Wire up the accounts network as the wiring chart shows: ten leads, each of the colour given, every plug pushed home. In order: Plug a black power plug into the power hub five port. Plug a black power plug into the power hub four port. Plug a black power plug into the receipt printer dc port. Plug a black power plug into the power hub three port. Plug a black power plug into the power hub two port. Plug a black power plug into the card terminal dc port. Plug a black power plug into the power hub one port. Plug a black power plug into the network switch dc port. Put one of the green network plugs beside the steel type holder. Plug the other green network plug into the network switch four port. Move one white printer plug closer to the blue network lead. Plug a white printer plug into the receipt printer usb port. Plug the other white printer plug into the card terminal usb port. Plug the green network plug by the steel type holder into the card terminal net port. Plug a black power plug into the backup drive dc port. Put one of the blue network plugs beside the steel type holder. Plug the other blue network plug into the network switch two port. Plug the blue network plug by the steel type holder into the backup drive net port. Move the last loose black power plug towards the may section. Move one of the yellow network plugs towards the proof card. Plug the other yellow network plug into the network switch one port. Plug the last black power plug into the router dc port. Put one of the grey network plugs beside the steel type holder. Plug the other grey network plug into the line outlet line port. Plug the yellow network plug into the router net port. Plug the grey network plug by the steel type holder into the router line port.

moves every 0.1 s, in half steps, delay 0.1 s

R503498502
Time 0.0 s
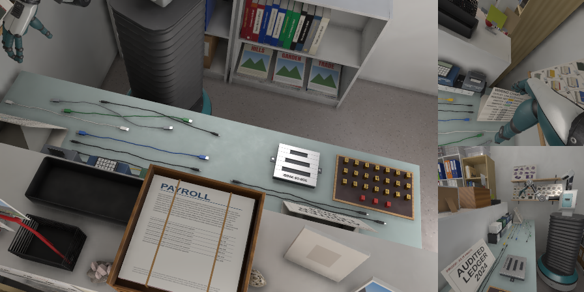C561 R371714447500600500443500418096t515488623i521606624m504606625r487607622l472604602e384724522

R503504500
R503516500e498518499
R503526500e498530496
R503528502e496534495
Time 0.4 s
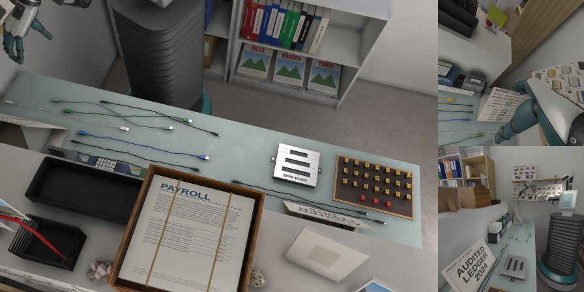C561 R371718447500600500443500418096t515488623i521606624m504606625r487607622l472604602e384728522

R503508502
hold
hold
hold
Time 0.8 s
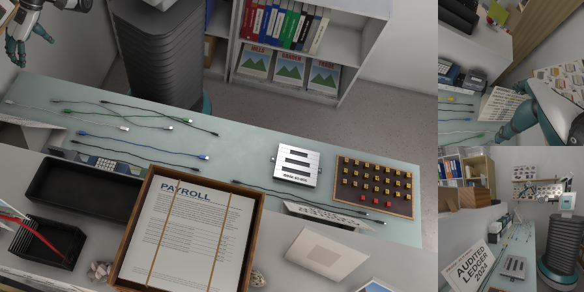C561 R371719447500600500443500418096t515488623i521606624m504606625r487607622l472604602e384730522

hold
hold
B500503503
B500510511
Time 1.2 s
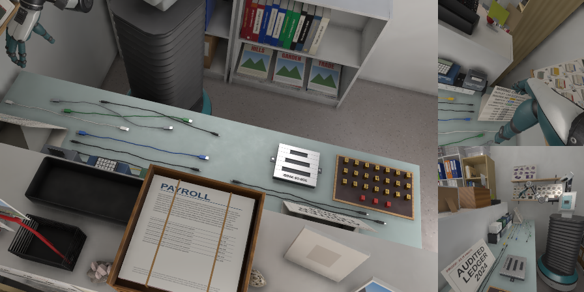C561 R371719447500600500443500418096t515488623i521606624m504606625r487607622l472604602e385730521

B501518520
B501526529
B501534538
B501542546
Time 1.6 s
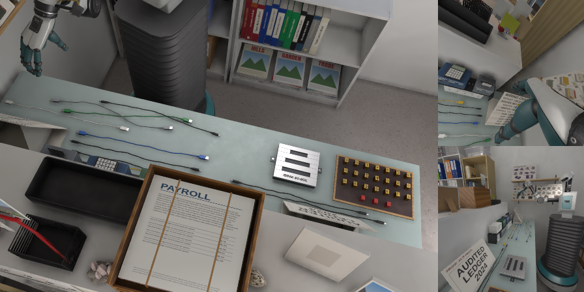C561 R391720435500600500450500414096t515488623i521606624m504606625r487607622l472604602e398729511

B501549554
B500554560
B500559566
B499563571
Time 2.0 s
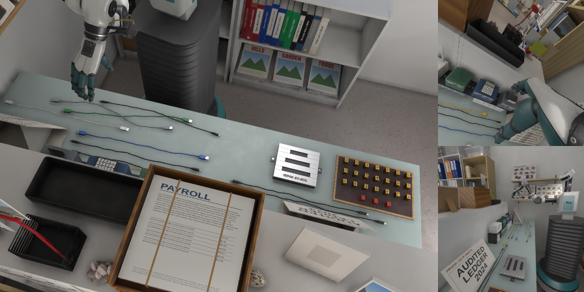C561 R436720416500600500465500406096t515488623i521606624m504606625r487607622l472604602e430730491

B499566574
B499570578
R505496504 B499571578
B499571578
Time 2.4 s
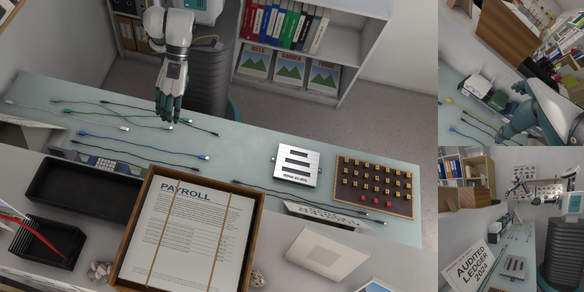C561 R497719403500600500487500401096t515488623i521606624m504606625r487607622l472604602e475730475

B499568577
B499568576
B500564572
B500560567
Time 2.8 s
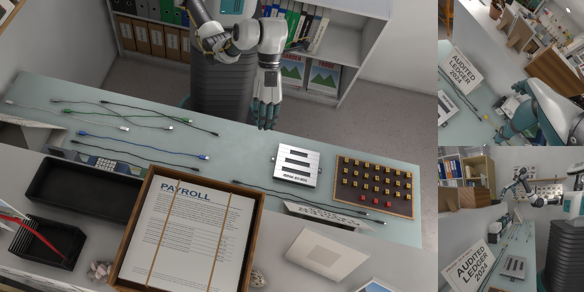C561 R559719404500600500509500400096t515488623i521606624m504606625r487607622l472604602e521730469

B500555561
B500550555
B500544549
B500536541
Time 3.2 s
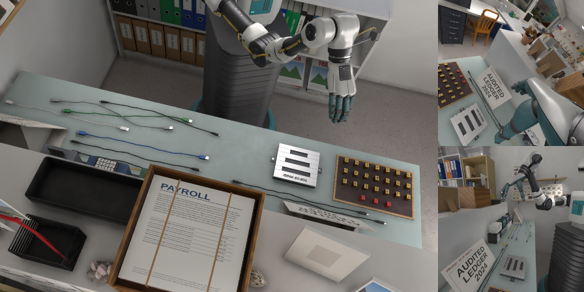C561 R606719414499600500526500403096t515488623i521606624m504606625r487607622l472604602e557730472

B501528532
B501521523
B501513514
hold
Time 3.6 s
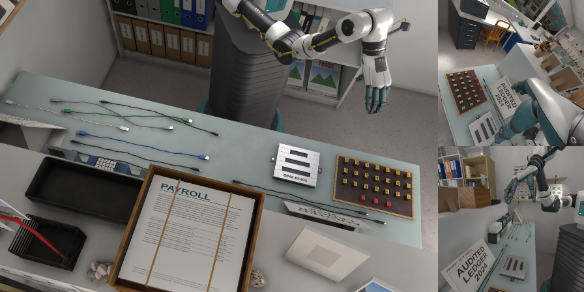C561 R625719421499600500533500405096t515488623i521606624m504606625r487607622l472604602e572730475

hold
hold
hold
hold
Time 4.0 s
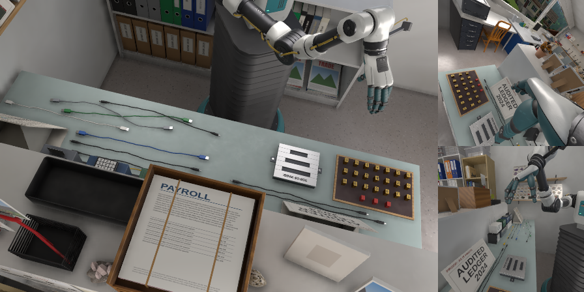C561 R624719420500600500533500405096t515488623i521606624m504606625r487607622l472604602e572730475

hold
hold
Ri499500500m500490500r500497501
Ri497500500m500466493r500476499l501488505
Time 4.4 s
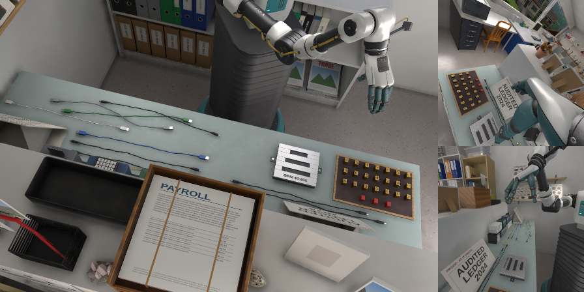C561 R625719421500600500533500406096t515488623i521606624m504604625r487606622l472604602e572730475

Ri495500500m501445471r501442481l504457504
Ri495500500m502452457r502441455l507438480
Rm502474462r503463450l506451456
Rm501492480r502489468l503479457
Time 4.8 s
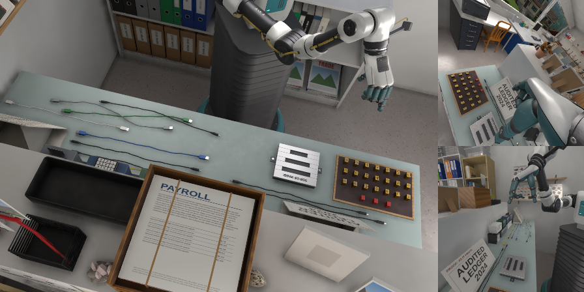C561 R625719420500600500533500405072t515488623i515605624m506545584r489541581l478541584e572730475

Rm500498493r501499490l500498479
Rm500500495r500500498l500500495
Rm500500496r500501495l500501496
hold
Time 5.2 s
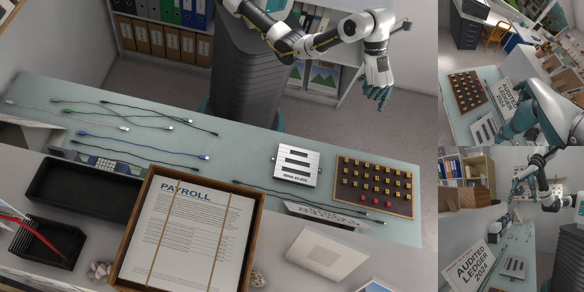C561 R625719420500600500533500406072t515488623i515605624m506544575r490540569l479538562e572730475

R500498503
R499498502500502500500
R497500498499504502500
R492502494499506502500
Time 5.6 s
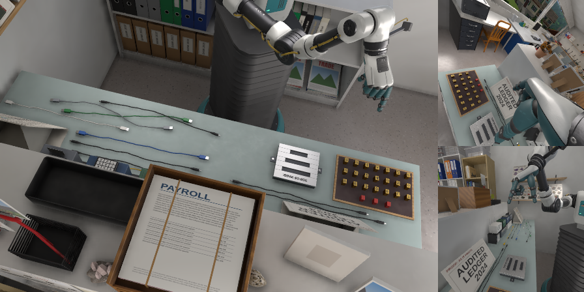C561 R624720420499600500531500405072t515488623i515605624m506543574r490540566l478539559e572730475

R492506491499508502500
R488508489499510502500
R485510486498512503500
R480512483498516503500
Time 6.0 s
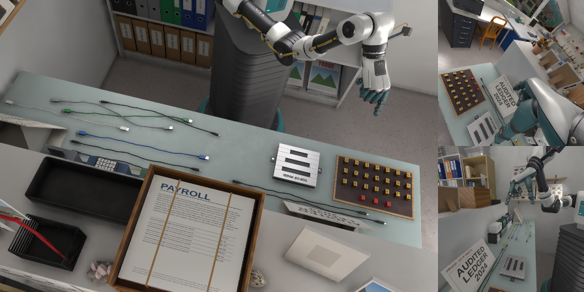C561 R622722417498600499525500403072t515488623i515605624m506543574r490540566l478539559e572731475

R478514479496518502500
R475516476495520504500
R471516476495520506500
R466518475495522506500
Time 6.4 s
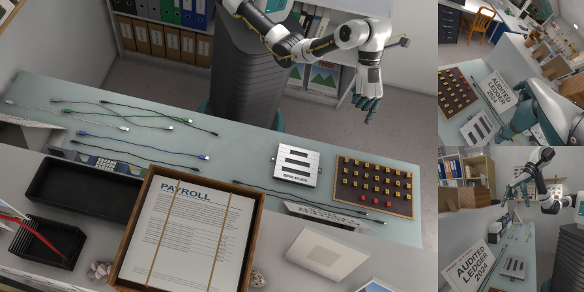C561 R616726412495600497511497401072t515488623i515605624m506543574r490540566l478539559e571734474

R463520472494526505500
R459522472494528505500
R453524472494530508500
R449524472491532508500
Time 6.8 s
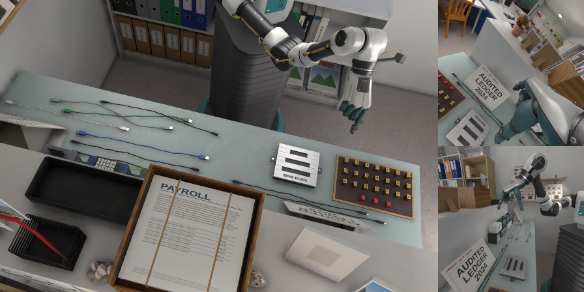C561 R607731405490599494492494401072t515488623i515605624m506543574r490540566l478539559e570738474

R445522474490532510500
R439524474489534512500
R434522475489536512500
R430522477488538513500
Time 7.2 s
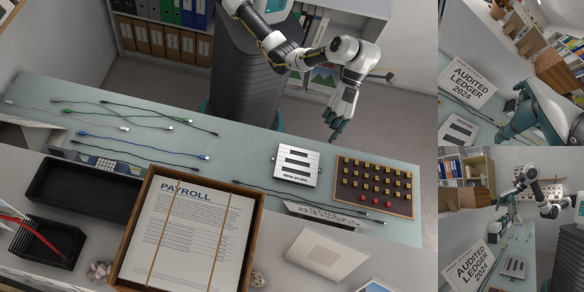C561 R594736399481598491468485406072t515488623i515605624m506543574r490540566l478539559e568743474

R426522479488538513500
R424522485486538515500
R417522490484540518500
R410524493483542520500
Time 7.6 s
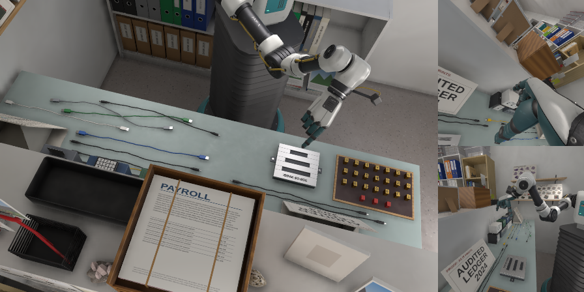C561 R577741395468594488446472421072t515488623i515605624m506543574r490540566l478539559e566750475

R405528496483544522500
R398530503484544525500
R397530510481544528500
R397526518479542532500
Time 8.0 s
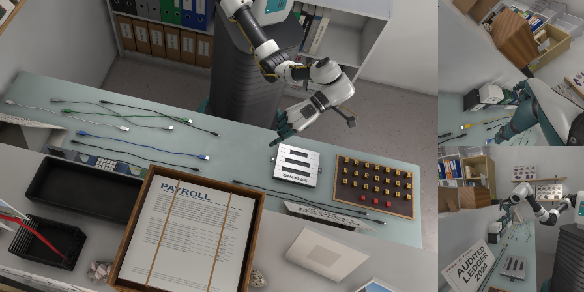C561 R555747395450586490431453445072t515488623i515605624m506543574r490540566l478539559e563759476

R395522526479542534500
R398514536478540539500
R402506544479540542500
R410500550478538543500
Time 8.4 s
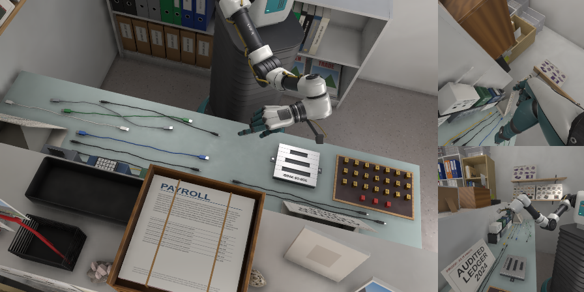C561 R533751401427569496435429474072t515488623i515605624m506543574r490540566l478539559e557770480

R418492556477536548500
R430482557473530552500
R445468546462514557500
R471458518455490554500
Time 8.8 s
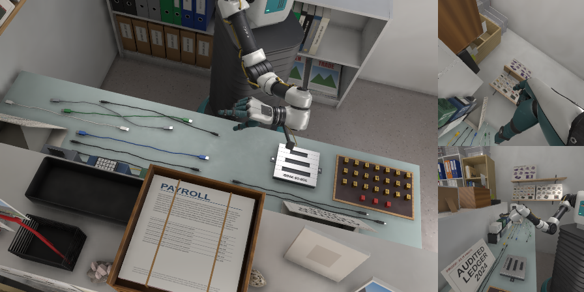C561 R516746412408538500462408502072t515488623i515605624m506543574r490540566l478539559e551781486

R497454490454468545500
R516454475454454538500
R528458473458446533500
R535460474460442530500
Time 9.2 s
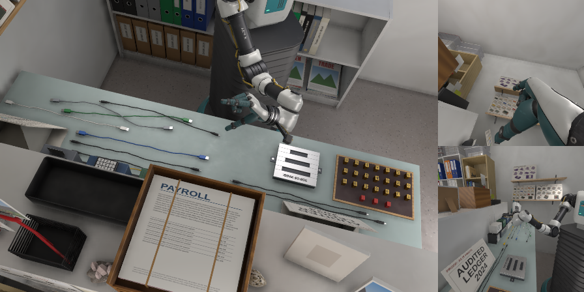C561 R518736407406506466484405525072t515488623i515605624m506543574r490540566l478539559e549787492

R540464477462440527500
R546470479468438523500
R552476484473434520500
R556474489474434518500
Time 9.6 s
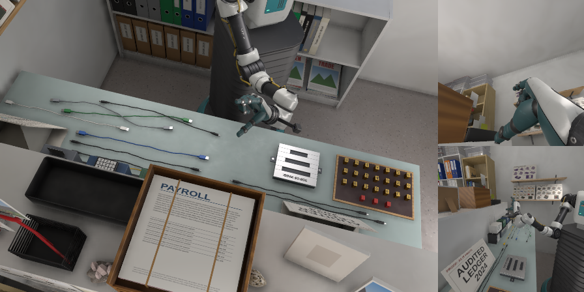C561 R528729400432480430485410541072t515488623i515605624m506543574r490540566l478539559e548792498

R559468494477438518500
R564458498478444519500
R569450502480446520500
R573446500486446522500
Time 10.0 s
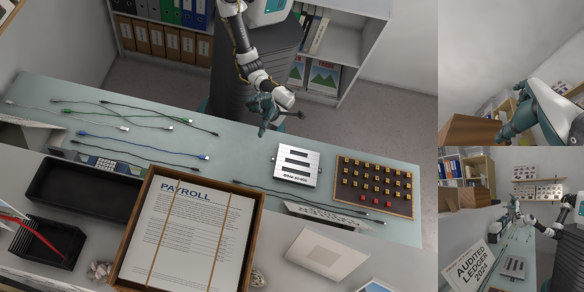C561 R542721398469461413478414547072t515488623i515605624m506543574r490540566l478539559e548793501

R577444498494442525500
R575444496502444524500
R569452494510448523500
R562460494517452520500
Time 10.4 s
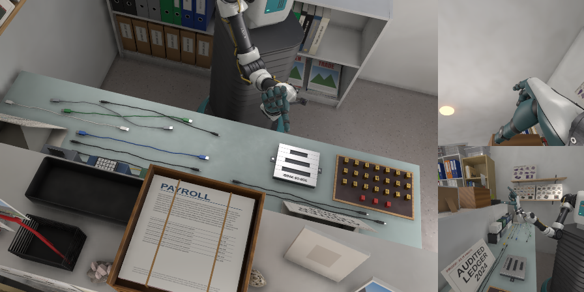C561 R560711396511460409476410536072t515488623i515605624m506543574r490540566l478539559e549792499

R552472494524458515500
R542480494529462512500
R532488494532466507500
R520494493536474502500
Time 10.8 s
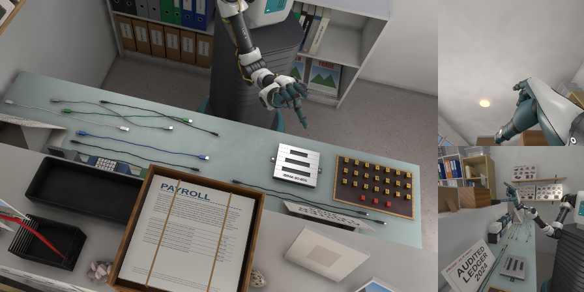C561 R570708394539481410477403511072t515488623i515605624m506543574r490540566l478539559e550790496

R512496491538480499500
R503502492542486494500
R494502495540492493500
R484500498538498493500
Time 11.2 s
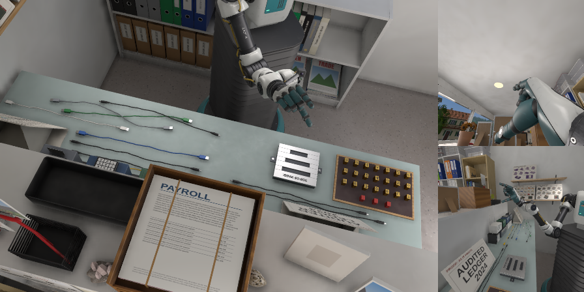C561 R571710392549505413474406480072t515488623i515605624m506543574r490540566l478539559e552787494

R480496500534504498500
R478494503529506504500
R478492506526508509500
R477494508526508509500
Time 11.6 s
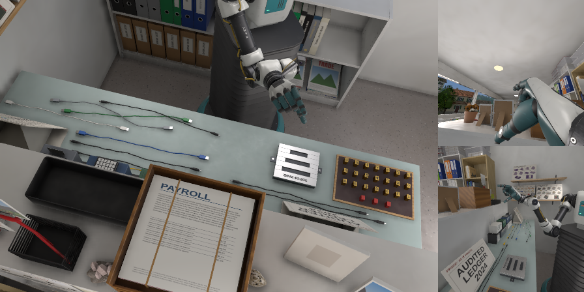C561 R566711392545525414474412461072t515488623i515605624m506543574r490540566l478539559e552784490

R476494512524508508500
R476496515524508508500
R476498519524508508500
R477498520522506507500
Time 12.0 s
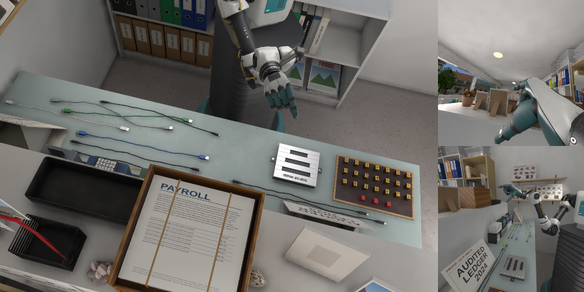C561 R560711394539542418476419447072t515488623i515605624m506543574r490540566l478539559e552780486

R478500523521506506500
R478502523521506506500
R479506524522506504500
R478514523524506505500
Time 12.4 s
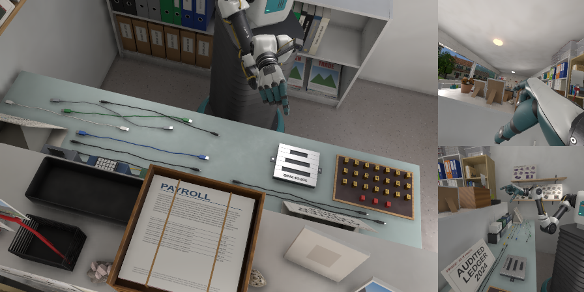C561 R555713399534555424476427436072t515488623i515605624m506543574r490540566l478539559e553777482

R480532520526506509500
R478558516530508517500
R478590513536510525500
R475616514543510530500
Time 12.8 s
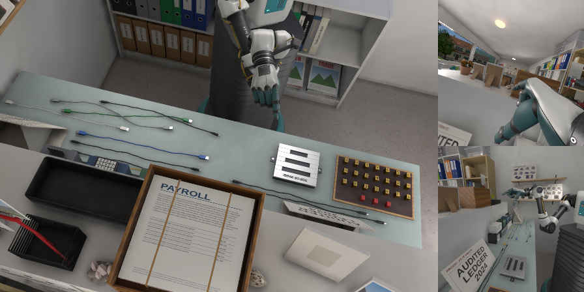C561 R550726402523573436479440423072t515488623i515605624m506543574r490540566l478539559e552778483

R474628518546510532500
R473620522544508531500
R474608528541506528500
R473594532537506528500
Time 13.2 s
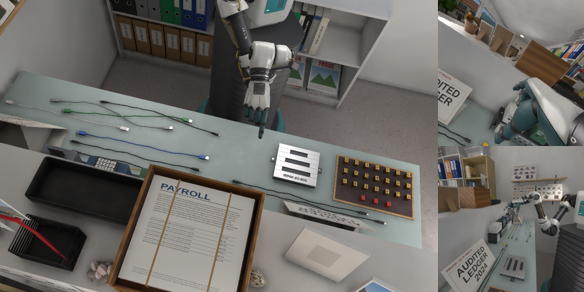C561 R543753407502592462485463409072t515488623i515605624m506543574r490540566l478539559e549784488

R476584535535506524500
R479572534530504520500
R480562533527502518500
R483550530524502515500
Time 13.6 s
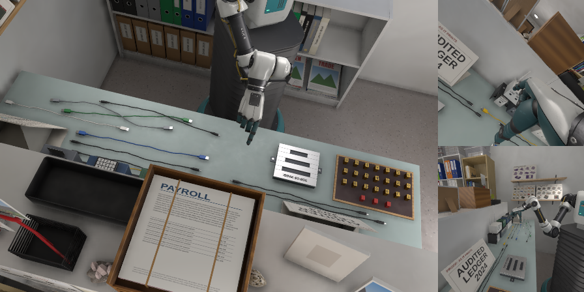C561 R537769415487598483486482403072t515488623i515605624m506543574r490540566l478539559e547789493

R487540528520502513500
R489530524517502510500
R493522520512502507500
R495514514508500506500
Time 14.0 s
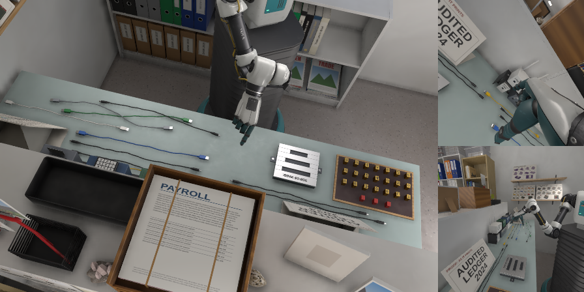C561 R534777420480598496486493401072t515488623i515605624m506543574r490540566l478539559e546791495

R497506508505500504500
hold
hold
hold
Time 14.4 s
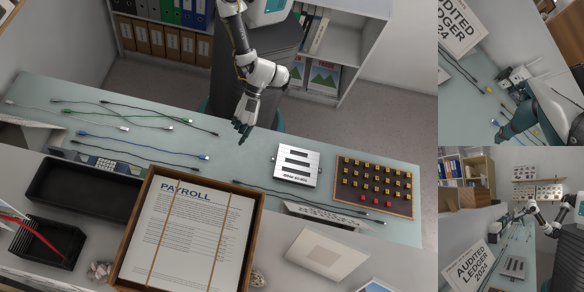C561 R534778421478598498486495401072t515488623i515605624m506543574r490540566l478539559e546791496

hold
R502496504
R504494505
hold
R502494504
hold
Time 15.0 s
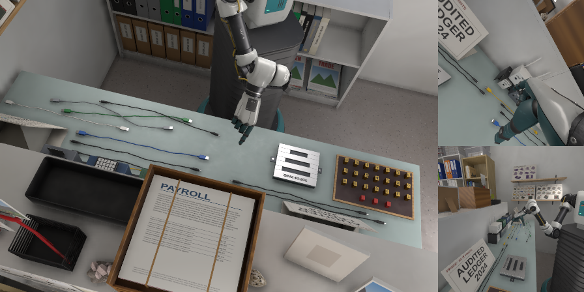C561 R534778421478598498486495401072t515488623i515605624m506543574r490540566l478539559e547791496

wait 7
R500516480498502499500t500503501i500494502
R500538457t500512501i500483498
R497564448500504497500i500484498
R496580449498504496500t500511500i500488493
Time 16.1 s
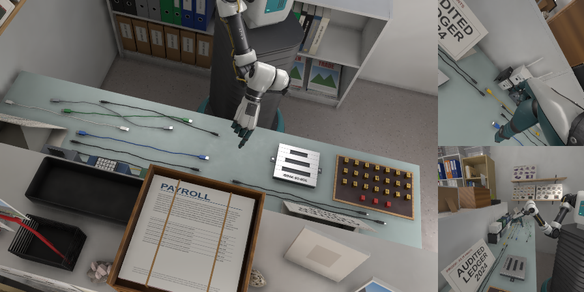C561 R534783415479598498485495401057t515495625i515592625m506543574r490540566l478539559e542793495

R494592455496506495500t500509495i501488484
R493594460t500511489i501489486
R492594461496504495500t500512484i501490491
R489592462496504495500t500510487i501491498
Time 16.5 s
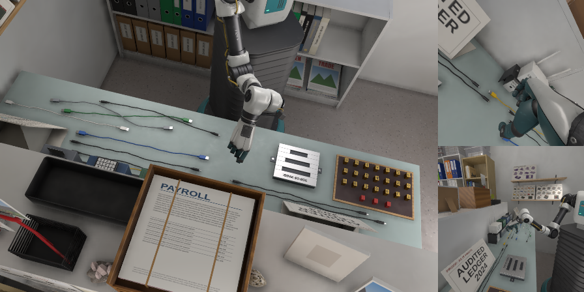C561 R532803405482598498481495402035t516510617i516576608m506543574r490540566l478539559e534797498

R489588464495504496500t501512492i501489500
R490582467497504498500t502510497i501495500
R490570470497504498500t502511499i501496500
R489556474t500505498i501493497m500500499r500500499
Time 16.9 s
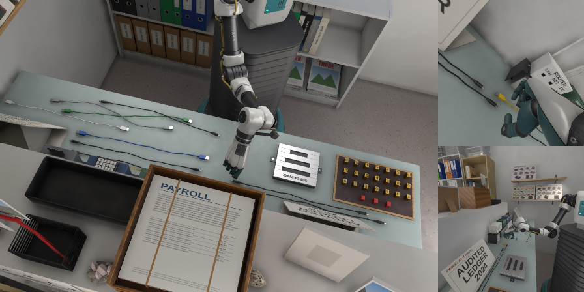C561 R530821398484599498478494403016t517523607i517567608m506543574r490540566l478539559e529797498

R495532486497502498500t499498500i500498500m500501500r499500500
Rt500499500m500500501
R500496503t501502501m500500501r500500501
R500496503
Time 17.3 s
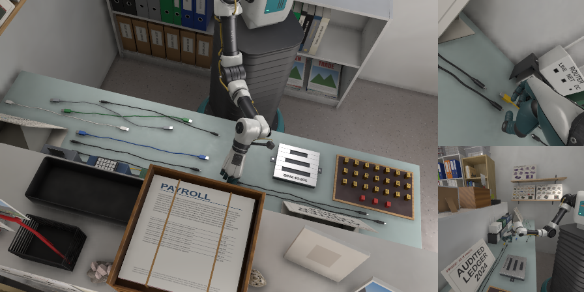C561 R529828395485599496477493403013t517526606i518564608m506544574r490540566l478539559e528797498

Rt501510496i502490495m500500498r500500499l501500499
Rt500501500i500500499m500500499r500501500l501500500
Ri500502501r500500501
Rm500500501r500500501
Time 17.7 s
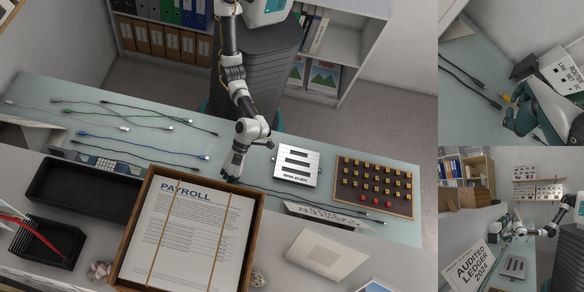C561 R529828395485599496477493403005t518532605i518561606m506543573r490540566l479539559e528797498

R503498502
R514510501
R527524498502502501500
R531532496
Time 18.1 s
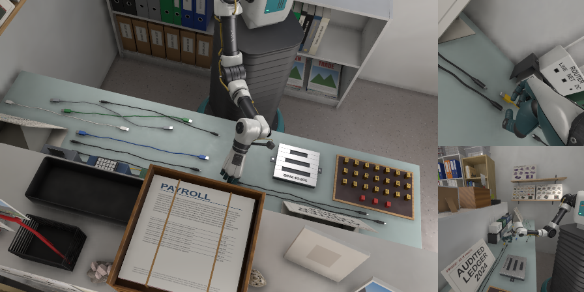C561 R530830395485599497476493403009t518529607i518564608m506543574r490540566l479539559e530797498

R526530495
R514526498
R506522502
R502512504i499500500
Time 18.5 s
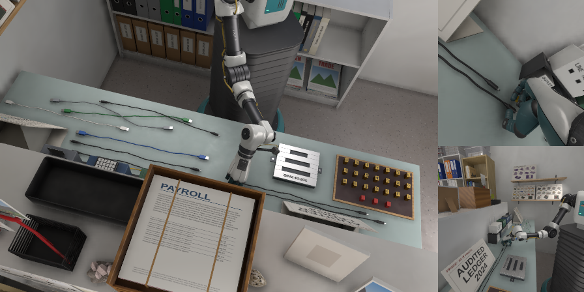C561 R534836393485599497476493403009t518529607i518564608m506543574r490540566l479539559e533796497

hold
hold
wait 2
Rt500504501i501495500
hold
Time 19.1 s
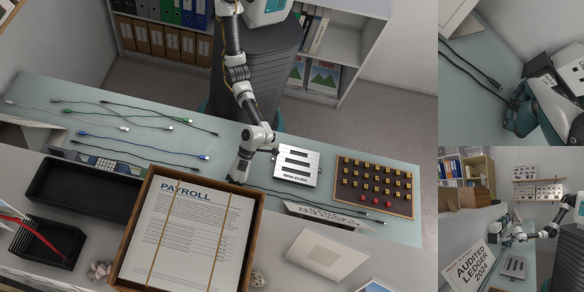C561 R535837394485599497476493403008t517530606i518564608m506543574r490540566l479539559e533796497

Ri500495500
Rt500503500i500495500
Ri500495500
Rt501498500i501495500
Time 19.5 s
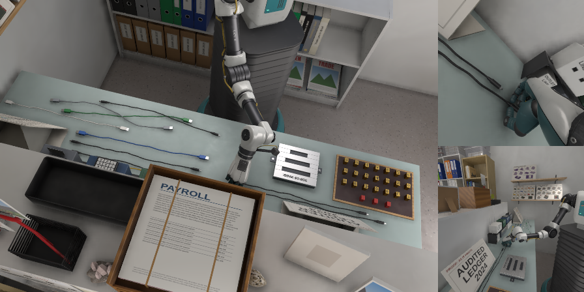C561 R535837393485599497476493403001t517534606i518558608m506543574r490540566l479539559e533796497

Rt501500499i501497499r500500499
Rt501507496i501493495m500500498r500500497l500500498
Rt501514493i502489493m500500497
Rt501514492i502488492m500500497r500500497l500500497
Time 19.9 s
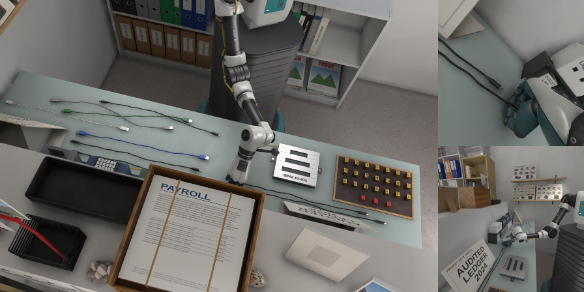C561 R535837394485599497476493403000t518535605i519555607m506543572r490540564l479539558e533796497

R502492501t502514493i503487492m500500497r500500497
R502484501i502486492m500500497r500500497l501501498
R500478503499496502500t502513494m500500497r500500497l501501498
R498480506499486502500m500500497r500500497l501501498
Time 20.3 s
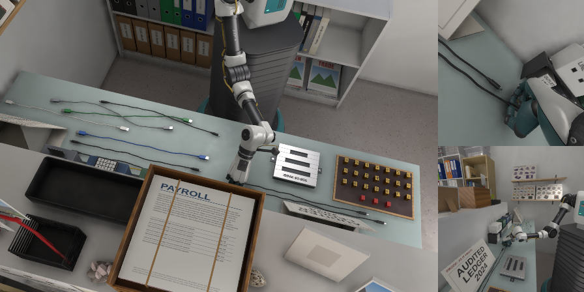C561 R535835393485599497477493403000t517536605i519555608m506543569r490540561l479540555e533796497

R494488511500476500500t502512495i502488493m500500497l500500498
R493492512500468500500t501507497i501492495m500500497r500501497l500500498
R492494514500464500500m500500497l500500498
R492494514500462500500i501492495
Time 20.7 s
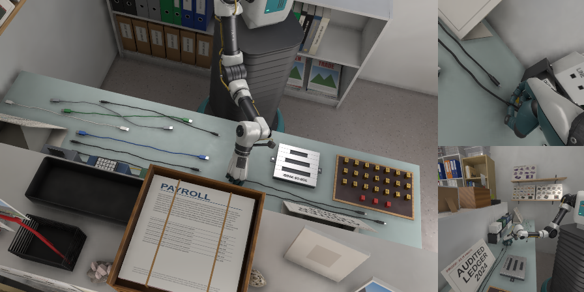C561 R533834395485599494498493400000t517536605i519555608m506543565r490541558l479541552e527799501

R492496514500462500500m500501498r499501499l500501499
R493496512500462500500
R493494512500462500500
R492494514500462500500m500501500r500502499
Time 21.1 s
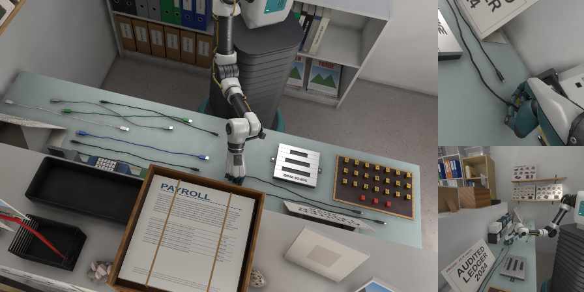C561 R532834398487599490525493403000t517536605i519555608m506544563r490541557l478541551e519801503

R492494514501462498500t502509496i502491494
R492494514501462498500
R492494514500462500500t502510495i502489493
R492496514500462500500t502511495
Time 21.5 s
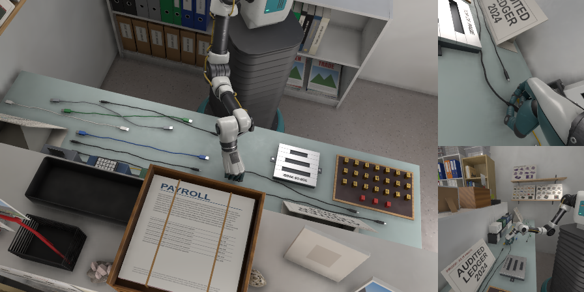C561 R530834400491599487550494414000t518536605i520555608m506545563r490543556l478542551e510801504

R493494512501462498500t502512494i502487492
R492494514501462498500t502514493i499486491
R492494514500460500500
R492494514500460500500
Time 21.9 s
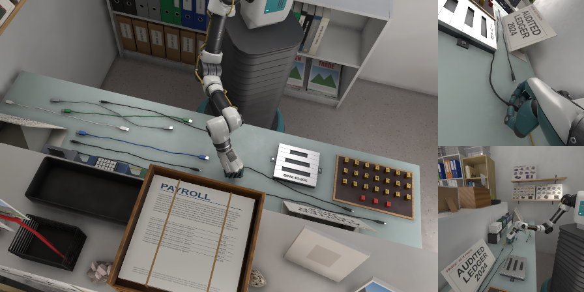C561 R528833402495599485572494431000t517536606i519555608m506545563r490543556l478542551e501798502

R492494514501462498500i503486490
R492494514501462498500
R492494514500462500500
R493494512500462500500t503512494i503488492l500500499
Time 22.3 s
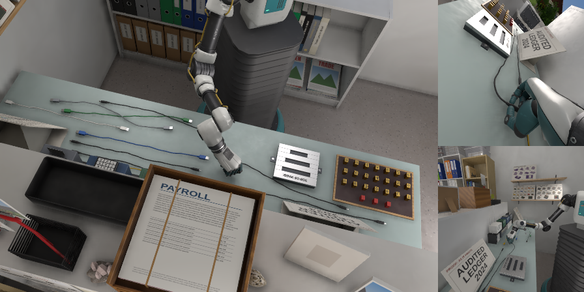C561 R527833405499599484588494454000t517536606i519555608m506545563r490543556l478542551e494795499

R493494512501462498500t502510495i502489493
R492496511501462498500t502506498i502493496m500500499
R490496513500462500500t501505498i501494496
R490498513500462500500i499493495
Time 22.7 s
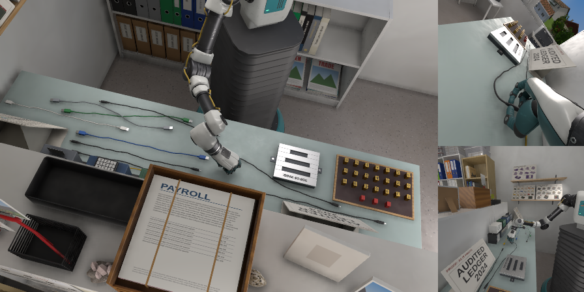C561 R525833407504599485598493480000t518535606i520555608m506545562r490543556l478541550e491791495

R493502512500464500500
R494504511500470500500
R497510508502480501500
R498518506502488501500
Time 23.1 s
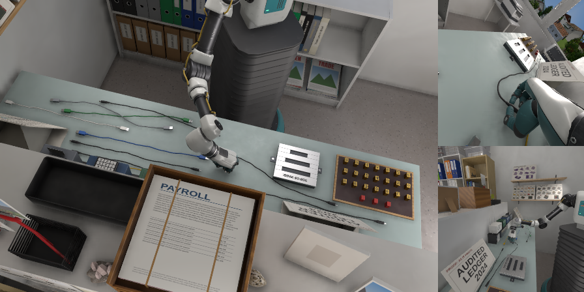C561 R524834409507599486600494501000t518535606i519555608m506545562r490543556l478541550e492789491

R502518504
R502508504
hold
hold
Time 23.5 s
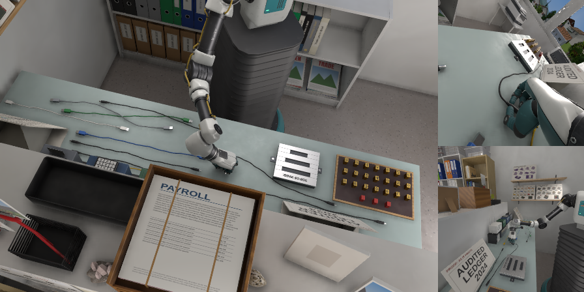C561 R524837409507599487600494503000t518535606i519555608m506545562r490543556l478541550e493789491

hold
Rt500503499i500497498
Rt500500501i500499500
Rt500498500i500502500
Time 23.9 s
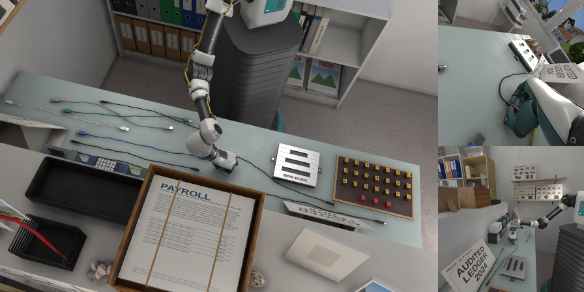C561 R524837409507599487600494503001t518534606i519556608m506545562r490543556l478541550e493789491

Rt500496500i499504500
Rt500492499i499510499m500499503r500499502l500499501
Rt499492500i499510499m500499506r500500504l501498505
Rt499493501i499507500m500500507r500499505l501499504
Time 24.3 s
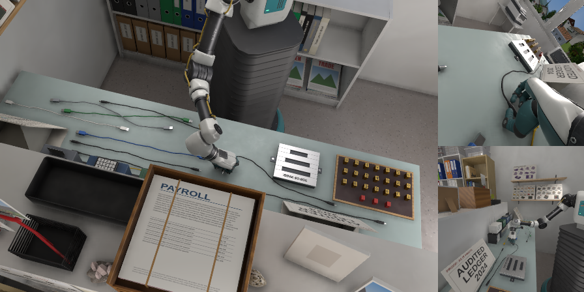C561 R524837409507599487600494503012t518527605i518564607m506544565r490543558l478540552e493789491

Rt499496501i500501500m500500506r500497505l501498504
R500486503m500500506r500497504l500499504
R499466502r500498503
R503442510t500503500r500500502l500501503
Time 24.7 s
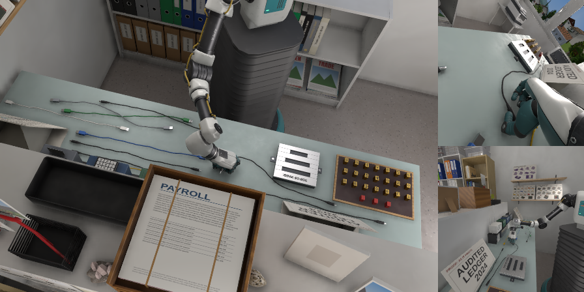C561 R524835409507599487600494503016t517524606i518566607m506544573r490540564l478539558e492789491

R508424523t500505500m500500501r500500502l501500502
R510424537
R512438544r500500501
R510460537
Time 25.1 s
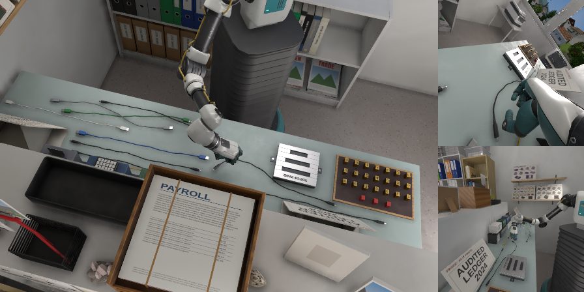C561 R525821415506599486600494503011t517528606i518566607m506544574r490540565l479539560e485788495

R506480519m500500501
hold
hold
hold
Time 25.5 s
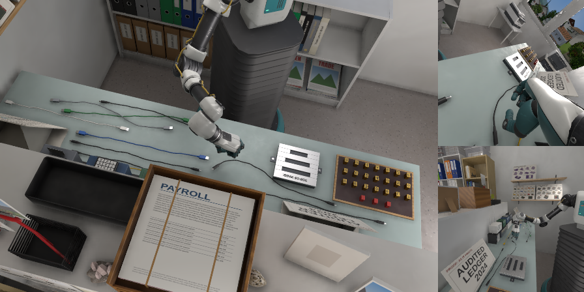C561 R526818418507599487600494503011t517529606i518566607m506544574r490540566l479539560e483788496

hold
B500501500
B504508503
B510520507
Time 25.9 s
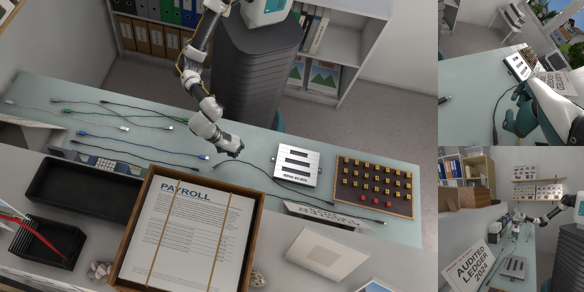C561 R527818418507599487600493503011t517529606i518566607m506544574r490540566l479539560e484788496

B514529509
B513529508
B508518505
hold
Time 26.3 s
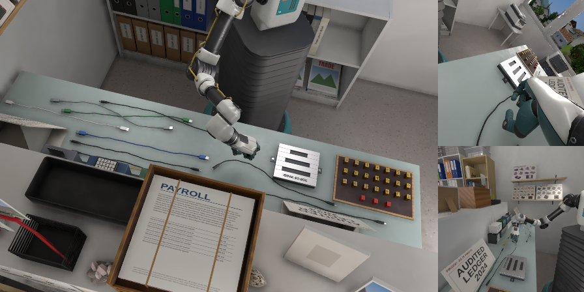C561 R544818416506599487600495506011t517529606i518566607m506544574r490540566l479539560e498788493

hold
hold
hold
hold
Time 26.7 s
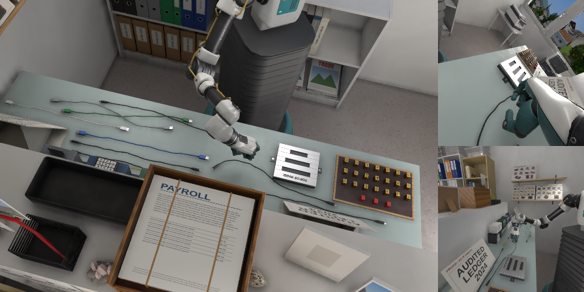C561 R541819416507599487600493505011t517529606i518566607m506544574r490540566l479539560e497788493

hold
hold
hold
R498496503
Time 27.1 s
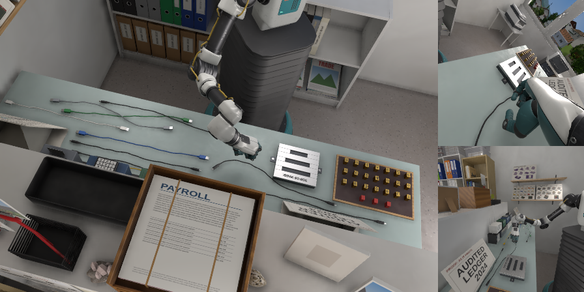C561 R542818416507599487600494506011t517529606i518566607m506544574r490540566l479539560e497788493

hold
R502496501500506500500
R499494502504522501500
R495492504507540500500
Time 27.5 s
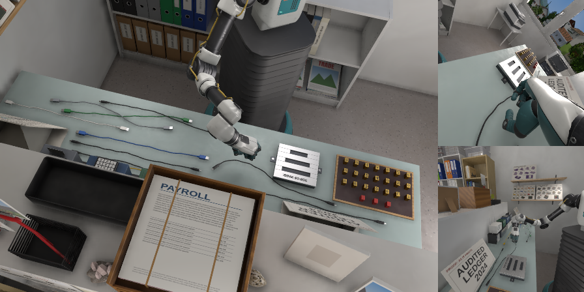C561 R542818416506599488600494499011t517529606i518566607m506544574r490540566l479539560e496788494

R489492504510556497500
R488492503511566496500
R489492502511568496500
R489494502511568496500
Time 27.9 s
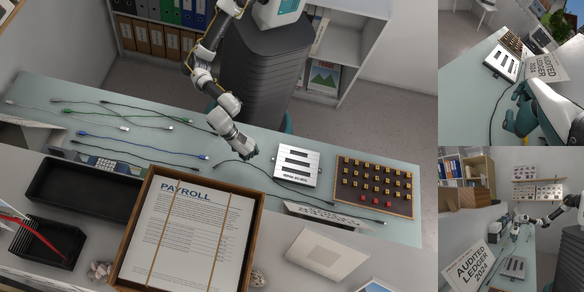C561 R539817416504600493590493456011t517529606i518566607m506544574r490540566l479539560e490789501

R489494502510568493500
R489494502509568492500
R486496502507568490500
R486496502506568489500
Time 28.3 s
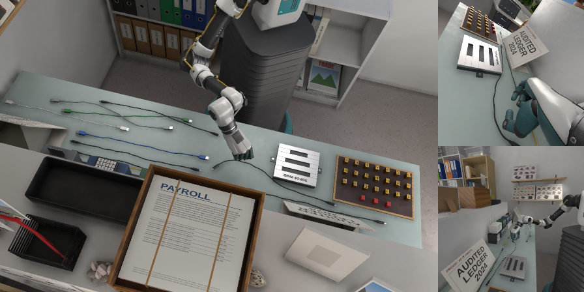C561 R536817416508600498558493419011t517529606i518566607m506544574r490540566l479539560e489792508

R487498500506568489500
R487498500504570488500
R489500502504568488500
R489502502501568488500
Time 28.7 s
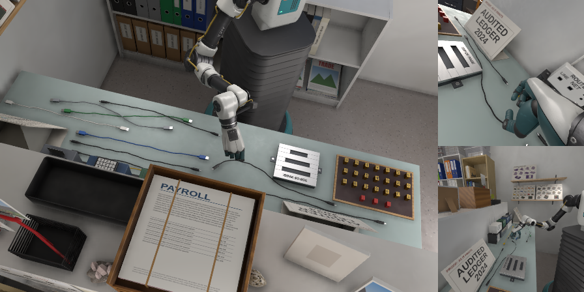C561 R533817416515599495512493401011t517529606i518566607m506544574r490540566l479539560e495797514

R492504501498568489500
R492508501498568489500
R493508502498568489500
R493508502496570489500
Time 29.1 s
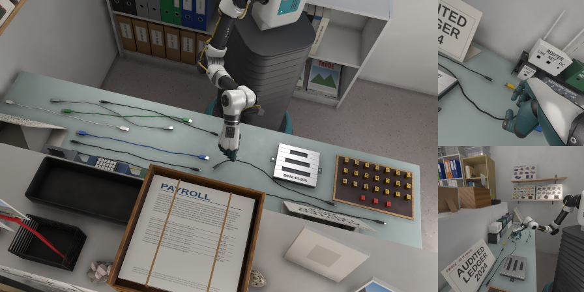C561 R531818416519597485463493407011t517529606i518566607m506544574r490540566l479539560e510804517

R496510502494568491500
R496510502492570491500
R498510503492570491500
R498510503490570493500
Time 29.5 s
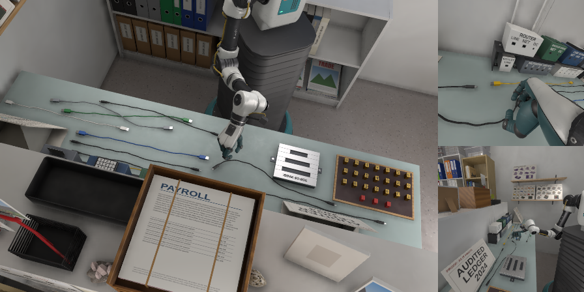C561 R530820415516594471423493437011t517529606i518566607m506544574r490540566l479539560e526807519

R499510502489568494500
R500512500489568494500
R502512501490568497500
R502510501488568499500
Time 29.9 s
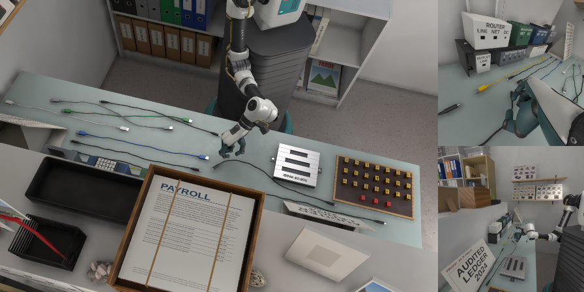C561 R529823415501591459402493482011t517529606i518566607m506544574r490540566l479539560e538805515

R502510501487568500500
R500510500487568500500
R500510500488566503500
R501510498489564504500
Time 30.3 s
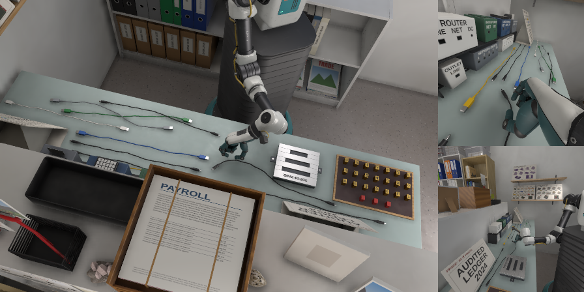C561 R528826415479587456405493530011t517529606i518566607m506544574r490540566l479539560e546801505

R503508500490552503500
R502504501493538502500
R500502503497520500500
hold
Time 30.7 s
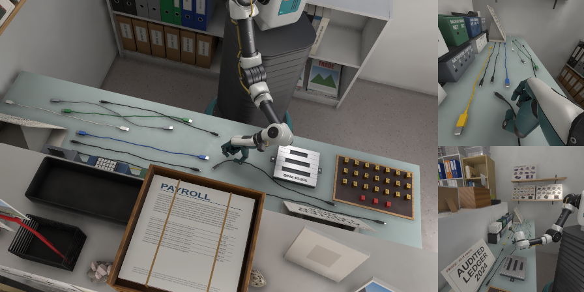C561 R527828414465584460418493556011t517529606i518566607m506544574r490540566l479539560e549796497

hold
hold
hold
R488498499500508500500
R475502494500516500500
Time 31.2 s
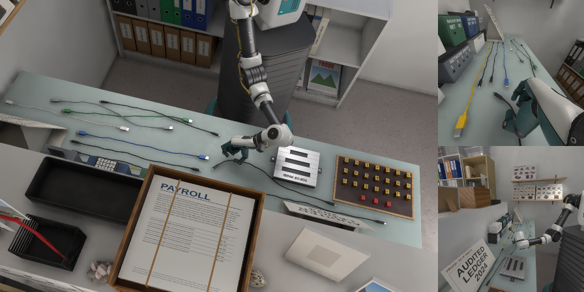C561 R527828414465585460418493557011t517529606i518566607m506544574r490540566l479539560e549796496

R461504486500524500500
R454506485500530500500
R455506486500530500500
R458512489500526500500
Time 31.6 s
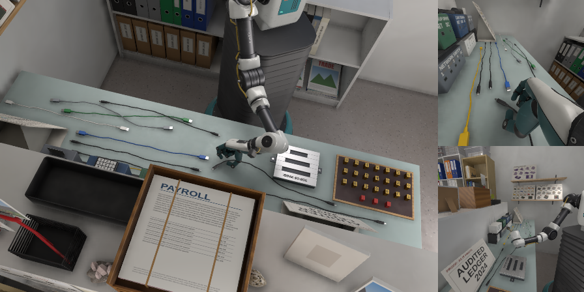C561 R518830412458585467430493571011t517529606i518566607m506544574r490540566l479539560e545791486

R475520494500516500500
R490530500500508500500
R499530502
R500520503
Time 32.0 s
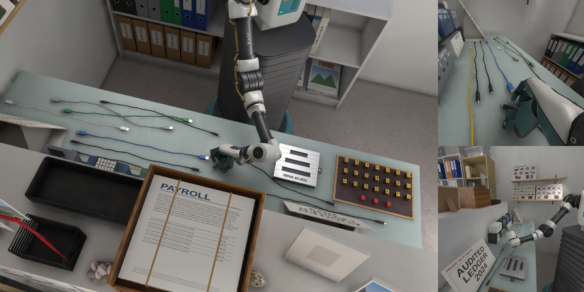C561 R514835411455585472438492578011t517529606i518566607m506544574r490540566l479539560e544787482

R502508501
R502504504
R500502503
hold
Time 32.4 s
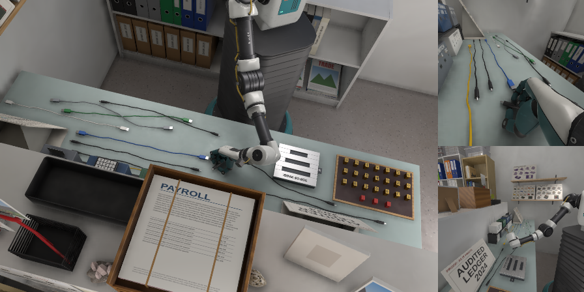C561 R514837410455585471438493578010t518529605i518566607m506544574r490540566l479539560e544787482

Rt499504501i500496500
hold
Ri500496501
Ri500496501
Rt499502500i501495500
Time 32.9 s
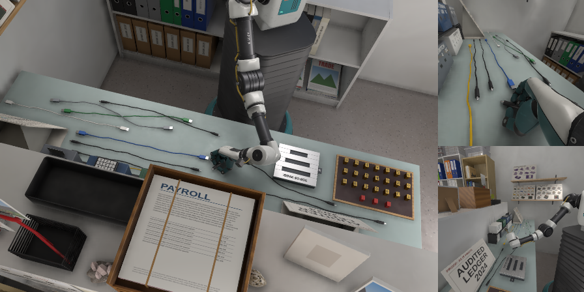C561 R514837410455585471438493578005t519533606i518562608m506544574r490540566l479539560e544787481

Ri501494500
Rt499502501i501494500
Rt499503501i500499500
Rt500504499i501496497m500500499l500501499
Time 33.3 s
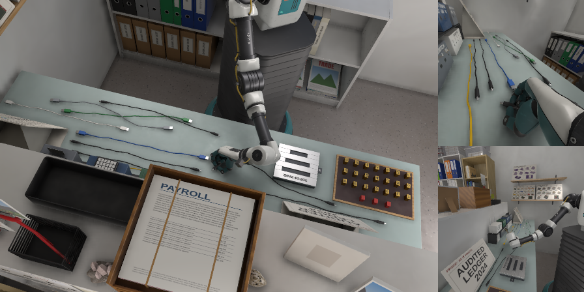C561 R514837410455585471438493578001t518534606i519556609m506544574r490540566l479539560e544787481

Rt500509495i502490493m500500497r500500498l500500498
R499500504t501513492i503486490r500500497l501500497
R499492504m500500497r500500497l501500497
R501480506t501515492i503485491m500500497r500500497
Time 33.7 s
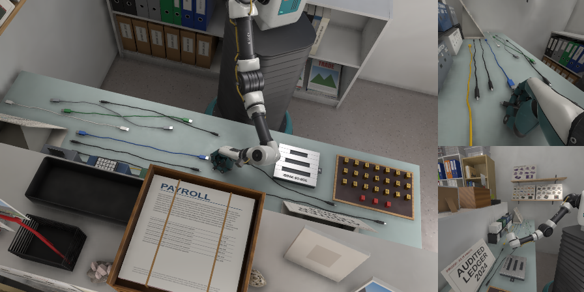C561 R514837410455585472438493578000t519535605i519556608m506544572r490540563l479539557e544787482

R500462503t501513493i503487492m500500497r500500497l501500498
R499450504499498502500t500508496i502491495m500500497r500500497l500500498
R490446520499486502500t500506497i501493496m500500497r500500497l500500498
R480448537499476502500m500500497r500501497l500500498
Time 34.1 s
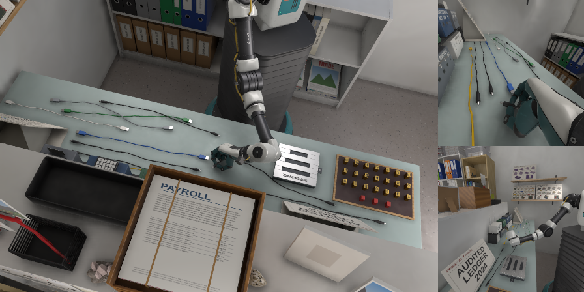C561 R513830411455584471436493577000t518535606i519555608m507544568r490539560l479539554e542791485

R471454548498468503500t500507496i501492496m500500497l500501498
R468462549496466505500t501509495i502491495m500500497
R467466550496464505500t501510494i502490494r499501499l500501499
R467466550498464503500t501512493i502488493m500501498l500501499
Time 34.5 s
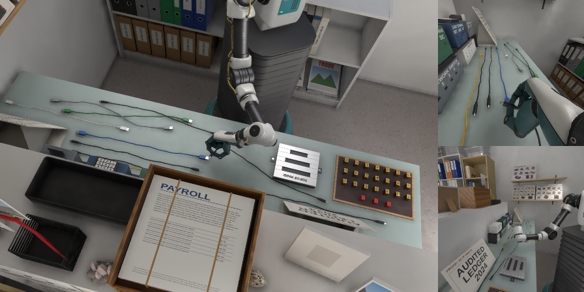C561 R507821420462583459420493560000t518535606i519555608m507544564r490540557l479540552e533801502

R469466552496466502500t500508496i501492496r500501499
R467466550496466502500t500506497i501493497r500501499l500501499
R467466550496464502500i500493496r500502499
R467464550495464504500
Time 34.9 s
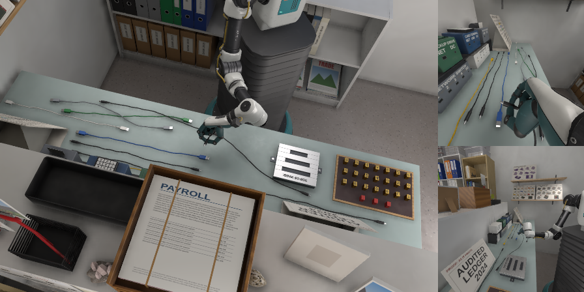C561 R501815429473582449408494538000t518535606i519555608m507545563r490542556l478541551e519806519

R468466549496464502500
R468466549496466502500
R471468546496468502500
R473470540496470502500
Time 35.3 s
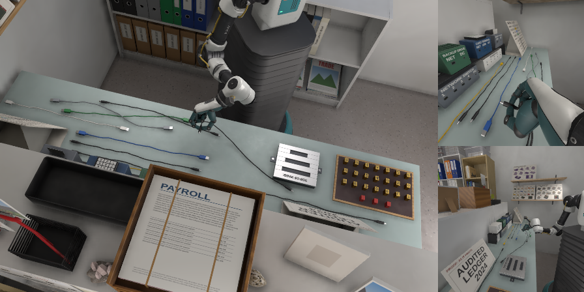C561 R494808439486580441401493514000t518535606i519555608m507545563r490543556l478542551e496801535

R479474532497476500500
R488482523500482500500
R498490513
hold
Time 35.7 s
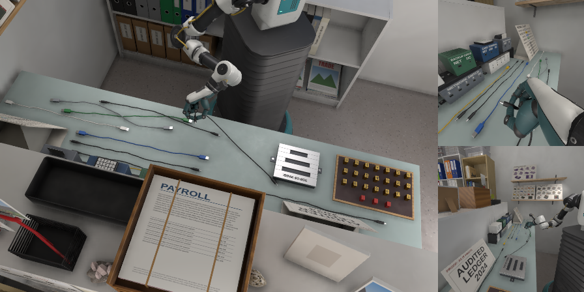C561 R490804445496579438400493497000t518535606i519555608m507545563r490543556l478542551e473785540

R506498499500500500500
hold
hold
hold
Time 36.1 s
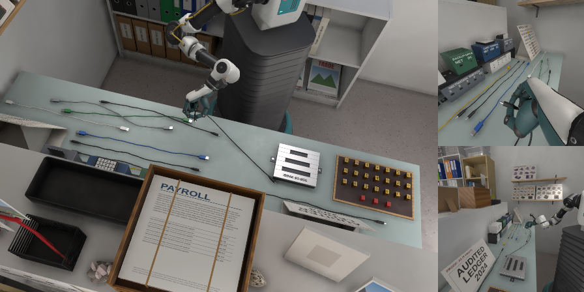C561 R491804446496579438400493497000t518535606i519555608m507545563r490543556l478542551e473785540

hold
R504498498
R505500496
Rt501507496i501494497
hold
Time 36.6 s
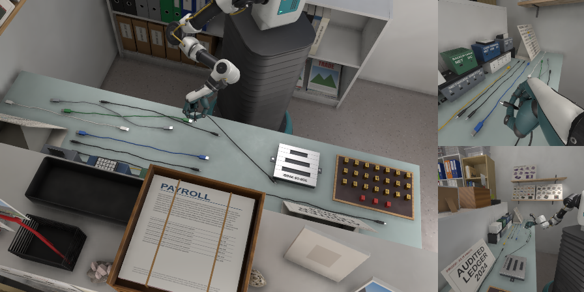C561 R491804445496579438400493497000t518535606i519555608m507545563r490543556l478542551e474786540

hold
B500498498
B499493493
B499485485
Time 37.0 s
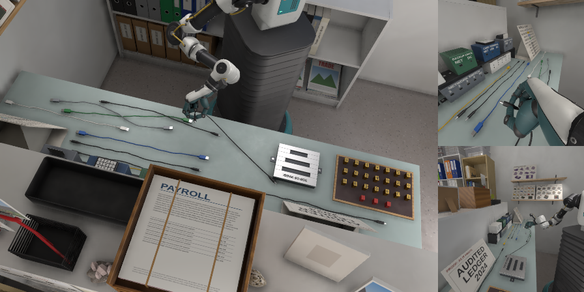C561 R489804446495579438400493498000t518535606i519555608m507545563r490543556l478542551e473786540

B498477477
B497470470
B496464464
B495459459
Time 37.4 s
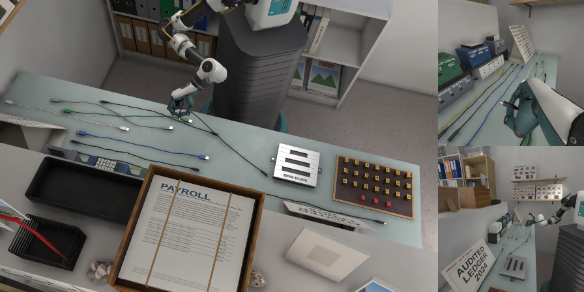C561 R468804450490579439400493506000t518535606i519555608m507545563r490543556l478542551e460785545

B494455456
B494453454
B495453453
B495455454
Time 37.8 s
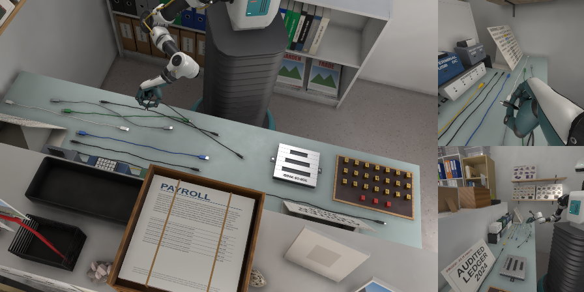C561 R435804461483579441402493520000t518535606i519555608m507545563r490543556l478542551e440785556

B495457457
B495459460
B496464465
B496470470
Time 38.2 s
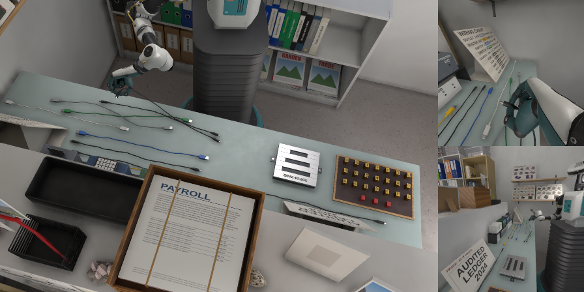C561 R408804474476579443405493531000t518535606i519555608m507545563r490543556l478542551e425786568

B497478478
B499486486
B500494493
hold
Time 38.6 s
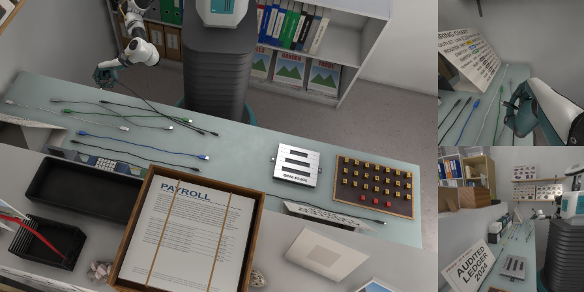C561 R398804480473579444407493535000t518535606i519555608m507545563r490543556l478542551e420786573

hold
hold
hold
hold
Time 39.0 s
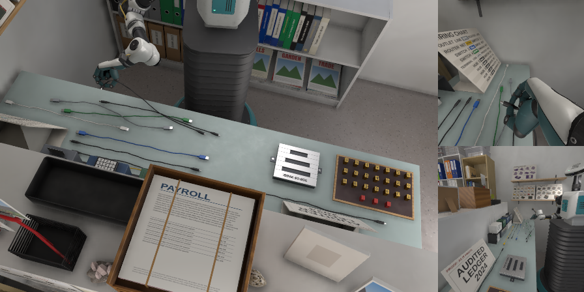C561 R398804480473579445407493535000t518535606i519555608m507545563r490543556l478542551e419786573

hold
hold
R504496498
hold
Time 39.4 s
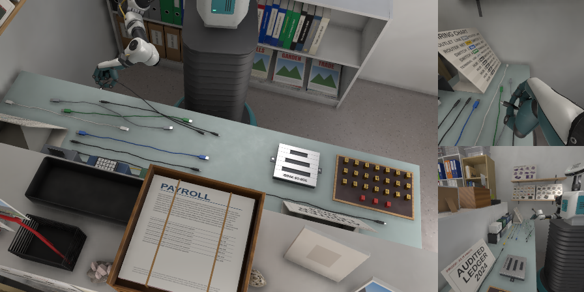C561 R398804480473579445407493535000t518535606i519555608m507545563r490543556l478542551e419786573

hold
R499498474500492500500
R495498446503482500500
R490498420503472500500
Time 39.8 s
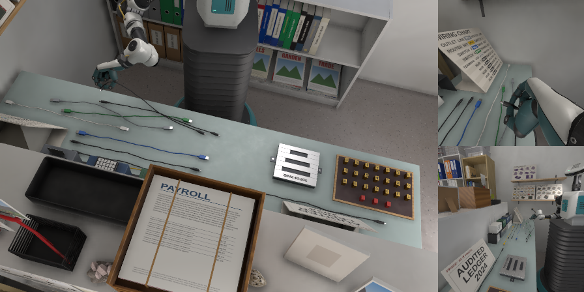C561 R398804475476579444405493530000t518535606i519555608m507545563r490543556l478542551e418786570

R487500408503470500500t501508496
R485508404506474499500t502510495i502492496
R482518407506482499500t502511494i502491495
R480526413503494500500t502513493i502489494
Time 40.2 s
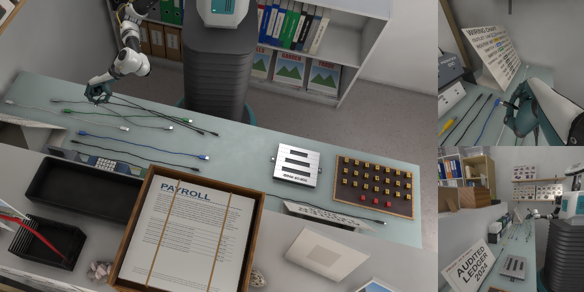C561 R394807456487581443401493512000t519535606i520555609m507545563r490543556l478542551e420791557

R477534418503502500500t502514492i502487492
R476540425503508500500t502515491i502486491
R476542429504512501500
R477544430504514501500
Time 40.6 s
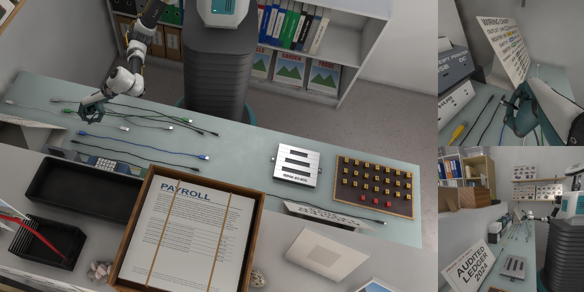C561 R388815440485583446402493516000t519536606i519555608m507545563r490543556l478542551e432798539

R477542430504514501500
R478540433503512500500
R481534436503510500500
R483528442502508501500
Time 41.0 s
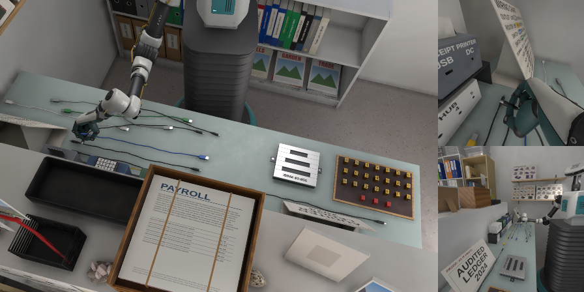C561 R383824425482585450403493524000t519536606i519555608m507545563r490543556l478542551e440797520

R487520448500506500500
R490514453
R493510460
R497504478
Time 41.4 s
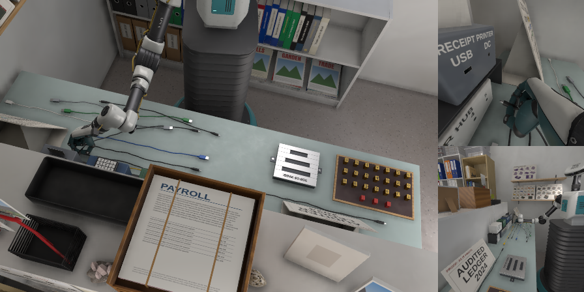C561 R380828415481585451404493527000t519536606i519555608m507545563r490543556l478542551e443793508

R500498493t501513492i502488493
R502496501t501512493i502489494
Rt500507496i500494497r500501499
hold
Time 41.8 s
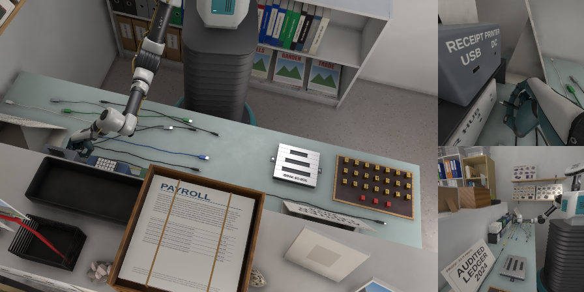C561 R380829414480585451404493527000t519536606i520555609m507545563r490543556l478542551e443792506

hold
hold
hold
R499494504
hold
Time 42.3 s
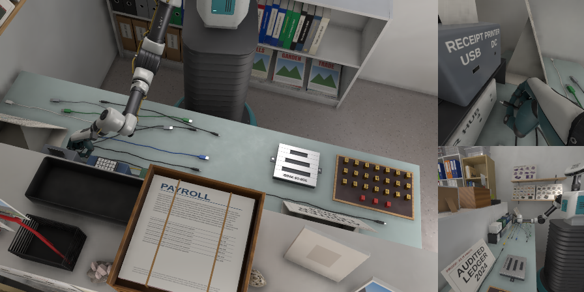C561 R380828414480585451404493527000t519535606i519555609m507545563r490544555l478542551e443792506

hold
R503494502
hold
R502496501
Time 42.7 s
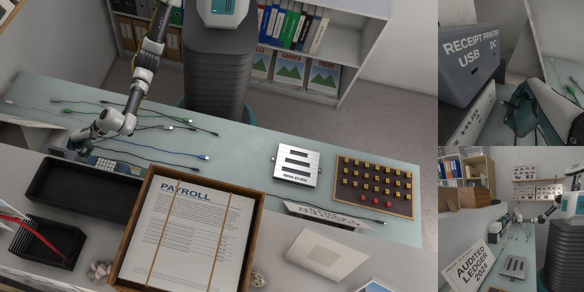C561 R380828414480585450404493527000t519535606i519555609m507545563r490544555l478542551e443792507

R500498490500498500500
R498500479500496500500
R501498476
R500498480
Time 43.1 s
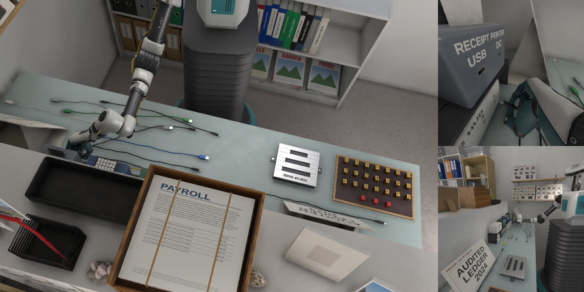C561 R379829410481585450403493525000t519535606i519555609m507545563r490544555l478542551e443790503

R501496486
R500496490499498502500
R499492494
R501488496t501509495i501492495
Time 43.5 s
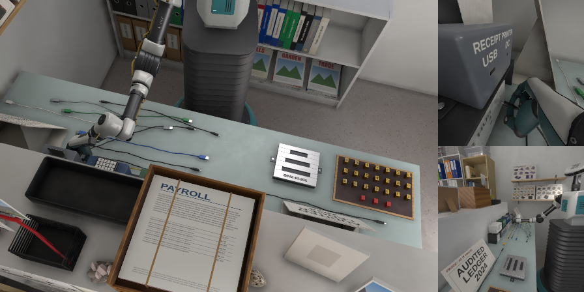C561 R379829408481585450403493524000t518535606i518555609m507545563r490544555l478542551e443788501

R501488496500500500500t502510494i502491494
Rt502512493i502489493
Rt503513493i503488493
Rt502514492i501486491
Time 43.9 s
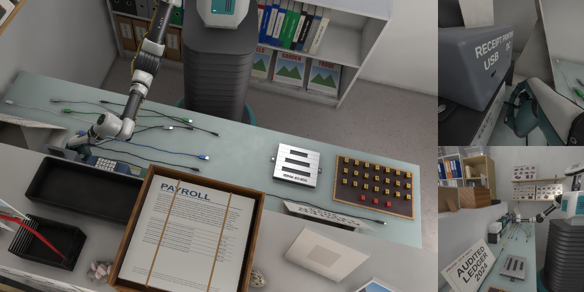C561 R378828408481585450403493524000t518536605i521556609m507545563r490544555l478542551e443788500

Rt503515491i500485489
Ri503485490
hold
hold
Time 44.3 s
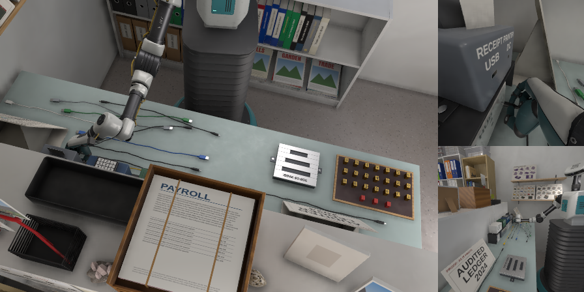C561 R379828408481585450403493524000t518536605i519556609m507545563r490544555l478542551e443788500

R504492498t503517489i503482488r500500501
R504490498500502500500t504525481i505475479m500500501
R505490496500504500500t505526480i506474478
R504492495499506502500t506528479i507473477
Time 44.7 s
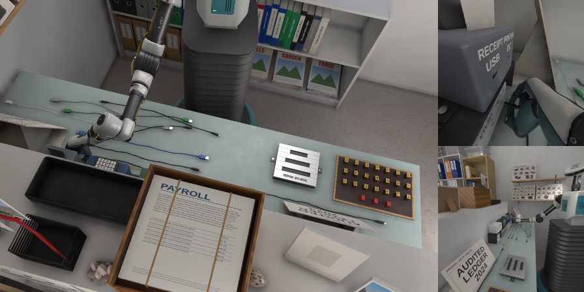C561 R379828407481585451404493526000t517537605i518556609m507545563r490543556l478542551e444787499

R502492491499506502500m500500499
R502492491498506499500t506527479
R501492488498506499500
R500492487499506502500
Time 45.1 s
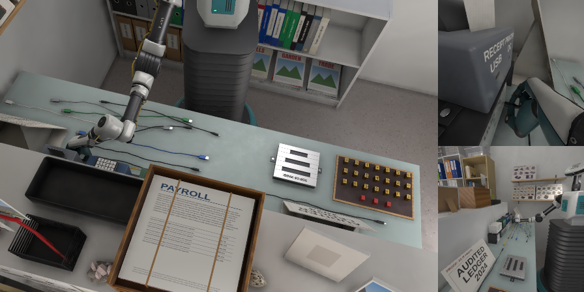C561 R379828407479585452405493530000t517537605i518557609m507545562r490543556l478542551e445785496

R500492487499504502500
R499492484497504500500
R499492484498506499500
R500492483
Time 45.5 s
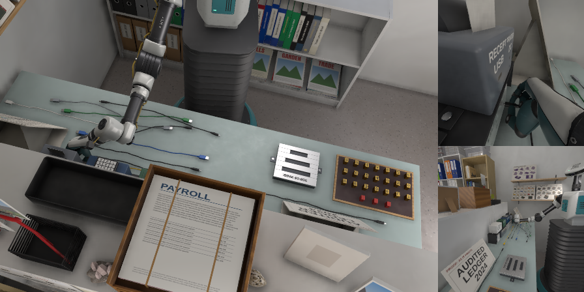C561 R379828406477585452406493534000t516538605i518557609m507545562r490543556l478542551e446783493

R501490486499504502500
hold
hold
R500490493498496499500t506521486i506477483
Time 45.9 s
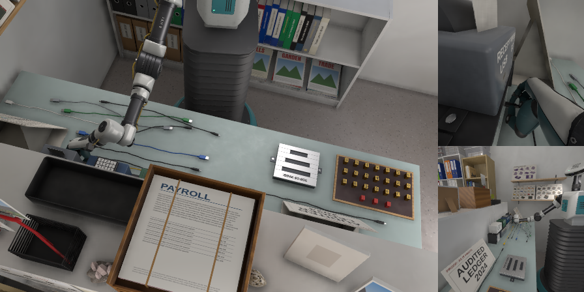C561 R379828405475585453407493536000t516538605i518557610m507545562r490543556l478542551e446782492

R501490496500492500500t502508496i502491495
R500490497499490502500t500499500i500501500
R500490500499492502500t500497500i500503500
R502492504500492500500t500495501i499505500
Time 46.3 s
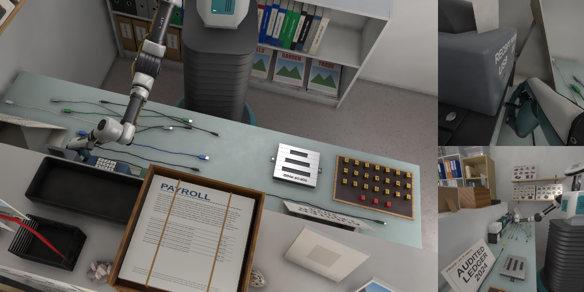C561 R378827405478585451405493531000t516536605i518558610m507545562r490543556l478542551e445784494

R503494510500492500500t501492502i499509499m500499505r500498503l500499504
R504486515t501495501i499506499m500498507r500499503l500499503
R503472520i500503499m500499508r500498506l501498506
R507462528t501499499i500499499m500500506l501500503
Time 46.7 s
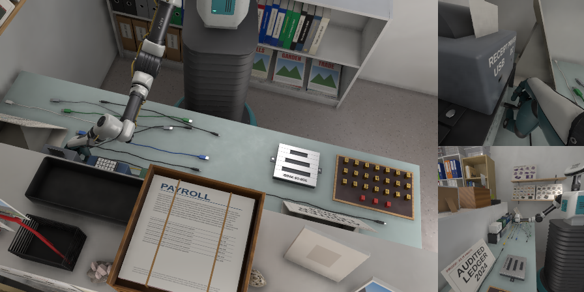C561 R379825407480585451404493527009t516530607i517566609m507543569r490542560l478540555e444787499

R511454538t501500500m500500505r500500504l500500503
R515444554r500500502l500500502
R517436568r500500502
R516438565
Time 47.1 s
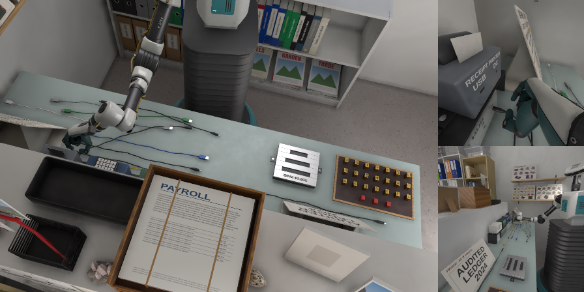C561 R381814417479584450404493527009t517530607i517565608m507543574r490541564l478540558e440793510

R514448551r500499501l500500501
R508468529r500499501
Rr500499501
Rl501499501
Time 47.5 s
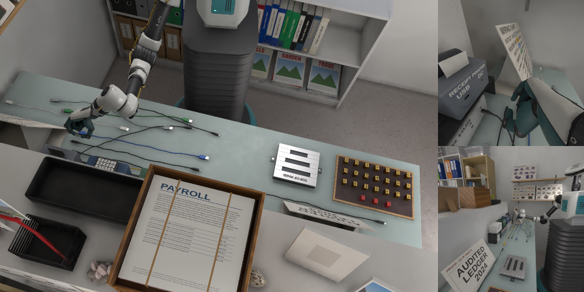C561 R383808424480585451404493527009t517530607i517565608m507543574r490540566l478540559e438794515

hold
B500501501
B496505508
B490514522
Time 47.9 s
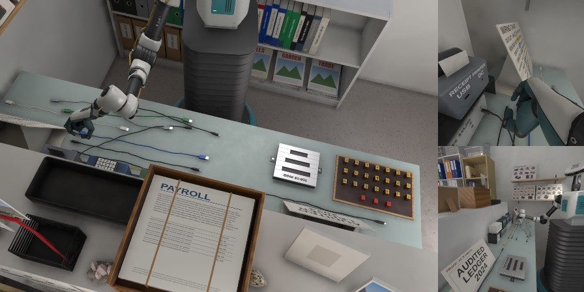C561 R384809423480585451404493526009t517530607i517565608m507543574r490540566l479539560e439794515

B482525537
B475534550
B470539560
B468542566
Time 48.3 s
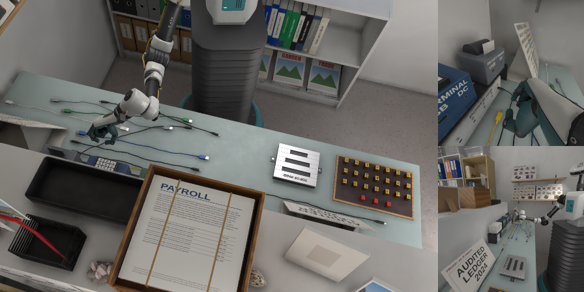C561 R417808416487585448401493513009t517530607i517565608m507543574r490540566l479539560e458795515

B467543567
B468541564
B472536557
R499496502 B478529545
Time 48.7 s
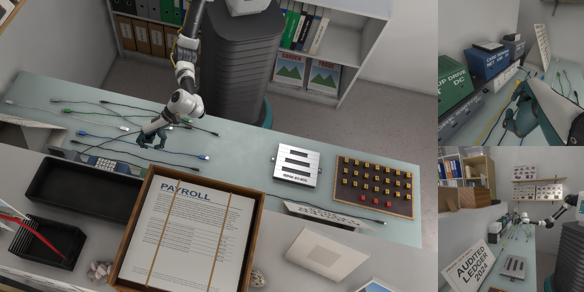C561 R461808414497584447400493495009t517530607i517565608m507543574r490540566l479539560e483794517

B485520531
B493510515
hold
hold
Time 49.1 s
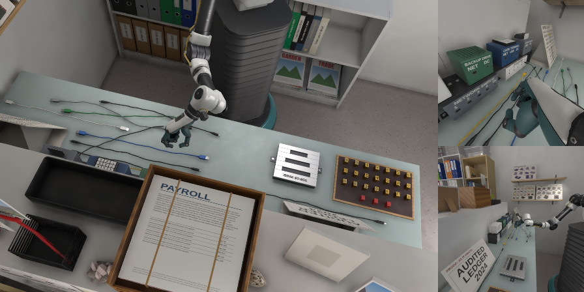C561 R474808415500584446401493489009t517530607i517565608m507543574r490540566l479539560e490794519

hold
hold
hold
hold
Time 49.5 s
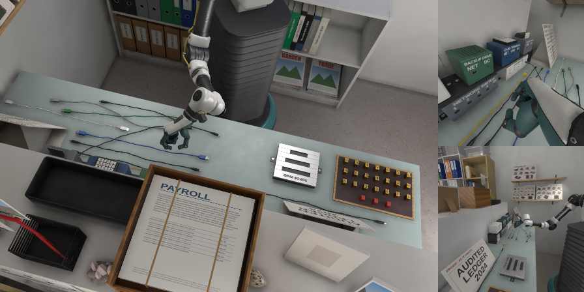C561 R474808414500585447401493489009t517530607i517565608m507543574r490540566l479539560e490794519

hold
hold
hold
hold
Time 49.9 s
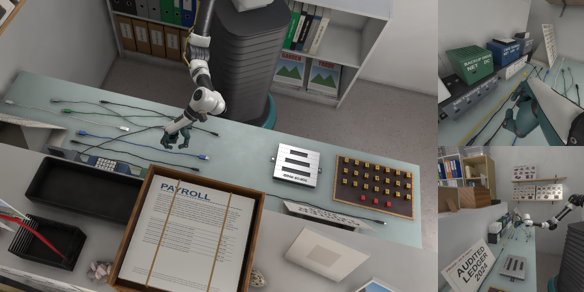C561 R474808414500585447401493489009t517530607i517565608m507543574r490540566l479539560e490794519

R510498500500482500500t500499500
R519502494500464500500
R523512490500448500500
R524522488500440500500
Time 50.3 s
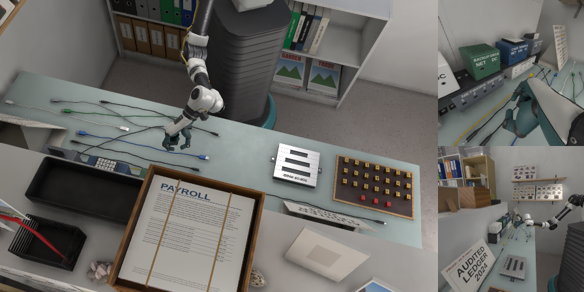C561 R477810413511585448406493468009t517529607i517565608m507543574r490540566l479539560e485795522

R522528487500434500500
R519532484498432499500
R516534485498432499500
R516538485500434500500
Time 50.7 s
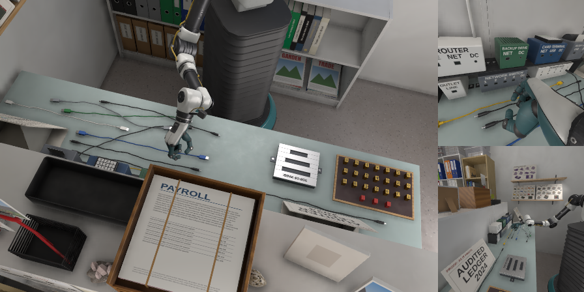C561 R482817409534585459431493428010t517529607i517565608m507543574r490540566l479539560e474793527

R515538486500434500500
R514536488498436499500
R510530490498446499500
R508522493498458499500
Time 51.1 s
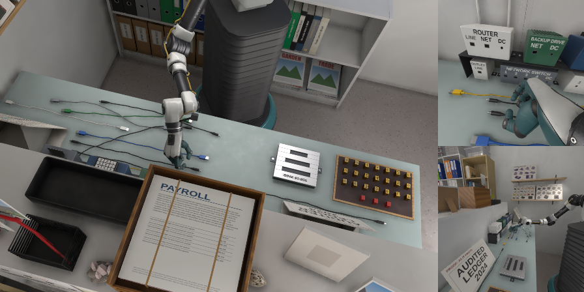C561 R485826407548585478468493406010t517529607i517565608m507543574r490540566l479539560e469788523

R504510498500476500500
R502500501500490500500
hold
hold
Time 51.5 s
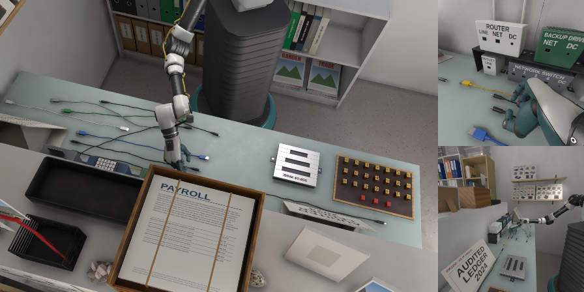C561 R486827407551585483479493402010t517529607i517565608m507543574r490540566l479539560e469786520

hold
R517510500
R531526498
R536532499
R530530500
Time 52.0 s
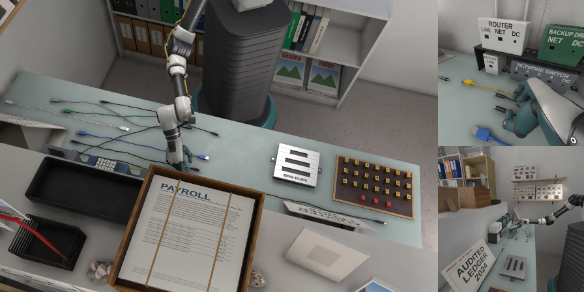C561 R490831406551585483479493402010t517529607i517565608m507543574r490540566l479539560e474788519

R520526500499500502500
R507522500
R500512503
hold
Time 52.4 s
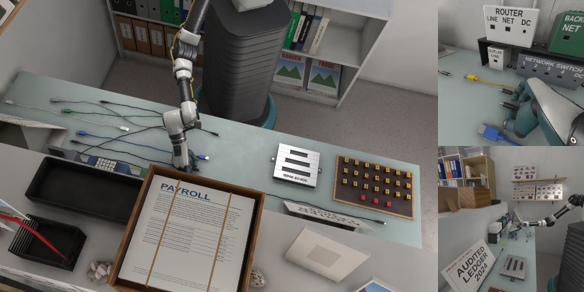C561 R493837406550585483479493403010t518529606i518565608m507543574r490540566l479539560e478789518

hold
hold
hold
Rt499504500i501495500
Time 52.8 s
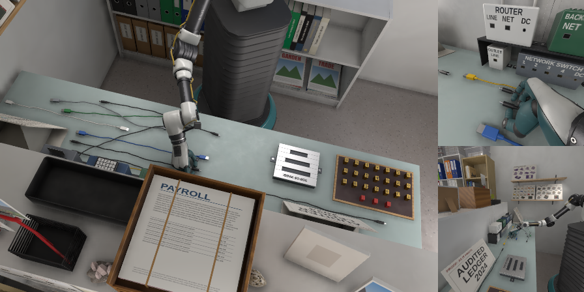C561 R493837406550585483479493403009t519530606i518565608m507543574r490540566l479539560e478789518

hold
Rt499504500i501495500
Ri500495500
Rt499502501i500495500
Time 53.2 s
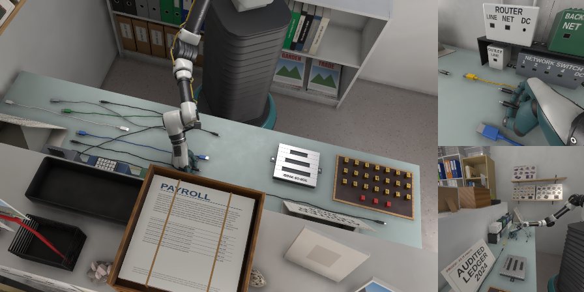C561 R493837406550585483479493403003t519533606i519559608m507543574r490540566l479539560e478789518

Rt499498501i500495500
Rt499500499i500498498
Rt500506496i502493495m500500498r500501498l500500498
Rt501513493i503489492m500500497r500500497
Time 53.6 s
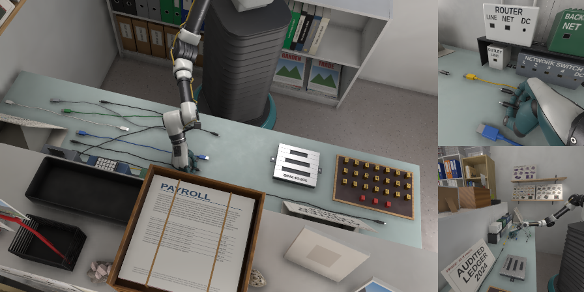C561 R493837406550585483479493403001t518533605i519556608m507543574r490540566l479539560e478789518

Rt501514494i502488493m500500497l501500497
R500492503t501514493i503486492m500500497r500500497
R500484503t501515493m500500497r500500497l501501497
R503468502t501513493i502487492m500500497r500500497
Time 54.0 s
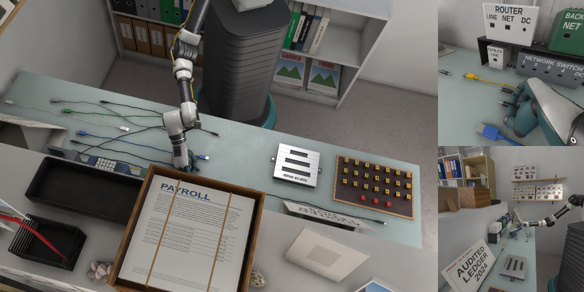C561 R493837406550585483479493403000t518535606i519555608m507543570r490540562l479539557e477789519

R503452502t500509496i501491495m500500497r500500497l500500498
R520440497498508499500t500506497i501493496m500500497r500500497l500500498
R547434490498518496500m500500497l500500498
R572434484499526494500t501507496m500500497r499501498l500501498
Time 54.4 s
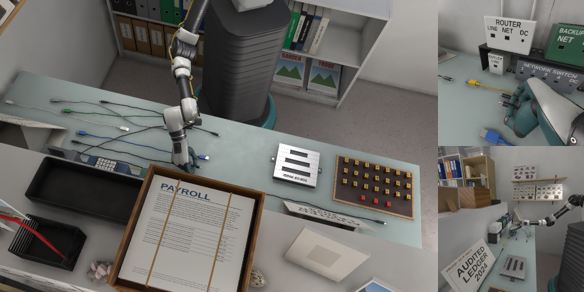C561 R495827405550584481475493403000t518535606i519555608m507543566r491540559l479539554e478790520

R584434481499530494500m500501498
R584430481496530495500t501509495i502491495l500501499
R579424482495526494500t501511494i502490494m500501499r500501499l500501499
R569414484495522494500t501512494i502488493
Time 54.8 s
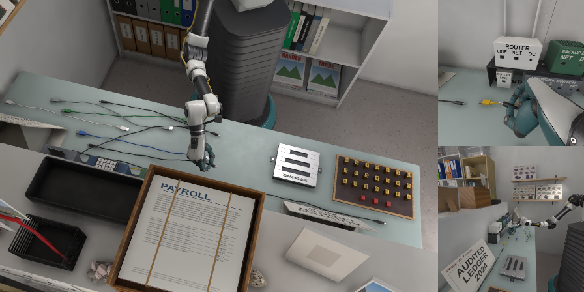C561 R512814400548582469456493411000t518535606i519555608m507544564r490541557l479541552e494793516

R561408488496520492500t501508496i502492496m500501499r500501499l500501499
R554404491496516492500t501507496i501493496r500501499
R553400490495514494500r500502499
R550400490495514494500t501507496
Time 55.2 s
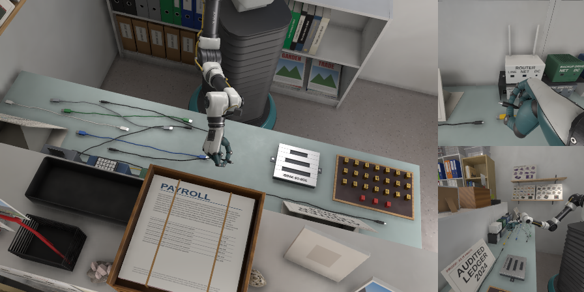C561 R524795397548578460444493418000t518535606i520555608m507545563r490542556l478542551e508790510

R550400490495514494500
R550402490495514494500
R552400491495514494500
R550398493495516494500
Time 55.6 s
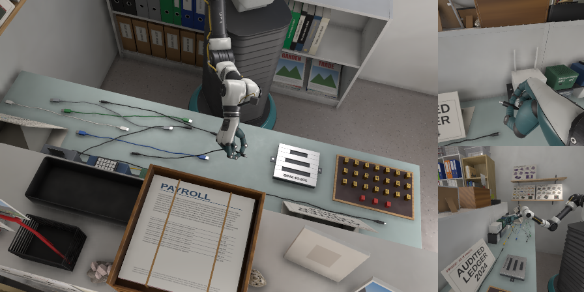C561 R534775394547574452435493424000t518535606i519555608m507545563r490543556l478542551e521783503

R549398492494518495500
R549398492494520495500
R549400492495520496500
R548400493495520496500
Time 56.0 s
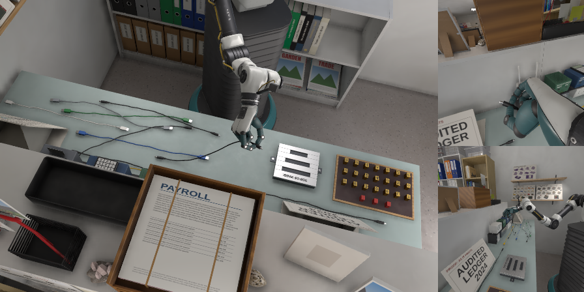C561 R544754391543570444425493434000t518535606i519555608m507545563r490543556l478542551e535770498

R548400493495522496500
R541412496495520496500
R534426495494516498500
R521454498496510499500
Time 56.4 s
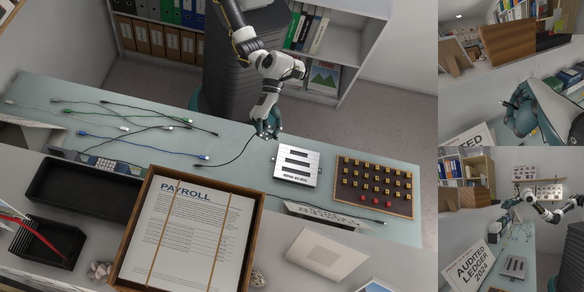C561 R553735389536567436416493446000t518535606i519555608m507545563r490543556l478542551e545756494

R510476500498504499500
hold
hold
hold
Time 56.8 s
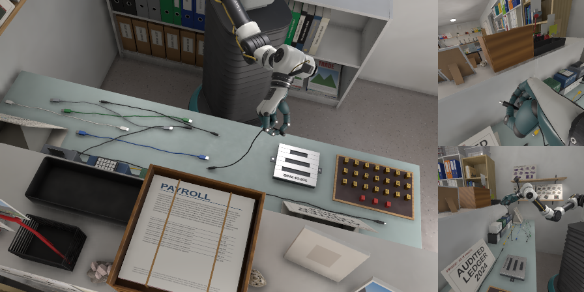C561 R554731388534567434415493449000t518535606i519555608m507545563r490543556l478542551e546753493

hold
hold
R504498505
hold
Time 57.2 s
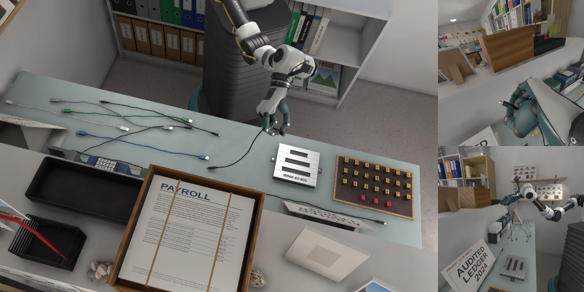C561 R555731388534567434415493448000t518535606i519555608m507545563r490543556l478542551e546753494

hold
hold
hold
hold
B504493494
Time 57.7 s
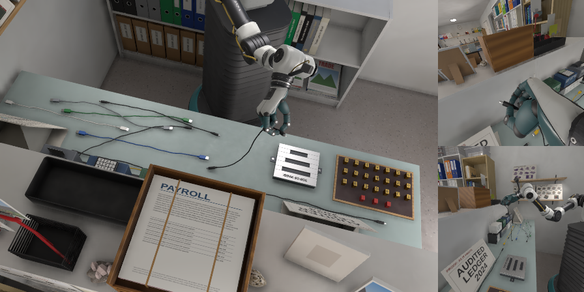C561 R555732389534567434415493448000t518535606i519555608m507545563r490543556l478542551e546753494

B511481485
B518468475
B523457468
B527449462
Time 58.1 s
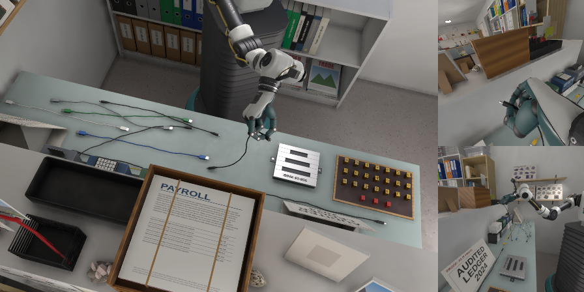C561 R534731379530567431411492454000t518535606i519555608m507545563r490543556l478542551e531753483

B529447460
B528449461
B524456466
B518466474
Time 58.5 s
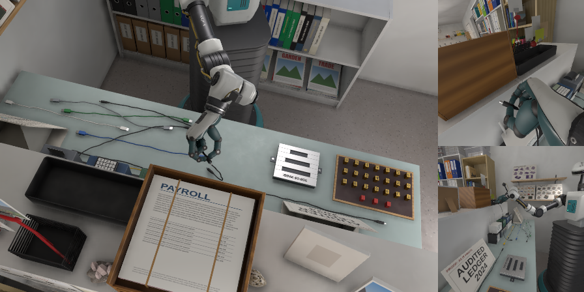C561 R493732362523567429407493464000t518535606i519555608m507545563r490543556l478542551e504754469

B511479483
Rt502507497i501494497
hold
hold
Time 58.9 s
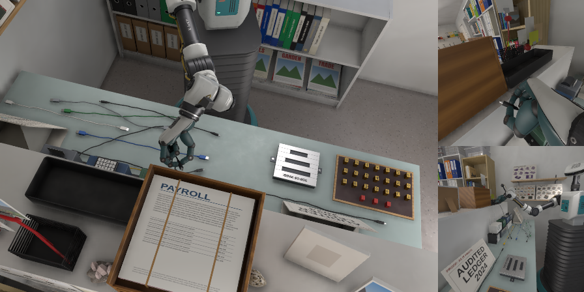C561 R484731361520566428406493467000t519535606i519555608m507545563r490543556l478542551e498754466

hold
hold
hold
hold
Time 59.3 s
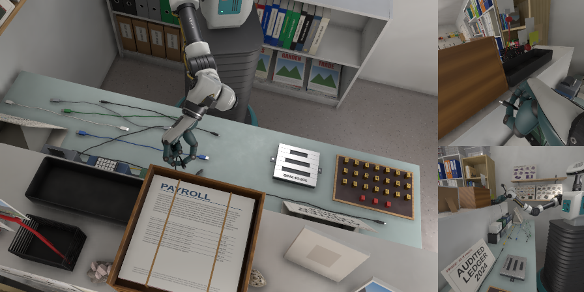C561 R484732361520567428406493467000t519535606i519555608m507545563r490543556l478542551e497753465

hold
hold
hold
hold
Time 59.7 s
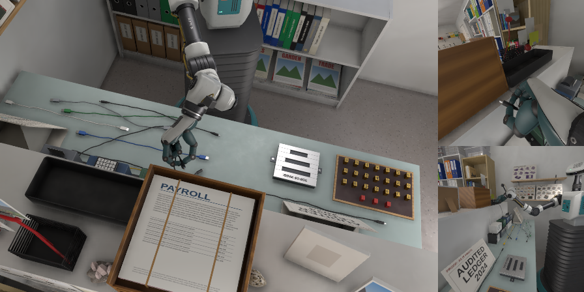C561 R484731361520567428406493467000t519535606i519555608m507545563r490543556l478542551e497753466

hold
hold
hold
hold
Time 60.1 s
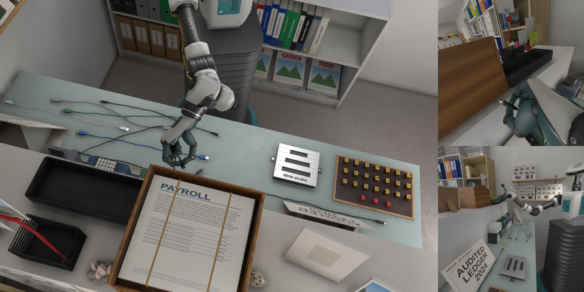C561 R484732361520567428406493467000t519535606i519555608m507545563r490543556l478542551e497753465

R484512521502504501500
R466532539502506501500
R453544560504510501500
R449542574504512501500
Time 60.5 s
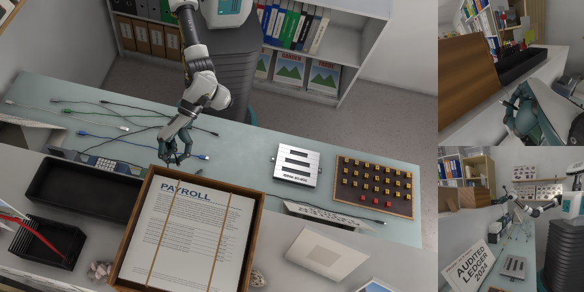C561 R478738367517568428405493471000t519535606i519555608m507545563r490543556l478542551e495762469

R452534591506512502500t501509495i502493496
R457528600506512502500t501510494i502491495
R464518605506514502500t501512493i502490494
R466516605506514502500t501513492i501488492
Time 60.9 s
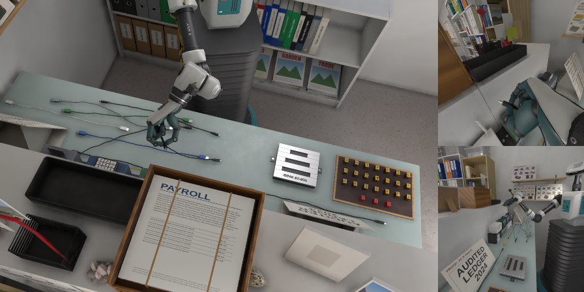C561 R468744387510570429403493479000t519535606i521555609m507545563r490543556l478542551e493775476

R465516606507512500500t501515491i501486491
R463520602507512500500i499485490
R455528596507514500500t502515491
R448540586509514502500i503486491
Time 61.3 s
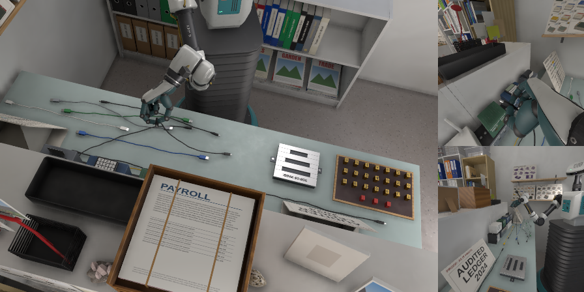C561 R459749408504573432401493488000t519536606i519555608m507545563r490543556l478542551e492784484

R440554567509514502500
R434566551507514500500
R431572538506512502500t502513492i503488492
R431574536506512502500t501512493i502490493
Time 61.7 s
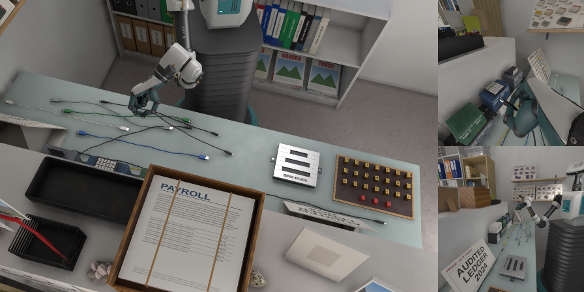C561 R445763419497576435400493496000t519535606i519555608m507545563r490543556l478542551e476795495

R431572536506512499500t501507496i501494497
R431572536506512499500
R432572531506512499500i499494496
R432574527506512499500
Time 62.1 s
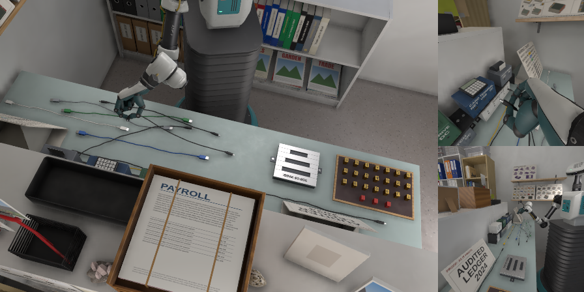C561 R430779426492579439400493505000t519535606i519555608m507545563r490543556l478542551e454801510

R436574519506512502500i501494497
R437574510506512502500
R441572498506512499500
R443570490506512499500
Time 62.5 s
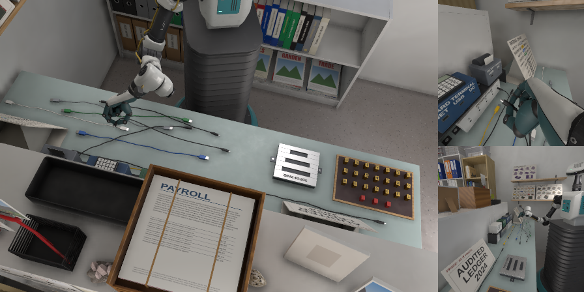C561 R416796429487581443401493513000t520535606i519555608m507545563r490543556l478542551e438798522

R446568485506510499500t501509495i502492496
R448568483504510501500t501511494i502491495
R446568482503510500500t501512493i502489493
R446566482503510500500t501514492i501488492
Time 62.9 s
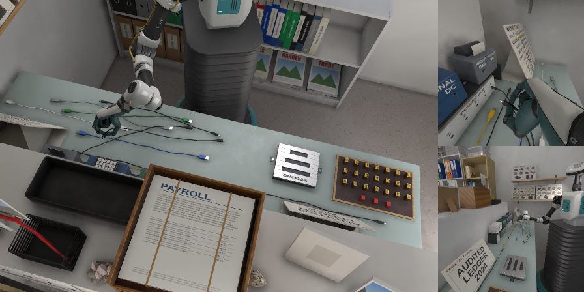C561 R405811425483583447402493520000t520535606i520555608m507545563r490543556l478542551e434796523

R447566480504510498500t501515491i502486491
R452562477504510498500
R462548467503506500500
R474534458502504501500t502515491
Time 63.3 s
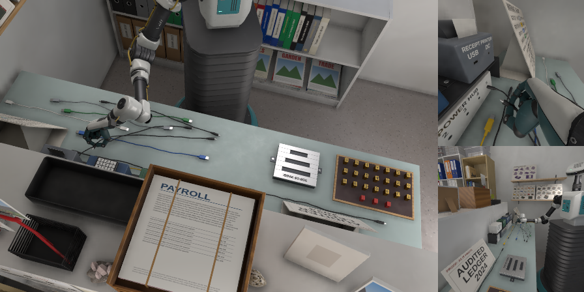C561 R394824420481585450404494526000t519535606i519555608m507545563r490543556l478542551e435796517

R483522452
R490512457
R498504473
Rt501513492i502489493
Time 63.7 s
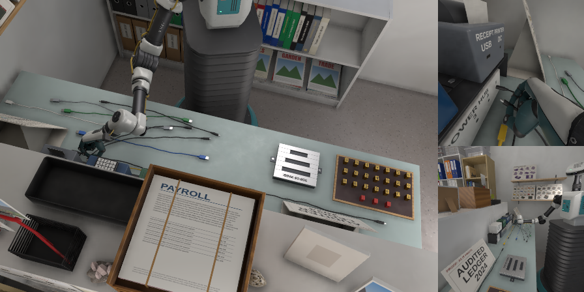C561 R391828412480585451404493527000t519535606i519555608m507545563r490543556l478542551e440794508

Rt501509495i501493496
Rt501507496i501495497
Ri500494497
hold
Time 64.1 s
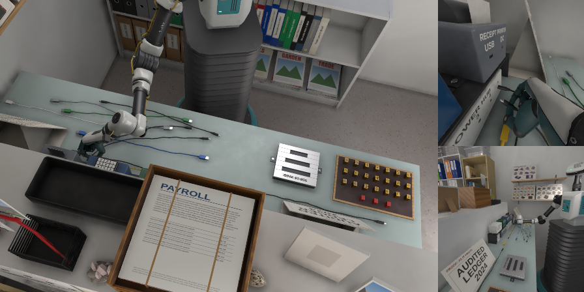C561 R391828412480585451404493527000t520535606i519555608m507545563r490543556l478542551e440794508

hold
hold
hold
R499496502
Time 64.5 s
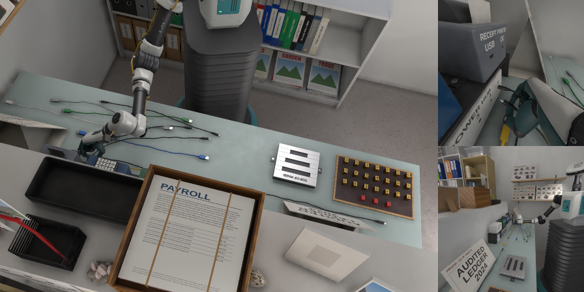C561 R391828411480585451404493527000t520535606i519555608m507545563r490543556l478542551e440794508

hold
hold
R502494501
hold
hold
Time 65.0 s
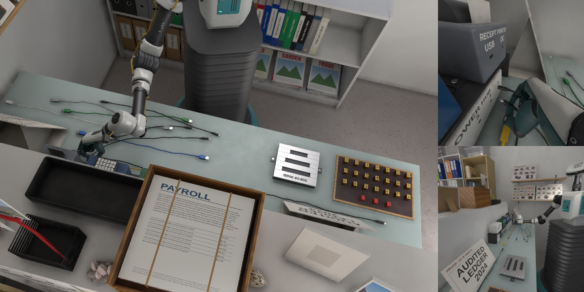C561 R391828411480585451404493527000t520535606i519555608m507545563r490543556l478542551e440794508

hold
hold
hold
hold
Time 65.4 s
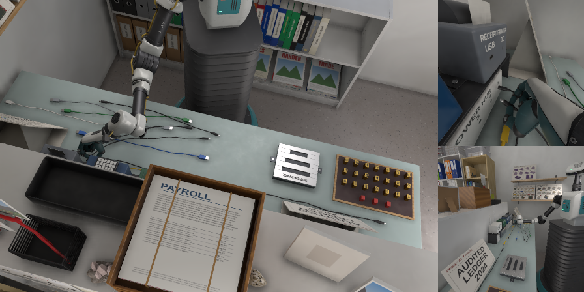C561 R391828411480585451404493527000t520535606i519555608m507545563r490543556l478542551e440794508

hold
hold
R499502492500494500500
R499508482500488500500
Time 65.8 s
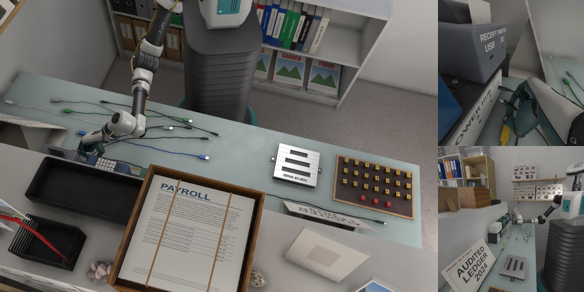C561 R391828411480585450404493527000t520535606i519555608m507545563r490543556l478542551e440794507

R498510479500488500500
R499506482500490500500
R498500486
R498496489
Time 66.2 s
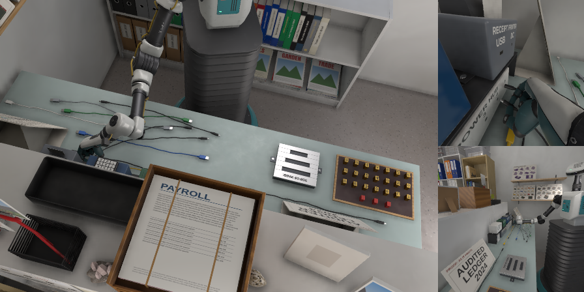C561 R390831407484585449402493519000t520535606i519555608m507545563r490543556l478542551e440793505

R500492493
R499490494
R501486496t500508496i501492496
R501484496t501510495i502491495
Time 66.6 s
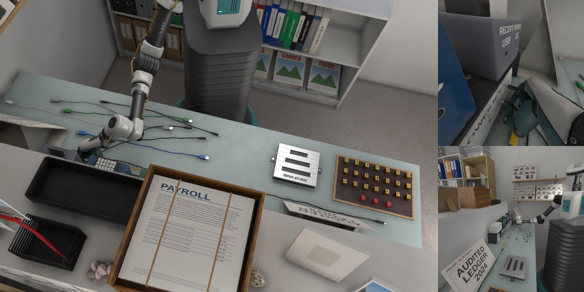C561 R389830405484585450402493519000t519535606i519555608m507545563r490543556l478542551e441792504

R501482496t501511494i502490494
R501482496t502513493i503488492
Rt502514492i503487491
Rt503515492i503486491
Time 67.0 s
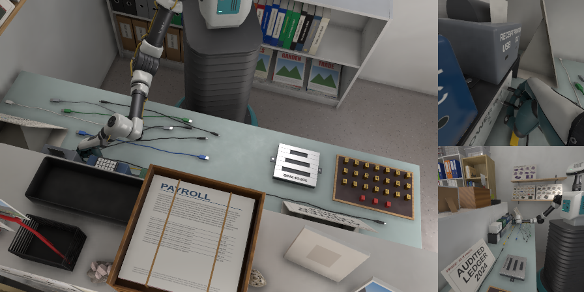C561 R389829405484585450402493519000t518536606i519555609m507545563r490543556l478542551e440792504

hold
hold
hold
hold
R504490495499502502500
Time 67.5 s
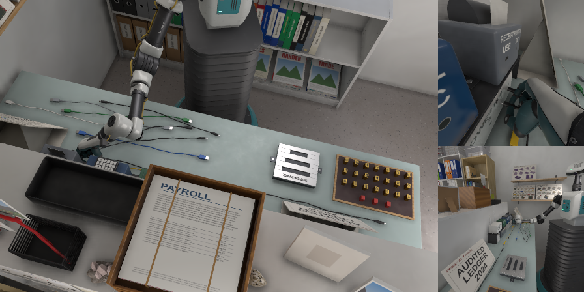C561 R389829405484585450402493519000t518536606i519555609m507545563r490543556l478542551e440792503

R505488496499506502500t504521486i505479484m500500501r500500501
R505488494497508500500t505526481i507475479
R504490491498506499500t505526480i507475478r499500500
R504488488498506499500t505528479i507473477
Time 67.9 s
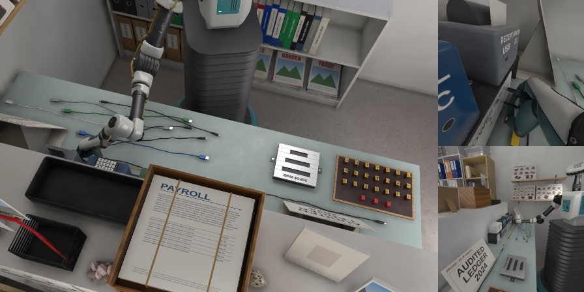C561 R389828405482585450403493523000t517537606i518556609m507545563r490543556l478542551e442792502

R502490487499506502500m500500499
R501490486499506502500
R502490484497504500500
R500490483497504500500
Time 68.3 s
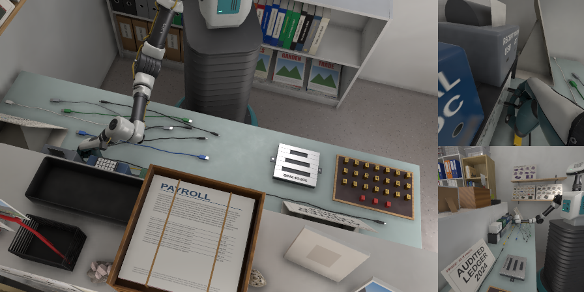C561 R389828404480585452404493527000t516538606i518556610m507545563r489543556l478542551e443791499

R502490481497506500500t507526479i508472475
R502490481
R502492484499504502500
hold
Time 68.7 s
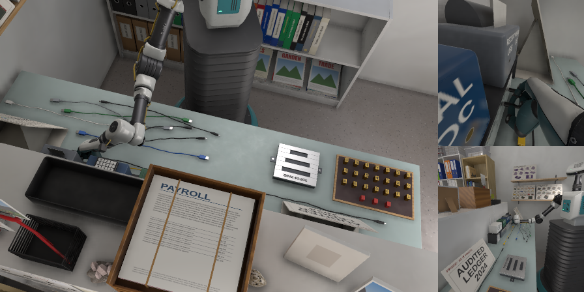C561 R389828403478585452405493531000t516538606i518556610m507545562r489543556l478542551e445790496

hold
R499490484498500499500
hold
hold
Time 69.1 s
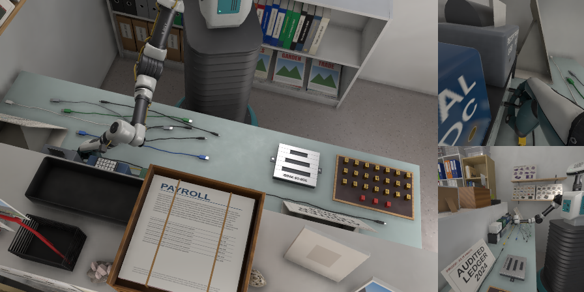C561 R390828403478585452406493532000t516538606i518557610m507545562r489543556l478542551e445789495

hold
R500488487499496502500t503515491i504483489
R500488490499494502500t501500500i500499500
R500490493497492500500t500498500i500502500
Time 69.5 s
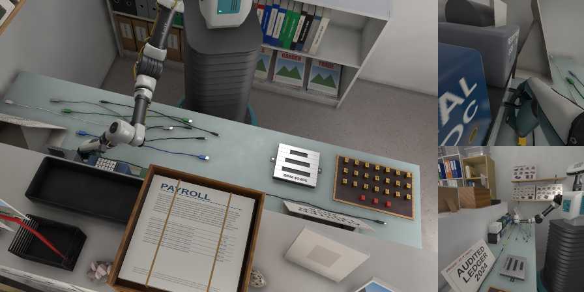C561 R389828403478585452405493530000t514537606i518556610m507545562r489543556l478542551e445790496

R501492498497490500500t501496500i499504500
R502496507500492500500t501491500i499509499m500499503r500499502l500499501
R502492511500494500500t501493501i499509498m500499506r500500504l501497503
R502482514500496500500t502496500i500505498r500499504l500499504
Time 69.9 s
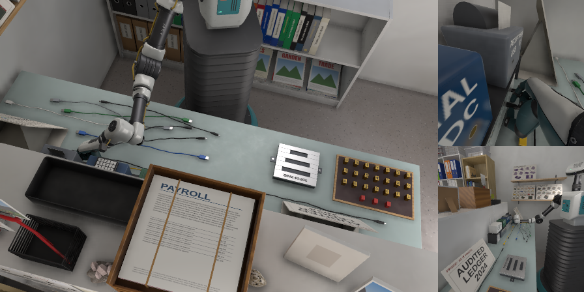C561 R389827402481585450403493525010t516530606i517565609m507544565r490542558l478540552e443791499

R504474518t501500500i500500499m499500506r501497504l501499503
R507464528500498500500m499500506r501498504l500501504
R511454538r500499505l501499504
R514442555i500499500m500500502l501499504
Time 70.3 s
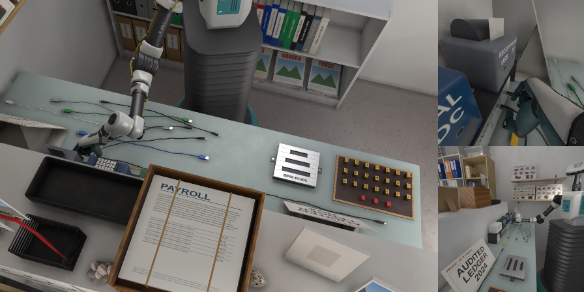C561 R390821408482584450403493523010t517529606i517565608m506544573r490540564l478540557e438792505

R517436568m500500501
R516438565m500500501r500500501l500500501
R514448551
R508468529m500500501
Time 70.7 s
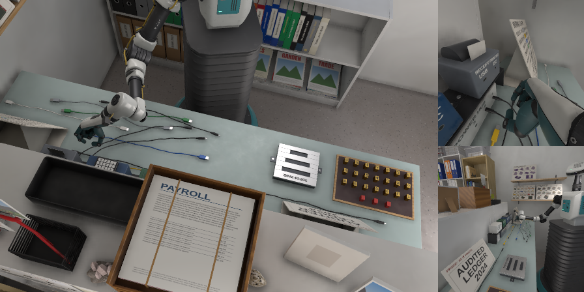C561 R394809420482584449403493523009t517530606i517565608m506544574r490540566l479539559e429791516

hold
hold
hold
hold
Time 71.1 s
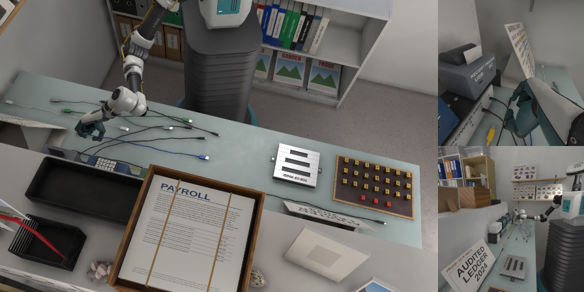C561 R394808421482585450403493523009t517530606i517565608m506543574r490540566l478539559e428791517

hold
B501501505
B503504519
B506509537
B508513551
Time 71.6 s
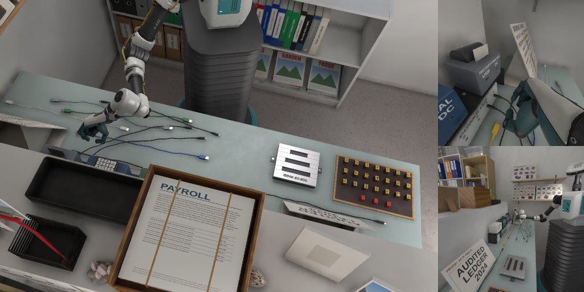C561 R402808414485584449402494518009t517530606i517565608m506544574r490540566l478539559e432791512

B509514555
B508512548
B506508532
hold
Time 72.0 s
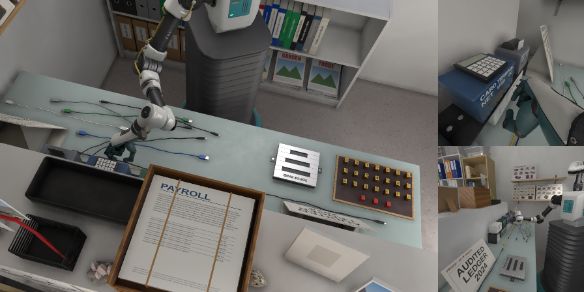C561 R429808397491585447400493505009t517530606i517565608m506543574r490540566l478539559e444791498

hold
hold
hold
hold
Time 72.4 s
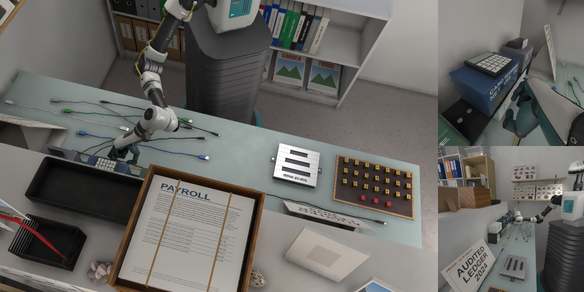C561 R428808397492585447400493504009t517530606i517565608m506543574r490540566l478539559e444791498

R522500517500486500500t500499500
R541506536500470500500
R556512552500456500500
R567510560500448500500
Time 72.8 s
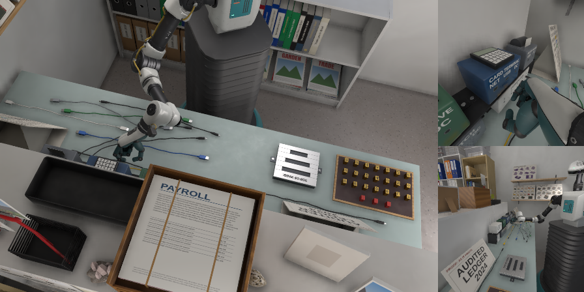C561 R436810403501585447401493486010t517529606i517565608m506544574r490540566l478539559e437791507

R575508564500442500500
R580506563500440500500
R583504560500440500500
R582500557501440498500
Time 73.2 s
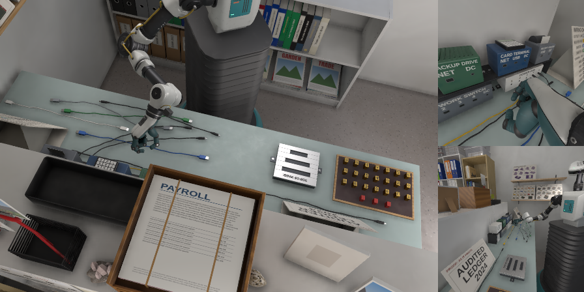C561 R452811416522585451415492448010t517529606i517565608m506544574r490540566l478539559e424782522

R582498557501440498500
R584500558501442498500
R584508555501442498500
R582516551503442500500
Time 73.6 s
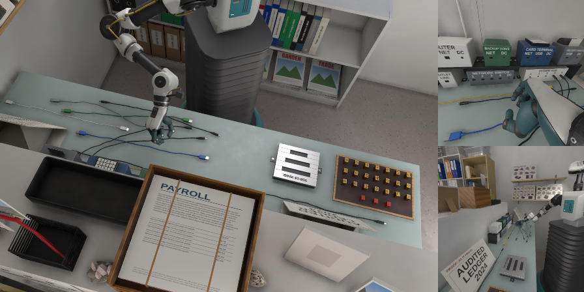C561 R469812428540585465443493418010t517529606i517565608m506544574r490540566l478539559e410763525

R572526544502444501500
R565534536500448500500
R557542530498452499500
R552548527500454497500
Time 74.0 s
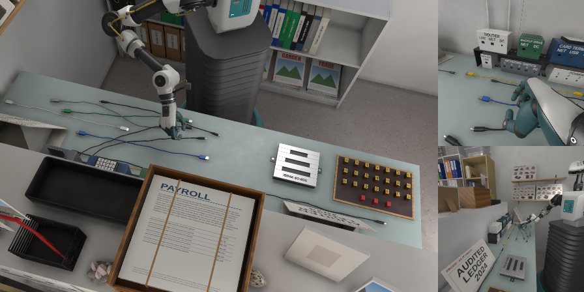C561 R482819437550585482477493403010t517529606i517565608m506544574r490540566l478539559e416773534

R546546522500460500500
R538540516500466500500
R526524509500478500500
R510508503
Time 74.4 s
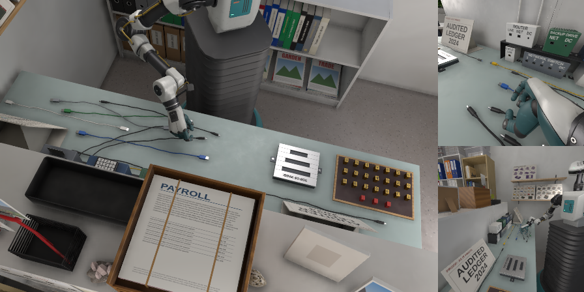C561 R490827442553585494500493400010t517529606i517565608m506544574r490540566l478539559e424782539

hold
hold
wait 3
R504500498
hold
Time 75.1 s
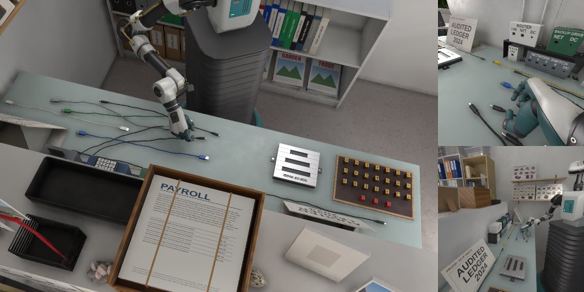C561 R490827442553585495501493400010t517529606i517565608m506544574r490540566l478539559e424782539

hold
hold
R517512498500502500500
R531526498
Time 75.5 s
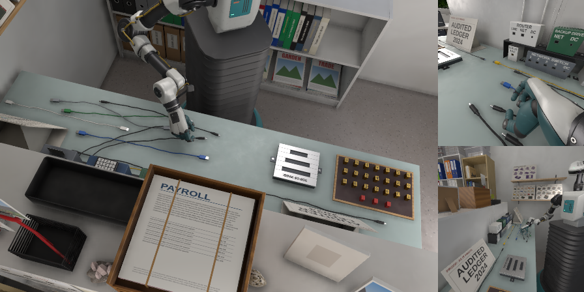C561 R490828442553585495501493400010t517529606i517565608m506543574r490540566l478539559e427785540

R538532499500502500500
R536530499500502500500
R523528500
R510524500
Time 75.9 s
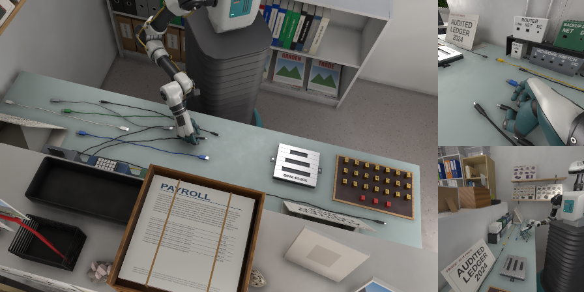C561 R497835441553584494499493400010t517529606i517565608m506544574r490540566l478539559e444796544

R500514500
R500504500
hold
Rt499499501
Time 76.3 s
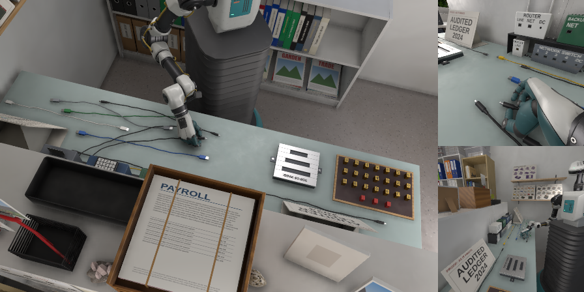C561 R498837441553584494499493400010t518529605i517565608m506544574r490540566l478539559e445797544

Rt499504501i501495500
hold
Ri501495500
Rt499502501i501495500
Rt498502501i500495500
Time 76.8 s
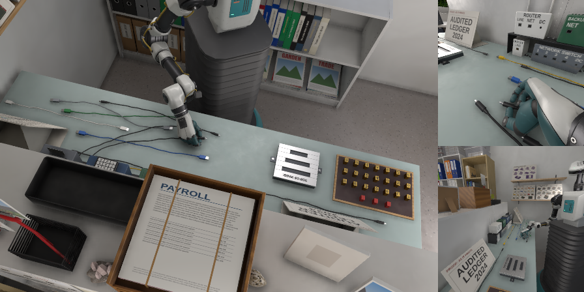C561 R498837441553584494499493400003t519533606i519559608m506544574r490540566l478539559e444797545

Ri500495500
Rt499503500i500495500
Rt499502499i500497498
Rt500507495i502492494m500500497r500500498l501501498
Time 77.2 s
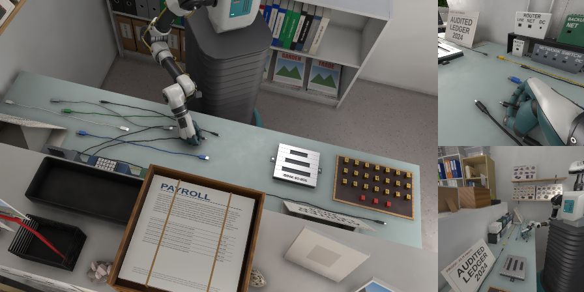C561 R498837441553584494499493400000t519534606i518556609m506544574r490540566l478539559e444797544

Rt501513492i503487490r500500497
R503500500t501514492m500500497l501500497
R503490500t501515492i503485491m500500497r500500497l500500498
R501480498m500500497r500500497l500500498
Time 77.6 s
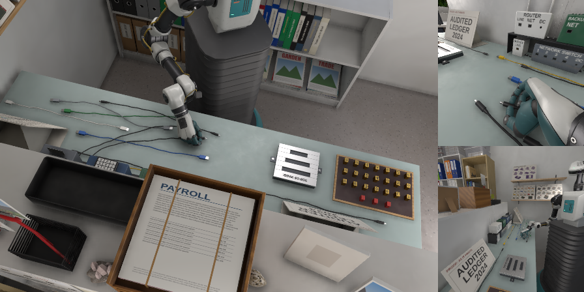C561 R498837441553584494499493400000t519535606i519555608m506544570r490540563l479540556e445797544

R501464498t501513493i503487492m500500497r500500497l500500498
R499452502t500509496i502491495m500500497r500500497l501501498
R484436501t500507497i502493496m500500497l501501498
R473428500m500500497r500501497l500501498
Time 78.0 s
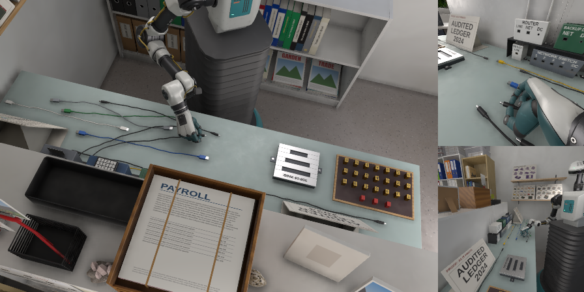C561 R496827441553585493499493400000t518535606i520555608m506544566r490540559l479540554e436792542

R468436499500500500500m500500497l500500498
R473450500l500500498
R486468502t500508496i500492495m500501498r500501499l500501498
R499486502t501510495i501491494l500501499
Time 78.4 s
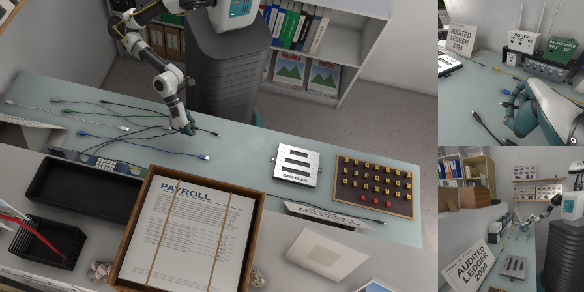C561 R490817441553585494499493400000t518535606i520555608m506544563r490541557l479541551e414770531

Rt500507497i500493496r499501499
Rt501507497r499501499
R504498498
Rr500501499
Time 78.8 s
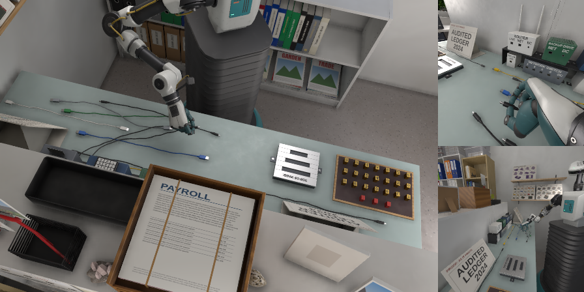C561 R490817442553585493499493400000t518535606i519555608m506545563r490542556l478542551e414769531

hold
B498496495
B495489486
B492482476
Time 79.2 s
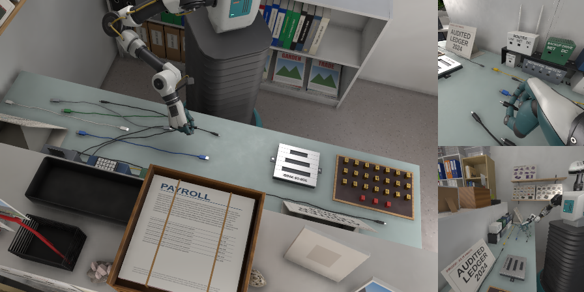C561 R487817442553585493497493400000t518535606i519555608m506545563r490543556l478542551e411769533

B489476468
B486470460
B484466455
B483464452
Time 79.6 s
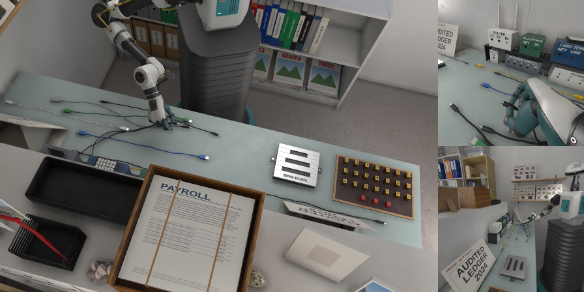C561 R461817448552585487486493401000t518535606i519555608m506545563r490543556l478542551e397769547

B482463450
B482464450
B483465452
B485468457
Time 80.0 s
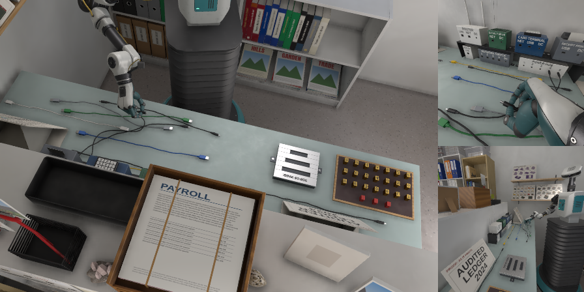C561 R430817461549585479472493404000t518535606i519555608m506545563r490543556l478542551e381769568

B487472463
B490478470
B493484478
B496492488
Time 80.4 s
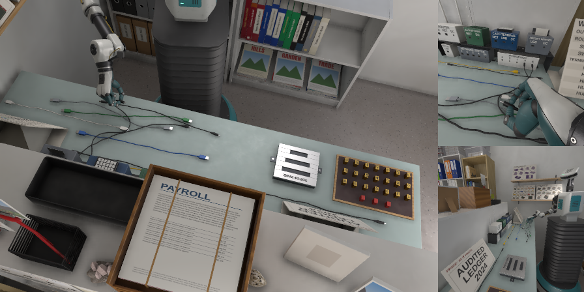C561 R412817472547584475463493407000t518535606i519555608m506545563r490543556l478542551e373769582

hold
hold
hold
hold
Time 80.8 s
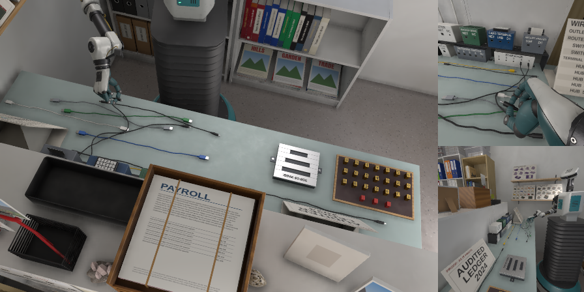C561 R412816472547585475463493408000t518535606i519555608m506545563r490543556l478542551e373769583

hold
hold
hold
hold
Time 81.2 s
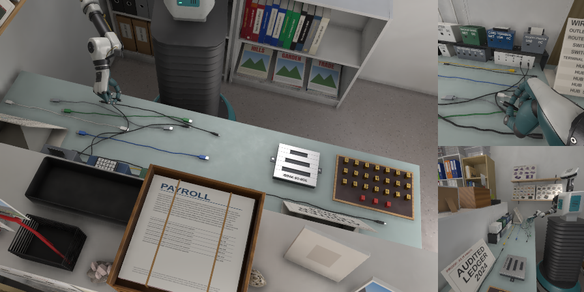C561 R411817472547585475463493407000t518535606i519555608m506545563r490543556l478542551e372769583

R491492488500510500500
R478484479500522500500
R468478473500530500500
R463472472500534500500
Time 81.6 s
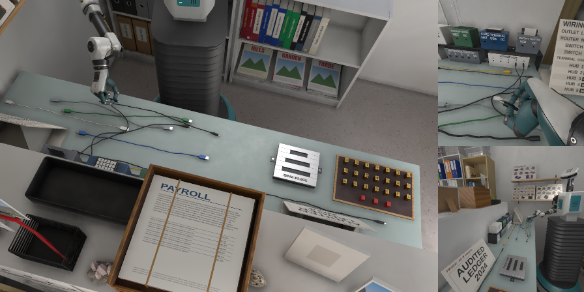C561 R407814469544584469451493413000t518535606i519555608m506545563r490543556l478542551e373770582

R462468471500536500500
R462464471502538501500t501508496
R463462472500538503500t502509495i502491494
R463462472499538502500t502511494i502490493
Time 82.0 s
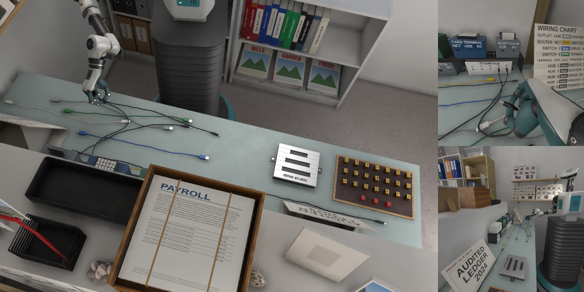C561 R398807463534585459430493429000t518535606i519555608m506545563r490543556l478542551e374775577

R462462474500538500500t502512493i503488492
R462464474500538500500t501514492i502487491
R464464471500538503500t502515492i502485490
R467468468500538503500i503486491
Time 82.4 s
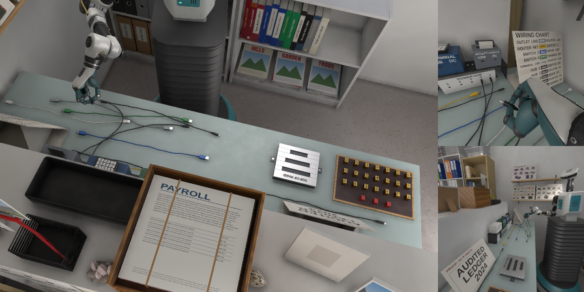C561 R389800457521584451413493450000t519535606i519555608m506545563r490543556l478542551e384788568

R469474464500538500500
R472482461500538500500i503486490
R477488458500538503500
R482492451500536503500
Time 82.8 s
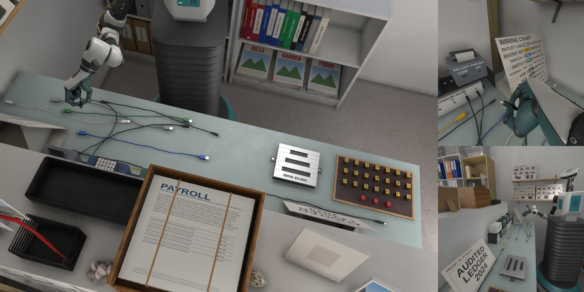C561 R382796449507584447403493476000t519535606i519555608m506545563r490543556l478542551e402800549

R485498446502536501500
R486502445500538500500
R490506443499538502500
R492508441499538502500
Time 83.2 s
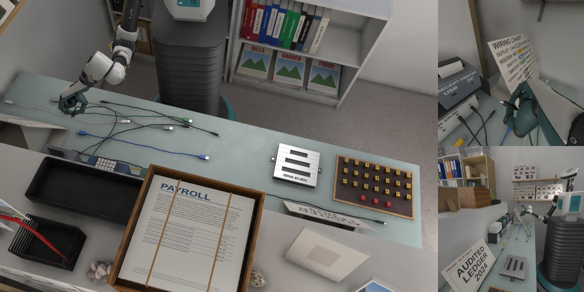C561 R378797438493585447400493502000t519535606i519555608m506545563r490543556l478542551e417802530

R491508438500536500500t501511495i502489493r500501500
R490508437500532500500t501509495i502491494
R488510439499524502500t501506497i501493496
R489512444499514502500
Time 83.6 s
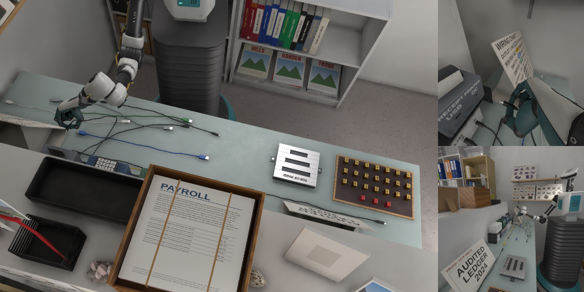C561 R375800424482585450403493524000t519535606i521555609m506545563r490543556l478542551e424796513

R489510452500506500500t501507496i500492494
R490508460500502500500i501493495
R495502476t501509495i502491494
Rt500508496i500492495
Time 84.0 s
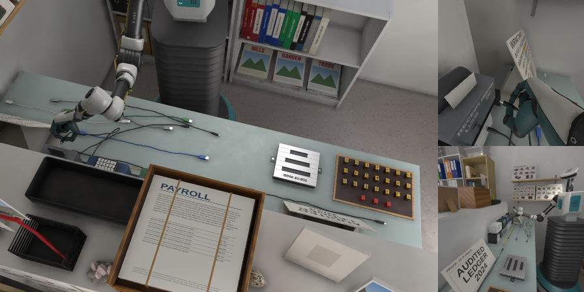C561 R373802416480585451404493527000t519535606i520555608m506545563r490543556l478542551e425791506

Rt500507497i500493496
Ri499493495
Ri501493496
hold
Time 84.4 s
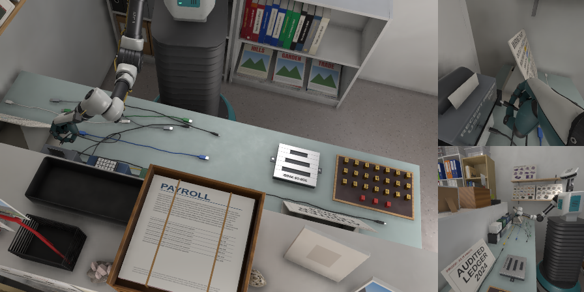C561 R373802416480585451404493527000t519535606i519555608m506545563r490543556l478542551e425791506

hold
hold
hold
R501494506
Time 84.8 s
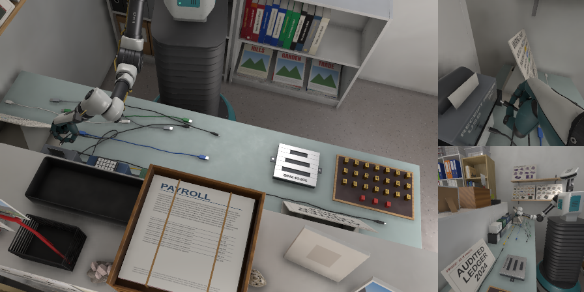C561 R373802416480585451404493527000t519535606i519555608m506545563r490543556l478542551e425791506

hold
hold
hold
hold
R497502490499498502500
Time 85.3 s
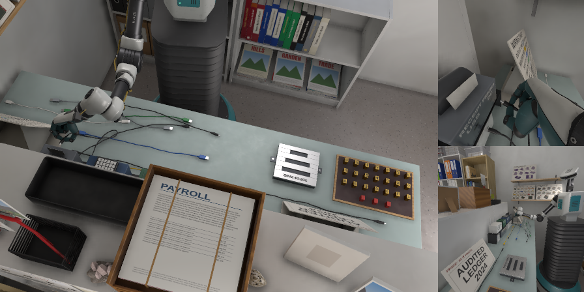C561 R372802416480585451404493527000t519535606i519555608m506545563r490543556l478542551e425791506

R494506481499494502500
R492506477500492500500
R493502480500492500500
R496500485
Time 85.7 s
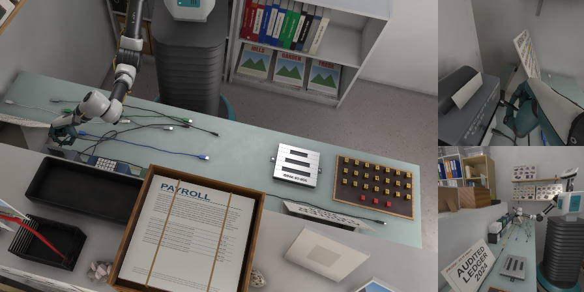C561 R371804412482585450403493523000t519535606i519555608m506545563r490543556l478542551e423789504

R500498490
R500492493
R502488494
R501486496t502507497
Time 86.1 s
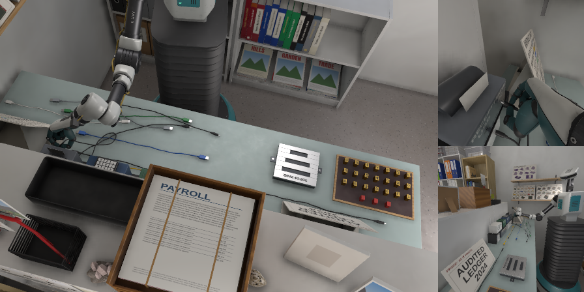C561 R370804410482585450403493522000t518535606i519555608m506545563r490543556l478542551e423788503

R501486496t503509496i502491495
R500488497t503511495i502490494
R501490498t503512494i503488492
Rt503514493i503487491
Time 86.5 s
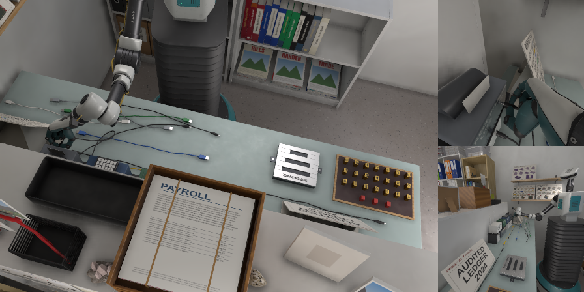C561 R370803409483585450403493522000t518535606i519555608m506545563r490543556l478542551e423788503

Rt503515492i503486490
hold
hold
R501492498500504500500t504522486i505480484m500500501
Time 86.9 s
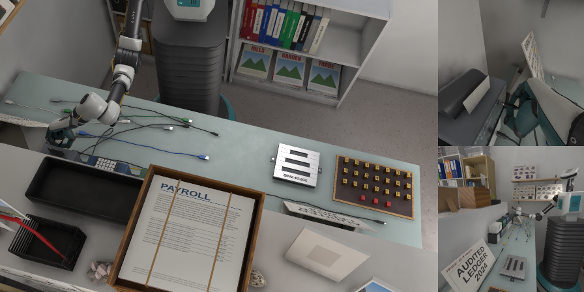C561 R370802409483585450403493522000t518535606i519555608m506545563r490543556l478542551e423788503

R504492498500506500500t504527480i506475478
R504490495500506500500t505528480
R500492493497506500500t505529479i507474477
R500490490497506500500m500500499
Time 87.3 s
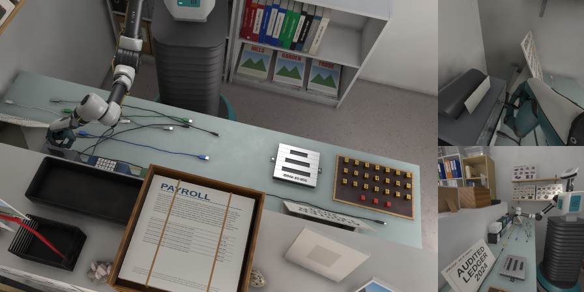C561 R371802409481585451403493525000t518536606i519555609m506545563r490543556l478542551e424786501

R500492490499506502500t505528479i507473476
R498490489500506500500
R497490488500506500500
R496490485497506500500
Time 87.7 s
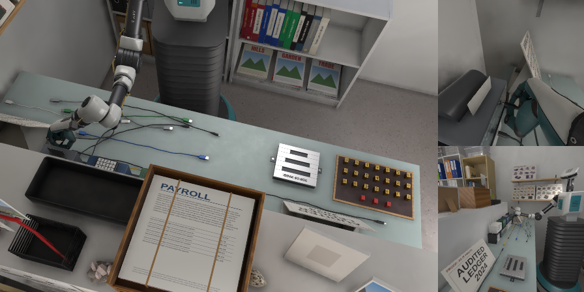C561 R371802409479585452405493529000t517536606i518556609m506545562r490543556l478542551e425784499

R498492483497506500500
R498492486499506502500
R500492487499506502500t505527479
hold
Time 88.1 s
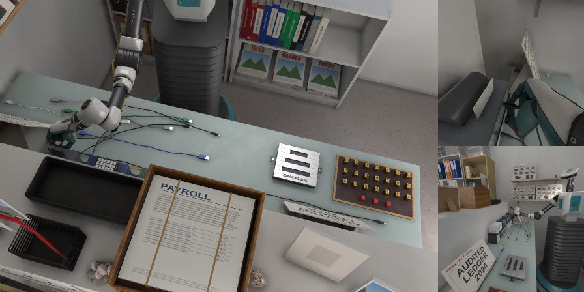C561 R371802407477585453406493533000t516536606i518556609m506545562r490543556l478542551e426782497

hold
hold
R497492490498498499500t503515491i503484489
R498492493498494499500t501500500i500499500
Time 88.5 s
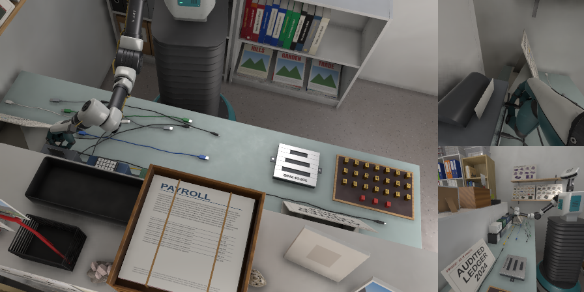C561 R371802407477585453406493534000t515537606i518556609m506545562r490543556l478542551e426782496

R498492496499492502500t500498500i499502500
R499494502499492502500t501496500i499504499
R500498507500492500500t501491500i499510499m500499503r500499502l500499501
R502494511500492500500t502491501i499508499m500499507r500500504l501497503
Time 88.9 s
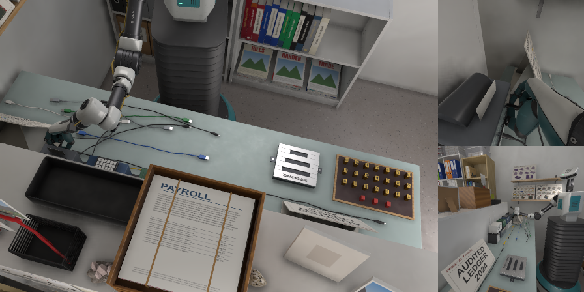C561 R370802406479585451404493528005t516532606i518561609m506544563r490543556l478541551e424784498

R504482515t502496500i500504499m500498507r500499504l500498505
R506474519500498500500t501501500m500500506r500497504
R510464527m500500505r500497504l500500502
R511456538t500502500r500499504l501500502
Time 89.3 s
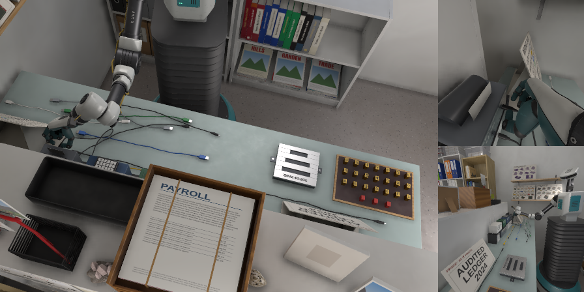C561 R371797410480585450404493526010t517529606i518565608m506543572r490540562l478539556e424786501

R516444555r500501503
R518434566m500500501r500500502l501500502
R516438565r500500502l500500502
R513448552
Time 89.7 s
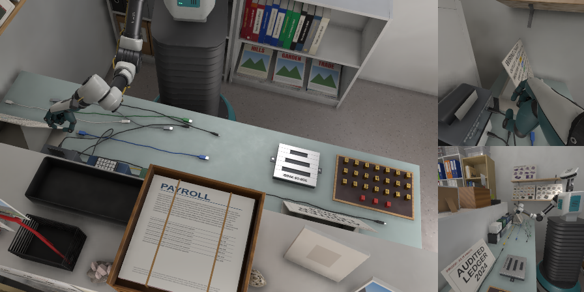C561 R374786422480584450404493526009t517530606i518565608m506543574r490540565l479539558e424790506

R508468529
Rl500500501
hold
hold
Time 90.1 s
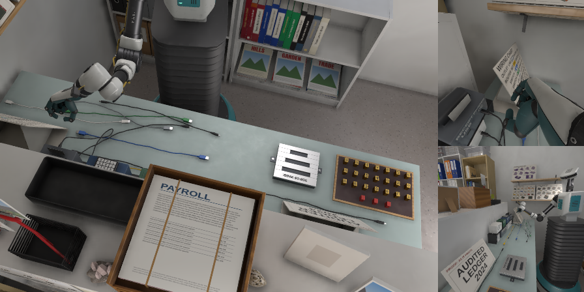C561 R375782425480585450404493526009t517530606i518565608m506543574r490540566l478539560e423791506

R503496502 B500501501
B500507506
B501519517
B502532530
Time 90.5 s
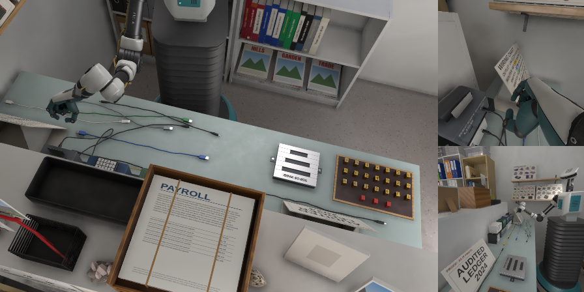C561 R380783423482585450403494524009t517530606i518565608m506543574r490540566l478539560e428791505

B502544541
B502554549
B502561555
B502563558
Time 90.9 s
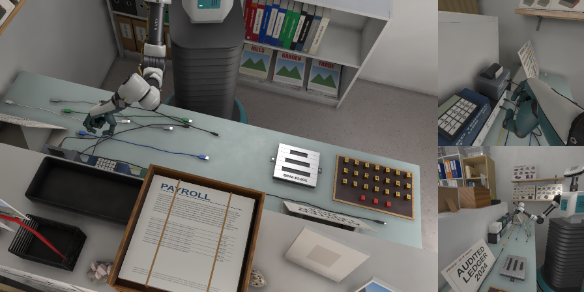C561 R423782409488585448401493511009t517530606i518565608m506543574r490540566l478539560e459791497

B501563558
B501560555
B501554550
B502543540
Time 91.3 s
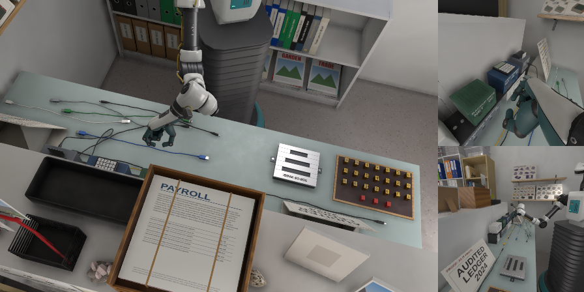C561 R473782401497585447400493495009t517530606i518565608m506543574r490540566l478539560e493791493

B502532530
B501518517
hold
hold
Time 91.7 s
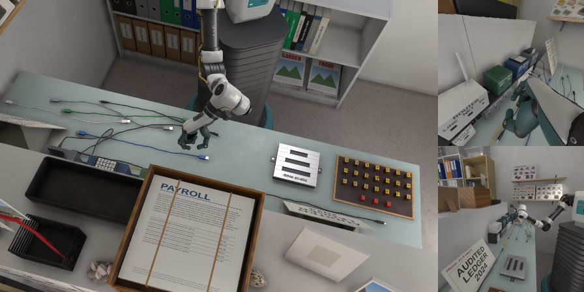C561 R492782400500585447401493489009t517530606i518565608m506543574r490540566l478539560e506791493

hold
R503496502
hold
hold
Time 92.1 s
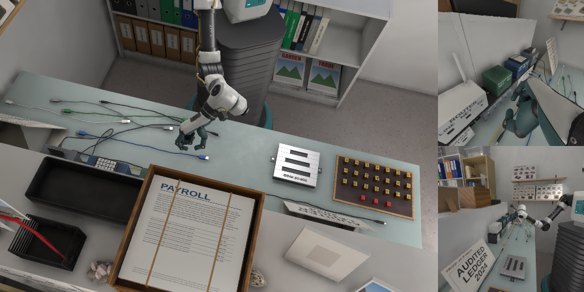C561 R490782400500585447401493489009t517530606i518565608m506543574r490540566l478539560e506791493

hold
hold
hold
hold
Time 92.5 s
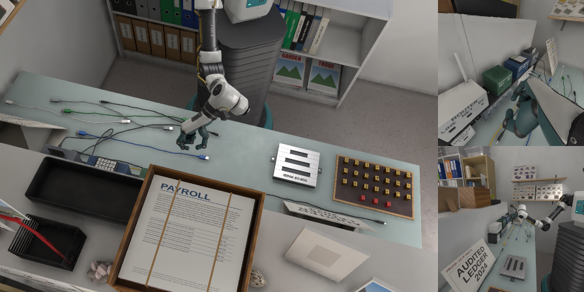C561 R490782400500585447401493489009t517530606i518565608m506543574r490540566l478539560e506791493

R506514525500486500500t500499500
R513534550500472500500
R516552572500460500500
R517558580500454500500
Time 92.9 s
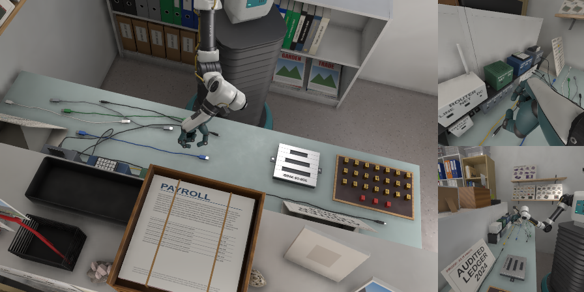C561 R492789408509585448404493472010t517529606i518565608m506543574r490540566l478539560e501798504

R519562584500450500500
R521564586500450500500
R524562585500450500500
R524564585500450500500
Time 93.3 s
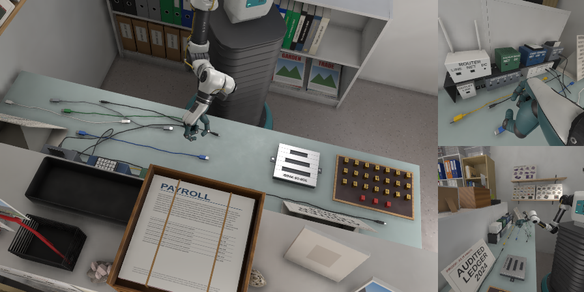C561 R497803426526585454420493441010t517529606i518565608m506543574r490540566l478539560e487806530

R523564580500450500500
R522564571500452500500
R522566564500454500500
R521566556501458498500
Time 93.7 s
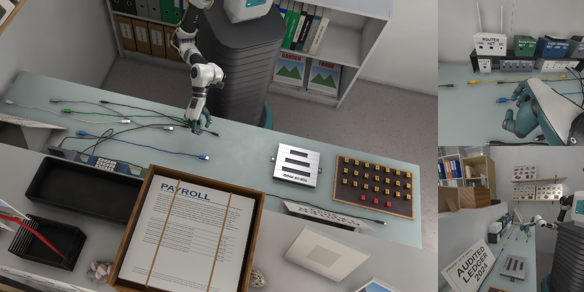C561 R502817442540585466445492417010t517529606i518565608m506543574r490540566l478539560e471803552

R519560544501464498500
R515550534500470500500
R510530517500482500500
R504510505
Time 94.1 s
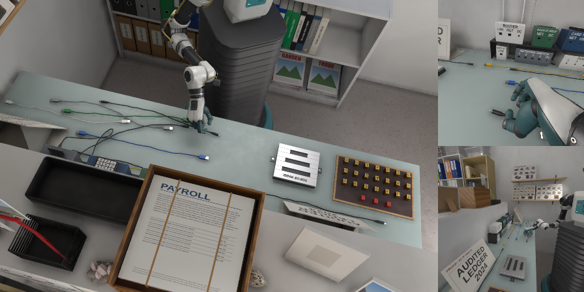C561 R505827449547585475463493407010t517529606i518565608m506543574r490540566l478539560e464798560

hold
hold
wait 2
R503498500
R504500498
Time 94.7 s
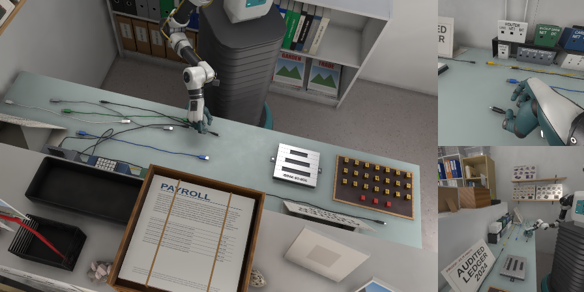C561 R505827449547585475464493407010t517529606i518565608m506543574r490540566l478539560e463798559

R505500496
hold
hold
hold
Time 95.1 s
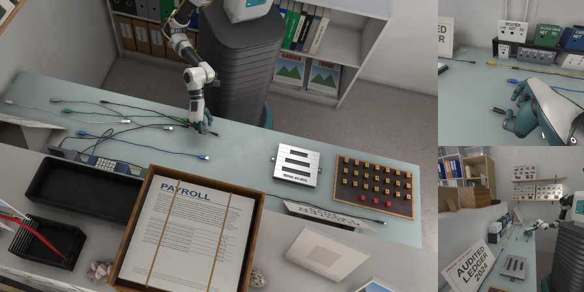C561 R506828449547585475464493407010t517529606i518565608m506543574r490540566l478539560e464799559

R515512496
R528526493
R536534492
R530532493
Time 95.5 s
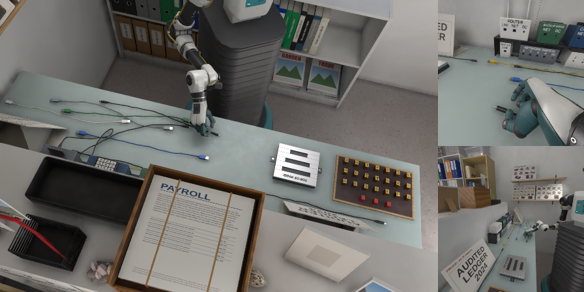C561 R510832448547585475464493407010t517529606i518565608m506543574r490540566l478539560e474803560

R519528494
R508522499
R503512500498500499500
hold
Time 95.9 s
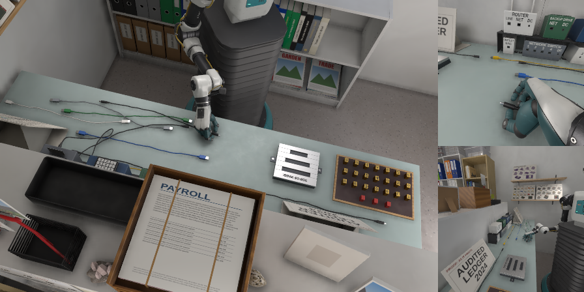C561 R512837447547584475464493407009t518529606i518565608m506543574r490540566l478539560e479804560

hold
Rt499499501
Rt499504501i500495500
hold
Ri500495500
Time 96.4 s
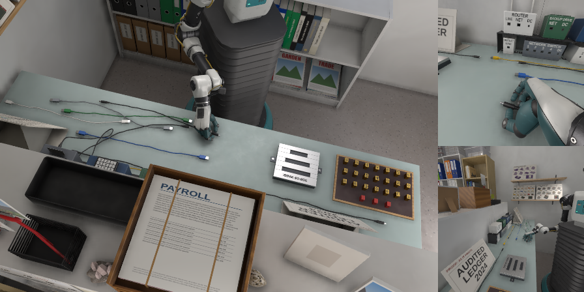C561 R512837447548584475464493407005t518532606i518561608m506543574r490540566l478539560e479804560

Rt499503500i500495500
Ri501495500
Rt499502500i501495500
Rt499498500i500499499
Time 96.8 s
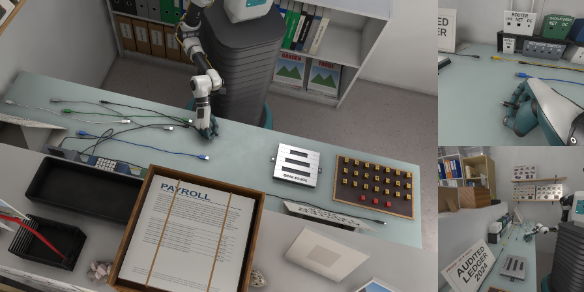C561 R512837447547584475464493407001t518534606i519556608m506543574r490540566l478539560e479804560

Rt500504498i501495497m500500499r500500499l501500499
Rt501510495i502490494m500500497r500500497l501500497
Rt501514493i503487492
Rm500500497r500500497l501500497
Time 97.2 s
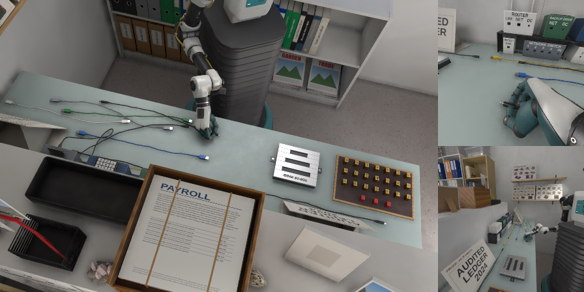C561 R512837447547584475464493407000t519535605i519556608m506543571r490540564l479539557e479804560

R502492501t501515492i503485491m500500497r500500497l501500497
R502482501m500500497
R501468498t501513493i503487492m500500497r500500497l500500498
R501458498t501508496i502491495m500500497r500500497l500500498
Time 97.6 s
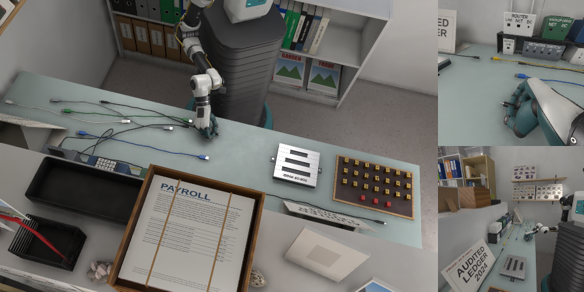C561 R512834447547584475464493407000t518535606i519555608m506543568r490540560l479539554e478804560

R505444494t500506497i501493496m500500497l500500498
R507434488m500500497r500501497l500501498
R507436480m500501498
R507448480m500501498l500501499
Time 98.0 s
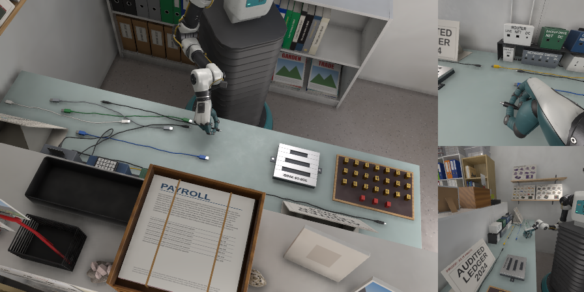C561 R513822445547584475464493407000t518535606i519555608m507543564r491541557l479540552e477804555

R505470486m500501499r499501499l500501499
hold
hold
R502496501r500502499l500501500
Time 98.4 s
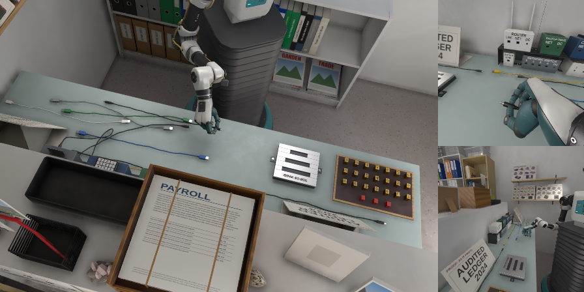C561 R513819443547584475464493407000t518535606i519555608m507544563r490542556l478541551e477805552

B501501500
B505507500
B512517500
R508498499 B521529501
B528539501
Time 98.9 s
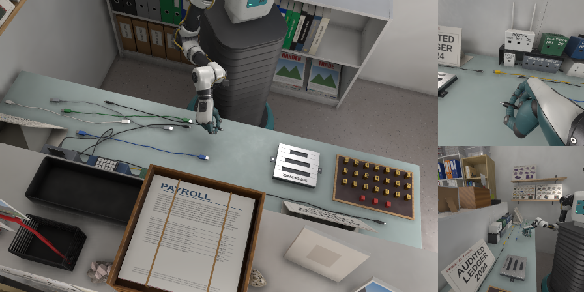C561 R517819442548584475464493407000t518535606i519555608m507544563r490543556l478542551e486805550

B533546501
B535550501
B535549501
B531544501
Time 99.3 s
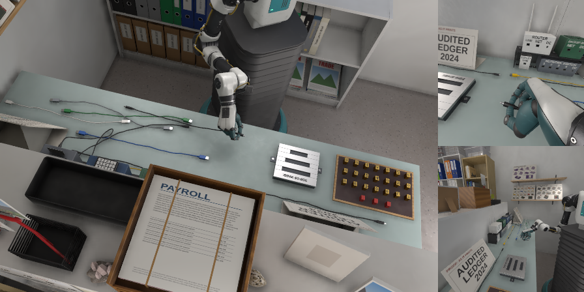C561 R543819435547585475464493407000t518535606i519555608m507544563r490543556l478542551e509805543

B526537501
B519527501
B510513500
hold
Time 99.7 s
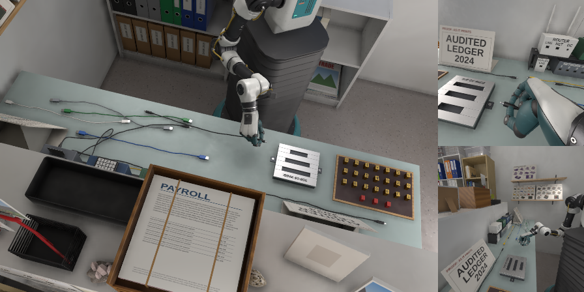C561 R560819430547585475464493407000t518535606i519555608m507544563r490543556l478542551e521804539

hold
hold
hold
hold
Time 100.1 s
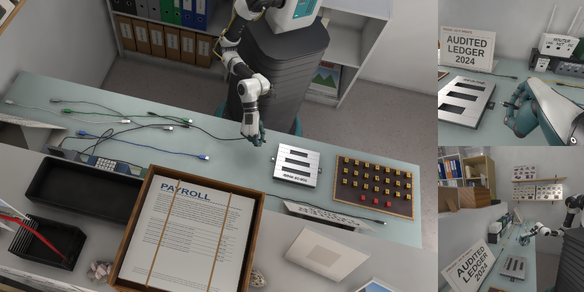C561 R558819431548584475464493407000t518535606i519555608m507544563r490543556l478542551e522805539

hold
hold
hold
hold
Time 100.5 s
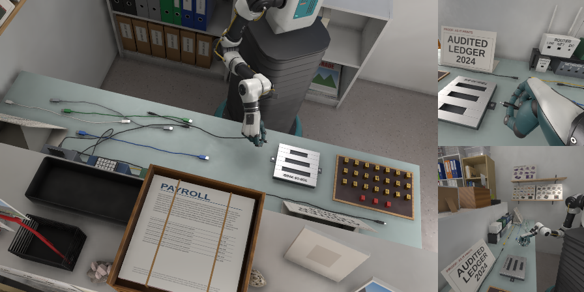C561 R559819430548584475464493407000t518535606i519555608m507544563r490543556l478542551e522805539

hold
hold
R506474495498504499500
R508450489498508496500
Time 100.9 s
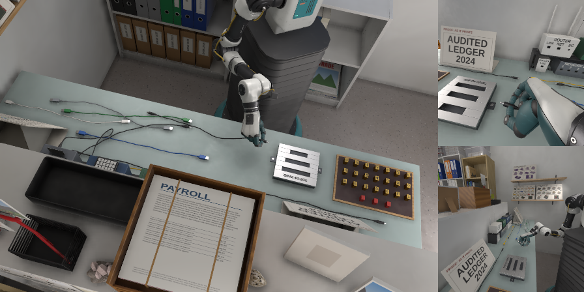C561 R559819430547584475464493407000t518535606i519555608m507544563r490543556l478542551e523805538

R510426483498512496500
R513412480499516494500
R515402476498518493500t501508496
R515400476498518493500
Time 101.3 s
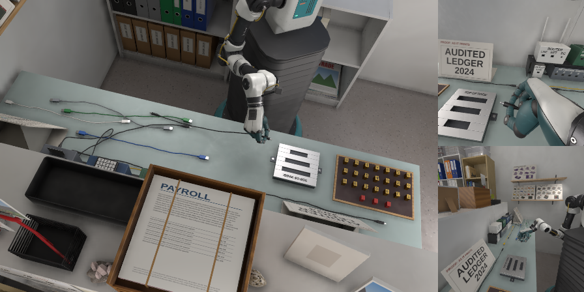C561 R561803426548582469455493411000t518535606i519555608m507544563r490543556l478542551e532807528

R515400476496518495500t501507497
R515398476495518494500
R517396478495516494500t501508496
R515398476496516495500t501507497i501494497m500501499
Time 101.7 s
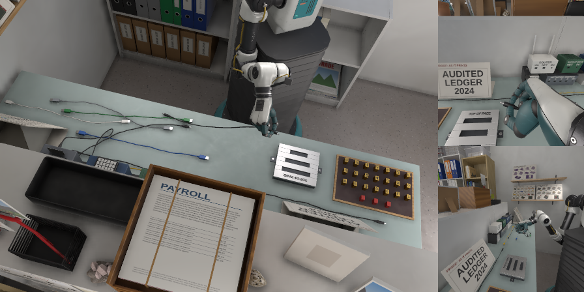C561 R564782421548578460443493418000t518535606i519555608m507544563r490543556l478542551e550806511

R516400475496518495500
R516400472495520494500t501508496i501493496
R516400469495520494500t501507496i501494496
R515404466495520494500
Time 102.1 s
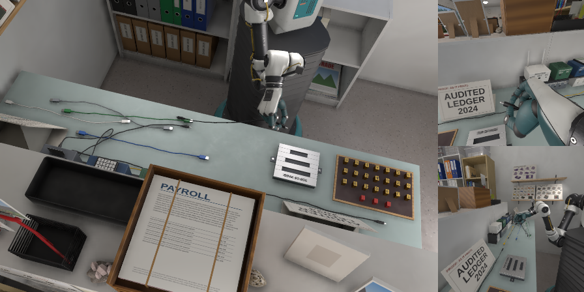C561 R566761415545575452433493426000t518535606i519555608m507545562r490543556l478542551e568796493

R514404461492522494500
R514406458492522494500
R514410455492522494500
R512416457494522495500
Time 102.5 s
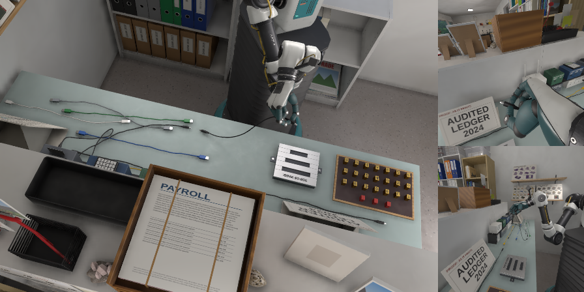C561 R569742405541571442422493438000t518535606i519555608m507545562r490543556l478542551e578781479

R512430464492518497500
R509446474494514498500
R507470488
R502486497498502499500
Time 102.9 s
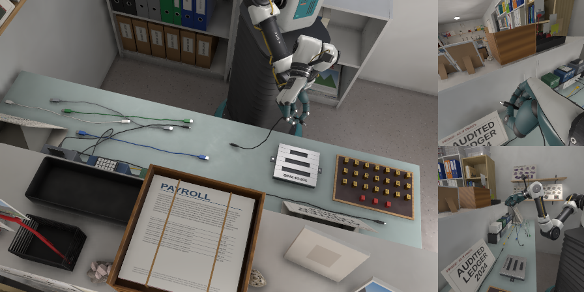C561 R571729397535567435415493448000t518535606i519555608m507545562r490543556l478542551e582772473

R500496503498500499500
hold
hold
hold
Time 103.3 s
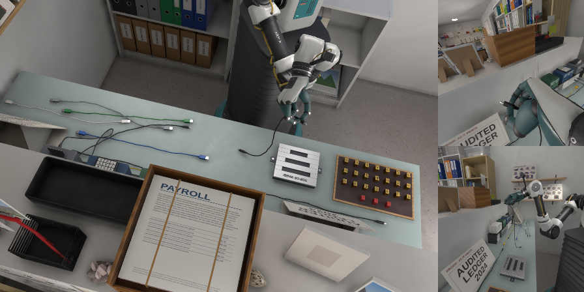C561 R570729397535567434415493448000t519535606i519555608m507545562r490543556l478542551e582772473

hold
hold
hold
hold
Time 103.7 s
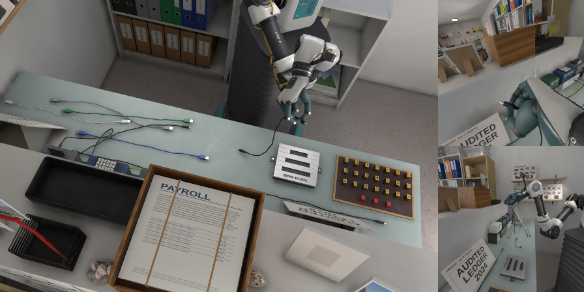C561 R571729397535567434415493448000t519535606i519555608m507545562r490543556l478542551e582772473

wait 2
B498496499
B494489499
R498496503 B491482498
B488476497
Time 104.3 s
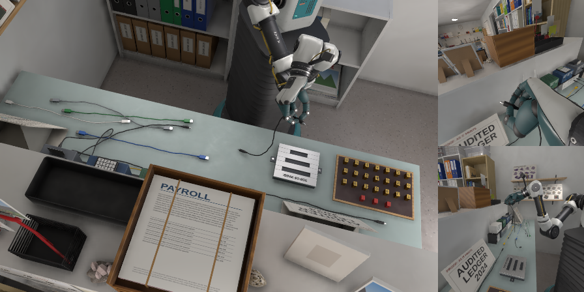C561 R567729398534567434415493448000t519535606i519555608m507545562r490543556l478542551e577772473

B484470496
B481466496
B480462495
B478459495
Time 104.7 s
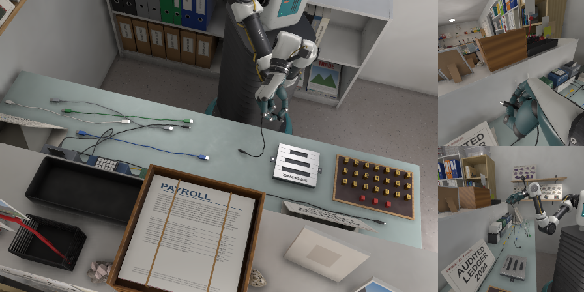C561 R548729400534567434414493449000t519535606i519555608m507545562r490543556l478542551e561772476

B477457495
B476455495
B477456494
B477457494
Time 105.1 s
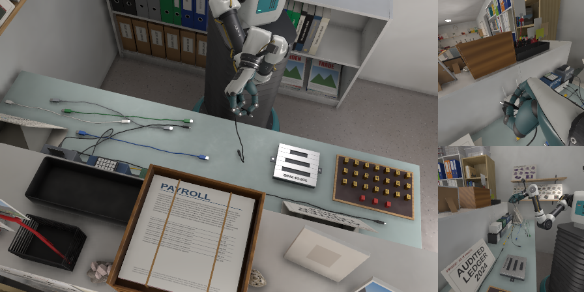C561 R525729404533567433413493451000t519535606i519555608m507545562r490543556l478542551e539772479

B479460495
B481463496
B483468496
B485473496
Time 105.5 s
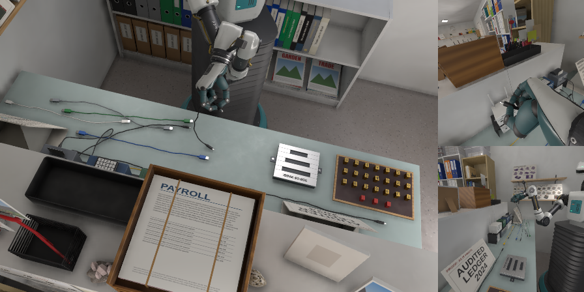C561 R505729407532567433413493452000t519535606i519555608m507545562r490543556l478542551e521772482

B488478497
B492484498
B496491499
hold
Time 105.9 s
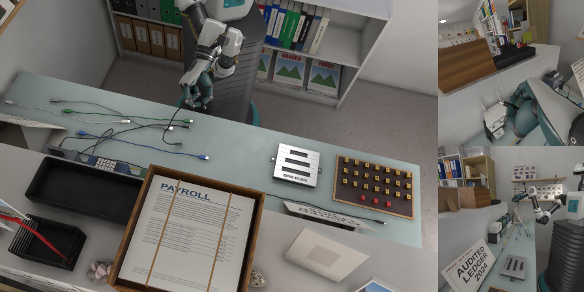C561 R496729409532567432412493452000t519535606i519555608m507545562r490543556l478542551e512772484

hold
hold
hold
hold
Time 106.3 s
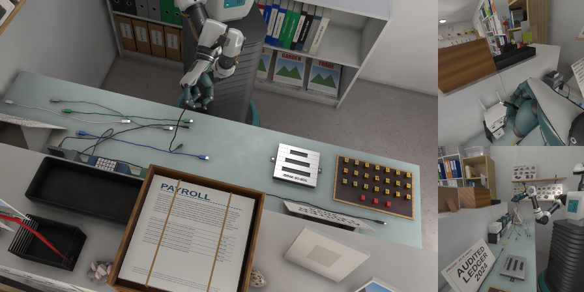C561 R497729408531567433412493452000t519535606i519555608m507545562r490543556l478542551e512772483

hold
hold
hold
hold
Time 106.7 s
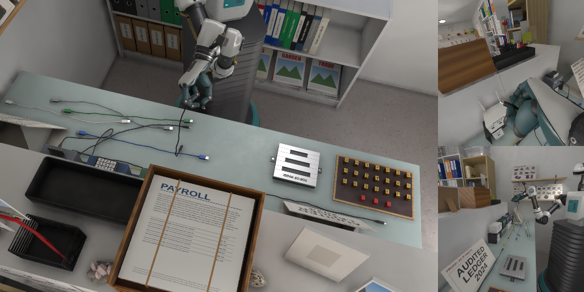C561 R496729408531567432412493452000t519535606i519555608m507545562r490543556l478542551e512772483

hold
R500496503
hold
hold
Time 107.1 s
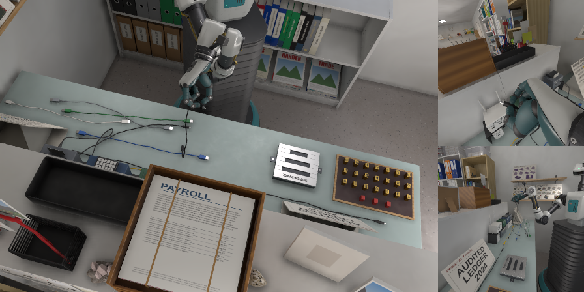C561 R496729408531567433412493452000t519535606i519555608m507545562r490543556l478542551e512772483

hold
R481510508502506501500
R456526512503512502500
R434540515505516504500
R422546517506520502500
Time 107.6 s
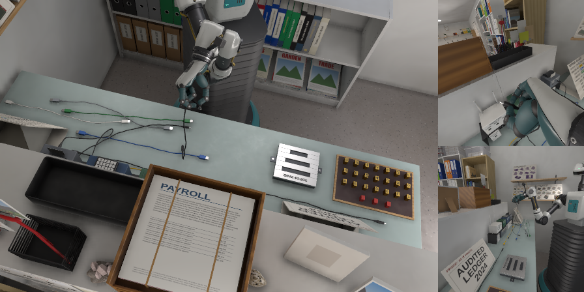C561 R490733410527568432410493457000t519535606i519555608m507545562r490543556l478542551e505776484

R417550518506522502500
R417552518508522503500
R417554518508522503500
R418558519508522503500
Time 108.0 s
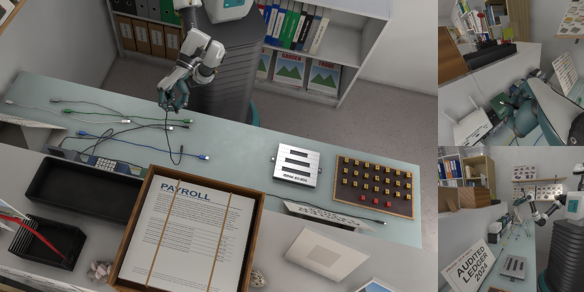C561 R472745413515572432405493471000t519535606i519555608m507545562r490543556l478542551e487785487

R420562517508522503500
R425566516506520502500
R429570514506518502500
R432574514507516500500
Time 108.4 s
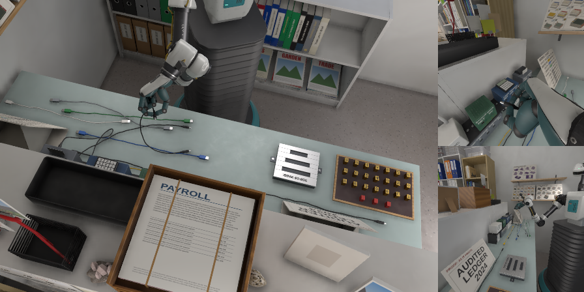C561 R455759416505575434401493485000t519535606i519555608m507545562r490543556l478542551e466792496

R433576512507518500500
R433578512507518500500
R435576514507516500500
R435576514507516500500
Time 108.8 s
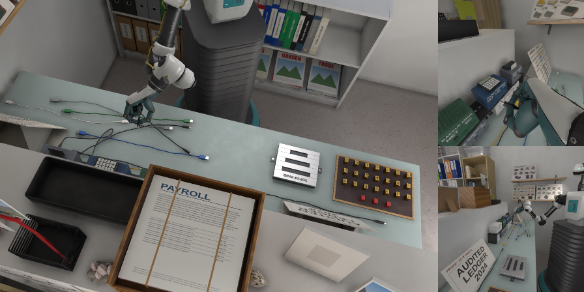C561 R440776418497578438400493497000t519535606i519555608m507545562r490543556l478542551e447793508

R438574509506516502500i501493496
R441574506504516501500i501494497
R446574502506514499500
R450572500506514499500t501508496i501493496
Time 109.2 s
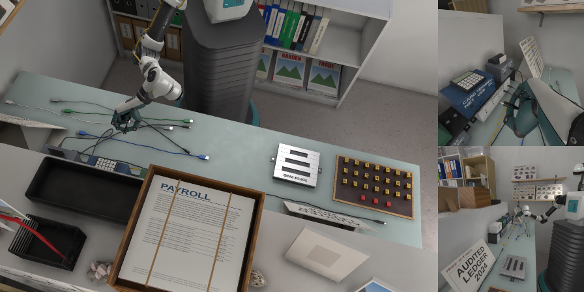C561 R427792420490581442401493508000t519535606i519555608m507545562r490543556l478542551e436791516

R451572498504514501500
R452570497504514501500
R452572497504512501500t502509495i502492495
R454570495503512500500t501511494i502490494
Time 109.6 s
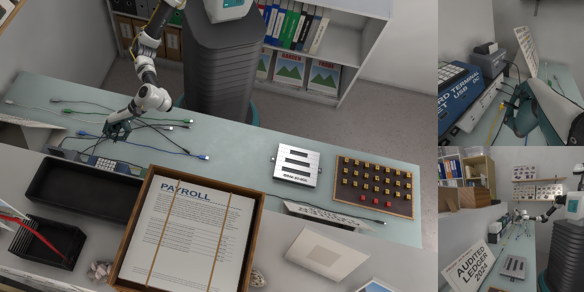C561 R416808419484583446402493517000t519535606i519555608m507545562r490543556l478542551e436791518

R455568494503512500500t501512493i502489493
R460562487503512500500t502514492i503487492
R466550475503508500500t502515491i502486491
R475536464501506498500i500485490
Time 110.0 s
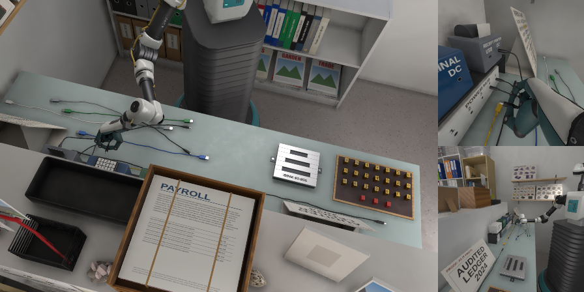C561 R406823417480584450404493525000t518535606i520555608m507545562r490543556l478542551e439792514

R484522458t502516491i503485491
R491512458
R496502475
R500498493
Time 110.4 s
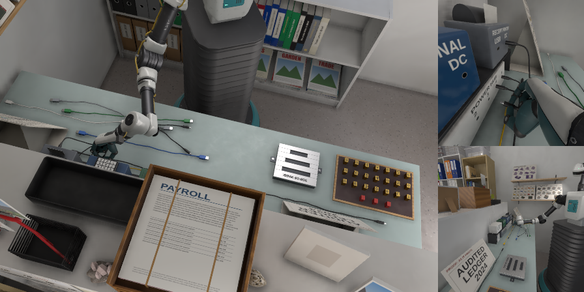C561 R402828408480585451404493527000t518536606i519555608m507545562r490543556l478542551e445791506

Rt503514492i503487492
Rt502509495i502491495
Rt501507496i501493496
hold
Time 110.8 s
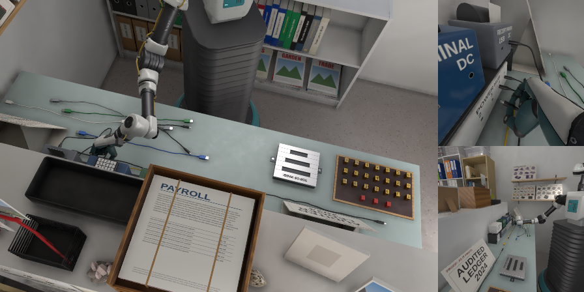C561 R402828408480585450404493527000t519535606i519555608m507545562r490543556l478542551e445791506

hold
hold
hold
R499494504
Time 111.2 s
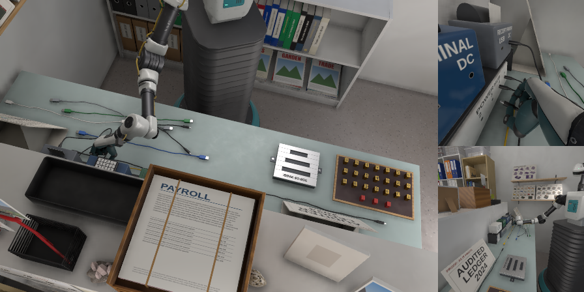C561 R403828408480585450404493527000t519535606i519555608m507545562r490543556l478542551e445791506

hold
R499494504
hold
hold
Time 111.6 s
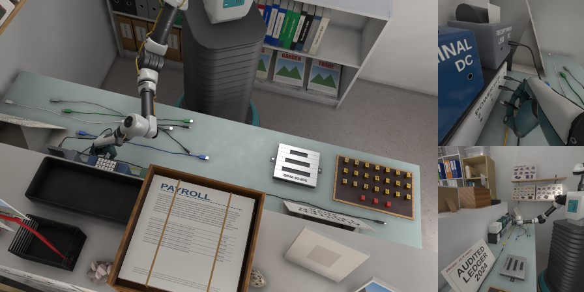C561 R402828409480585450404493527000t519535606i519555608m507545562r490543556l478542551e444791506

hold
hold
hold
hold
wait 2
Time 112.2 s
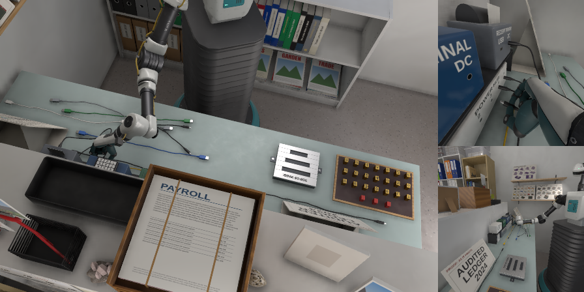C561 R402828409480585450404493527000t519535606i519555608m507545562r490543556l478542551e444791506

hold
R497500490500496500500
R493504480500492500500
R492504477500490500500
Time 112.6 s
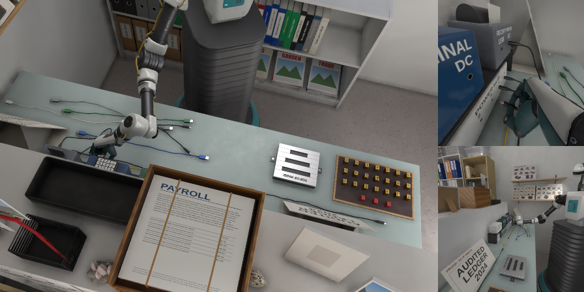C561 R402828407481585450403493525000t519535606i519555608m507545562r490543556l478542551e445790505

R496500479
R496498485499496502500
R498496489
R500492493
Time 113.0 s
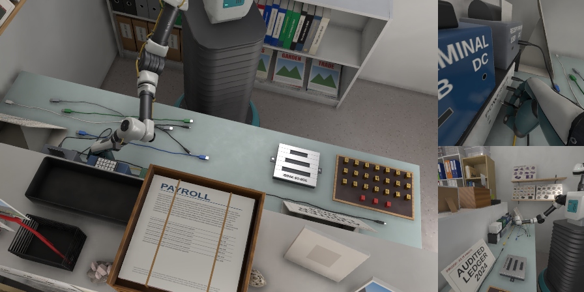C561 R400830403483585450402493521000t519535606i519555608m507545562r490543556l478542551e446789502

R499486494t501508496
Rt502510495i502491495
Rt502511494i502489494
Rt503513493i503488493
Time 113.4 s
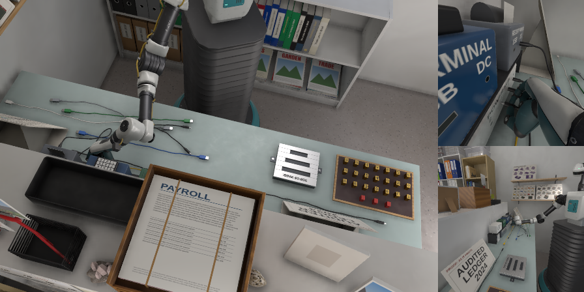C561 R400829402483585449402493521000t518536606i519555609m507545562r490543556l478542551e446789501

Rt503514492i502486491
R502492497t503516491i502484489
Ri503485490
hold
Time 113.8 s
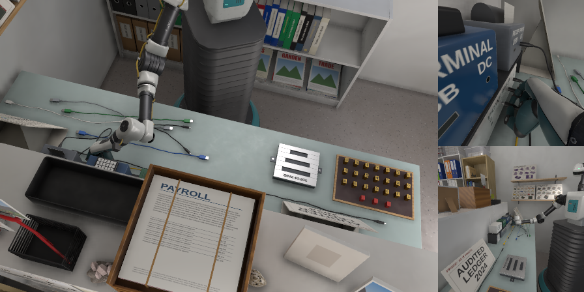C561 R400829402483585449402493521000t518536606i519555609m507545562r490543556l478542551e446789501

hold
hold
R502490497500502500500
Rt505522485i505478483m500500501r500500501
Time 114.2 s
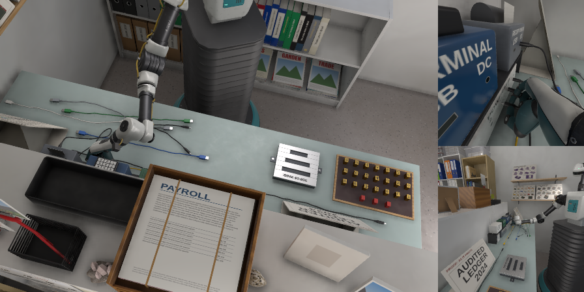C561 R400829402483585450402493521000t518536606i519555609m507545562r490543556l478542551e446789501

R502490494500504500500t505527479i506474477
R502490491499504502500t506528479
R500490490497506500500i507473477r500500499
R501492488497506500500t506528479i507473476
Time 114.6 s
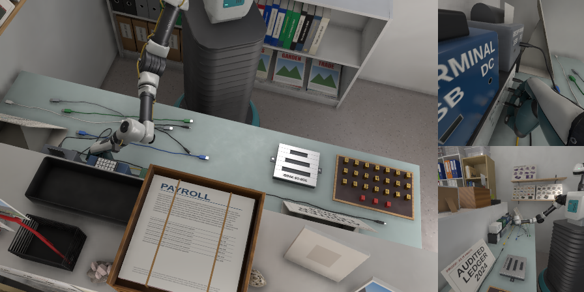C561 R400828402481585450403493524000t517536606i518556609m507545563r490543556l478542551e448788499

R500490487499506502500
R498490486500506500500
R499490484498506499500
R499490484497506500500
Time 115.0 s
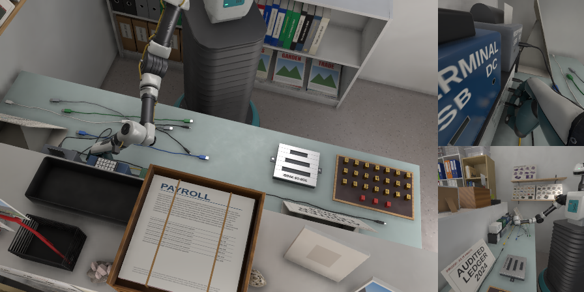C561 R400828401479585452404493528000t516537606i518556609m507545563r490543556l478542551e450787496

R499492484499506502500
R500490487499506502500
Rt506527479i507472475
R498490486
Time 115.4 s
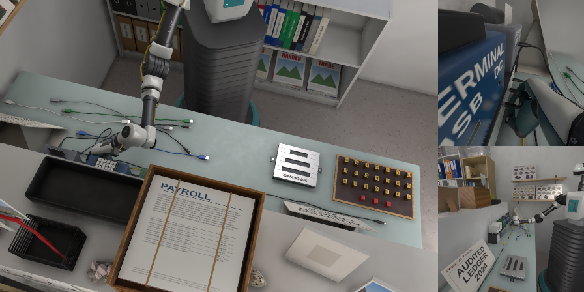C561 R400828400477585452406493532000t516537606i518556609m507545563r490543556l478542551e452786493

hold
hold
hold
R499492492498496499500t504515491i504483489
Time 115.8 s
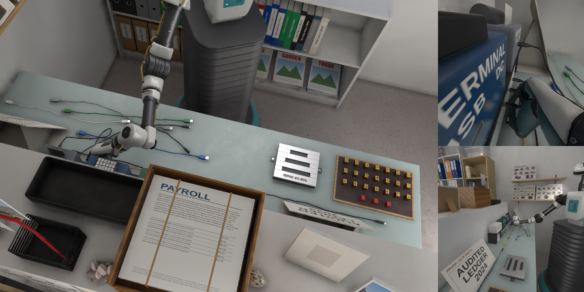C561 R400828400477585452406493532000t515537605i518556609m507545563r490543556l478542551e452785493

R498492493498492499500t501500500i500499500
R498492496499492502500t500498500i500502500
R498492499499492502500t500496500i499505500
R501496506500492500500t501491501i499510499m500499503r500499502l500499501
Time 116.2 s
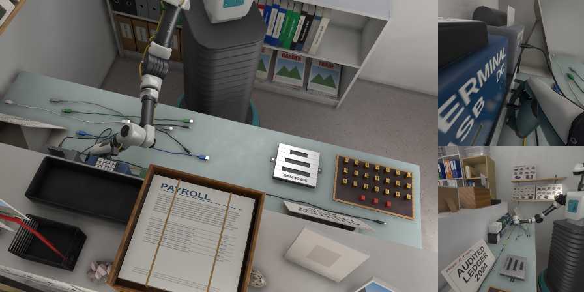C561 R400828399479584450404493527002t515535605i518558609m507545563r490543556l478542551e450786495

R503494510500492500500t502491502i499508499m500499506r500497503l501497503
R504484515t502497501i500504499m500500506r500498506l500499504
R504472521500498500500i500500499m500500506r500499504l500499503
R506460529t501502499m500499505l500501504
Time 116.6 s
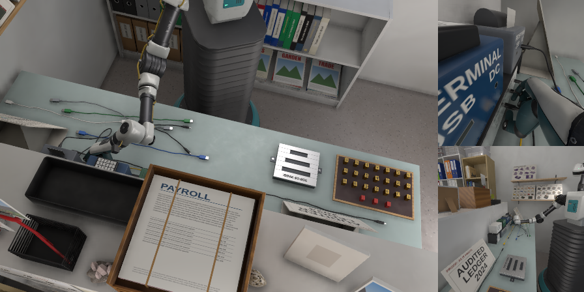C561 R400826401481584450403493524011t517529607i517566608m507545570r490541561l478540555e446788500

R508454539i500499500m500499504r500500502l501499504
R512444554i500499500l501499504
R516436565r500500502
R516438565r500500502
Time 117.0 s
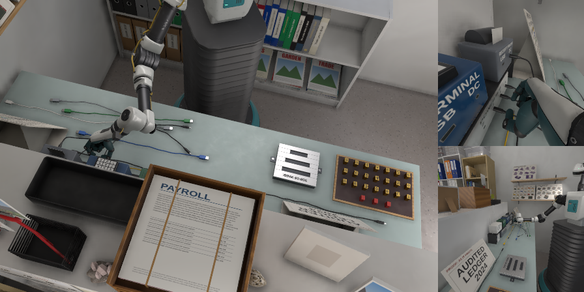C561 R402815411481584450403493524009t517530606i517565608m507543574r490540563l479539559e436788510

R513448552r500500502
R510468530r500500502
R504486511
hold
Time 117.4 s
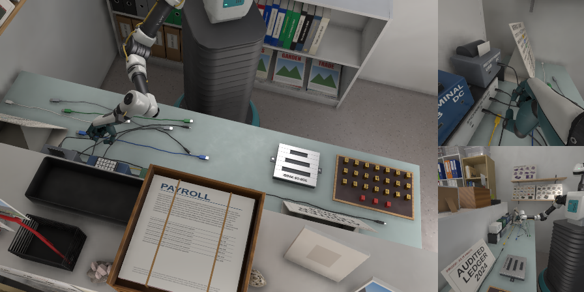C561 R404808418482584450403493524009t517530606i517565608m507543574r490540566l479539559e430786515

hold
hold
B500501500
B503507501
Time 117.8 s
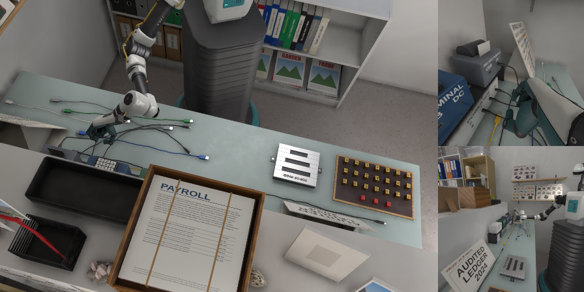C561 R404809418482585450403493524009t517530606i517565608m507543574r490540566l479539559e430786515

B509519504
B514533507
B519545509
B522553511
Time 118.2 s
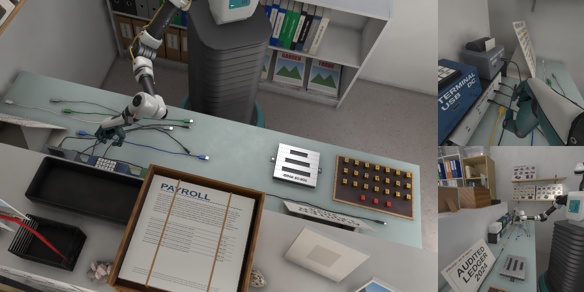C561 R420809415483584449403493522009t517530606i517565608m507544574r490540566l479539560e444786512

B523555511
B523553511
B520547510
B516537508
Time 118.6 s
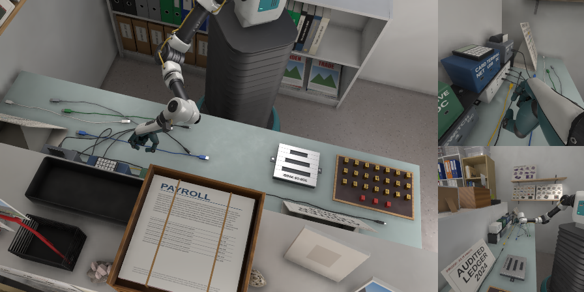C561 R449808410484585449402493519009t517530606i517565608m507544574r490540566l479539560e469786508

B510525505
B504511502
hold
hold
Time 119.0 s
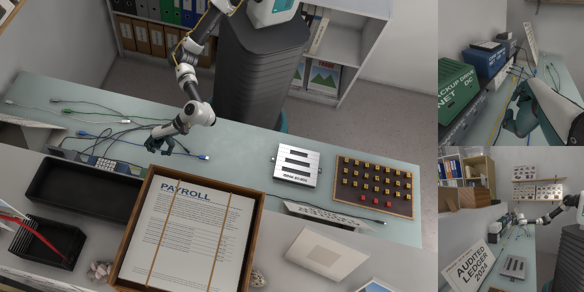C561 R457808409484584449402493518009t517530606i517565608m507544574r490540566l479539560e476785507

hold
hold
hold
hold
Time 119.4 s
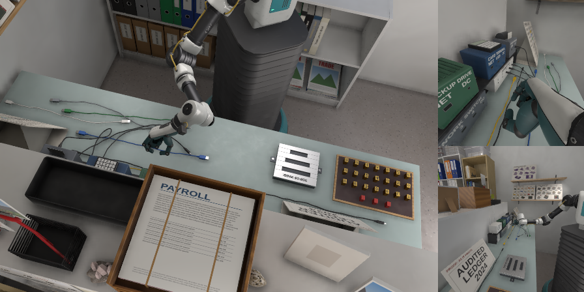C561 R457808408484584449402493518009t517530606i517565608m507544574r490540566l479539560e477786507

hold
hold
hold
hold
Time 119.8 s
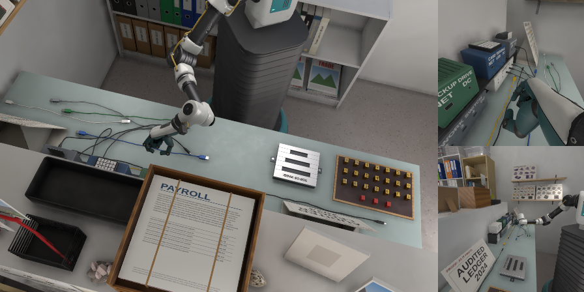C561 R457809408485585449402493518009t517530606i517565608m507544574r490540566l479539560e477786507

R528498496506488499500t500499501i500501500
R554500491511476498500
R578502483516464499500t500499500
R591502478519458502500
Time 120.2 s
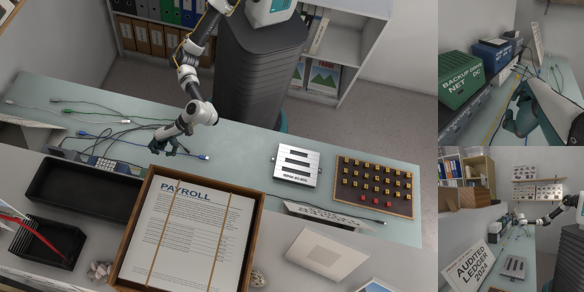C561 R467809406493588453400493503011t517529607i518565608m507544574r490540566l479539560e481789506

R598502476520456503500
R601502476522454504500
R601500476521454506500
R602498474521454506500
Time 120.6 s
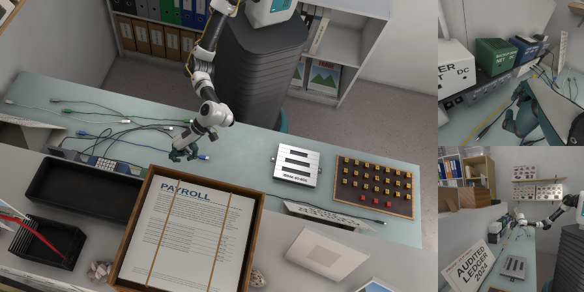C561 R487811402503594467405493470011t517529606i518566608m507544574r490540566l479539560e497794501

R603496472521452508500
R602494471519452512500
R603496472518454513500
R602498474516454515500
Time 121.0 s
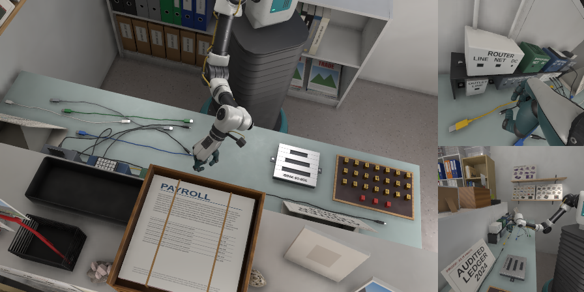C561 R509811396505598483421493439011t517529606i518566608m507544574r490540566l479539560e515795494

R598504476514454515500
R592514477514454515500
R586528479512456517500
R576536479510460517500
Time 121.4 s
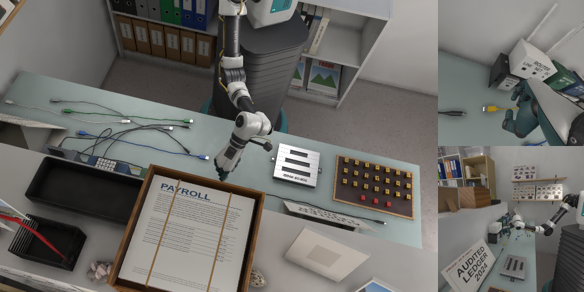C561 R528814391497600494446493416011t517529606i518566608m507544574r490540566l479539560e531793490

R566544485506462515500
R560548487505464514500
R550546490503470512500
R542536491503474510500
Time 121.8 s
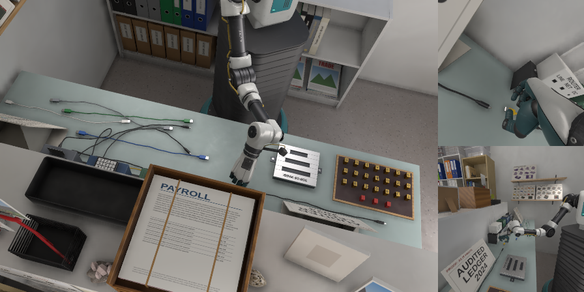C561 R540824387487599497470493405011t517529606i518566608m507544574r490540566l479539560e539791490

R525520496501484506500
hold
R500498503
hold
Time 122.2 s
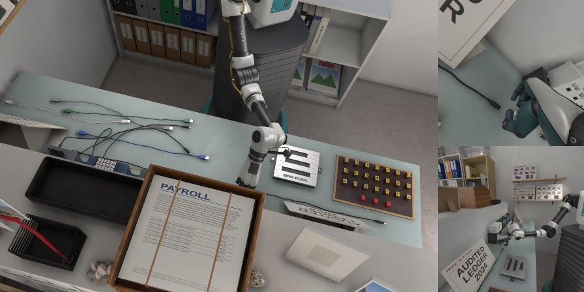C561 R543827386485599496477493403011t517529606i518566608m507544574r490540566l479539560e540791490

hold
hold
R516510499502502501500
R528524496
R536532495499502502500
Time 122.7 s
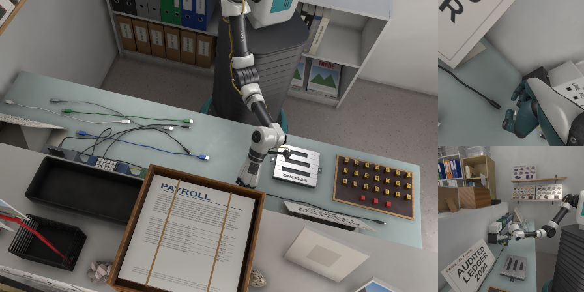C561 R545829386485599497476494403011t517529606i518566608m507544574r490540566l479539560e542790489

R530532497499502502500
R518528499
R504520501
R500512503
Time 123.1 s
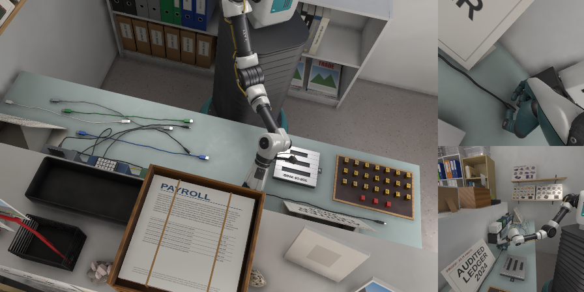C561 R550836385484599497475493403011t517529606i518566608m507544574r490540566l479539560e545789488

hold
hold
Rt500504501i500495500
hold
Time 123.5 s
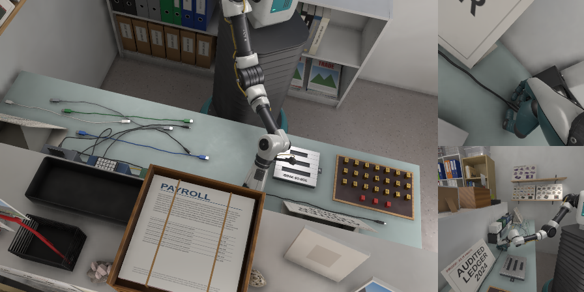C561 R550837385484599497475493403010t517529606i517565608m507544574r490540566l479539560e545788488

Ri501495500
Rt501502501i501495500
Rt501502500i501495500
Rt501502500i501495500
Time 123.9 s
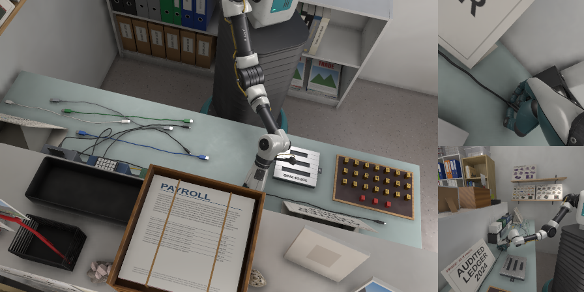C561 R550837385484599497475493403002t517533606i519558608m507544574r490540566l479539560e545788488

Rt500503500i500495500
Rt500501499i500498499
Rt501507496i501493495m500500498r500500498l500501498
Rt502513493i503488492m500500497r500500497l501500497
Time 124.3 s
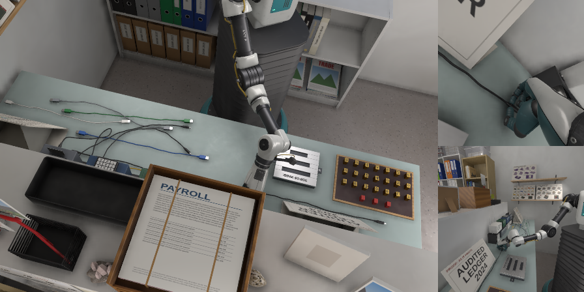C561 R550837385484599497475493403000t517534606i519555607m507544573r490540565l479539559e545788488

R499496504t502514493i503487492m500500497l501500497
R500488503t502514493i503486492m500500497r500500497l501500497
R502478501m500500497r500500497
R508462499t501510495i502489494m500500497l500500498
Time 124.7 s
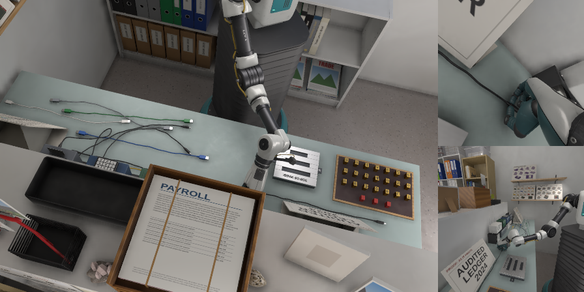C561 R550836385484599497475493403000t518535605i519555608m507544569r490540561l479539555e545789488

R516450499t500506498i501494497m500500497r500500497l500500498
R525434496m500500497l500500498
R531424496t501506498i500493496m500500497r500501497l500501498
R529428494m500500497l500501498
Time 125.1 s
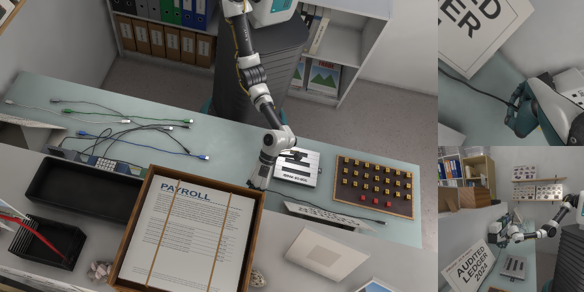C561 R554824384484599497475493403000t517535606i519555608m507544565r491540558l479540553e548786487

R522444497
R513468500m500501498r499501499l500501499
R504486501
hold
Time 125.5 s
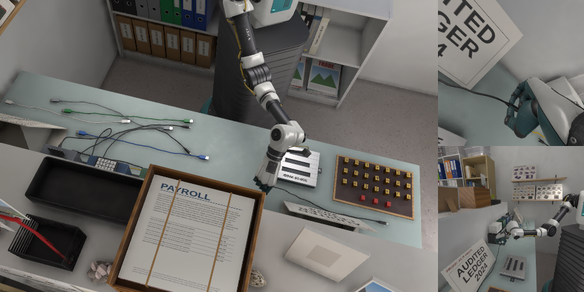C561 R557817383484599497475493403000t517535606i519555608m507545563r490542557l478541551e551783485

Rr500501499
hold
B501500500
B507496500
B517489500
B526483500
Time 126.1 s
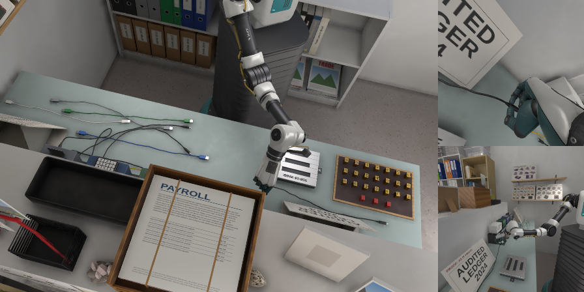C561 R557816382484599497475493403000t517535606i519555608m507545563r490542556l478541551e550783481

B531480500
B530481501
R503496502 B523485501
B511492500
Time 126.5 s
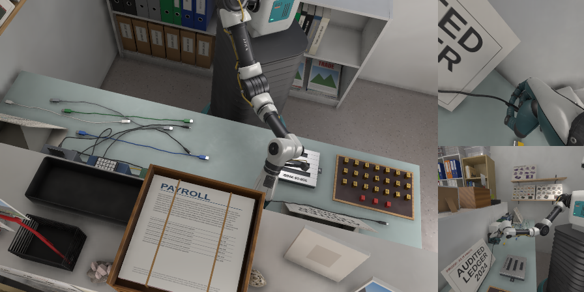C561 R553818366484599498475494403000t517535606i519555608m507545563r490542556l478541551e547783467

hold
hold
hold
hold
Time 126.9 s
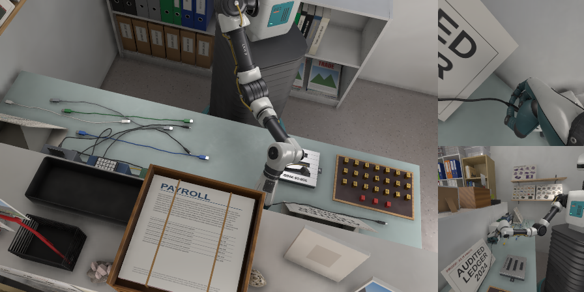C561 R554816366484599497475493403000t517535606i519555608m507545563r490542556l478541551e547784467

hold
hold
hold
hold
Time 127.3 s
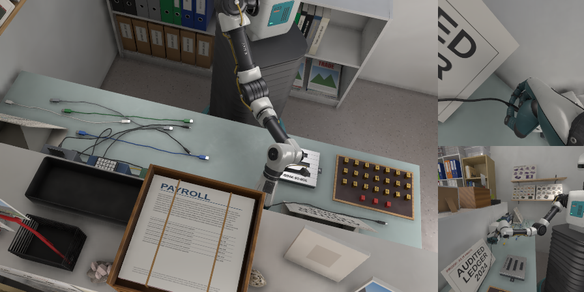C561 R553817365484599497475493403000t517535606i519555608m507545563r490542556l478541551e547783467

hold
hold
hold
R499498504500492500500
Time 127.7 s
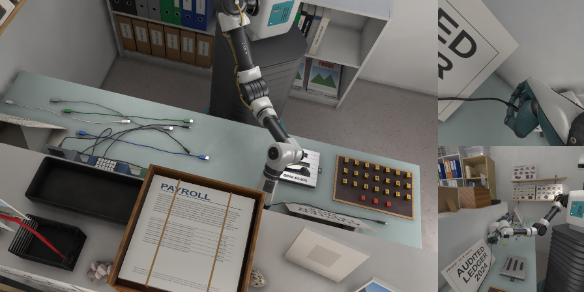C561 R553817365484599497475493403000t517535606i519555608m507545563r490542556l478541551e547783467

R498500509500484500500
R498504513500476500500
R498506513500470500500
R496508515500464500500t502506497i501493495r500501500l500501500
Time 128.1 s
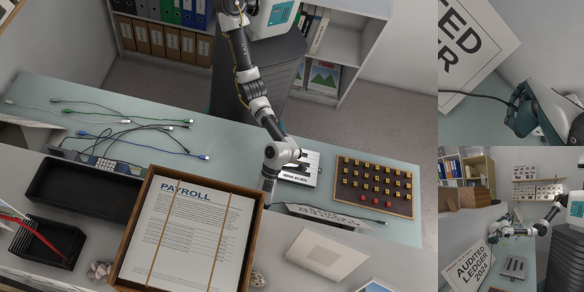C561 R553818366485599495488494401000t517535606i519555608m507545563r490542556l478541551e544787470

R496508515500462500500
R496508515498460499500
R498508516498460499500
R495510516500460500500
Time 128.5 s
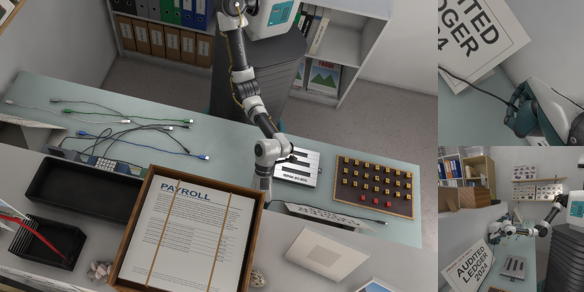C561 R552820369487599491516493402000t518535606i519555608m507545563r490543556l478542551e538792473

R496508515500462500500
R496508515500462500500
R498508516501462498500t501507497i501492495
R495508516501460498500i502492495
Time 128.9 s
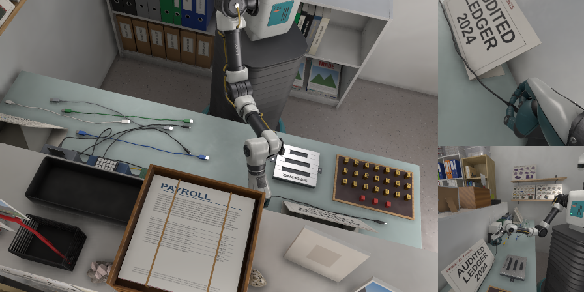C561 R551823372490599488543493410000t518535606i519555608m507545563r490543556l478542551e531794475

R495508516500460500500t501509496i502490494
R495510516500460500500t501508497i502492495
R496510515500462500500i501491494
R496508515501462498500t501510495i501490493
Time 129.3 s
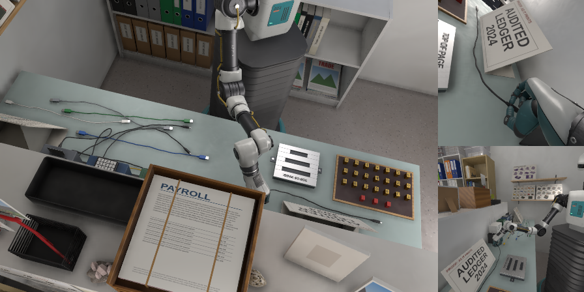C561 R550826374493599485566493425000t518535606i520555608m507545563r490543556l478542551e523795475

R496508515501460498500t502511495i502489493
R495508514500460500500t501509496i501490494
R496508515500462500500t502510495i498489492
R496508515501462498500t502511495i501488492
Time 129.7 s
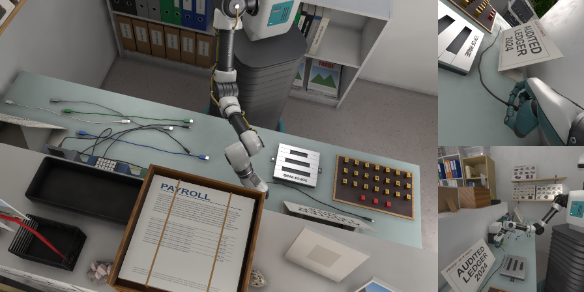C561 R550828377498599484585494447000t518535606i520555608m507545563r490543556l478542551e517793472

R496508515501462498500
R496510515500460500500t502512494i501487491
R495512516500462500500i501488492
R496514512500466500500t502507497i501492495r499500499l500500499
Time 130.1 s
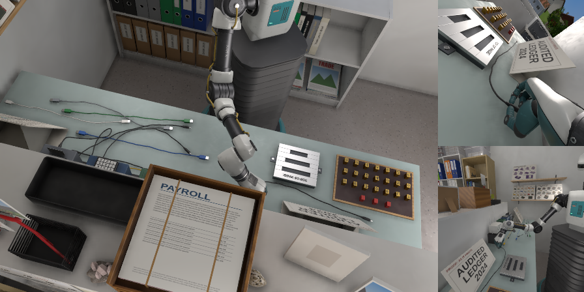C561 R549831380502599485596493473000t518535606i519555608m507545563r490543556l478542551e514791469

R497518510500474500500t501505498i500493496
R500522507500484500500
R501522506
R500514503
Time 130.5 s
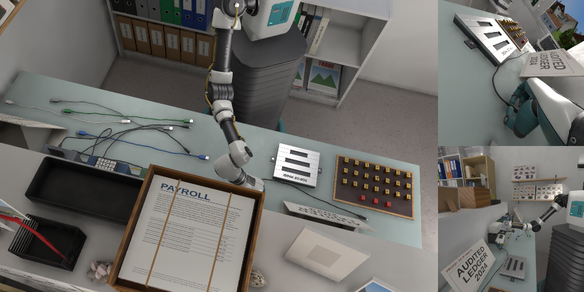C561 R548836381505599485599493489000t518535606i519555608m507545563r489543555l478542550e514789467

hold
Rt501507497i502493495l501500501
Rt501508497i502492495
R500498503t501506498i501494496
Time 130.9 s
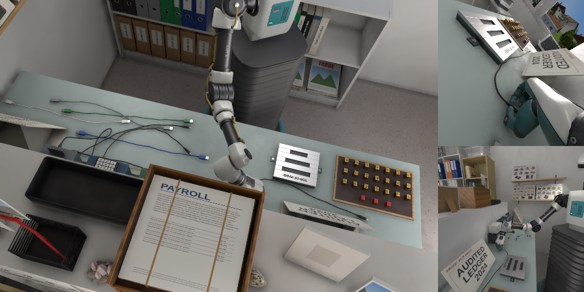C561 R548837381505599485599493489000t518535606i519555608m507545563r489543555l478542551e514789467

Rt500502499i499498499l500500499
Rt500499500i499501500
Rt500496500i500503500
Rt500494500i499505500
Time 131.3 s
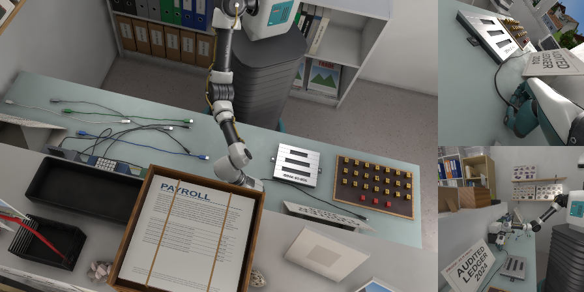C561 R548837381505599485599493489001t518534606i519556608m507545563r489543555l478542550e514789467

Rt500491501i499510500m500499505r500498504l500499501
Rt499492501i499510500m500499506r500499504l500499504
Rt499494501m500500506r501498507l501498507
R500494503t499496501i500501500m500500506r500499504l501499504
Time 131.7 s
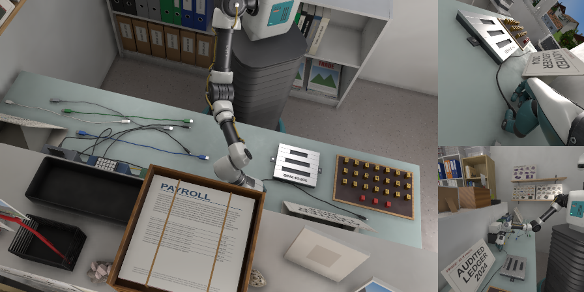C561 R548837381505599485599493489014t518526606i518566608m507544568r490542559l477541553e514789467

R500476503i500498500m500500505r500500502
R501454506t499499501m499500504r500500502l500500502
R505432516t500505500
R509424532m500500501r500500502
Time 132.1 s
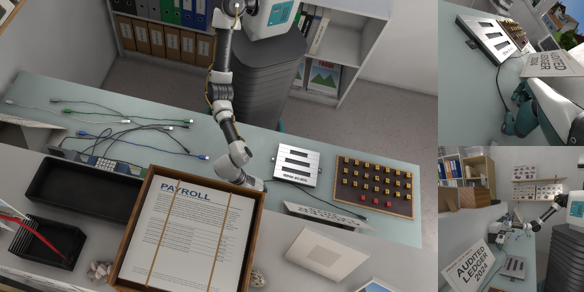C561 R548831382505599485599493488016t517523607i518566608m506544573r490541563l478540557e513790468

R512430541r500500502l501500501
R510446543r500500502l501500501
R507468528
Rl500499501
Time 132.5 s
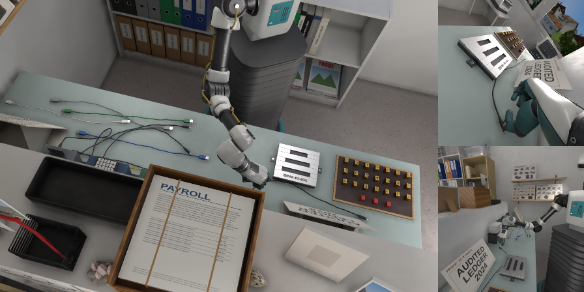C561 R550819389505599485599493488011t517528606i518565608m506544574r490541565l479540558e510792472

hold
hold
R502496504
hold
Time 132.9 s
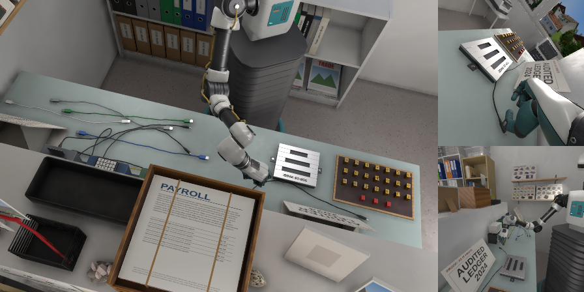C561 R550819389505599485599493488011t517528606i518565608m506544574r490541566l478539559e510792472

B501502499
B505509496
B510520491
B516530487
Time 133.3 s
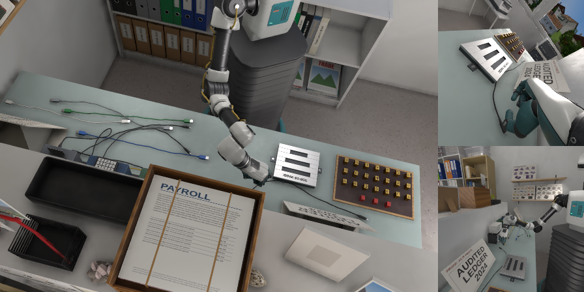C561 R551818390505599485599493488011t517528606i518565608m506544574r490541566l478539559e514792472

B521540483
B525548479
B528554476
B531557474
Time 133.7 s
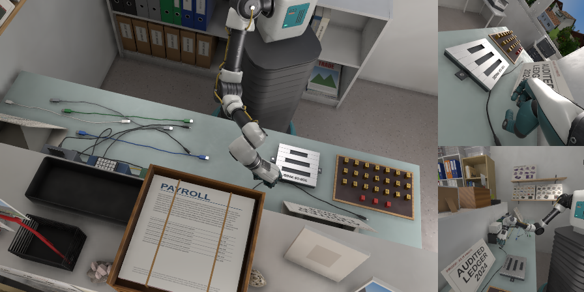C561 R564818388504599485598493482011t517528606i518565608m506544574r490541566l478539559e532792472

B532558473
B532559473
R500498500 B531557475
B529553476
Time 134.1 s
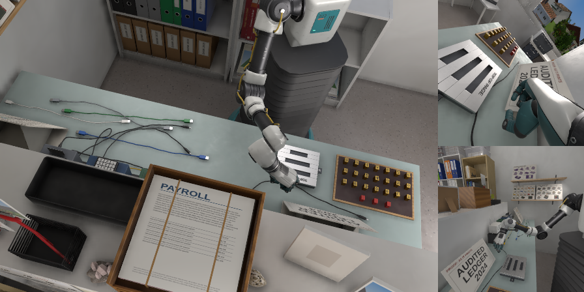C561 R579819384503599485597493475011t517528606i518565608m506544574r490541566l478539559e553792470

B525548478
B521541482
B517532486
B512522490
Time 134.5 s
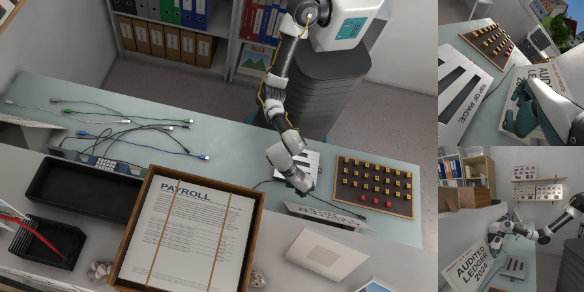C561 R592818380502599484595493469011t517528606i518565608m506544574r490541566l478539559e569792468

B506511495
hold
hold
hold
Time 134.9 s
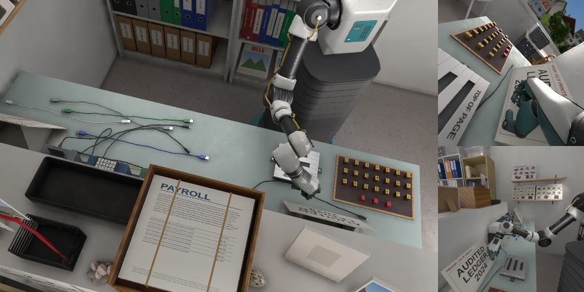C561 R594818379502599484594493468011t517528606i518565608m506544574r490541566l478539559e571792468

hold
hold
hold
hold
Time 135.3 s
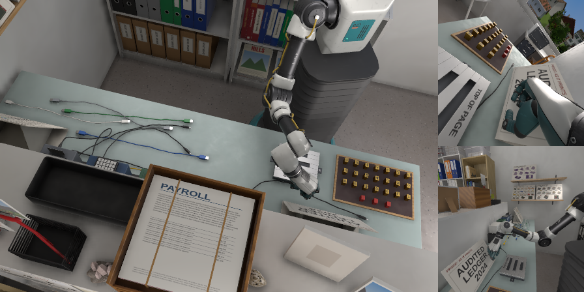C561 R594819379502599485594493468011t517528606i518565608m506544574r490541566l478539559e572792467

hold
hold
hold
R495492504503518500500
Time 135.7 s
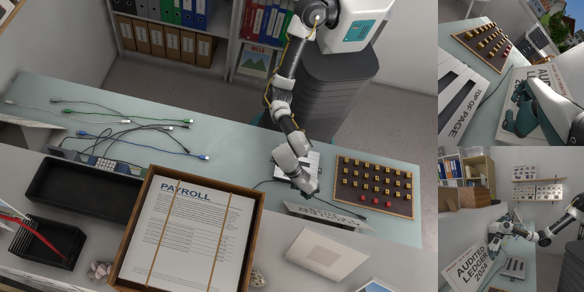C561 R594818379502599484594493468011t517528606i518565608m506544574r490541566l478539559e572792467

R485490506507540498500
R477488508509556494500
R474486508510564493500
R471486508510568490500
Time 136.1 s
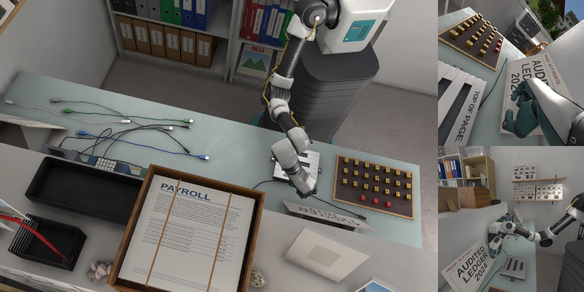C561 R590817380501599489580493441011t517528606i518565608m506544574r490541566l478539559e569795473

R471488508508568489500
R470490507507568490500
R470492507506566489500
R471492508504568488500
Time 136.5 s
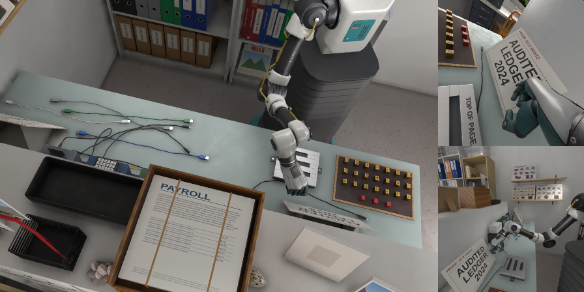C561 R584815381505600495542493410011t517528606i518565608m506544574r490541566l478539559e568798480

R470492510502568487500
R471494508502568487500
R470496507500568487500
R468496509497570488500
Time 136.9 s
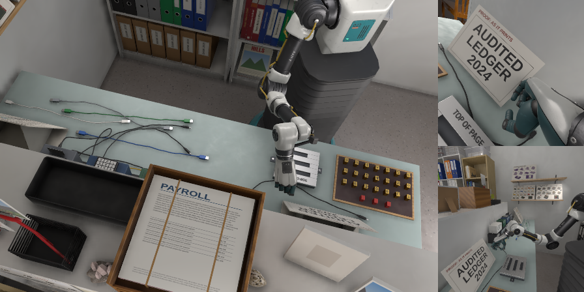C561 R577815383512599493494493400011t517528606i518565608m506544574r490541566l478539559e571801484

R468496509497568488500
R470498510496568489500
R473502510494568488500
R474504508493568490500
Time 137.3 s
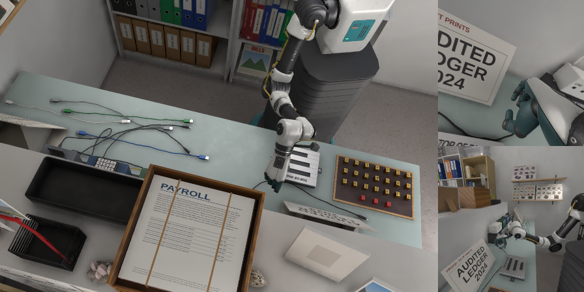C561 R570814384515597483447493416011t517528606i518565608m506544574r490541566l478539559e576803487

R474506508492568491500
R477508508490568493500
R477510508489568494500
R480512507488568496500
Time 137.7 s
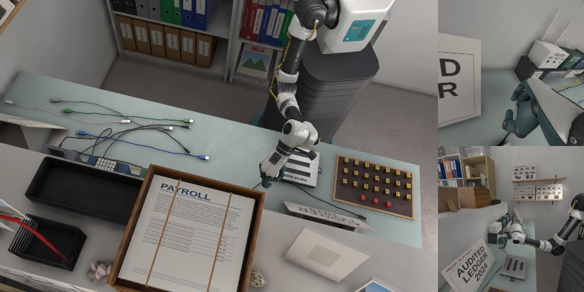C561 R565816385510595470413493451011t517528606i518565608m506544574r490541566l478539559e584804486

R481514506485570496500
R482516504487570498500
R484516505487568500500
R485518504486568502500
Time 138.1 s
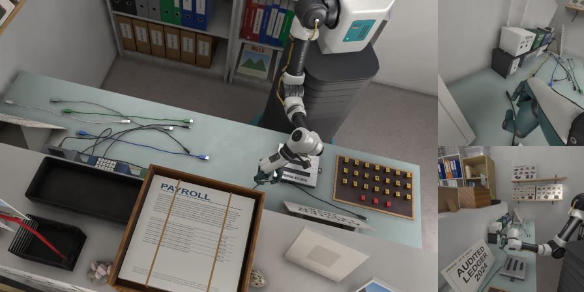C561 R560820385494592460400493499011t517528606i518565608m506544574r490541566l478539559e591802481

R485520504486568502500
R486522502488568503500
R489522502488564506500
R492518501491554506500
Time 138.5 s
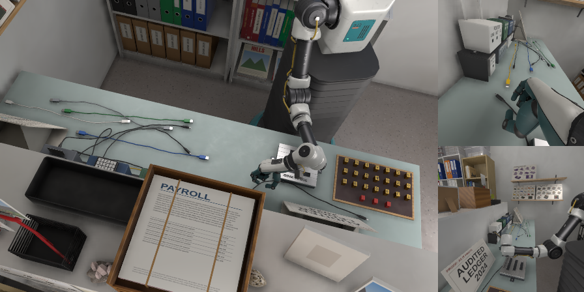C561 R555825386472587460412493547011t517528606i518565608m506544574r490541566l478539559e595797470

R493512502492542504500
R496504502496524502500
hold
hold
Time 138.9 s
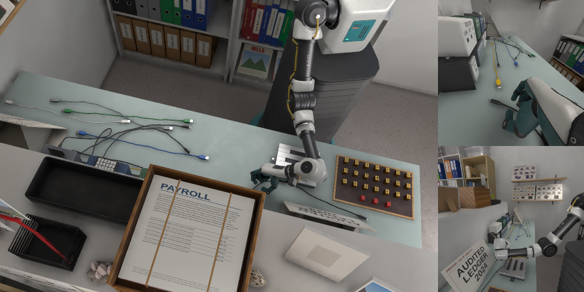C561 R554827386460585465426493567011t517528606i518565608m506544574r490541566l478539559e596793465

hold
hold
R482502491500498500500
R462508481500496500500
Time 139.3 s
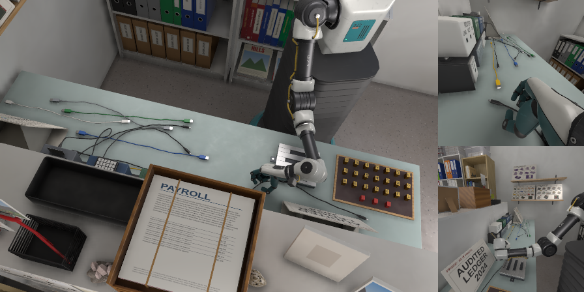C561 R552828385460585465426493567011t517528606i518565608m506544574r490541566l478539559e595793464

R451514476500494500500
R455518476499494502500
R472526487
R492528497
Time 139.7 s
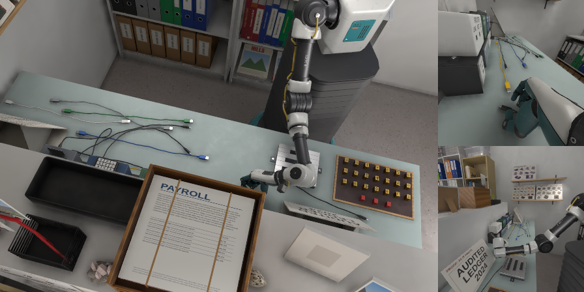C561 R543833380461584463424492564011t517528606i518565608m506544574r490541566l478539559e590790461

R502526501
R503520502
hold
hold
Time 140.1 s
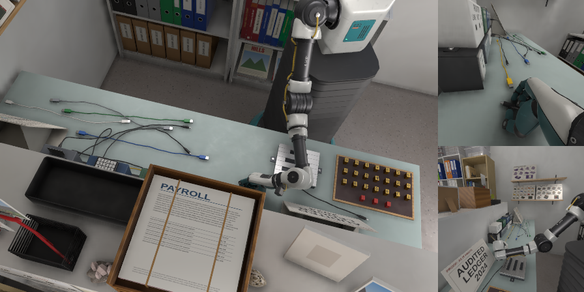C561 R544837380461584463424493564010t518529606i518565608m506544574r490541566l478539559e590790460

hold
R500502503501500498500t499504501i500495500
hold
Ri501495500
Rt499502500i500495500
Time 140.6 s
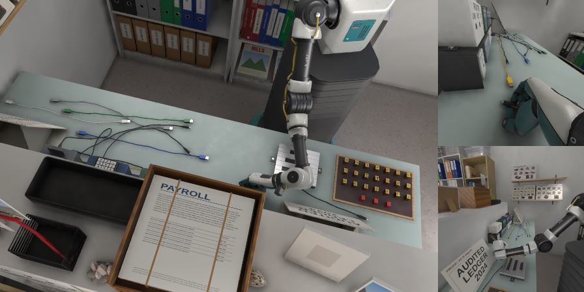C561 R544837380462585463424494564005t518532606i518561608m507544574r490541566l478539559e590790460

Rt499502500i500495500
Rt499502500i500495500
Rt499503501i501495500
Rt499501500i500498499
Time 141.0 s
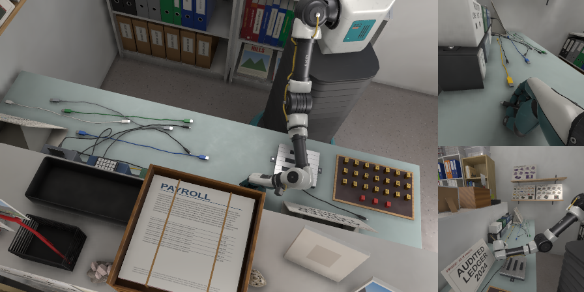C561 R544837380462585463424494564001t518534606i518556608m507544574r490541566l478539559e590790460

Rt500506497i502493495m500500498r500500498l501500498
Rt501512493i503488492m500500497r500500497
R499498504t501514492i503487491m500500497l501501497
R501490506t501514493i503486492m500500497r500500497
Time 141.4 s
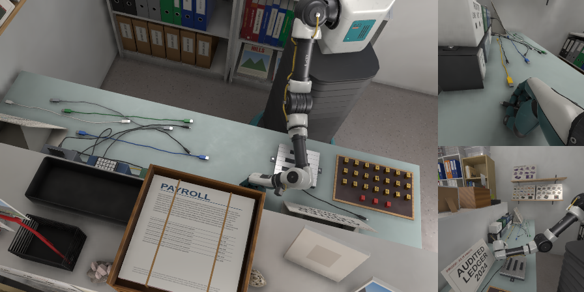C561 R544837380462585463424493564000t519535605i519555607m507544572r490540564l479539557e590790460

R501480506t501515492m500500497r500500497l501500498
R500466503t500511495i502489494m500500497l500500498
R499452502t500507497i501493496m500500497r500500497l500500498
R492438504m500500497l500500498
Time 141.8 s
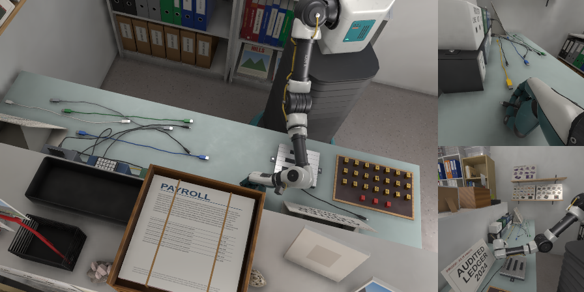C561 R543833380462585463424493564000t518535606i521555608m507544568r490540561l479540555e589790461

R485428506m500500497r500501497l500501498
R480432507m500500497l500501498
R480444507
R486466505m500501498r500501498l500501499
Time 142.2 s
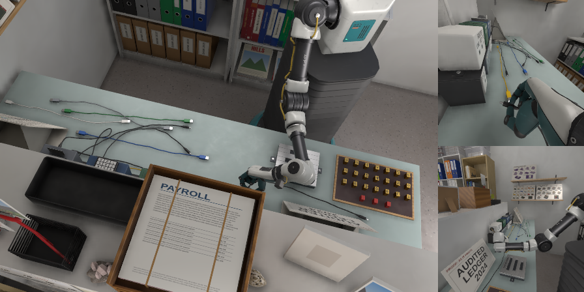C561 R540820381462585463424493564000t518535606i519555608m507544564r490541558l478541552e586790461

hold
hold
R502496501499500502500r499501499
hold
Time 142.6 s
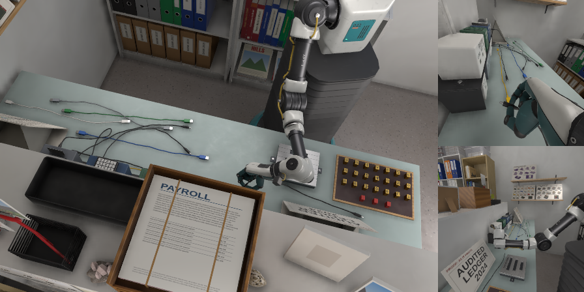C561 R539818381462585463424493564000t518535606i519555608m507545563r490542556l478542551e585790461

B499497500
R502496504 B497492499
B495486498
B493481497
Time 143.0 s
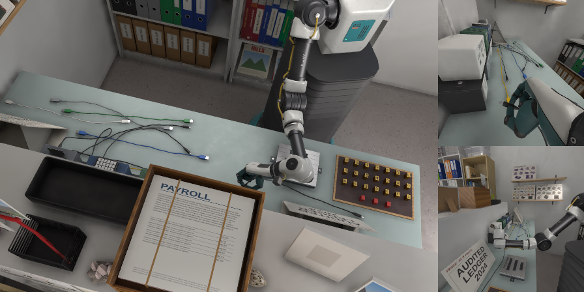C561 R537817382461584463424493564000t518535606i519555608m507545563r490543556l478542551e582791462

B491476496
B489471495
B487466495
B486462494
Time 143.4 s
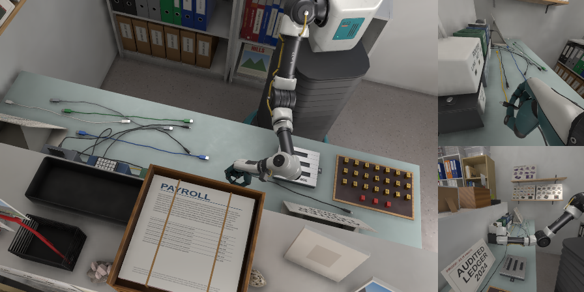C561 R523818386461584464425493565000t518535606i519555608m507545563r490543556l478542551e569791466

B485459494
B484457493
B483455493
B482453493
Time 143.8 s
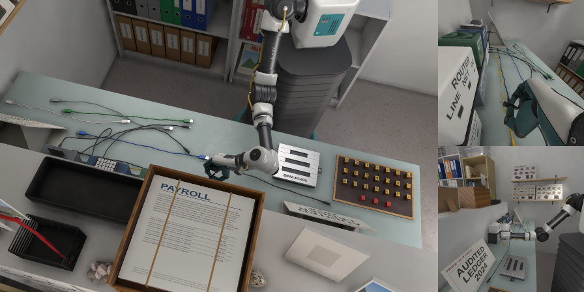C561 R502818392460584464426493567000t518535606i519555608m507545563r490543556l478542551e549791471

B482452493
B482453493
B483453493
Rt502507496i501494497 B483455493
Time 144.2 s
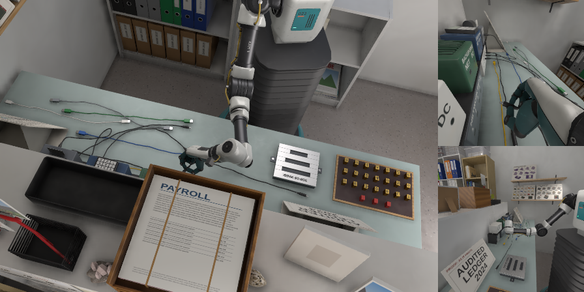C561 R478818399459584465427493568000t518535606i519555608m507545563r490543556l478542551e527791477

B484456493
B485460494
B486463494
B488467495
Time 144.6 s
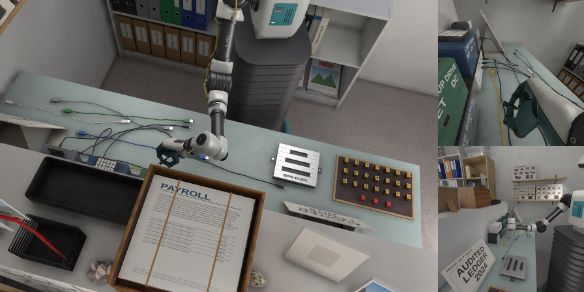C561 R457818406459584466429493570000t519535606i519555608m507545563r490543556l478542551e508791483

B490471496
B491477496
B493483497
B495488498
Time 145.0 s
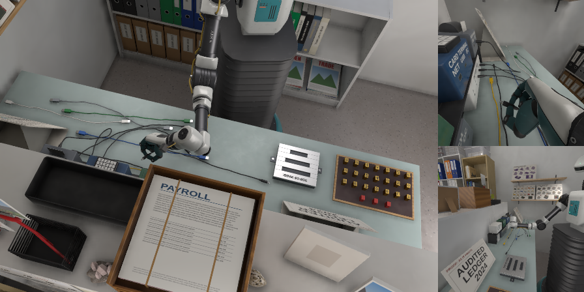C561 R444818411458584467429493571000t519535606i519555608m507545563r490543556l478542551e497791487

B498493499
hold
hold
hold
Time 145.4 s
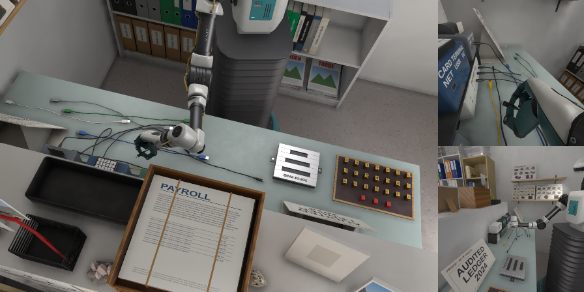C561 R441818412458584467430493571000t519535606i519555608m507545563r490543556l478542551e495791487

hold
hold
hold
hold
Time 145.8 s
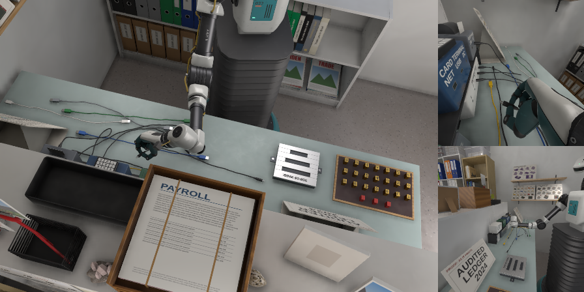C561 R441818412458584467430493571000t519535606i519555608m507545563r490543556l478542551e495791488

hold
R486498509500490500500
R467500518500480500500
R451502526500472500500
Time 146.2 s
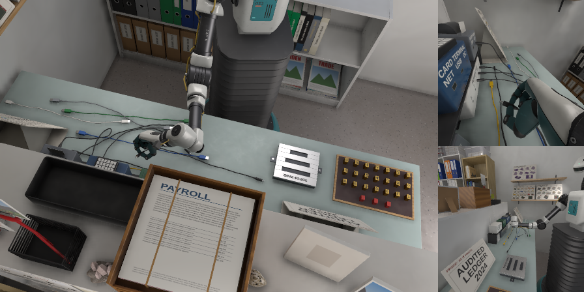C561 R438818413460585464425493566000t519535606i519555608m507545563r490543556l478542551e492793491

R444502525500466500500
R442508514500464500500
R440516503500462500500
R444522491500464500500
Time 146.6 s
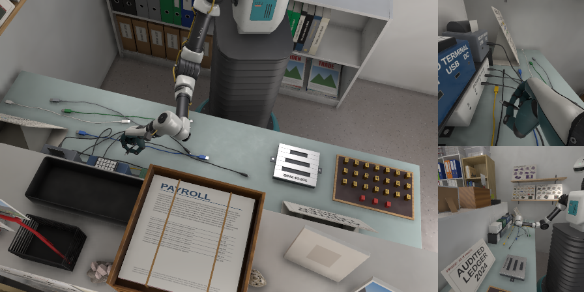C561 R426821416471585455411493545000t519535606i519555608m507545563r490543556l478542551e479796503

R445524484499468502500t501508496i502492496
R454522471499476502500t501510495i502491495
R466520462500482500500t501512494i502489493
R480514457t501513493i502488492
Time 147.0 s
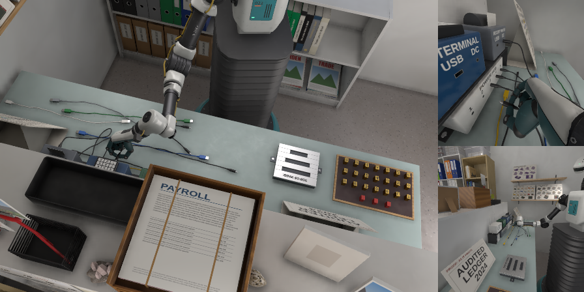C561 R416826410480585451404493527000t519535606i520555609m507545563r490543556l478542551e473794504

R488510459t502514492i502486491
R496504475t502515491
hold
Rt502513492i503488492r500501500
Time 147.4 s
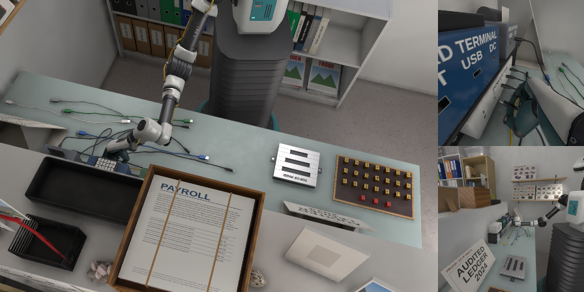C561 R414828404480585451404493526000t519535606i519555608m507545563r490543556l478542551e474791498

R500494503t501509495i502492495l500500499
Rt500507497i501494497
hold
Ri501494496
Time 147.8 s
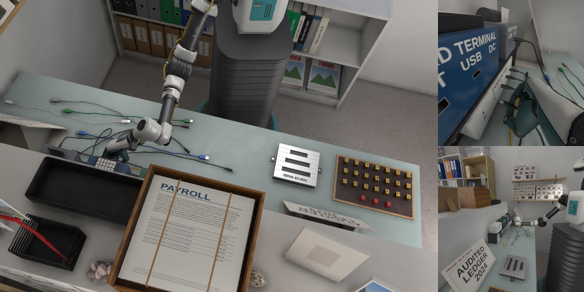C561 R414828404480585451404493526000t519535606i519555608m507545563r490543556l478542550e474791498

Rt501507496
R502498501500498500500
R495500494500496500500
R485504486500494500500
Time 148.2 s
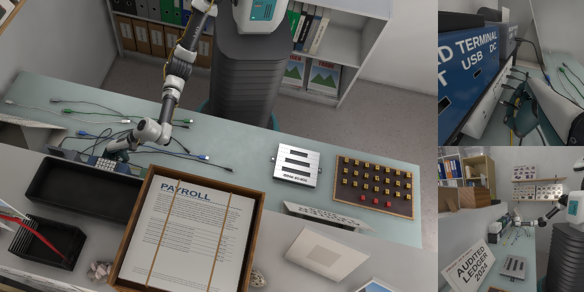C561 R414829404481585451403493525000t519535606i519555608m507545563r490543556l478542550e474791498

R488500483
R494498485499496502500
R498494489
R500492493
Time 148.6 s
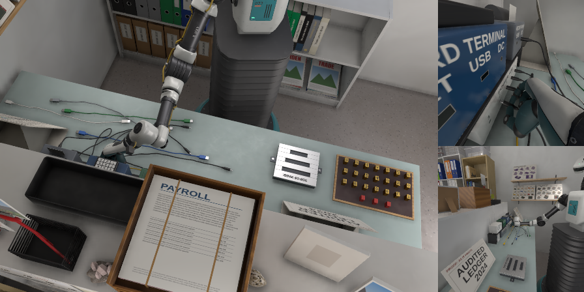C561 R412830400482585450403493522000t519535606i519555608m507545563r490543556l478542550e474789494

R500488493i501493496
R502486494t502509495i502491495
Rt502510495i502490494
Rt502512494i502488493
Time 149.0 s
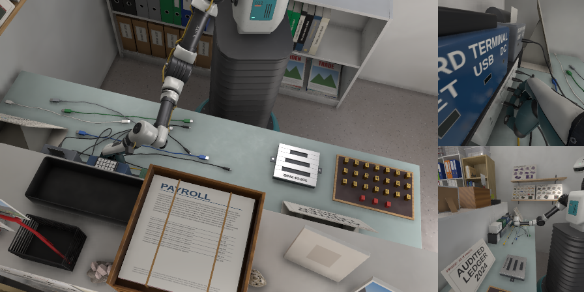C561 R411828400482585450403493523000t518535606i519556608m507545563r490543556l478542550e474788494

Rt502513493i502487492
Rt503515492i503485491
Ri502485490
hold
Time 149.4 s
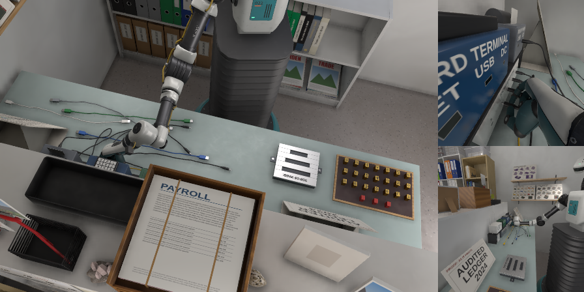C561 R411828400482585450403493522000t518536606i519556609m507545563r490543556l478542550e474788493

hold
Rt504518490i504483488l501500501
R501494498498502499500t505526482i506476480m500500501
R502494497498504499500t505527480i506475478
R503494492500506500500t506528479i507473477
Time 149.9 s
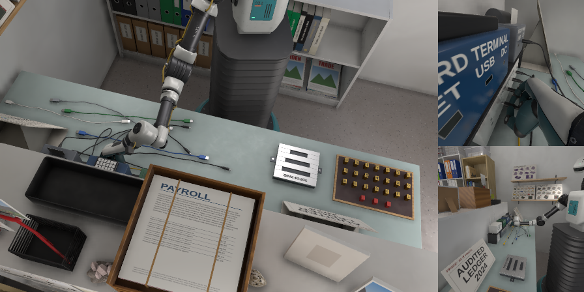C561 R411828400482584450403493523000t517536606i518556609m507545563r490543556l478542551e474788493

R503494490500506500500m500500499
R501492488500506500500
R501492488
R501492486499504502500
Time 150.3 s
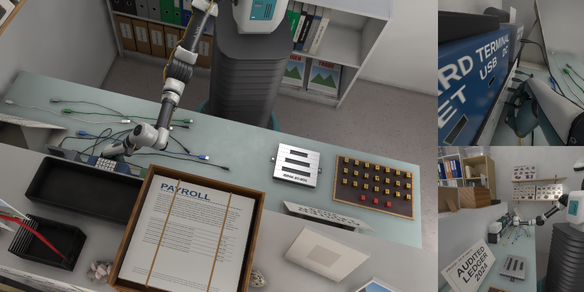C561 R411828399480585451404493528000t517537606i518556609m507545563r490543556l478542551e476786490

R501492486497506500500
R500492483497506500500
R500490483498506499500
R499492484500506500500
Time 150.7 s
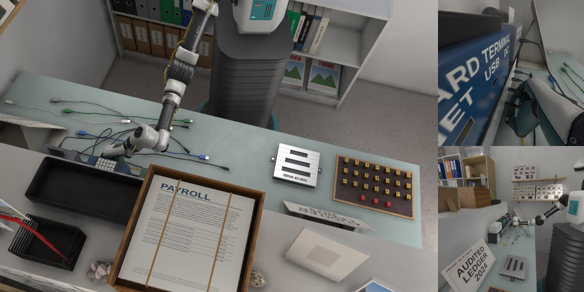C561 R411828398478585452405493531000t517537605i518556609m507545562r490543556l478542551e477784487

Rt505526480i507472476
hold
hold
R500492490500498500500t503515492i503483490
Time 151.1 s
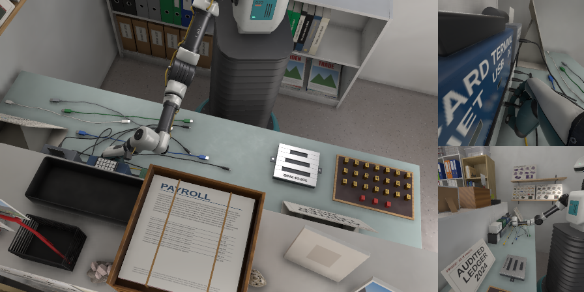C561 R411828397477585452406493533000t516537605i518557609m507545562r490543556l478542551e477783486

R500492493500494500500t501500500i500499500
R501492496497492500500t501498500i500502500
R501494498497492500500t501495500i499504499
R502496504500494500500t501491501i499509499m500499503r500499502l500499501
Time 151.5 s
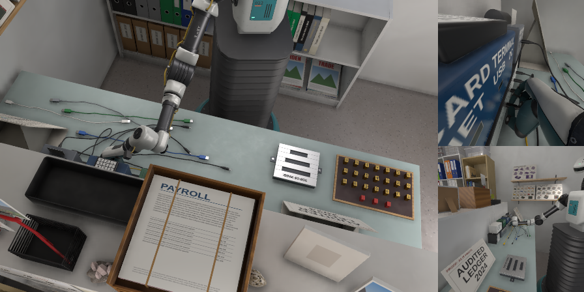C561 R411828396479584450405493529001t516535605i518559609m507545562r490543556l478542551e476785488

R503494510502494501500t501494501i499509499m500499507r500498506l500499503
R503490512500494500500i499504499m500498507r500499504l500499503
R503486512t501500500i500500499m500499507r500497504l501499506
R504478515500498500500m499500505r500498504
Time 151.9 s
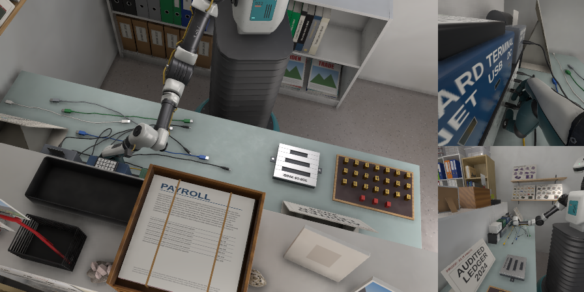C561 R412827398481585450404493525010t517529606i517566608m507543570r490541561l478540555e475787491

R504468521i500499500r500499505l500500503
R508460533m500501502l500500502
R512454544
R511454548
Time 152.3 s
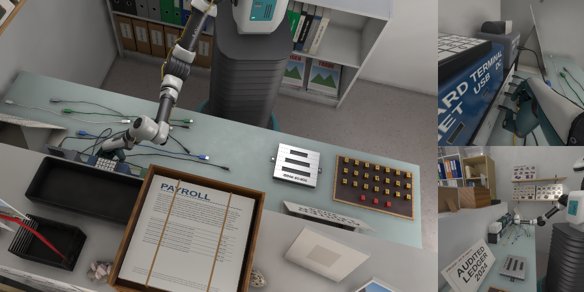C561 R413820404481585450403493525010t517529606i517565608m506543574r490540566l478540559e471790499

R510458543l501499501
R508474526
R504488511
hold
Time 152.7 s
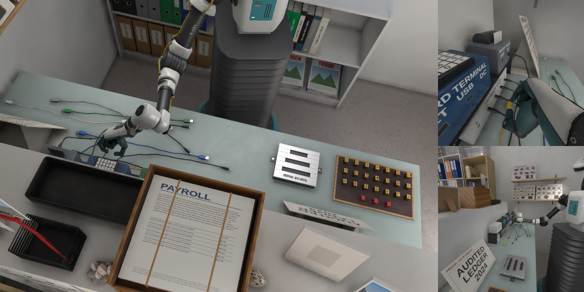C561 R414815410481584450403493525010t517529606i517565608m507544574r490540566l479539560e468791505

hold
B497503497
B489511490
B480521482
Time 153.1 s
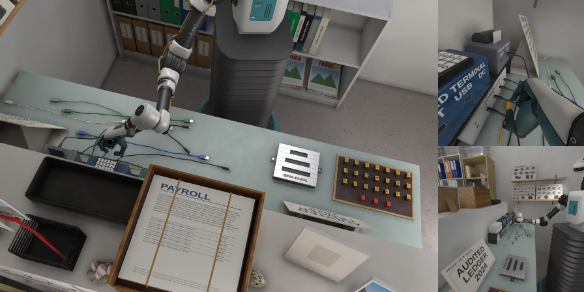C561 R413816412481585451404493526010t517529606i517565608m507544574r490540566l479539560e469791507

B474529476
B474529476
B479522481
B489511490
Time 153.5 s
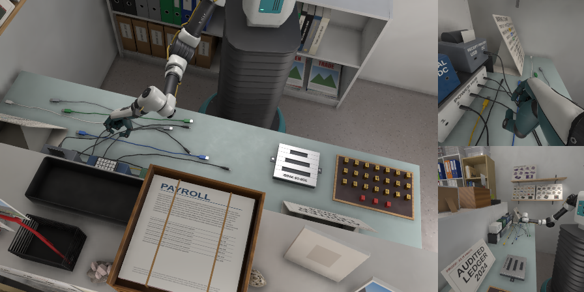C561 R418813434477584451406493532010t517529606i517565608m507544574r490540566l479539560e477791524

hold
hold
hold
hold
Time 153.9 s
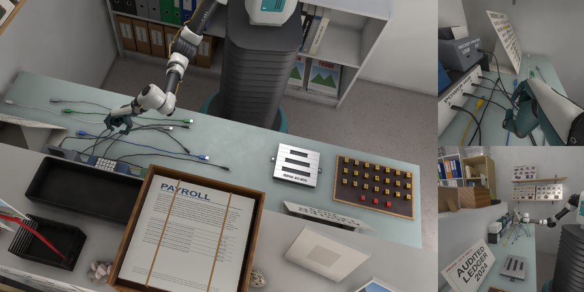C561 R415816434477585452406493533010t517529606i517565608m507544574r490540566l479539560e477791524

hold
hold
hold
hold
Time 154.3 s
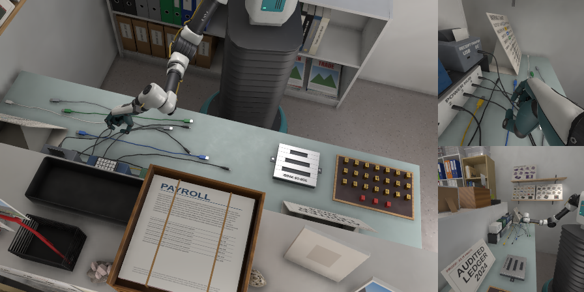C561 R417814435477585452406493533010t517529606i517565608m507544574r490540566l479539560e478791524

hold
hold
R528490513502488497500t499490501i499510500
R554486525505476494500t497482508i498519508
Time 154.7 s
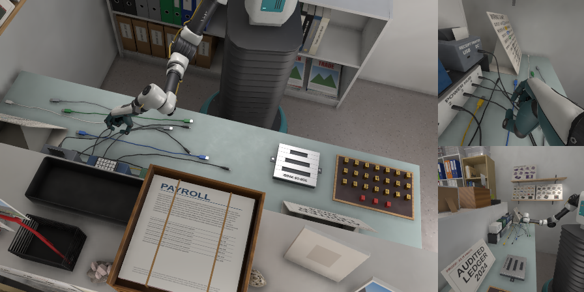C561 R418815435479585452405494530013t517527607i517567608m506544574r490540566l479539560e477792526

R575482536506464492500t497483508i498517508
R587480538507458490500
R596484539510454490500t499495503
R598488539512452491500t499498501
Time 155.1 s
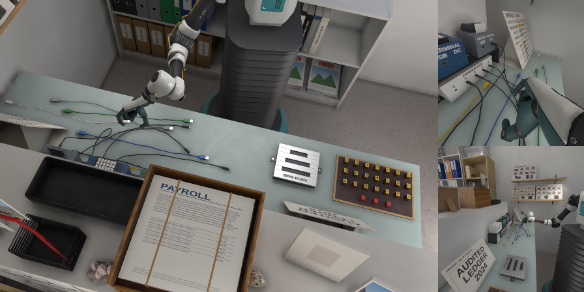C561 R436812442498588453400499502038t514510615i515584616m506544574r490540566l479539560e473794541

R600492537512452491500t501499500
R601494536512452491500t501500500
R602496534513452492500
R602496534515450494500
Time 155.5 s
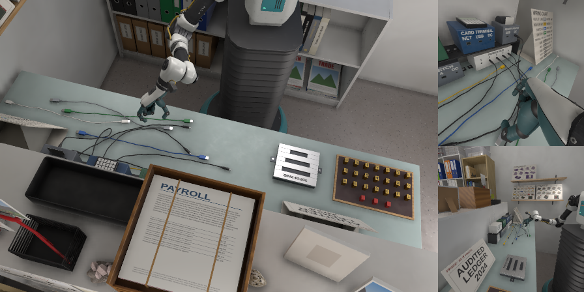C561 R457811450517591463405505469039t515509615i515584616m506544574r490540566l479539560e472794552

R600500533514452495500
R599506532514452495500
R591518528514454498500
R584528525514456498500
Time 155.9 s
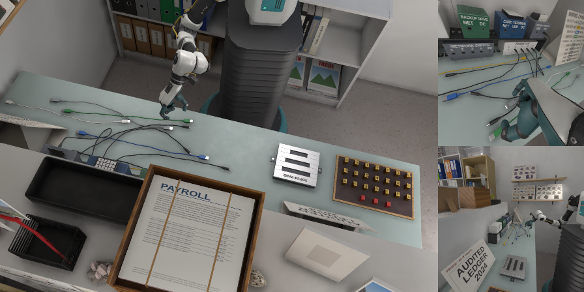C561 R477813457529594480421512440039t515509615i515584616m506544574r490540566l479539560e480799555

R573540522513460500500
R563546520510462500500
R554548518510466500500
R546546515507472500500
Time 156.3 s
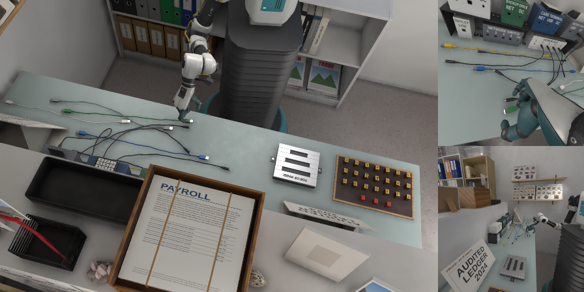C561 R491823462532595497440518422039t515509615i515584616m506544574r490540566l479539560e493805557

R531540508504482501500
R513534502
R502530501
R502528501
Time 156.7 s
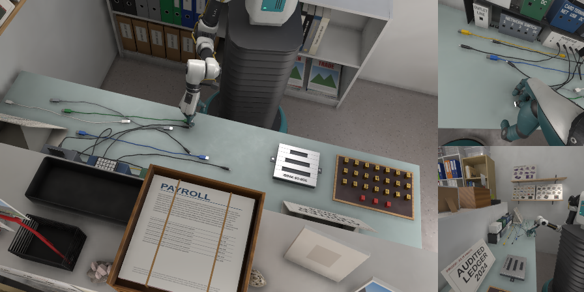C561 R494831463532595501446519418039t515509615i515584616m506544574r490540566l479539560e499806559

R502516501
R502504501
R489498512
R478498523
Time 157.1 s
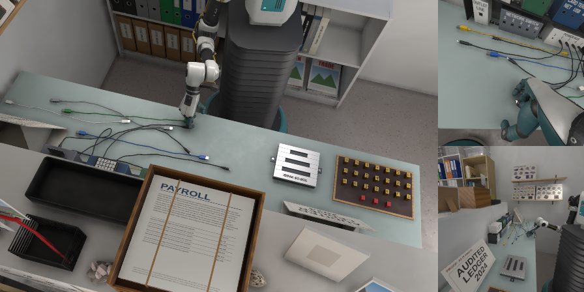C561 R493833464532595501446519418039t515509615i515584616m506544574r490540566l479539560e498806561

R472498531
R472498534
R474498531i499501501
R477498528
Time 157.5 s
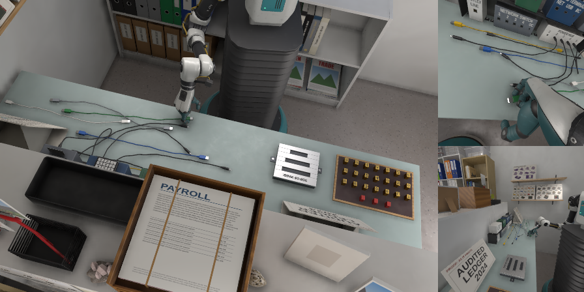C561 R487833471532595501446519418039t515509615i515584616m506544574r490540566l479539560e484800570

R485498516
R495496506
R503482500
R504464498i500501500
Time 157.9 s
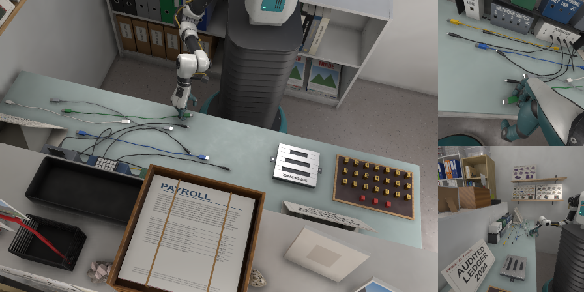C561 R485832473532595501446519418039t515509615i514585617m506544574r490540566l479539560e478796573

R502454497i501500500
R501458498
R503474500
hold
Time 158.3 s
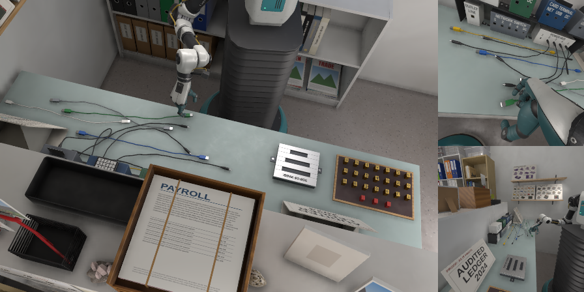C561 R485825473532595501446519418040t515509615i515585617m506544574r490540566l479539560e472792572

hold
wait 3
R501498498
R502498497
hold
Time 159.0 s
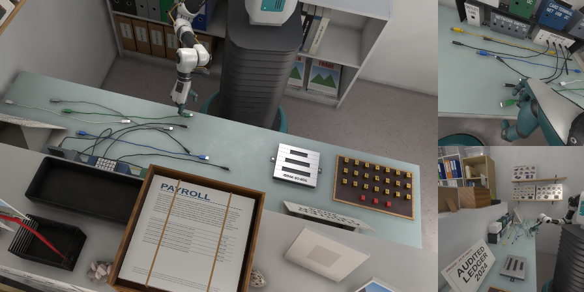C561 R485825473532595501446519418040t515509615i515585617m506544574r490540566l479539560e472792571

hold
hold
B503498495
B512492481
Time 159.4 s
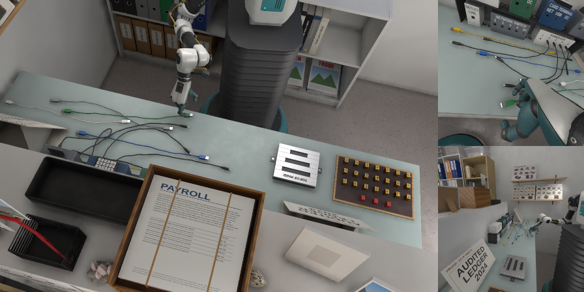C561 R485824473532595501445519418040t515509615i515585617m506544574r490540566l479539560e472792571

B524484463
B532478451
B533476448
B527480457
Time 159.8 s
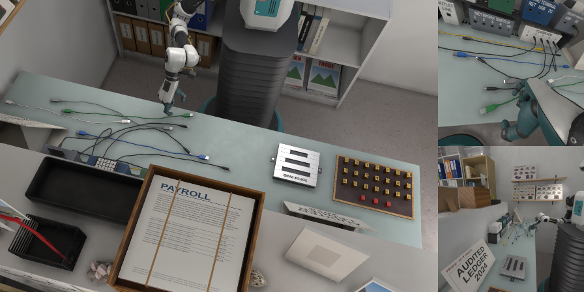C561 R465825472532595497436519426040t515509615i515585617m506544574r490540566l479539560e465792571

B517489473
hold
hold
hold
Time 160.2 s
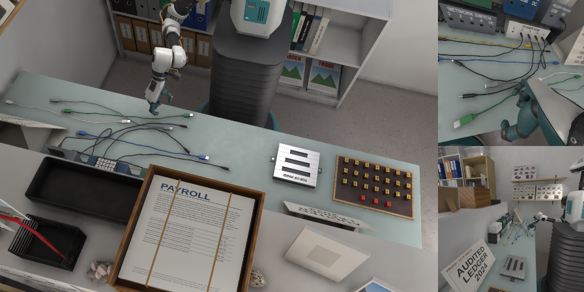C561 R459824473531595495432519429040t515509615i515585617m506544574r490540566l479539560e464793572

hold
R495504494
hold
hold
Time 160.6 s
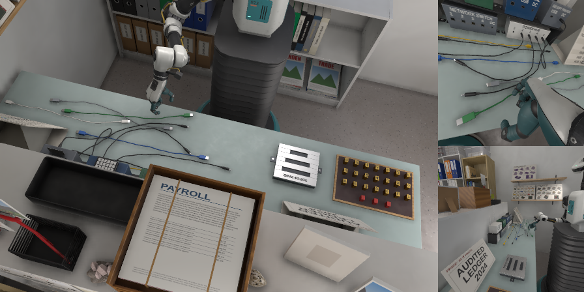C561 R459825473532595495432519429040t515509615i515585617m506544574r490540566l479539560e464792572

hold
R513476490492494501500t500503496i500495492
R521456478483488500500t501512491i501488491
R535454464476484499500i501489493
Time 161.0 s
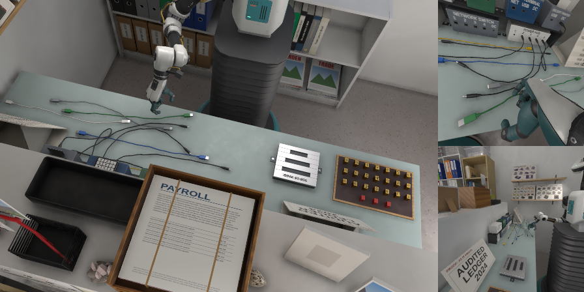C561 R461821471532594491435515425032t515514611i516578610m506544574r490540566l479539560e462791572

R545470454472482497500t501509495i501490497
R549504452471480496500t501507498i501494499
R543536460471480496500t501502500i501495500
R533552472475482496500
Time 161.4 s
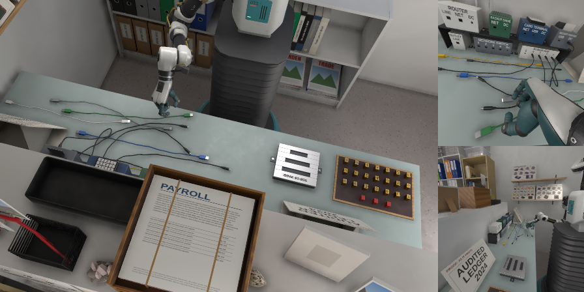C561 R470821461536590477446500416016t517525606i517568608m506544574r490540566l479539560e474799570

R520548483481486496500t500501500i500498500
R510530493490492497500t500503500
R504512498496498499500
Rt501503499i501496499r500500499l500500499
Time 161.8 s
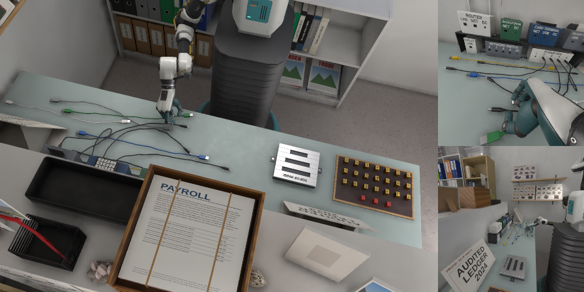C561 R472827459539587472452493412014t517526607i517566608m506544574r490540566l479539560e479800572

Rt500501500i500499500r501500500
Rt501504498i501496498m500500499r500500499
Rt500500501i500502500m500500501r500500501
Rt500499500m500500501l500500501
hold
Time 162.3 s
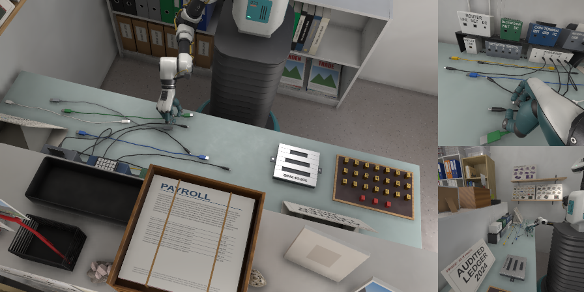C561 R472827459539587471452493413011t517529606i518565607m507544574r490540566l479539559e479800572

R504500498t500499500
R514512491
R526524485
R533532482r500500499
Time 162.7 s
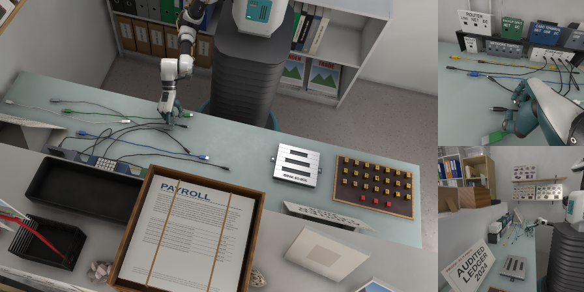C561 R475830457539587471452493413012t517528606i518566607m506544575r490540567l479539560e485803570

R529534484
R517528490
R507522498
R502514501
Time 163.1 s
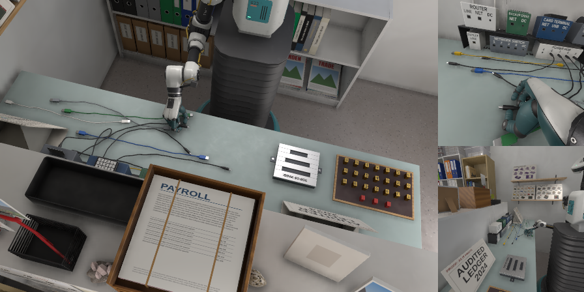C561 R479837455539587472452493413012t517528606i518566607m506544575r490540566l479539560e494805567

hold
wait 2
Rt499504501i500496501
hold
Ri500495500
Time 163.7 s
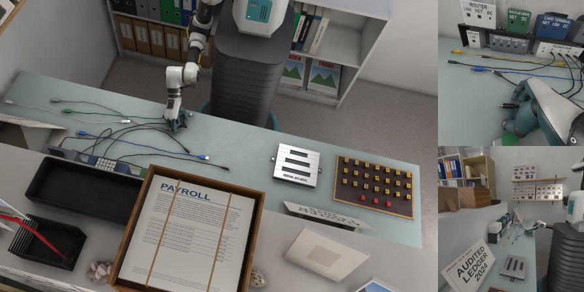C561 R479837455539587471452493413009t518529606i518564608m506544575r490540566l479539560e494805567

R501502498t499503501i501495500
Rt499502500i501495500
Rt499498500i501495500
Rt499496500i500495500
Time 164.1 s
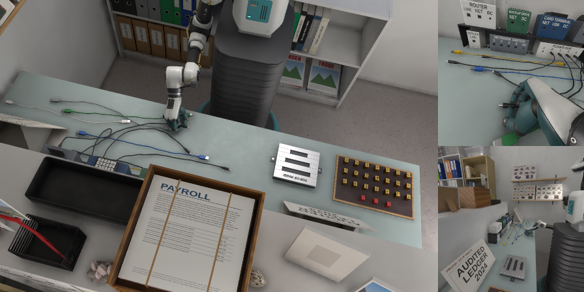C561 R479837455539587471452493413003t519533606i519558608m507544575r490540566l479539560e494805567

Ri500495500
Rt499499501i500499500
Rt499506499i501495497m500500498r500500499l500500498
Rt500512496i502491493m500500497r500500497l501500497
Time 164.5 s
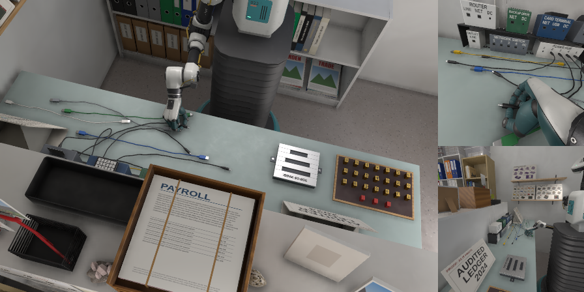C561 R479837455539587471452493413003t519531606i519555608m507544575r490540566l479539560e494805567

Rt501515493i503487491m500500497
R501496498i503488492m500500497r500500497l501501497
R501486498t500515492i503485491m500500497r500500497
R501470498t500513493i503487492m500500497l501500498
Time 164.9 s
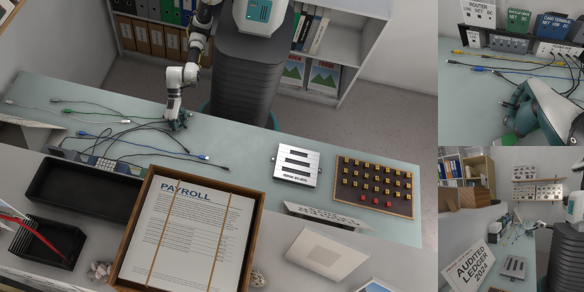C561 R479837455539587472452493413000t519534606i519554608m507544571r490540562l479539556e493805567

R501454498t500508496i502491495m500500497r500500497l500500498
R488442493498508499500t499506497i501493496m500500497l500500498
R465434484498520499500i501493496m500500497r500501497l500500498
R446434475498530499500t500507496m500500497l500501498
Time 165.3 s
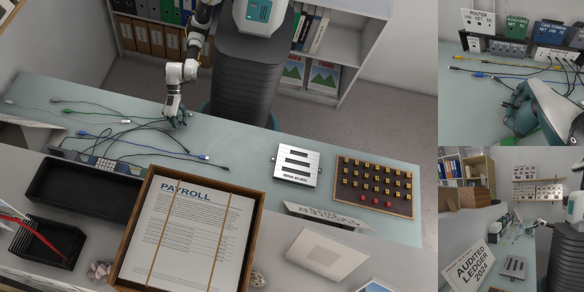C561 R477827454539587469448493415000t518534606i519554608m507544567r490540559l479540554e489805565

R437438470500534500500m500500497
R434440468500536500500i502492495r499501499l500501499
R432440467498538499500m500501498l500501499
R431442468498538499500i501493496r500501499
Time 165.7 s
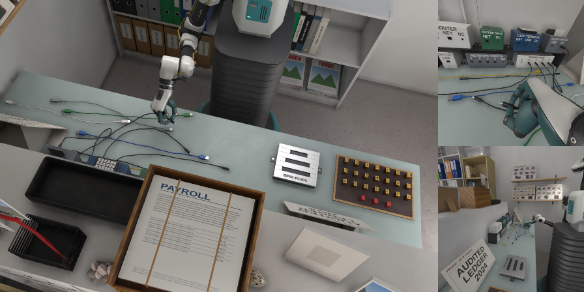C561 R463815448531587460429493430000t519534606i519554608m507544564r490541557l478541552e481804557

R430444473500538500500r500501499l500501499
R428448476500538500500
R424452478499540502500t500508495i502491495r500502499
R419458482499538502500t500507496i502493496
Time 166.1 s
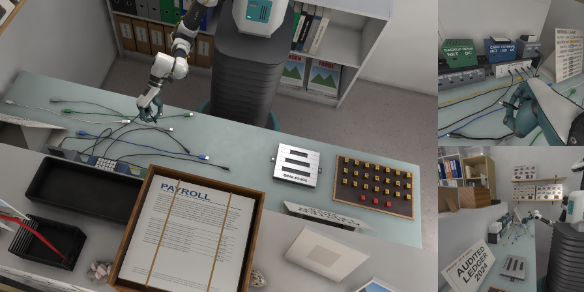C561 R447804442520586453413494452000t519534606i519554608m507545563r490542556l478542551e473802546

R416460485499538502500t500508495i502491495
R417464488497538500500t500507496i501492496
R418464486497538500500t500508495i500491495
R424470478499538502500t500510494i500490493
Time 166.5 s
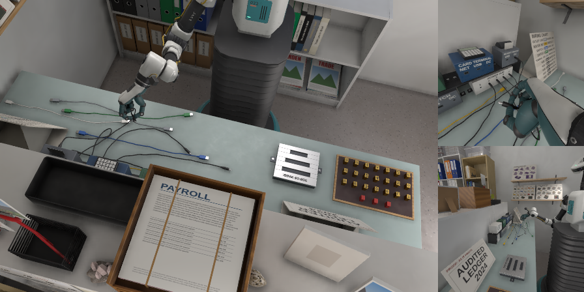C561 R428797439506585448403493477000t519534606i521554609m507545563r490543556l478542551e465797537

R437480468500538500500t500508495i500491494
R456494452500538500500t501510495i502490494
R475508436499538502500t501511493i503489493
R491518426499536502500t501513493i503487492
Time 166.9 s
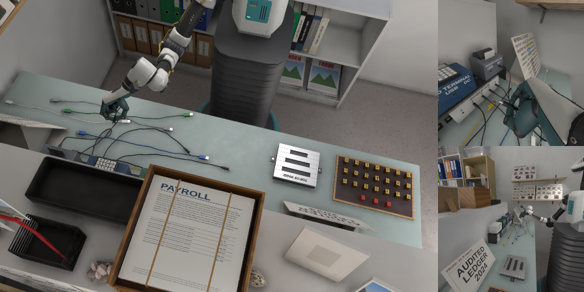C561 R415794431492585448400494504000t519535606i519554609m507545562r490543556l478542551e471795518

R499522422499530502500t501514492i503486491
R501522426499522502500t501515491i503485490
R499520434499514502500
R496514445499508502500
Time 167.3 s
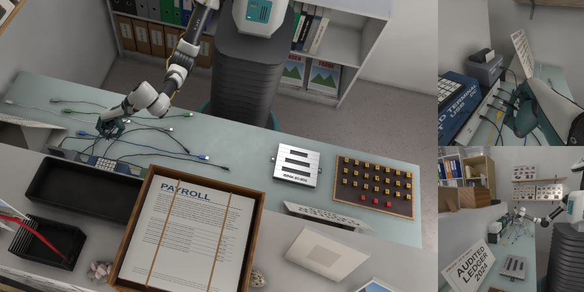C561 R413799415482585450403493524000t519535606i519554609m507545562r490543556l478542551e479788500

R494512451
R496508465
hold
Rt501513492i502487492
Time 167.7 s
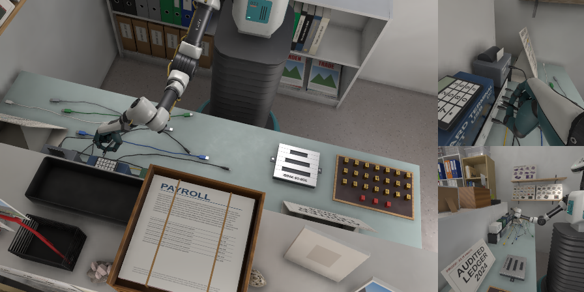C561 R412802406480585451404493526000t519535606i519554609m507545562r490543556l478542551e480783494

Rt500509495i501491495
Rt500506496i501493496
R502496501
hold
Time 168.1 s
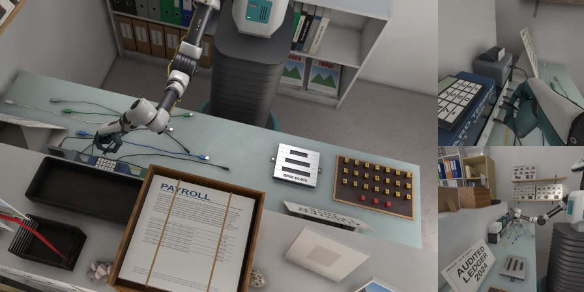C561 R412802406480584450404493526000t519535606i519554609m507545562r490543556l478542551e480783494

hold
hold
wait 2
R502494504
hold
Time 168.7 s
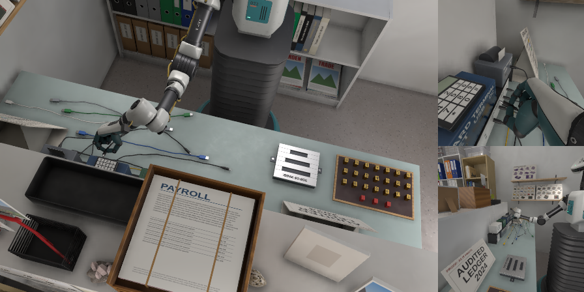C561 R412802406480584450404493526000t519535606i519554609m507545562r490543556l478542551e480783494

hold
hold
R498502493500504500500
R492506484
R492508481500504500500
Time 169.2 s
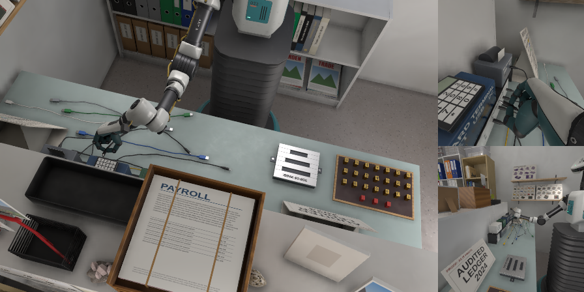C561 R411803405480585451404493528000t519535606i519554609m507545562r490543556l478542551e480782492

R492506484
R495502486
R497498490
R500494493
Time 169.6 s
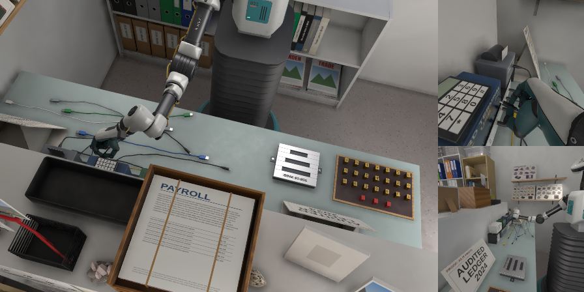C561 R409804402479585451404493529000t519535606i519554609m507545562r490543556l478542551e480778489

R502492494t501508495
R502488494t501509495i501491495
R502484494t502511494i502490494
R501482496t502512493i502488493
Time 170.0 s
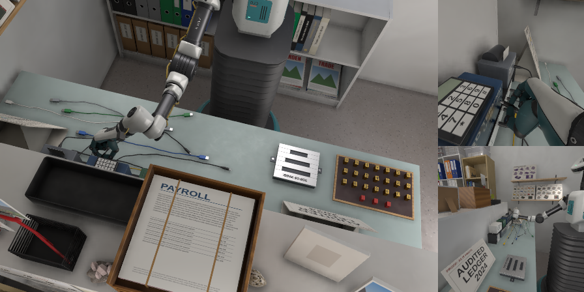C561 R409804401479585451405493529000t518535606i519554609m507545562r490543556l478542551e480777488

R501482496t503513492i503487492
R500486497t503515491i502485490
R501488498499502502500
hold
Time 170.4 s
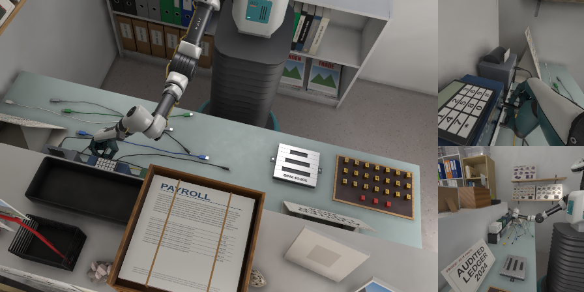C561 R409802400479585451404493529000t517535606i519554609m507545562r490543556l478542551e480777488

R500492500
hold
hold
hold
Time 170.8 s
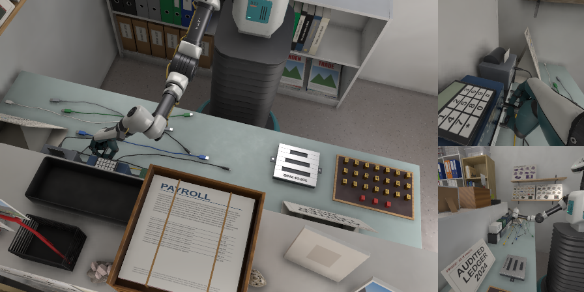C561 R409802400479585451405493529000t517535606i519554609m507545562r490543556l478542551e480777488

R500490500500502500500t505522485i505479484m500500501r500500501
R501488498500504500500t506527479i507475478
R501486496500506500500r499500500
R500488493497506500500t506529477i507473476
R499488492497506500500m500500499
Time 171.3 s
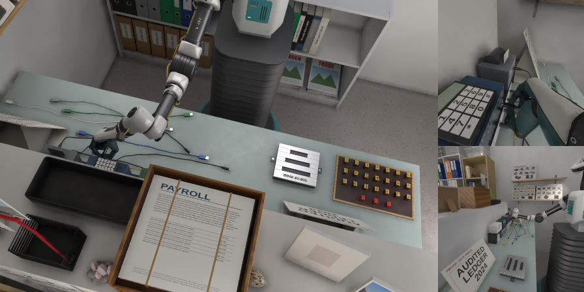C561 R409802400478585452405493532000t517535606i519555609m507545563r490543556l478542551e480775486

R498488489499506502500
R498488489499506502500
R498490489497506500500
R497490488497506500500
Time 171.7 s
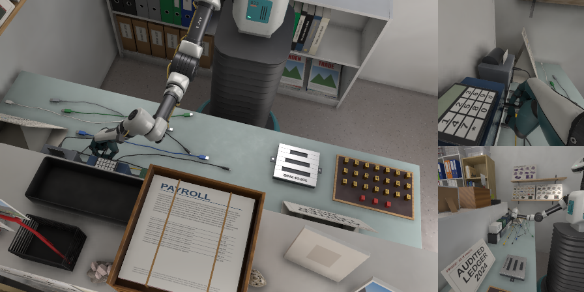C561 R409802399476585453407493536000t516536606i518555610m507545562r489543556l478542551e481773484

R498490486499506502500
R496490485499506502500
R497490488500506500500
R496490489497504500500t507527479i508471473
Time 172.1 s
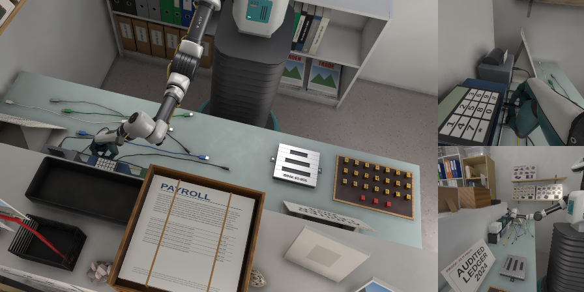C561 R409802398474585454408493539000t515536606i518555610m507545562r489543556l478542551e481769482

hold
hold
R496490492499498502500t505521485i506476481
R496490495499496502500t502508496i502491495
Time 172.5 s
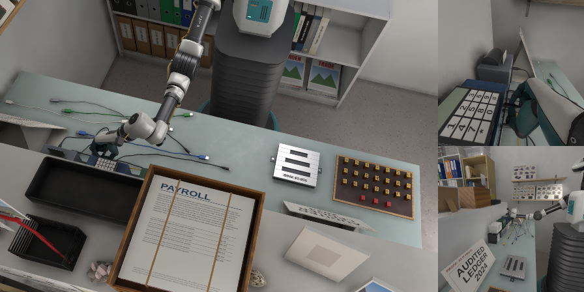C561 R409802398473585454409493540000t515537606i518556610m507545562r489543556l478542551e481769482

R495490496500494500500t500499500i500501500
R497490498500492500500t501497500i500503500
R498492503500492500500t501495500i499506500
R500496510500494500500t502491501i499510499m500499505r500498503l500498504
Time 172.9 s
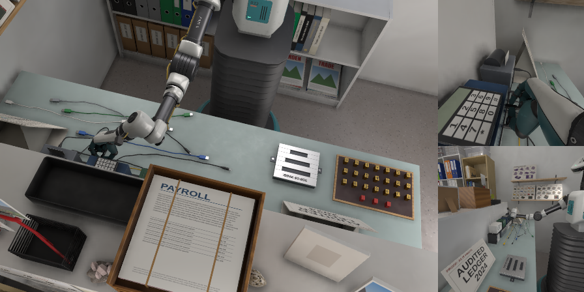C561 R409801397475585453407493536002t515534606i518557610m507545562r489543556l478542551e480771483

R503490512500496500500t502491501i499507498m500499506r500499503l500499503
R506484512500496500500t502498500m499501507r500498506l501498506
R506476515t501502500i500500499m499500506r500499503l501500503
R507468520m500500505r500500502l500500503
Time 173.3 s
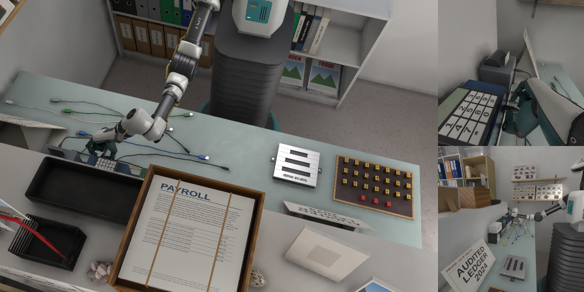C561 R409799399477585452406493533013t517527607i517565608m506545569r490541561l478540556e480774486

R510462533m500499504r500500502l500500502
R512456544m500500502
R513454550r500500502
R512458544t500501500r500500502l501500501
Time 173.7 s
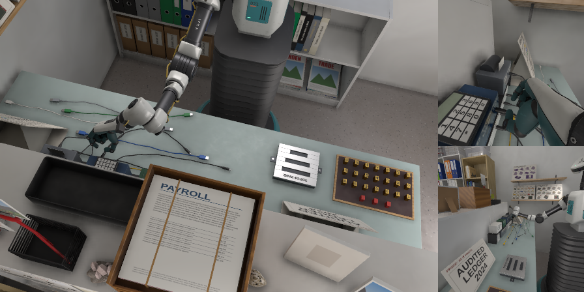C561 R410792406477585452406493533010t517529607i518565608m506544574r490541563l478540558e479780491

R508474526500500500500
hold
Rr500499501l500499501
R503496500
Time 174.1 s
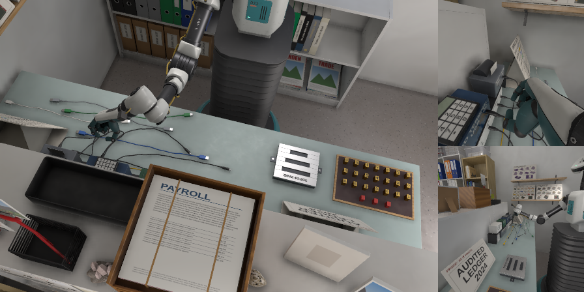C561 R411788411477585452406493533010t517530607i518565608m506544574r490541565l479540559e479781492

hold
hold
B496501505
B486504519
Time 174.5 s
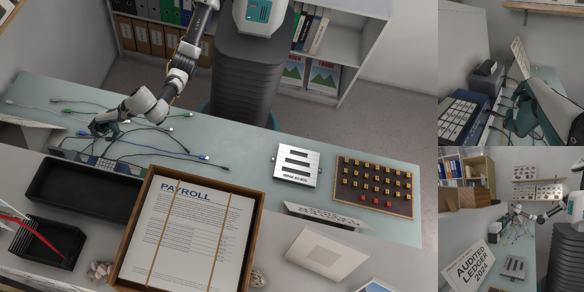C561 R412788410477585452406493532009t517530607i518565608m506544574r490540566l478539560e480781492

B474508537
B465510549
B464510550
B471508541
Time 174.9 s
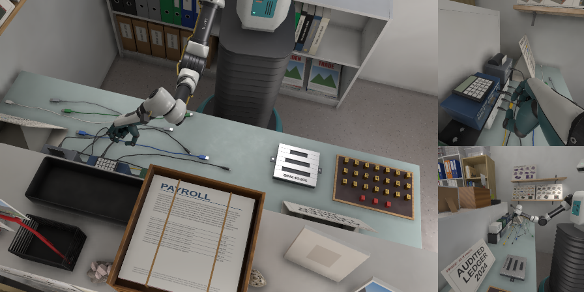C561 R437787407483584449402493520009t517530607i518565608m506544574r490540566l478539560e492782496

B484505523
hold
hold
hold
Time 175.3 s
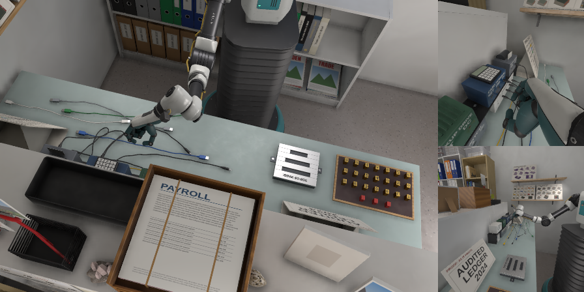C561 R443788405486585449402493516009t517530607i518565608m506544574r490540566l478539560e496781497

hold
hold
hold
hold
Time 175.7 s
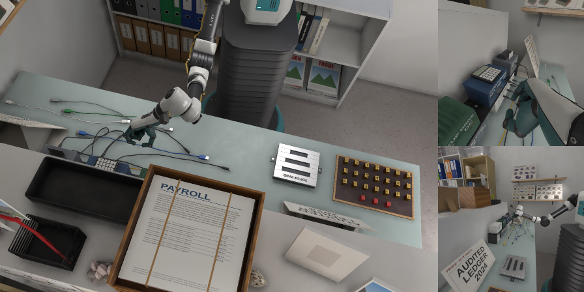C561 R444788405485585449402493516009t517530607i518565608m506544574r490540566l478539560e496781497

hold
hold
hold
R528508503502488497500t500491500i499508500
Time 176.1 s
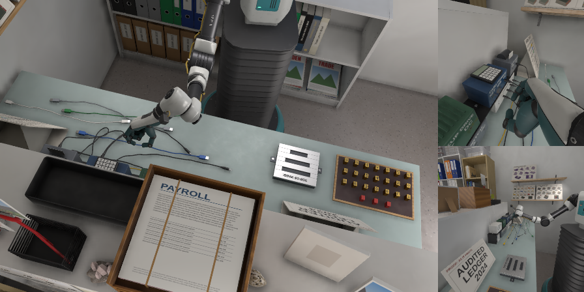C561 R443788405486585449402493516009t517530607i518565608m506544574r490540566l478539560e496781497

R553522502506474495500t498483506i498519508
R576534502509462492500t498482508i498516507
R586538499512454491500t498488507i499511506
R594542498512450491500t498494504
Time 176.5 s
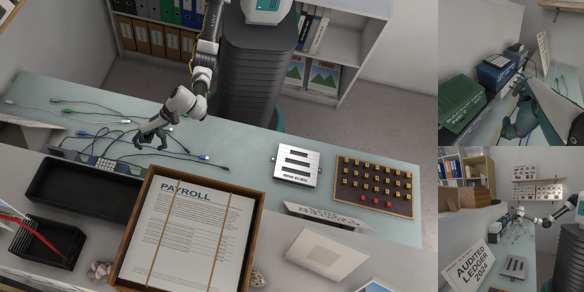C561 R458795405503588453400498491036t515512614i515583615m506544574r490540566l478539560e501787501

R596540495513450492500t499498501
R598538493515450494500
R599538492515450494500t501500500
R597540490515450496500
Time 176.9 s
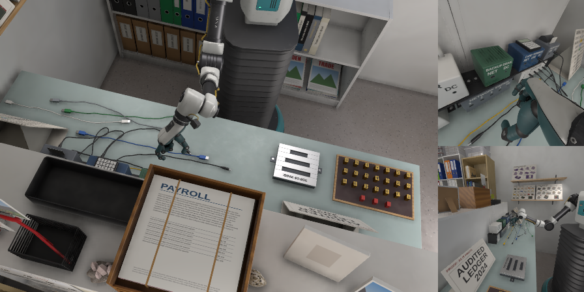C561 R479804404522592466410506457039t514510615i515584616m506544574r490540566l478539560e508790504

R594540491515452496500
R592542491514452498500
R583544492513454500500
R574548495512458501500
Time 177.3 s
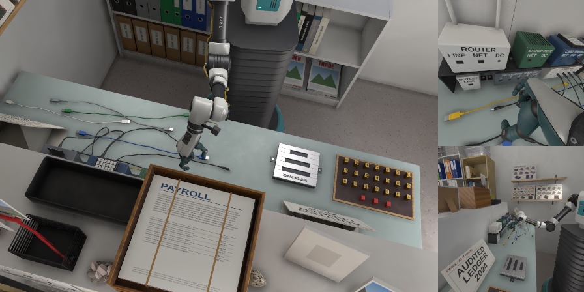C561 R497814402531594486430513430039t515510616i515584616m506544574r490540566l478539560e515789502

R568550496512460501500
R558550496512464501500
R548546496509470502500
R528540499505482504500
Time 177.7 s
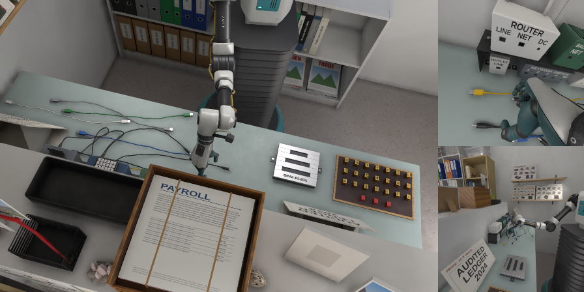C561 R510825401532595502450518415039t515510616i515584616m506544574r490540566l478539560e519787500

R513534502502492501500
R503530502
R500526503
R500516503
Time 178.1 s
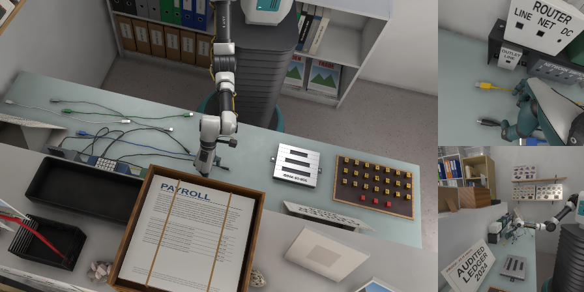C561 R511832402532595504453519414039t515510616i515584616m506544574r490540566l478539560e519787501

R499504502
R485498496
R470498490i499501500
R458498486
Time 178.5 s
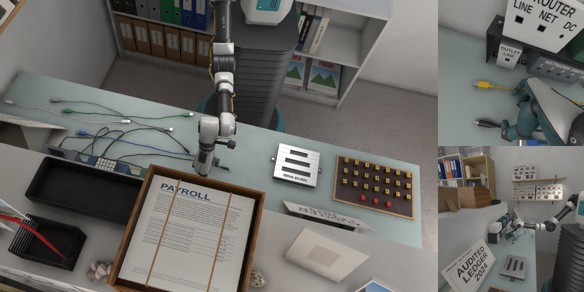C561 R508833400531595504453519414039t515510616i515583616m506544574r490540566l478539560e517786499

R458496486
R458496489
R466496489
R479496494
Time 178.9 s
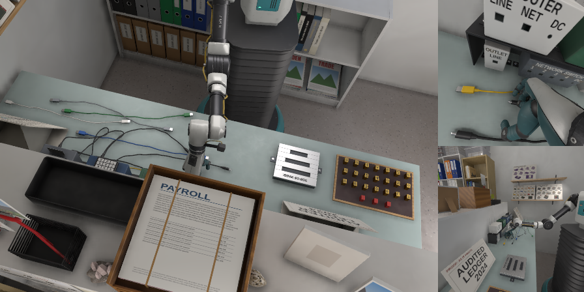C561 R499833397532595504453519414039t515509616i515583616m506544574r490540566l478539560e511783496

R493494500i500502501
R500480503
R502462501i500502500
R502454501i500500499
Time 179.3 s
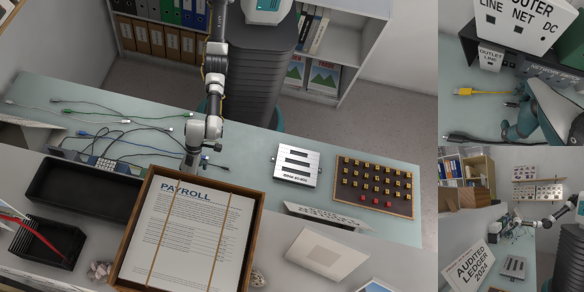C561 R498830397532595504453519414040t515509616i515585617m506544574r490540566l478539560e511783496

R503456502
R503472502i500499500
hold
hold
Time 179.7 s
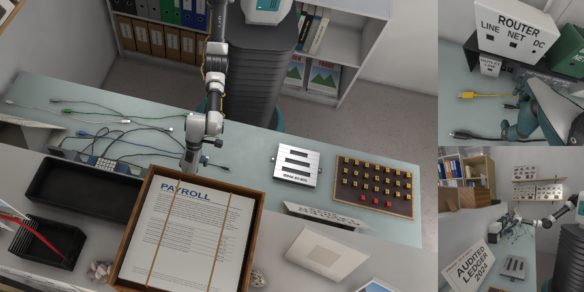C561 R498825397532595504453519414039t515509616i515584616m506544574r490540566l478539560e511782495

R502496501
R502492501t500503496i501495493
R496482502494496498500t502512491i502488491
R486470502486490495500i501489493
R476464502480486493500t501509495i501490498
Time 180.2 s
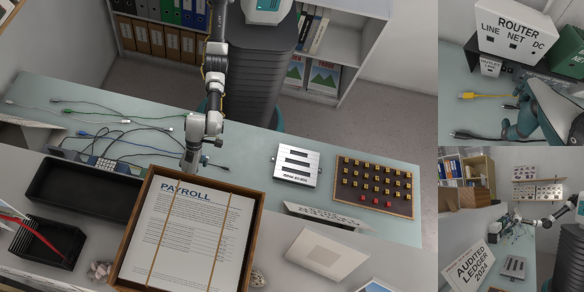C561 R498823397532595502455517412027t516517610i516576609m506544574r490540566l478539560e509783497

R472464501477484490500t500506498
R469484502477482488500t501507500i501495500
R469508504478482486500t500500499i501497498
R478528503478482486500t500508496i502487494m500500498r500500498l501501498
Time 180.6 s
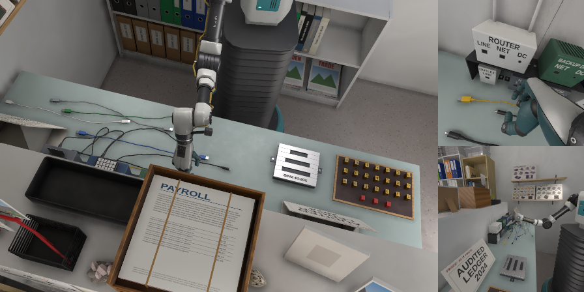C561 R491818397540591491467506406014t517526607i517568608m506544574r490540566l478539560e499787502

R486536502478482486500t500501500i500498500m500500501r501500500l501500500
R492536501481484488500t500502501m500500501r500500501
R494530501486488492500t501502500i500499501m500500501r500500501l500500501
R499516502492494494500t500500501i499502501
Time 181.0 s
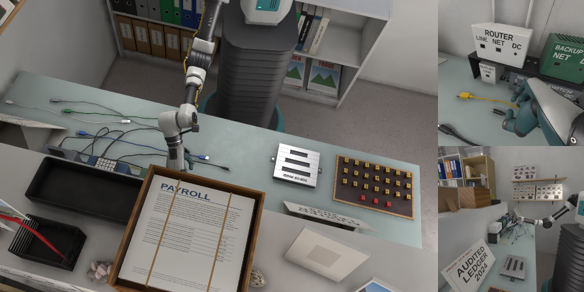C561 R489826396549586484479495402010t517529606i518564607m506544574r490540566l479539560e493787505

hold
hold
Rt500499500i500501500
hold
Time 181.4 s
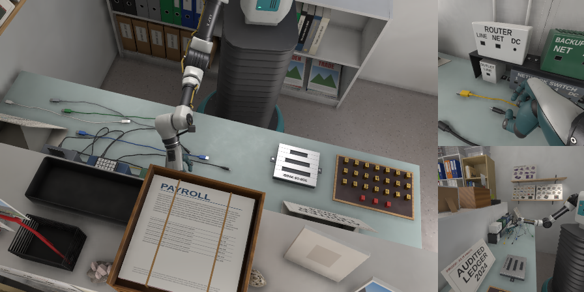C561 R488827396551584483480493402011t517529606i518565608m506544574r490540566l479539560e492788505

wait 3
R504496501
hold
R503496502
hold
hold
R516512502
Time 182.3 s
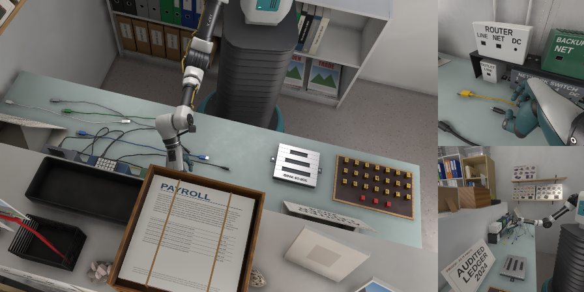C561 R489827396551584483480493402011t517529606i518565608m506544574r490540566l479539560e492788505

R530526500
R536534499502500501500
R530530500
R519526502
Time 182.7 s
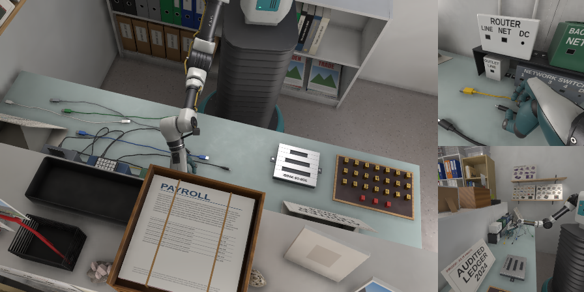C561 R494833396551585484480493402011t517529606i518565608m506544574r490540566l479539560e497788505

R508522503
R502510501
hold
hold
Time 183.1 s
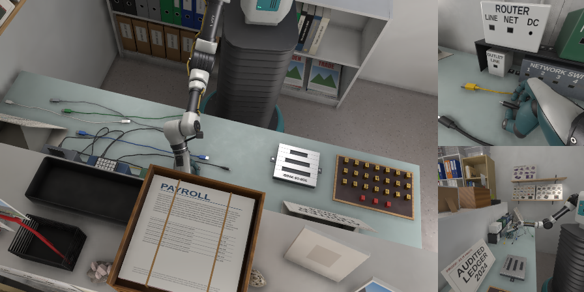C561 R495837396551585484480493402011t518529606i518565608m506544574r490540566l479539560e497788504

Rt499505500i500495500
hold
Ri501495500
Rt499502501i501495500
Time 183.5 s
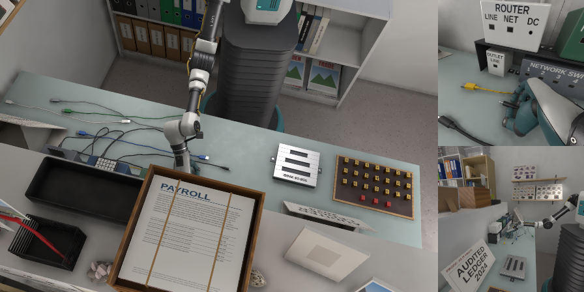C561 R495837396551585484480493402004t519533606i518561608m506544574r490540566l479539560e497788504

Ri501495500
Rt499502501i501495500
Rt499503501i500495500
Rt499501499i500498498
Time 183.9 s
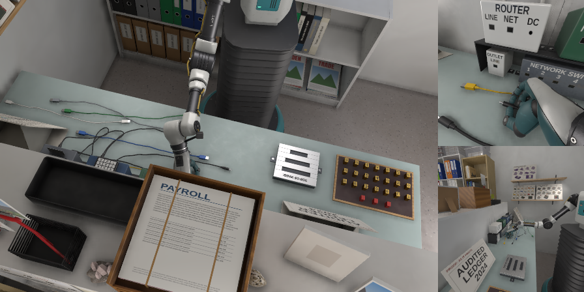C561 R495837396551585484480493402001t519534606i519556609m506544574r490540566l479539560e497788504

Rt500507496i501493495m500500498r500500498l500500498
Rt501513492i503488491m500500497r500500497l501500497
R502498504t501514493i503487492m500500497r500500497
R502490504t501515493i503486492m500500497r500500497l501501497
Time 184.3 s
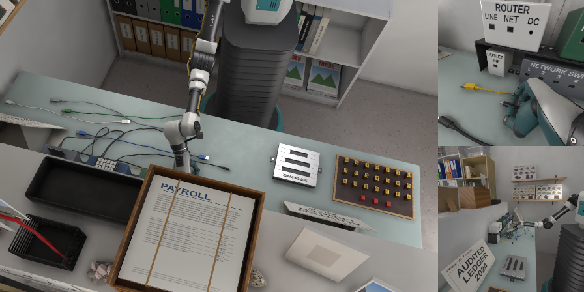C561 R495837396551585484480493402000t519535605i519555607m506544571r490540563l479539557e497788504

R502480504m500500497r500500497
R502464501t501513493i503487492m500500497r500500497l500500498
R504450505t500508496i502491495m500500497r500500497l500500498
R517440518t500506497i502493496m500500497l500500498
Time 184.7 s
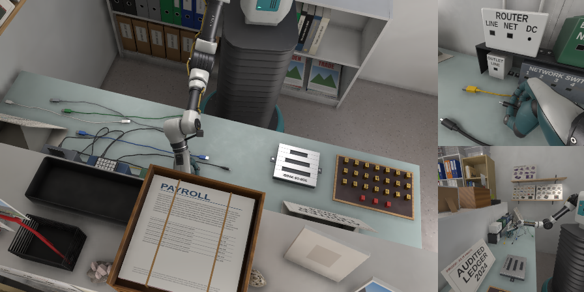C561 R496831396551585484480493402000t518535606i519555608m506544567r490540560l479540554e497789505

R530438533m500500497r500501497l500501498
R537446538t500507496i501492495m500500497l500501498
R532460534t501509495i501491494
R519476522t501510494i501490493m500501498r500501499l500501499
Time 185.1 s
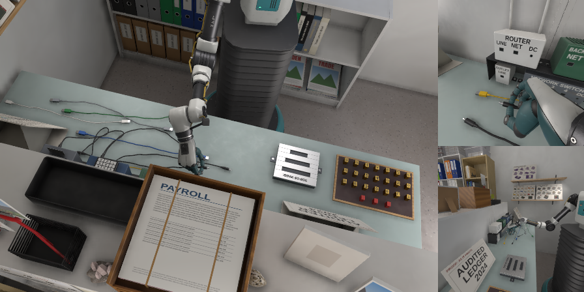C561 R501821403550585483480493402000t518535606i520555608m506544564r490541557l478541552e499795512

R508490509t501512493i501488492l500501499
Rt501511494i500489493r500501499
Rt501507496i499493496r499501499
hold
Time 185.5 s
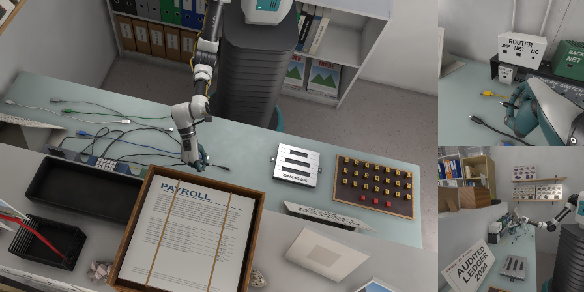C561 R502820404551585484480493402000t518535606i519555608m506545563r490542556l478542551e500795513

Ri501494497r500501500
hold
hold
B503507509
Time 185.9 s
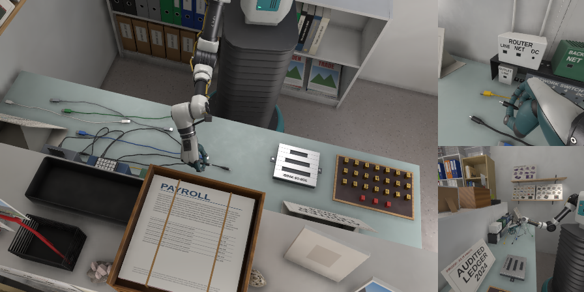C561 R502820404551585484480493402000t518535606i519555608m506545563r490543556l478542551e500795513

B507520525
B512535543
B515545556
B517551563
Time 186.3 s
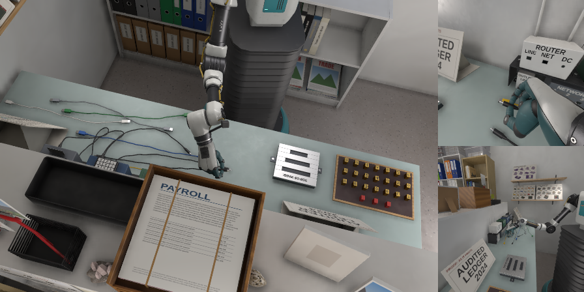C561 R533820394552585489491493401000t518535606i519555608m506545563r490543556l478542551e519795502

B516549561
B514542553
B510529537
B505515519
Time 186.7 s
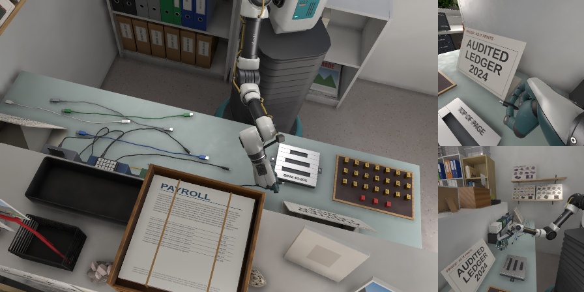C561 R577820385552585498506493400000t518535606i519555608m506545563r490543556l478542551e545795491

hold
hold
hold
hold
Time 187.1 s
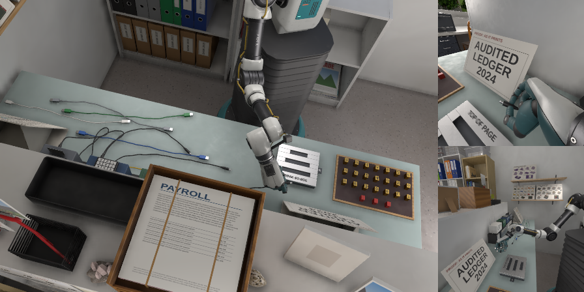C561 R578820386553585498507493400000t518535606i519555608m506545563r490543556l478542551e546795490

hold
hold
hold
hold
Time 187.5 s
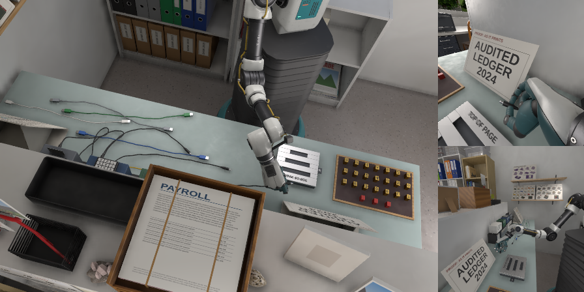C561 R579820385553585498507493400000t518535606i519555608m506545563r490543556l478542551e547795490

hold
hold
hold
R503472502500508497500
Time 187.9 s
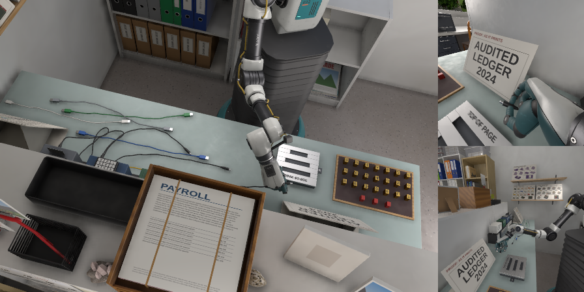C561 R579820385553585498507493400000t518535606i519555608m506545563r490543556l478542551e547795490

R500446503501516496500
R499418504499524494500
R499402504499528492500
R502388504499532492500i502493496
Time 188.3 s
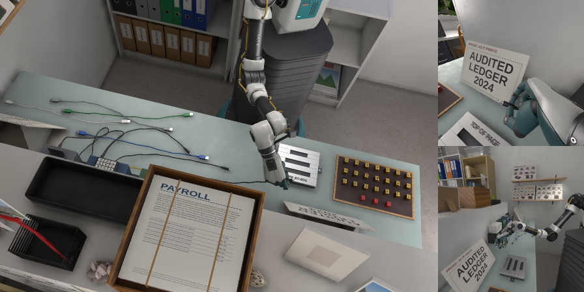C561 R578806385556582489491493401000t518535606i519555608m506545563r490543556l478542551e549796491

R502384504499534492500t501509495i502492495
R502382504497536490500t501511494i502490494
R500384503497536490500t501512494i501489493
R500382503497536490500t501514493i501487492
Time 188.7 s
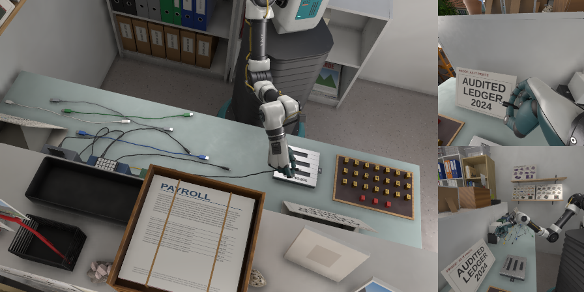C561 R578782385557578473466493406000t519535606i521555608m506545563r490543556l478542551e557793487

R502382504496536492500t502515491i501486490
R504382505494536491500
R504384505494534491500t503516491i503485491
R502384504493534492500t502516491
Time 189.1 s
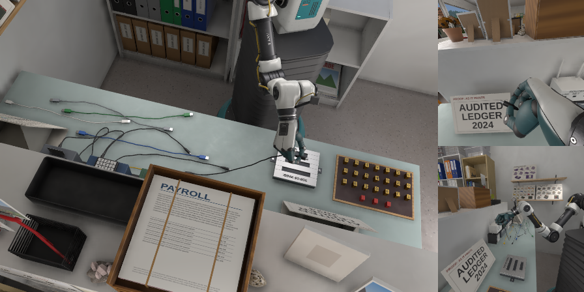C561 R578758385553573457443493418000t519535606i519555608m506545563r490543556l478542551e570784481

R503384502495534494500
R505390504495532494500t502514492i503486491
R505400504494530495500t502516491i503485490
R502424504494524498500t501512494i502489493
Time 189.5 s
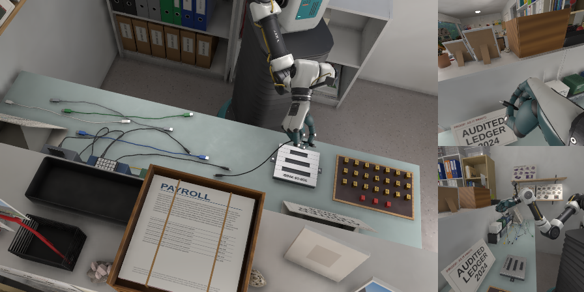C561 R578736384545568442425493434000t519535606i519555609m506545563r490543556l478542551e581771474

R502444504497516498500t501507496i502492496r499501499
R502470504498508499500i500492495
Rt501508496
R503496502
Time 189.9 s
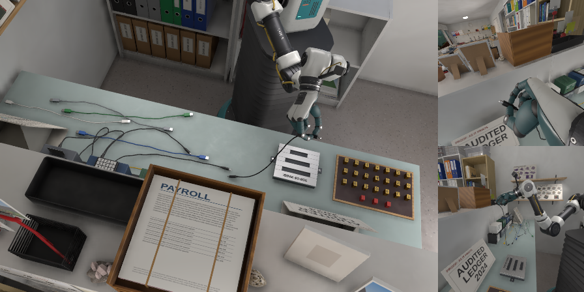C561 R578729385541567438420493440000t519535606i519555609m506545563r489543556l478542551e584766472

hold
hold
hold
hold
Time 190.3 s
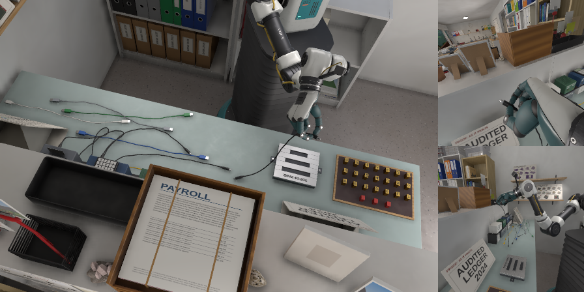C561 R578729384541567438420493440000t519535607i519555608m506545563r489543556l478542551e584766472

hold
hold
hold
hold
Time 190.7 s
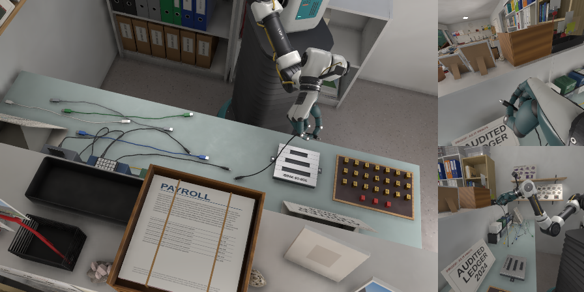C561 R578729384541567438420493440000t519535607i519555608m506545563r489543556l478542551e584766472

hold
hold
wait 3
R490482523
R479466544
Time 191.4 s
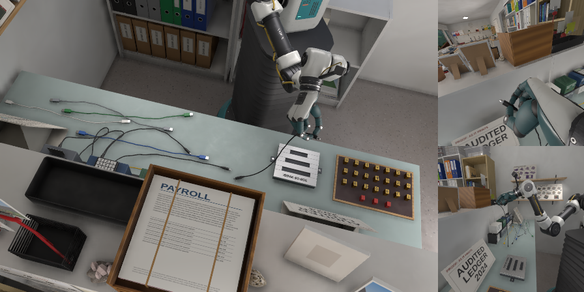C561 R578729385541567438420493440000t519535607i519555608m506545563r489543556l478542551e584766472

R470452563498496499500
R469448572t501509495
R472454564500496500500
R480464550t501510494i502491495
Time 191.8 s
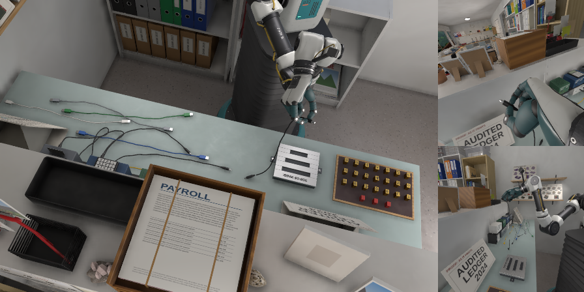C561 R572720397542566438421493439000t519535606i519555608m506545563r489543555l478542551e583763470

R490480527502498501500t501512493i502489494
Rt500508496i501493496
hold
Ri500492495
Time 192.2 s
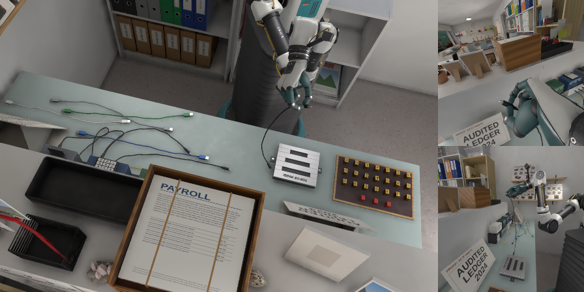C561 R570717402543567439422493438000t519535606i519555609m506545563r489543556l478542551e582761469

Rt501508496i502493496
hold
B499498500
B496491500
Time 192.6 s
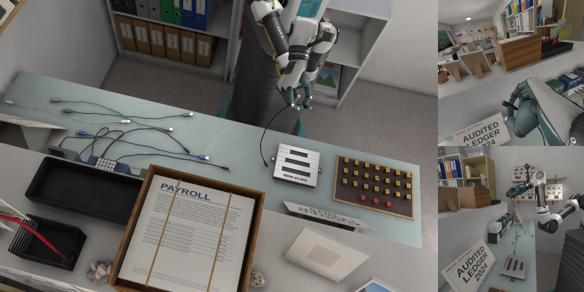C561 R570717402543567439422493438000t519535606i520555609m506545563r489543555l478542551e582761469

B493482501
B489473502
B486466502
R493496502 B483460502
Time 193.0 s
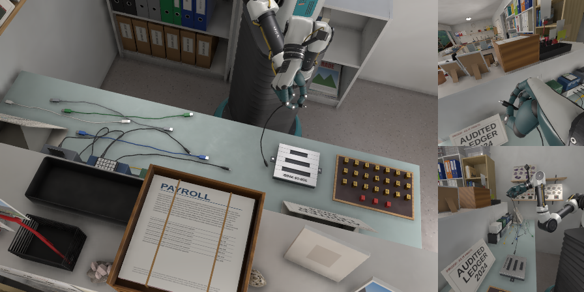C561 R562716403543567439422493438000t519536606i520555609m506545563r489543556l478542551e571761470

B483458502
B483459502
B484461502
B485465502
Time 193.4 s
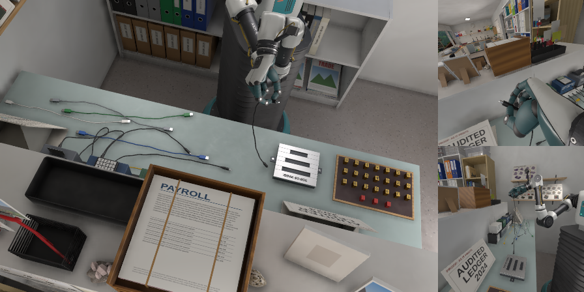C561 R543716406543567439423493437000t519536606i520555609m506545563r489543556l478542551e553761473

B488472501
B492480501
B496491500
hold
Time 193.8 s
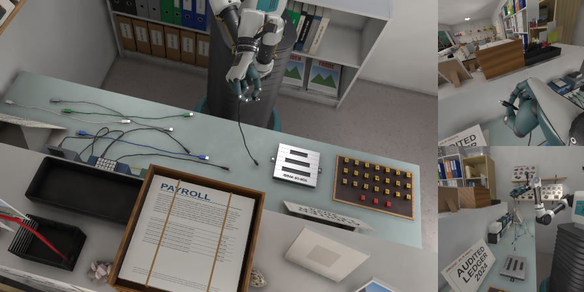C561 R532716408544567440423493437000t519536606i520555609m506545563r489543556l478542551e545761474

hold
hold
hold
hold
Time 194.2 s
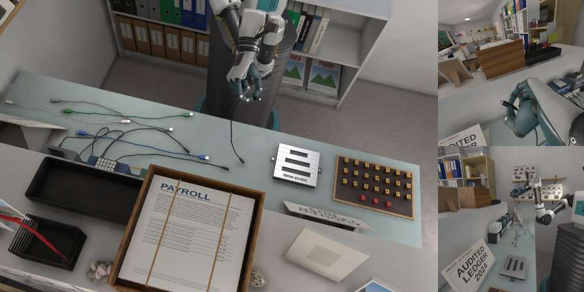C561 R534716407543567440423493437000t519536606i520555609m506545563r489543556l478542551e545761474

hold
hold
Rt501507497i500492495
hold
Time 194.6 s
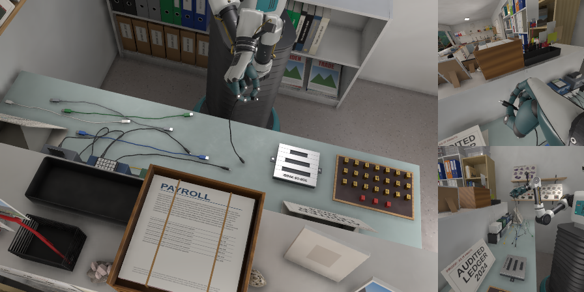C561 R532716407543567440423493437000t519536606i520555609m506545563r489543555l478542551e544761474

hold
hold
hold
hold
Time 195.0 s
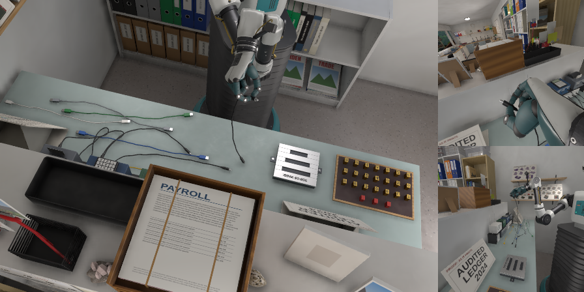C561 R532716407543567440423493437000t519535606i519555609m506545563r489543556l478542551e544761474

hold
hold
hold
R499500504
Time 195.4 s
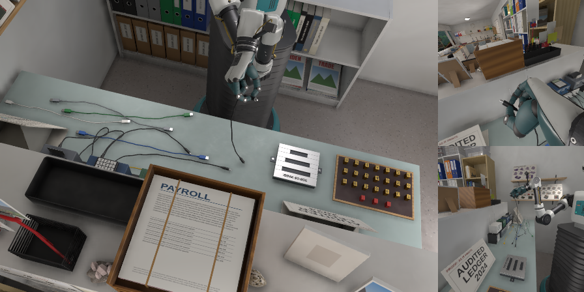C561 R532716407543567440423493437000t519535607i519555609m506545563r489543555l478542551e544761474

R482514507502504501500
R463532512503510502500
R442550517503514502500
R428562519505516504500
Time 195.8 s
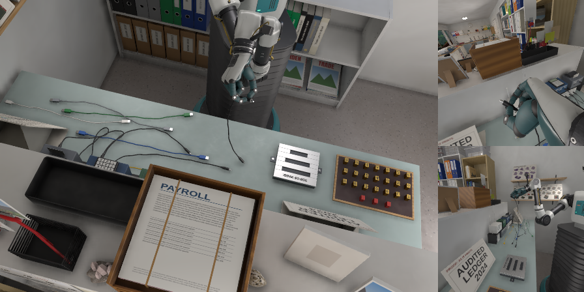C561 R527721409540568439420493440000t519535607i519555609m506545563r489543556l478542551e539767475

R422568521505518504500
R422568521505520504500
R423568522505520504500
R424568521505518504500
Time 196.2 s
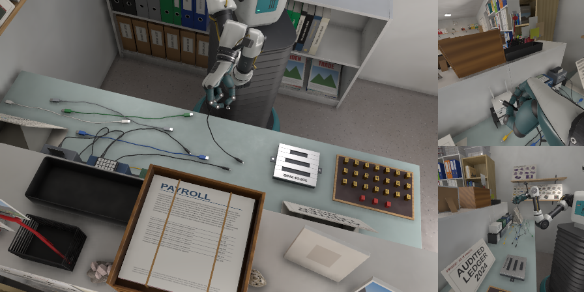C561 R510736412530571436413493451000t519535607i519555609m506545563r489543555l478542551e523781480

R421570518506520505500
R422570517508520503500
R422572514506520502500
R424574511506520502500
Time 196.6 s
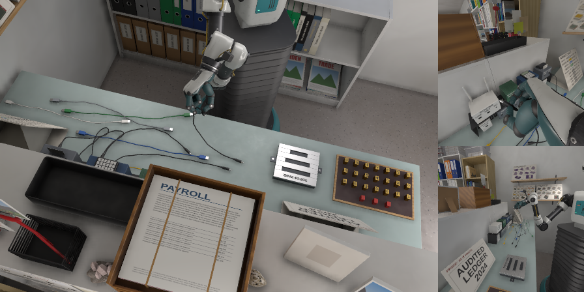C561 R493752416520574436407493463000t519535607i519555609m506545563r489543556l478542551e499791491

R426574509506520502500
R428574506506520502500
R426576505506520502500
R426576505506522502500
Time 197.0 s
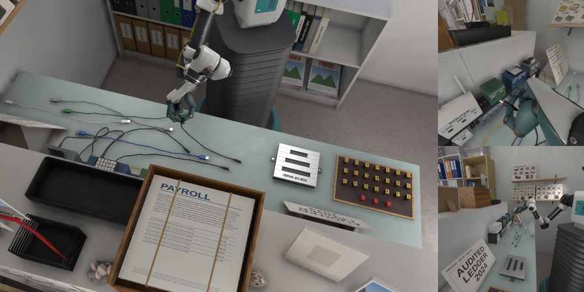C561 R477768417510577437403493477000t519535607i519555609m506545563r489543555l478542551e476793505

R426576505506522502500
R428576503506520502500
R432574501506520502500
R433574500504520501500t501508496
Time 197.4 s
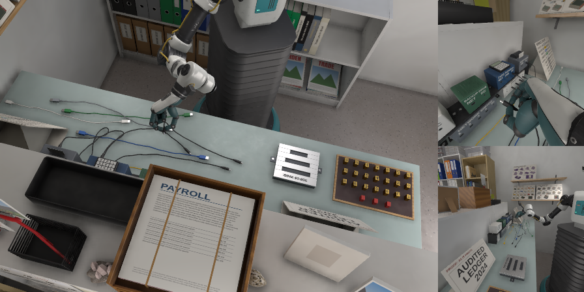C561 R460785418500580440401493491000t519535607i519555609m506545563r489543555l478542551e462789515

R438572496504520501500t502510495i502491495
R440570493506520499500t502509495i502492495
R444568491506520499500t501510494i502490494
R446568489504518501500t501512494i502489493
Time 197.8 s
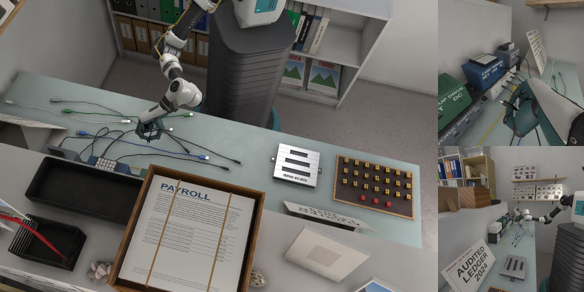C561 R447801416492582443400494505000t520535607i520555609m506545563r489543555l478542551e461789517

R446568489504518501500t501513493i502488492
R446568489503520500500t501515492i503486491
R447566488503518500500t501516491i503485490
R450562483503516500500
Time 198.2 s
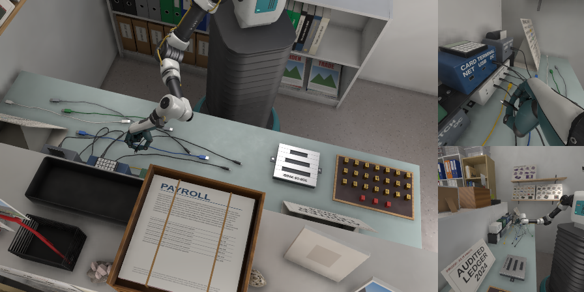C561 R434816414485584447402494519000t519535607i519555609m506545563r489543555l478542551e465790514

R460548470502512501500
R470536460502508501500t501516490
R481522456502504501500
R490512457
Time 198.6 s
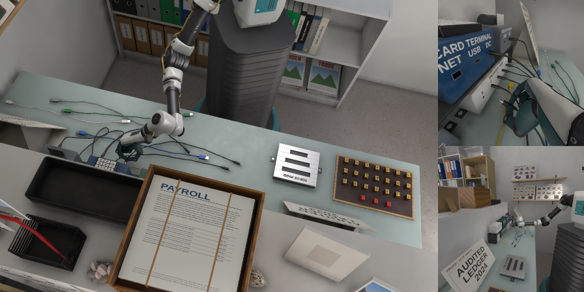C561 R426827407481585451404493526000t519536607i519555609m506545563r489543555l478542551e472790503

R498502473
hold
Rt501514492i502486491
R500494503t500509495i501490494
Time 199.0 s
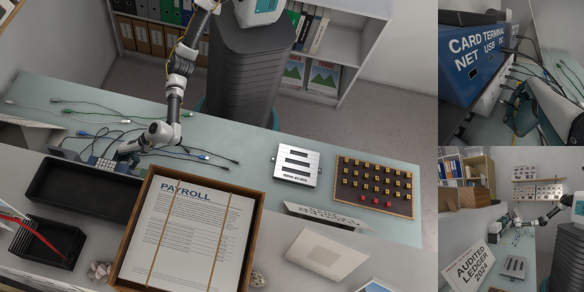C561 R425828403480585451404493526000t519536607i519555609m506545563r489543555l478542551e475789499

Rt500507496i501492495
hold
hold
hold
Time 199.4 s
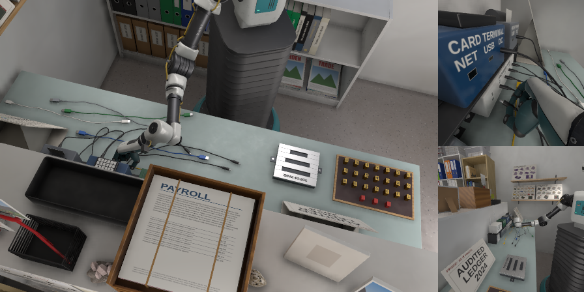C561 R425828403480585451404493526000t519535607i519555609m506545563r489543555l478542551e475789499

hold
R498502493500496500500
R492508487500492500500
R490508483500492500500
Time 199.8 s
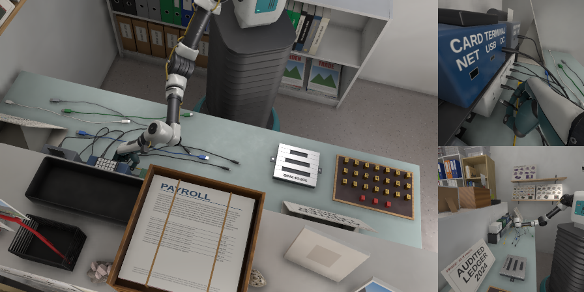C561 R424829401482585450403493524000t519535607i519555609m506545563r489543555l478542551e475788498

R492504484500494500500
R495500486
R499498492
R499492494
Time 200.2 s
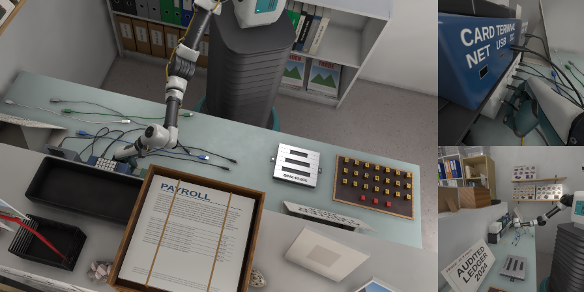C561 R422831398483585450402493521000t519535607i519555608m506545563r489543555l478542551e477786495

R499490494t501509495
R498486496t501510494i502491494
R501484496497498500500t502512493i502489493
R501480496t502513493i502488492
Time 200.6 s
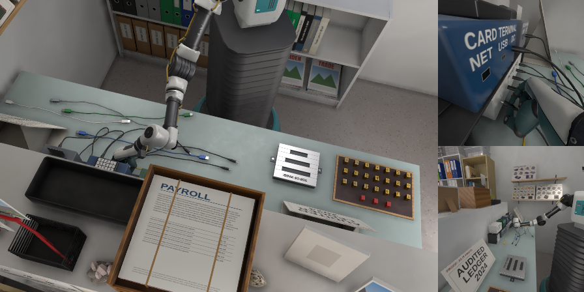C561 R422830397483585450402493521000t518535606i520555609m506545563r489543555l478542551e476786494

R502482494t503514492i502485490
R504484495t503516491i502484489
hold
R502490497500500500500
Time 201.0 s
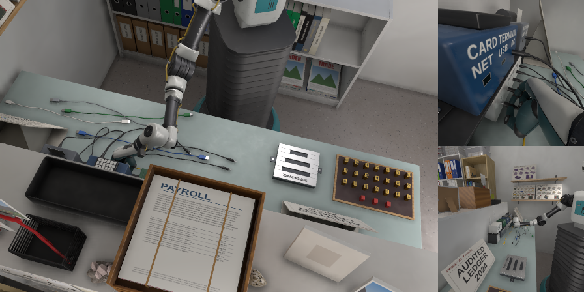C561 R422829397483585449402493521000t518536606i519555609m506545563r489543555l478542551e476786494

hold
hold
hold
R502488497499502502500t504519489i504482487
R504486495499504502500t505526481i506475478m500500501r500500501
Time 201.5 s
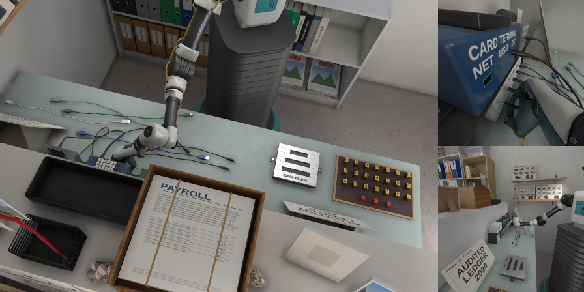C561 R422829397483585450402493521000t517536606i518555609m506545563r489543555l478542551e476786494

R503486492499506502500t506528479i507474476
R502488491498506499500t506529478i507473475
R501488488497504500500m500500499
R501488488497504500500
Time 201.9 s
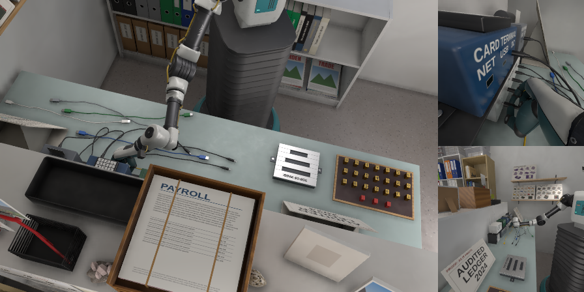C561 R422828397481585451403493525000t517536606i518556609m506545563r490543556l478542551e478785492

R501488486497506500500
R501488486497506500500
R499490484499506502500
R500490483499506502500
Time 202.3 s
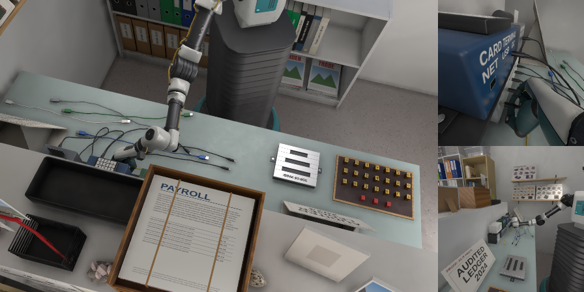C561 R422828396479585451404493529000t516537606i518556609m506545562r490543556l478542551e480783489

R499490484500506500500
R501488486498504499500
R500488487497502500500t506527479r500500499
hold
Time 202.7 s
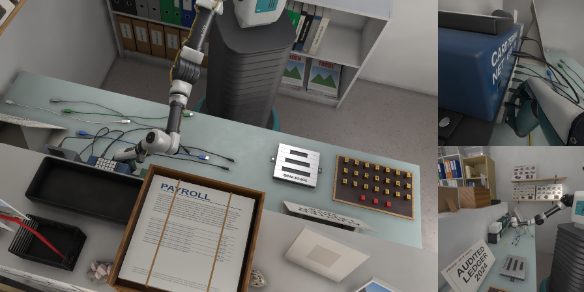C561 R422828395478585453406493533000t516537606i518557609m506545562r490543556l478542551e482781486

hold
R500488490497496500500t505521485i506476482
R499488494497494500500t502508496i502491495
R498488496500492500500t500499500i500501500
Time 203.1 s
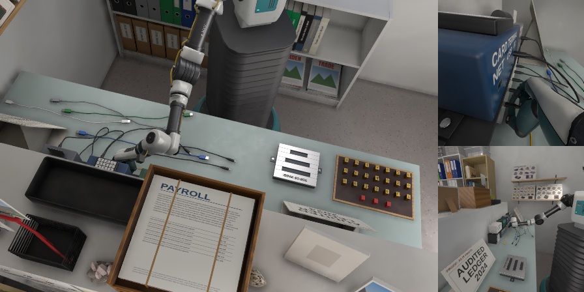C561 R422828395478585452405493532000t516537606i518557610m506545562r490543556l478542551e481782487

R500488497500490500500t501497500i500503500
R500492503500492500500t501495500i499505500
R503496510500492500500t501491501i499508499m500499505r500498504l501498504
R503484512t501495500m500499506r500499503l500499503
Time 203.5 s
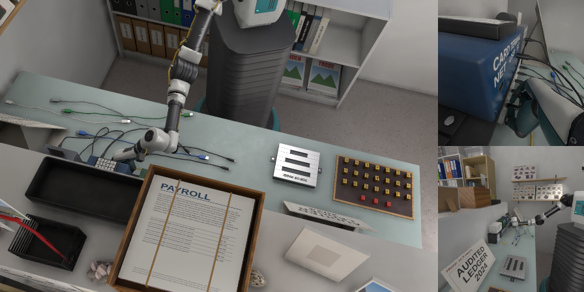C561 R422827394481585451404493526004t516533606i518561610m506545562r490543556l478542551e479783490

R508476516i500503498m500500506r500498507l501498506
R518468519t501500500i500500499m500500506r500499504l500499503
R532466521m500500506r500500504l500500503
R554462525500498500500r500500502l500500502
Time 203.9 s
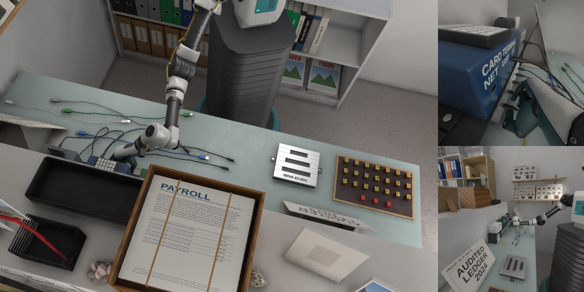C561 R425823397481585450403493524010t517529606i518565608m506544571r490541563l478539557e476786495

R575462526500496500500r500500502
R591464528500486500500
R598466529500472500500r500500501l501500501
R602470531500460500500r500499501l501500501
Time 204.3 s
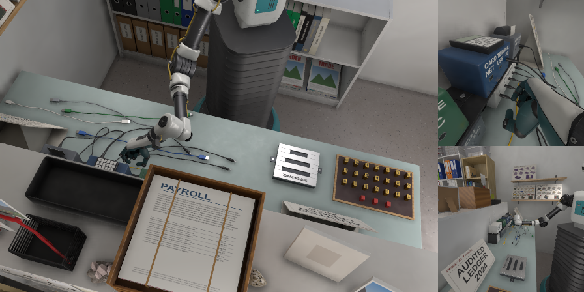C561 R440816402485584449402493518010t517529606i517565608m506544574r490541565l478539558e477792504

R602474531500452500500
R606480529500448500500
R608486529500446500500
R610490527500446500500
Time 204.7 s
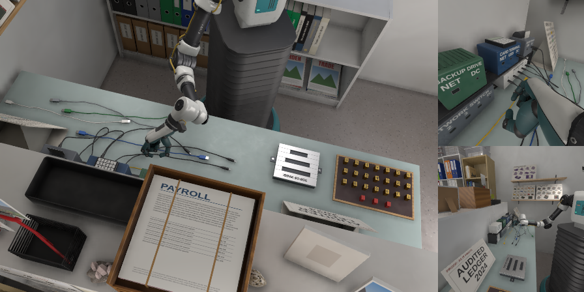C561 R462811408502584446402493484010t517529606i517565608m506544574r490540566l479539559e478798516

R611494526500448500500
R612496524500448500500
R608498523501448498500
R606504522501448498500
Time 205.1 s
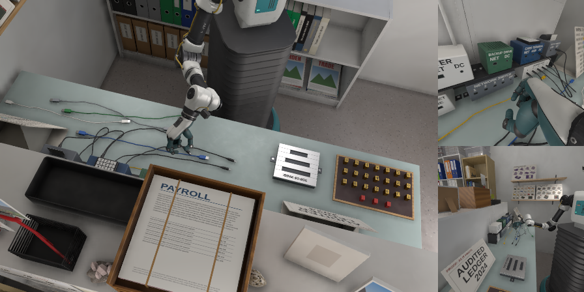C561 R485811413521585451414492450010t517529606i517565608m506544574r490540566l479539559e485803524

R603510520498448499500
R594524518498450499500
R584536515498452499500
R575546514500456500500
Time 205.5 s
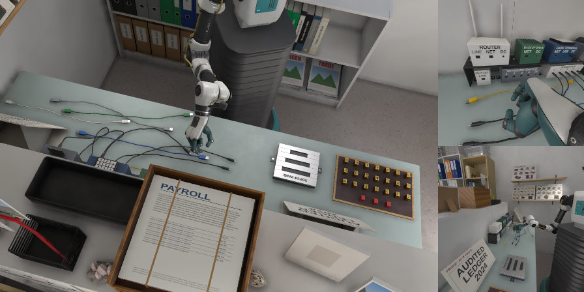C561 R506815417537585462437493423010t517529606i517565608m506544574r490540566l479539559e493806530

R566552509500460500500
R557550508501464498500
R546542505501470498500
R528524503500482500500
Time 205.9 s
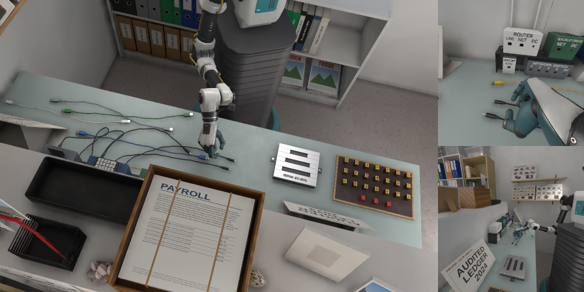C561 R519825420546585474461493408010t517529606i517565608m506544574r490540566l479539559e497807532

hold
hold
hold
hold
hold
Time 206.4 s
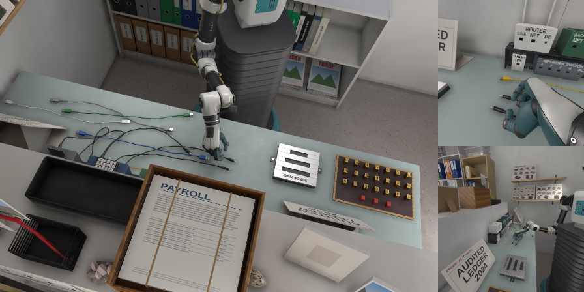C561 R522827420548585476466493406010t517529606i517565608m506544574r490540566l479539559e498807532

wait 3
R515512496
R529526492
R536534489500502500500
R529532492
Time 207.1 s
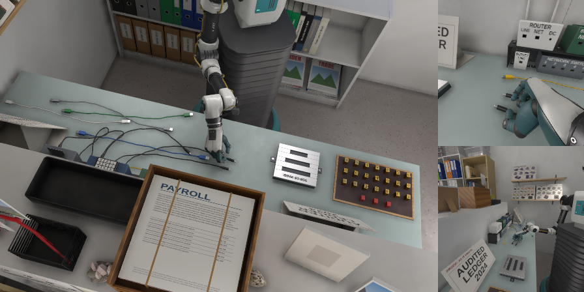C561 R526832418548585476465493407010t517529606i517565608m506544574r490540566l479539559e504808532

R518530496
R506522499
R502512501
hold
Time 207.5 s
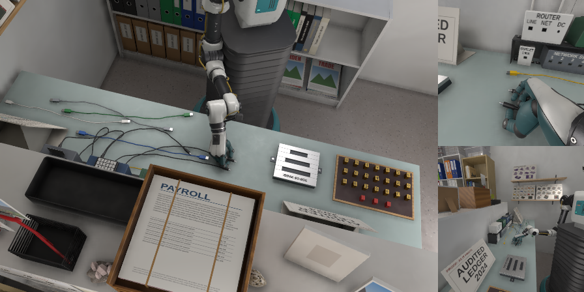C561 R528837417548585476465493407010t518530606i518565608m506544574r490540566l479539559e507808532

hold
hold
Rt499504501i501495500
hold
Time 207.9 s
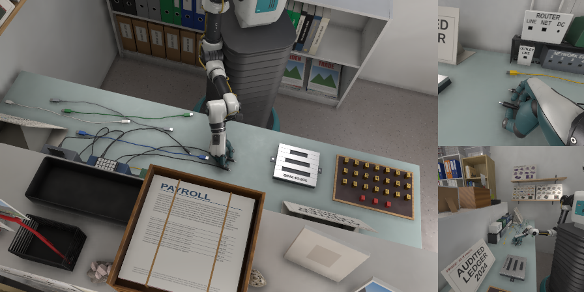C561 R528837417548585476465493407008t518530606i518564608m506544574r490540566l479539559e507808532

Ri500495500
Rt499502500i500495500
Rt499502500i500495500
Rt499502500i501495500
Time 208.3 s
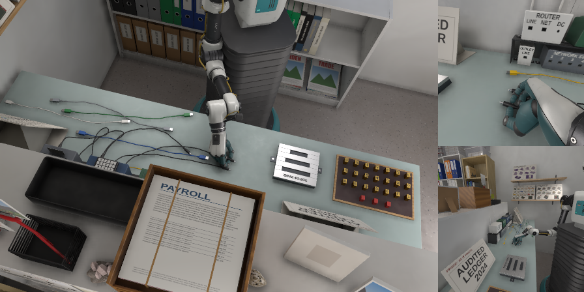C561 R528837418548585476465493407001t518534606i518557608m506544574r490540566l479539559e507808532

Rt499500500i500499499
Rt500504498i501495497m500500499r500500499l500500499
Rt500509494i502490493m500500497r500500497l500500497
Rt501514492i503486491
R502498501t501513493i503487492m500500497r500500497l501501497
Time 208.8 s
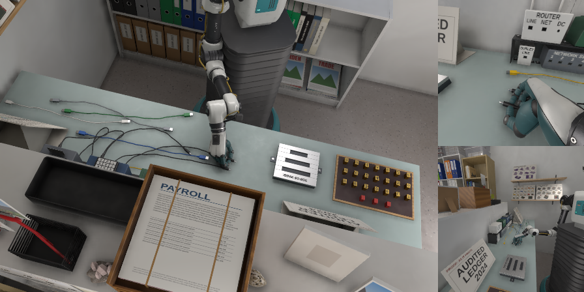C561 R528837417547585476465493407000t519535605i519556607m507544572r490540564l479539557e507808532

R502490501t501514493i503486492m500500497r500500497l501501498
R502478501m500500497l501501498
R500460500t500511495i502489494m500500497r500500497l500500498
R494446501500502500500t500506497i501493496m500500497l500500498
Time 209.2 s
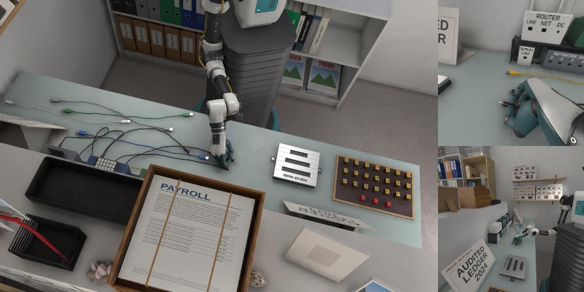C561 R528835418547585476465493407000t518535606i519555608m507544568r490540561l479540555e507808531

R473440502500514500500m500500497r500501497l500500498
R449438504500526500500m500500497l500501498
R431442506500532500500m500500497r500501498
R425444504500536500500t501508496i502492495m500501498r500501499l500501499
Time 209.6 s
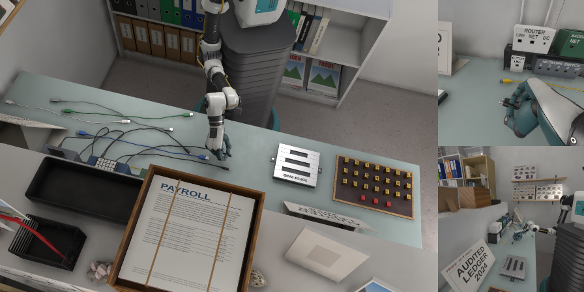C561 R520823418544584470453493412000t518535606i519555608m507544564r490541557l478541552e501808531

R423448502500538500500t501510495i502491494l500501499
R422448504500538500500t501511494i502489493r500501499
R422452504499538502500t501513493i502488492r500501499
R422456504499536502500t502514492i502486491r499501499
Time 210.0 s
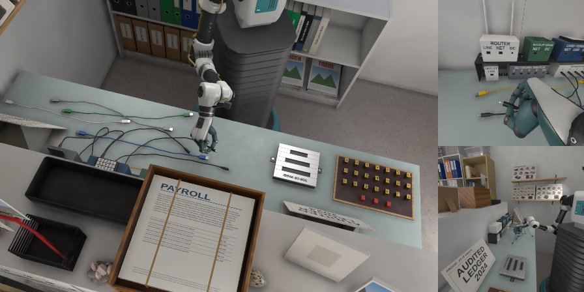C561 R503812418535584459432493427000t518535606i521555608m507545563r490542556l478542551e491805529

R421464506500536500500t502515491
R415468506502538501500t502513493i502487492r500501500
R414478505502538501500t501511494i502490493
R414482505500538500500t502512493i503488492
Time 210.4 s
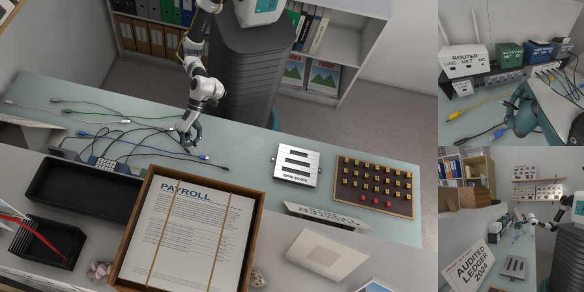C561 R485806419523584451415493448000t518535606i519555608m507545563r490543556l478542551e477800526

R412486507500538500500t502511494i502489493
R411486506502538501500t501507497i499493496m500500499r499500499
R419492502502538501500
R427500498500538500500
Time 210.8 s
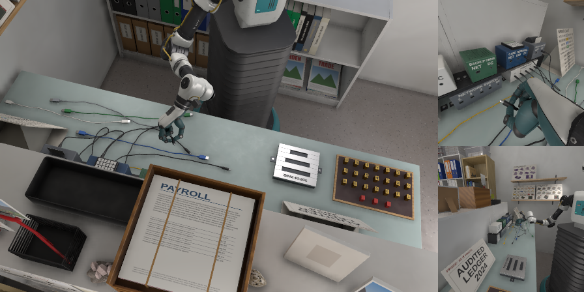C561 R466803420509585447404494473000t519535606i519555608m507545562r490543556l478542551e464793524

R441518488499538502500
R458534479500538503500i501494496
R477554468502538501500i501493496m500500501
R490566460500538500500t501509495i502492495
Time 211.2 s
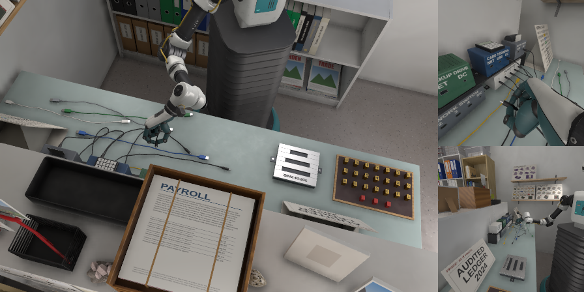C561 R454809416494584447400493500000t519535606i519555608m507545562r489543555l478542551e472796516

R498570456500534500500t501510495i502490494
R501566456500530500500t501512494i502489493
R499550452499520502500t501513493i502488492
R496536452499512502500t501515491i502486490
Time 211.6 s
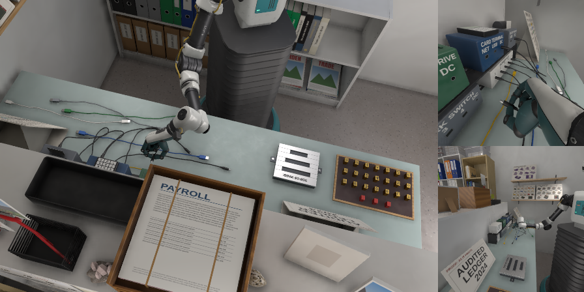C561 R452823407483585450403494523000t519535606i521555608m507545563r489543555l478542551e487796504

R493522452
R494512458t502516491i502485490
R496504475500500500500
hold
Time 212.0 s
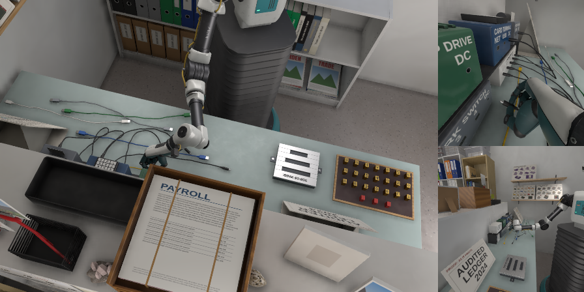C561 R450828397480585450404493527000t518536606i519555608m507545563r489543555l478542551e492792495

R500496503t502514493i503487492
R500494503t502509496i502491495m500500499
Rt501507497i501493496
hold
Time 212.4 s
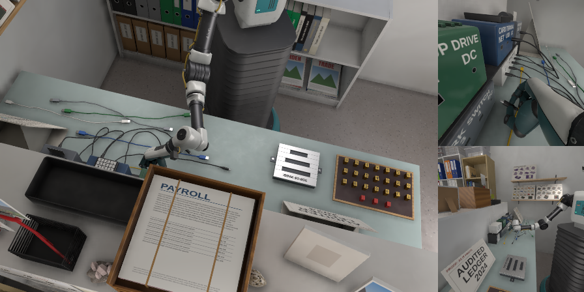C561 R450828397480585451404493527000t518536606i519555608m507545562r489543555l478542551e492792494

hold
hold
hold
hold
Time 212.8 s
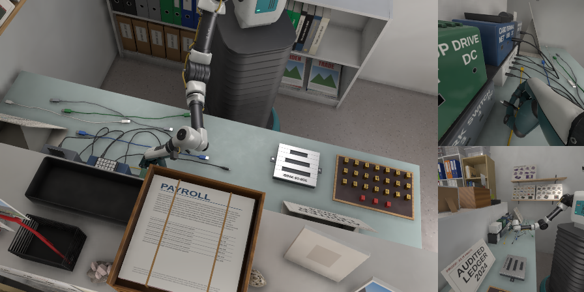C561 R450828397480585451404493527000t519535606i519555608m507545562r489543555l478542551e492792494

R497500490500498500500
R494504481500496500500
R492504477
R494504481500496500500
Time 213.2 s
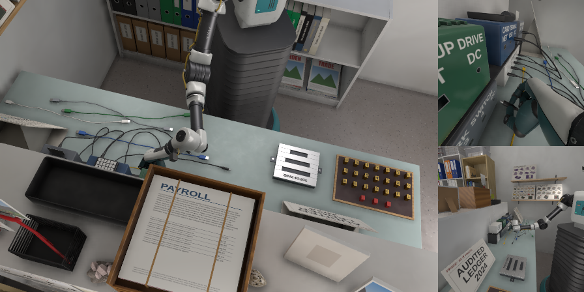C561 R449830394481585450403493525000t519535606i519555608m507545562r489543555l478542551e492790491

R496498485
R499496492
R499490494
R501488496t502509496i502491495m500500501
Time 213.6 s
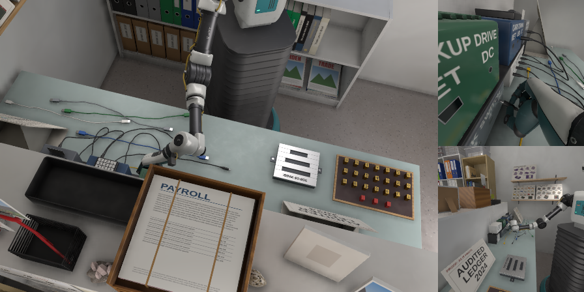C561 R448830391482585450403493524000t518535606i519555608m507545562r489543555l478542551e493788489

R501484496t502511495i502489494
R501482496t503512493i503488492
Rt503513493i503486491
Rt503515492i503485490
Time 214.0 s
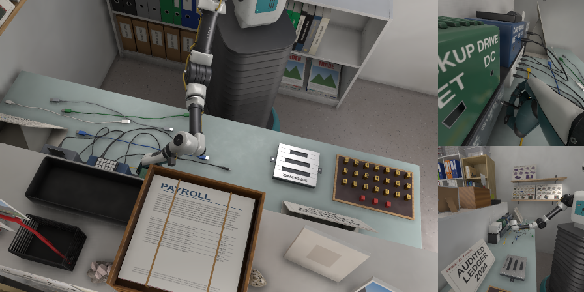C561 R448829391482585451403493524000t517536606i518555609m507545563r489543555l478542551e493788489

R500490497t503516491
hold
R500490497497500500500i504484489
hold
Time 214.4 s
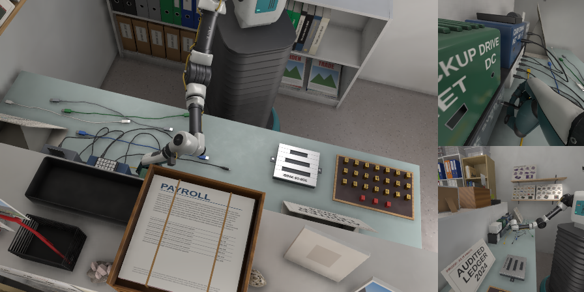C561 R448829391482585451403493524000t517536606i518555609m507545563r489543555l478542551e493788489

hold
R502488497499502502500t505522485i505478483r500500501
R502486497499504502500t506527479i507474477
R502486494498506499500t506528479
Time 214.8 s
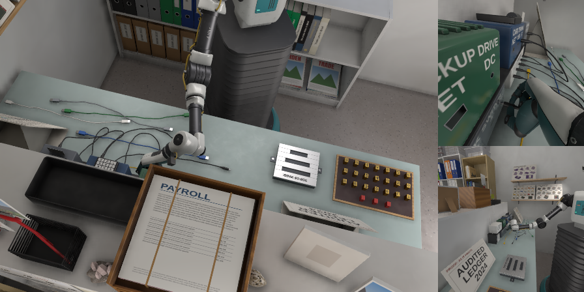C561 R448828391481585450403493525000t517536606i518555609m507545563r489543556l478542551e493788488

R502486491498506499500t506529478i507473476
R501488488497506500500r500501499
R501488488
R500488487499504502500
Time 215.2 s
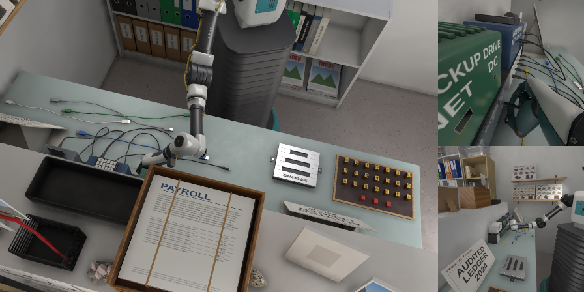C561 R448828390479585451404493529000t516537606i518556609m507545563r490543556l478542551e495786486

R501488486499506502500
R499488484497506500500
R499488482497506500500
R498488486497506500500
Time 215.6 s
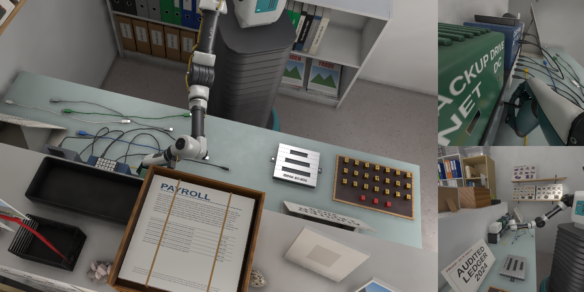C561 R448828389477585452406493532000t516537606i518556609m507545563r490543556l478542551e496783482

R499488484497506500500t506527478
hold
hold
hold
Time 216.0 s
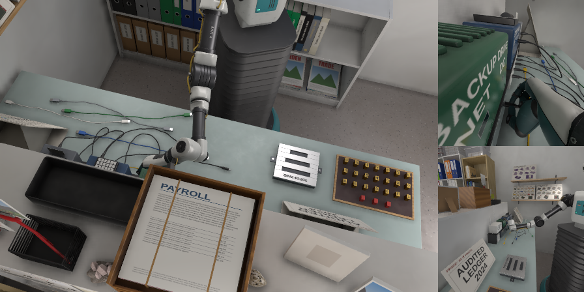C561 R448828388476585453407493536000t514538606i518557610m507545563r490543556l478542551e498781480

R497488490497496500500t506521485i506476482
R496488495497492500500t502508496i502491495
R498488496497492500500t500499500i500501500
R498488499500492500500t500497500i499503500
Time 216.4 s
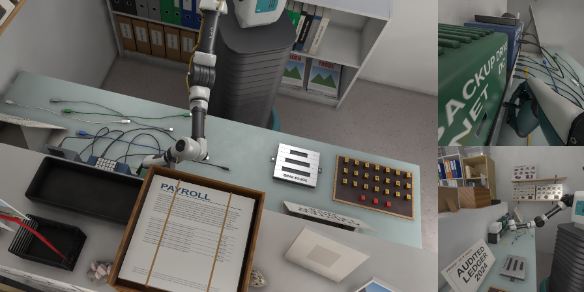C561 R448827388477584451406493532000t513537606i518557610m507545563r490543556l478542551e496783482

R500492503500492500500t501495500i499505499
R502494511500492500500t502490500i499509499m500499505r500498504l500498504
R504484515t503494501i500506499m500498507r500499503l500499503
R503474520500498500500i500503499m500498507r500498507l501498506
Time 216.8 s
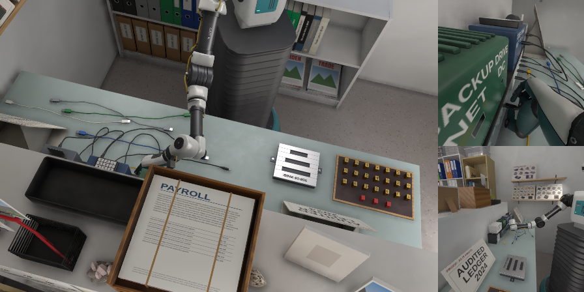C561 R448826389480585451404493527010t516529606i517565609m507543567r490542559l478541553e494786486

R507462528i500499499m500500506r500499504l501500503
R508454539t501501500r500500504l500500503
R514444555m500501503r500500502l500500502
R517436568r500500502
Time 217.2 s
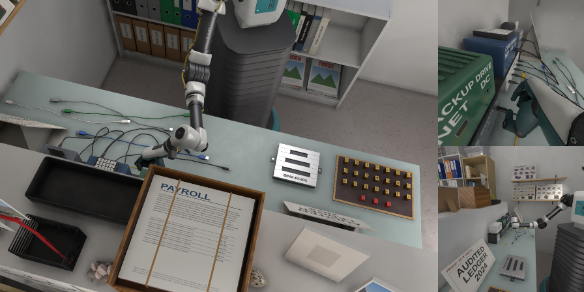C561 R450818396480584450404493527009t517529607i518564608m507543573r490541564l478540557e490791493

R516438565
R513448552r500500501l501500501
R508470529r500499501
R504488511
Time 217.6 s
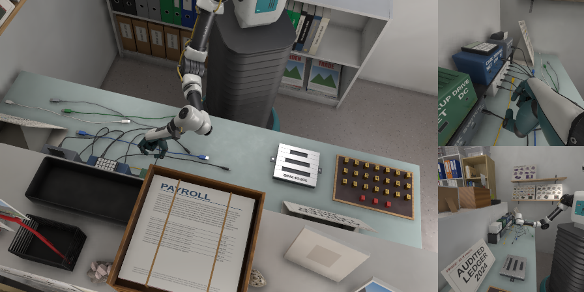C561 R452808407480584450404493527009t518530607i518564608m507544574r490541565l479540559e485794500

Rr500499501l500499501
hold
hold
B493498497
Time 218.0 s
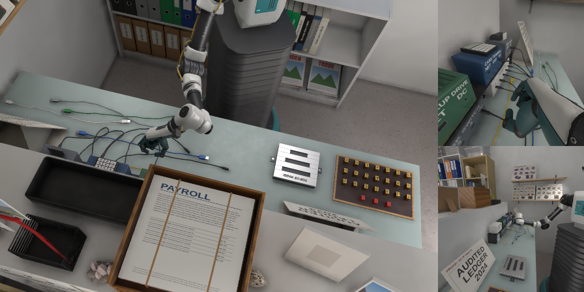C561 R452808407480585451404493527009t518530607i518564608m507544574r490540566l478539560e485794500

B481494492
B468490487
B457487482
B452485480
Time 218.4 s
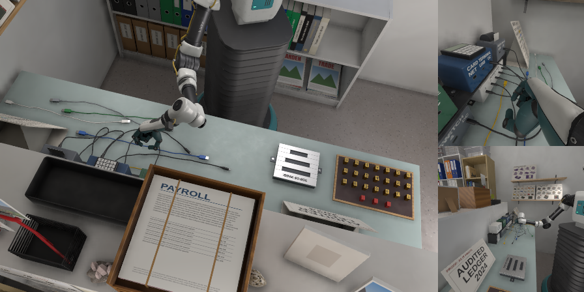C561 R441808421478585451405493531009t518530607i518564608m507544574r490540566l478539560e476794514

B451485480
B455486481
B464489484
B476492489
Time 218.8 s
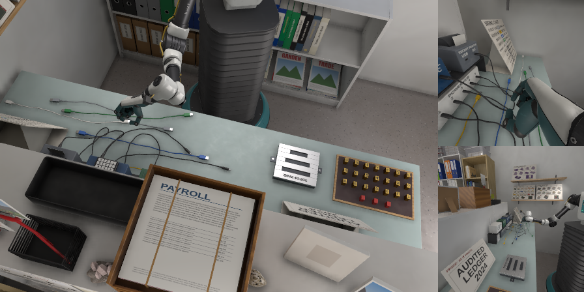C561 R423808445476584452407494536009t518530607i518564608m507544574r490540566l478539560e465794534

hold
hold
hold
hold
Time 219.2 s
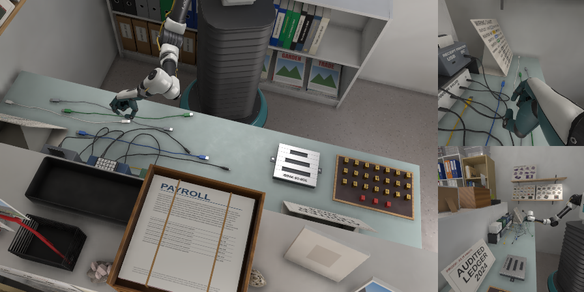C561 R421808447475585453407493536009t518530607i518564608m507544574r490540566l478539560e463794537

R497494508
hold
hold
hold
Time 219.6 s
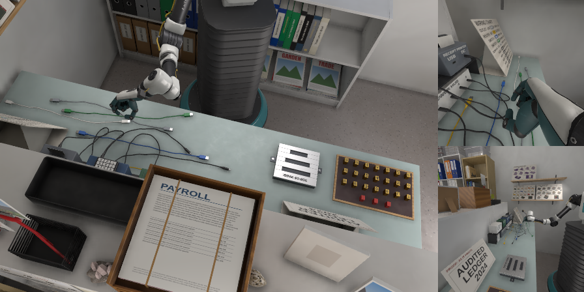C561 R420808448475585453407493537009t518530607i518564608m507544574r490540566l478539560e463794537

hold
hold
hold
R519502512500482500500t500497500i500503500
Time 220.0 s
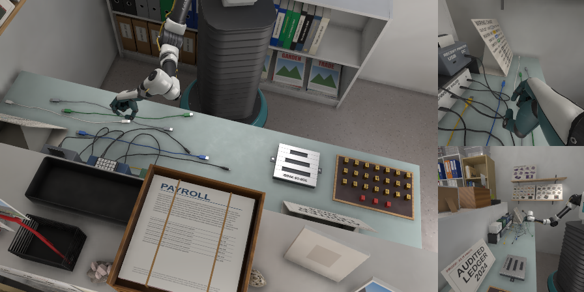C561 R421808447475585453407493537009t518530607i518564608m507544574r490540566l478539560e463794537

R534508521500460500500
R550514530500444500500i500502500
R556512532500436500500
R563512532500430500500
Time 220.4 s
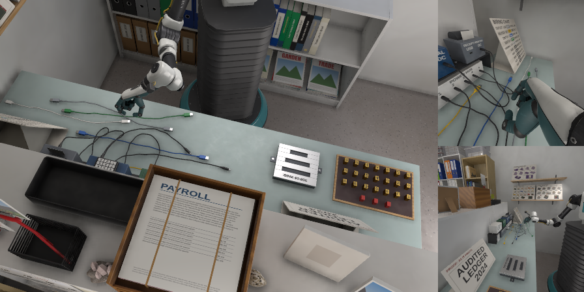C561 R430811452493585447400493502013t517527607i517567608m507544574r490540566l478539560e456798553

R564508531500430500500
R566506529500430500500
R568502526500428500500
R568500526498428499500
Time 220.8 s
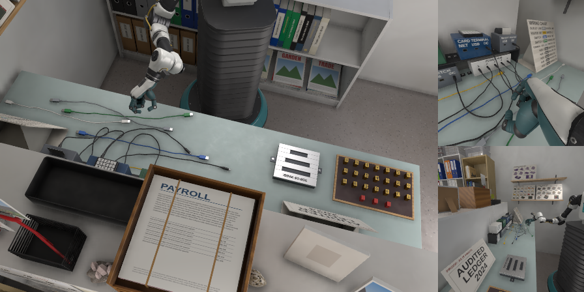C561 R445813458519585451412492453013t518527607i517567608m507544574r490540566l478539560e443793571

R568502526500428497500
R566508525501430498500
R564512521500430500500
R560522517500428500500
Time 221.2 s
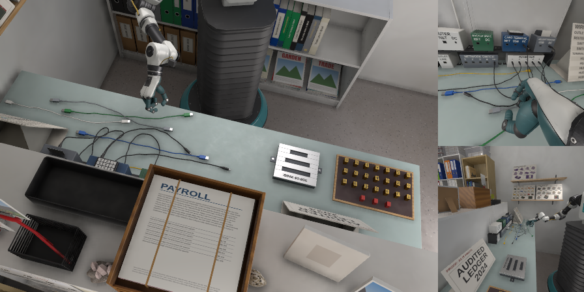C561 R459815464541585466446493416013t518527607i517567608m507544574r490540566l478539560e428780578

R555530514501430498500
R547536510501436498500
R541538508500440500500
R535536506500446500500
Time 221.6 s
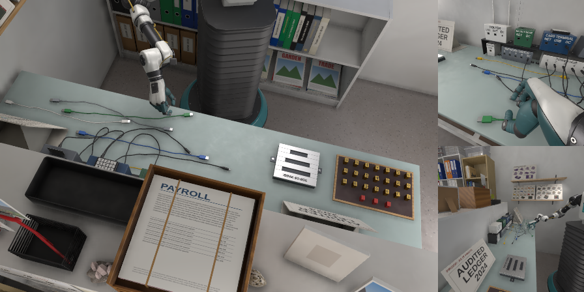C561 R470822467552585489489493401013t518527607i517567608m507544574r490540566l478539560e426777575

R531532506500454500500
R522522504500468500500
hold
hold
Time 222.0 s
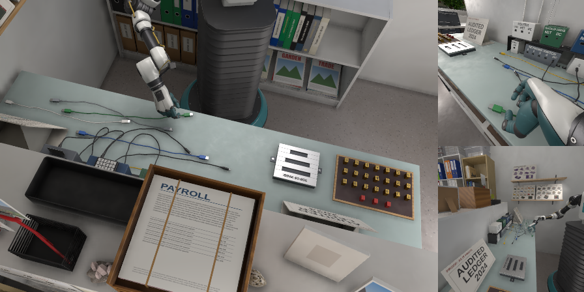C561 R474827469553585501513493401013t518527607i517567608m507544574r490540566l478539560e428780571

R501496498
hold
hold
R504500501
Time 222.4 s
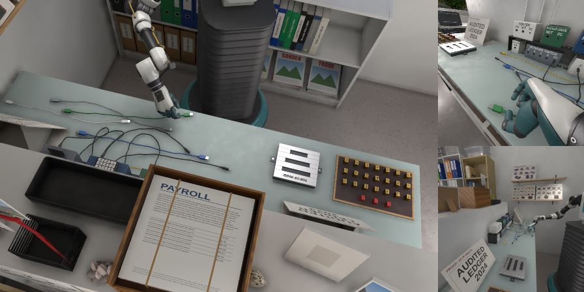C561 R474827469553585501513493401013t518527607i517567608m507544574r490540566l478539560e429780571

R518512503
R530524503
R536532505498502499500
R532534504
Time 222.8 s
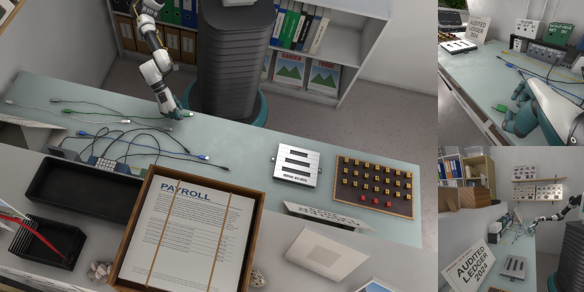C561 R479832469554584501512493401013t518527607i517567608m507544574r490540566l478539560e436788572

R520530503
R510522500
R503512500
R502504501
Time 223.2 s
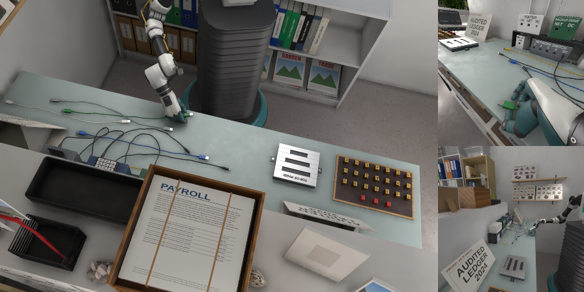C561 R482837469554584500512492401013t518527606i517567608m507544574r490540566l478539560e441792573

hold
Rt498499501
R502502501t498504501i500495500
Rt499504501
Ri501495500
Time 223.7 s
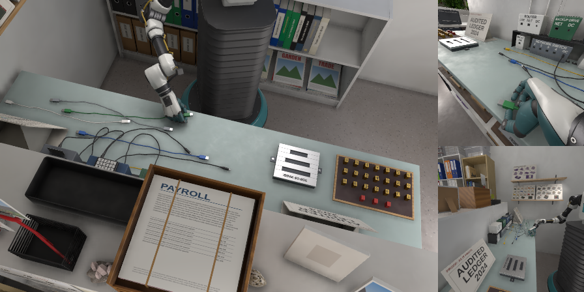C561 R482837469554584500512493401009t519529606i518564608m507544574r490540566l478539560e441792573

Rt499503500i501495500
Ri501495500
Rt498502500i500495500
Rt499500500i500498499
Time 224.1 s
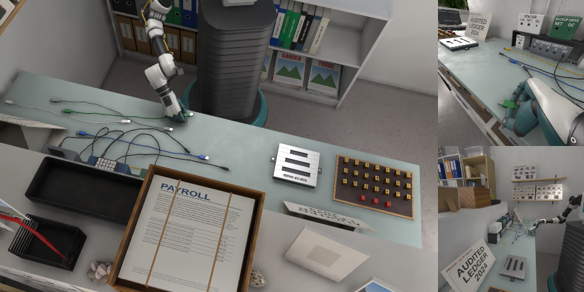C561 R482837469554584500512493401004t519532606i518559609m507544574r490540566l478539560e441792573

Rt499506497i501493495m500500498r500501498l501501498
Rt500512494i502488492m500500497r500500497
Rt500515493i503485491m500500497r500500497l501500497
R502500501t500515493m500500497r500500497l500500497
R502492501m500500497r500500497
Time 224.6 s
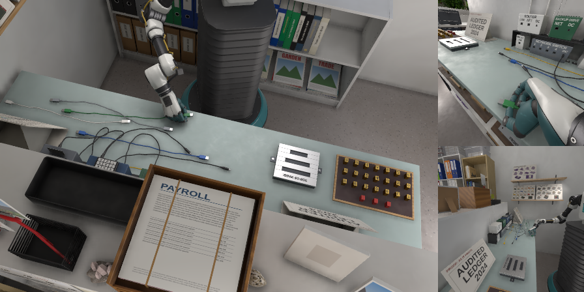C561 R482837469554584500512493401003t519533606i518559608m507544571r490540563l479539557e441792573

R503484500m500500497r500500497l500500498
R510470497t500513493i502486492m500500497r500500497l501501498
R519458494t500508496i501490495m500500497l501501498
R531446488t500506497i501492496m500500497r500501497l500501498
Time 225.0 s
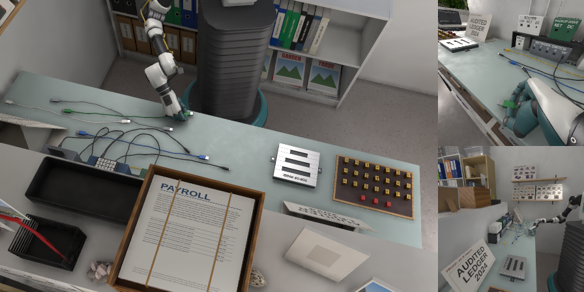C561 R482833469554584500512493401003t519533606i519558608m507544567r490540559l479540554e440792572

R540438487m500500497l500500498
R538442486l500500498
R530454490m500501498r500501499l500501498
R519472494l500501499
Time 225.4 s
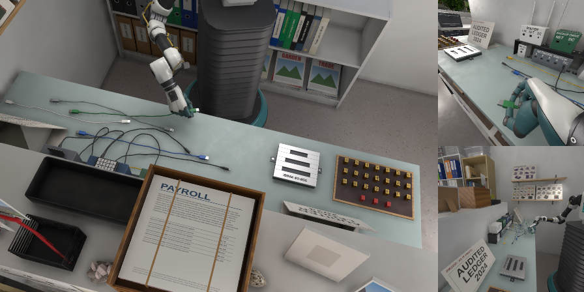C561 R489822466554584500512493401003t519533606i519558609m507544564r490541557l479541552e444794568

Rr500501499
Rr499501499
hold
hold
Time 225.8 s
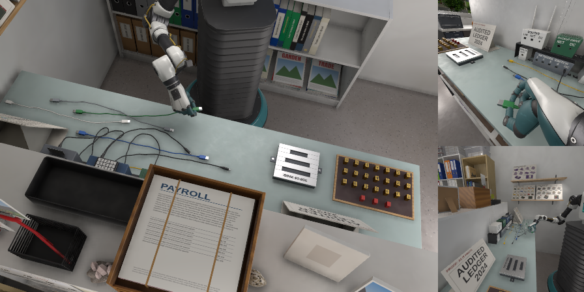C561 R491820466554584500512493401004t519533606i519558609m507545563r490542556l478542551e445794568

B503506501
B508516503
B513528505
B518538507
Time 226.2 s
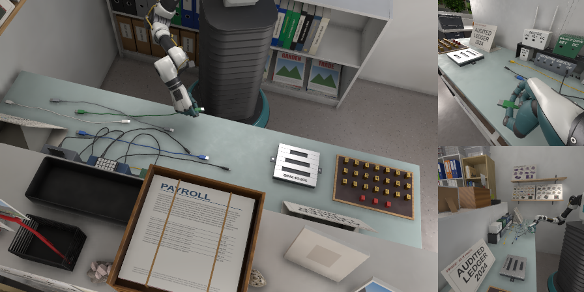C561 R497820464554584500512492401004t519533606i519558609m507545563r490542556l478542551e452795565

B522547509
R504498498 B525553510
B528558511
B528559511
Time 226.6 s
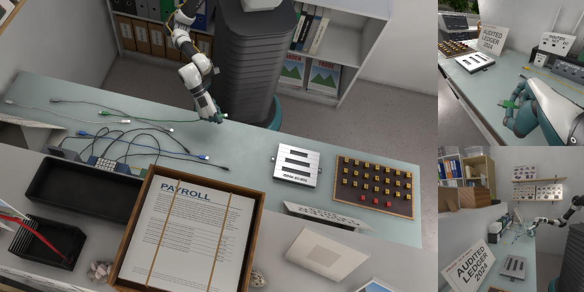C561 R525820456554584502515493401004t519533606i519558609m507545563r490542556l478542551e475795556

B528559511
B526555511
B524551510
B520542508
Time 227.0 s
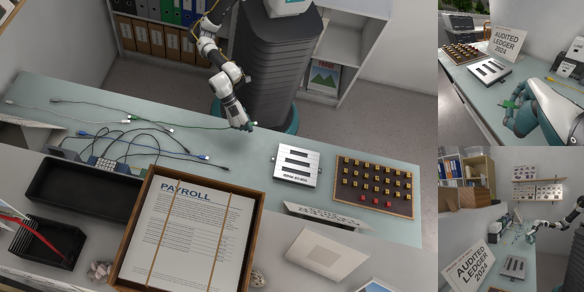C561 R554820448553585504518493402004t519533606i519558609m507545563r490542556l478542551e501794547

B516533506
B510522504
B505511502
hold
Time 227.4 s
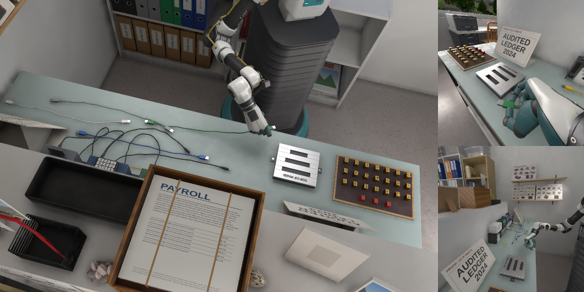C561 R567820446553585505520493402004t519533606i519558609m507545563r490542556l478542551e512794544

hold
hold
hold
hold
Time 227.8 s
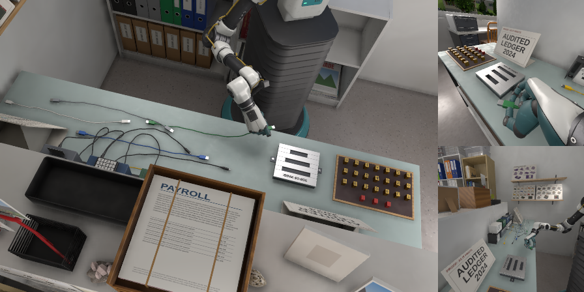C561 R566820446554584504520493402004t519533606i519558609m507545563r490542556l478542551e512794544

R504498501
hold
Rt501506497r500501500
R503504502500506500500
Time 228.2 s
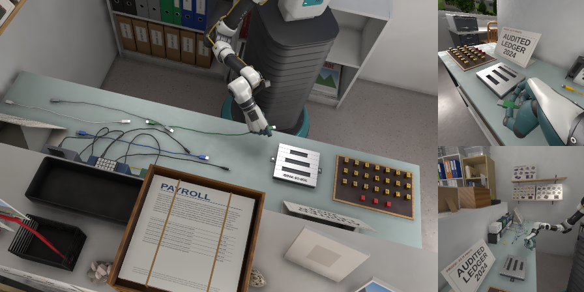C561 R566820446553584504520493402004t519533606i519558609m507545563r490542556l478542551e512794544

R508512503500516500500
R514522505500526500500
R515528506499534502500
R515534506500538503500t501507496i501491495
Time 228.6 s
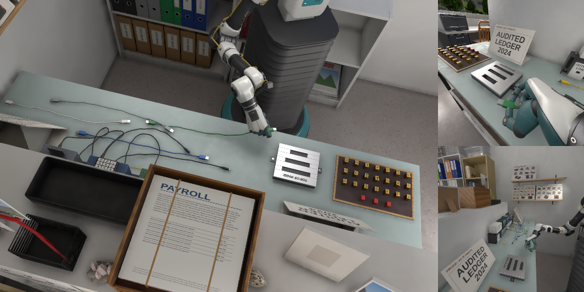C561 R568825446553584495503493400004t519533607i519558609m507545563r490543556l478542551e523801550

R516534505500538500500t501509495i501490494
R515536506500532500500t501511494i502488493
R514536505500526500500t501512493i503487492
R508534503500516503500t500510495i501489494
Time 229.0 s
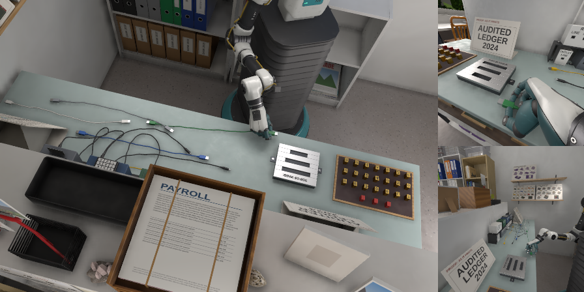C561 R571832447551584484480493402003t520533606i520558608m507545563r490543556l478542551e540807557

R504530501t500506497i500492496
R502520501500502500500i502493496
hold
hold
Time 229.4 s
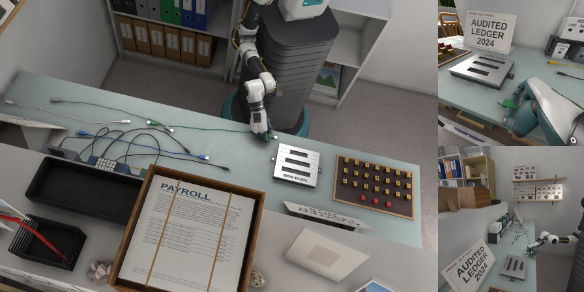C561 R571837447550584482477493403004t520533607i519558608m507545563r490543556l478542551e543807559

hold
Rt500503498i500497498
Rt500499500i500501500
Rt500497500i500503500
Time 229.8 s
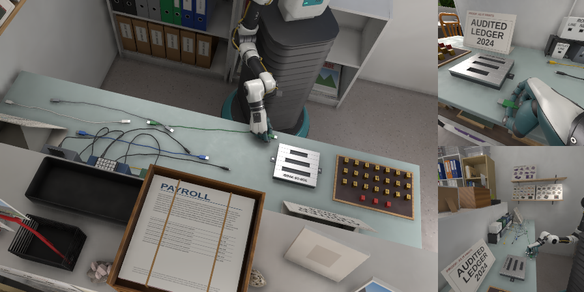C561 R571837447550585482477493403004t520533606i519559608m507545563r490543556l478542551e543807559

Rt500495500i500504500
Rt499492500i499508499m500499504r500499502l500499501
Rt497493500m500499506r500500504l501498505
Rt496494501i498504500m500500506r500499503l500499504
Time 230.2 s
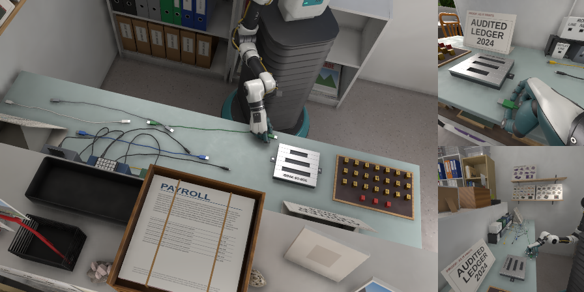C561 R571837447550585482477493403015t520525606i518567608m507544566r490542558l478540553e543807559

Rm499500506r500498506l500499503
R502490501t497498501m499500505r500498505l500500502
R502476501t497498501i500499500m500500504r500499505
R502460501t498501500m500500502r500500502l501500502
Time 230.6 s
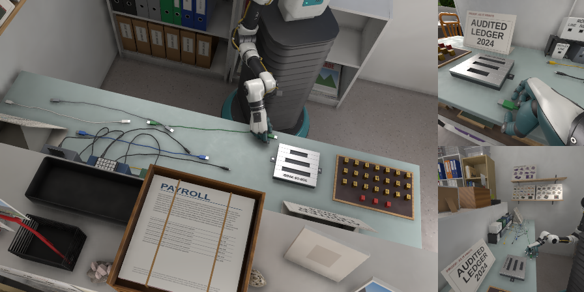C561 R571835447550585482477493403018t516523607i517568608m506544573r490540564l478540556e543807559

R502452501t501504500r500500502
R504452505m500500501l500500502
R505456514l500500502
R506472515
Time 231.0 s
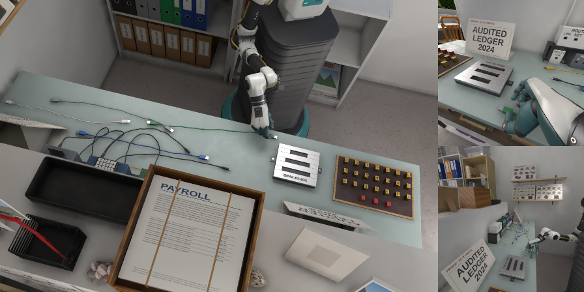C561 R571826448550585482477493403014t517526607i517567608m506544574r490540566l478540559e542807558

R504486508
hold
hold
R502498501
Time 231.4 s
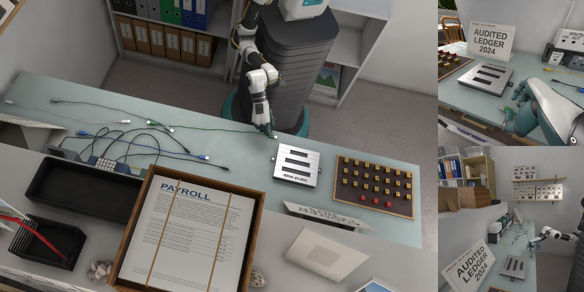C561 R572825449550585482477493403013t517527607i517567608m506544574r490540566l478540559e542807559

B499497498
B496491492
B493483485
B490475479
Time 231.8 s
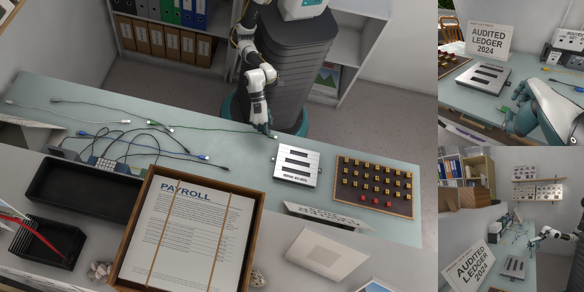C561 R566825450550585481475493403013t517527607i517567608m506544574r490540566l478540559e538807561

B487469473
B484464468
B483461465
B482459464
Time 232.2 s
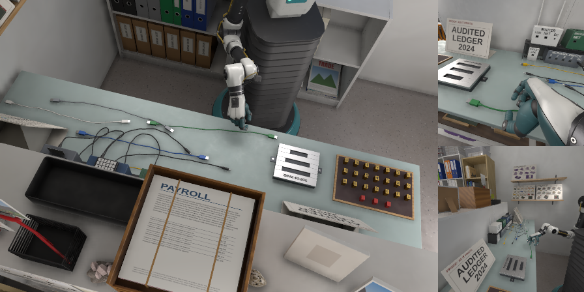C561 R539825457548585477466493406013t517527607i517567608m506544574r490540566l478540559e521807569

B482459464
B483461466
B485465469
B487470473
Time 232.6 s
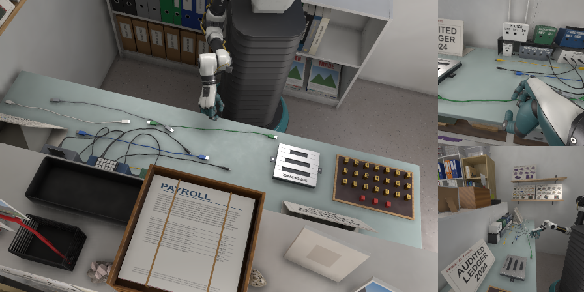C561 R510825467546584472457493410013t517527607i517567608m506544574r490540566l478540559e505807580

B490477479
B493484486
hold
hold
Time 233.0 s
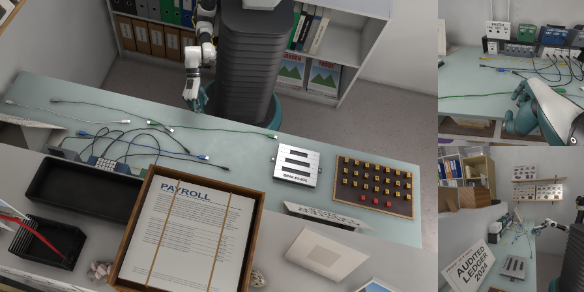C561 R498824473544584470453493412013t517527607i517567608m506544574r490540566l478540559e498807586

hold
hold
hold
hold
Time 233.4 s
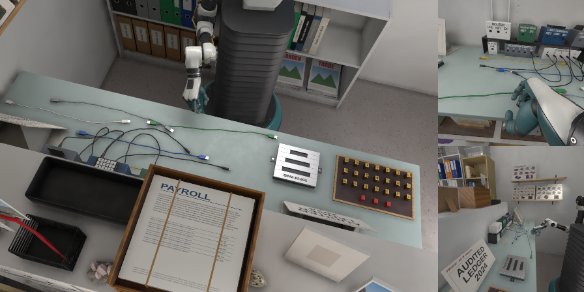C561 R499825472544585470453493412013t517527607i517567608m506544574r490540566l478540559e498807586

hold
hold
hold
R485474486508502503500t499492500i499510499
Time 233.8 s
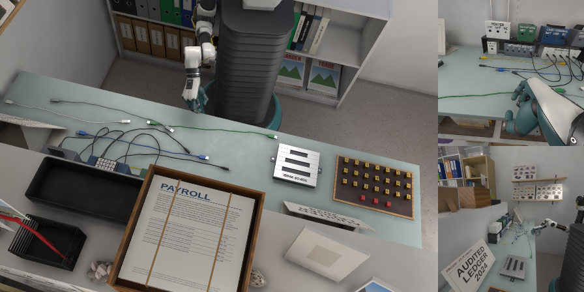C561 R499825472544585470453493412013t517527607i517567608m506544574r490540566l478540559e498807586

R466454469518506506500t497483508i498516508
R447450448526506509500i498515509
R435464434532508511500i499508506
R433490430532506511500
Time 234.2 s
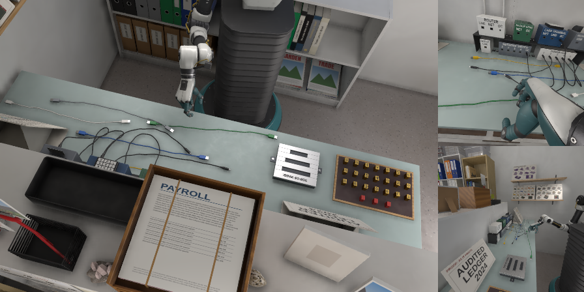C561 R488817463538591483450505414038t514511615i515584616m506544574r490540566l478540559e489805566

R442516434529506512500
R459542452526504509500t501499500
R476554469521504508500
R490550487
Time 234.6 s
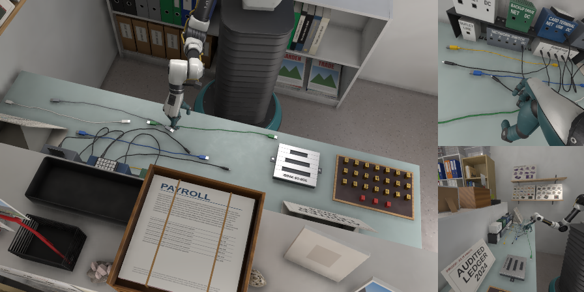C561 R478825453533594500446519418039t515509615i515584616m506544574r490540566l478540559e489800549

R498538496
R502532501500500503500
R503530502
R502516501
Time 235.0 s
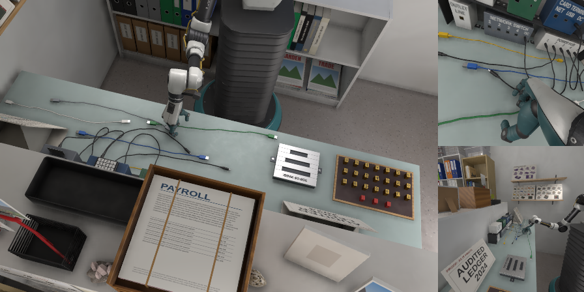C561 R478832452531595502446519418039t515509615i515584616m506544574r490540566l478540559e491801549

R499504502
R488498499
R478498496i500501501
R472498494
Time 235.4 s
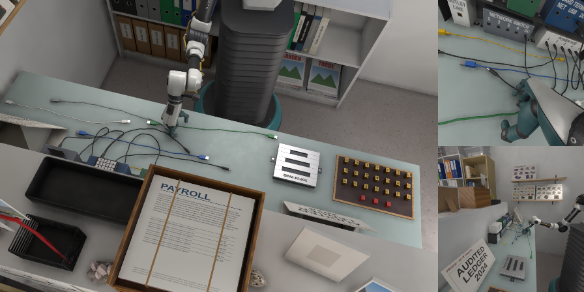C561 R475833452531595501446519418039t515509615i515583616m506544574r490540566l478540559e489800549

R474496495i500502501
R482498497i499503500
R493498500
R489498502i499504500
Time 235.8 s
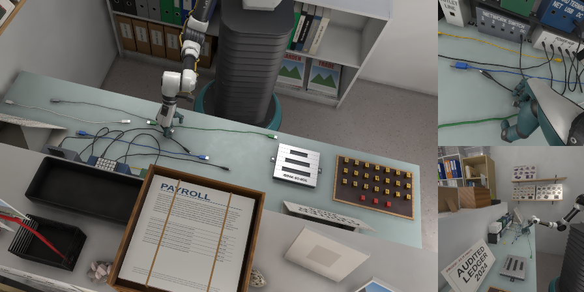C561 R471833451531595501446519418039t515509615i515583616m506544574r490540566l478540559e486799548

R478498503
R469498504
R469498504
R482498504
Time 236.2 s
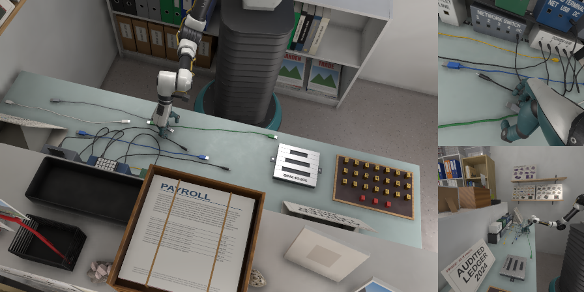C561 R466833451531595501446519418040t515509615i515584616m506544574r490540566l478540559e482797548

R495494504
R503472502
R508452503
R525452514i500499500
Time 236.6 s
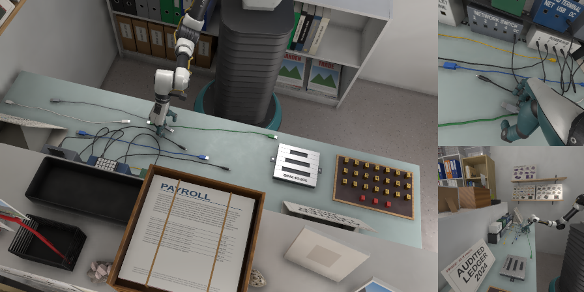C561 R465829451531595501446519418041t515509615i515586616m506544574r490540566l478540559e480797548

R548470529i500498500
R561490538
R562502537
R542518524
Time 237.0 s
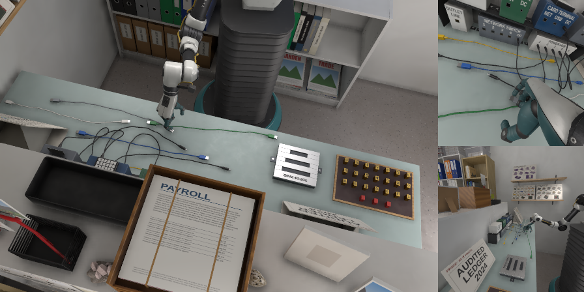C561 R476826458531595501445519418040t515509615i515584616m506544574r490540566l478540559e486801554

R519526512
R505532504
R502528501
R502518501
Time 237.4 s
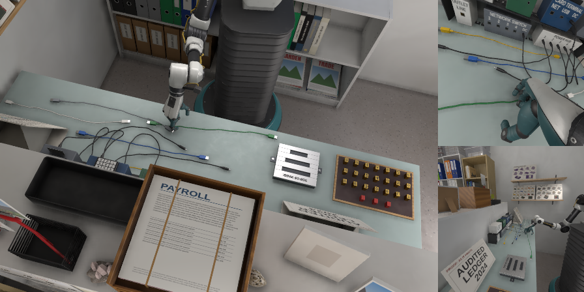C561 R478832459531595501446519418040t515509615i515584616m506544574r490540566l478540559e489803556

R500504503
R498498516
R490498530
R487498538
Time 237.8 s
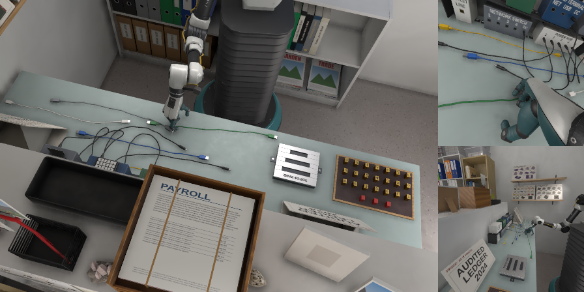C561 R477833462531595501446519418040t515509615i515584616m506544574r490540566l478540559e487803559

R487498538
R490498537
R489498534
R493498522
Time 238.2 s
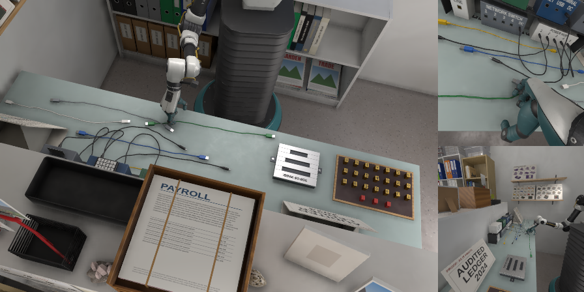C561 R474833469531595501446519418040t515509615i515584616m506544574r490540566l478540559e481802567

R498496509
R502480501
R503464500i501500500
R501454498
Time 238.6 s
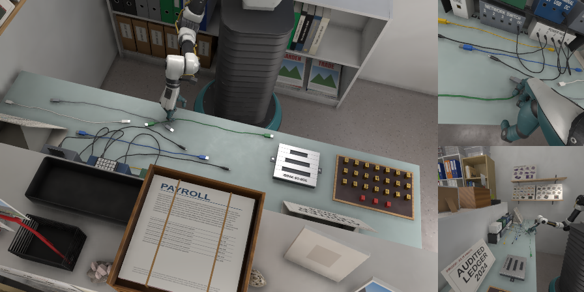C561 R474830470531595501446519418040t515509615i515584616m506544574r490540566l478540559e479801568

R503458500i501500500
R502472501i499500500
R502488501i499500500
hold
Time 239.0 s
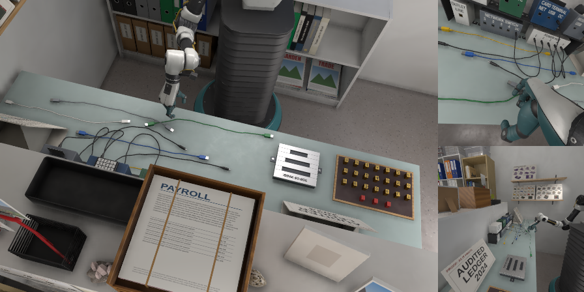C561 R474825470531595501446519418040t515509615i515584616m506544574r490540566l478540559e477800567

hold
R489476492493500500500t501511492i502488491
R472458481486500499500t502513491
R452454467479498502500t501511493i501490493
R441468458474498501500t501506498i501493499
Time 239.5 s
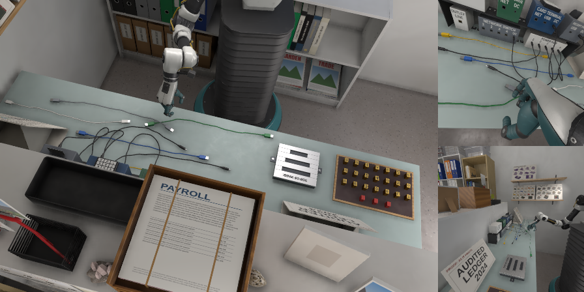C561 R469820467531595495446514417023t516520607i517573608m506544574r490540566l478540559e469796567

R441500458473498500500t500502500
R449532464474498501500
R468550473477498500500t500501500
R480550483482498501500t501503500
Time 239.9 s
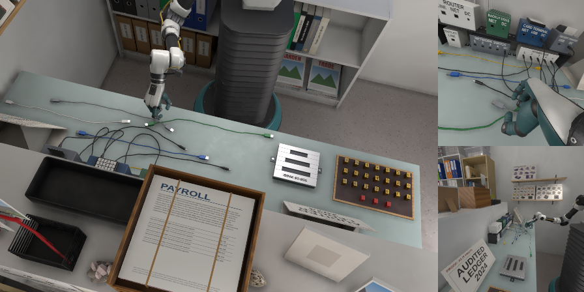C561 R458822459531593479447499415017t517523607i517567608m506544574r490540566l478540559e463792570

R493532492t500501500
R498510499t500503498i500496498m500500499r500500499
Rt500501500i500500499m500499500
R502498501t500501500i500501500m500499500
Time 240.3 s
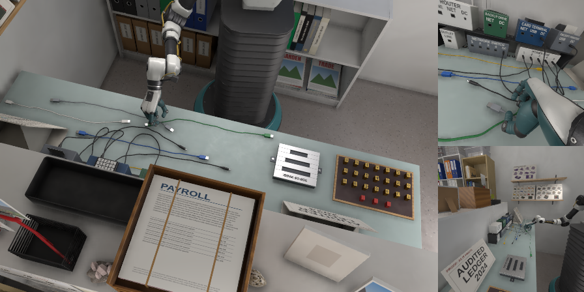C561 R456827457531591474448493415013t517526606i518565607m506544574r490540566l478540559e465793570

Rm500500501
hold
hold
R515512494498502499500
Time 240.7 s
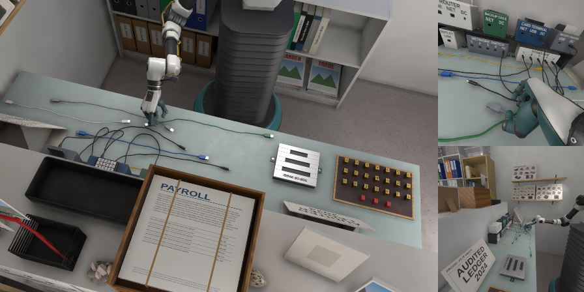C561 R456828457531591474448493415013t517527606i517567608m506543575r490540566l478540559e465794570

R528526489498504499500
R534532485498504499500r500500501
R530530487500504500500
R518528493
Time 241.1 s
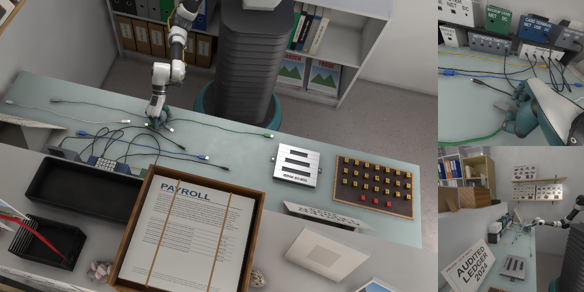C561 R461834454531591472446493416013t517527606i517567608m506543575r490540566l478540559e474799567

R508522499
R502512501
hold
Rl501499500
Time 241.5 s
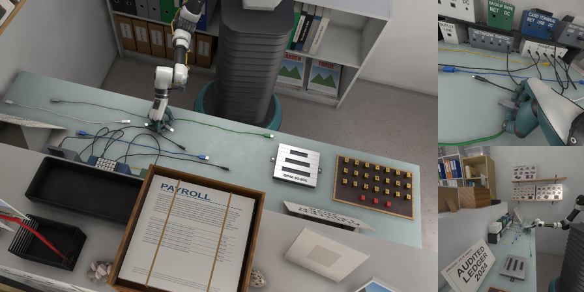C561 R462837453531591472445493416014t517527606i517567608m506543575r490540566l478540559e476800567

hold
Rt500505500i500495500
hold
Ri500495500
Ri501495500
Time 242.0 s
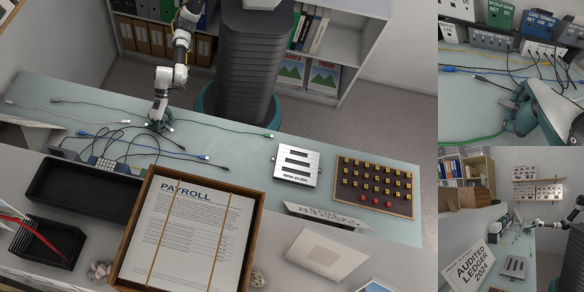C561 R462837454531591473445493416009t518529607i518563608m506543575r490540567l479539559e476800567

Ri501495500
Rt500503500i501495500
Rt499499500i500495500
Rt499500500i500499500
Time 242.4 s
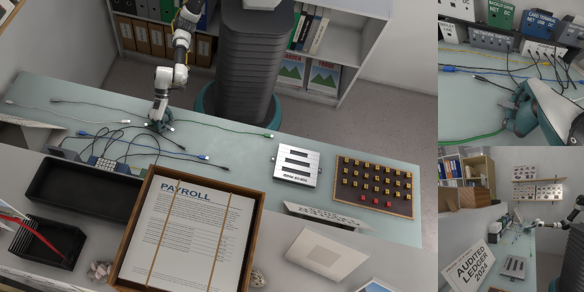C561 R462837453531591472445493416006t518530607i519557608m506543575r490540567l479539559e476800567

Rt500507497i501494497m500500498r500500498l500501499
Rt500514494i502489493m500500497r500500497l500500498
R502500501t501517492i503486491m500500497r500500497l501500497
R502492501t501517491i503485490m500500497r500500497l501500497
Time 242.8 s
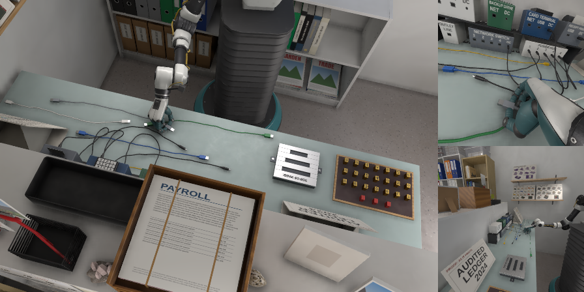C561 R462837453531591472445493417004t518532607i518557608m506543572r490540564l479539557e476800567

R500484503m500500497r500500497
R500476513497494500500t501515492i503486492m500500497r500500497l500500498
R500472527499486502500t500510495i501490495m500500497r500500497l500500498
R499474544500476500500t500508496i501492496m500500497l500501498
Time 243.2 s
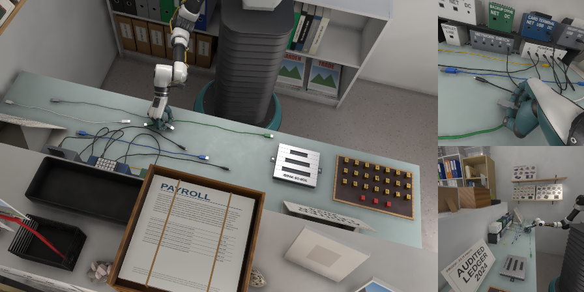C561 R462833456532591473449493414003t519532607i518557609m507544568r490540560l479539554e472798570

R502480557500468500500m500500497r500501497l500501498
R506490565500466500500t500509495i502491495m500500497l500501498
R511500566500466500500t500510494i502489494m500500497r500501498
R511512556501472498500t500512494i502488493m500501498r500501498l500501499
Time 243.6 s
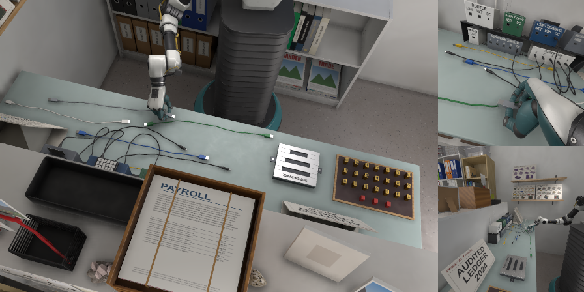C561 R463832469536591481470492405003t518532607i519557609m507544564r490541558l478540552e457788582

R508518539501478498500t500513493i502486492l500501499
R504522521i502487492m500501499r499501499
R502522507500496500500t500508496i501491495m500501499r499501499l500501499
R503514500r500502499
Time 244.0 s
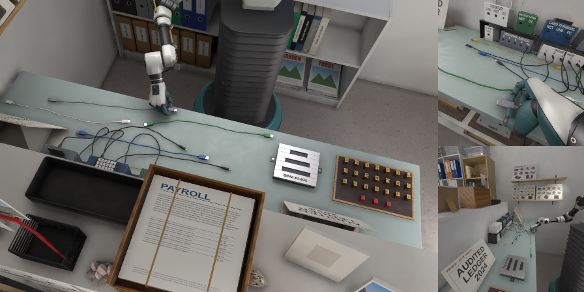C561 R464836474539591485479493402003t518532607i523557609m507545563r490542556l478542551e454785585

Rt501508496
Rt502509495i502490494r500501500
Rt502511494i503488493
Rt501509496i502490495
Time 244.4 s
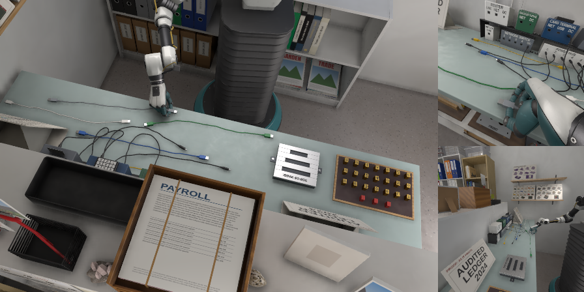C561 R464837474539591485480493402004t519533607i521558609m506545563r490543556l478542550e455785585

R502500501t500503499i498496498
Rt499499500i496501500
Rt499496501i498503500
Rt500494501i499505500
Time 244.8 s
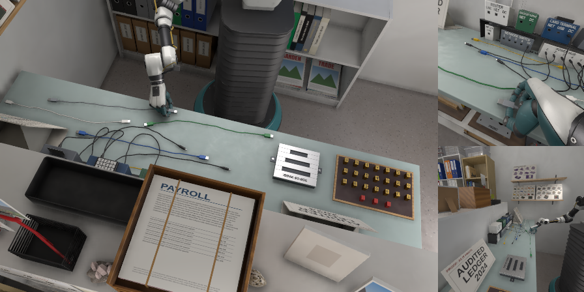C561 R464837474539591485480493402005t518532607i518560609m506545563r490543556l478542550e455785585

Rt499490502i499510499m500499505r500498503l500498503
Rt499490502i499508499m500498507r500499503
Rt497492500i499504499m500498507r500498506l501498506
R502498501t497494499i499499499m500500506l501499503
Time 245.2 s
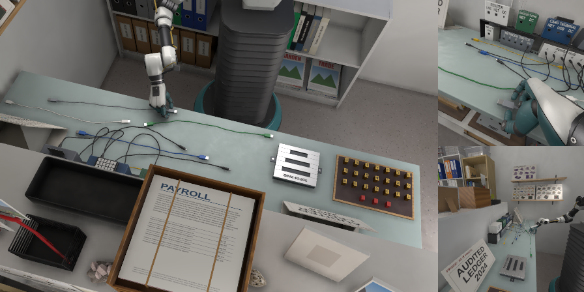C561 R464837474539591485480493402016t518524607i517568608m506543569r490541559l478540554e455785585

R502480501i500499500m500500505
R502458501500502500500i500499500r500500502l500500502
R498440499498518499500t500504500r500500502
R498438499500538497500t501506500r500500502
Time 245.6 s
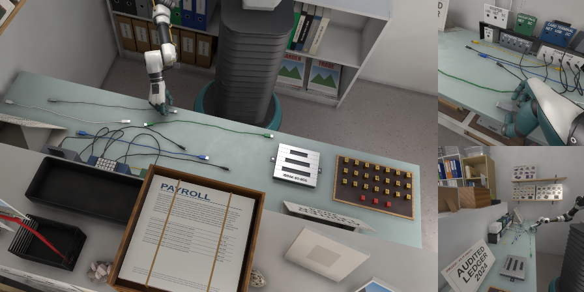C561 R463830474538591483475493404019t516521606i517567608m506543574r490541563l478539557e451781587

R497446498500556497500t501506500r500500502l500500502
R496458495498568496500r500500502
R493466492497574498500l501500501
R493468490497574498500l501500501
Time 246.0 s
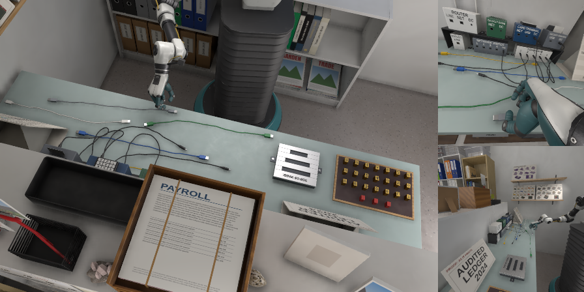C561 R461821473529590467435493424013t517527606i517567608m506543574r490540566l478539559e459789588

R492474487497574498500
R490480483497574498500
R490488480497574498500
R490492477498574499500
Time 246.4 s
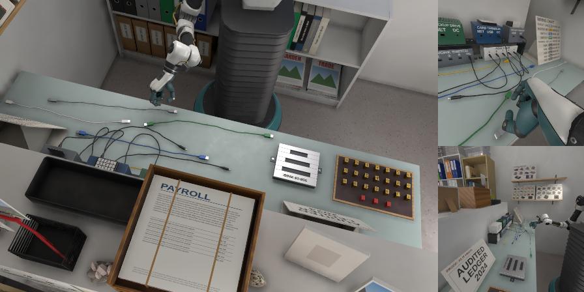C561 R458817469510588453406493467013t517527606i517567608m506543574r490541566l479539560e482803576

R490500477497574500500
R490506477497572500500
R492514477497572500500
R494518481497572500500
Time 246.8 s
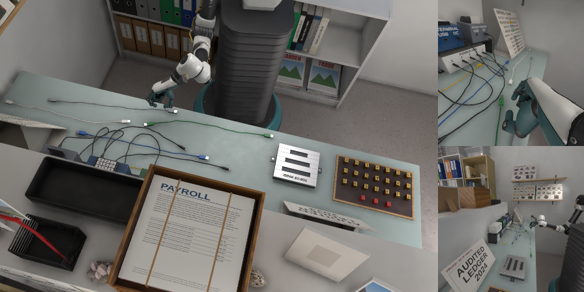C561 R454818465485587453402494519013t517527606i517567608m506543574r490541566l479539560e499805557

R496520482496572502500
R495522484496572502500
R495526484499574502500
R495526486499572502500
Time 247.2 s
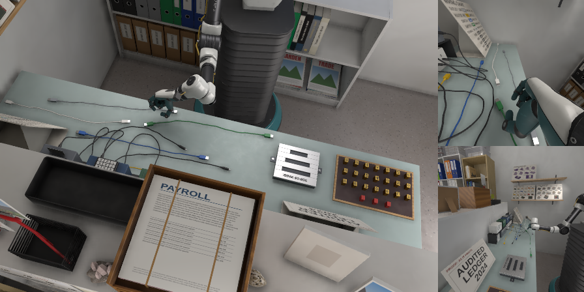C561 R452823461462586465425494566013t517527606i517567608m506543574r490541566l479539560e505798538

R497522488498562503500
R498516493499548502500
R500508497499528502500
hold
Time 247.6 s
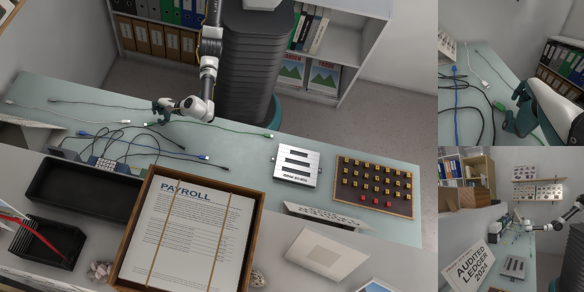C561 R451827460450584480452493588013t517527606i517567608m506543574r490541566l479539560e505789524

hold
hold
hold
hold
R490512497
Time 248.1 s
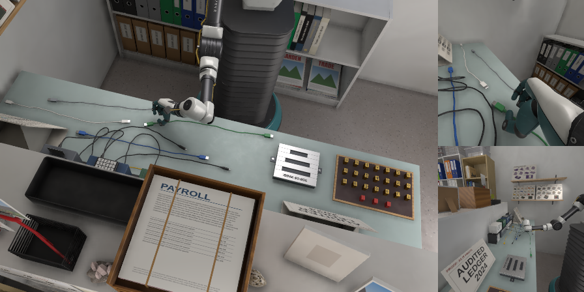C561 R451828460450584480453493588013t517527606i517567608m506543574r490541566l479539560e505789524

R478526493
R473532492501500498500
R476530492
R487526498
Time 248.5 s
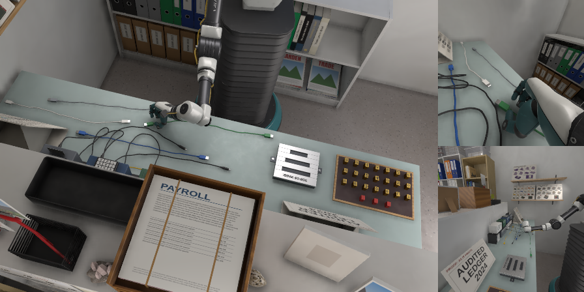C561 R446833458451585480453493588013t517527606i517567608m506543574r490541566l479539560e503785520

R497520500
R503510502
hold
Rt500499501
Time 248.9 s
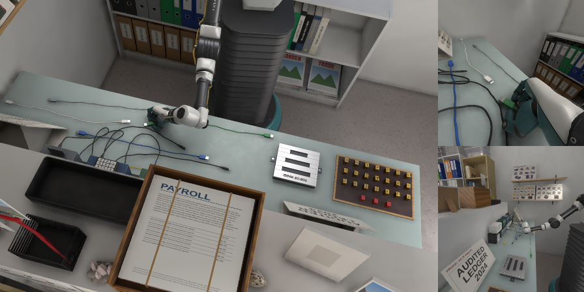C561 R445837458451585480453493588012t518528606i517567608m506543574r490541566l479539560e503784519

hold
Rt500504501i501495500
hold
Ri501495500
Rt499503500i500495500
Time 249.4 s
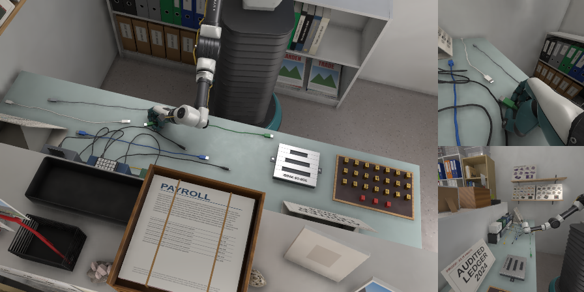C561 R445837457451585479452494588008t518530606i518562608m506543574r490541566l479539560e503784519

Ri500495500
Rt499503500i500495500
Rt499502499i500497498
Rt500509496i502491495m500500498r500500498l500500498
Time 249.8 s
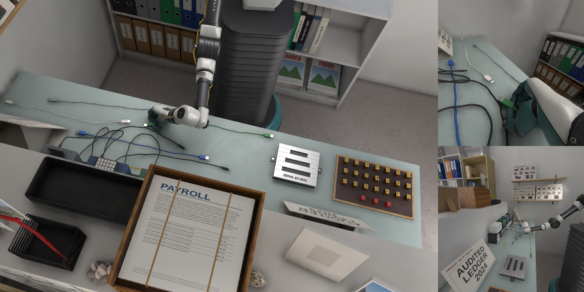C561 R445837457451585480452494588005t518531606i518559608m507543574r490541566l479539560e503784519

Rt501515493i503486491m500500497r500500497
Rt501515493i503485491m500500497l501500497
Rt501515493m500500497r500500497
R502492504i503484491m500500497r500500497l501501498
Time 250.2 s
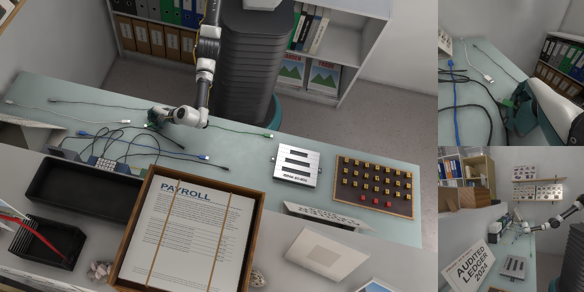C561 R445837457451585480453494588003t518533606i519559608m507543570r490540563l479539557e503784519

R502480504m500500497l500500498
R500462503500498500500t501513493i503486491m500500497r500500497l500500498
R503450502500496500500t500508496i502490494m500500497l500500498
R514448498499486502500t501506497i502492495m500500497r500501497l500501498
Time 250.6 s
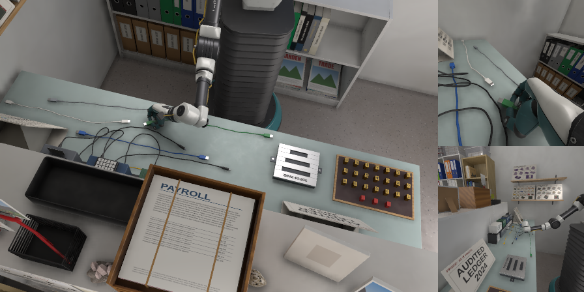C561 R445831458452585479451493587003t518533606i518559609m507543566r490540560l479540554e502786521

R525452494499476502500m500500497r500501497l500501498
R533460492500468500500t501507496i502491495m500501498l500501498
R533466492500466500500t500506497m500501498r500501498l500501498
R533470492500466500500m500501499
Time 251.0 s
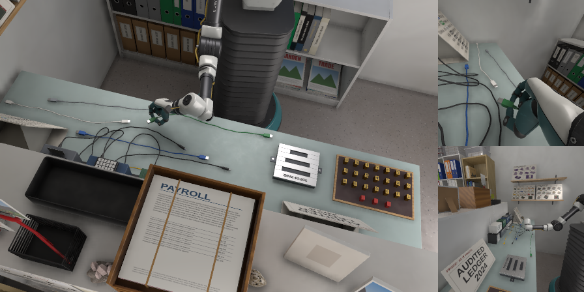C561 R451823455457585470434494575003t518533606i519559609m507544563r490541557l478541552e506792528

R530474493499468502500m500501499r499501499
R528478493499472502500r499502499
R521482496499478502500
R511488498500488500500
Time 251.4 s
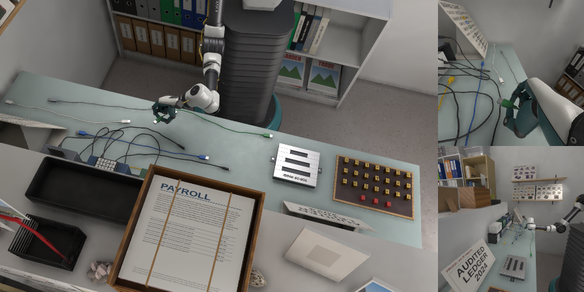C561 R457819453464585461421494561004t518533606i519559609m507545562r490543555l478542551e509796533

hold
R502496501
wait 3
R503496502
R502496504
R502496504
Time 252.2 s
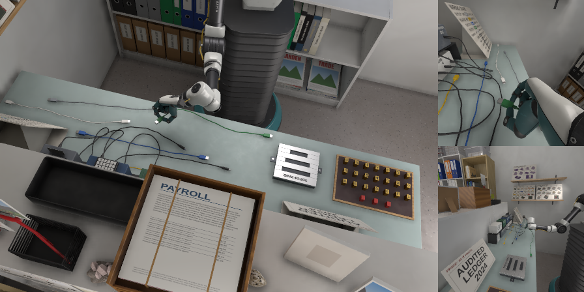C561 R457819453465585461420494559004t518533606i519559609m507545562r490543555l478542551e509796534

hold
hold
B502500501
B509500503
B520500506
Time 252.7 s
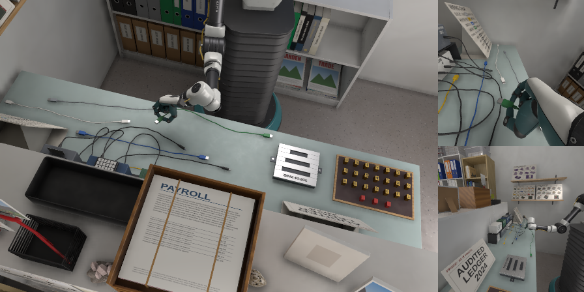C561 R457818453465585461419494559004t518533606i519559609m507545562r490543555l478542551e509796532

B530501509
B537501512
B541501514
B543501515
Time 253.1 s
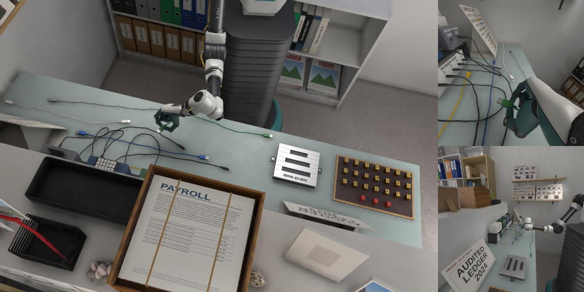C561 R461819437466585460418494557004t518533606i519559609m507545562r490543555l478542551e511796516

B541501514
B537501512
B531501510
B522501508
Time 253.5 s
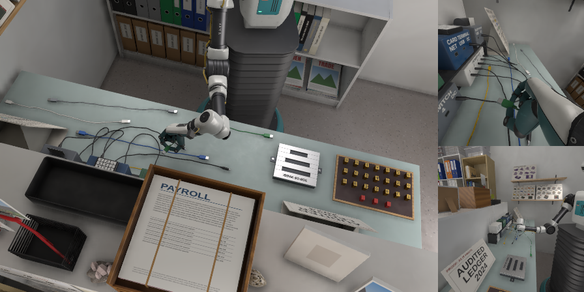C561 R467819416467585459416494553004t518533606i519559609m507545562r490543555l478542551e514796499

B512500504
hold
hold
hold
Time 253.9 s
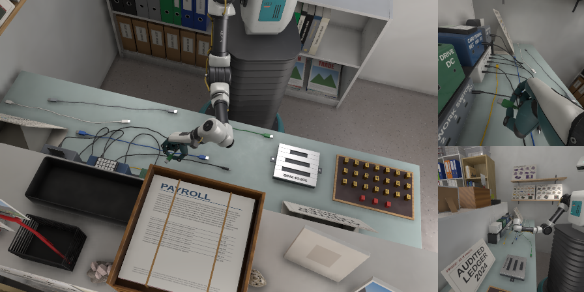C561 R469819411468585458415494553004t518533606i519559609m507545562r490543555l478542551e514797496

hold
hold
hold
hold
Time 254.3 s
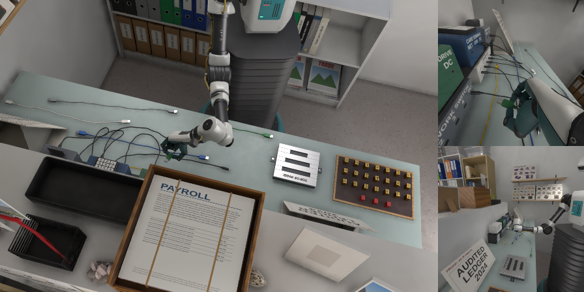C561 R469819411468585458415494553004t518533606i519559609m507545562r490543555l478542551e514796495

Rt501506497i501492496
hold
hold
R492504501500490500500
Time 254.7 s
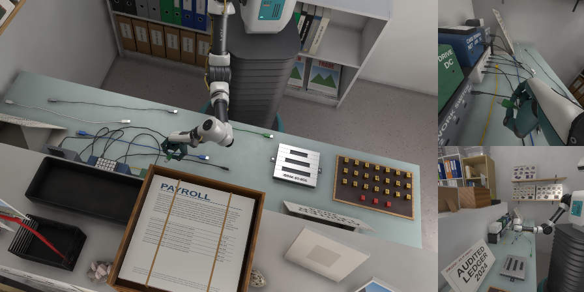C561 R469819411468585458415494553004t518533606i518559609m507545562r490543555l478542551e514796496

R481512498499478502500
R475520486499470502500
R474524471499466502500
R476526455500472500500
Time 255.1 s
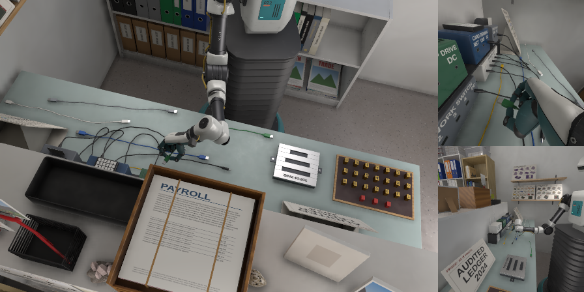C561 R465822409475585453408494538004t518533606i518559609m507545562r490543555l478542551e509799500

R478526449500482500500t502508496i502491495
R486516449499490502500t501510495i502489494
R489510454t501511494i502488493
R496502472t502513493i503486492
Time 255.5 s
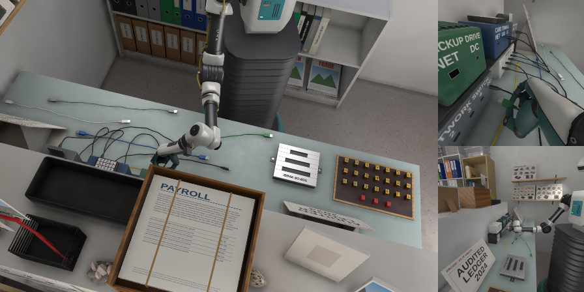C561 R461828398480585451404493527004t518533606i518559609m507545562r490543555l478542551e507795493

R499498492t502514492i503485490
Rt502513493i503486491
Rt501509496i502490495
Rt501506497i500492496
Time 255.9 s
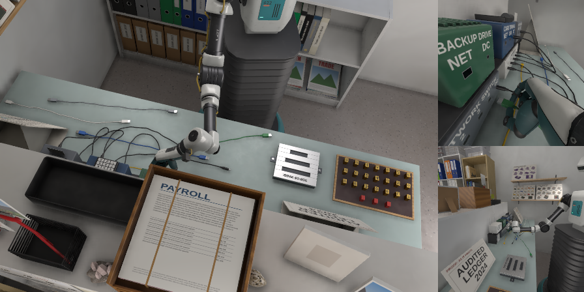C561 R460828396480584450404493527003t518533606i520559609m507545562r490543555l478542551e507794492

hold
hold
hold
R502496491500496500500
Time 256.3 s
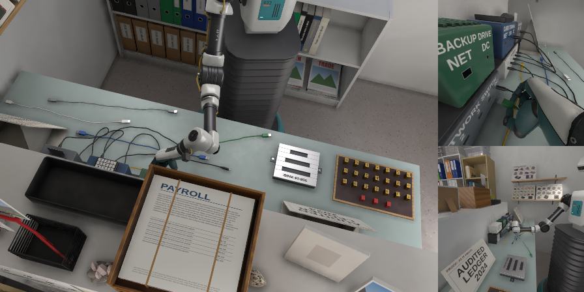C561 R460828396480584450404493527004t518533606i518559609m507545562r490543555l478542551e507794492

R499496482500492500500
R498496479500492500500
R498496483500494500500
R500496487
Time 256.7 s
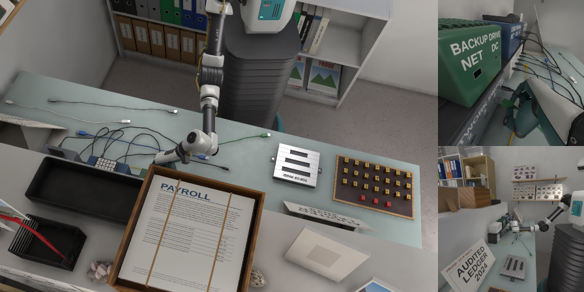C561 R460828391482585450403493522004t518533606i518559609m507545562r490543555l478542551e506792490

R499494492
R500494493
R499494492t501507496i502491495
Rt501509495i502490494
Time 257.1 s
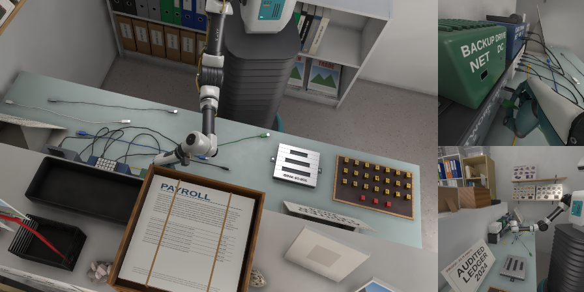C561 R460828390483585450403493522004t518533606i518559609m507545562r490543555l478542551e506791488

Rt501510495i502488493
Rt502512494i503487492
Rt502513493i503486491
Rt502515492i503484490
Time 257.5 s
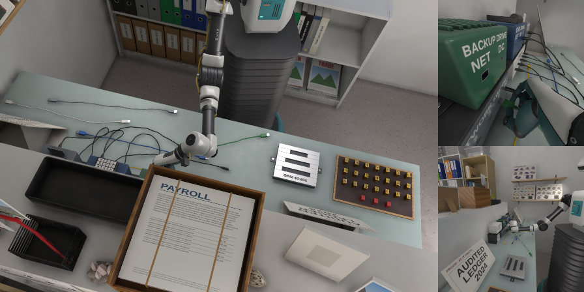C561 R459828390482585450403493522003t518534606i521559609m507545562r490543555l478542551e506790488

hold
hold
hold
R503496500500502500500t503517490i503481487r500500501
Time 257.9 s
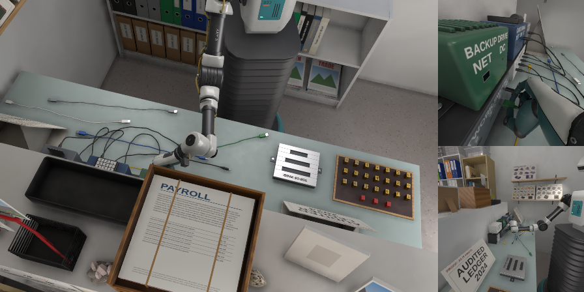C561 R459828389483585449403493522003t518534606i519559609m507545562r490543555l478542551e506790487

R504496498t504526483i505474480m500500501
R504496495500504500500t505527481i506473478
R502496494500506500500t505528480i507472477
R500496493500506500500i507472477r500500499
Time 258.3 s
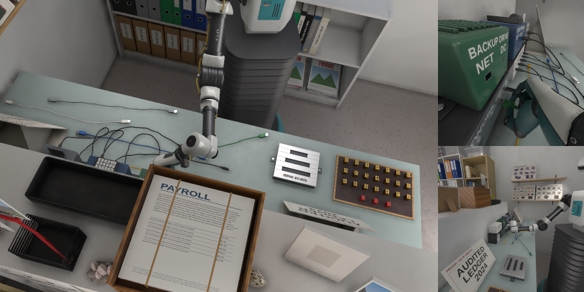C561 R460828389481585450403493525003t518534606i518559609m507545563r490543556l478542551e507789486

R500496490500506500500
R499496492500506500500
R500494490500506500500
R500492487500506500500
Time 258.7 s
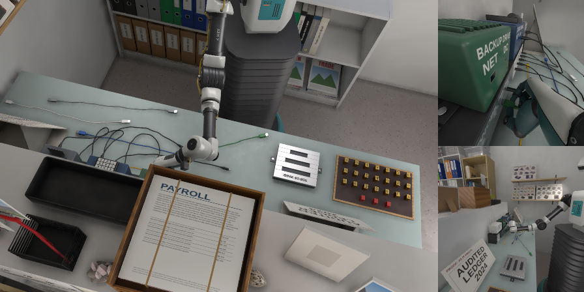C561 R459828388479585451404493529003t518534606i518559609m507545563r490543556l478542551e507786483

R500492487499506502500
R499492484497506500500
R499492482
R499492482500502500500
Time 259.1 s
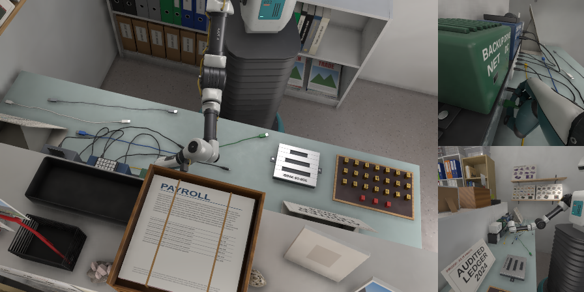C561 R459828387477585452406493533003t517535606i518560609m507545563r490543556l478542551e508783480

hold
hold
R502492491497500500500
hold
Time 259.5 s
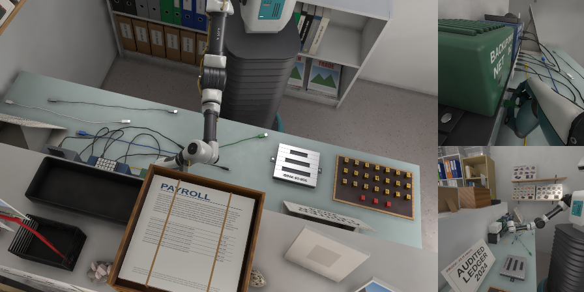C561 R459828386477585453406493533003t517535606i518560609m507545563r490543556l478542551e508783479

hold
R503494492500496500500t505521487i506476483m500500499
R502494494500492500500t502508497i502490496m500500499
R502494497498492499500t500499500i500501500m500500501
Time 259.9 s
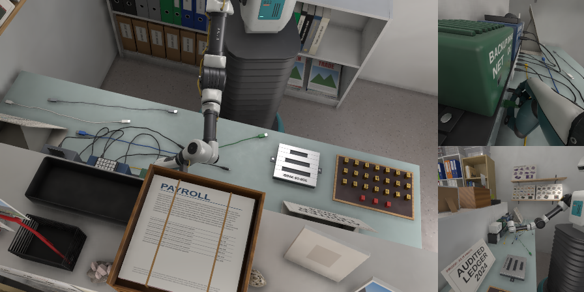C561 R459828386478585452405493531003t517535606i518560609m507545563r490543556l478542551e508784480

R503494500497492500500t500497500i500503500m500500501
R503494502499492502500t500494501i499505500
R503494510502492501500t500492501i499506499m500499504r500498504l500499504
R502484514500494500500t500495500i499505498m500498507l500499503
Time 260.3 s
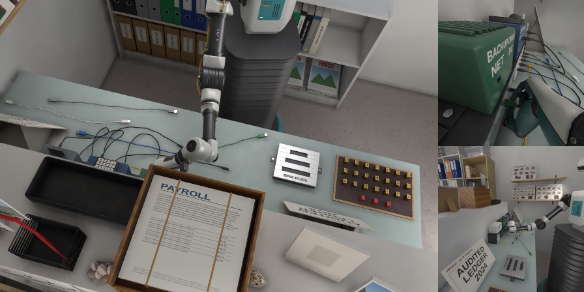C561 R459828386480585450404493526011t517529607i517565609m507545565r490543557l478541552e507786483

R503474520t501498500i500502499m500498508r500498507l501498506
R507462528i500499499m500500506r500500504l500500503
R511456538r500500504l500500503
R516444555l500500502
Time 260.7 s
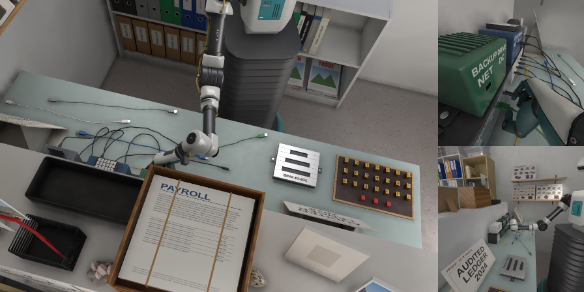C561 R460821392481584450403493525013t518527607i517567608m507544573r490541563l478540557e506791489

R518436566m500500501r500500502
R515438564r500500502
R512448551l501500501
R508470529r500499501
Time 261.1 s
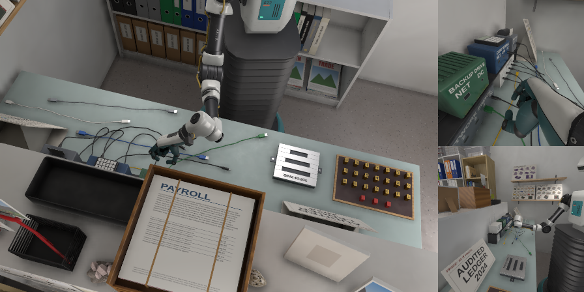C561 R463810404481584450403493525013t518527607i517567608m507544574r490541566l478540559e506797497

hold
Rl500499501
hold
hold
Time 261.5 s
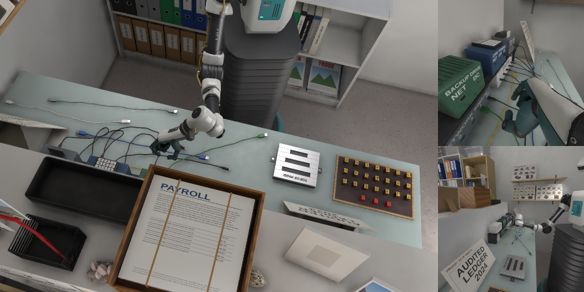C561 R463809405481585450403493525013t518527607i517567608m507544574r490540566l479539560e506797498

hold
B496499499
B485497494
R501494506 B470494488
B456491483
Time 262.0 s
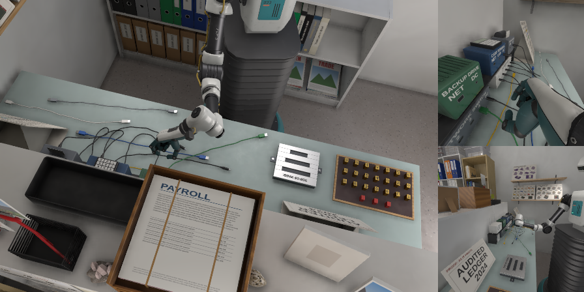C561 R461810409480585451404493526013t518527607i517566608m507544574r490540566l478539560e504798505

B447489479
B445488478
B448489480
B457491484
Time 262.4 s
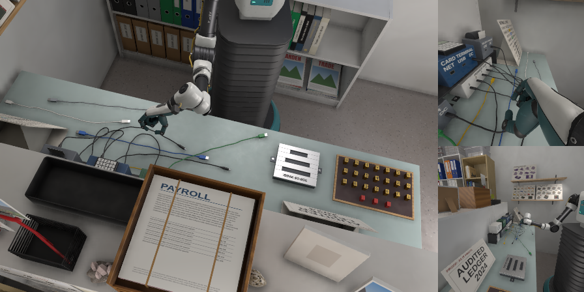C561 R446808439478584451405493532013t518527607i517566608m507544574r490540566l478539560e495797531

B472494489
B488498495
hold
hold
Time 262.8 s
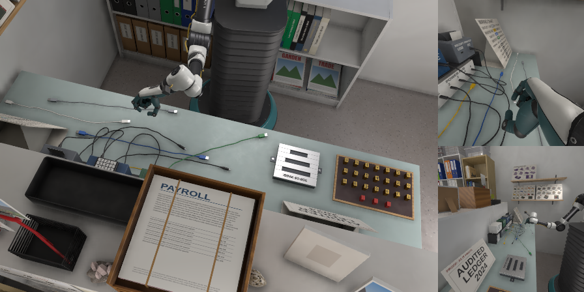C561 R441808451476584452406493534013t518527607i517566608m507544574r490540566l478539560e494797538

hold
hold
hold
hold
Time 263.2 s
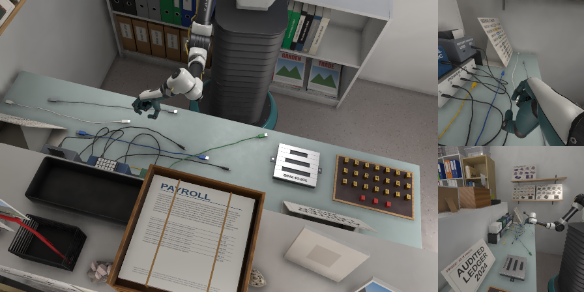C561 R441809450476584452406493534013t518527607i517566608m507544574r490540566l478539560e493797539

hold
hold
hold
hold
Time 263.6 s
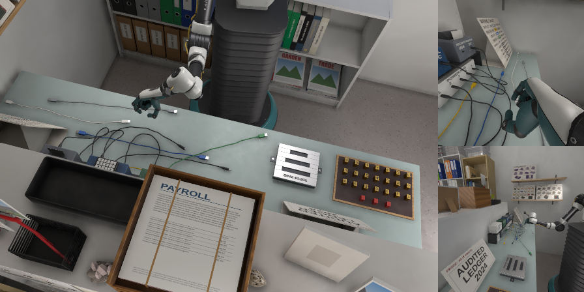C561 R442809450476585452406493534013t518527607i517566608m507544574r490540566l478539560e493797539

R487502508500482500500
R472510514500462500500
R456514519502446501500
R450514520502438501500
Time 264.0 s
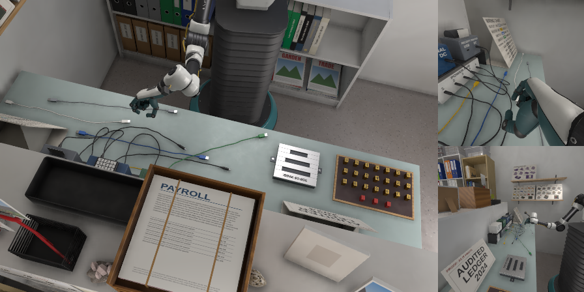C561 R438811452485585449402493518013t518527607i517566608m507544574r490540566l478539560e484800548

R448510519503434500500i500501500
R448508516503434500500
R448504513502434501500
R448504513502434501500
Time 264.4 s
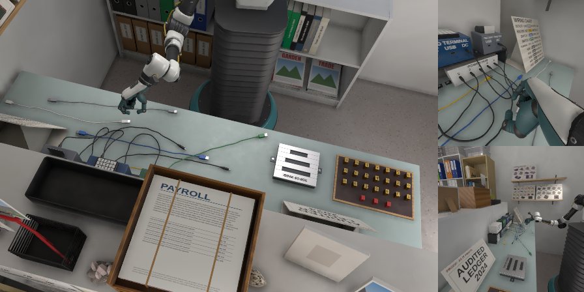C561 R427814455509586450404493471013t518527607i517567608m507544574r490540566l478539560e458793566

R452506511500436500500
R454510511500436500500
R461514508502444501500
R466516505502450501500
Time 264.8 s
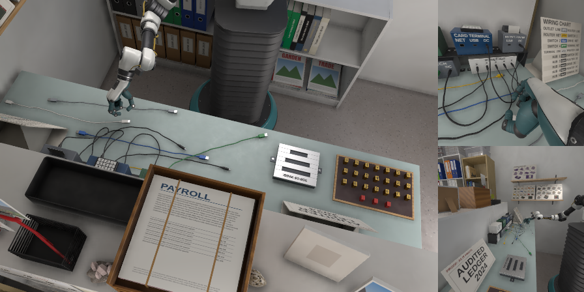C561 R418817458530586459427493432013t518527607i517567608m507544574r490540566l478539560e441778573

R470518503500454500500
R473520502500454500500
R476524505500454503500
R480524503500454503500
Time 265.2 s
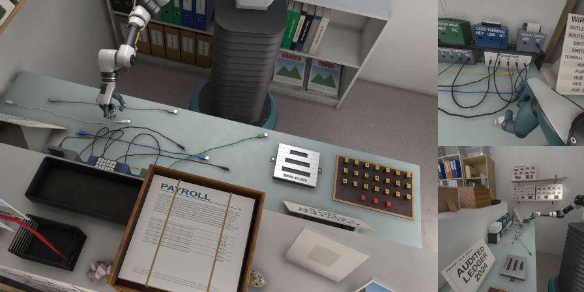C561 R413822459541587472454494412013t518527607i517567608m507544574r490540566l478539560e438773565

R486524502500458503500
R493520500499464502500
R499512502499478502500
hold
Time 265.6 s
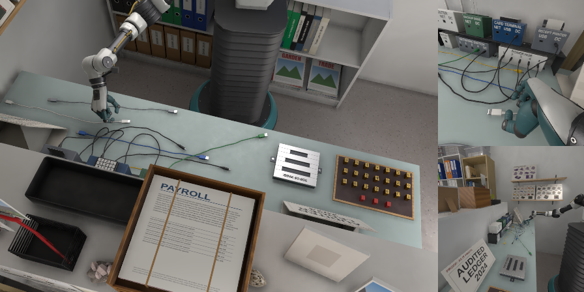C561 R409827459547587484480493402013t518527607i517567608m507544574r490540566l478539560e441771551

R502494504502498501500
R502494504
hold
hold
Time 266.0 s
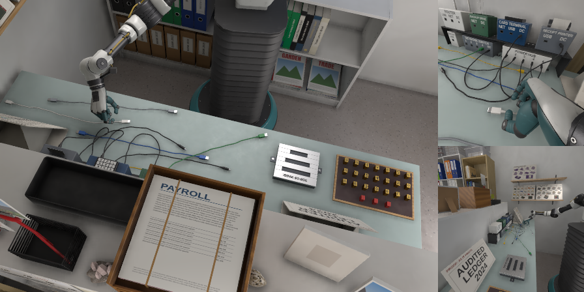C561 R409827459547587485482493402013t518527607i517567608m507544574r490540566l478539560e441771550

hold
R518510503
R533524502
R538532503
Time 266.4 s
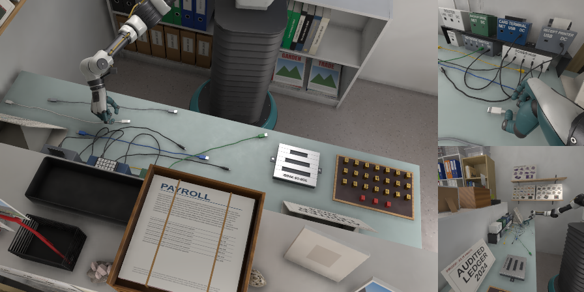C561 R411830459547587485482493402013t518527607i517567608m507544574r490540566l478539560e442773551

R532528501
R520526500
R512522501
R503510502
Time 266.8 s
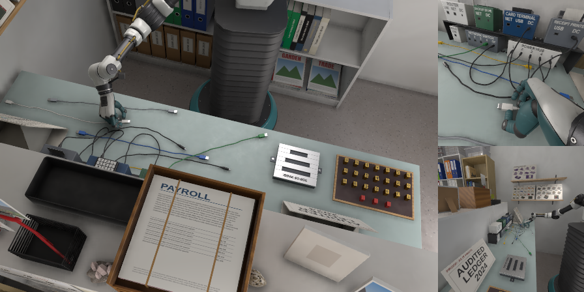C561 R416836459547587485482493402013t518527607i517567608m507544574r490540566l478539560e445776551

hold
Rt498499500
hold
Rt498504501i500495500
Rt499504501
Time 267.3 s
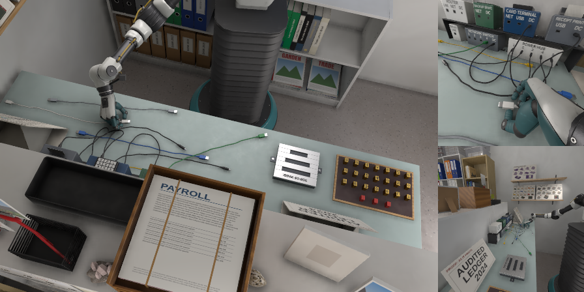C561 R416837459547587485482493402012t519528606i517566608m507544574r490540566l478539560e445776551

Ri501495500
Ri501495500
Rt499502500i501495500
Ri501495500
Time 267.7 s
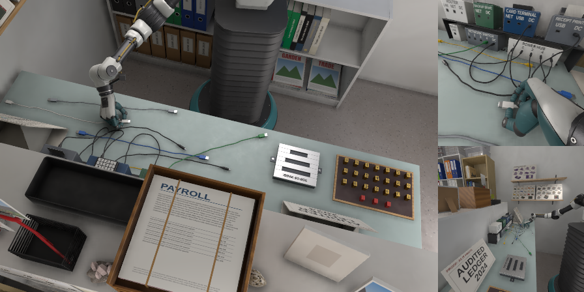C561 R416837459547587485482493402005t519531606i518560608m507544574r490540566l478539560e445776551

Rt499499500i500499499
Rt499505498i500495497m500500499r500500499l500501499
Rt500511495i502490494m500500497r500500497l501500497
Rt501514493i503487492l501501497
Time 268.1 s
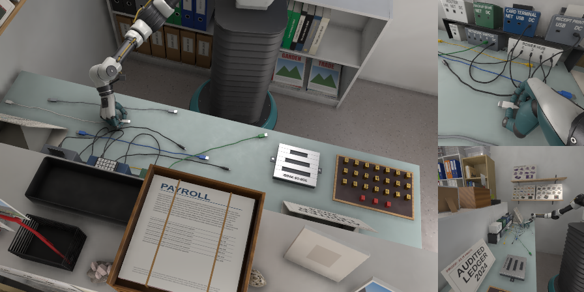C561 R416837459547587485482493402004t519532606i518559607m507544573r490540565l479539559e445776551

R503496502m500500497r500500497
R504488501t500515493i502485492m500500497r500500497l501500497
R506480502i503485492m500500497l500500498
R522474504t499510495i501489495m500500497r500500497l500500498
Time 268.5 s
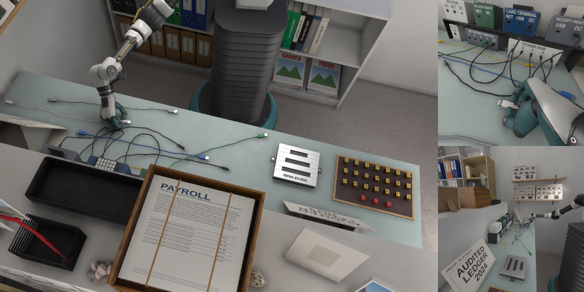C561 R417836459547587485482493402003t519533606i520558608m507544569r490540561l479539555e444776552

R545474506499502502500t499506497i499493497m500500497r500500497l500500498
R570476507i501493496m500500497l500501498
R584478505t500508496i502491495m500500497r500501498l500501498
R592482501t500510495i502490494r500501498l500501498
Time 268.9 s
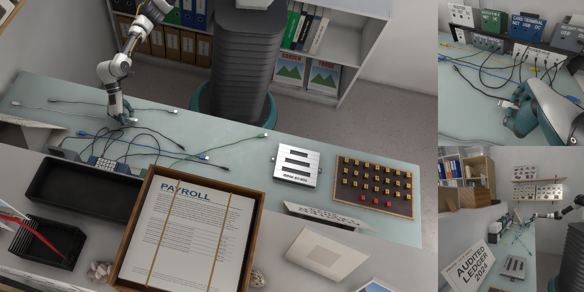C561 R429832460546588485481493402003t518533607i519558608m507544565r490540558l479540553e443779564

R594486498t501511494i502488493m500501498
R592492494t501513493i502487492r500501499l500501499
R592496491t501514492i503486491
R591500488t501515491i503485491r499502499
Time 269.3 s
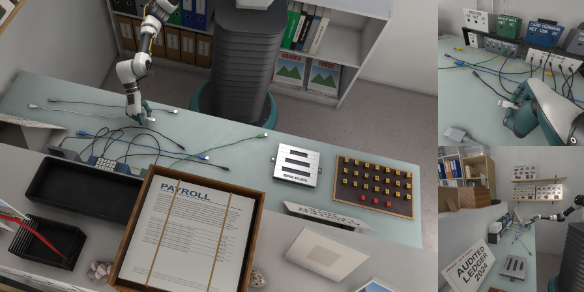C561 R448830458546587484481493402004t518533607i518558608m507545563r490541557l478541551e449787568

R590500490t500511494i502489494
R591500488t500506496i501493496m500501499
R590500490r500501499
R591500488
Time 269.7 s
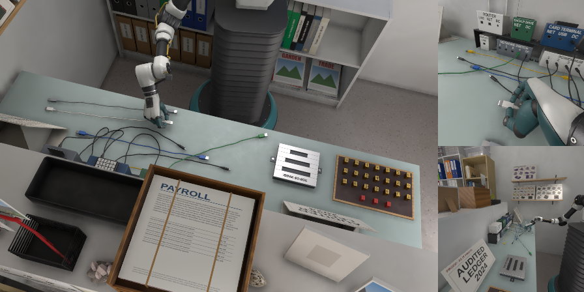C561 R466831456546587485481493402004t518533606i519559608m507546562r490543556l478542551e462796566

R590500487
R591500488500502500500
R590500490
R590500490
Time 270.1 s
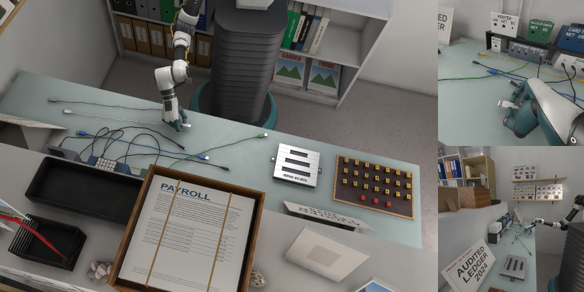C561 R485832453546587484480493402004t518533606i519559608m507546562r490543556l478542551e480803563

R587500488
R574506491
R558514493
R534522498
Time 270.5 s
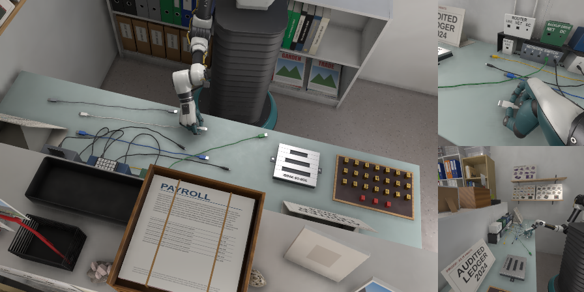C561 R500834451546587484480493402004t518533606i519559608m507546562r490543556l478542551e497806560

R513524500
R500514503
R500504503
Rt500507497i501492496
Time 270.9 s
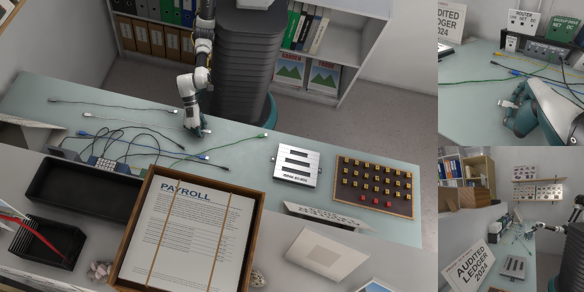C561 R502837450546587484480493402004t519533606i519559608m507546562r490543556l478542551e498806560

Rt500506497
Rt500505498i501494497
Rt500502499i500498499
Rt500499500i500501500
Rt500496501i500503500
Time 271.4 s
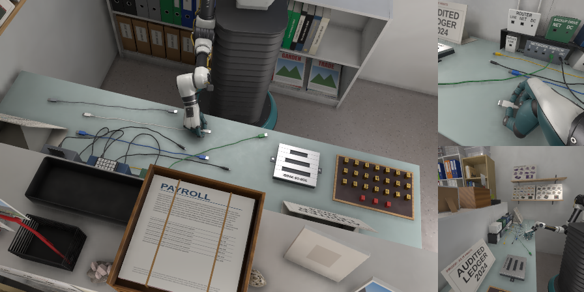C561 R502837450546587484480493402004t519533606i518559608m507546562r490543556l478542551e498806560

Rt500494501i500505500
Rt498492500i499508499m500499505r500498504l501498502
Rt498492501i499506500m500499506l501497503
Rt497493501i499503500m500498508r500498507l500499504
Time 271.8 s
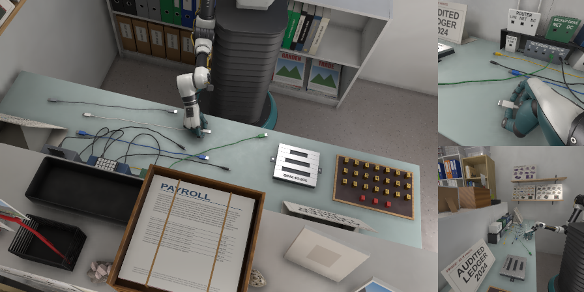C561 R502837450546587484480493402013t519527606i518566608m507545565r490542558l478540552e499806560

R502496501m500499507l500499503
R502478501i500499500
R499458502500502500500t498498501m500500503r500500502l501500502
R484442505498514499500t500502500r500500502l501500502
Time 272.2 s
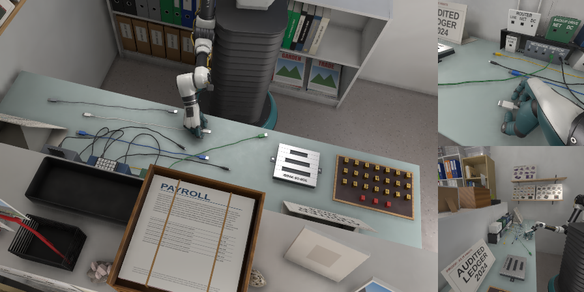C561 R502834450546587484480493402018t516522607i517567608m507544573r490540563l478539556e498806560

R463440512498528499500t501504500r500500502
R443448520500542500500r500500502l500500502
R432460521499552502500t501503500
R426468522500556500500l500500502
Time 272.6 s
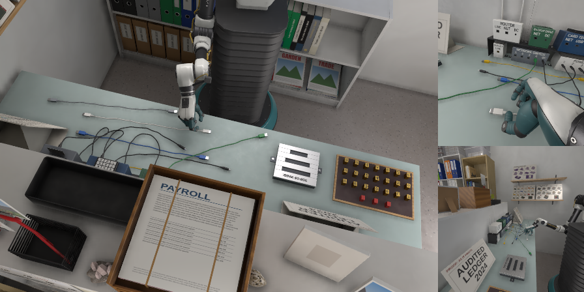C561 R492824453542587474458493409014t517526607i517567608m507543574r490540566l479539558e496807564

R424468521500556500500
R424470521500556500500
R426470519499558502500
R424470521502558501500
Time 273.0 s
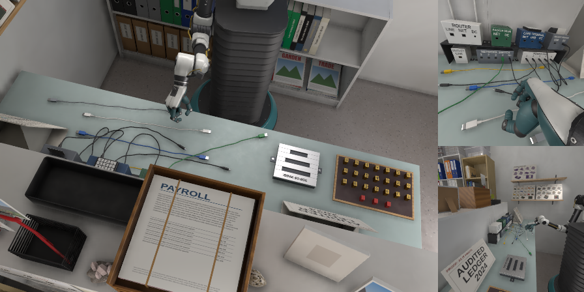C561 R476818457528587459426493433013t518527607i517567608m507543574r490540566l479539560e494807567

R427468520502558501500
R430470517500556500500
R435472516499552502500
R448478513502542501500
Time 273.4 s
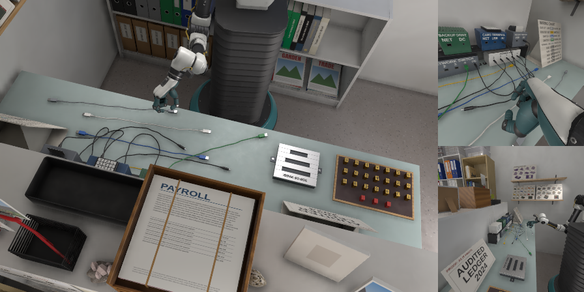C561 R460812460510587451406493468013t518527607i517567608m507543574r490540566l479539560e491806563

R463482510502530501500
R479490504502516501500
hold
hold
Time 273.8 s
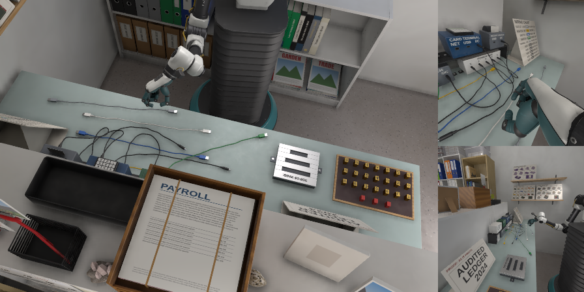C561 R452810462501587451401493486013t518527607i517567608m507543574r490540566l479539560e489805561

hold
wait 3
R503498500
hold
hold
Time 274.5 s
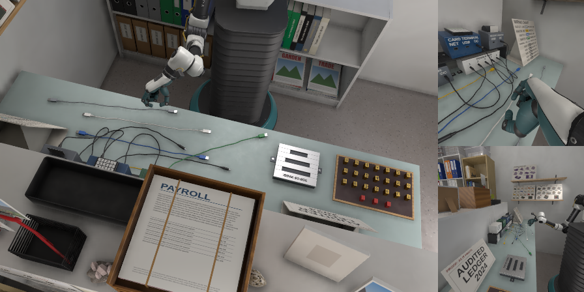C561 R452810462501587451401493486013t518527607i517567608m507543574r490540566l479539560e489805560

hold
B502499498
B510497493
B520494487
B530491480
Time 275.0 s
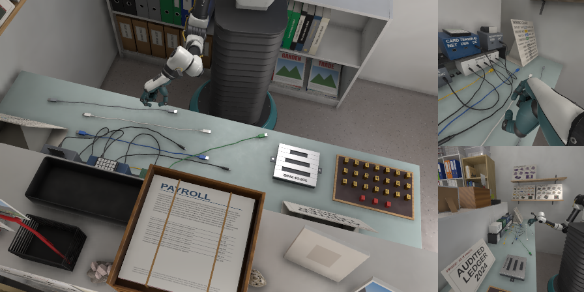C561 R449809461500587451401493488013t518527607i517567608m507543574r490540566l479539560e488805558

B538489475
B543488471
B545487470
B544487470
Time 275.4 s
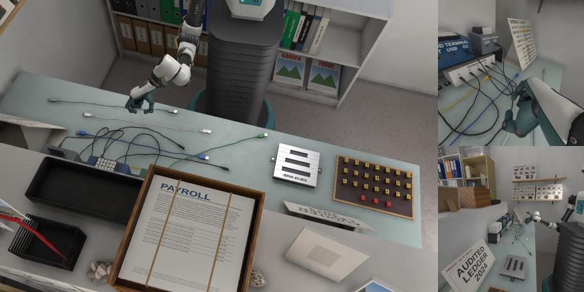C561 R433810451496587451400493495013t518527607i517567608m507543574r490540566l479539560e480805546

B540488472
B534490477
R504494505 B525492483
B515496490
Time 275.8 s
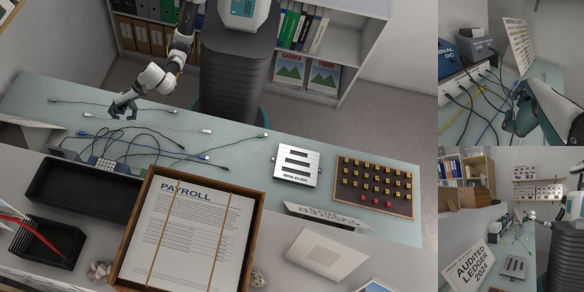C561 R419810445493587452400493502013t518527607i517567608m507543574r490540566l479539560e473805537

hold
hold
hold
hold
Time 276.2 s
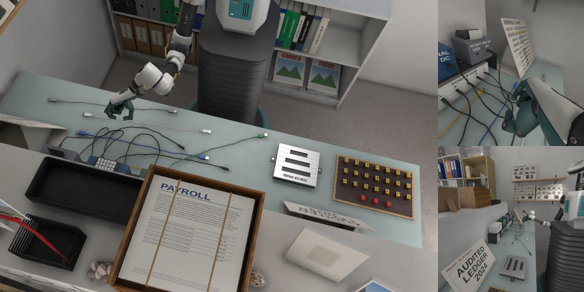C561 R419809445492587452400493503013t518527607i517567608m507543574r490540566l479539560e472805536

hold
hold
hold
hold
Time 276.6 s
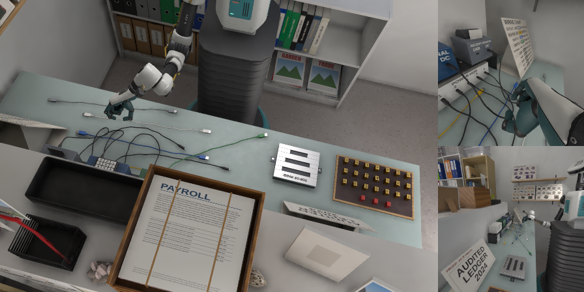C561 R418810445492587452400493503013t518527607i517567608m507543574r490540566l479539560e472805535

R486504515499520502500
R468512529497542500500
R453518540497558500500
R444514545497568500500
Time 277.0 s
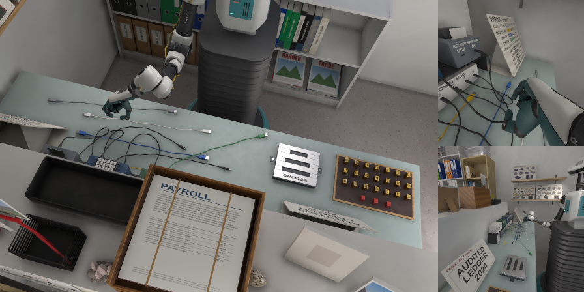C561 R412812450480587454404493528013t518527607i517567608m507543574r490540566l479539560e471805534

R438510546499572502500
R438508543499572502500
R438512539499572502500
R444520535499574502500
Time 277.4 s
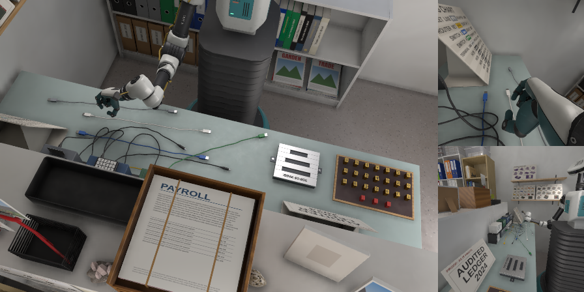C561 R398816459459586469430493571013t518527607i517567608m507543574r490540566l479539560e465801527

R447534530498574503500
R455544524498570503500
R463544520499560502500
R475534514500546500500
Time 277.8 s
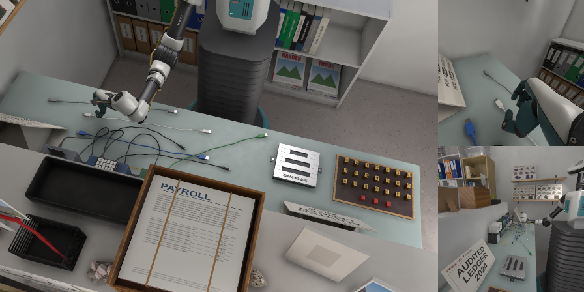C561 R387824465448585491473493596013t518527607i517567608m507543574r490540566l479539560e459793514

R487520510500526500500
hold
hold
hold
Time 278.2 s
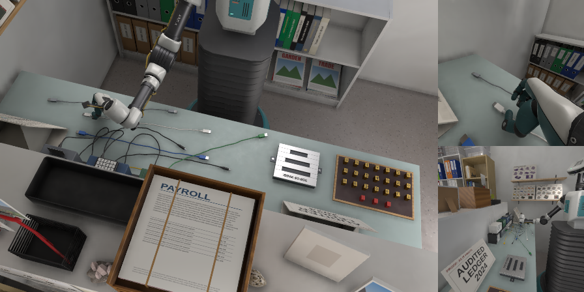C561 R385827467447585497484493598013t518527607i517567608m507543574r490540566l479539560e458790510

hold
hold
R488510499
R474526498
R468532499
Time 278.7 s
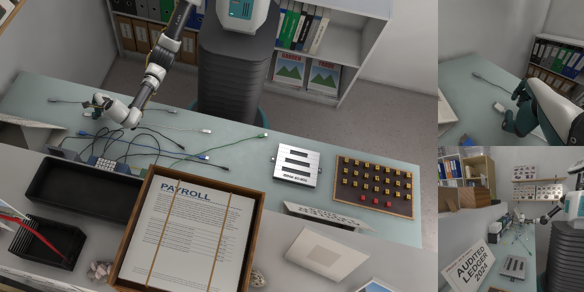C561 R384829466447585497484493598013t518527607i517567608m507543574r490540566l479539560e457788508

R476532499
R487526500
R497520500
R502510501
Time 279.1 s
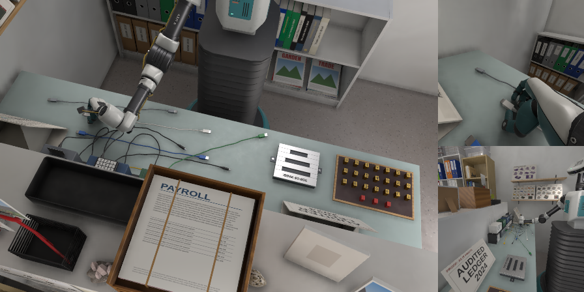C561 R379836466447585497484493598013t518527607i517567608m507543574r490540566l479539560e456785505

hold
hold
Rt499499501
R502500504502500501500t499503501i501495500
hold
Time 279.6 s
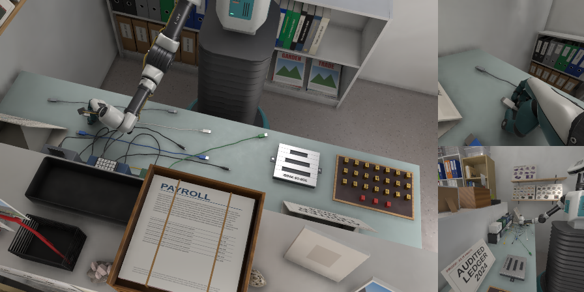C561 R379837466447584497484493598011t518528606i518566608m507543574r490540566l479539560e456785505

Rt499504500i500495500
Ri500495500
Ri500495500
R502500504t499499500i500499499
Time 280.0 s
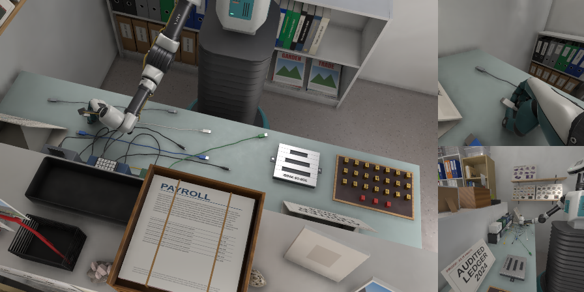C561 R379837466446584497484493598005t518531606i518560609m507543574r490540566l479539560e456785505

Rt499504498i501495496m500500499r500500499l500500499
Rt500510496i502490494m500500497r500500497l501500497
R503498502t501514494i503487493
R503490502m500500497r500500497l501501497
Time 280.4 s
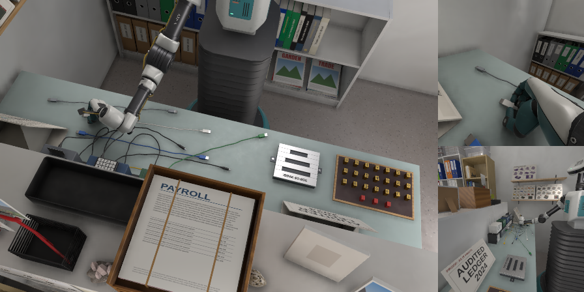C561 R379837466446584497484493598003t518533605i520559607m507543571r490540564l479539557e456785504

R503478502t501514493i501485492m500500497r500500497l501501497
R502458501500498500500t501513494i497487492m500500497r500500497
R504442498500496500500t502508496i496491495m500500497r500500497l500500498
R510432490500484500500t502506498i497492496m500500497r500500497l500500498
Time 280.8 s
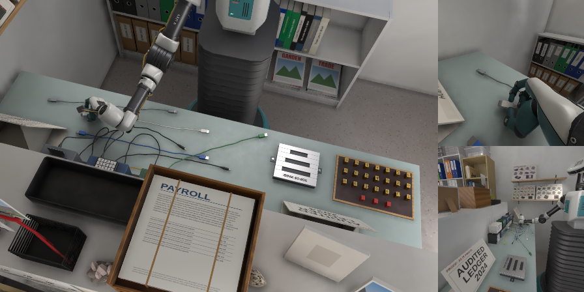C561 R379830466447585496482493598002t517534606i522558608m507544568r490540560l479540554e455786507

R516426482500472500500m500500497l500500498
R521428478502466501500t502507496m500500497r500501497l500501498
R522432474500464503500t501506497i501492496
R521440468500462500500t501508496i502491495m500501498l500501499
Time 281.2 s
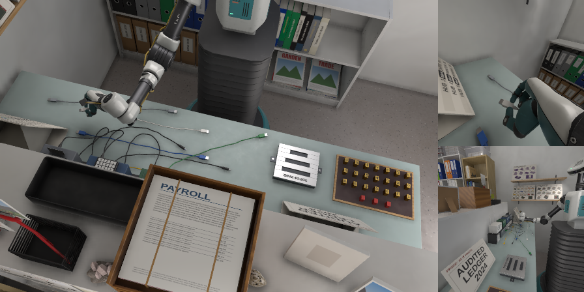C561 R382816460449584485461493592003t519533606i518559609m507544564r490541557l479541552e456791512

R521442466500462500500t501506497i502492496r499501499l500501499
R520446463500462500500m500501499
R523450460500462500500r500502499
R522452454499460502500
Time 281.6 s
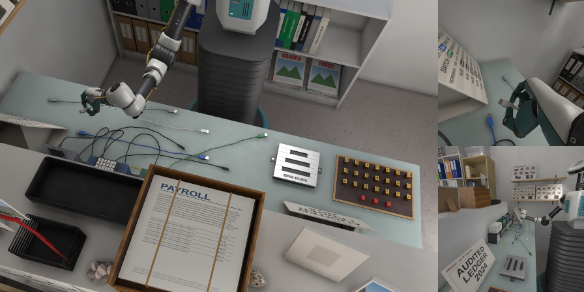C561 R387806452455585472437493577003t519533606i519558609m507545563r490542556l478542551e458792514

R521456448499462502500
R518464446500462500500
R513472442500462500500
R507482440499460502500
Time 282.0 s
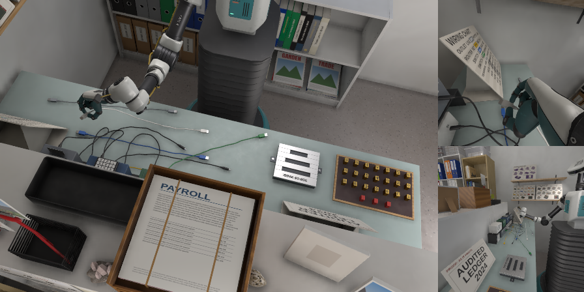C561 R390799440465585460418493557003t519533606i519559609m507545563r490543556l478542551e460792511

R501488438499462502500t501507496i501492495
R495498436500464500500t501509495i501490494
R488504433500468500500t501510495i501489494
R485510436498476499500t501512494i502488493
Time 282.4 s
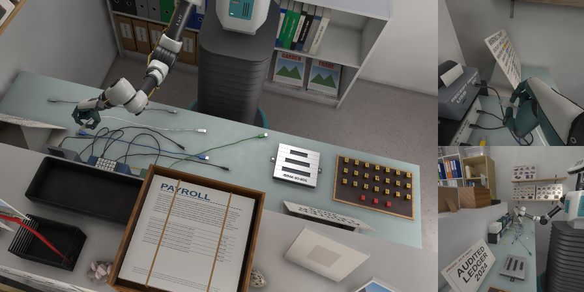C561 R389799426476585453406492534003t519533606i518559608m507545563r490543556l478542551e459789507

R487512440497484500500t501513493i503486492
R491510448499492502500t502515492i503485491
R492508457
R496504475
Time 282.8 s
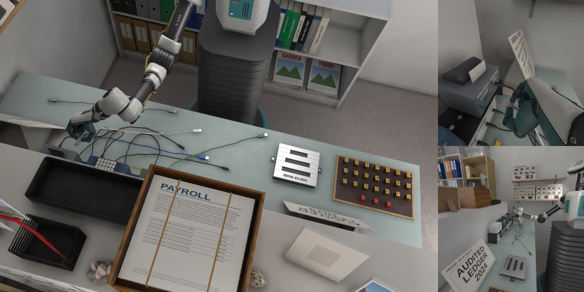C561 R387802414479585451404492527003t519533606i519558609m507545563r490543556l478542551e459783500

R500500493498500499500t501513493i502487492r499500500
R502496501t501508496i501491495
Rt501506497i501493496
hold
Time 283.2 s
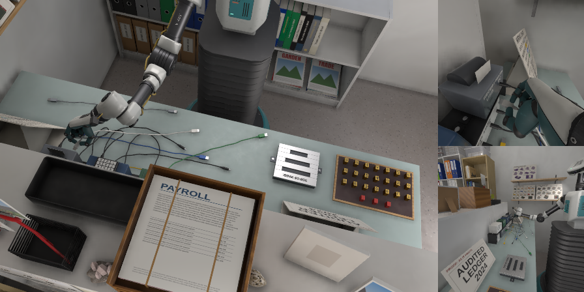C561 R386802413480585451404493527003t519533607i518559609m507545563r490543556l478542551e459782499

hold
R499498492500494500500
R494498481500490500500
R491496478499490502500
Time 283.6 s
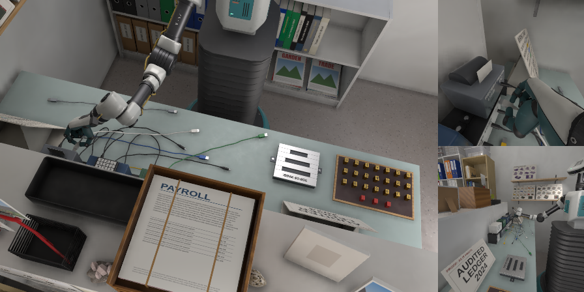C561 R386802411482585450403493523003t519533606i519559609m507545563r490543556l478542551e458781498

R494496481499492502500
R498496486
R500494490
R502492491500500500500t501507496i501492495
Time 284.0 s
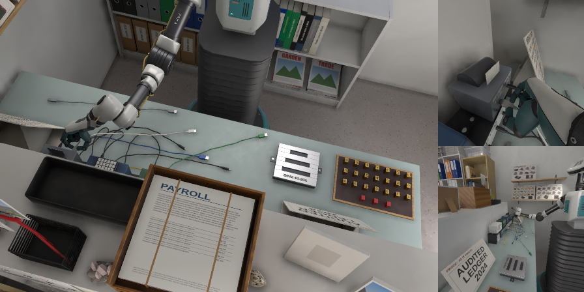C561 R384803408483585449402493520003t519533606i519559609m507545563r490543556l478542551e458778496

R502490491t501509496i501490495
Rt501510495i502489494
Rt502512494i503487493
Rt502513493i503486492
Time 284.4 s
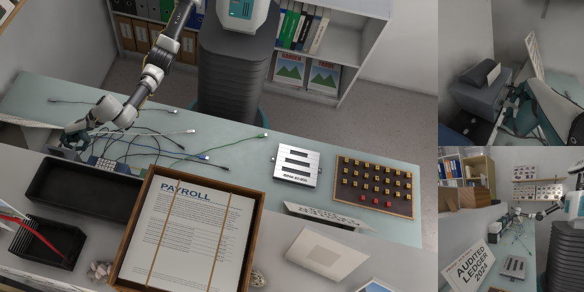C561 R384802407483585450402493520003t519533606i520559608m507545563r490543556l478542551e458777495

Rt502515492i502485490
R504496495i500484490
Ri503485490
hold
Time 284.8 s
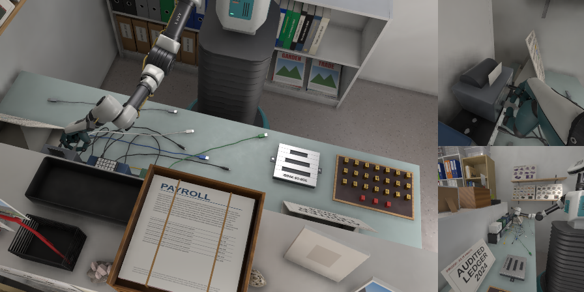C561 R384802406483585449402493520003t519533606i518559609m507545563r490543556l478542551e458777494

hold
hold
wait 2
R503494500
R505494506
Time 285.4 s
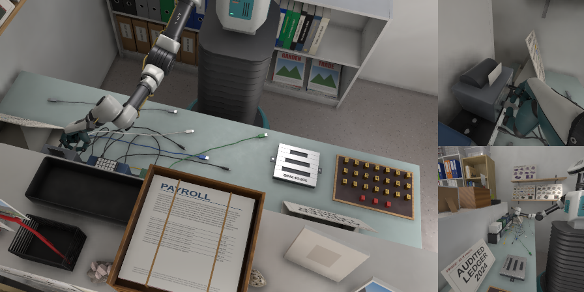C561 R384802406483585449402493520003t519533606i518558608m507545563r490543556l478542551e458777494

R506496515
R507496520t502513493i503487492
R506496522t501508496i502491495
R506494522t500506497i501493496
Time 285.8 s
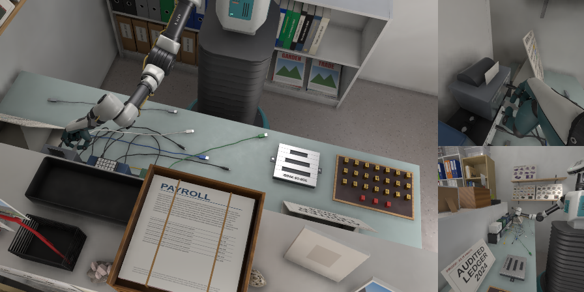C561 R385802409483585449402493520003t520533606i518558608m507545563r490543556l478542551e458780498

R507496520
hold
R504496505
R502494501
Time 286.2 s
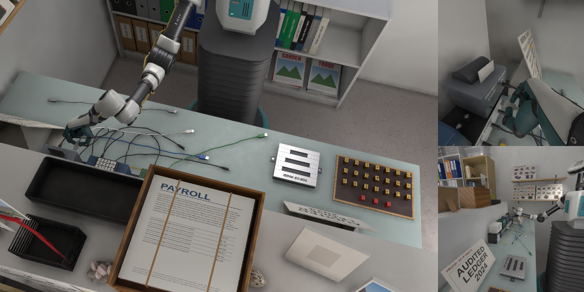C561 R386802412483585449402493520003t520533606i518558608m507545563r490543556l478542551e457782500

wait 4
R502494501
hold
hold
hold
R499494492500494500500
R497492480500488500500
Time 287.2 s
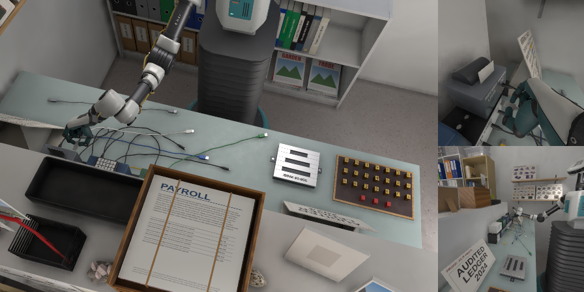C561 R386802412483585449402493520003t520533606i518558608m507545563r490543556l478542551e457782499

R495490476500488500500
R497494480500492500500
R499494484
R501496488
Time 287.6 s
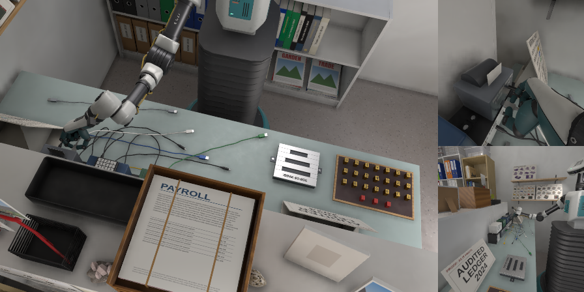C561 R384801407487585448401493513003t520533606i518558608m507545563r490543556l478542551e456778497

R502498491
R500500493t500508496i502491496
R500500493t500510495i502490495
Rt500512494i502489494
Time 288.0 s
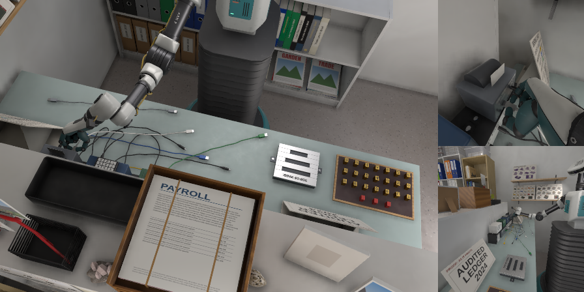C561 R384802406487585448401493513004t519533607i518558608m507545563r490543556l478542551e456777495

Rt501513493i502487493
Rt501515491i503486492
R503494500i503486491
hold
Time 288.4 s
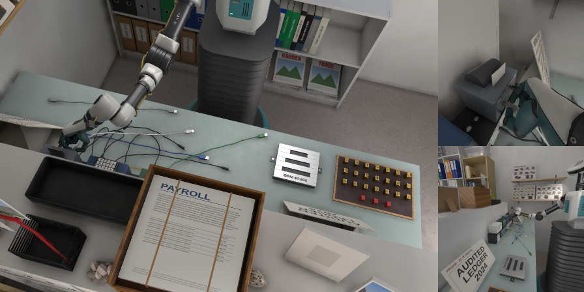C561 R384802405487585448401493513004t519533607i518558608m507545563r490543556l478542551e456777495

hold
R505494506
R508494513499498502500
R507496520t501514492i502487493
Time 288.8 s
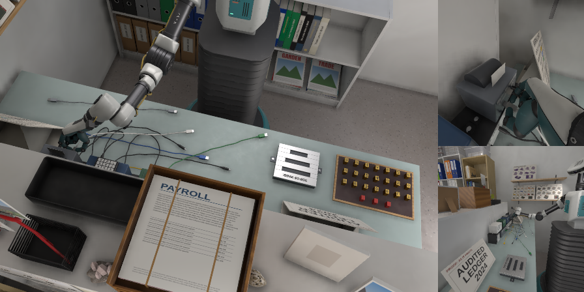C561 R384802406487585448401493513003t519533607i519558608m507545563r490543556l478542551e456778497

R506496522t501509494i501492496
R506496522t501507495i501494497
R507496520
hold
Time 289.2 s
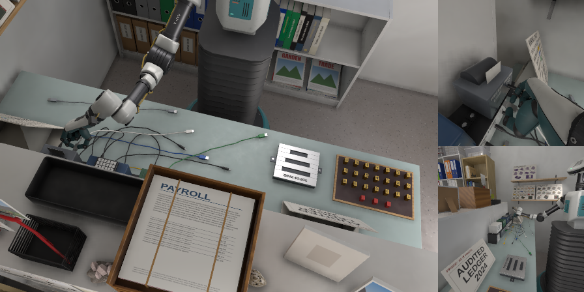C561 R385802410487584448401492512003t519533606i519559608m507545563r490543556l478542551e456782501

Rt500506496
R503496502
hold
hold
hold
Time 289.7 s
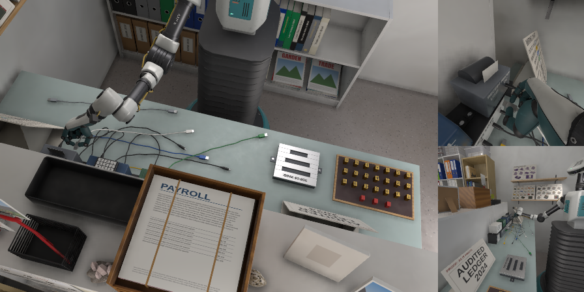C561 R386802411487584448401493512003t519533606i519559609m507545563r490543556l478542551e456782501

R507492528500502500500
R512490557500504500500
R514488581500504500500
R514488588500504500500t501508496i501491495
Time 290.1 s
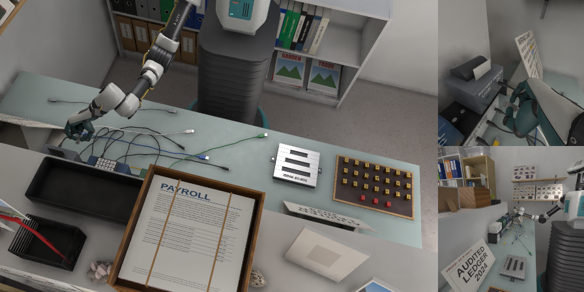C561 R387801420486584448401492514003t519533606i519559609m507545563r490543556l478542551e455788510

R513496590500504500500t501509495i501490494
R511506588501504498500t501511494i502488493
R505522584501504498500t501512493i502487493
R500538580500504500500t502514492i503486491
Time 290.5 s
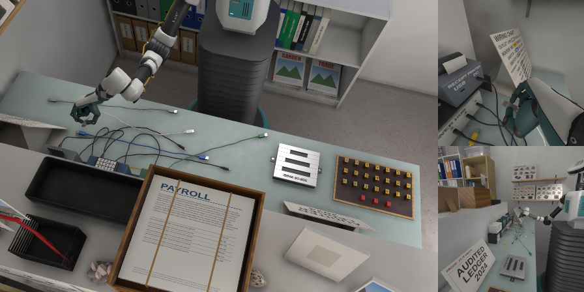C561 R389803438485585449402493517003t519533606i518559609m507545563r490543556l478542551e450795528

R495550574500504500500t501515492i503485491
R493554570500504500500t501511494i503489493
R491558566501504498500t500506496i501493496
R492562561501504498500i500493496
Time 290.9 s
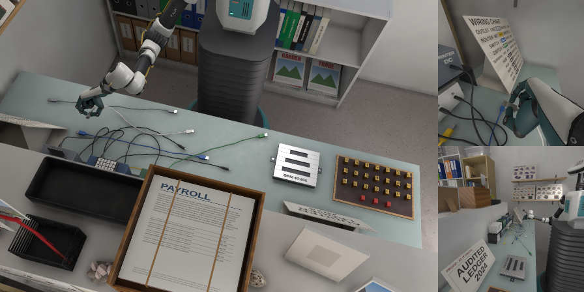C561 R387814453484585449402493520003t519533606i520558608m507545563r490543556l478542551e447796546

R489568552500506500500
R486574542
R488568526500504500500
R491558516
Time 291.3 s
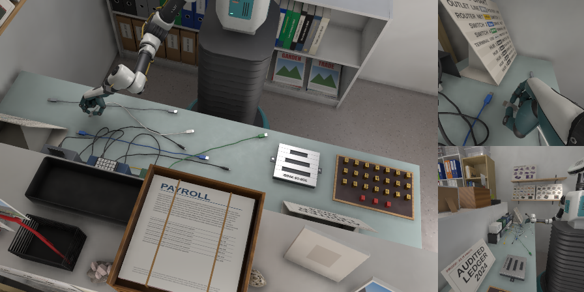C561 R384829462482585450403493523003t519533606i518559608m507545563r490543556l478542551e447797555

R497544508
R500530503
R502514501
Rt500507497i501492496
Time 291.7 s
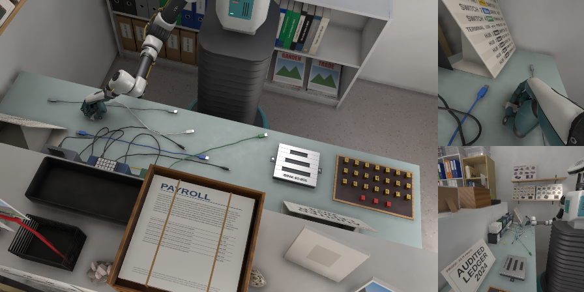C561 R384836463482585450403493524003t520533606i518559608m507545563r490543556l478542551e449798555

Rt500508496i502490495
Rt500510495i502489494
Rt500508496i502491496
Rt500503499i501497499
Rt500499500i500501500
Rt500496501i499503500
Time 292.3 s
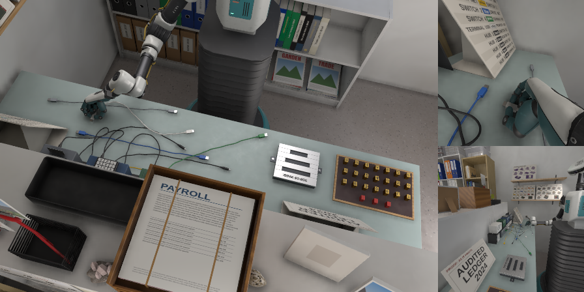C561 R384836463482585450403493524003t520533606i519559608m507545563r490543556l478542551e449798555

Rt500494501i499506500
Rt498492501i498509500m500499505r500498504l500499504
R503496500t497495501i499506500m500499506r500499504l500499503
Rt497497500i500502500m499500507r500498507l501498506
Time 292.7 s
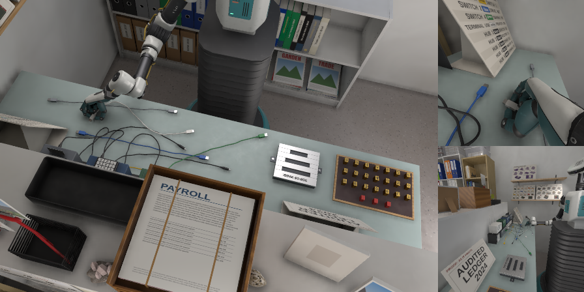C561 R383837463482585450403493524014t519527607i517567608m507544565r490542558l478541553e449798555

R503494500t497499500m499500506l500499503
R502478501m500500505r500500503l500500503
R502456501500502500500r500500502l500500502
R504432505499508502500t500501500m500500502r500500502
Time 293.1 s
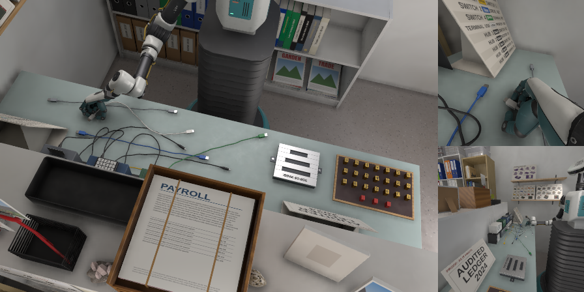C561 R383834463482585450403494524015t516525607i517567608m506544573r490541563l478540557e448797556

R509420512500518500500
R513422522500528500500t501501500r500500501l501500501
R516440529500534500500t501501500r500500501
R516484532502536501500
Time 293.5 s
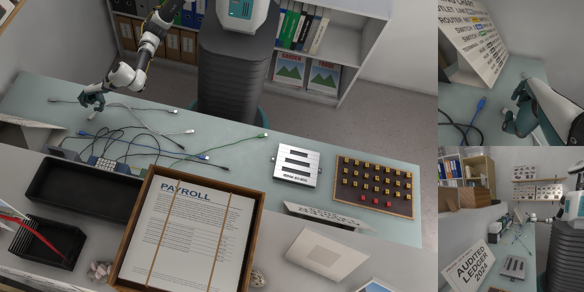C561 R385820466475585453408494538014t517526607i517567608m506544574r490540565l478539559e446796555

R511524528502538501500
R506546519500534500500
R503544510500526500500
R503526502500514500500
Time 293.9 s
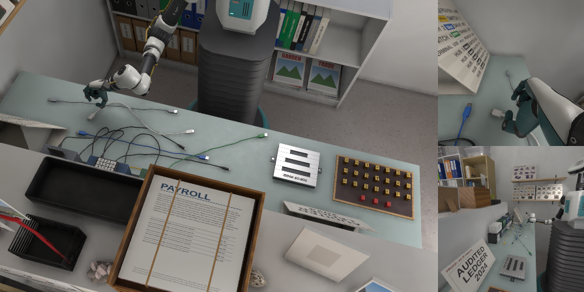C561 R386825472464585461420493559013t517527607i517567608m506544574r490540566l479539559e453800549

hold
hold
hold
hold
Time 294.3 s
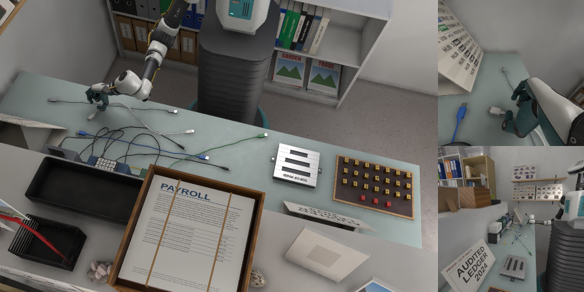C561 R386827472463585462422493563013t517527607i517567608m506544574r490540566l479539559e454800548

hold
hold
R501498498
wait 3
R495510486500492500500
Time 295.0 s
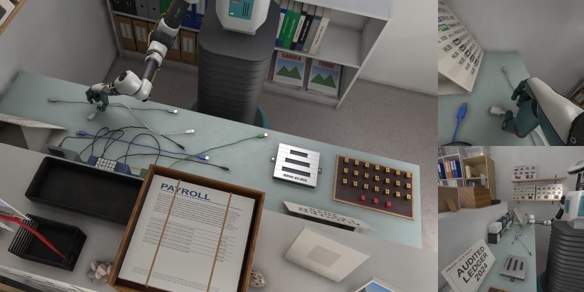C561 R386827472463585462422493562013t517527607i517567608m506544574r490540566l479539559e454800548

R486524472502486501500
R482532467502484501500
R484530471499484502500
R492528484
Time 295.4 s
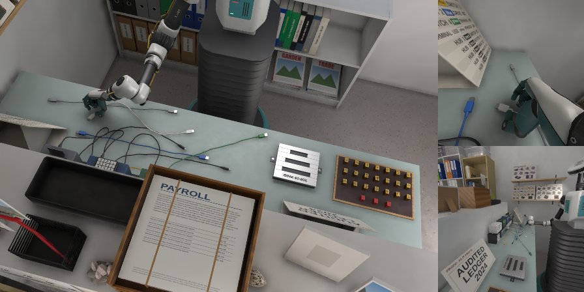C561 R383834465466585459416493554013t517527607i517567608m506544574r490540566l479539559e454800545

R498524496500496500500
R502512501
hold
hold
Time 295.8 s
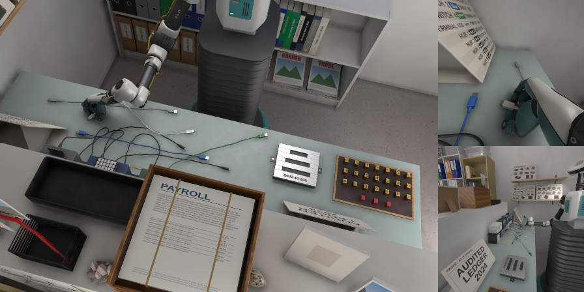C561 R382837465467585458415493552013t518527606i517567608m506544574r490540566l479539559e455800544

hold
R502502501500500500500t499504501i500495500
hold
Rt500504500i501494499
Ri501494500
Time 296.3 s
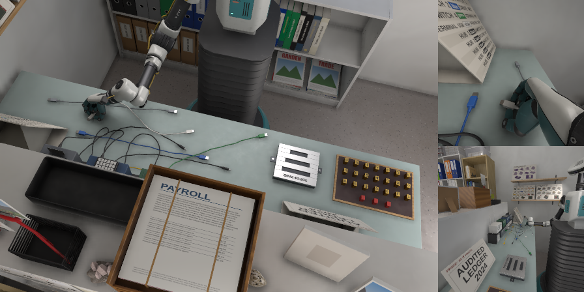C561 R382837465467585458415493552007t518530606i518562608m506544574r490540566l479540559e455800544

Rt499502500i501495500
R502500501t499502500i500495500
Rt499501499i500496498
Rt500508497i502491495m500500497r500500498l500500498
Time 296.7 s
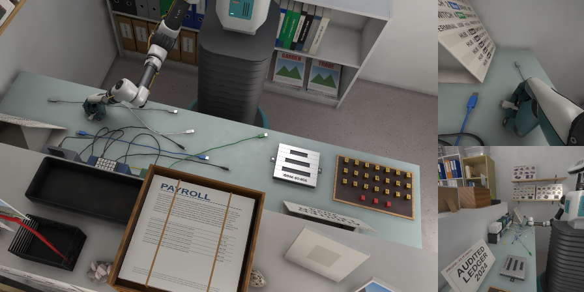C561 R382837465467585458415493552004t518532606i518558609m506544574r490540566l479539559e455800544

Rt501514493i503486491r500500497
Rt501516493i503485491m500500497l501500497
R502498501t501516492m500500497r500500497
R502490501i503484490m500500497r500500497l501501498
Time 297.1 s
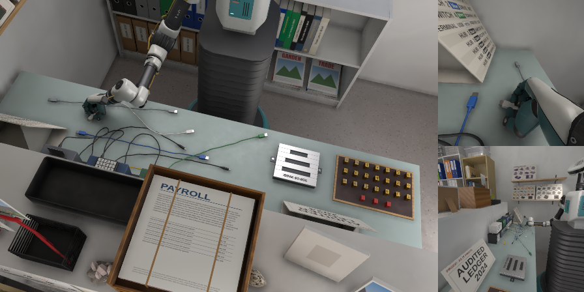C561 R382837465467585458415493552003t518533606i519558608m506544570r490540563l479540556e455800544

R502480501m500500497l500500498
R503464500t500512494i502487493m500500497r500500497l500500498
R504448498t500507496i502491495m500500497l500500498
R506430489500496500500m500500497r500501497l500501498
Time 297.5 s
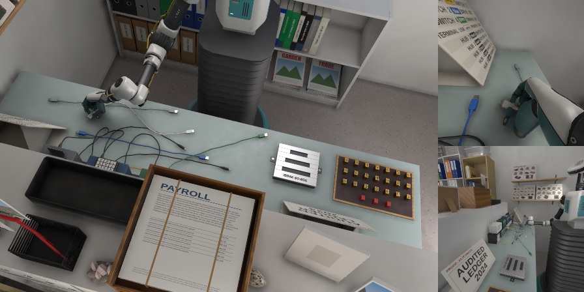C561 R382831464467585458415493552003t518533607i518558609m506544566r490540559l479540554e453800544

R510418477500492500500i502491495m500500497l500501498
R514410465500488500500m500501498r500501498l500501498
R516408455500488500500
R519410444500486500500
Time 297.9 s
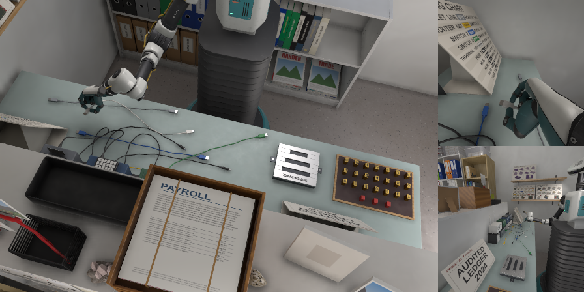C561 R385814458470585456411493546003t518533607i519558609m506545563r490541557l478541551e450797539

R525420434500486500500m500501499r500501499l500501499
R526434425500486500500
R527446418499486502500
R518464413499486502500
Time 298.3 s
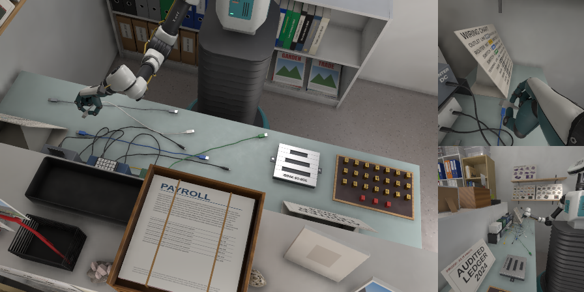C561 R389800442475585453407493537004t518533607i519558609m506546563r490542556l478542551e454795523

R509480412500486500500
R497496418500488500500t500508496i501490495r500501500
R491506426499490502500t501510495i502489494
R488512436t501511494i503487493
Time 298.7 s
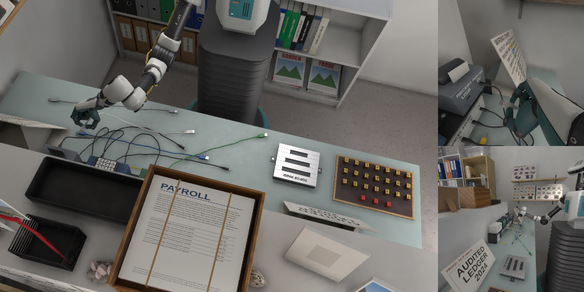C561 R389799424479585452404493528004t518533607i518558609m506546562r490543556l478542551e458789508

R489510444t501513493i503486491
R490510450499498502500t501514492i500485490
R493508460t502516491i499484489
R497504478
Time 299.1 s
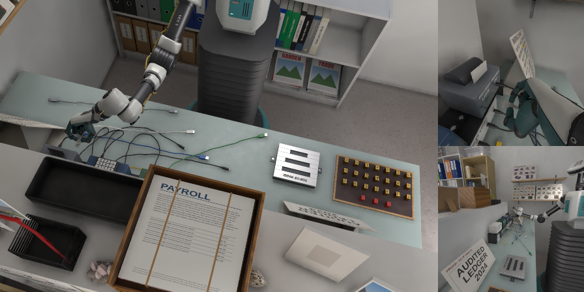C561 R387802413480585451404492527004t517533607i520558609m506546562r490543556l478542551e459782499

R500498493498500499500t503514492i502485490
Rt501509495i502489494r499501499
Rt501507496i502491495
hold
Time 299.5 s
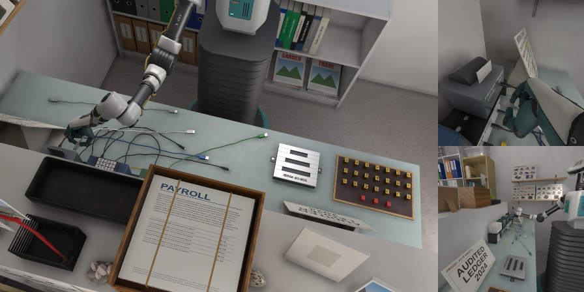C561 R386802412480585451404493527004t519533607i518558609m506546562r490544556l478542550e459781498

hold
hold
hold
R502496504
hold
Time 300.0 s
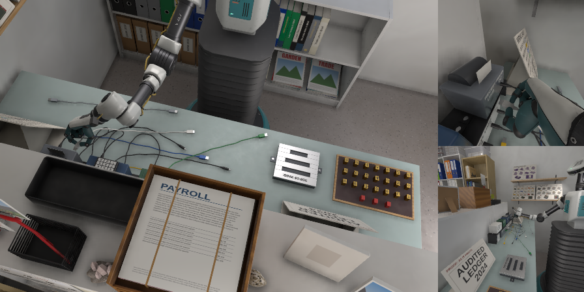C561 R386802412480585451404493527004t519533607i519558609m506546562r489544555l478542550e459782498

hold
hold
R498496493500494500500
R495494484500488500500
R494492481500488500500
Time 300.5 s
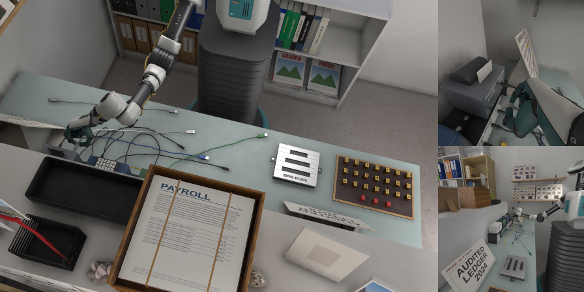C561 R386802411482585450403493523004t519533607i519558609m506546562r489544555l478542550e458781498

R498494483500490500500
R498494486
R499494492
R500494493
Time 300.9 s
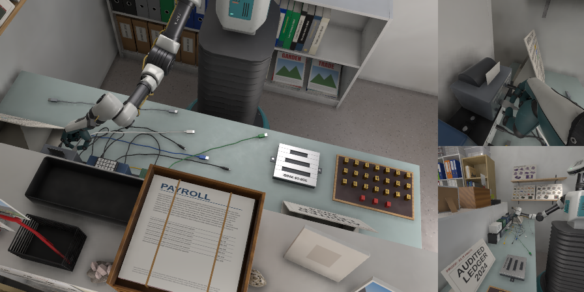C561 R385802407485585449402493519004t519533607i519558609m506546562r489544555l478542550e457778496

R500494493
Rt500508496
Rt500510495i502489493
Rt501511494i502487492
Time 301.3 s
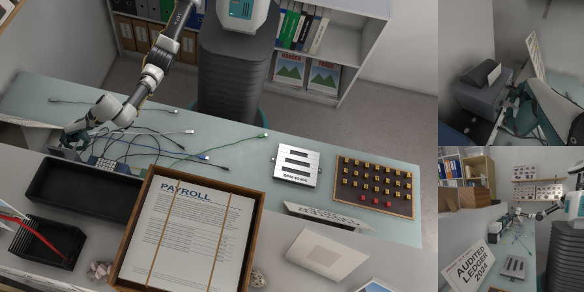C561 R384801407484585449402493519004t518533607i519558609m506546562r489544555l478542550e457777495

Rt501513493i502486491
R504496498t501514492i502485490
Rt502515491i501483489
Rt502515492
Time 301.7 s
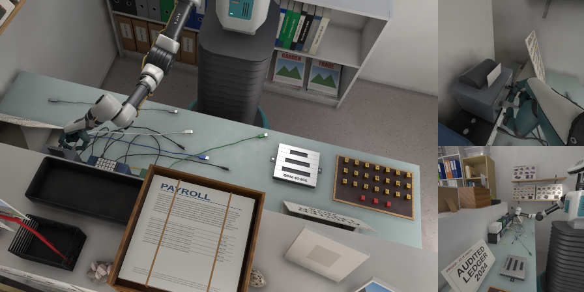C561 R384801407484585449402493519003t517533606i521558609m506546562r489544555l478542550e457777495

hold
hold
hold
hold
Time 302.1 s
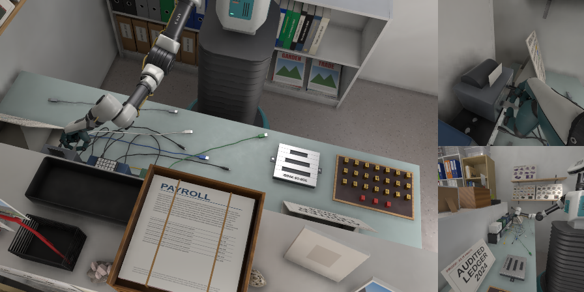C561 R385801406484585449402493519003t518533607i519558609m506546562r489544555l478542550e457777495

hold
hold
hold
R503498500500502500500t503518489i504481486r500499500
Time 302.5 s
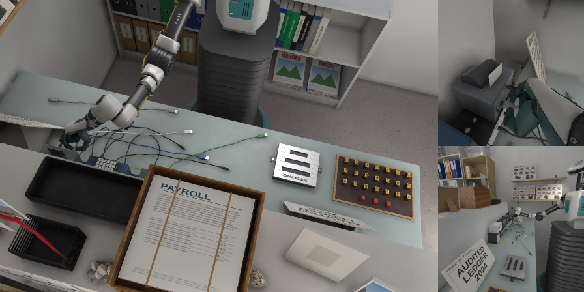C561 R384801406484585449402493519003t518533606i519558609m506546562r489544555l478542550e457777495

R504500498500504500500t504526482i506474478m500499501r500499501l501499501
R505498496500506500500t505528480i507473476
R505496494499506502500t505529480i507472476
R503496492499506502500r500501499
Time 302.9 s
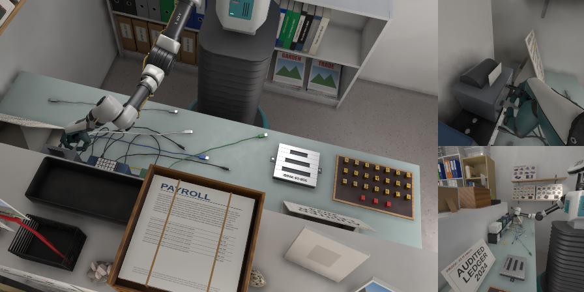C561 R385802406482585450403493522002t518534606i518558609m506545563r490543557l478541551e458776494

R502496491500506500500
R500496490500506500500
R501496488500506500500
R502496487500506500500
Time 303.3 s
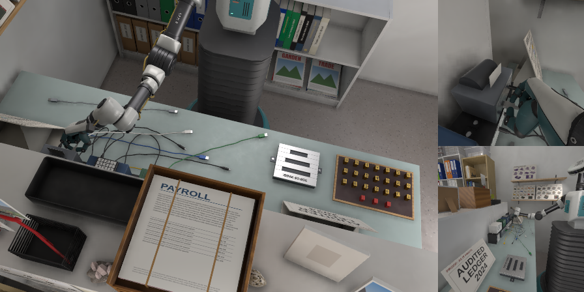C561 R384802406480585451404493527002t516534606i518559609m506545563r490543556l478541551e459774491

R504496485500506500500
R504496485498504499500
R504494485497504500500t507527481i508470474m500501499l500501500
R504496488
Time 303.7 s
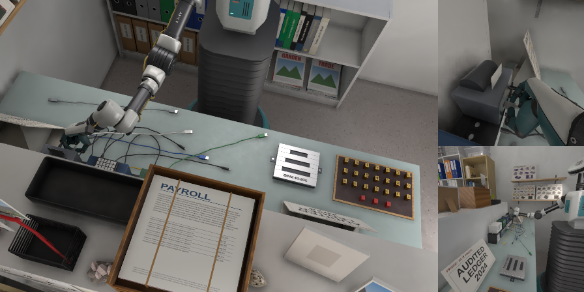C561 R384802404478585452405493530002t515535606i518560609m506545563r490543556l478542551e459771489

hold
R503496492500500500500
hold
hold
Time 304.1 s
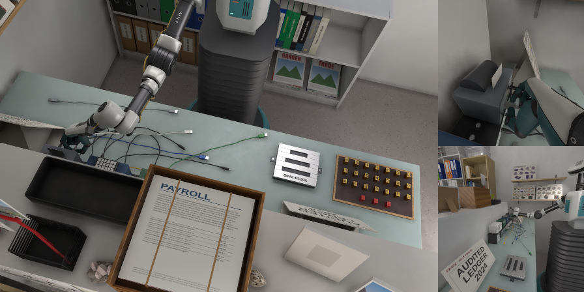C561 R384802404478585452405493531003t516535606i518560609m506546562r490543556l478542551e459771489

R502496494500496500500t506521487i506475482
R502496497500492500500t502508496i502490495
R502496497498492499500t500499500i500501500
R503496500500492500500t500497500i500503500
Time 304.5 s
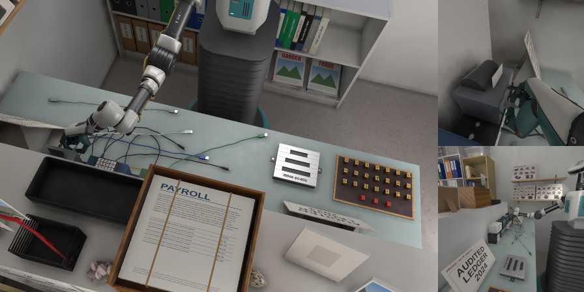C561 R384802404480585451404493528003t516534606i518560609m506546562r490543556l478542551e459772490

R503496502500492500500t500495501i500506500
R502494507500492500500t501492501i499508499m500499505r500498503l501498503
R503486512t501495500i499505498m500499506r500499503l500499503
R504478518t501498500i499501499m500500506r500498506l500499504
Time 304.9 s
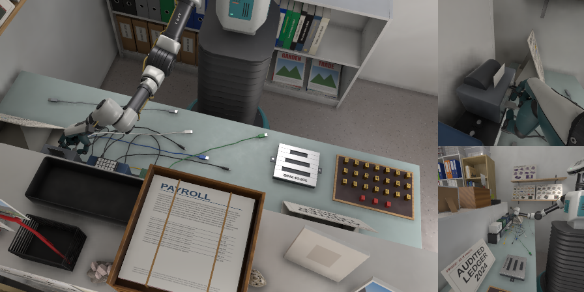C561 R385801405482585450403493523014t516527607i517568608m506544567r490542558l478541553e458775492

R508468523499498502500t501501500m500500506r500499503l500499502
R510462530i500499500m500499505l501498504
R524460545500494500500m500499504r500500502l501499504
R541458558501484498500
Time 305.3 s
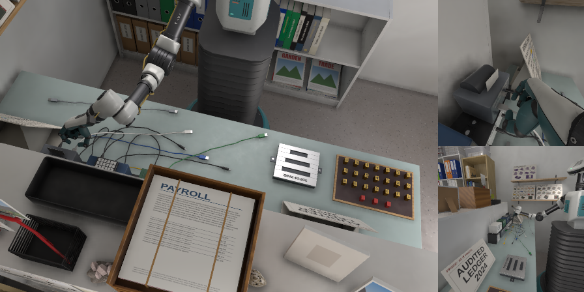C561 R387794411483584449403493521012t517528607i517567608m506544573r490541562l478539558e457780498

R568472559500468500500r500500502
R589488552500456500500m500500501r500500502
R601500546502450501500r500500502
R603500542503446500500
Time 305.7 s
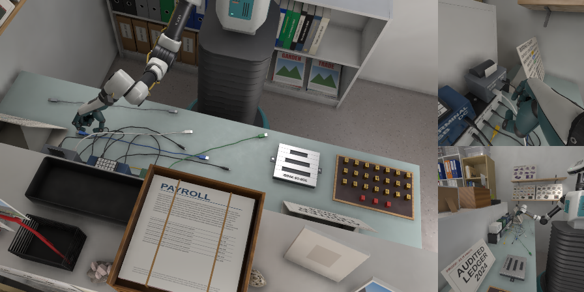C561 R403791422497585447400492494012t517528607i517567608m506543574r490541565l479539559e459793514

R603498540501446498500r500499501
R603498540501446498500r500499501
R603498540501446498500
R604498538498446499500
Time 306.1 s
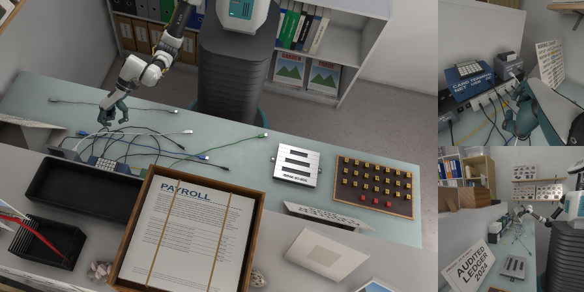C561 R425792430517585450410493457012t517528607i517567608m506543574r490540566l479539559e460799528

R602498537498446499500
R604498535501446498500
R602504534501446498500
R598514533501446498500
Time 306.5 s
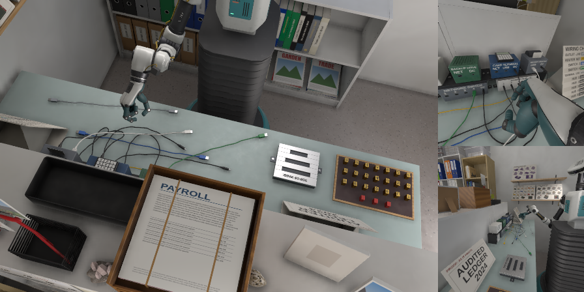C561 R447792438534585460432493427012t517528607i517567608m506543574r490540566l479539559e462802537

R586532529501446498500
R573548522501448498500
R558562516500452497500
R546568512500456497500
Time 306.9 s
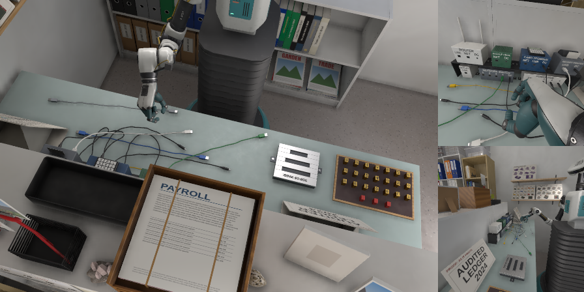C561 R462801443546585475462493408012t517528607i517567608m506543574r490540566l479539559e462804546

R540572510500460500500
R538572509500462500500
R541572508498460499500
R538570509501462498500
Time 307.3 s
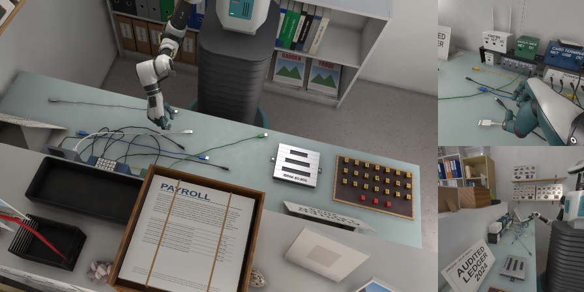C561 R471817446552585489490493401012t517528607i517567608m506543574r490540566l479539559e464804549

R534562508500466500500
R530550507500472500500
R516526505500484500500
hold
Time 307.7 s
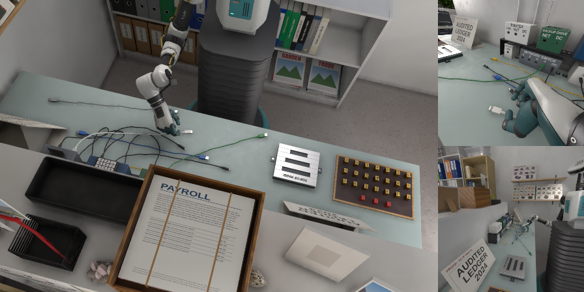C561 R476827448553585500510493401012t517528607i517567608m506543574r490540566l479539559e467805548

R502498501
hold
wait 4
R501498498
hold
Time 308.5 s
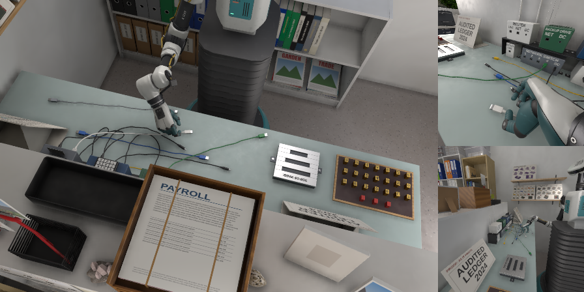C561 R476828448553585500510493401012t517528607i517567608m506543574r490540566l479539559e467805547

hold
hold
R516510502
R532524504
R536534505
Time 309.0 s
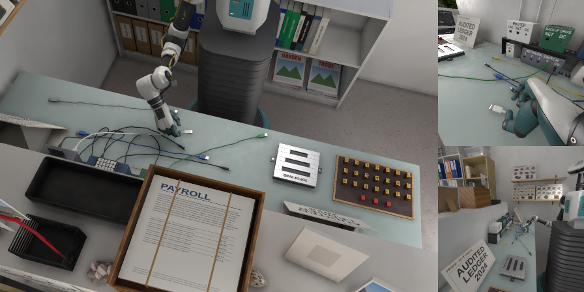C561 R478829448553585500510493401012t517528607i517567608m506543574r490540566l479539559e471806547

R530532503
R518528503
R508522503
R502514501
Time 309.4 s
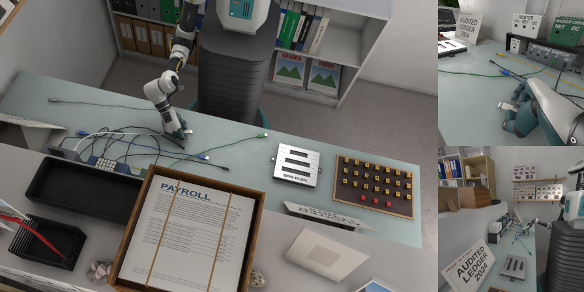C561 R483836448553585500510493401012t517528607i517567608m506543574r490540566l479539559e477807548

hold
R503502500
hold
Rt499504501i501495500
hold
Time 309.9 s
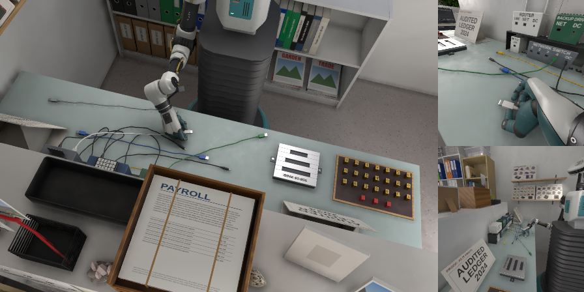C561 R483837448553585500510493401012t518528606i517567608m506543574r490540566l479539559e477807548

Ri501495500
Ri501495500
Ri500495500
Rt499502500i500495499
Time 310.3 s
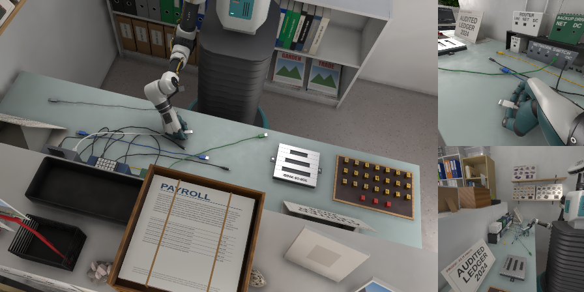C561 R483837448553585500510493401005t519532606i519560608m506543574r490540566l479539559e477807548

Rt499501499i500497498
Rt500507496i502492495m500500497r500500498l500500498
Rt500513494i502488492r500500497
Rt500514494i502487492m500500497r500500497l501500497
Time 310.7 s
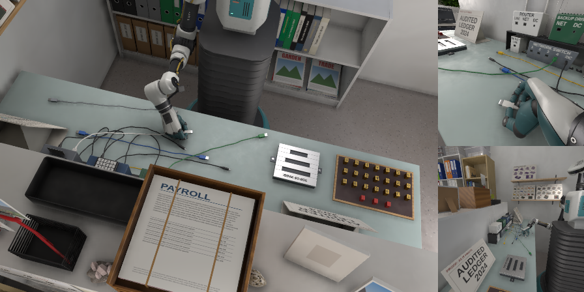C561 R483837448553585500510493401003t519533606i518559608m506544572r490540564l478539558e477807548

R503498500t500515492i503485491m500500497r500500497
R503490500m500500497r500500497l501501498
R503480500i497485491m500500497r500500497l501501498
R500462500498500499500t501513494i500486492m500500497r500500497l500500498
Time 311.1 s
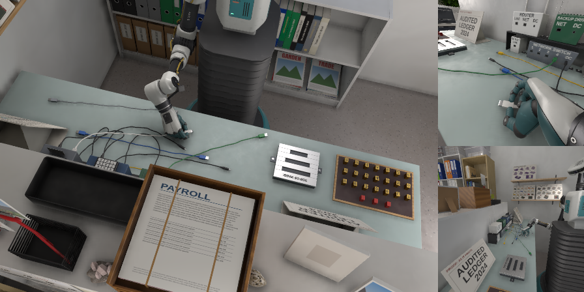C561 R483836448553585500510494401002t517533606i520559608m506544568r490540561l479540555e477807548

R496448499498504499500t501508496i500489494m500500497l500500498
R482442497500514500500t501506497i502491496m500500497r500501497l500500498
R470446493500526500500m500500497l500501498
R462452491500534500500m500501498
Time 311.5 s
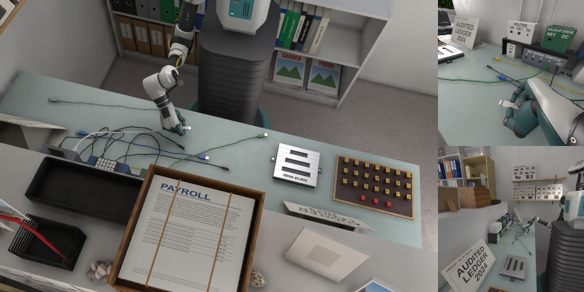C561 R479825447553585494500493400003t518533607i519558609m506544565r490541558l479540552e473807549

R460460493500538500500t500508496i501491495m500501498r500501499l500501499
R459462492500538500500t501507496i501492495m500501499l500501499
R459464492500538500500i501491495r499501499
R458464489499538502500r499501499
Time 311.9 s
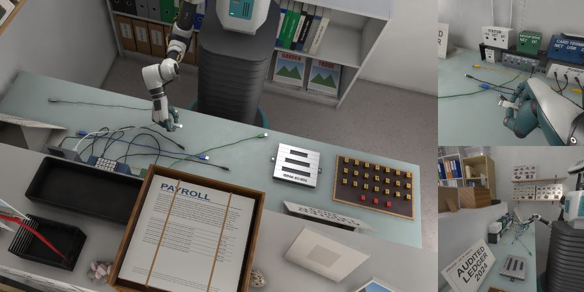C561 R470817445550584480473493404003t518533607i519558609m506545563r490542556l478542551e472806551

R460466490499538502500r500502499
R460466490500538500500t500509495i502489494
R457466490500538500500t500511494i502488493r500501500
R457466490500538500500t501512493i503487492
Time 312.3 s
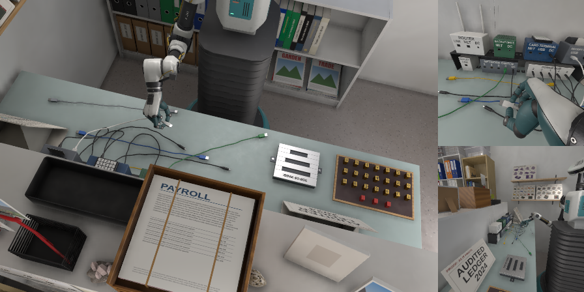C561 R461811443543584467448493415003t518533607i518558609m506545563r490543556l478542551e473807549

R458468489500538500500t501514492i503485491
R457470488502536501500t501515491i503484489
R457472488502538501500
R455470486499538502500t501513493i501486491
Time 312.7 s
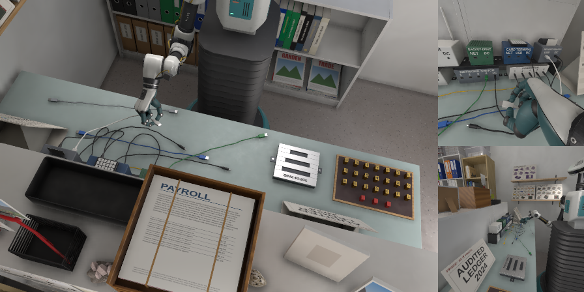C561 R451805440532584457427493432003t518533606i520558609m506545563r490543556l478542551e475807543

R457470488499538502500t501514492i501485490
R457472488502538501500t501515492i501484490
R458472486502538501500
R458474483500538500500
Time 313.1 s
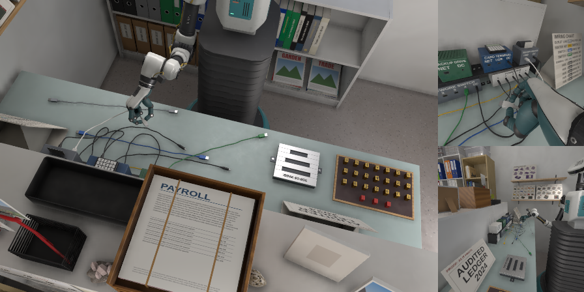C561 R440799437519584450411493454003t518533606i520558609m506545563r490543556l478542551e477806535

R460478480500538500500
R465484476502538501500t501513493i501486491
R470486470502538501500t502511494i501487492
R475492466499538502500t502513493i501486491
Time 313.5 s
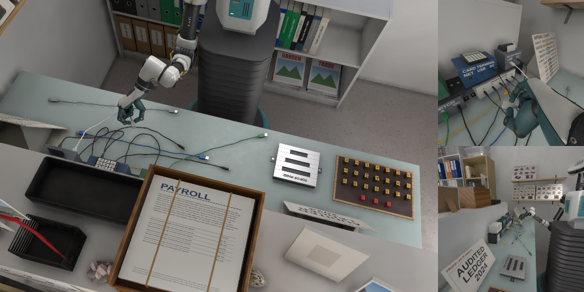C561 R432796432506585447402494480003t518533606i520558609m506545563r490543556l478542551e479803523

R479496462499538502500t502512494i501487492
R484502455500538500500t501507496i500491495m500500499r500500499
R487504450500538500500i500492495
R489510444499536502500
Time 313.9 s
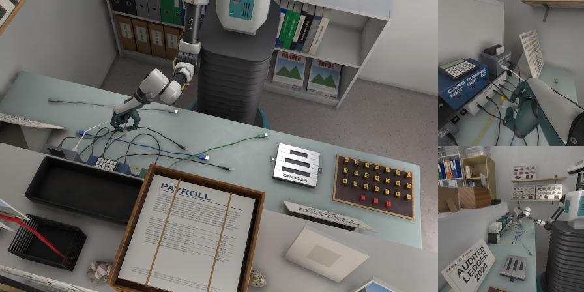C561 R427797422491585448400494507003t519533607i518558609m506545562r490543555l478542551e483798511

R489510442499532502500
R489512442500526500500
R489512444500518500500
R490512450
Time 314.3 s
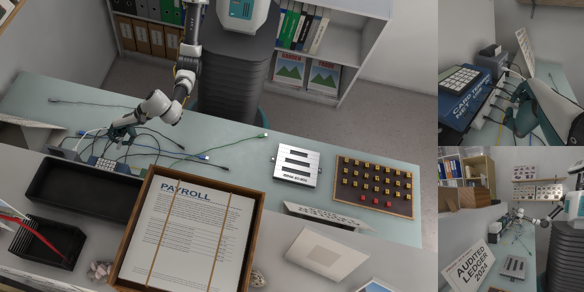C561 R424800410481585450404493526003t519533607i518559609m506545562r490543555l478542551e483789498

R491508458t500508496i502490495m500500501
R495502476t500510495i502489494
R499498492t500512494i502487493
Rt500507496i502491495
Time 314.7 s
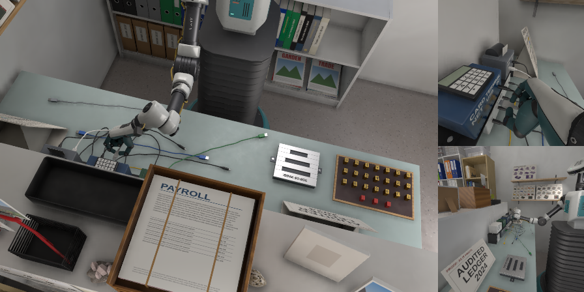C561 R422802404480585450404493527003t518533607i518558609m506545563r490543555l478542551e482785494

Ri502492495
R503496502
hold
hold
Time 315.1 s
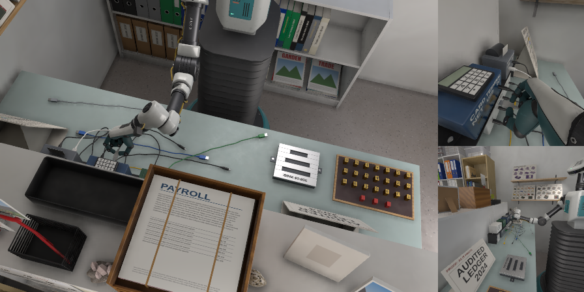C561 R422802404480585450404493526003t518533606i519559609m506545563r490543555l478542551e482785494

hold
hold
hold
R503494502
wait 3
R499498492
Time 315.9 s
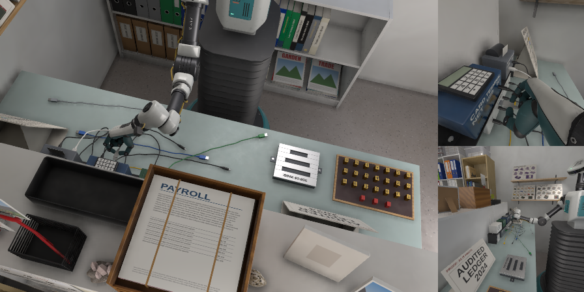C561 R422802404481585450404493526003t518533606i519559609m506545563r490543555l478542551e482785494

R496496482
R495494476
R496494479
R498496486
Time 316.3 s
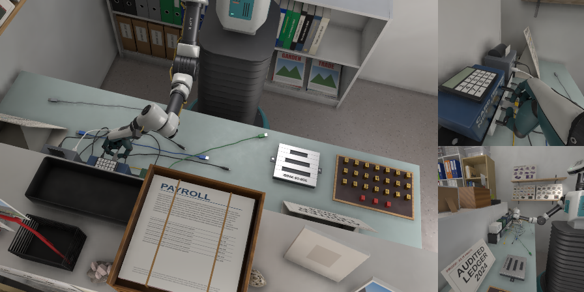C561 R421802400480585450404493526003t518533606i519559609m506545563r490543555l478542551e481782491

R500496490
R500496493
R502494491
R500494493t501508496i502490495
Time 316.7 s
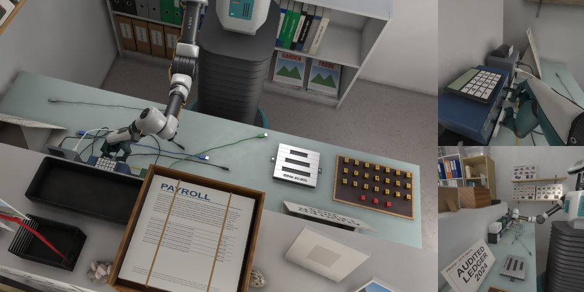C561 R420802398480585450404493527003t518533606i519559608m506545563r490543555l478542551e480780489

Rt501510495i502488494
Rt502511495i502487493
Rt502512494i501486492
Rt502514493i501484490
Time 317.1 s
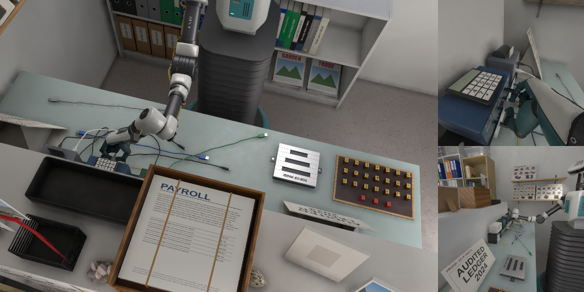C561 R420802398480585450404493527003t517534606i521558609m506545563r490543555l478542551e480780489

Rt503515493
Ri497484489
hold
hold
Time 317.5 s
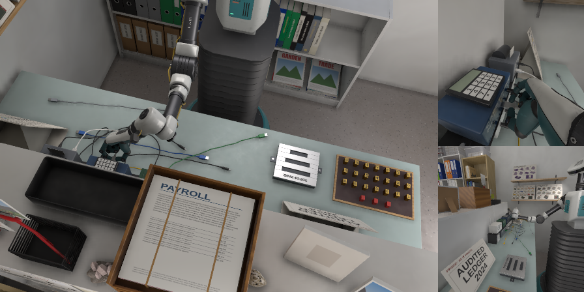C561 R420802397480584450404493527003t515534606i520558609m506545563r490543555l478542551e480780489

Rt506515492i502484490
hold
hold
hold
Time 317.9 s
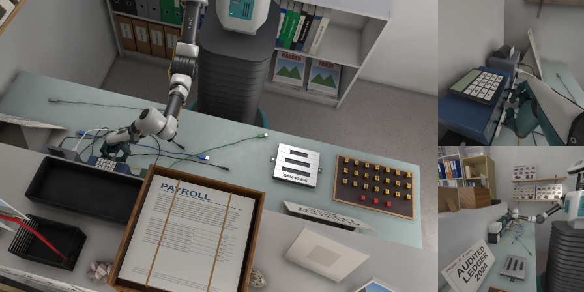C561 R420802397480584450404493526003t517533607i518558609m506545563r490543555l478542551e480780489

hold
Rt503519489i504482488r500500501
R503498500500502500500t504527481i506475480
R502498497500504500500t505528479i507474478
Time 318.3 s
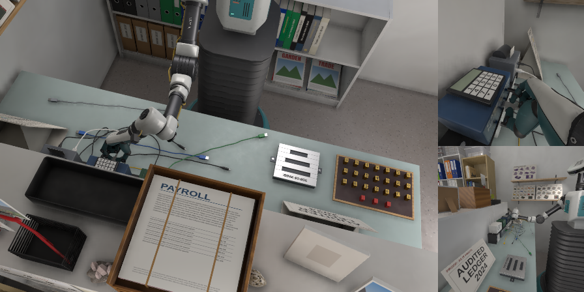C561 R420802397480584450404493526003t518533607i518558609m506545563r490543556l478542551e480779489

R501496496500506500500t505529478i507472477
R500496493500506500500
R500496493500506500500
R500494490500506500500
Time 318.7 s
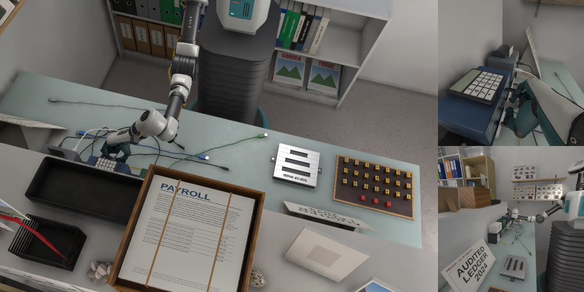C561 R421802397479585451405493530003t518534607i518559609m506545563r490543556l478542551e481778487

R500494487499506502500
R500494487499506502500
R500494487500506500500
R498494486500506500500
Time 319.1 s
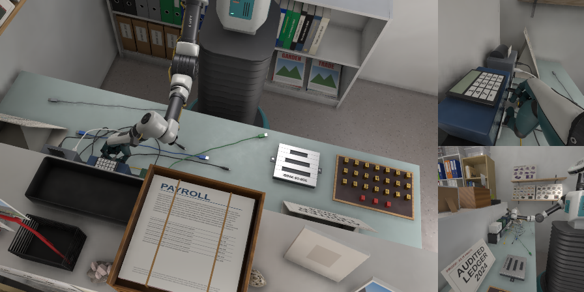C561 R420802396476585452406493534002t516535606i518560610m506545563r490543556l478542551e481775485

R498494486t507527481i508470475r500500499
R500494487499502502500
hold
hold
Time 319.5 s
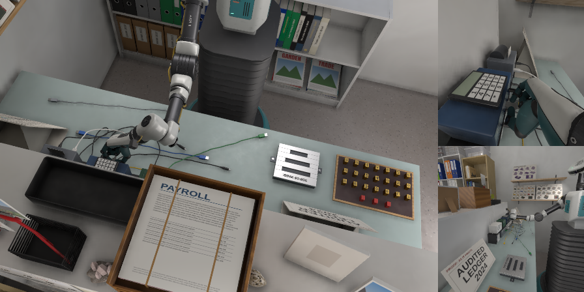C561 R420802395475585453407492537002t516535605i518560610m506545563r490543556l478542551e481773483

R501496496498500499500
hold
hold
R500496497500498500500t506521487i506475482
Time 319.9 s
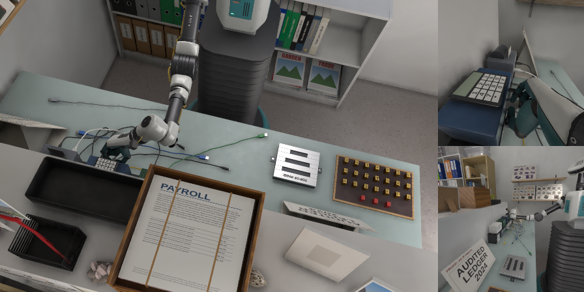C561 R420802395475585453407493537002t516535606i518560610m506545563r490543556l478542551e480773483

R500496500500494500500t502508496i502490495
R499496502500492500500t500499500i500501500
R500496503500492500500t500497500i500504500
R501496506500492500500t500495501i499506500
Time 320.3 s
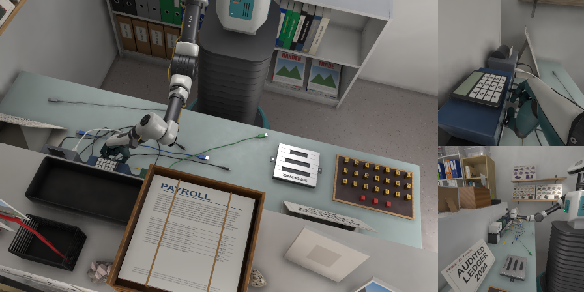C561 R420801395477585452406493533004t516534606i518561610m506545563r490543556l478542551e480775485

R501496508500494500500t501492502i499508499m500499505r500498504l500498504
R503490512500494500500t501495500i499504498m500498507r500499503l500499503
R505478516t501498500i500501499m500498508r500498507l501498506
R507470520i500499499m500500506r500499504l501500503
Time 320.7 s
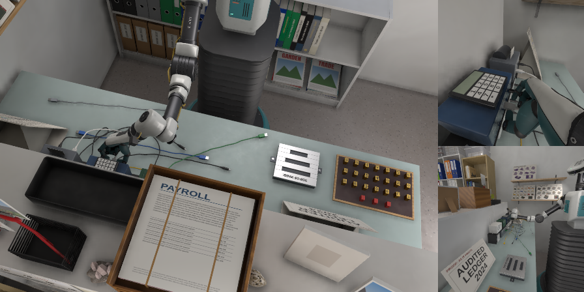C561 R420800397479585451404493529013t517527606i517568608m506543570r490541560l478540554e480778487

R510464527m500501504l500500503
R516458542500494500500r500500502l500500502
R519456554500486500500
R519464554500476500500m500500501r500500502
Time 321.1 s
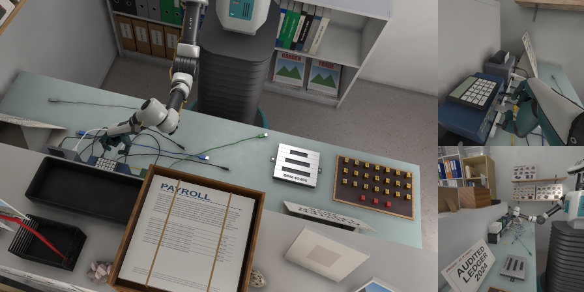C561 R423792404482585450403494524013t517527607i517567608m506544573r490540564l478540558e482784493

R520474547502468501500r500500502l500500501
R520482537502464501500
R520484533500462500500
R519486532500464500500l501499501
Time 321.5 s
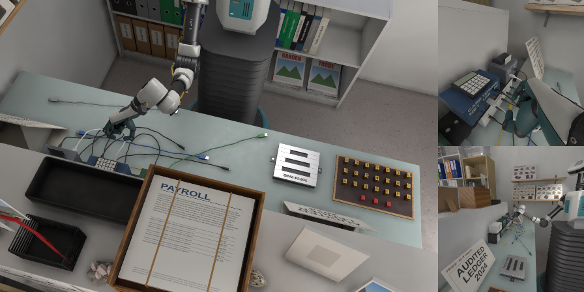C561 R427788413495585447400493500013t517527607i517567608m506543574r490540566l478540559e482792502

R519486532500466500500i500499500
R515488526500472500500
R513490520500478500500
R507492510500488500500
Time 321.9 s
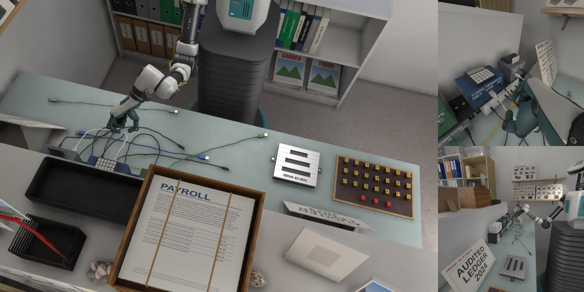C561 R430787418505585447402493479012t517527607i517566608m506543574r490540566l479539560e479796508

hold
hold
B500501501
B496505507
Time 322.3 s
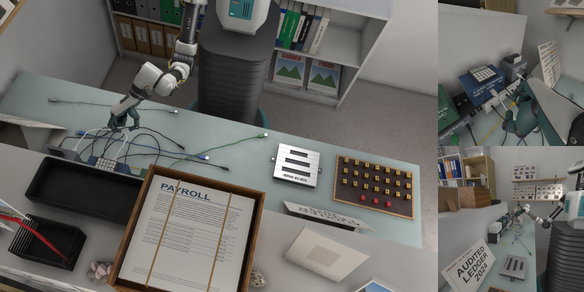C561 R431787418507585447403493477012t517527607i517566608m506543574r490540566l479539560e478796508

B489513517
B481522530
B475530541
B469536550
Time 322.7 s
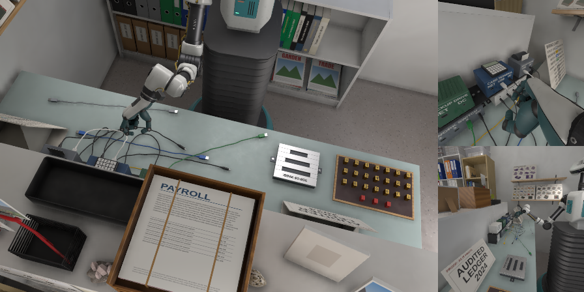C561 R451787415511585448405494470012t517527607i517566608m506543574r490540566l479539560e492796509

B466540554
B464541557
B465540556
B468537552
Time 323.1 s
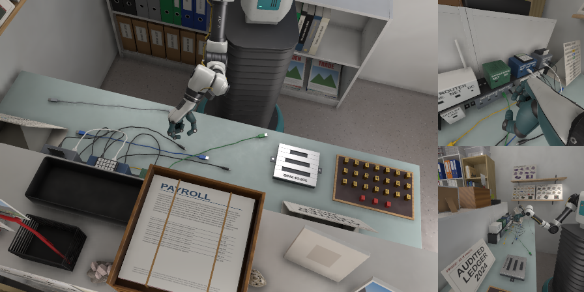C561 R493786415519585450411493455012t517527607i517566608m506543574r490540566l479539560e517796514

B472532545
B479525534
B486516522
B494508510
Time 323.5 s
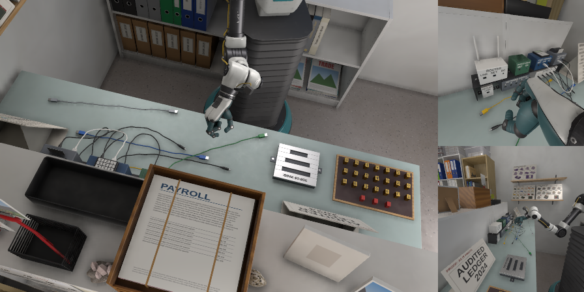C561 R520786419524585452416493446012t517527607i517566608m506543574r490540566l479539560e533796519

hold
hold
hold
hold
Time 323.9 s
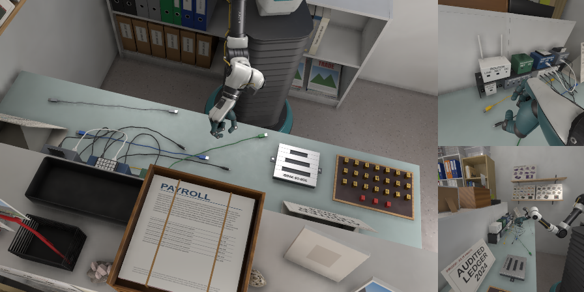C561 R519787418524585453416494445012t517527607i517566608m506543574r490540566l479539560e533796519

hold
hold
hold
hold
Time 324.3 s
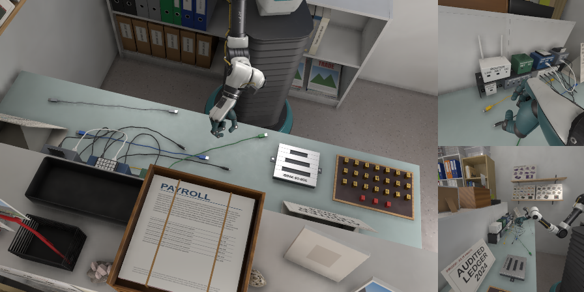C561 R520786418524585453417493445012t517527607i517566608m506543574r490540566l479539560e534796519

hold
hold
R512506511500490500500i500501500
R520520520500480500500
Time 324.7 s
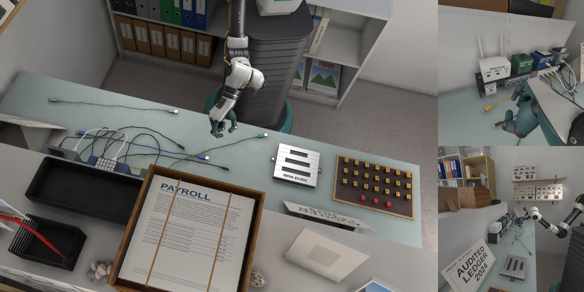C561 R521787419525585453418494443012t517527607i517566608m506543574r490540566l479539560e533796520

R527532528500470500500
R531536528500464500500
R534538531500462500500
R536536529500462500500
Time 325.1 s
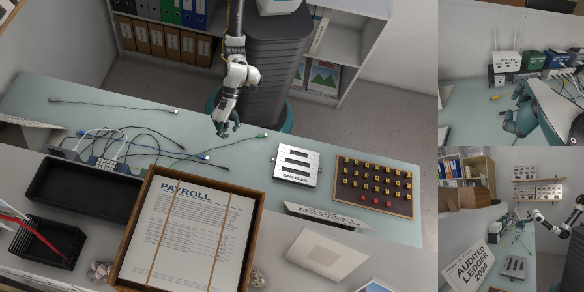C561 R527795424535585461433494426013t517527607i517567608m506544574r490540566l479539560e530801529

R537536530498462499500
R537534530498464499500
R538536529500462500500
R540534527500462500500
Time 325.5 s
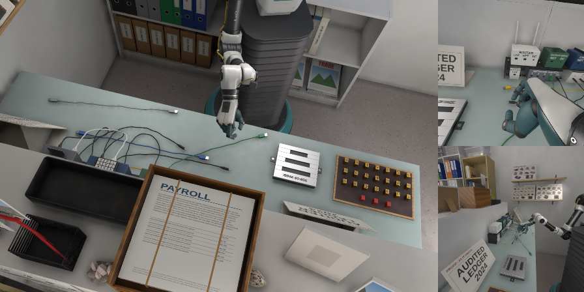C561 R535803431545585472456493411013t517527607i517567608m506544574r490540566l479539560e526804537

R538536529500462500500
R538536529500464500500
R538538526500464500500
R538540523500462500500
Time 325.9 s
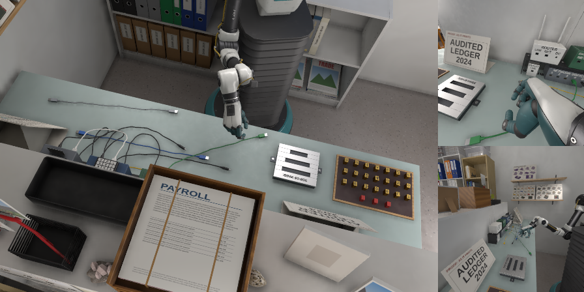C561 R543812437550585484481493402013t517527607i517567608m506544574r490540566l479539560e523805542

R536540522498462499500
R536542522498462499500
R534544521500464500500
R533542520500466500500
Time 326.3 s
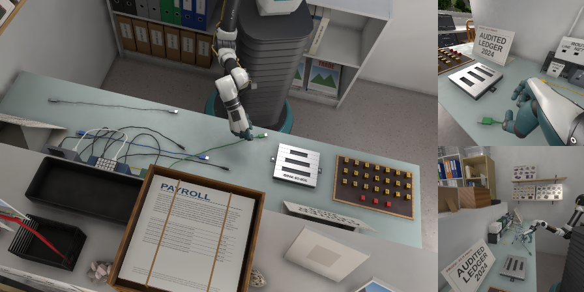C561 R550821441553585498508493401013t517527607i517567608m506544574r490540566l479539560e521805543

R528536516500470500500
R520526513500476500500
R511512506500486500500
hold
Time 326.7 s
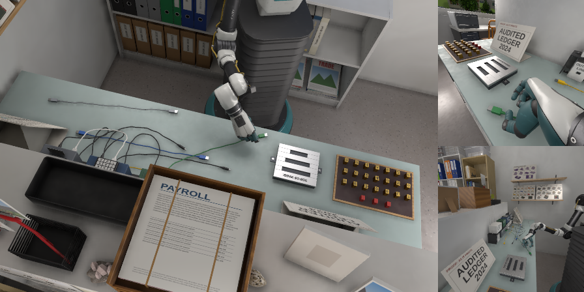C561 R555827444553585507525493403013t517527607i517567608m506544574r490540566l479539560e520805542

hold
hold
hold
R517512508
R529526512
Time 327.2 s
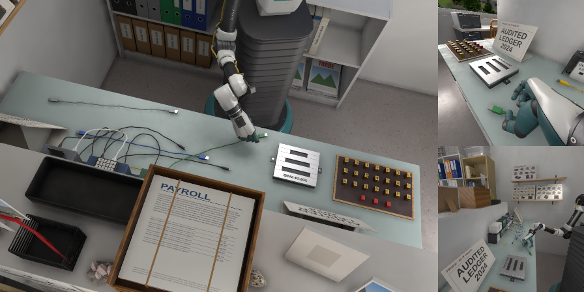C561 R556828444553585507525493404013t517527607i517567608m506544574r490540566l479539560e521805542

R534534515
R529532512500500500500
R518528509
R506524505
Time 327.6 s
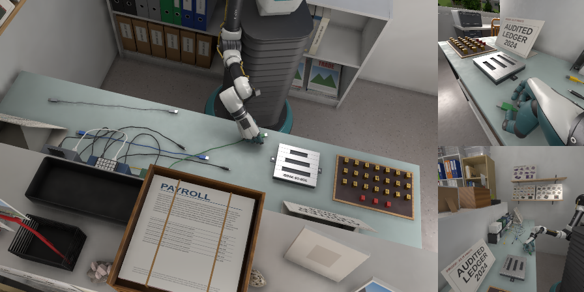C561 R561835446553585508525493403013t517527607i517567608m506544574r490540566l479539560e528806545

hold
R502504501t500499500
hold
hold
Rt499504501i500495500
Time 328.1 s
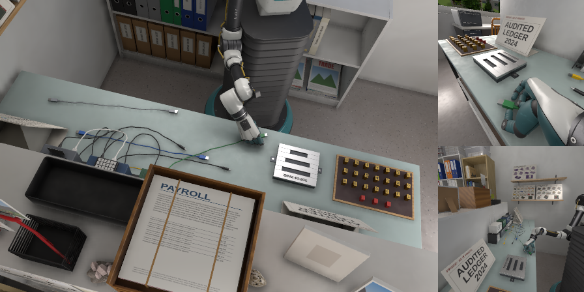C561 R561837446553585508525493403013t518527605i517567608m506544574r490540566l479539560e528806545

hold
Ri500495500
Ri501495500
Rt499502501i501495500
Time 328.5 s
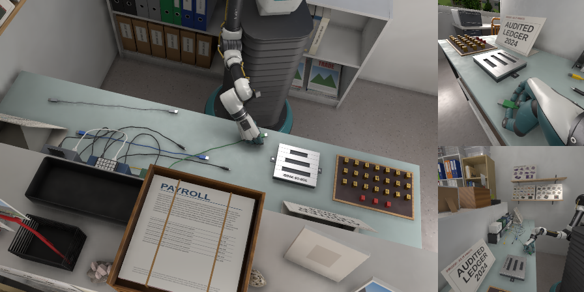C561 R561837447553585508525493403006t519531606i518561608m506544574r490540566l479539560e528806545

R502502501i501495500
Rt499500500i500499499
Rt500504498i501495497m500500499r500500499l500501499
Rt500510495i502490493m500500497r500500497l500500497
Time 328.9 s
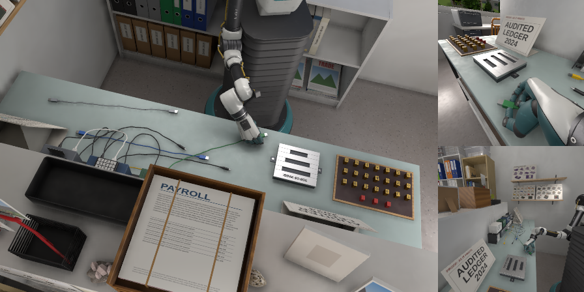C561 R561837447553585508525493403004t519532606i519559608m506544574r490540566l479539560e528806545

Rt500514493i502486492
R502498501i502486492m500500497r500500497l501500497
R502490501t500515493i501485491m500500497r500500497l501501497
R502480501i498485491m500500497
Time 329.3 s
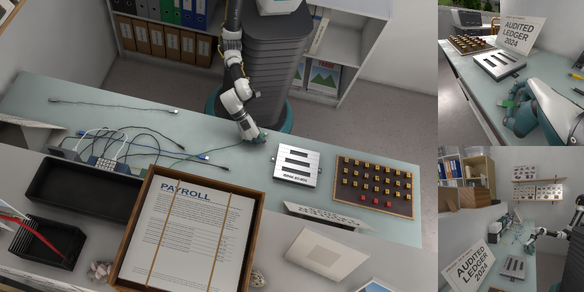C561 R561837447553585508525493403002t518533606i522558608m506544570r491540562l479539556e528807545

R502464501t500511495i499488494m500500497r500500497l500500498
R497448500500502500500t501506497i502492496m500500497l500500498
R484440498500514500500m500500497r499501497l500500498
R472438497500524500500m500500497l500501498
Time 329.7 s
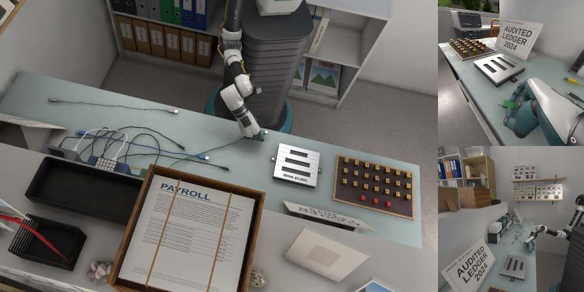C561 R560828446553585506521493403003t518533606i519559609m506544566r490540559l479540553e527806545

R462444497500532500500m500500497
R458448496500536500500
R456452495500536500500t500507496i500491495m500501498r500501499l500501499
R458452493500536500500t501509495i501490494
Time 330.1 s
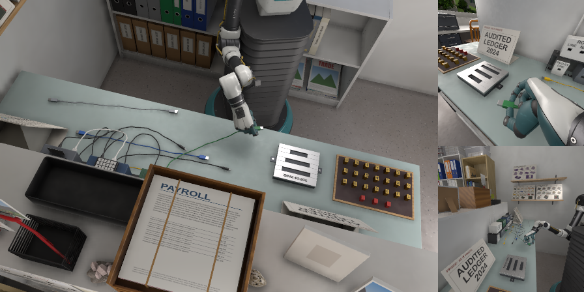C561 R551817445553584493497493400003t518533606i519559609m506544563r490541557l479541552e525807548

R459452494500536500500t501508496i501491495r500501499
R459452494500536500500t501507496r500501499
R461454496500536500500t501509495i501490494
R464456495499534502500t501510494i502488493
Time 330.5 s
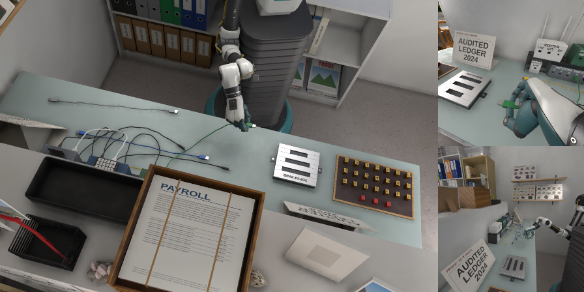C561 R542808443550584479471493404003t518533606i519559609m506545562r490542556l478542551e525807547

R472464497499526502500t501509495i502490494r500501500
R480472497500520500500t501510494i502488493
R490484497t501509495i501489494
Rt501506497i500492496
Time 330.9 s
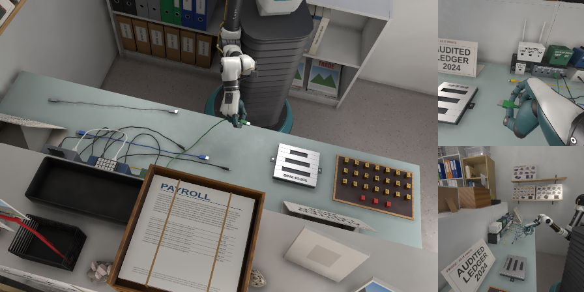C561 R537802441546584472457493410003t518533606i520558609m506545562r490543556l478542551e526806546

R502498501
hold
hold
hold
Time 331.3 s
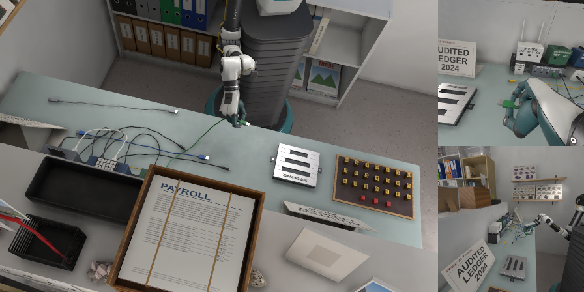C561 R537802441546584472457493410003t519533607i519558609m506545562r490543556l478542551e526806546

hold
R502498501
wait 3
B503498496
B511490485
B522480470
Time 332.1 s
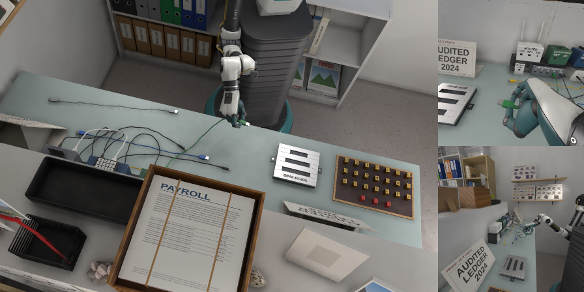C561 R535802441546584472457493410003t519533607i519558609m506545562r490543556l478542551e524806545

B531470455
B537463446
B540460443
R499498502500500500500 B538463446
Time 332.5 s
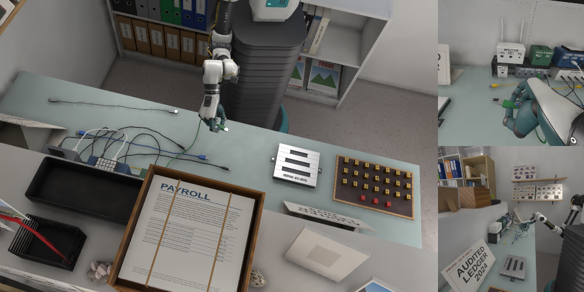C561 R506803432541584466445493417003t519533607i519558609m506545562r490543556l478542551e508806536

B533468453
B523478466
B512489483
hold
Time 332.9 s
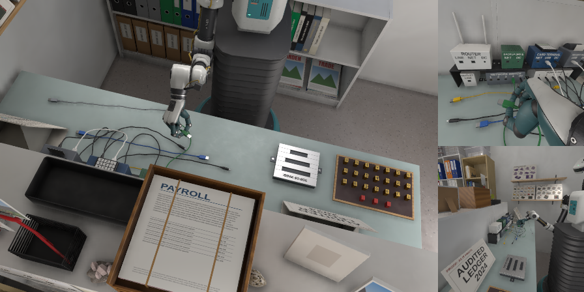C561 R478803428537584461435494424003t519533607i519558609m506545562r490543556l478542551e497807531

hold
hold
hold
hold
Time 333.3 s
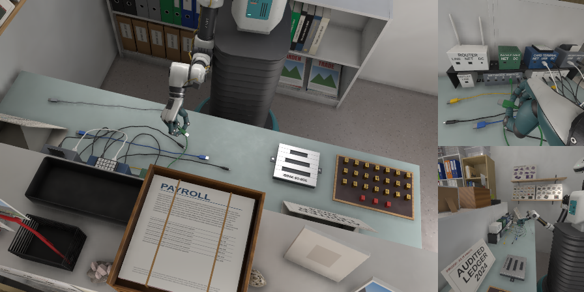C561 R480802429537584461435493424003t519533607i519558609m506545562r490543556l478542551e496807531

hold
hold
R504496501
hold
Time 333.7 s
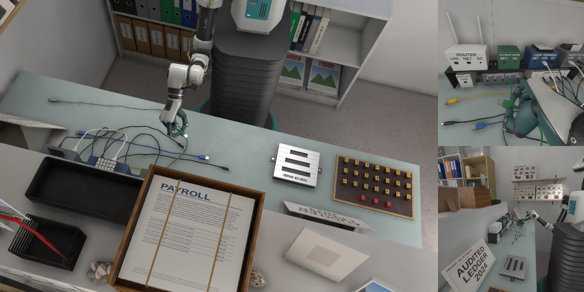C561 R479803428537584461435493424003t519533607i519558609m506545562r490543556l478542551e496806531

hold
R489494502500508500500
R473490502500518500500
R460484503500526500500
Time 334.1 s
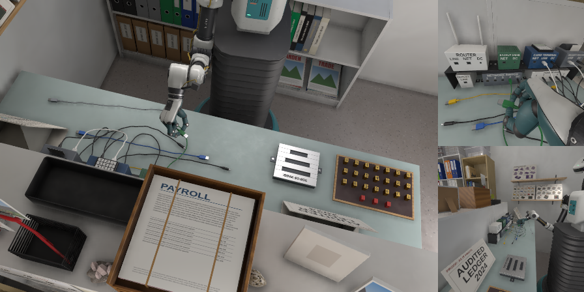C561 R477802428535584460432493427003t519533607i519558609m506545562r490543556l478542551e495806531

R455482504500532500500
R450482503499536502500
R450482503499536502500t499507496i501491495
R449482502502536501500i501492496
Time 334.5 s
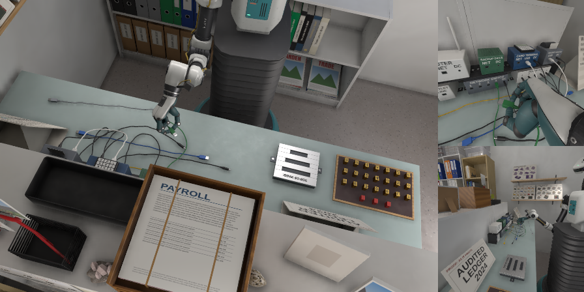C561 R467799428525584452417493444003t519533607i519558609m506545562r490543556l478542551e493806529

R449482502502536501500
R448482499500536500500t500508496i502490495
R450486497500536500500t501507496i502491495
R454488491500538500500t500506497
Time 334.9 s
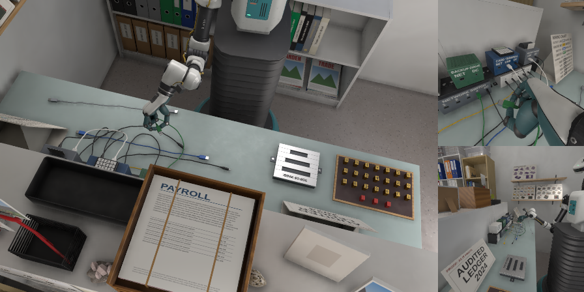C561 R455796428513584448406494467003t518533607i518559609m506545562r490543556l478542551e490804524

R458490486500538503500
R463494480500536503500t500507496
R466500472500536500500t501506497
R469504464500536500500
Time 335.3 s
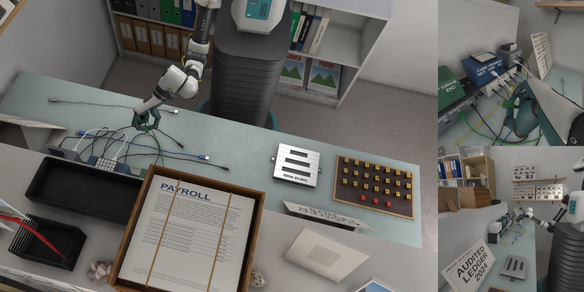C561 R445796424498585447401493493003t517533606i519559609m506545562r490543556l478542551e491801515

R472508457500536500500
R474510451500534500500
R478512446499530502500
R481512446500522503500
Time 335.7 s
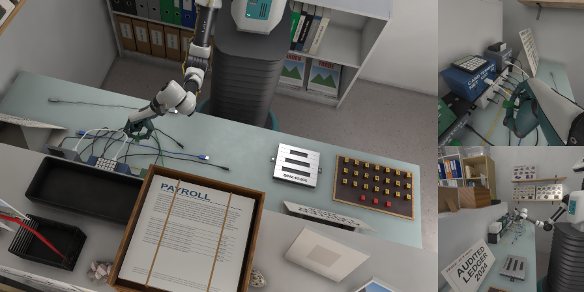C561 R438798415485585449402494518003t518533607i519558609m506545562r490543556l478542551e492794502

R484512448502516501500
R488510453500508500500t500508496i501490494
R490508460t500510495i501489493
R495504476t501511494i502487492
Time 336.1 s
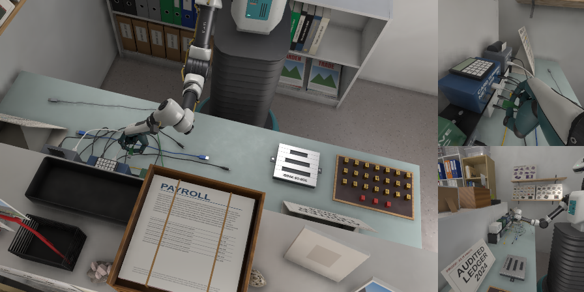C561 R434802404480585451404493527003t518533607i518559609m506545562r490543556l478542551e492787493

Rt501510495i503488493
Rt501509495i502490494
Rt500506496i500492495
Rt500506497
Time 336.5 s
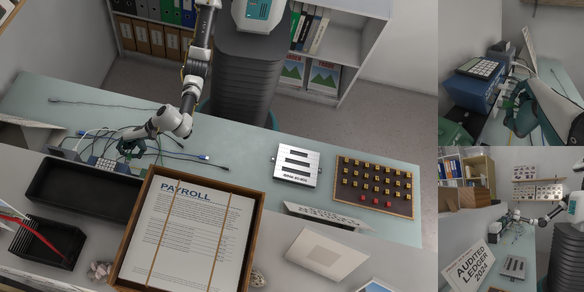C561 R434802402480585451404493527003t518533606i519558609m506545562r490543556l478542551e492786492

hold
hold
hold
hold
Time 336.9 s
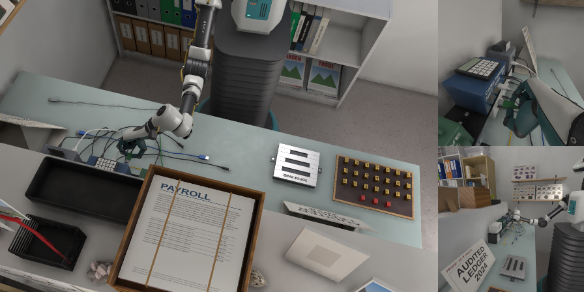C561 R434802402480585451404493527003t518533607i518559609m506545562r490543556l478542551e492786492

R500494503
hold
hold
hold
R499494492
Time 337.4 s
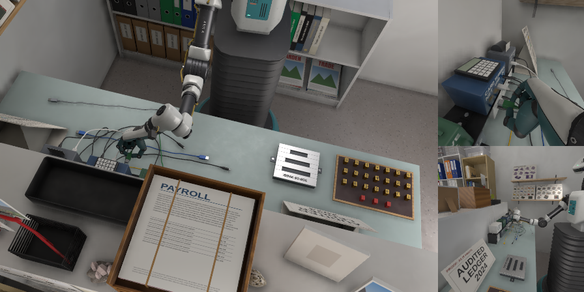C561 R434802402480585451404493527003t518533607i518559609m506545562r490543556l478542551e492786492

R496492482500498500500
R494492478
R494494481500498500500
R495494486
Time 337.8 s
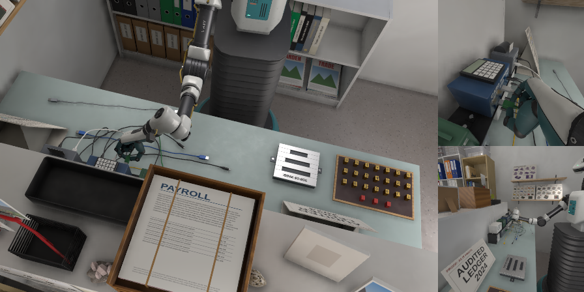C561 R432801397481585451404493526003t518533607i518559609m506545562r490543556l478542551e491783489

R499496492
R500496493
R500496493
Rt501507496i502491495
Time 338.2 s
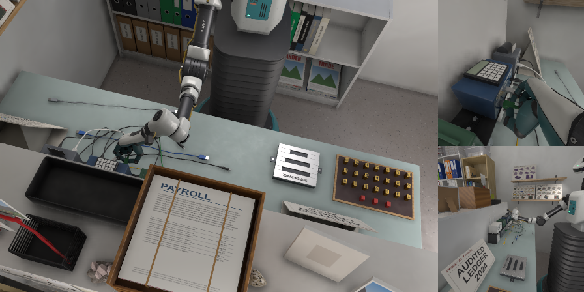C561 R432801396481585451404493526003t517533606i518559609m506545562r490543556l478542551e490781487

Rt501509495i502489494
Rt502510495i503488493
Rt502512494i503486492
Rt502513493i503485491
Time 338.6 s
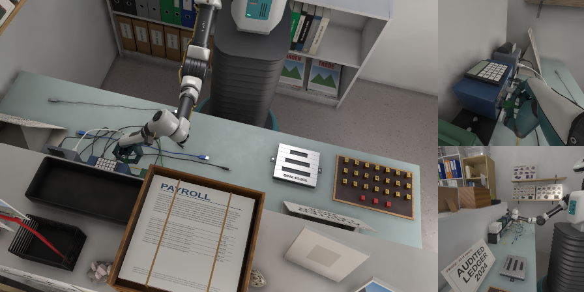C561 R431802396481585451404493526003t517533606i520558609m506545562r490543556l478542551e490781487

Rt502515492i501484490
hold
hold
R505498496499502502500t503522486i504478483m500500501
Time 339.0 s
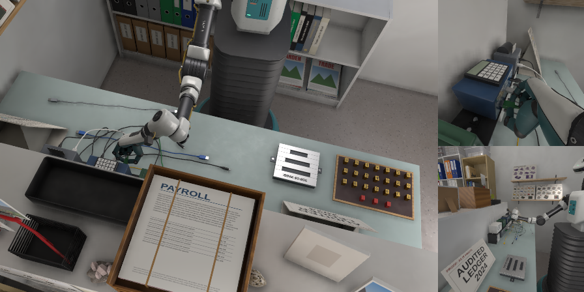C561 R431802396481585451404493526003t517533606i520558609m506545562r490543556l478542551e490781487

R508498496499506502500t504527481i505474478
R506496495500508500500
R503496492500506500500t505528480i506472477
R503496490500506500500
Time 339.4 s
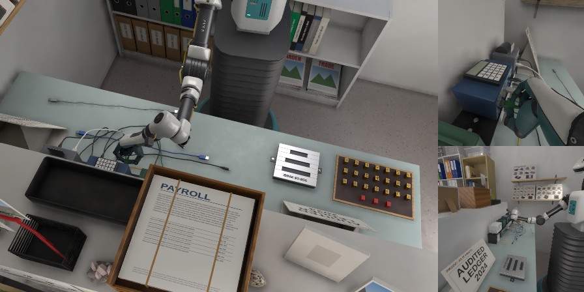C561 R432802395478585451405493530003t516534606i518559609m506545563r490543556l478542551e491779486

R501496488500506500500
R501496488500506500500
R502496487500504500500
R504494485500504500500
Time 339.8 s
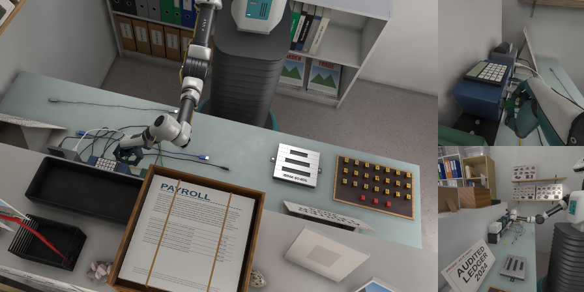C561 R431802394476585453406493534002t515535606i518560609m506545563r490543556l478542551e491776483

R502494484500504500500
R502494484497504500500t507526481i507471475m500500499
R502494484497504500500
R503494490500504500500
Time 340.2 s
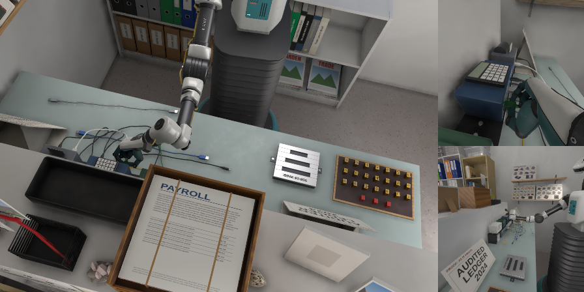C561 R431802392475585453408493538002t514535605i518560609m506545563r490543556l478542551e492773481

hold
hold
R502494494499496502500t506520488i505476483
R501494496499492502500t502507497i501490496
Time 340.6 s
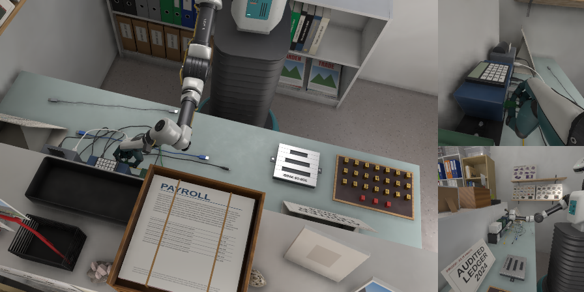C561 R431802392474585454408493538002t514535605i518560609m506545562r490543556l478542551e492773481

R502494497500490500500t500499500i500501500
R503494500500492500500t500497500i500503500
R503494502500492500500t500494501i500506499
R504494508500492500500t501492501i499507498m500499505r500498503l500500503
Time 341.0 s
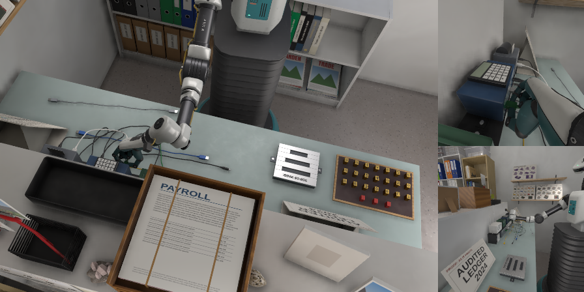C561 R431802392477585452406493533007t514532606i518563609m506545562r490543556l478542551e491775483

R504486515t502495500i499504498m500499506r500497504l500499503
R504474521t503498500i500501499m500500506r500498506l501498506
R508462529i500499500m500500506l500499503
R511454538m500500506l500500503
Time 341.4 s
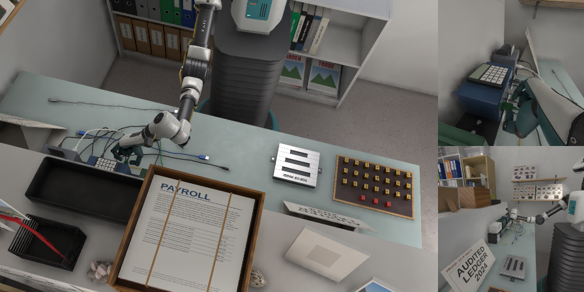C561 R432797396478585451405493531013t517527606i517567608m506544570r490540562l478540556e491779486

R515444554r500500502l500500502
R518436566r500500502
R516438565r500500502
R514450551r500500502l500500501
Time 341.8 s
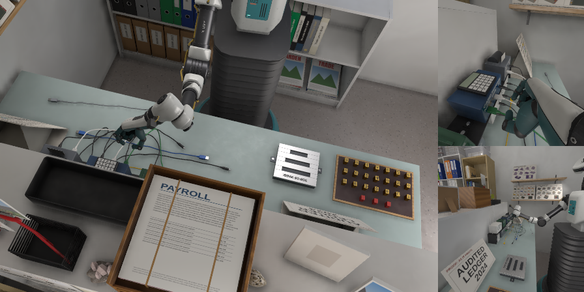C561 R435786408478584451405493530013t517527606i517567608m506544574r490540564l478540558e492785491

R508470529
hold
Rl501499501
R502496501
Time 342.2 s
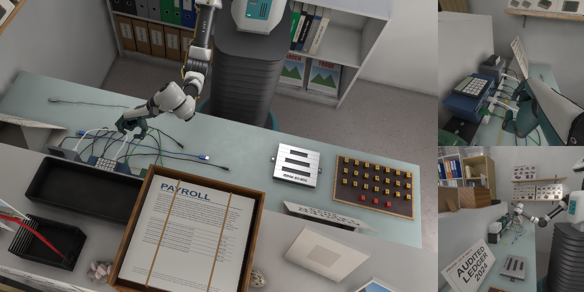C561 R436783411478585451405493530013t517527606i517567608m506544574r490540566l478540559e492786492

B501500501
B504505510
B508511525
B511516535
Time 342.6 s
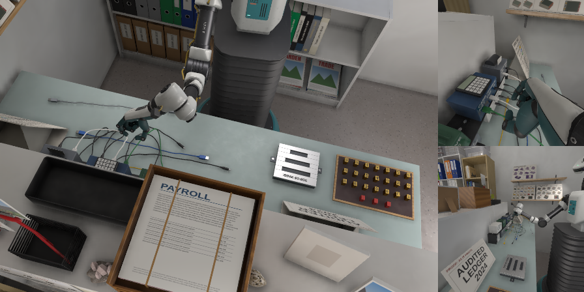C561 R441783406480585451404494527013t517527606i517567608m506544574r490540566l479539560e496786488

B510514532
B506508518
hold
hold
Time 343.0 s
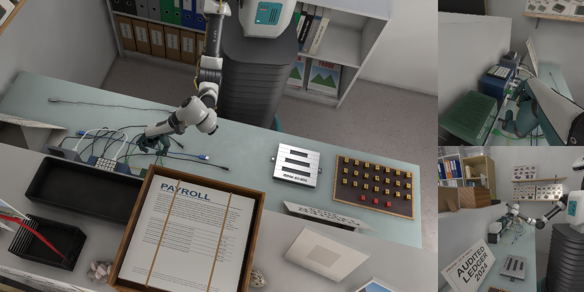C561 R455783395482585450403493522013t517527606i517567608m506544574r490540566l479539560e503786482

hold
hold
hold
hold
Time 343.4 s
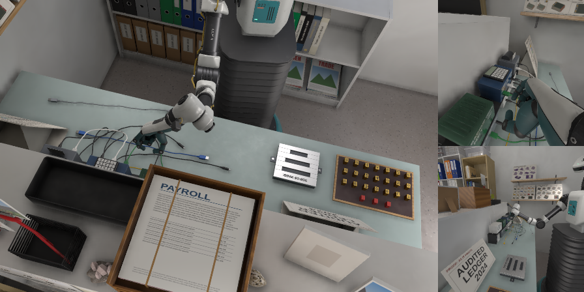C561 R454783396483585450403493522013t517527606i517567608m506544574r490540566l479539560e503786482

hold
hold
R503502522500490500500
R509508544500480500500t500503499i500497499l500500499
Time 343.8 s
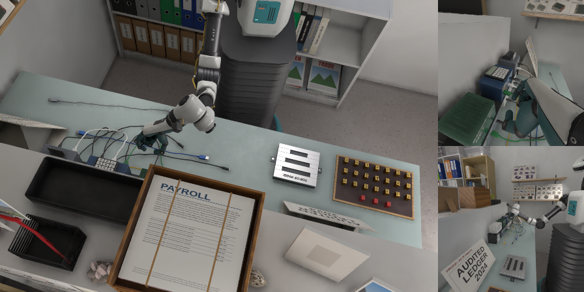C561 R454783398484585449402493519013t517527606i517567608m506544574r490540566l479539560e502787483

R512516564500472500500t500501500i500499500l500501500
R512518577500466500500t501505498i501495498m500500499r500500499l500500499
R514522581500462500500t500500501i500500501m500500501r500500501l500500501
R514524581500462500500i500501501m500500501
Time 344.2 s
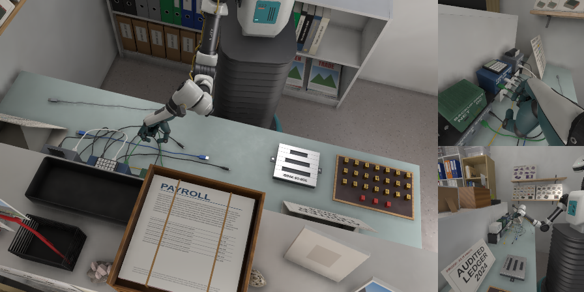C561 R457787412496585447400493496008t518531605i518563607m506544574r490540566l479539559e497798501

R514528571500462500500t500498501r500500501
R518534563500462500500
R519546554500462500500l500500499
R521554546500462500500
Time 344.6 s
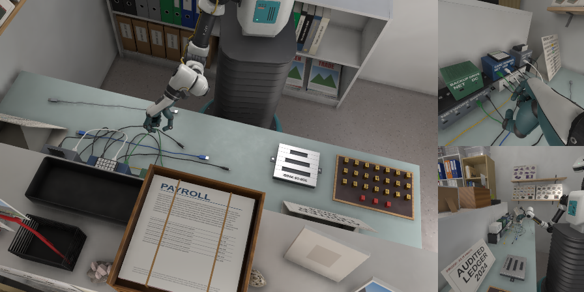C561 R461795425510585448405493470011t518529606i518566608m506544575r490540567l479539560e486804524

R522564534500462500500
R522570527500462500500
R523572522500462500500
R524574521500462500500
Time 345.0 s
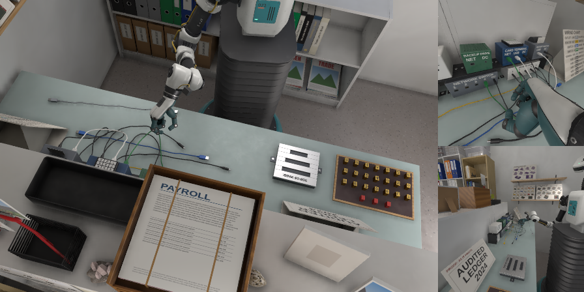C561 R466810432524585453417493445011t518529606i518566608m506544575r490540567l479539559e475801544

R523572520498464499500
R521568518498466499500
R516556515500472500500
R513542510500480500500
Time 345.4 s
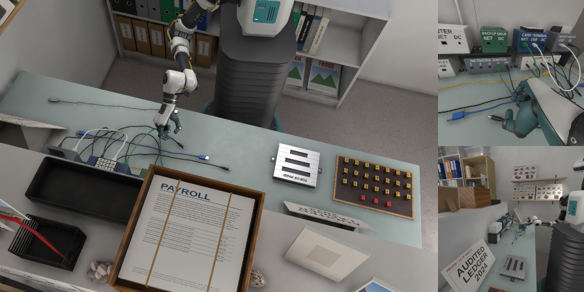C561 R470824436535585459432493427011t518529606i518566608m506544575r490540567l479539559e471797554

R508522506500488500500
hold
hold
hold
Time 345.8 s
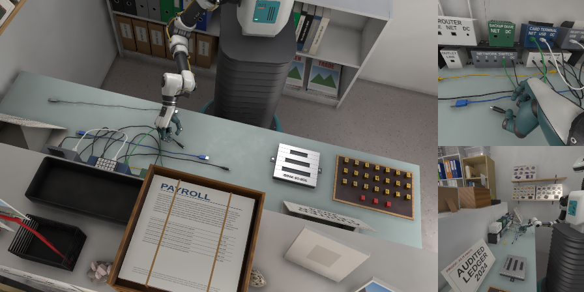C561 R471827437537584461436493423011t518529606i518566608m506544575r490540567l479539559e470797555

hold
hold
R501498498
R502500497
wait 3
R514512491
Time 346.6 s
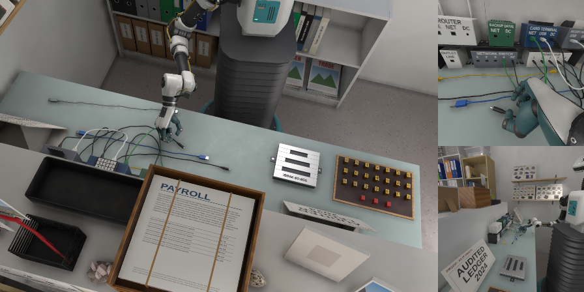C561 R471828437537584461436493423011t518529606i518566608m506544575r490540567l479539559e471797555

R526526482
R530532480
R525530484
R517528490
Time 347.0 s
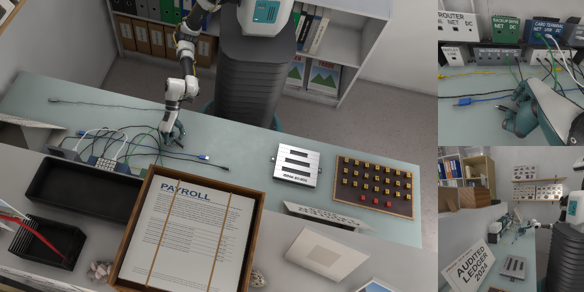C561 R476833433537584461436493423011t518529606i518566608m506544575r490540567l479539559e482803551

R508522496500502500500
R502514501
hold
hold
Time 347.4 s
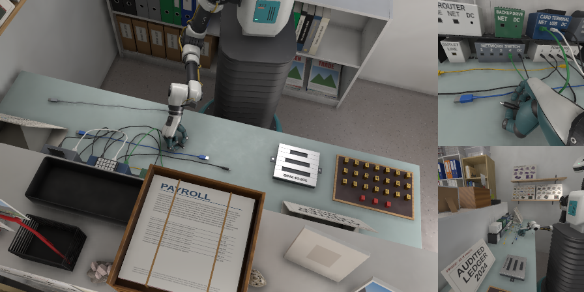C561 R477837432537584461436493424010t518529606i518566608m506544575r490540567l479539559e485804550

Rt499499501
Rt499504501i501495500
hold
Ri500494499
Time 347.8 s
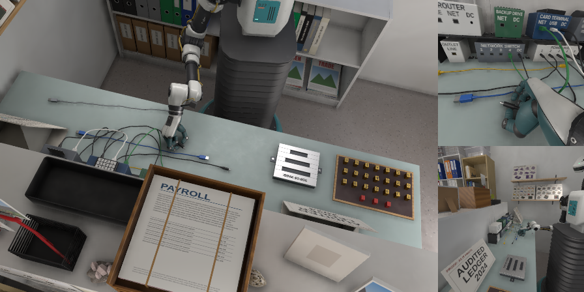C561 R477837433537584461436493424008t519531606i518563608m506544575r490540567l479539559e485804550

Rt499502500i500494499
Rt499502500i500495500
Rt499502500i501495500
Rt499503500i500500501
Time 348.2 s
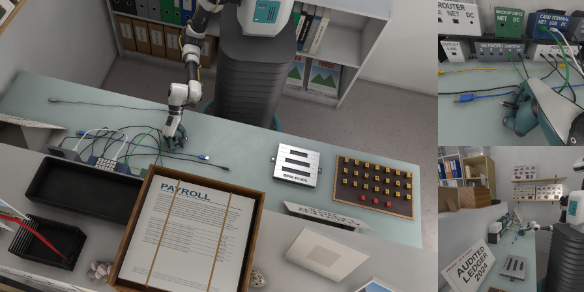C561 R477837433537584461436493424001t519534606i518557608m507544575r490540567l479539559e485804550

Rt499501499i500497498m500500499r500500499
Rt500507496i502492495m500500497r500500497l500500498
Rt501512493i503487491l501500497
R500498500t501513493i503487492m500500497r500500497
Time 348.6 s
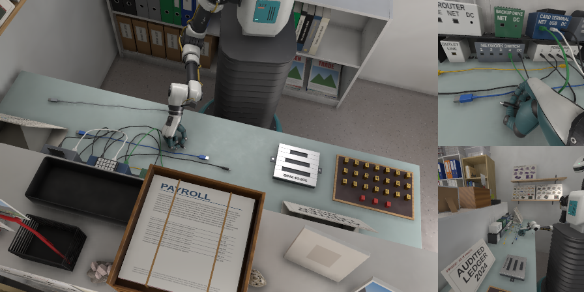C561 R477837432537584461436493424000t519535605i519555607m507544573r490540565l478539558e485804550

R500490500t501515492i502485491m500500497r500500497l501501497
R503478500t501513494i503487493m500500497r500500497
R503460500t500508496i502491495m500500497r500500497l500500498
R501446498500504500500t500506497i501493496m500500497r500500497l500500498
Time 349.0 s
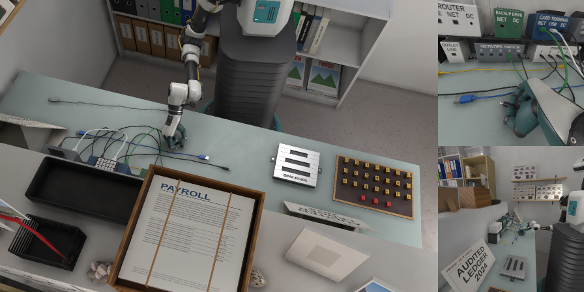C561 R477835433537584461436493424000t519535606i519555608m507544569r490540561l479540555e484803550

R496436495500516500500m500500497l500500498
R492432491500528500500t500507497m500500497r500501497l500501498
R490438487502534501500t500508496m500500497l500501498
R489444484502536501500t501509495i502491494
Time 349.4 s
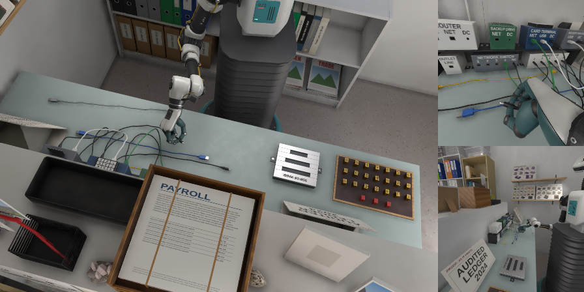C561 R475822431531584456426493433000t518535606i519555608m507544565r491541558l479540552e487805545

R488446483500538500500t501511494i502490493m500501498r499501499l500501499
R488448483500538500500t501512494i502488493
R487452480500540500500t501514493i502487492r499501499
R487456478502538501500t501515491i501486490r500502499
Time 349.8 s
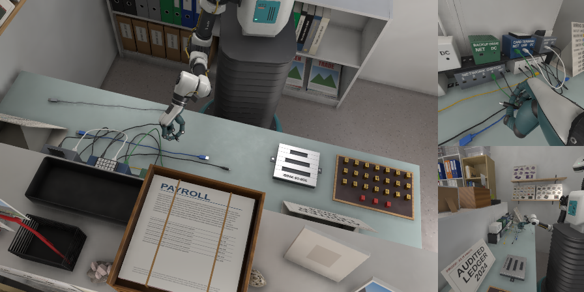C561 R472811428519584450411494455000t518535606i521555608m507545563r490542557l478542551e497807533

R486462472500538503500
R484466468499538502500t502515491
R483470462500540500500
R483474460500540500500t502513492i502487491
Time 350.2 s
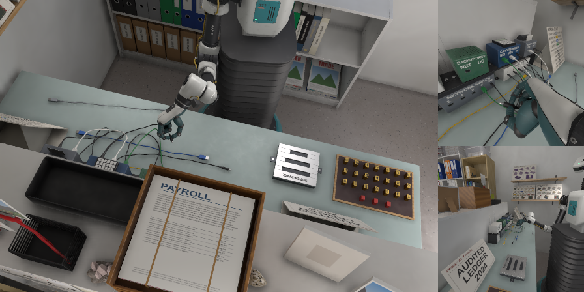C561 R468804421504584447402493481000t518535606i520555608m507545563r490543556l478542551e505806518

R481480456500538500500t502511494i502489493
R480484453500538500500t502510494i502490493
R481484448502536501500t501506497i502494496
R481486446502534501500
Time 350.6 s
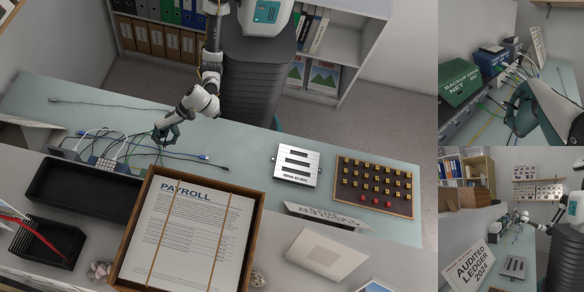C561 R463801412490585448401494509000t519535606i519555608m507545563r490543556l478542551e508800501

R480494443499528502500
R482500444499518502500i500493496
R486506449500510500500
R490506457t501507496
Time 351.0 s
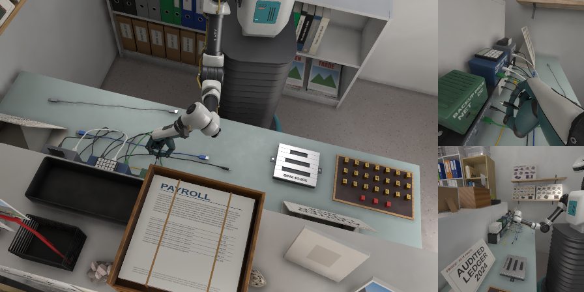C561 R458801399480585451404493526000t519535606i519555608m507545563r490543556l478542551e507792488

R495502476t500507497
R500498493
hold
hold
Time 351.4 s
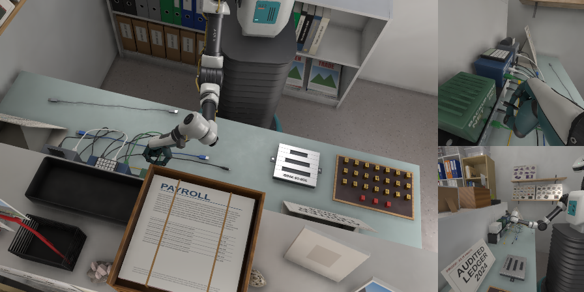C561 R457802395480585451404493527000t519535606i519555608m507545563r490543556l478542551e506790486

hold
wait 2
R502494504
hold
hold
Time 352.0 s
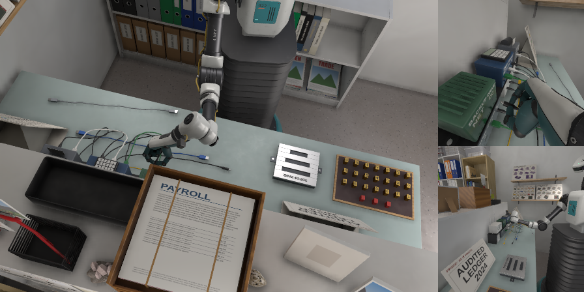C561 R457802395480585451404493527000t518535606i519555608m507545563r490543556l478542551e506790486

hold
R498500489
R494502478
R494502475
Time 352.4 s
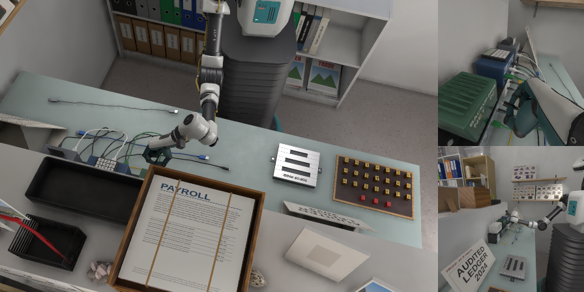C561 R456802393480585451404493527000t518535606i519555608m507545563r490543556l478542551e506788484

R496500482
R497496488
R499494492
R499490494
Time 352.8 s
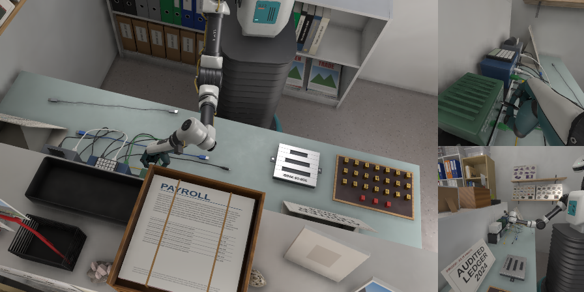C561 R455803390480585451404493527000t518535606i519555608m507545563r490543556l478542551e505786482

R501486496t502508496i502492496
R501486496t502510495i502491494
Rt502511494i502489493
Rt503513493i502487492
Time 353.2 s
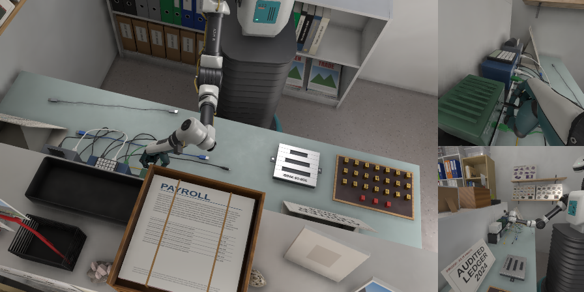C561 R455802389480585451404493527000t518535606i520555608m507545563r490543556l478542551e505785481

Rt503514492i502486490
Rt503515492i501485490
hold
hold
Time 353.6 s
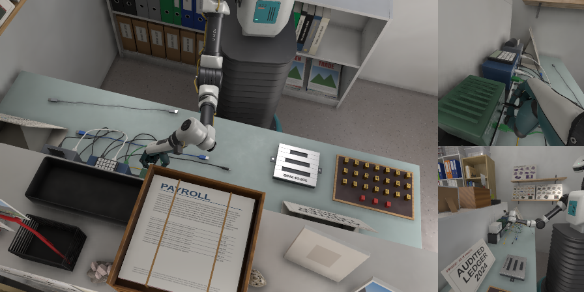C561 R455802389480585451404493527000t517535606i519555609m507545563r490543556l478542551e505785481

hold
R502498501500502500500t505522486i505479484
R503498500500506500500t506527480i507475478
R504496498500506500500
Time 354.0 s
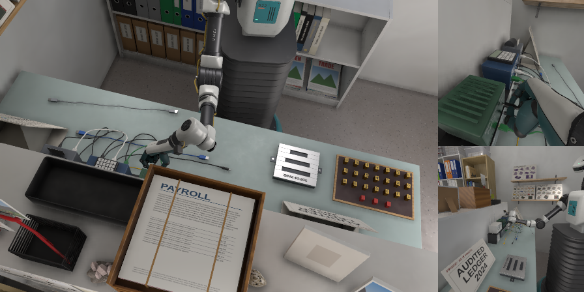C561 R455802389479585451405493529000t517535606i519555609m507545563r490543556l478542551e505785481

R502496494499506502500t506528479i507473477
R500496493499506502500t506528479
R500494490500506500500
R500494490498506499500
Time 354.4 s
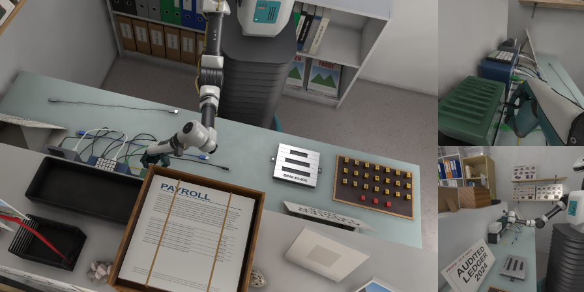C561 R455802388477585452406493533000t517536606i518556609m507545563r490543556l478542551e506783479

R500494490498506499500
R500494487
R498494486500506500500
R499494484499506502500
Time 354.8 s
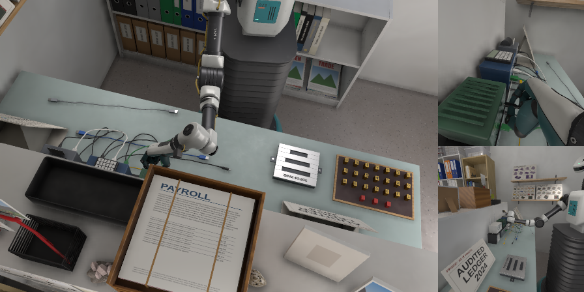C561 R455802387475585453407493537000t516537606i518556609m507545563r490543556l478542551e506781477

R498494486499506502500
R500492490
Rt507527480i507472475
hold
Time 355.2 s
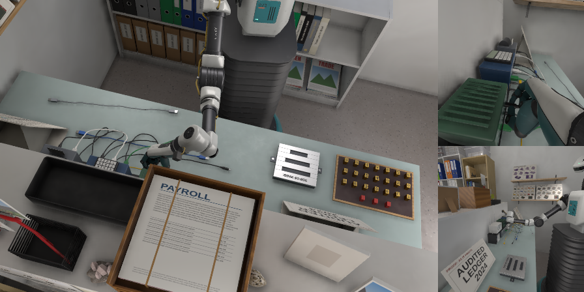C561 R455802387474585454408493539000t516537605i518556609m507545563r490543556l478542551e506779476

hold
R500492493500498500500t504515491i504483489
R499492494500494500500t500499500i500499500
R500494497498492499500t500498500i500502500
R500494500500492500500t501496500i500504500
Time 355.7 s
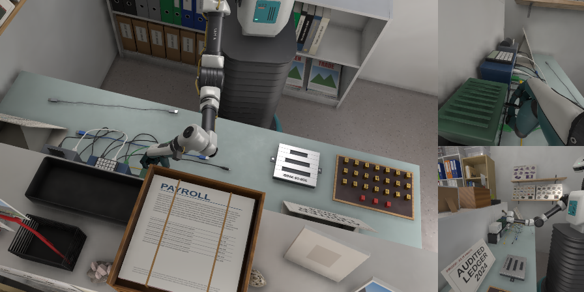C561 R455801386476585453407493536000t516536606i518557609m507545563r490543556l478542551e506780476

R502496507500492500500t501491502i499510499m500499503r500499502l500499501
R503494510500492500500t501493501m500499507r500497503l501497503
R504486515t501497500i499504499m500498507r500499505l501498505
R504476518m500500506r500499503l500499503
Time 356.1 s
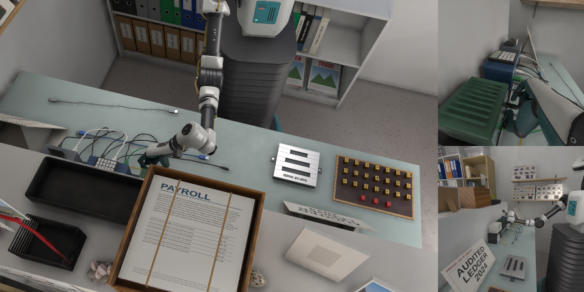C561 R455801387478585452405493531011t517529607i517566608m507543569r490541559l479539554e505783479

R508466526m500500505r500500502l500500502
R512460534500498500500r500499505l500501503
R517458548499490502500
R523460560499480502500l500500503
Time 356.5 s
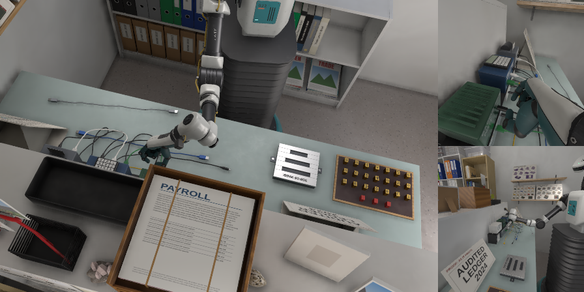C561 R457794394479584451404493529010t517529606i517565608m507543574r490540564l478540558e506787483

R527472558502470501500i500499499
R526482545502464501500r500500501
R527490538500462500500i500499500l501500501
R525490534500464500500
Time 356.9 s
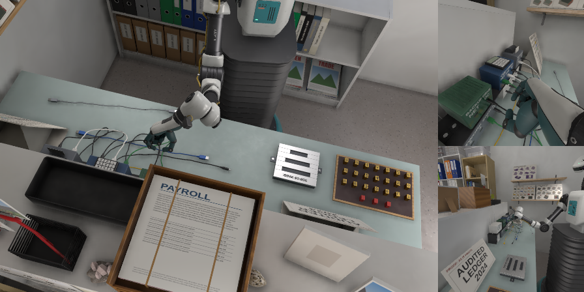C561 R463790404491585447400493505009t517529606i518565608m507543574r490540566l478539559e507795494

R521490528500470500500
R516492522500478500500
R510494513500488500500
hold
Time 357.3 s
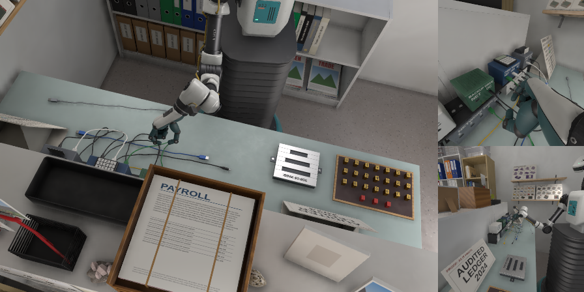C561 R466789408500585447401493488009t517529606i518564608m507543574r490540566l479539560e506799499

hold
hold
B499502501
B495509502
B490518504
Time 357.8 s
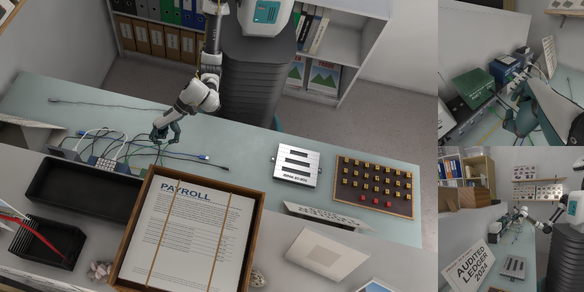C561 R466789408501585447401493488009t517529606i518564608m507543574r490540566l479539560e507798500

B485528506
B481536508
R506496505 B478543509
B475547510
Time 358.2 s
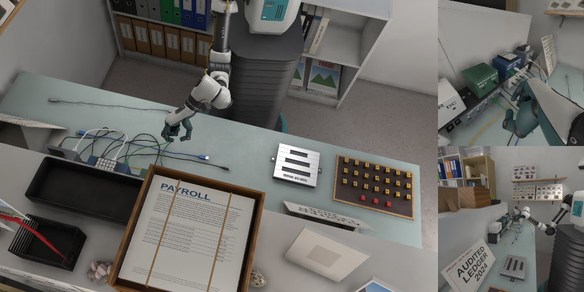C561 R482789413501585447401493486009t517529606i518564608m507543574r490540566l479539560e523799506

B474549511
B474549511
B475546510
B477542509
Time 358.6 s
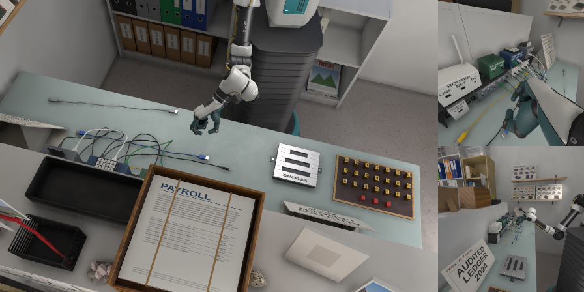C561 R507789421503585447402493483009t517529606i518564608m507543574r490540566l479539560e544799516

B481536508
B485529507
B490520505
B495510502
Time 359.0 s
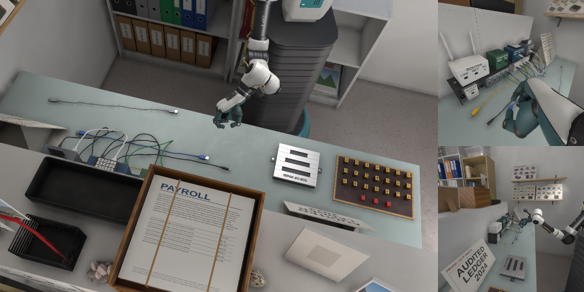C561 R524789428504585447402493481009t517529606i518564608m507543574r490540566l479539560e557799522

hold
hold
hold
hold
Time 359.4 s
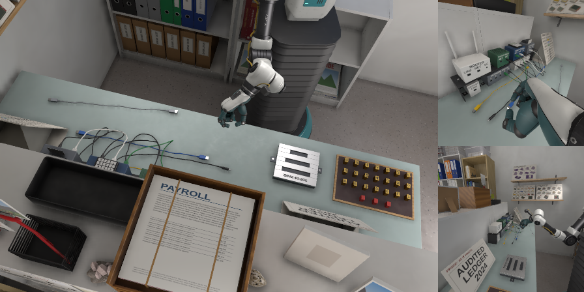C561 R525789428504585447402493481009t517529606i518564608m507543574r490540566l479539560e558799522

hold
hold
hold
hold
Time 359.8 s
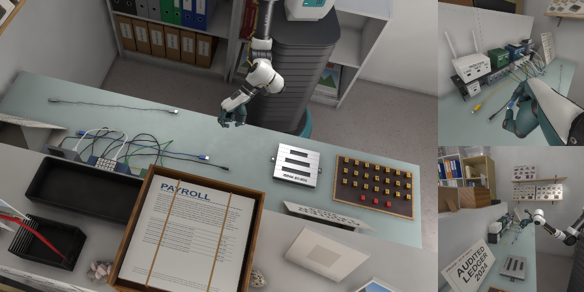C561 R526789428504585447402493481009t517529606i518564608m507543574r490540566l479539560e558799522

hold
hold
R491512498507486498500t499492500i499508499
R479530494512472494500t498484506i498519507
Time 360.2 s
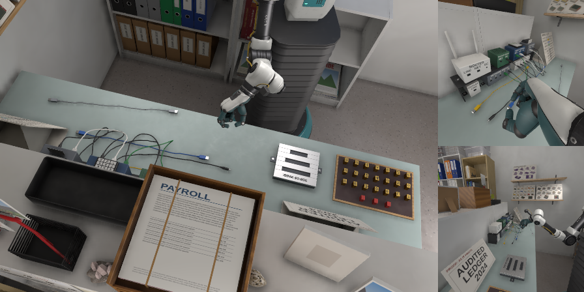C561 R525789428505585447402493480010t517529606i517565608m507543574r490540566l479539560e556799522

R474554491519460492500t498482509i498518508
R478570489523452492500t498488508
R484578485524450495500t499494504
R485578486525450496500
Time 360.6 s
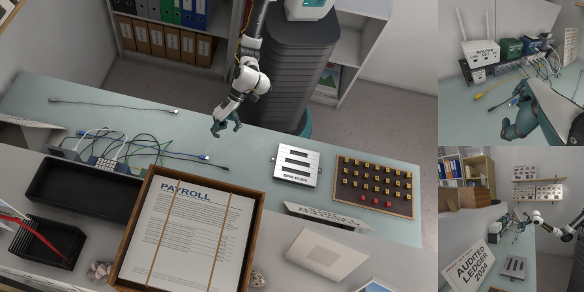C561 R521802426523591464412503452038t515511615i515584616m507543574r490540566l479539560e539798525

R487578488524450498500
R488576486523450500500
R491570488519456502500
R496560492516462502500
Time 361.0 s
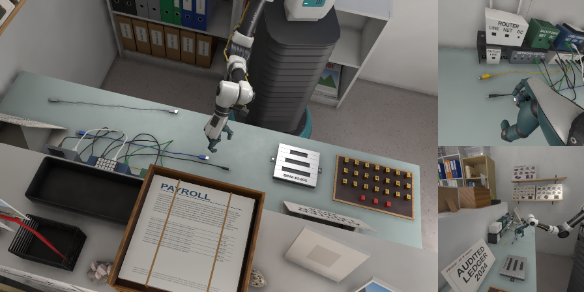C561 R518819424532594491435515426039t515509616i515584616m507543574r490540566l479539560e532794523

R500550497510478503500
R500536500503492502500
R502532501
R500528503
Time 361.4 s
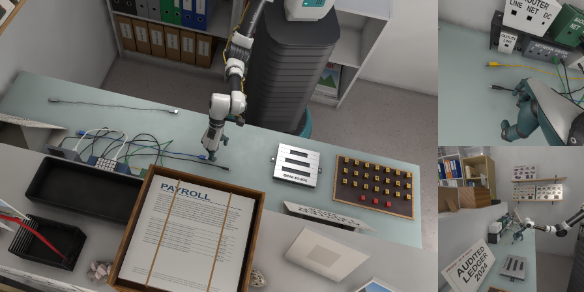C561 R517830423532595501445519418039t515509616i515584616m507543574r490540566l479539560e533793521

R503516502
R500504500
R490496490
R478496483
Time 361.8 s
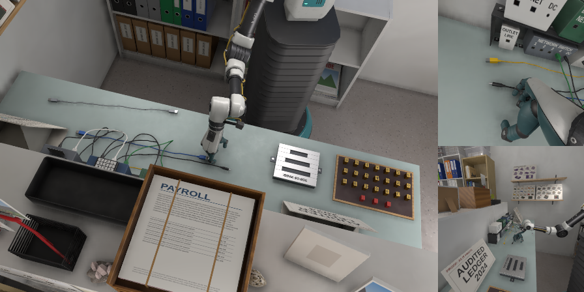C561 R517833423532595501445519419039t515509616i515584616m507543574r490540566l479539560e533793521

R471496478
R471496478
R482496487i499501501
R492496497
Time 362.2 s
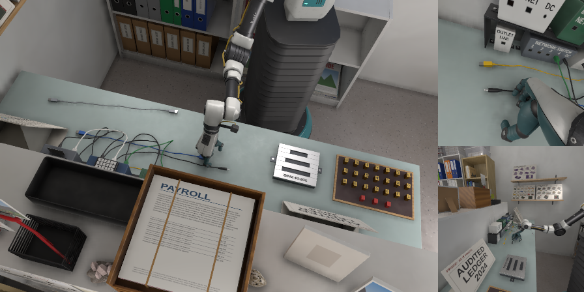C561 R511833418532595501445519419039t515509616i515583616m507543574r490540566l479539560e532789516

R489496502
R474496501i500502501
R467496500i500502500
R464498501i500502500
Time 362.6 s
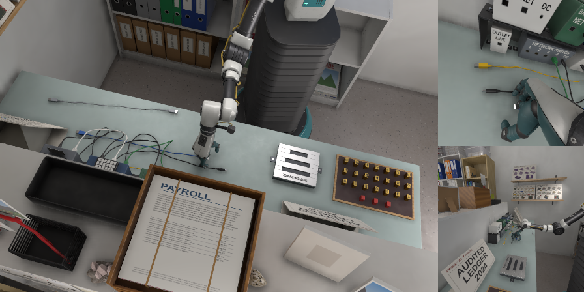C561 R508833418532595501445519419039t515509616i515584617m507543574r490540566l479539560e529787515

R466498502
R470496503
R480496503i499503500
R496494502
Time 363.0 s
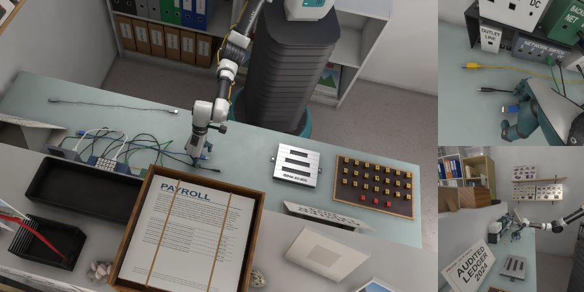C561 R501833418532595501445519419039t515509616i515584616m507543574r490540566l479539560e526785514

R502480501
R503462502i500501500
R502452501i500499500
R502456504
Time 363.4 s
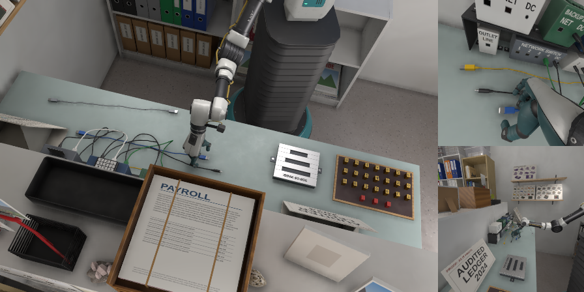C561 R500829418532595501445519419040t515509616i514586616m507543574r490540566l479539560e525785514

R502472501i500498500
R502488501
hold
hold
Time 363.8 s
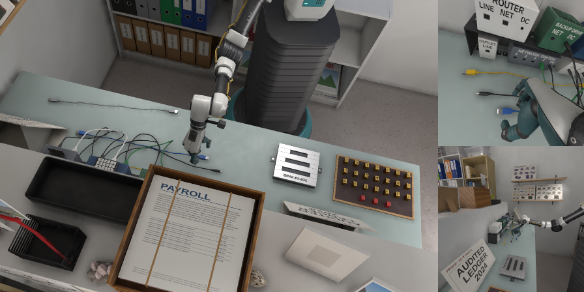C561 R500825418532595501445519419039t515509616i515584616m507543574r490540566l479539560e524784514

R496496505492492497500t501503496i501495493
R490496507485484496500t502512491i502488491
R483500510479480494500i502489493
R483500510477478490500t501509495i501491498
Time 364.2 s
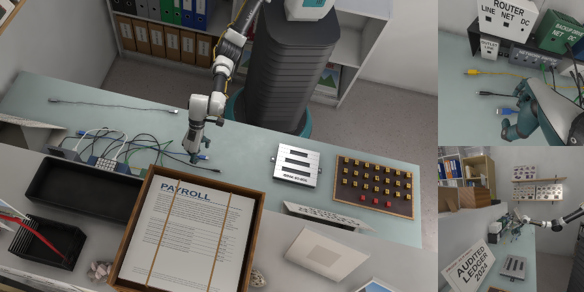C561 R499825418533594497451514414027t516517610i516575609m507543574r490540566l479539560e520784518

R480502510476476489500
R480502510477474488500i500496500
R481504508477474488500
R482504507480476487500t500503500
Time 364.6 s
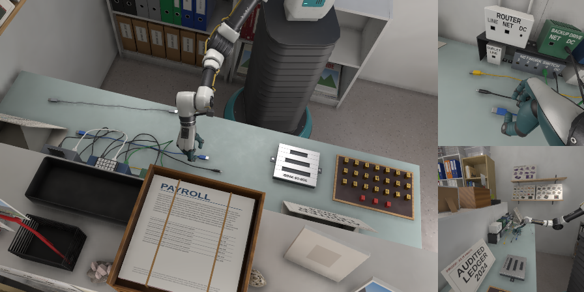C561 R495826420542590489468503405017t517523607i517568608m507543574r490540566l479539560e511782524

R486504505483480490500i500499500
R490502503486484489500t500501499i500497499
R495500504492490494500t501506498i502492497m500500498r500500498l500500498
Rt500502499i500498499m499500500r500500499l500500499
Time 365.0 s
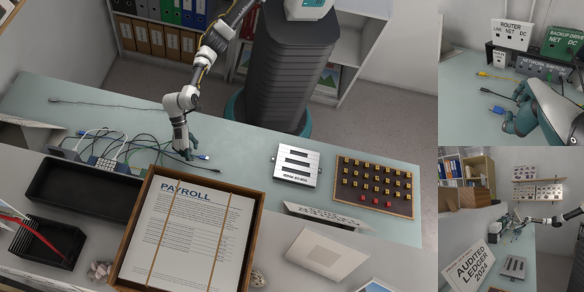C561 R492827420551585485481493402014t517526606i517566608m507543574r490540566l479539560e508778522

Rt500500501i499503501r500500501l500499500
Rt500498501m500500502r500500501l500500501
Rl500500501
hold
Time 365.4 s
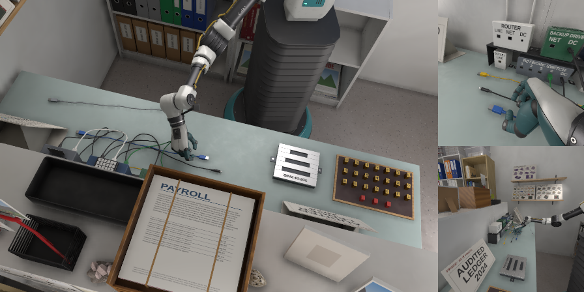C561 R492827420551585485482493402013t517527606i517567608m506543574r490540566l479539559e508778522

hold
R517510500
R531524498
R538532499
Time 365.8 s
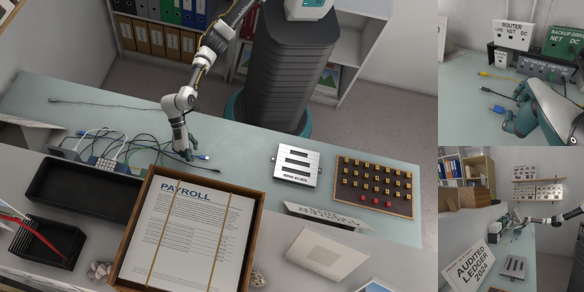C561 R495830420551585485482493402013t517527606i517567608m506543574r490540566l479539560e510779522

R533530500
R520526503
R508520503
R503510502
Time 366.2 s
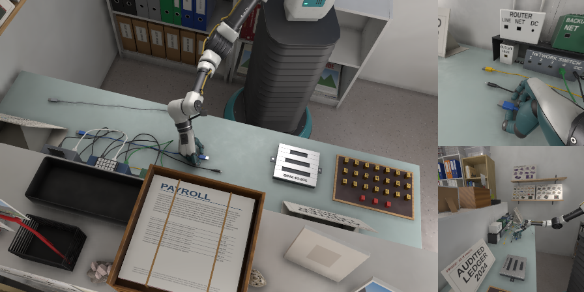C561 R499837420551585485482493402013t517527606i517567608m506543575r490540566l479539560e513781521

hold
hold
Rt500505501i501495500
hold
R503500502498500499500i501495500
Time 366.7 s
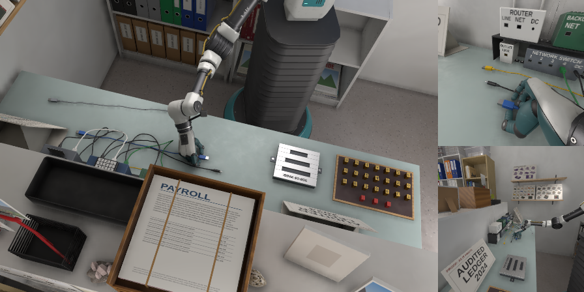C561 R499837419551585485482493402010t518529606i518565608m506543574r490540566l479539560e513781521

Rt499502500i500495500
Ri500495500
Rt499501500i500495500
Rt499500499i500497498
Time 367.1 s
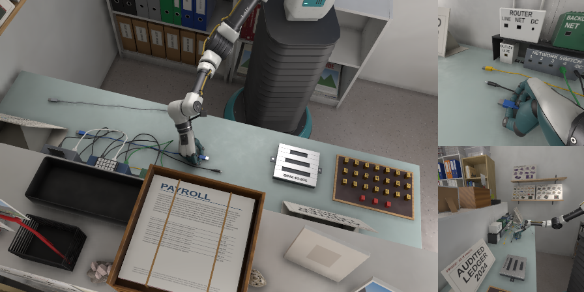C561 R499837419551584484482493402004t518532606i518559608m507543574r490540566l479539560e513781521

Rt500506497i502493495m500500497r500500498l500500498
Rt501512494i503488492r500500497l501500497
Rt501515493i503485492m500500497r500500497
R502492504m500500497r500500497l501501497
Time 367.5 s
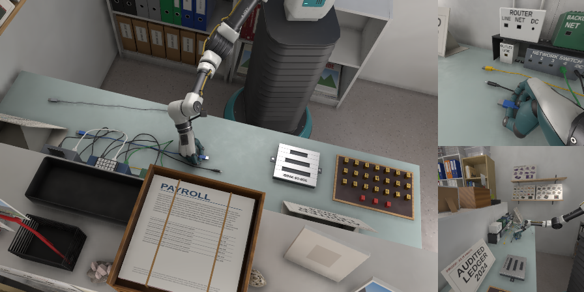C561 R499837419551584484482493402003t519533606i521558608m507543572r490540564l479539557e513781521

R503484502t500515493m500500497r500500497
R505476514500498500500t501513494i502486492m500500497r500500497l500500498
R512470534499494502500t500508495i502490494m500500497r500500497l500500498
R521468558499490502500t500506496i502492495m500500497l500500498
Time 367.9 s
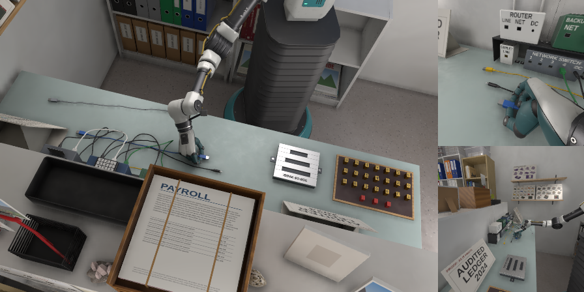C561 R500834421551584485483493402003t518533607i518558609m507543568r490540560l479540555e510783526

R529468574500488500500t500508496i502491495m500500497r500501497l500501498
R535468584501486498500t500510495i501489494m500500497l500501498
R539470584501484498500t501511494i502488493m500501498
R546474579501484498500t501513493i503486492m500501498r499501499l500501499
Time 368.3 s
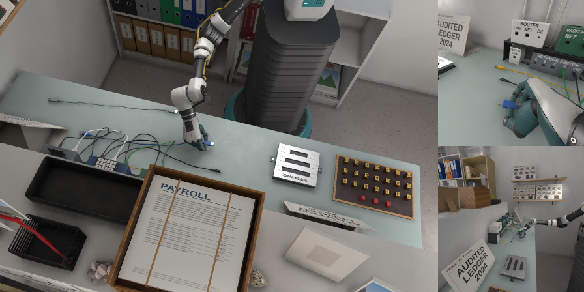C561 R505829436552585490492493401003t518533607i518558609m507543564r491541557l479541552e500781546

R552480577500484497500t501514492i503485491m500501499
R559484574500484497500t501515492i502485490m500501499r499501499
R562488571500484500500r500501499
R563488570500484500500r500502499
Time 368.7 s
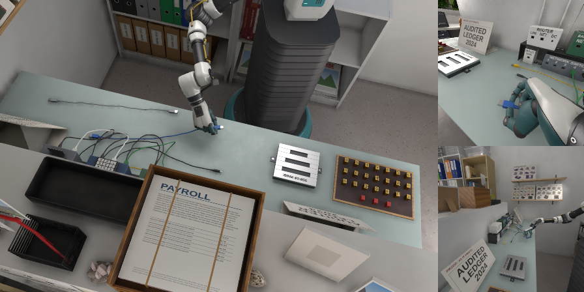C561 R516825452553585495503493400003t518533606i519558609m507545563r490542556l478542551e490771559

R566490569501484498500
R568490566501486498500
R574490558500486500500
R582492541500490500500t502513493i502486491
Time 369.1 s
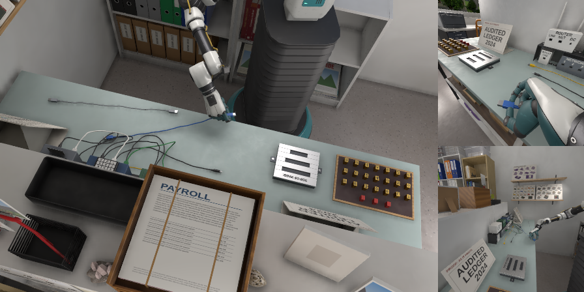C561 R530824466553585501513493401003t518533606i519558609m507545563r490543556l478542551e485762566

R588496519t501511494i501488493
R593498500501498498500t501510494i502489493l500500499
R594498488t500508495i502490494
R594500481500500500500t500506496i501492495
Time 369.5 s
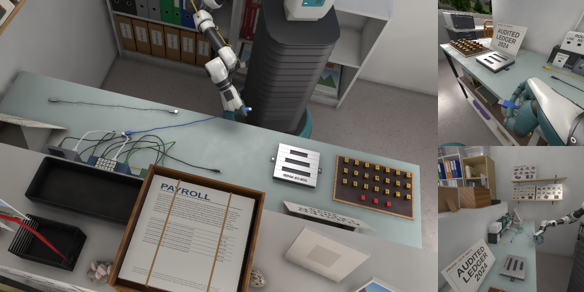C561 R548823470554584503516493402004t518533607i519558609m507545563r490543556l478542551e503785570

R594500478500502500500
R589504472500504500500
R577510460499504502500i502492496
R556520445500504500500
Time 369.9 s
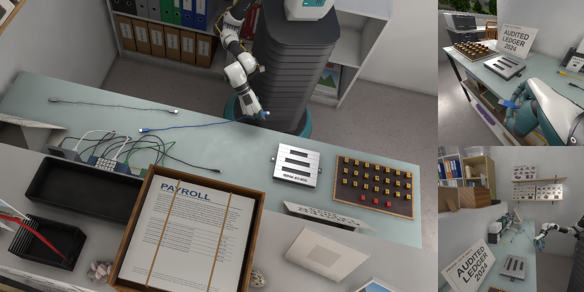C561 R566824464554584502515493401004t518533606i518559608m507545563r490543556l478542550e536805564

R524528428500504500500t500506497
R500534427500504500500
R491536438499504502500t500508496i501490495
R493534460499504502500t501509495i502489493
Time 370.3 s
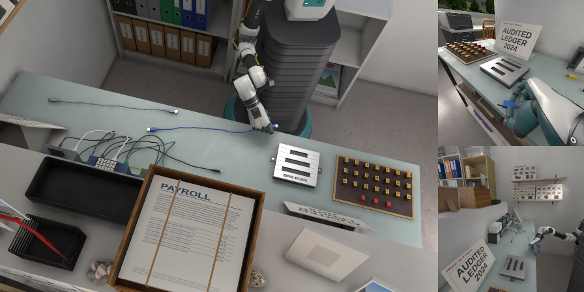C561 R571831450554584501512493401004t518533606i519559609m507545563r490543556l478542550e545807551

R498530483t501511494i502488492
R500522497t501512493i502486491
Rt501508496i500490495
R502500501t500506497i500492496
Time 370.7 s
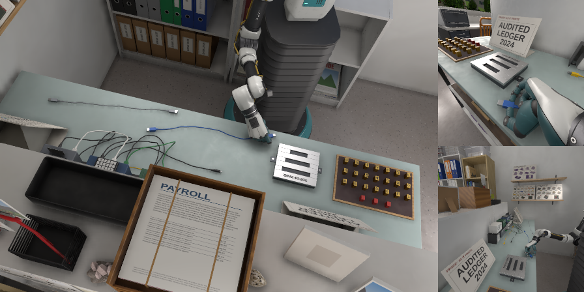C561 R570837446554584500511493401003t518533606i519559608m507545563r490543556l478542550e546807550

hold
Ri501491495
Rt500503498i501495497
Rt500500501i501500500
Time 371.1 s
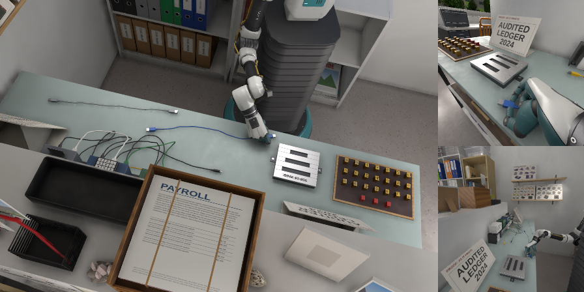C561 R570837446553585499511492401004t518533606i518559609m507545563r490543556l478542550e546807550

Rt500498500i500502500
Rt500495502i500504500
Rt499492500i499508499m500499503r500499502l500499501
Rt499491500m500499506r500498505l500499503
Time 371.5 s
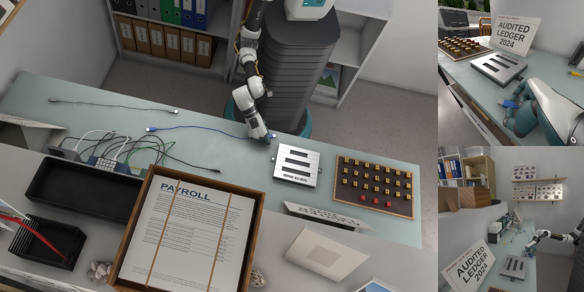C561 R570837446553585499511492401007t518531606i518562609m507545563r490543556l478542550e546807550

Rt498491500i499504499r500499504l501498506
Rt498494501m500500506r500498506l501499504
R500488503m500500505r500499505
R500468503m500499505r500499504l500500502
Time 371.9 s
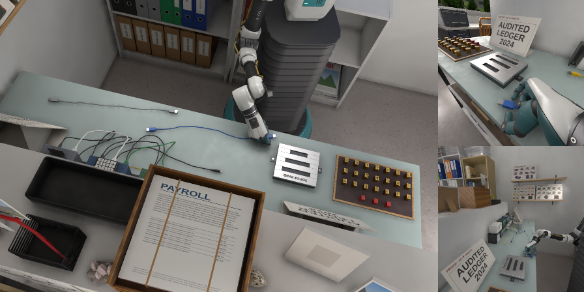C561 R570837446553585500511493401017t518523606i517568607m507544570r490541562l478540556e546807550

R492450501500508500500t499501501
R475442504500520500500t501505500r500500502
R456448509500534500500l501500502
R437460510500546500500
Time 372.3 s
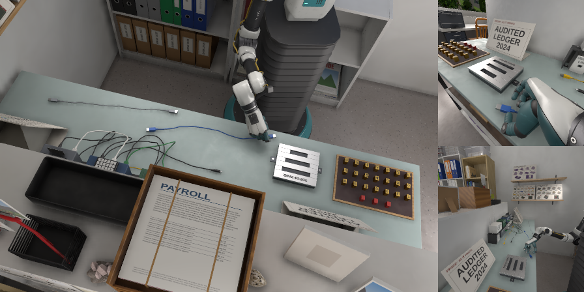C561 R566827447553585495501493400015t517525607i517568607m507543574r490540566l478539557e543806553

R426472512500554500500
R426476512498556499500l500500501
R427478510500556500500i500499500
R427478510500556500500
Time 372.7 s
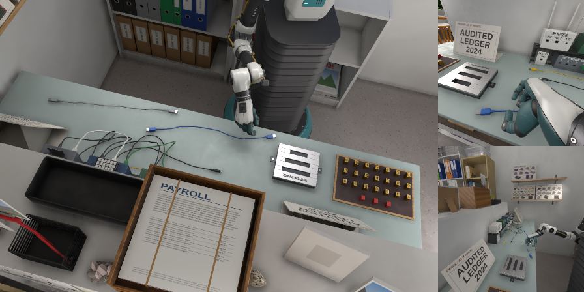C561 R550822448548584475464493407013t517527606i517568607m507543574r490540566l479539559e538806561

R427478510499556502500
R426478509499556502500
R427478508500556500500
R427478508502558501500
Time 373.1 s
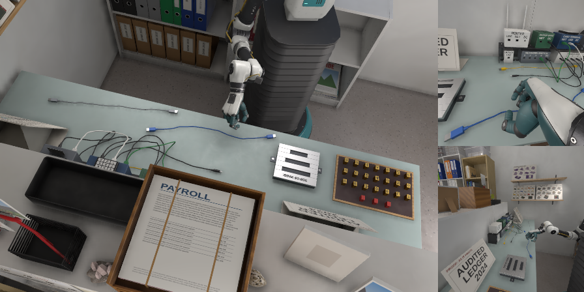C561 R534817450534584458431493428013t517527606i517567607m507543574r490540566l478539559e536805564

R430478507502556501500
R432480507502554501500
R442482507500546500500
R456486505500536500500
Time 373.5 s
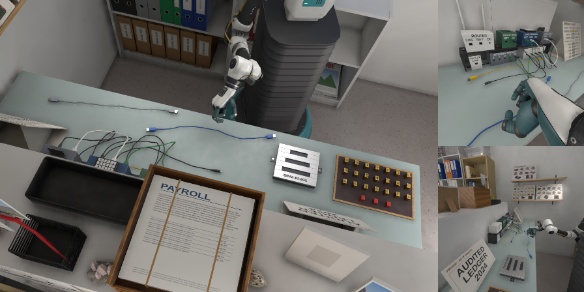C561 R519813451516584449409493460013t517527606i517567607m507543574r490540566l478539559e534805560

R473490502502522501500
R490494500502510501500
hold
hold
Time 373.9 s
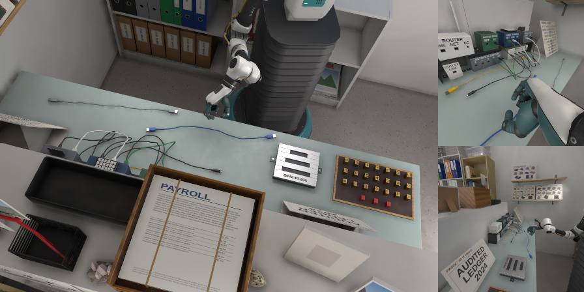C561 R513812451509584447404493472013t517527606i517567607m507543574r490540566l478539559e534805558

hold
B502501499
B510502497
B521503494
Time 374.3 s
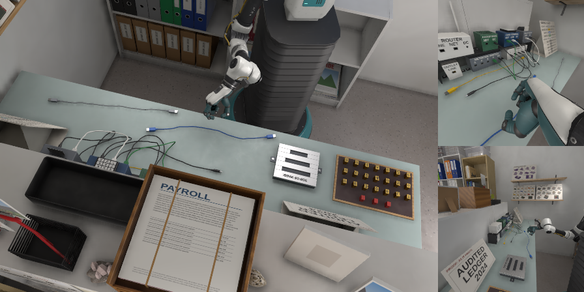C561 R513812451509584447404493473013t517527606i517567607m507543574r490540566l478539559e535805557

B531505490
B539506487
B544507486
B547507485
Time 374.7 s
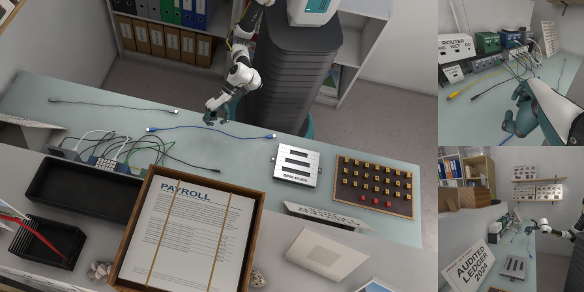C561 R513812440508584447403493475013t517527606i517567607m507543574r490540566l478539559e538805544

B546507486
B542507487
B535506489
B527505491
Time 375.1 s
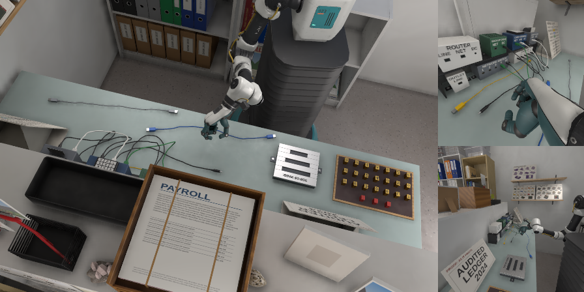C561 R511812425505585447402493479013t517527606i517567607m507543574r490540566l478539559e540805529

B517503494
hold
hold
hold
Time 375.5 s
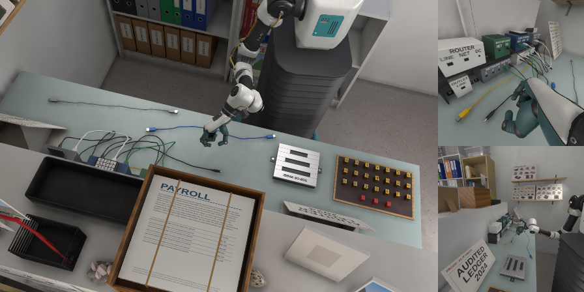C561 R511812420505585447402493481013t517527606i517567607m507543574r490540566l478539559e540804526

hold
hold
hold
hold
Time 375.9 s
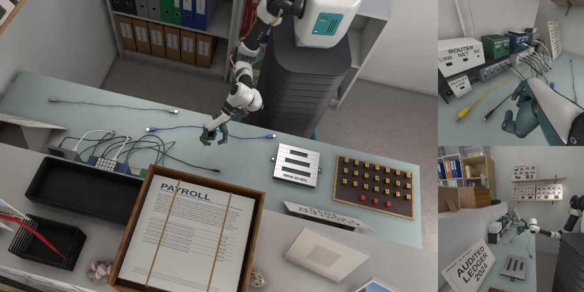C561 R511812421505585447402493481013t517527606i517567607m507543574r490540566l478539559e541805526

hold
R477498518500518500500t500502500i500499500
R451500536500536500500t500503499i500497499r500500499
R428500549500550500500t500501500i500499500r500499500
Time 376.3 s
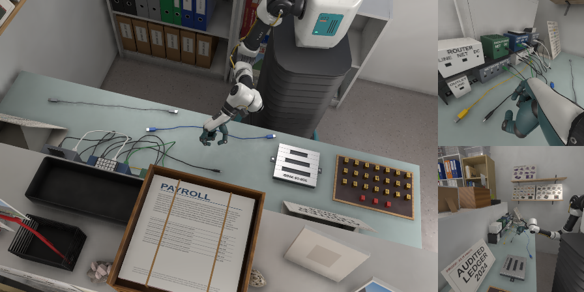C561 R507812423501585447401493489012t517528606i517566607m507543574r490540566l478539559e538804526

R414500555500560500500t500504499i501496499m500501499r500500499l500500499
R408498556500564500500t500499501i500501501m500501500r500500501l501500500
R406498555502566501500t500499500r500501500
R407498550502564501500r500500501
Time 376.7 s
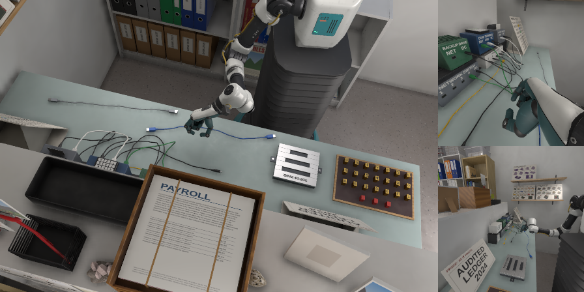C561 R488813435479584451405494530009t517530606i518564607m507544574r490540566l479539559e527799526

R408500549502564501500
R411510546502564501500
R419524542500564500500
R429538534500560500500
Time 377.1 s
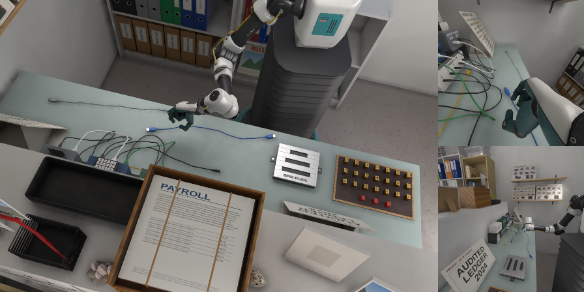C561 R469815445459585465428493569011t517528606i518566608m507544574r490540567l479539559e519794520

R438548529502554501500
R452548521502546501500
R462544517500538500500
R480524510500522500500
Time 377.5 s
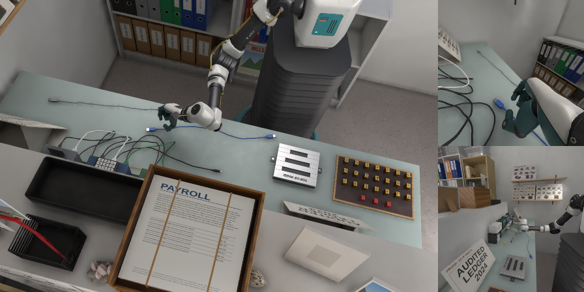C561 R456825451449585483458493591011t517528606i518566608m507544574r490540567l479539559e520792510

R494506505
hold
hold
hold
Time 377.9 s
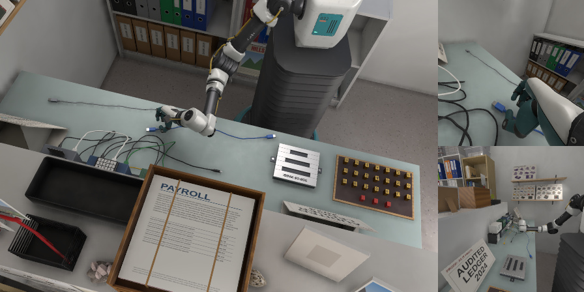C561 R454828452448585486464493593011t517528606i518566608m507544574r490540567l479539559e520792508

hold
hold
R490510497
R476526495
R473532492
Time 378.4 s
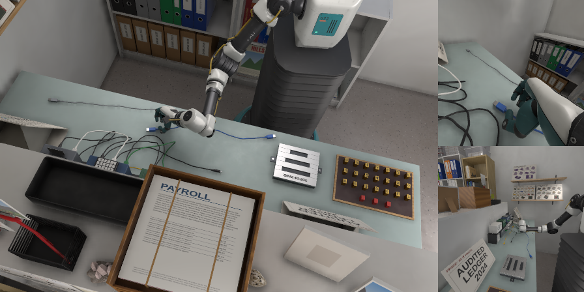C561 R451830452449585486464493593011t517528606i518566608m507544574r490540567l479539559e520792506

R478530493
R488526496
R497522500
R502510501
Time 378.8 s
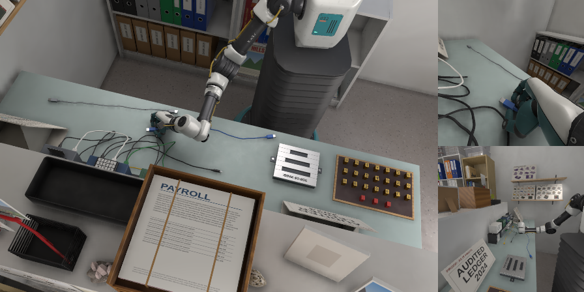C561 R448837451448585486464493593011t517528606i518566608m507544574r490540567l479539559e521791503

hold
hold
Rt499499501
Rt499504501i500495500
hold
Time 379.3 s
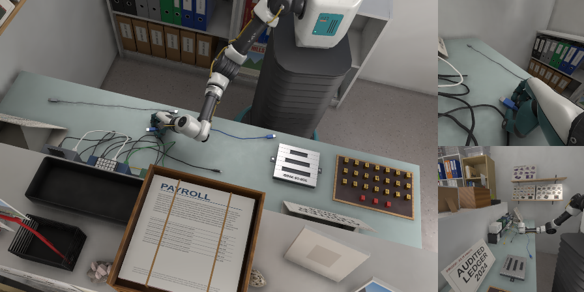C561 R448837451449585485463494593011t518529606i518565608m507544574r490540567l479539559e521792503

Rt499505500i500495500
Ri501495500
Ri501495500
Rt499502500i500499500
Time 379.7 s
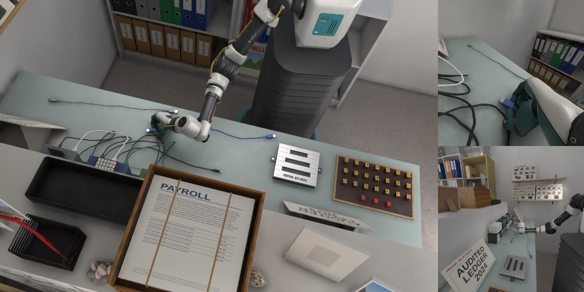C561 R448837450449585485463494593005t518531607i518559609m507544574r490540567l479539559e521791503

Rt500506497i501494496m500500499r500500498l500500499
Rt501512494i502488493m500500497r500500497l500500497
R502500504t501516492i503484491r500500497
R502490504i503485491m500500497r500500497l500500497
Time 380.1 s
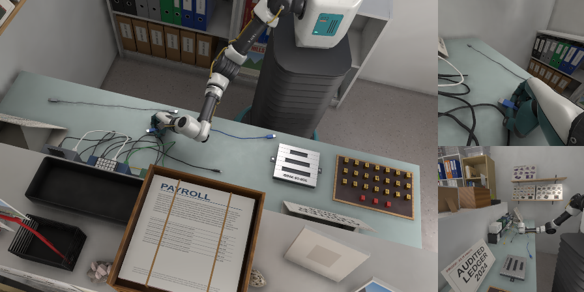C561 R448837450449585486463494593004t518532606i518558608m507544571r490540564l479539557e521791503

R502480504t501516492i503485491m500500497r500500497
R503460502i503484490m500500497r500500497l501501498
R511446498500498500500t501512494i502488493m500500497r500500497l501501498
R534442488500486500500t500508496i501492495m500500497r500500497l500501498
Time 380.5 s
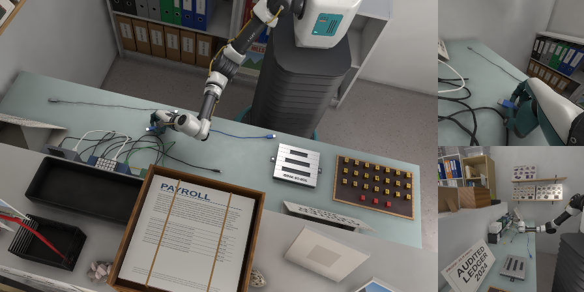C561 R448830450449585486463493593003t518533607i520558609m507544568r490540560l479540554e519791505

R560446477500474500500m500500497l500500498
R578450469500466500500t501508496i498490495m500500497r500501497l500500498
R583456462500464500500t502510495i501488493m500500497l500501498
R581466456500462500500t502512494i503486492m500501498
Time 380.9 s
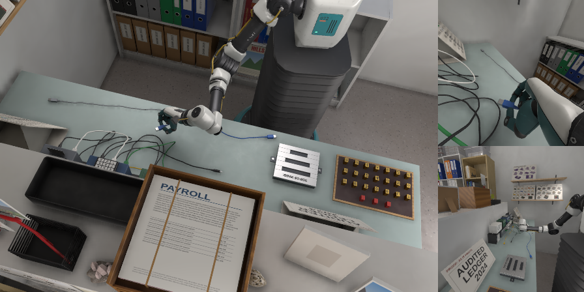C561 R463821444453585475444493582003t517533607i518558609m507544564r490541557l479541552e523795510

R574476448500462500500t502513493i503485491r499501499
R565486436500462500500t502515492i504484490r499502499
R558494426499464502500t502513493i503485491
R550502417499462502500t501509495i502489494m500500499
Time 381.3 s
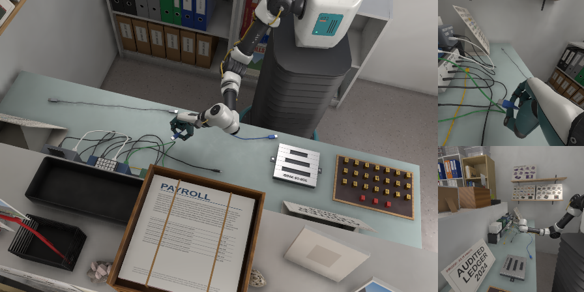C561 R477818430462585463424493564003t517533607i518558609m507545563r490542556l478542551e533799507

R541510416500462500500t501508496i502491495
R525516414500462500500t501509495i502489493
R512520414499464502500t501511494i503488492
R498522419497468500500t501512493i503486491
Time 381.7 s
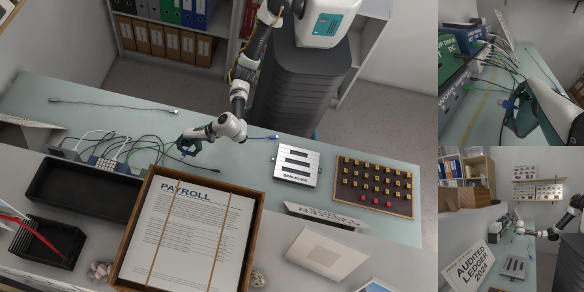C561 R483821412472585455409492542003t517533606i521558609m507545562r490543556l478542551e540799499

R490524423498472499500t501514493i501485491m500500501
R486520432498480499500t502515492i499484490
R487516440497488500500i504483488
R488512449
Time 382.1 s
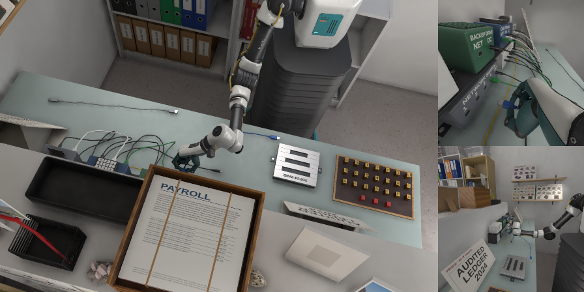C561 R481826396480585451404493527003t516533607i518558609m507545563r490543556l478542551e540795489

R490510457
R494504475500500500500
Rt502513492i503485490
Rt502512493i503486491m500500499
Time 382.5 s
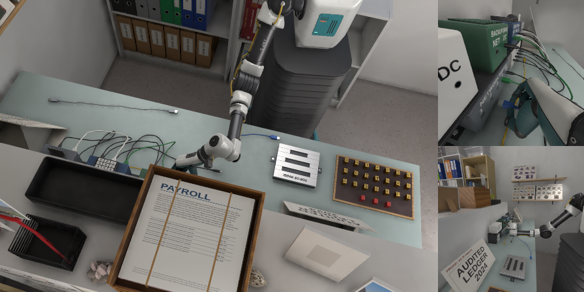C561 R479828390480585451404493527003t516533607i518558609m507545563r490543556l478542551e541792483

Rt502507496i502491494r500501499
Rt501506497i501491495
hold
hold
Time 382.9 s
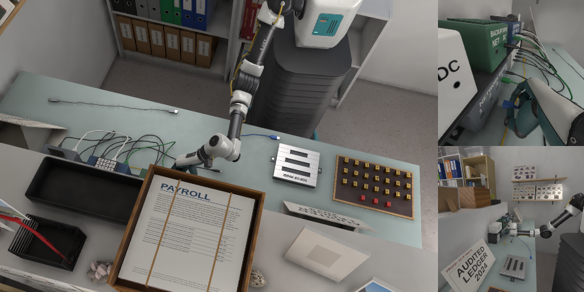C561 R479828390480585451404493527003t516533607i519558609m507545562r490543555l478542551e541792483

R498494489500504500500
R494492478500510500500
R496492475
R498496483500504500500
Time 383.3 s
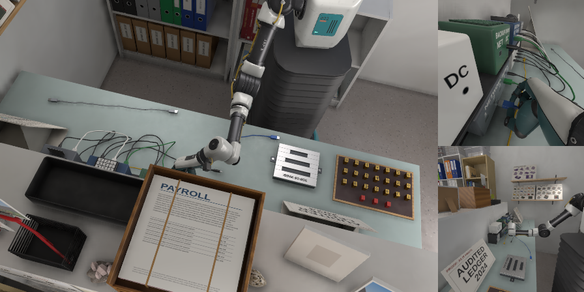C561 R478828386478585452405493531003t516533607i519558609m507545562r490543555l478542551e542788477

R498496489
R499494492
R499494494
Rt502508496i502489494m500500501
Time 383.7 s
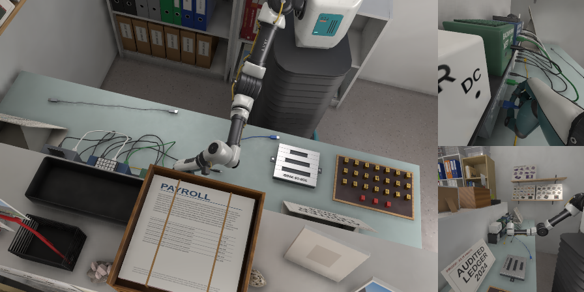C561 R477828385478585452405493532003t515533606i519558609m507545562r490543555l478542551e542786475

Rt502510495i502488492
Rt502511494i502486491
Rt503513493i502485490
Rt503514493i503483489
Rt503515492
Ri503483488
Rt504518490i504480486r500500501
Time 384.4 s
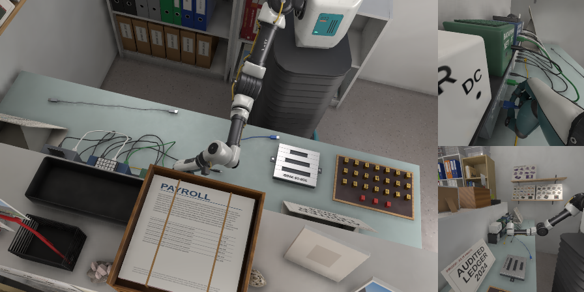C561 R477828385478585452405493532003t515533606i519559609m507545563r490543555l478542551e542786474

R504494498499502502500t506526482i506473477
Rt506527481i506472476
R504494495500504500500t506528480
R502492491500504500500i506471475r500500499
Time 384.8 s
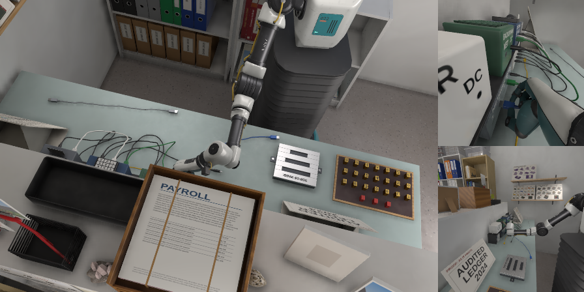C561 R477828385477585452406493534003t514534606i519559609m507545563r490543556l478542551e543785474

R501492488500506500500
R502494487499506502500
R502494487499506502500
R502492487498504499500
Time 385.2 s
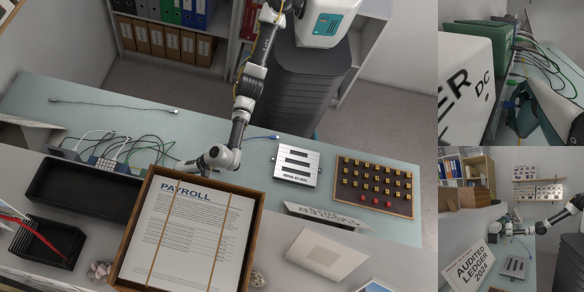C561 R477828383474585454408493538002t514535606i519560609m507545563r490543556l478542551e543782470

R501492486498504499500
R499492484499504502500t508526482i507470474
R500492483499506502500
R500492483
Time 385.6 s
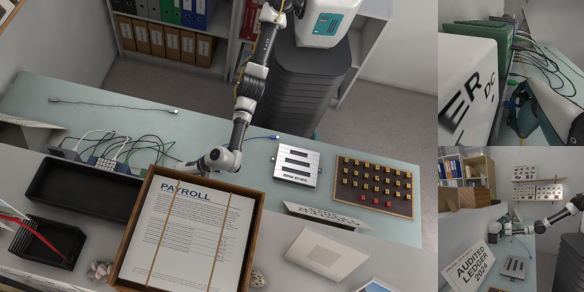C561 R477828382472585454409493542002t513536605i518560609m507545563r490543556l478542551e544779467

R500492487500502500500
hold
hold
R500492493498498499500t507520488i506475481
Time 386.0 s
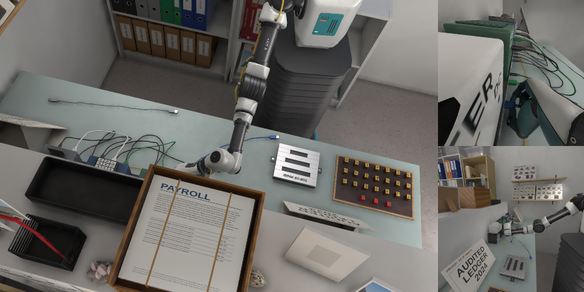C561 R477828382472585455410493543002t512536605i518561609m507545563r490543556l478542551e544777465

R499492494498494499500t503507497i502490495
R501492496499492502500t500499500i500501500
R501492498499492502500t500497500i500504500
R502492501500492500500t500494502i499506500
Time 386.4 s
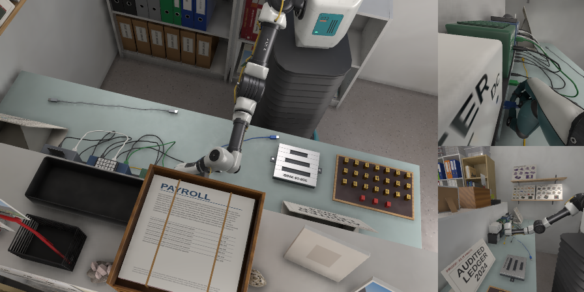C561 R477827381474584453408493539004t512534605i518562610m507545563r490543556l478542551e544780468

R501494508500492500500t502491502i499507499m500499505r500498504l500499504
R503488512t504495501i500503499m500499506r500499504l500499503
R508480516500498500500i500501499m500500506r500498507l501498506
R515472516t503501499i500499499m500500506l500499503
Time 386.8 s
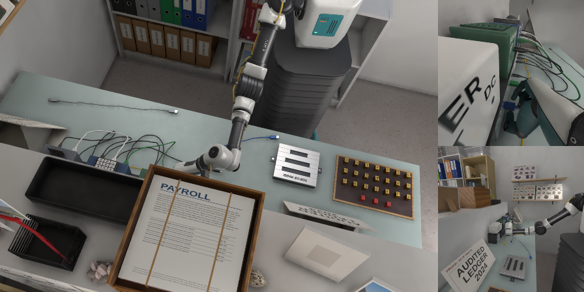C561 R477826382476584452407493535014t515527607i518567608m507544569r490541560l478540555e543783471

R523468520m500499505r500500503l500500503
R544464521r500500502l500500502
R566464525500498500500r500500502l501499502
R578464536500488500500l501500501
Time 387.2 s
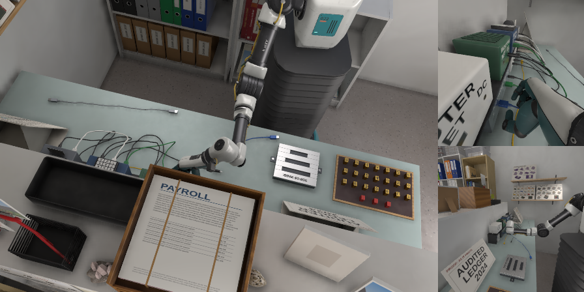C561 R486819387476584452406493535012t517528606i517567608m507543574r490541564l478539558e546789477

R577464548502476501500r500500502l500500501
R567468560502464501500l500500501
R558470566500454500500
R556470572500446500500
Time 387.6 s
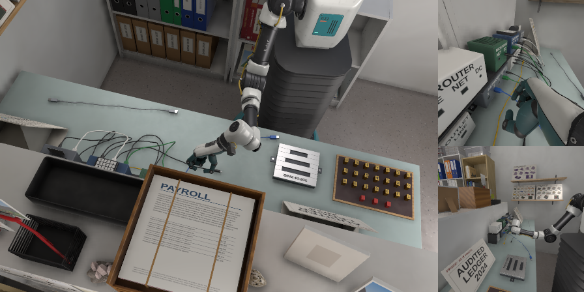C561 R500813398488585448401493512012t517528606i517567608m507543574r490541566l479539560e549800494

R561466576500442500500
R570472577500438500500
R576482575500436500500
R583496570500436500500
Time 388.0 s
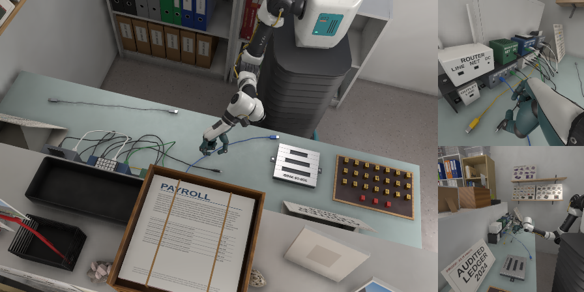C561 R515808413510585448405493470012t517528606i517567608m507543574r490541566l479539560e543805518

R586506562500436500500
R588514556500436500500
R589518554500436500500
R590520553501438498500
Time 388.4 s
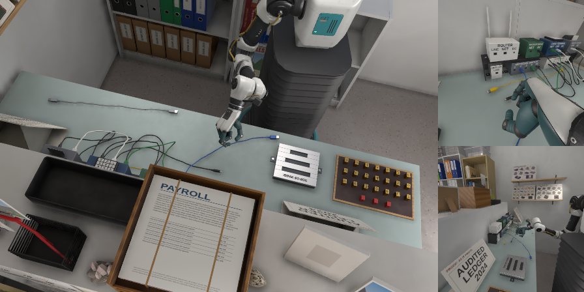C561 R533811426531585457427492432012t517528606i517567608m507543574r490541566l479539560e538803538

R592522551501438498500
R588524549500438497500
R584530545498440499500
R576536542500444500500
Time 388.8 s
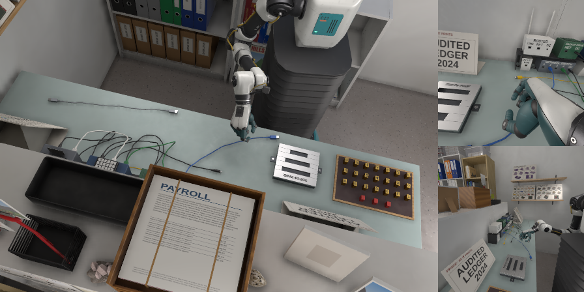C561 R552816437546585474462492408012t517528606i517567608m507543574r490541566l479539560e536800550

R571542536501446498500
R561546528501450498500
R550544523501458498500
R534532515500472500500
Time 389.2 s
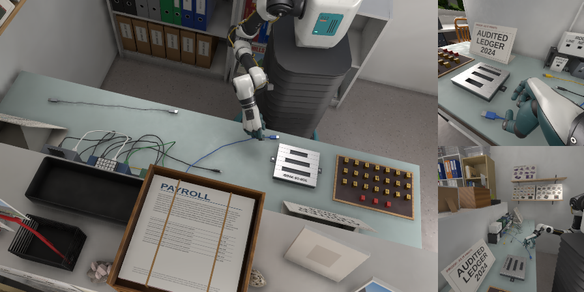C561 R565825444552585492496493400012t517528606i517567608m507543574r490541566l479539560e539800552

hold
hold
hold
hold
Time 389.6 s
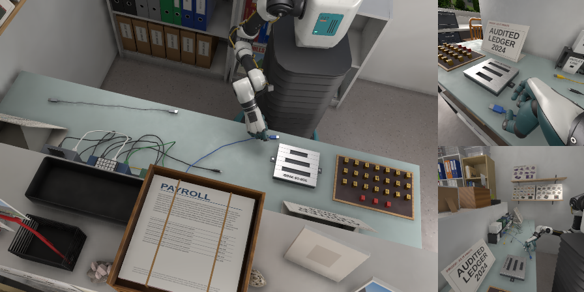C561 R566827445553585494501493400012t517528606i517567608m507543574r490541566l479539560e539800551

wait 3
R502500497
hold
R501500498
hold
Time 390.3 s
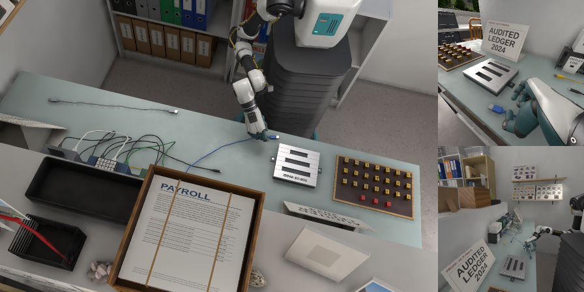C561 R566828445553585494501493400012t517528606i517567608m507543574r490541566l479539560e539800551

hold
R517512500
R532526501
R539532502501500498500
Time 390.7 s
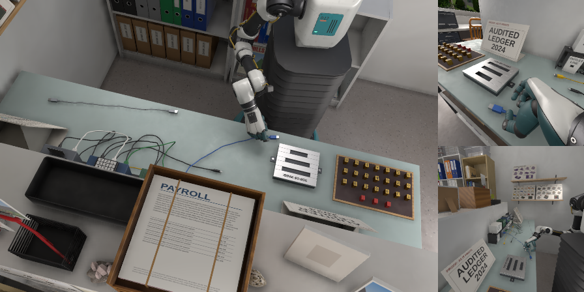C561 R568830445553585494501493400012t517528606i517567608m507543574r490541566l479539560e546802551

R532532501
R519530502
R507524500
R502512501
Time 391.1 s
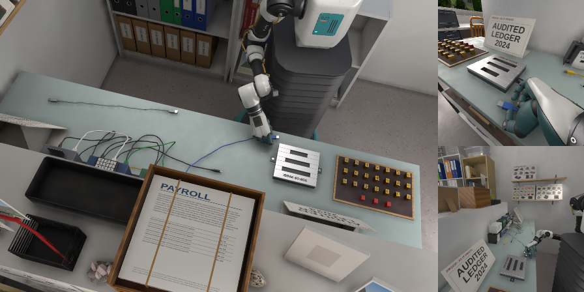C561 R573836445554584495501493400012t517528606i517567608m507543574r490541566l479539560e555804551

hold
hold
Rt499499501
R501502498t499504501i500495500
Ri501495500
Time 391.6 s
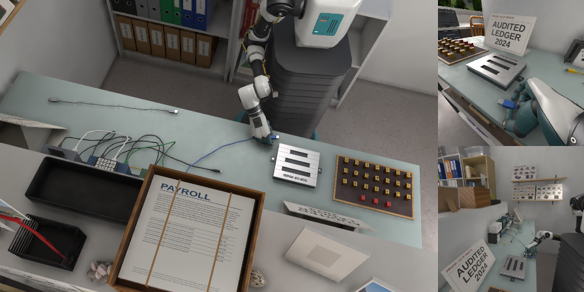C561 R573837445554584495501493400011t518529605i517567608m507543574r490541566l479539560e555804551

Ri501495500
Ri501495500
Ri500495500
Rt499502501i500497500
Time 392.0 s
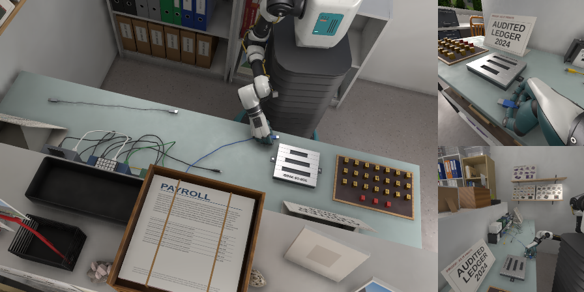C561 R573837445554584495501493400004t518532606i518560608m507543574r490541566l479539560e555804551

Rt500503498i501495497r500500499l500500499
Rt500509496i502490494m500500497r500500497l501500497
R503500500t501514493i503486491
R503490500t501515493i503485492m500500497r500500497l501501497
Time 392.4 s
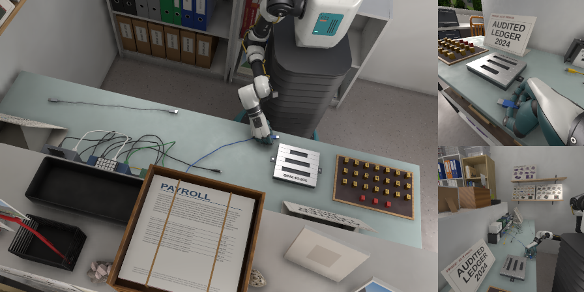C561 R573837445553584495501493400003t519533606i518559608m507543571r490541564l479539557e555804551

R503480500i503485491m500500497r500500497l501500497
R500460497t500511495i502488494m500500497r500500497l500500498
R491446496500504500500t499507496i501493496m500500497r500500497l500500498
R468444489500516500500m500500497r500500497l500500498
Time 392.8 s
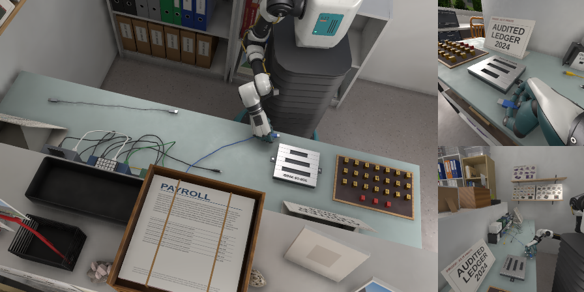C561 R572830445553584494500493400003t519533607i518558608m507543568r490540560l479539554e553804551

R444450481500528500500m500500497l500501498
R431458476500536500500t500506497m500500497r500501497l500501498
R425464474500540500500t501508496i502491495m500501498
R425466474500540500500t501510495i502489494m500501498l500501499
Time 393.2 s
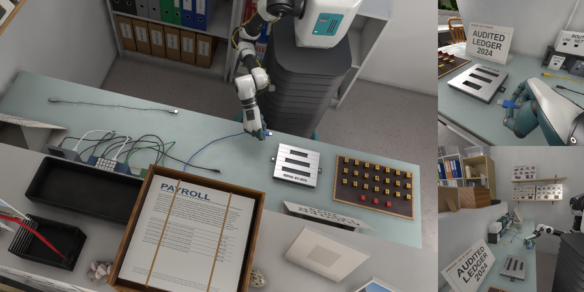C561 R558821440551584482477493403003t518533606i518559608m507544564r490541557l479540552e539800551

R425466474500540500500t501511494i503488493m500501499r499501499l500501499
R426466472499540502500t501513493i503486492m500501499
R426466472500540503500t501514492i502485491r499501499
R426466472502540501500t501515492i501485490r500501499
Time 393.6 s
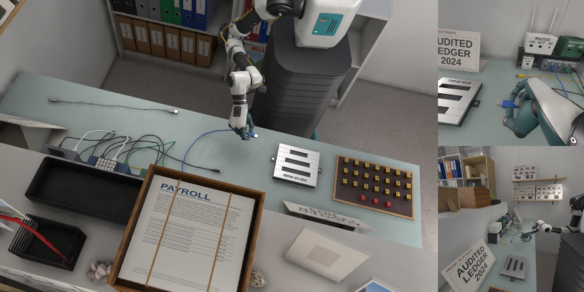C561 R542815435544584469451493413003t518533606i519558608m507545563r490542556l478541551e526795549

R423466472500540500500
R423466472499540502500
R426466472499540502500
R426466475500540500500
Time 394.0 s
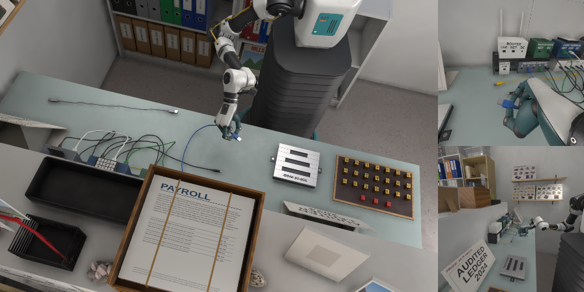C561 R525808429533584458428493431004t518533607i518559608m507545563r490543556l478541551e514788544

R427468478502540501500
R423472480502540501500t502513493i503486492r500501500
R420472483500540500500t502514492i503485491
R421474486499540502500t501513493i503486492
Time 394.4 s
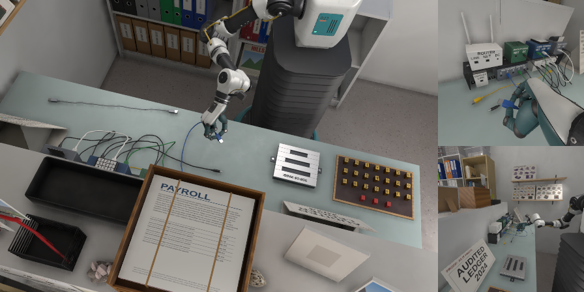C561 R508802424520584450412494454004t519533607i518558608m507545563r490543556l478541551e506782537

R420474487500540503500t500511494i502488493
R420474487502540501500t500510495i502490494
R421474486502538501500t500511494i502488493
R426480479500540500500t501513493i503487492
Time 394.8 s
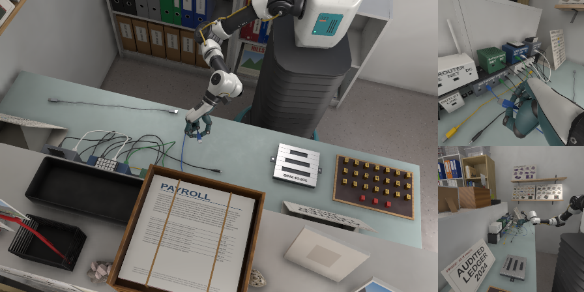C561 R491797421506585447402494480004t519533607i518558608m507545563r490543556l478541551e503780530

R430486473499540502500t501514492i503486491
R441496458499540502500t501515491i503485490
R450504447502538501500
R462512434502536501500
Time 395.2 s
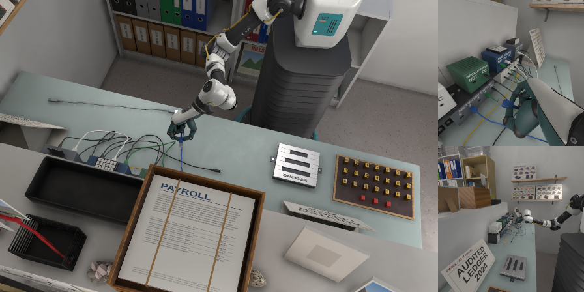C561 R476796414491585448401494508003t519533606i520558608m507545563r490543556l478542551e515789511

R470518430500532503500
R480518430500524503500
R485516436500514503500
R489514444499506502500
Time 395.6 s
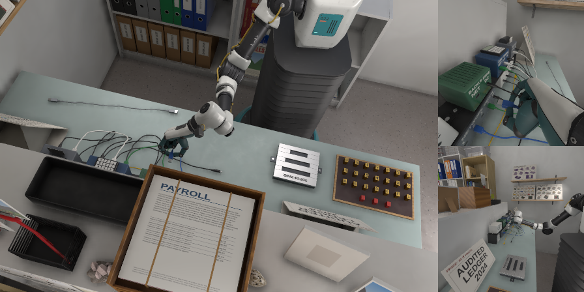C561 R470800399481585451404493525003t519533606i520558608m507545563r490543556l478541551e528789489

R491512456
R498504473
R502498491
Rt501511495i500488493
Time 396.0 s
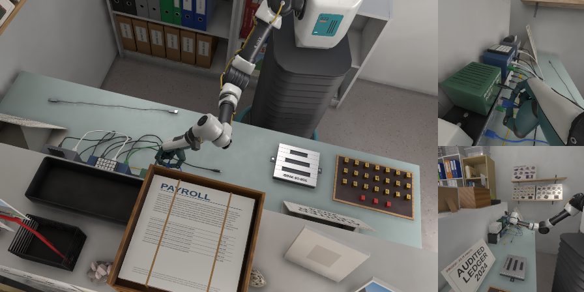C561 R469803393481585451404493526003t519533606i520558608m507545563r490543556l478541551e530787483

Rt501506497i499492495
hold
Ri502493496
hold
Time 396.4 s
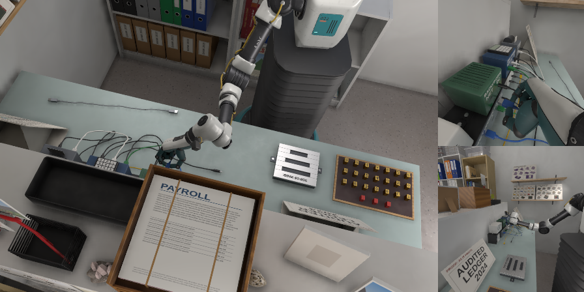C561 R469803393481585450404493526004t519533607i518558608m507545563r490543556l478541551e530787483

hold
hold
hold
R502494504500502500500
hold
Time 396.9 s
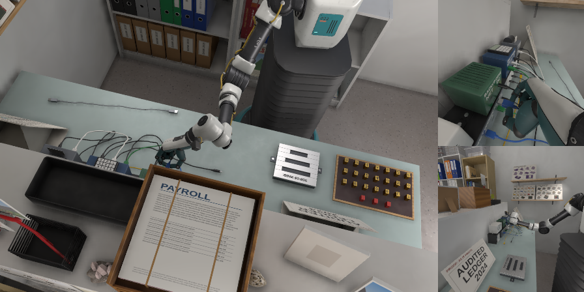C561 R469803393481585450404493526004t519533607i519558608m507545563r490543556l478541551e530787483

R502494504500500500500
hold
hold
R499496492500498500500
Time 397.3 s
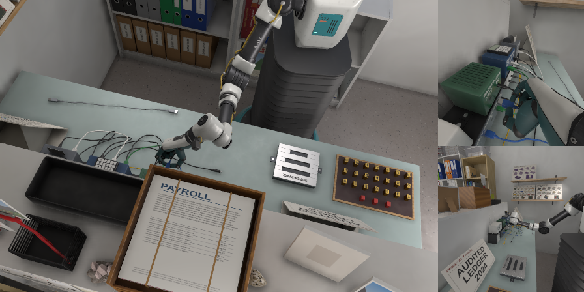C561 R469802393481585451404493527004t519533607i519558608m507545563r490543556l478541551e530787483

R496496482500496500500
R497494480500496500500
R498496483500496500500
R500494487
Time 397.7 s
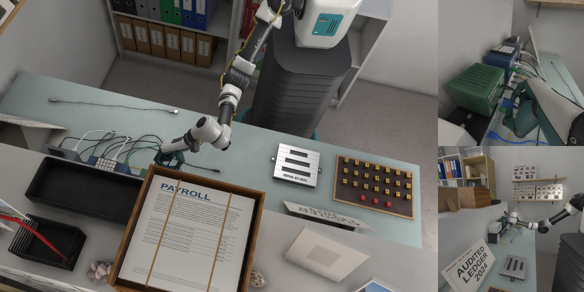C561 R468802390482585450403493524004t519533607i519558608m507545563r490543556l478541551e531784480

R500494490
R500494493
R500496493
Rt501507496i501492495
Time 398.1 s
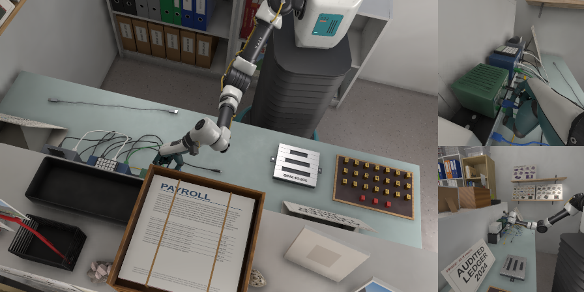C561 R467802388482585450403493524004t519533606i519559608m507545563r490543556l478541551e531783478

Rt501509496i501490494
Rt501510495i501489493
Rt502512494i502487493
Rt502514493i503486492
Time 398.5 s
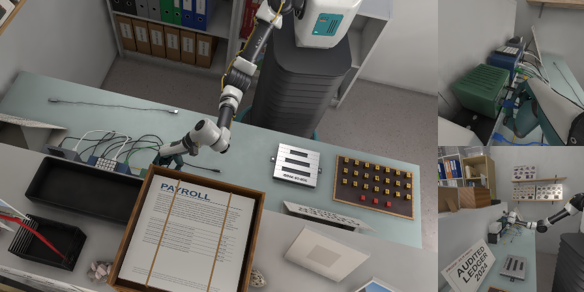C561 R467802387482585450403494524004t518533606i518559608m507545563r490543556l478541551e531783478

Rt502515492i503485491
hold
hold
hold
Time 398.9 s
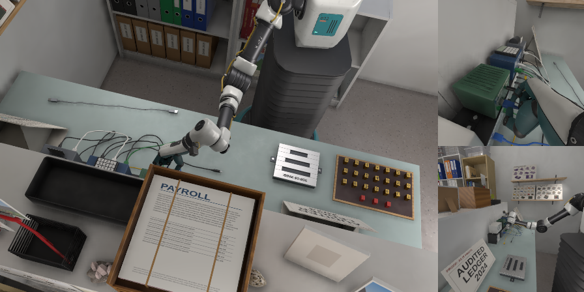C561 R467802387482585450403494524003t519533606i518558608m507545563r490543556l478541551e531783478

hold
hold
hold
hold
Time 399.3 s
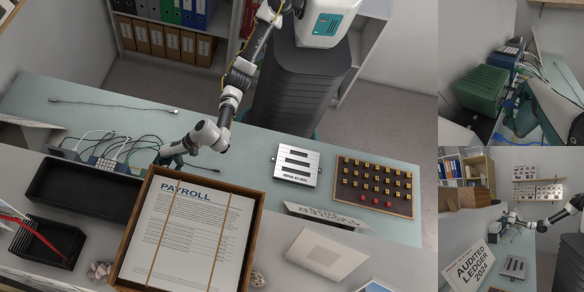C561 R467802387482585450403494524003t519533606i518558608m507545563r490543556l478541551e531783478

hold
R502494501t503518490i504483488
R500494500t504526483i506476481
R500494497t504527481i507475479
R499494494499502502500t504529480i507474478
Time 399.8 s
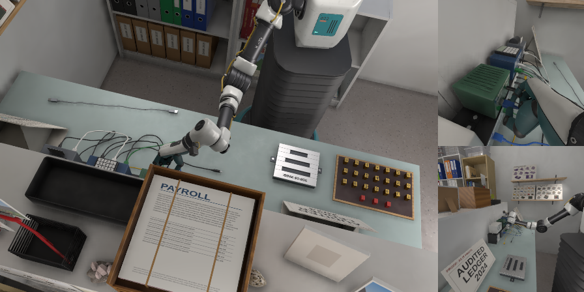C561 R467802387482585450403494524003t519533606i518558608m507545563r490543556l478541551e531783477

R500494493499506502500
R500494493500506500500i507473478
R500494490500506500500
R498494489500506500500
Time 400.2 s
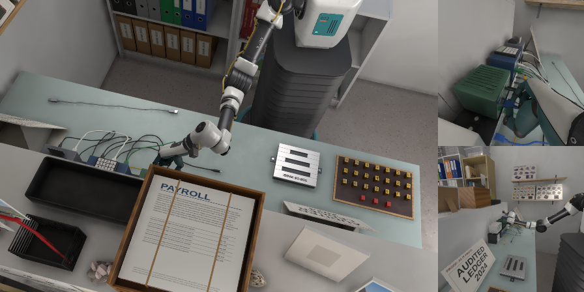C561 R467802386480585451404493527003t518534606i518559609m507545563r490543556l478542551e532781475

R500494487499506502500
R501494486499506502500
R500494483498506499500
R499494482498506499500
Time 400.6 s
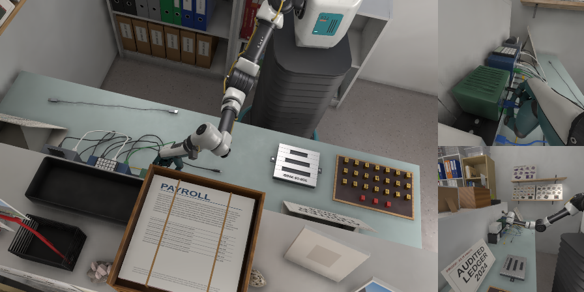C561 R467802385478585452405493531003t516534606i518559609m507545563r490543556l478541551e534779472

hold
R502494491
hold
hold
R502494494500496500500t504515492i504483490
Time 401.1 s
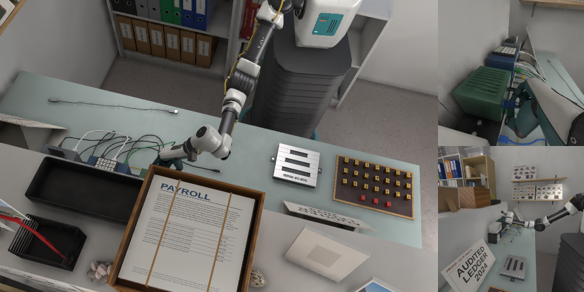C561 R466802384477585452406494533003t516534606i518559609m507545563r490543556l478542551e534779471

R501494496500494500500t500501500i500499500
R501494498499492502500t500498500i500502500
R502494501499492502500t500496500i500504500
R502496504500492500500t500492500i499508499m500499503r500499502l500499501
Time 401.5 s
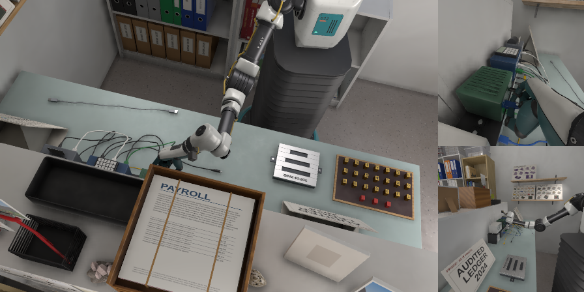C561 R466802384479585451404493528006t516532606i518562609m507545563r490543556l478541551e533780473

R501494508500494500500t501494500i499507498m500499507r500500504l501497503
R502488514500494500500t501498500i499503499m500498507r500499504l501498505
R504478518m499500506r500497504
R506468522t501501500i500499500m499500505r500497504l500500502
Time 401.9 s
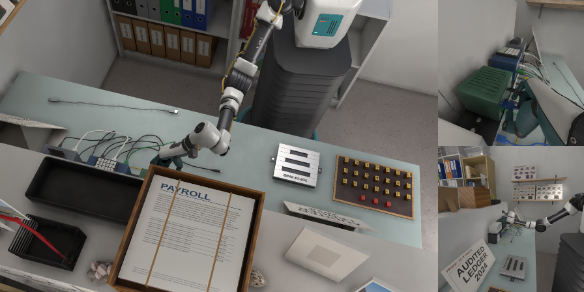C561 R467800386482584450403493525013t517527606i517567608m507543570r490542561l479539555e531782476

R510464527i500499500r500499504l500500504
R518458543500494500500m500500502r500501503
R525456556500486500500r500500502l500500502
R534466555500476500500r500500502l500500501
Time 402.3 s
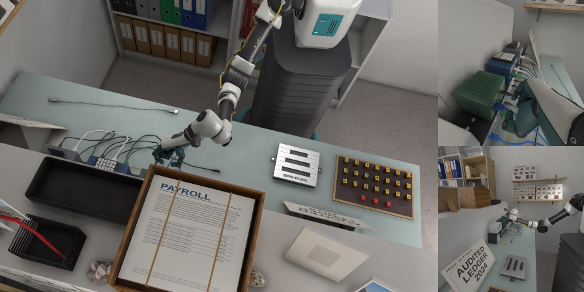C561 R470793394484584449402493520012t517528606i517567608m506543574r490541565l479539559e527785484

R539480544502466501500
R542490534503462500500
R542492531501462498500
R540490530500462500500m500500501
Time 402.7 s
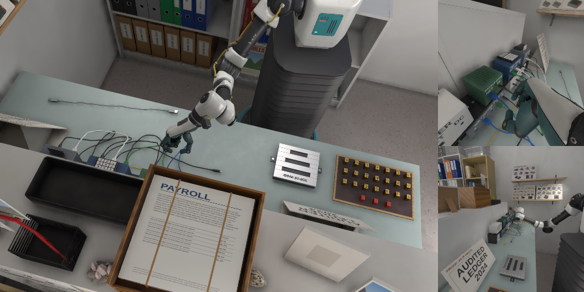C561 R478790402496585447400493496012t517528606i517567608m506543574r490540566l478539559e519788499

R538490529500464500500
R532492524500470500500
R526494519501478498500
R516496509
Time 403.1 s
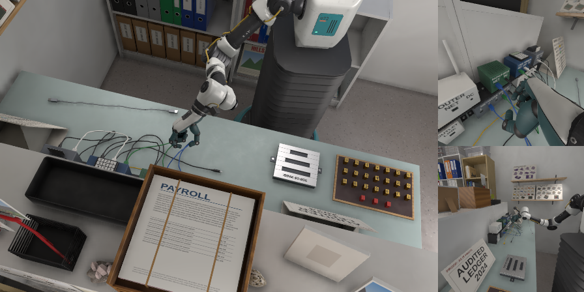C561 R485789407507585448404493475012t517528606i517567608m506543574r490540566l478539559e510785512

R508496503500496500500
hold
hold
hold
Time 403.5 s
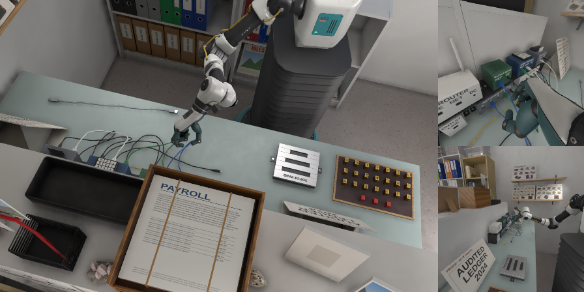C561 R486789407509585448404493473012t517528606i517567608m506543574r490540566l478539559e509784513

hold
B499504496
B495514485
B491528470
B489539458
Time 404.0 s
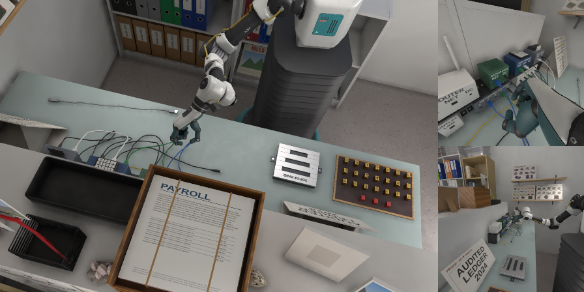C561 R485790414507585448403494477012t517528606i517567608m506543574r490540566l478539559e514784519

B488543455
R503496500500500500500 B488539459
B492527471
B497513486
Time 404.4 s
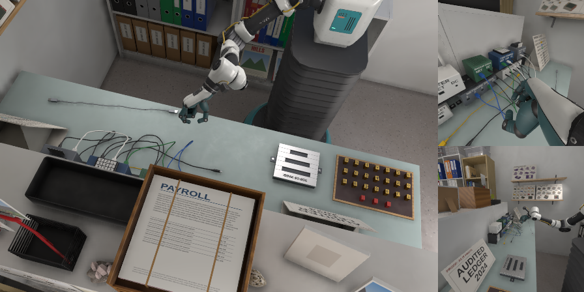C561 R491788433500585447401493488012t517528606i517567608m506543574r490540566l478539559e529784534

hold
hold
hold
hold
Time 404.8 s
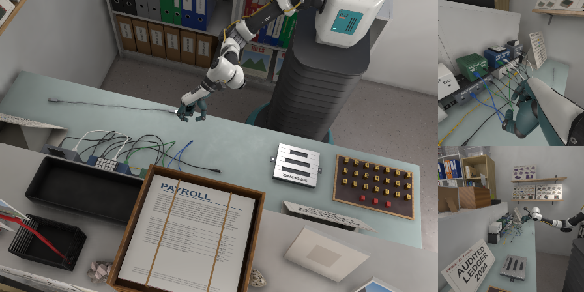C561 R488790433500585447401494489012t517528606i517567608m506543574r490540566l478539559e529784535

hold
hold
hold
R500500500
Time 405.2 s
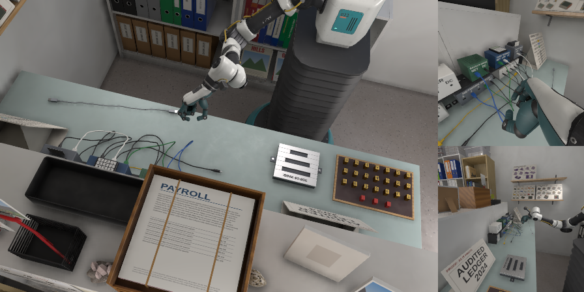C561 R490789433500585447401493489012t517528606i517567608m506543574r490540566l478539559e529784534

hold
hold
R508500489500490500500t500502500i500498499
R515508476500480500500t501505499i501495498m500500498r500500498l501500498
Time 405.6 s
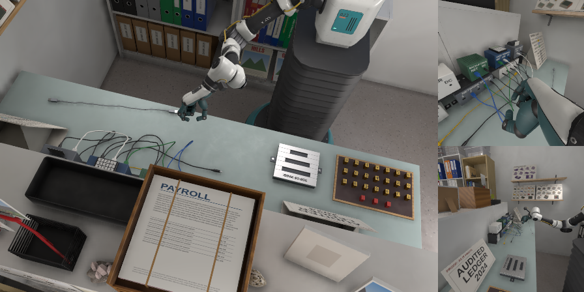C561 R490789433501585447401493486012t517528606i517566608m506543574r490540566l478539559e530784534

R518516466500470500500t500502499i500498499m500500499r500500499l501500500
R523520460500464500500t500499500i500500501m500500501r500500501
R522520457499462502500m500500501r500500501l500500501
R522522457499462502500
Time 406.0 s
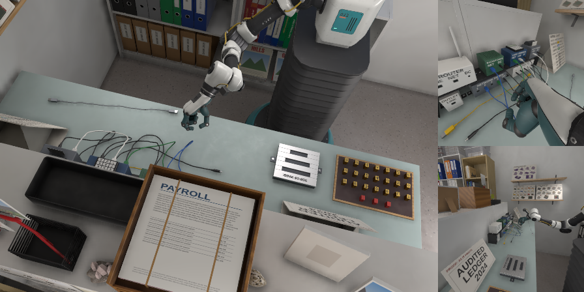C561 R494794424514585449407493463010t518529606i518565608m506543574r490540566l479539559e531785531

R523526460500460500500
R522526464498460499500
R520532467498460499500
R517534470500462500500
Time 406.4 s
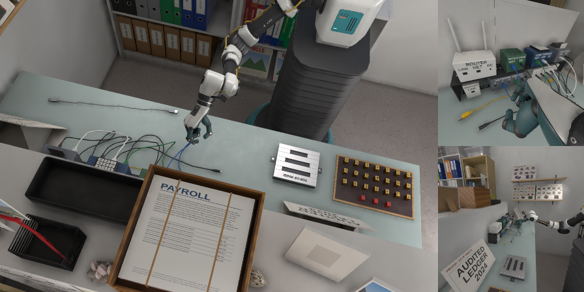C561 R499801417528585455422493438010t517529606i518565608m506543574r490540566l479539559e532786526

R516538472500462500500
R516540475499462502500
R514546478499460502500
R512548481500460500500
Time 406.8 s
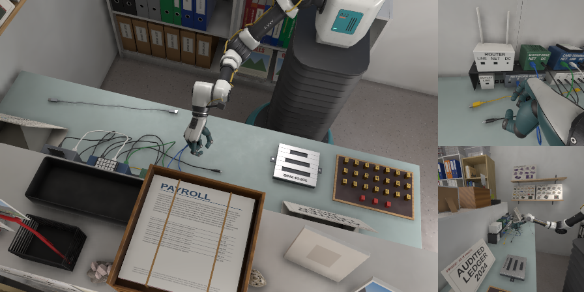C561 R502810411539585465442493419010t517529606i518565608m506543574r490540566l479539559e534785519

R510548483500462500500
R513548482500462500500
R513548482500462500500
R512544484499464502500
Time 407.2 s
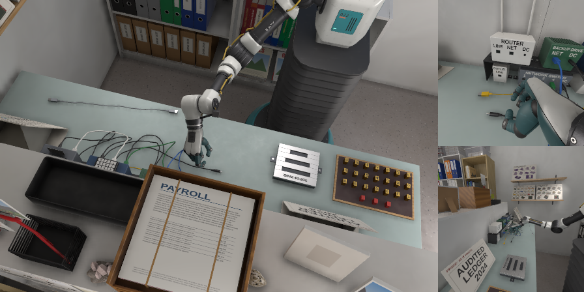C561 R505821407548584477466494406010t517529606i518565608m506543574r490540566l479539559e535781507

R512534487499470502500
R510524490499476502500
hold
R504500501
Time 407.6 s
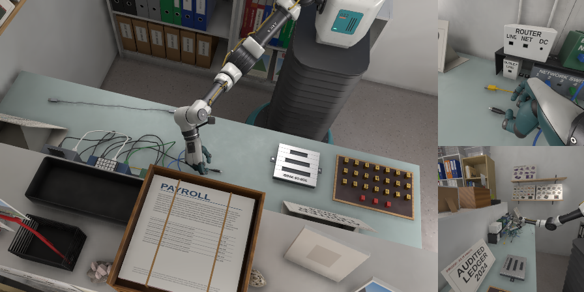C561 R506827405552584485483493402010t517529606i518565608m506543574r490540566l479539559e536774496

hold
R502496504
hold
hold
R519510502
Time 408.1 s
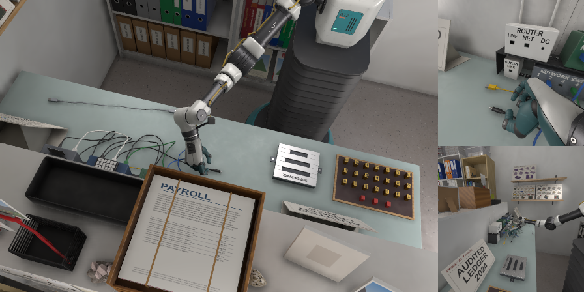C561 R506828405551585485483493402010t517529606i518565608m506543574r490540566l479539559e536774496

R533524502
R539532502
R534530501
R522526501
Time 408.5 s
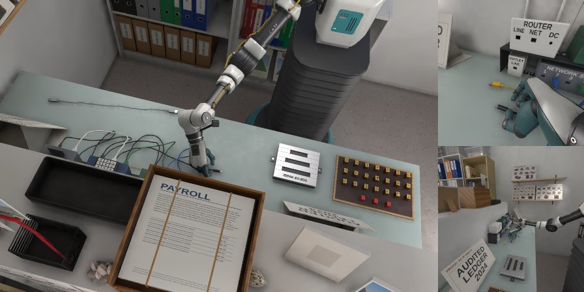C561 R512833405551585485483493402010t517529606i518565608m506543574r490540566l479539559e539779498

R510522503
R503510502
R503502502502500501500
Rt499500501
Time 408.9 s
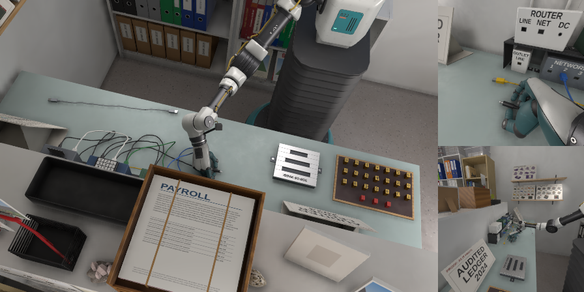C561 R513837405551585485483493402010t518529605i518565608m506543574r490540566l479539559e540779497

hold
Rt499504501i501495499
hold
Rt499504501i500495500
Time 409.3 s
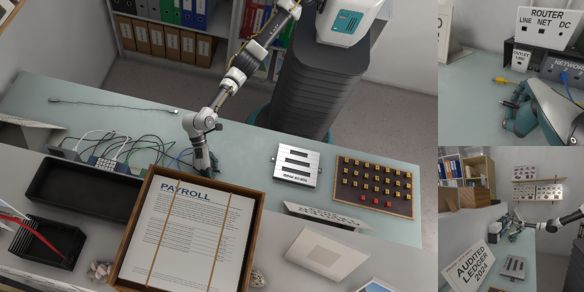C561 R513837405551585486483494402006t519531606i518561608m506543574r490540566l479539559e540779497

Ri500495500
Rt499502500i500495500
Rt499502500i501495500
Rt499503500i501495500
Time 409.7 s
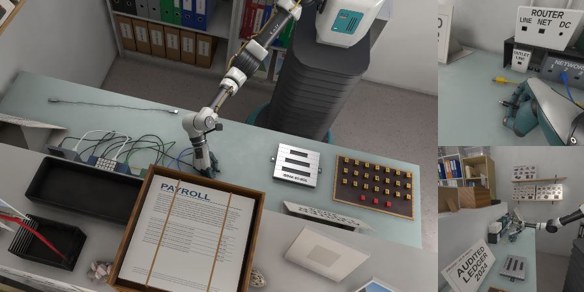C561 R514837405551585485483494402001t519534606i519557608m506543574r490540566l479539559e540779497

Rt499501499i500498498
Rt499507497i501493495m500501498r500500498l500501498
Rt500512493i502488491m500500497r500500497l501500497
R502496504t501514493i503487492m500500497l501500497
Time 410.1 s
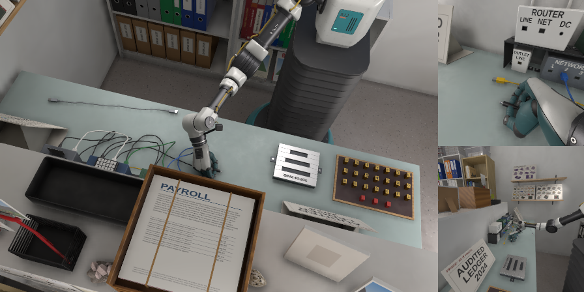C561 R514837405551585485483494402000t519535605i519555607m506544572r490540564l479539558e540779497

R502488504t501515493i503486492m500500497r500500497l501500497
R502480507m500500497r500500497
R499474524498496499500t501510495i503489494m500500497l500500498
R498474546498490499500t500506497i501493496m500500497r500500497l500500498
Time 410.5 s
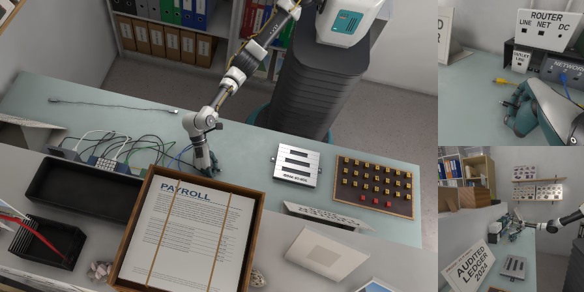C561 R513835407551585486484493402000t518535606i519555608m506543568r490540561l479539555e539781500

R498476569500484500500m500500497l500500498
R499476582500482500500t501508496i502491495m500500497r500501497l500501498
R497476588500482500500t501510495i502490494m500500497
R496474589501480498500t501512494i502488493m500501498l500501499
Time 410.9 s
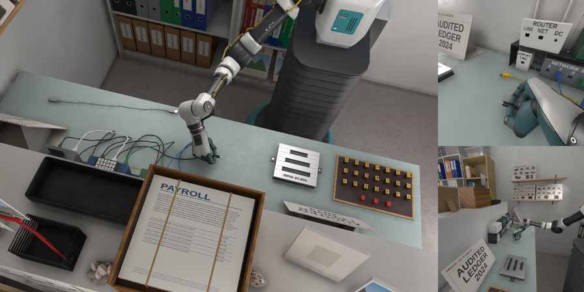C561 R513830423552585492495493400000t518535606i519555608m506544565r491541558l479540552e532783517

R494476588501480498500t501513493i503487492r499501499l500501499
R488478589500480497500t502515491i503486490m500501499r499501499
R481482588500480497500l500501499
R474484585500480500500t502516491i503485490r500501499
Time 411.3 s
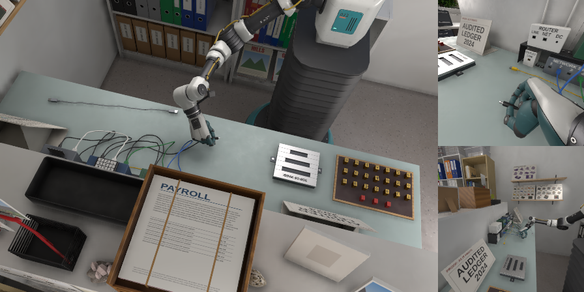C561 R510827441553585499509493401000t518535606i519555608m506545563r490542557l478541551e523777532

R469488582500480500500
R466490582500480500500
R463490582501480498500
R464490581501480498500t502514492i503486491r500501499
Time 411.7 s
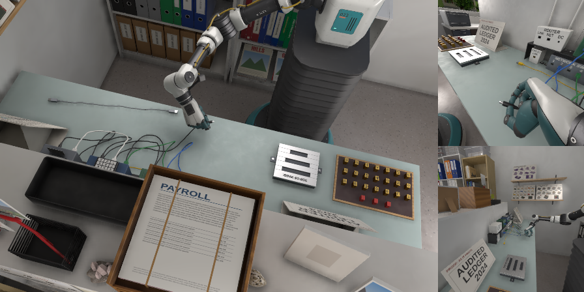C561 R503825458552585507523493403000t518535606i519555608m506545563r490542556l478542551e517768540

R472498574501478498500t502515492i503485490
R484506561500476500500t502514492i503486491
R514518515500480500500t501515491i503485490
R538528469502486501500t501514492i503486491
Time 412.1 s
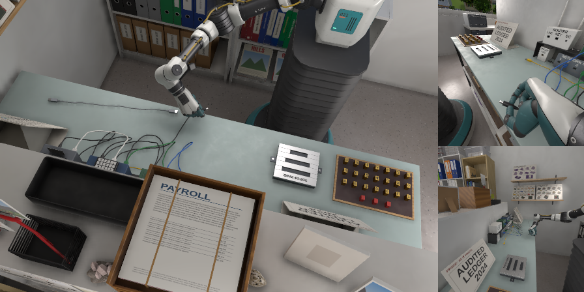C561 R499827470551585514537493408000t518535606i519555608m506545563r490543556l478542551e516767539

R546536449t502515491i503485490
R536534459500496500500t501511494i502489493
R520532480t501507497i501492496
R509526494
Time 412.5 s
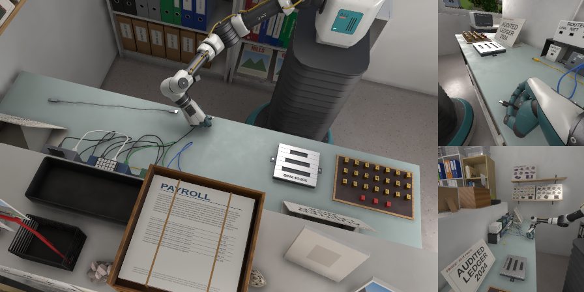C561 R506835461551584517541493409000t518535606i519555608m506545563r490543556l478542551e522775530

R503514500
Rt501508496
Ri502492495
Rt501510495i502490494
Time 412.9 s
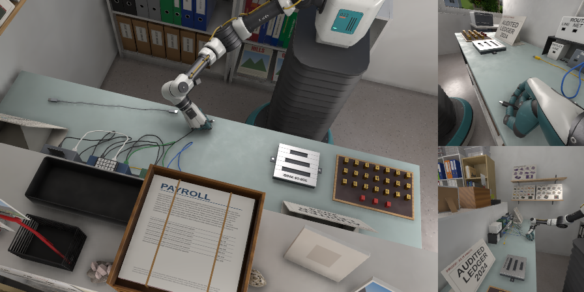C561 R506837461551585516541493409000t519535606i519555609m506545563r490543556l478542551e523776528

Rt501508496i502492495
Rt500503499i500497499
Rt500499500i500501500
Rt500496500i499503500
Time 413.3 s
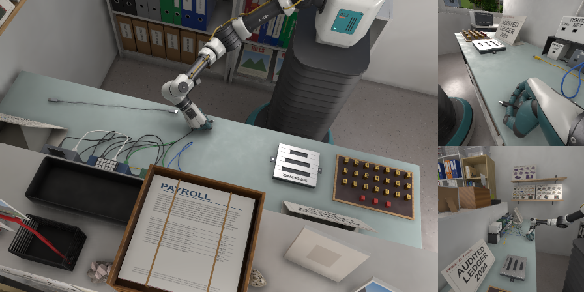C561 R506837461551585516541493409001t519534607i519555609m506545563r490543556l478542551e523776529

Rt500494501i499505499
Rt499491500i499511499m500499505r500498504l500499504
Rt498491500i499508499m500498507l500499503
Rt497493500m500499508r500498507l501498506
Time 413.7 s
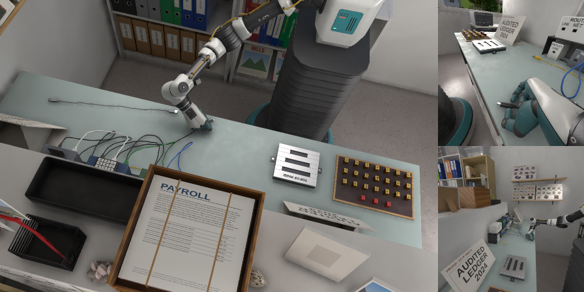C561 R506837461551585516541493409013t519526606i518565608m506543567r490541559l478541553e523776528

R503494502t497495501m500500506r500500504l500499504
R503480502t497497500m500501504r500500502l500500504
R502462501t498499500r500500502l500500503
R498444499500506500500t500504500i500499500
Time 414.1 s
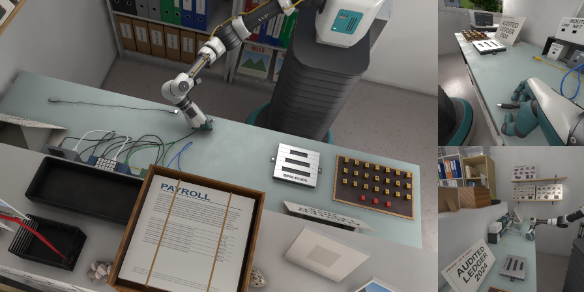C561 R506833461551585516541493409017t516522606i517566607m506544573r490541563l478540558e522775531

R495436494500512500500t501506499m500500501r500500502
R488438486500522500500r500500502
R482446481500530500500t501503500
R481452478500532500500r500499501
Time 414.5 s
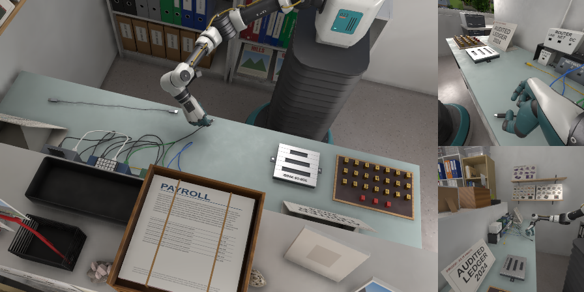C561 R503822458552585509528494404011t517528605i517565608m506544574r490541565l478540559e517767538

R483458480500530500500
R485466484500526500500
R490474487498520499500
R495482494
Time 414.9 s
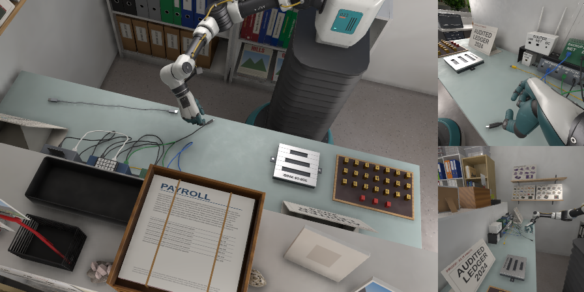C561 R500815454553585499509494401010t517529606i517565608m506544574r490540566l478540559e513761543

R501492498500504500500
hold
hold
hold
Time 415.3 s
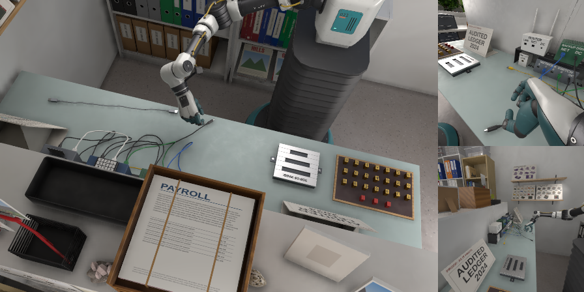C561 R499815454553585499508494400010t517529606i517565608m506544574r490540566l478540559e513761544

hold
B500500504
B499499514
B497498529
B495497544
B494496556
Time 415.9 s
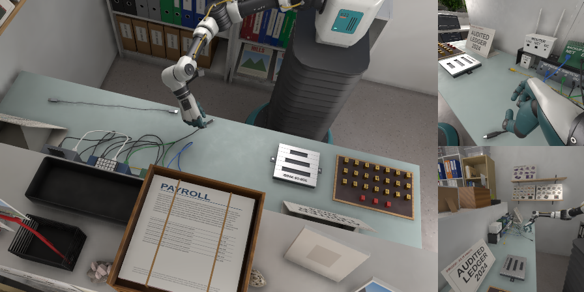C561 R504815447553585502513494401010t517529606i517565608m506544574r490540566l478540559e512761535

B494495565
B494494572
B493494574
B493495573
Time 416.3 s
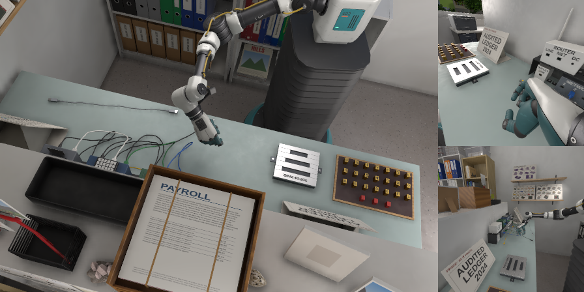C561 R522814426552585512532494406010t517529606i517565608m506544574r490540566l478540559e513761514

B494495566
B495496557
B496497545
B497498530
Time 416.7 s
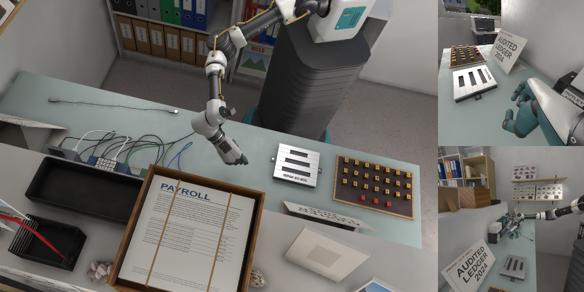C561 R542815410549585521549494413010t517529606i517565608m506544574r490540566l478540559e517761496

B498499515
R500496503
hold
hold
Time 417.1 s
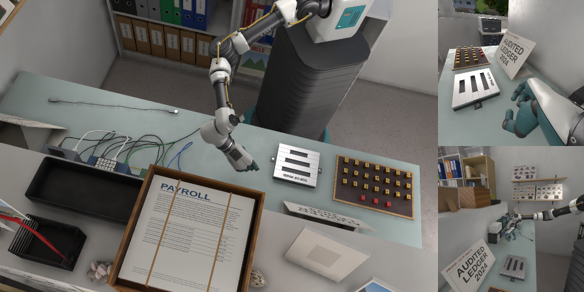C561 R547814407548585523553494415010t517529606i517565608m506544574r490540566l478540559e518761494

hold
R482500491500510500500t500498500i500502500
R460504477500520500500
R439508464500528500500
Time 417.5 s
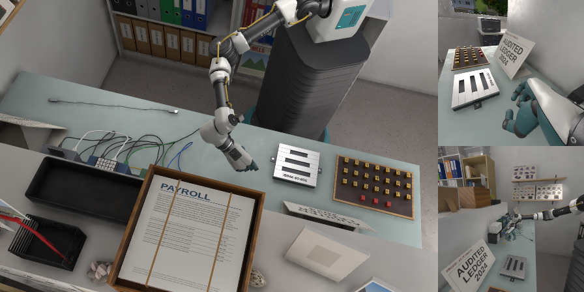C561 R544815406549585521549494413012t517528606i517566608m506544574r490540566l478540559e518761493

R431512458500534500500
R426516455499538502500
R428520456499538502500
R432528454499538502500
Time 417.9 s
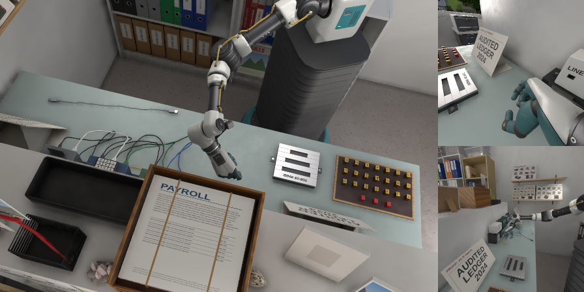C561 R529818397553584509526494404013t517527606i517567608m506544574r490540566l478540559e522763489

R438534456499538502500
R450534463499532502500
R464528471499526502500
R484516485
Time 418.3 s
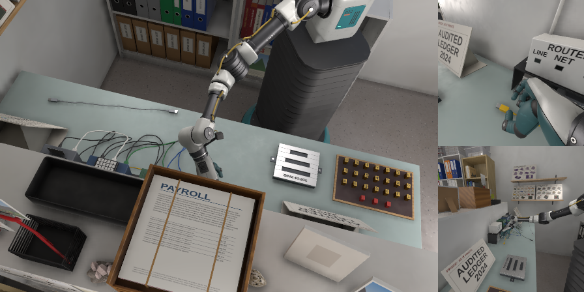C561 R517826387554584496502493400013t517527606i517567608m506544574r490540566l478540559e529765479

R497502498499506502500
R502496504
hold
hold
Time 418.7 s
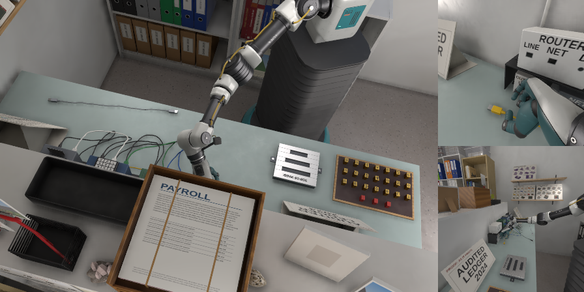C561 R515828386553584493498493400013t517527606i517567608m506544574r490540566l478540559e530766478

hold
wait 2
R508492506
hold
hold
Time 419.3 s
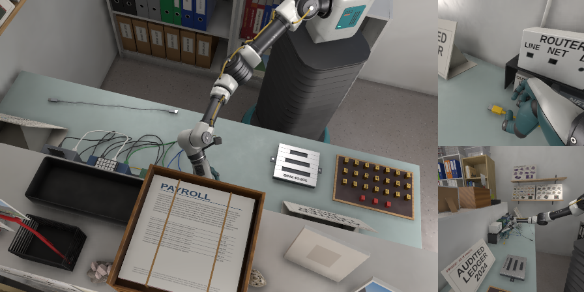C561 R516828386553585493498493400013t517527606i517567608m506544574r490540566l478540559e530766479

hold
hold
R518510506
R532524507
R538532509
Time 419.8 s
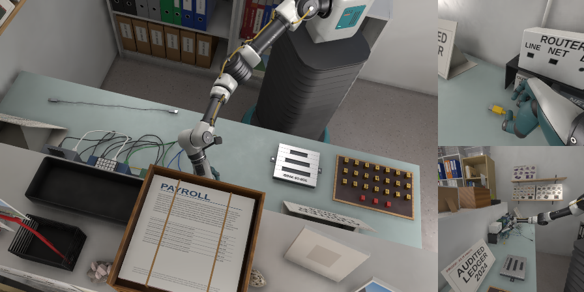C561 R518829386553585493498493400013t517527606i517567608m506544574r490540566l478540559e530768481

R531528506
R519526504
R509522504
R505510504
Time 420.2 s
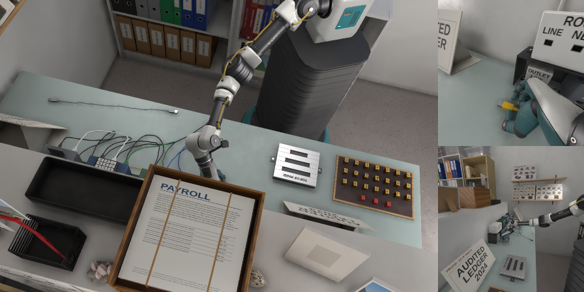C561 R523836386553585493498493400013t517527606i517567608m506544574r490540566l478540559e533771481

Rt500500501
hold
hold
Rt499504501i500495500
hold
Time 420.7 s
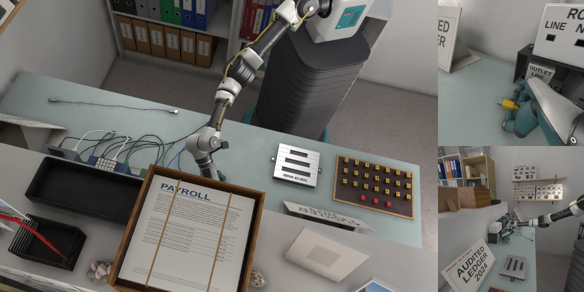C561 R523837386553585493498493400013t518527606i517567608m506544574r490540566l478540559e533771480

Ri500495500
Rt499503500i500495500
Ri500495500
Rt499498500i500495500
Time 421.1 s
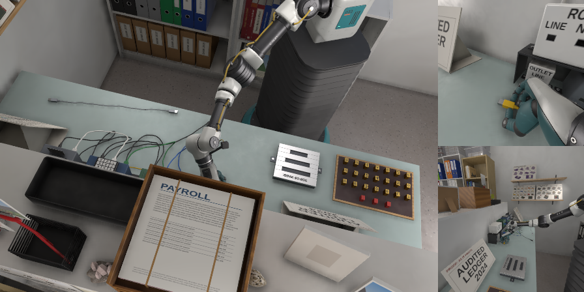C561 R523837386553585493498493400005t518532606i518560608m506544574r490540566l478540559e533771480

Rt500500499i501498499
Rt500507497i501493496m500500498r500501498l501500498
Rt501513495i503489493m500500497r500500497
Rt501514494i503488492m500500497r500500497l501500497
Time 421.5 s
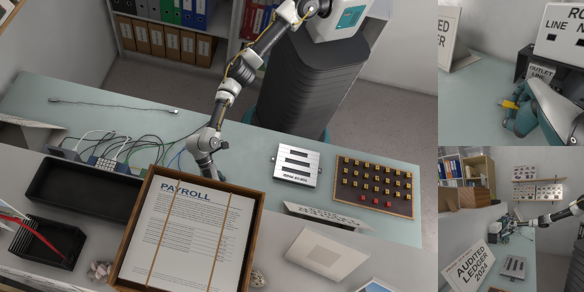C561 R523837386553585493498493400004t519532605i518558607m506544573r490540565l479540558e533771480

R504492505t501515493i502485492m500500497r500500497
R504484505m500500497r500500497l500500498
R512476504t501513493i495487493m500500497r500500497l500500498
R529468502t501508496i499490495m500500497r500500497l500500498
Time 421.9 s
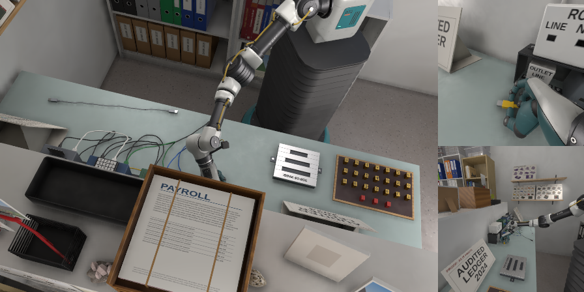C561 R523836386553585493498493400003t517533606i520558609m506544569r490540561l479540556e531771483

R550466503500502500500t501506497i499492496m500500497l500501498
R570464503500504500500m500500497r500501497l500501498
R583462502t501508496i500490494m500500497l500501498
R583460502498502499500t501509495i501489493l500501498
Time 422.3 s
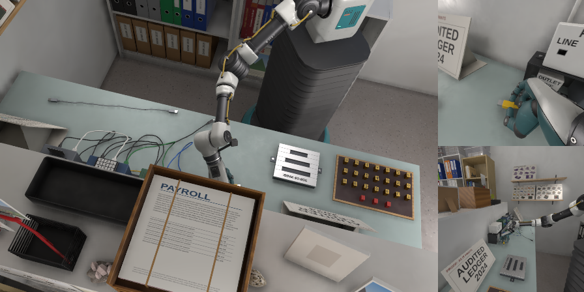C561 R534829386552585492496493400003t517533606i519558609m506544565r491541558l479541553e527773492

R583460502498502499500t501511494i502487492m500501498r499501499
R583458502500502500500t501513493i503486491l500501499
R579456502500502500500t501514492i503485490r499502499
R578452503t501515491i502484489
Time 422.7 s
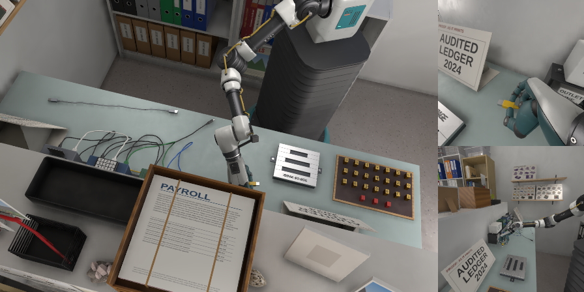C561 R551822386552585491494493400003t517533606i519558609m506545563r490542556l478542551e528777496

R575450506i503484489
R575446506
R572446507
R572446507
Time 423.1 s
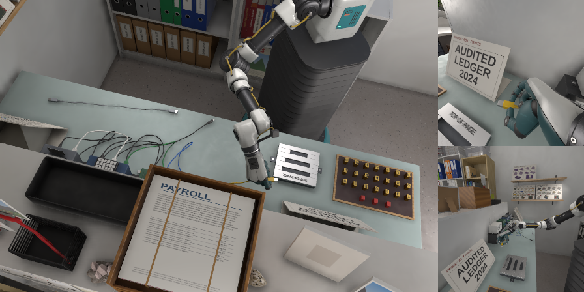C561 R566812387552585491494493400003t516533606i519559609m506545563r490543556l478542551e531780496

R574446508
R574446508
R572446507
R571448506
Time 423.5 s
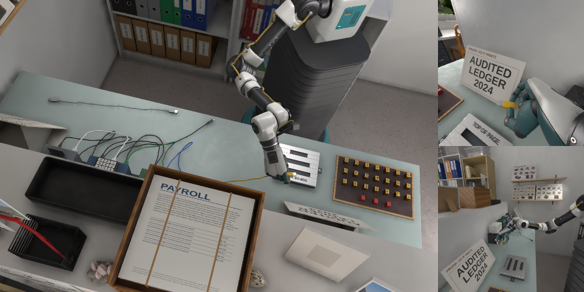C561 R581801388552585491494493400003t516533606i519559609m506545563r490543556l478542551e540787492

R566452505
R554460505t501510495i502487492
R536472505t500506497i501491495
R518484503
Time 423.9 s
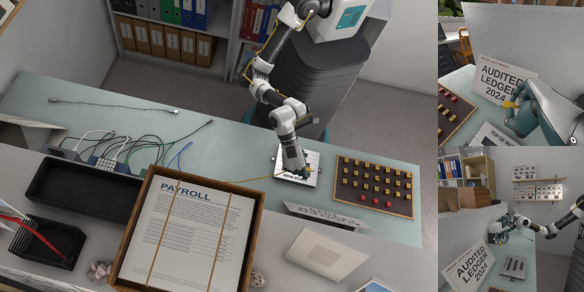C561 R593792389552585491494493400003t516533606i519559609m506545563r490543556l478542551e552791487

hold
hold
hold
R500498503
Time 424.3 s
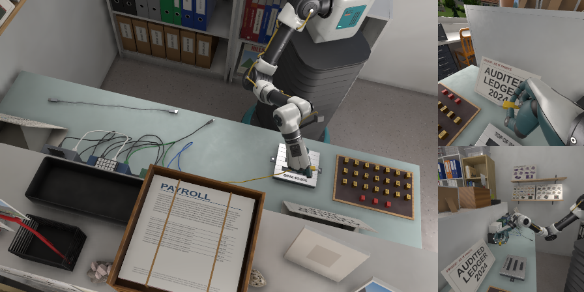C561 R594791389552585491494493400003t516533607i518559609m506545563r490543556l478542551e553792487

R502498507
R508496529500498500500
R516494555500494500500
R524492578500488500500
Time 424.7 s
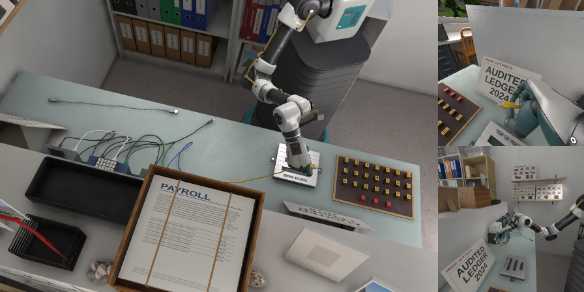C561 R596791394552585492496493400003t516533607i518559609m506545563r490543556l478542551e550792490

R527492588500486500500
R533490590500486500500t500507496i502489493
R540488583500486500500t500509495i503488492
R557482568501484498500t500511494i503486491
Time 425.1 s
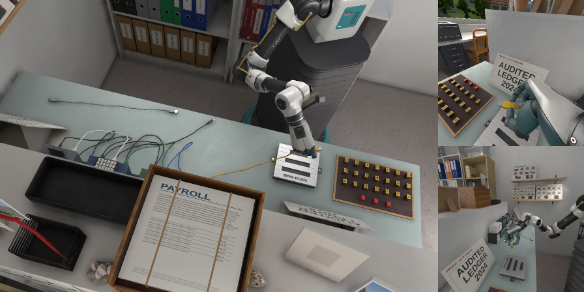C561 R602790412553585496505492400003t516533606i519558609m506545563r490543556l478542551e544792500

R571478548501484498500t500512493i502485490
R573478522500494500500t501514492
R562484504502506501500t501509495i501489493
R528494489502520501500t501510494i500488492
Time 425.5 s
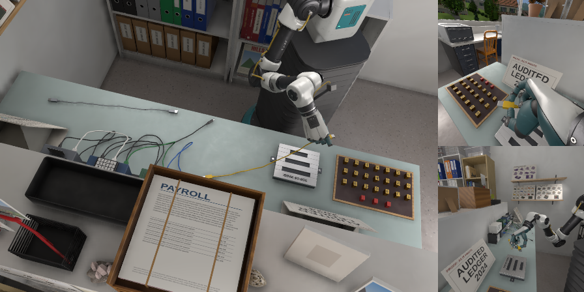C561 R615786418554584499509493401003t515534606i521558609m506545563r490543556l478542551e570803499

R494506478502532501500t501509495i499489493
R469514472500538500500t501508496i499490494
R463516472500538500500i502488493
R463518472499538502500t501507496i502489493
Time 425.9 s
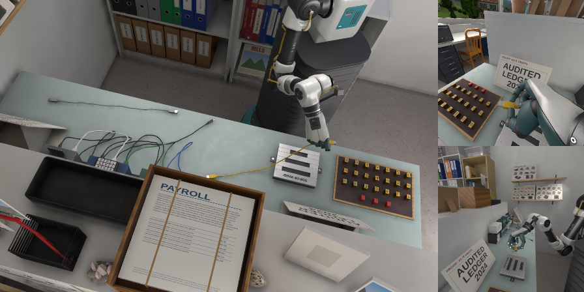C561 R611789412552584486485493401003t515534606i519559609m506545563r490543556l478542551e580805501

R467518470499540502500t501508496i501488493
R467516470499540502500t501510494i501487492
R467516470500540500500t502512493i503485490
R464516471500538500500t502513492i503484489
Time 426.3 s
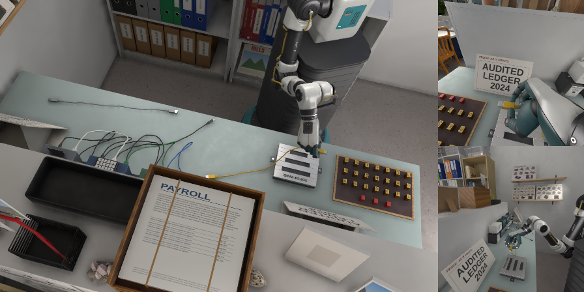C561 R603793405546585473458493409003t515534606i519559609m506545563r490543556l478542551e585806502

R464518471499538502500t502514492
R467516470499540502500i503483488
R467516470499540502500i503483489
R467516470500538500500
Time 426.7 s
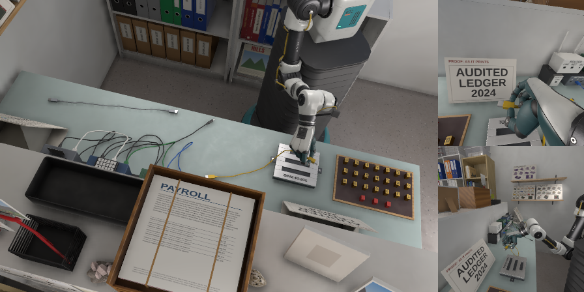C561 R596797398536585461435493425003t515533606i519558609m506545563r490543556l478542551e589805501

R464520471500538500500
R463522472499540502500t502512493i503485490
R462526471499540502500t502510494i503486491
R460530473500538500500t502512494i503485490
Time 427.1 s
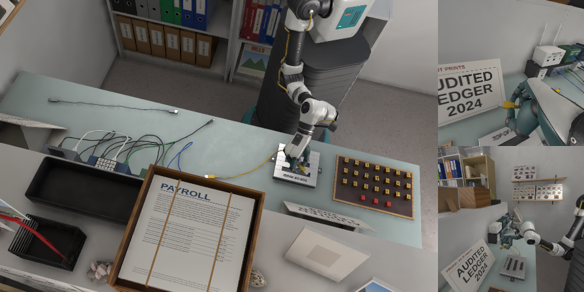C561 R587803392524585453416493445003t515534606i519559609m506545563r490543556l478542551e590804498

R458534473500538500500t500507496i501489493
R454540475499540502500t501505497i501491495
R454542475499540502500i502491494
R451544476500538500500
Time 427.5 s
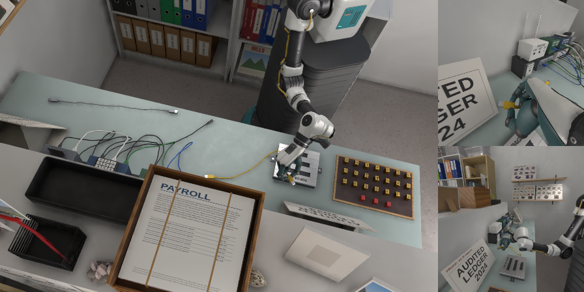C561 R577811385510585448405493471003t515533606i518559609m506545563r490543556l478542551e589803493

R451544476500538500500
R448546476500538500500
R445548476499538502500t501507496i502490494
R439550482500536500500t500506497i501491495
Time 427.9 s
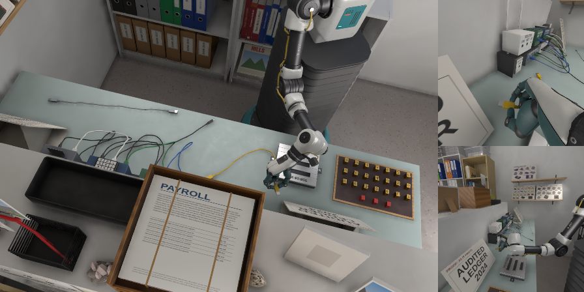C561 R565822380495585447400493498003t515533606i519559609m506545563r490543556l478542551e587799485

R437550488500534500500t501507496i501490494
R443548492500526500500t501509495i501489493
R458544496500518500500t501510495i502487492
R477534500t501512494i502485491
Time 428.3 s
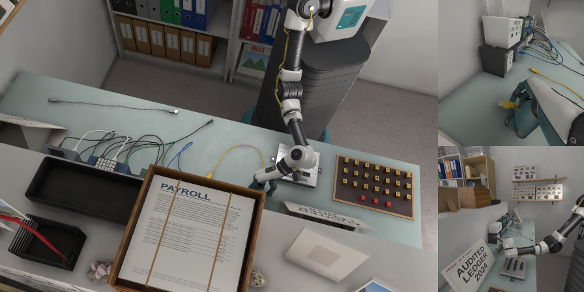C561 R553833378485585449402493517003t515533606i519559609m506545563r490543556l478542551e584795478

R493526502500504500500t502513493i503484490
R500514503t501509495i502488492
R503502502t501506497i501491495
Rt501507496i502489493
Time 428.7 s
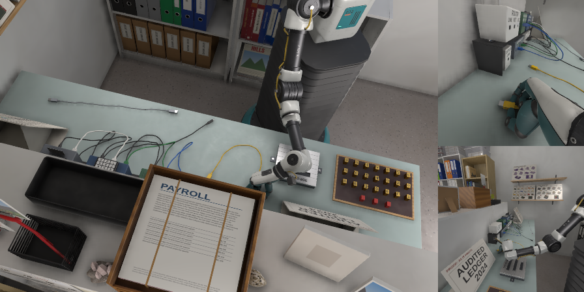C561 R552836378484585449402493519003t515533606i519559609m506545563r490543556l478542551e584794478

Rt501509495i502488492
Rt501507496i502490494
Rt500503499i501496498
Rt500499500i501501500
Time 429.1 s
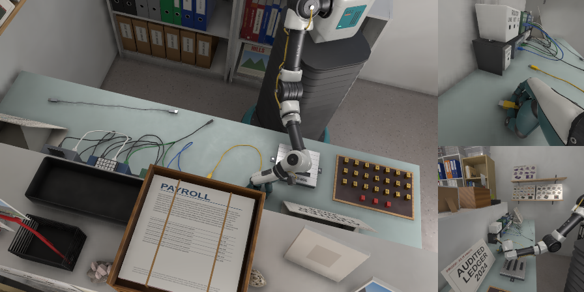C561 R552837378484585449402493519003t515533606i519559609m506545563r490543556l478542551e584794478

Rt500496500i500503500
Rt500494502i500505500
Rt500490502i499509499m500499505r500500503l501498503
Rt501490502i499506499m500498507r500499504l500499503
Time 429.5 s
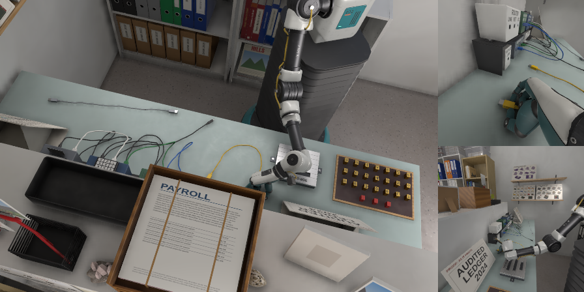C561 R552837378484585449402493519010t516529606i518565609m506544564r490543557l478542552e584794478

Ri499503499m500499508r500498507l501498505
R503498502t500494501m500500506r500499504l500499503
R503482502t500496500m500501504r500501503
R503464502t500497500i500499500r500500502l500500502
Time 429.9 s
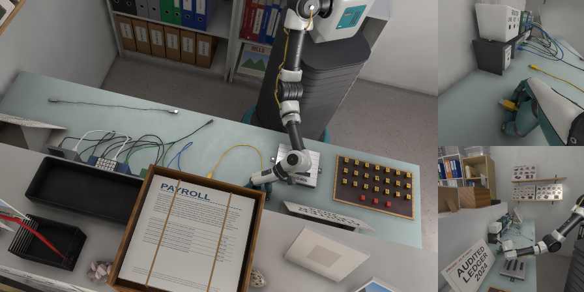C561 R552836378485585449402494519019t517522607i517568608m506543573r490541563l478540556e584795478

R510444507499496502500t500503500m500500501r500500502
R520438517499494502500t500505500m500500501
R539442534500488500500t500505500r500500501l501500502
R556450545500482500500r500499501
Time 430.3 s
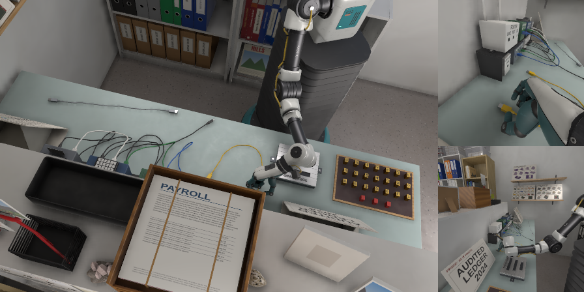C561 R556825381487585448401493514015t517525607i518567608m506544574r490541565l478540558e584797482

R563458552500480500500
R560462550500482500500r500499501
R552468541500484500500
R539474532502488501500
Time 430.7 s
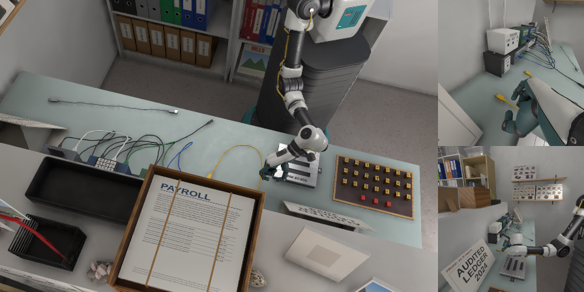C561 R568817390494585447400493501014t517527607i518567608m506544574r490540566l479540559e589802492

R521486516500492500500
R508492506
hold
hold
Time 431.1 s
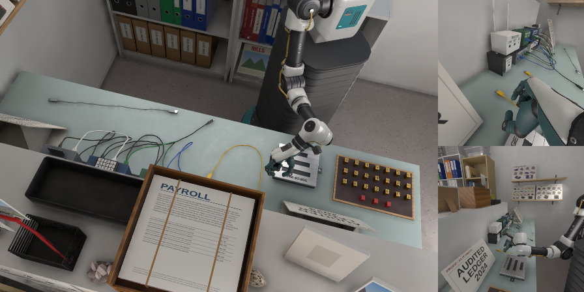C561 R571816392496585447400493497014t517527607i518567608m506544574r490540566l479540560e590803494

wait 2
R500498500
hold
R500498500
hold
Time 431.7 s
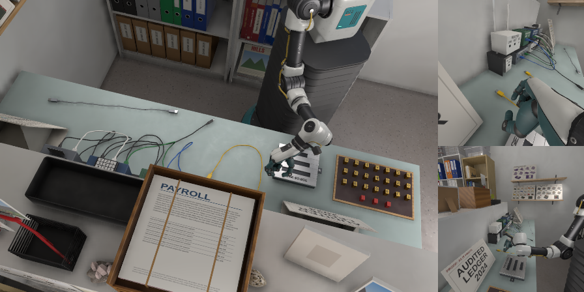C561 R571816392496585447400493497014t517527607i518567608m506544574r490540566l479540560e590803494

hold
hold
B501498496
B503494484
B506487468
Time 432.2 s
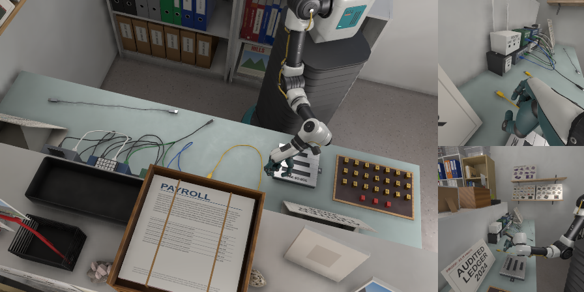C561 R568816392495585447400493499014t517527607i518567608m506544574r490540566l479540560e589803494

B508481451
B510476440
B511473433
B511473432
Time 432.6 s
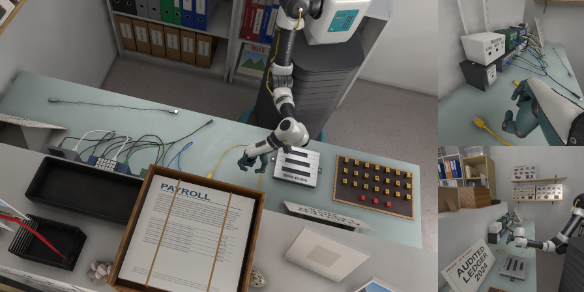C561 R536816398486585449401493515014t517527607i518567608m506544574r490540566l479540560e573803495

B510475435
B509479445
B507484459
B504491476
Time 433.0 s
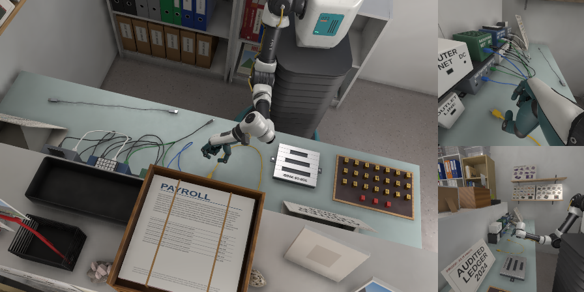C561 R505816409478585451405494531014t517527607i518567608m506544574r490540566l479540560e559803499

hold
hold
hold
hold
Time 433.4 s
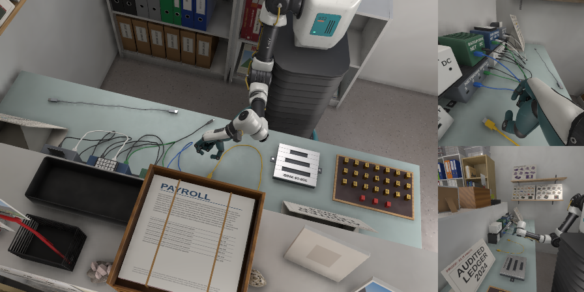C561 R504816411477585452406493533014t517527607i518567608m506544574r490540566l479540560e558803499

hold
hold
hold
hold
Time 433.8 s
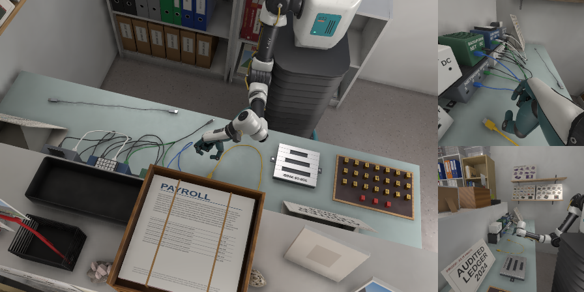C561 R503816411477585452406493533014t517527607i518567608m506544574r490540566l479540560e557803499

R512508494500506500500
R520524487500514500500
R526536479500520500500
R527538478499522502500
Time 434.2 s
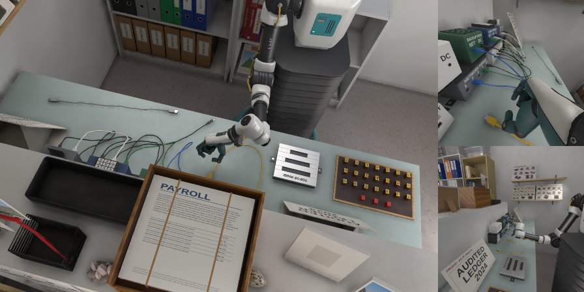C561 R506821408474585454409493540014t517527607i518567608m506544574r490540566l479540560e561802495

R524534478499520502500
R518526483500514500500
R510512490500508500500
hold
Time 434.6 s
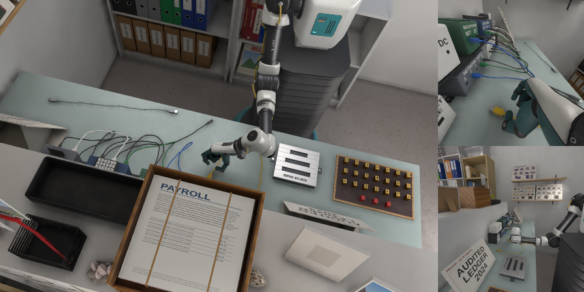C561 R509827404468585457414493550014t517527607i518567608m506544574r490540566l479540560e564799489

R503498502
hold
hold
R502496501
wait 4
R499496502
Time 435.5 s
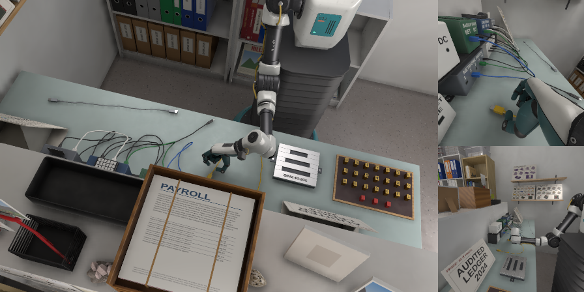C561 R510827404468585457414493550014t517527607i518567608m506544574r490540566l479540560e564799489

hold
hold
hold
R497512490
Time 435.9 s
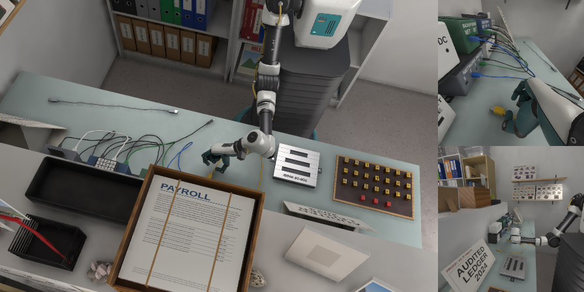C561 R509827404468585457414493550014t517527607i518567608m506544574r490540566l479540560e564799489

R491526478
R488534476
R491530478
R496528489
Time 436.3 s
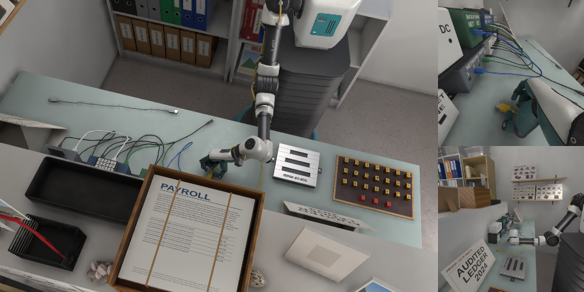C561 R507834400468585457414493550014t517527607i518567608m506544574r490540566l479540560e562797485

R500520497
R502510501
hold
hold
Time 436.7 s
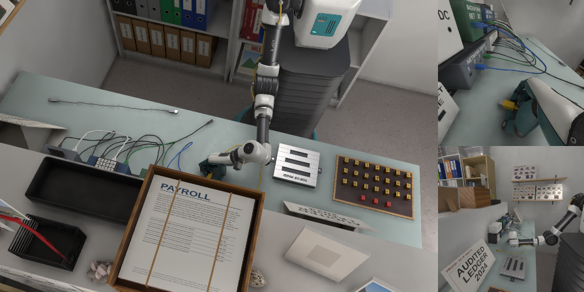C561 R507837399468584457414493550013t518527606i518567608m506544574r490540566l479540560e562796485

Rt499504500i500495500
hold
Rt500504501i501495500
Ri501495500
Rt500502501i501495500
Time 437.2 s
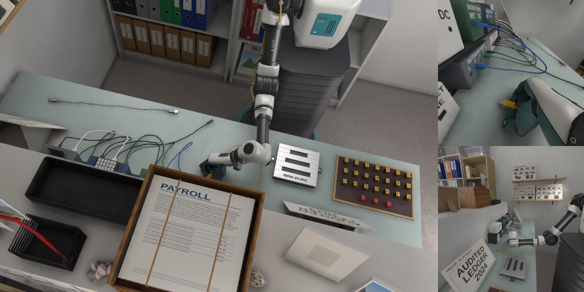C561 R507837399468584457414493550007t518531606i518562608m506544574r490540566l479540560e562796484

Rt499502500i500495500
Rt499501499i500498499
Rt500507496i501493495m500500498r500500498l500500498
Rt501512494i503488492m500500497r500500497
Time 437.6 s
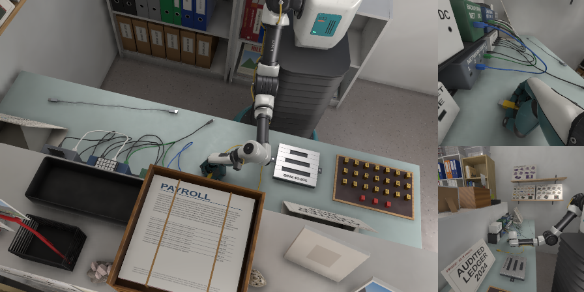C561 R507837399468584457414493550004t518532606i518558608m507544574r490540566l479540559e562796484

R502500504t501514493i503487492m500500497l501500497
R502498504t501515493i502485492m500500497r500500497
R502490504m500500497r500500497l501501498
R500478503i503484491m500500497l500500498
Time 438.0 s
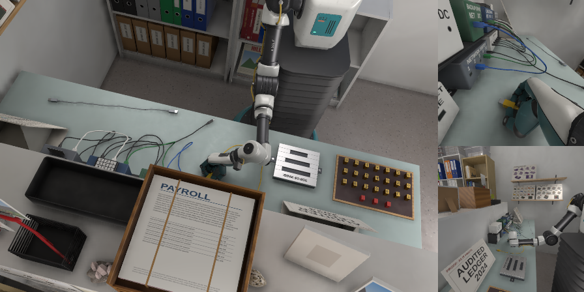C561 R507837399468585457414493550003t519533607i518558608m507544570r490540562l479540556e562796485

R502460501t500513493i503486492m500500497r500500497l500500498
R496448505500498500500t500509495i502490494m500500497l500500498
R475444516500488500500t500506497i501492496m500500497r500501497l500501498
R450446523500476500500m500500497l500501498
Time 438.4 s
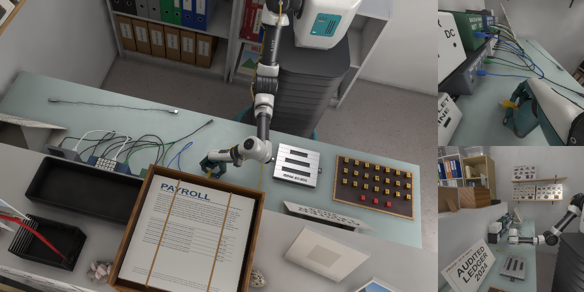C561 R505828400470585456412493548003t519533607i518558608m507544566r490540559l479540553e561797487

R432468507500470500500m500500497r500501498l500501498
R429492482500470500500m500501498r500501498
R442510461502478501500
R463512452499488502500t500508496i501491495r500502499
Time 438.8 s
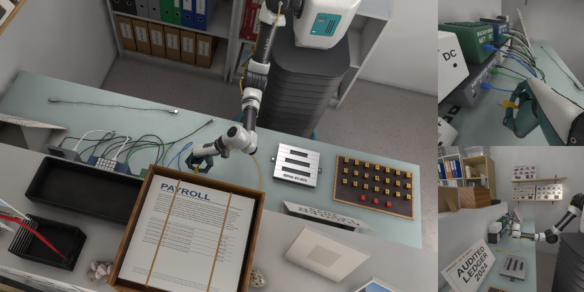C561 R491826398479585452405493529003t519533607i519558609m507545563r490541556l478541551e549797490

R482510451499494502500t500510495i501489494
R491508458t501511494i502488493
R496502475t501513493i503487492r499501500
Rt501514492i503485491
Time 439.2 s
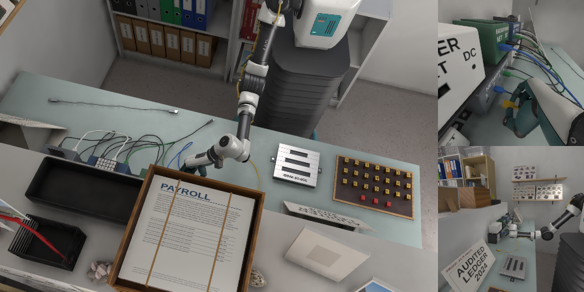C561 R488828389480585451404493527003t518533607i521558609m507545563r490543556l478541551e548792482

Rt501510494i500489493l500501499
R503496502t501506497i500492496r500500499
hold
hold
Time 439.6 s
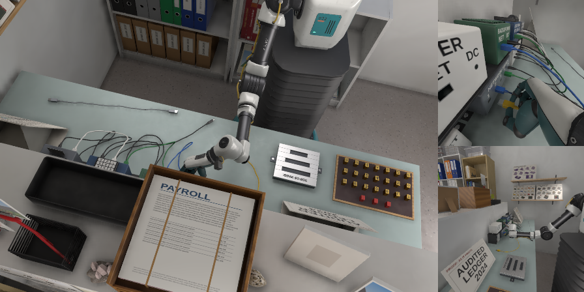C561 R488828389480585451404493527004t519533607i518558609m507545563r490543555l478542550e548792482

hold
R500496490500496500500
R499494482500492500500
R497492478500492500500
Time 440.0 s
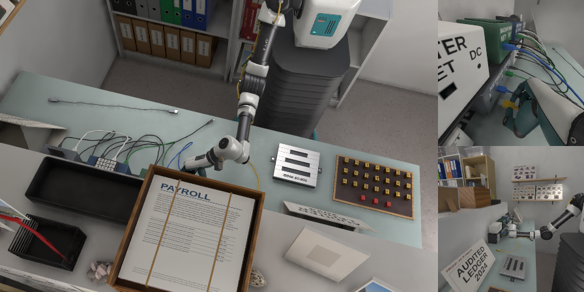C561 R488828387481585450403493524004t519533607i518558609m507545563r490543555l478542550e547791481

R498494479500492500500
R499496484
R500496490
R500496493
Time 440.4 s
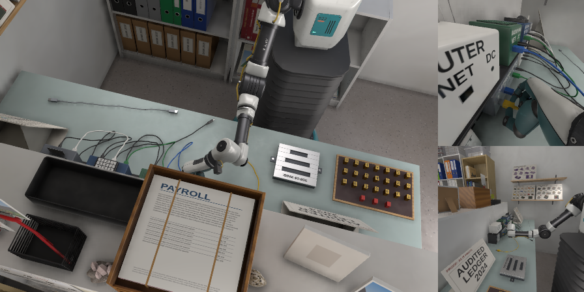C561 R487828383483585450403493521004t519533607i518558609m507545563r490543555l478542550e547789478

R500496493t500508496i502492495
Rt500509495i502490494
R500496493t500511494i502489493
Rt501512493i503488492
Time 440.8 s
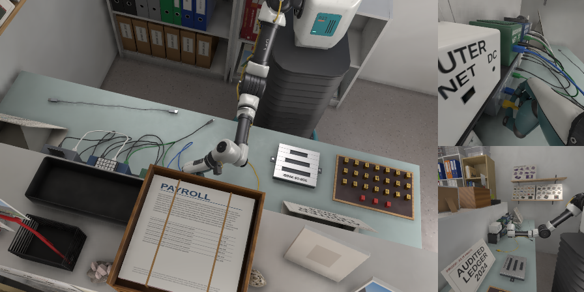C561 R487828383482585450403493522004t519533607i518558609m507545563r490543555l478542550e547788477

Rt501514492i503486491
Rt500515491i502485490
hold
Rt502514492i501485490
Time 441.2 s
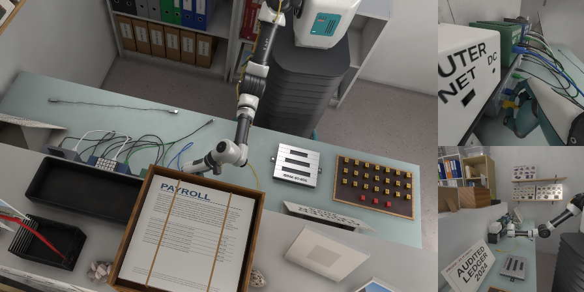C561 R486828383482585450403493522003t517533606i521558608m507545563r490543555l478542550e547788477

hold
hold
R501502496500502500500
R502502494498506499500
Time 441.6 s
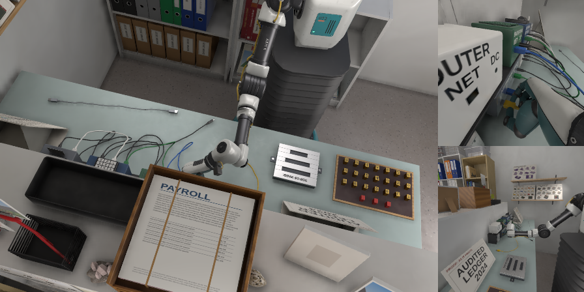C561 R487828382482585450403492522003t518533606i518559608m507545563r490543555l478542550e547788476

R502502494498510499500
R502502491501510498500
hold
hold
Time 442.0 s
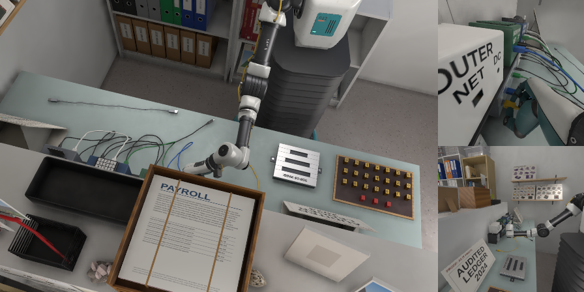C561 R487828381479585451404493528003t518533606i518559608m507545563r490543555l478542550e548785473

hold
Rt501508497i502491496
Rt500501500i500499500
Rt500498500i500502500
Rt500496500i499505500
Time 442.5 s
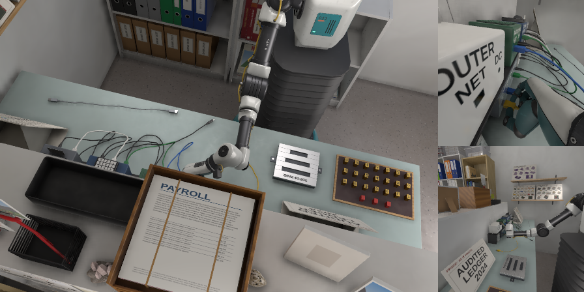C561 R487828381479585451404493528004t518532607i518559608m507545563r490543555l478542550e548785473

Rt500495501i499505500
Rt500496500
Rt500499500i499504501
Rt500501499i499504501
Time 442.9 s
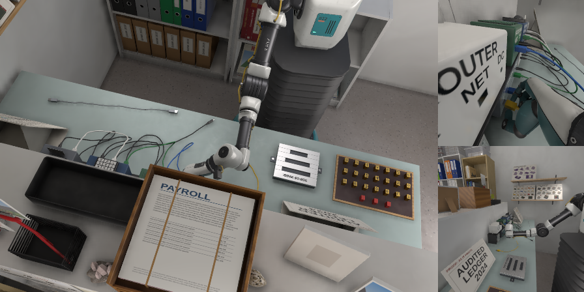C561 R487828380479585451404493528011t518527607i518561607m507545563r490543555l478542550e548785473

Ri499505501
hold
Ri499505501
Ri499505502
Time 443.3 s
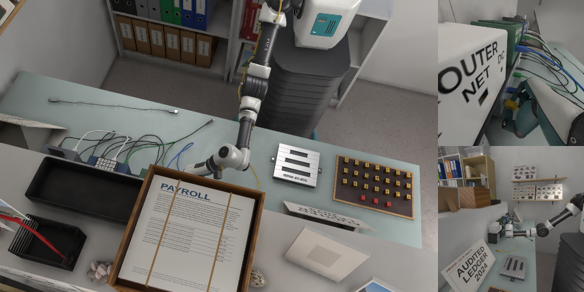C561 R487828380480585451404493528010t518529606i518563607m507545563r490543555l478542550e548785473

Ri499505502
R498498509i499505502
R501498516i499505502
R501500518500498500500
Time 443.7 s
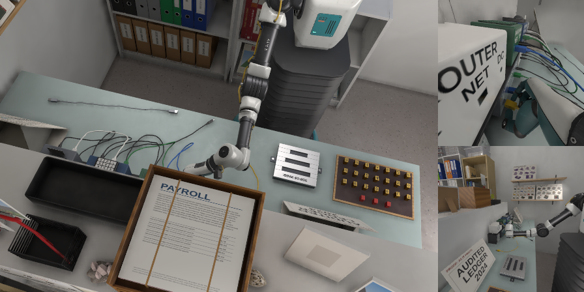C561 R488828381480585451404493527010t518529606i518564608m507545563r490543555l478542550e548786474

R502502521500494500500i499505501
R501504516500494500500
Ri500500499m500499503r500499502l500499501
R503498502m500499504
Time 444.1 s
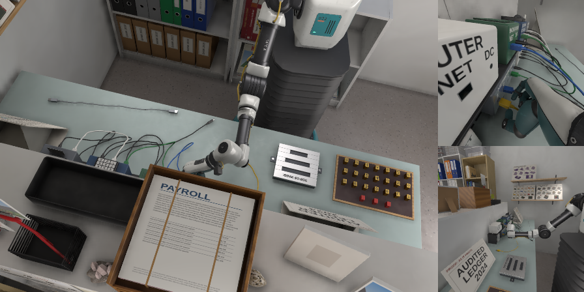C561 R487829384481585450403493525012t518529606i517567609m507545563r490543556l478542551e548789478

Ri500499499
Ri500499500r500500502l501500501
Ri500498500l501500501
Rt500504500i501495500m500500508r500498509l501498508
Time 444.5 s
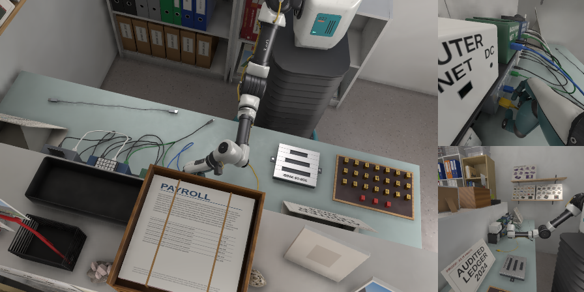C561 R488829384481585450403493525011t518529606i517566608m507544567r490542558l478541552e548789478

Ri501495500
Ri501495500
Rt499502500i500495500
Ri500495500
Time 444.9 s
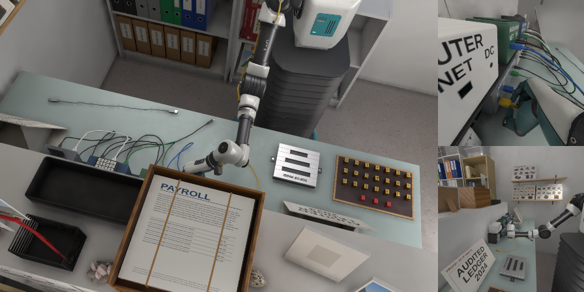C561 R488829384481585450403493525004t518533606i518560608m507544574r490540566l478539559e548789478

Rt500498500i500499500
Rt501507496i502492495m500500498r500500498l500500499
Rt502514492i503486491m500500497r500500497l501500497
Rt502517491i503485490m500500497
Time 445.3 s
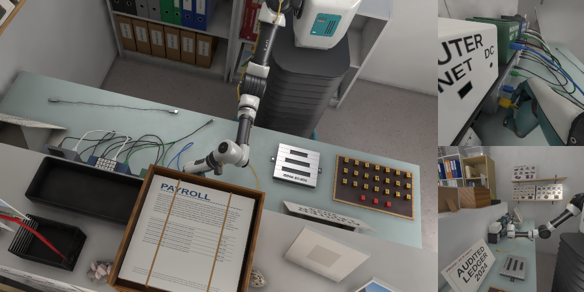C561 R488829384481585450403493525003t518533606i519558608m507544573r490540565l479539558e548789478

Rt502516492i503485491m500500497r500500497l501501497
Rt501514493i502486492m500500497r500500497
Rm500500497l500500498
Rm500500497r500500497l500500498
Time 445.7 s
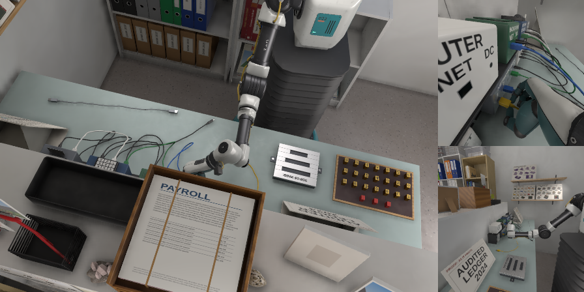C561 R487829384481585451403493525003t518533607i521558608m507544569r490540561l479540555e548789478

Rt502517490i501483489m500500497l500500498
Rt502521487i501480486m500500497r500501497l500501498
Rt503524484i502478483m500500497l500501498
R502494501t504520487i504481487m500500497r500501497l500501498
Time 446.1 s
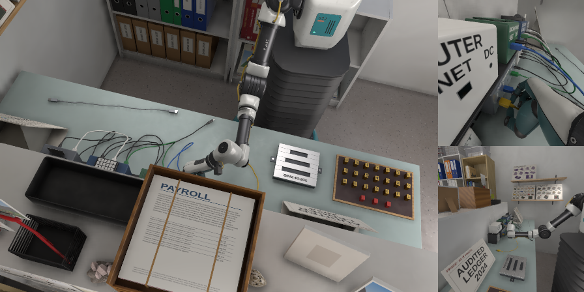C561 R488829384481585450403493525002t516533607i519557608m507544565r490541558l478541553e548789478

R501494498500502500500t504516491i503485491m500500497l500501498
R501494496500504500500t503514492i502487492m500501498r500501498
R500494493500506500500t503515490i503486491
R500492490497506500500t503518488i502483488r499502500
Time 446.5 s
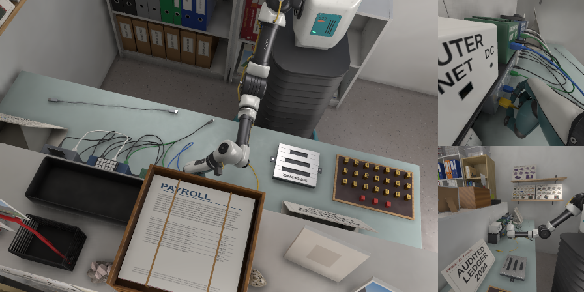C561 R487829384480585451404493527003t517533607i522558609m507545562r490542556l478542551e548788476

R502492487497506500500t504521486i501480485
R502494487t506523484i504478483
R501492486500504500500t507526482i505476481
R499490484500506500500t507528479i506474479
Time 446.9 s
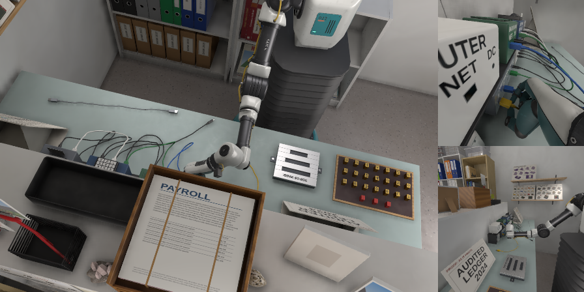C561 R488829383478585452405493531000t515538604i519554606m507545562r490543556l478542551e549786474

R499490482499506502500t507525482i506476481
R503490480499504502500t508524484i506476482
hold
R507484480498500499500t510520486i506477484
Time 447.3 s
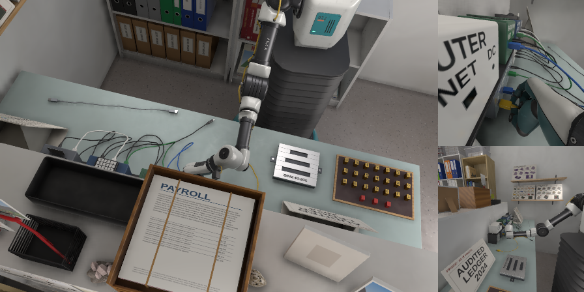C561 R486830383476585453406492535000t511543602i520552605m507545562r490543556l478542551e549784472

R509484482
Rt510521484i505476482
Rt511522483i506476481
hold
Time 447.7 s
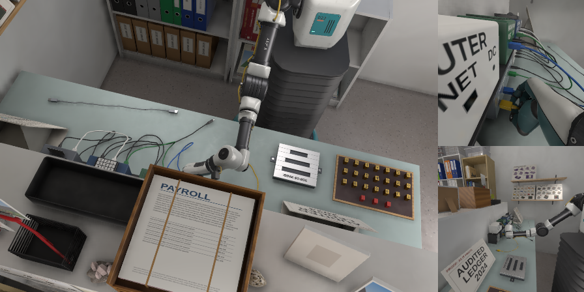C561 R485831383476585453407493535000t512549602i520547603m507545562r490543556l478542551e548784471

Rt511520484i505478483
hold
R518484483
R517488488497496500500t511519483
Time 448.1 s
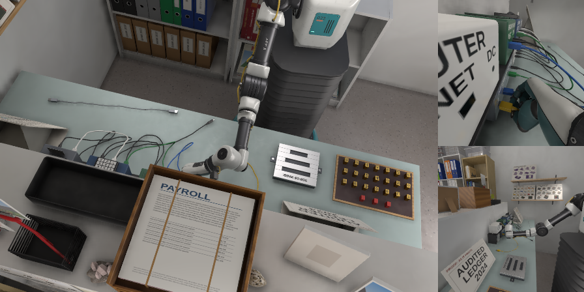C561 R485830383476585453407493535000t511551602i520547604m507545562r490543556l478542551e548784471

R514490491t512519483i506478481
R512494494
R512496497500496500500
R514498501
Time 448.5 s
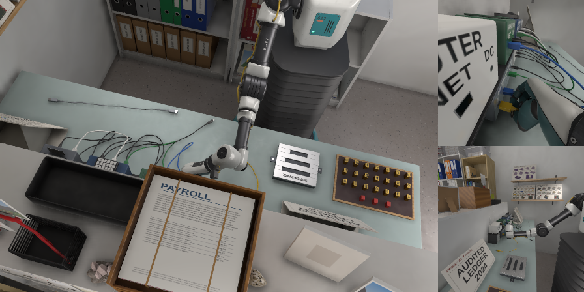C561 R485830383477585452406493533000t511552602i520547604m507545562r490543556l478542551e548785473

R515498504500496500500
R517498508500496500500i505478482
Rt511519483
Ri505479481
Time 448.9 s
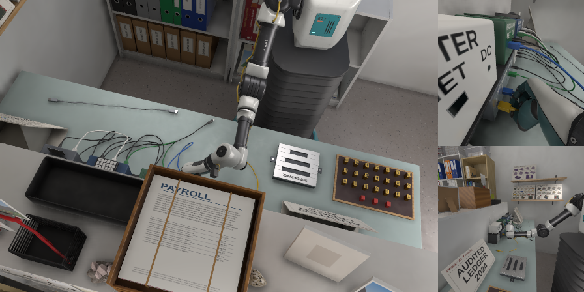C561 R485830384478584451405493532000t511552603i520545604m507545562r490543556l478542551e547787475

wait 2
Rt511516486i505482484m500500501l500500501
Rt507502496i501495494m500499505r500499504
Rt505485502i498512502m500499509r501497508l501498505
Rt503478505i497519503m500499506r500498505l501497507
Rt505477506m499500506l501498506
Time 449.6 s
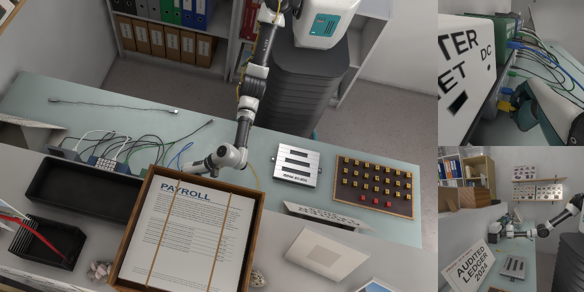C561 R486831384478585452405493532000t511547602i520550604m507544569r490541562l478540554e548787475

Rt506480505i498510502m499500502r500500502
Rt504494500m500500503l500500502
Rt502502499i500502501m500500503r500500502
R500498503500498500500m500500503r500500502
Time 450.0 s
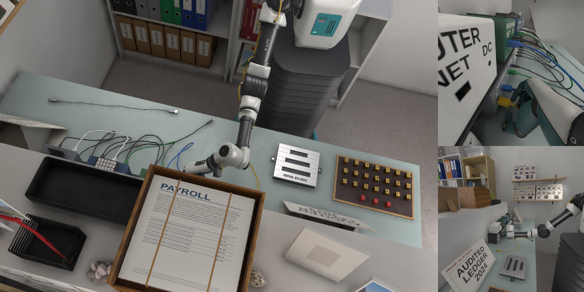C561 R487831384478585451405493531013t518525607i518563607m506544572r490540564l478539559e548787475

R502498501m500500503
R503498500500496500500
R506496499i499502501m500501500
R506496499500496500500m500500499
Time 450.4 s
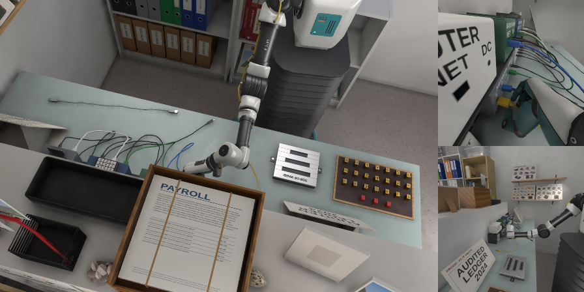C561 R487831384479585451405493530010t518529607i518564608m506543576r490540566l478539559e548788476

R506496499500496500500
hold
Ri500501500m500500499
hold
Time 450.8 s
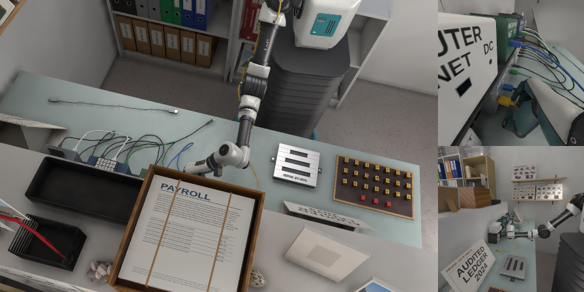C561 R488831384480585451404493528011t518529607i517566608m506544575r490540566l478539559e548788476

hold
Ri500500499m500499499
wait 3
Ri500500501
hold
Ri500499501
Rm499499499
hold
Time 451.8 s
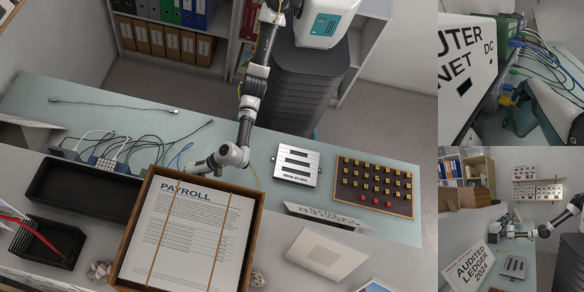C561 R488831384480585451404493528010t518529607i518564608m506543574r490540566l478539559e548788476

hold
Rm500500499
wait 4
Rm501500499
hold
hold
hold
Ri500501499
Rm500499500
hold
Rm499499500
R503492502498500499500
R503488502498500496500
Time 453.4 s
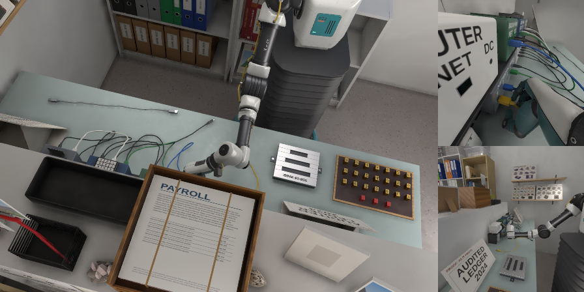C561 R488831384480585451404493528010t518529607i518565607m506543574r490540566l478539559e548788476

R503486502
R503484502498500496500m500500499
hold
R502490501
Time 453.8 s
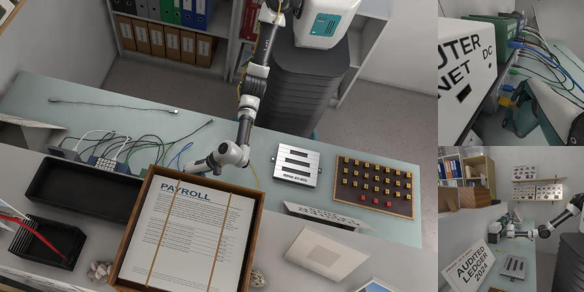C561 R488829384482585450404497528010t518529607i518565607m506543574r490540566l478539559e548789477

hold
hold
hold
Rt499505500i500496501m500500501
hold
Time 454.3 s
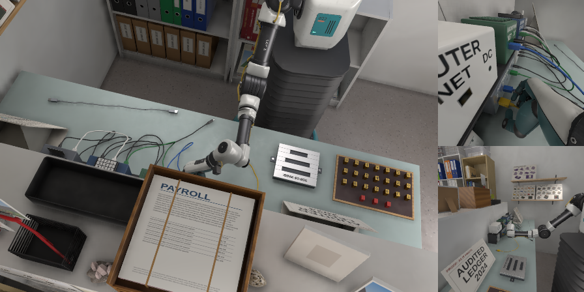C561 R488829384483585450404497528010t518529607i518565607m506543574r490540566l478539559e548789477

Ri501495500
Ri501495500
Rt501501500
Rt501502500i500499500
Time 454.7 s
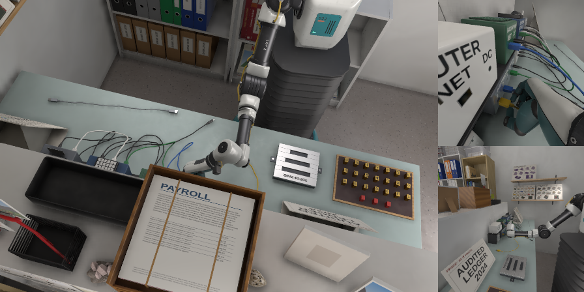C561 R488829384482585450404497528002t517534607i518560608m506543574r490540566l478539559e548789477

Rt501506496i501492495m500500499r500500499l501500499
Rt502515490i503484489m500500497r500500497l501500497
Rt503520486i505479485
Rt503518488i504482488m500500497r500500497l501500497
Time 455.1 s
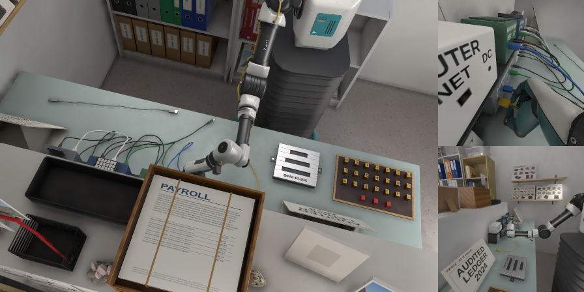C561 R488829384482585450404497528002t518534606i518559608m506543573r490540564l479539558e548789477

Rt502517490i503483490m500500497r500500497l501501497
Rt501512493i502487493m500500497
Rt501509495i502490495m500500497r500500497l500500498
Rt501508495i502491495m500500497l500500498
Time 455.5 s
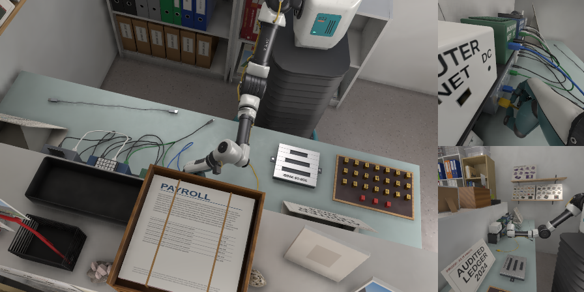C561 R488829384483585450404497528002t517534607i518558608m506543568r490540560l479540554e548789477

R500496503t501507496i502493496m500500497r500501497l500500498
R499496502t500508496i501492496m500500497l500501498
R497498500t500506497i501493497m500500497r500501498
Rm500501498r499501498l500501499
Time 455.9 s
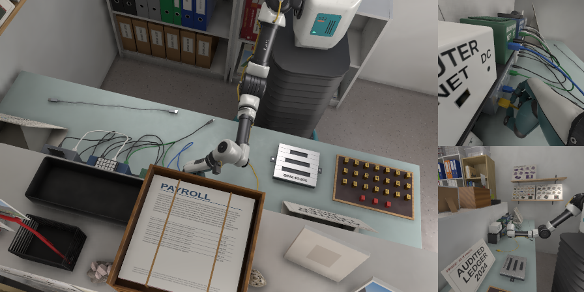C561 R488829384483585450404497528002t517534607i518558608m506543565r490541557l479540552e548789477

R498496499500502500500t501507496l500501499
R500496497500504500500t501508496i501492496m500501499r499501499
R501494496500504500500t502509495i502491495m500501499r500502499
R502494494500504500500t503510495i502490494
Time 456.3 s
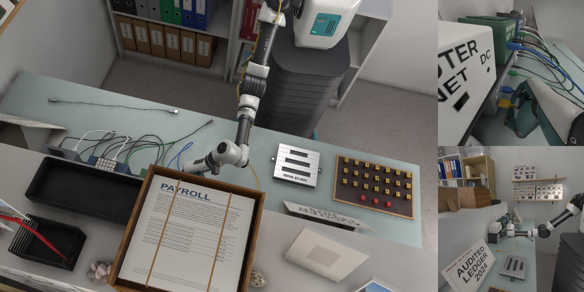C561 R487829384482585450405497530002t516534606i518558608m506545563r490542556l478541551e548788476

R503494492500504500500t503511494i502489493r500501500
R502494491499504502500t503512494i502488493
R502494491499504502500
R501494488500504500500
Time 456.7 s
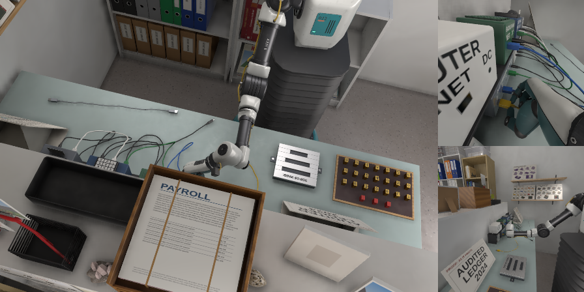C561 R487829384480585451406496533003t516534606i518558608m506545563r490543556l478541551e548786474

R501492488500506500500t504513493i503487492
R502492487
hold
hold
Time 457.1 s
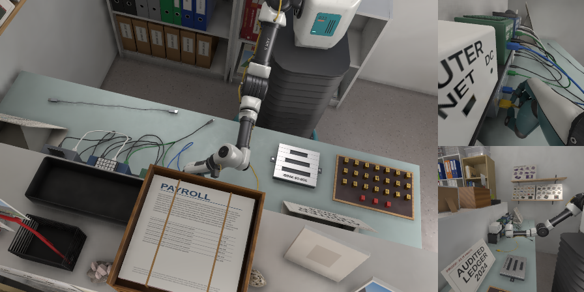C561 R487829383478585452407496536003t516534606i518559608m506545563r490543556l478541551e548784472

hold
R501492488499500502500
R501490486499502502500t504513493i503485491
hold
R501490486t504514493
R502492487498500499500
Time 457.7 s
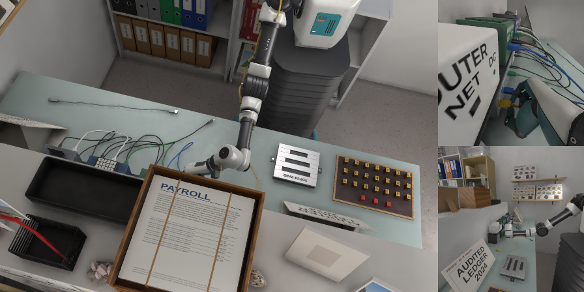C561 R487829382477585452407496537003t516534606i519559609m506545563r490543556l478541551e549783471

hold
R501492486
R501492486500500500500
hold
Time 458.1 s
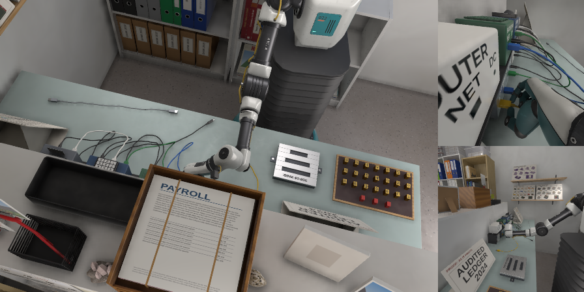C561 R487829382477585452407497538003t516534606i519559609m506545563r490543556l478541551e549782470

hold
hold
R501492488499496502500t502507497i501492496
R502492491499494502500t500501500i500499500
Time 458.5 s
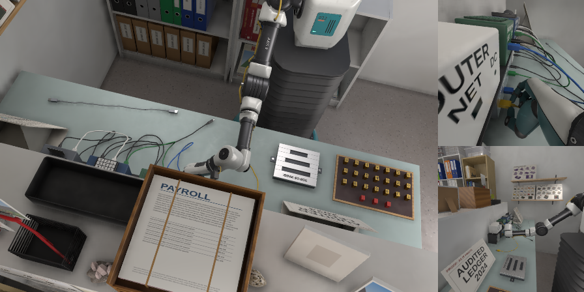C561 R487829382477585453407496538003t516534606i519559609m506545563r490543556l478541551e549783470

R502492494497492500500t500498500i500502500
R502494497498492499500t500496501i500503500
R503496500500494500500
R500496503502494501500t500499500
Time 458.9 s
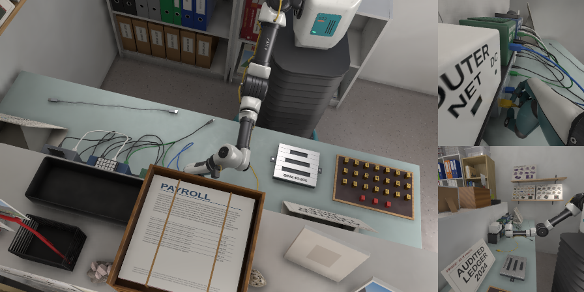C561 R487828382479585451406497534007t515531607i518562609m506545563r490543556l478541551e548785472

R499496504500492500500
R500496507500492500500
R503490510
R506482512i501501500
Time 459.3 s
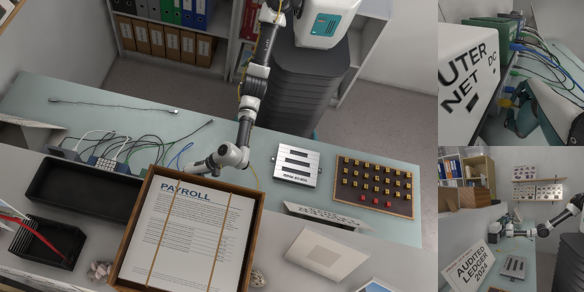C561 R487828383481585450405497530007t515531606i519562609m506545563r490543556l478541551e548787475

R514472515500498500500t500501500
R523468520t501500500i499501500m500499505r500498504l500500503
R543466522t502500500i499500499m500499506r500499503l500499503
R562466521m500500506r500498507l501498506
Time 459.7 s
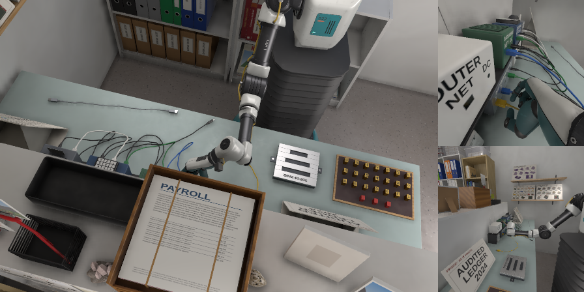C561 R492822386482585450404497529007t516532606i518563608m506544567r490542559l478541553e550791479

R567468520m500500506r500500504l500499504
R557472520m500500505r500500504l500500503
R532482514m500499504r500500502l500500502
Rm500500502r500500502
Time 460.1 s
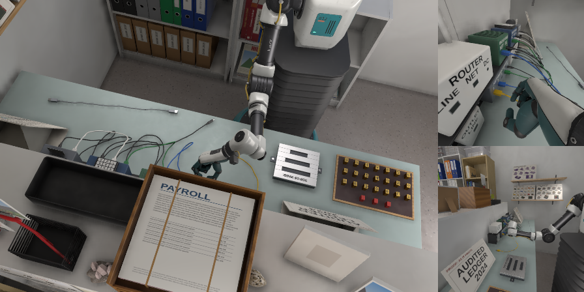C561 R503818390482585450404497529006t517531606i518562608m506544573r490541564l478540557e557794482

R502496501
Rr500499501l501500501
Rr500499501
hold
Rr500500501
R504496501
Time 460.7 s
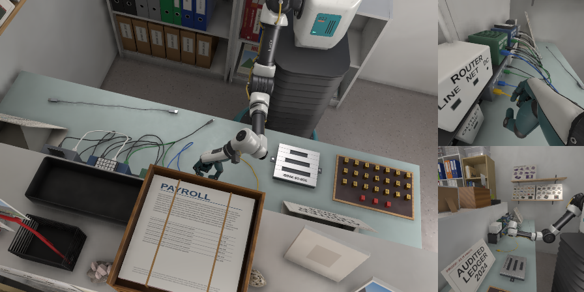C561 R503818390482585450404497529006t517531606i518562608m506544574r490540566l479540559e557794482

hold
hold
hold
R480500507500500497500t499488502i498512500
R458504513498498493500t498481508i497520508
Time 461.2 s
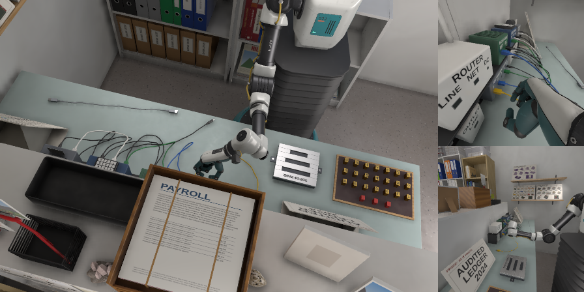C561 R503818390482585450404497529007t517531606i518563608m506544574r490540566l479540559e556794482

R442508511497498490500t498482508
R439510504496496489500t498488506i499511506
R444508495497498490500
R456506492498498493500t500498501
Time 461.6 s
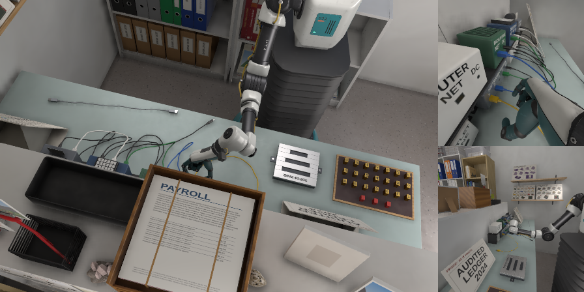C561 R491820391489585448404504527038t515511615i515583616m506544574r490540566l479540559e546793484

R476502492
hold
R502494501500500500500
R502494504
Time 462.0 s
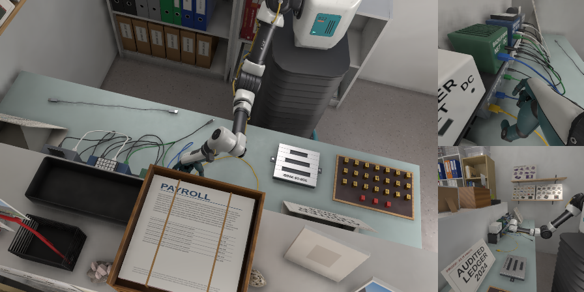C561 R486821389491584447404507527039t515510616i515584616m506544574r490540566l479540559e543792483

hold
R502498501
R500504493
R501508486
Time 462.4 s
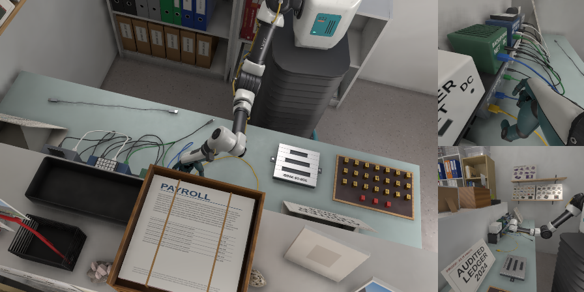C561 R486822389491585447404507527039t515510616i515584616m506544574r490540566l479540559e543791482

R499510484
R498508483
R497504488
R500498490
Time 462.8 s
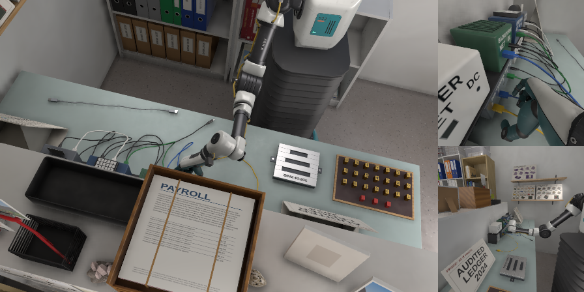C561 R486824386491585447404507527039t515510616i515584616m506544574r490540566l479540559e544789479

R500496493
R500496493
R502496494
R503496492
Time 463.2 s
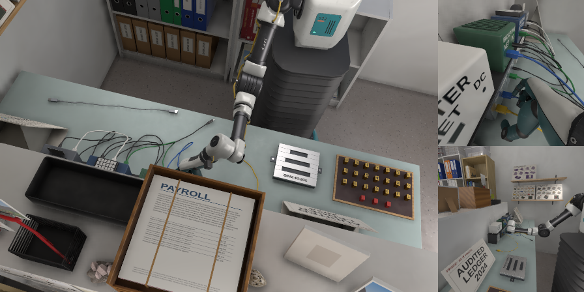C561 R485824384491585448404507527039t515510616i515584616m506544574r490540566l479540559e544788477

R504496491
R506496489
R506496489
R507496488i502497501
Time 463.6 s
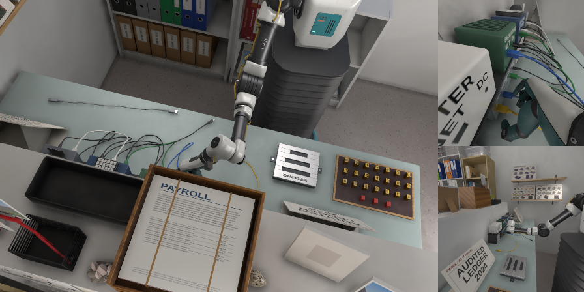C561 R485824384490585448404506528040t515510616i514586616m506544574r490540566l479540559e544787476

hold
hold
Ri503495501
Ri503494502
hold
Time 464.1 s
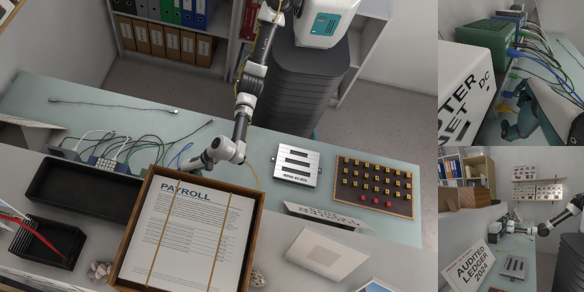C561 R486824383490585448404506529040t515510616i513587616m506544574r490540566l479540559e545786476

Ri504493501
hold
R507496488i504492500
hold
R508496486i505492500
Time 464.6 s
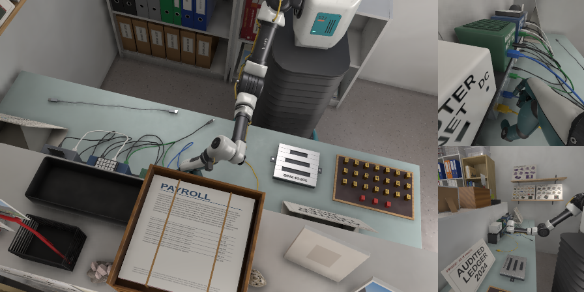C561 R486824383490585448404506529040t515510616i514586616m506544574r490540566l479540559e545786476

R508496486
R511496486
Ri505492501
hold
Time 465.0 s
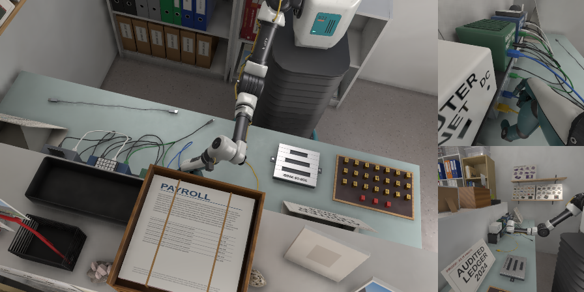C561 R486824383490585448405506529040t515510616i514586616m506544574r490540566l479540559e545786475

Ri505490500
hold
Ri505489500
Ri505489500
Ri506488500
R507496488t500503496i504488492
R504494498t502511491i503485491
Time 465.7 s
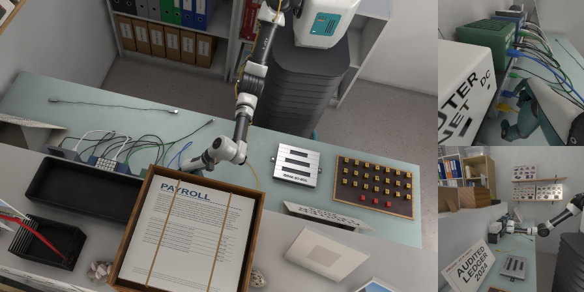C561 R487824383490585448405506529039t515511615i515585615m506544574r490540566l479540559e545787476

R500488513t502511492i501495499
R500478530t501509495i499504505
R502470544500496500500t500508498
R513454552499488502500t500501499i500497497
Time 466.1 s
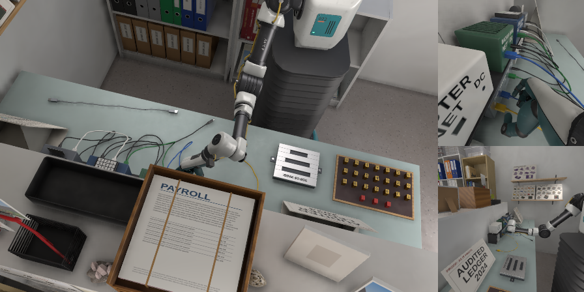C561 R487821387491585447404507526025t517523607i515583615m506544574r490540566l479540559e544791481

R528450559500476503500t500508497i502482492m500500498r500500498l500500499
R546468559502456507500t501504500i501492493m500500501r500499500l500499501
R556490555502440511500i501494497m500500501
R560502553499432512500t500499500i501493497m500500501r500500501l500500501
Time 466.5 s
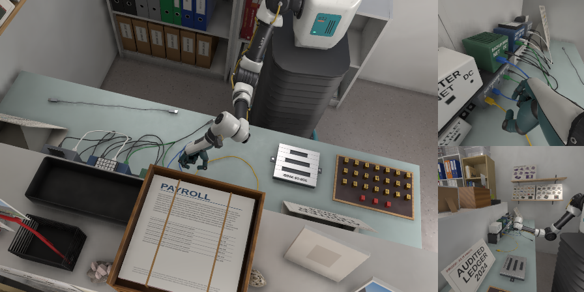C561 R495815399502585447400502498013t517529606i517571608m506544574r490540566l479539560e541800499

R557504550497432510500t500507496i503481492m500500497r500501498l500501498
R549504552498430509500t500499500i500497500m500499500r500501500l500501500
R540506550498430506500t500503499i500497500m500499500l501500500
R534506548498430503500t500497502i498507504m500500502r500500501
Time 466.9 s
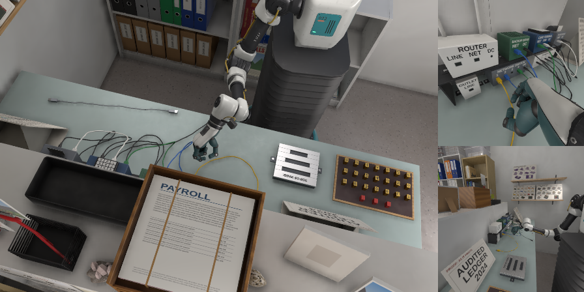C561 R506817410522585452413495451006t517531605i518561606m506543574r490541566l479540559e531801522

R528506546496430502500i499504502
R522506547497428500500
R516508545498430499500t500499501
R512508541500436500500
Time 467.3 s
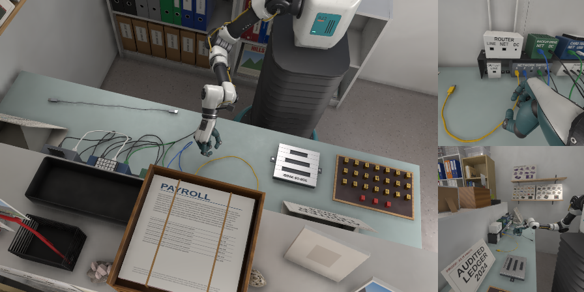C561 R512819420541585467447493416010t517529606i517565608m506543574r490540566l479539559e509786538

R508506536500440500500
R508504533501444498500
R505504534501446498500
R502506534500448500500
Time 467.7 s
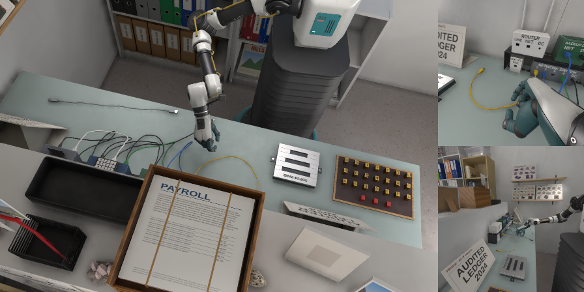C561 R514821429551585487486493401010t517529606i517565608m506543574r490540566l479539559e494768539

R498506539500444500500
R496506545500440500500
R488508553500438500500
R479510562501438498500
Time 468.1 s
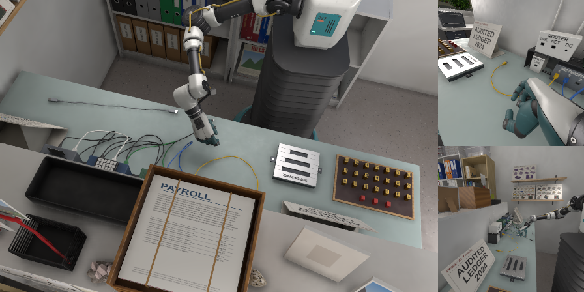C561 R514823439552585509527493404010t517529606i517565608m506543574r490540566l479539559e491764534

R468510566500446497500
R459510564500458497500
R454510561500468500500
R460510553502474501500
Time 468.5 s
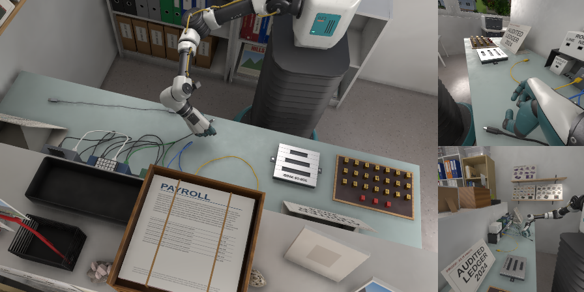C561 R506826453547585524556492418010t517529606i517565608m506543574r490540566l479539559e491763532

R474506535502484501500
hold
hold
hold
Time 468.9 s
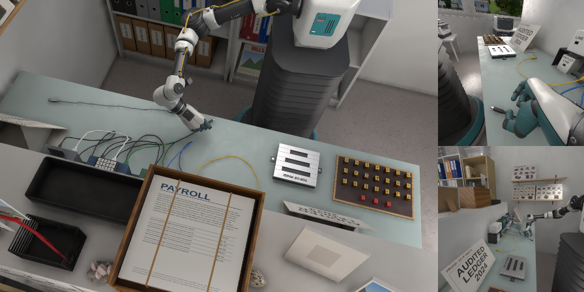C561 R502827457545585528562493422010t517529606i517565608m506543574r490540566l479539559e491763531

R502496501
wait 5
R500498500
hold
hold
R513512510
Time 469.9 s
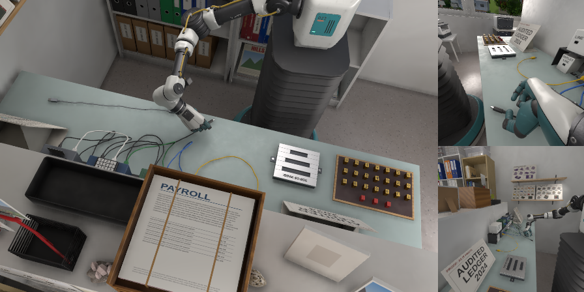C561 R502827457545585528562493422010t517529606i517565608m506543574r490540566l479539559e491763531

R523526520
R526534525
R521532518
R514528511
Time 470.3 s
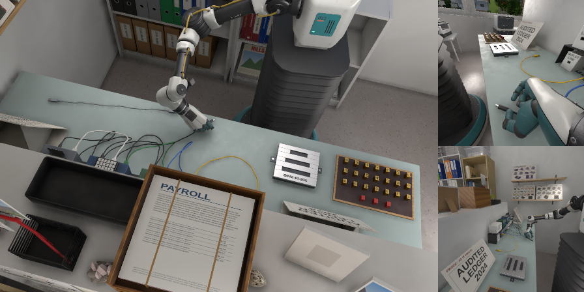C561 R506833461545585528562493422010t517529606i517565608m506543574r490540566l479539559e492765534

R506522505
R502510501
hold
R502502501t499499501
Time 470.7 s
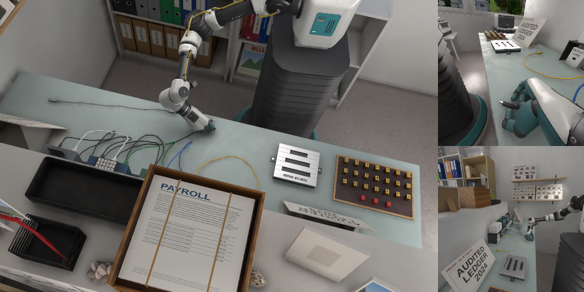C561 R507837462545585528562493422009t519530606i517565608m506543574r490540566l479539559e493768534

hold
Rt499504501i501495500
hold
Ri501495500
Ri500495500
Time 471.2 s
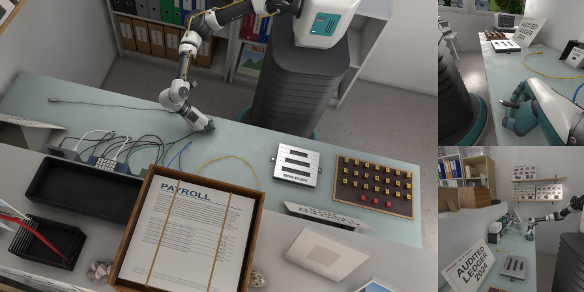C561 R507837462545585528562493422004t519533606i518560608m506543574r490540566l479539559e493768534

Rt498502501i500495500
Ri500495500
Rt498503501
Rt499501499i501497498m500500499
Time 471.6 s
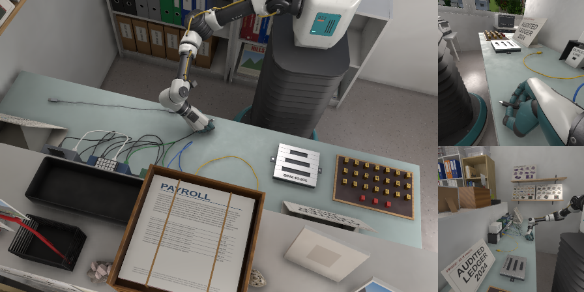C561 R507837462545585528562493422001t519534606i518556609m506543574r490540566l479539559e493768534

R503502500t500507496i502492495m500500497r500500497l500500498
Rt500513493i503487491
R503498500t500514493m500500497r500500497l500500497
R503490500t500515493i503486492m500500497r500500497
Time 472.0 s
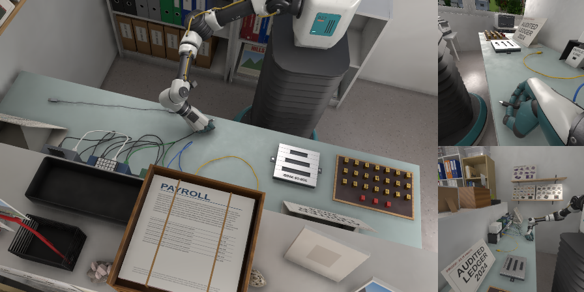C561 R507837462545585528562493422000t519535605i519555607m506543571r490540563l479539557e494768534

R503478500m500500497r500500497l501500498
R501460498t501513493i503487492m500500497r500500497l501501498
R508446493500502500500t500508496i502491495m500500497r500500497l500501498
R523442470500508500500t500506497i501493496m500500497l500500498
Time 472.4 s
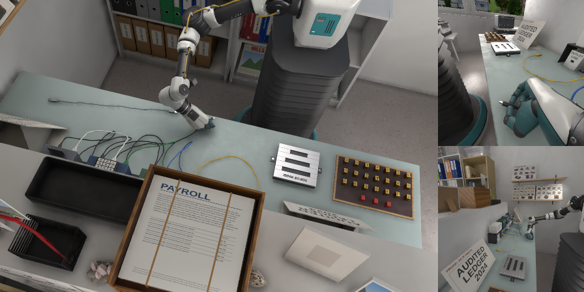C561 R507831461545585528561493421000t519535606i519555608m506543567r490540560l479540554e490761535

R539446444500516500500m500500497r500501497l500500498
R545450426500524500500m500500497l500501498
R544452421500530500500m500501498
R532458427500536500500t501508496r499501499l500501499
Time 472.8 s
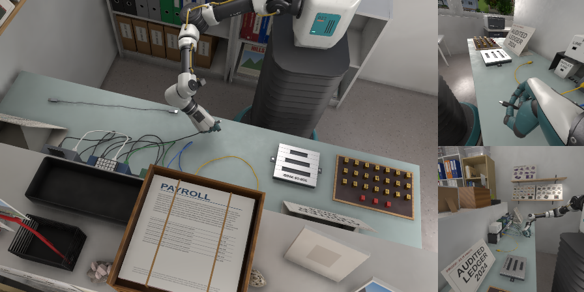C561 R515820447549585521549493413000t518535606i519555608m506544564r490541557l479541552e489760533

R517462438500538500500t501509495i502491495m500501499l500501499
R506468449498540499500t501511494i502490494r499501499
R500470453498540499500t501512493i503488492r500502499
R497472458499538502500t501514492i503487491
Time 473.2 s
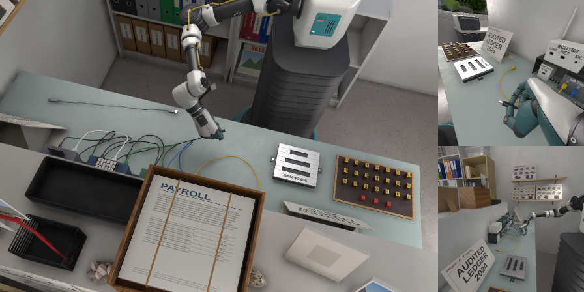C561 R517814435553584507523493403000t519535606i519555608m506545563r490542556l478542551e489759533

R496472459499538502500t501513493i503488492
R494472461500540500500t501514492i503487492
R496474462500538500500t501515491i503486491
R495476464500538500500
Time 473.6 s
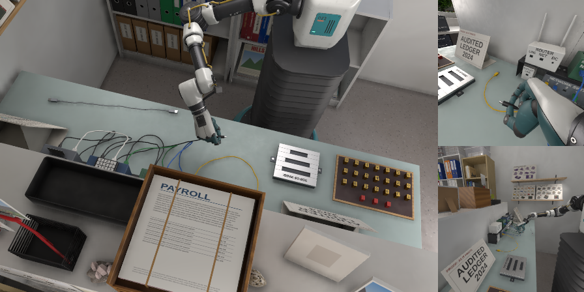C561 R515809426552585492496494400000t519535606i519555608m506545563r490543556l478542551e489760534

R494478468500538500500
R492482471500540500500
R493484472499540502500
R492484474497540500500
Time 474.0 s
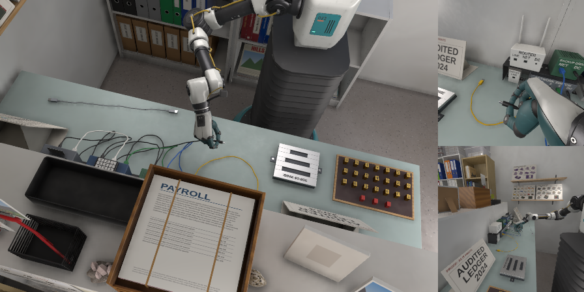C561 R513805419548585478468494405000t519535606i519555608m506545563r490543556l478542551e494769534

R490486477499538502500
R488488479500538500500
R490490480500540500500
R490490480500540500500
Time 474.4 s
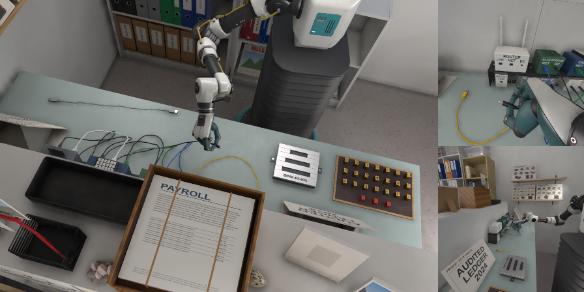C561 R510803414541584465443493418000t519535606i519555608m506545563r490543556l478542551e504782531

R490490480500538500500
R489492482499538502500
R488494483500538503500
R488494483502538501500
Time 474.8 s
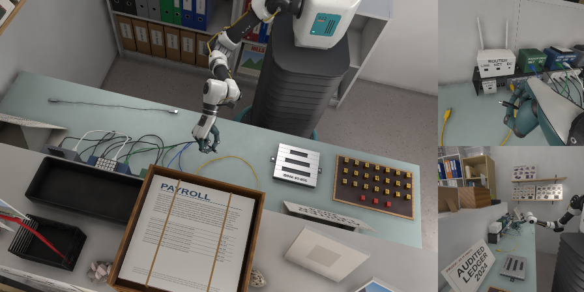C561 R507802410529584455423493436000t519535606i519555608m506545563r490543556l478542551e517793523

R489494484500538500500
R489494484500540500500
R489494484502538501500
R489494484502538501500
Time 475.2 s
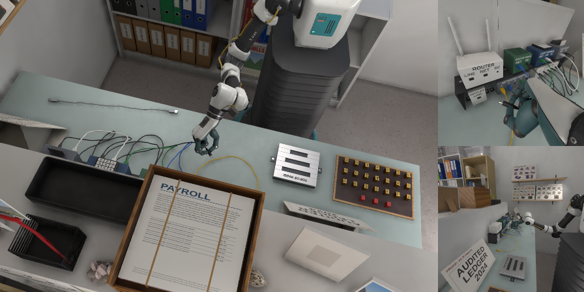C561 R503801406517584449409494460000t518535606i519555608m506545563r490543556l478542551e530799512

R488494483500538503500
R488494483499538502500
R489494484500538500500
R488494483500538500500t502513492i502487492
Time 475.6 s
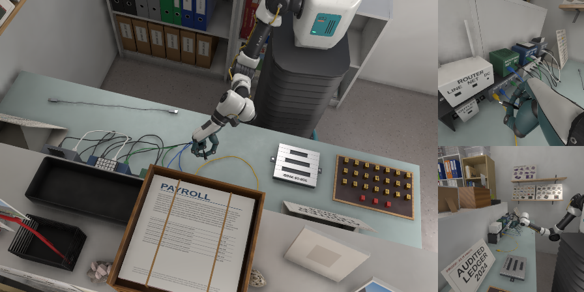C561 R500800402502584446401493486000t518535606i519555608m506545563r490543556l478542551e541800501

R487494480502538501500t502509495i502492495
R488496476502538501500t501507496i500493496
R487498470500538500500i500493496
R486500465499534502500
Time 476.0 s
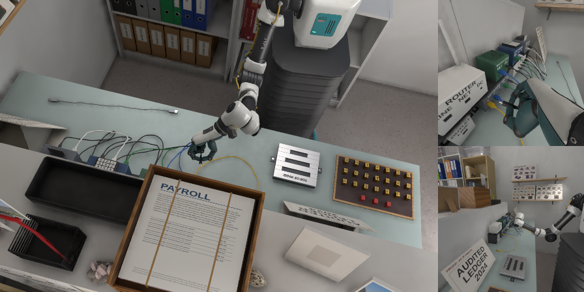C561 R496800397488585449401494513000t519535606i519555608m506545563r490543556l478542551e548796488

R484502458499528502500
R488506456500516500500
R488506459
R495504476500502500500t501508495i500492495
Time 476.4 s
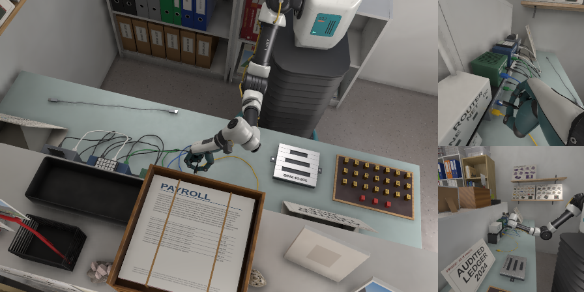C561 R493802388481585451404493526000t519535606i520555608m506545563r490543556l478542551e549790478

R500498493t501510495i501490494
Rt501509495i501492495
Rt501507497i501494497
hold
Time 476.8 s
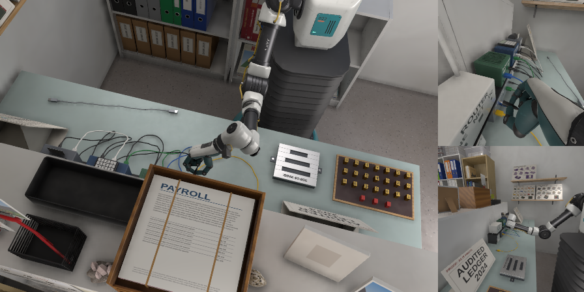C561 R493802387480585451404493527000t519535606i519555608m506545563r490543556l478542551e549789477

R502496501
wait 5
R500494503
hold
hold
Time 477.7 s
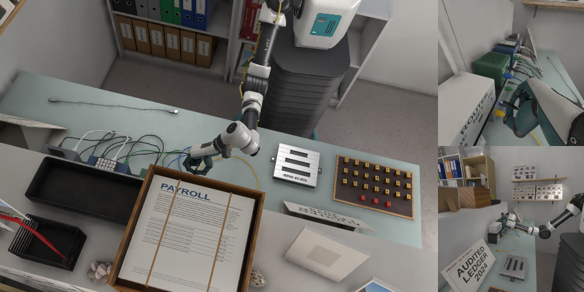C561 R492802387480585451404493527000t519535606i519555608m506545563r490543556l478542551e549789477

hold
R497498490499496502500
R493500480499492502500
R491500478500492500500
R493500482500494500500
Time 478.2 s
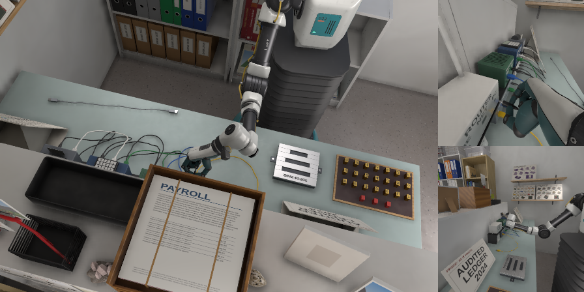C561 R491803384482585450403493523000t519535606i519555608m506545563r490543556l478542551e548787476

R497498488
R500494490
R500490493
R502490494t501508496i501493496
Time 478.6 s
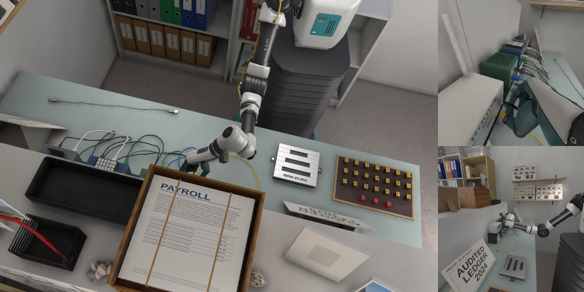C561 R490802381482585450403493522000t519535606i519555608m506545563r490543556l478542551e548786474

R501492496t502509495i502491495
Rt502511494i502490494
Rt502512493i502489493
Rt503514492i503487492
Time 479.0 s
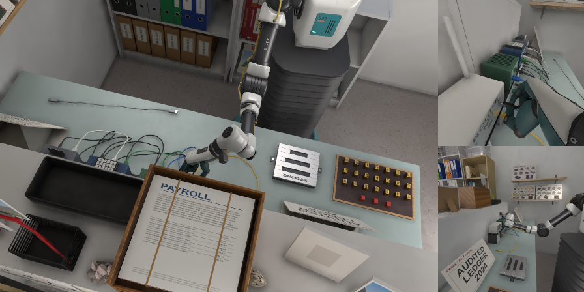C561 R490802381482585450403493522000t518535606i520556609m506545563r490543556l478542551e548785474

Rt503515491i502485490
hold
hold
hold
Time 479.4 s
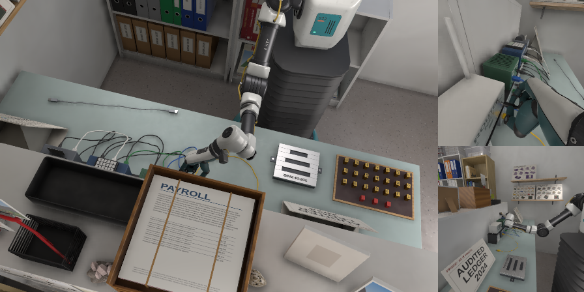C561 R490802381482585450403493522000t518536606i519556609m506545563r490543556l478542551e548785473

R503496500500498500500t504518489i504482488
R501496498t505526482i506476480r500500501
Rt505527480i506475478
R502494494500502500500t505528479i507474477
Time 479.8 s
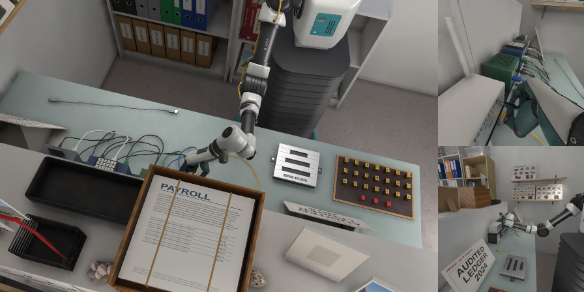C561 R490802381483585449402493521000t518536606i518556609m506545563r490543556l478542551e548785473

R502494491500506500500i507473477r500500499
R500494490500506500500t506528479
R501494488500506500500
R500494487499506502500
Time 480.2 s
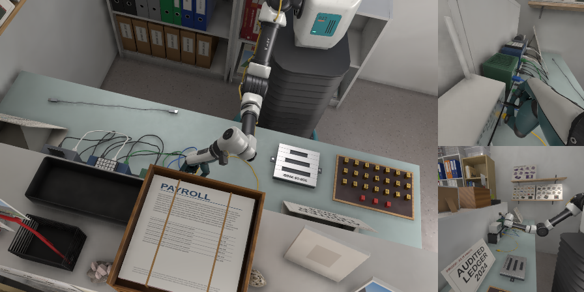C561 R490802380481585451403493525000t518537606i518556609m506545563r490543556l478542551e548784471

R500492487497506500500
R499492484497506500500
R498492483498506499500
R499494484500506500500t505527479i507473476
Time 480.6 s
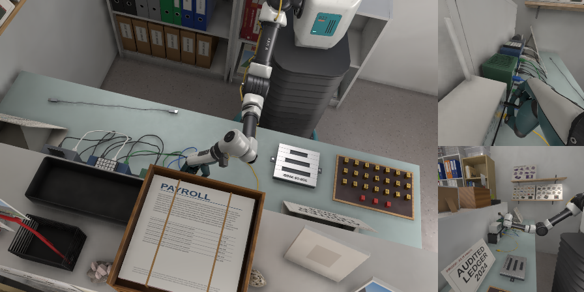C561 R490802379479585451405493529000t517537606i518556609m506545563r490543556l478542551e549782469

hold
hold
hold
R499494492500496500500t503515491i504484490
R499494494500494500500t501500500i500499500
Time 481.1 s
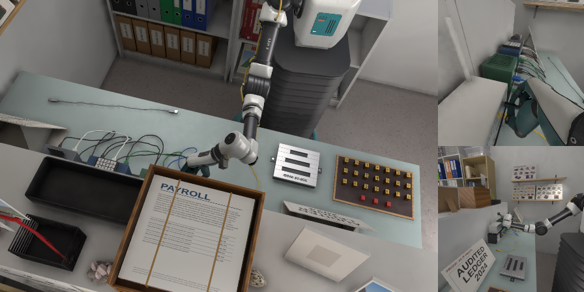C561 R490802379478585452405493530000t516537606i518556609m506545563r490543556l478542551e549781469

R498494496497492500500t500498500i500502500
R500496500499492502500t500496500i499505500
R501498506500492500500t501492501i499510499m500499503r500499502l500499501
R502494511500494500500t501491502i499508499m500499506r500496503l501497503
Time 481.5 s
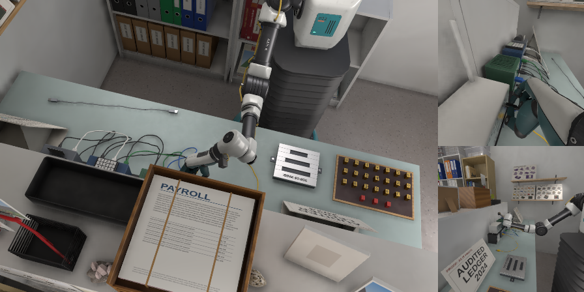C561 R490802378481585450403493525003t516533606i518559609m506545563r490543556l478542551e548783470

R504484515500496500500t501497500i500504499r500499505l500499504
R507476518500496500500m500500506r500499503l500499503
R508468523i500499500m500500506r500501505l500501504
R509462532t500501500l501499504
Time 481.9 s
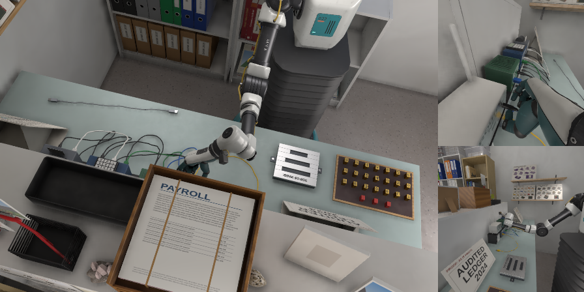C561 R490799381483584449403493521011t517529606i518565608m506544570r490541561l478540555e547785473

R511458546500490500500r500501503l501499504
R515460556500480500500r500500502
R515472554500472500500
R512480544500466500500
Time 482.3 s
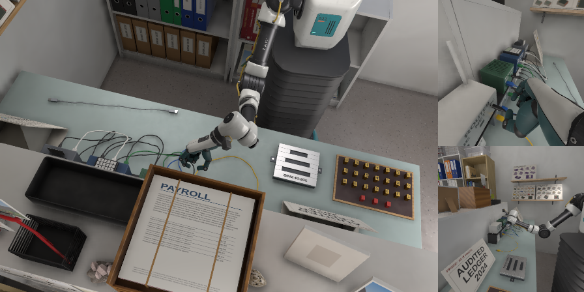C561 R493792390487584448401493512010t517529607i517565608m507543574r490541565l479539559e544791482

R509490534502462501500r500499501
R510492530502464501500
R508492526500468500500
R507492520500476500500
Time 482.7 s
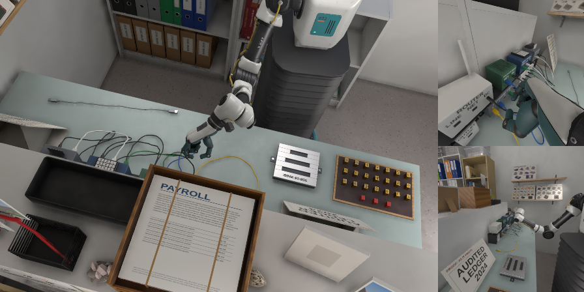C561 R495790397501585447401492487010t517529607i517565608m507543574r490540566l479539559e536795493

R506494512500486500500
hold
hold
hold
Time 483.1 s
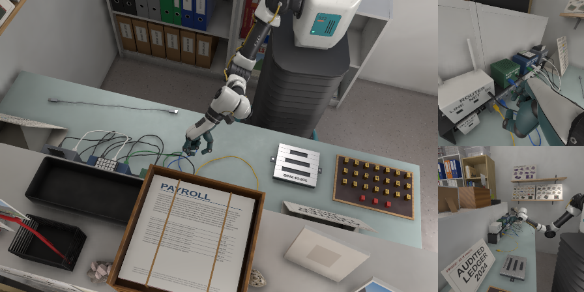C561 R496790399505585447403492478010t517529607i517565608m507543574r490540566l479539559e533795496

hold
hold
B496500499
B484501498
B468502496
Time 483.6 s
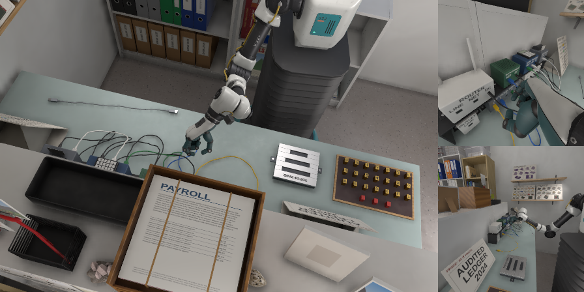C561 R495791400505585447403493478010t517529607i517565608m507543574r490540566l479539559e533795499

B455502494
B448502492
B448502492
B455502493
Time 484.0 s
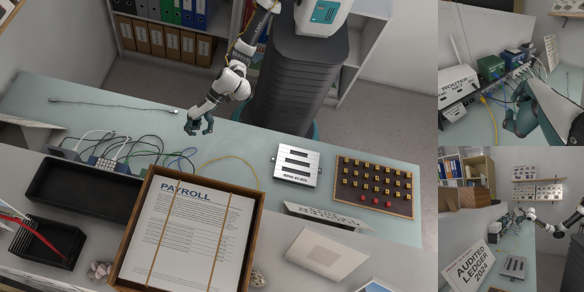C561 R496789426504584446402492481010t517529607i517565608m507543574r490540566l479539559e535795521

B470502496
B487501498
hold
hold
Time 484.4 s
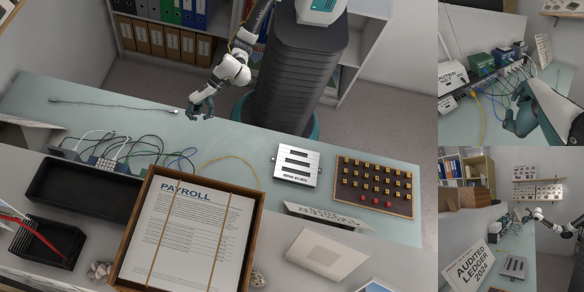C561 R496790433504585447402493481010t517529607i517565608m507543574r490540566l479539559e537795528

hold
hold
hold
hold
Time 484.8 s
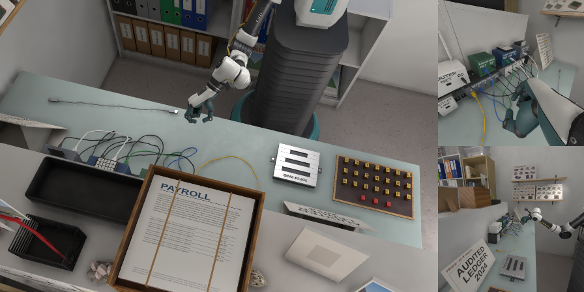C561 R496790433504585447402493481010t517529607i517565608m507543574r490540566l479539559e537795529

hold
hold
hold
hold
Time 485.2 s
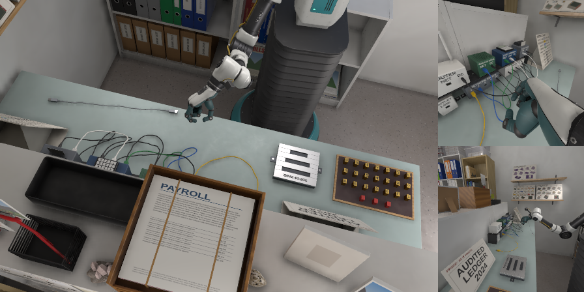C561 R496790433504585447402493481010t517529607i517565608m507543574r490540566l479539559e537795529

R500502510500492500500t500497500i500502500
R497510518500482500500
R492520524500472500500t500498500
R491524528500466500500
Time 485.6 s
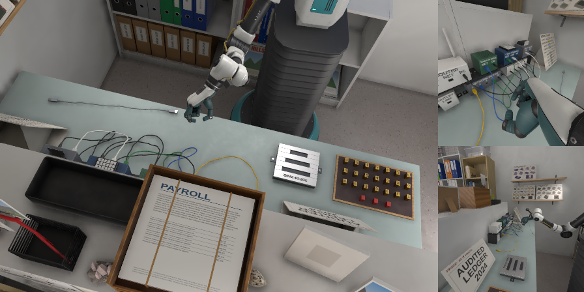C561 R495793435510585448405493470013t517527606i517567608m506544574r490540566l479539559e530795537

R492526531500462500500
R493526530500460500500
R493526530498460499500
R493526530498462499500
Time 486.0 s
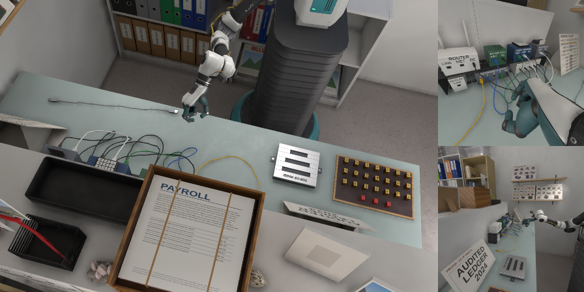C561 R493799442524585453416493445013t517527606i517567608m506544574r490540566l479539559e513787555

R493526530500460500500
R491526528500460500500
R490528530500460500500
R488528529500462500500
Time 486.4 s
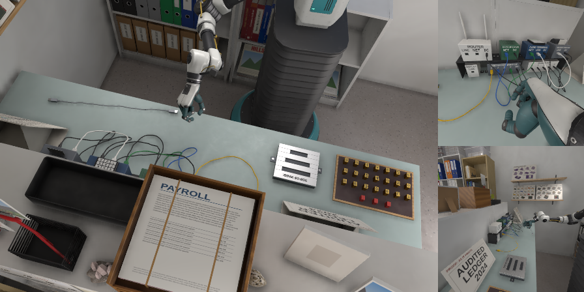C561 R492806448536585461435493424013t517527606i517567608m506544574r490540566l479539559e500771567

R484528531500462500500
R480530533500462500500
R472530534500464500500
R468530533500466500500
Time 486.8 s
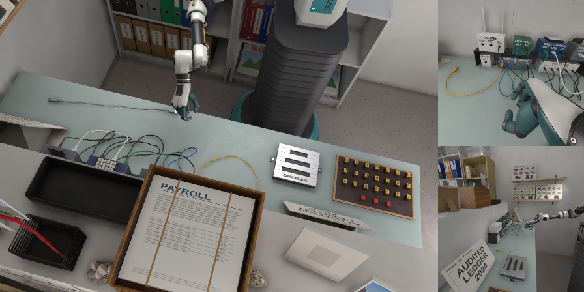C561 R488813455545585472458493410013t517527606i517567608m506544574r490540566l479539559e493758569

R458530536500470500500
R448530539500474500500
R439528542500478500500
R436526539500482500500
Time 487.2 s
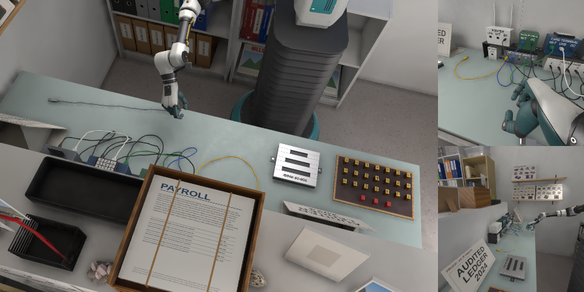C561 R477820463549585481475493403013t517527606i517567608m506544574r490540566l479539559e493758565

R434524538500486500500
R432524537500486500500
R439522534502486501500
R447520530502488501500
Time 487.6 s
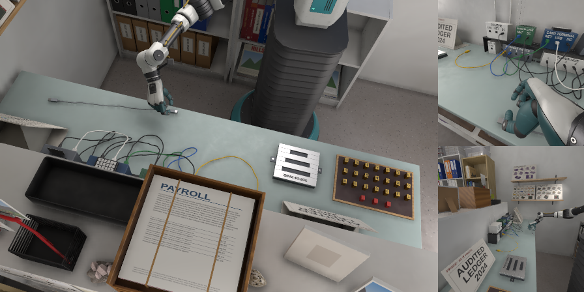C561 R462825471552584486485492401013t517527606i517567608m506544574r490540566l479539559e495763554

R468514523
R489506512500496500500
R501498506502498501500
hold
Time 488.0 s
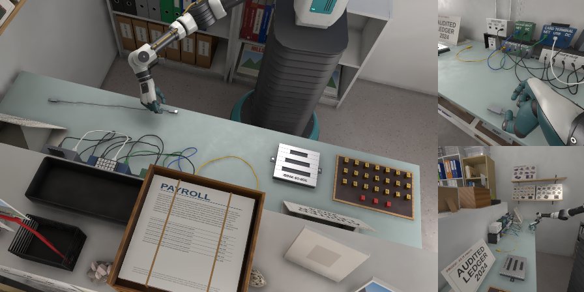C561 R458828473552584488489492401013t517527606i517567608m506544574r490540566l479539559e497764545

hold
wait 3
R506494502
R508494503
R508494503
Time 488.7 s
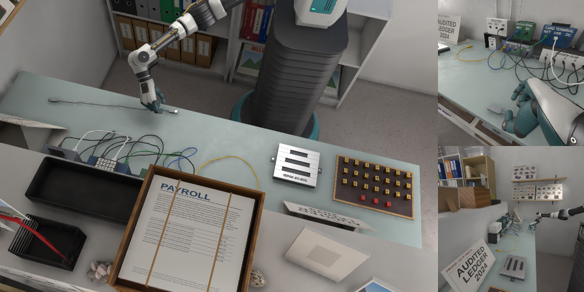C561 R458827473552585488489493401013t517527606i517567608m506544574r490540566l479539559e497764546

hold
hold
R519508504500502500500
R534524505500504500500
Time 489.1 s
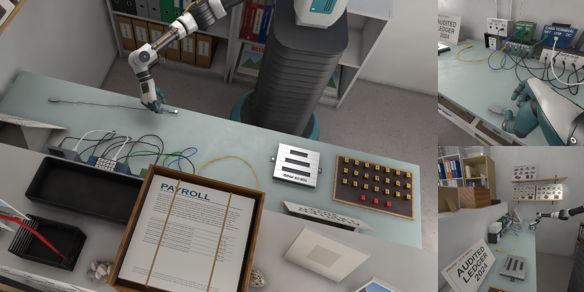C561 R458828474552585488489493401013t517527606i517567608m506544574r490540566l479539559e497764548

R541532506500504500500
R535528504500504500500
R522526504
R510522503
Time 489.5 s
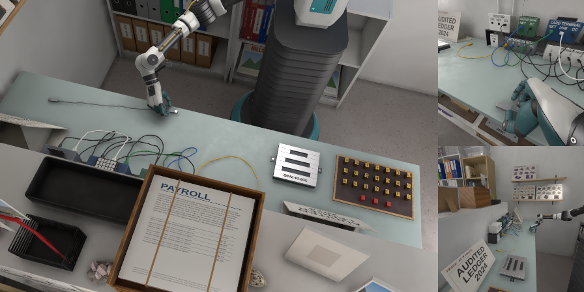C561 R465835474552585487486493401013t517527606i517567608m506544574r490540566l479539559e498768554

R504510501
R504502501
hold
hold
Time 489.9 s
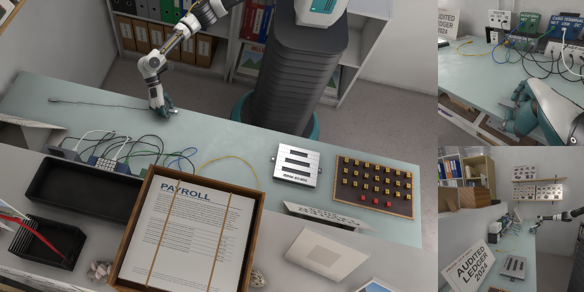C561 R465837474552585487486493401013t518527606i517567608m506544574r490540566l479539559e498768553

Rt499505501i500495500
hold
Ri500495500
Rt499502500i501495500
Ri501495500
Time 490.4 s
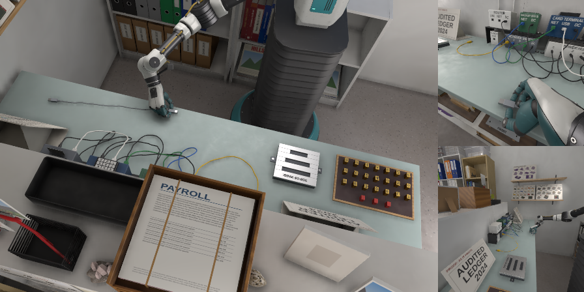C561 R465837474552585487486493401006t518532606i518562608m507544574r490540566l479539559e498768553

Rt499502500i501494500
Rt499501499i500497498
Rt500507497i501493495m500500498r500500498l500501498
Rt501513493i503488491m500500497r500500497l501500497
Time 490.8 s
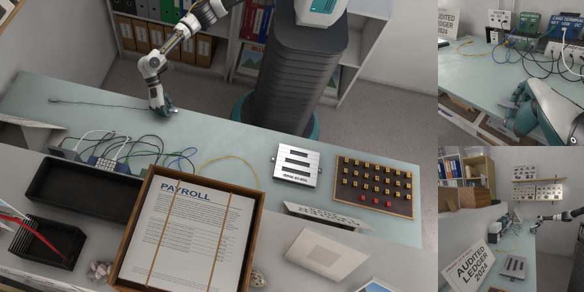C561 R465837474552585487486493401004t518532606i518558608m507544574r490540566l479539559e498769553

Rt501514493i503487492m500500497l501500497
R504492501t501515493i501485491m500500497r500500497l501500497
R504482501m500500497r500500497
R517478498t501513493i502486492m500500497l500500498
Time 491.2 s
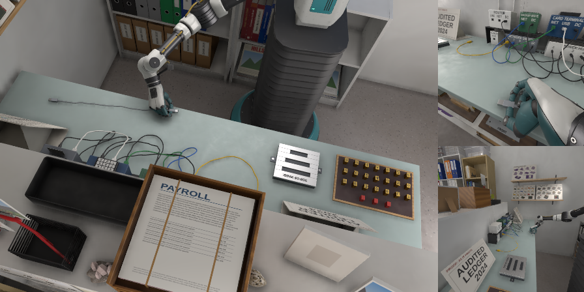C561 R465837474552585487486493401003t518533606i518559608m507544570r490540562l479539556e498768554

R538478493499498502500t500508496i502490495m500500497r500500497l500500498
R562482487499496502500t500506497i502492496m500500497l500500498
R582482481498494499500m500500497r500501497l500501498
R590484480498494499500m500500497
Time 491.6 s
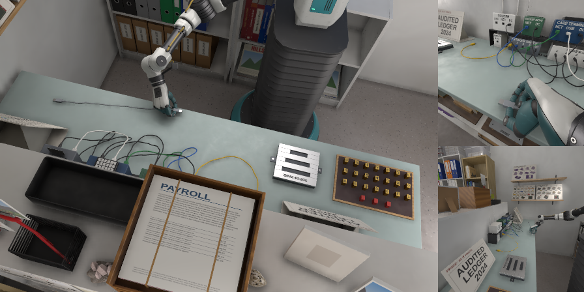C561 R474833472551585488488493401003t518533607i519558608m507544566r491540559l479539553e497766562

R593486480500494500500m500501498l500501499
R594488478500494500500m500501498r499501499l500501499
R591488478500494500500t500507496i501491495
R591492478500494500500t500506497i501492496r499501499l500501499
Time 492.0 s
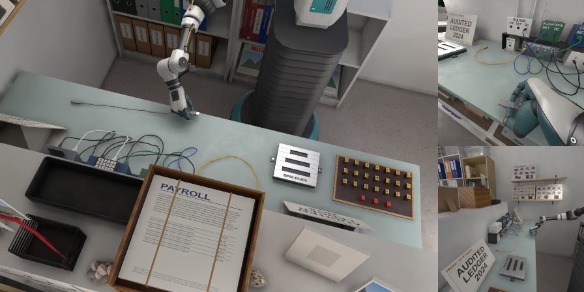C561 R493831467552585490492493401003t518533607i519558608m507545563r490541557l479541552e497767567

R592494477500494500500r500501499
R592496474498494499500
R592498474498494499500r500501499
R591500476500494500500
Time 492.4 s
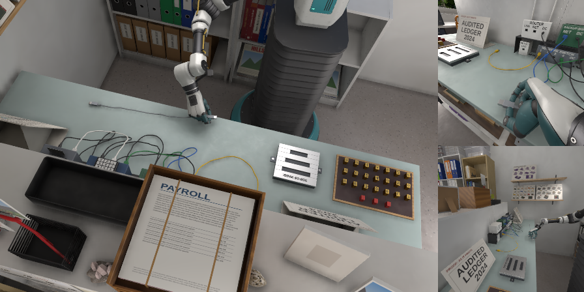C561 R512830462553585492496493400003t518533607i519558608m507545563r490542556l478542551e505777567

R591500476500494500500
R589498474500494500500
R591500476500494500500
R591498476500494500500
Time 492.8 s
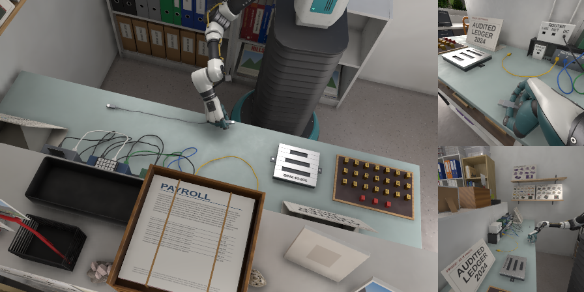C561 R530831457553584494501493400003t518533607i519558608m507545563r490543556l478542551e518791563

R591498476500494500500
R592498474500494500500
R591500476499494502500
R591500476500494503500
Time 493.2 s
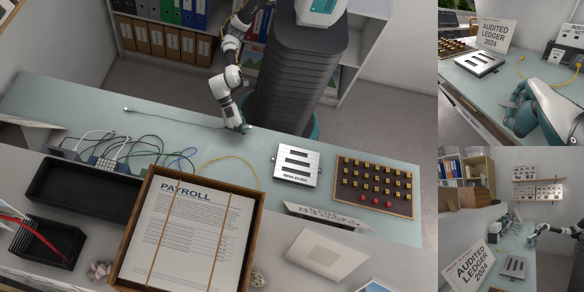C561 R549831452554584496505493400003t518533607i519558608m507545563r490543556l478542551e537802555

R591500476502494501500
R584504478500494500500
R569510482500494500500
R547518488
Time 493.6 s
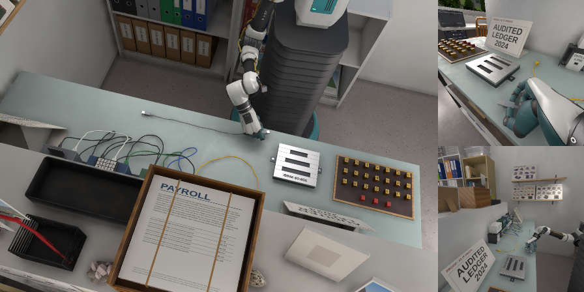C561 R566833447553585499509493401003t518533607i519558608m507545563r490543556l478542551e557807548

R524522495
R507520500
R502508501
hold
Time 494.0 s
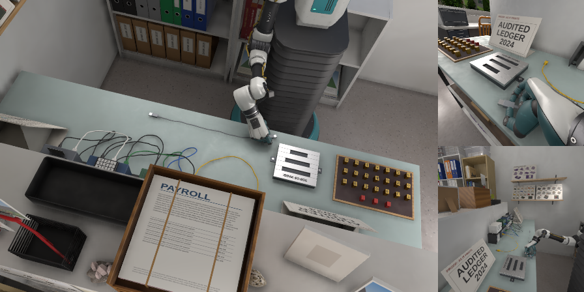C561 R571837446553585500510493401003t518533606i519559608m507545563r490543556l478542551e560807547

Rt501506497
hold
Rt500503499i500496498
Rt499500500i500499500
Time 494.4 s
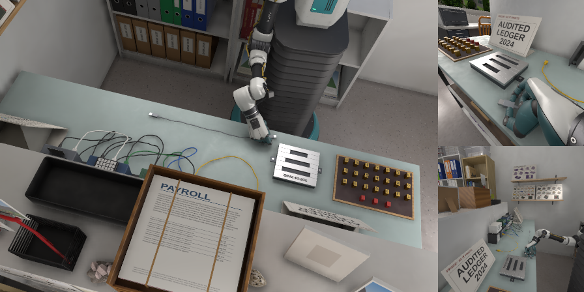C561 R571837446553585500510493401003t519533606i519558608m507545563r490543556l478542551e560807547

Rt500498500i500502500
Rt500495500i500504500
Rt499492500i499509499m500499503r500499502l500499501
Rt498492501m500499507r500498506l501497503
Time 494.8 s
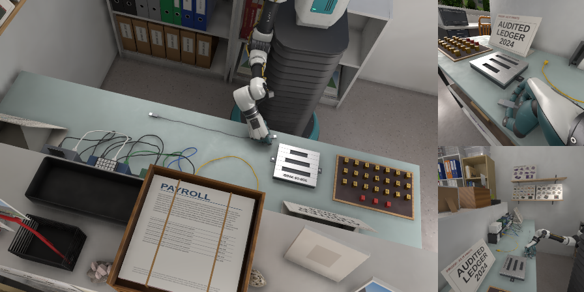C561 R571837446553585500510493401008t519530606i519562609m507545563r490543556l478542551e560807547

Rt498493501i499504500m500499508r500498506l501498505
Rt497495501i499500500m500500506r500498504
R502488501m500500505r500500504l500500502
R502468501l500500503
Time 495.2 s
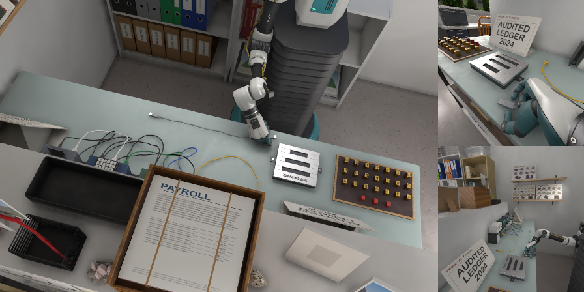C561 R571837445553585500510493401016t518524606i517567608m507543571r490540562l479539556e560807547

R490450507498506499500t499501500r500501503
R468442516498518499500t501504500r500500502l500500503
R440450527500534500500t501504500
R416464535500548500500t501503500
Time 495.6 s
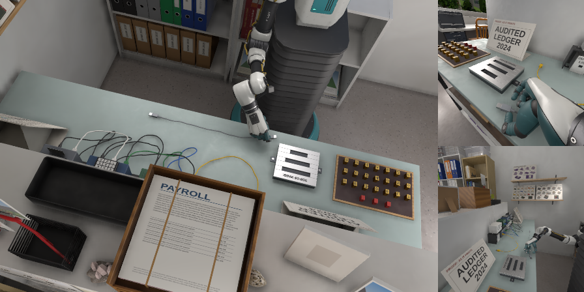C561 R566827447553585495502493400016t516525607i517567608m507543574r490540566l478539559e555807552

R403476542500556500500
R400478543500558500500
R400478543500560500500
R402478541500560500500
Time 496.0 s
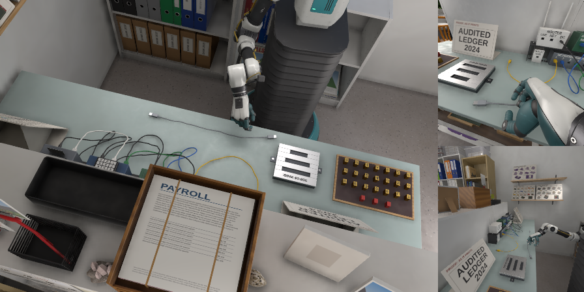C561 R545822455547585475463493407013t517527607i517567608m507543574r490540566l478539559e541803569

R402480541500558500500
R402480541499558502500
R402480541499560502500
R403478540499560502500
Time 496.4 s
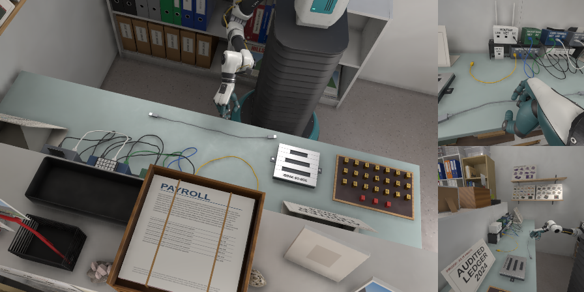C561 R524818464533584458428493431013t517527607i517567608m507543574r490540566l478539559e528794582

R398478539502560501500
R400480537502560501500
R402482537502560501500
R409482534500556500500
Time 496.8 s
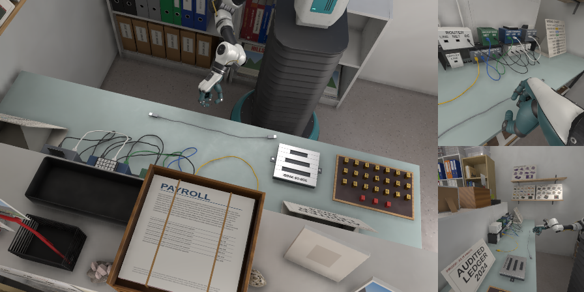C561 R503814472513584448406493466013t517527607i517567608m507543574r490540566l478539559e513781585

R424484528499546502500
R442486521500536503500
R462492514502524501500
R484494505
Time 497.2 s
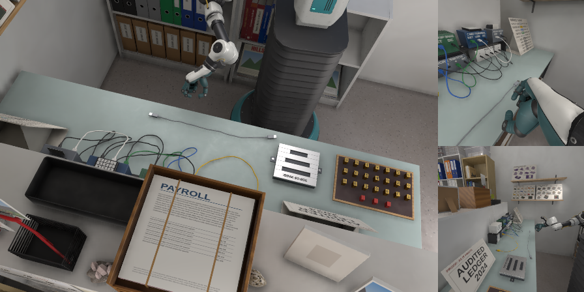C561 R488811477496584446400493496013t517527607i517567608m507543574r490540566l478539559e504772584

hold
hold
R503498500
hold
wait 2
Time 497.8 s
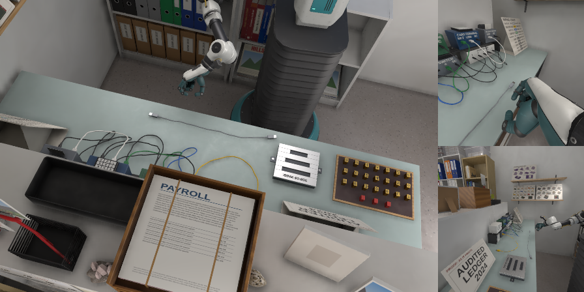C561 R486811478495584446400493498013t517527607i517567608m507543574r490540566l478539559e504771584

hold
R501500496
hold
R502500497
hold
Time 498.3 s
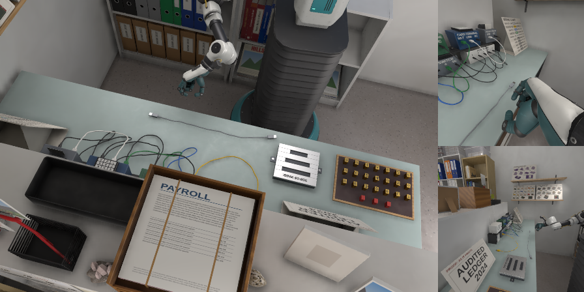C561 R486812477495584446400493498013t517527607i517567608m507543574r490540566l478539559e505772584

hold
R501498498
B504503502
B513510506
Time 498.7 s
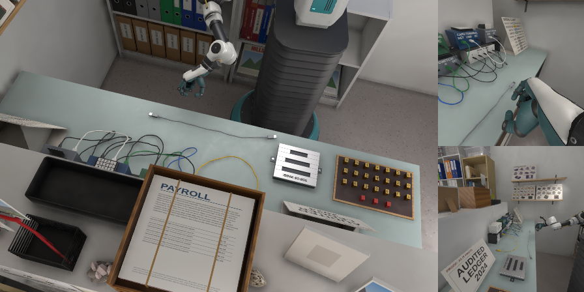C561 R486812477495584446400493498013t517527607i517567608m507543574r490540566l478539559e505773583

B524518511
B534526516
B541533520
B545536522
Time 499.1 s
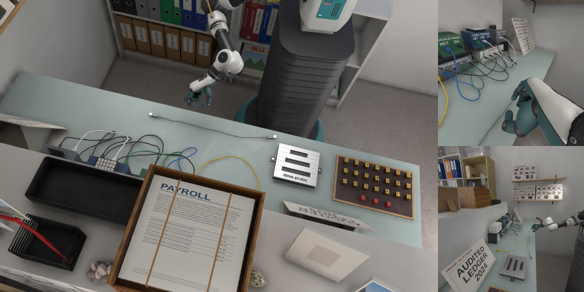C561 R499812457498584446400493493013t517527607i517567608m507543574r490540566l478539559e514774564

B545536522
B543533521
B537529518
B528522514
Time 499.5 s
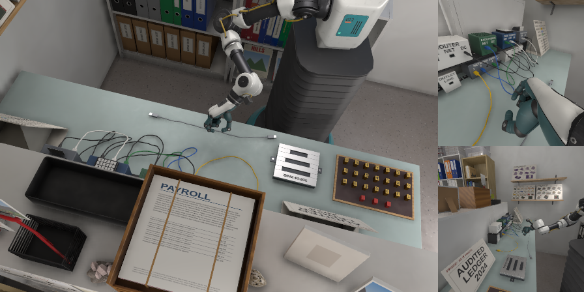C561 R518812430501584447401493487013t517527607i517567608m507543574r490540566l478539559e525773539

B518514509
R500496507500500500500
hold
hold
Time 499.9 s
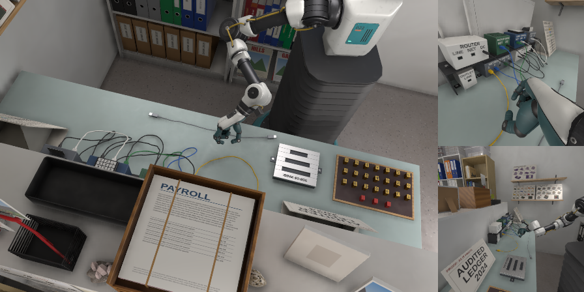C561 R522812424502585447401493486013t517527607i517567608m507543574r490540566l478539559e528772532

hold
hold
hold
hold
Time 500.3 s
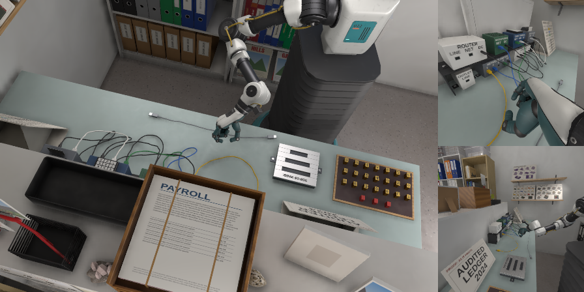C561 R522812425502585447401493486013t517527607i517567608m507543574r490540566l478539559e528773532

hold
hold
R485502514500514500500
R464506528500530500500
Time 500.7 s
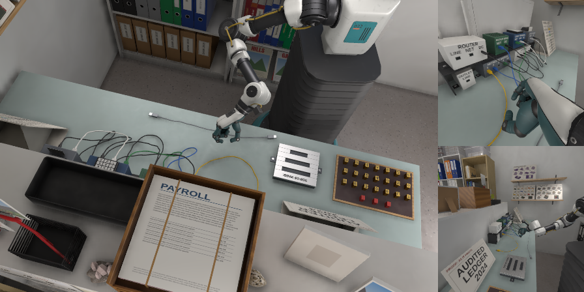C561 R521812425500584446401493489013t517527607i517567608m507543574r490540566l478539559e528773533

R446510542500546500500
R433514550500556500500
R426516555500560500500
R422516557502562501500
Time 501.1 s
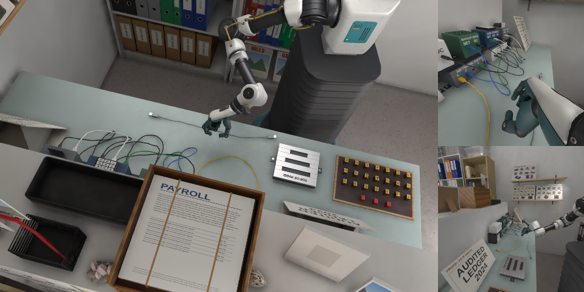C561 R507815436481584450404494526013t517527607i517567608m507543574r490540566l478539559e527771532

R422516557502562501500
R422514554502564501500
R422514554502564501500
R423514552500562500500
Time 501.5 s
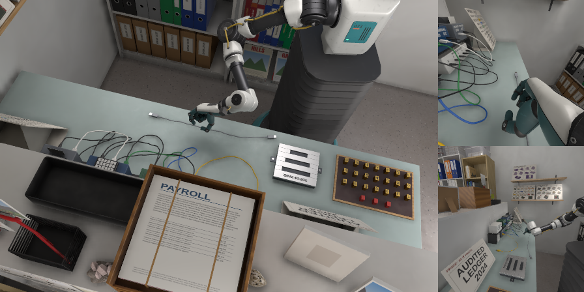C561 R489819448461585464424493565013t517527607i517567608m507543574r490540566l478539559e527772528

R423514550500560500500
R424514545500556500500
R429514542502552501500
R430514537502550501500
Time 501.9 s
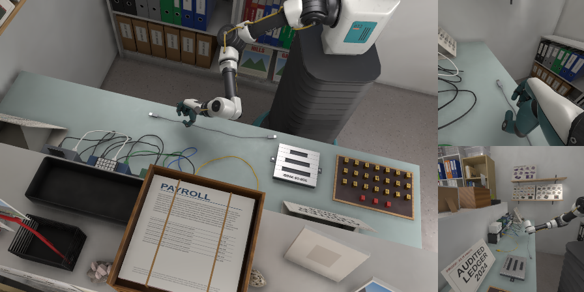C561 R473823458450585482456493590013t517527607i517567608m507543574r490540566l478539559e527774521

R432514534500548500500
R437514530500544500500
R444510528500540500500
R455508524500532500500
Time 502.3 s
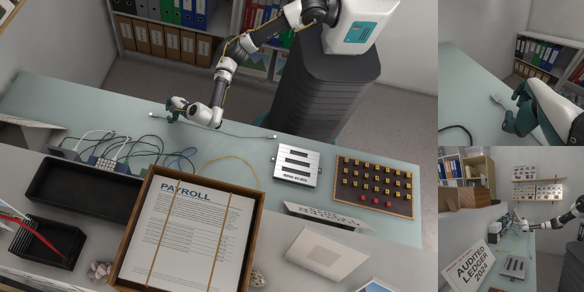C561 R459827466447585499488493599013t517527607i517567608m507543574r490540566l478539559e531778508

R475502514500518503500
R494500505
hold
R502494501500500500500
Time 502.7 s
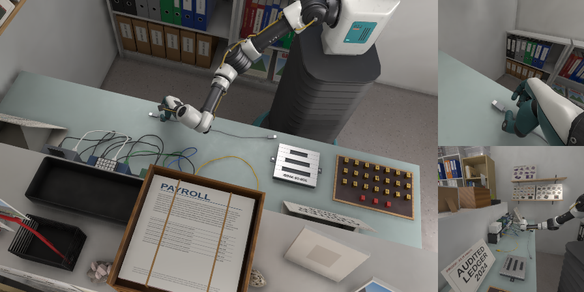C561 R455828468447585504496493600013t517527607i517567608m507543574r490540566l478539559e532778502

hold
hold
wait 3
R503494502
hold
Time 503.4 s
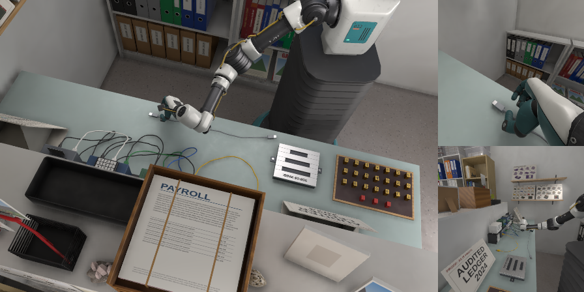C561 R455828467447585504496493600013t517527607i517567608m507543574r490540566l478539559e532778502

R503494502
hold
hold
R488510503
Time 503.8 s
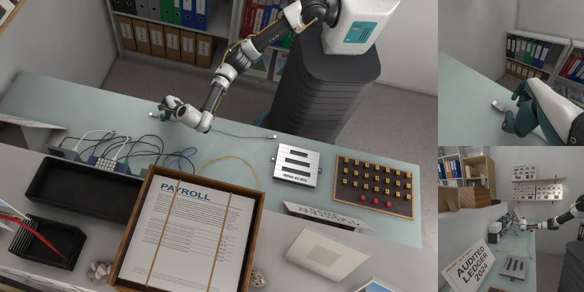C561 R455827468447585504496493600013t517527607i517567608m507543574r490540566l478539559e532778502

R474524505
R472534504
R476532502
R488528503
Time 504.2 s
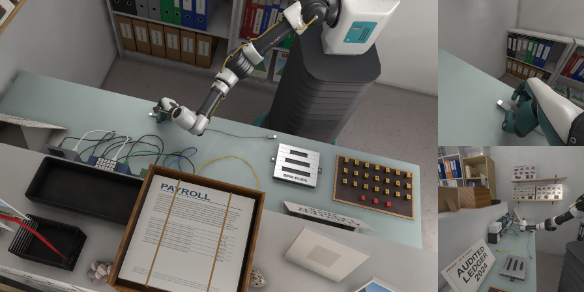C561 R449834468447585504496493600013t517527607i517567608m507543574r490540566l478539559e535778493

R499522502
hold
hold
R505500504
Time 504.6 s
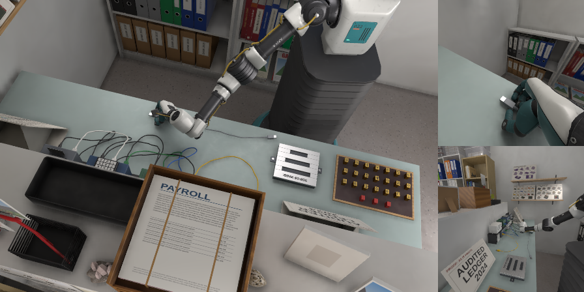C561 R449837468447585504496493600012t518528606i517567608m507543574r490540566l478539559e537778489

hold
Rt500502501i501495500
hold
Rt500503501i501495500
Rt499503500i500495500
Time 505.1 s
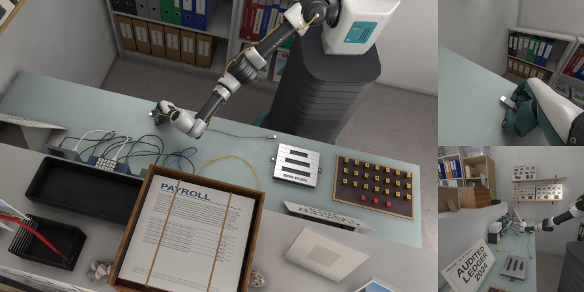C561 R449837468447585503496493600008t518529606i518562608m507543574r490540566l478539559e537778489

Rt499503500i500495500
Rt499503500i501495500
Rt499501499i500497498
Rt500507497i502492495m500500498r500500498l501500498
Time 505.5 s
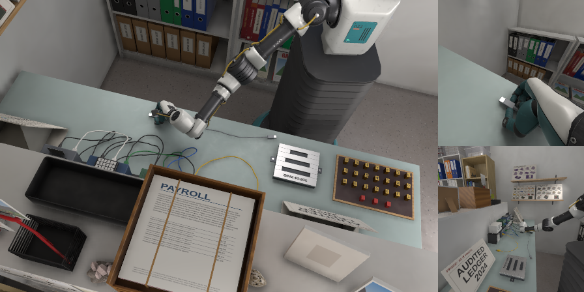C561 R449837468447585504496493600005t518531606i518559609m507543574r490540566l478539559e537778489

Rt501513494i503488492m500500497r500500497
Rt501514494i503487492m500500497l501500497
R505496504t501515493i501485491m500500497r500500497
R505488504i499484491m500500497r500500497l501500498
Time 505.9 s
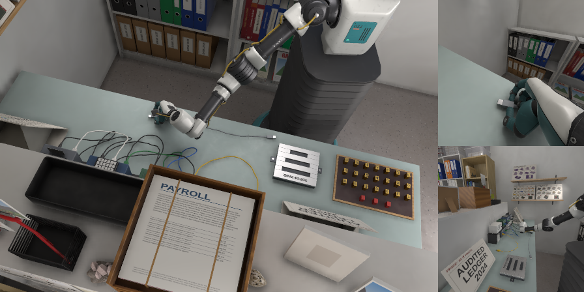C561 R449837468447585504496493600003t518533606i520559608m507543570r490540563l479539556e537778489

R505476504i502484490m500500497r500500497l500500498
R506456502t502512494i502485491m500500497r500500497l500500498
R510442500500496500500t501508496i501490494m500500497l500500498
R523444490499486502500t501507497i501491495m500500497r500501497l500501498
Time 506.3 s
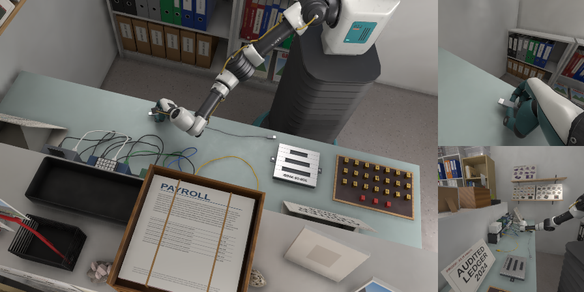C561 R449830468447585503495493600003t518533606i519559609m507544566r490540559l479539554e533778496

R537454480500476500500t501508496i501489494m500500497l500501498
R548464473500468500500t501510495i502488493m500501498
R551466468500462500500t502512494i503487492r499501499l500501499
R556468465500460500500t502513493i503485491m500501499
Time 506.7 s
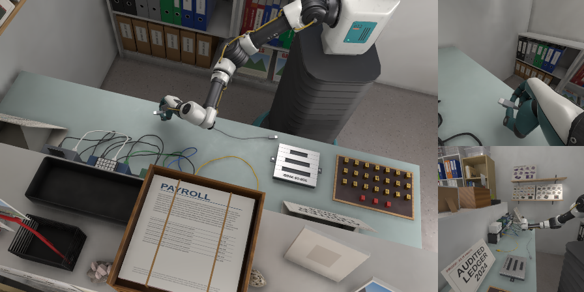C561 R458823462447584492474493596003t518533606i519558609m507544563r490541557l479541552e528775512

R560470463501460498500t502515492i503484490r500501499l500501499
R566474459501460498500i501484489r500501499
R569476454500460500500
R577480448500462500500r500501499
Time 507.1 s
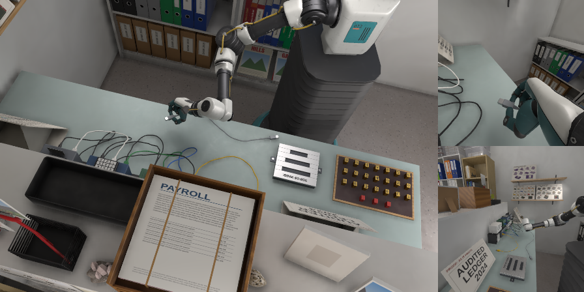C561 R471817453451584477448493585003t518533607i518558609m507545563r490542556l478541551e525771520

R585486444500462500500t502513493i503485491
R592490437500462500500t502515491i503484489
R591492436500462500500t502513492i503485490
R592492434498462499500t502515491i503484489
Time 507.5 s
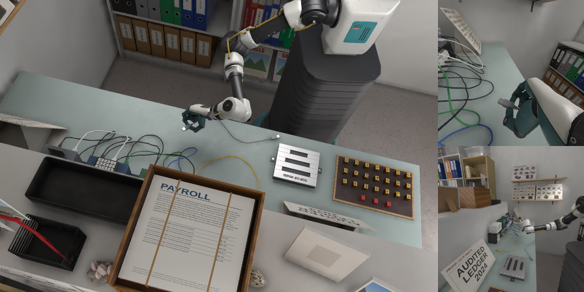C561 R489815440459585466427492568003t518533606i519558609m507545563r490543556l478542551e534783519

R594492435500462500500t502515492i503484489
R588494433500464500500
R581500428500466500500t502513493i502485490
R564508421497470500500t502512494i503487492
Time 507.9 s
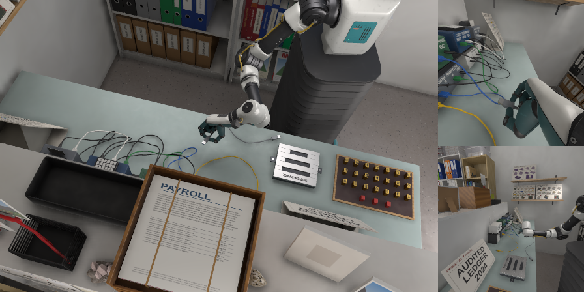C561 R508815425470585457412493547003t518533607i518558609m507545563r490543556l478542551e551796512

R546516415497476500500t502510495i503488493
R529524412500480500500t502512494i503487492
R517528410500484500500t502513493i501485490
R509530414499488502500t502515492i497484488
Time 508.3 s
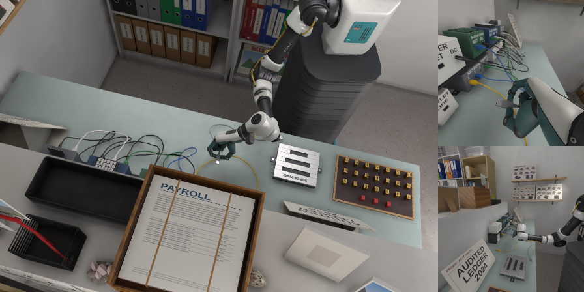C561 R515820407477585453406493533003t517533607i527557609m507545563r490543556l478542551e564800498

R504528418497490500500t504515491
R499526424498492499500i500484489
R495520434i502484489
R492516444500498500500
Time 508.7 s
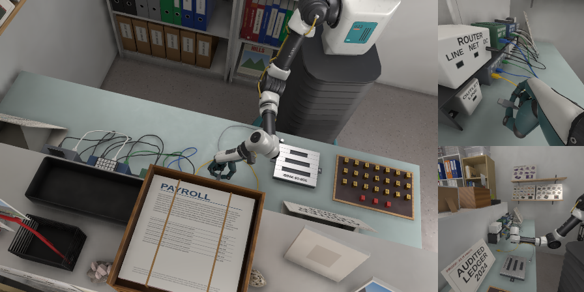C561 R515826390480585451404493527003t520533607i518558609m507545563r490543556l478542551e570798484

R490514450
R492508467
R495500486
hold
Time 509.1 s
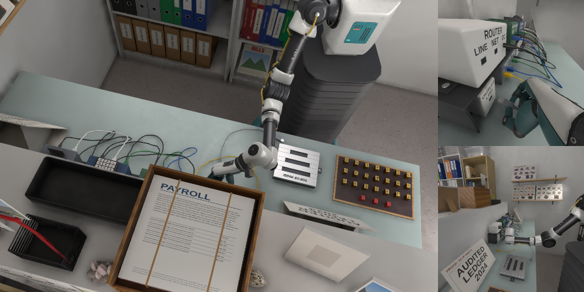C561 R514828382480585451404493527003t520533607i518558609m507545563r490543556l478542551e571794476

Rt501510494i502489493
Rt500506497i501493496
hold
hold
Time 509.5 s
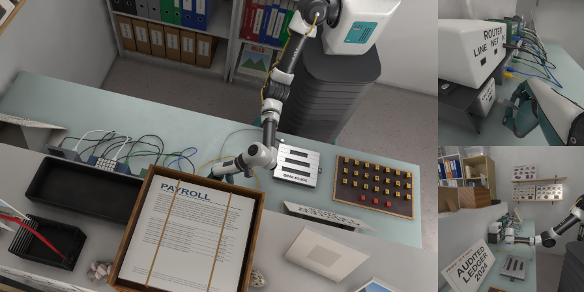C561 R513828383480585451404493527003t520533607i518558609m507545563r490543556l478542551e571794476

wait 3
R500496503
hold
hold
R500496500499498502500
R499496492499492502500
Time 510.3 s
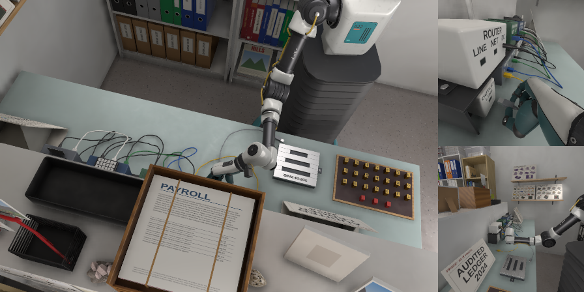C561 R513828382480585451404493526004t520533607i518558609m507545563r490543556l478542551e571794477

R496496485500484500500
R495496484500482500500
R495496484500484500500
R498496486
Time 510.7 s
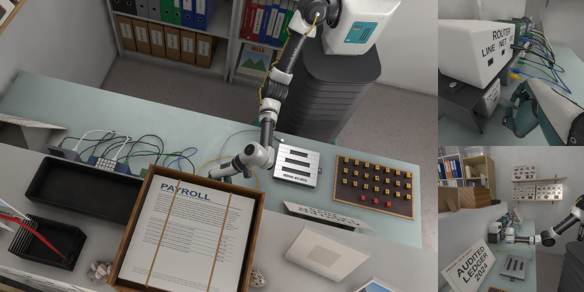C561 R512829379485585449402492516004t520533607i518558609m507545563r490543556l478542551e569793476

R498494489498496499500
R500496490
R499496492
hold
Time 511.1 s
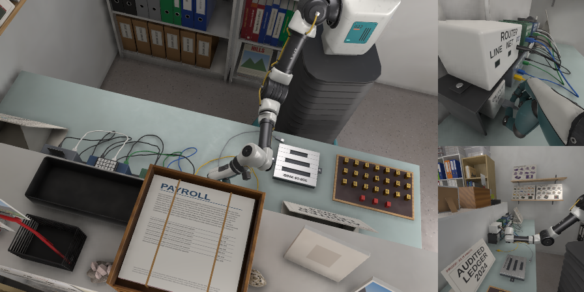C561 R511829377487585449401493514004t519533607i518558609m507545563r490543556l478542551e569792474

Rt501508496i502491495
Rt501510495i502489493
Rt501511494i502488492
Rt501513493i503486491
Rt501514492i503485490
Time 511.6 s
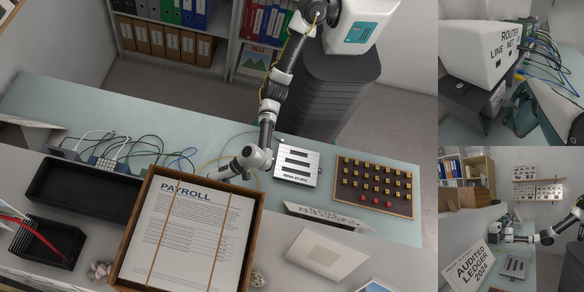C561 R511829377487585448401493514003t519533606i518558609m507545563r490543556l478542551e569792474

Rt502515492
Ri503484490
hold
Rt502518490i503481487r499500500
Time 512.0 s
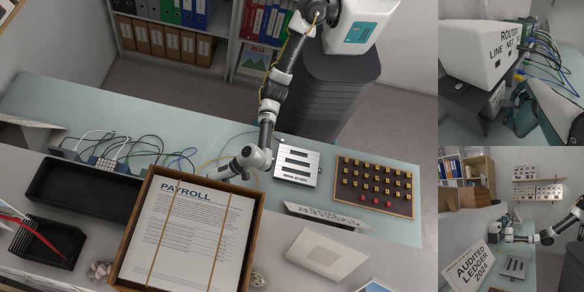C561 R511829376487585448401493514003t519533606i519558609m507545563r490543556l478542551e569792474

Rt504526482i506475479
R501494498t504527481i507474478
R501494496500502500500t504529480i507472477
R500494493500504500500
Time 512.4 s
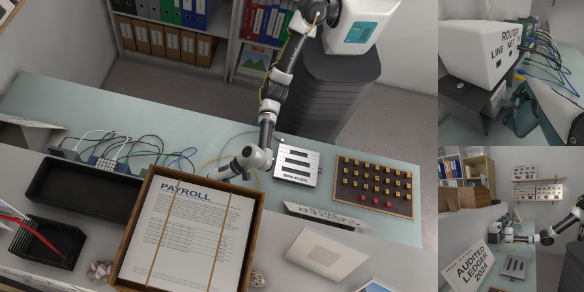C561 R511829376487585449401493514003t519533606i518559609m507545563r489543556l478541551e569792474

R500494490499506502500
R502494491499506502500
R501492488500506500500
R501494486500506500500
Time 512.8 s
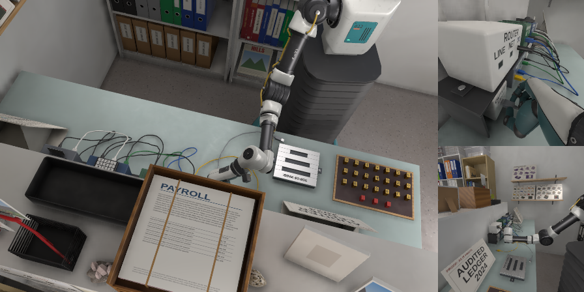C561 R511829375484585449402493519003t518534606i518559609m507545563r489543556l478541551e570790471

R500492483
R500492483499504502500
R500492480497506500500
R502492481498506499500
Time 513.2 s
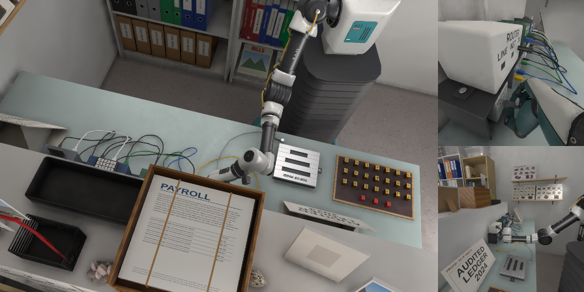C561 R511829374482585450403493522003t516534606i518559609m507545563r489543556l478541551e571789468

R502492484
Rt505527480i507471476
R502494491499500502500
hold
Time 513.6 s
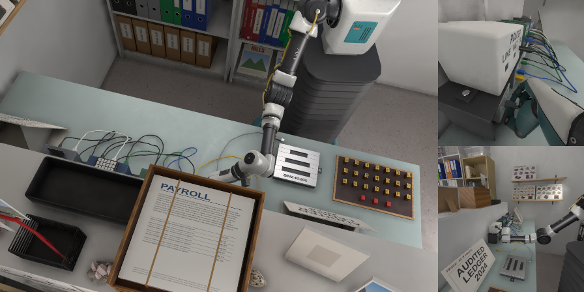C561 R511828373482585450403493524003t516534606i518559609m507545563r489543556l478541551e571788467

hold
R503494492500496500500t504522486i505476484
R502494494500494500500t501508496i501491496
R502494497499492502500t500499500i500501500
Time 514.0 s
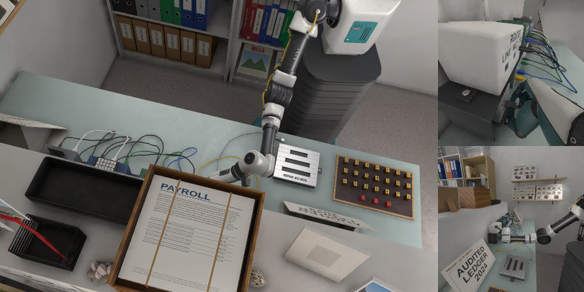C561 R511828373482585450403493523003t516534607i518559609m507545563r489543556l478541551e571788467

R501494498499492502500t500497500i500503500
R502494501500492500500t500494500i499505500
R502494507500492500500t500491502i499508499m500499505r500500503l500499504
R503490512500494500500t501496500i500505498m500499506r500499503l500499503
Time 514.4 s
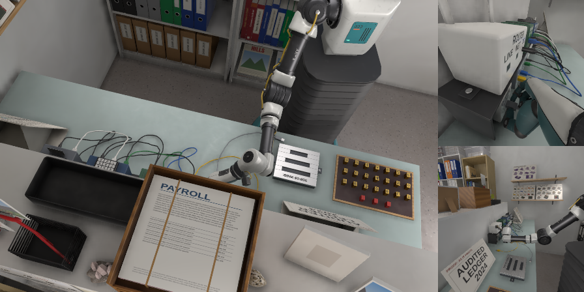C561 R511828373485585449402493517011t516528607i517565609m507544564r489542556l478541552e570789470

R506484515500496500500i500502499m500500506r500498507l501498505
R512474517m500500506r500499503l500500503
R521468518i500499500m500500505l500501503
R540464520r500500502l500500502
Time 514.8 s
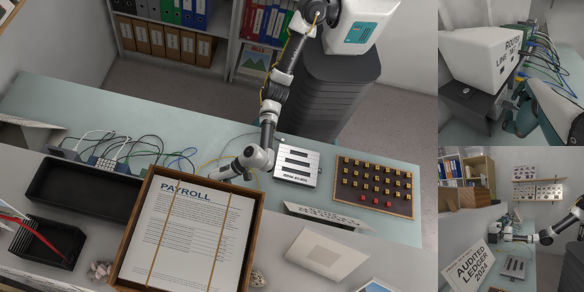C561 R513824376486585448401493515013t517527606i517567608m507544572r490541562l478540556e569792474

R560468523t500501500m499500502l501500502
R579472524500502500500
R588478526500506500500m500500501r500500502l501500501
R594494525500508500500
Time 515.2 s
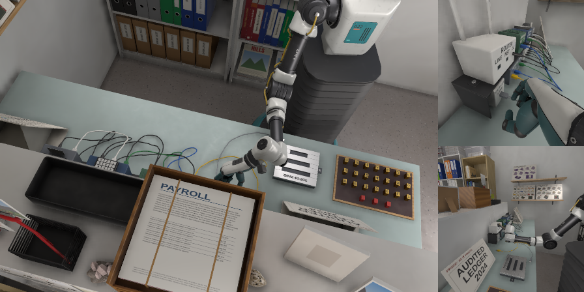C561 R528819381485585449402493517012t517528606i517567608m506544574r490541564l478540558e577797478

R595510524500510500500r500500502l500499501
R590524517
R583530510
R569534504
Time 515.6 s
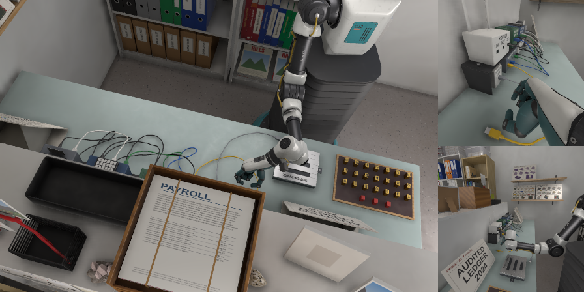C561 R546823384482585450403493522012t517528606i517567608m506544574r490541566l478539559e592800481

R554530501l501500500
R531516498
hold
hold
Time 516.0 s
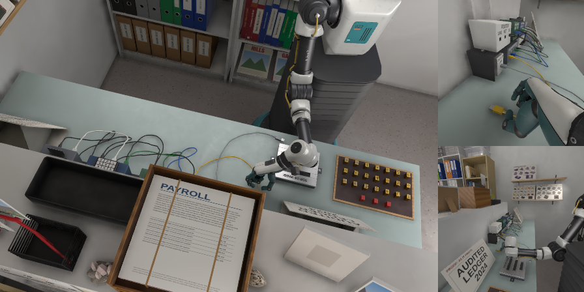C561 R553828384482585450403493522012t517528606i517567608m506544574r490541566l479539559e597801481

hold
hold
R501510488
R499524474498498499500
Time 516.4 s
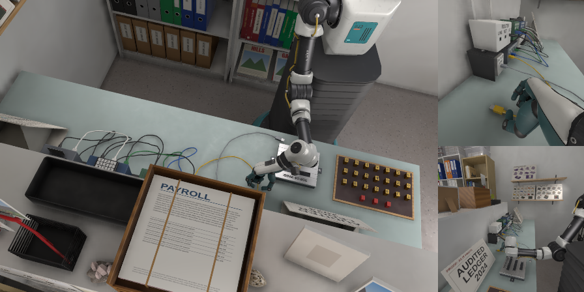C561 R553829383483585450403493521012t517528606i517567608m506544574r490541566l479539559e597800481

R497530470
R498530476
R500526487
R500520497
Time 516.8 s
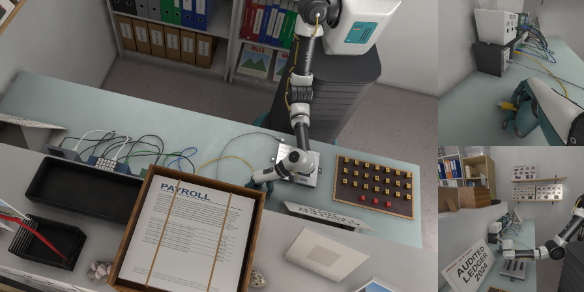C561 R553836378484585449402493521012t517528606i517567608m506544574r490541566l479539559e596798476

R502510501
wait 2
Rt500499501
Rt500504501i501495500
hold
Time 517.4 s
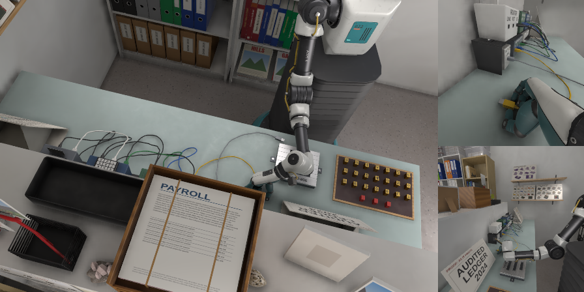C561 R553837377484584449402494521011t518529606i517566608m506544574r490541566l479539559e596798476

Ri501495500
Rt499502500i500495500
Ri500495500
Rt499500500i500499500
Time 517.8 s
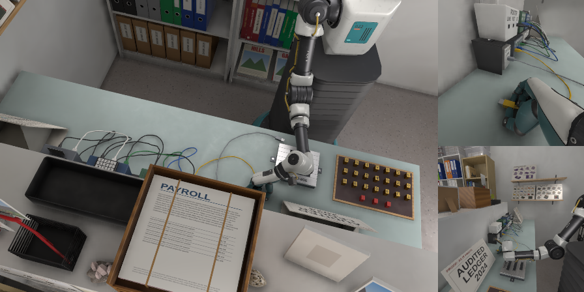C561 R553837377484584449402494521004t518532606i518560608m506544574r490541566l479539559e596798476

Rt500503498i501495497m500500499r500500499l500500499
Rt500509495i502490493m500500497r500500497l500500497
R502498504t501514493i503486491
R500488503i503487492m500500497r500500497
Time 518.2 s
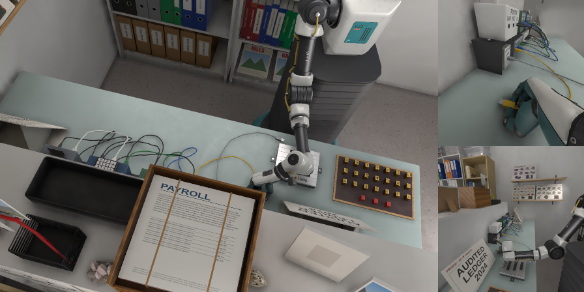C561 R553837377484584449402494521003t519533606i518559607m507544572r490541563l479539557e596798476

R500478503i503486493m500500497r500500497l501501498
R500460503t500509496i502491496m500500497l501501498
R498448506t499506497i501492497m500500497r500500497l501501498
R486434519m500500497l500500498
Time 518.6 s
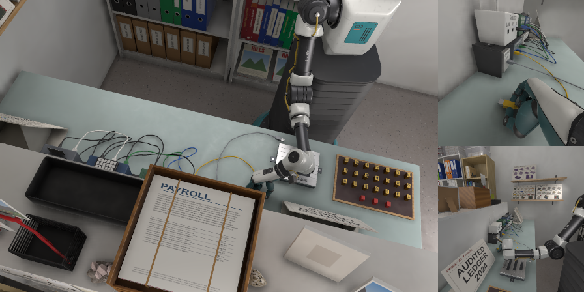C561 R552831378484584449402494521003t518533606i518559608m507544568r490541560l479540555e596798477

R466428535499502502500m500500497r500501497l500500498
R452428547m500500497l500500498
R443430552502504501500t501507496i502492495m500500497r500501498l500501498
R436430552t501509495i502490494m500501498r500501498
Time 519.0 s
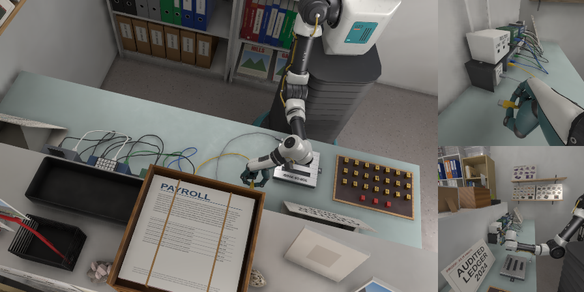C561 R543817387483584449403493522003t518533606i518559609m507544564r490541557l478541552e589801482

R431432548500502500500t501507496i502492495m500501498l500501499
R425438544t500506497i501492496r500501499l500501499
R420442537r500501499
R416448529502502501500
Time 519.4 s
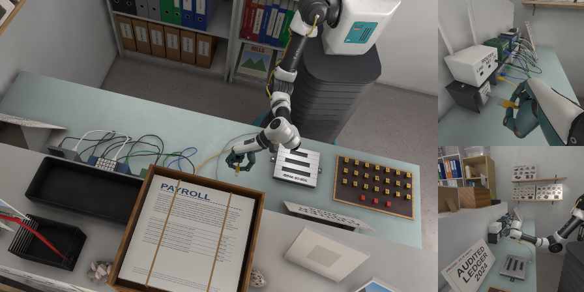C561 R527804396482584449403494523004t518533606i518559608m507545562r490542556l478542551e572799486

R416456519502504501500
R418474499500504500500
R426490479500504500500
R445504464500504500500t500507496i502492495
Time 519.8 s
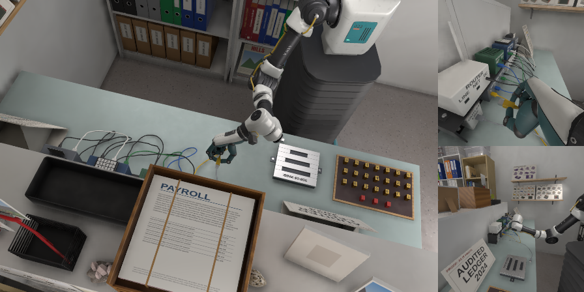C561 R509799396481584450403494525004t518533606i518559608m507545562r490543556l478542551e557793486

R464508455t500509495i502490494
R482510454499502502500t500511494i502489493
R491508458t501512494i503487493
R496504475t501514493i503486492
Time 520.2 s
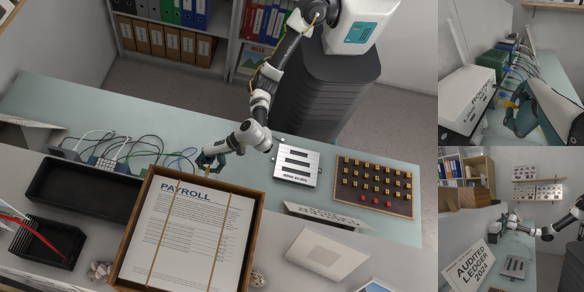C561 R504802386480584450404493527003t518533606i520558608m507545562r490543556l478542551e559789477

Rt501512493i501487492
Rt501508496i496492495
Rt501506497i500493496
hold
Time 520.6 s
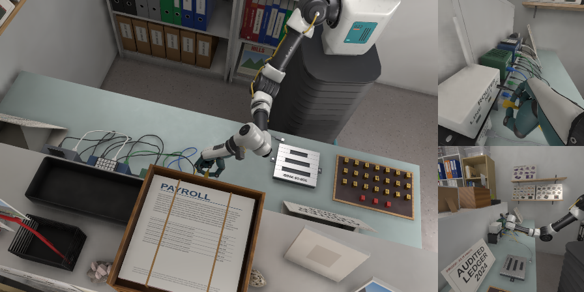C561 R503802385480584450404493527003t518533607i518558609m507545562r490543556l478542551e559789476

hold
hold
R500496490500498500500
R497496480500496500500
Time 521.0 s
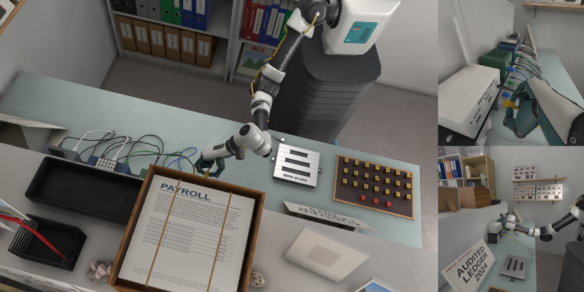C561 R503802385480584450404493526004t518533607i518559608m507545562r490543556l478542551e560789476

R498496476
R497496480500498500500
R498496486
R497496490
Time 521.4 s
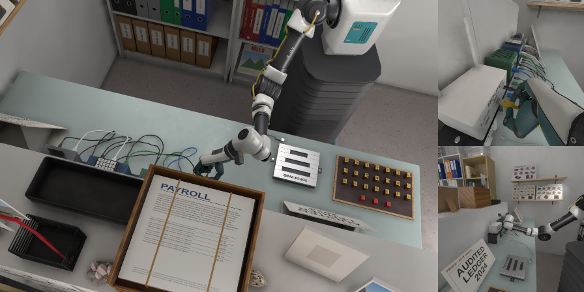C561 R502802380481584450403493524004t518533607i518559608m507545562r490543556l478542551e561786472

R499494492
R500494493
Rt501507496i502492495
Rt501509495i502490494
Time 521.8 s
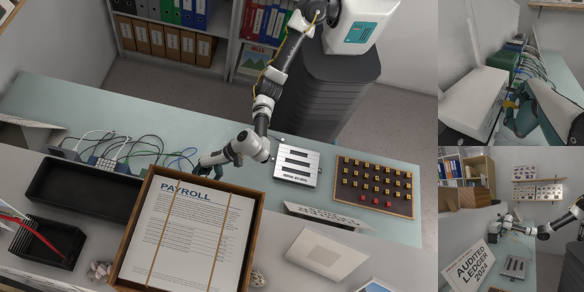C561 R502802379481584450403493525004t518533606i518559608m507545562r490543556l478542551e561785470

R501496498t501510495i502489494
Rt501512494i502487493
Rt502513493i503486492
Rt502515492i503485491
hold
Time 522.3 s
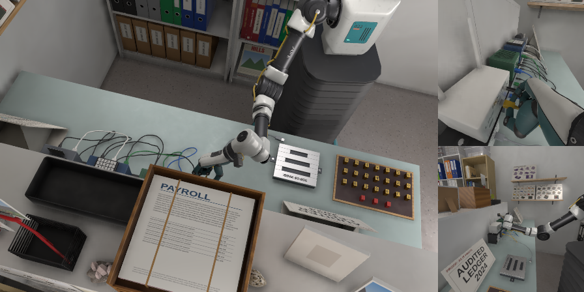C561 R502802379481584450403493525003t518533606i518559608m507545562r490543556l478542551e561785470

hold
R501494498500498500500t503522486i504478484m500500501r500500501
Rt504527481i505474479
R502494494500500500500r499500500
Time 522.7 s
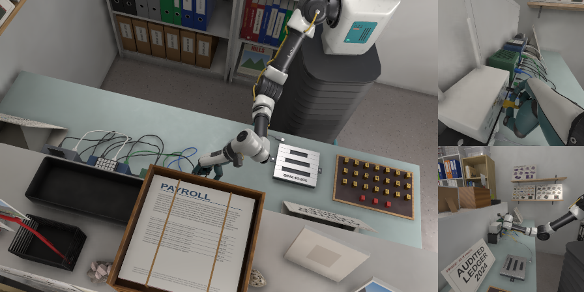C561 R501802378482584450403493524003t518533606i519559608m507545563r490543556l478542551e561785470

R503496492500504500500t505529480i507473478
R502496491499506502500m500500499
R502494491499506502500
R500494490500506500500
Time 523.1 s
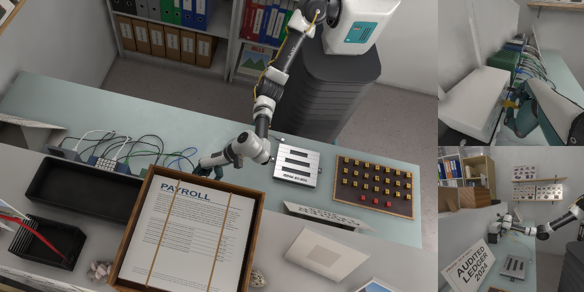C561 R501802378480584450404493527003t517534607i518559609m507545563r489543556l478542551e562784468

R500494487500506500500
R499494484
R500494483499504502500
R500494483499506502500
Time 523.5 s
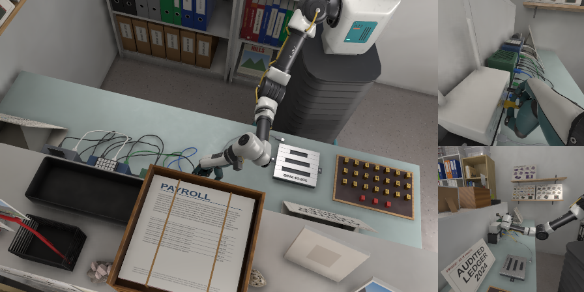C561 R501802377478585451405493530003t515534606i518560609m507545562r489543556l478542551e564783465

R500494483498506499500
hold
R503494490
hold
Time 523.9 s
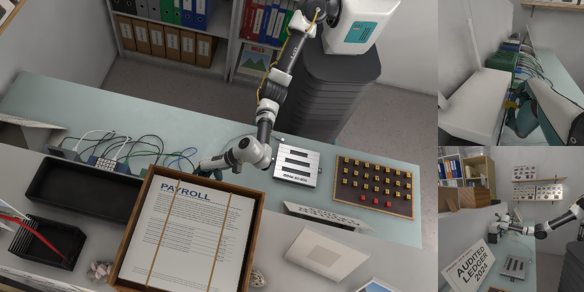C561 R501802375477585452406494534002t515535606i518560609m507545562r489543556l478542551e564781463

hold
R502494494499496502500t504515491i503483490
R502494497499494502500t500501500i500499500
R502494497500492500500t499498500i499502500
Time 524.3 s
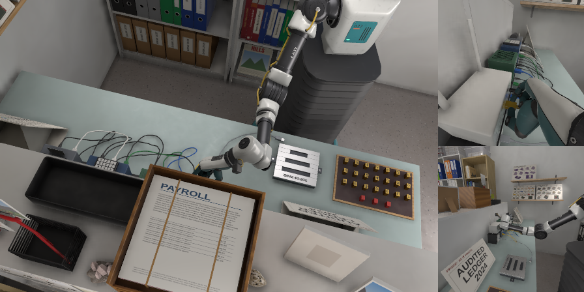C561 R501802375477584451406493533003t515534606i519559609m507545562r489543556l478542551e564782464

R503494500500492500500t499495501i498505500
R502496504500492500500t501492501i499508499m500499503r500499502l500499501
R502494511500492500500t502495500i499506498m500498507r501497503l501497503
R502486514500494500500i500503499m500498507r500498506l501497505
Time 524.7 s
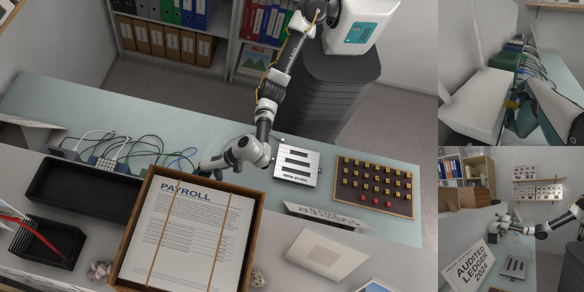C561 R501802375480584450404493527012t515528607i517566609m507544564r490542557l478541551e562783466

R504478518t502500499i500499499m500500506r500499504
R506468522m500501505r500500503l500500505
R512460531500498500500i500499500r500500502
R524462548500494500500m500500503r500500502
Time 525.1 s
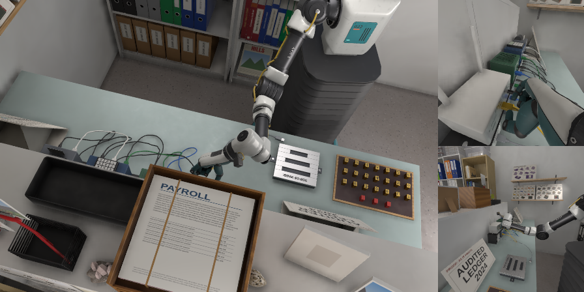C561 R502797379481584450403493525012t517527606i517567607m507543572r490540562l478539557e560785470

R542468561500488500500r500500502l501500502
R565488566500478500500r500500502
R583506562502470501500r500500502
R593520560503466500500
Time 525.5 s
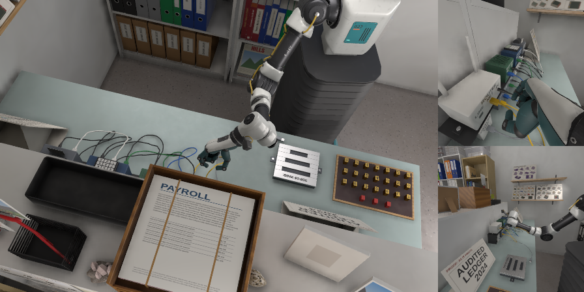C561 R512793391486584448401493514012t517527606i517567608m507543574r490540565l479539560e557792485

R597522558501464498500
R595524556501462498500
R592524557500462500500
R590526560500460500500
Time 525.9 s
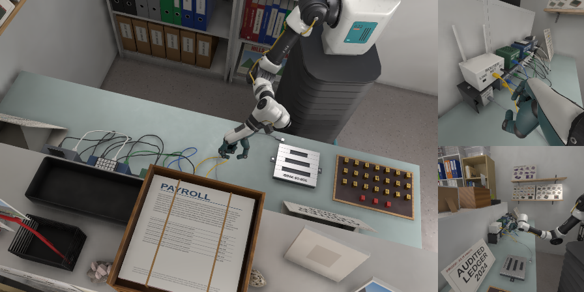C561 R531798402500585447401493489012t517527606i517567608m507543574r490540566l479539560e559800504

R586530562501456498500
R580538567501450498500
R573544570500446500500
R568548573500442500500
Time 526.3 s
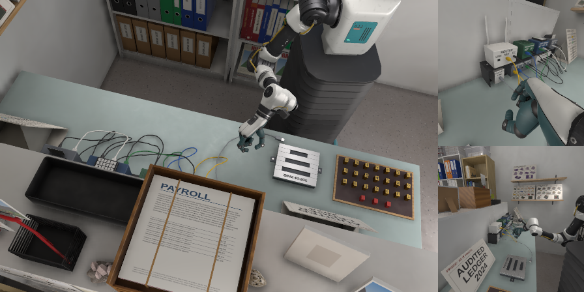C561 R549805416516585450410493458012t517527606i517567608m507543574r490540566l479539560e556798528

R566548572501442498500
R563548572500444497500
R560550570500446497500
R554550568501450498500
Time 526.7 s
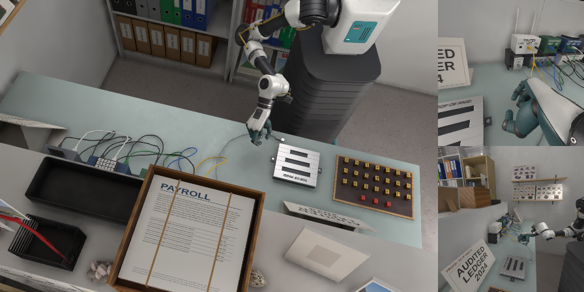C561 R562815431535585460433492426012t517527606i517567608m507543574r490540566l479539560e541781549

R548548563501456498500
R538544556501464498500
R531538546500472500500
R516522525500484500500
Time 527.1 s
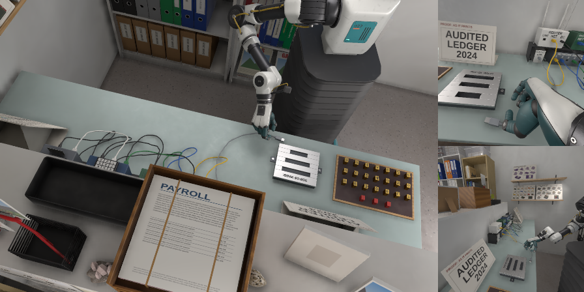C561 R571825445545585472457493410012t517527606i517567608m507543574r490540566l479539560e539772557

R508508509
hold
hold
hold
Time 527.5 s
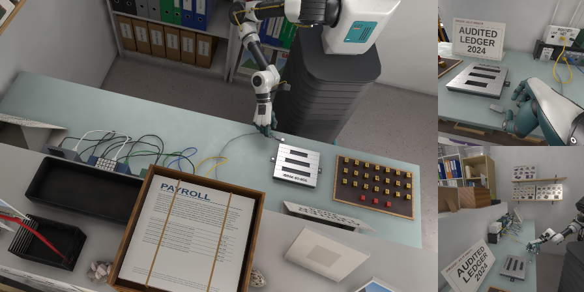C561 R573827447546585474461493408012t517527606i517567608m507543574r490540566l479539560e539771558

hold
R513514492500502500500
R526530489500504500500
R534536488498504499500
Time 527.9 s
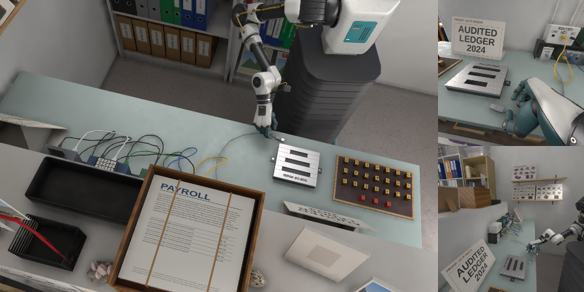C561 R575830446546585473460493409012t517527606i517567608m507543574r490540566l479539560e550780560

R528534489500504500500
R516532492
R508524496
R501514498
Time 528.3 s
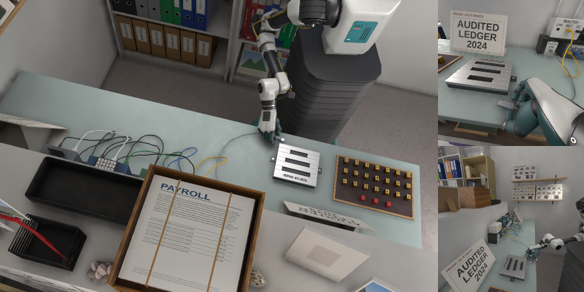C561 R579837445546584472458493409012t517528606i517567608m507543574r490540566l479539560e564789560

R501504498
Rt499500501
hold
Rt499504501i501495500
hold
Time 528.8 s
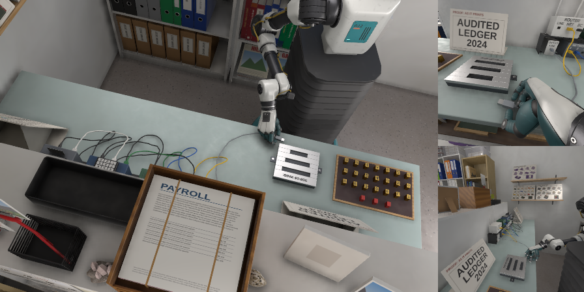C561 R579837445546584473459493409011t518528605i517566608m507543574r490540566l479539560e564790560

Rt499504501i500495500
Ri500495500
Rt499502501i501495500
Ri501495500
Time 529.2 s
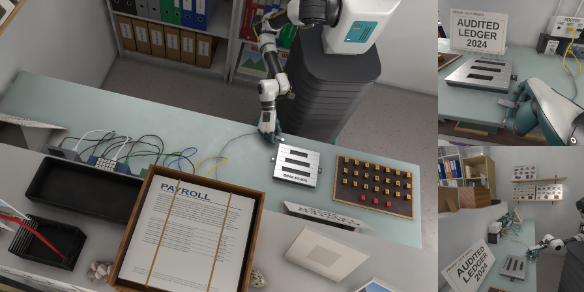C561 R579837445546584473458493409004t519532606i518559608m507543574r490540566l479539560e564790560

Rt499501499i501497498
Rt499507497i501493495m500500497r500501498l500500498
Rt500513494i502488492r500500497
Rt501515493i503485491m500500497r500500497l501500497
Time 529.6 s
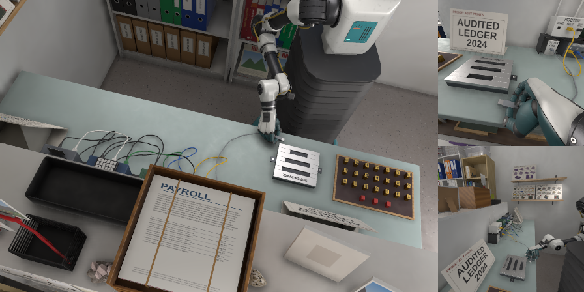C561 R579837445546584473458493409003t519533606i518559608m507543572r490541564l479539558e564790560

R501500498m500500497r500500497
R501492498m500500497r500500497l501501497
R501480498t500515492m500500497r500500497
R501460496t500513493i503486492m500500497r500500497l500500498
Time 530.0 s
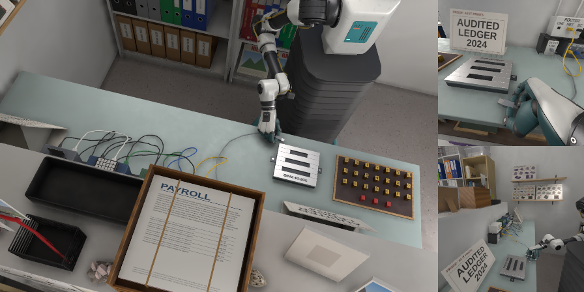C561 R578836445546584473458493409003t519533606i518558608m507543569r490540560l479540555e563789560

R498446493500504500500t499509496i502490495m500500497r500501497l500500498
R487442480500516500500t499506497i502492496m500500497l500500498
R475444466500528500500m500500497r500501498l500501498
R468450456500536500500t500507496m500501498l500501498
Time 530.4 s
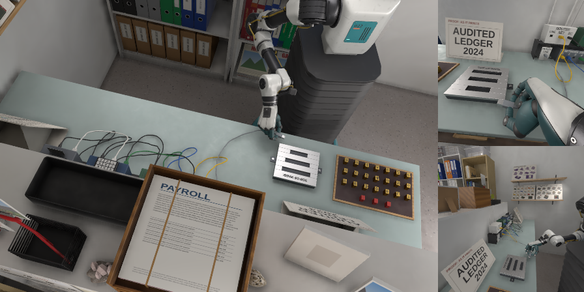C561 R575825441543584468449493414003t519533606i519559608m507543565r490541557l479540553e558788558

R466454452500538500500t500509495i501490494m500501498r500501499
R466456452500538500500t500510494i501488493m500501499l500501499
R466458455500538500500t501512493i502487492r499501499
R464460455500540500500t501513493i503486492r499501499
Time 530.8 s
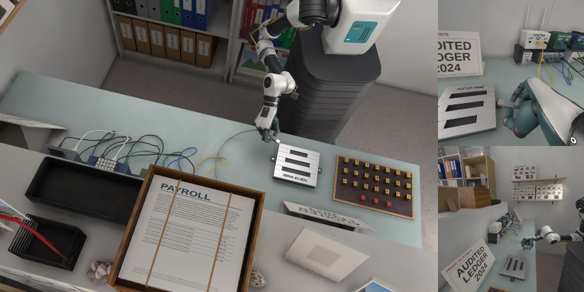C561 R567816431533584457428493431003t519533606i518559608m507545563r490542556l478541551e563796547

R461460456502540501500t501515492i503484490
R458462459500540503500
R453464462500538503500
R449466464502538501500
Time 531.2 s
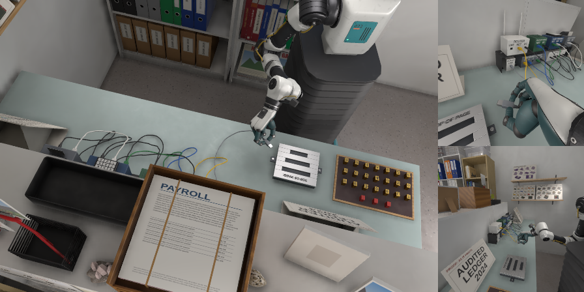C561 R557808423520584450412493454003t519533606i520558609m507545563r490543556l478542551e568803532

R445466466500538500500t501513493i501486492
R444468468500540500500t501511494i501488493
R443468470502540501500t501510494i501489493
R443468470502540501500t501511494i501488493
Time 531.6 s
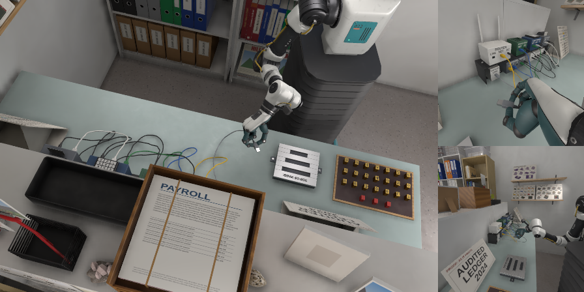C561 R545802416506584447402494480003t519533606i522558609m507545563r490543556l478542551e566803516

R443470470499538502500t501513493i499487491
R439472464499538502500t501508495i501490494m500501499
R437476458502538501500t500507496i501492495r500501499
R438486446502534501500t500507496r500501500
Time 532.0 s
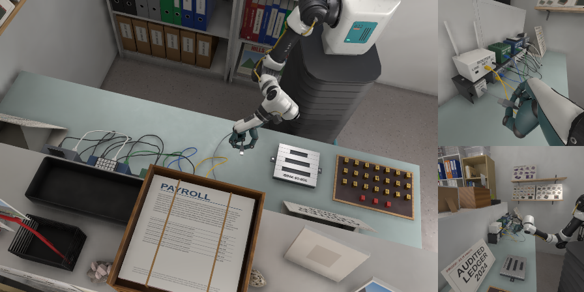C561 R531797408491585448400494508004t520533607i518558608m507545562r490543556l478542551e564801500

R440498437500530500500t500509495i502490494
R446508432499522502500t500510495i502489494
R454514431499516502500t501512494i503487493
R468516436499510502500t501513493i503486492
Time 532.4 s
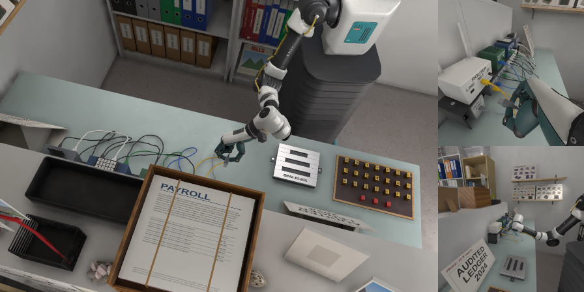C561 R519799395482585450403494524004t519533606i520558608m507546562r490543556l478542551e565795484

R479514442500506500500t501515491i502485490
R486512449i499485490
R491510456
R496506475
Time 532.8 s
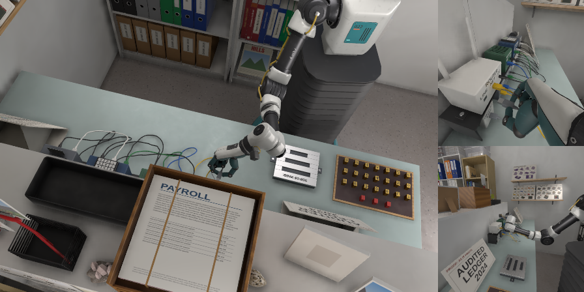C561 R514802383481585451404494527004t520533607i518558608m507546562r490543556l478542551e567791473

hold
R502496501t500511494i502489493
Rt500506497i502493496
hold
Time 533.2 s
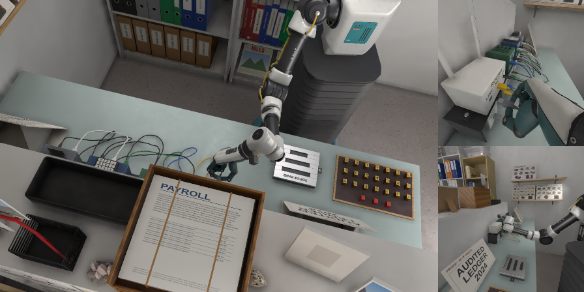C561 R514802382481585451404494527004t520533607i518558608m507546562r490543556l478542551e568790473

hold
R498496493499492502500i501493496
R495494484499484502500
R493494482500484500500
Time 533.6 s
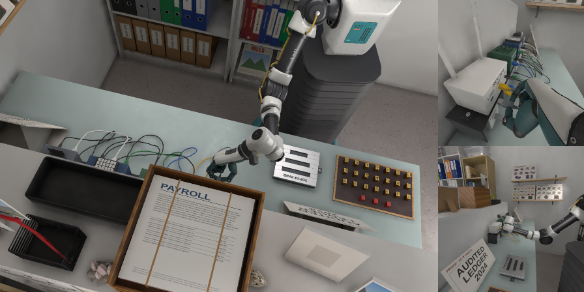C561 R513802380483585450403493522004t520533607i519558608m507546562r490543556l478542551e567790473

R496494485500488500500
R498494489500492500500
R500494490
R499496492
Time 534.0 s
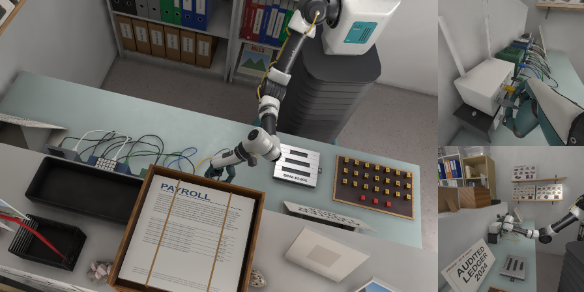C561 R512802377486585449401493516004t519533606i519558608m507546562r490543556l478542551e566789472

R499496492t500507496i501492495
R500496493t501509495i501490494m500499501
Rt502510495i502488494
Rt503512494i503487493
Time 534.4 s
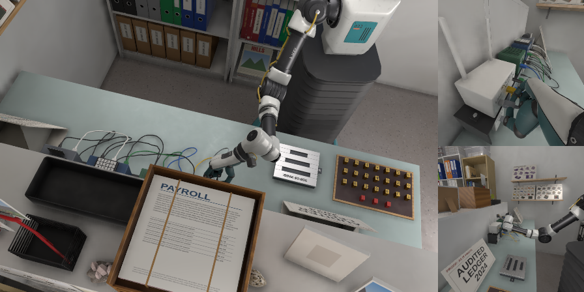C561 R512802377486585449401493516003t518533606i518559608m507545563r490543556l478542551e566788471

Rt503513493i503486491
Rt503515492i502484490
hold
hold
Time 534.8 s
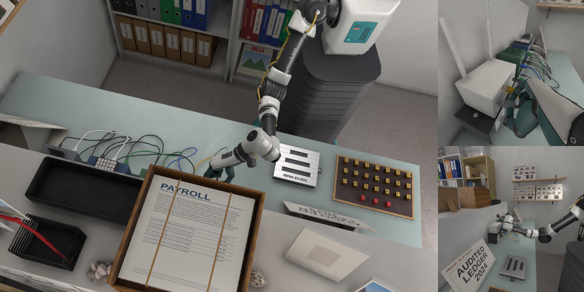C561 R512802376486585449401493516003t518533606i518559609m507545563r490543556l478542551e566788471

Ri503485490
hold
R502496497
hold
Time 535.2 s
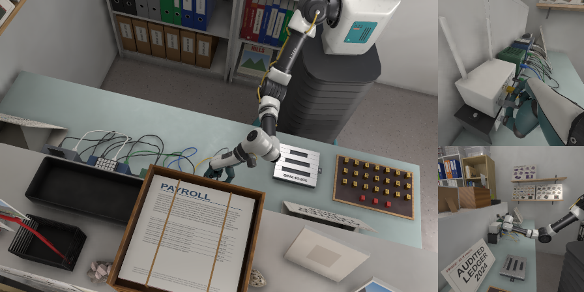C561 R512802377486585449401493516003t519533606i520558608m507545563r490543556l478542551e566788471

hold
R506496505
R508496513
R507496520
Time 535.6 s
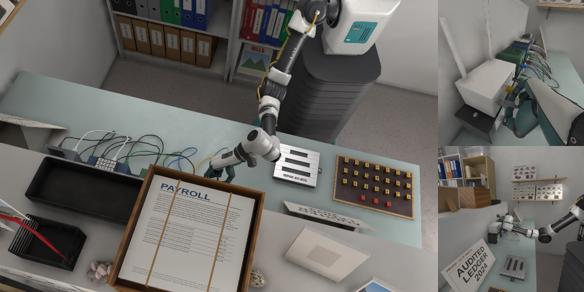C561 R513802377486585449401493516003t520533606i521558608m507545563r490543556l478542551e566789472

R506496522t501511494i500488493m500501499
R505494516t501506497i499492496
Ri500493496
hold
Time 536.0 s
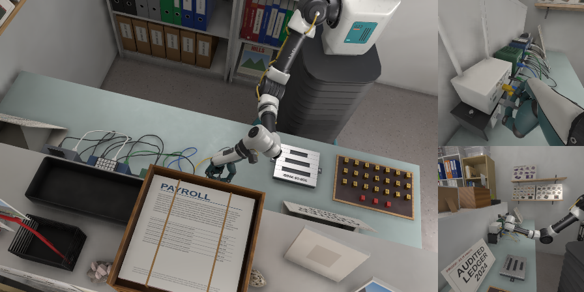C561 R513802380486585449401493516004t521533607i518558608m507546562r490543556l478542551e565790474

hold
hold
hold
R500498493500502500500
R498498483500504500500
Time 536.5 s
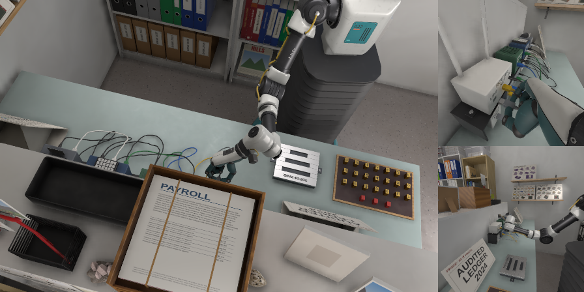C561 R513802379486585449402494516004t521533607i518558608m507546562r490543556l478542551e565790474

R499498482500504500500
R500496487
R500496493
R499494494499500502500
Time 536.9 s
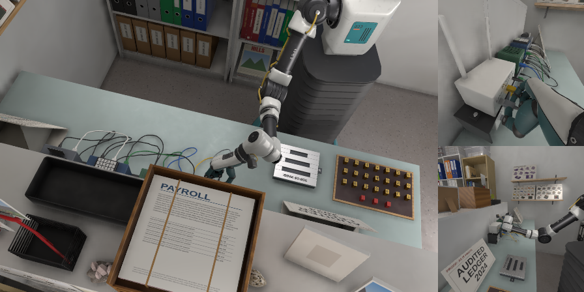C561 R512802376485585449402494518004t521533607i518558608m507546562r490543556l478542551e567788470

R501494496
Rt500508496i502492496m500499501
Rt500510495i502490495
Rt500511494i502489494
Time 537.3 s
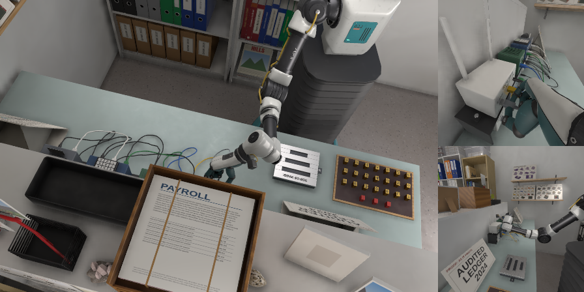C561 R512802376485585449402493518003t520533606i519558608m507545563r490543556l478542551e567788470

Rt500513493i502487493
Rt501514492i503486492
Rt501515491i503485491
hold
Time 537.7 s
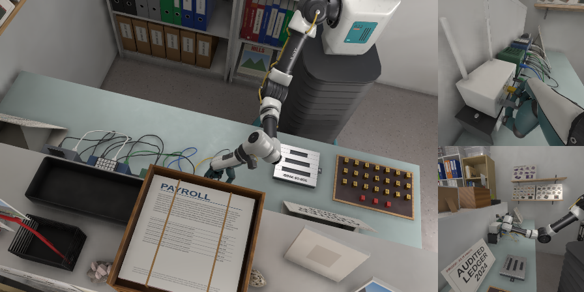C561 R512802376485585449402493518003t520533606i518558608m507545563r490543556l478542551e567788470

Rt501518489i504482489
Rt502526482i505475481
R504496498500502500500t503528480i506474479
R502496497500504500500t503529479i507473479
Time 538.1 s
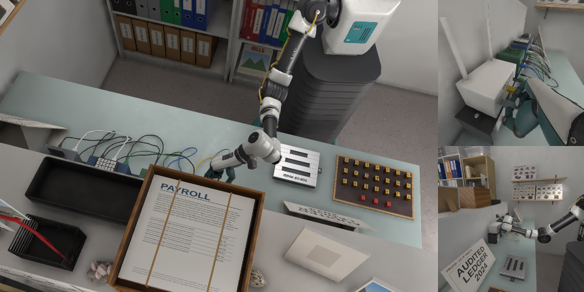C561 R512802376484585449402493519003t520533606i518558608m507545563r490543556l478542551e567788469

R500496493500504500500
R500496490500504500500
R500496490500506500500
R500494490500506500500
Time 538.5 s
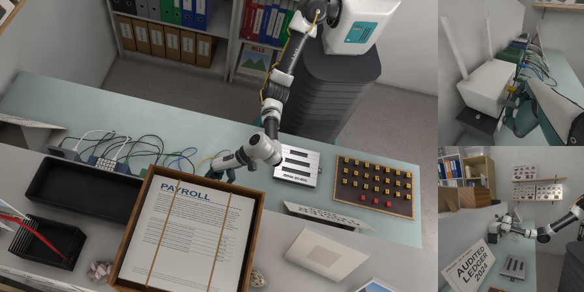C561 R512802375483585450403493522003t520534607i518559609m507545563r490543556l478542551e568786467

R500496487500506500500
R498496486498506499500
R498494483497506500500
R499496484500506500500
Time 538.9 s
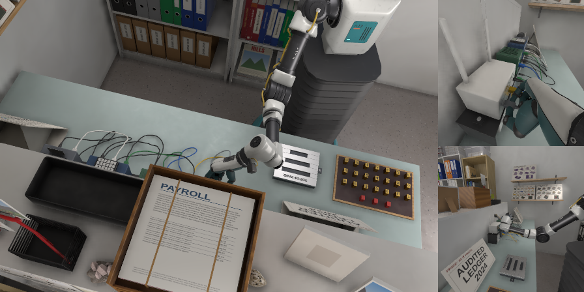C561 R512802373481585450404493526003t519534607i518559609m507545563r490543556l478542551e569785464

R501494486500504500500
Ri507472477
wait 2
R500494490499498502500t503515491i504483490
R500494493499494502500t500499500i500499500
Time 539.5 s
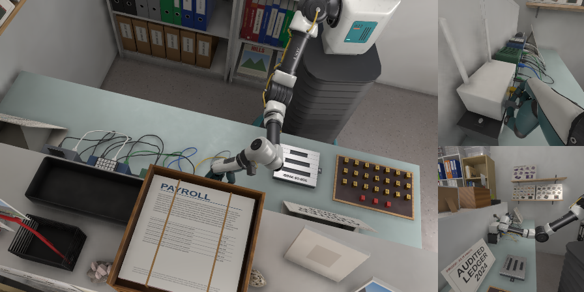C561 R512802373480585451404493528002t517534606i518560609m507545563r490543556l478542551e570784463

R501494496500492500500t500498500i500502500
R501496498500492500500t500496500i499504500
R502496504500492500500t500492501i499508499m500499503r500499502l500499501
R503494510500492500500t500494500i499507498m500499506r500498505l501497503
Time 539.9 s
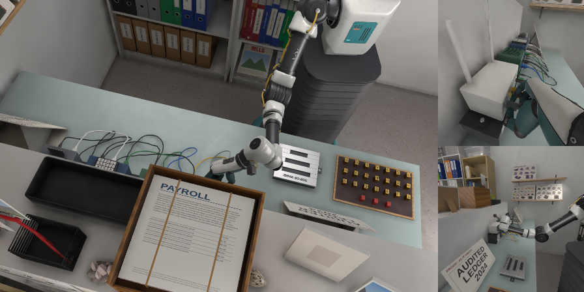C561 R512802372482585450403493523007t517531606i518562609m507545563r490543556l478542551e569785465

R501486516t500498500i499506498m500500506r500499504l501498505
R502478521m499500506r500497504l501499503
R504466528i500502500m499500505r500498504l500500502
R511458538i500499501m500500504l500500502
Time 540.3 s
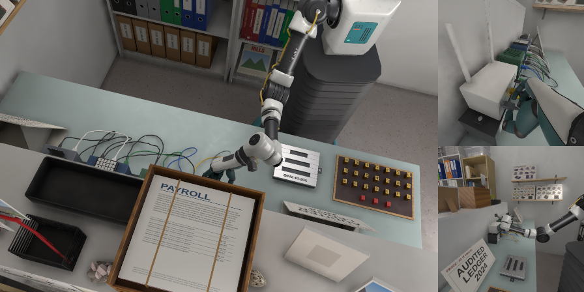C561 R512799375483584449402493521014t517527607i517569607m506544571r490540561l479539555e567787468

R518458559i500498501
R522460581r500500502l501500502
R524472598i500498500m500500501
R527484608l500500502
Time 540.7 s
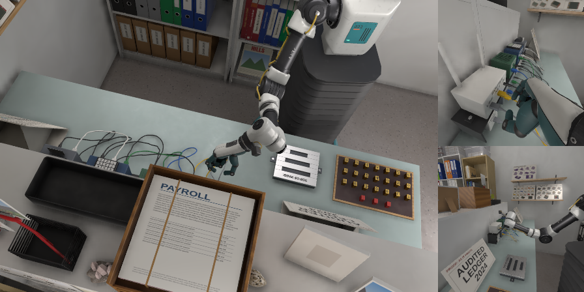C561 R515791388483584449402493521013t517528607i517567608m507544574r490540565l479539558e562792479

R528492613r500501501
R528492613l500500501
R528492609
R528494603
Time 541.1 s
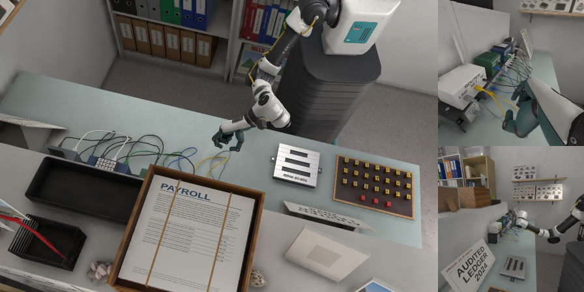C561 R521790411483584449402493521012t517528606i517566608m506544574r490540566l478539559e553795500

R524494585
R518494563
R510496533
R504498511
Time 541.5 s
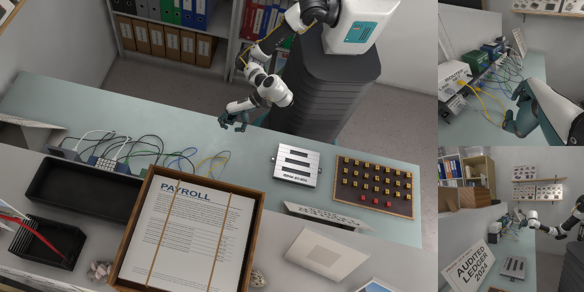C561 R525789427483584449402493521012t517528606i517566608m506544574r490540566l478539559e544791514

hold
hold
R503498500500498500500
hold
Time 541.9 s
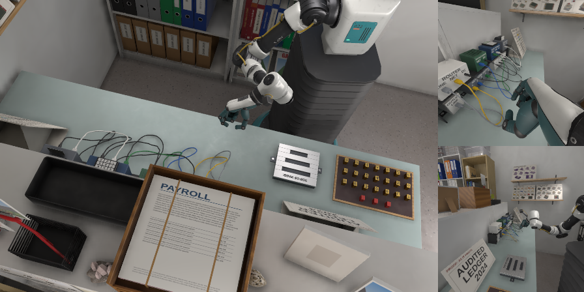C561 R525789427483585449402493521012t517528606i517566608m506544574r490540566l478539559e543791515

R504496501
hold
hold
hold
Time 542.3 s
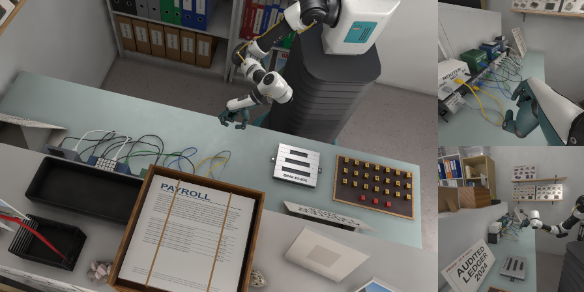C561 R525789428484584449402493520012t517528606i517566608m506544574r490540566l478539559e543791515

hold
hold
hold
hold
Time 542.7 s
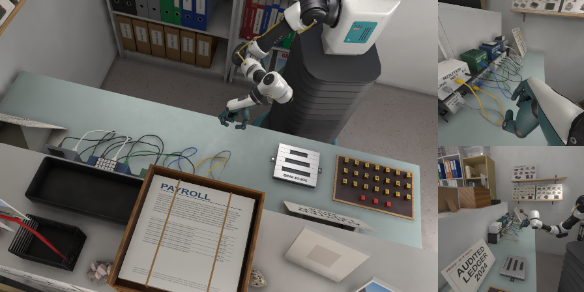C561 R525789428484584449402493520012t517528606i517566608m506544574r490540566l478539559e543791515

hold
hold
hold
hold
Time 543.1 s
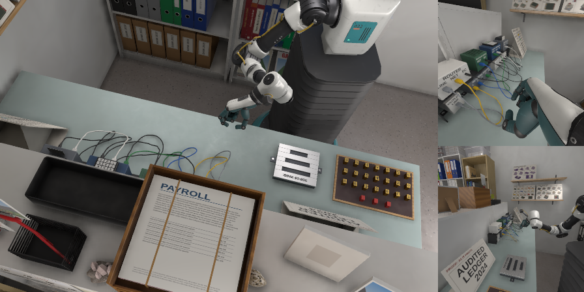C561 R525789428484584449402493520012t517528606i517566608m506544574r490540566l478539559e543791515

done
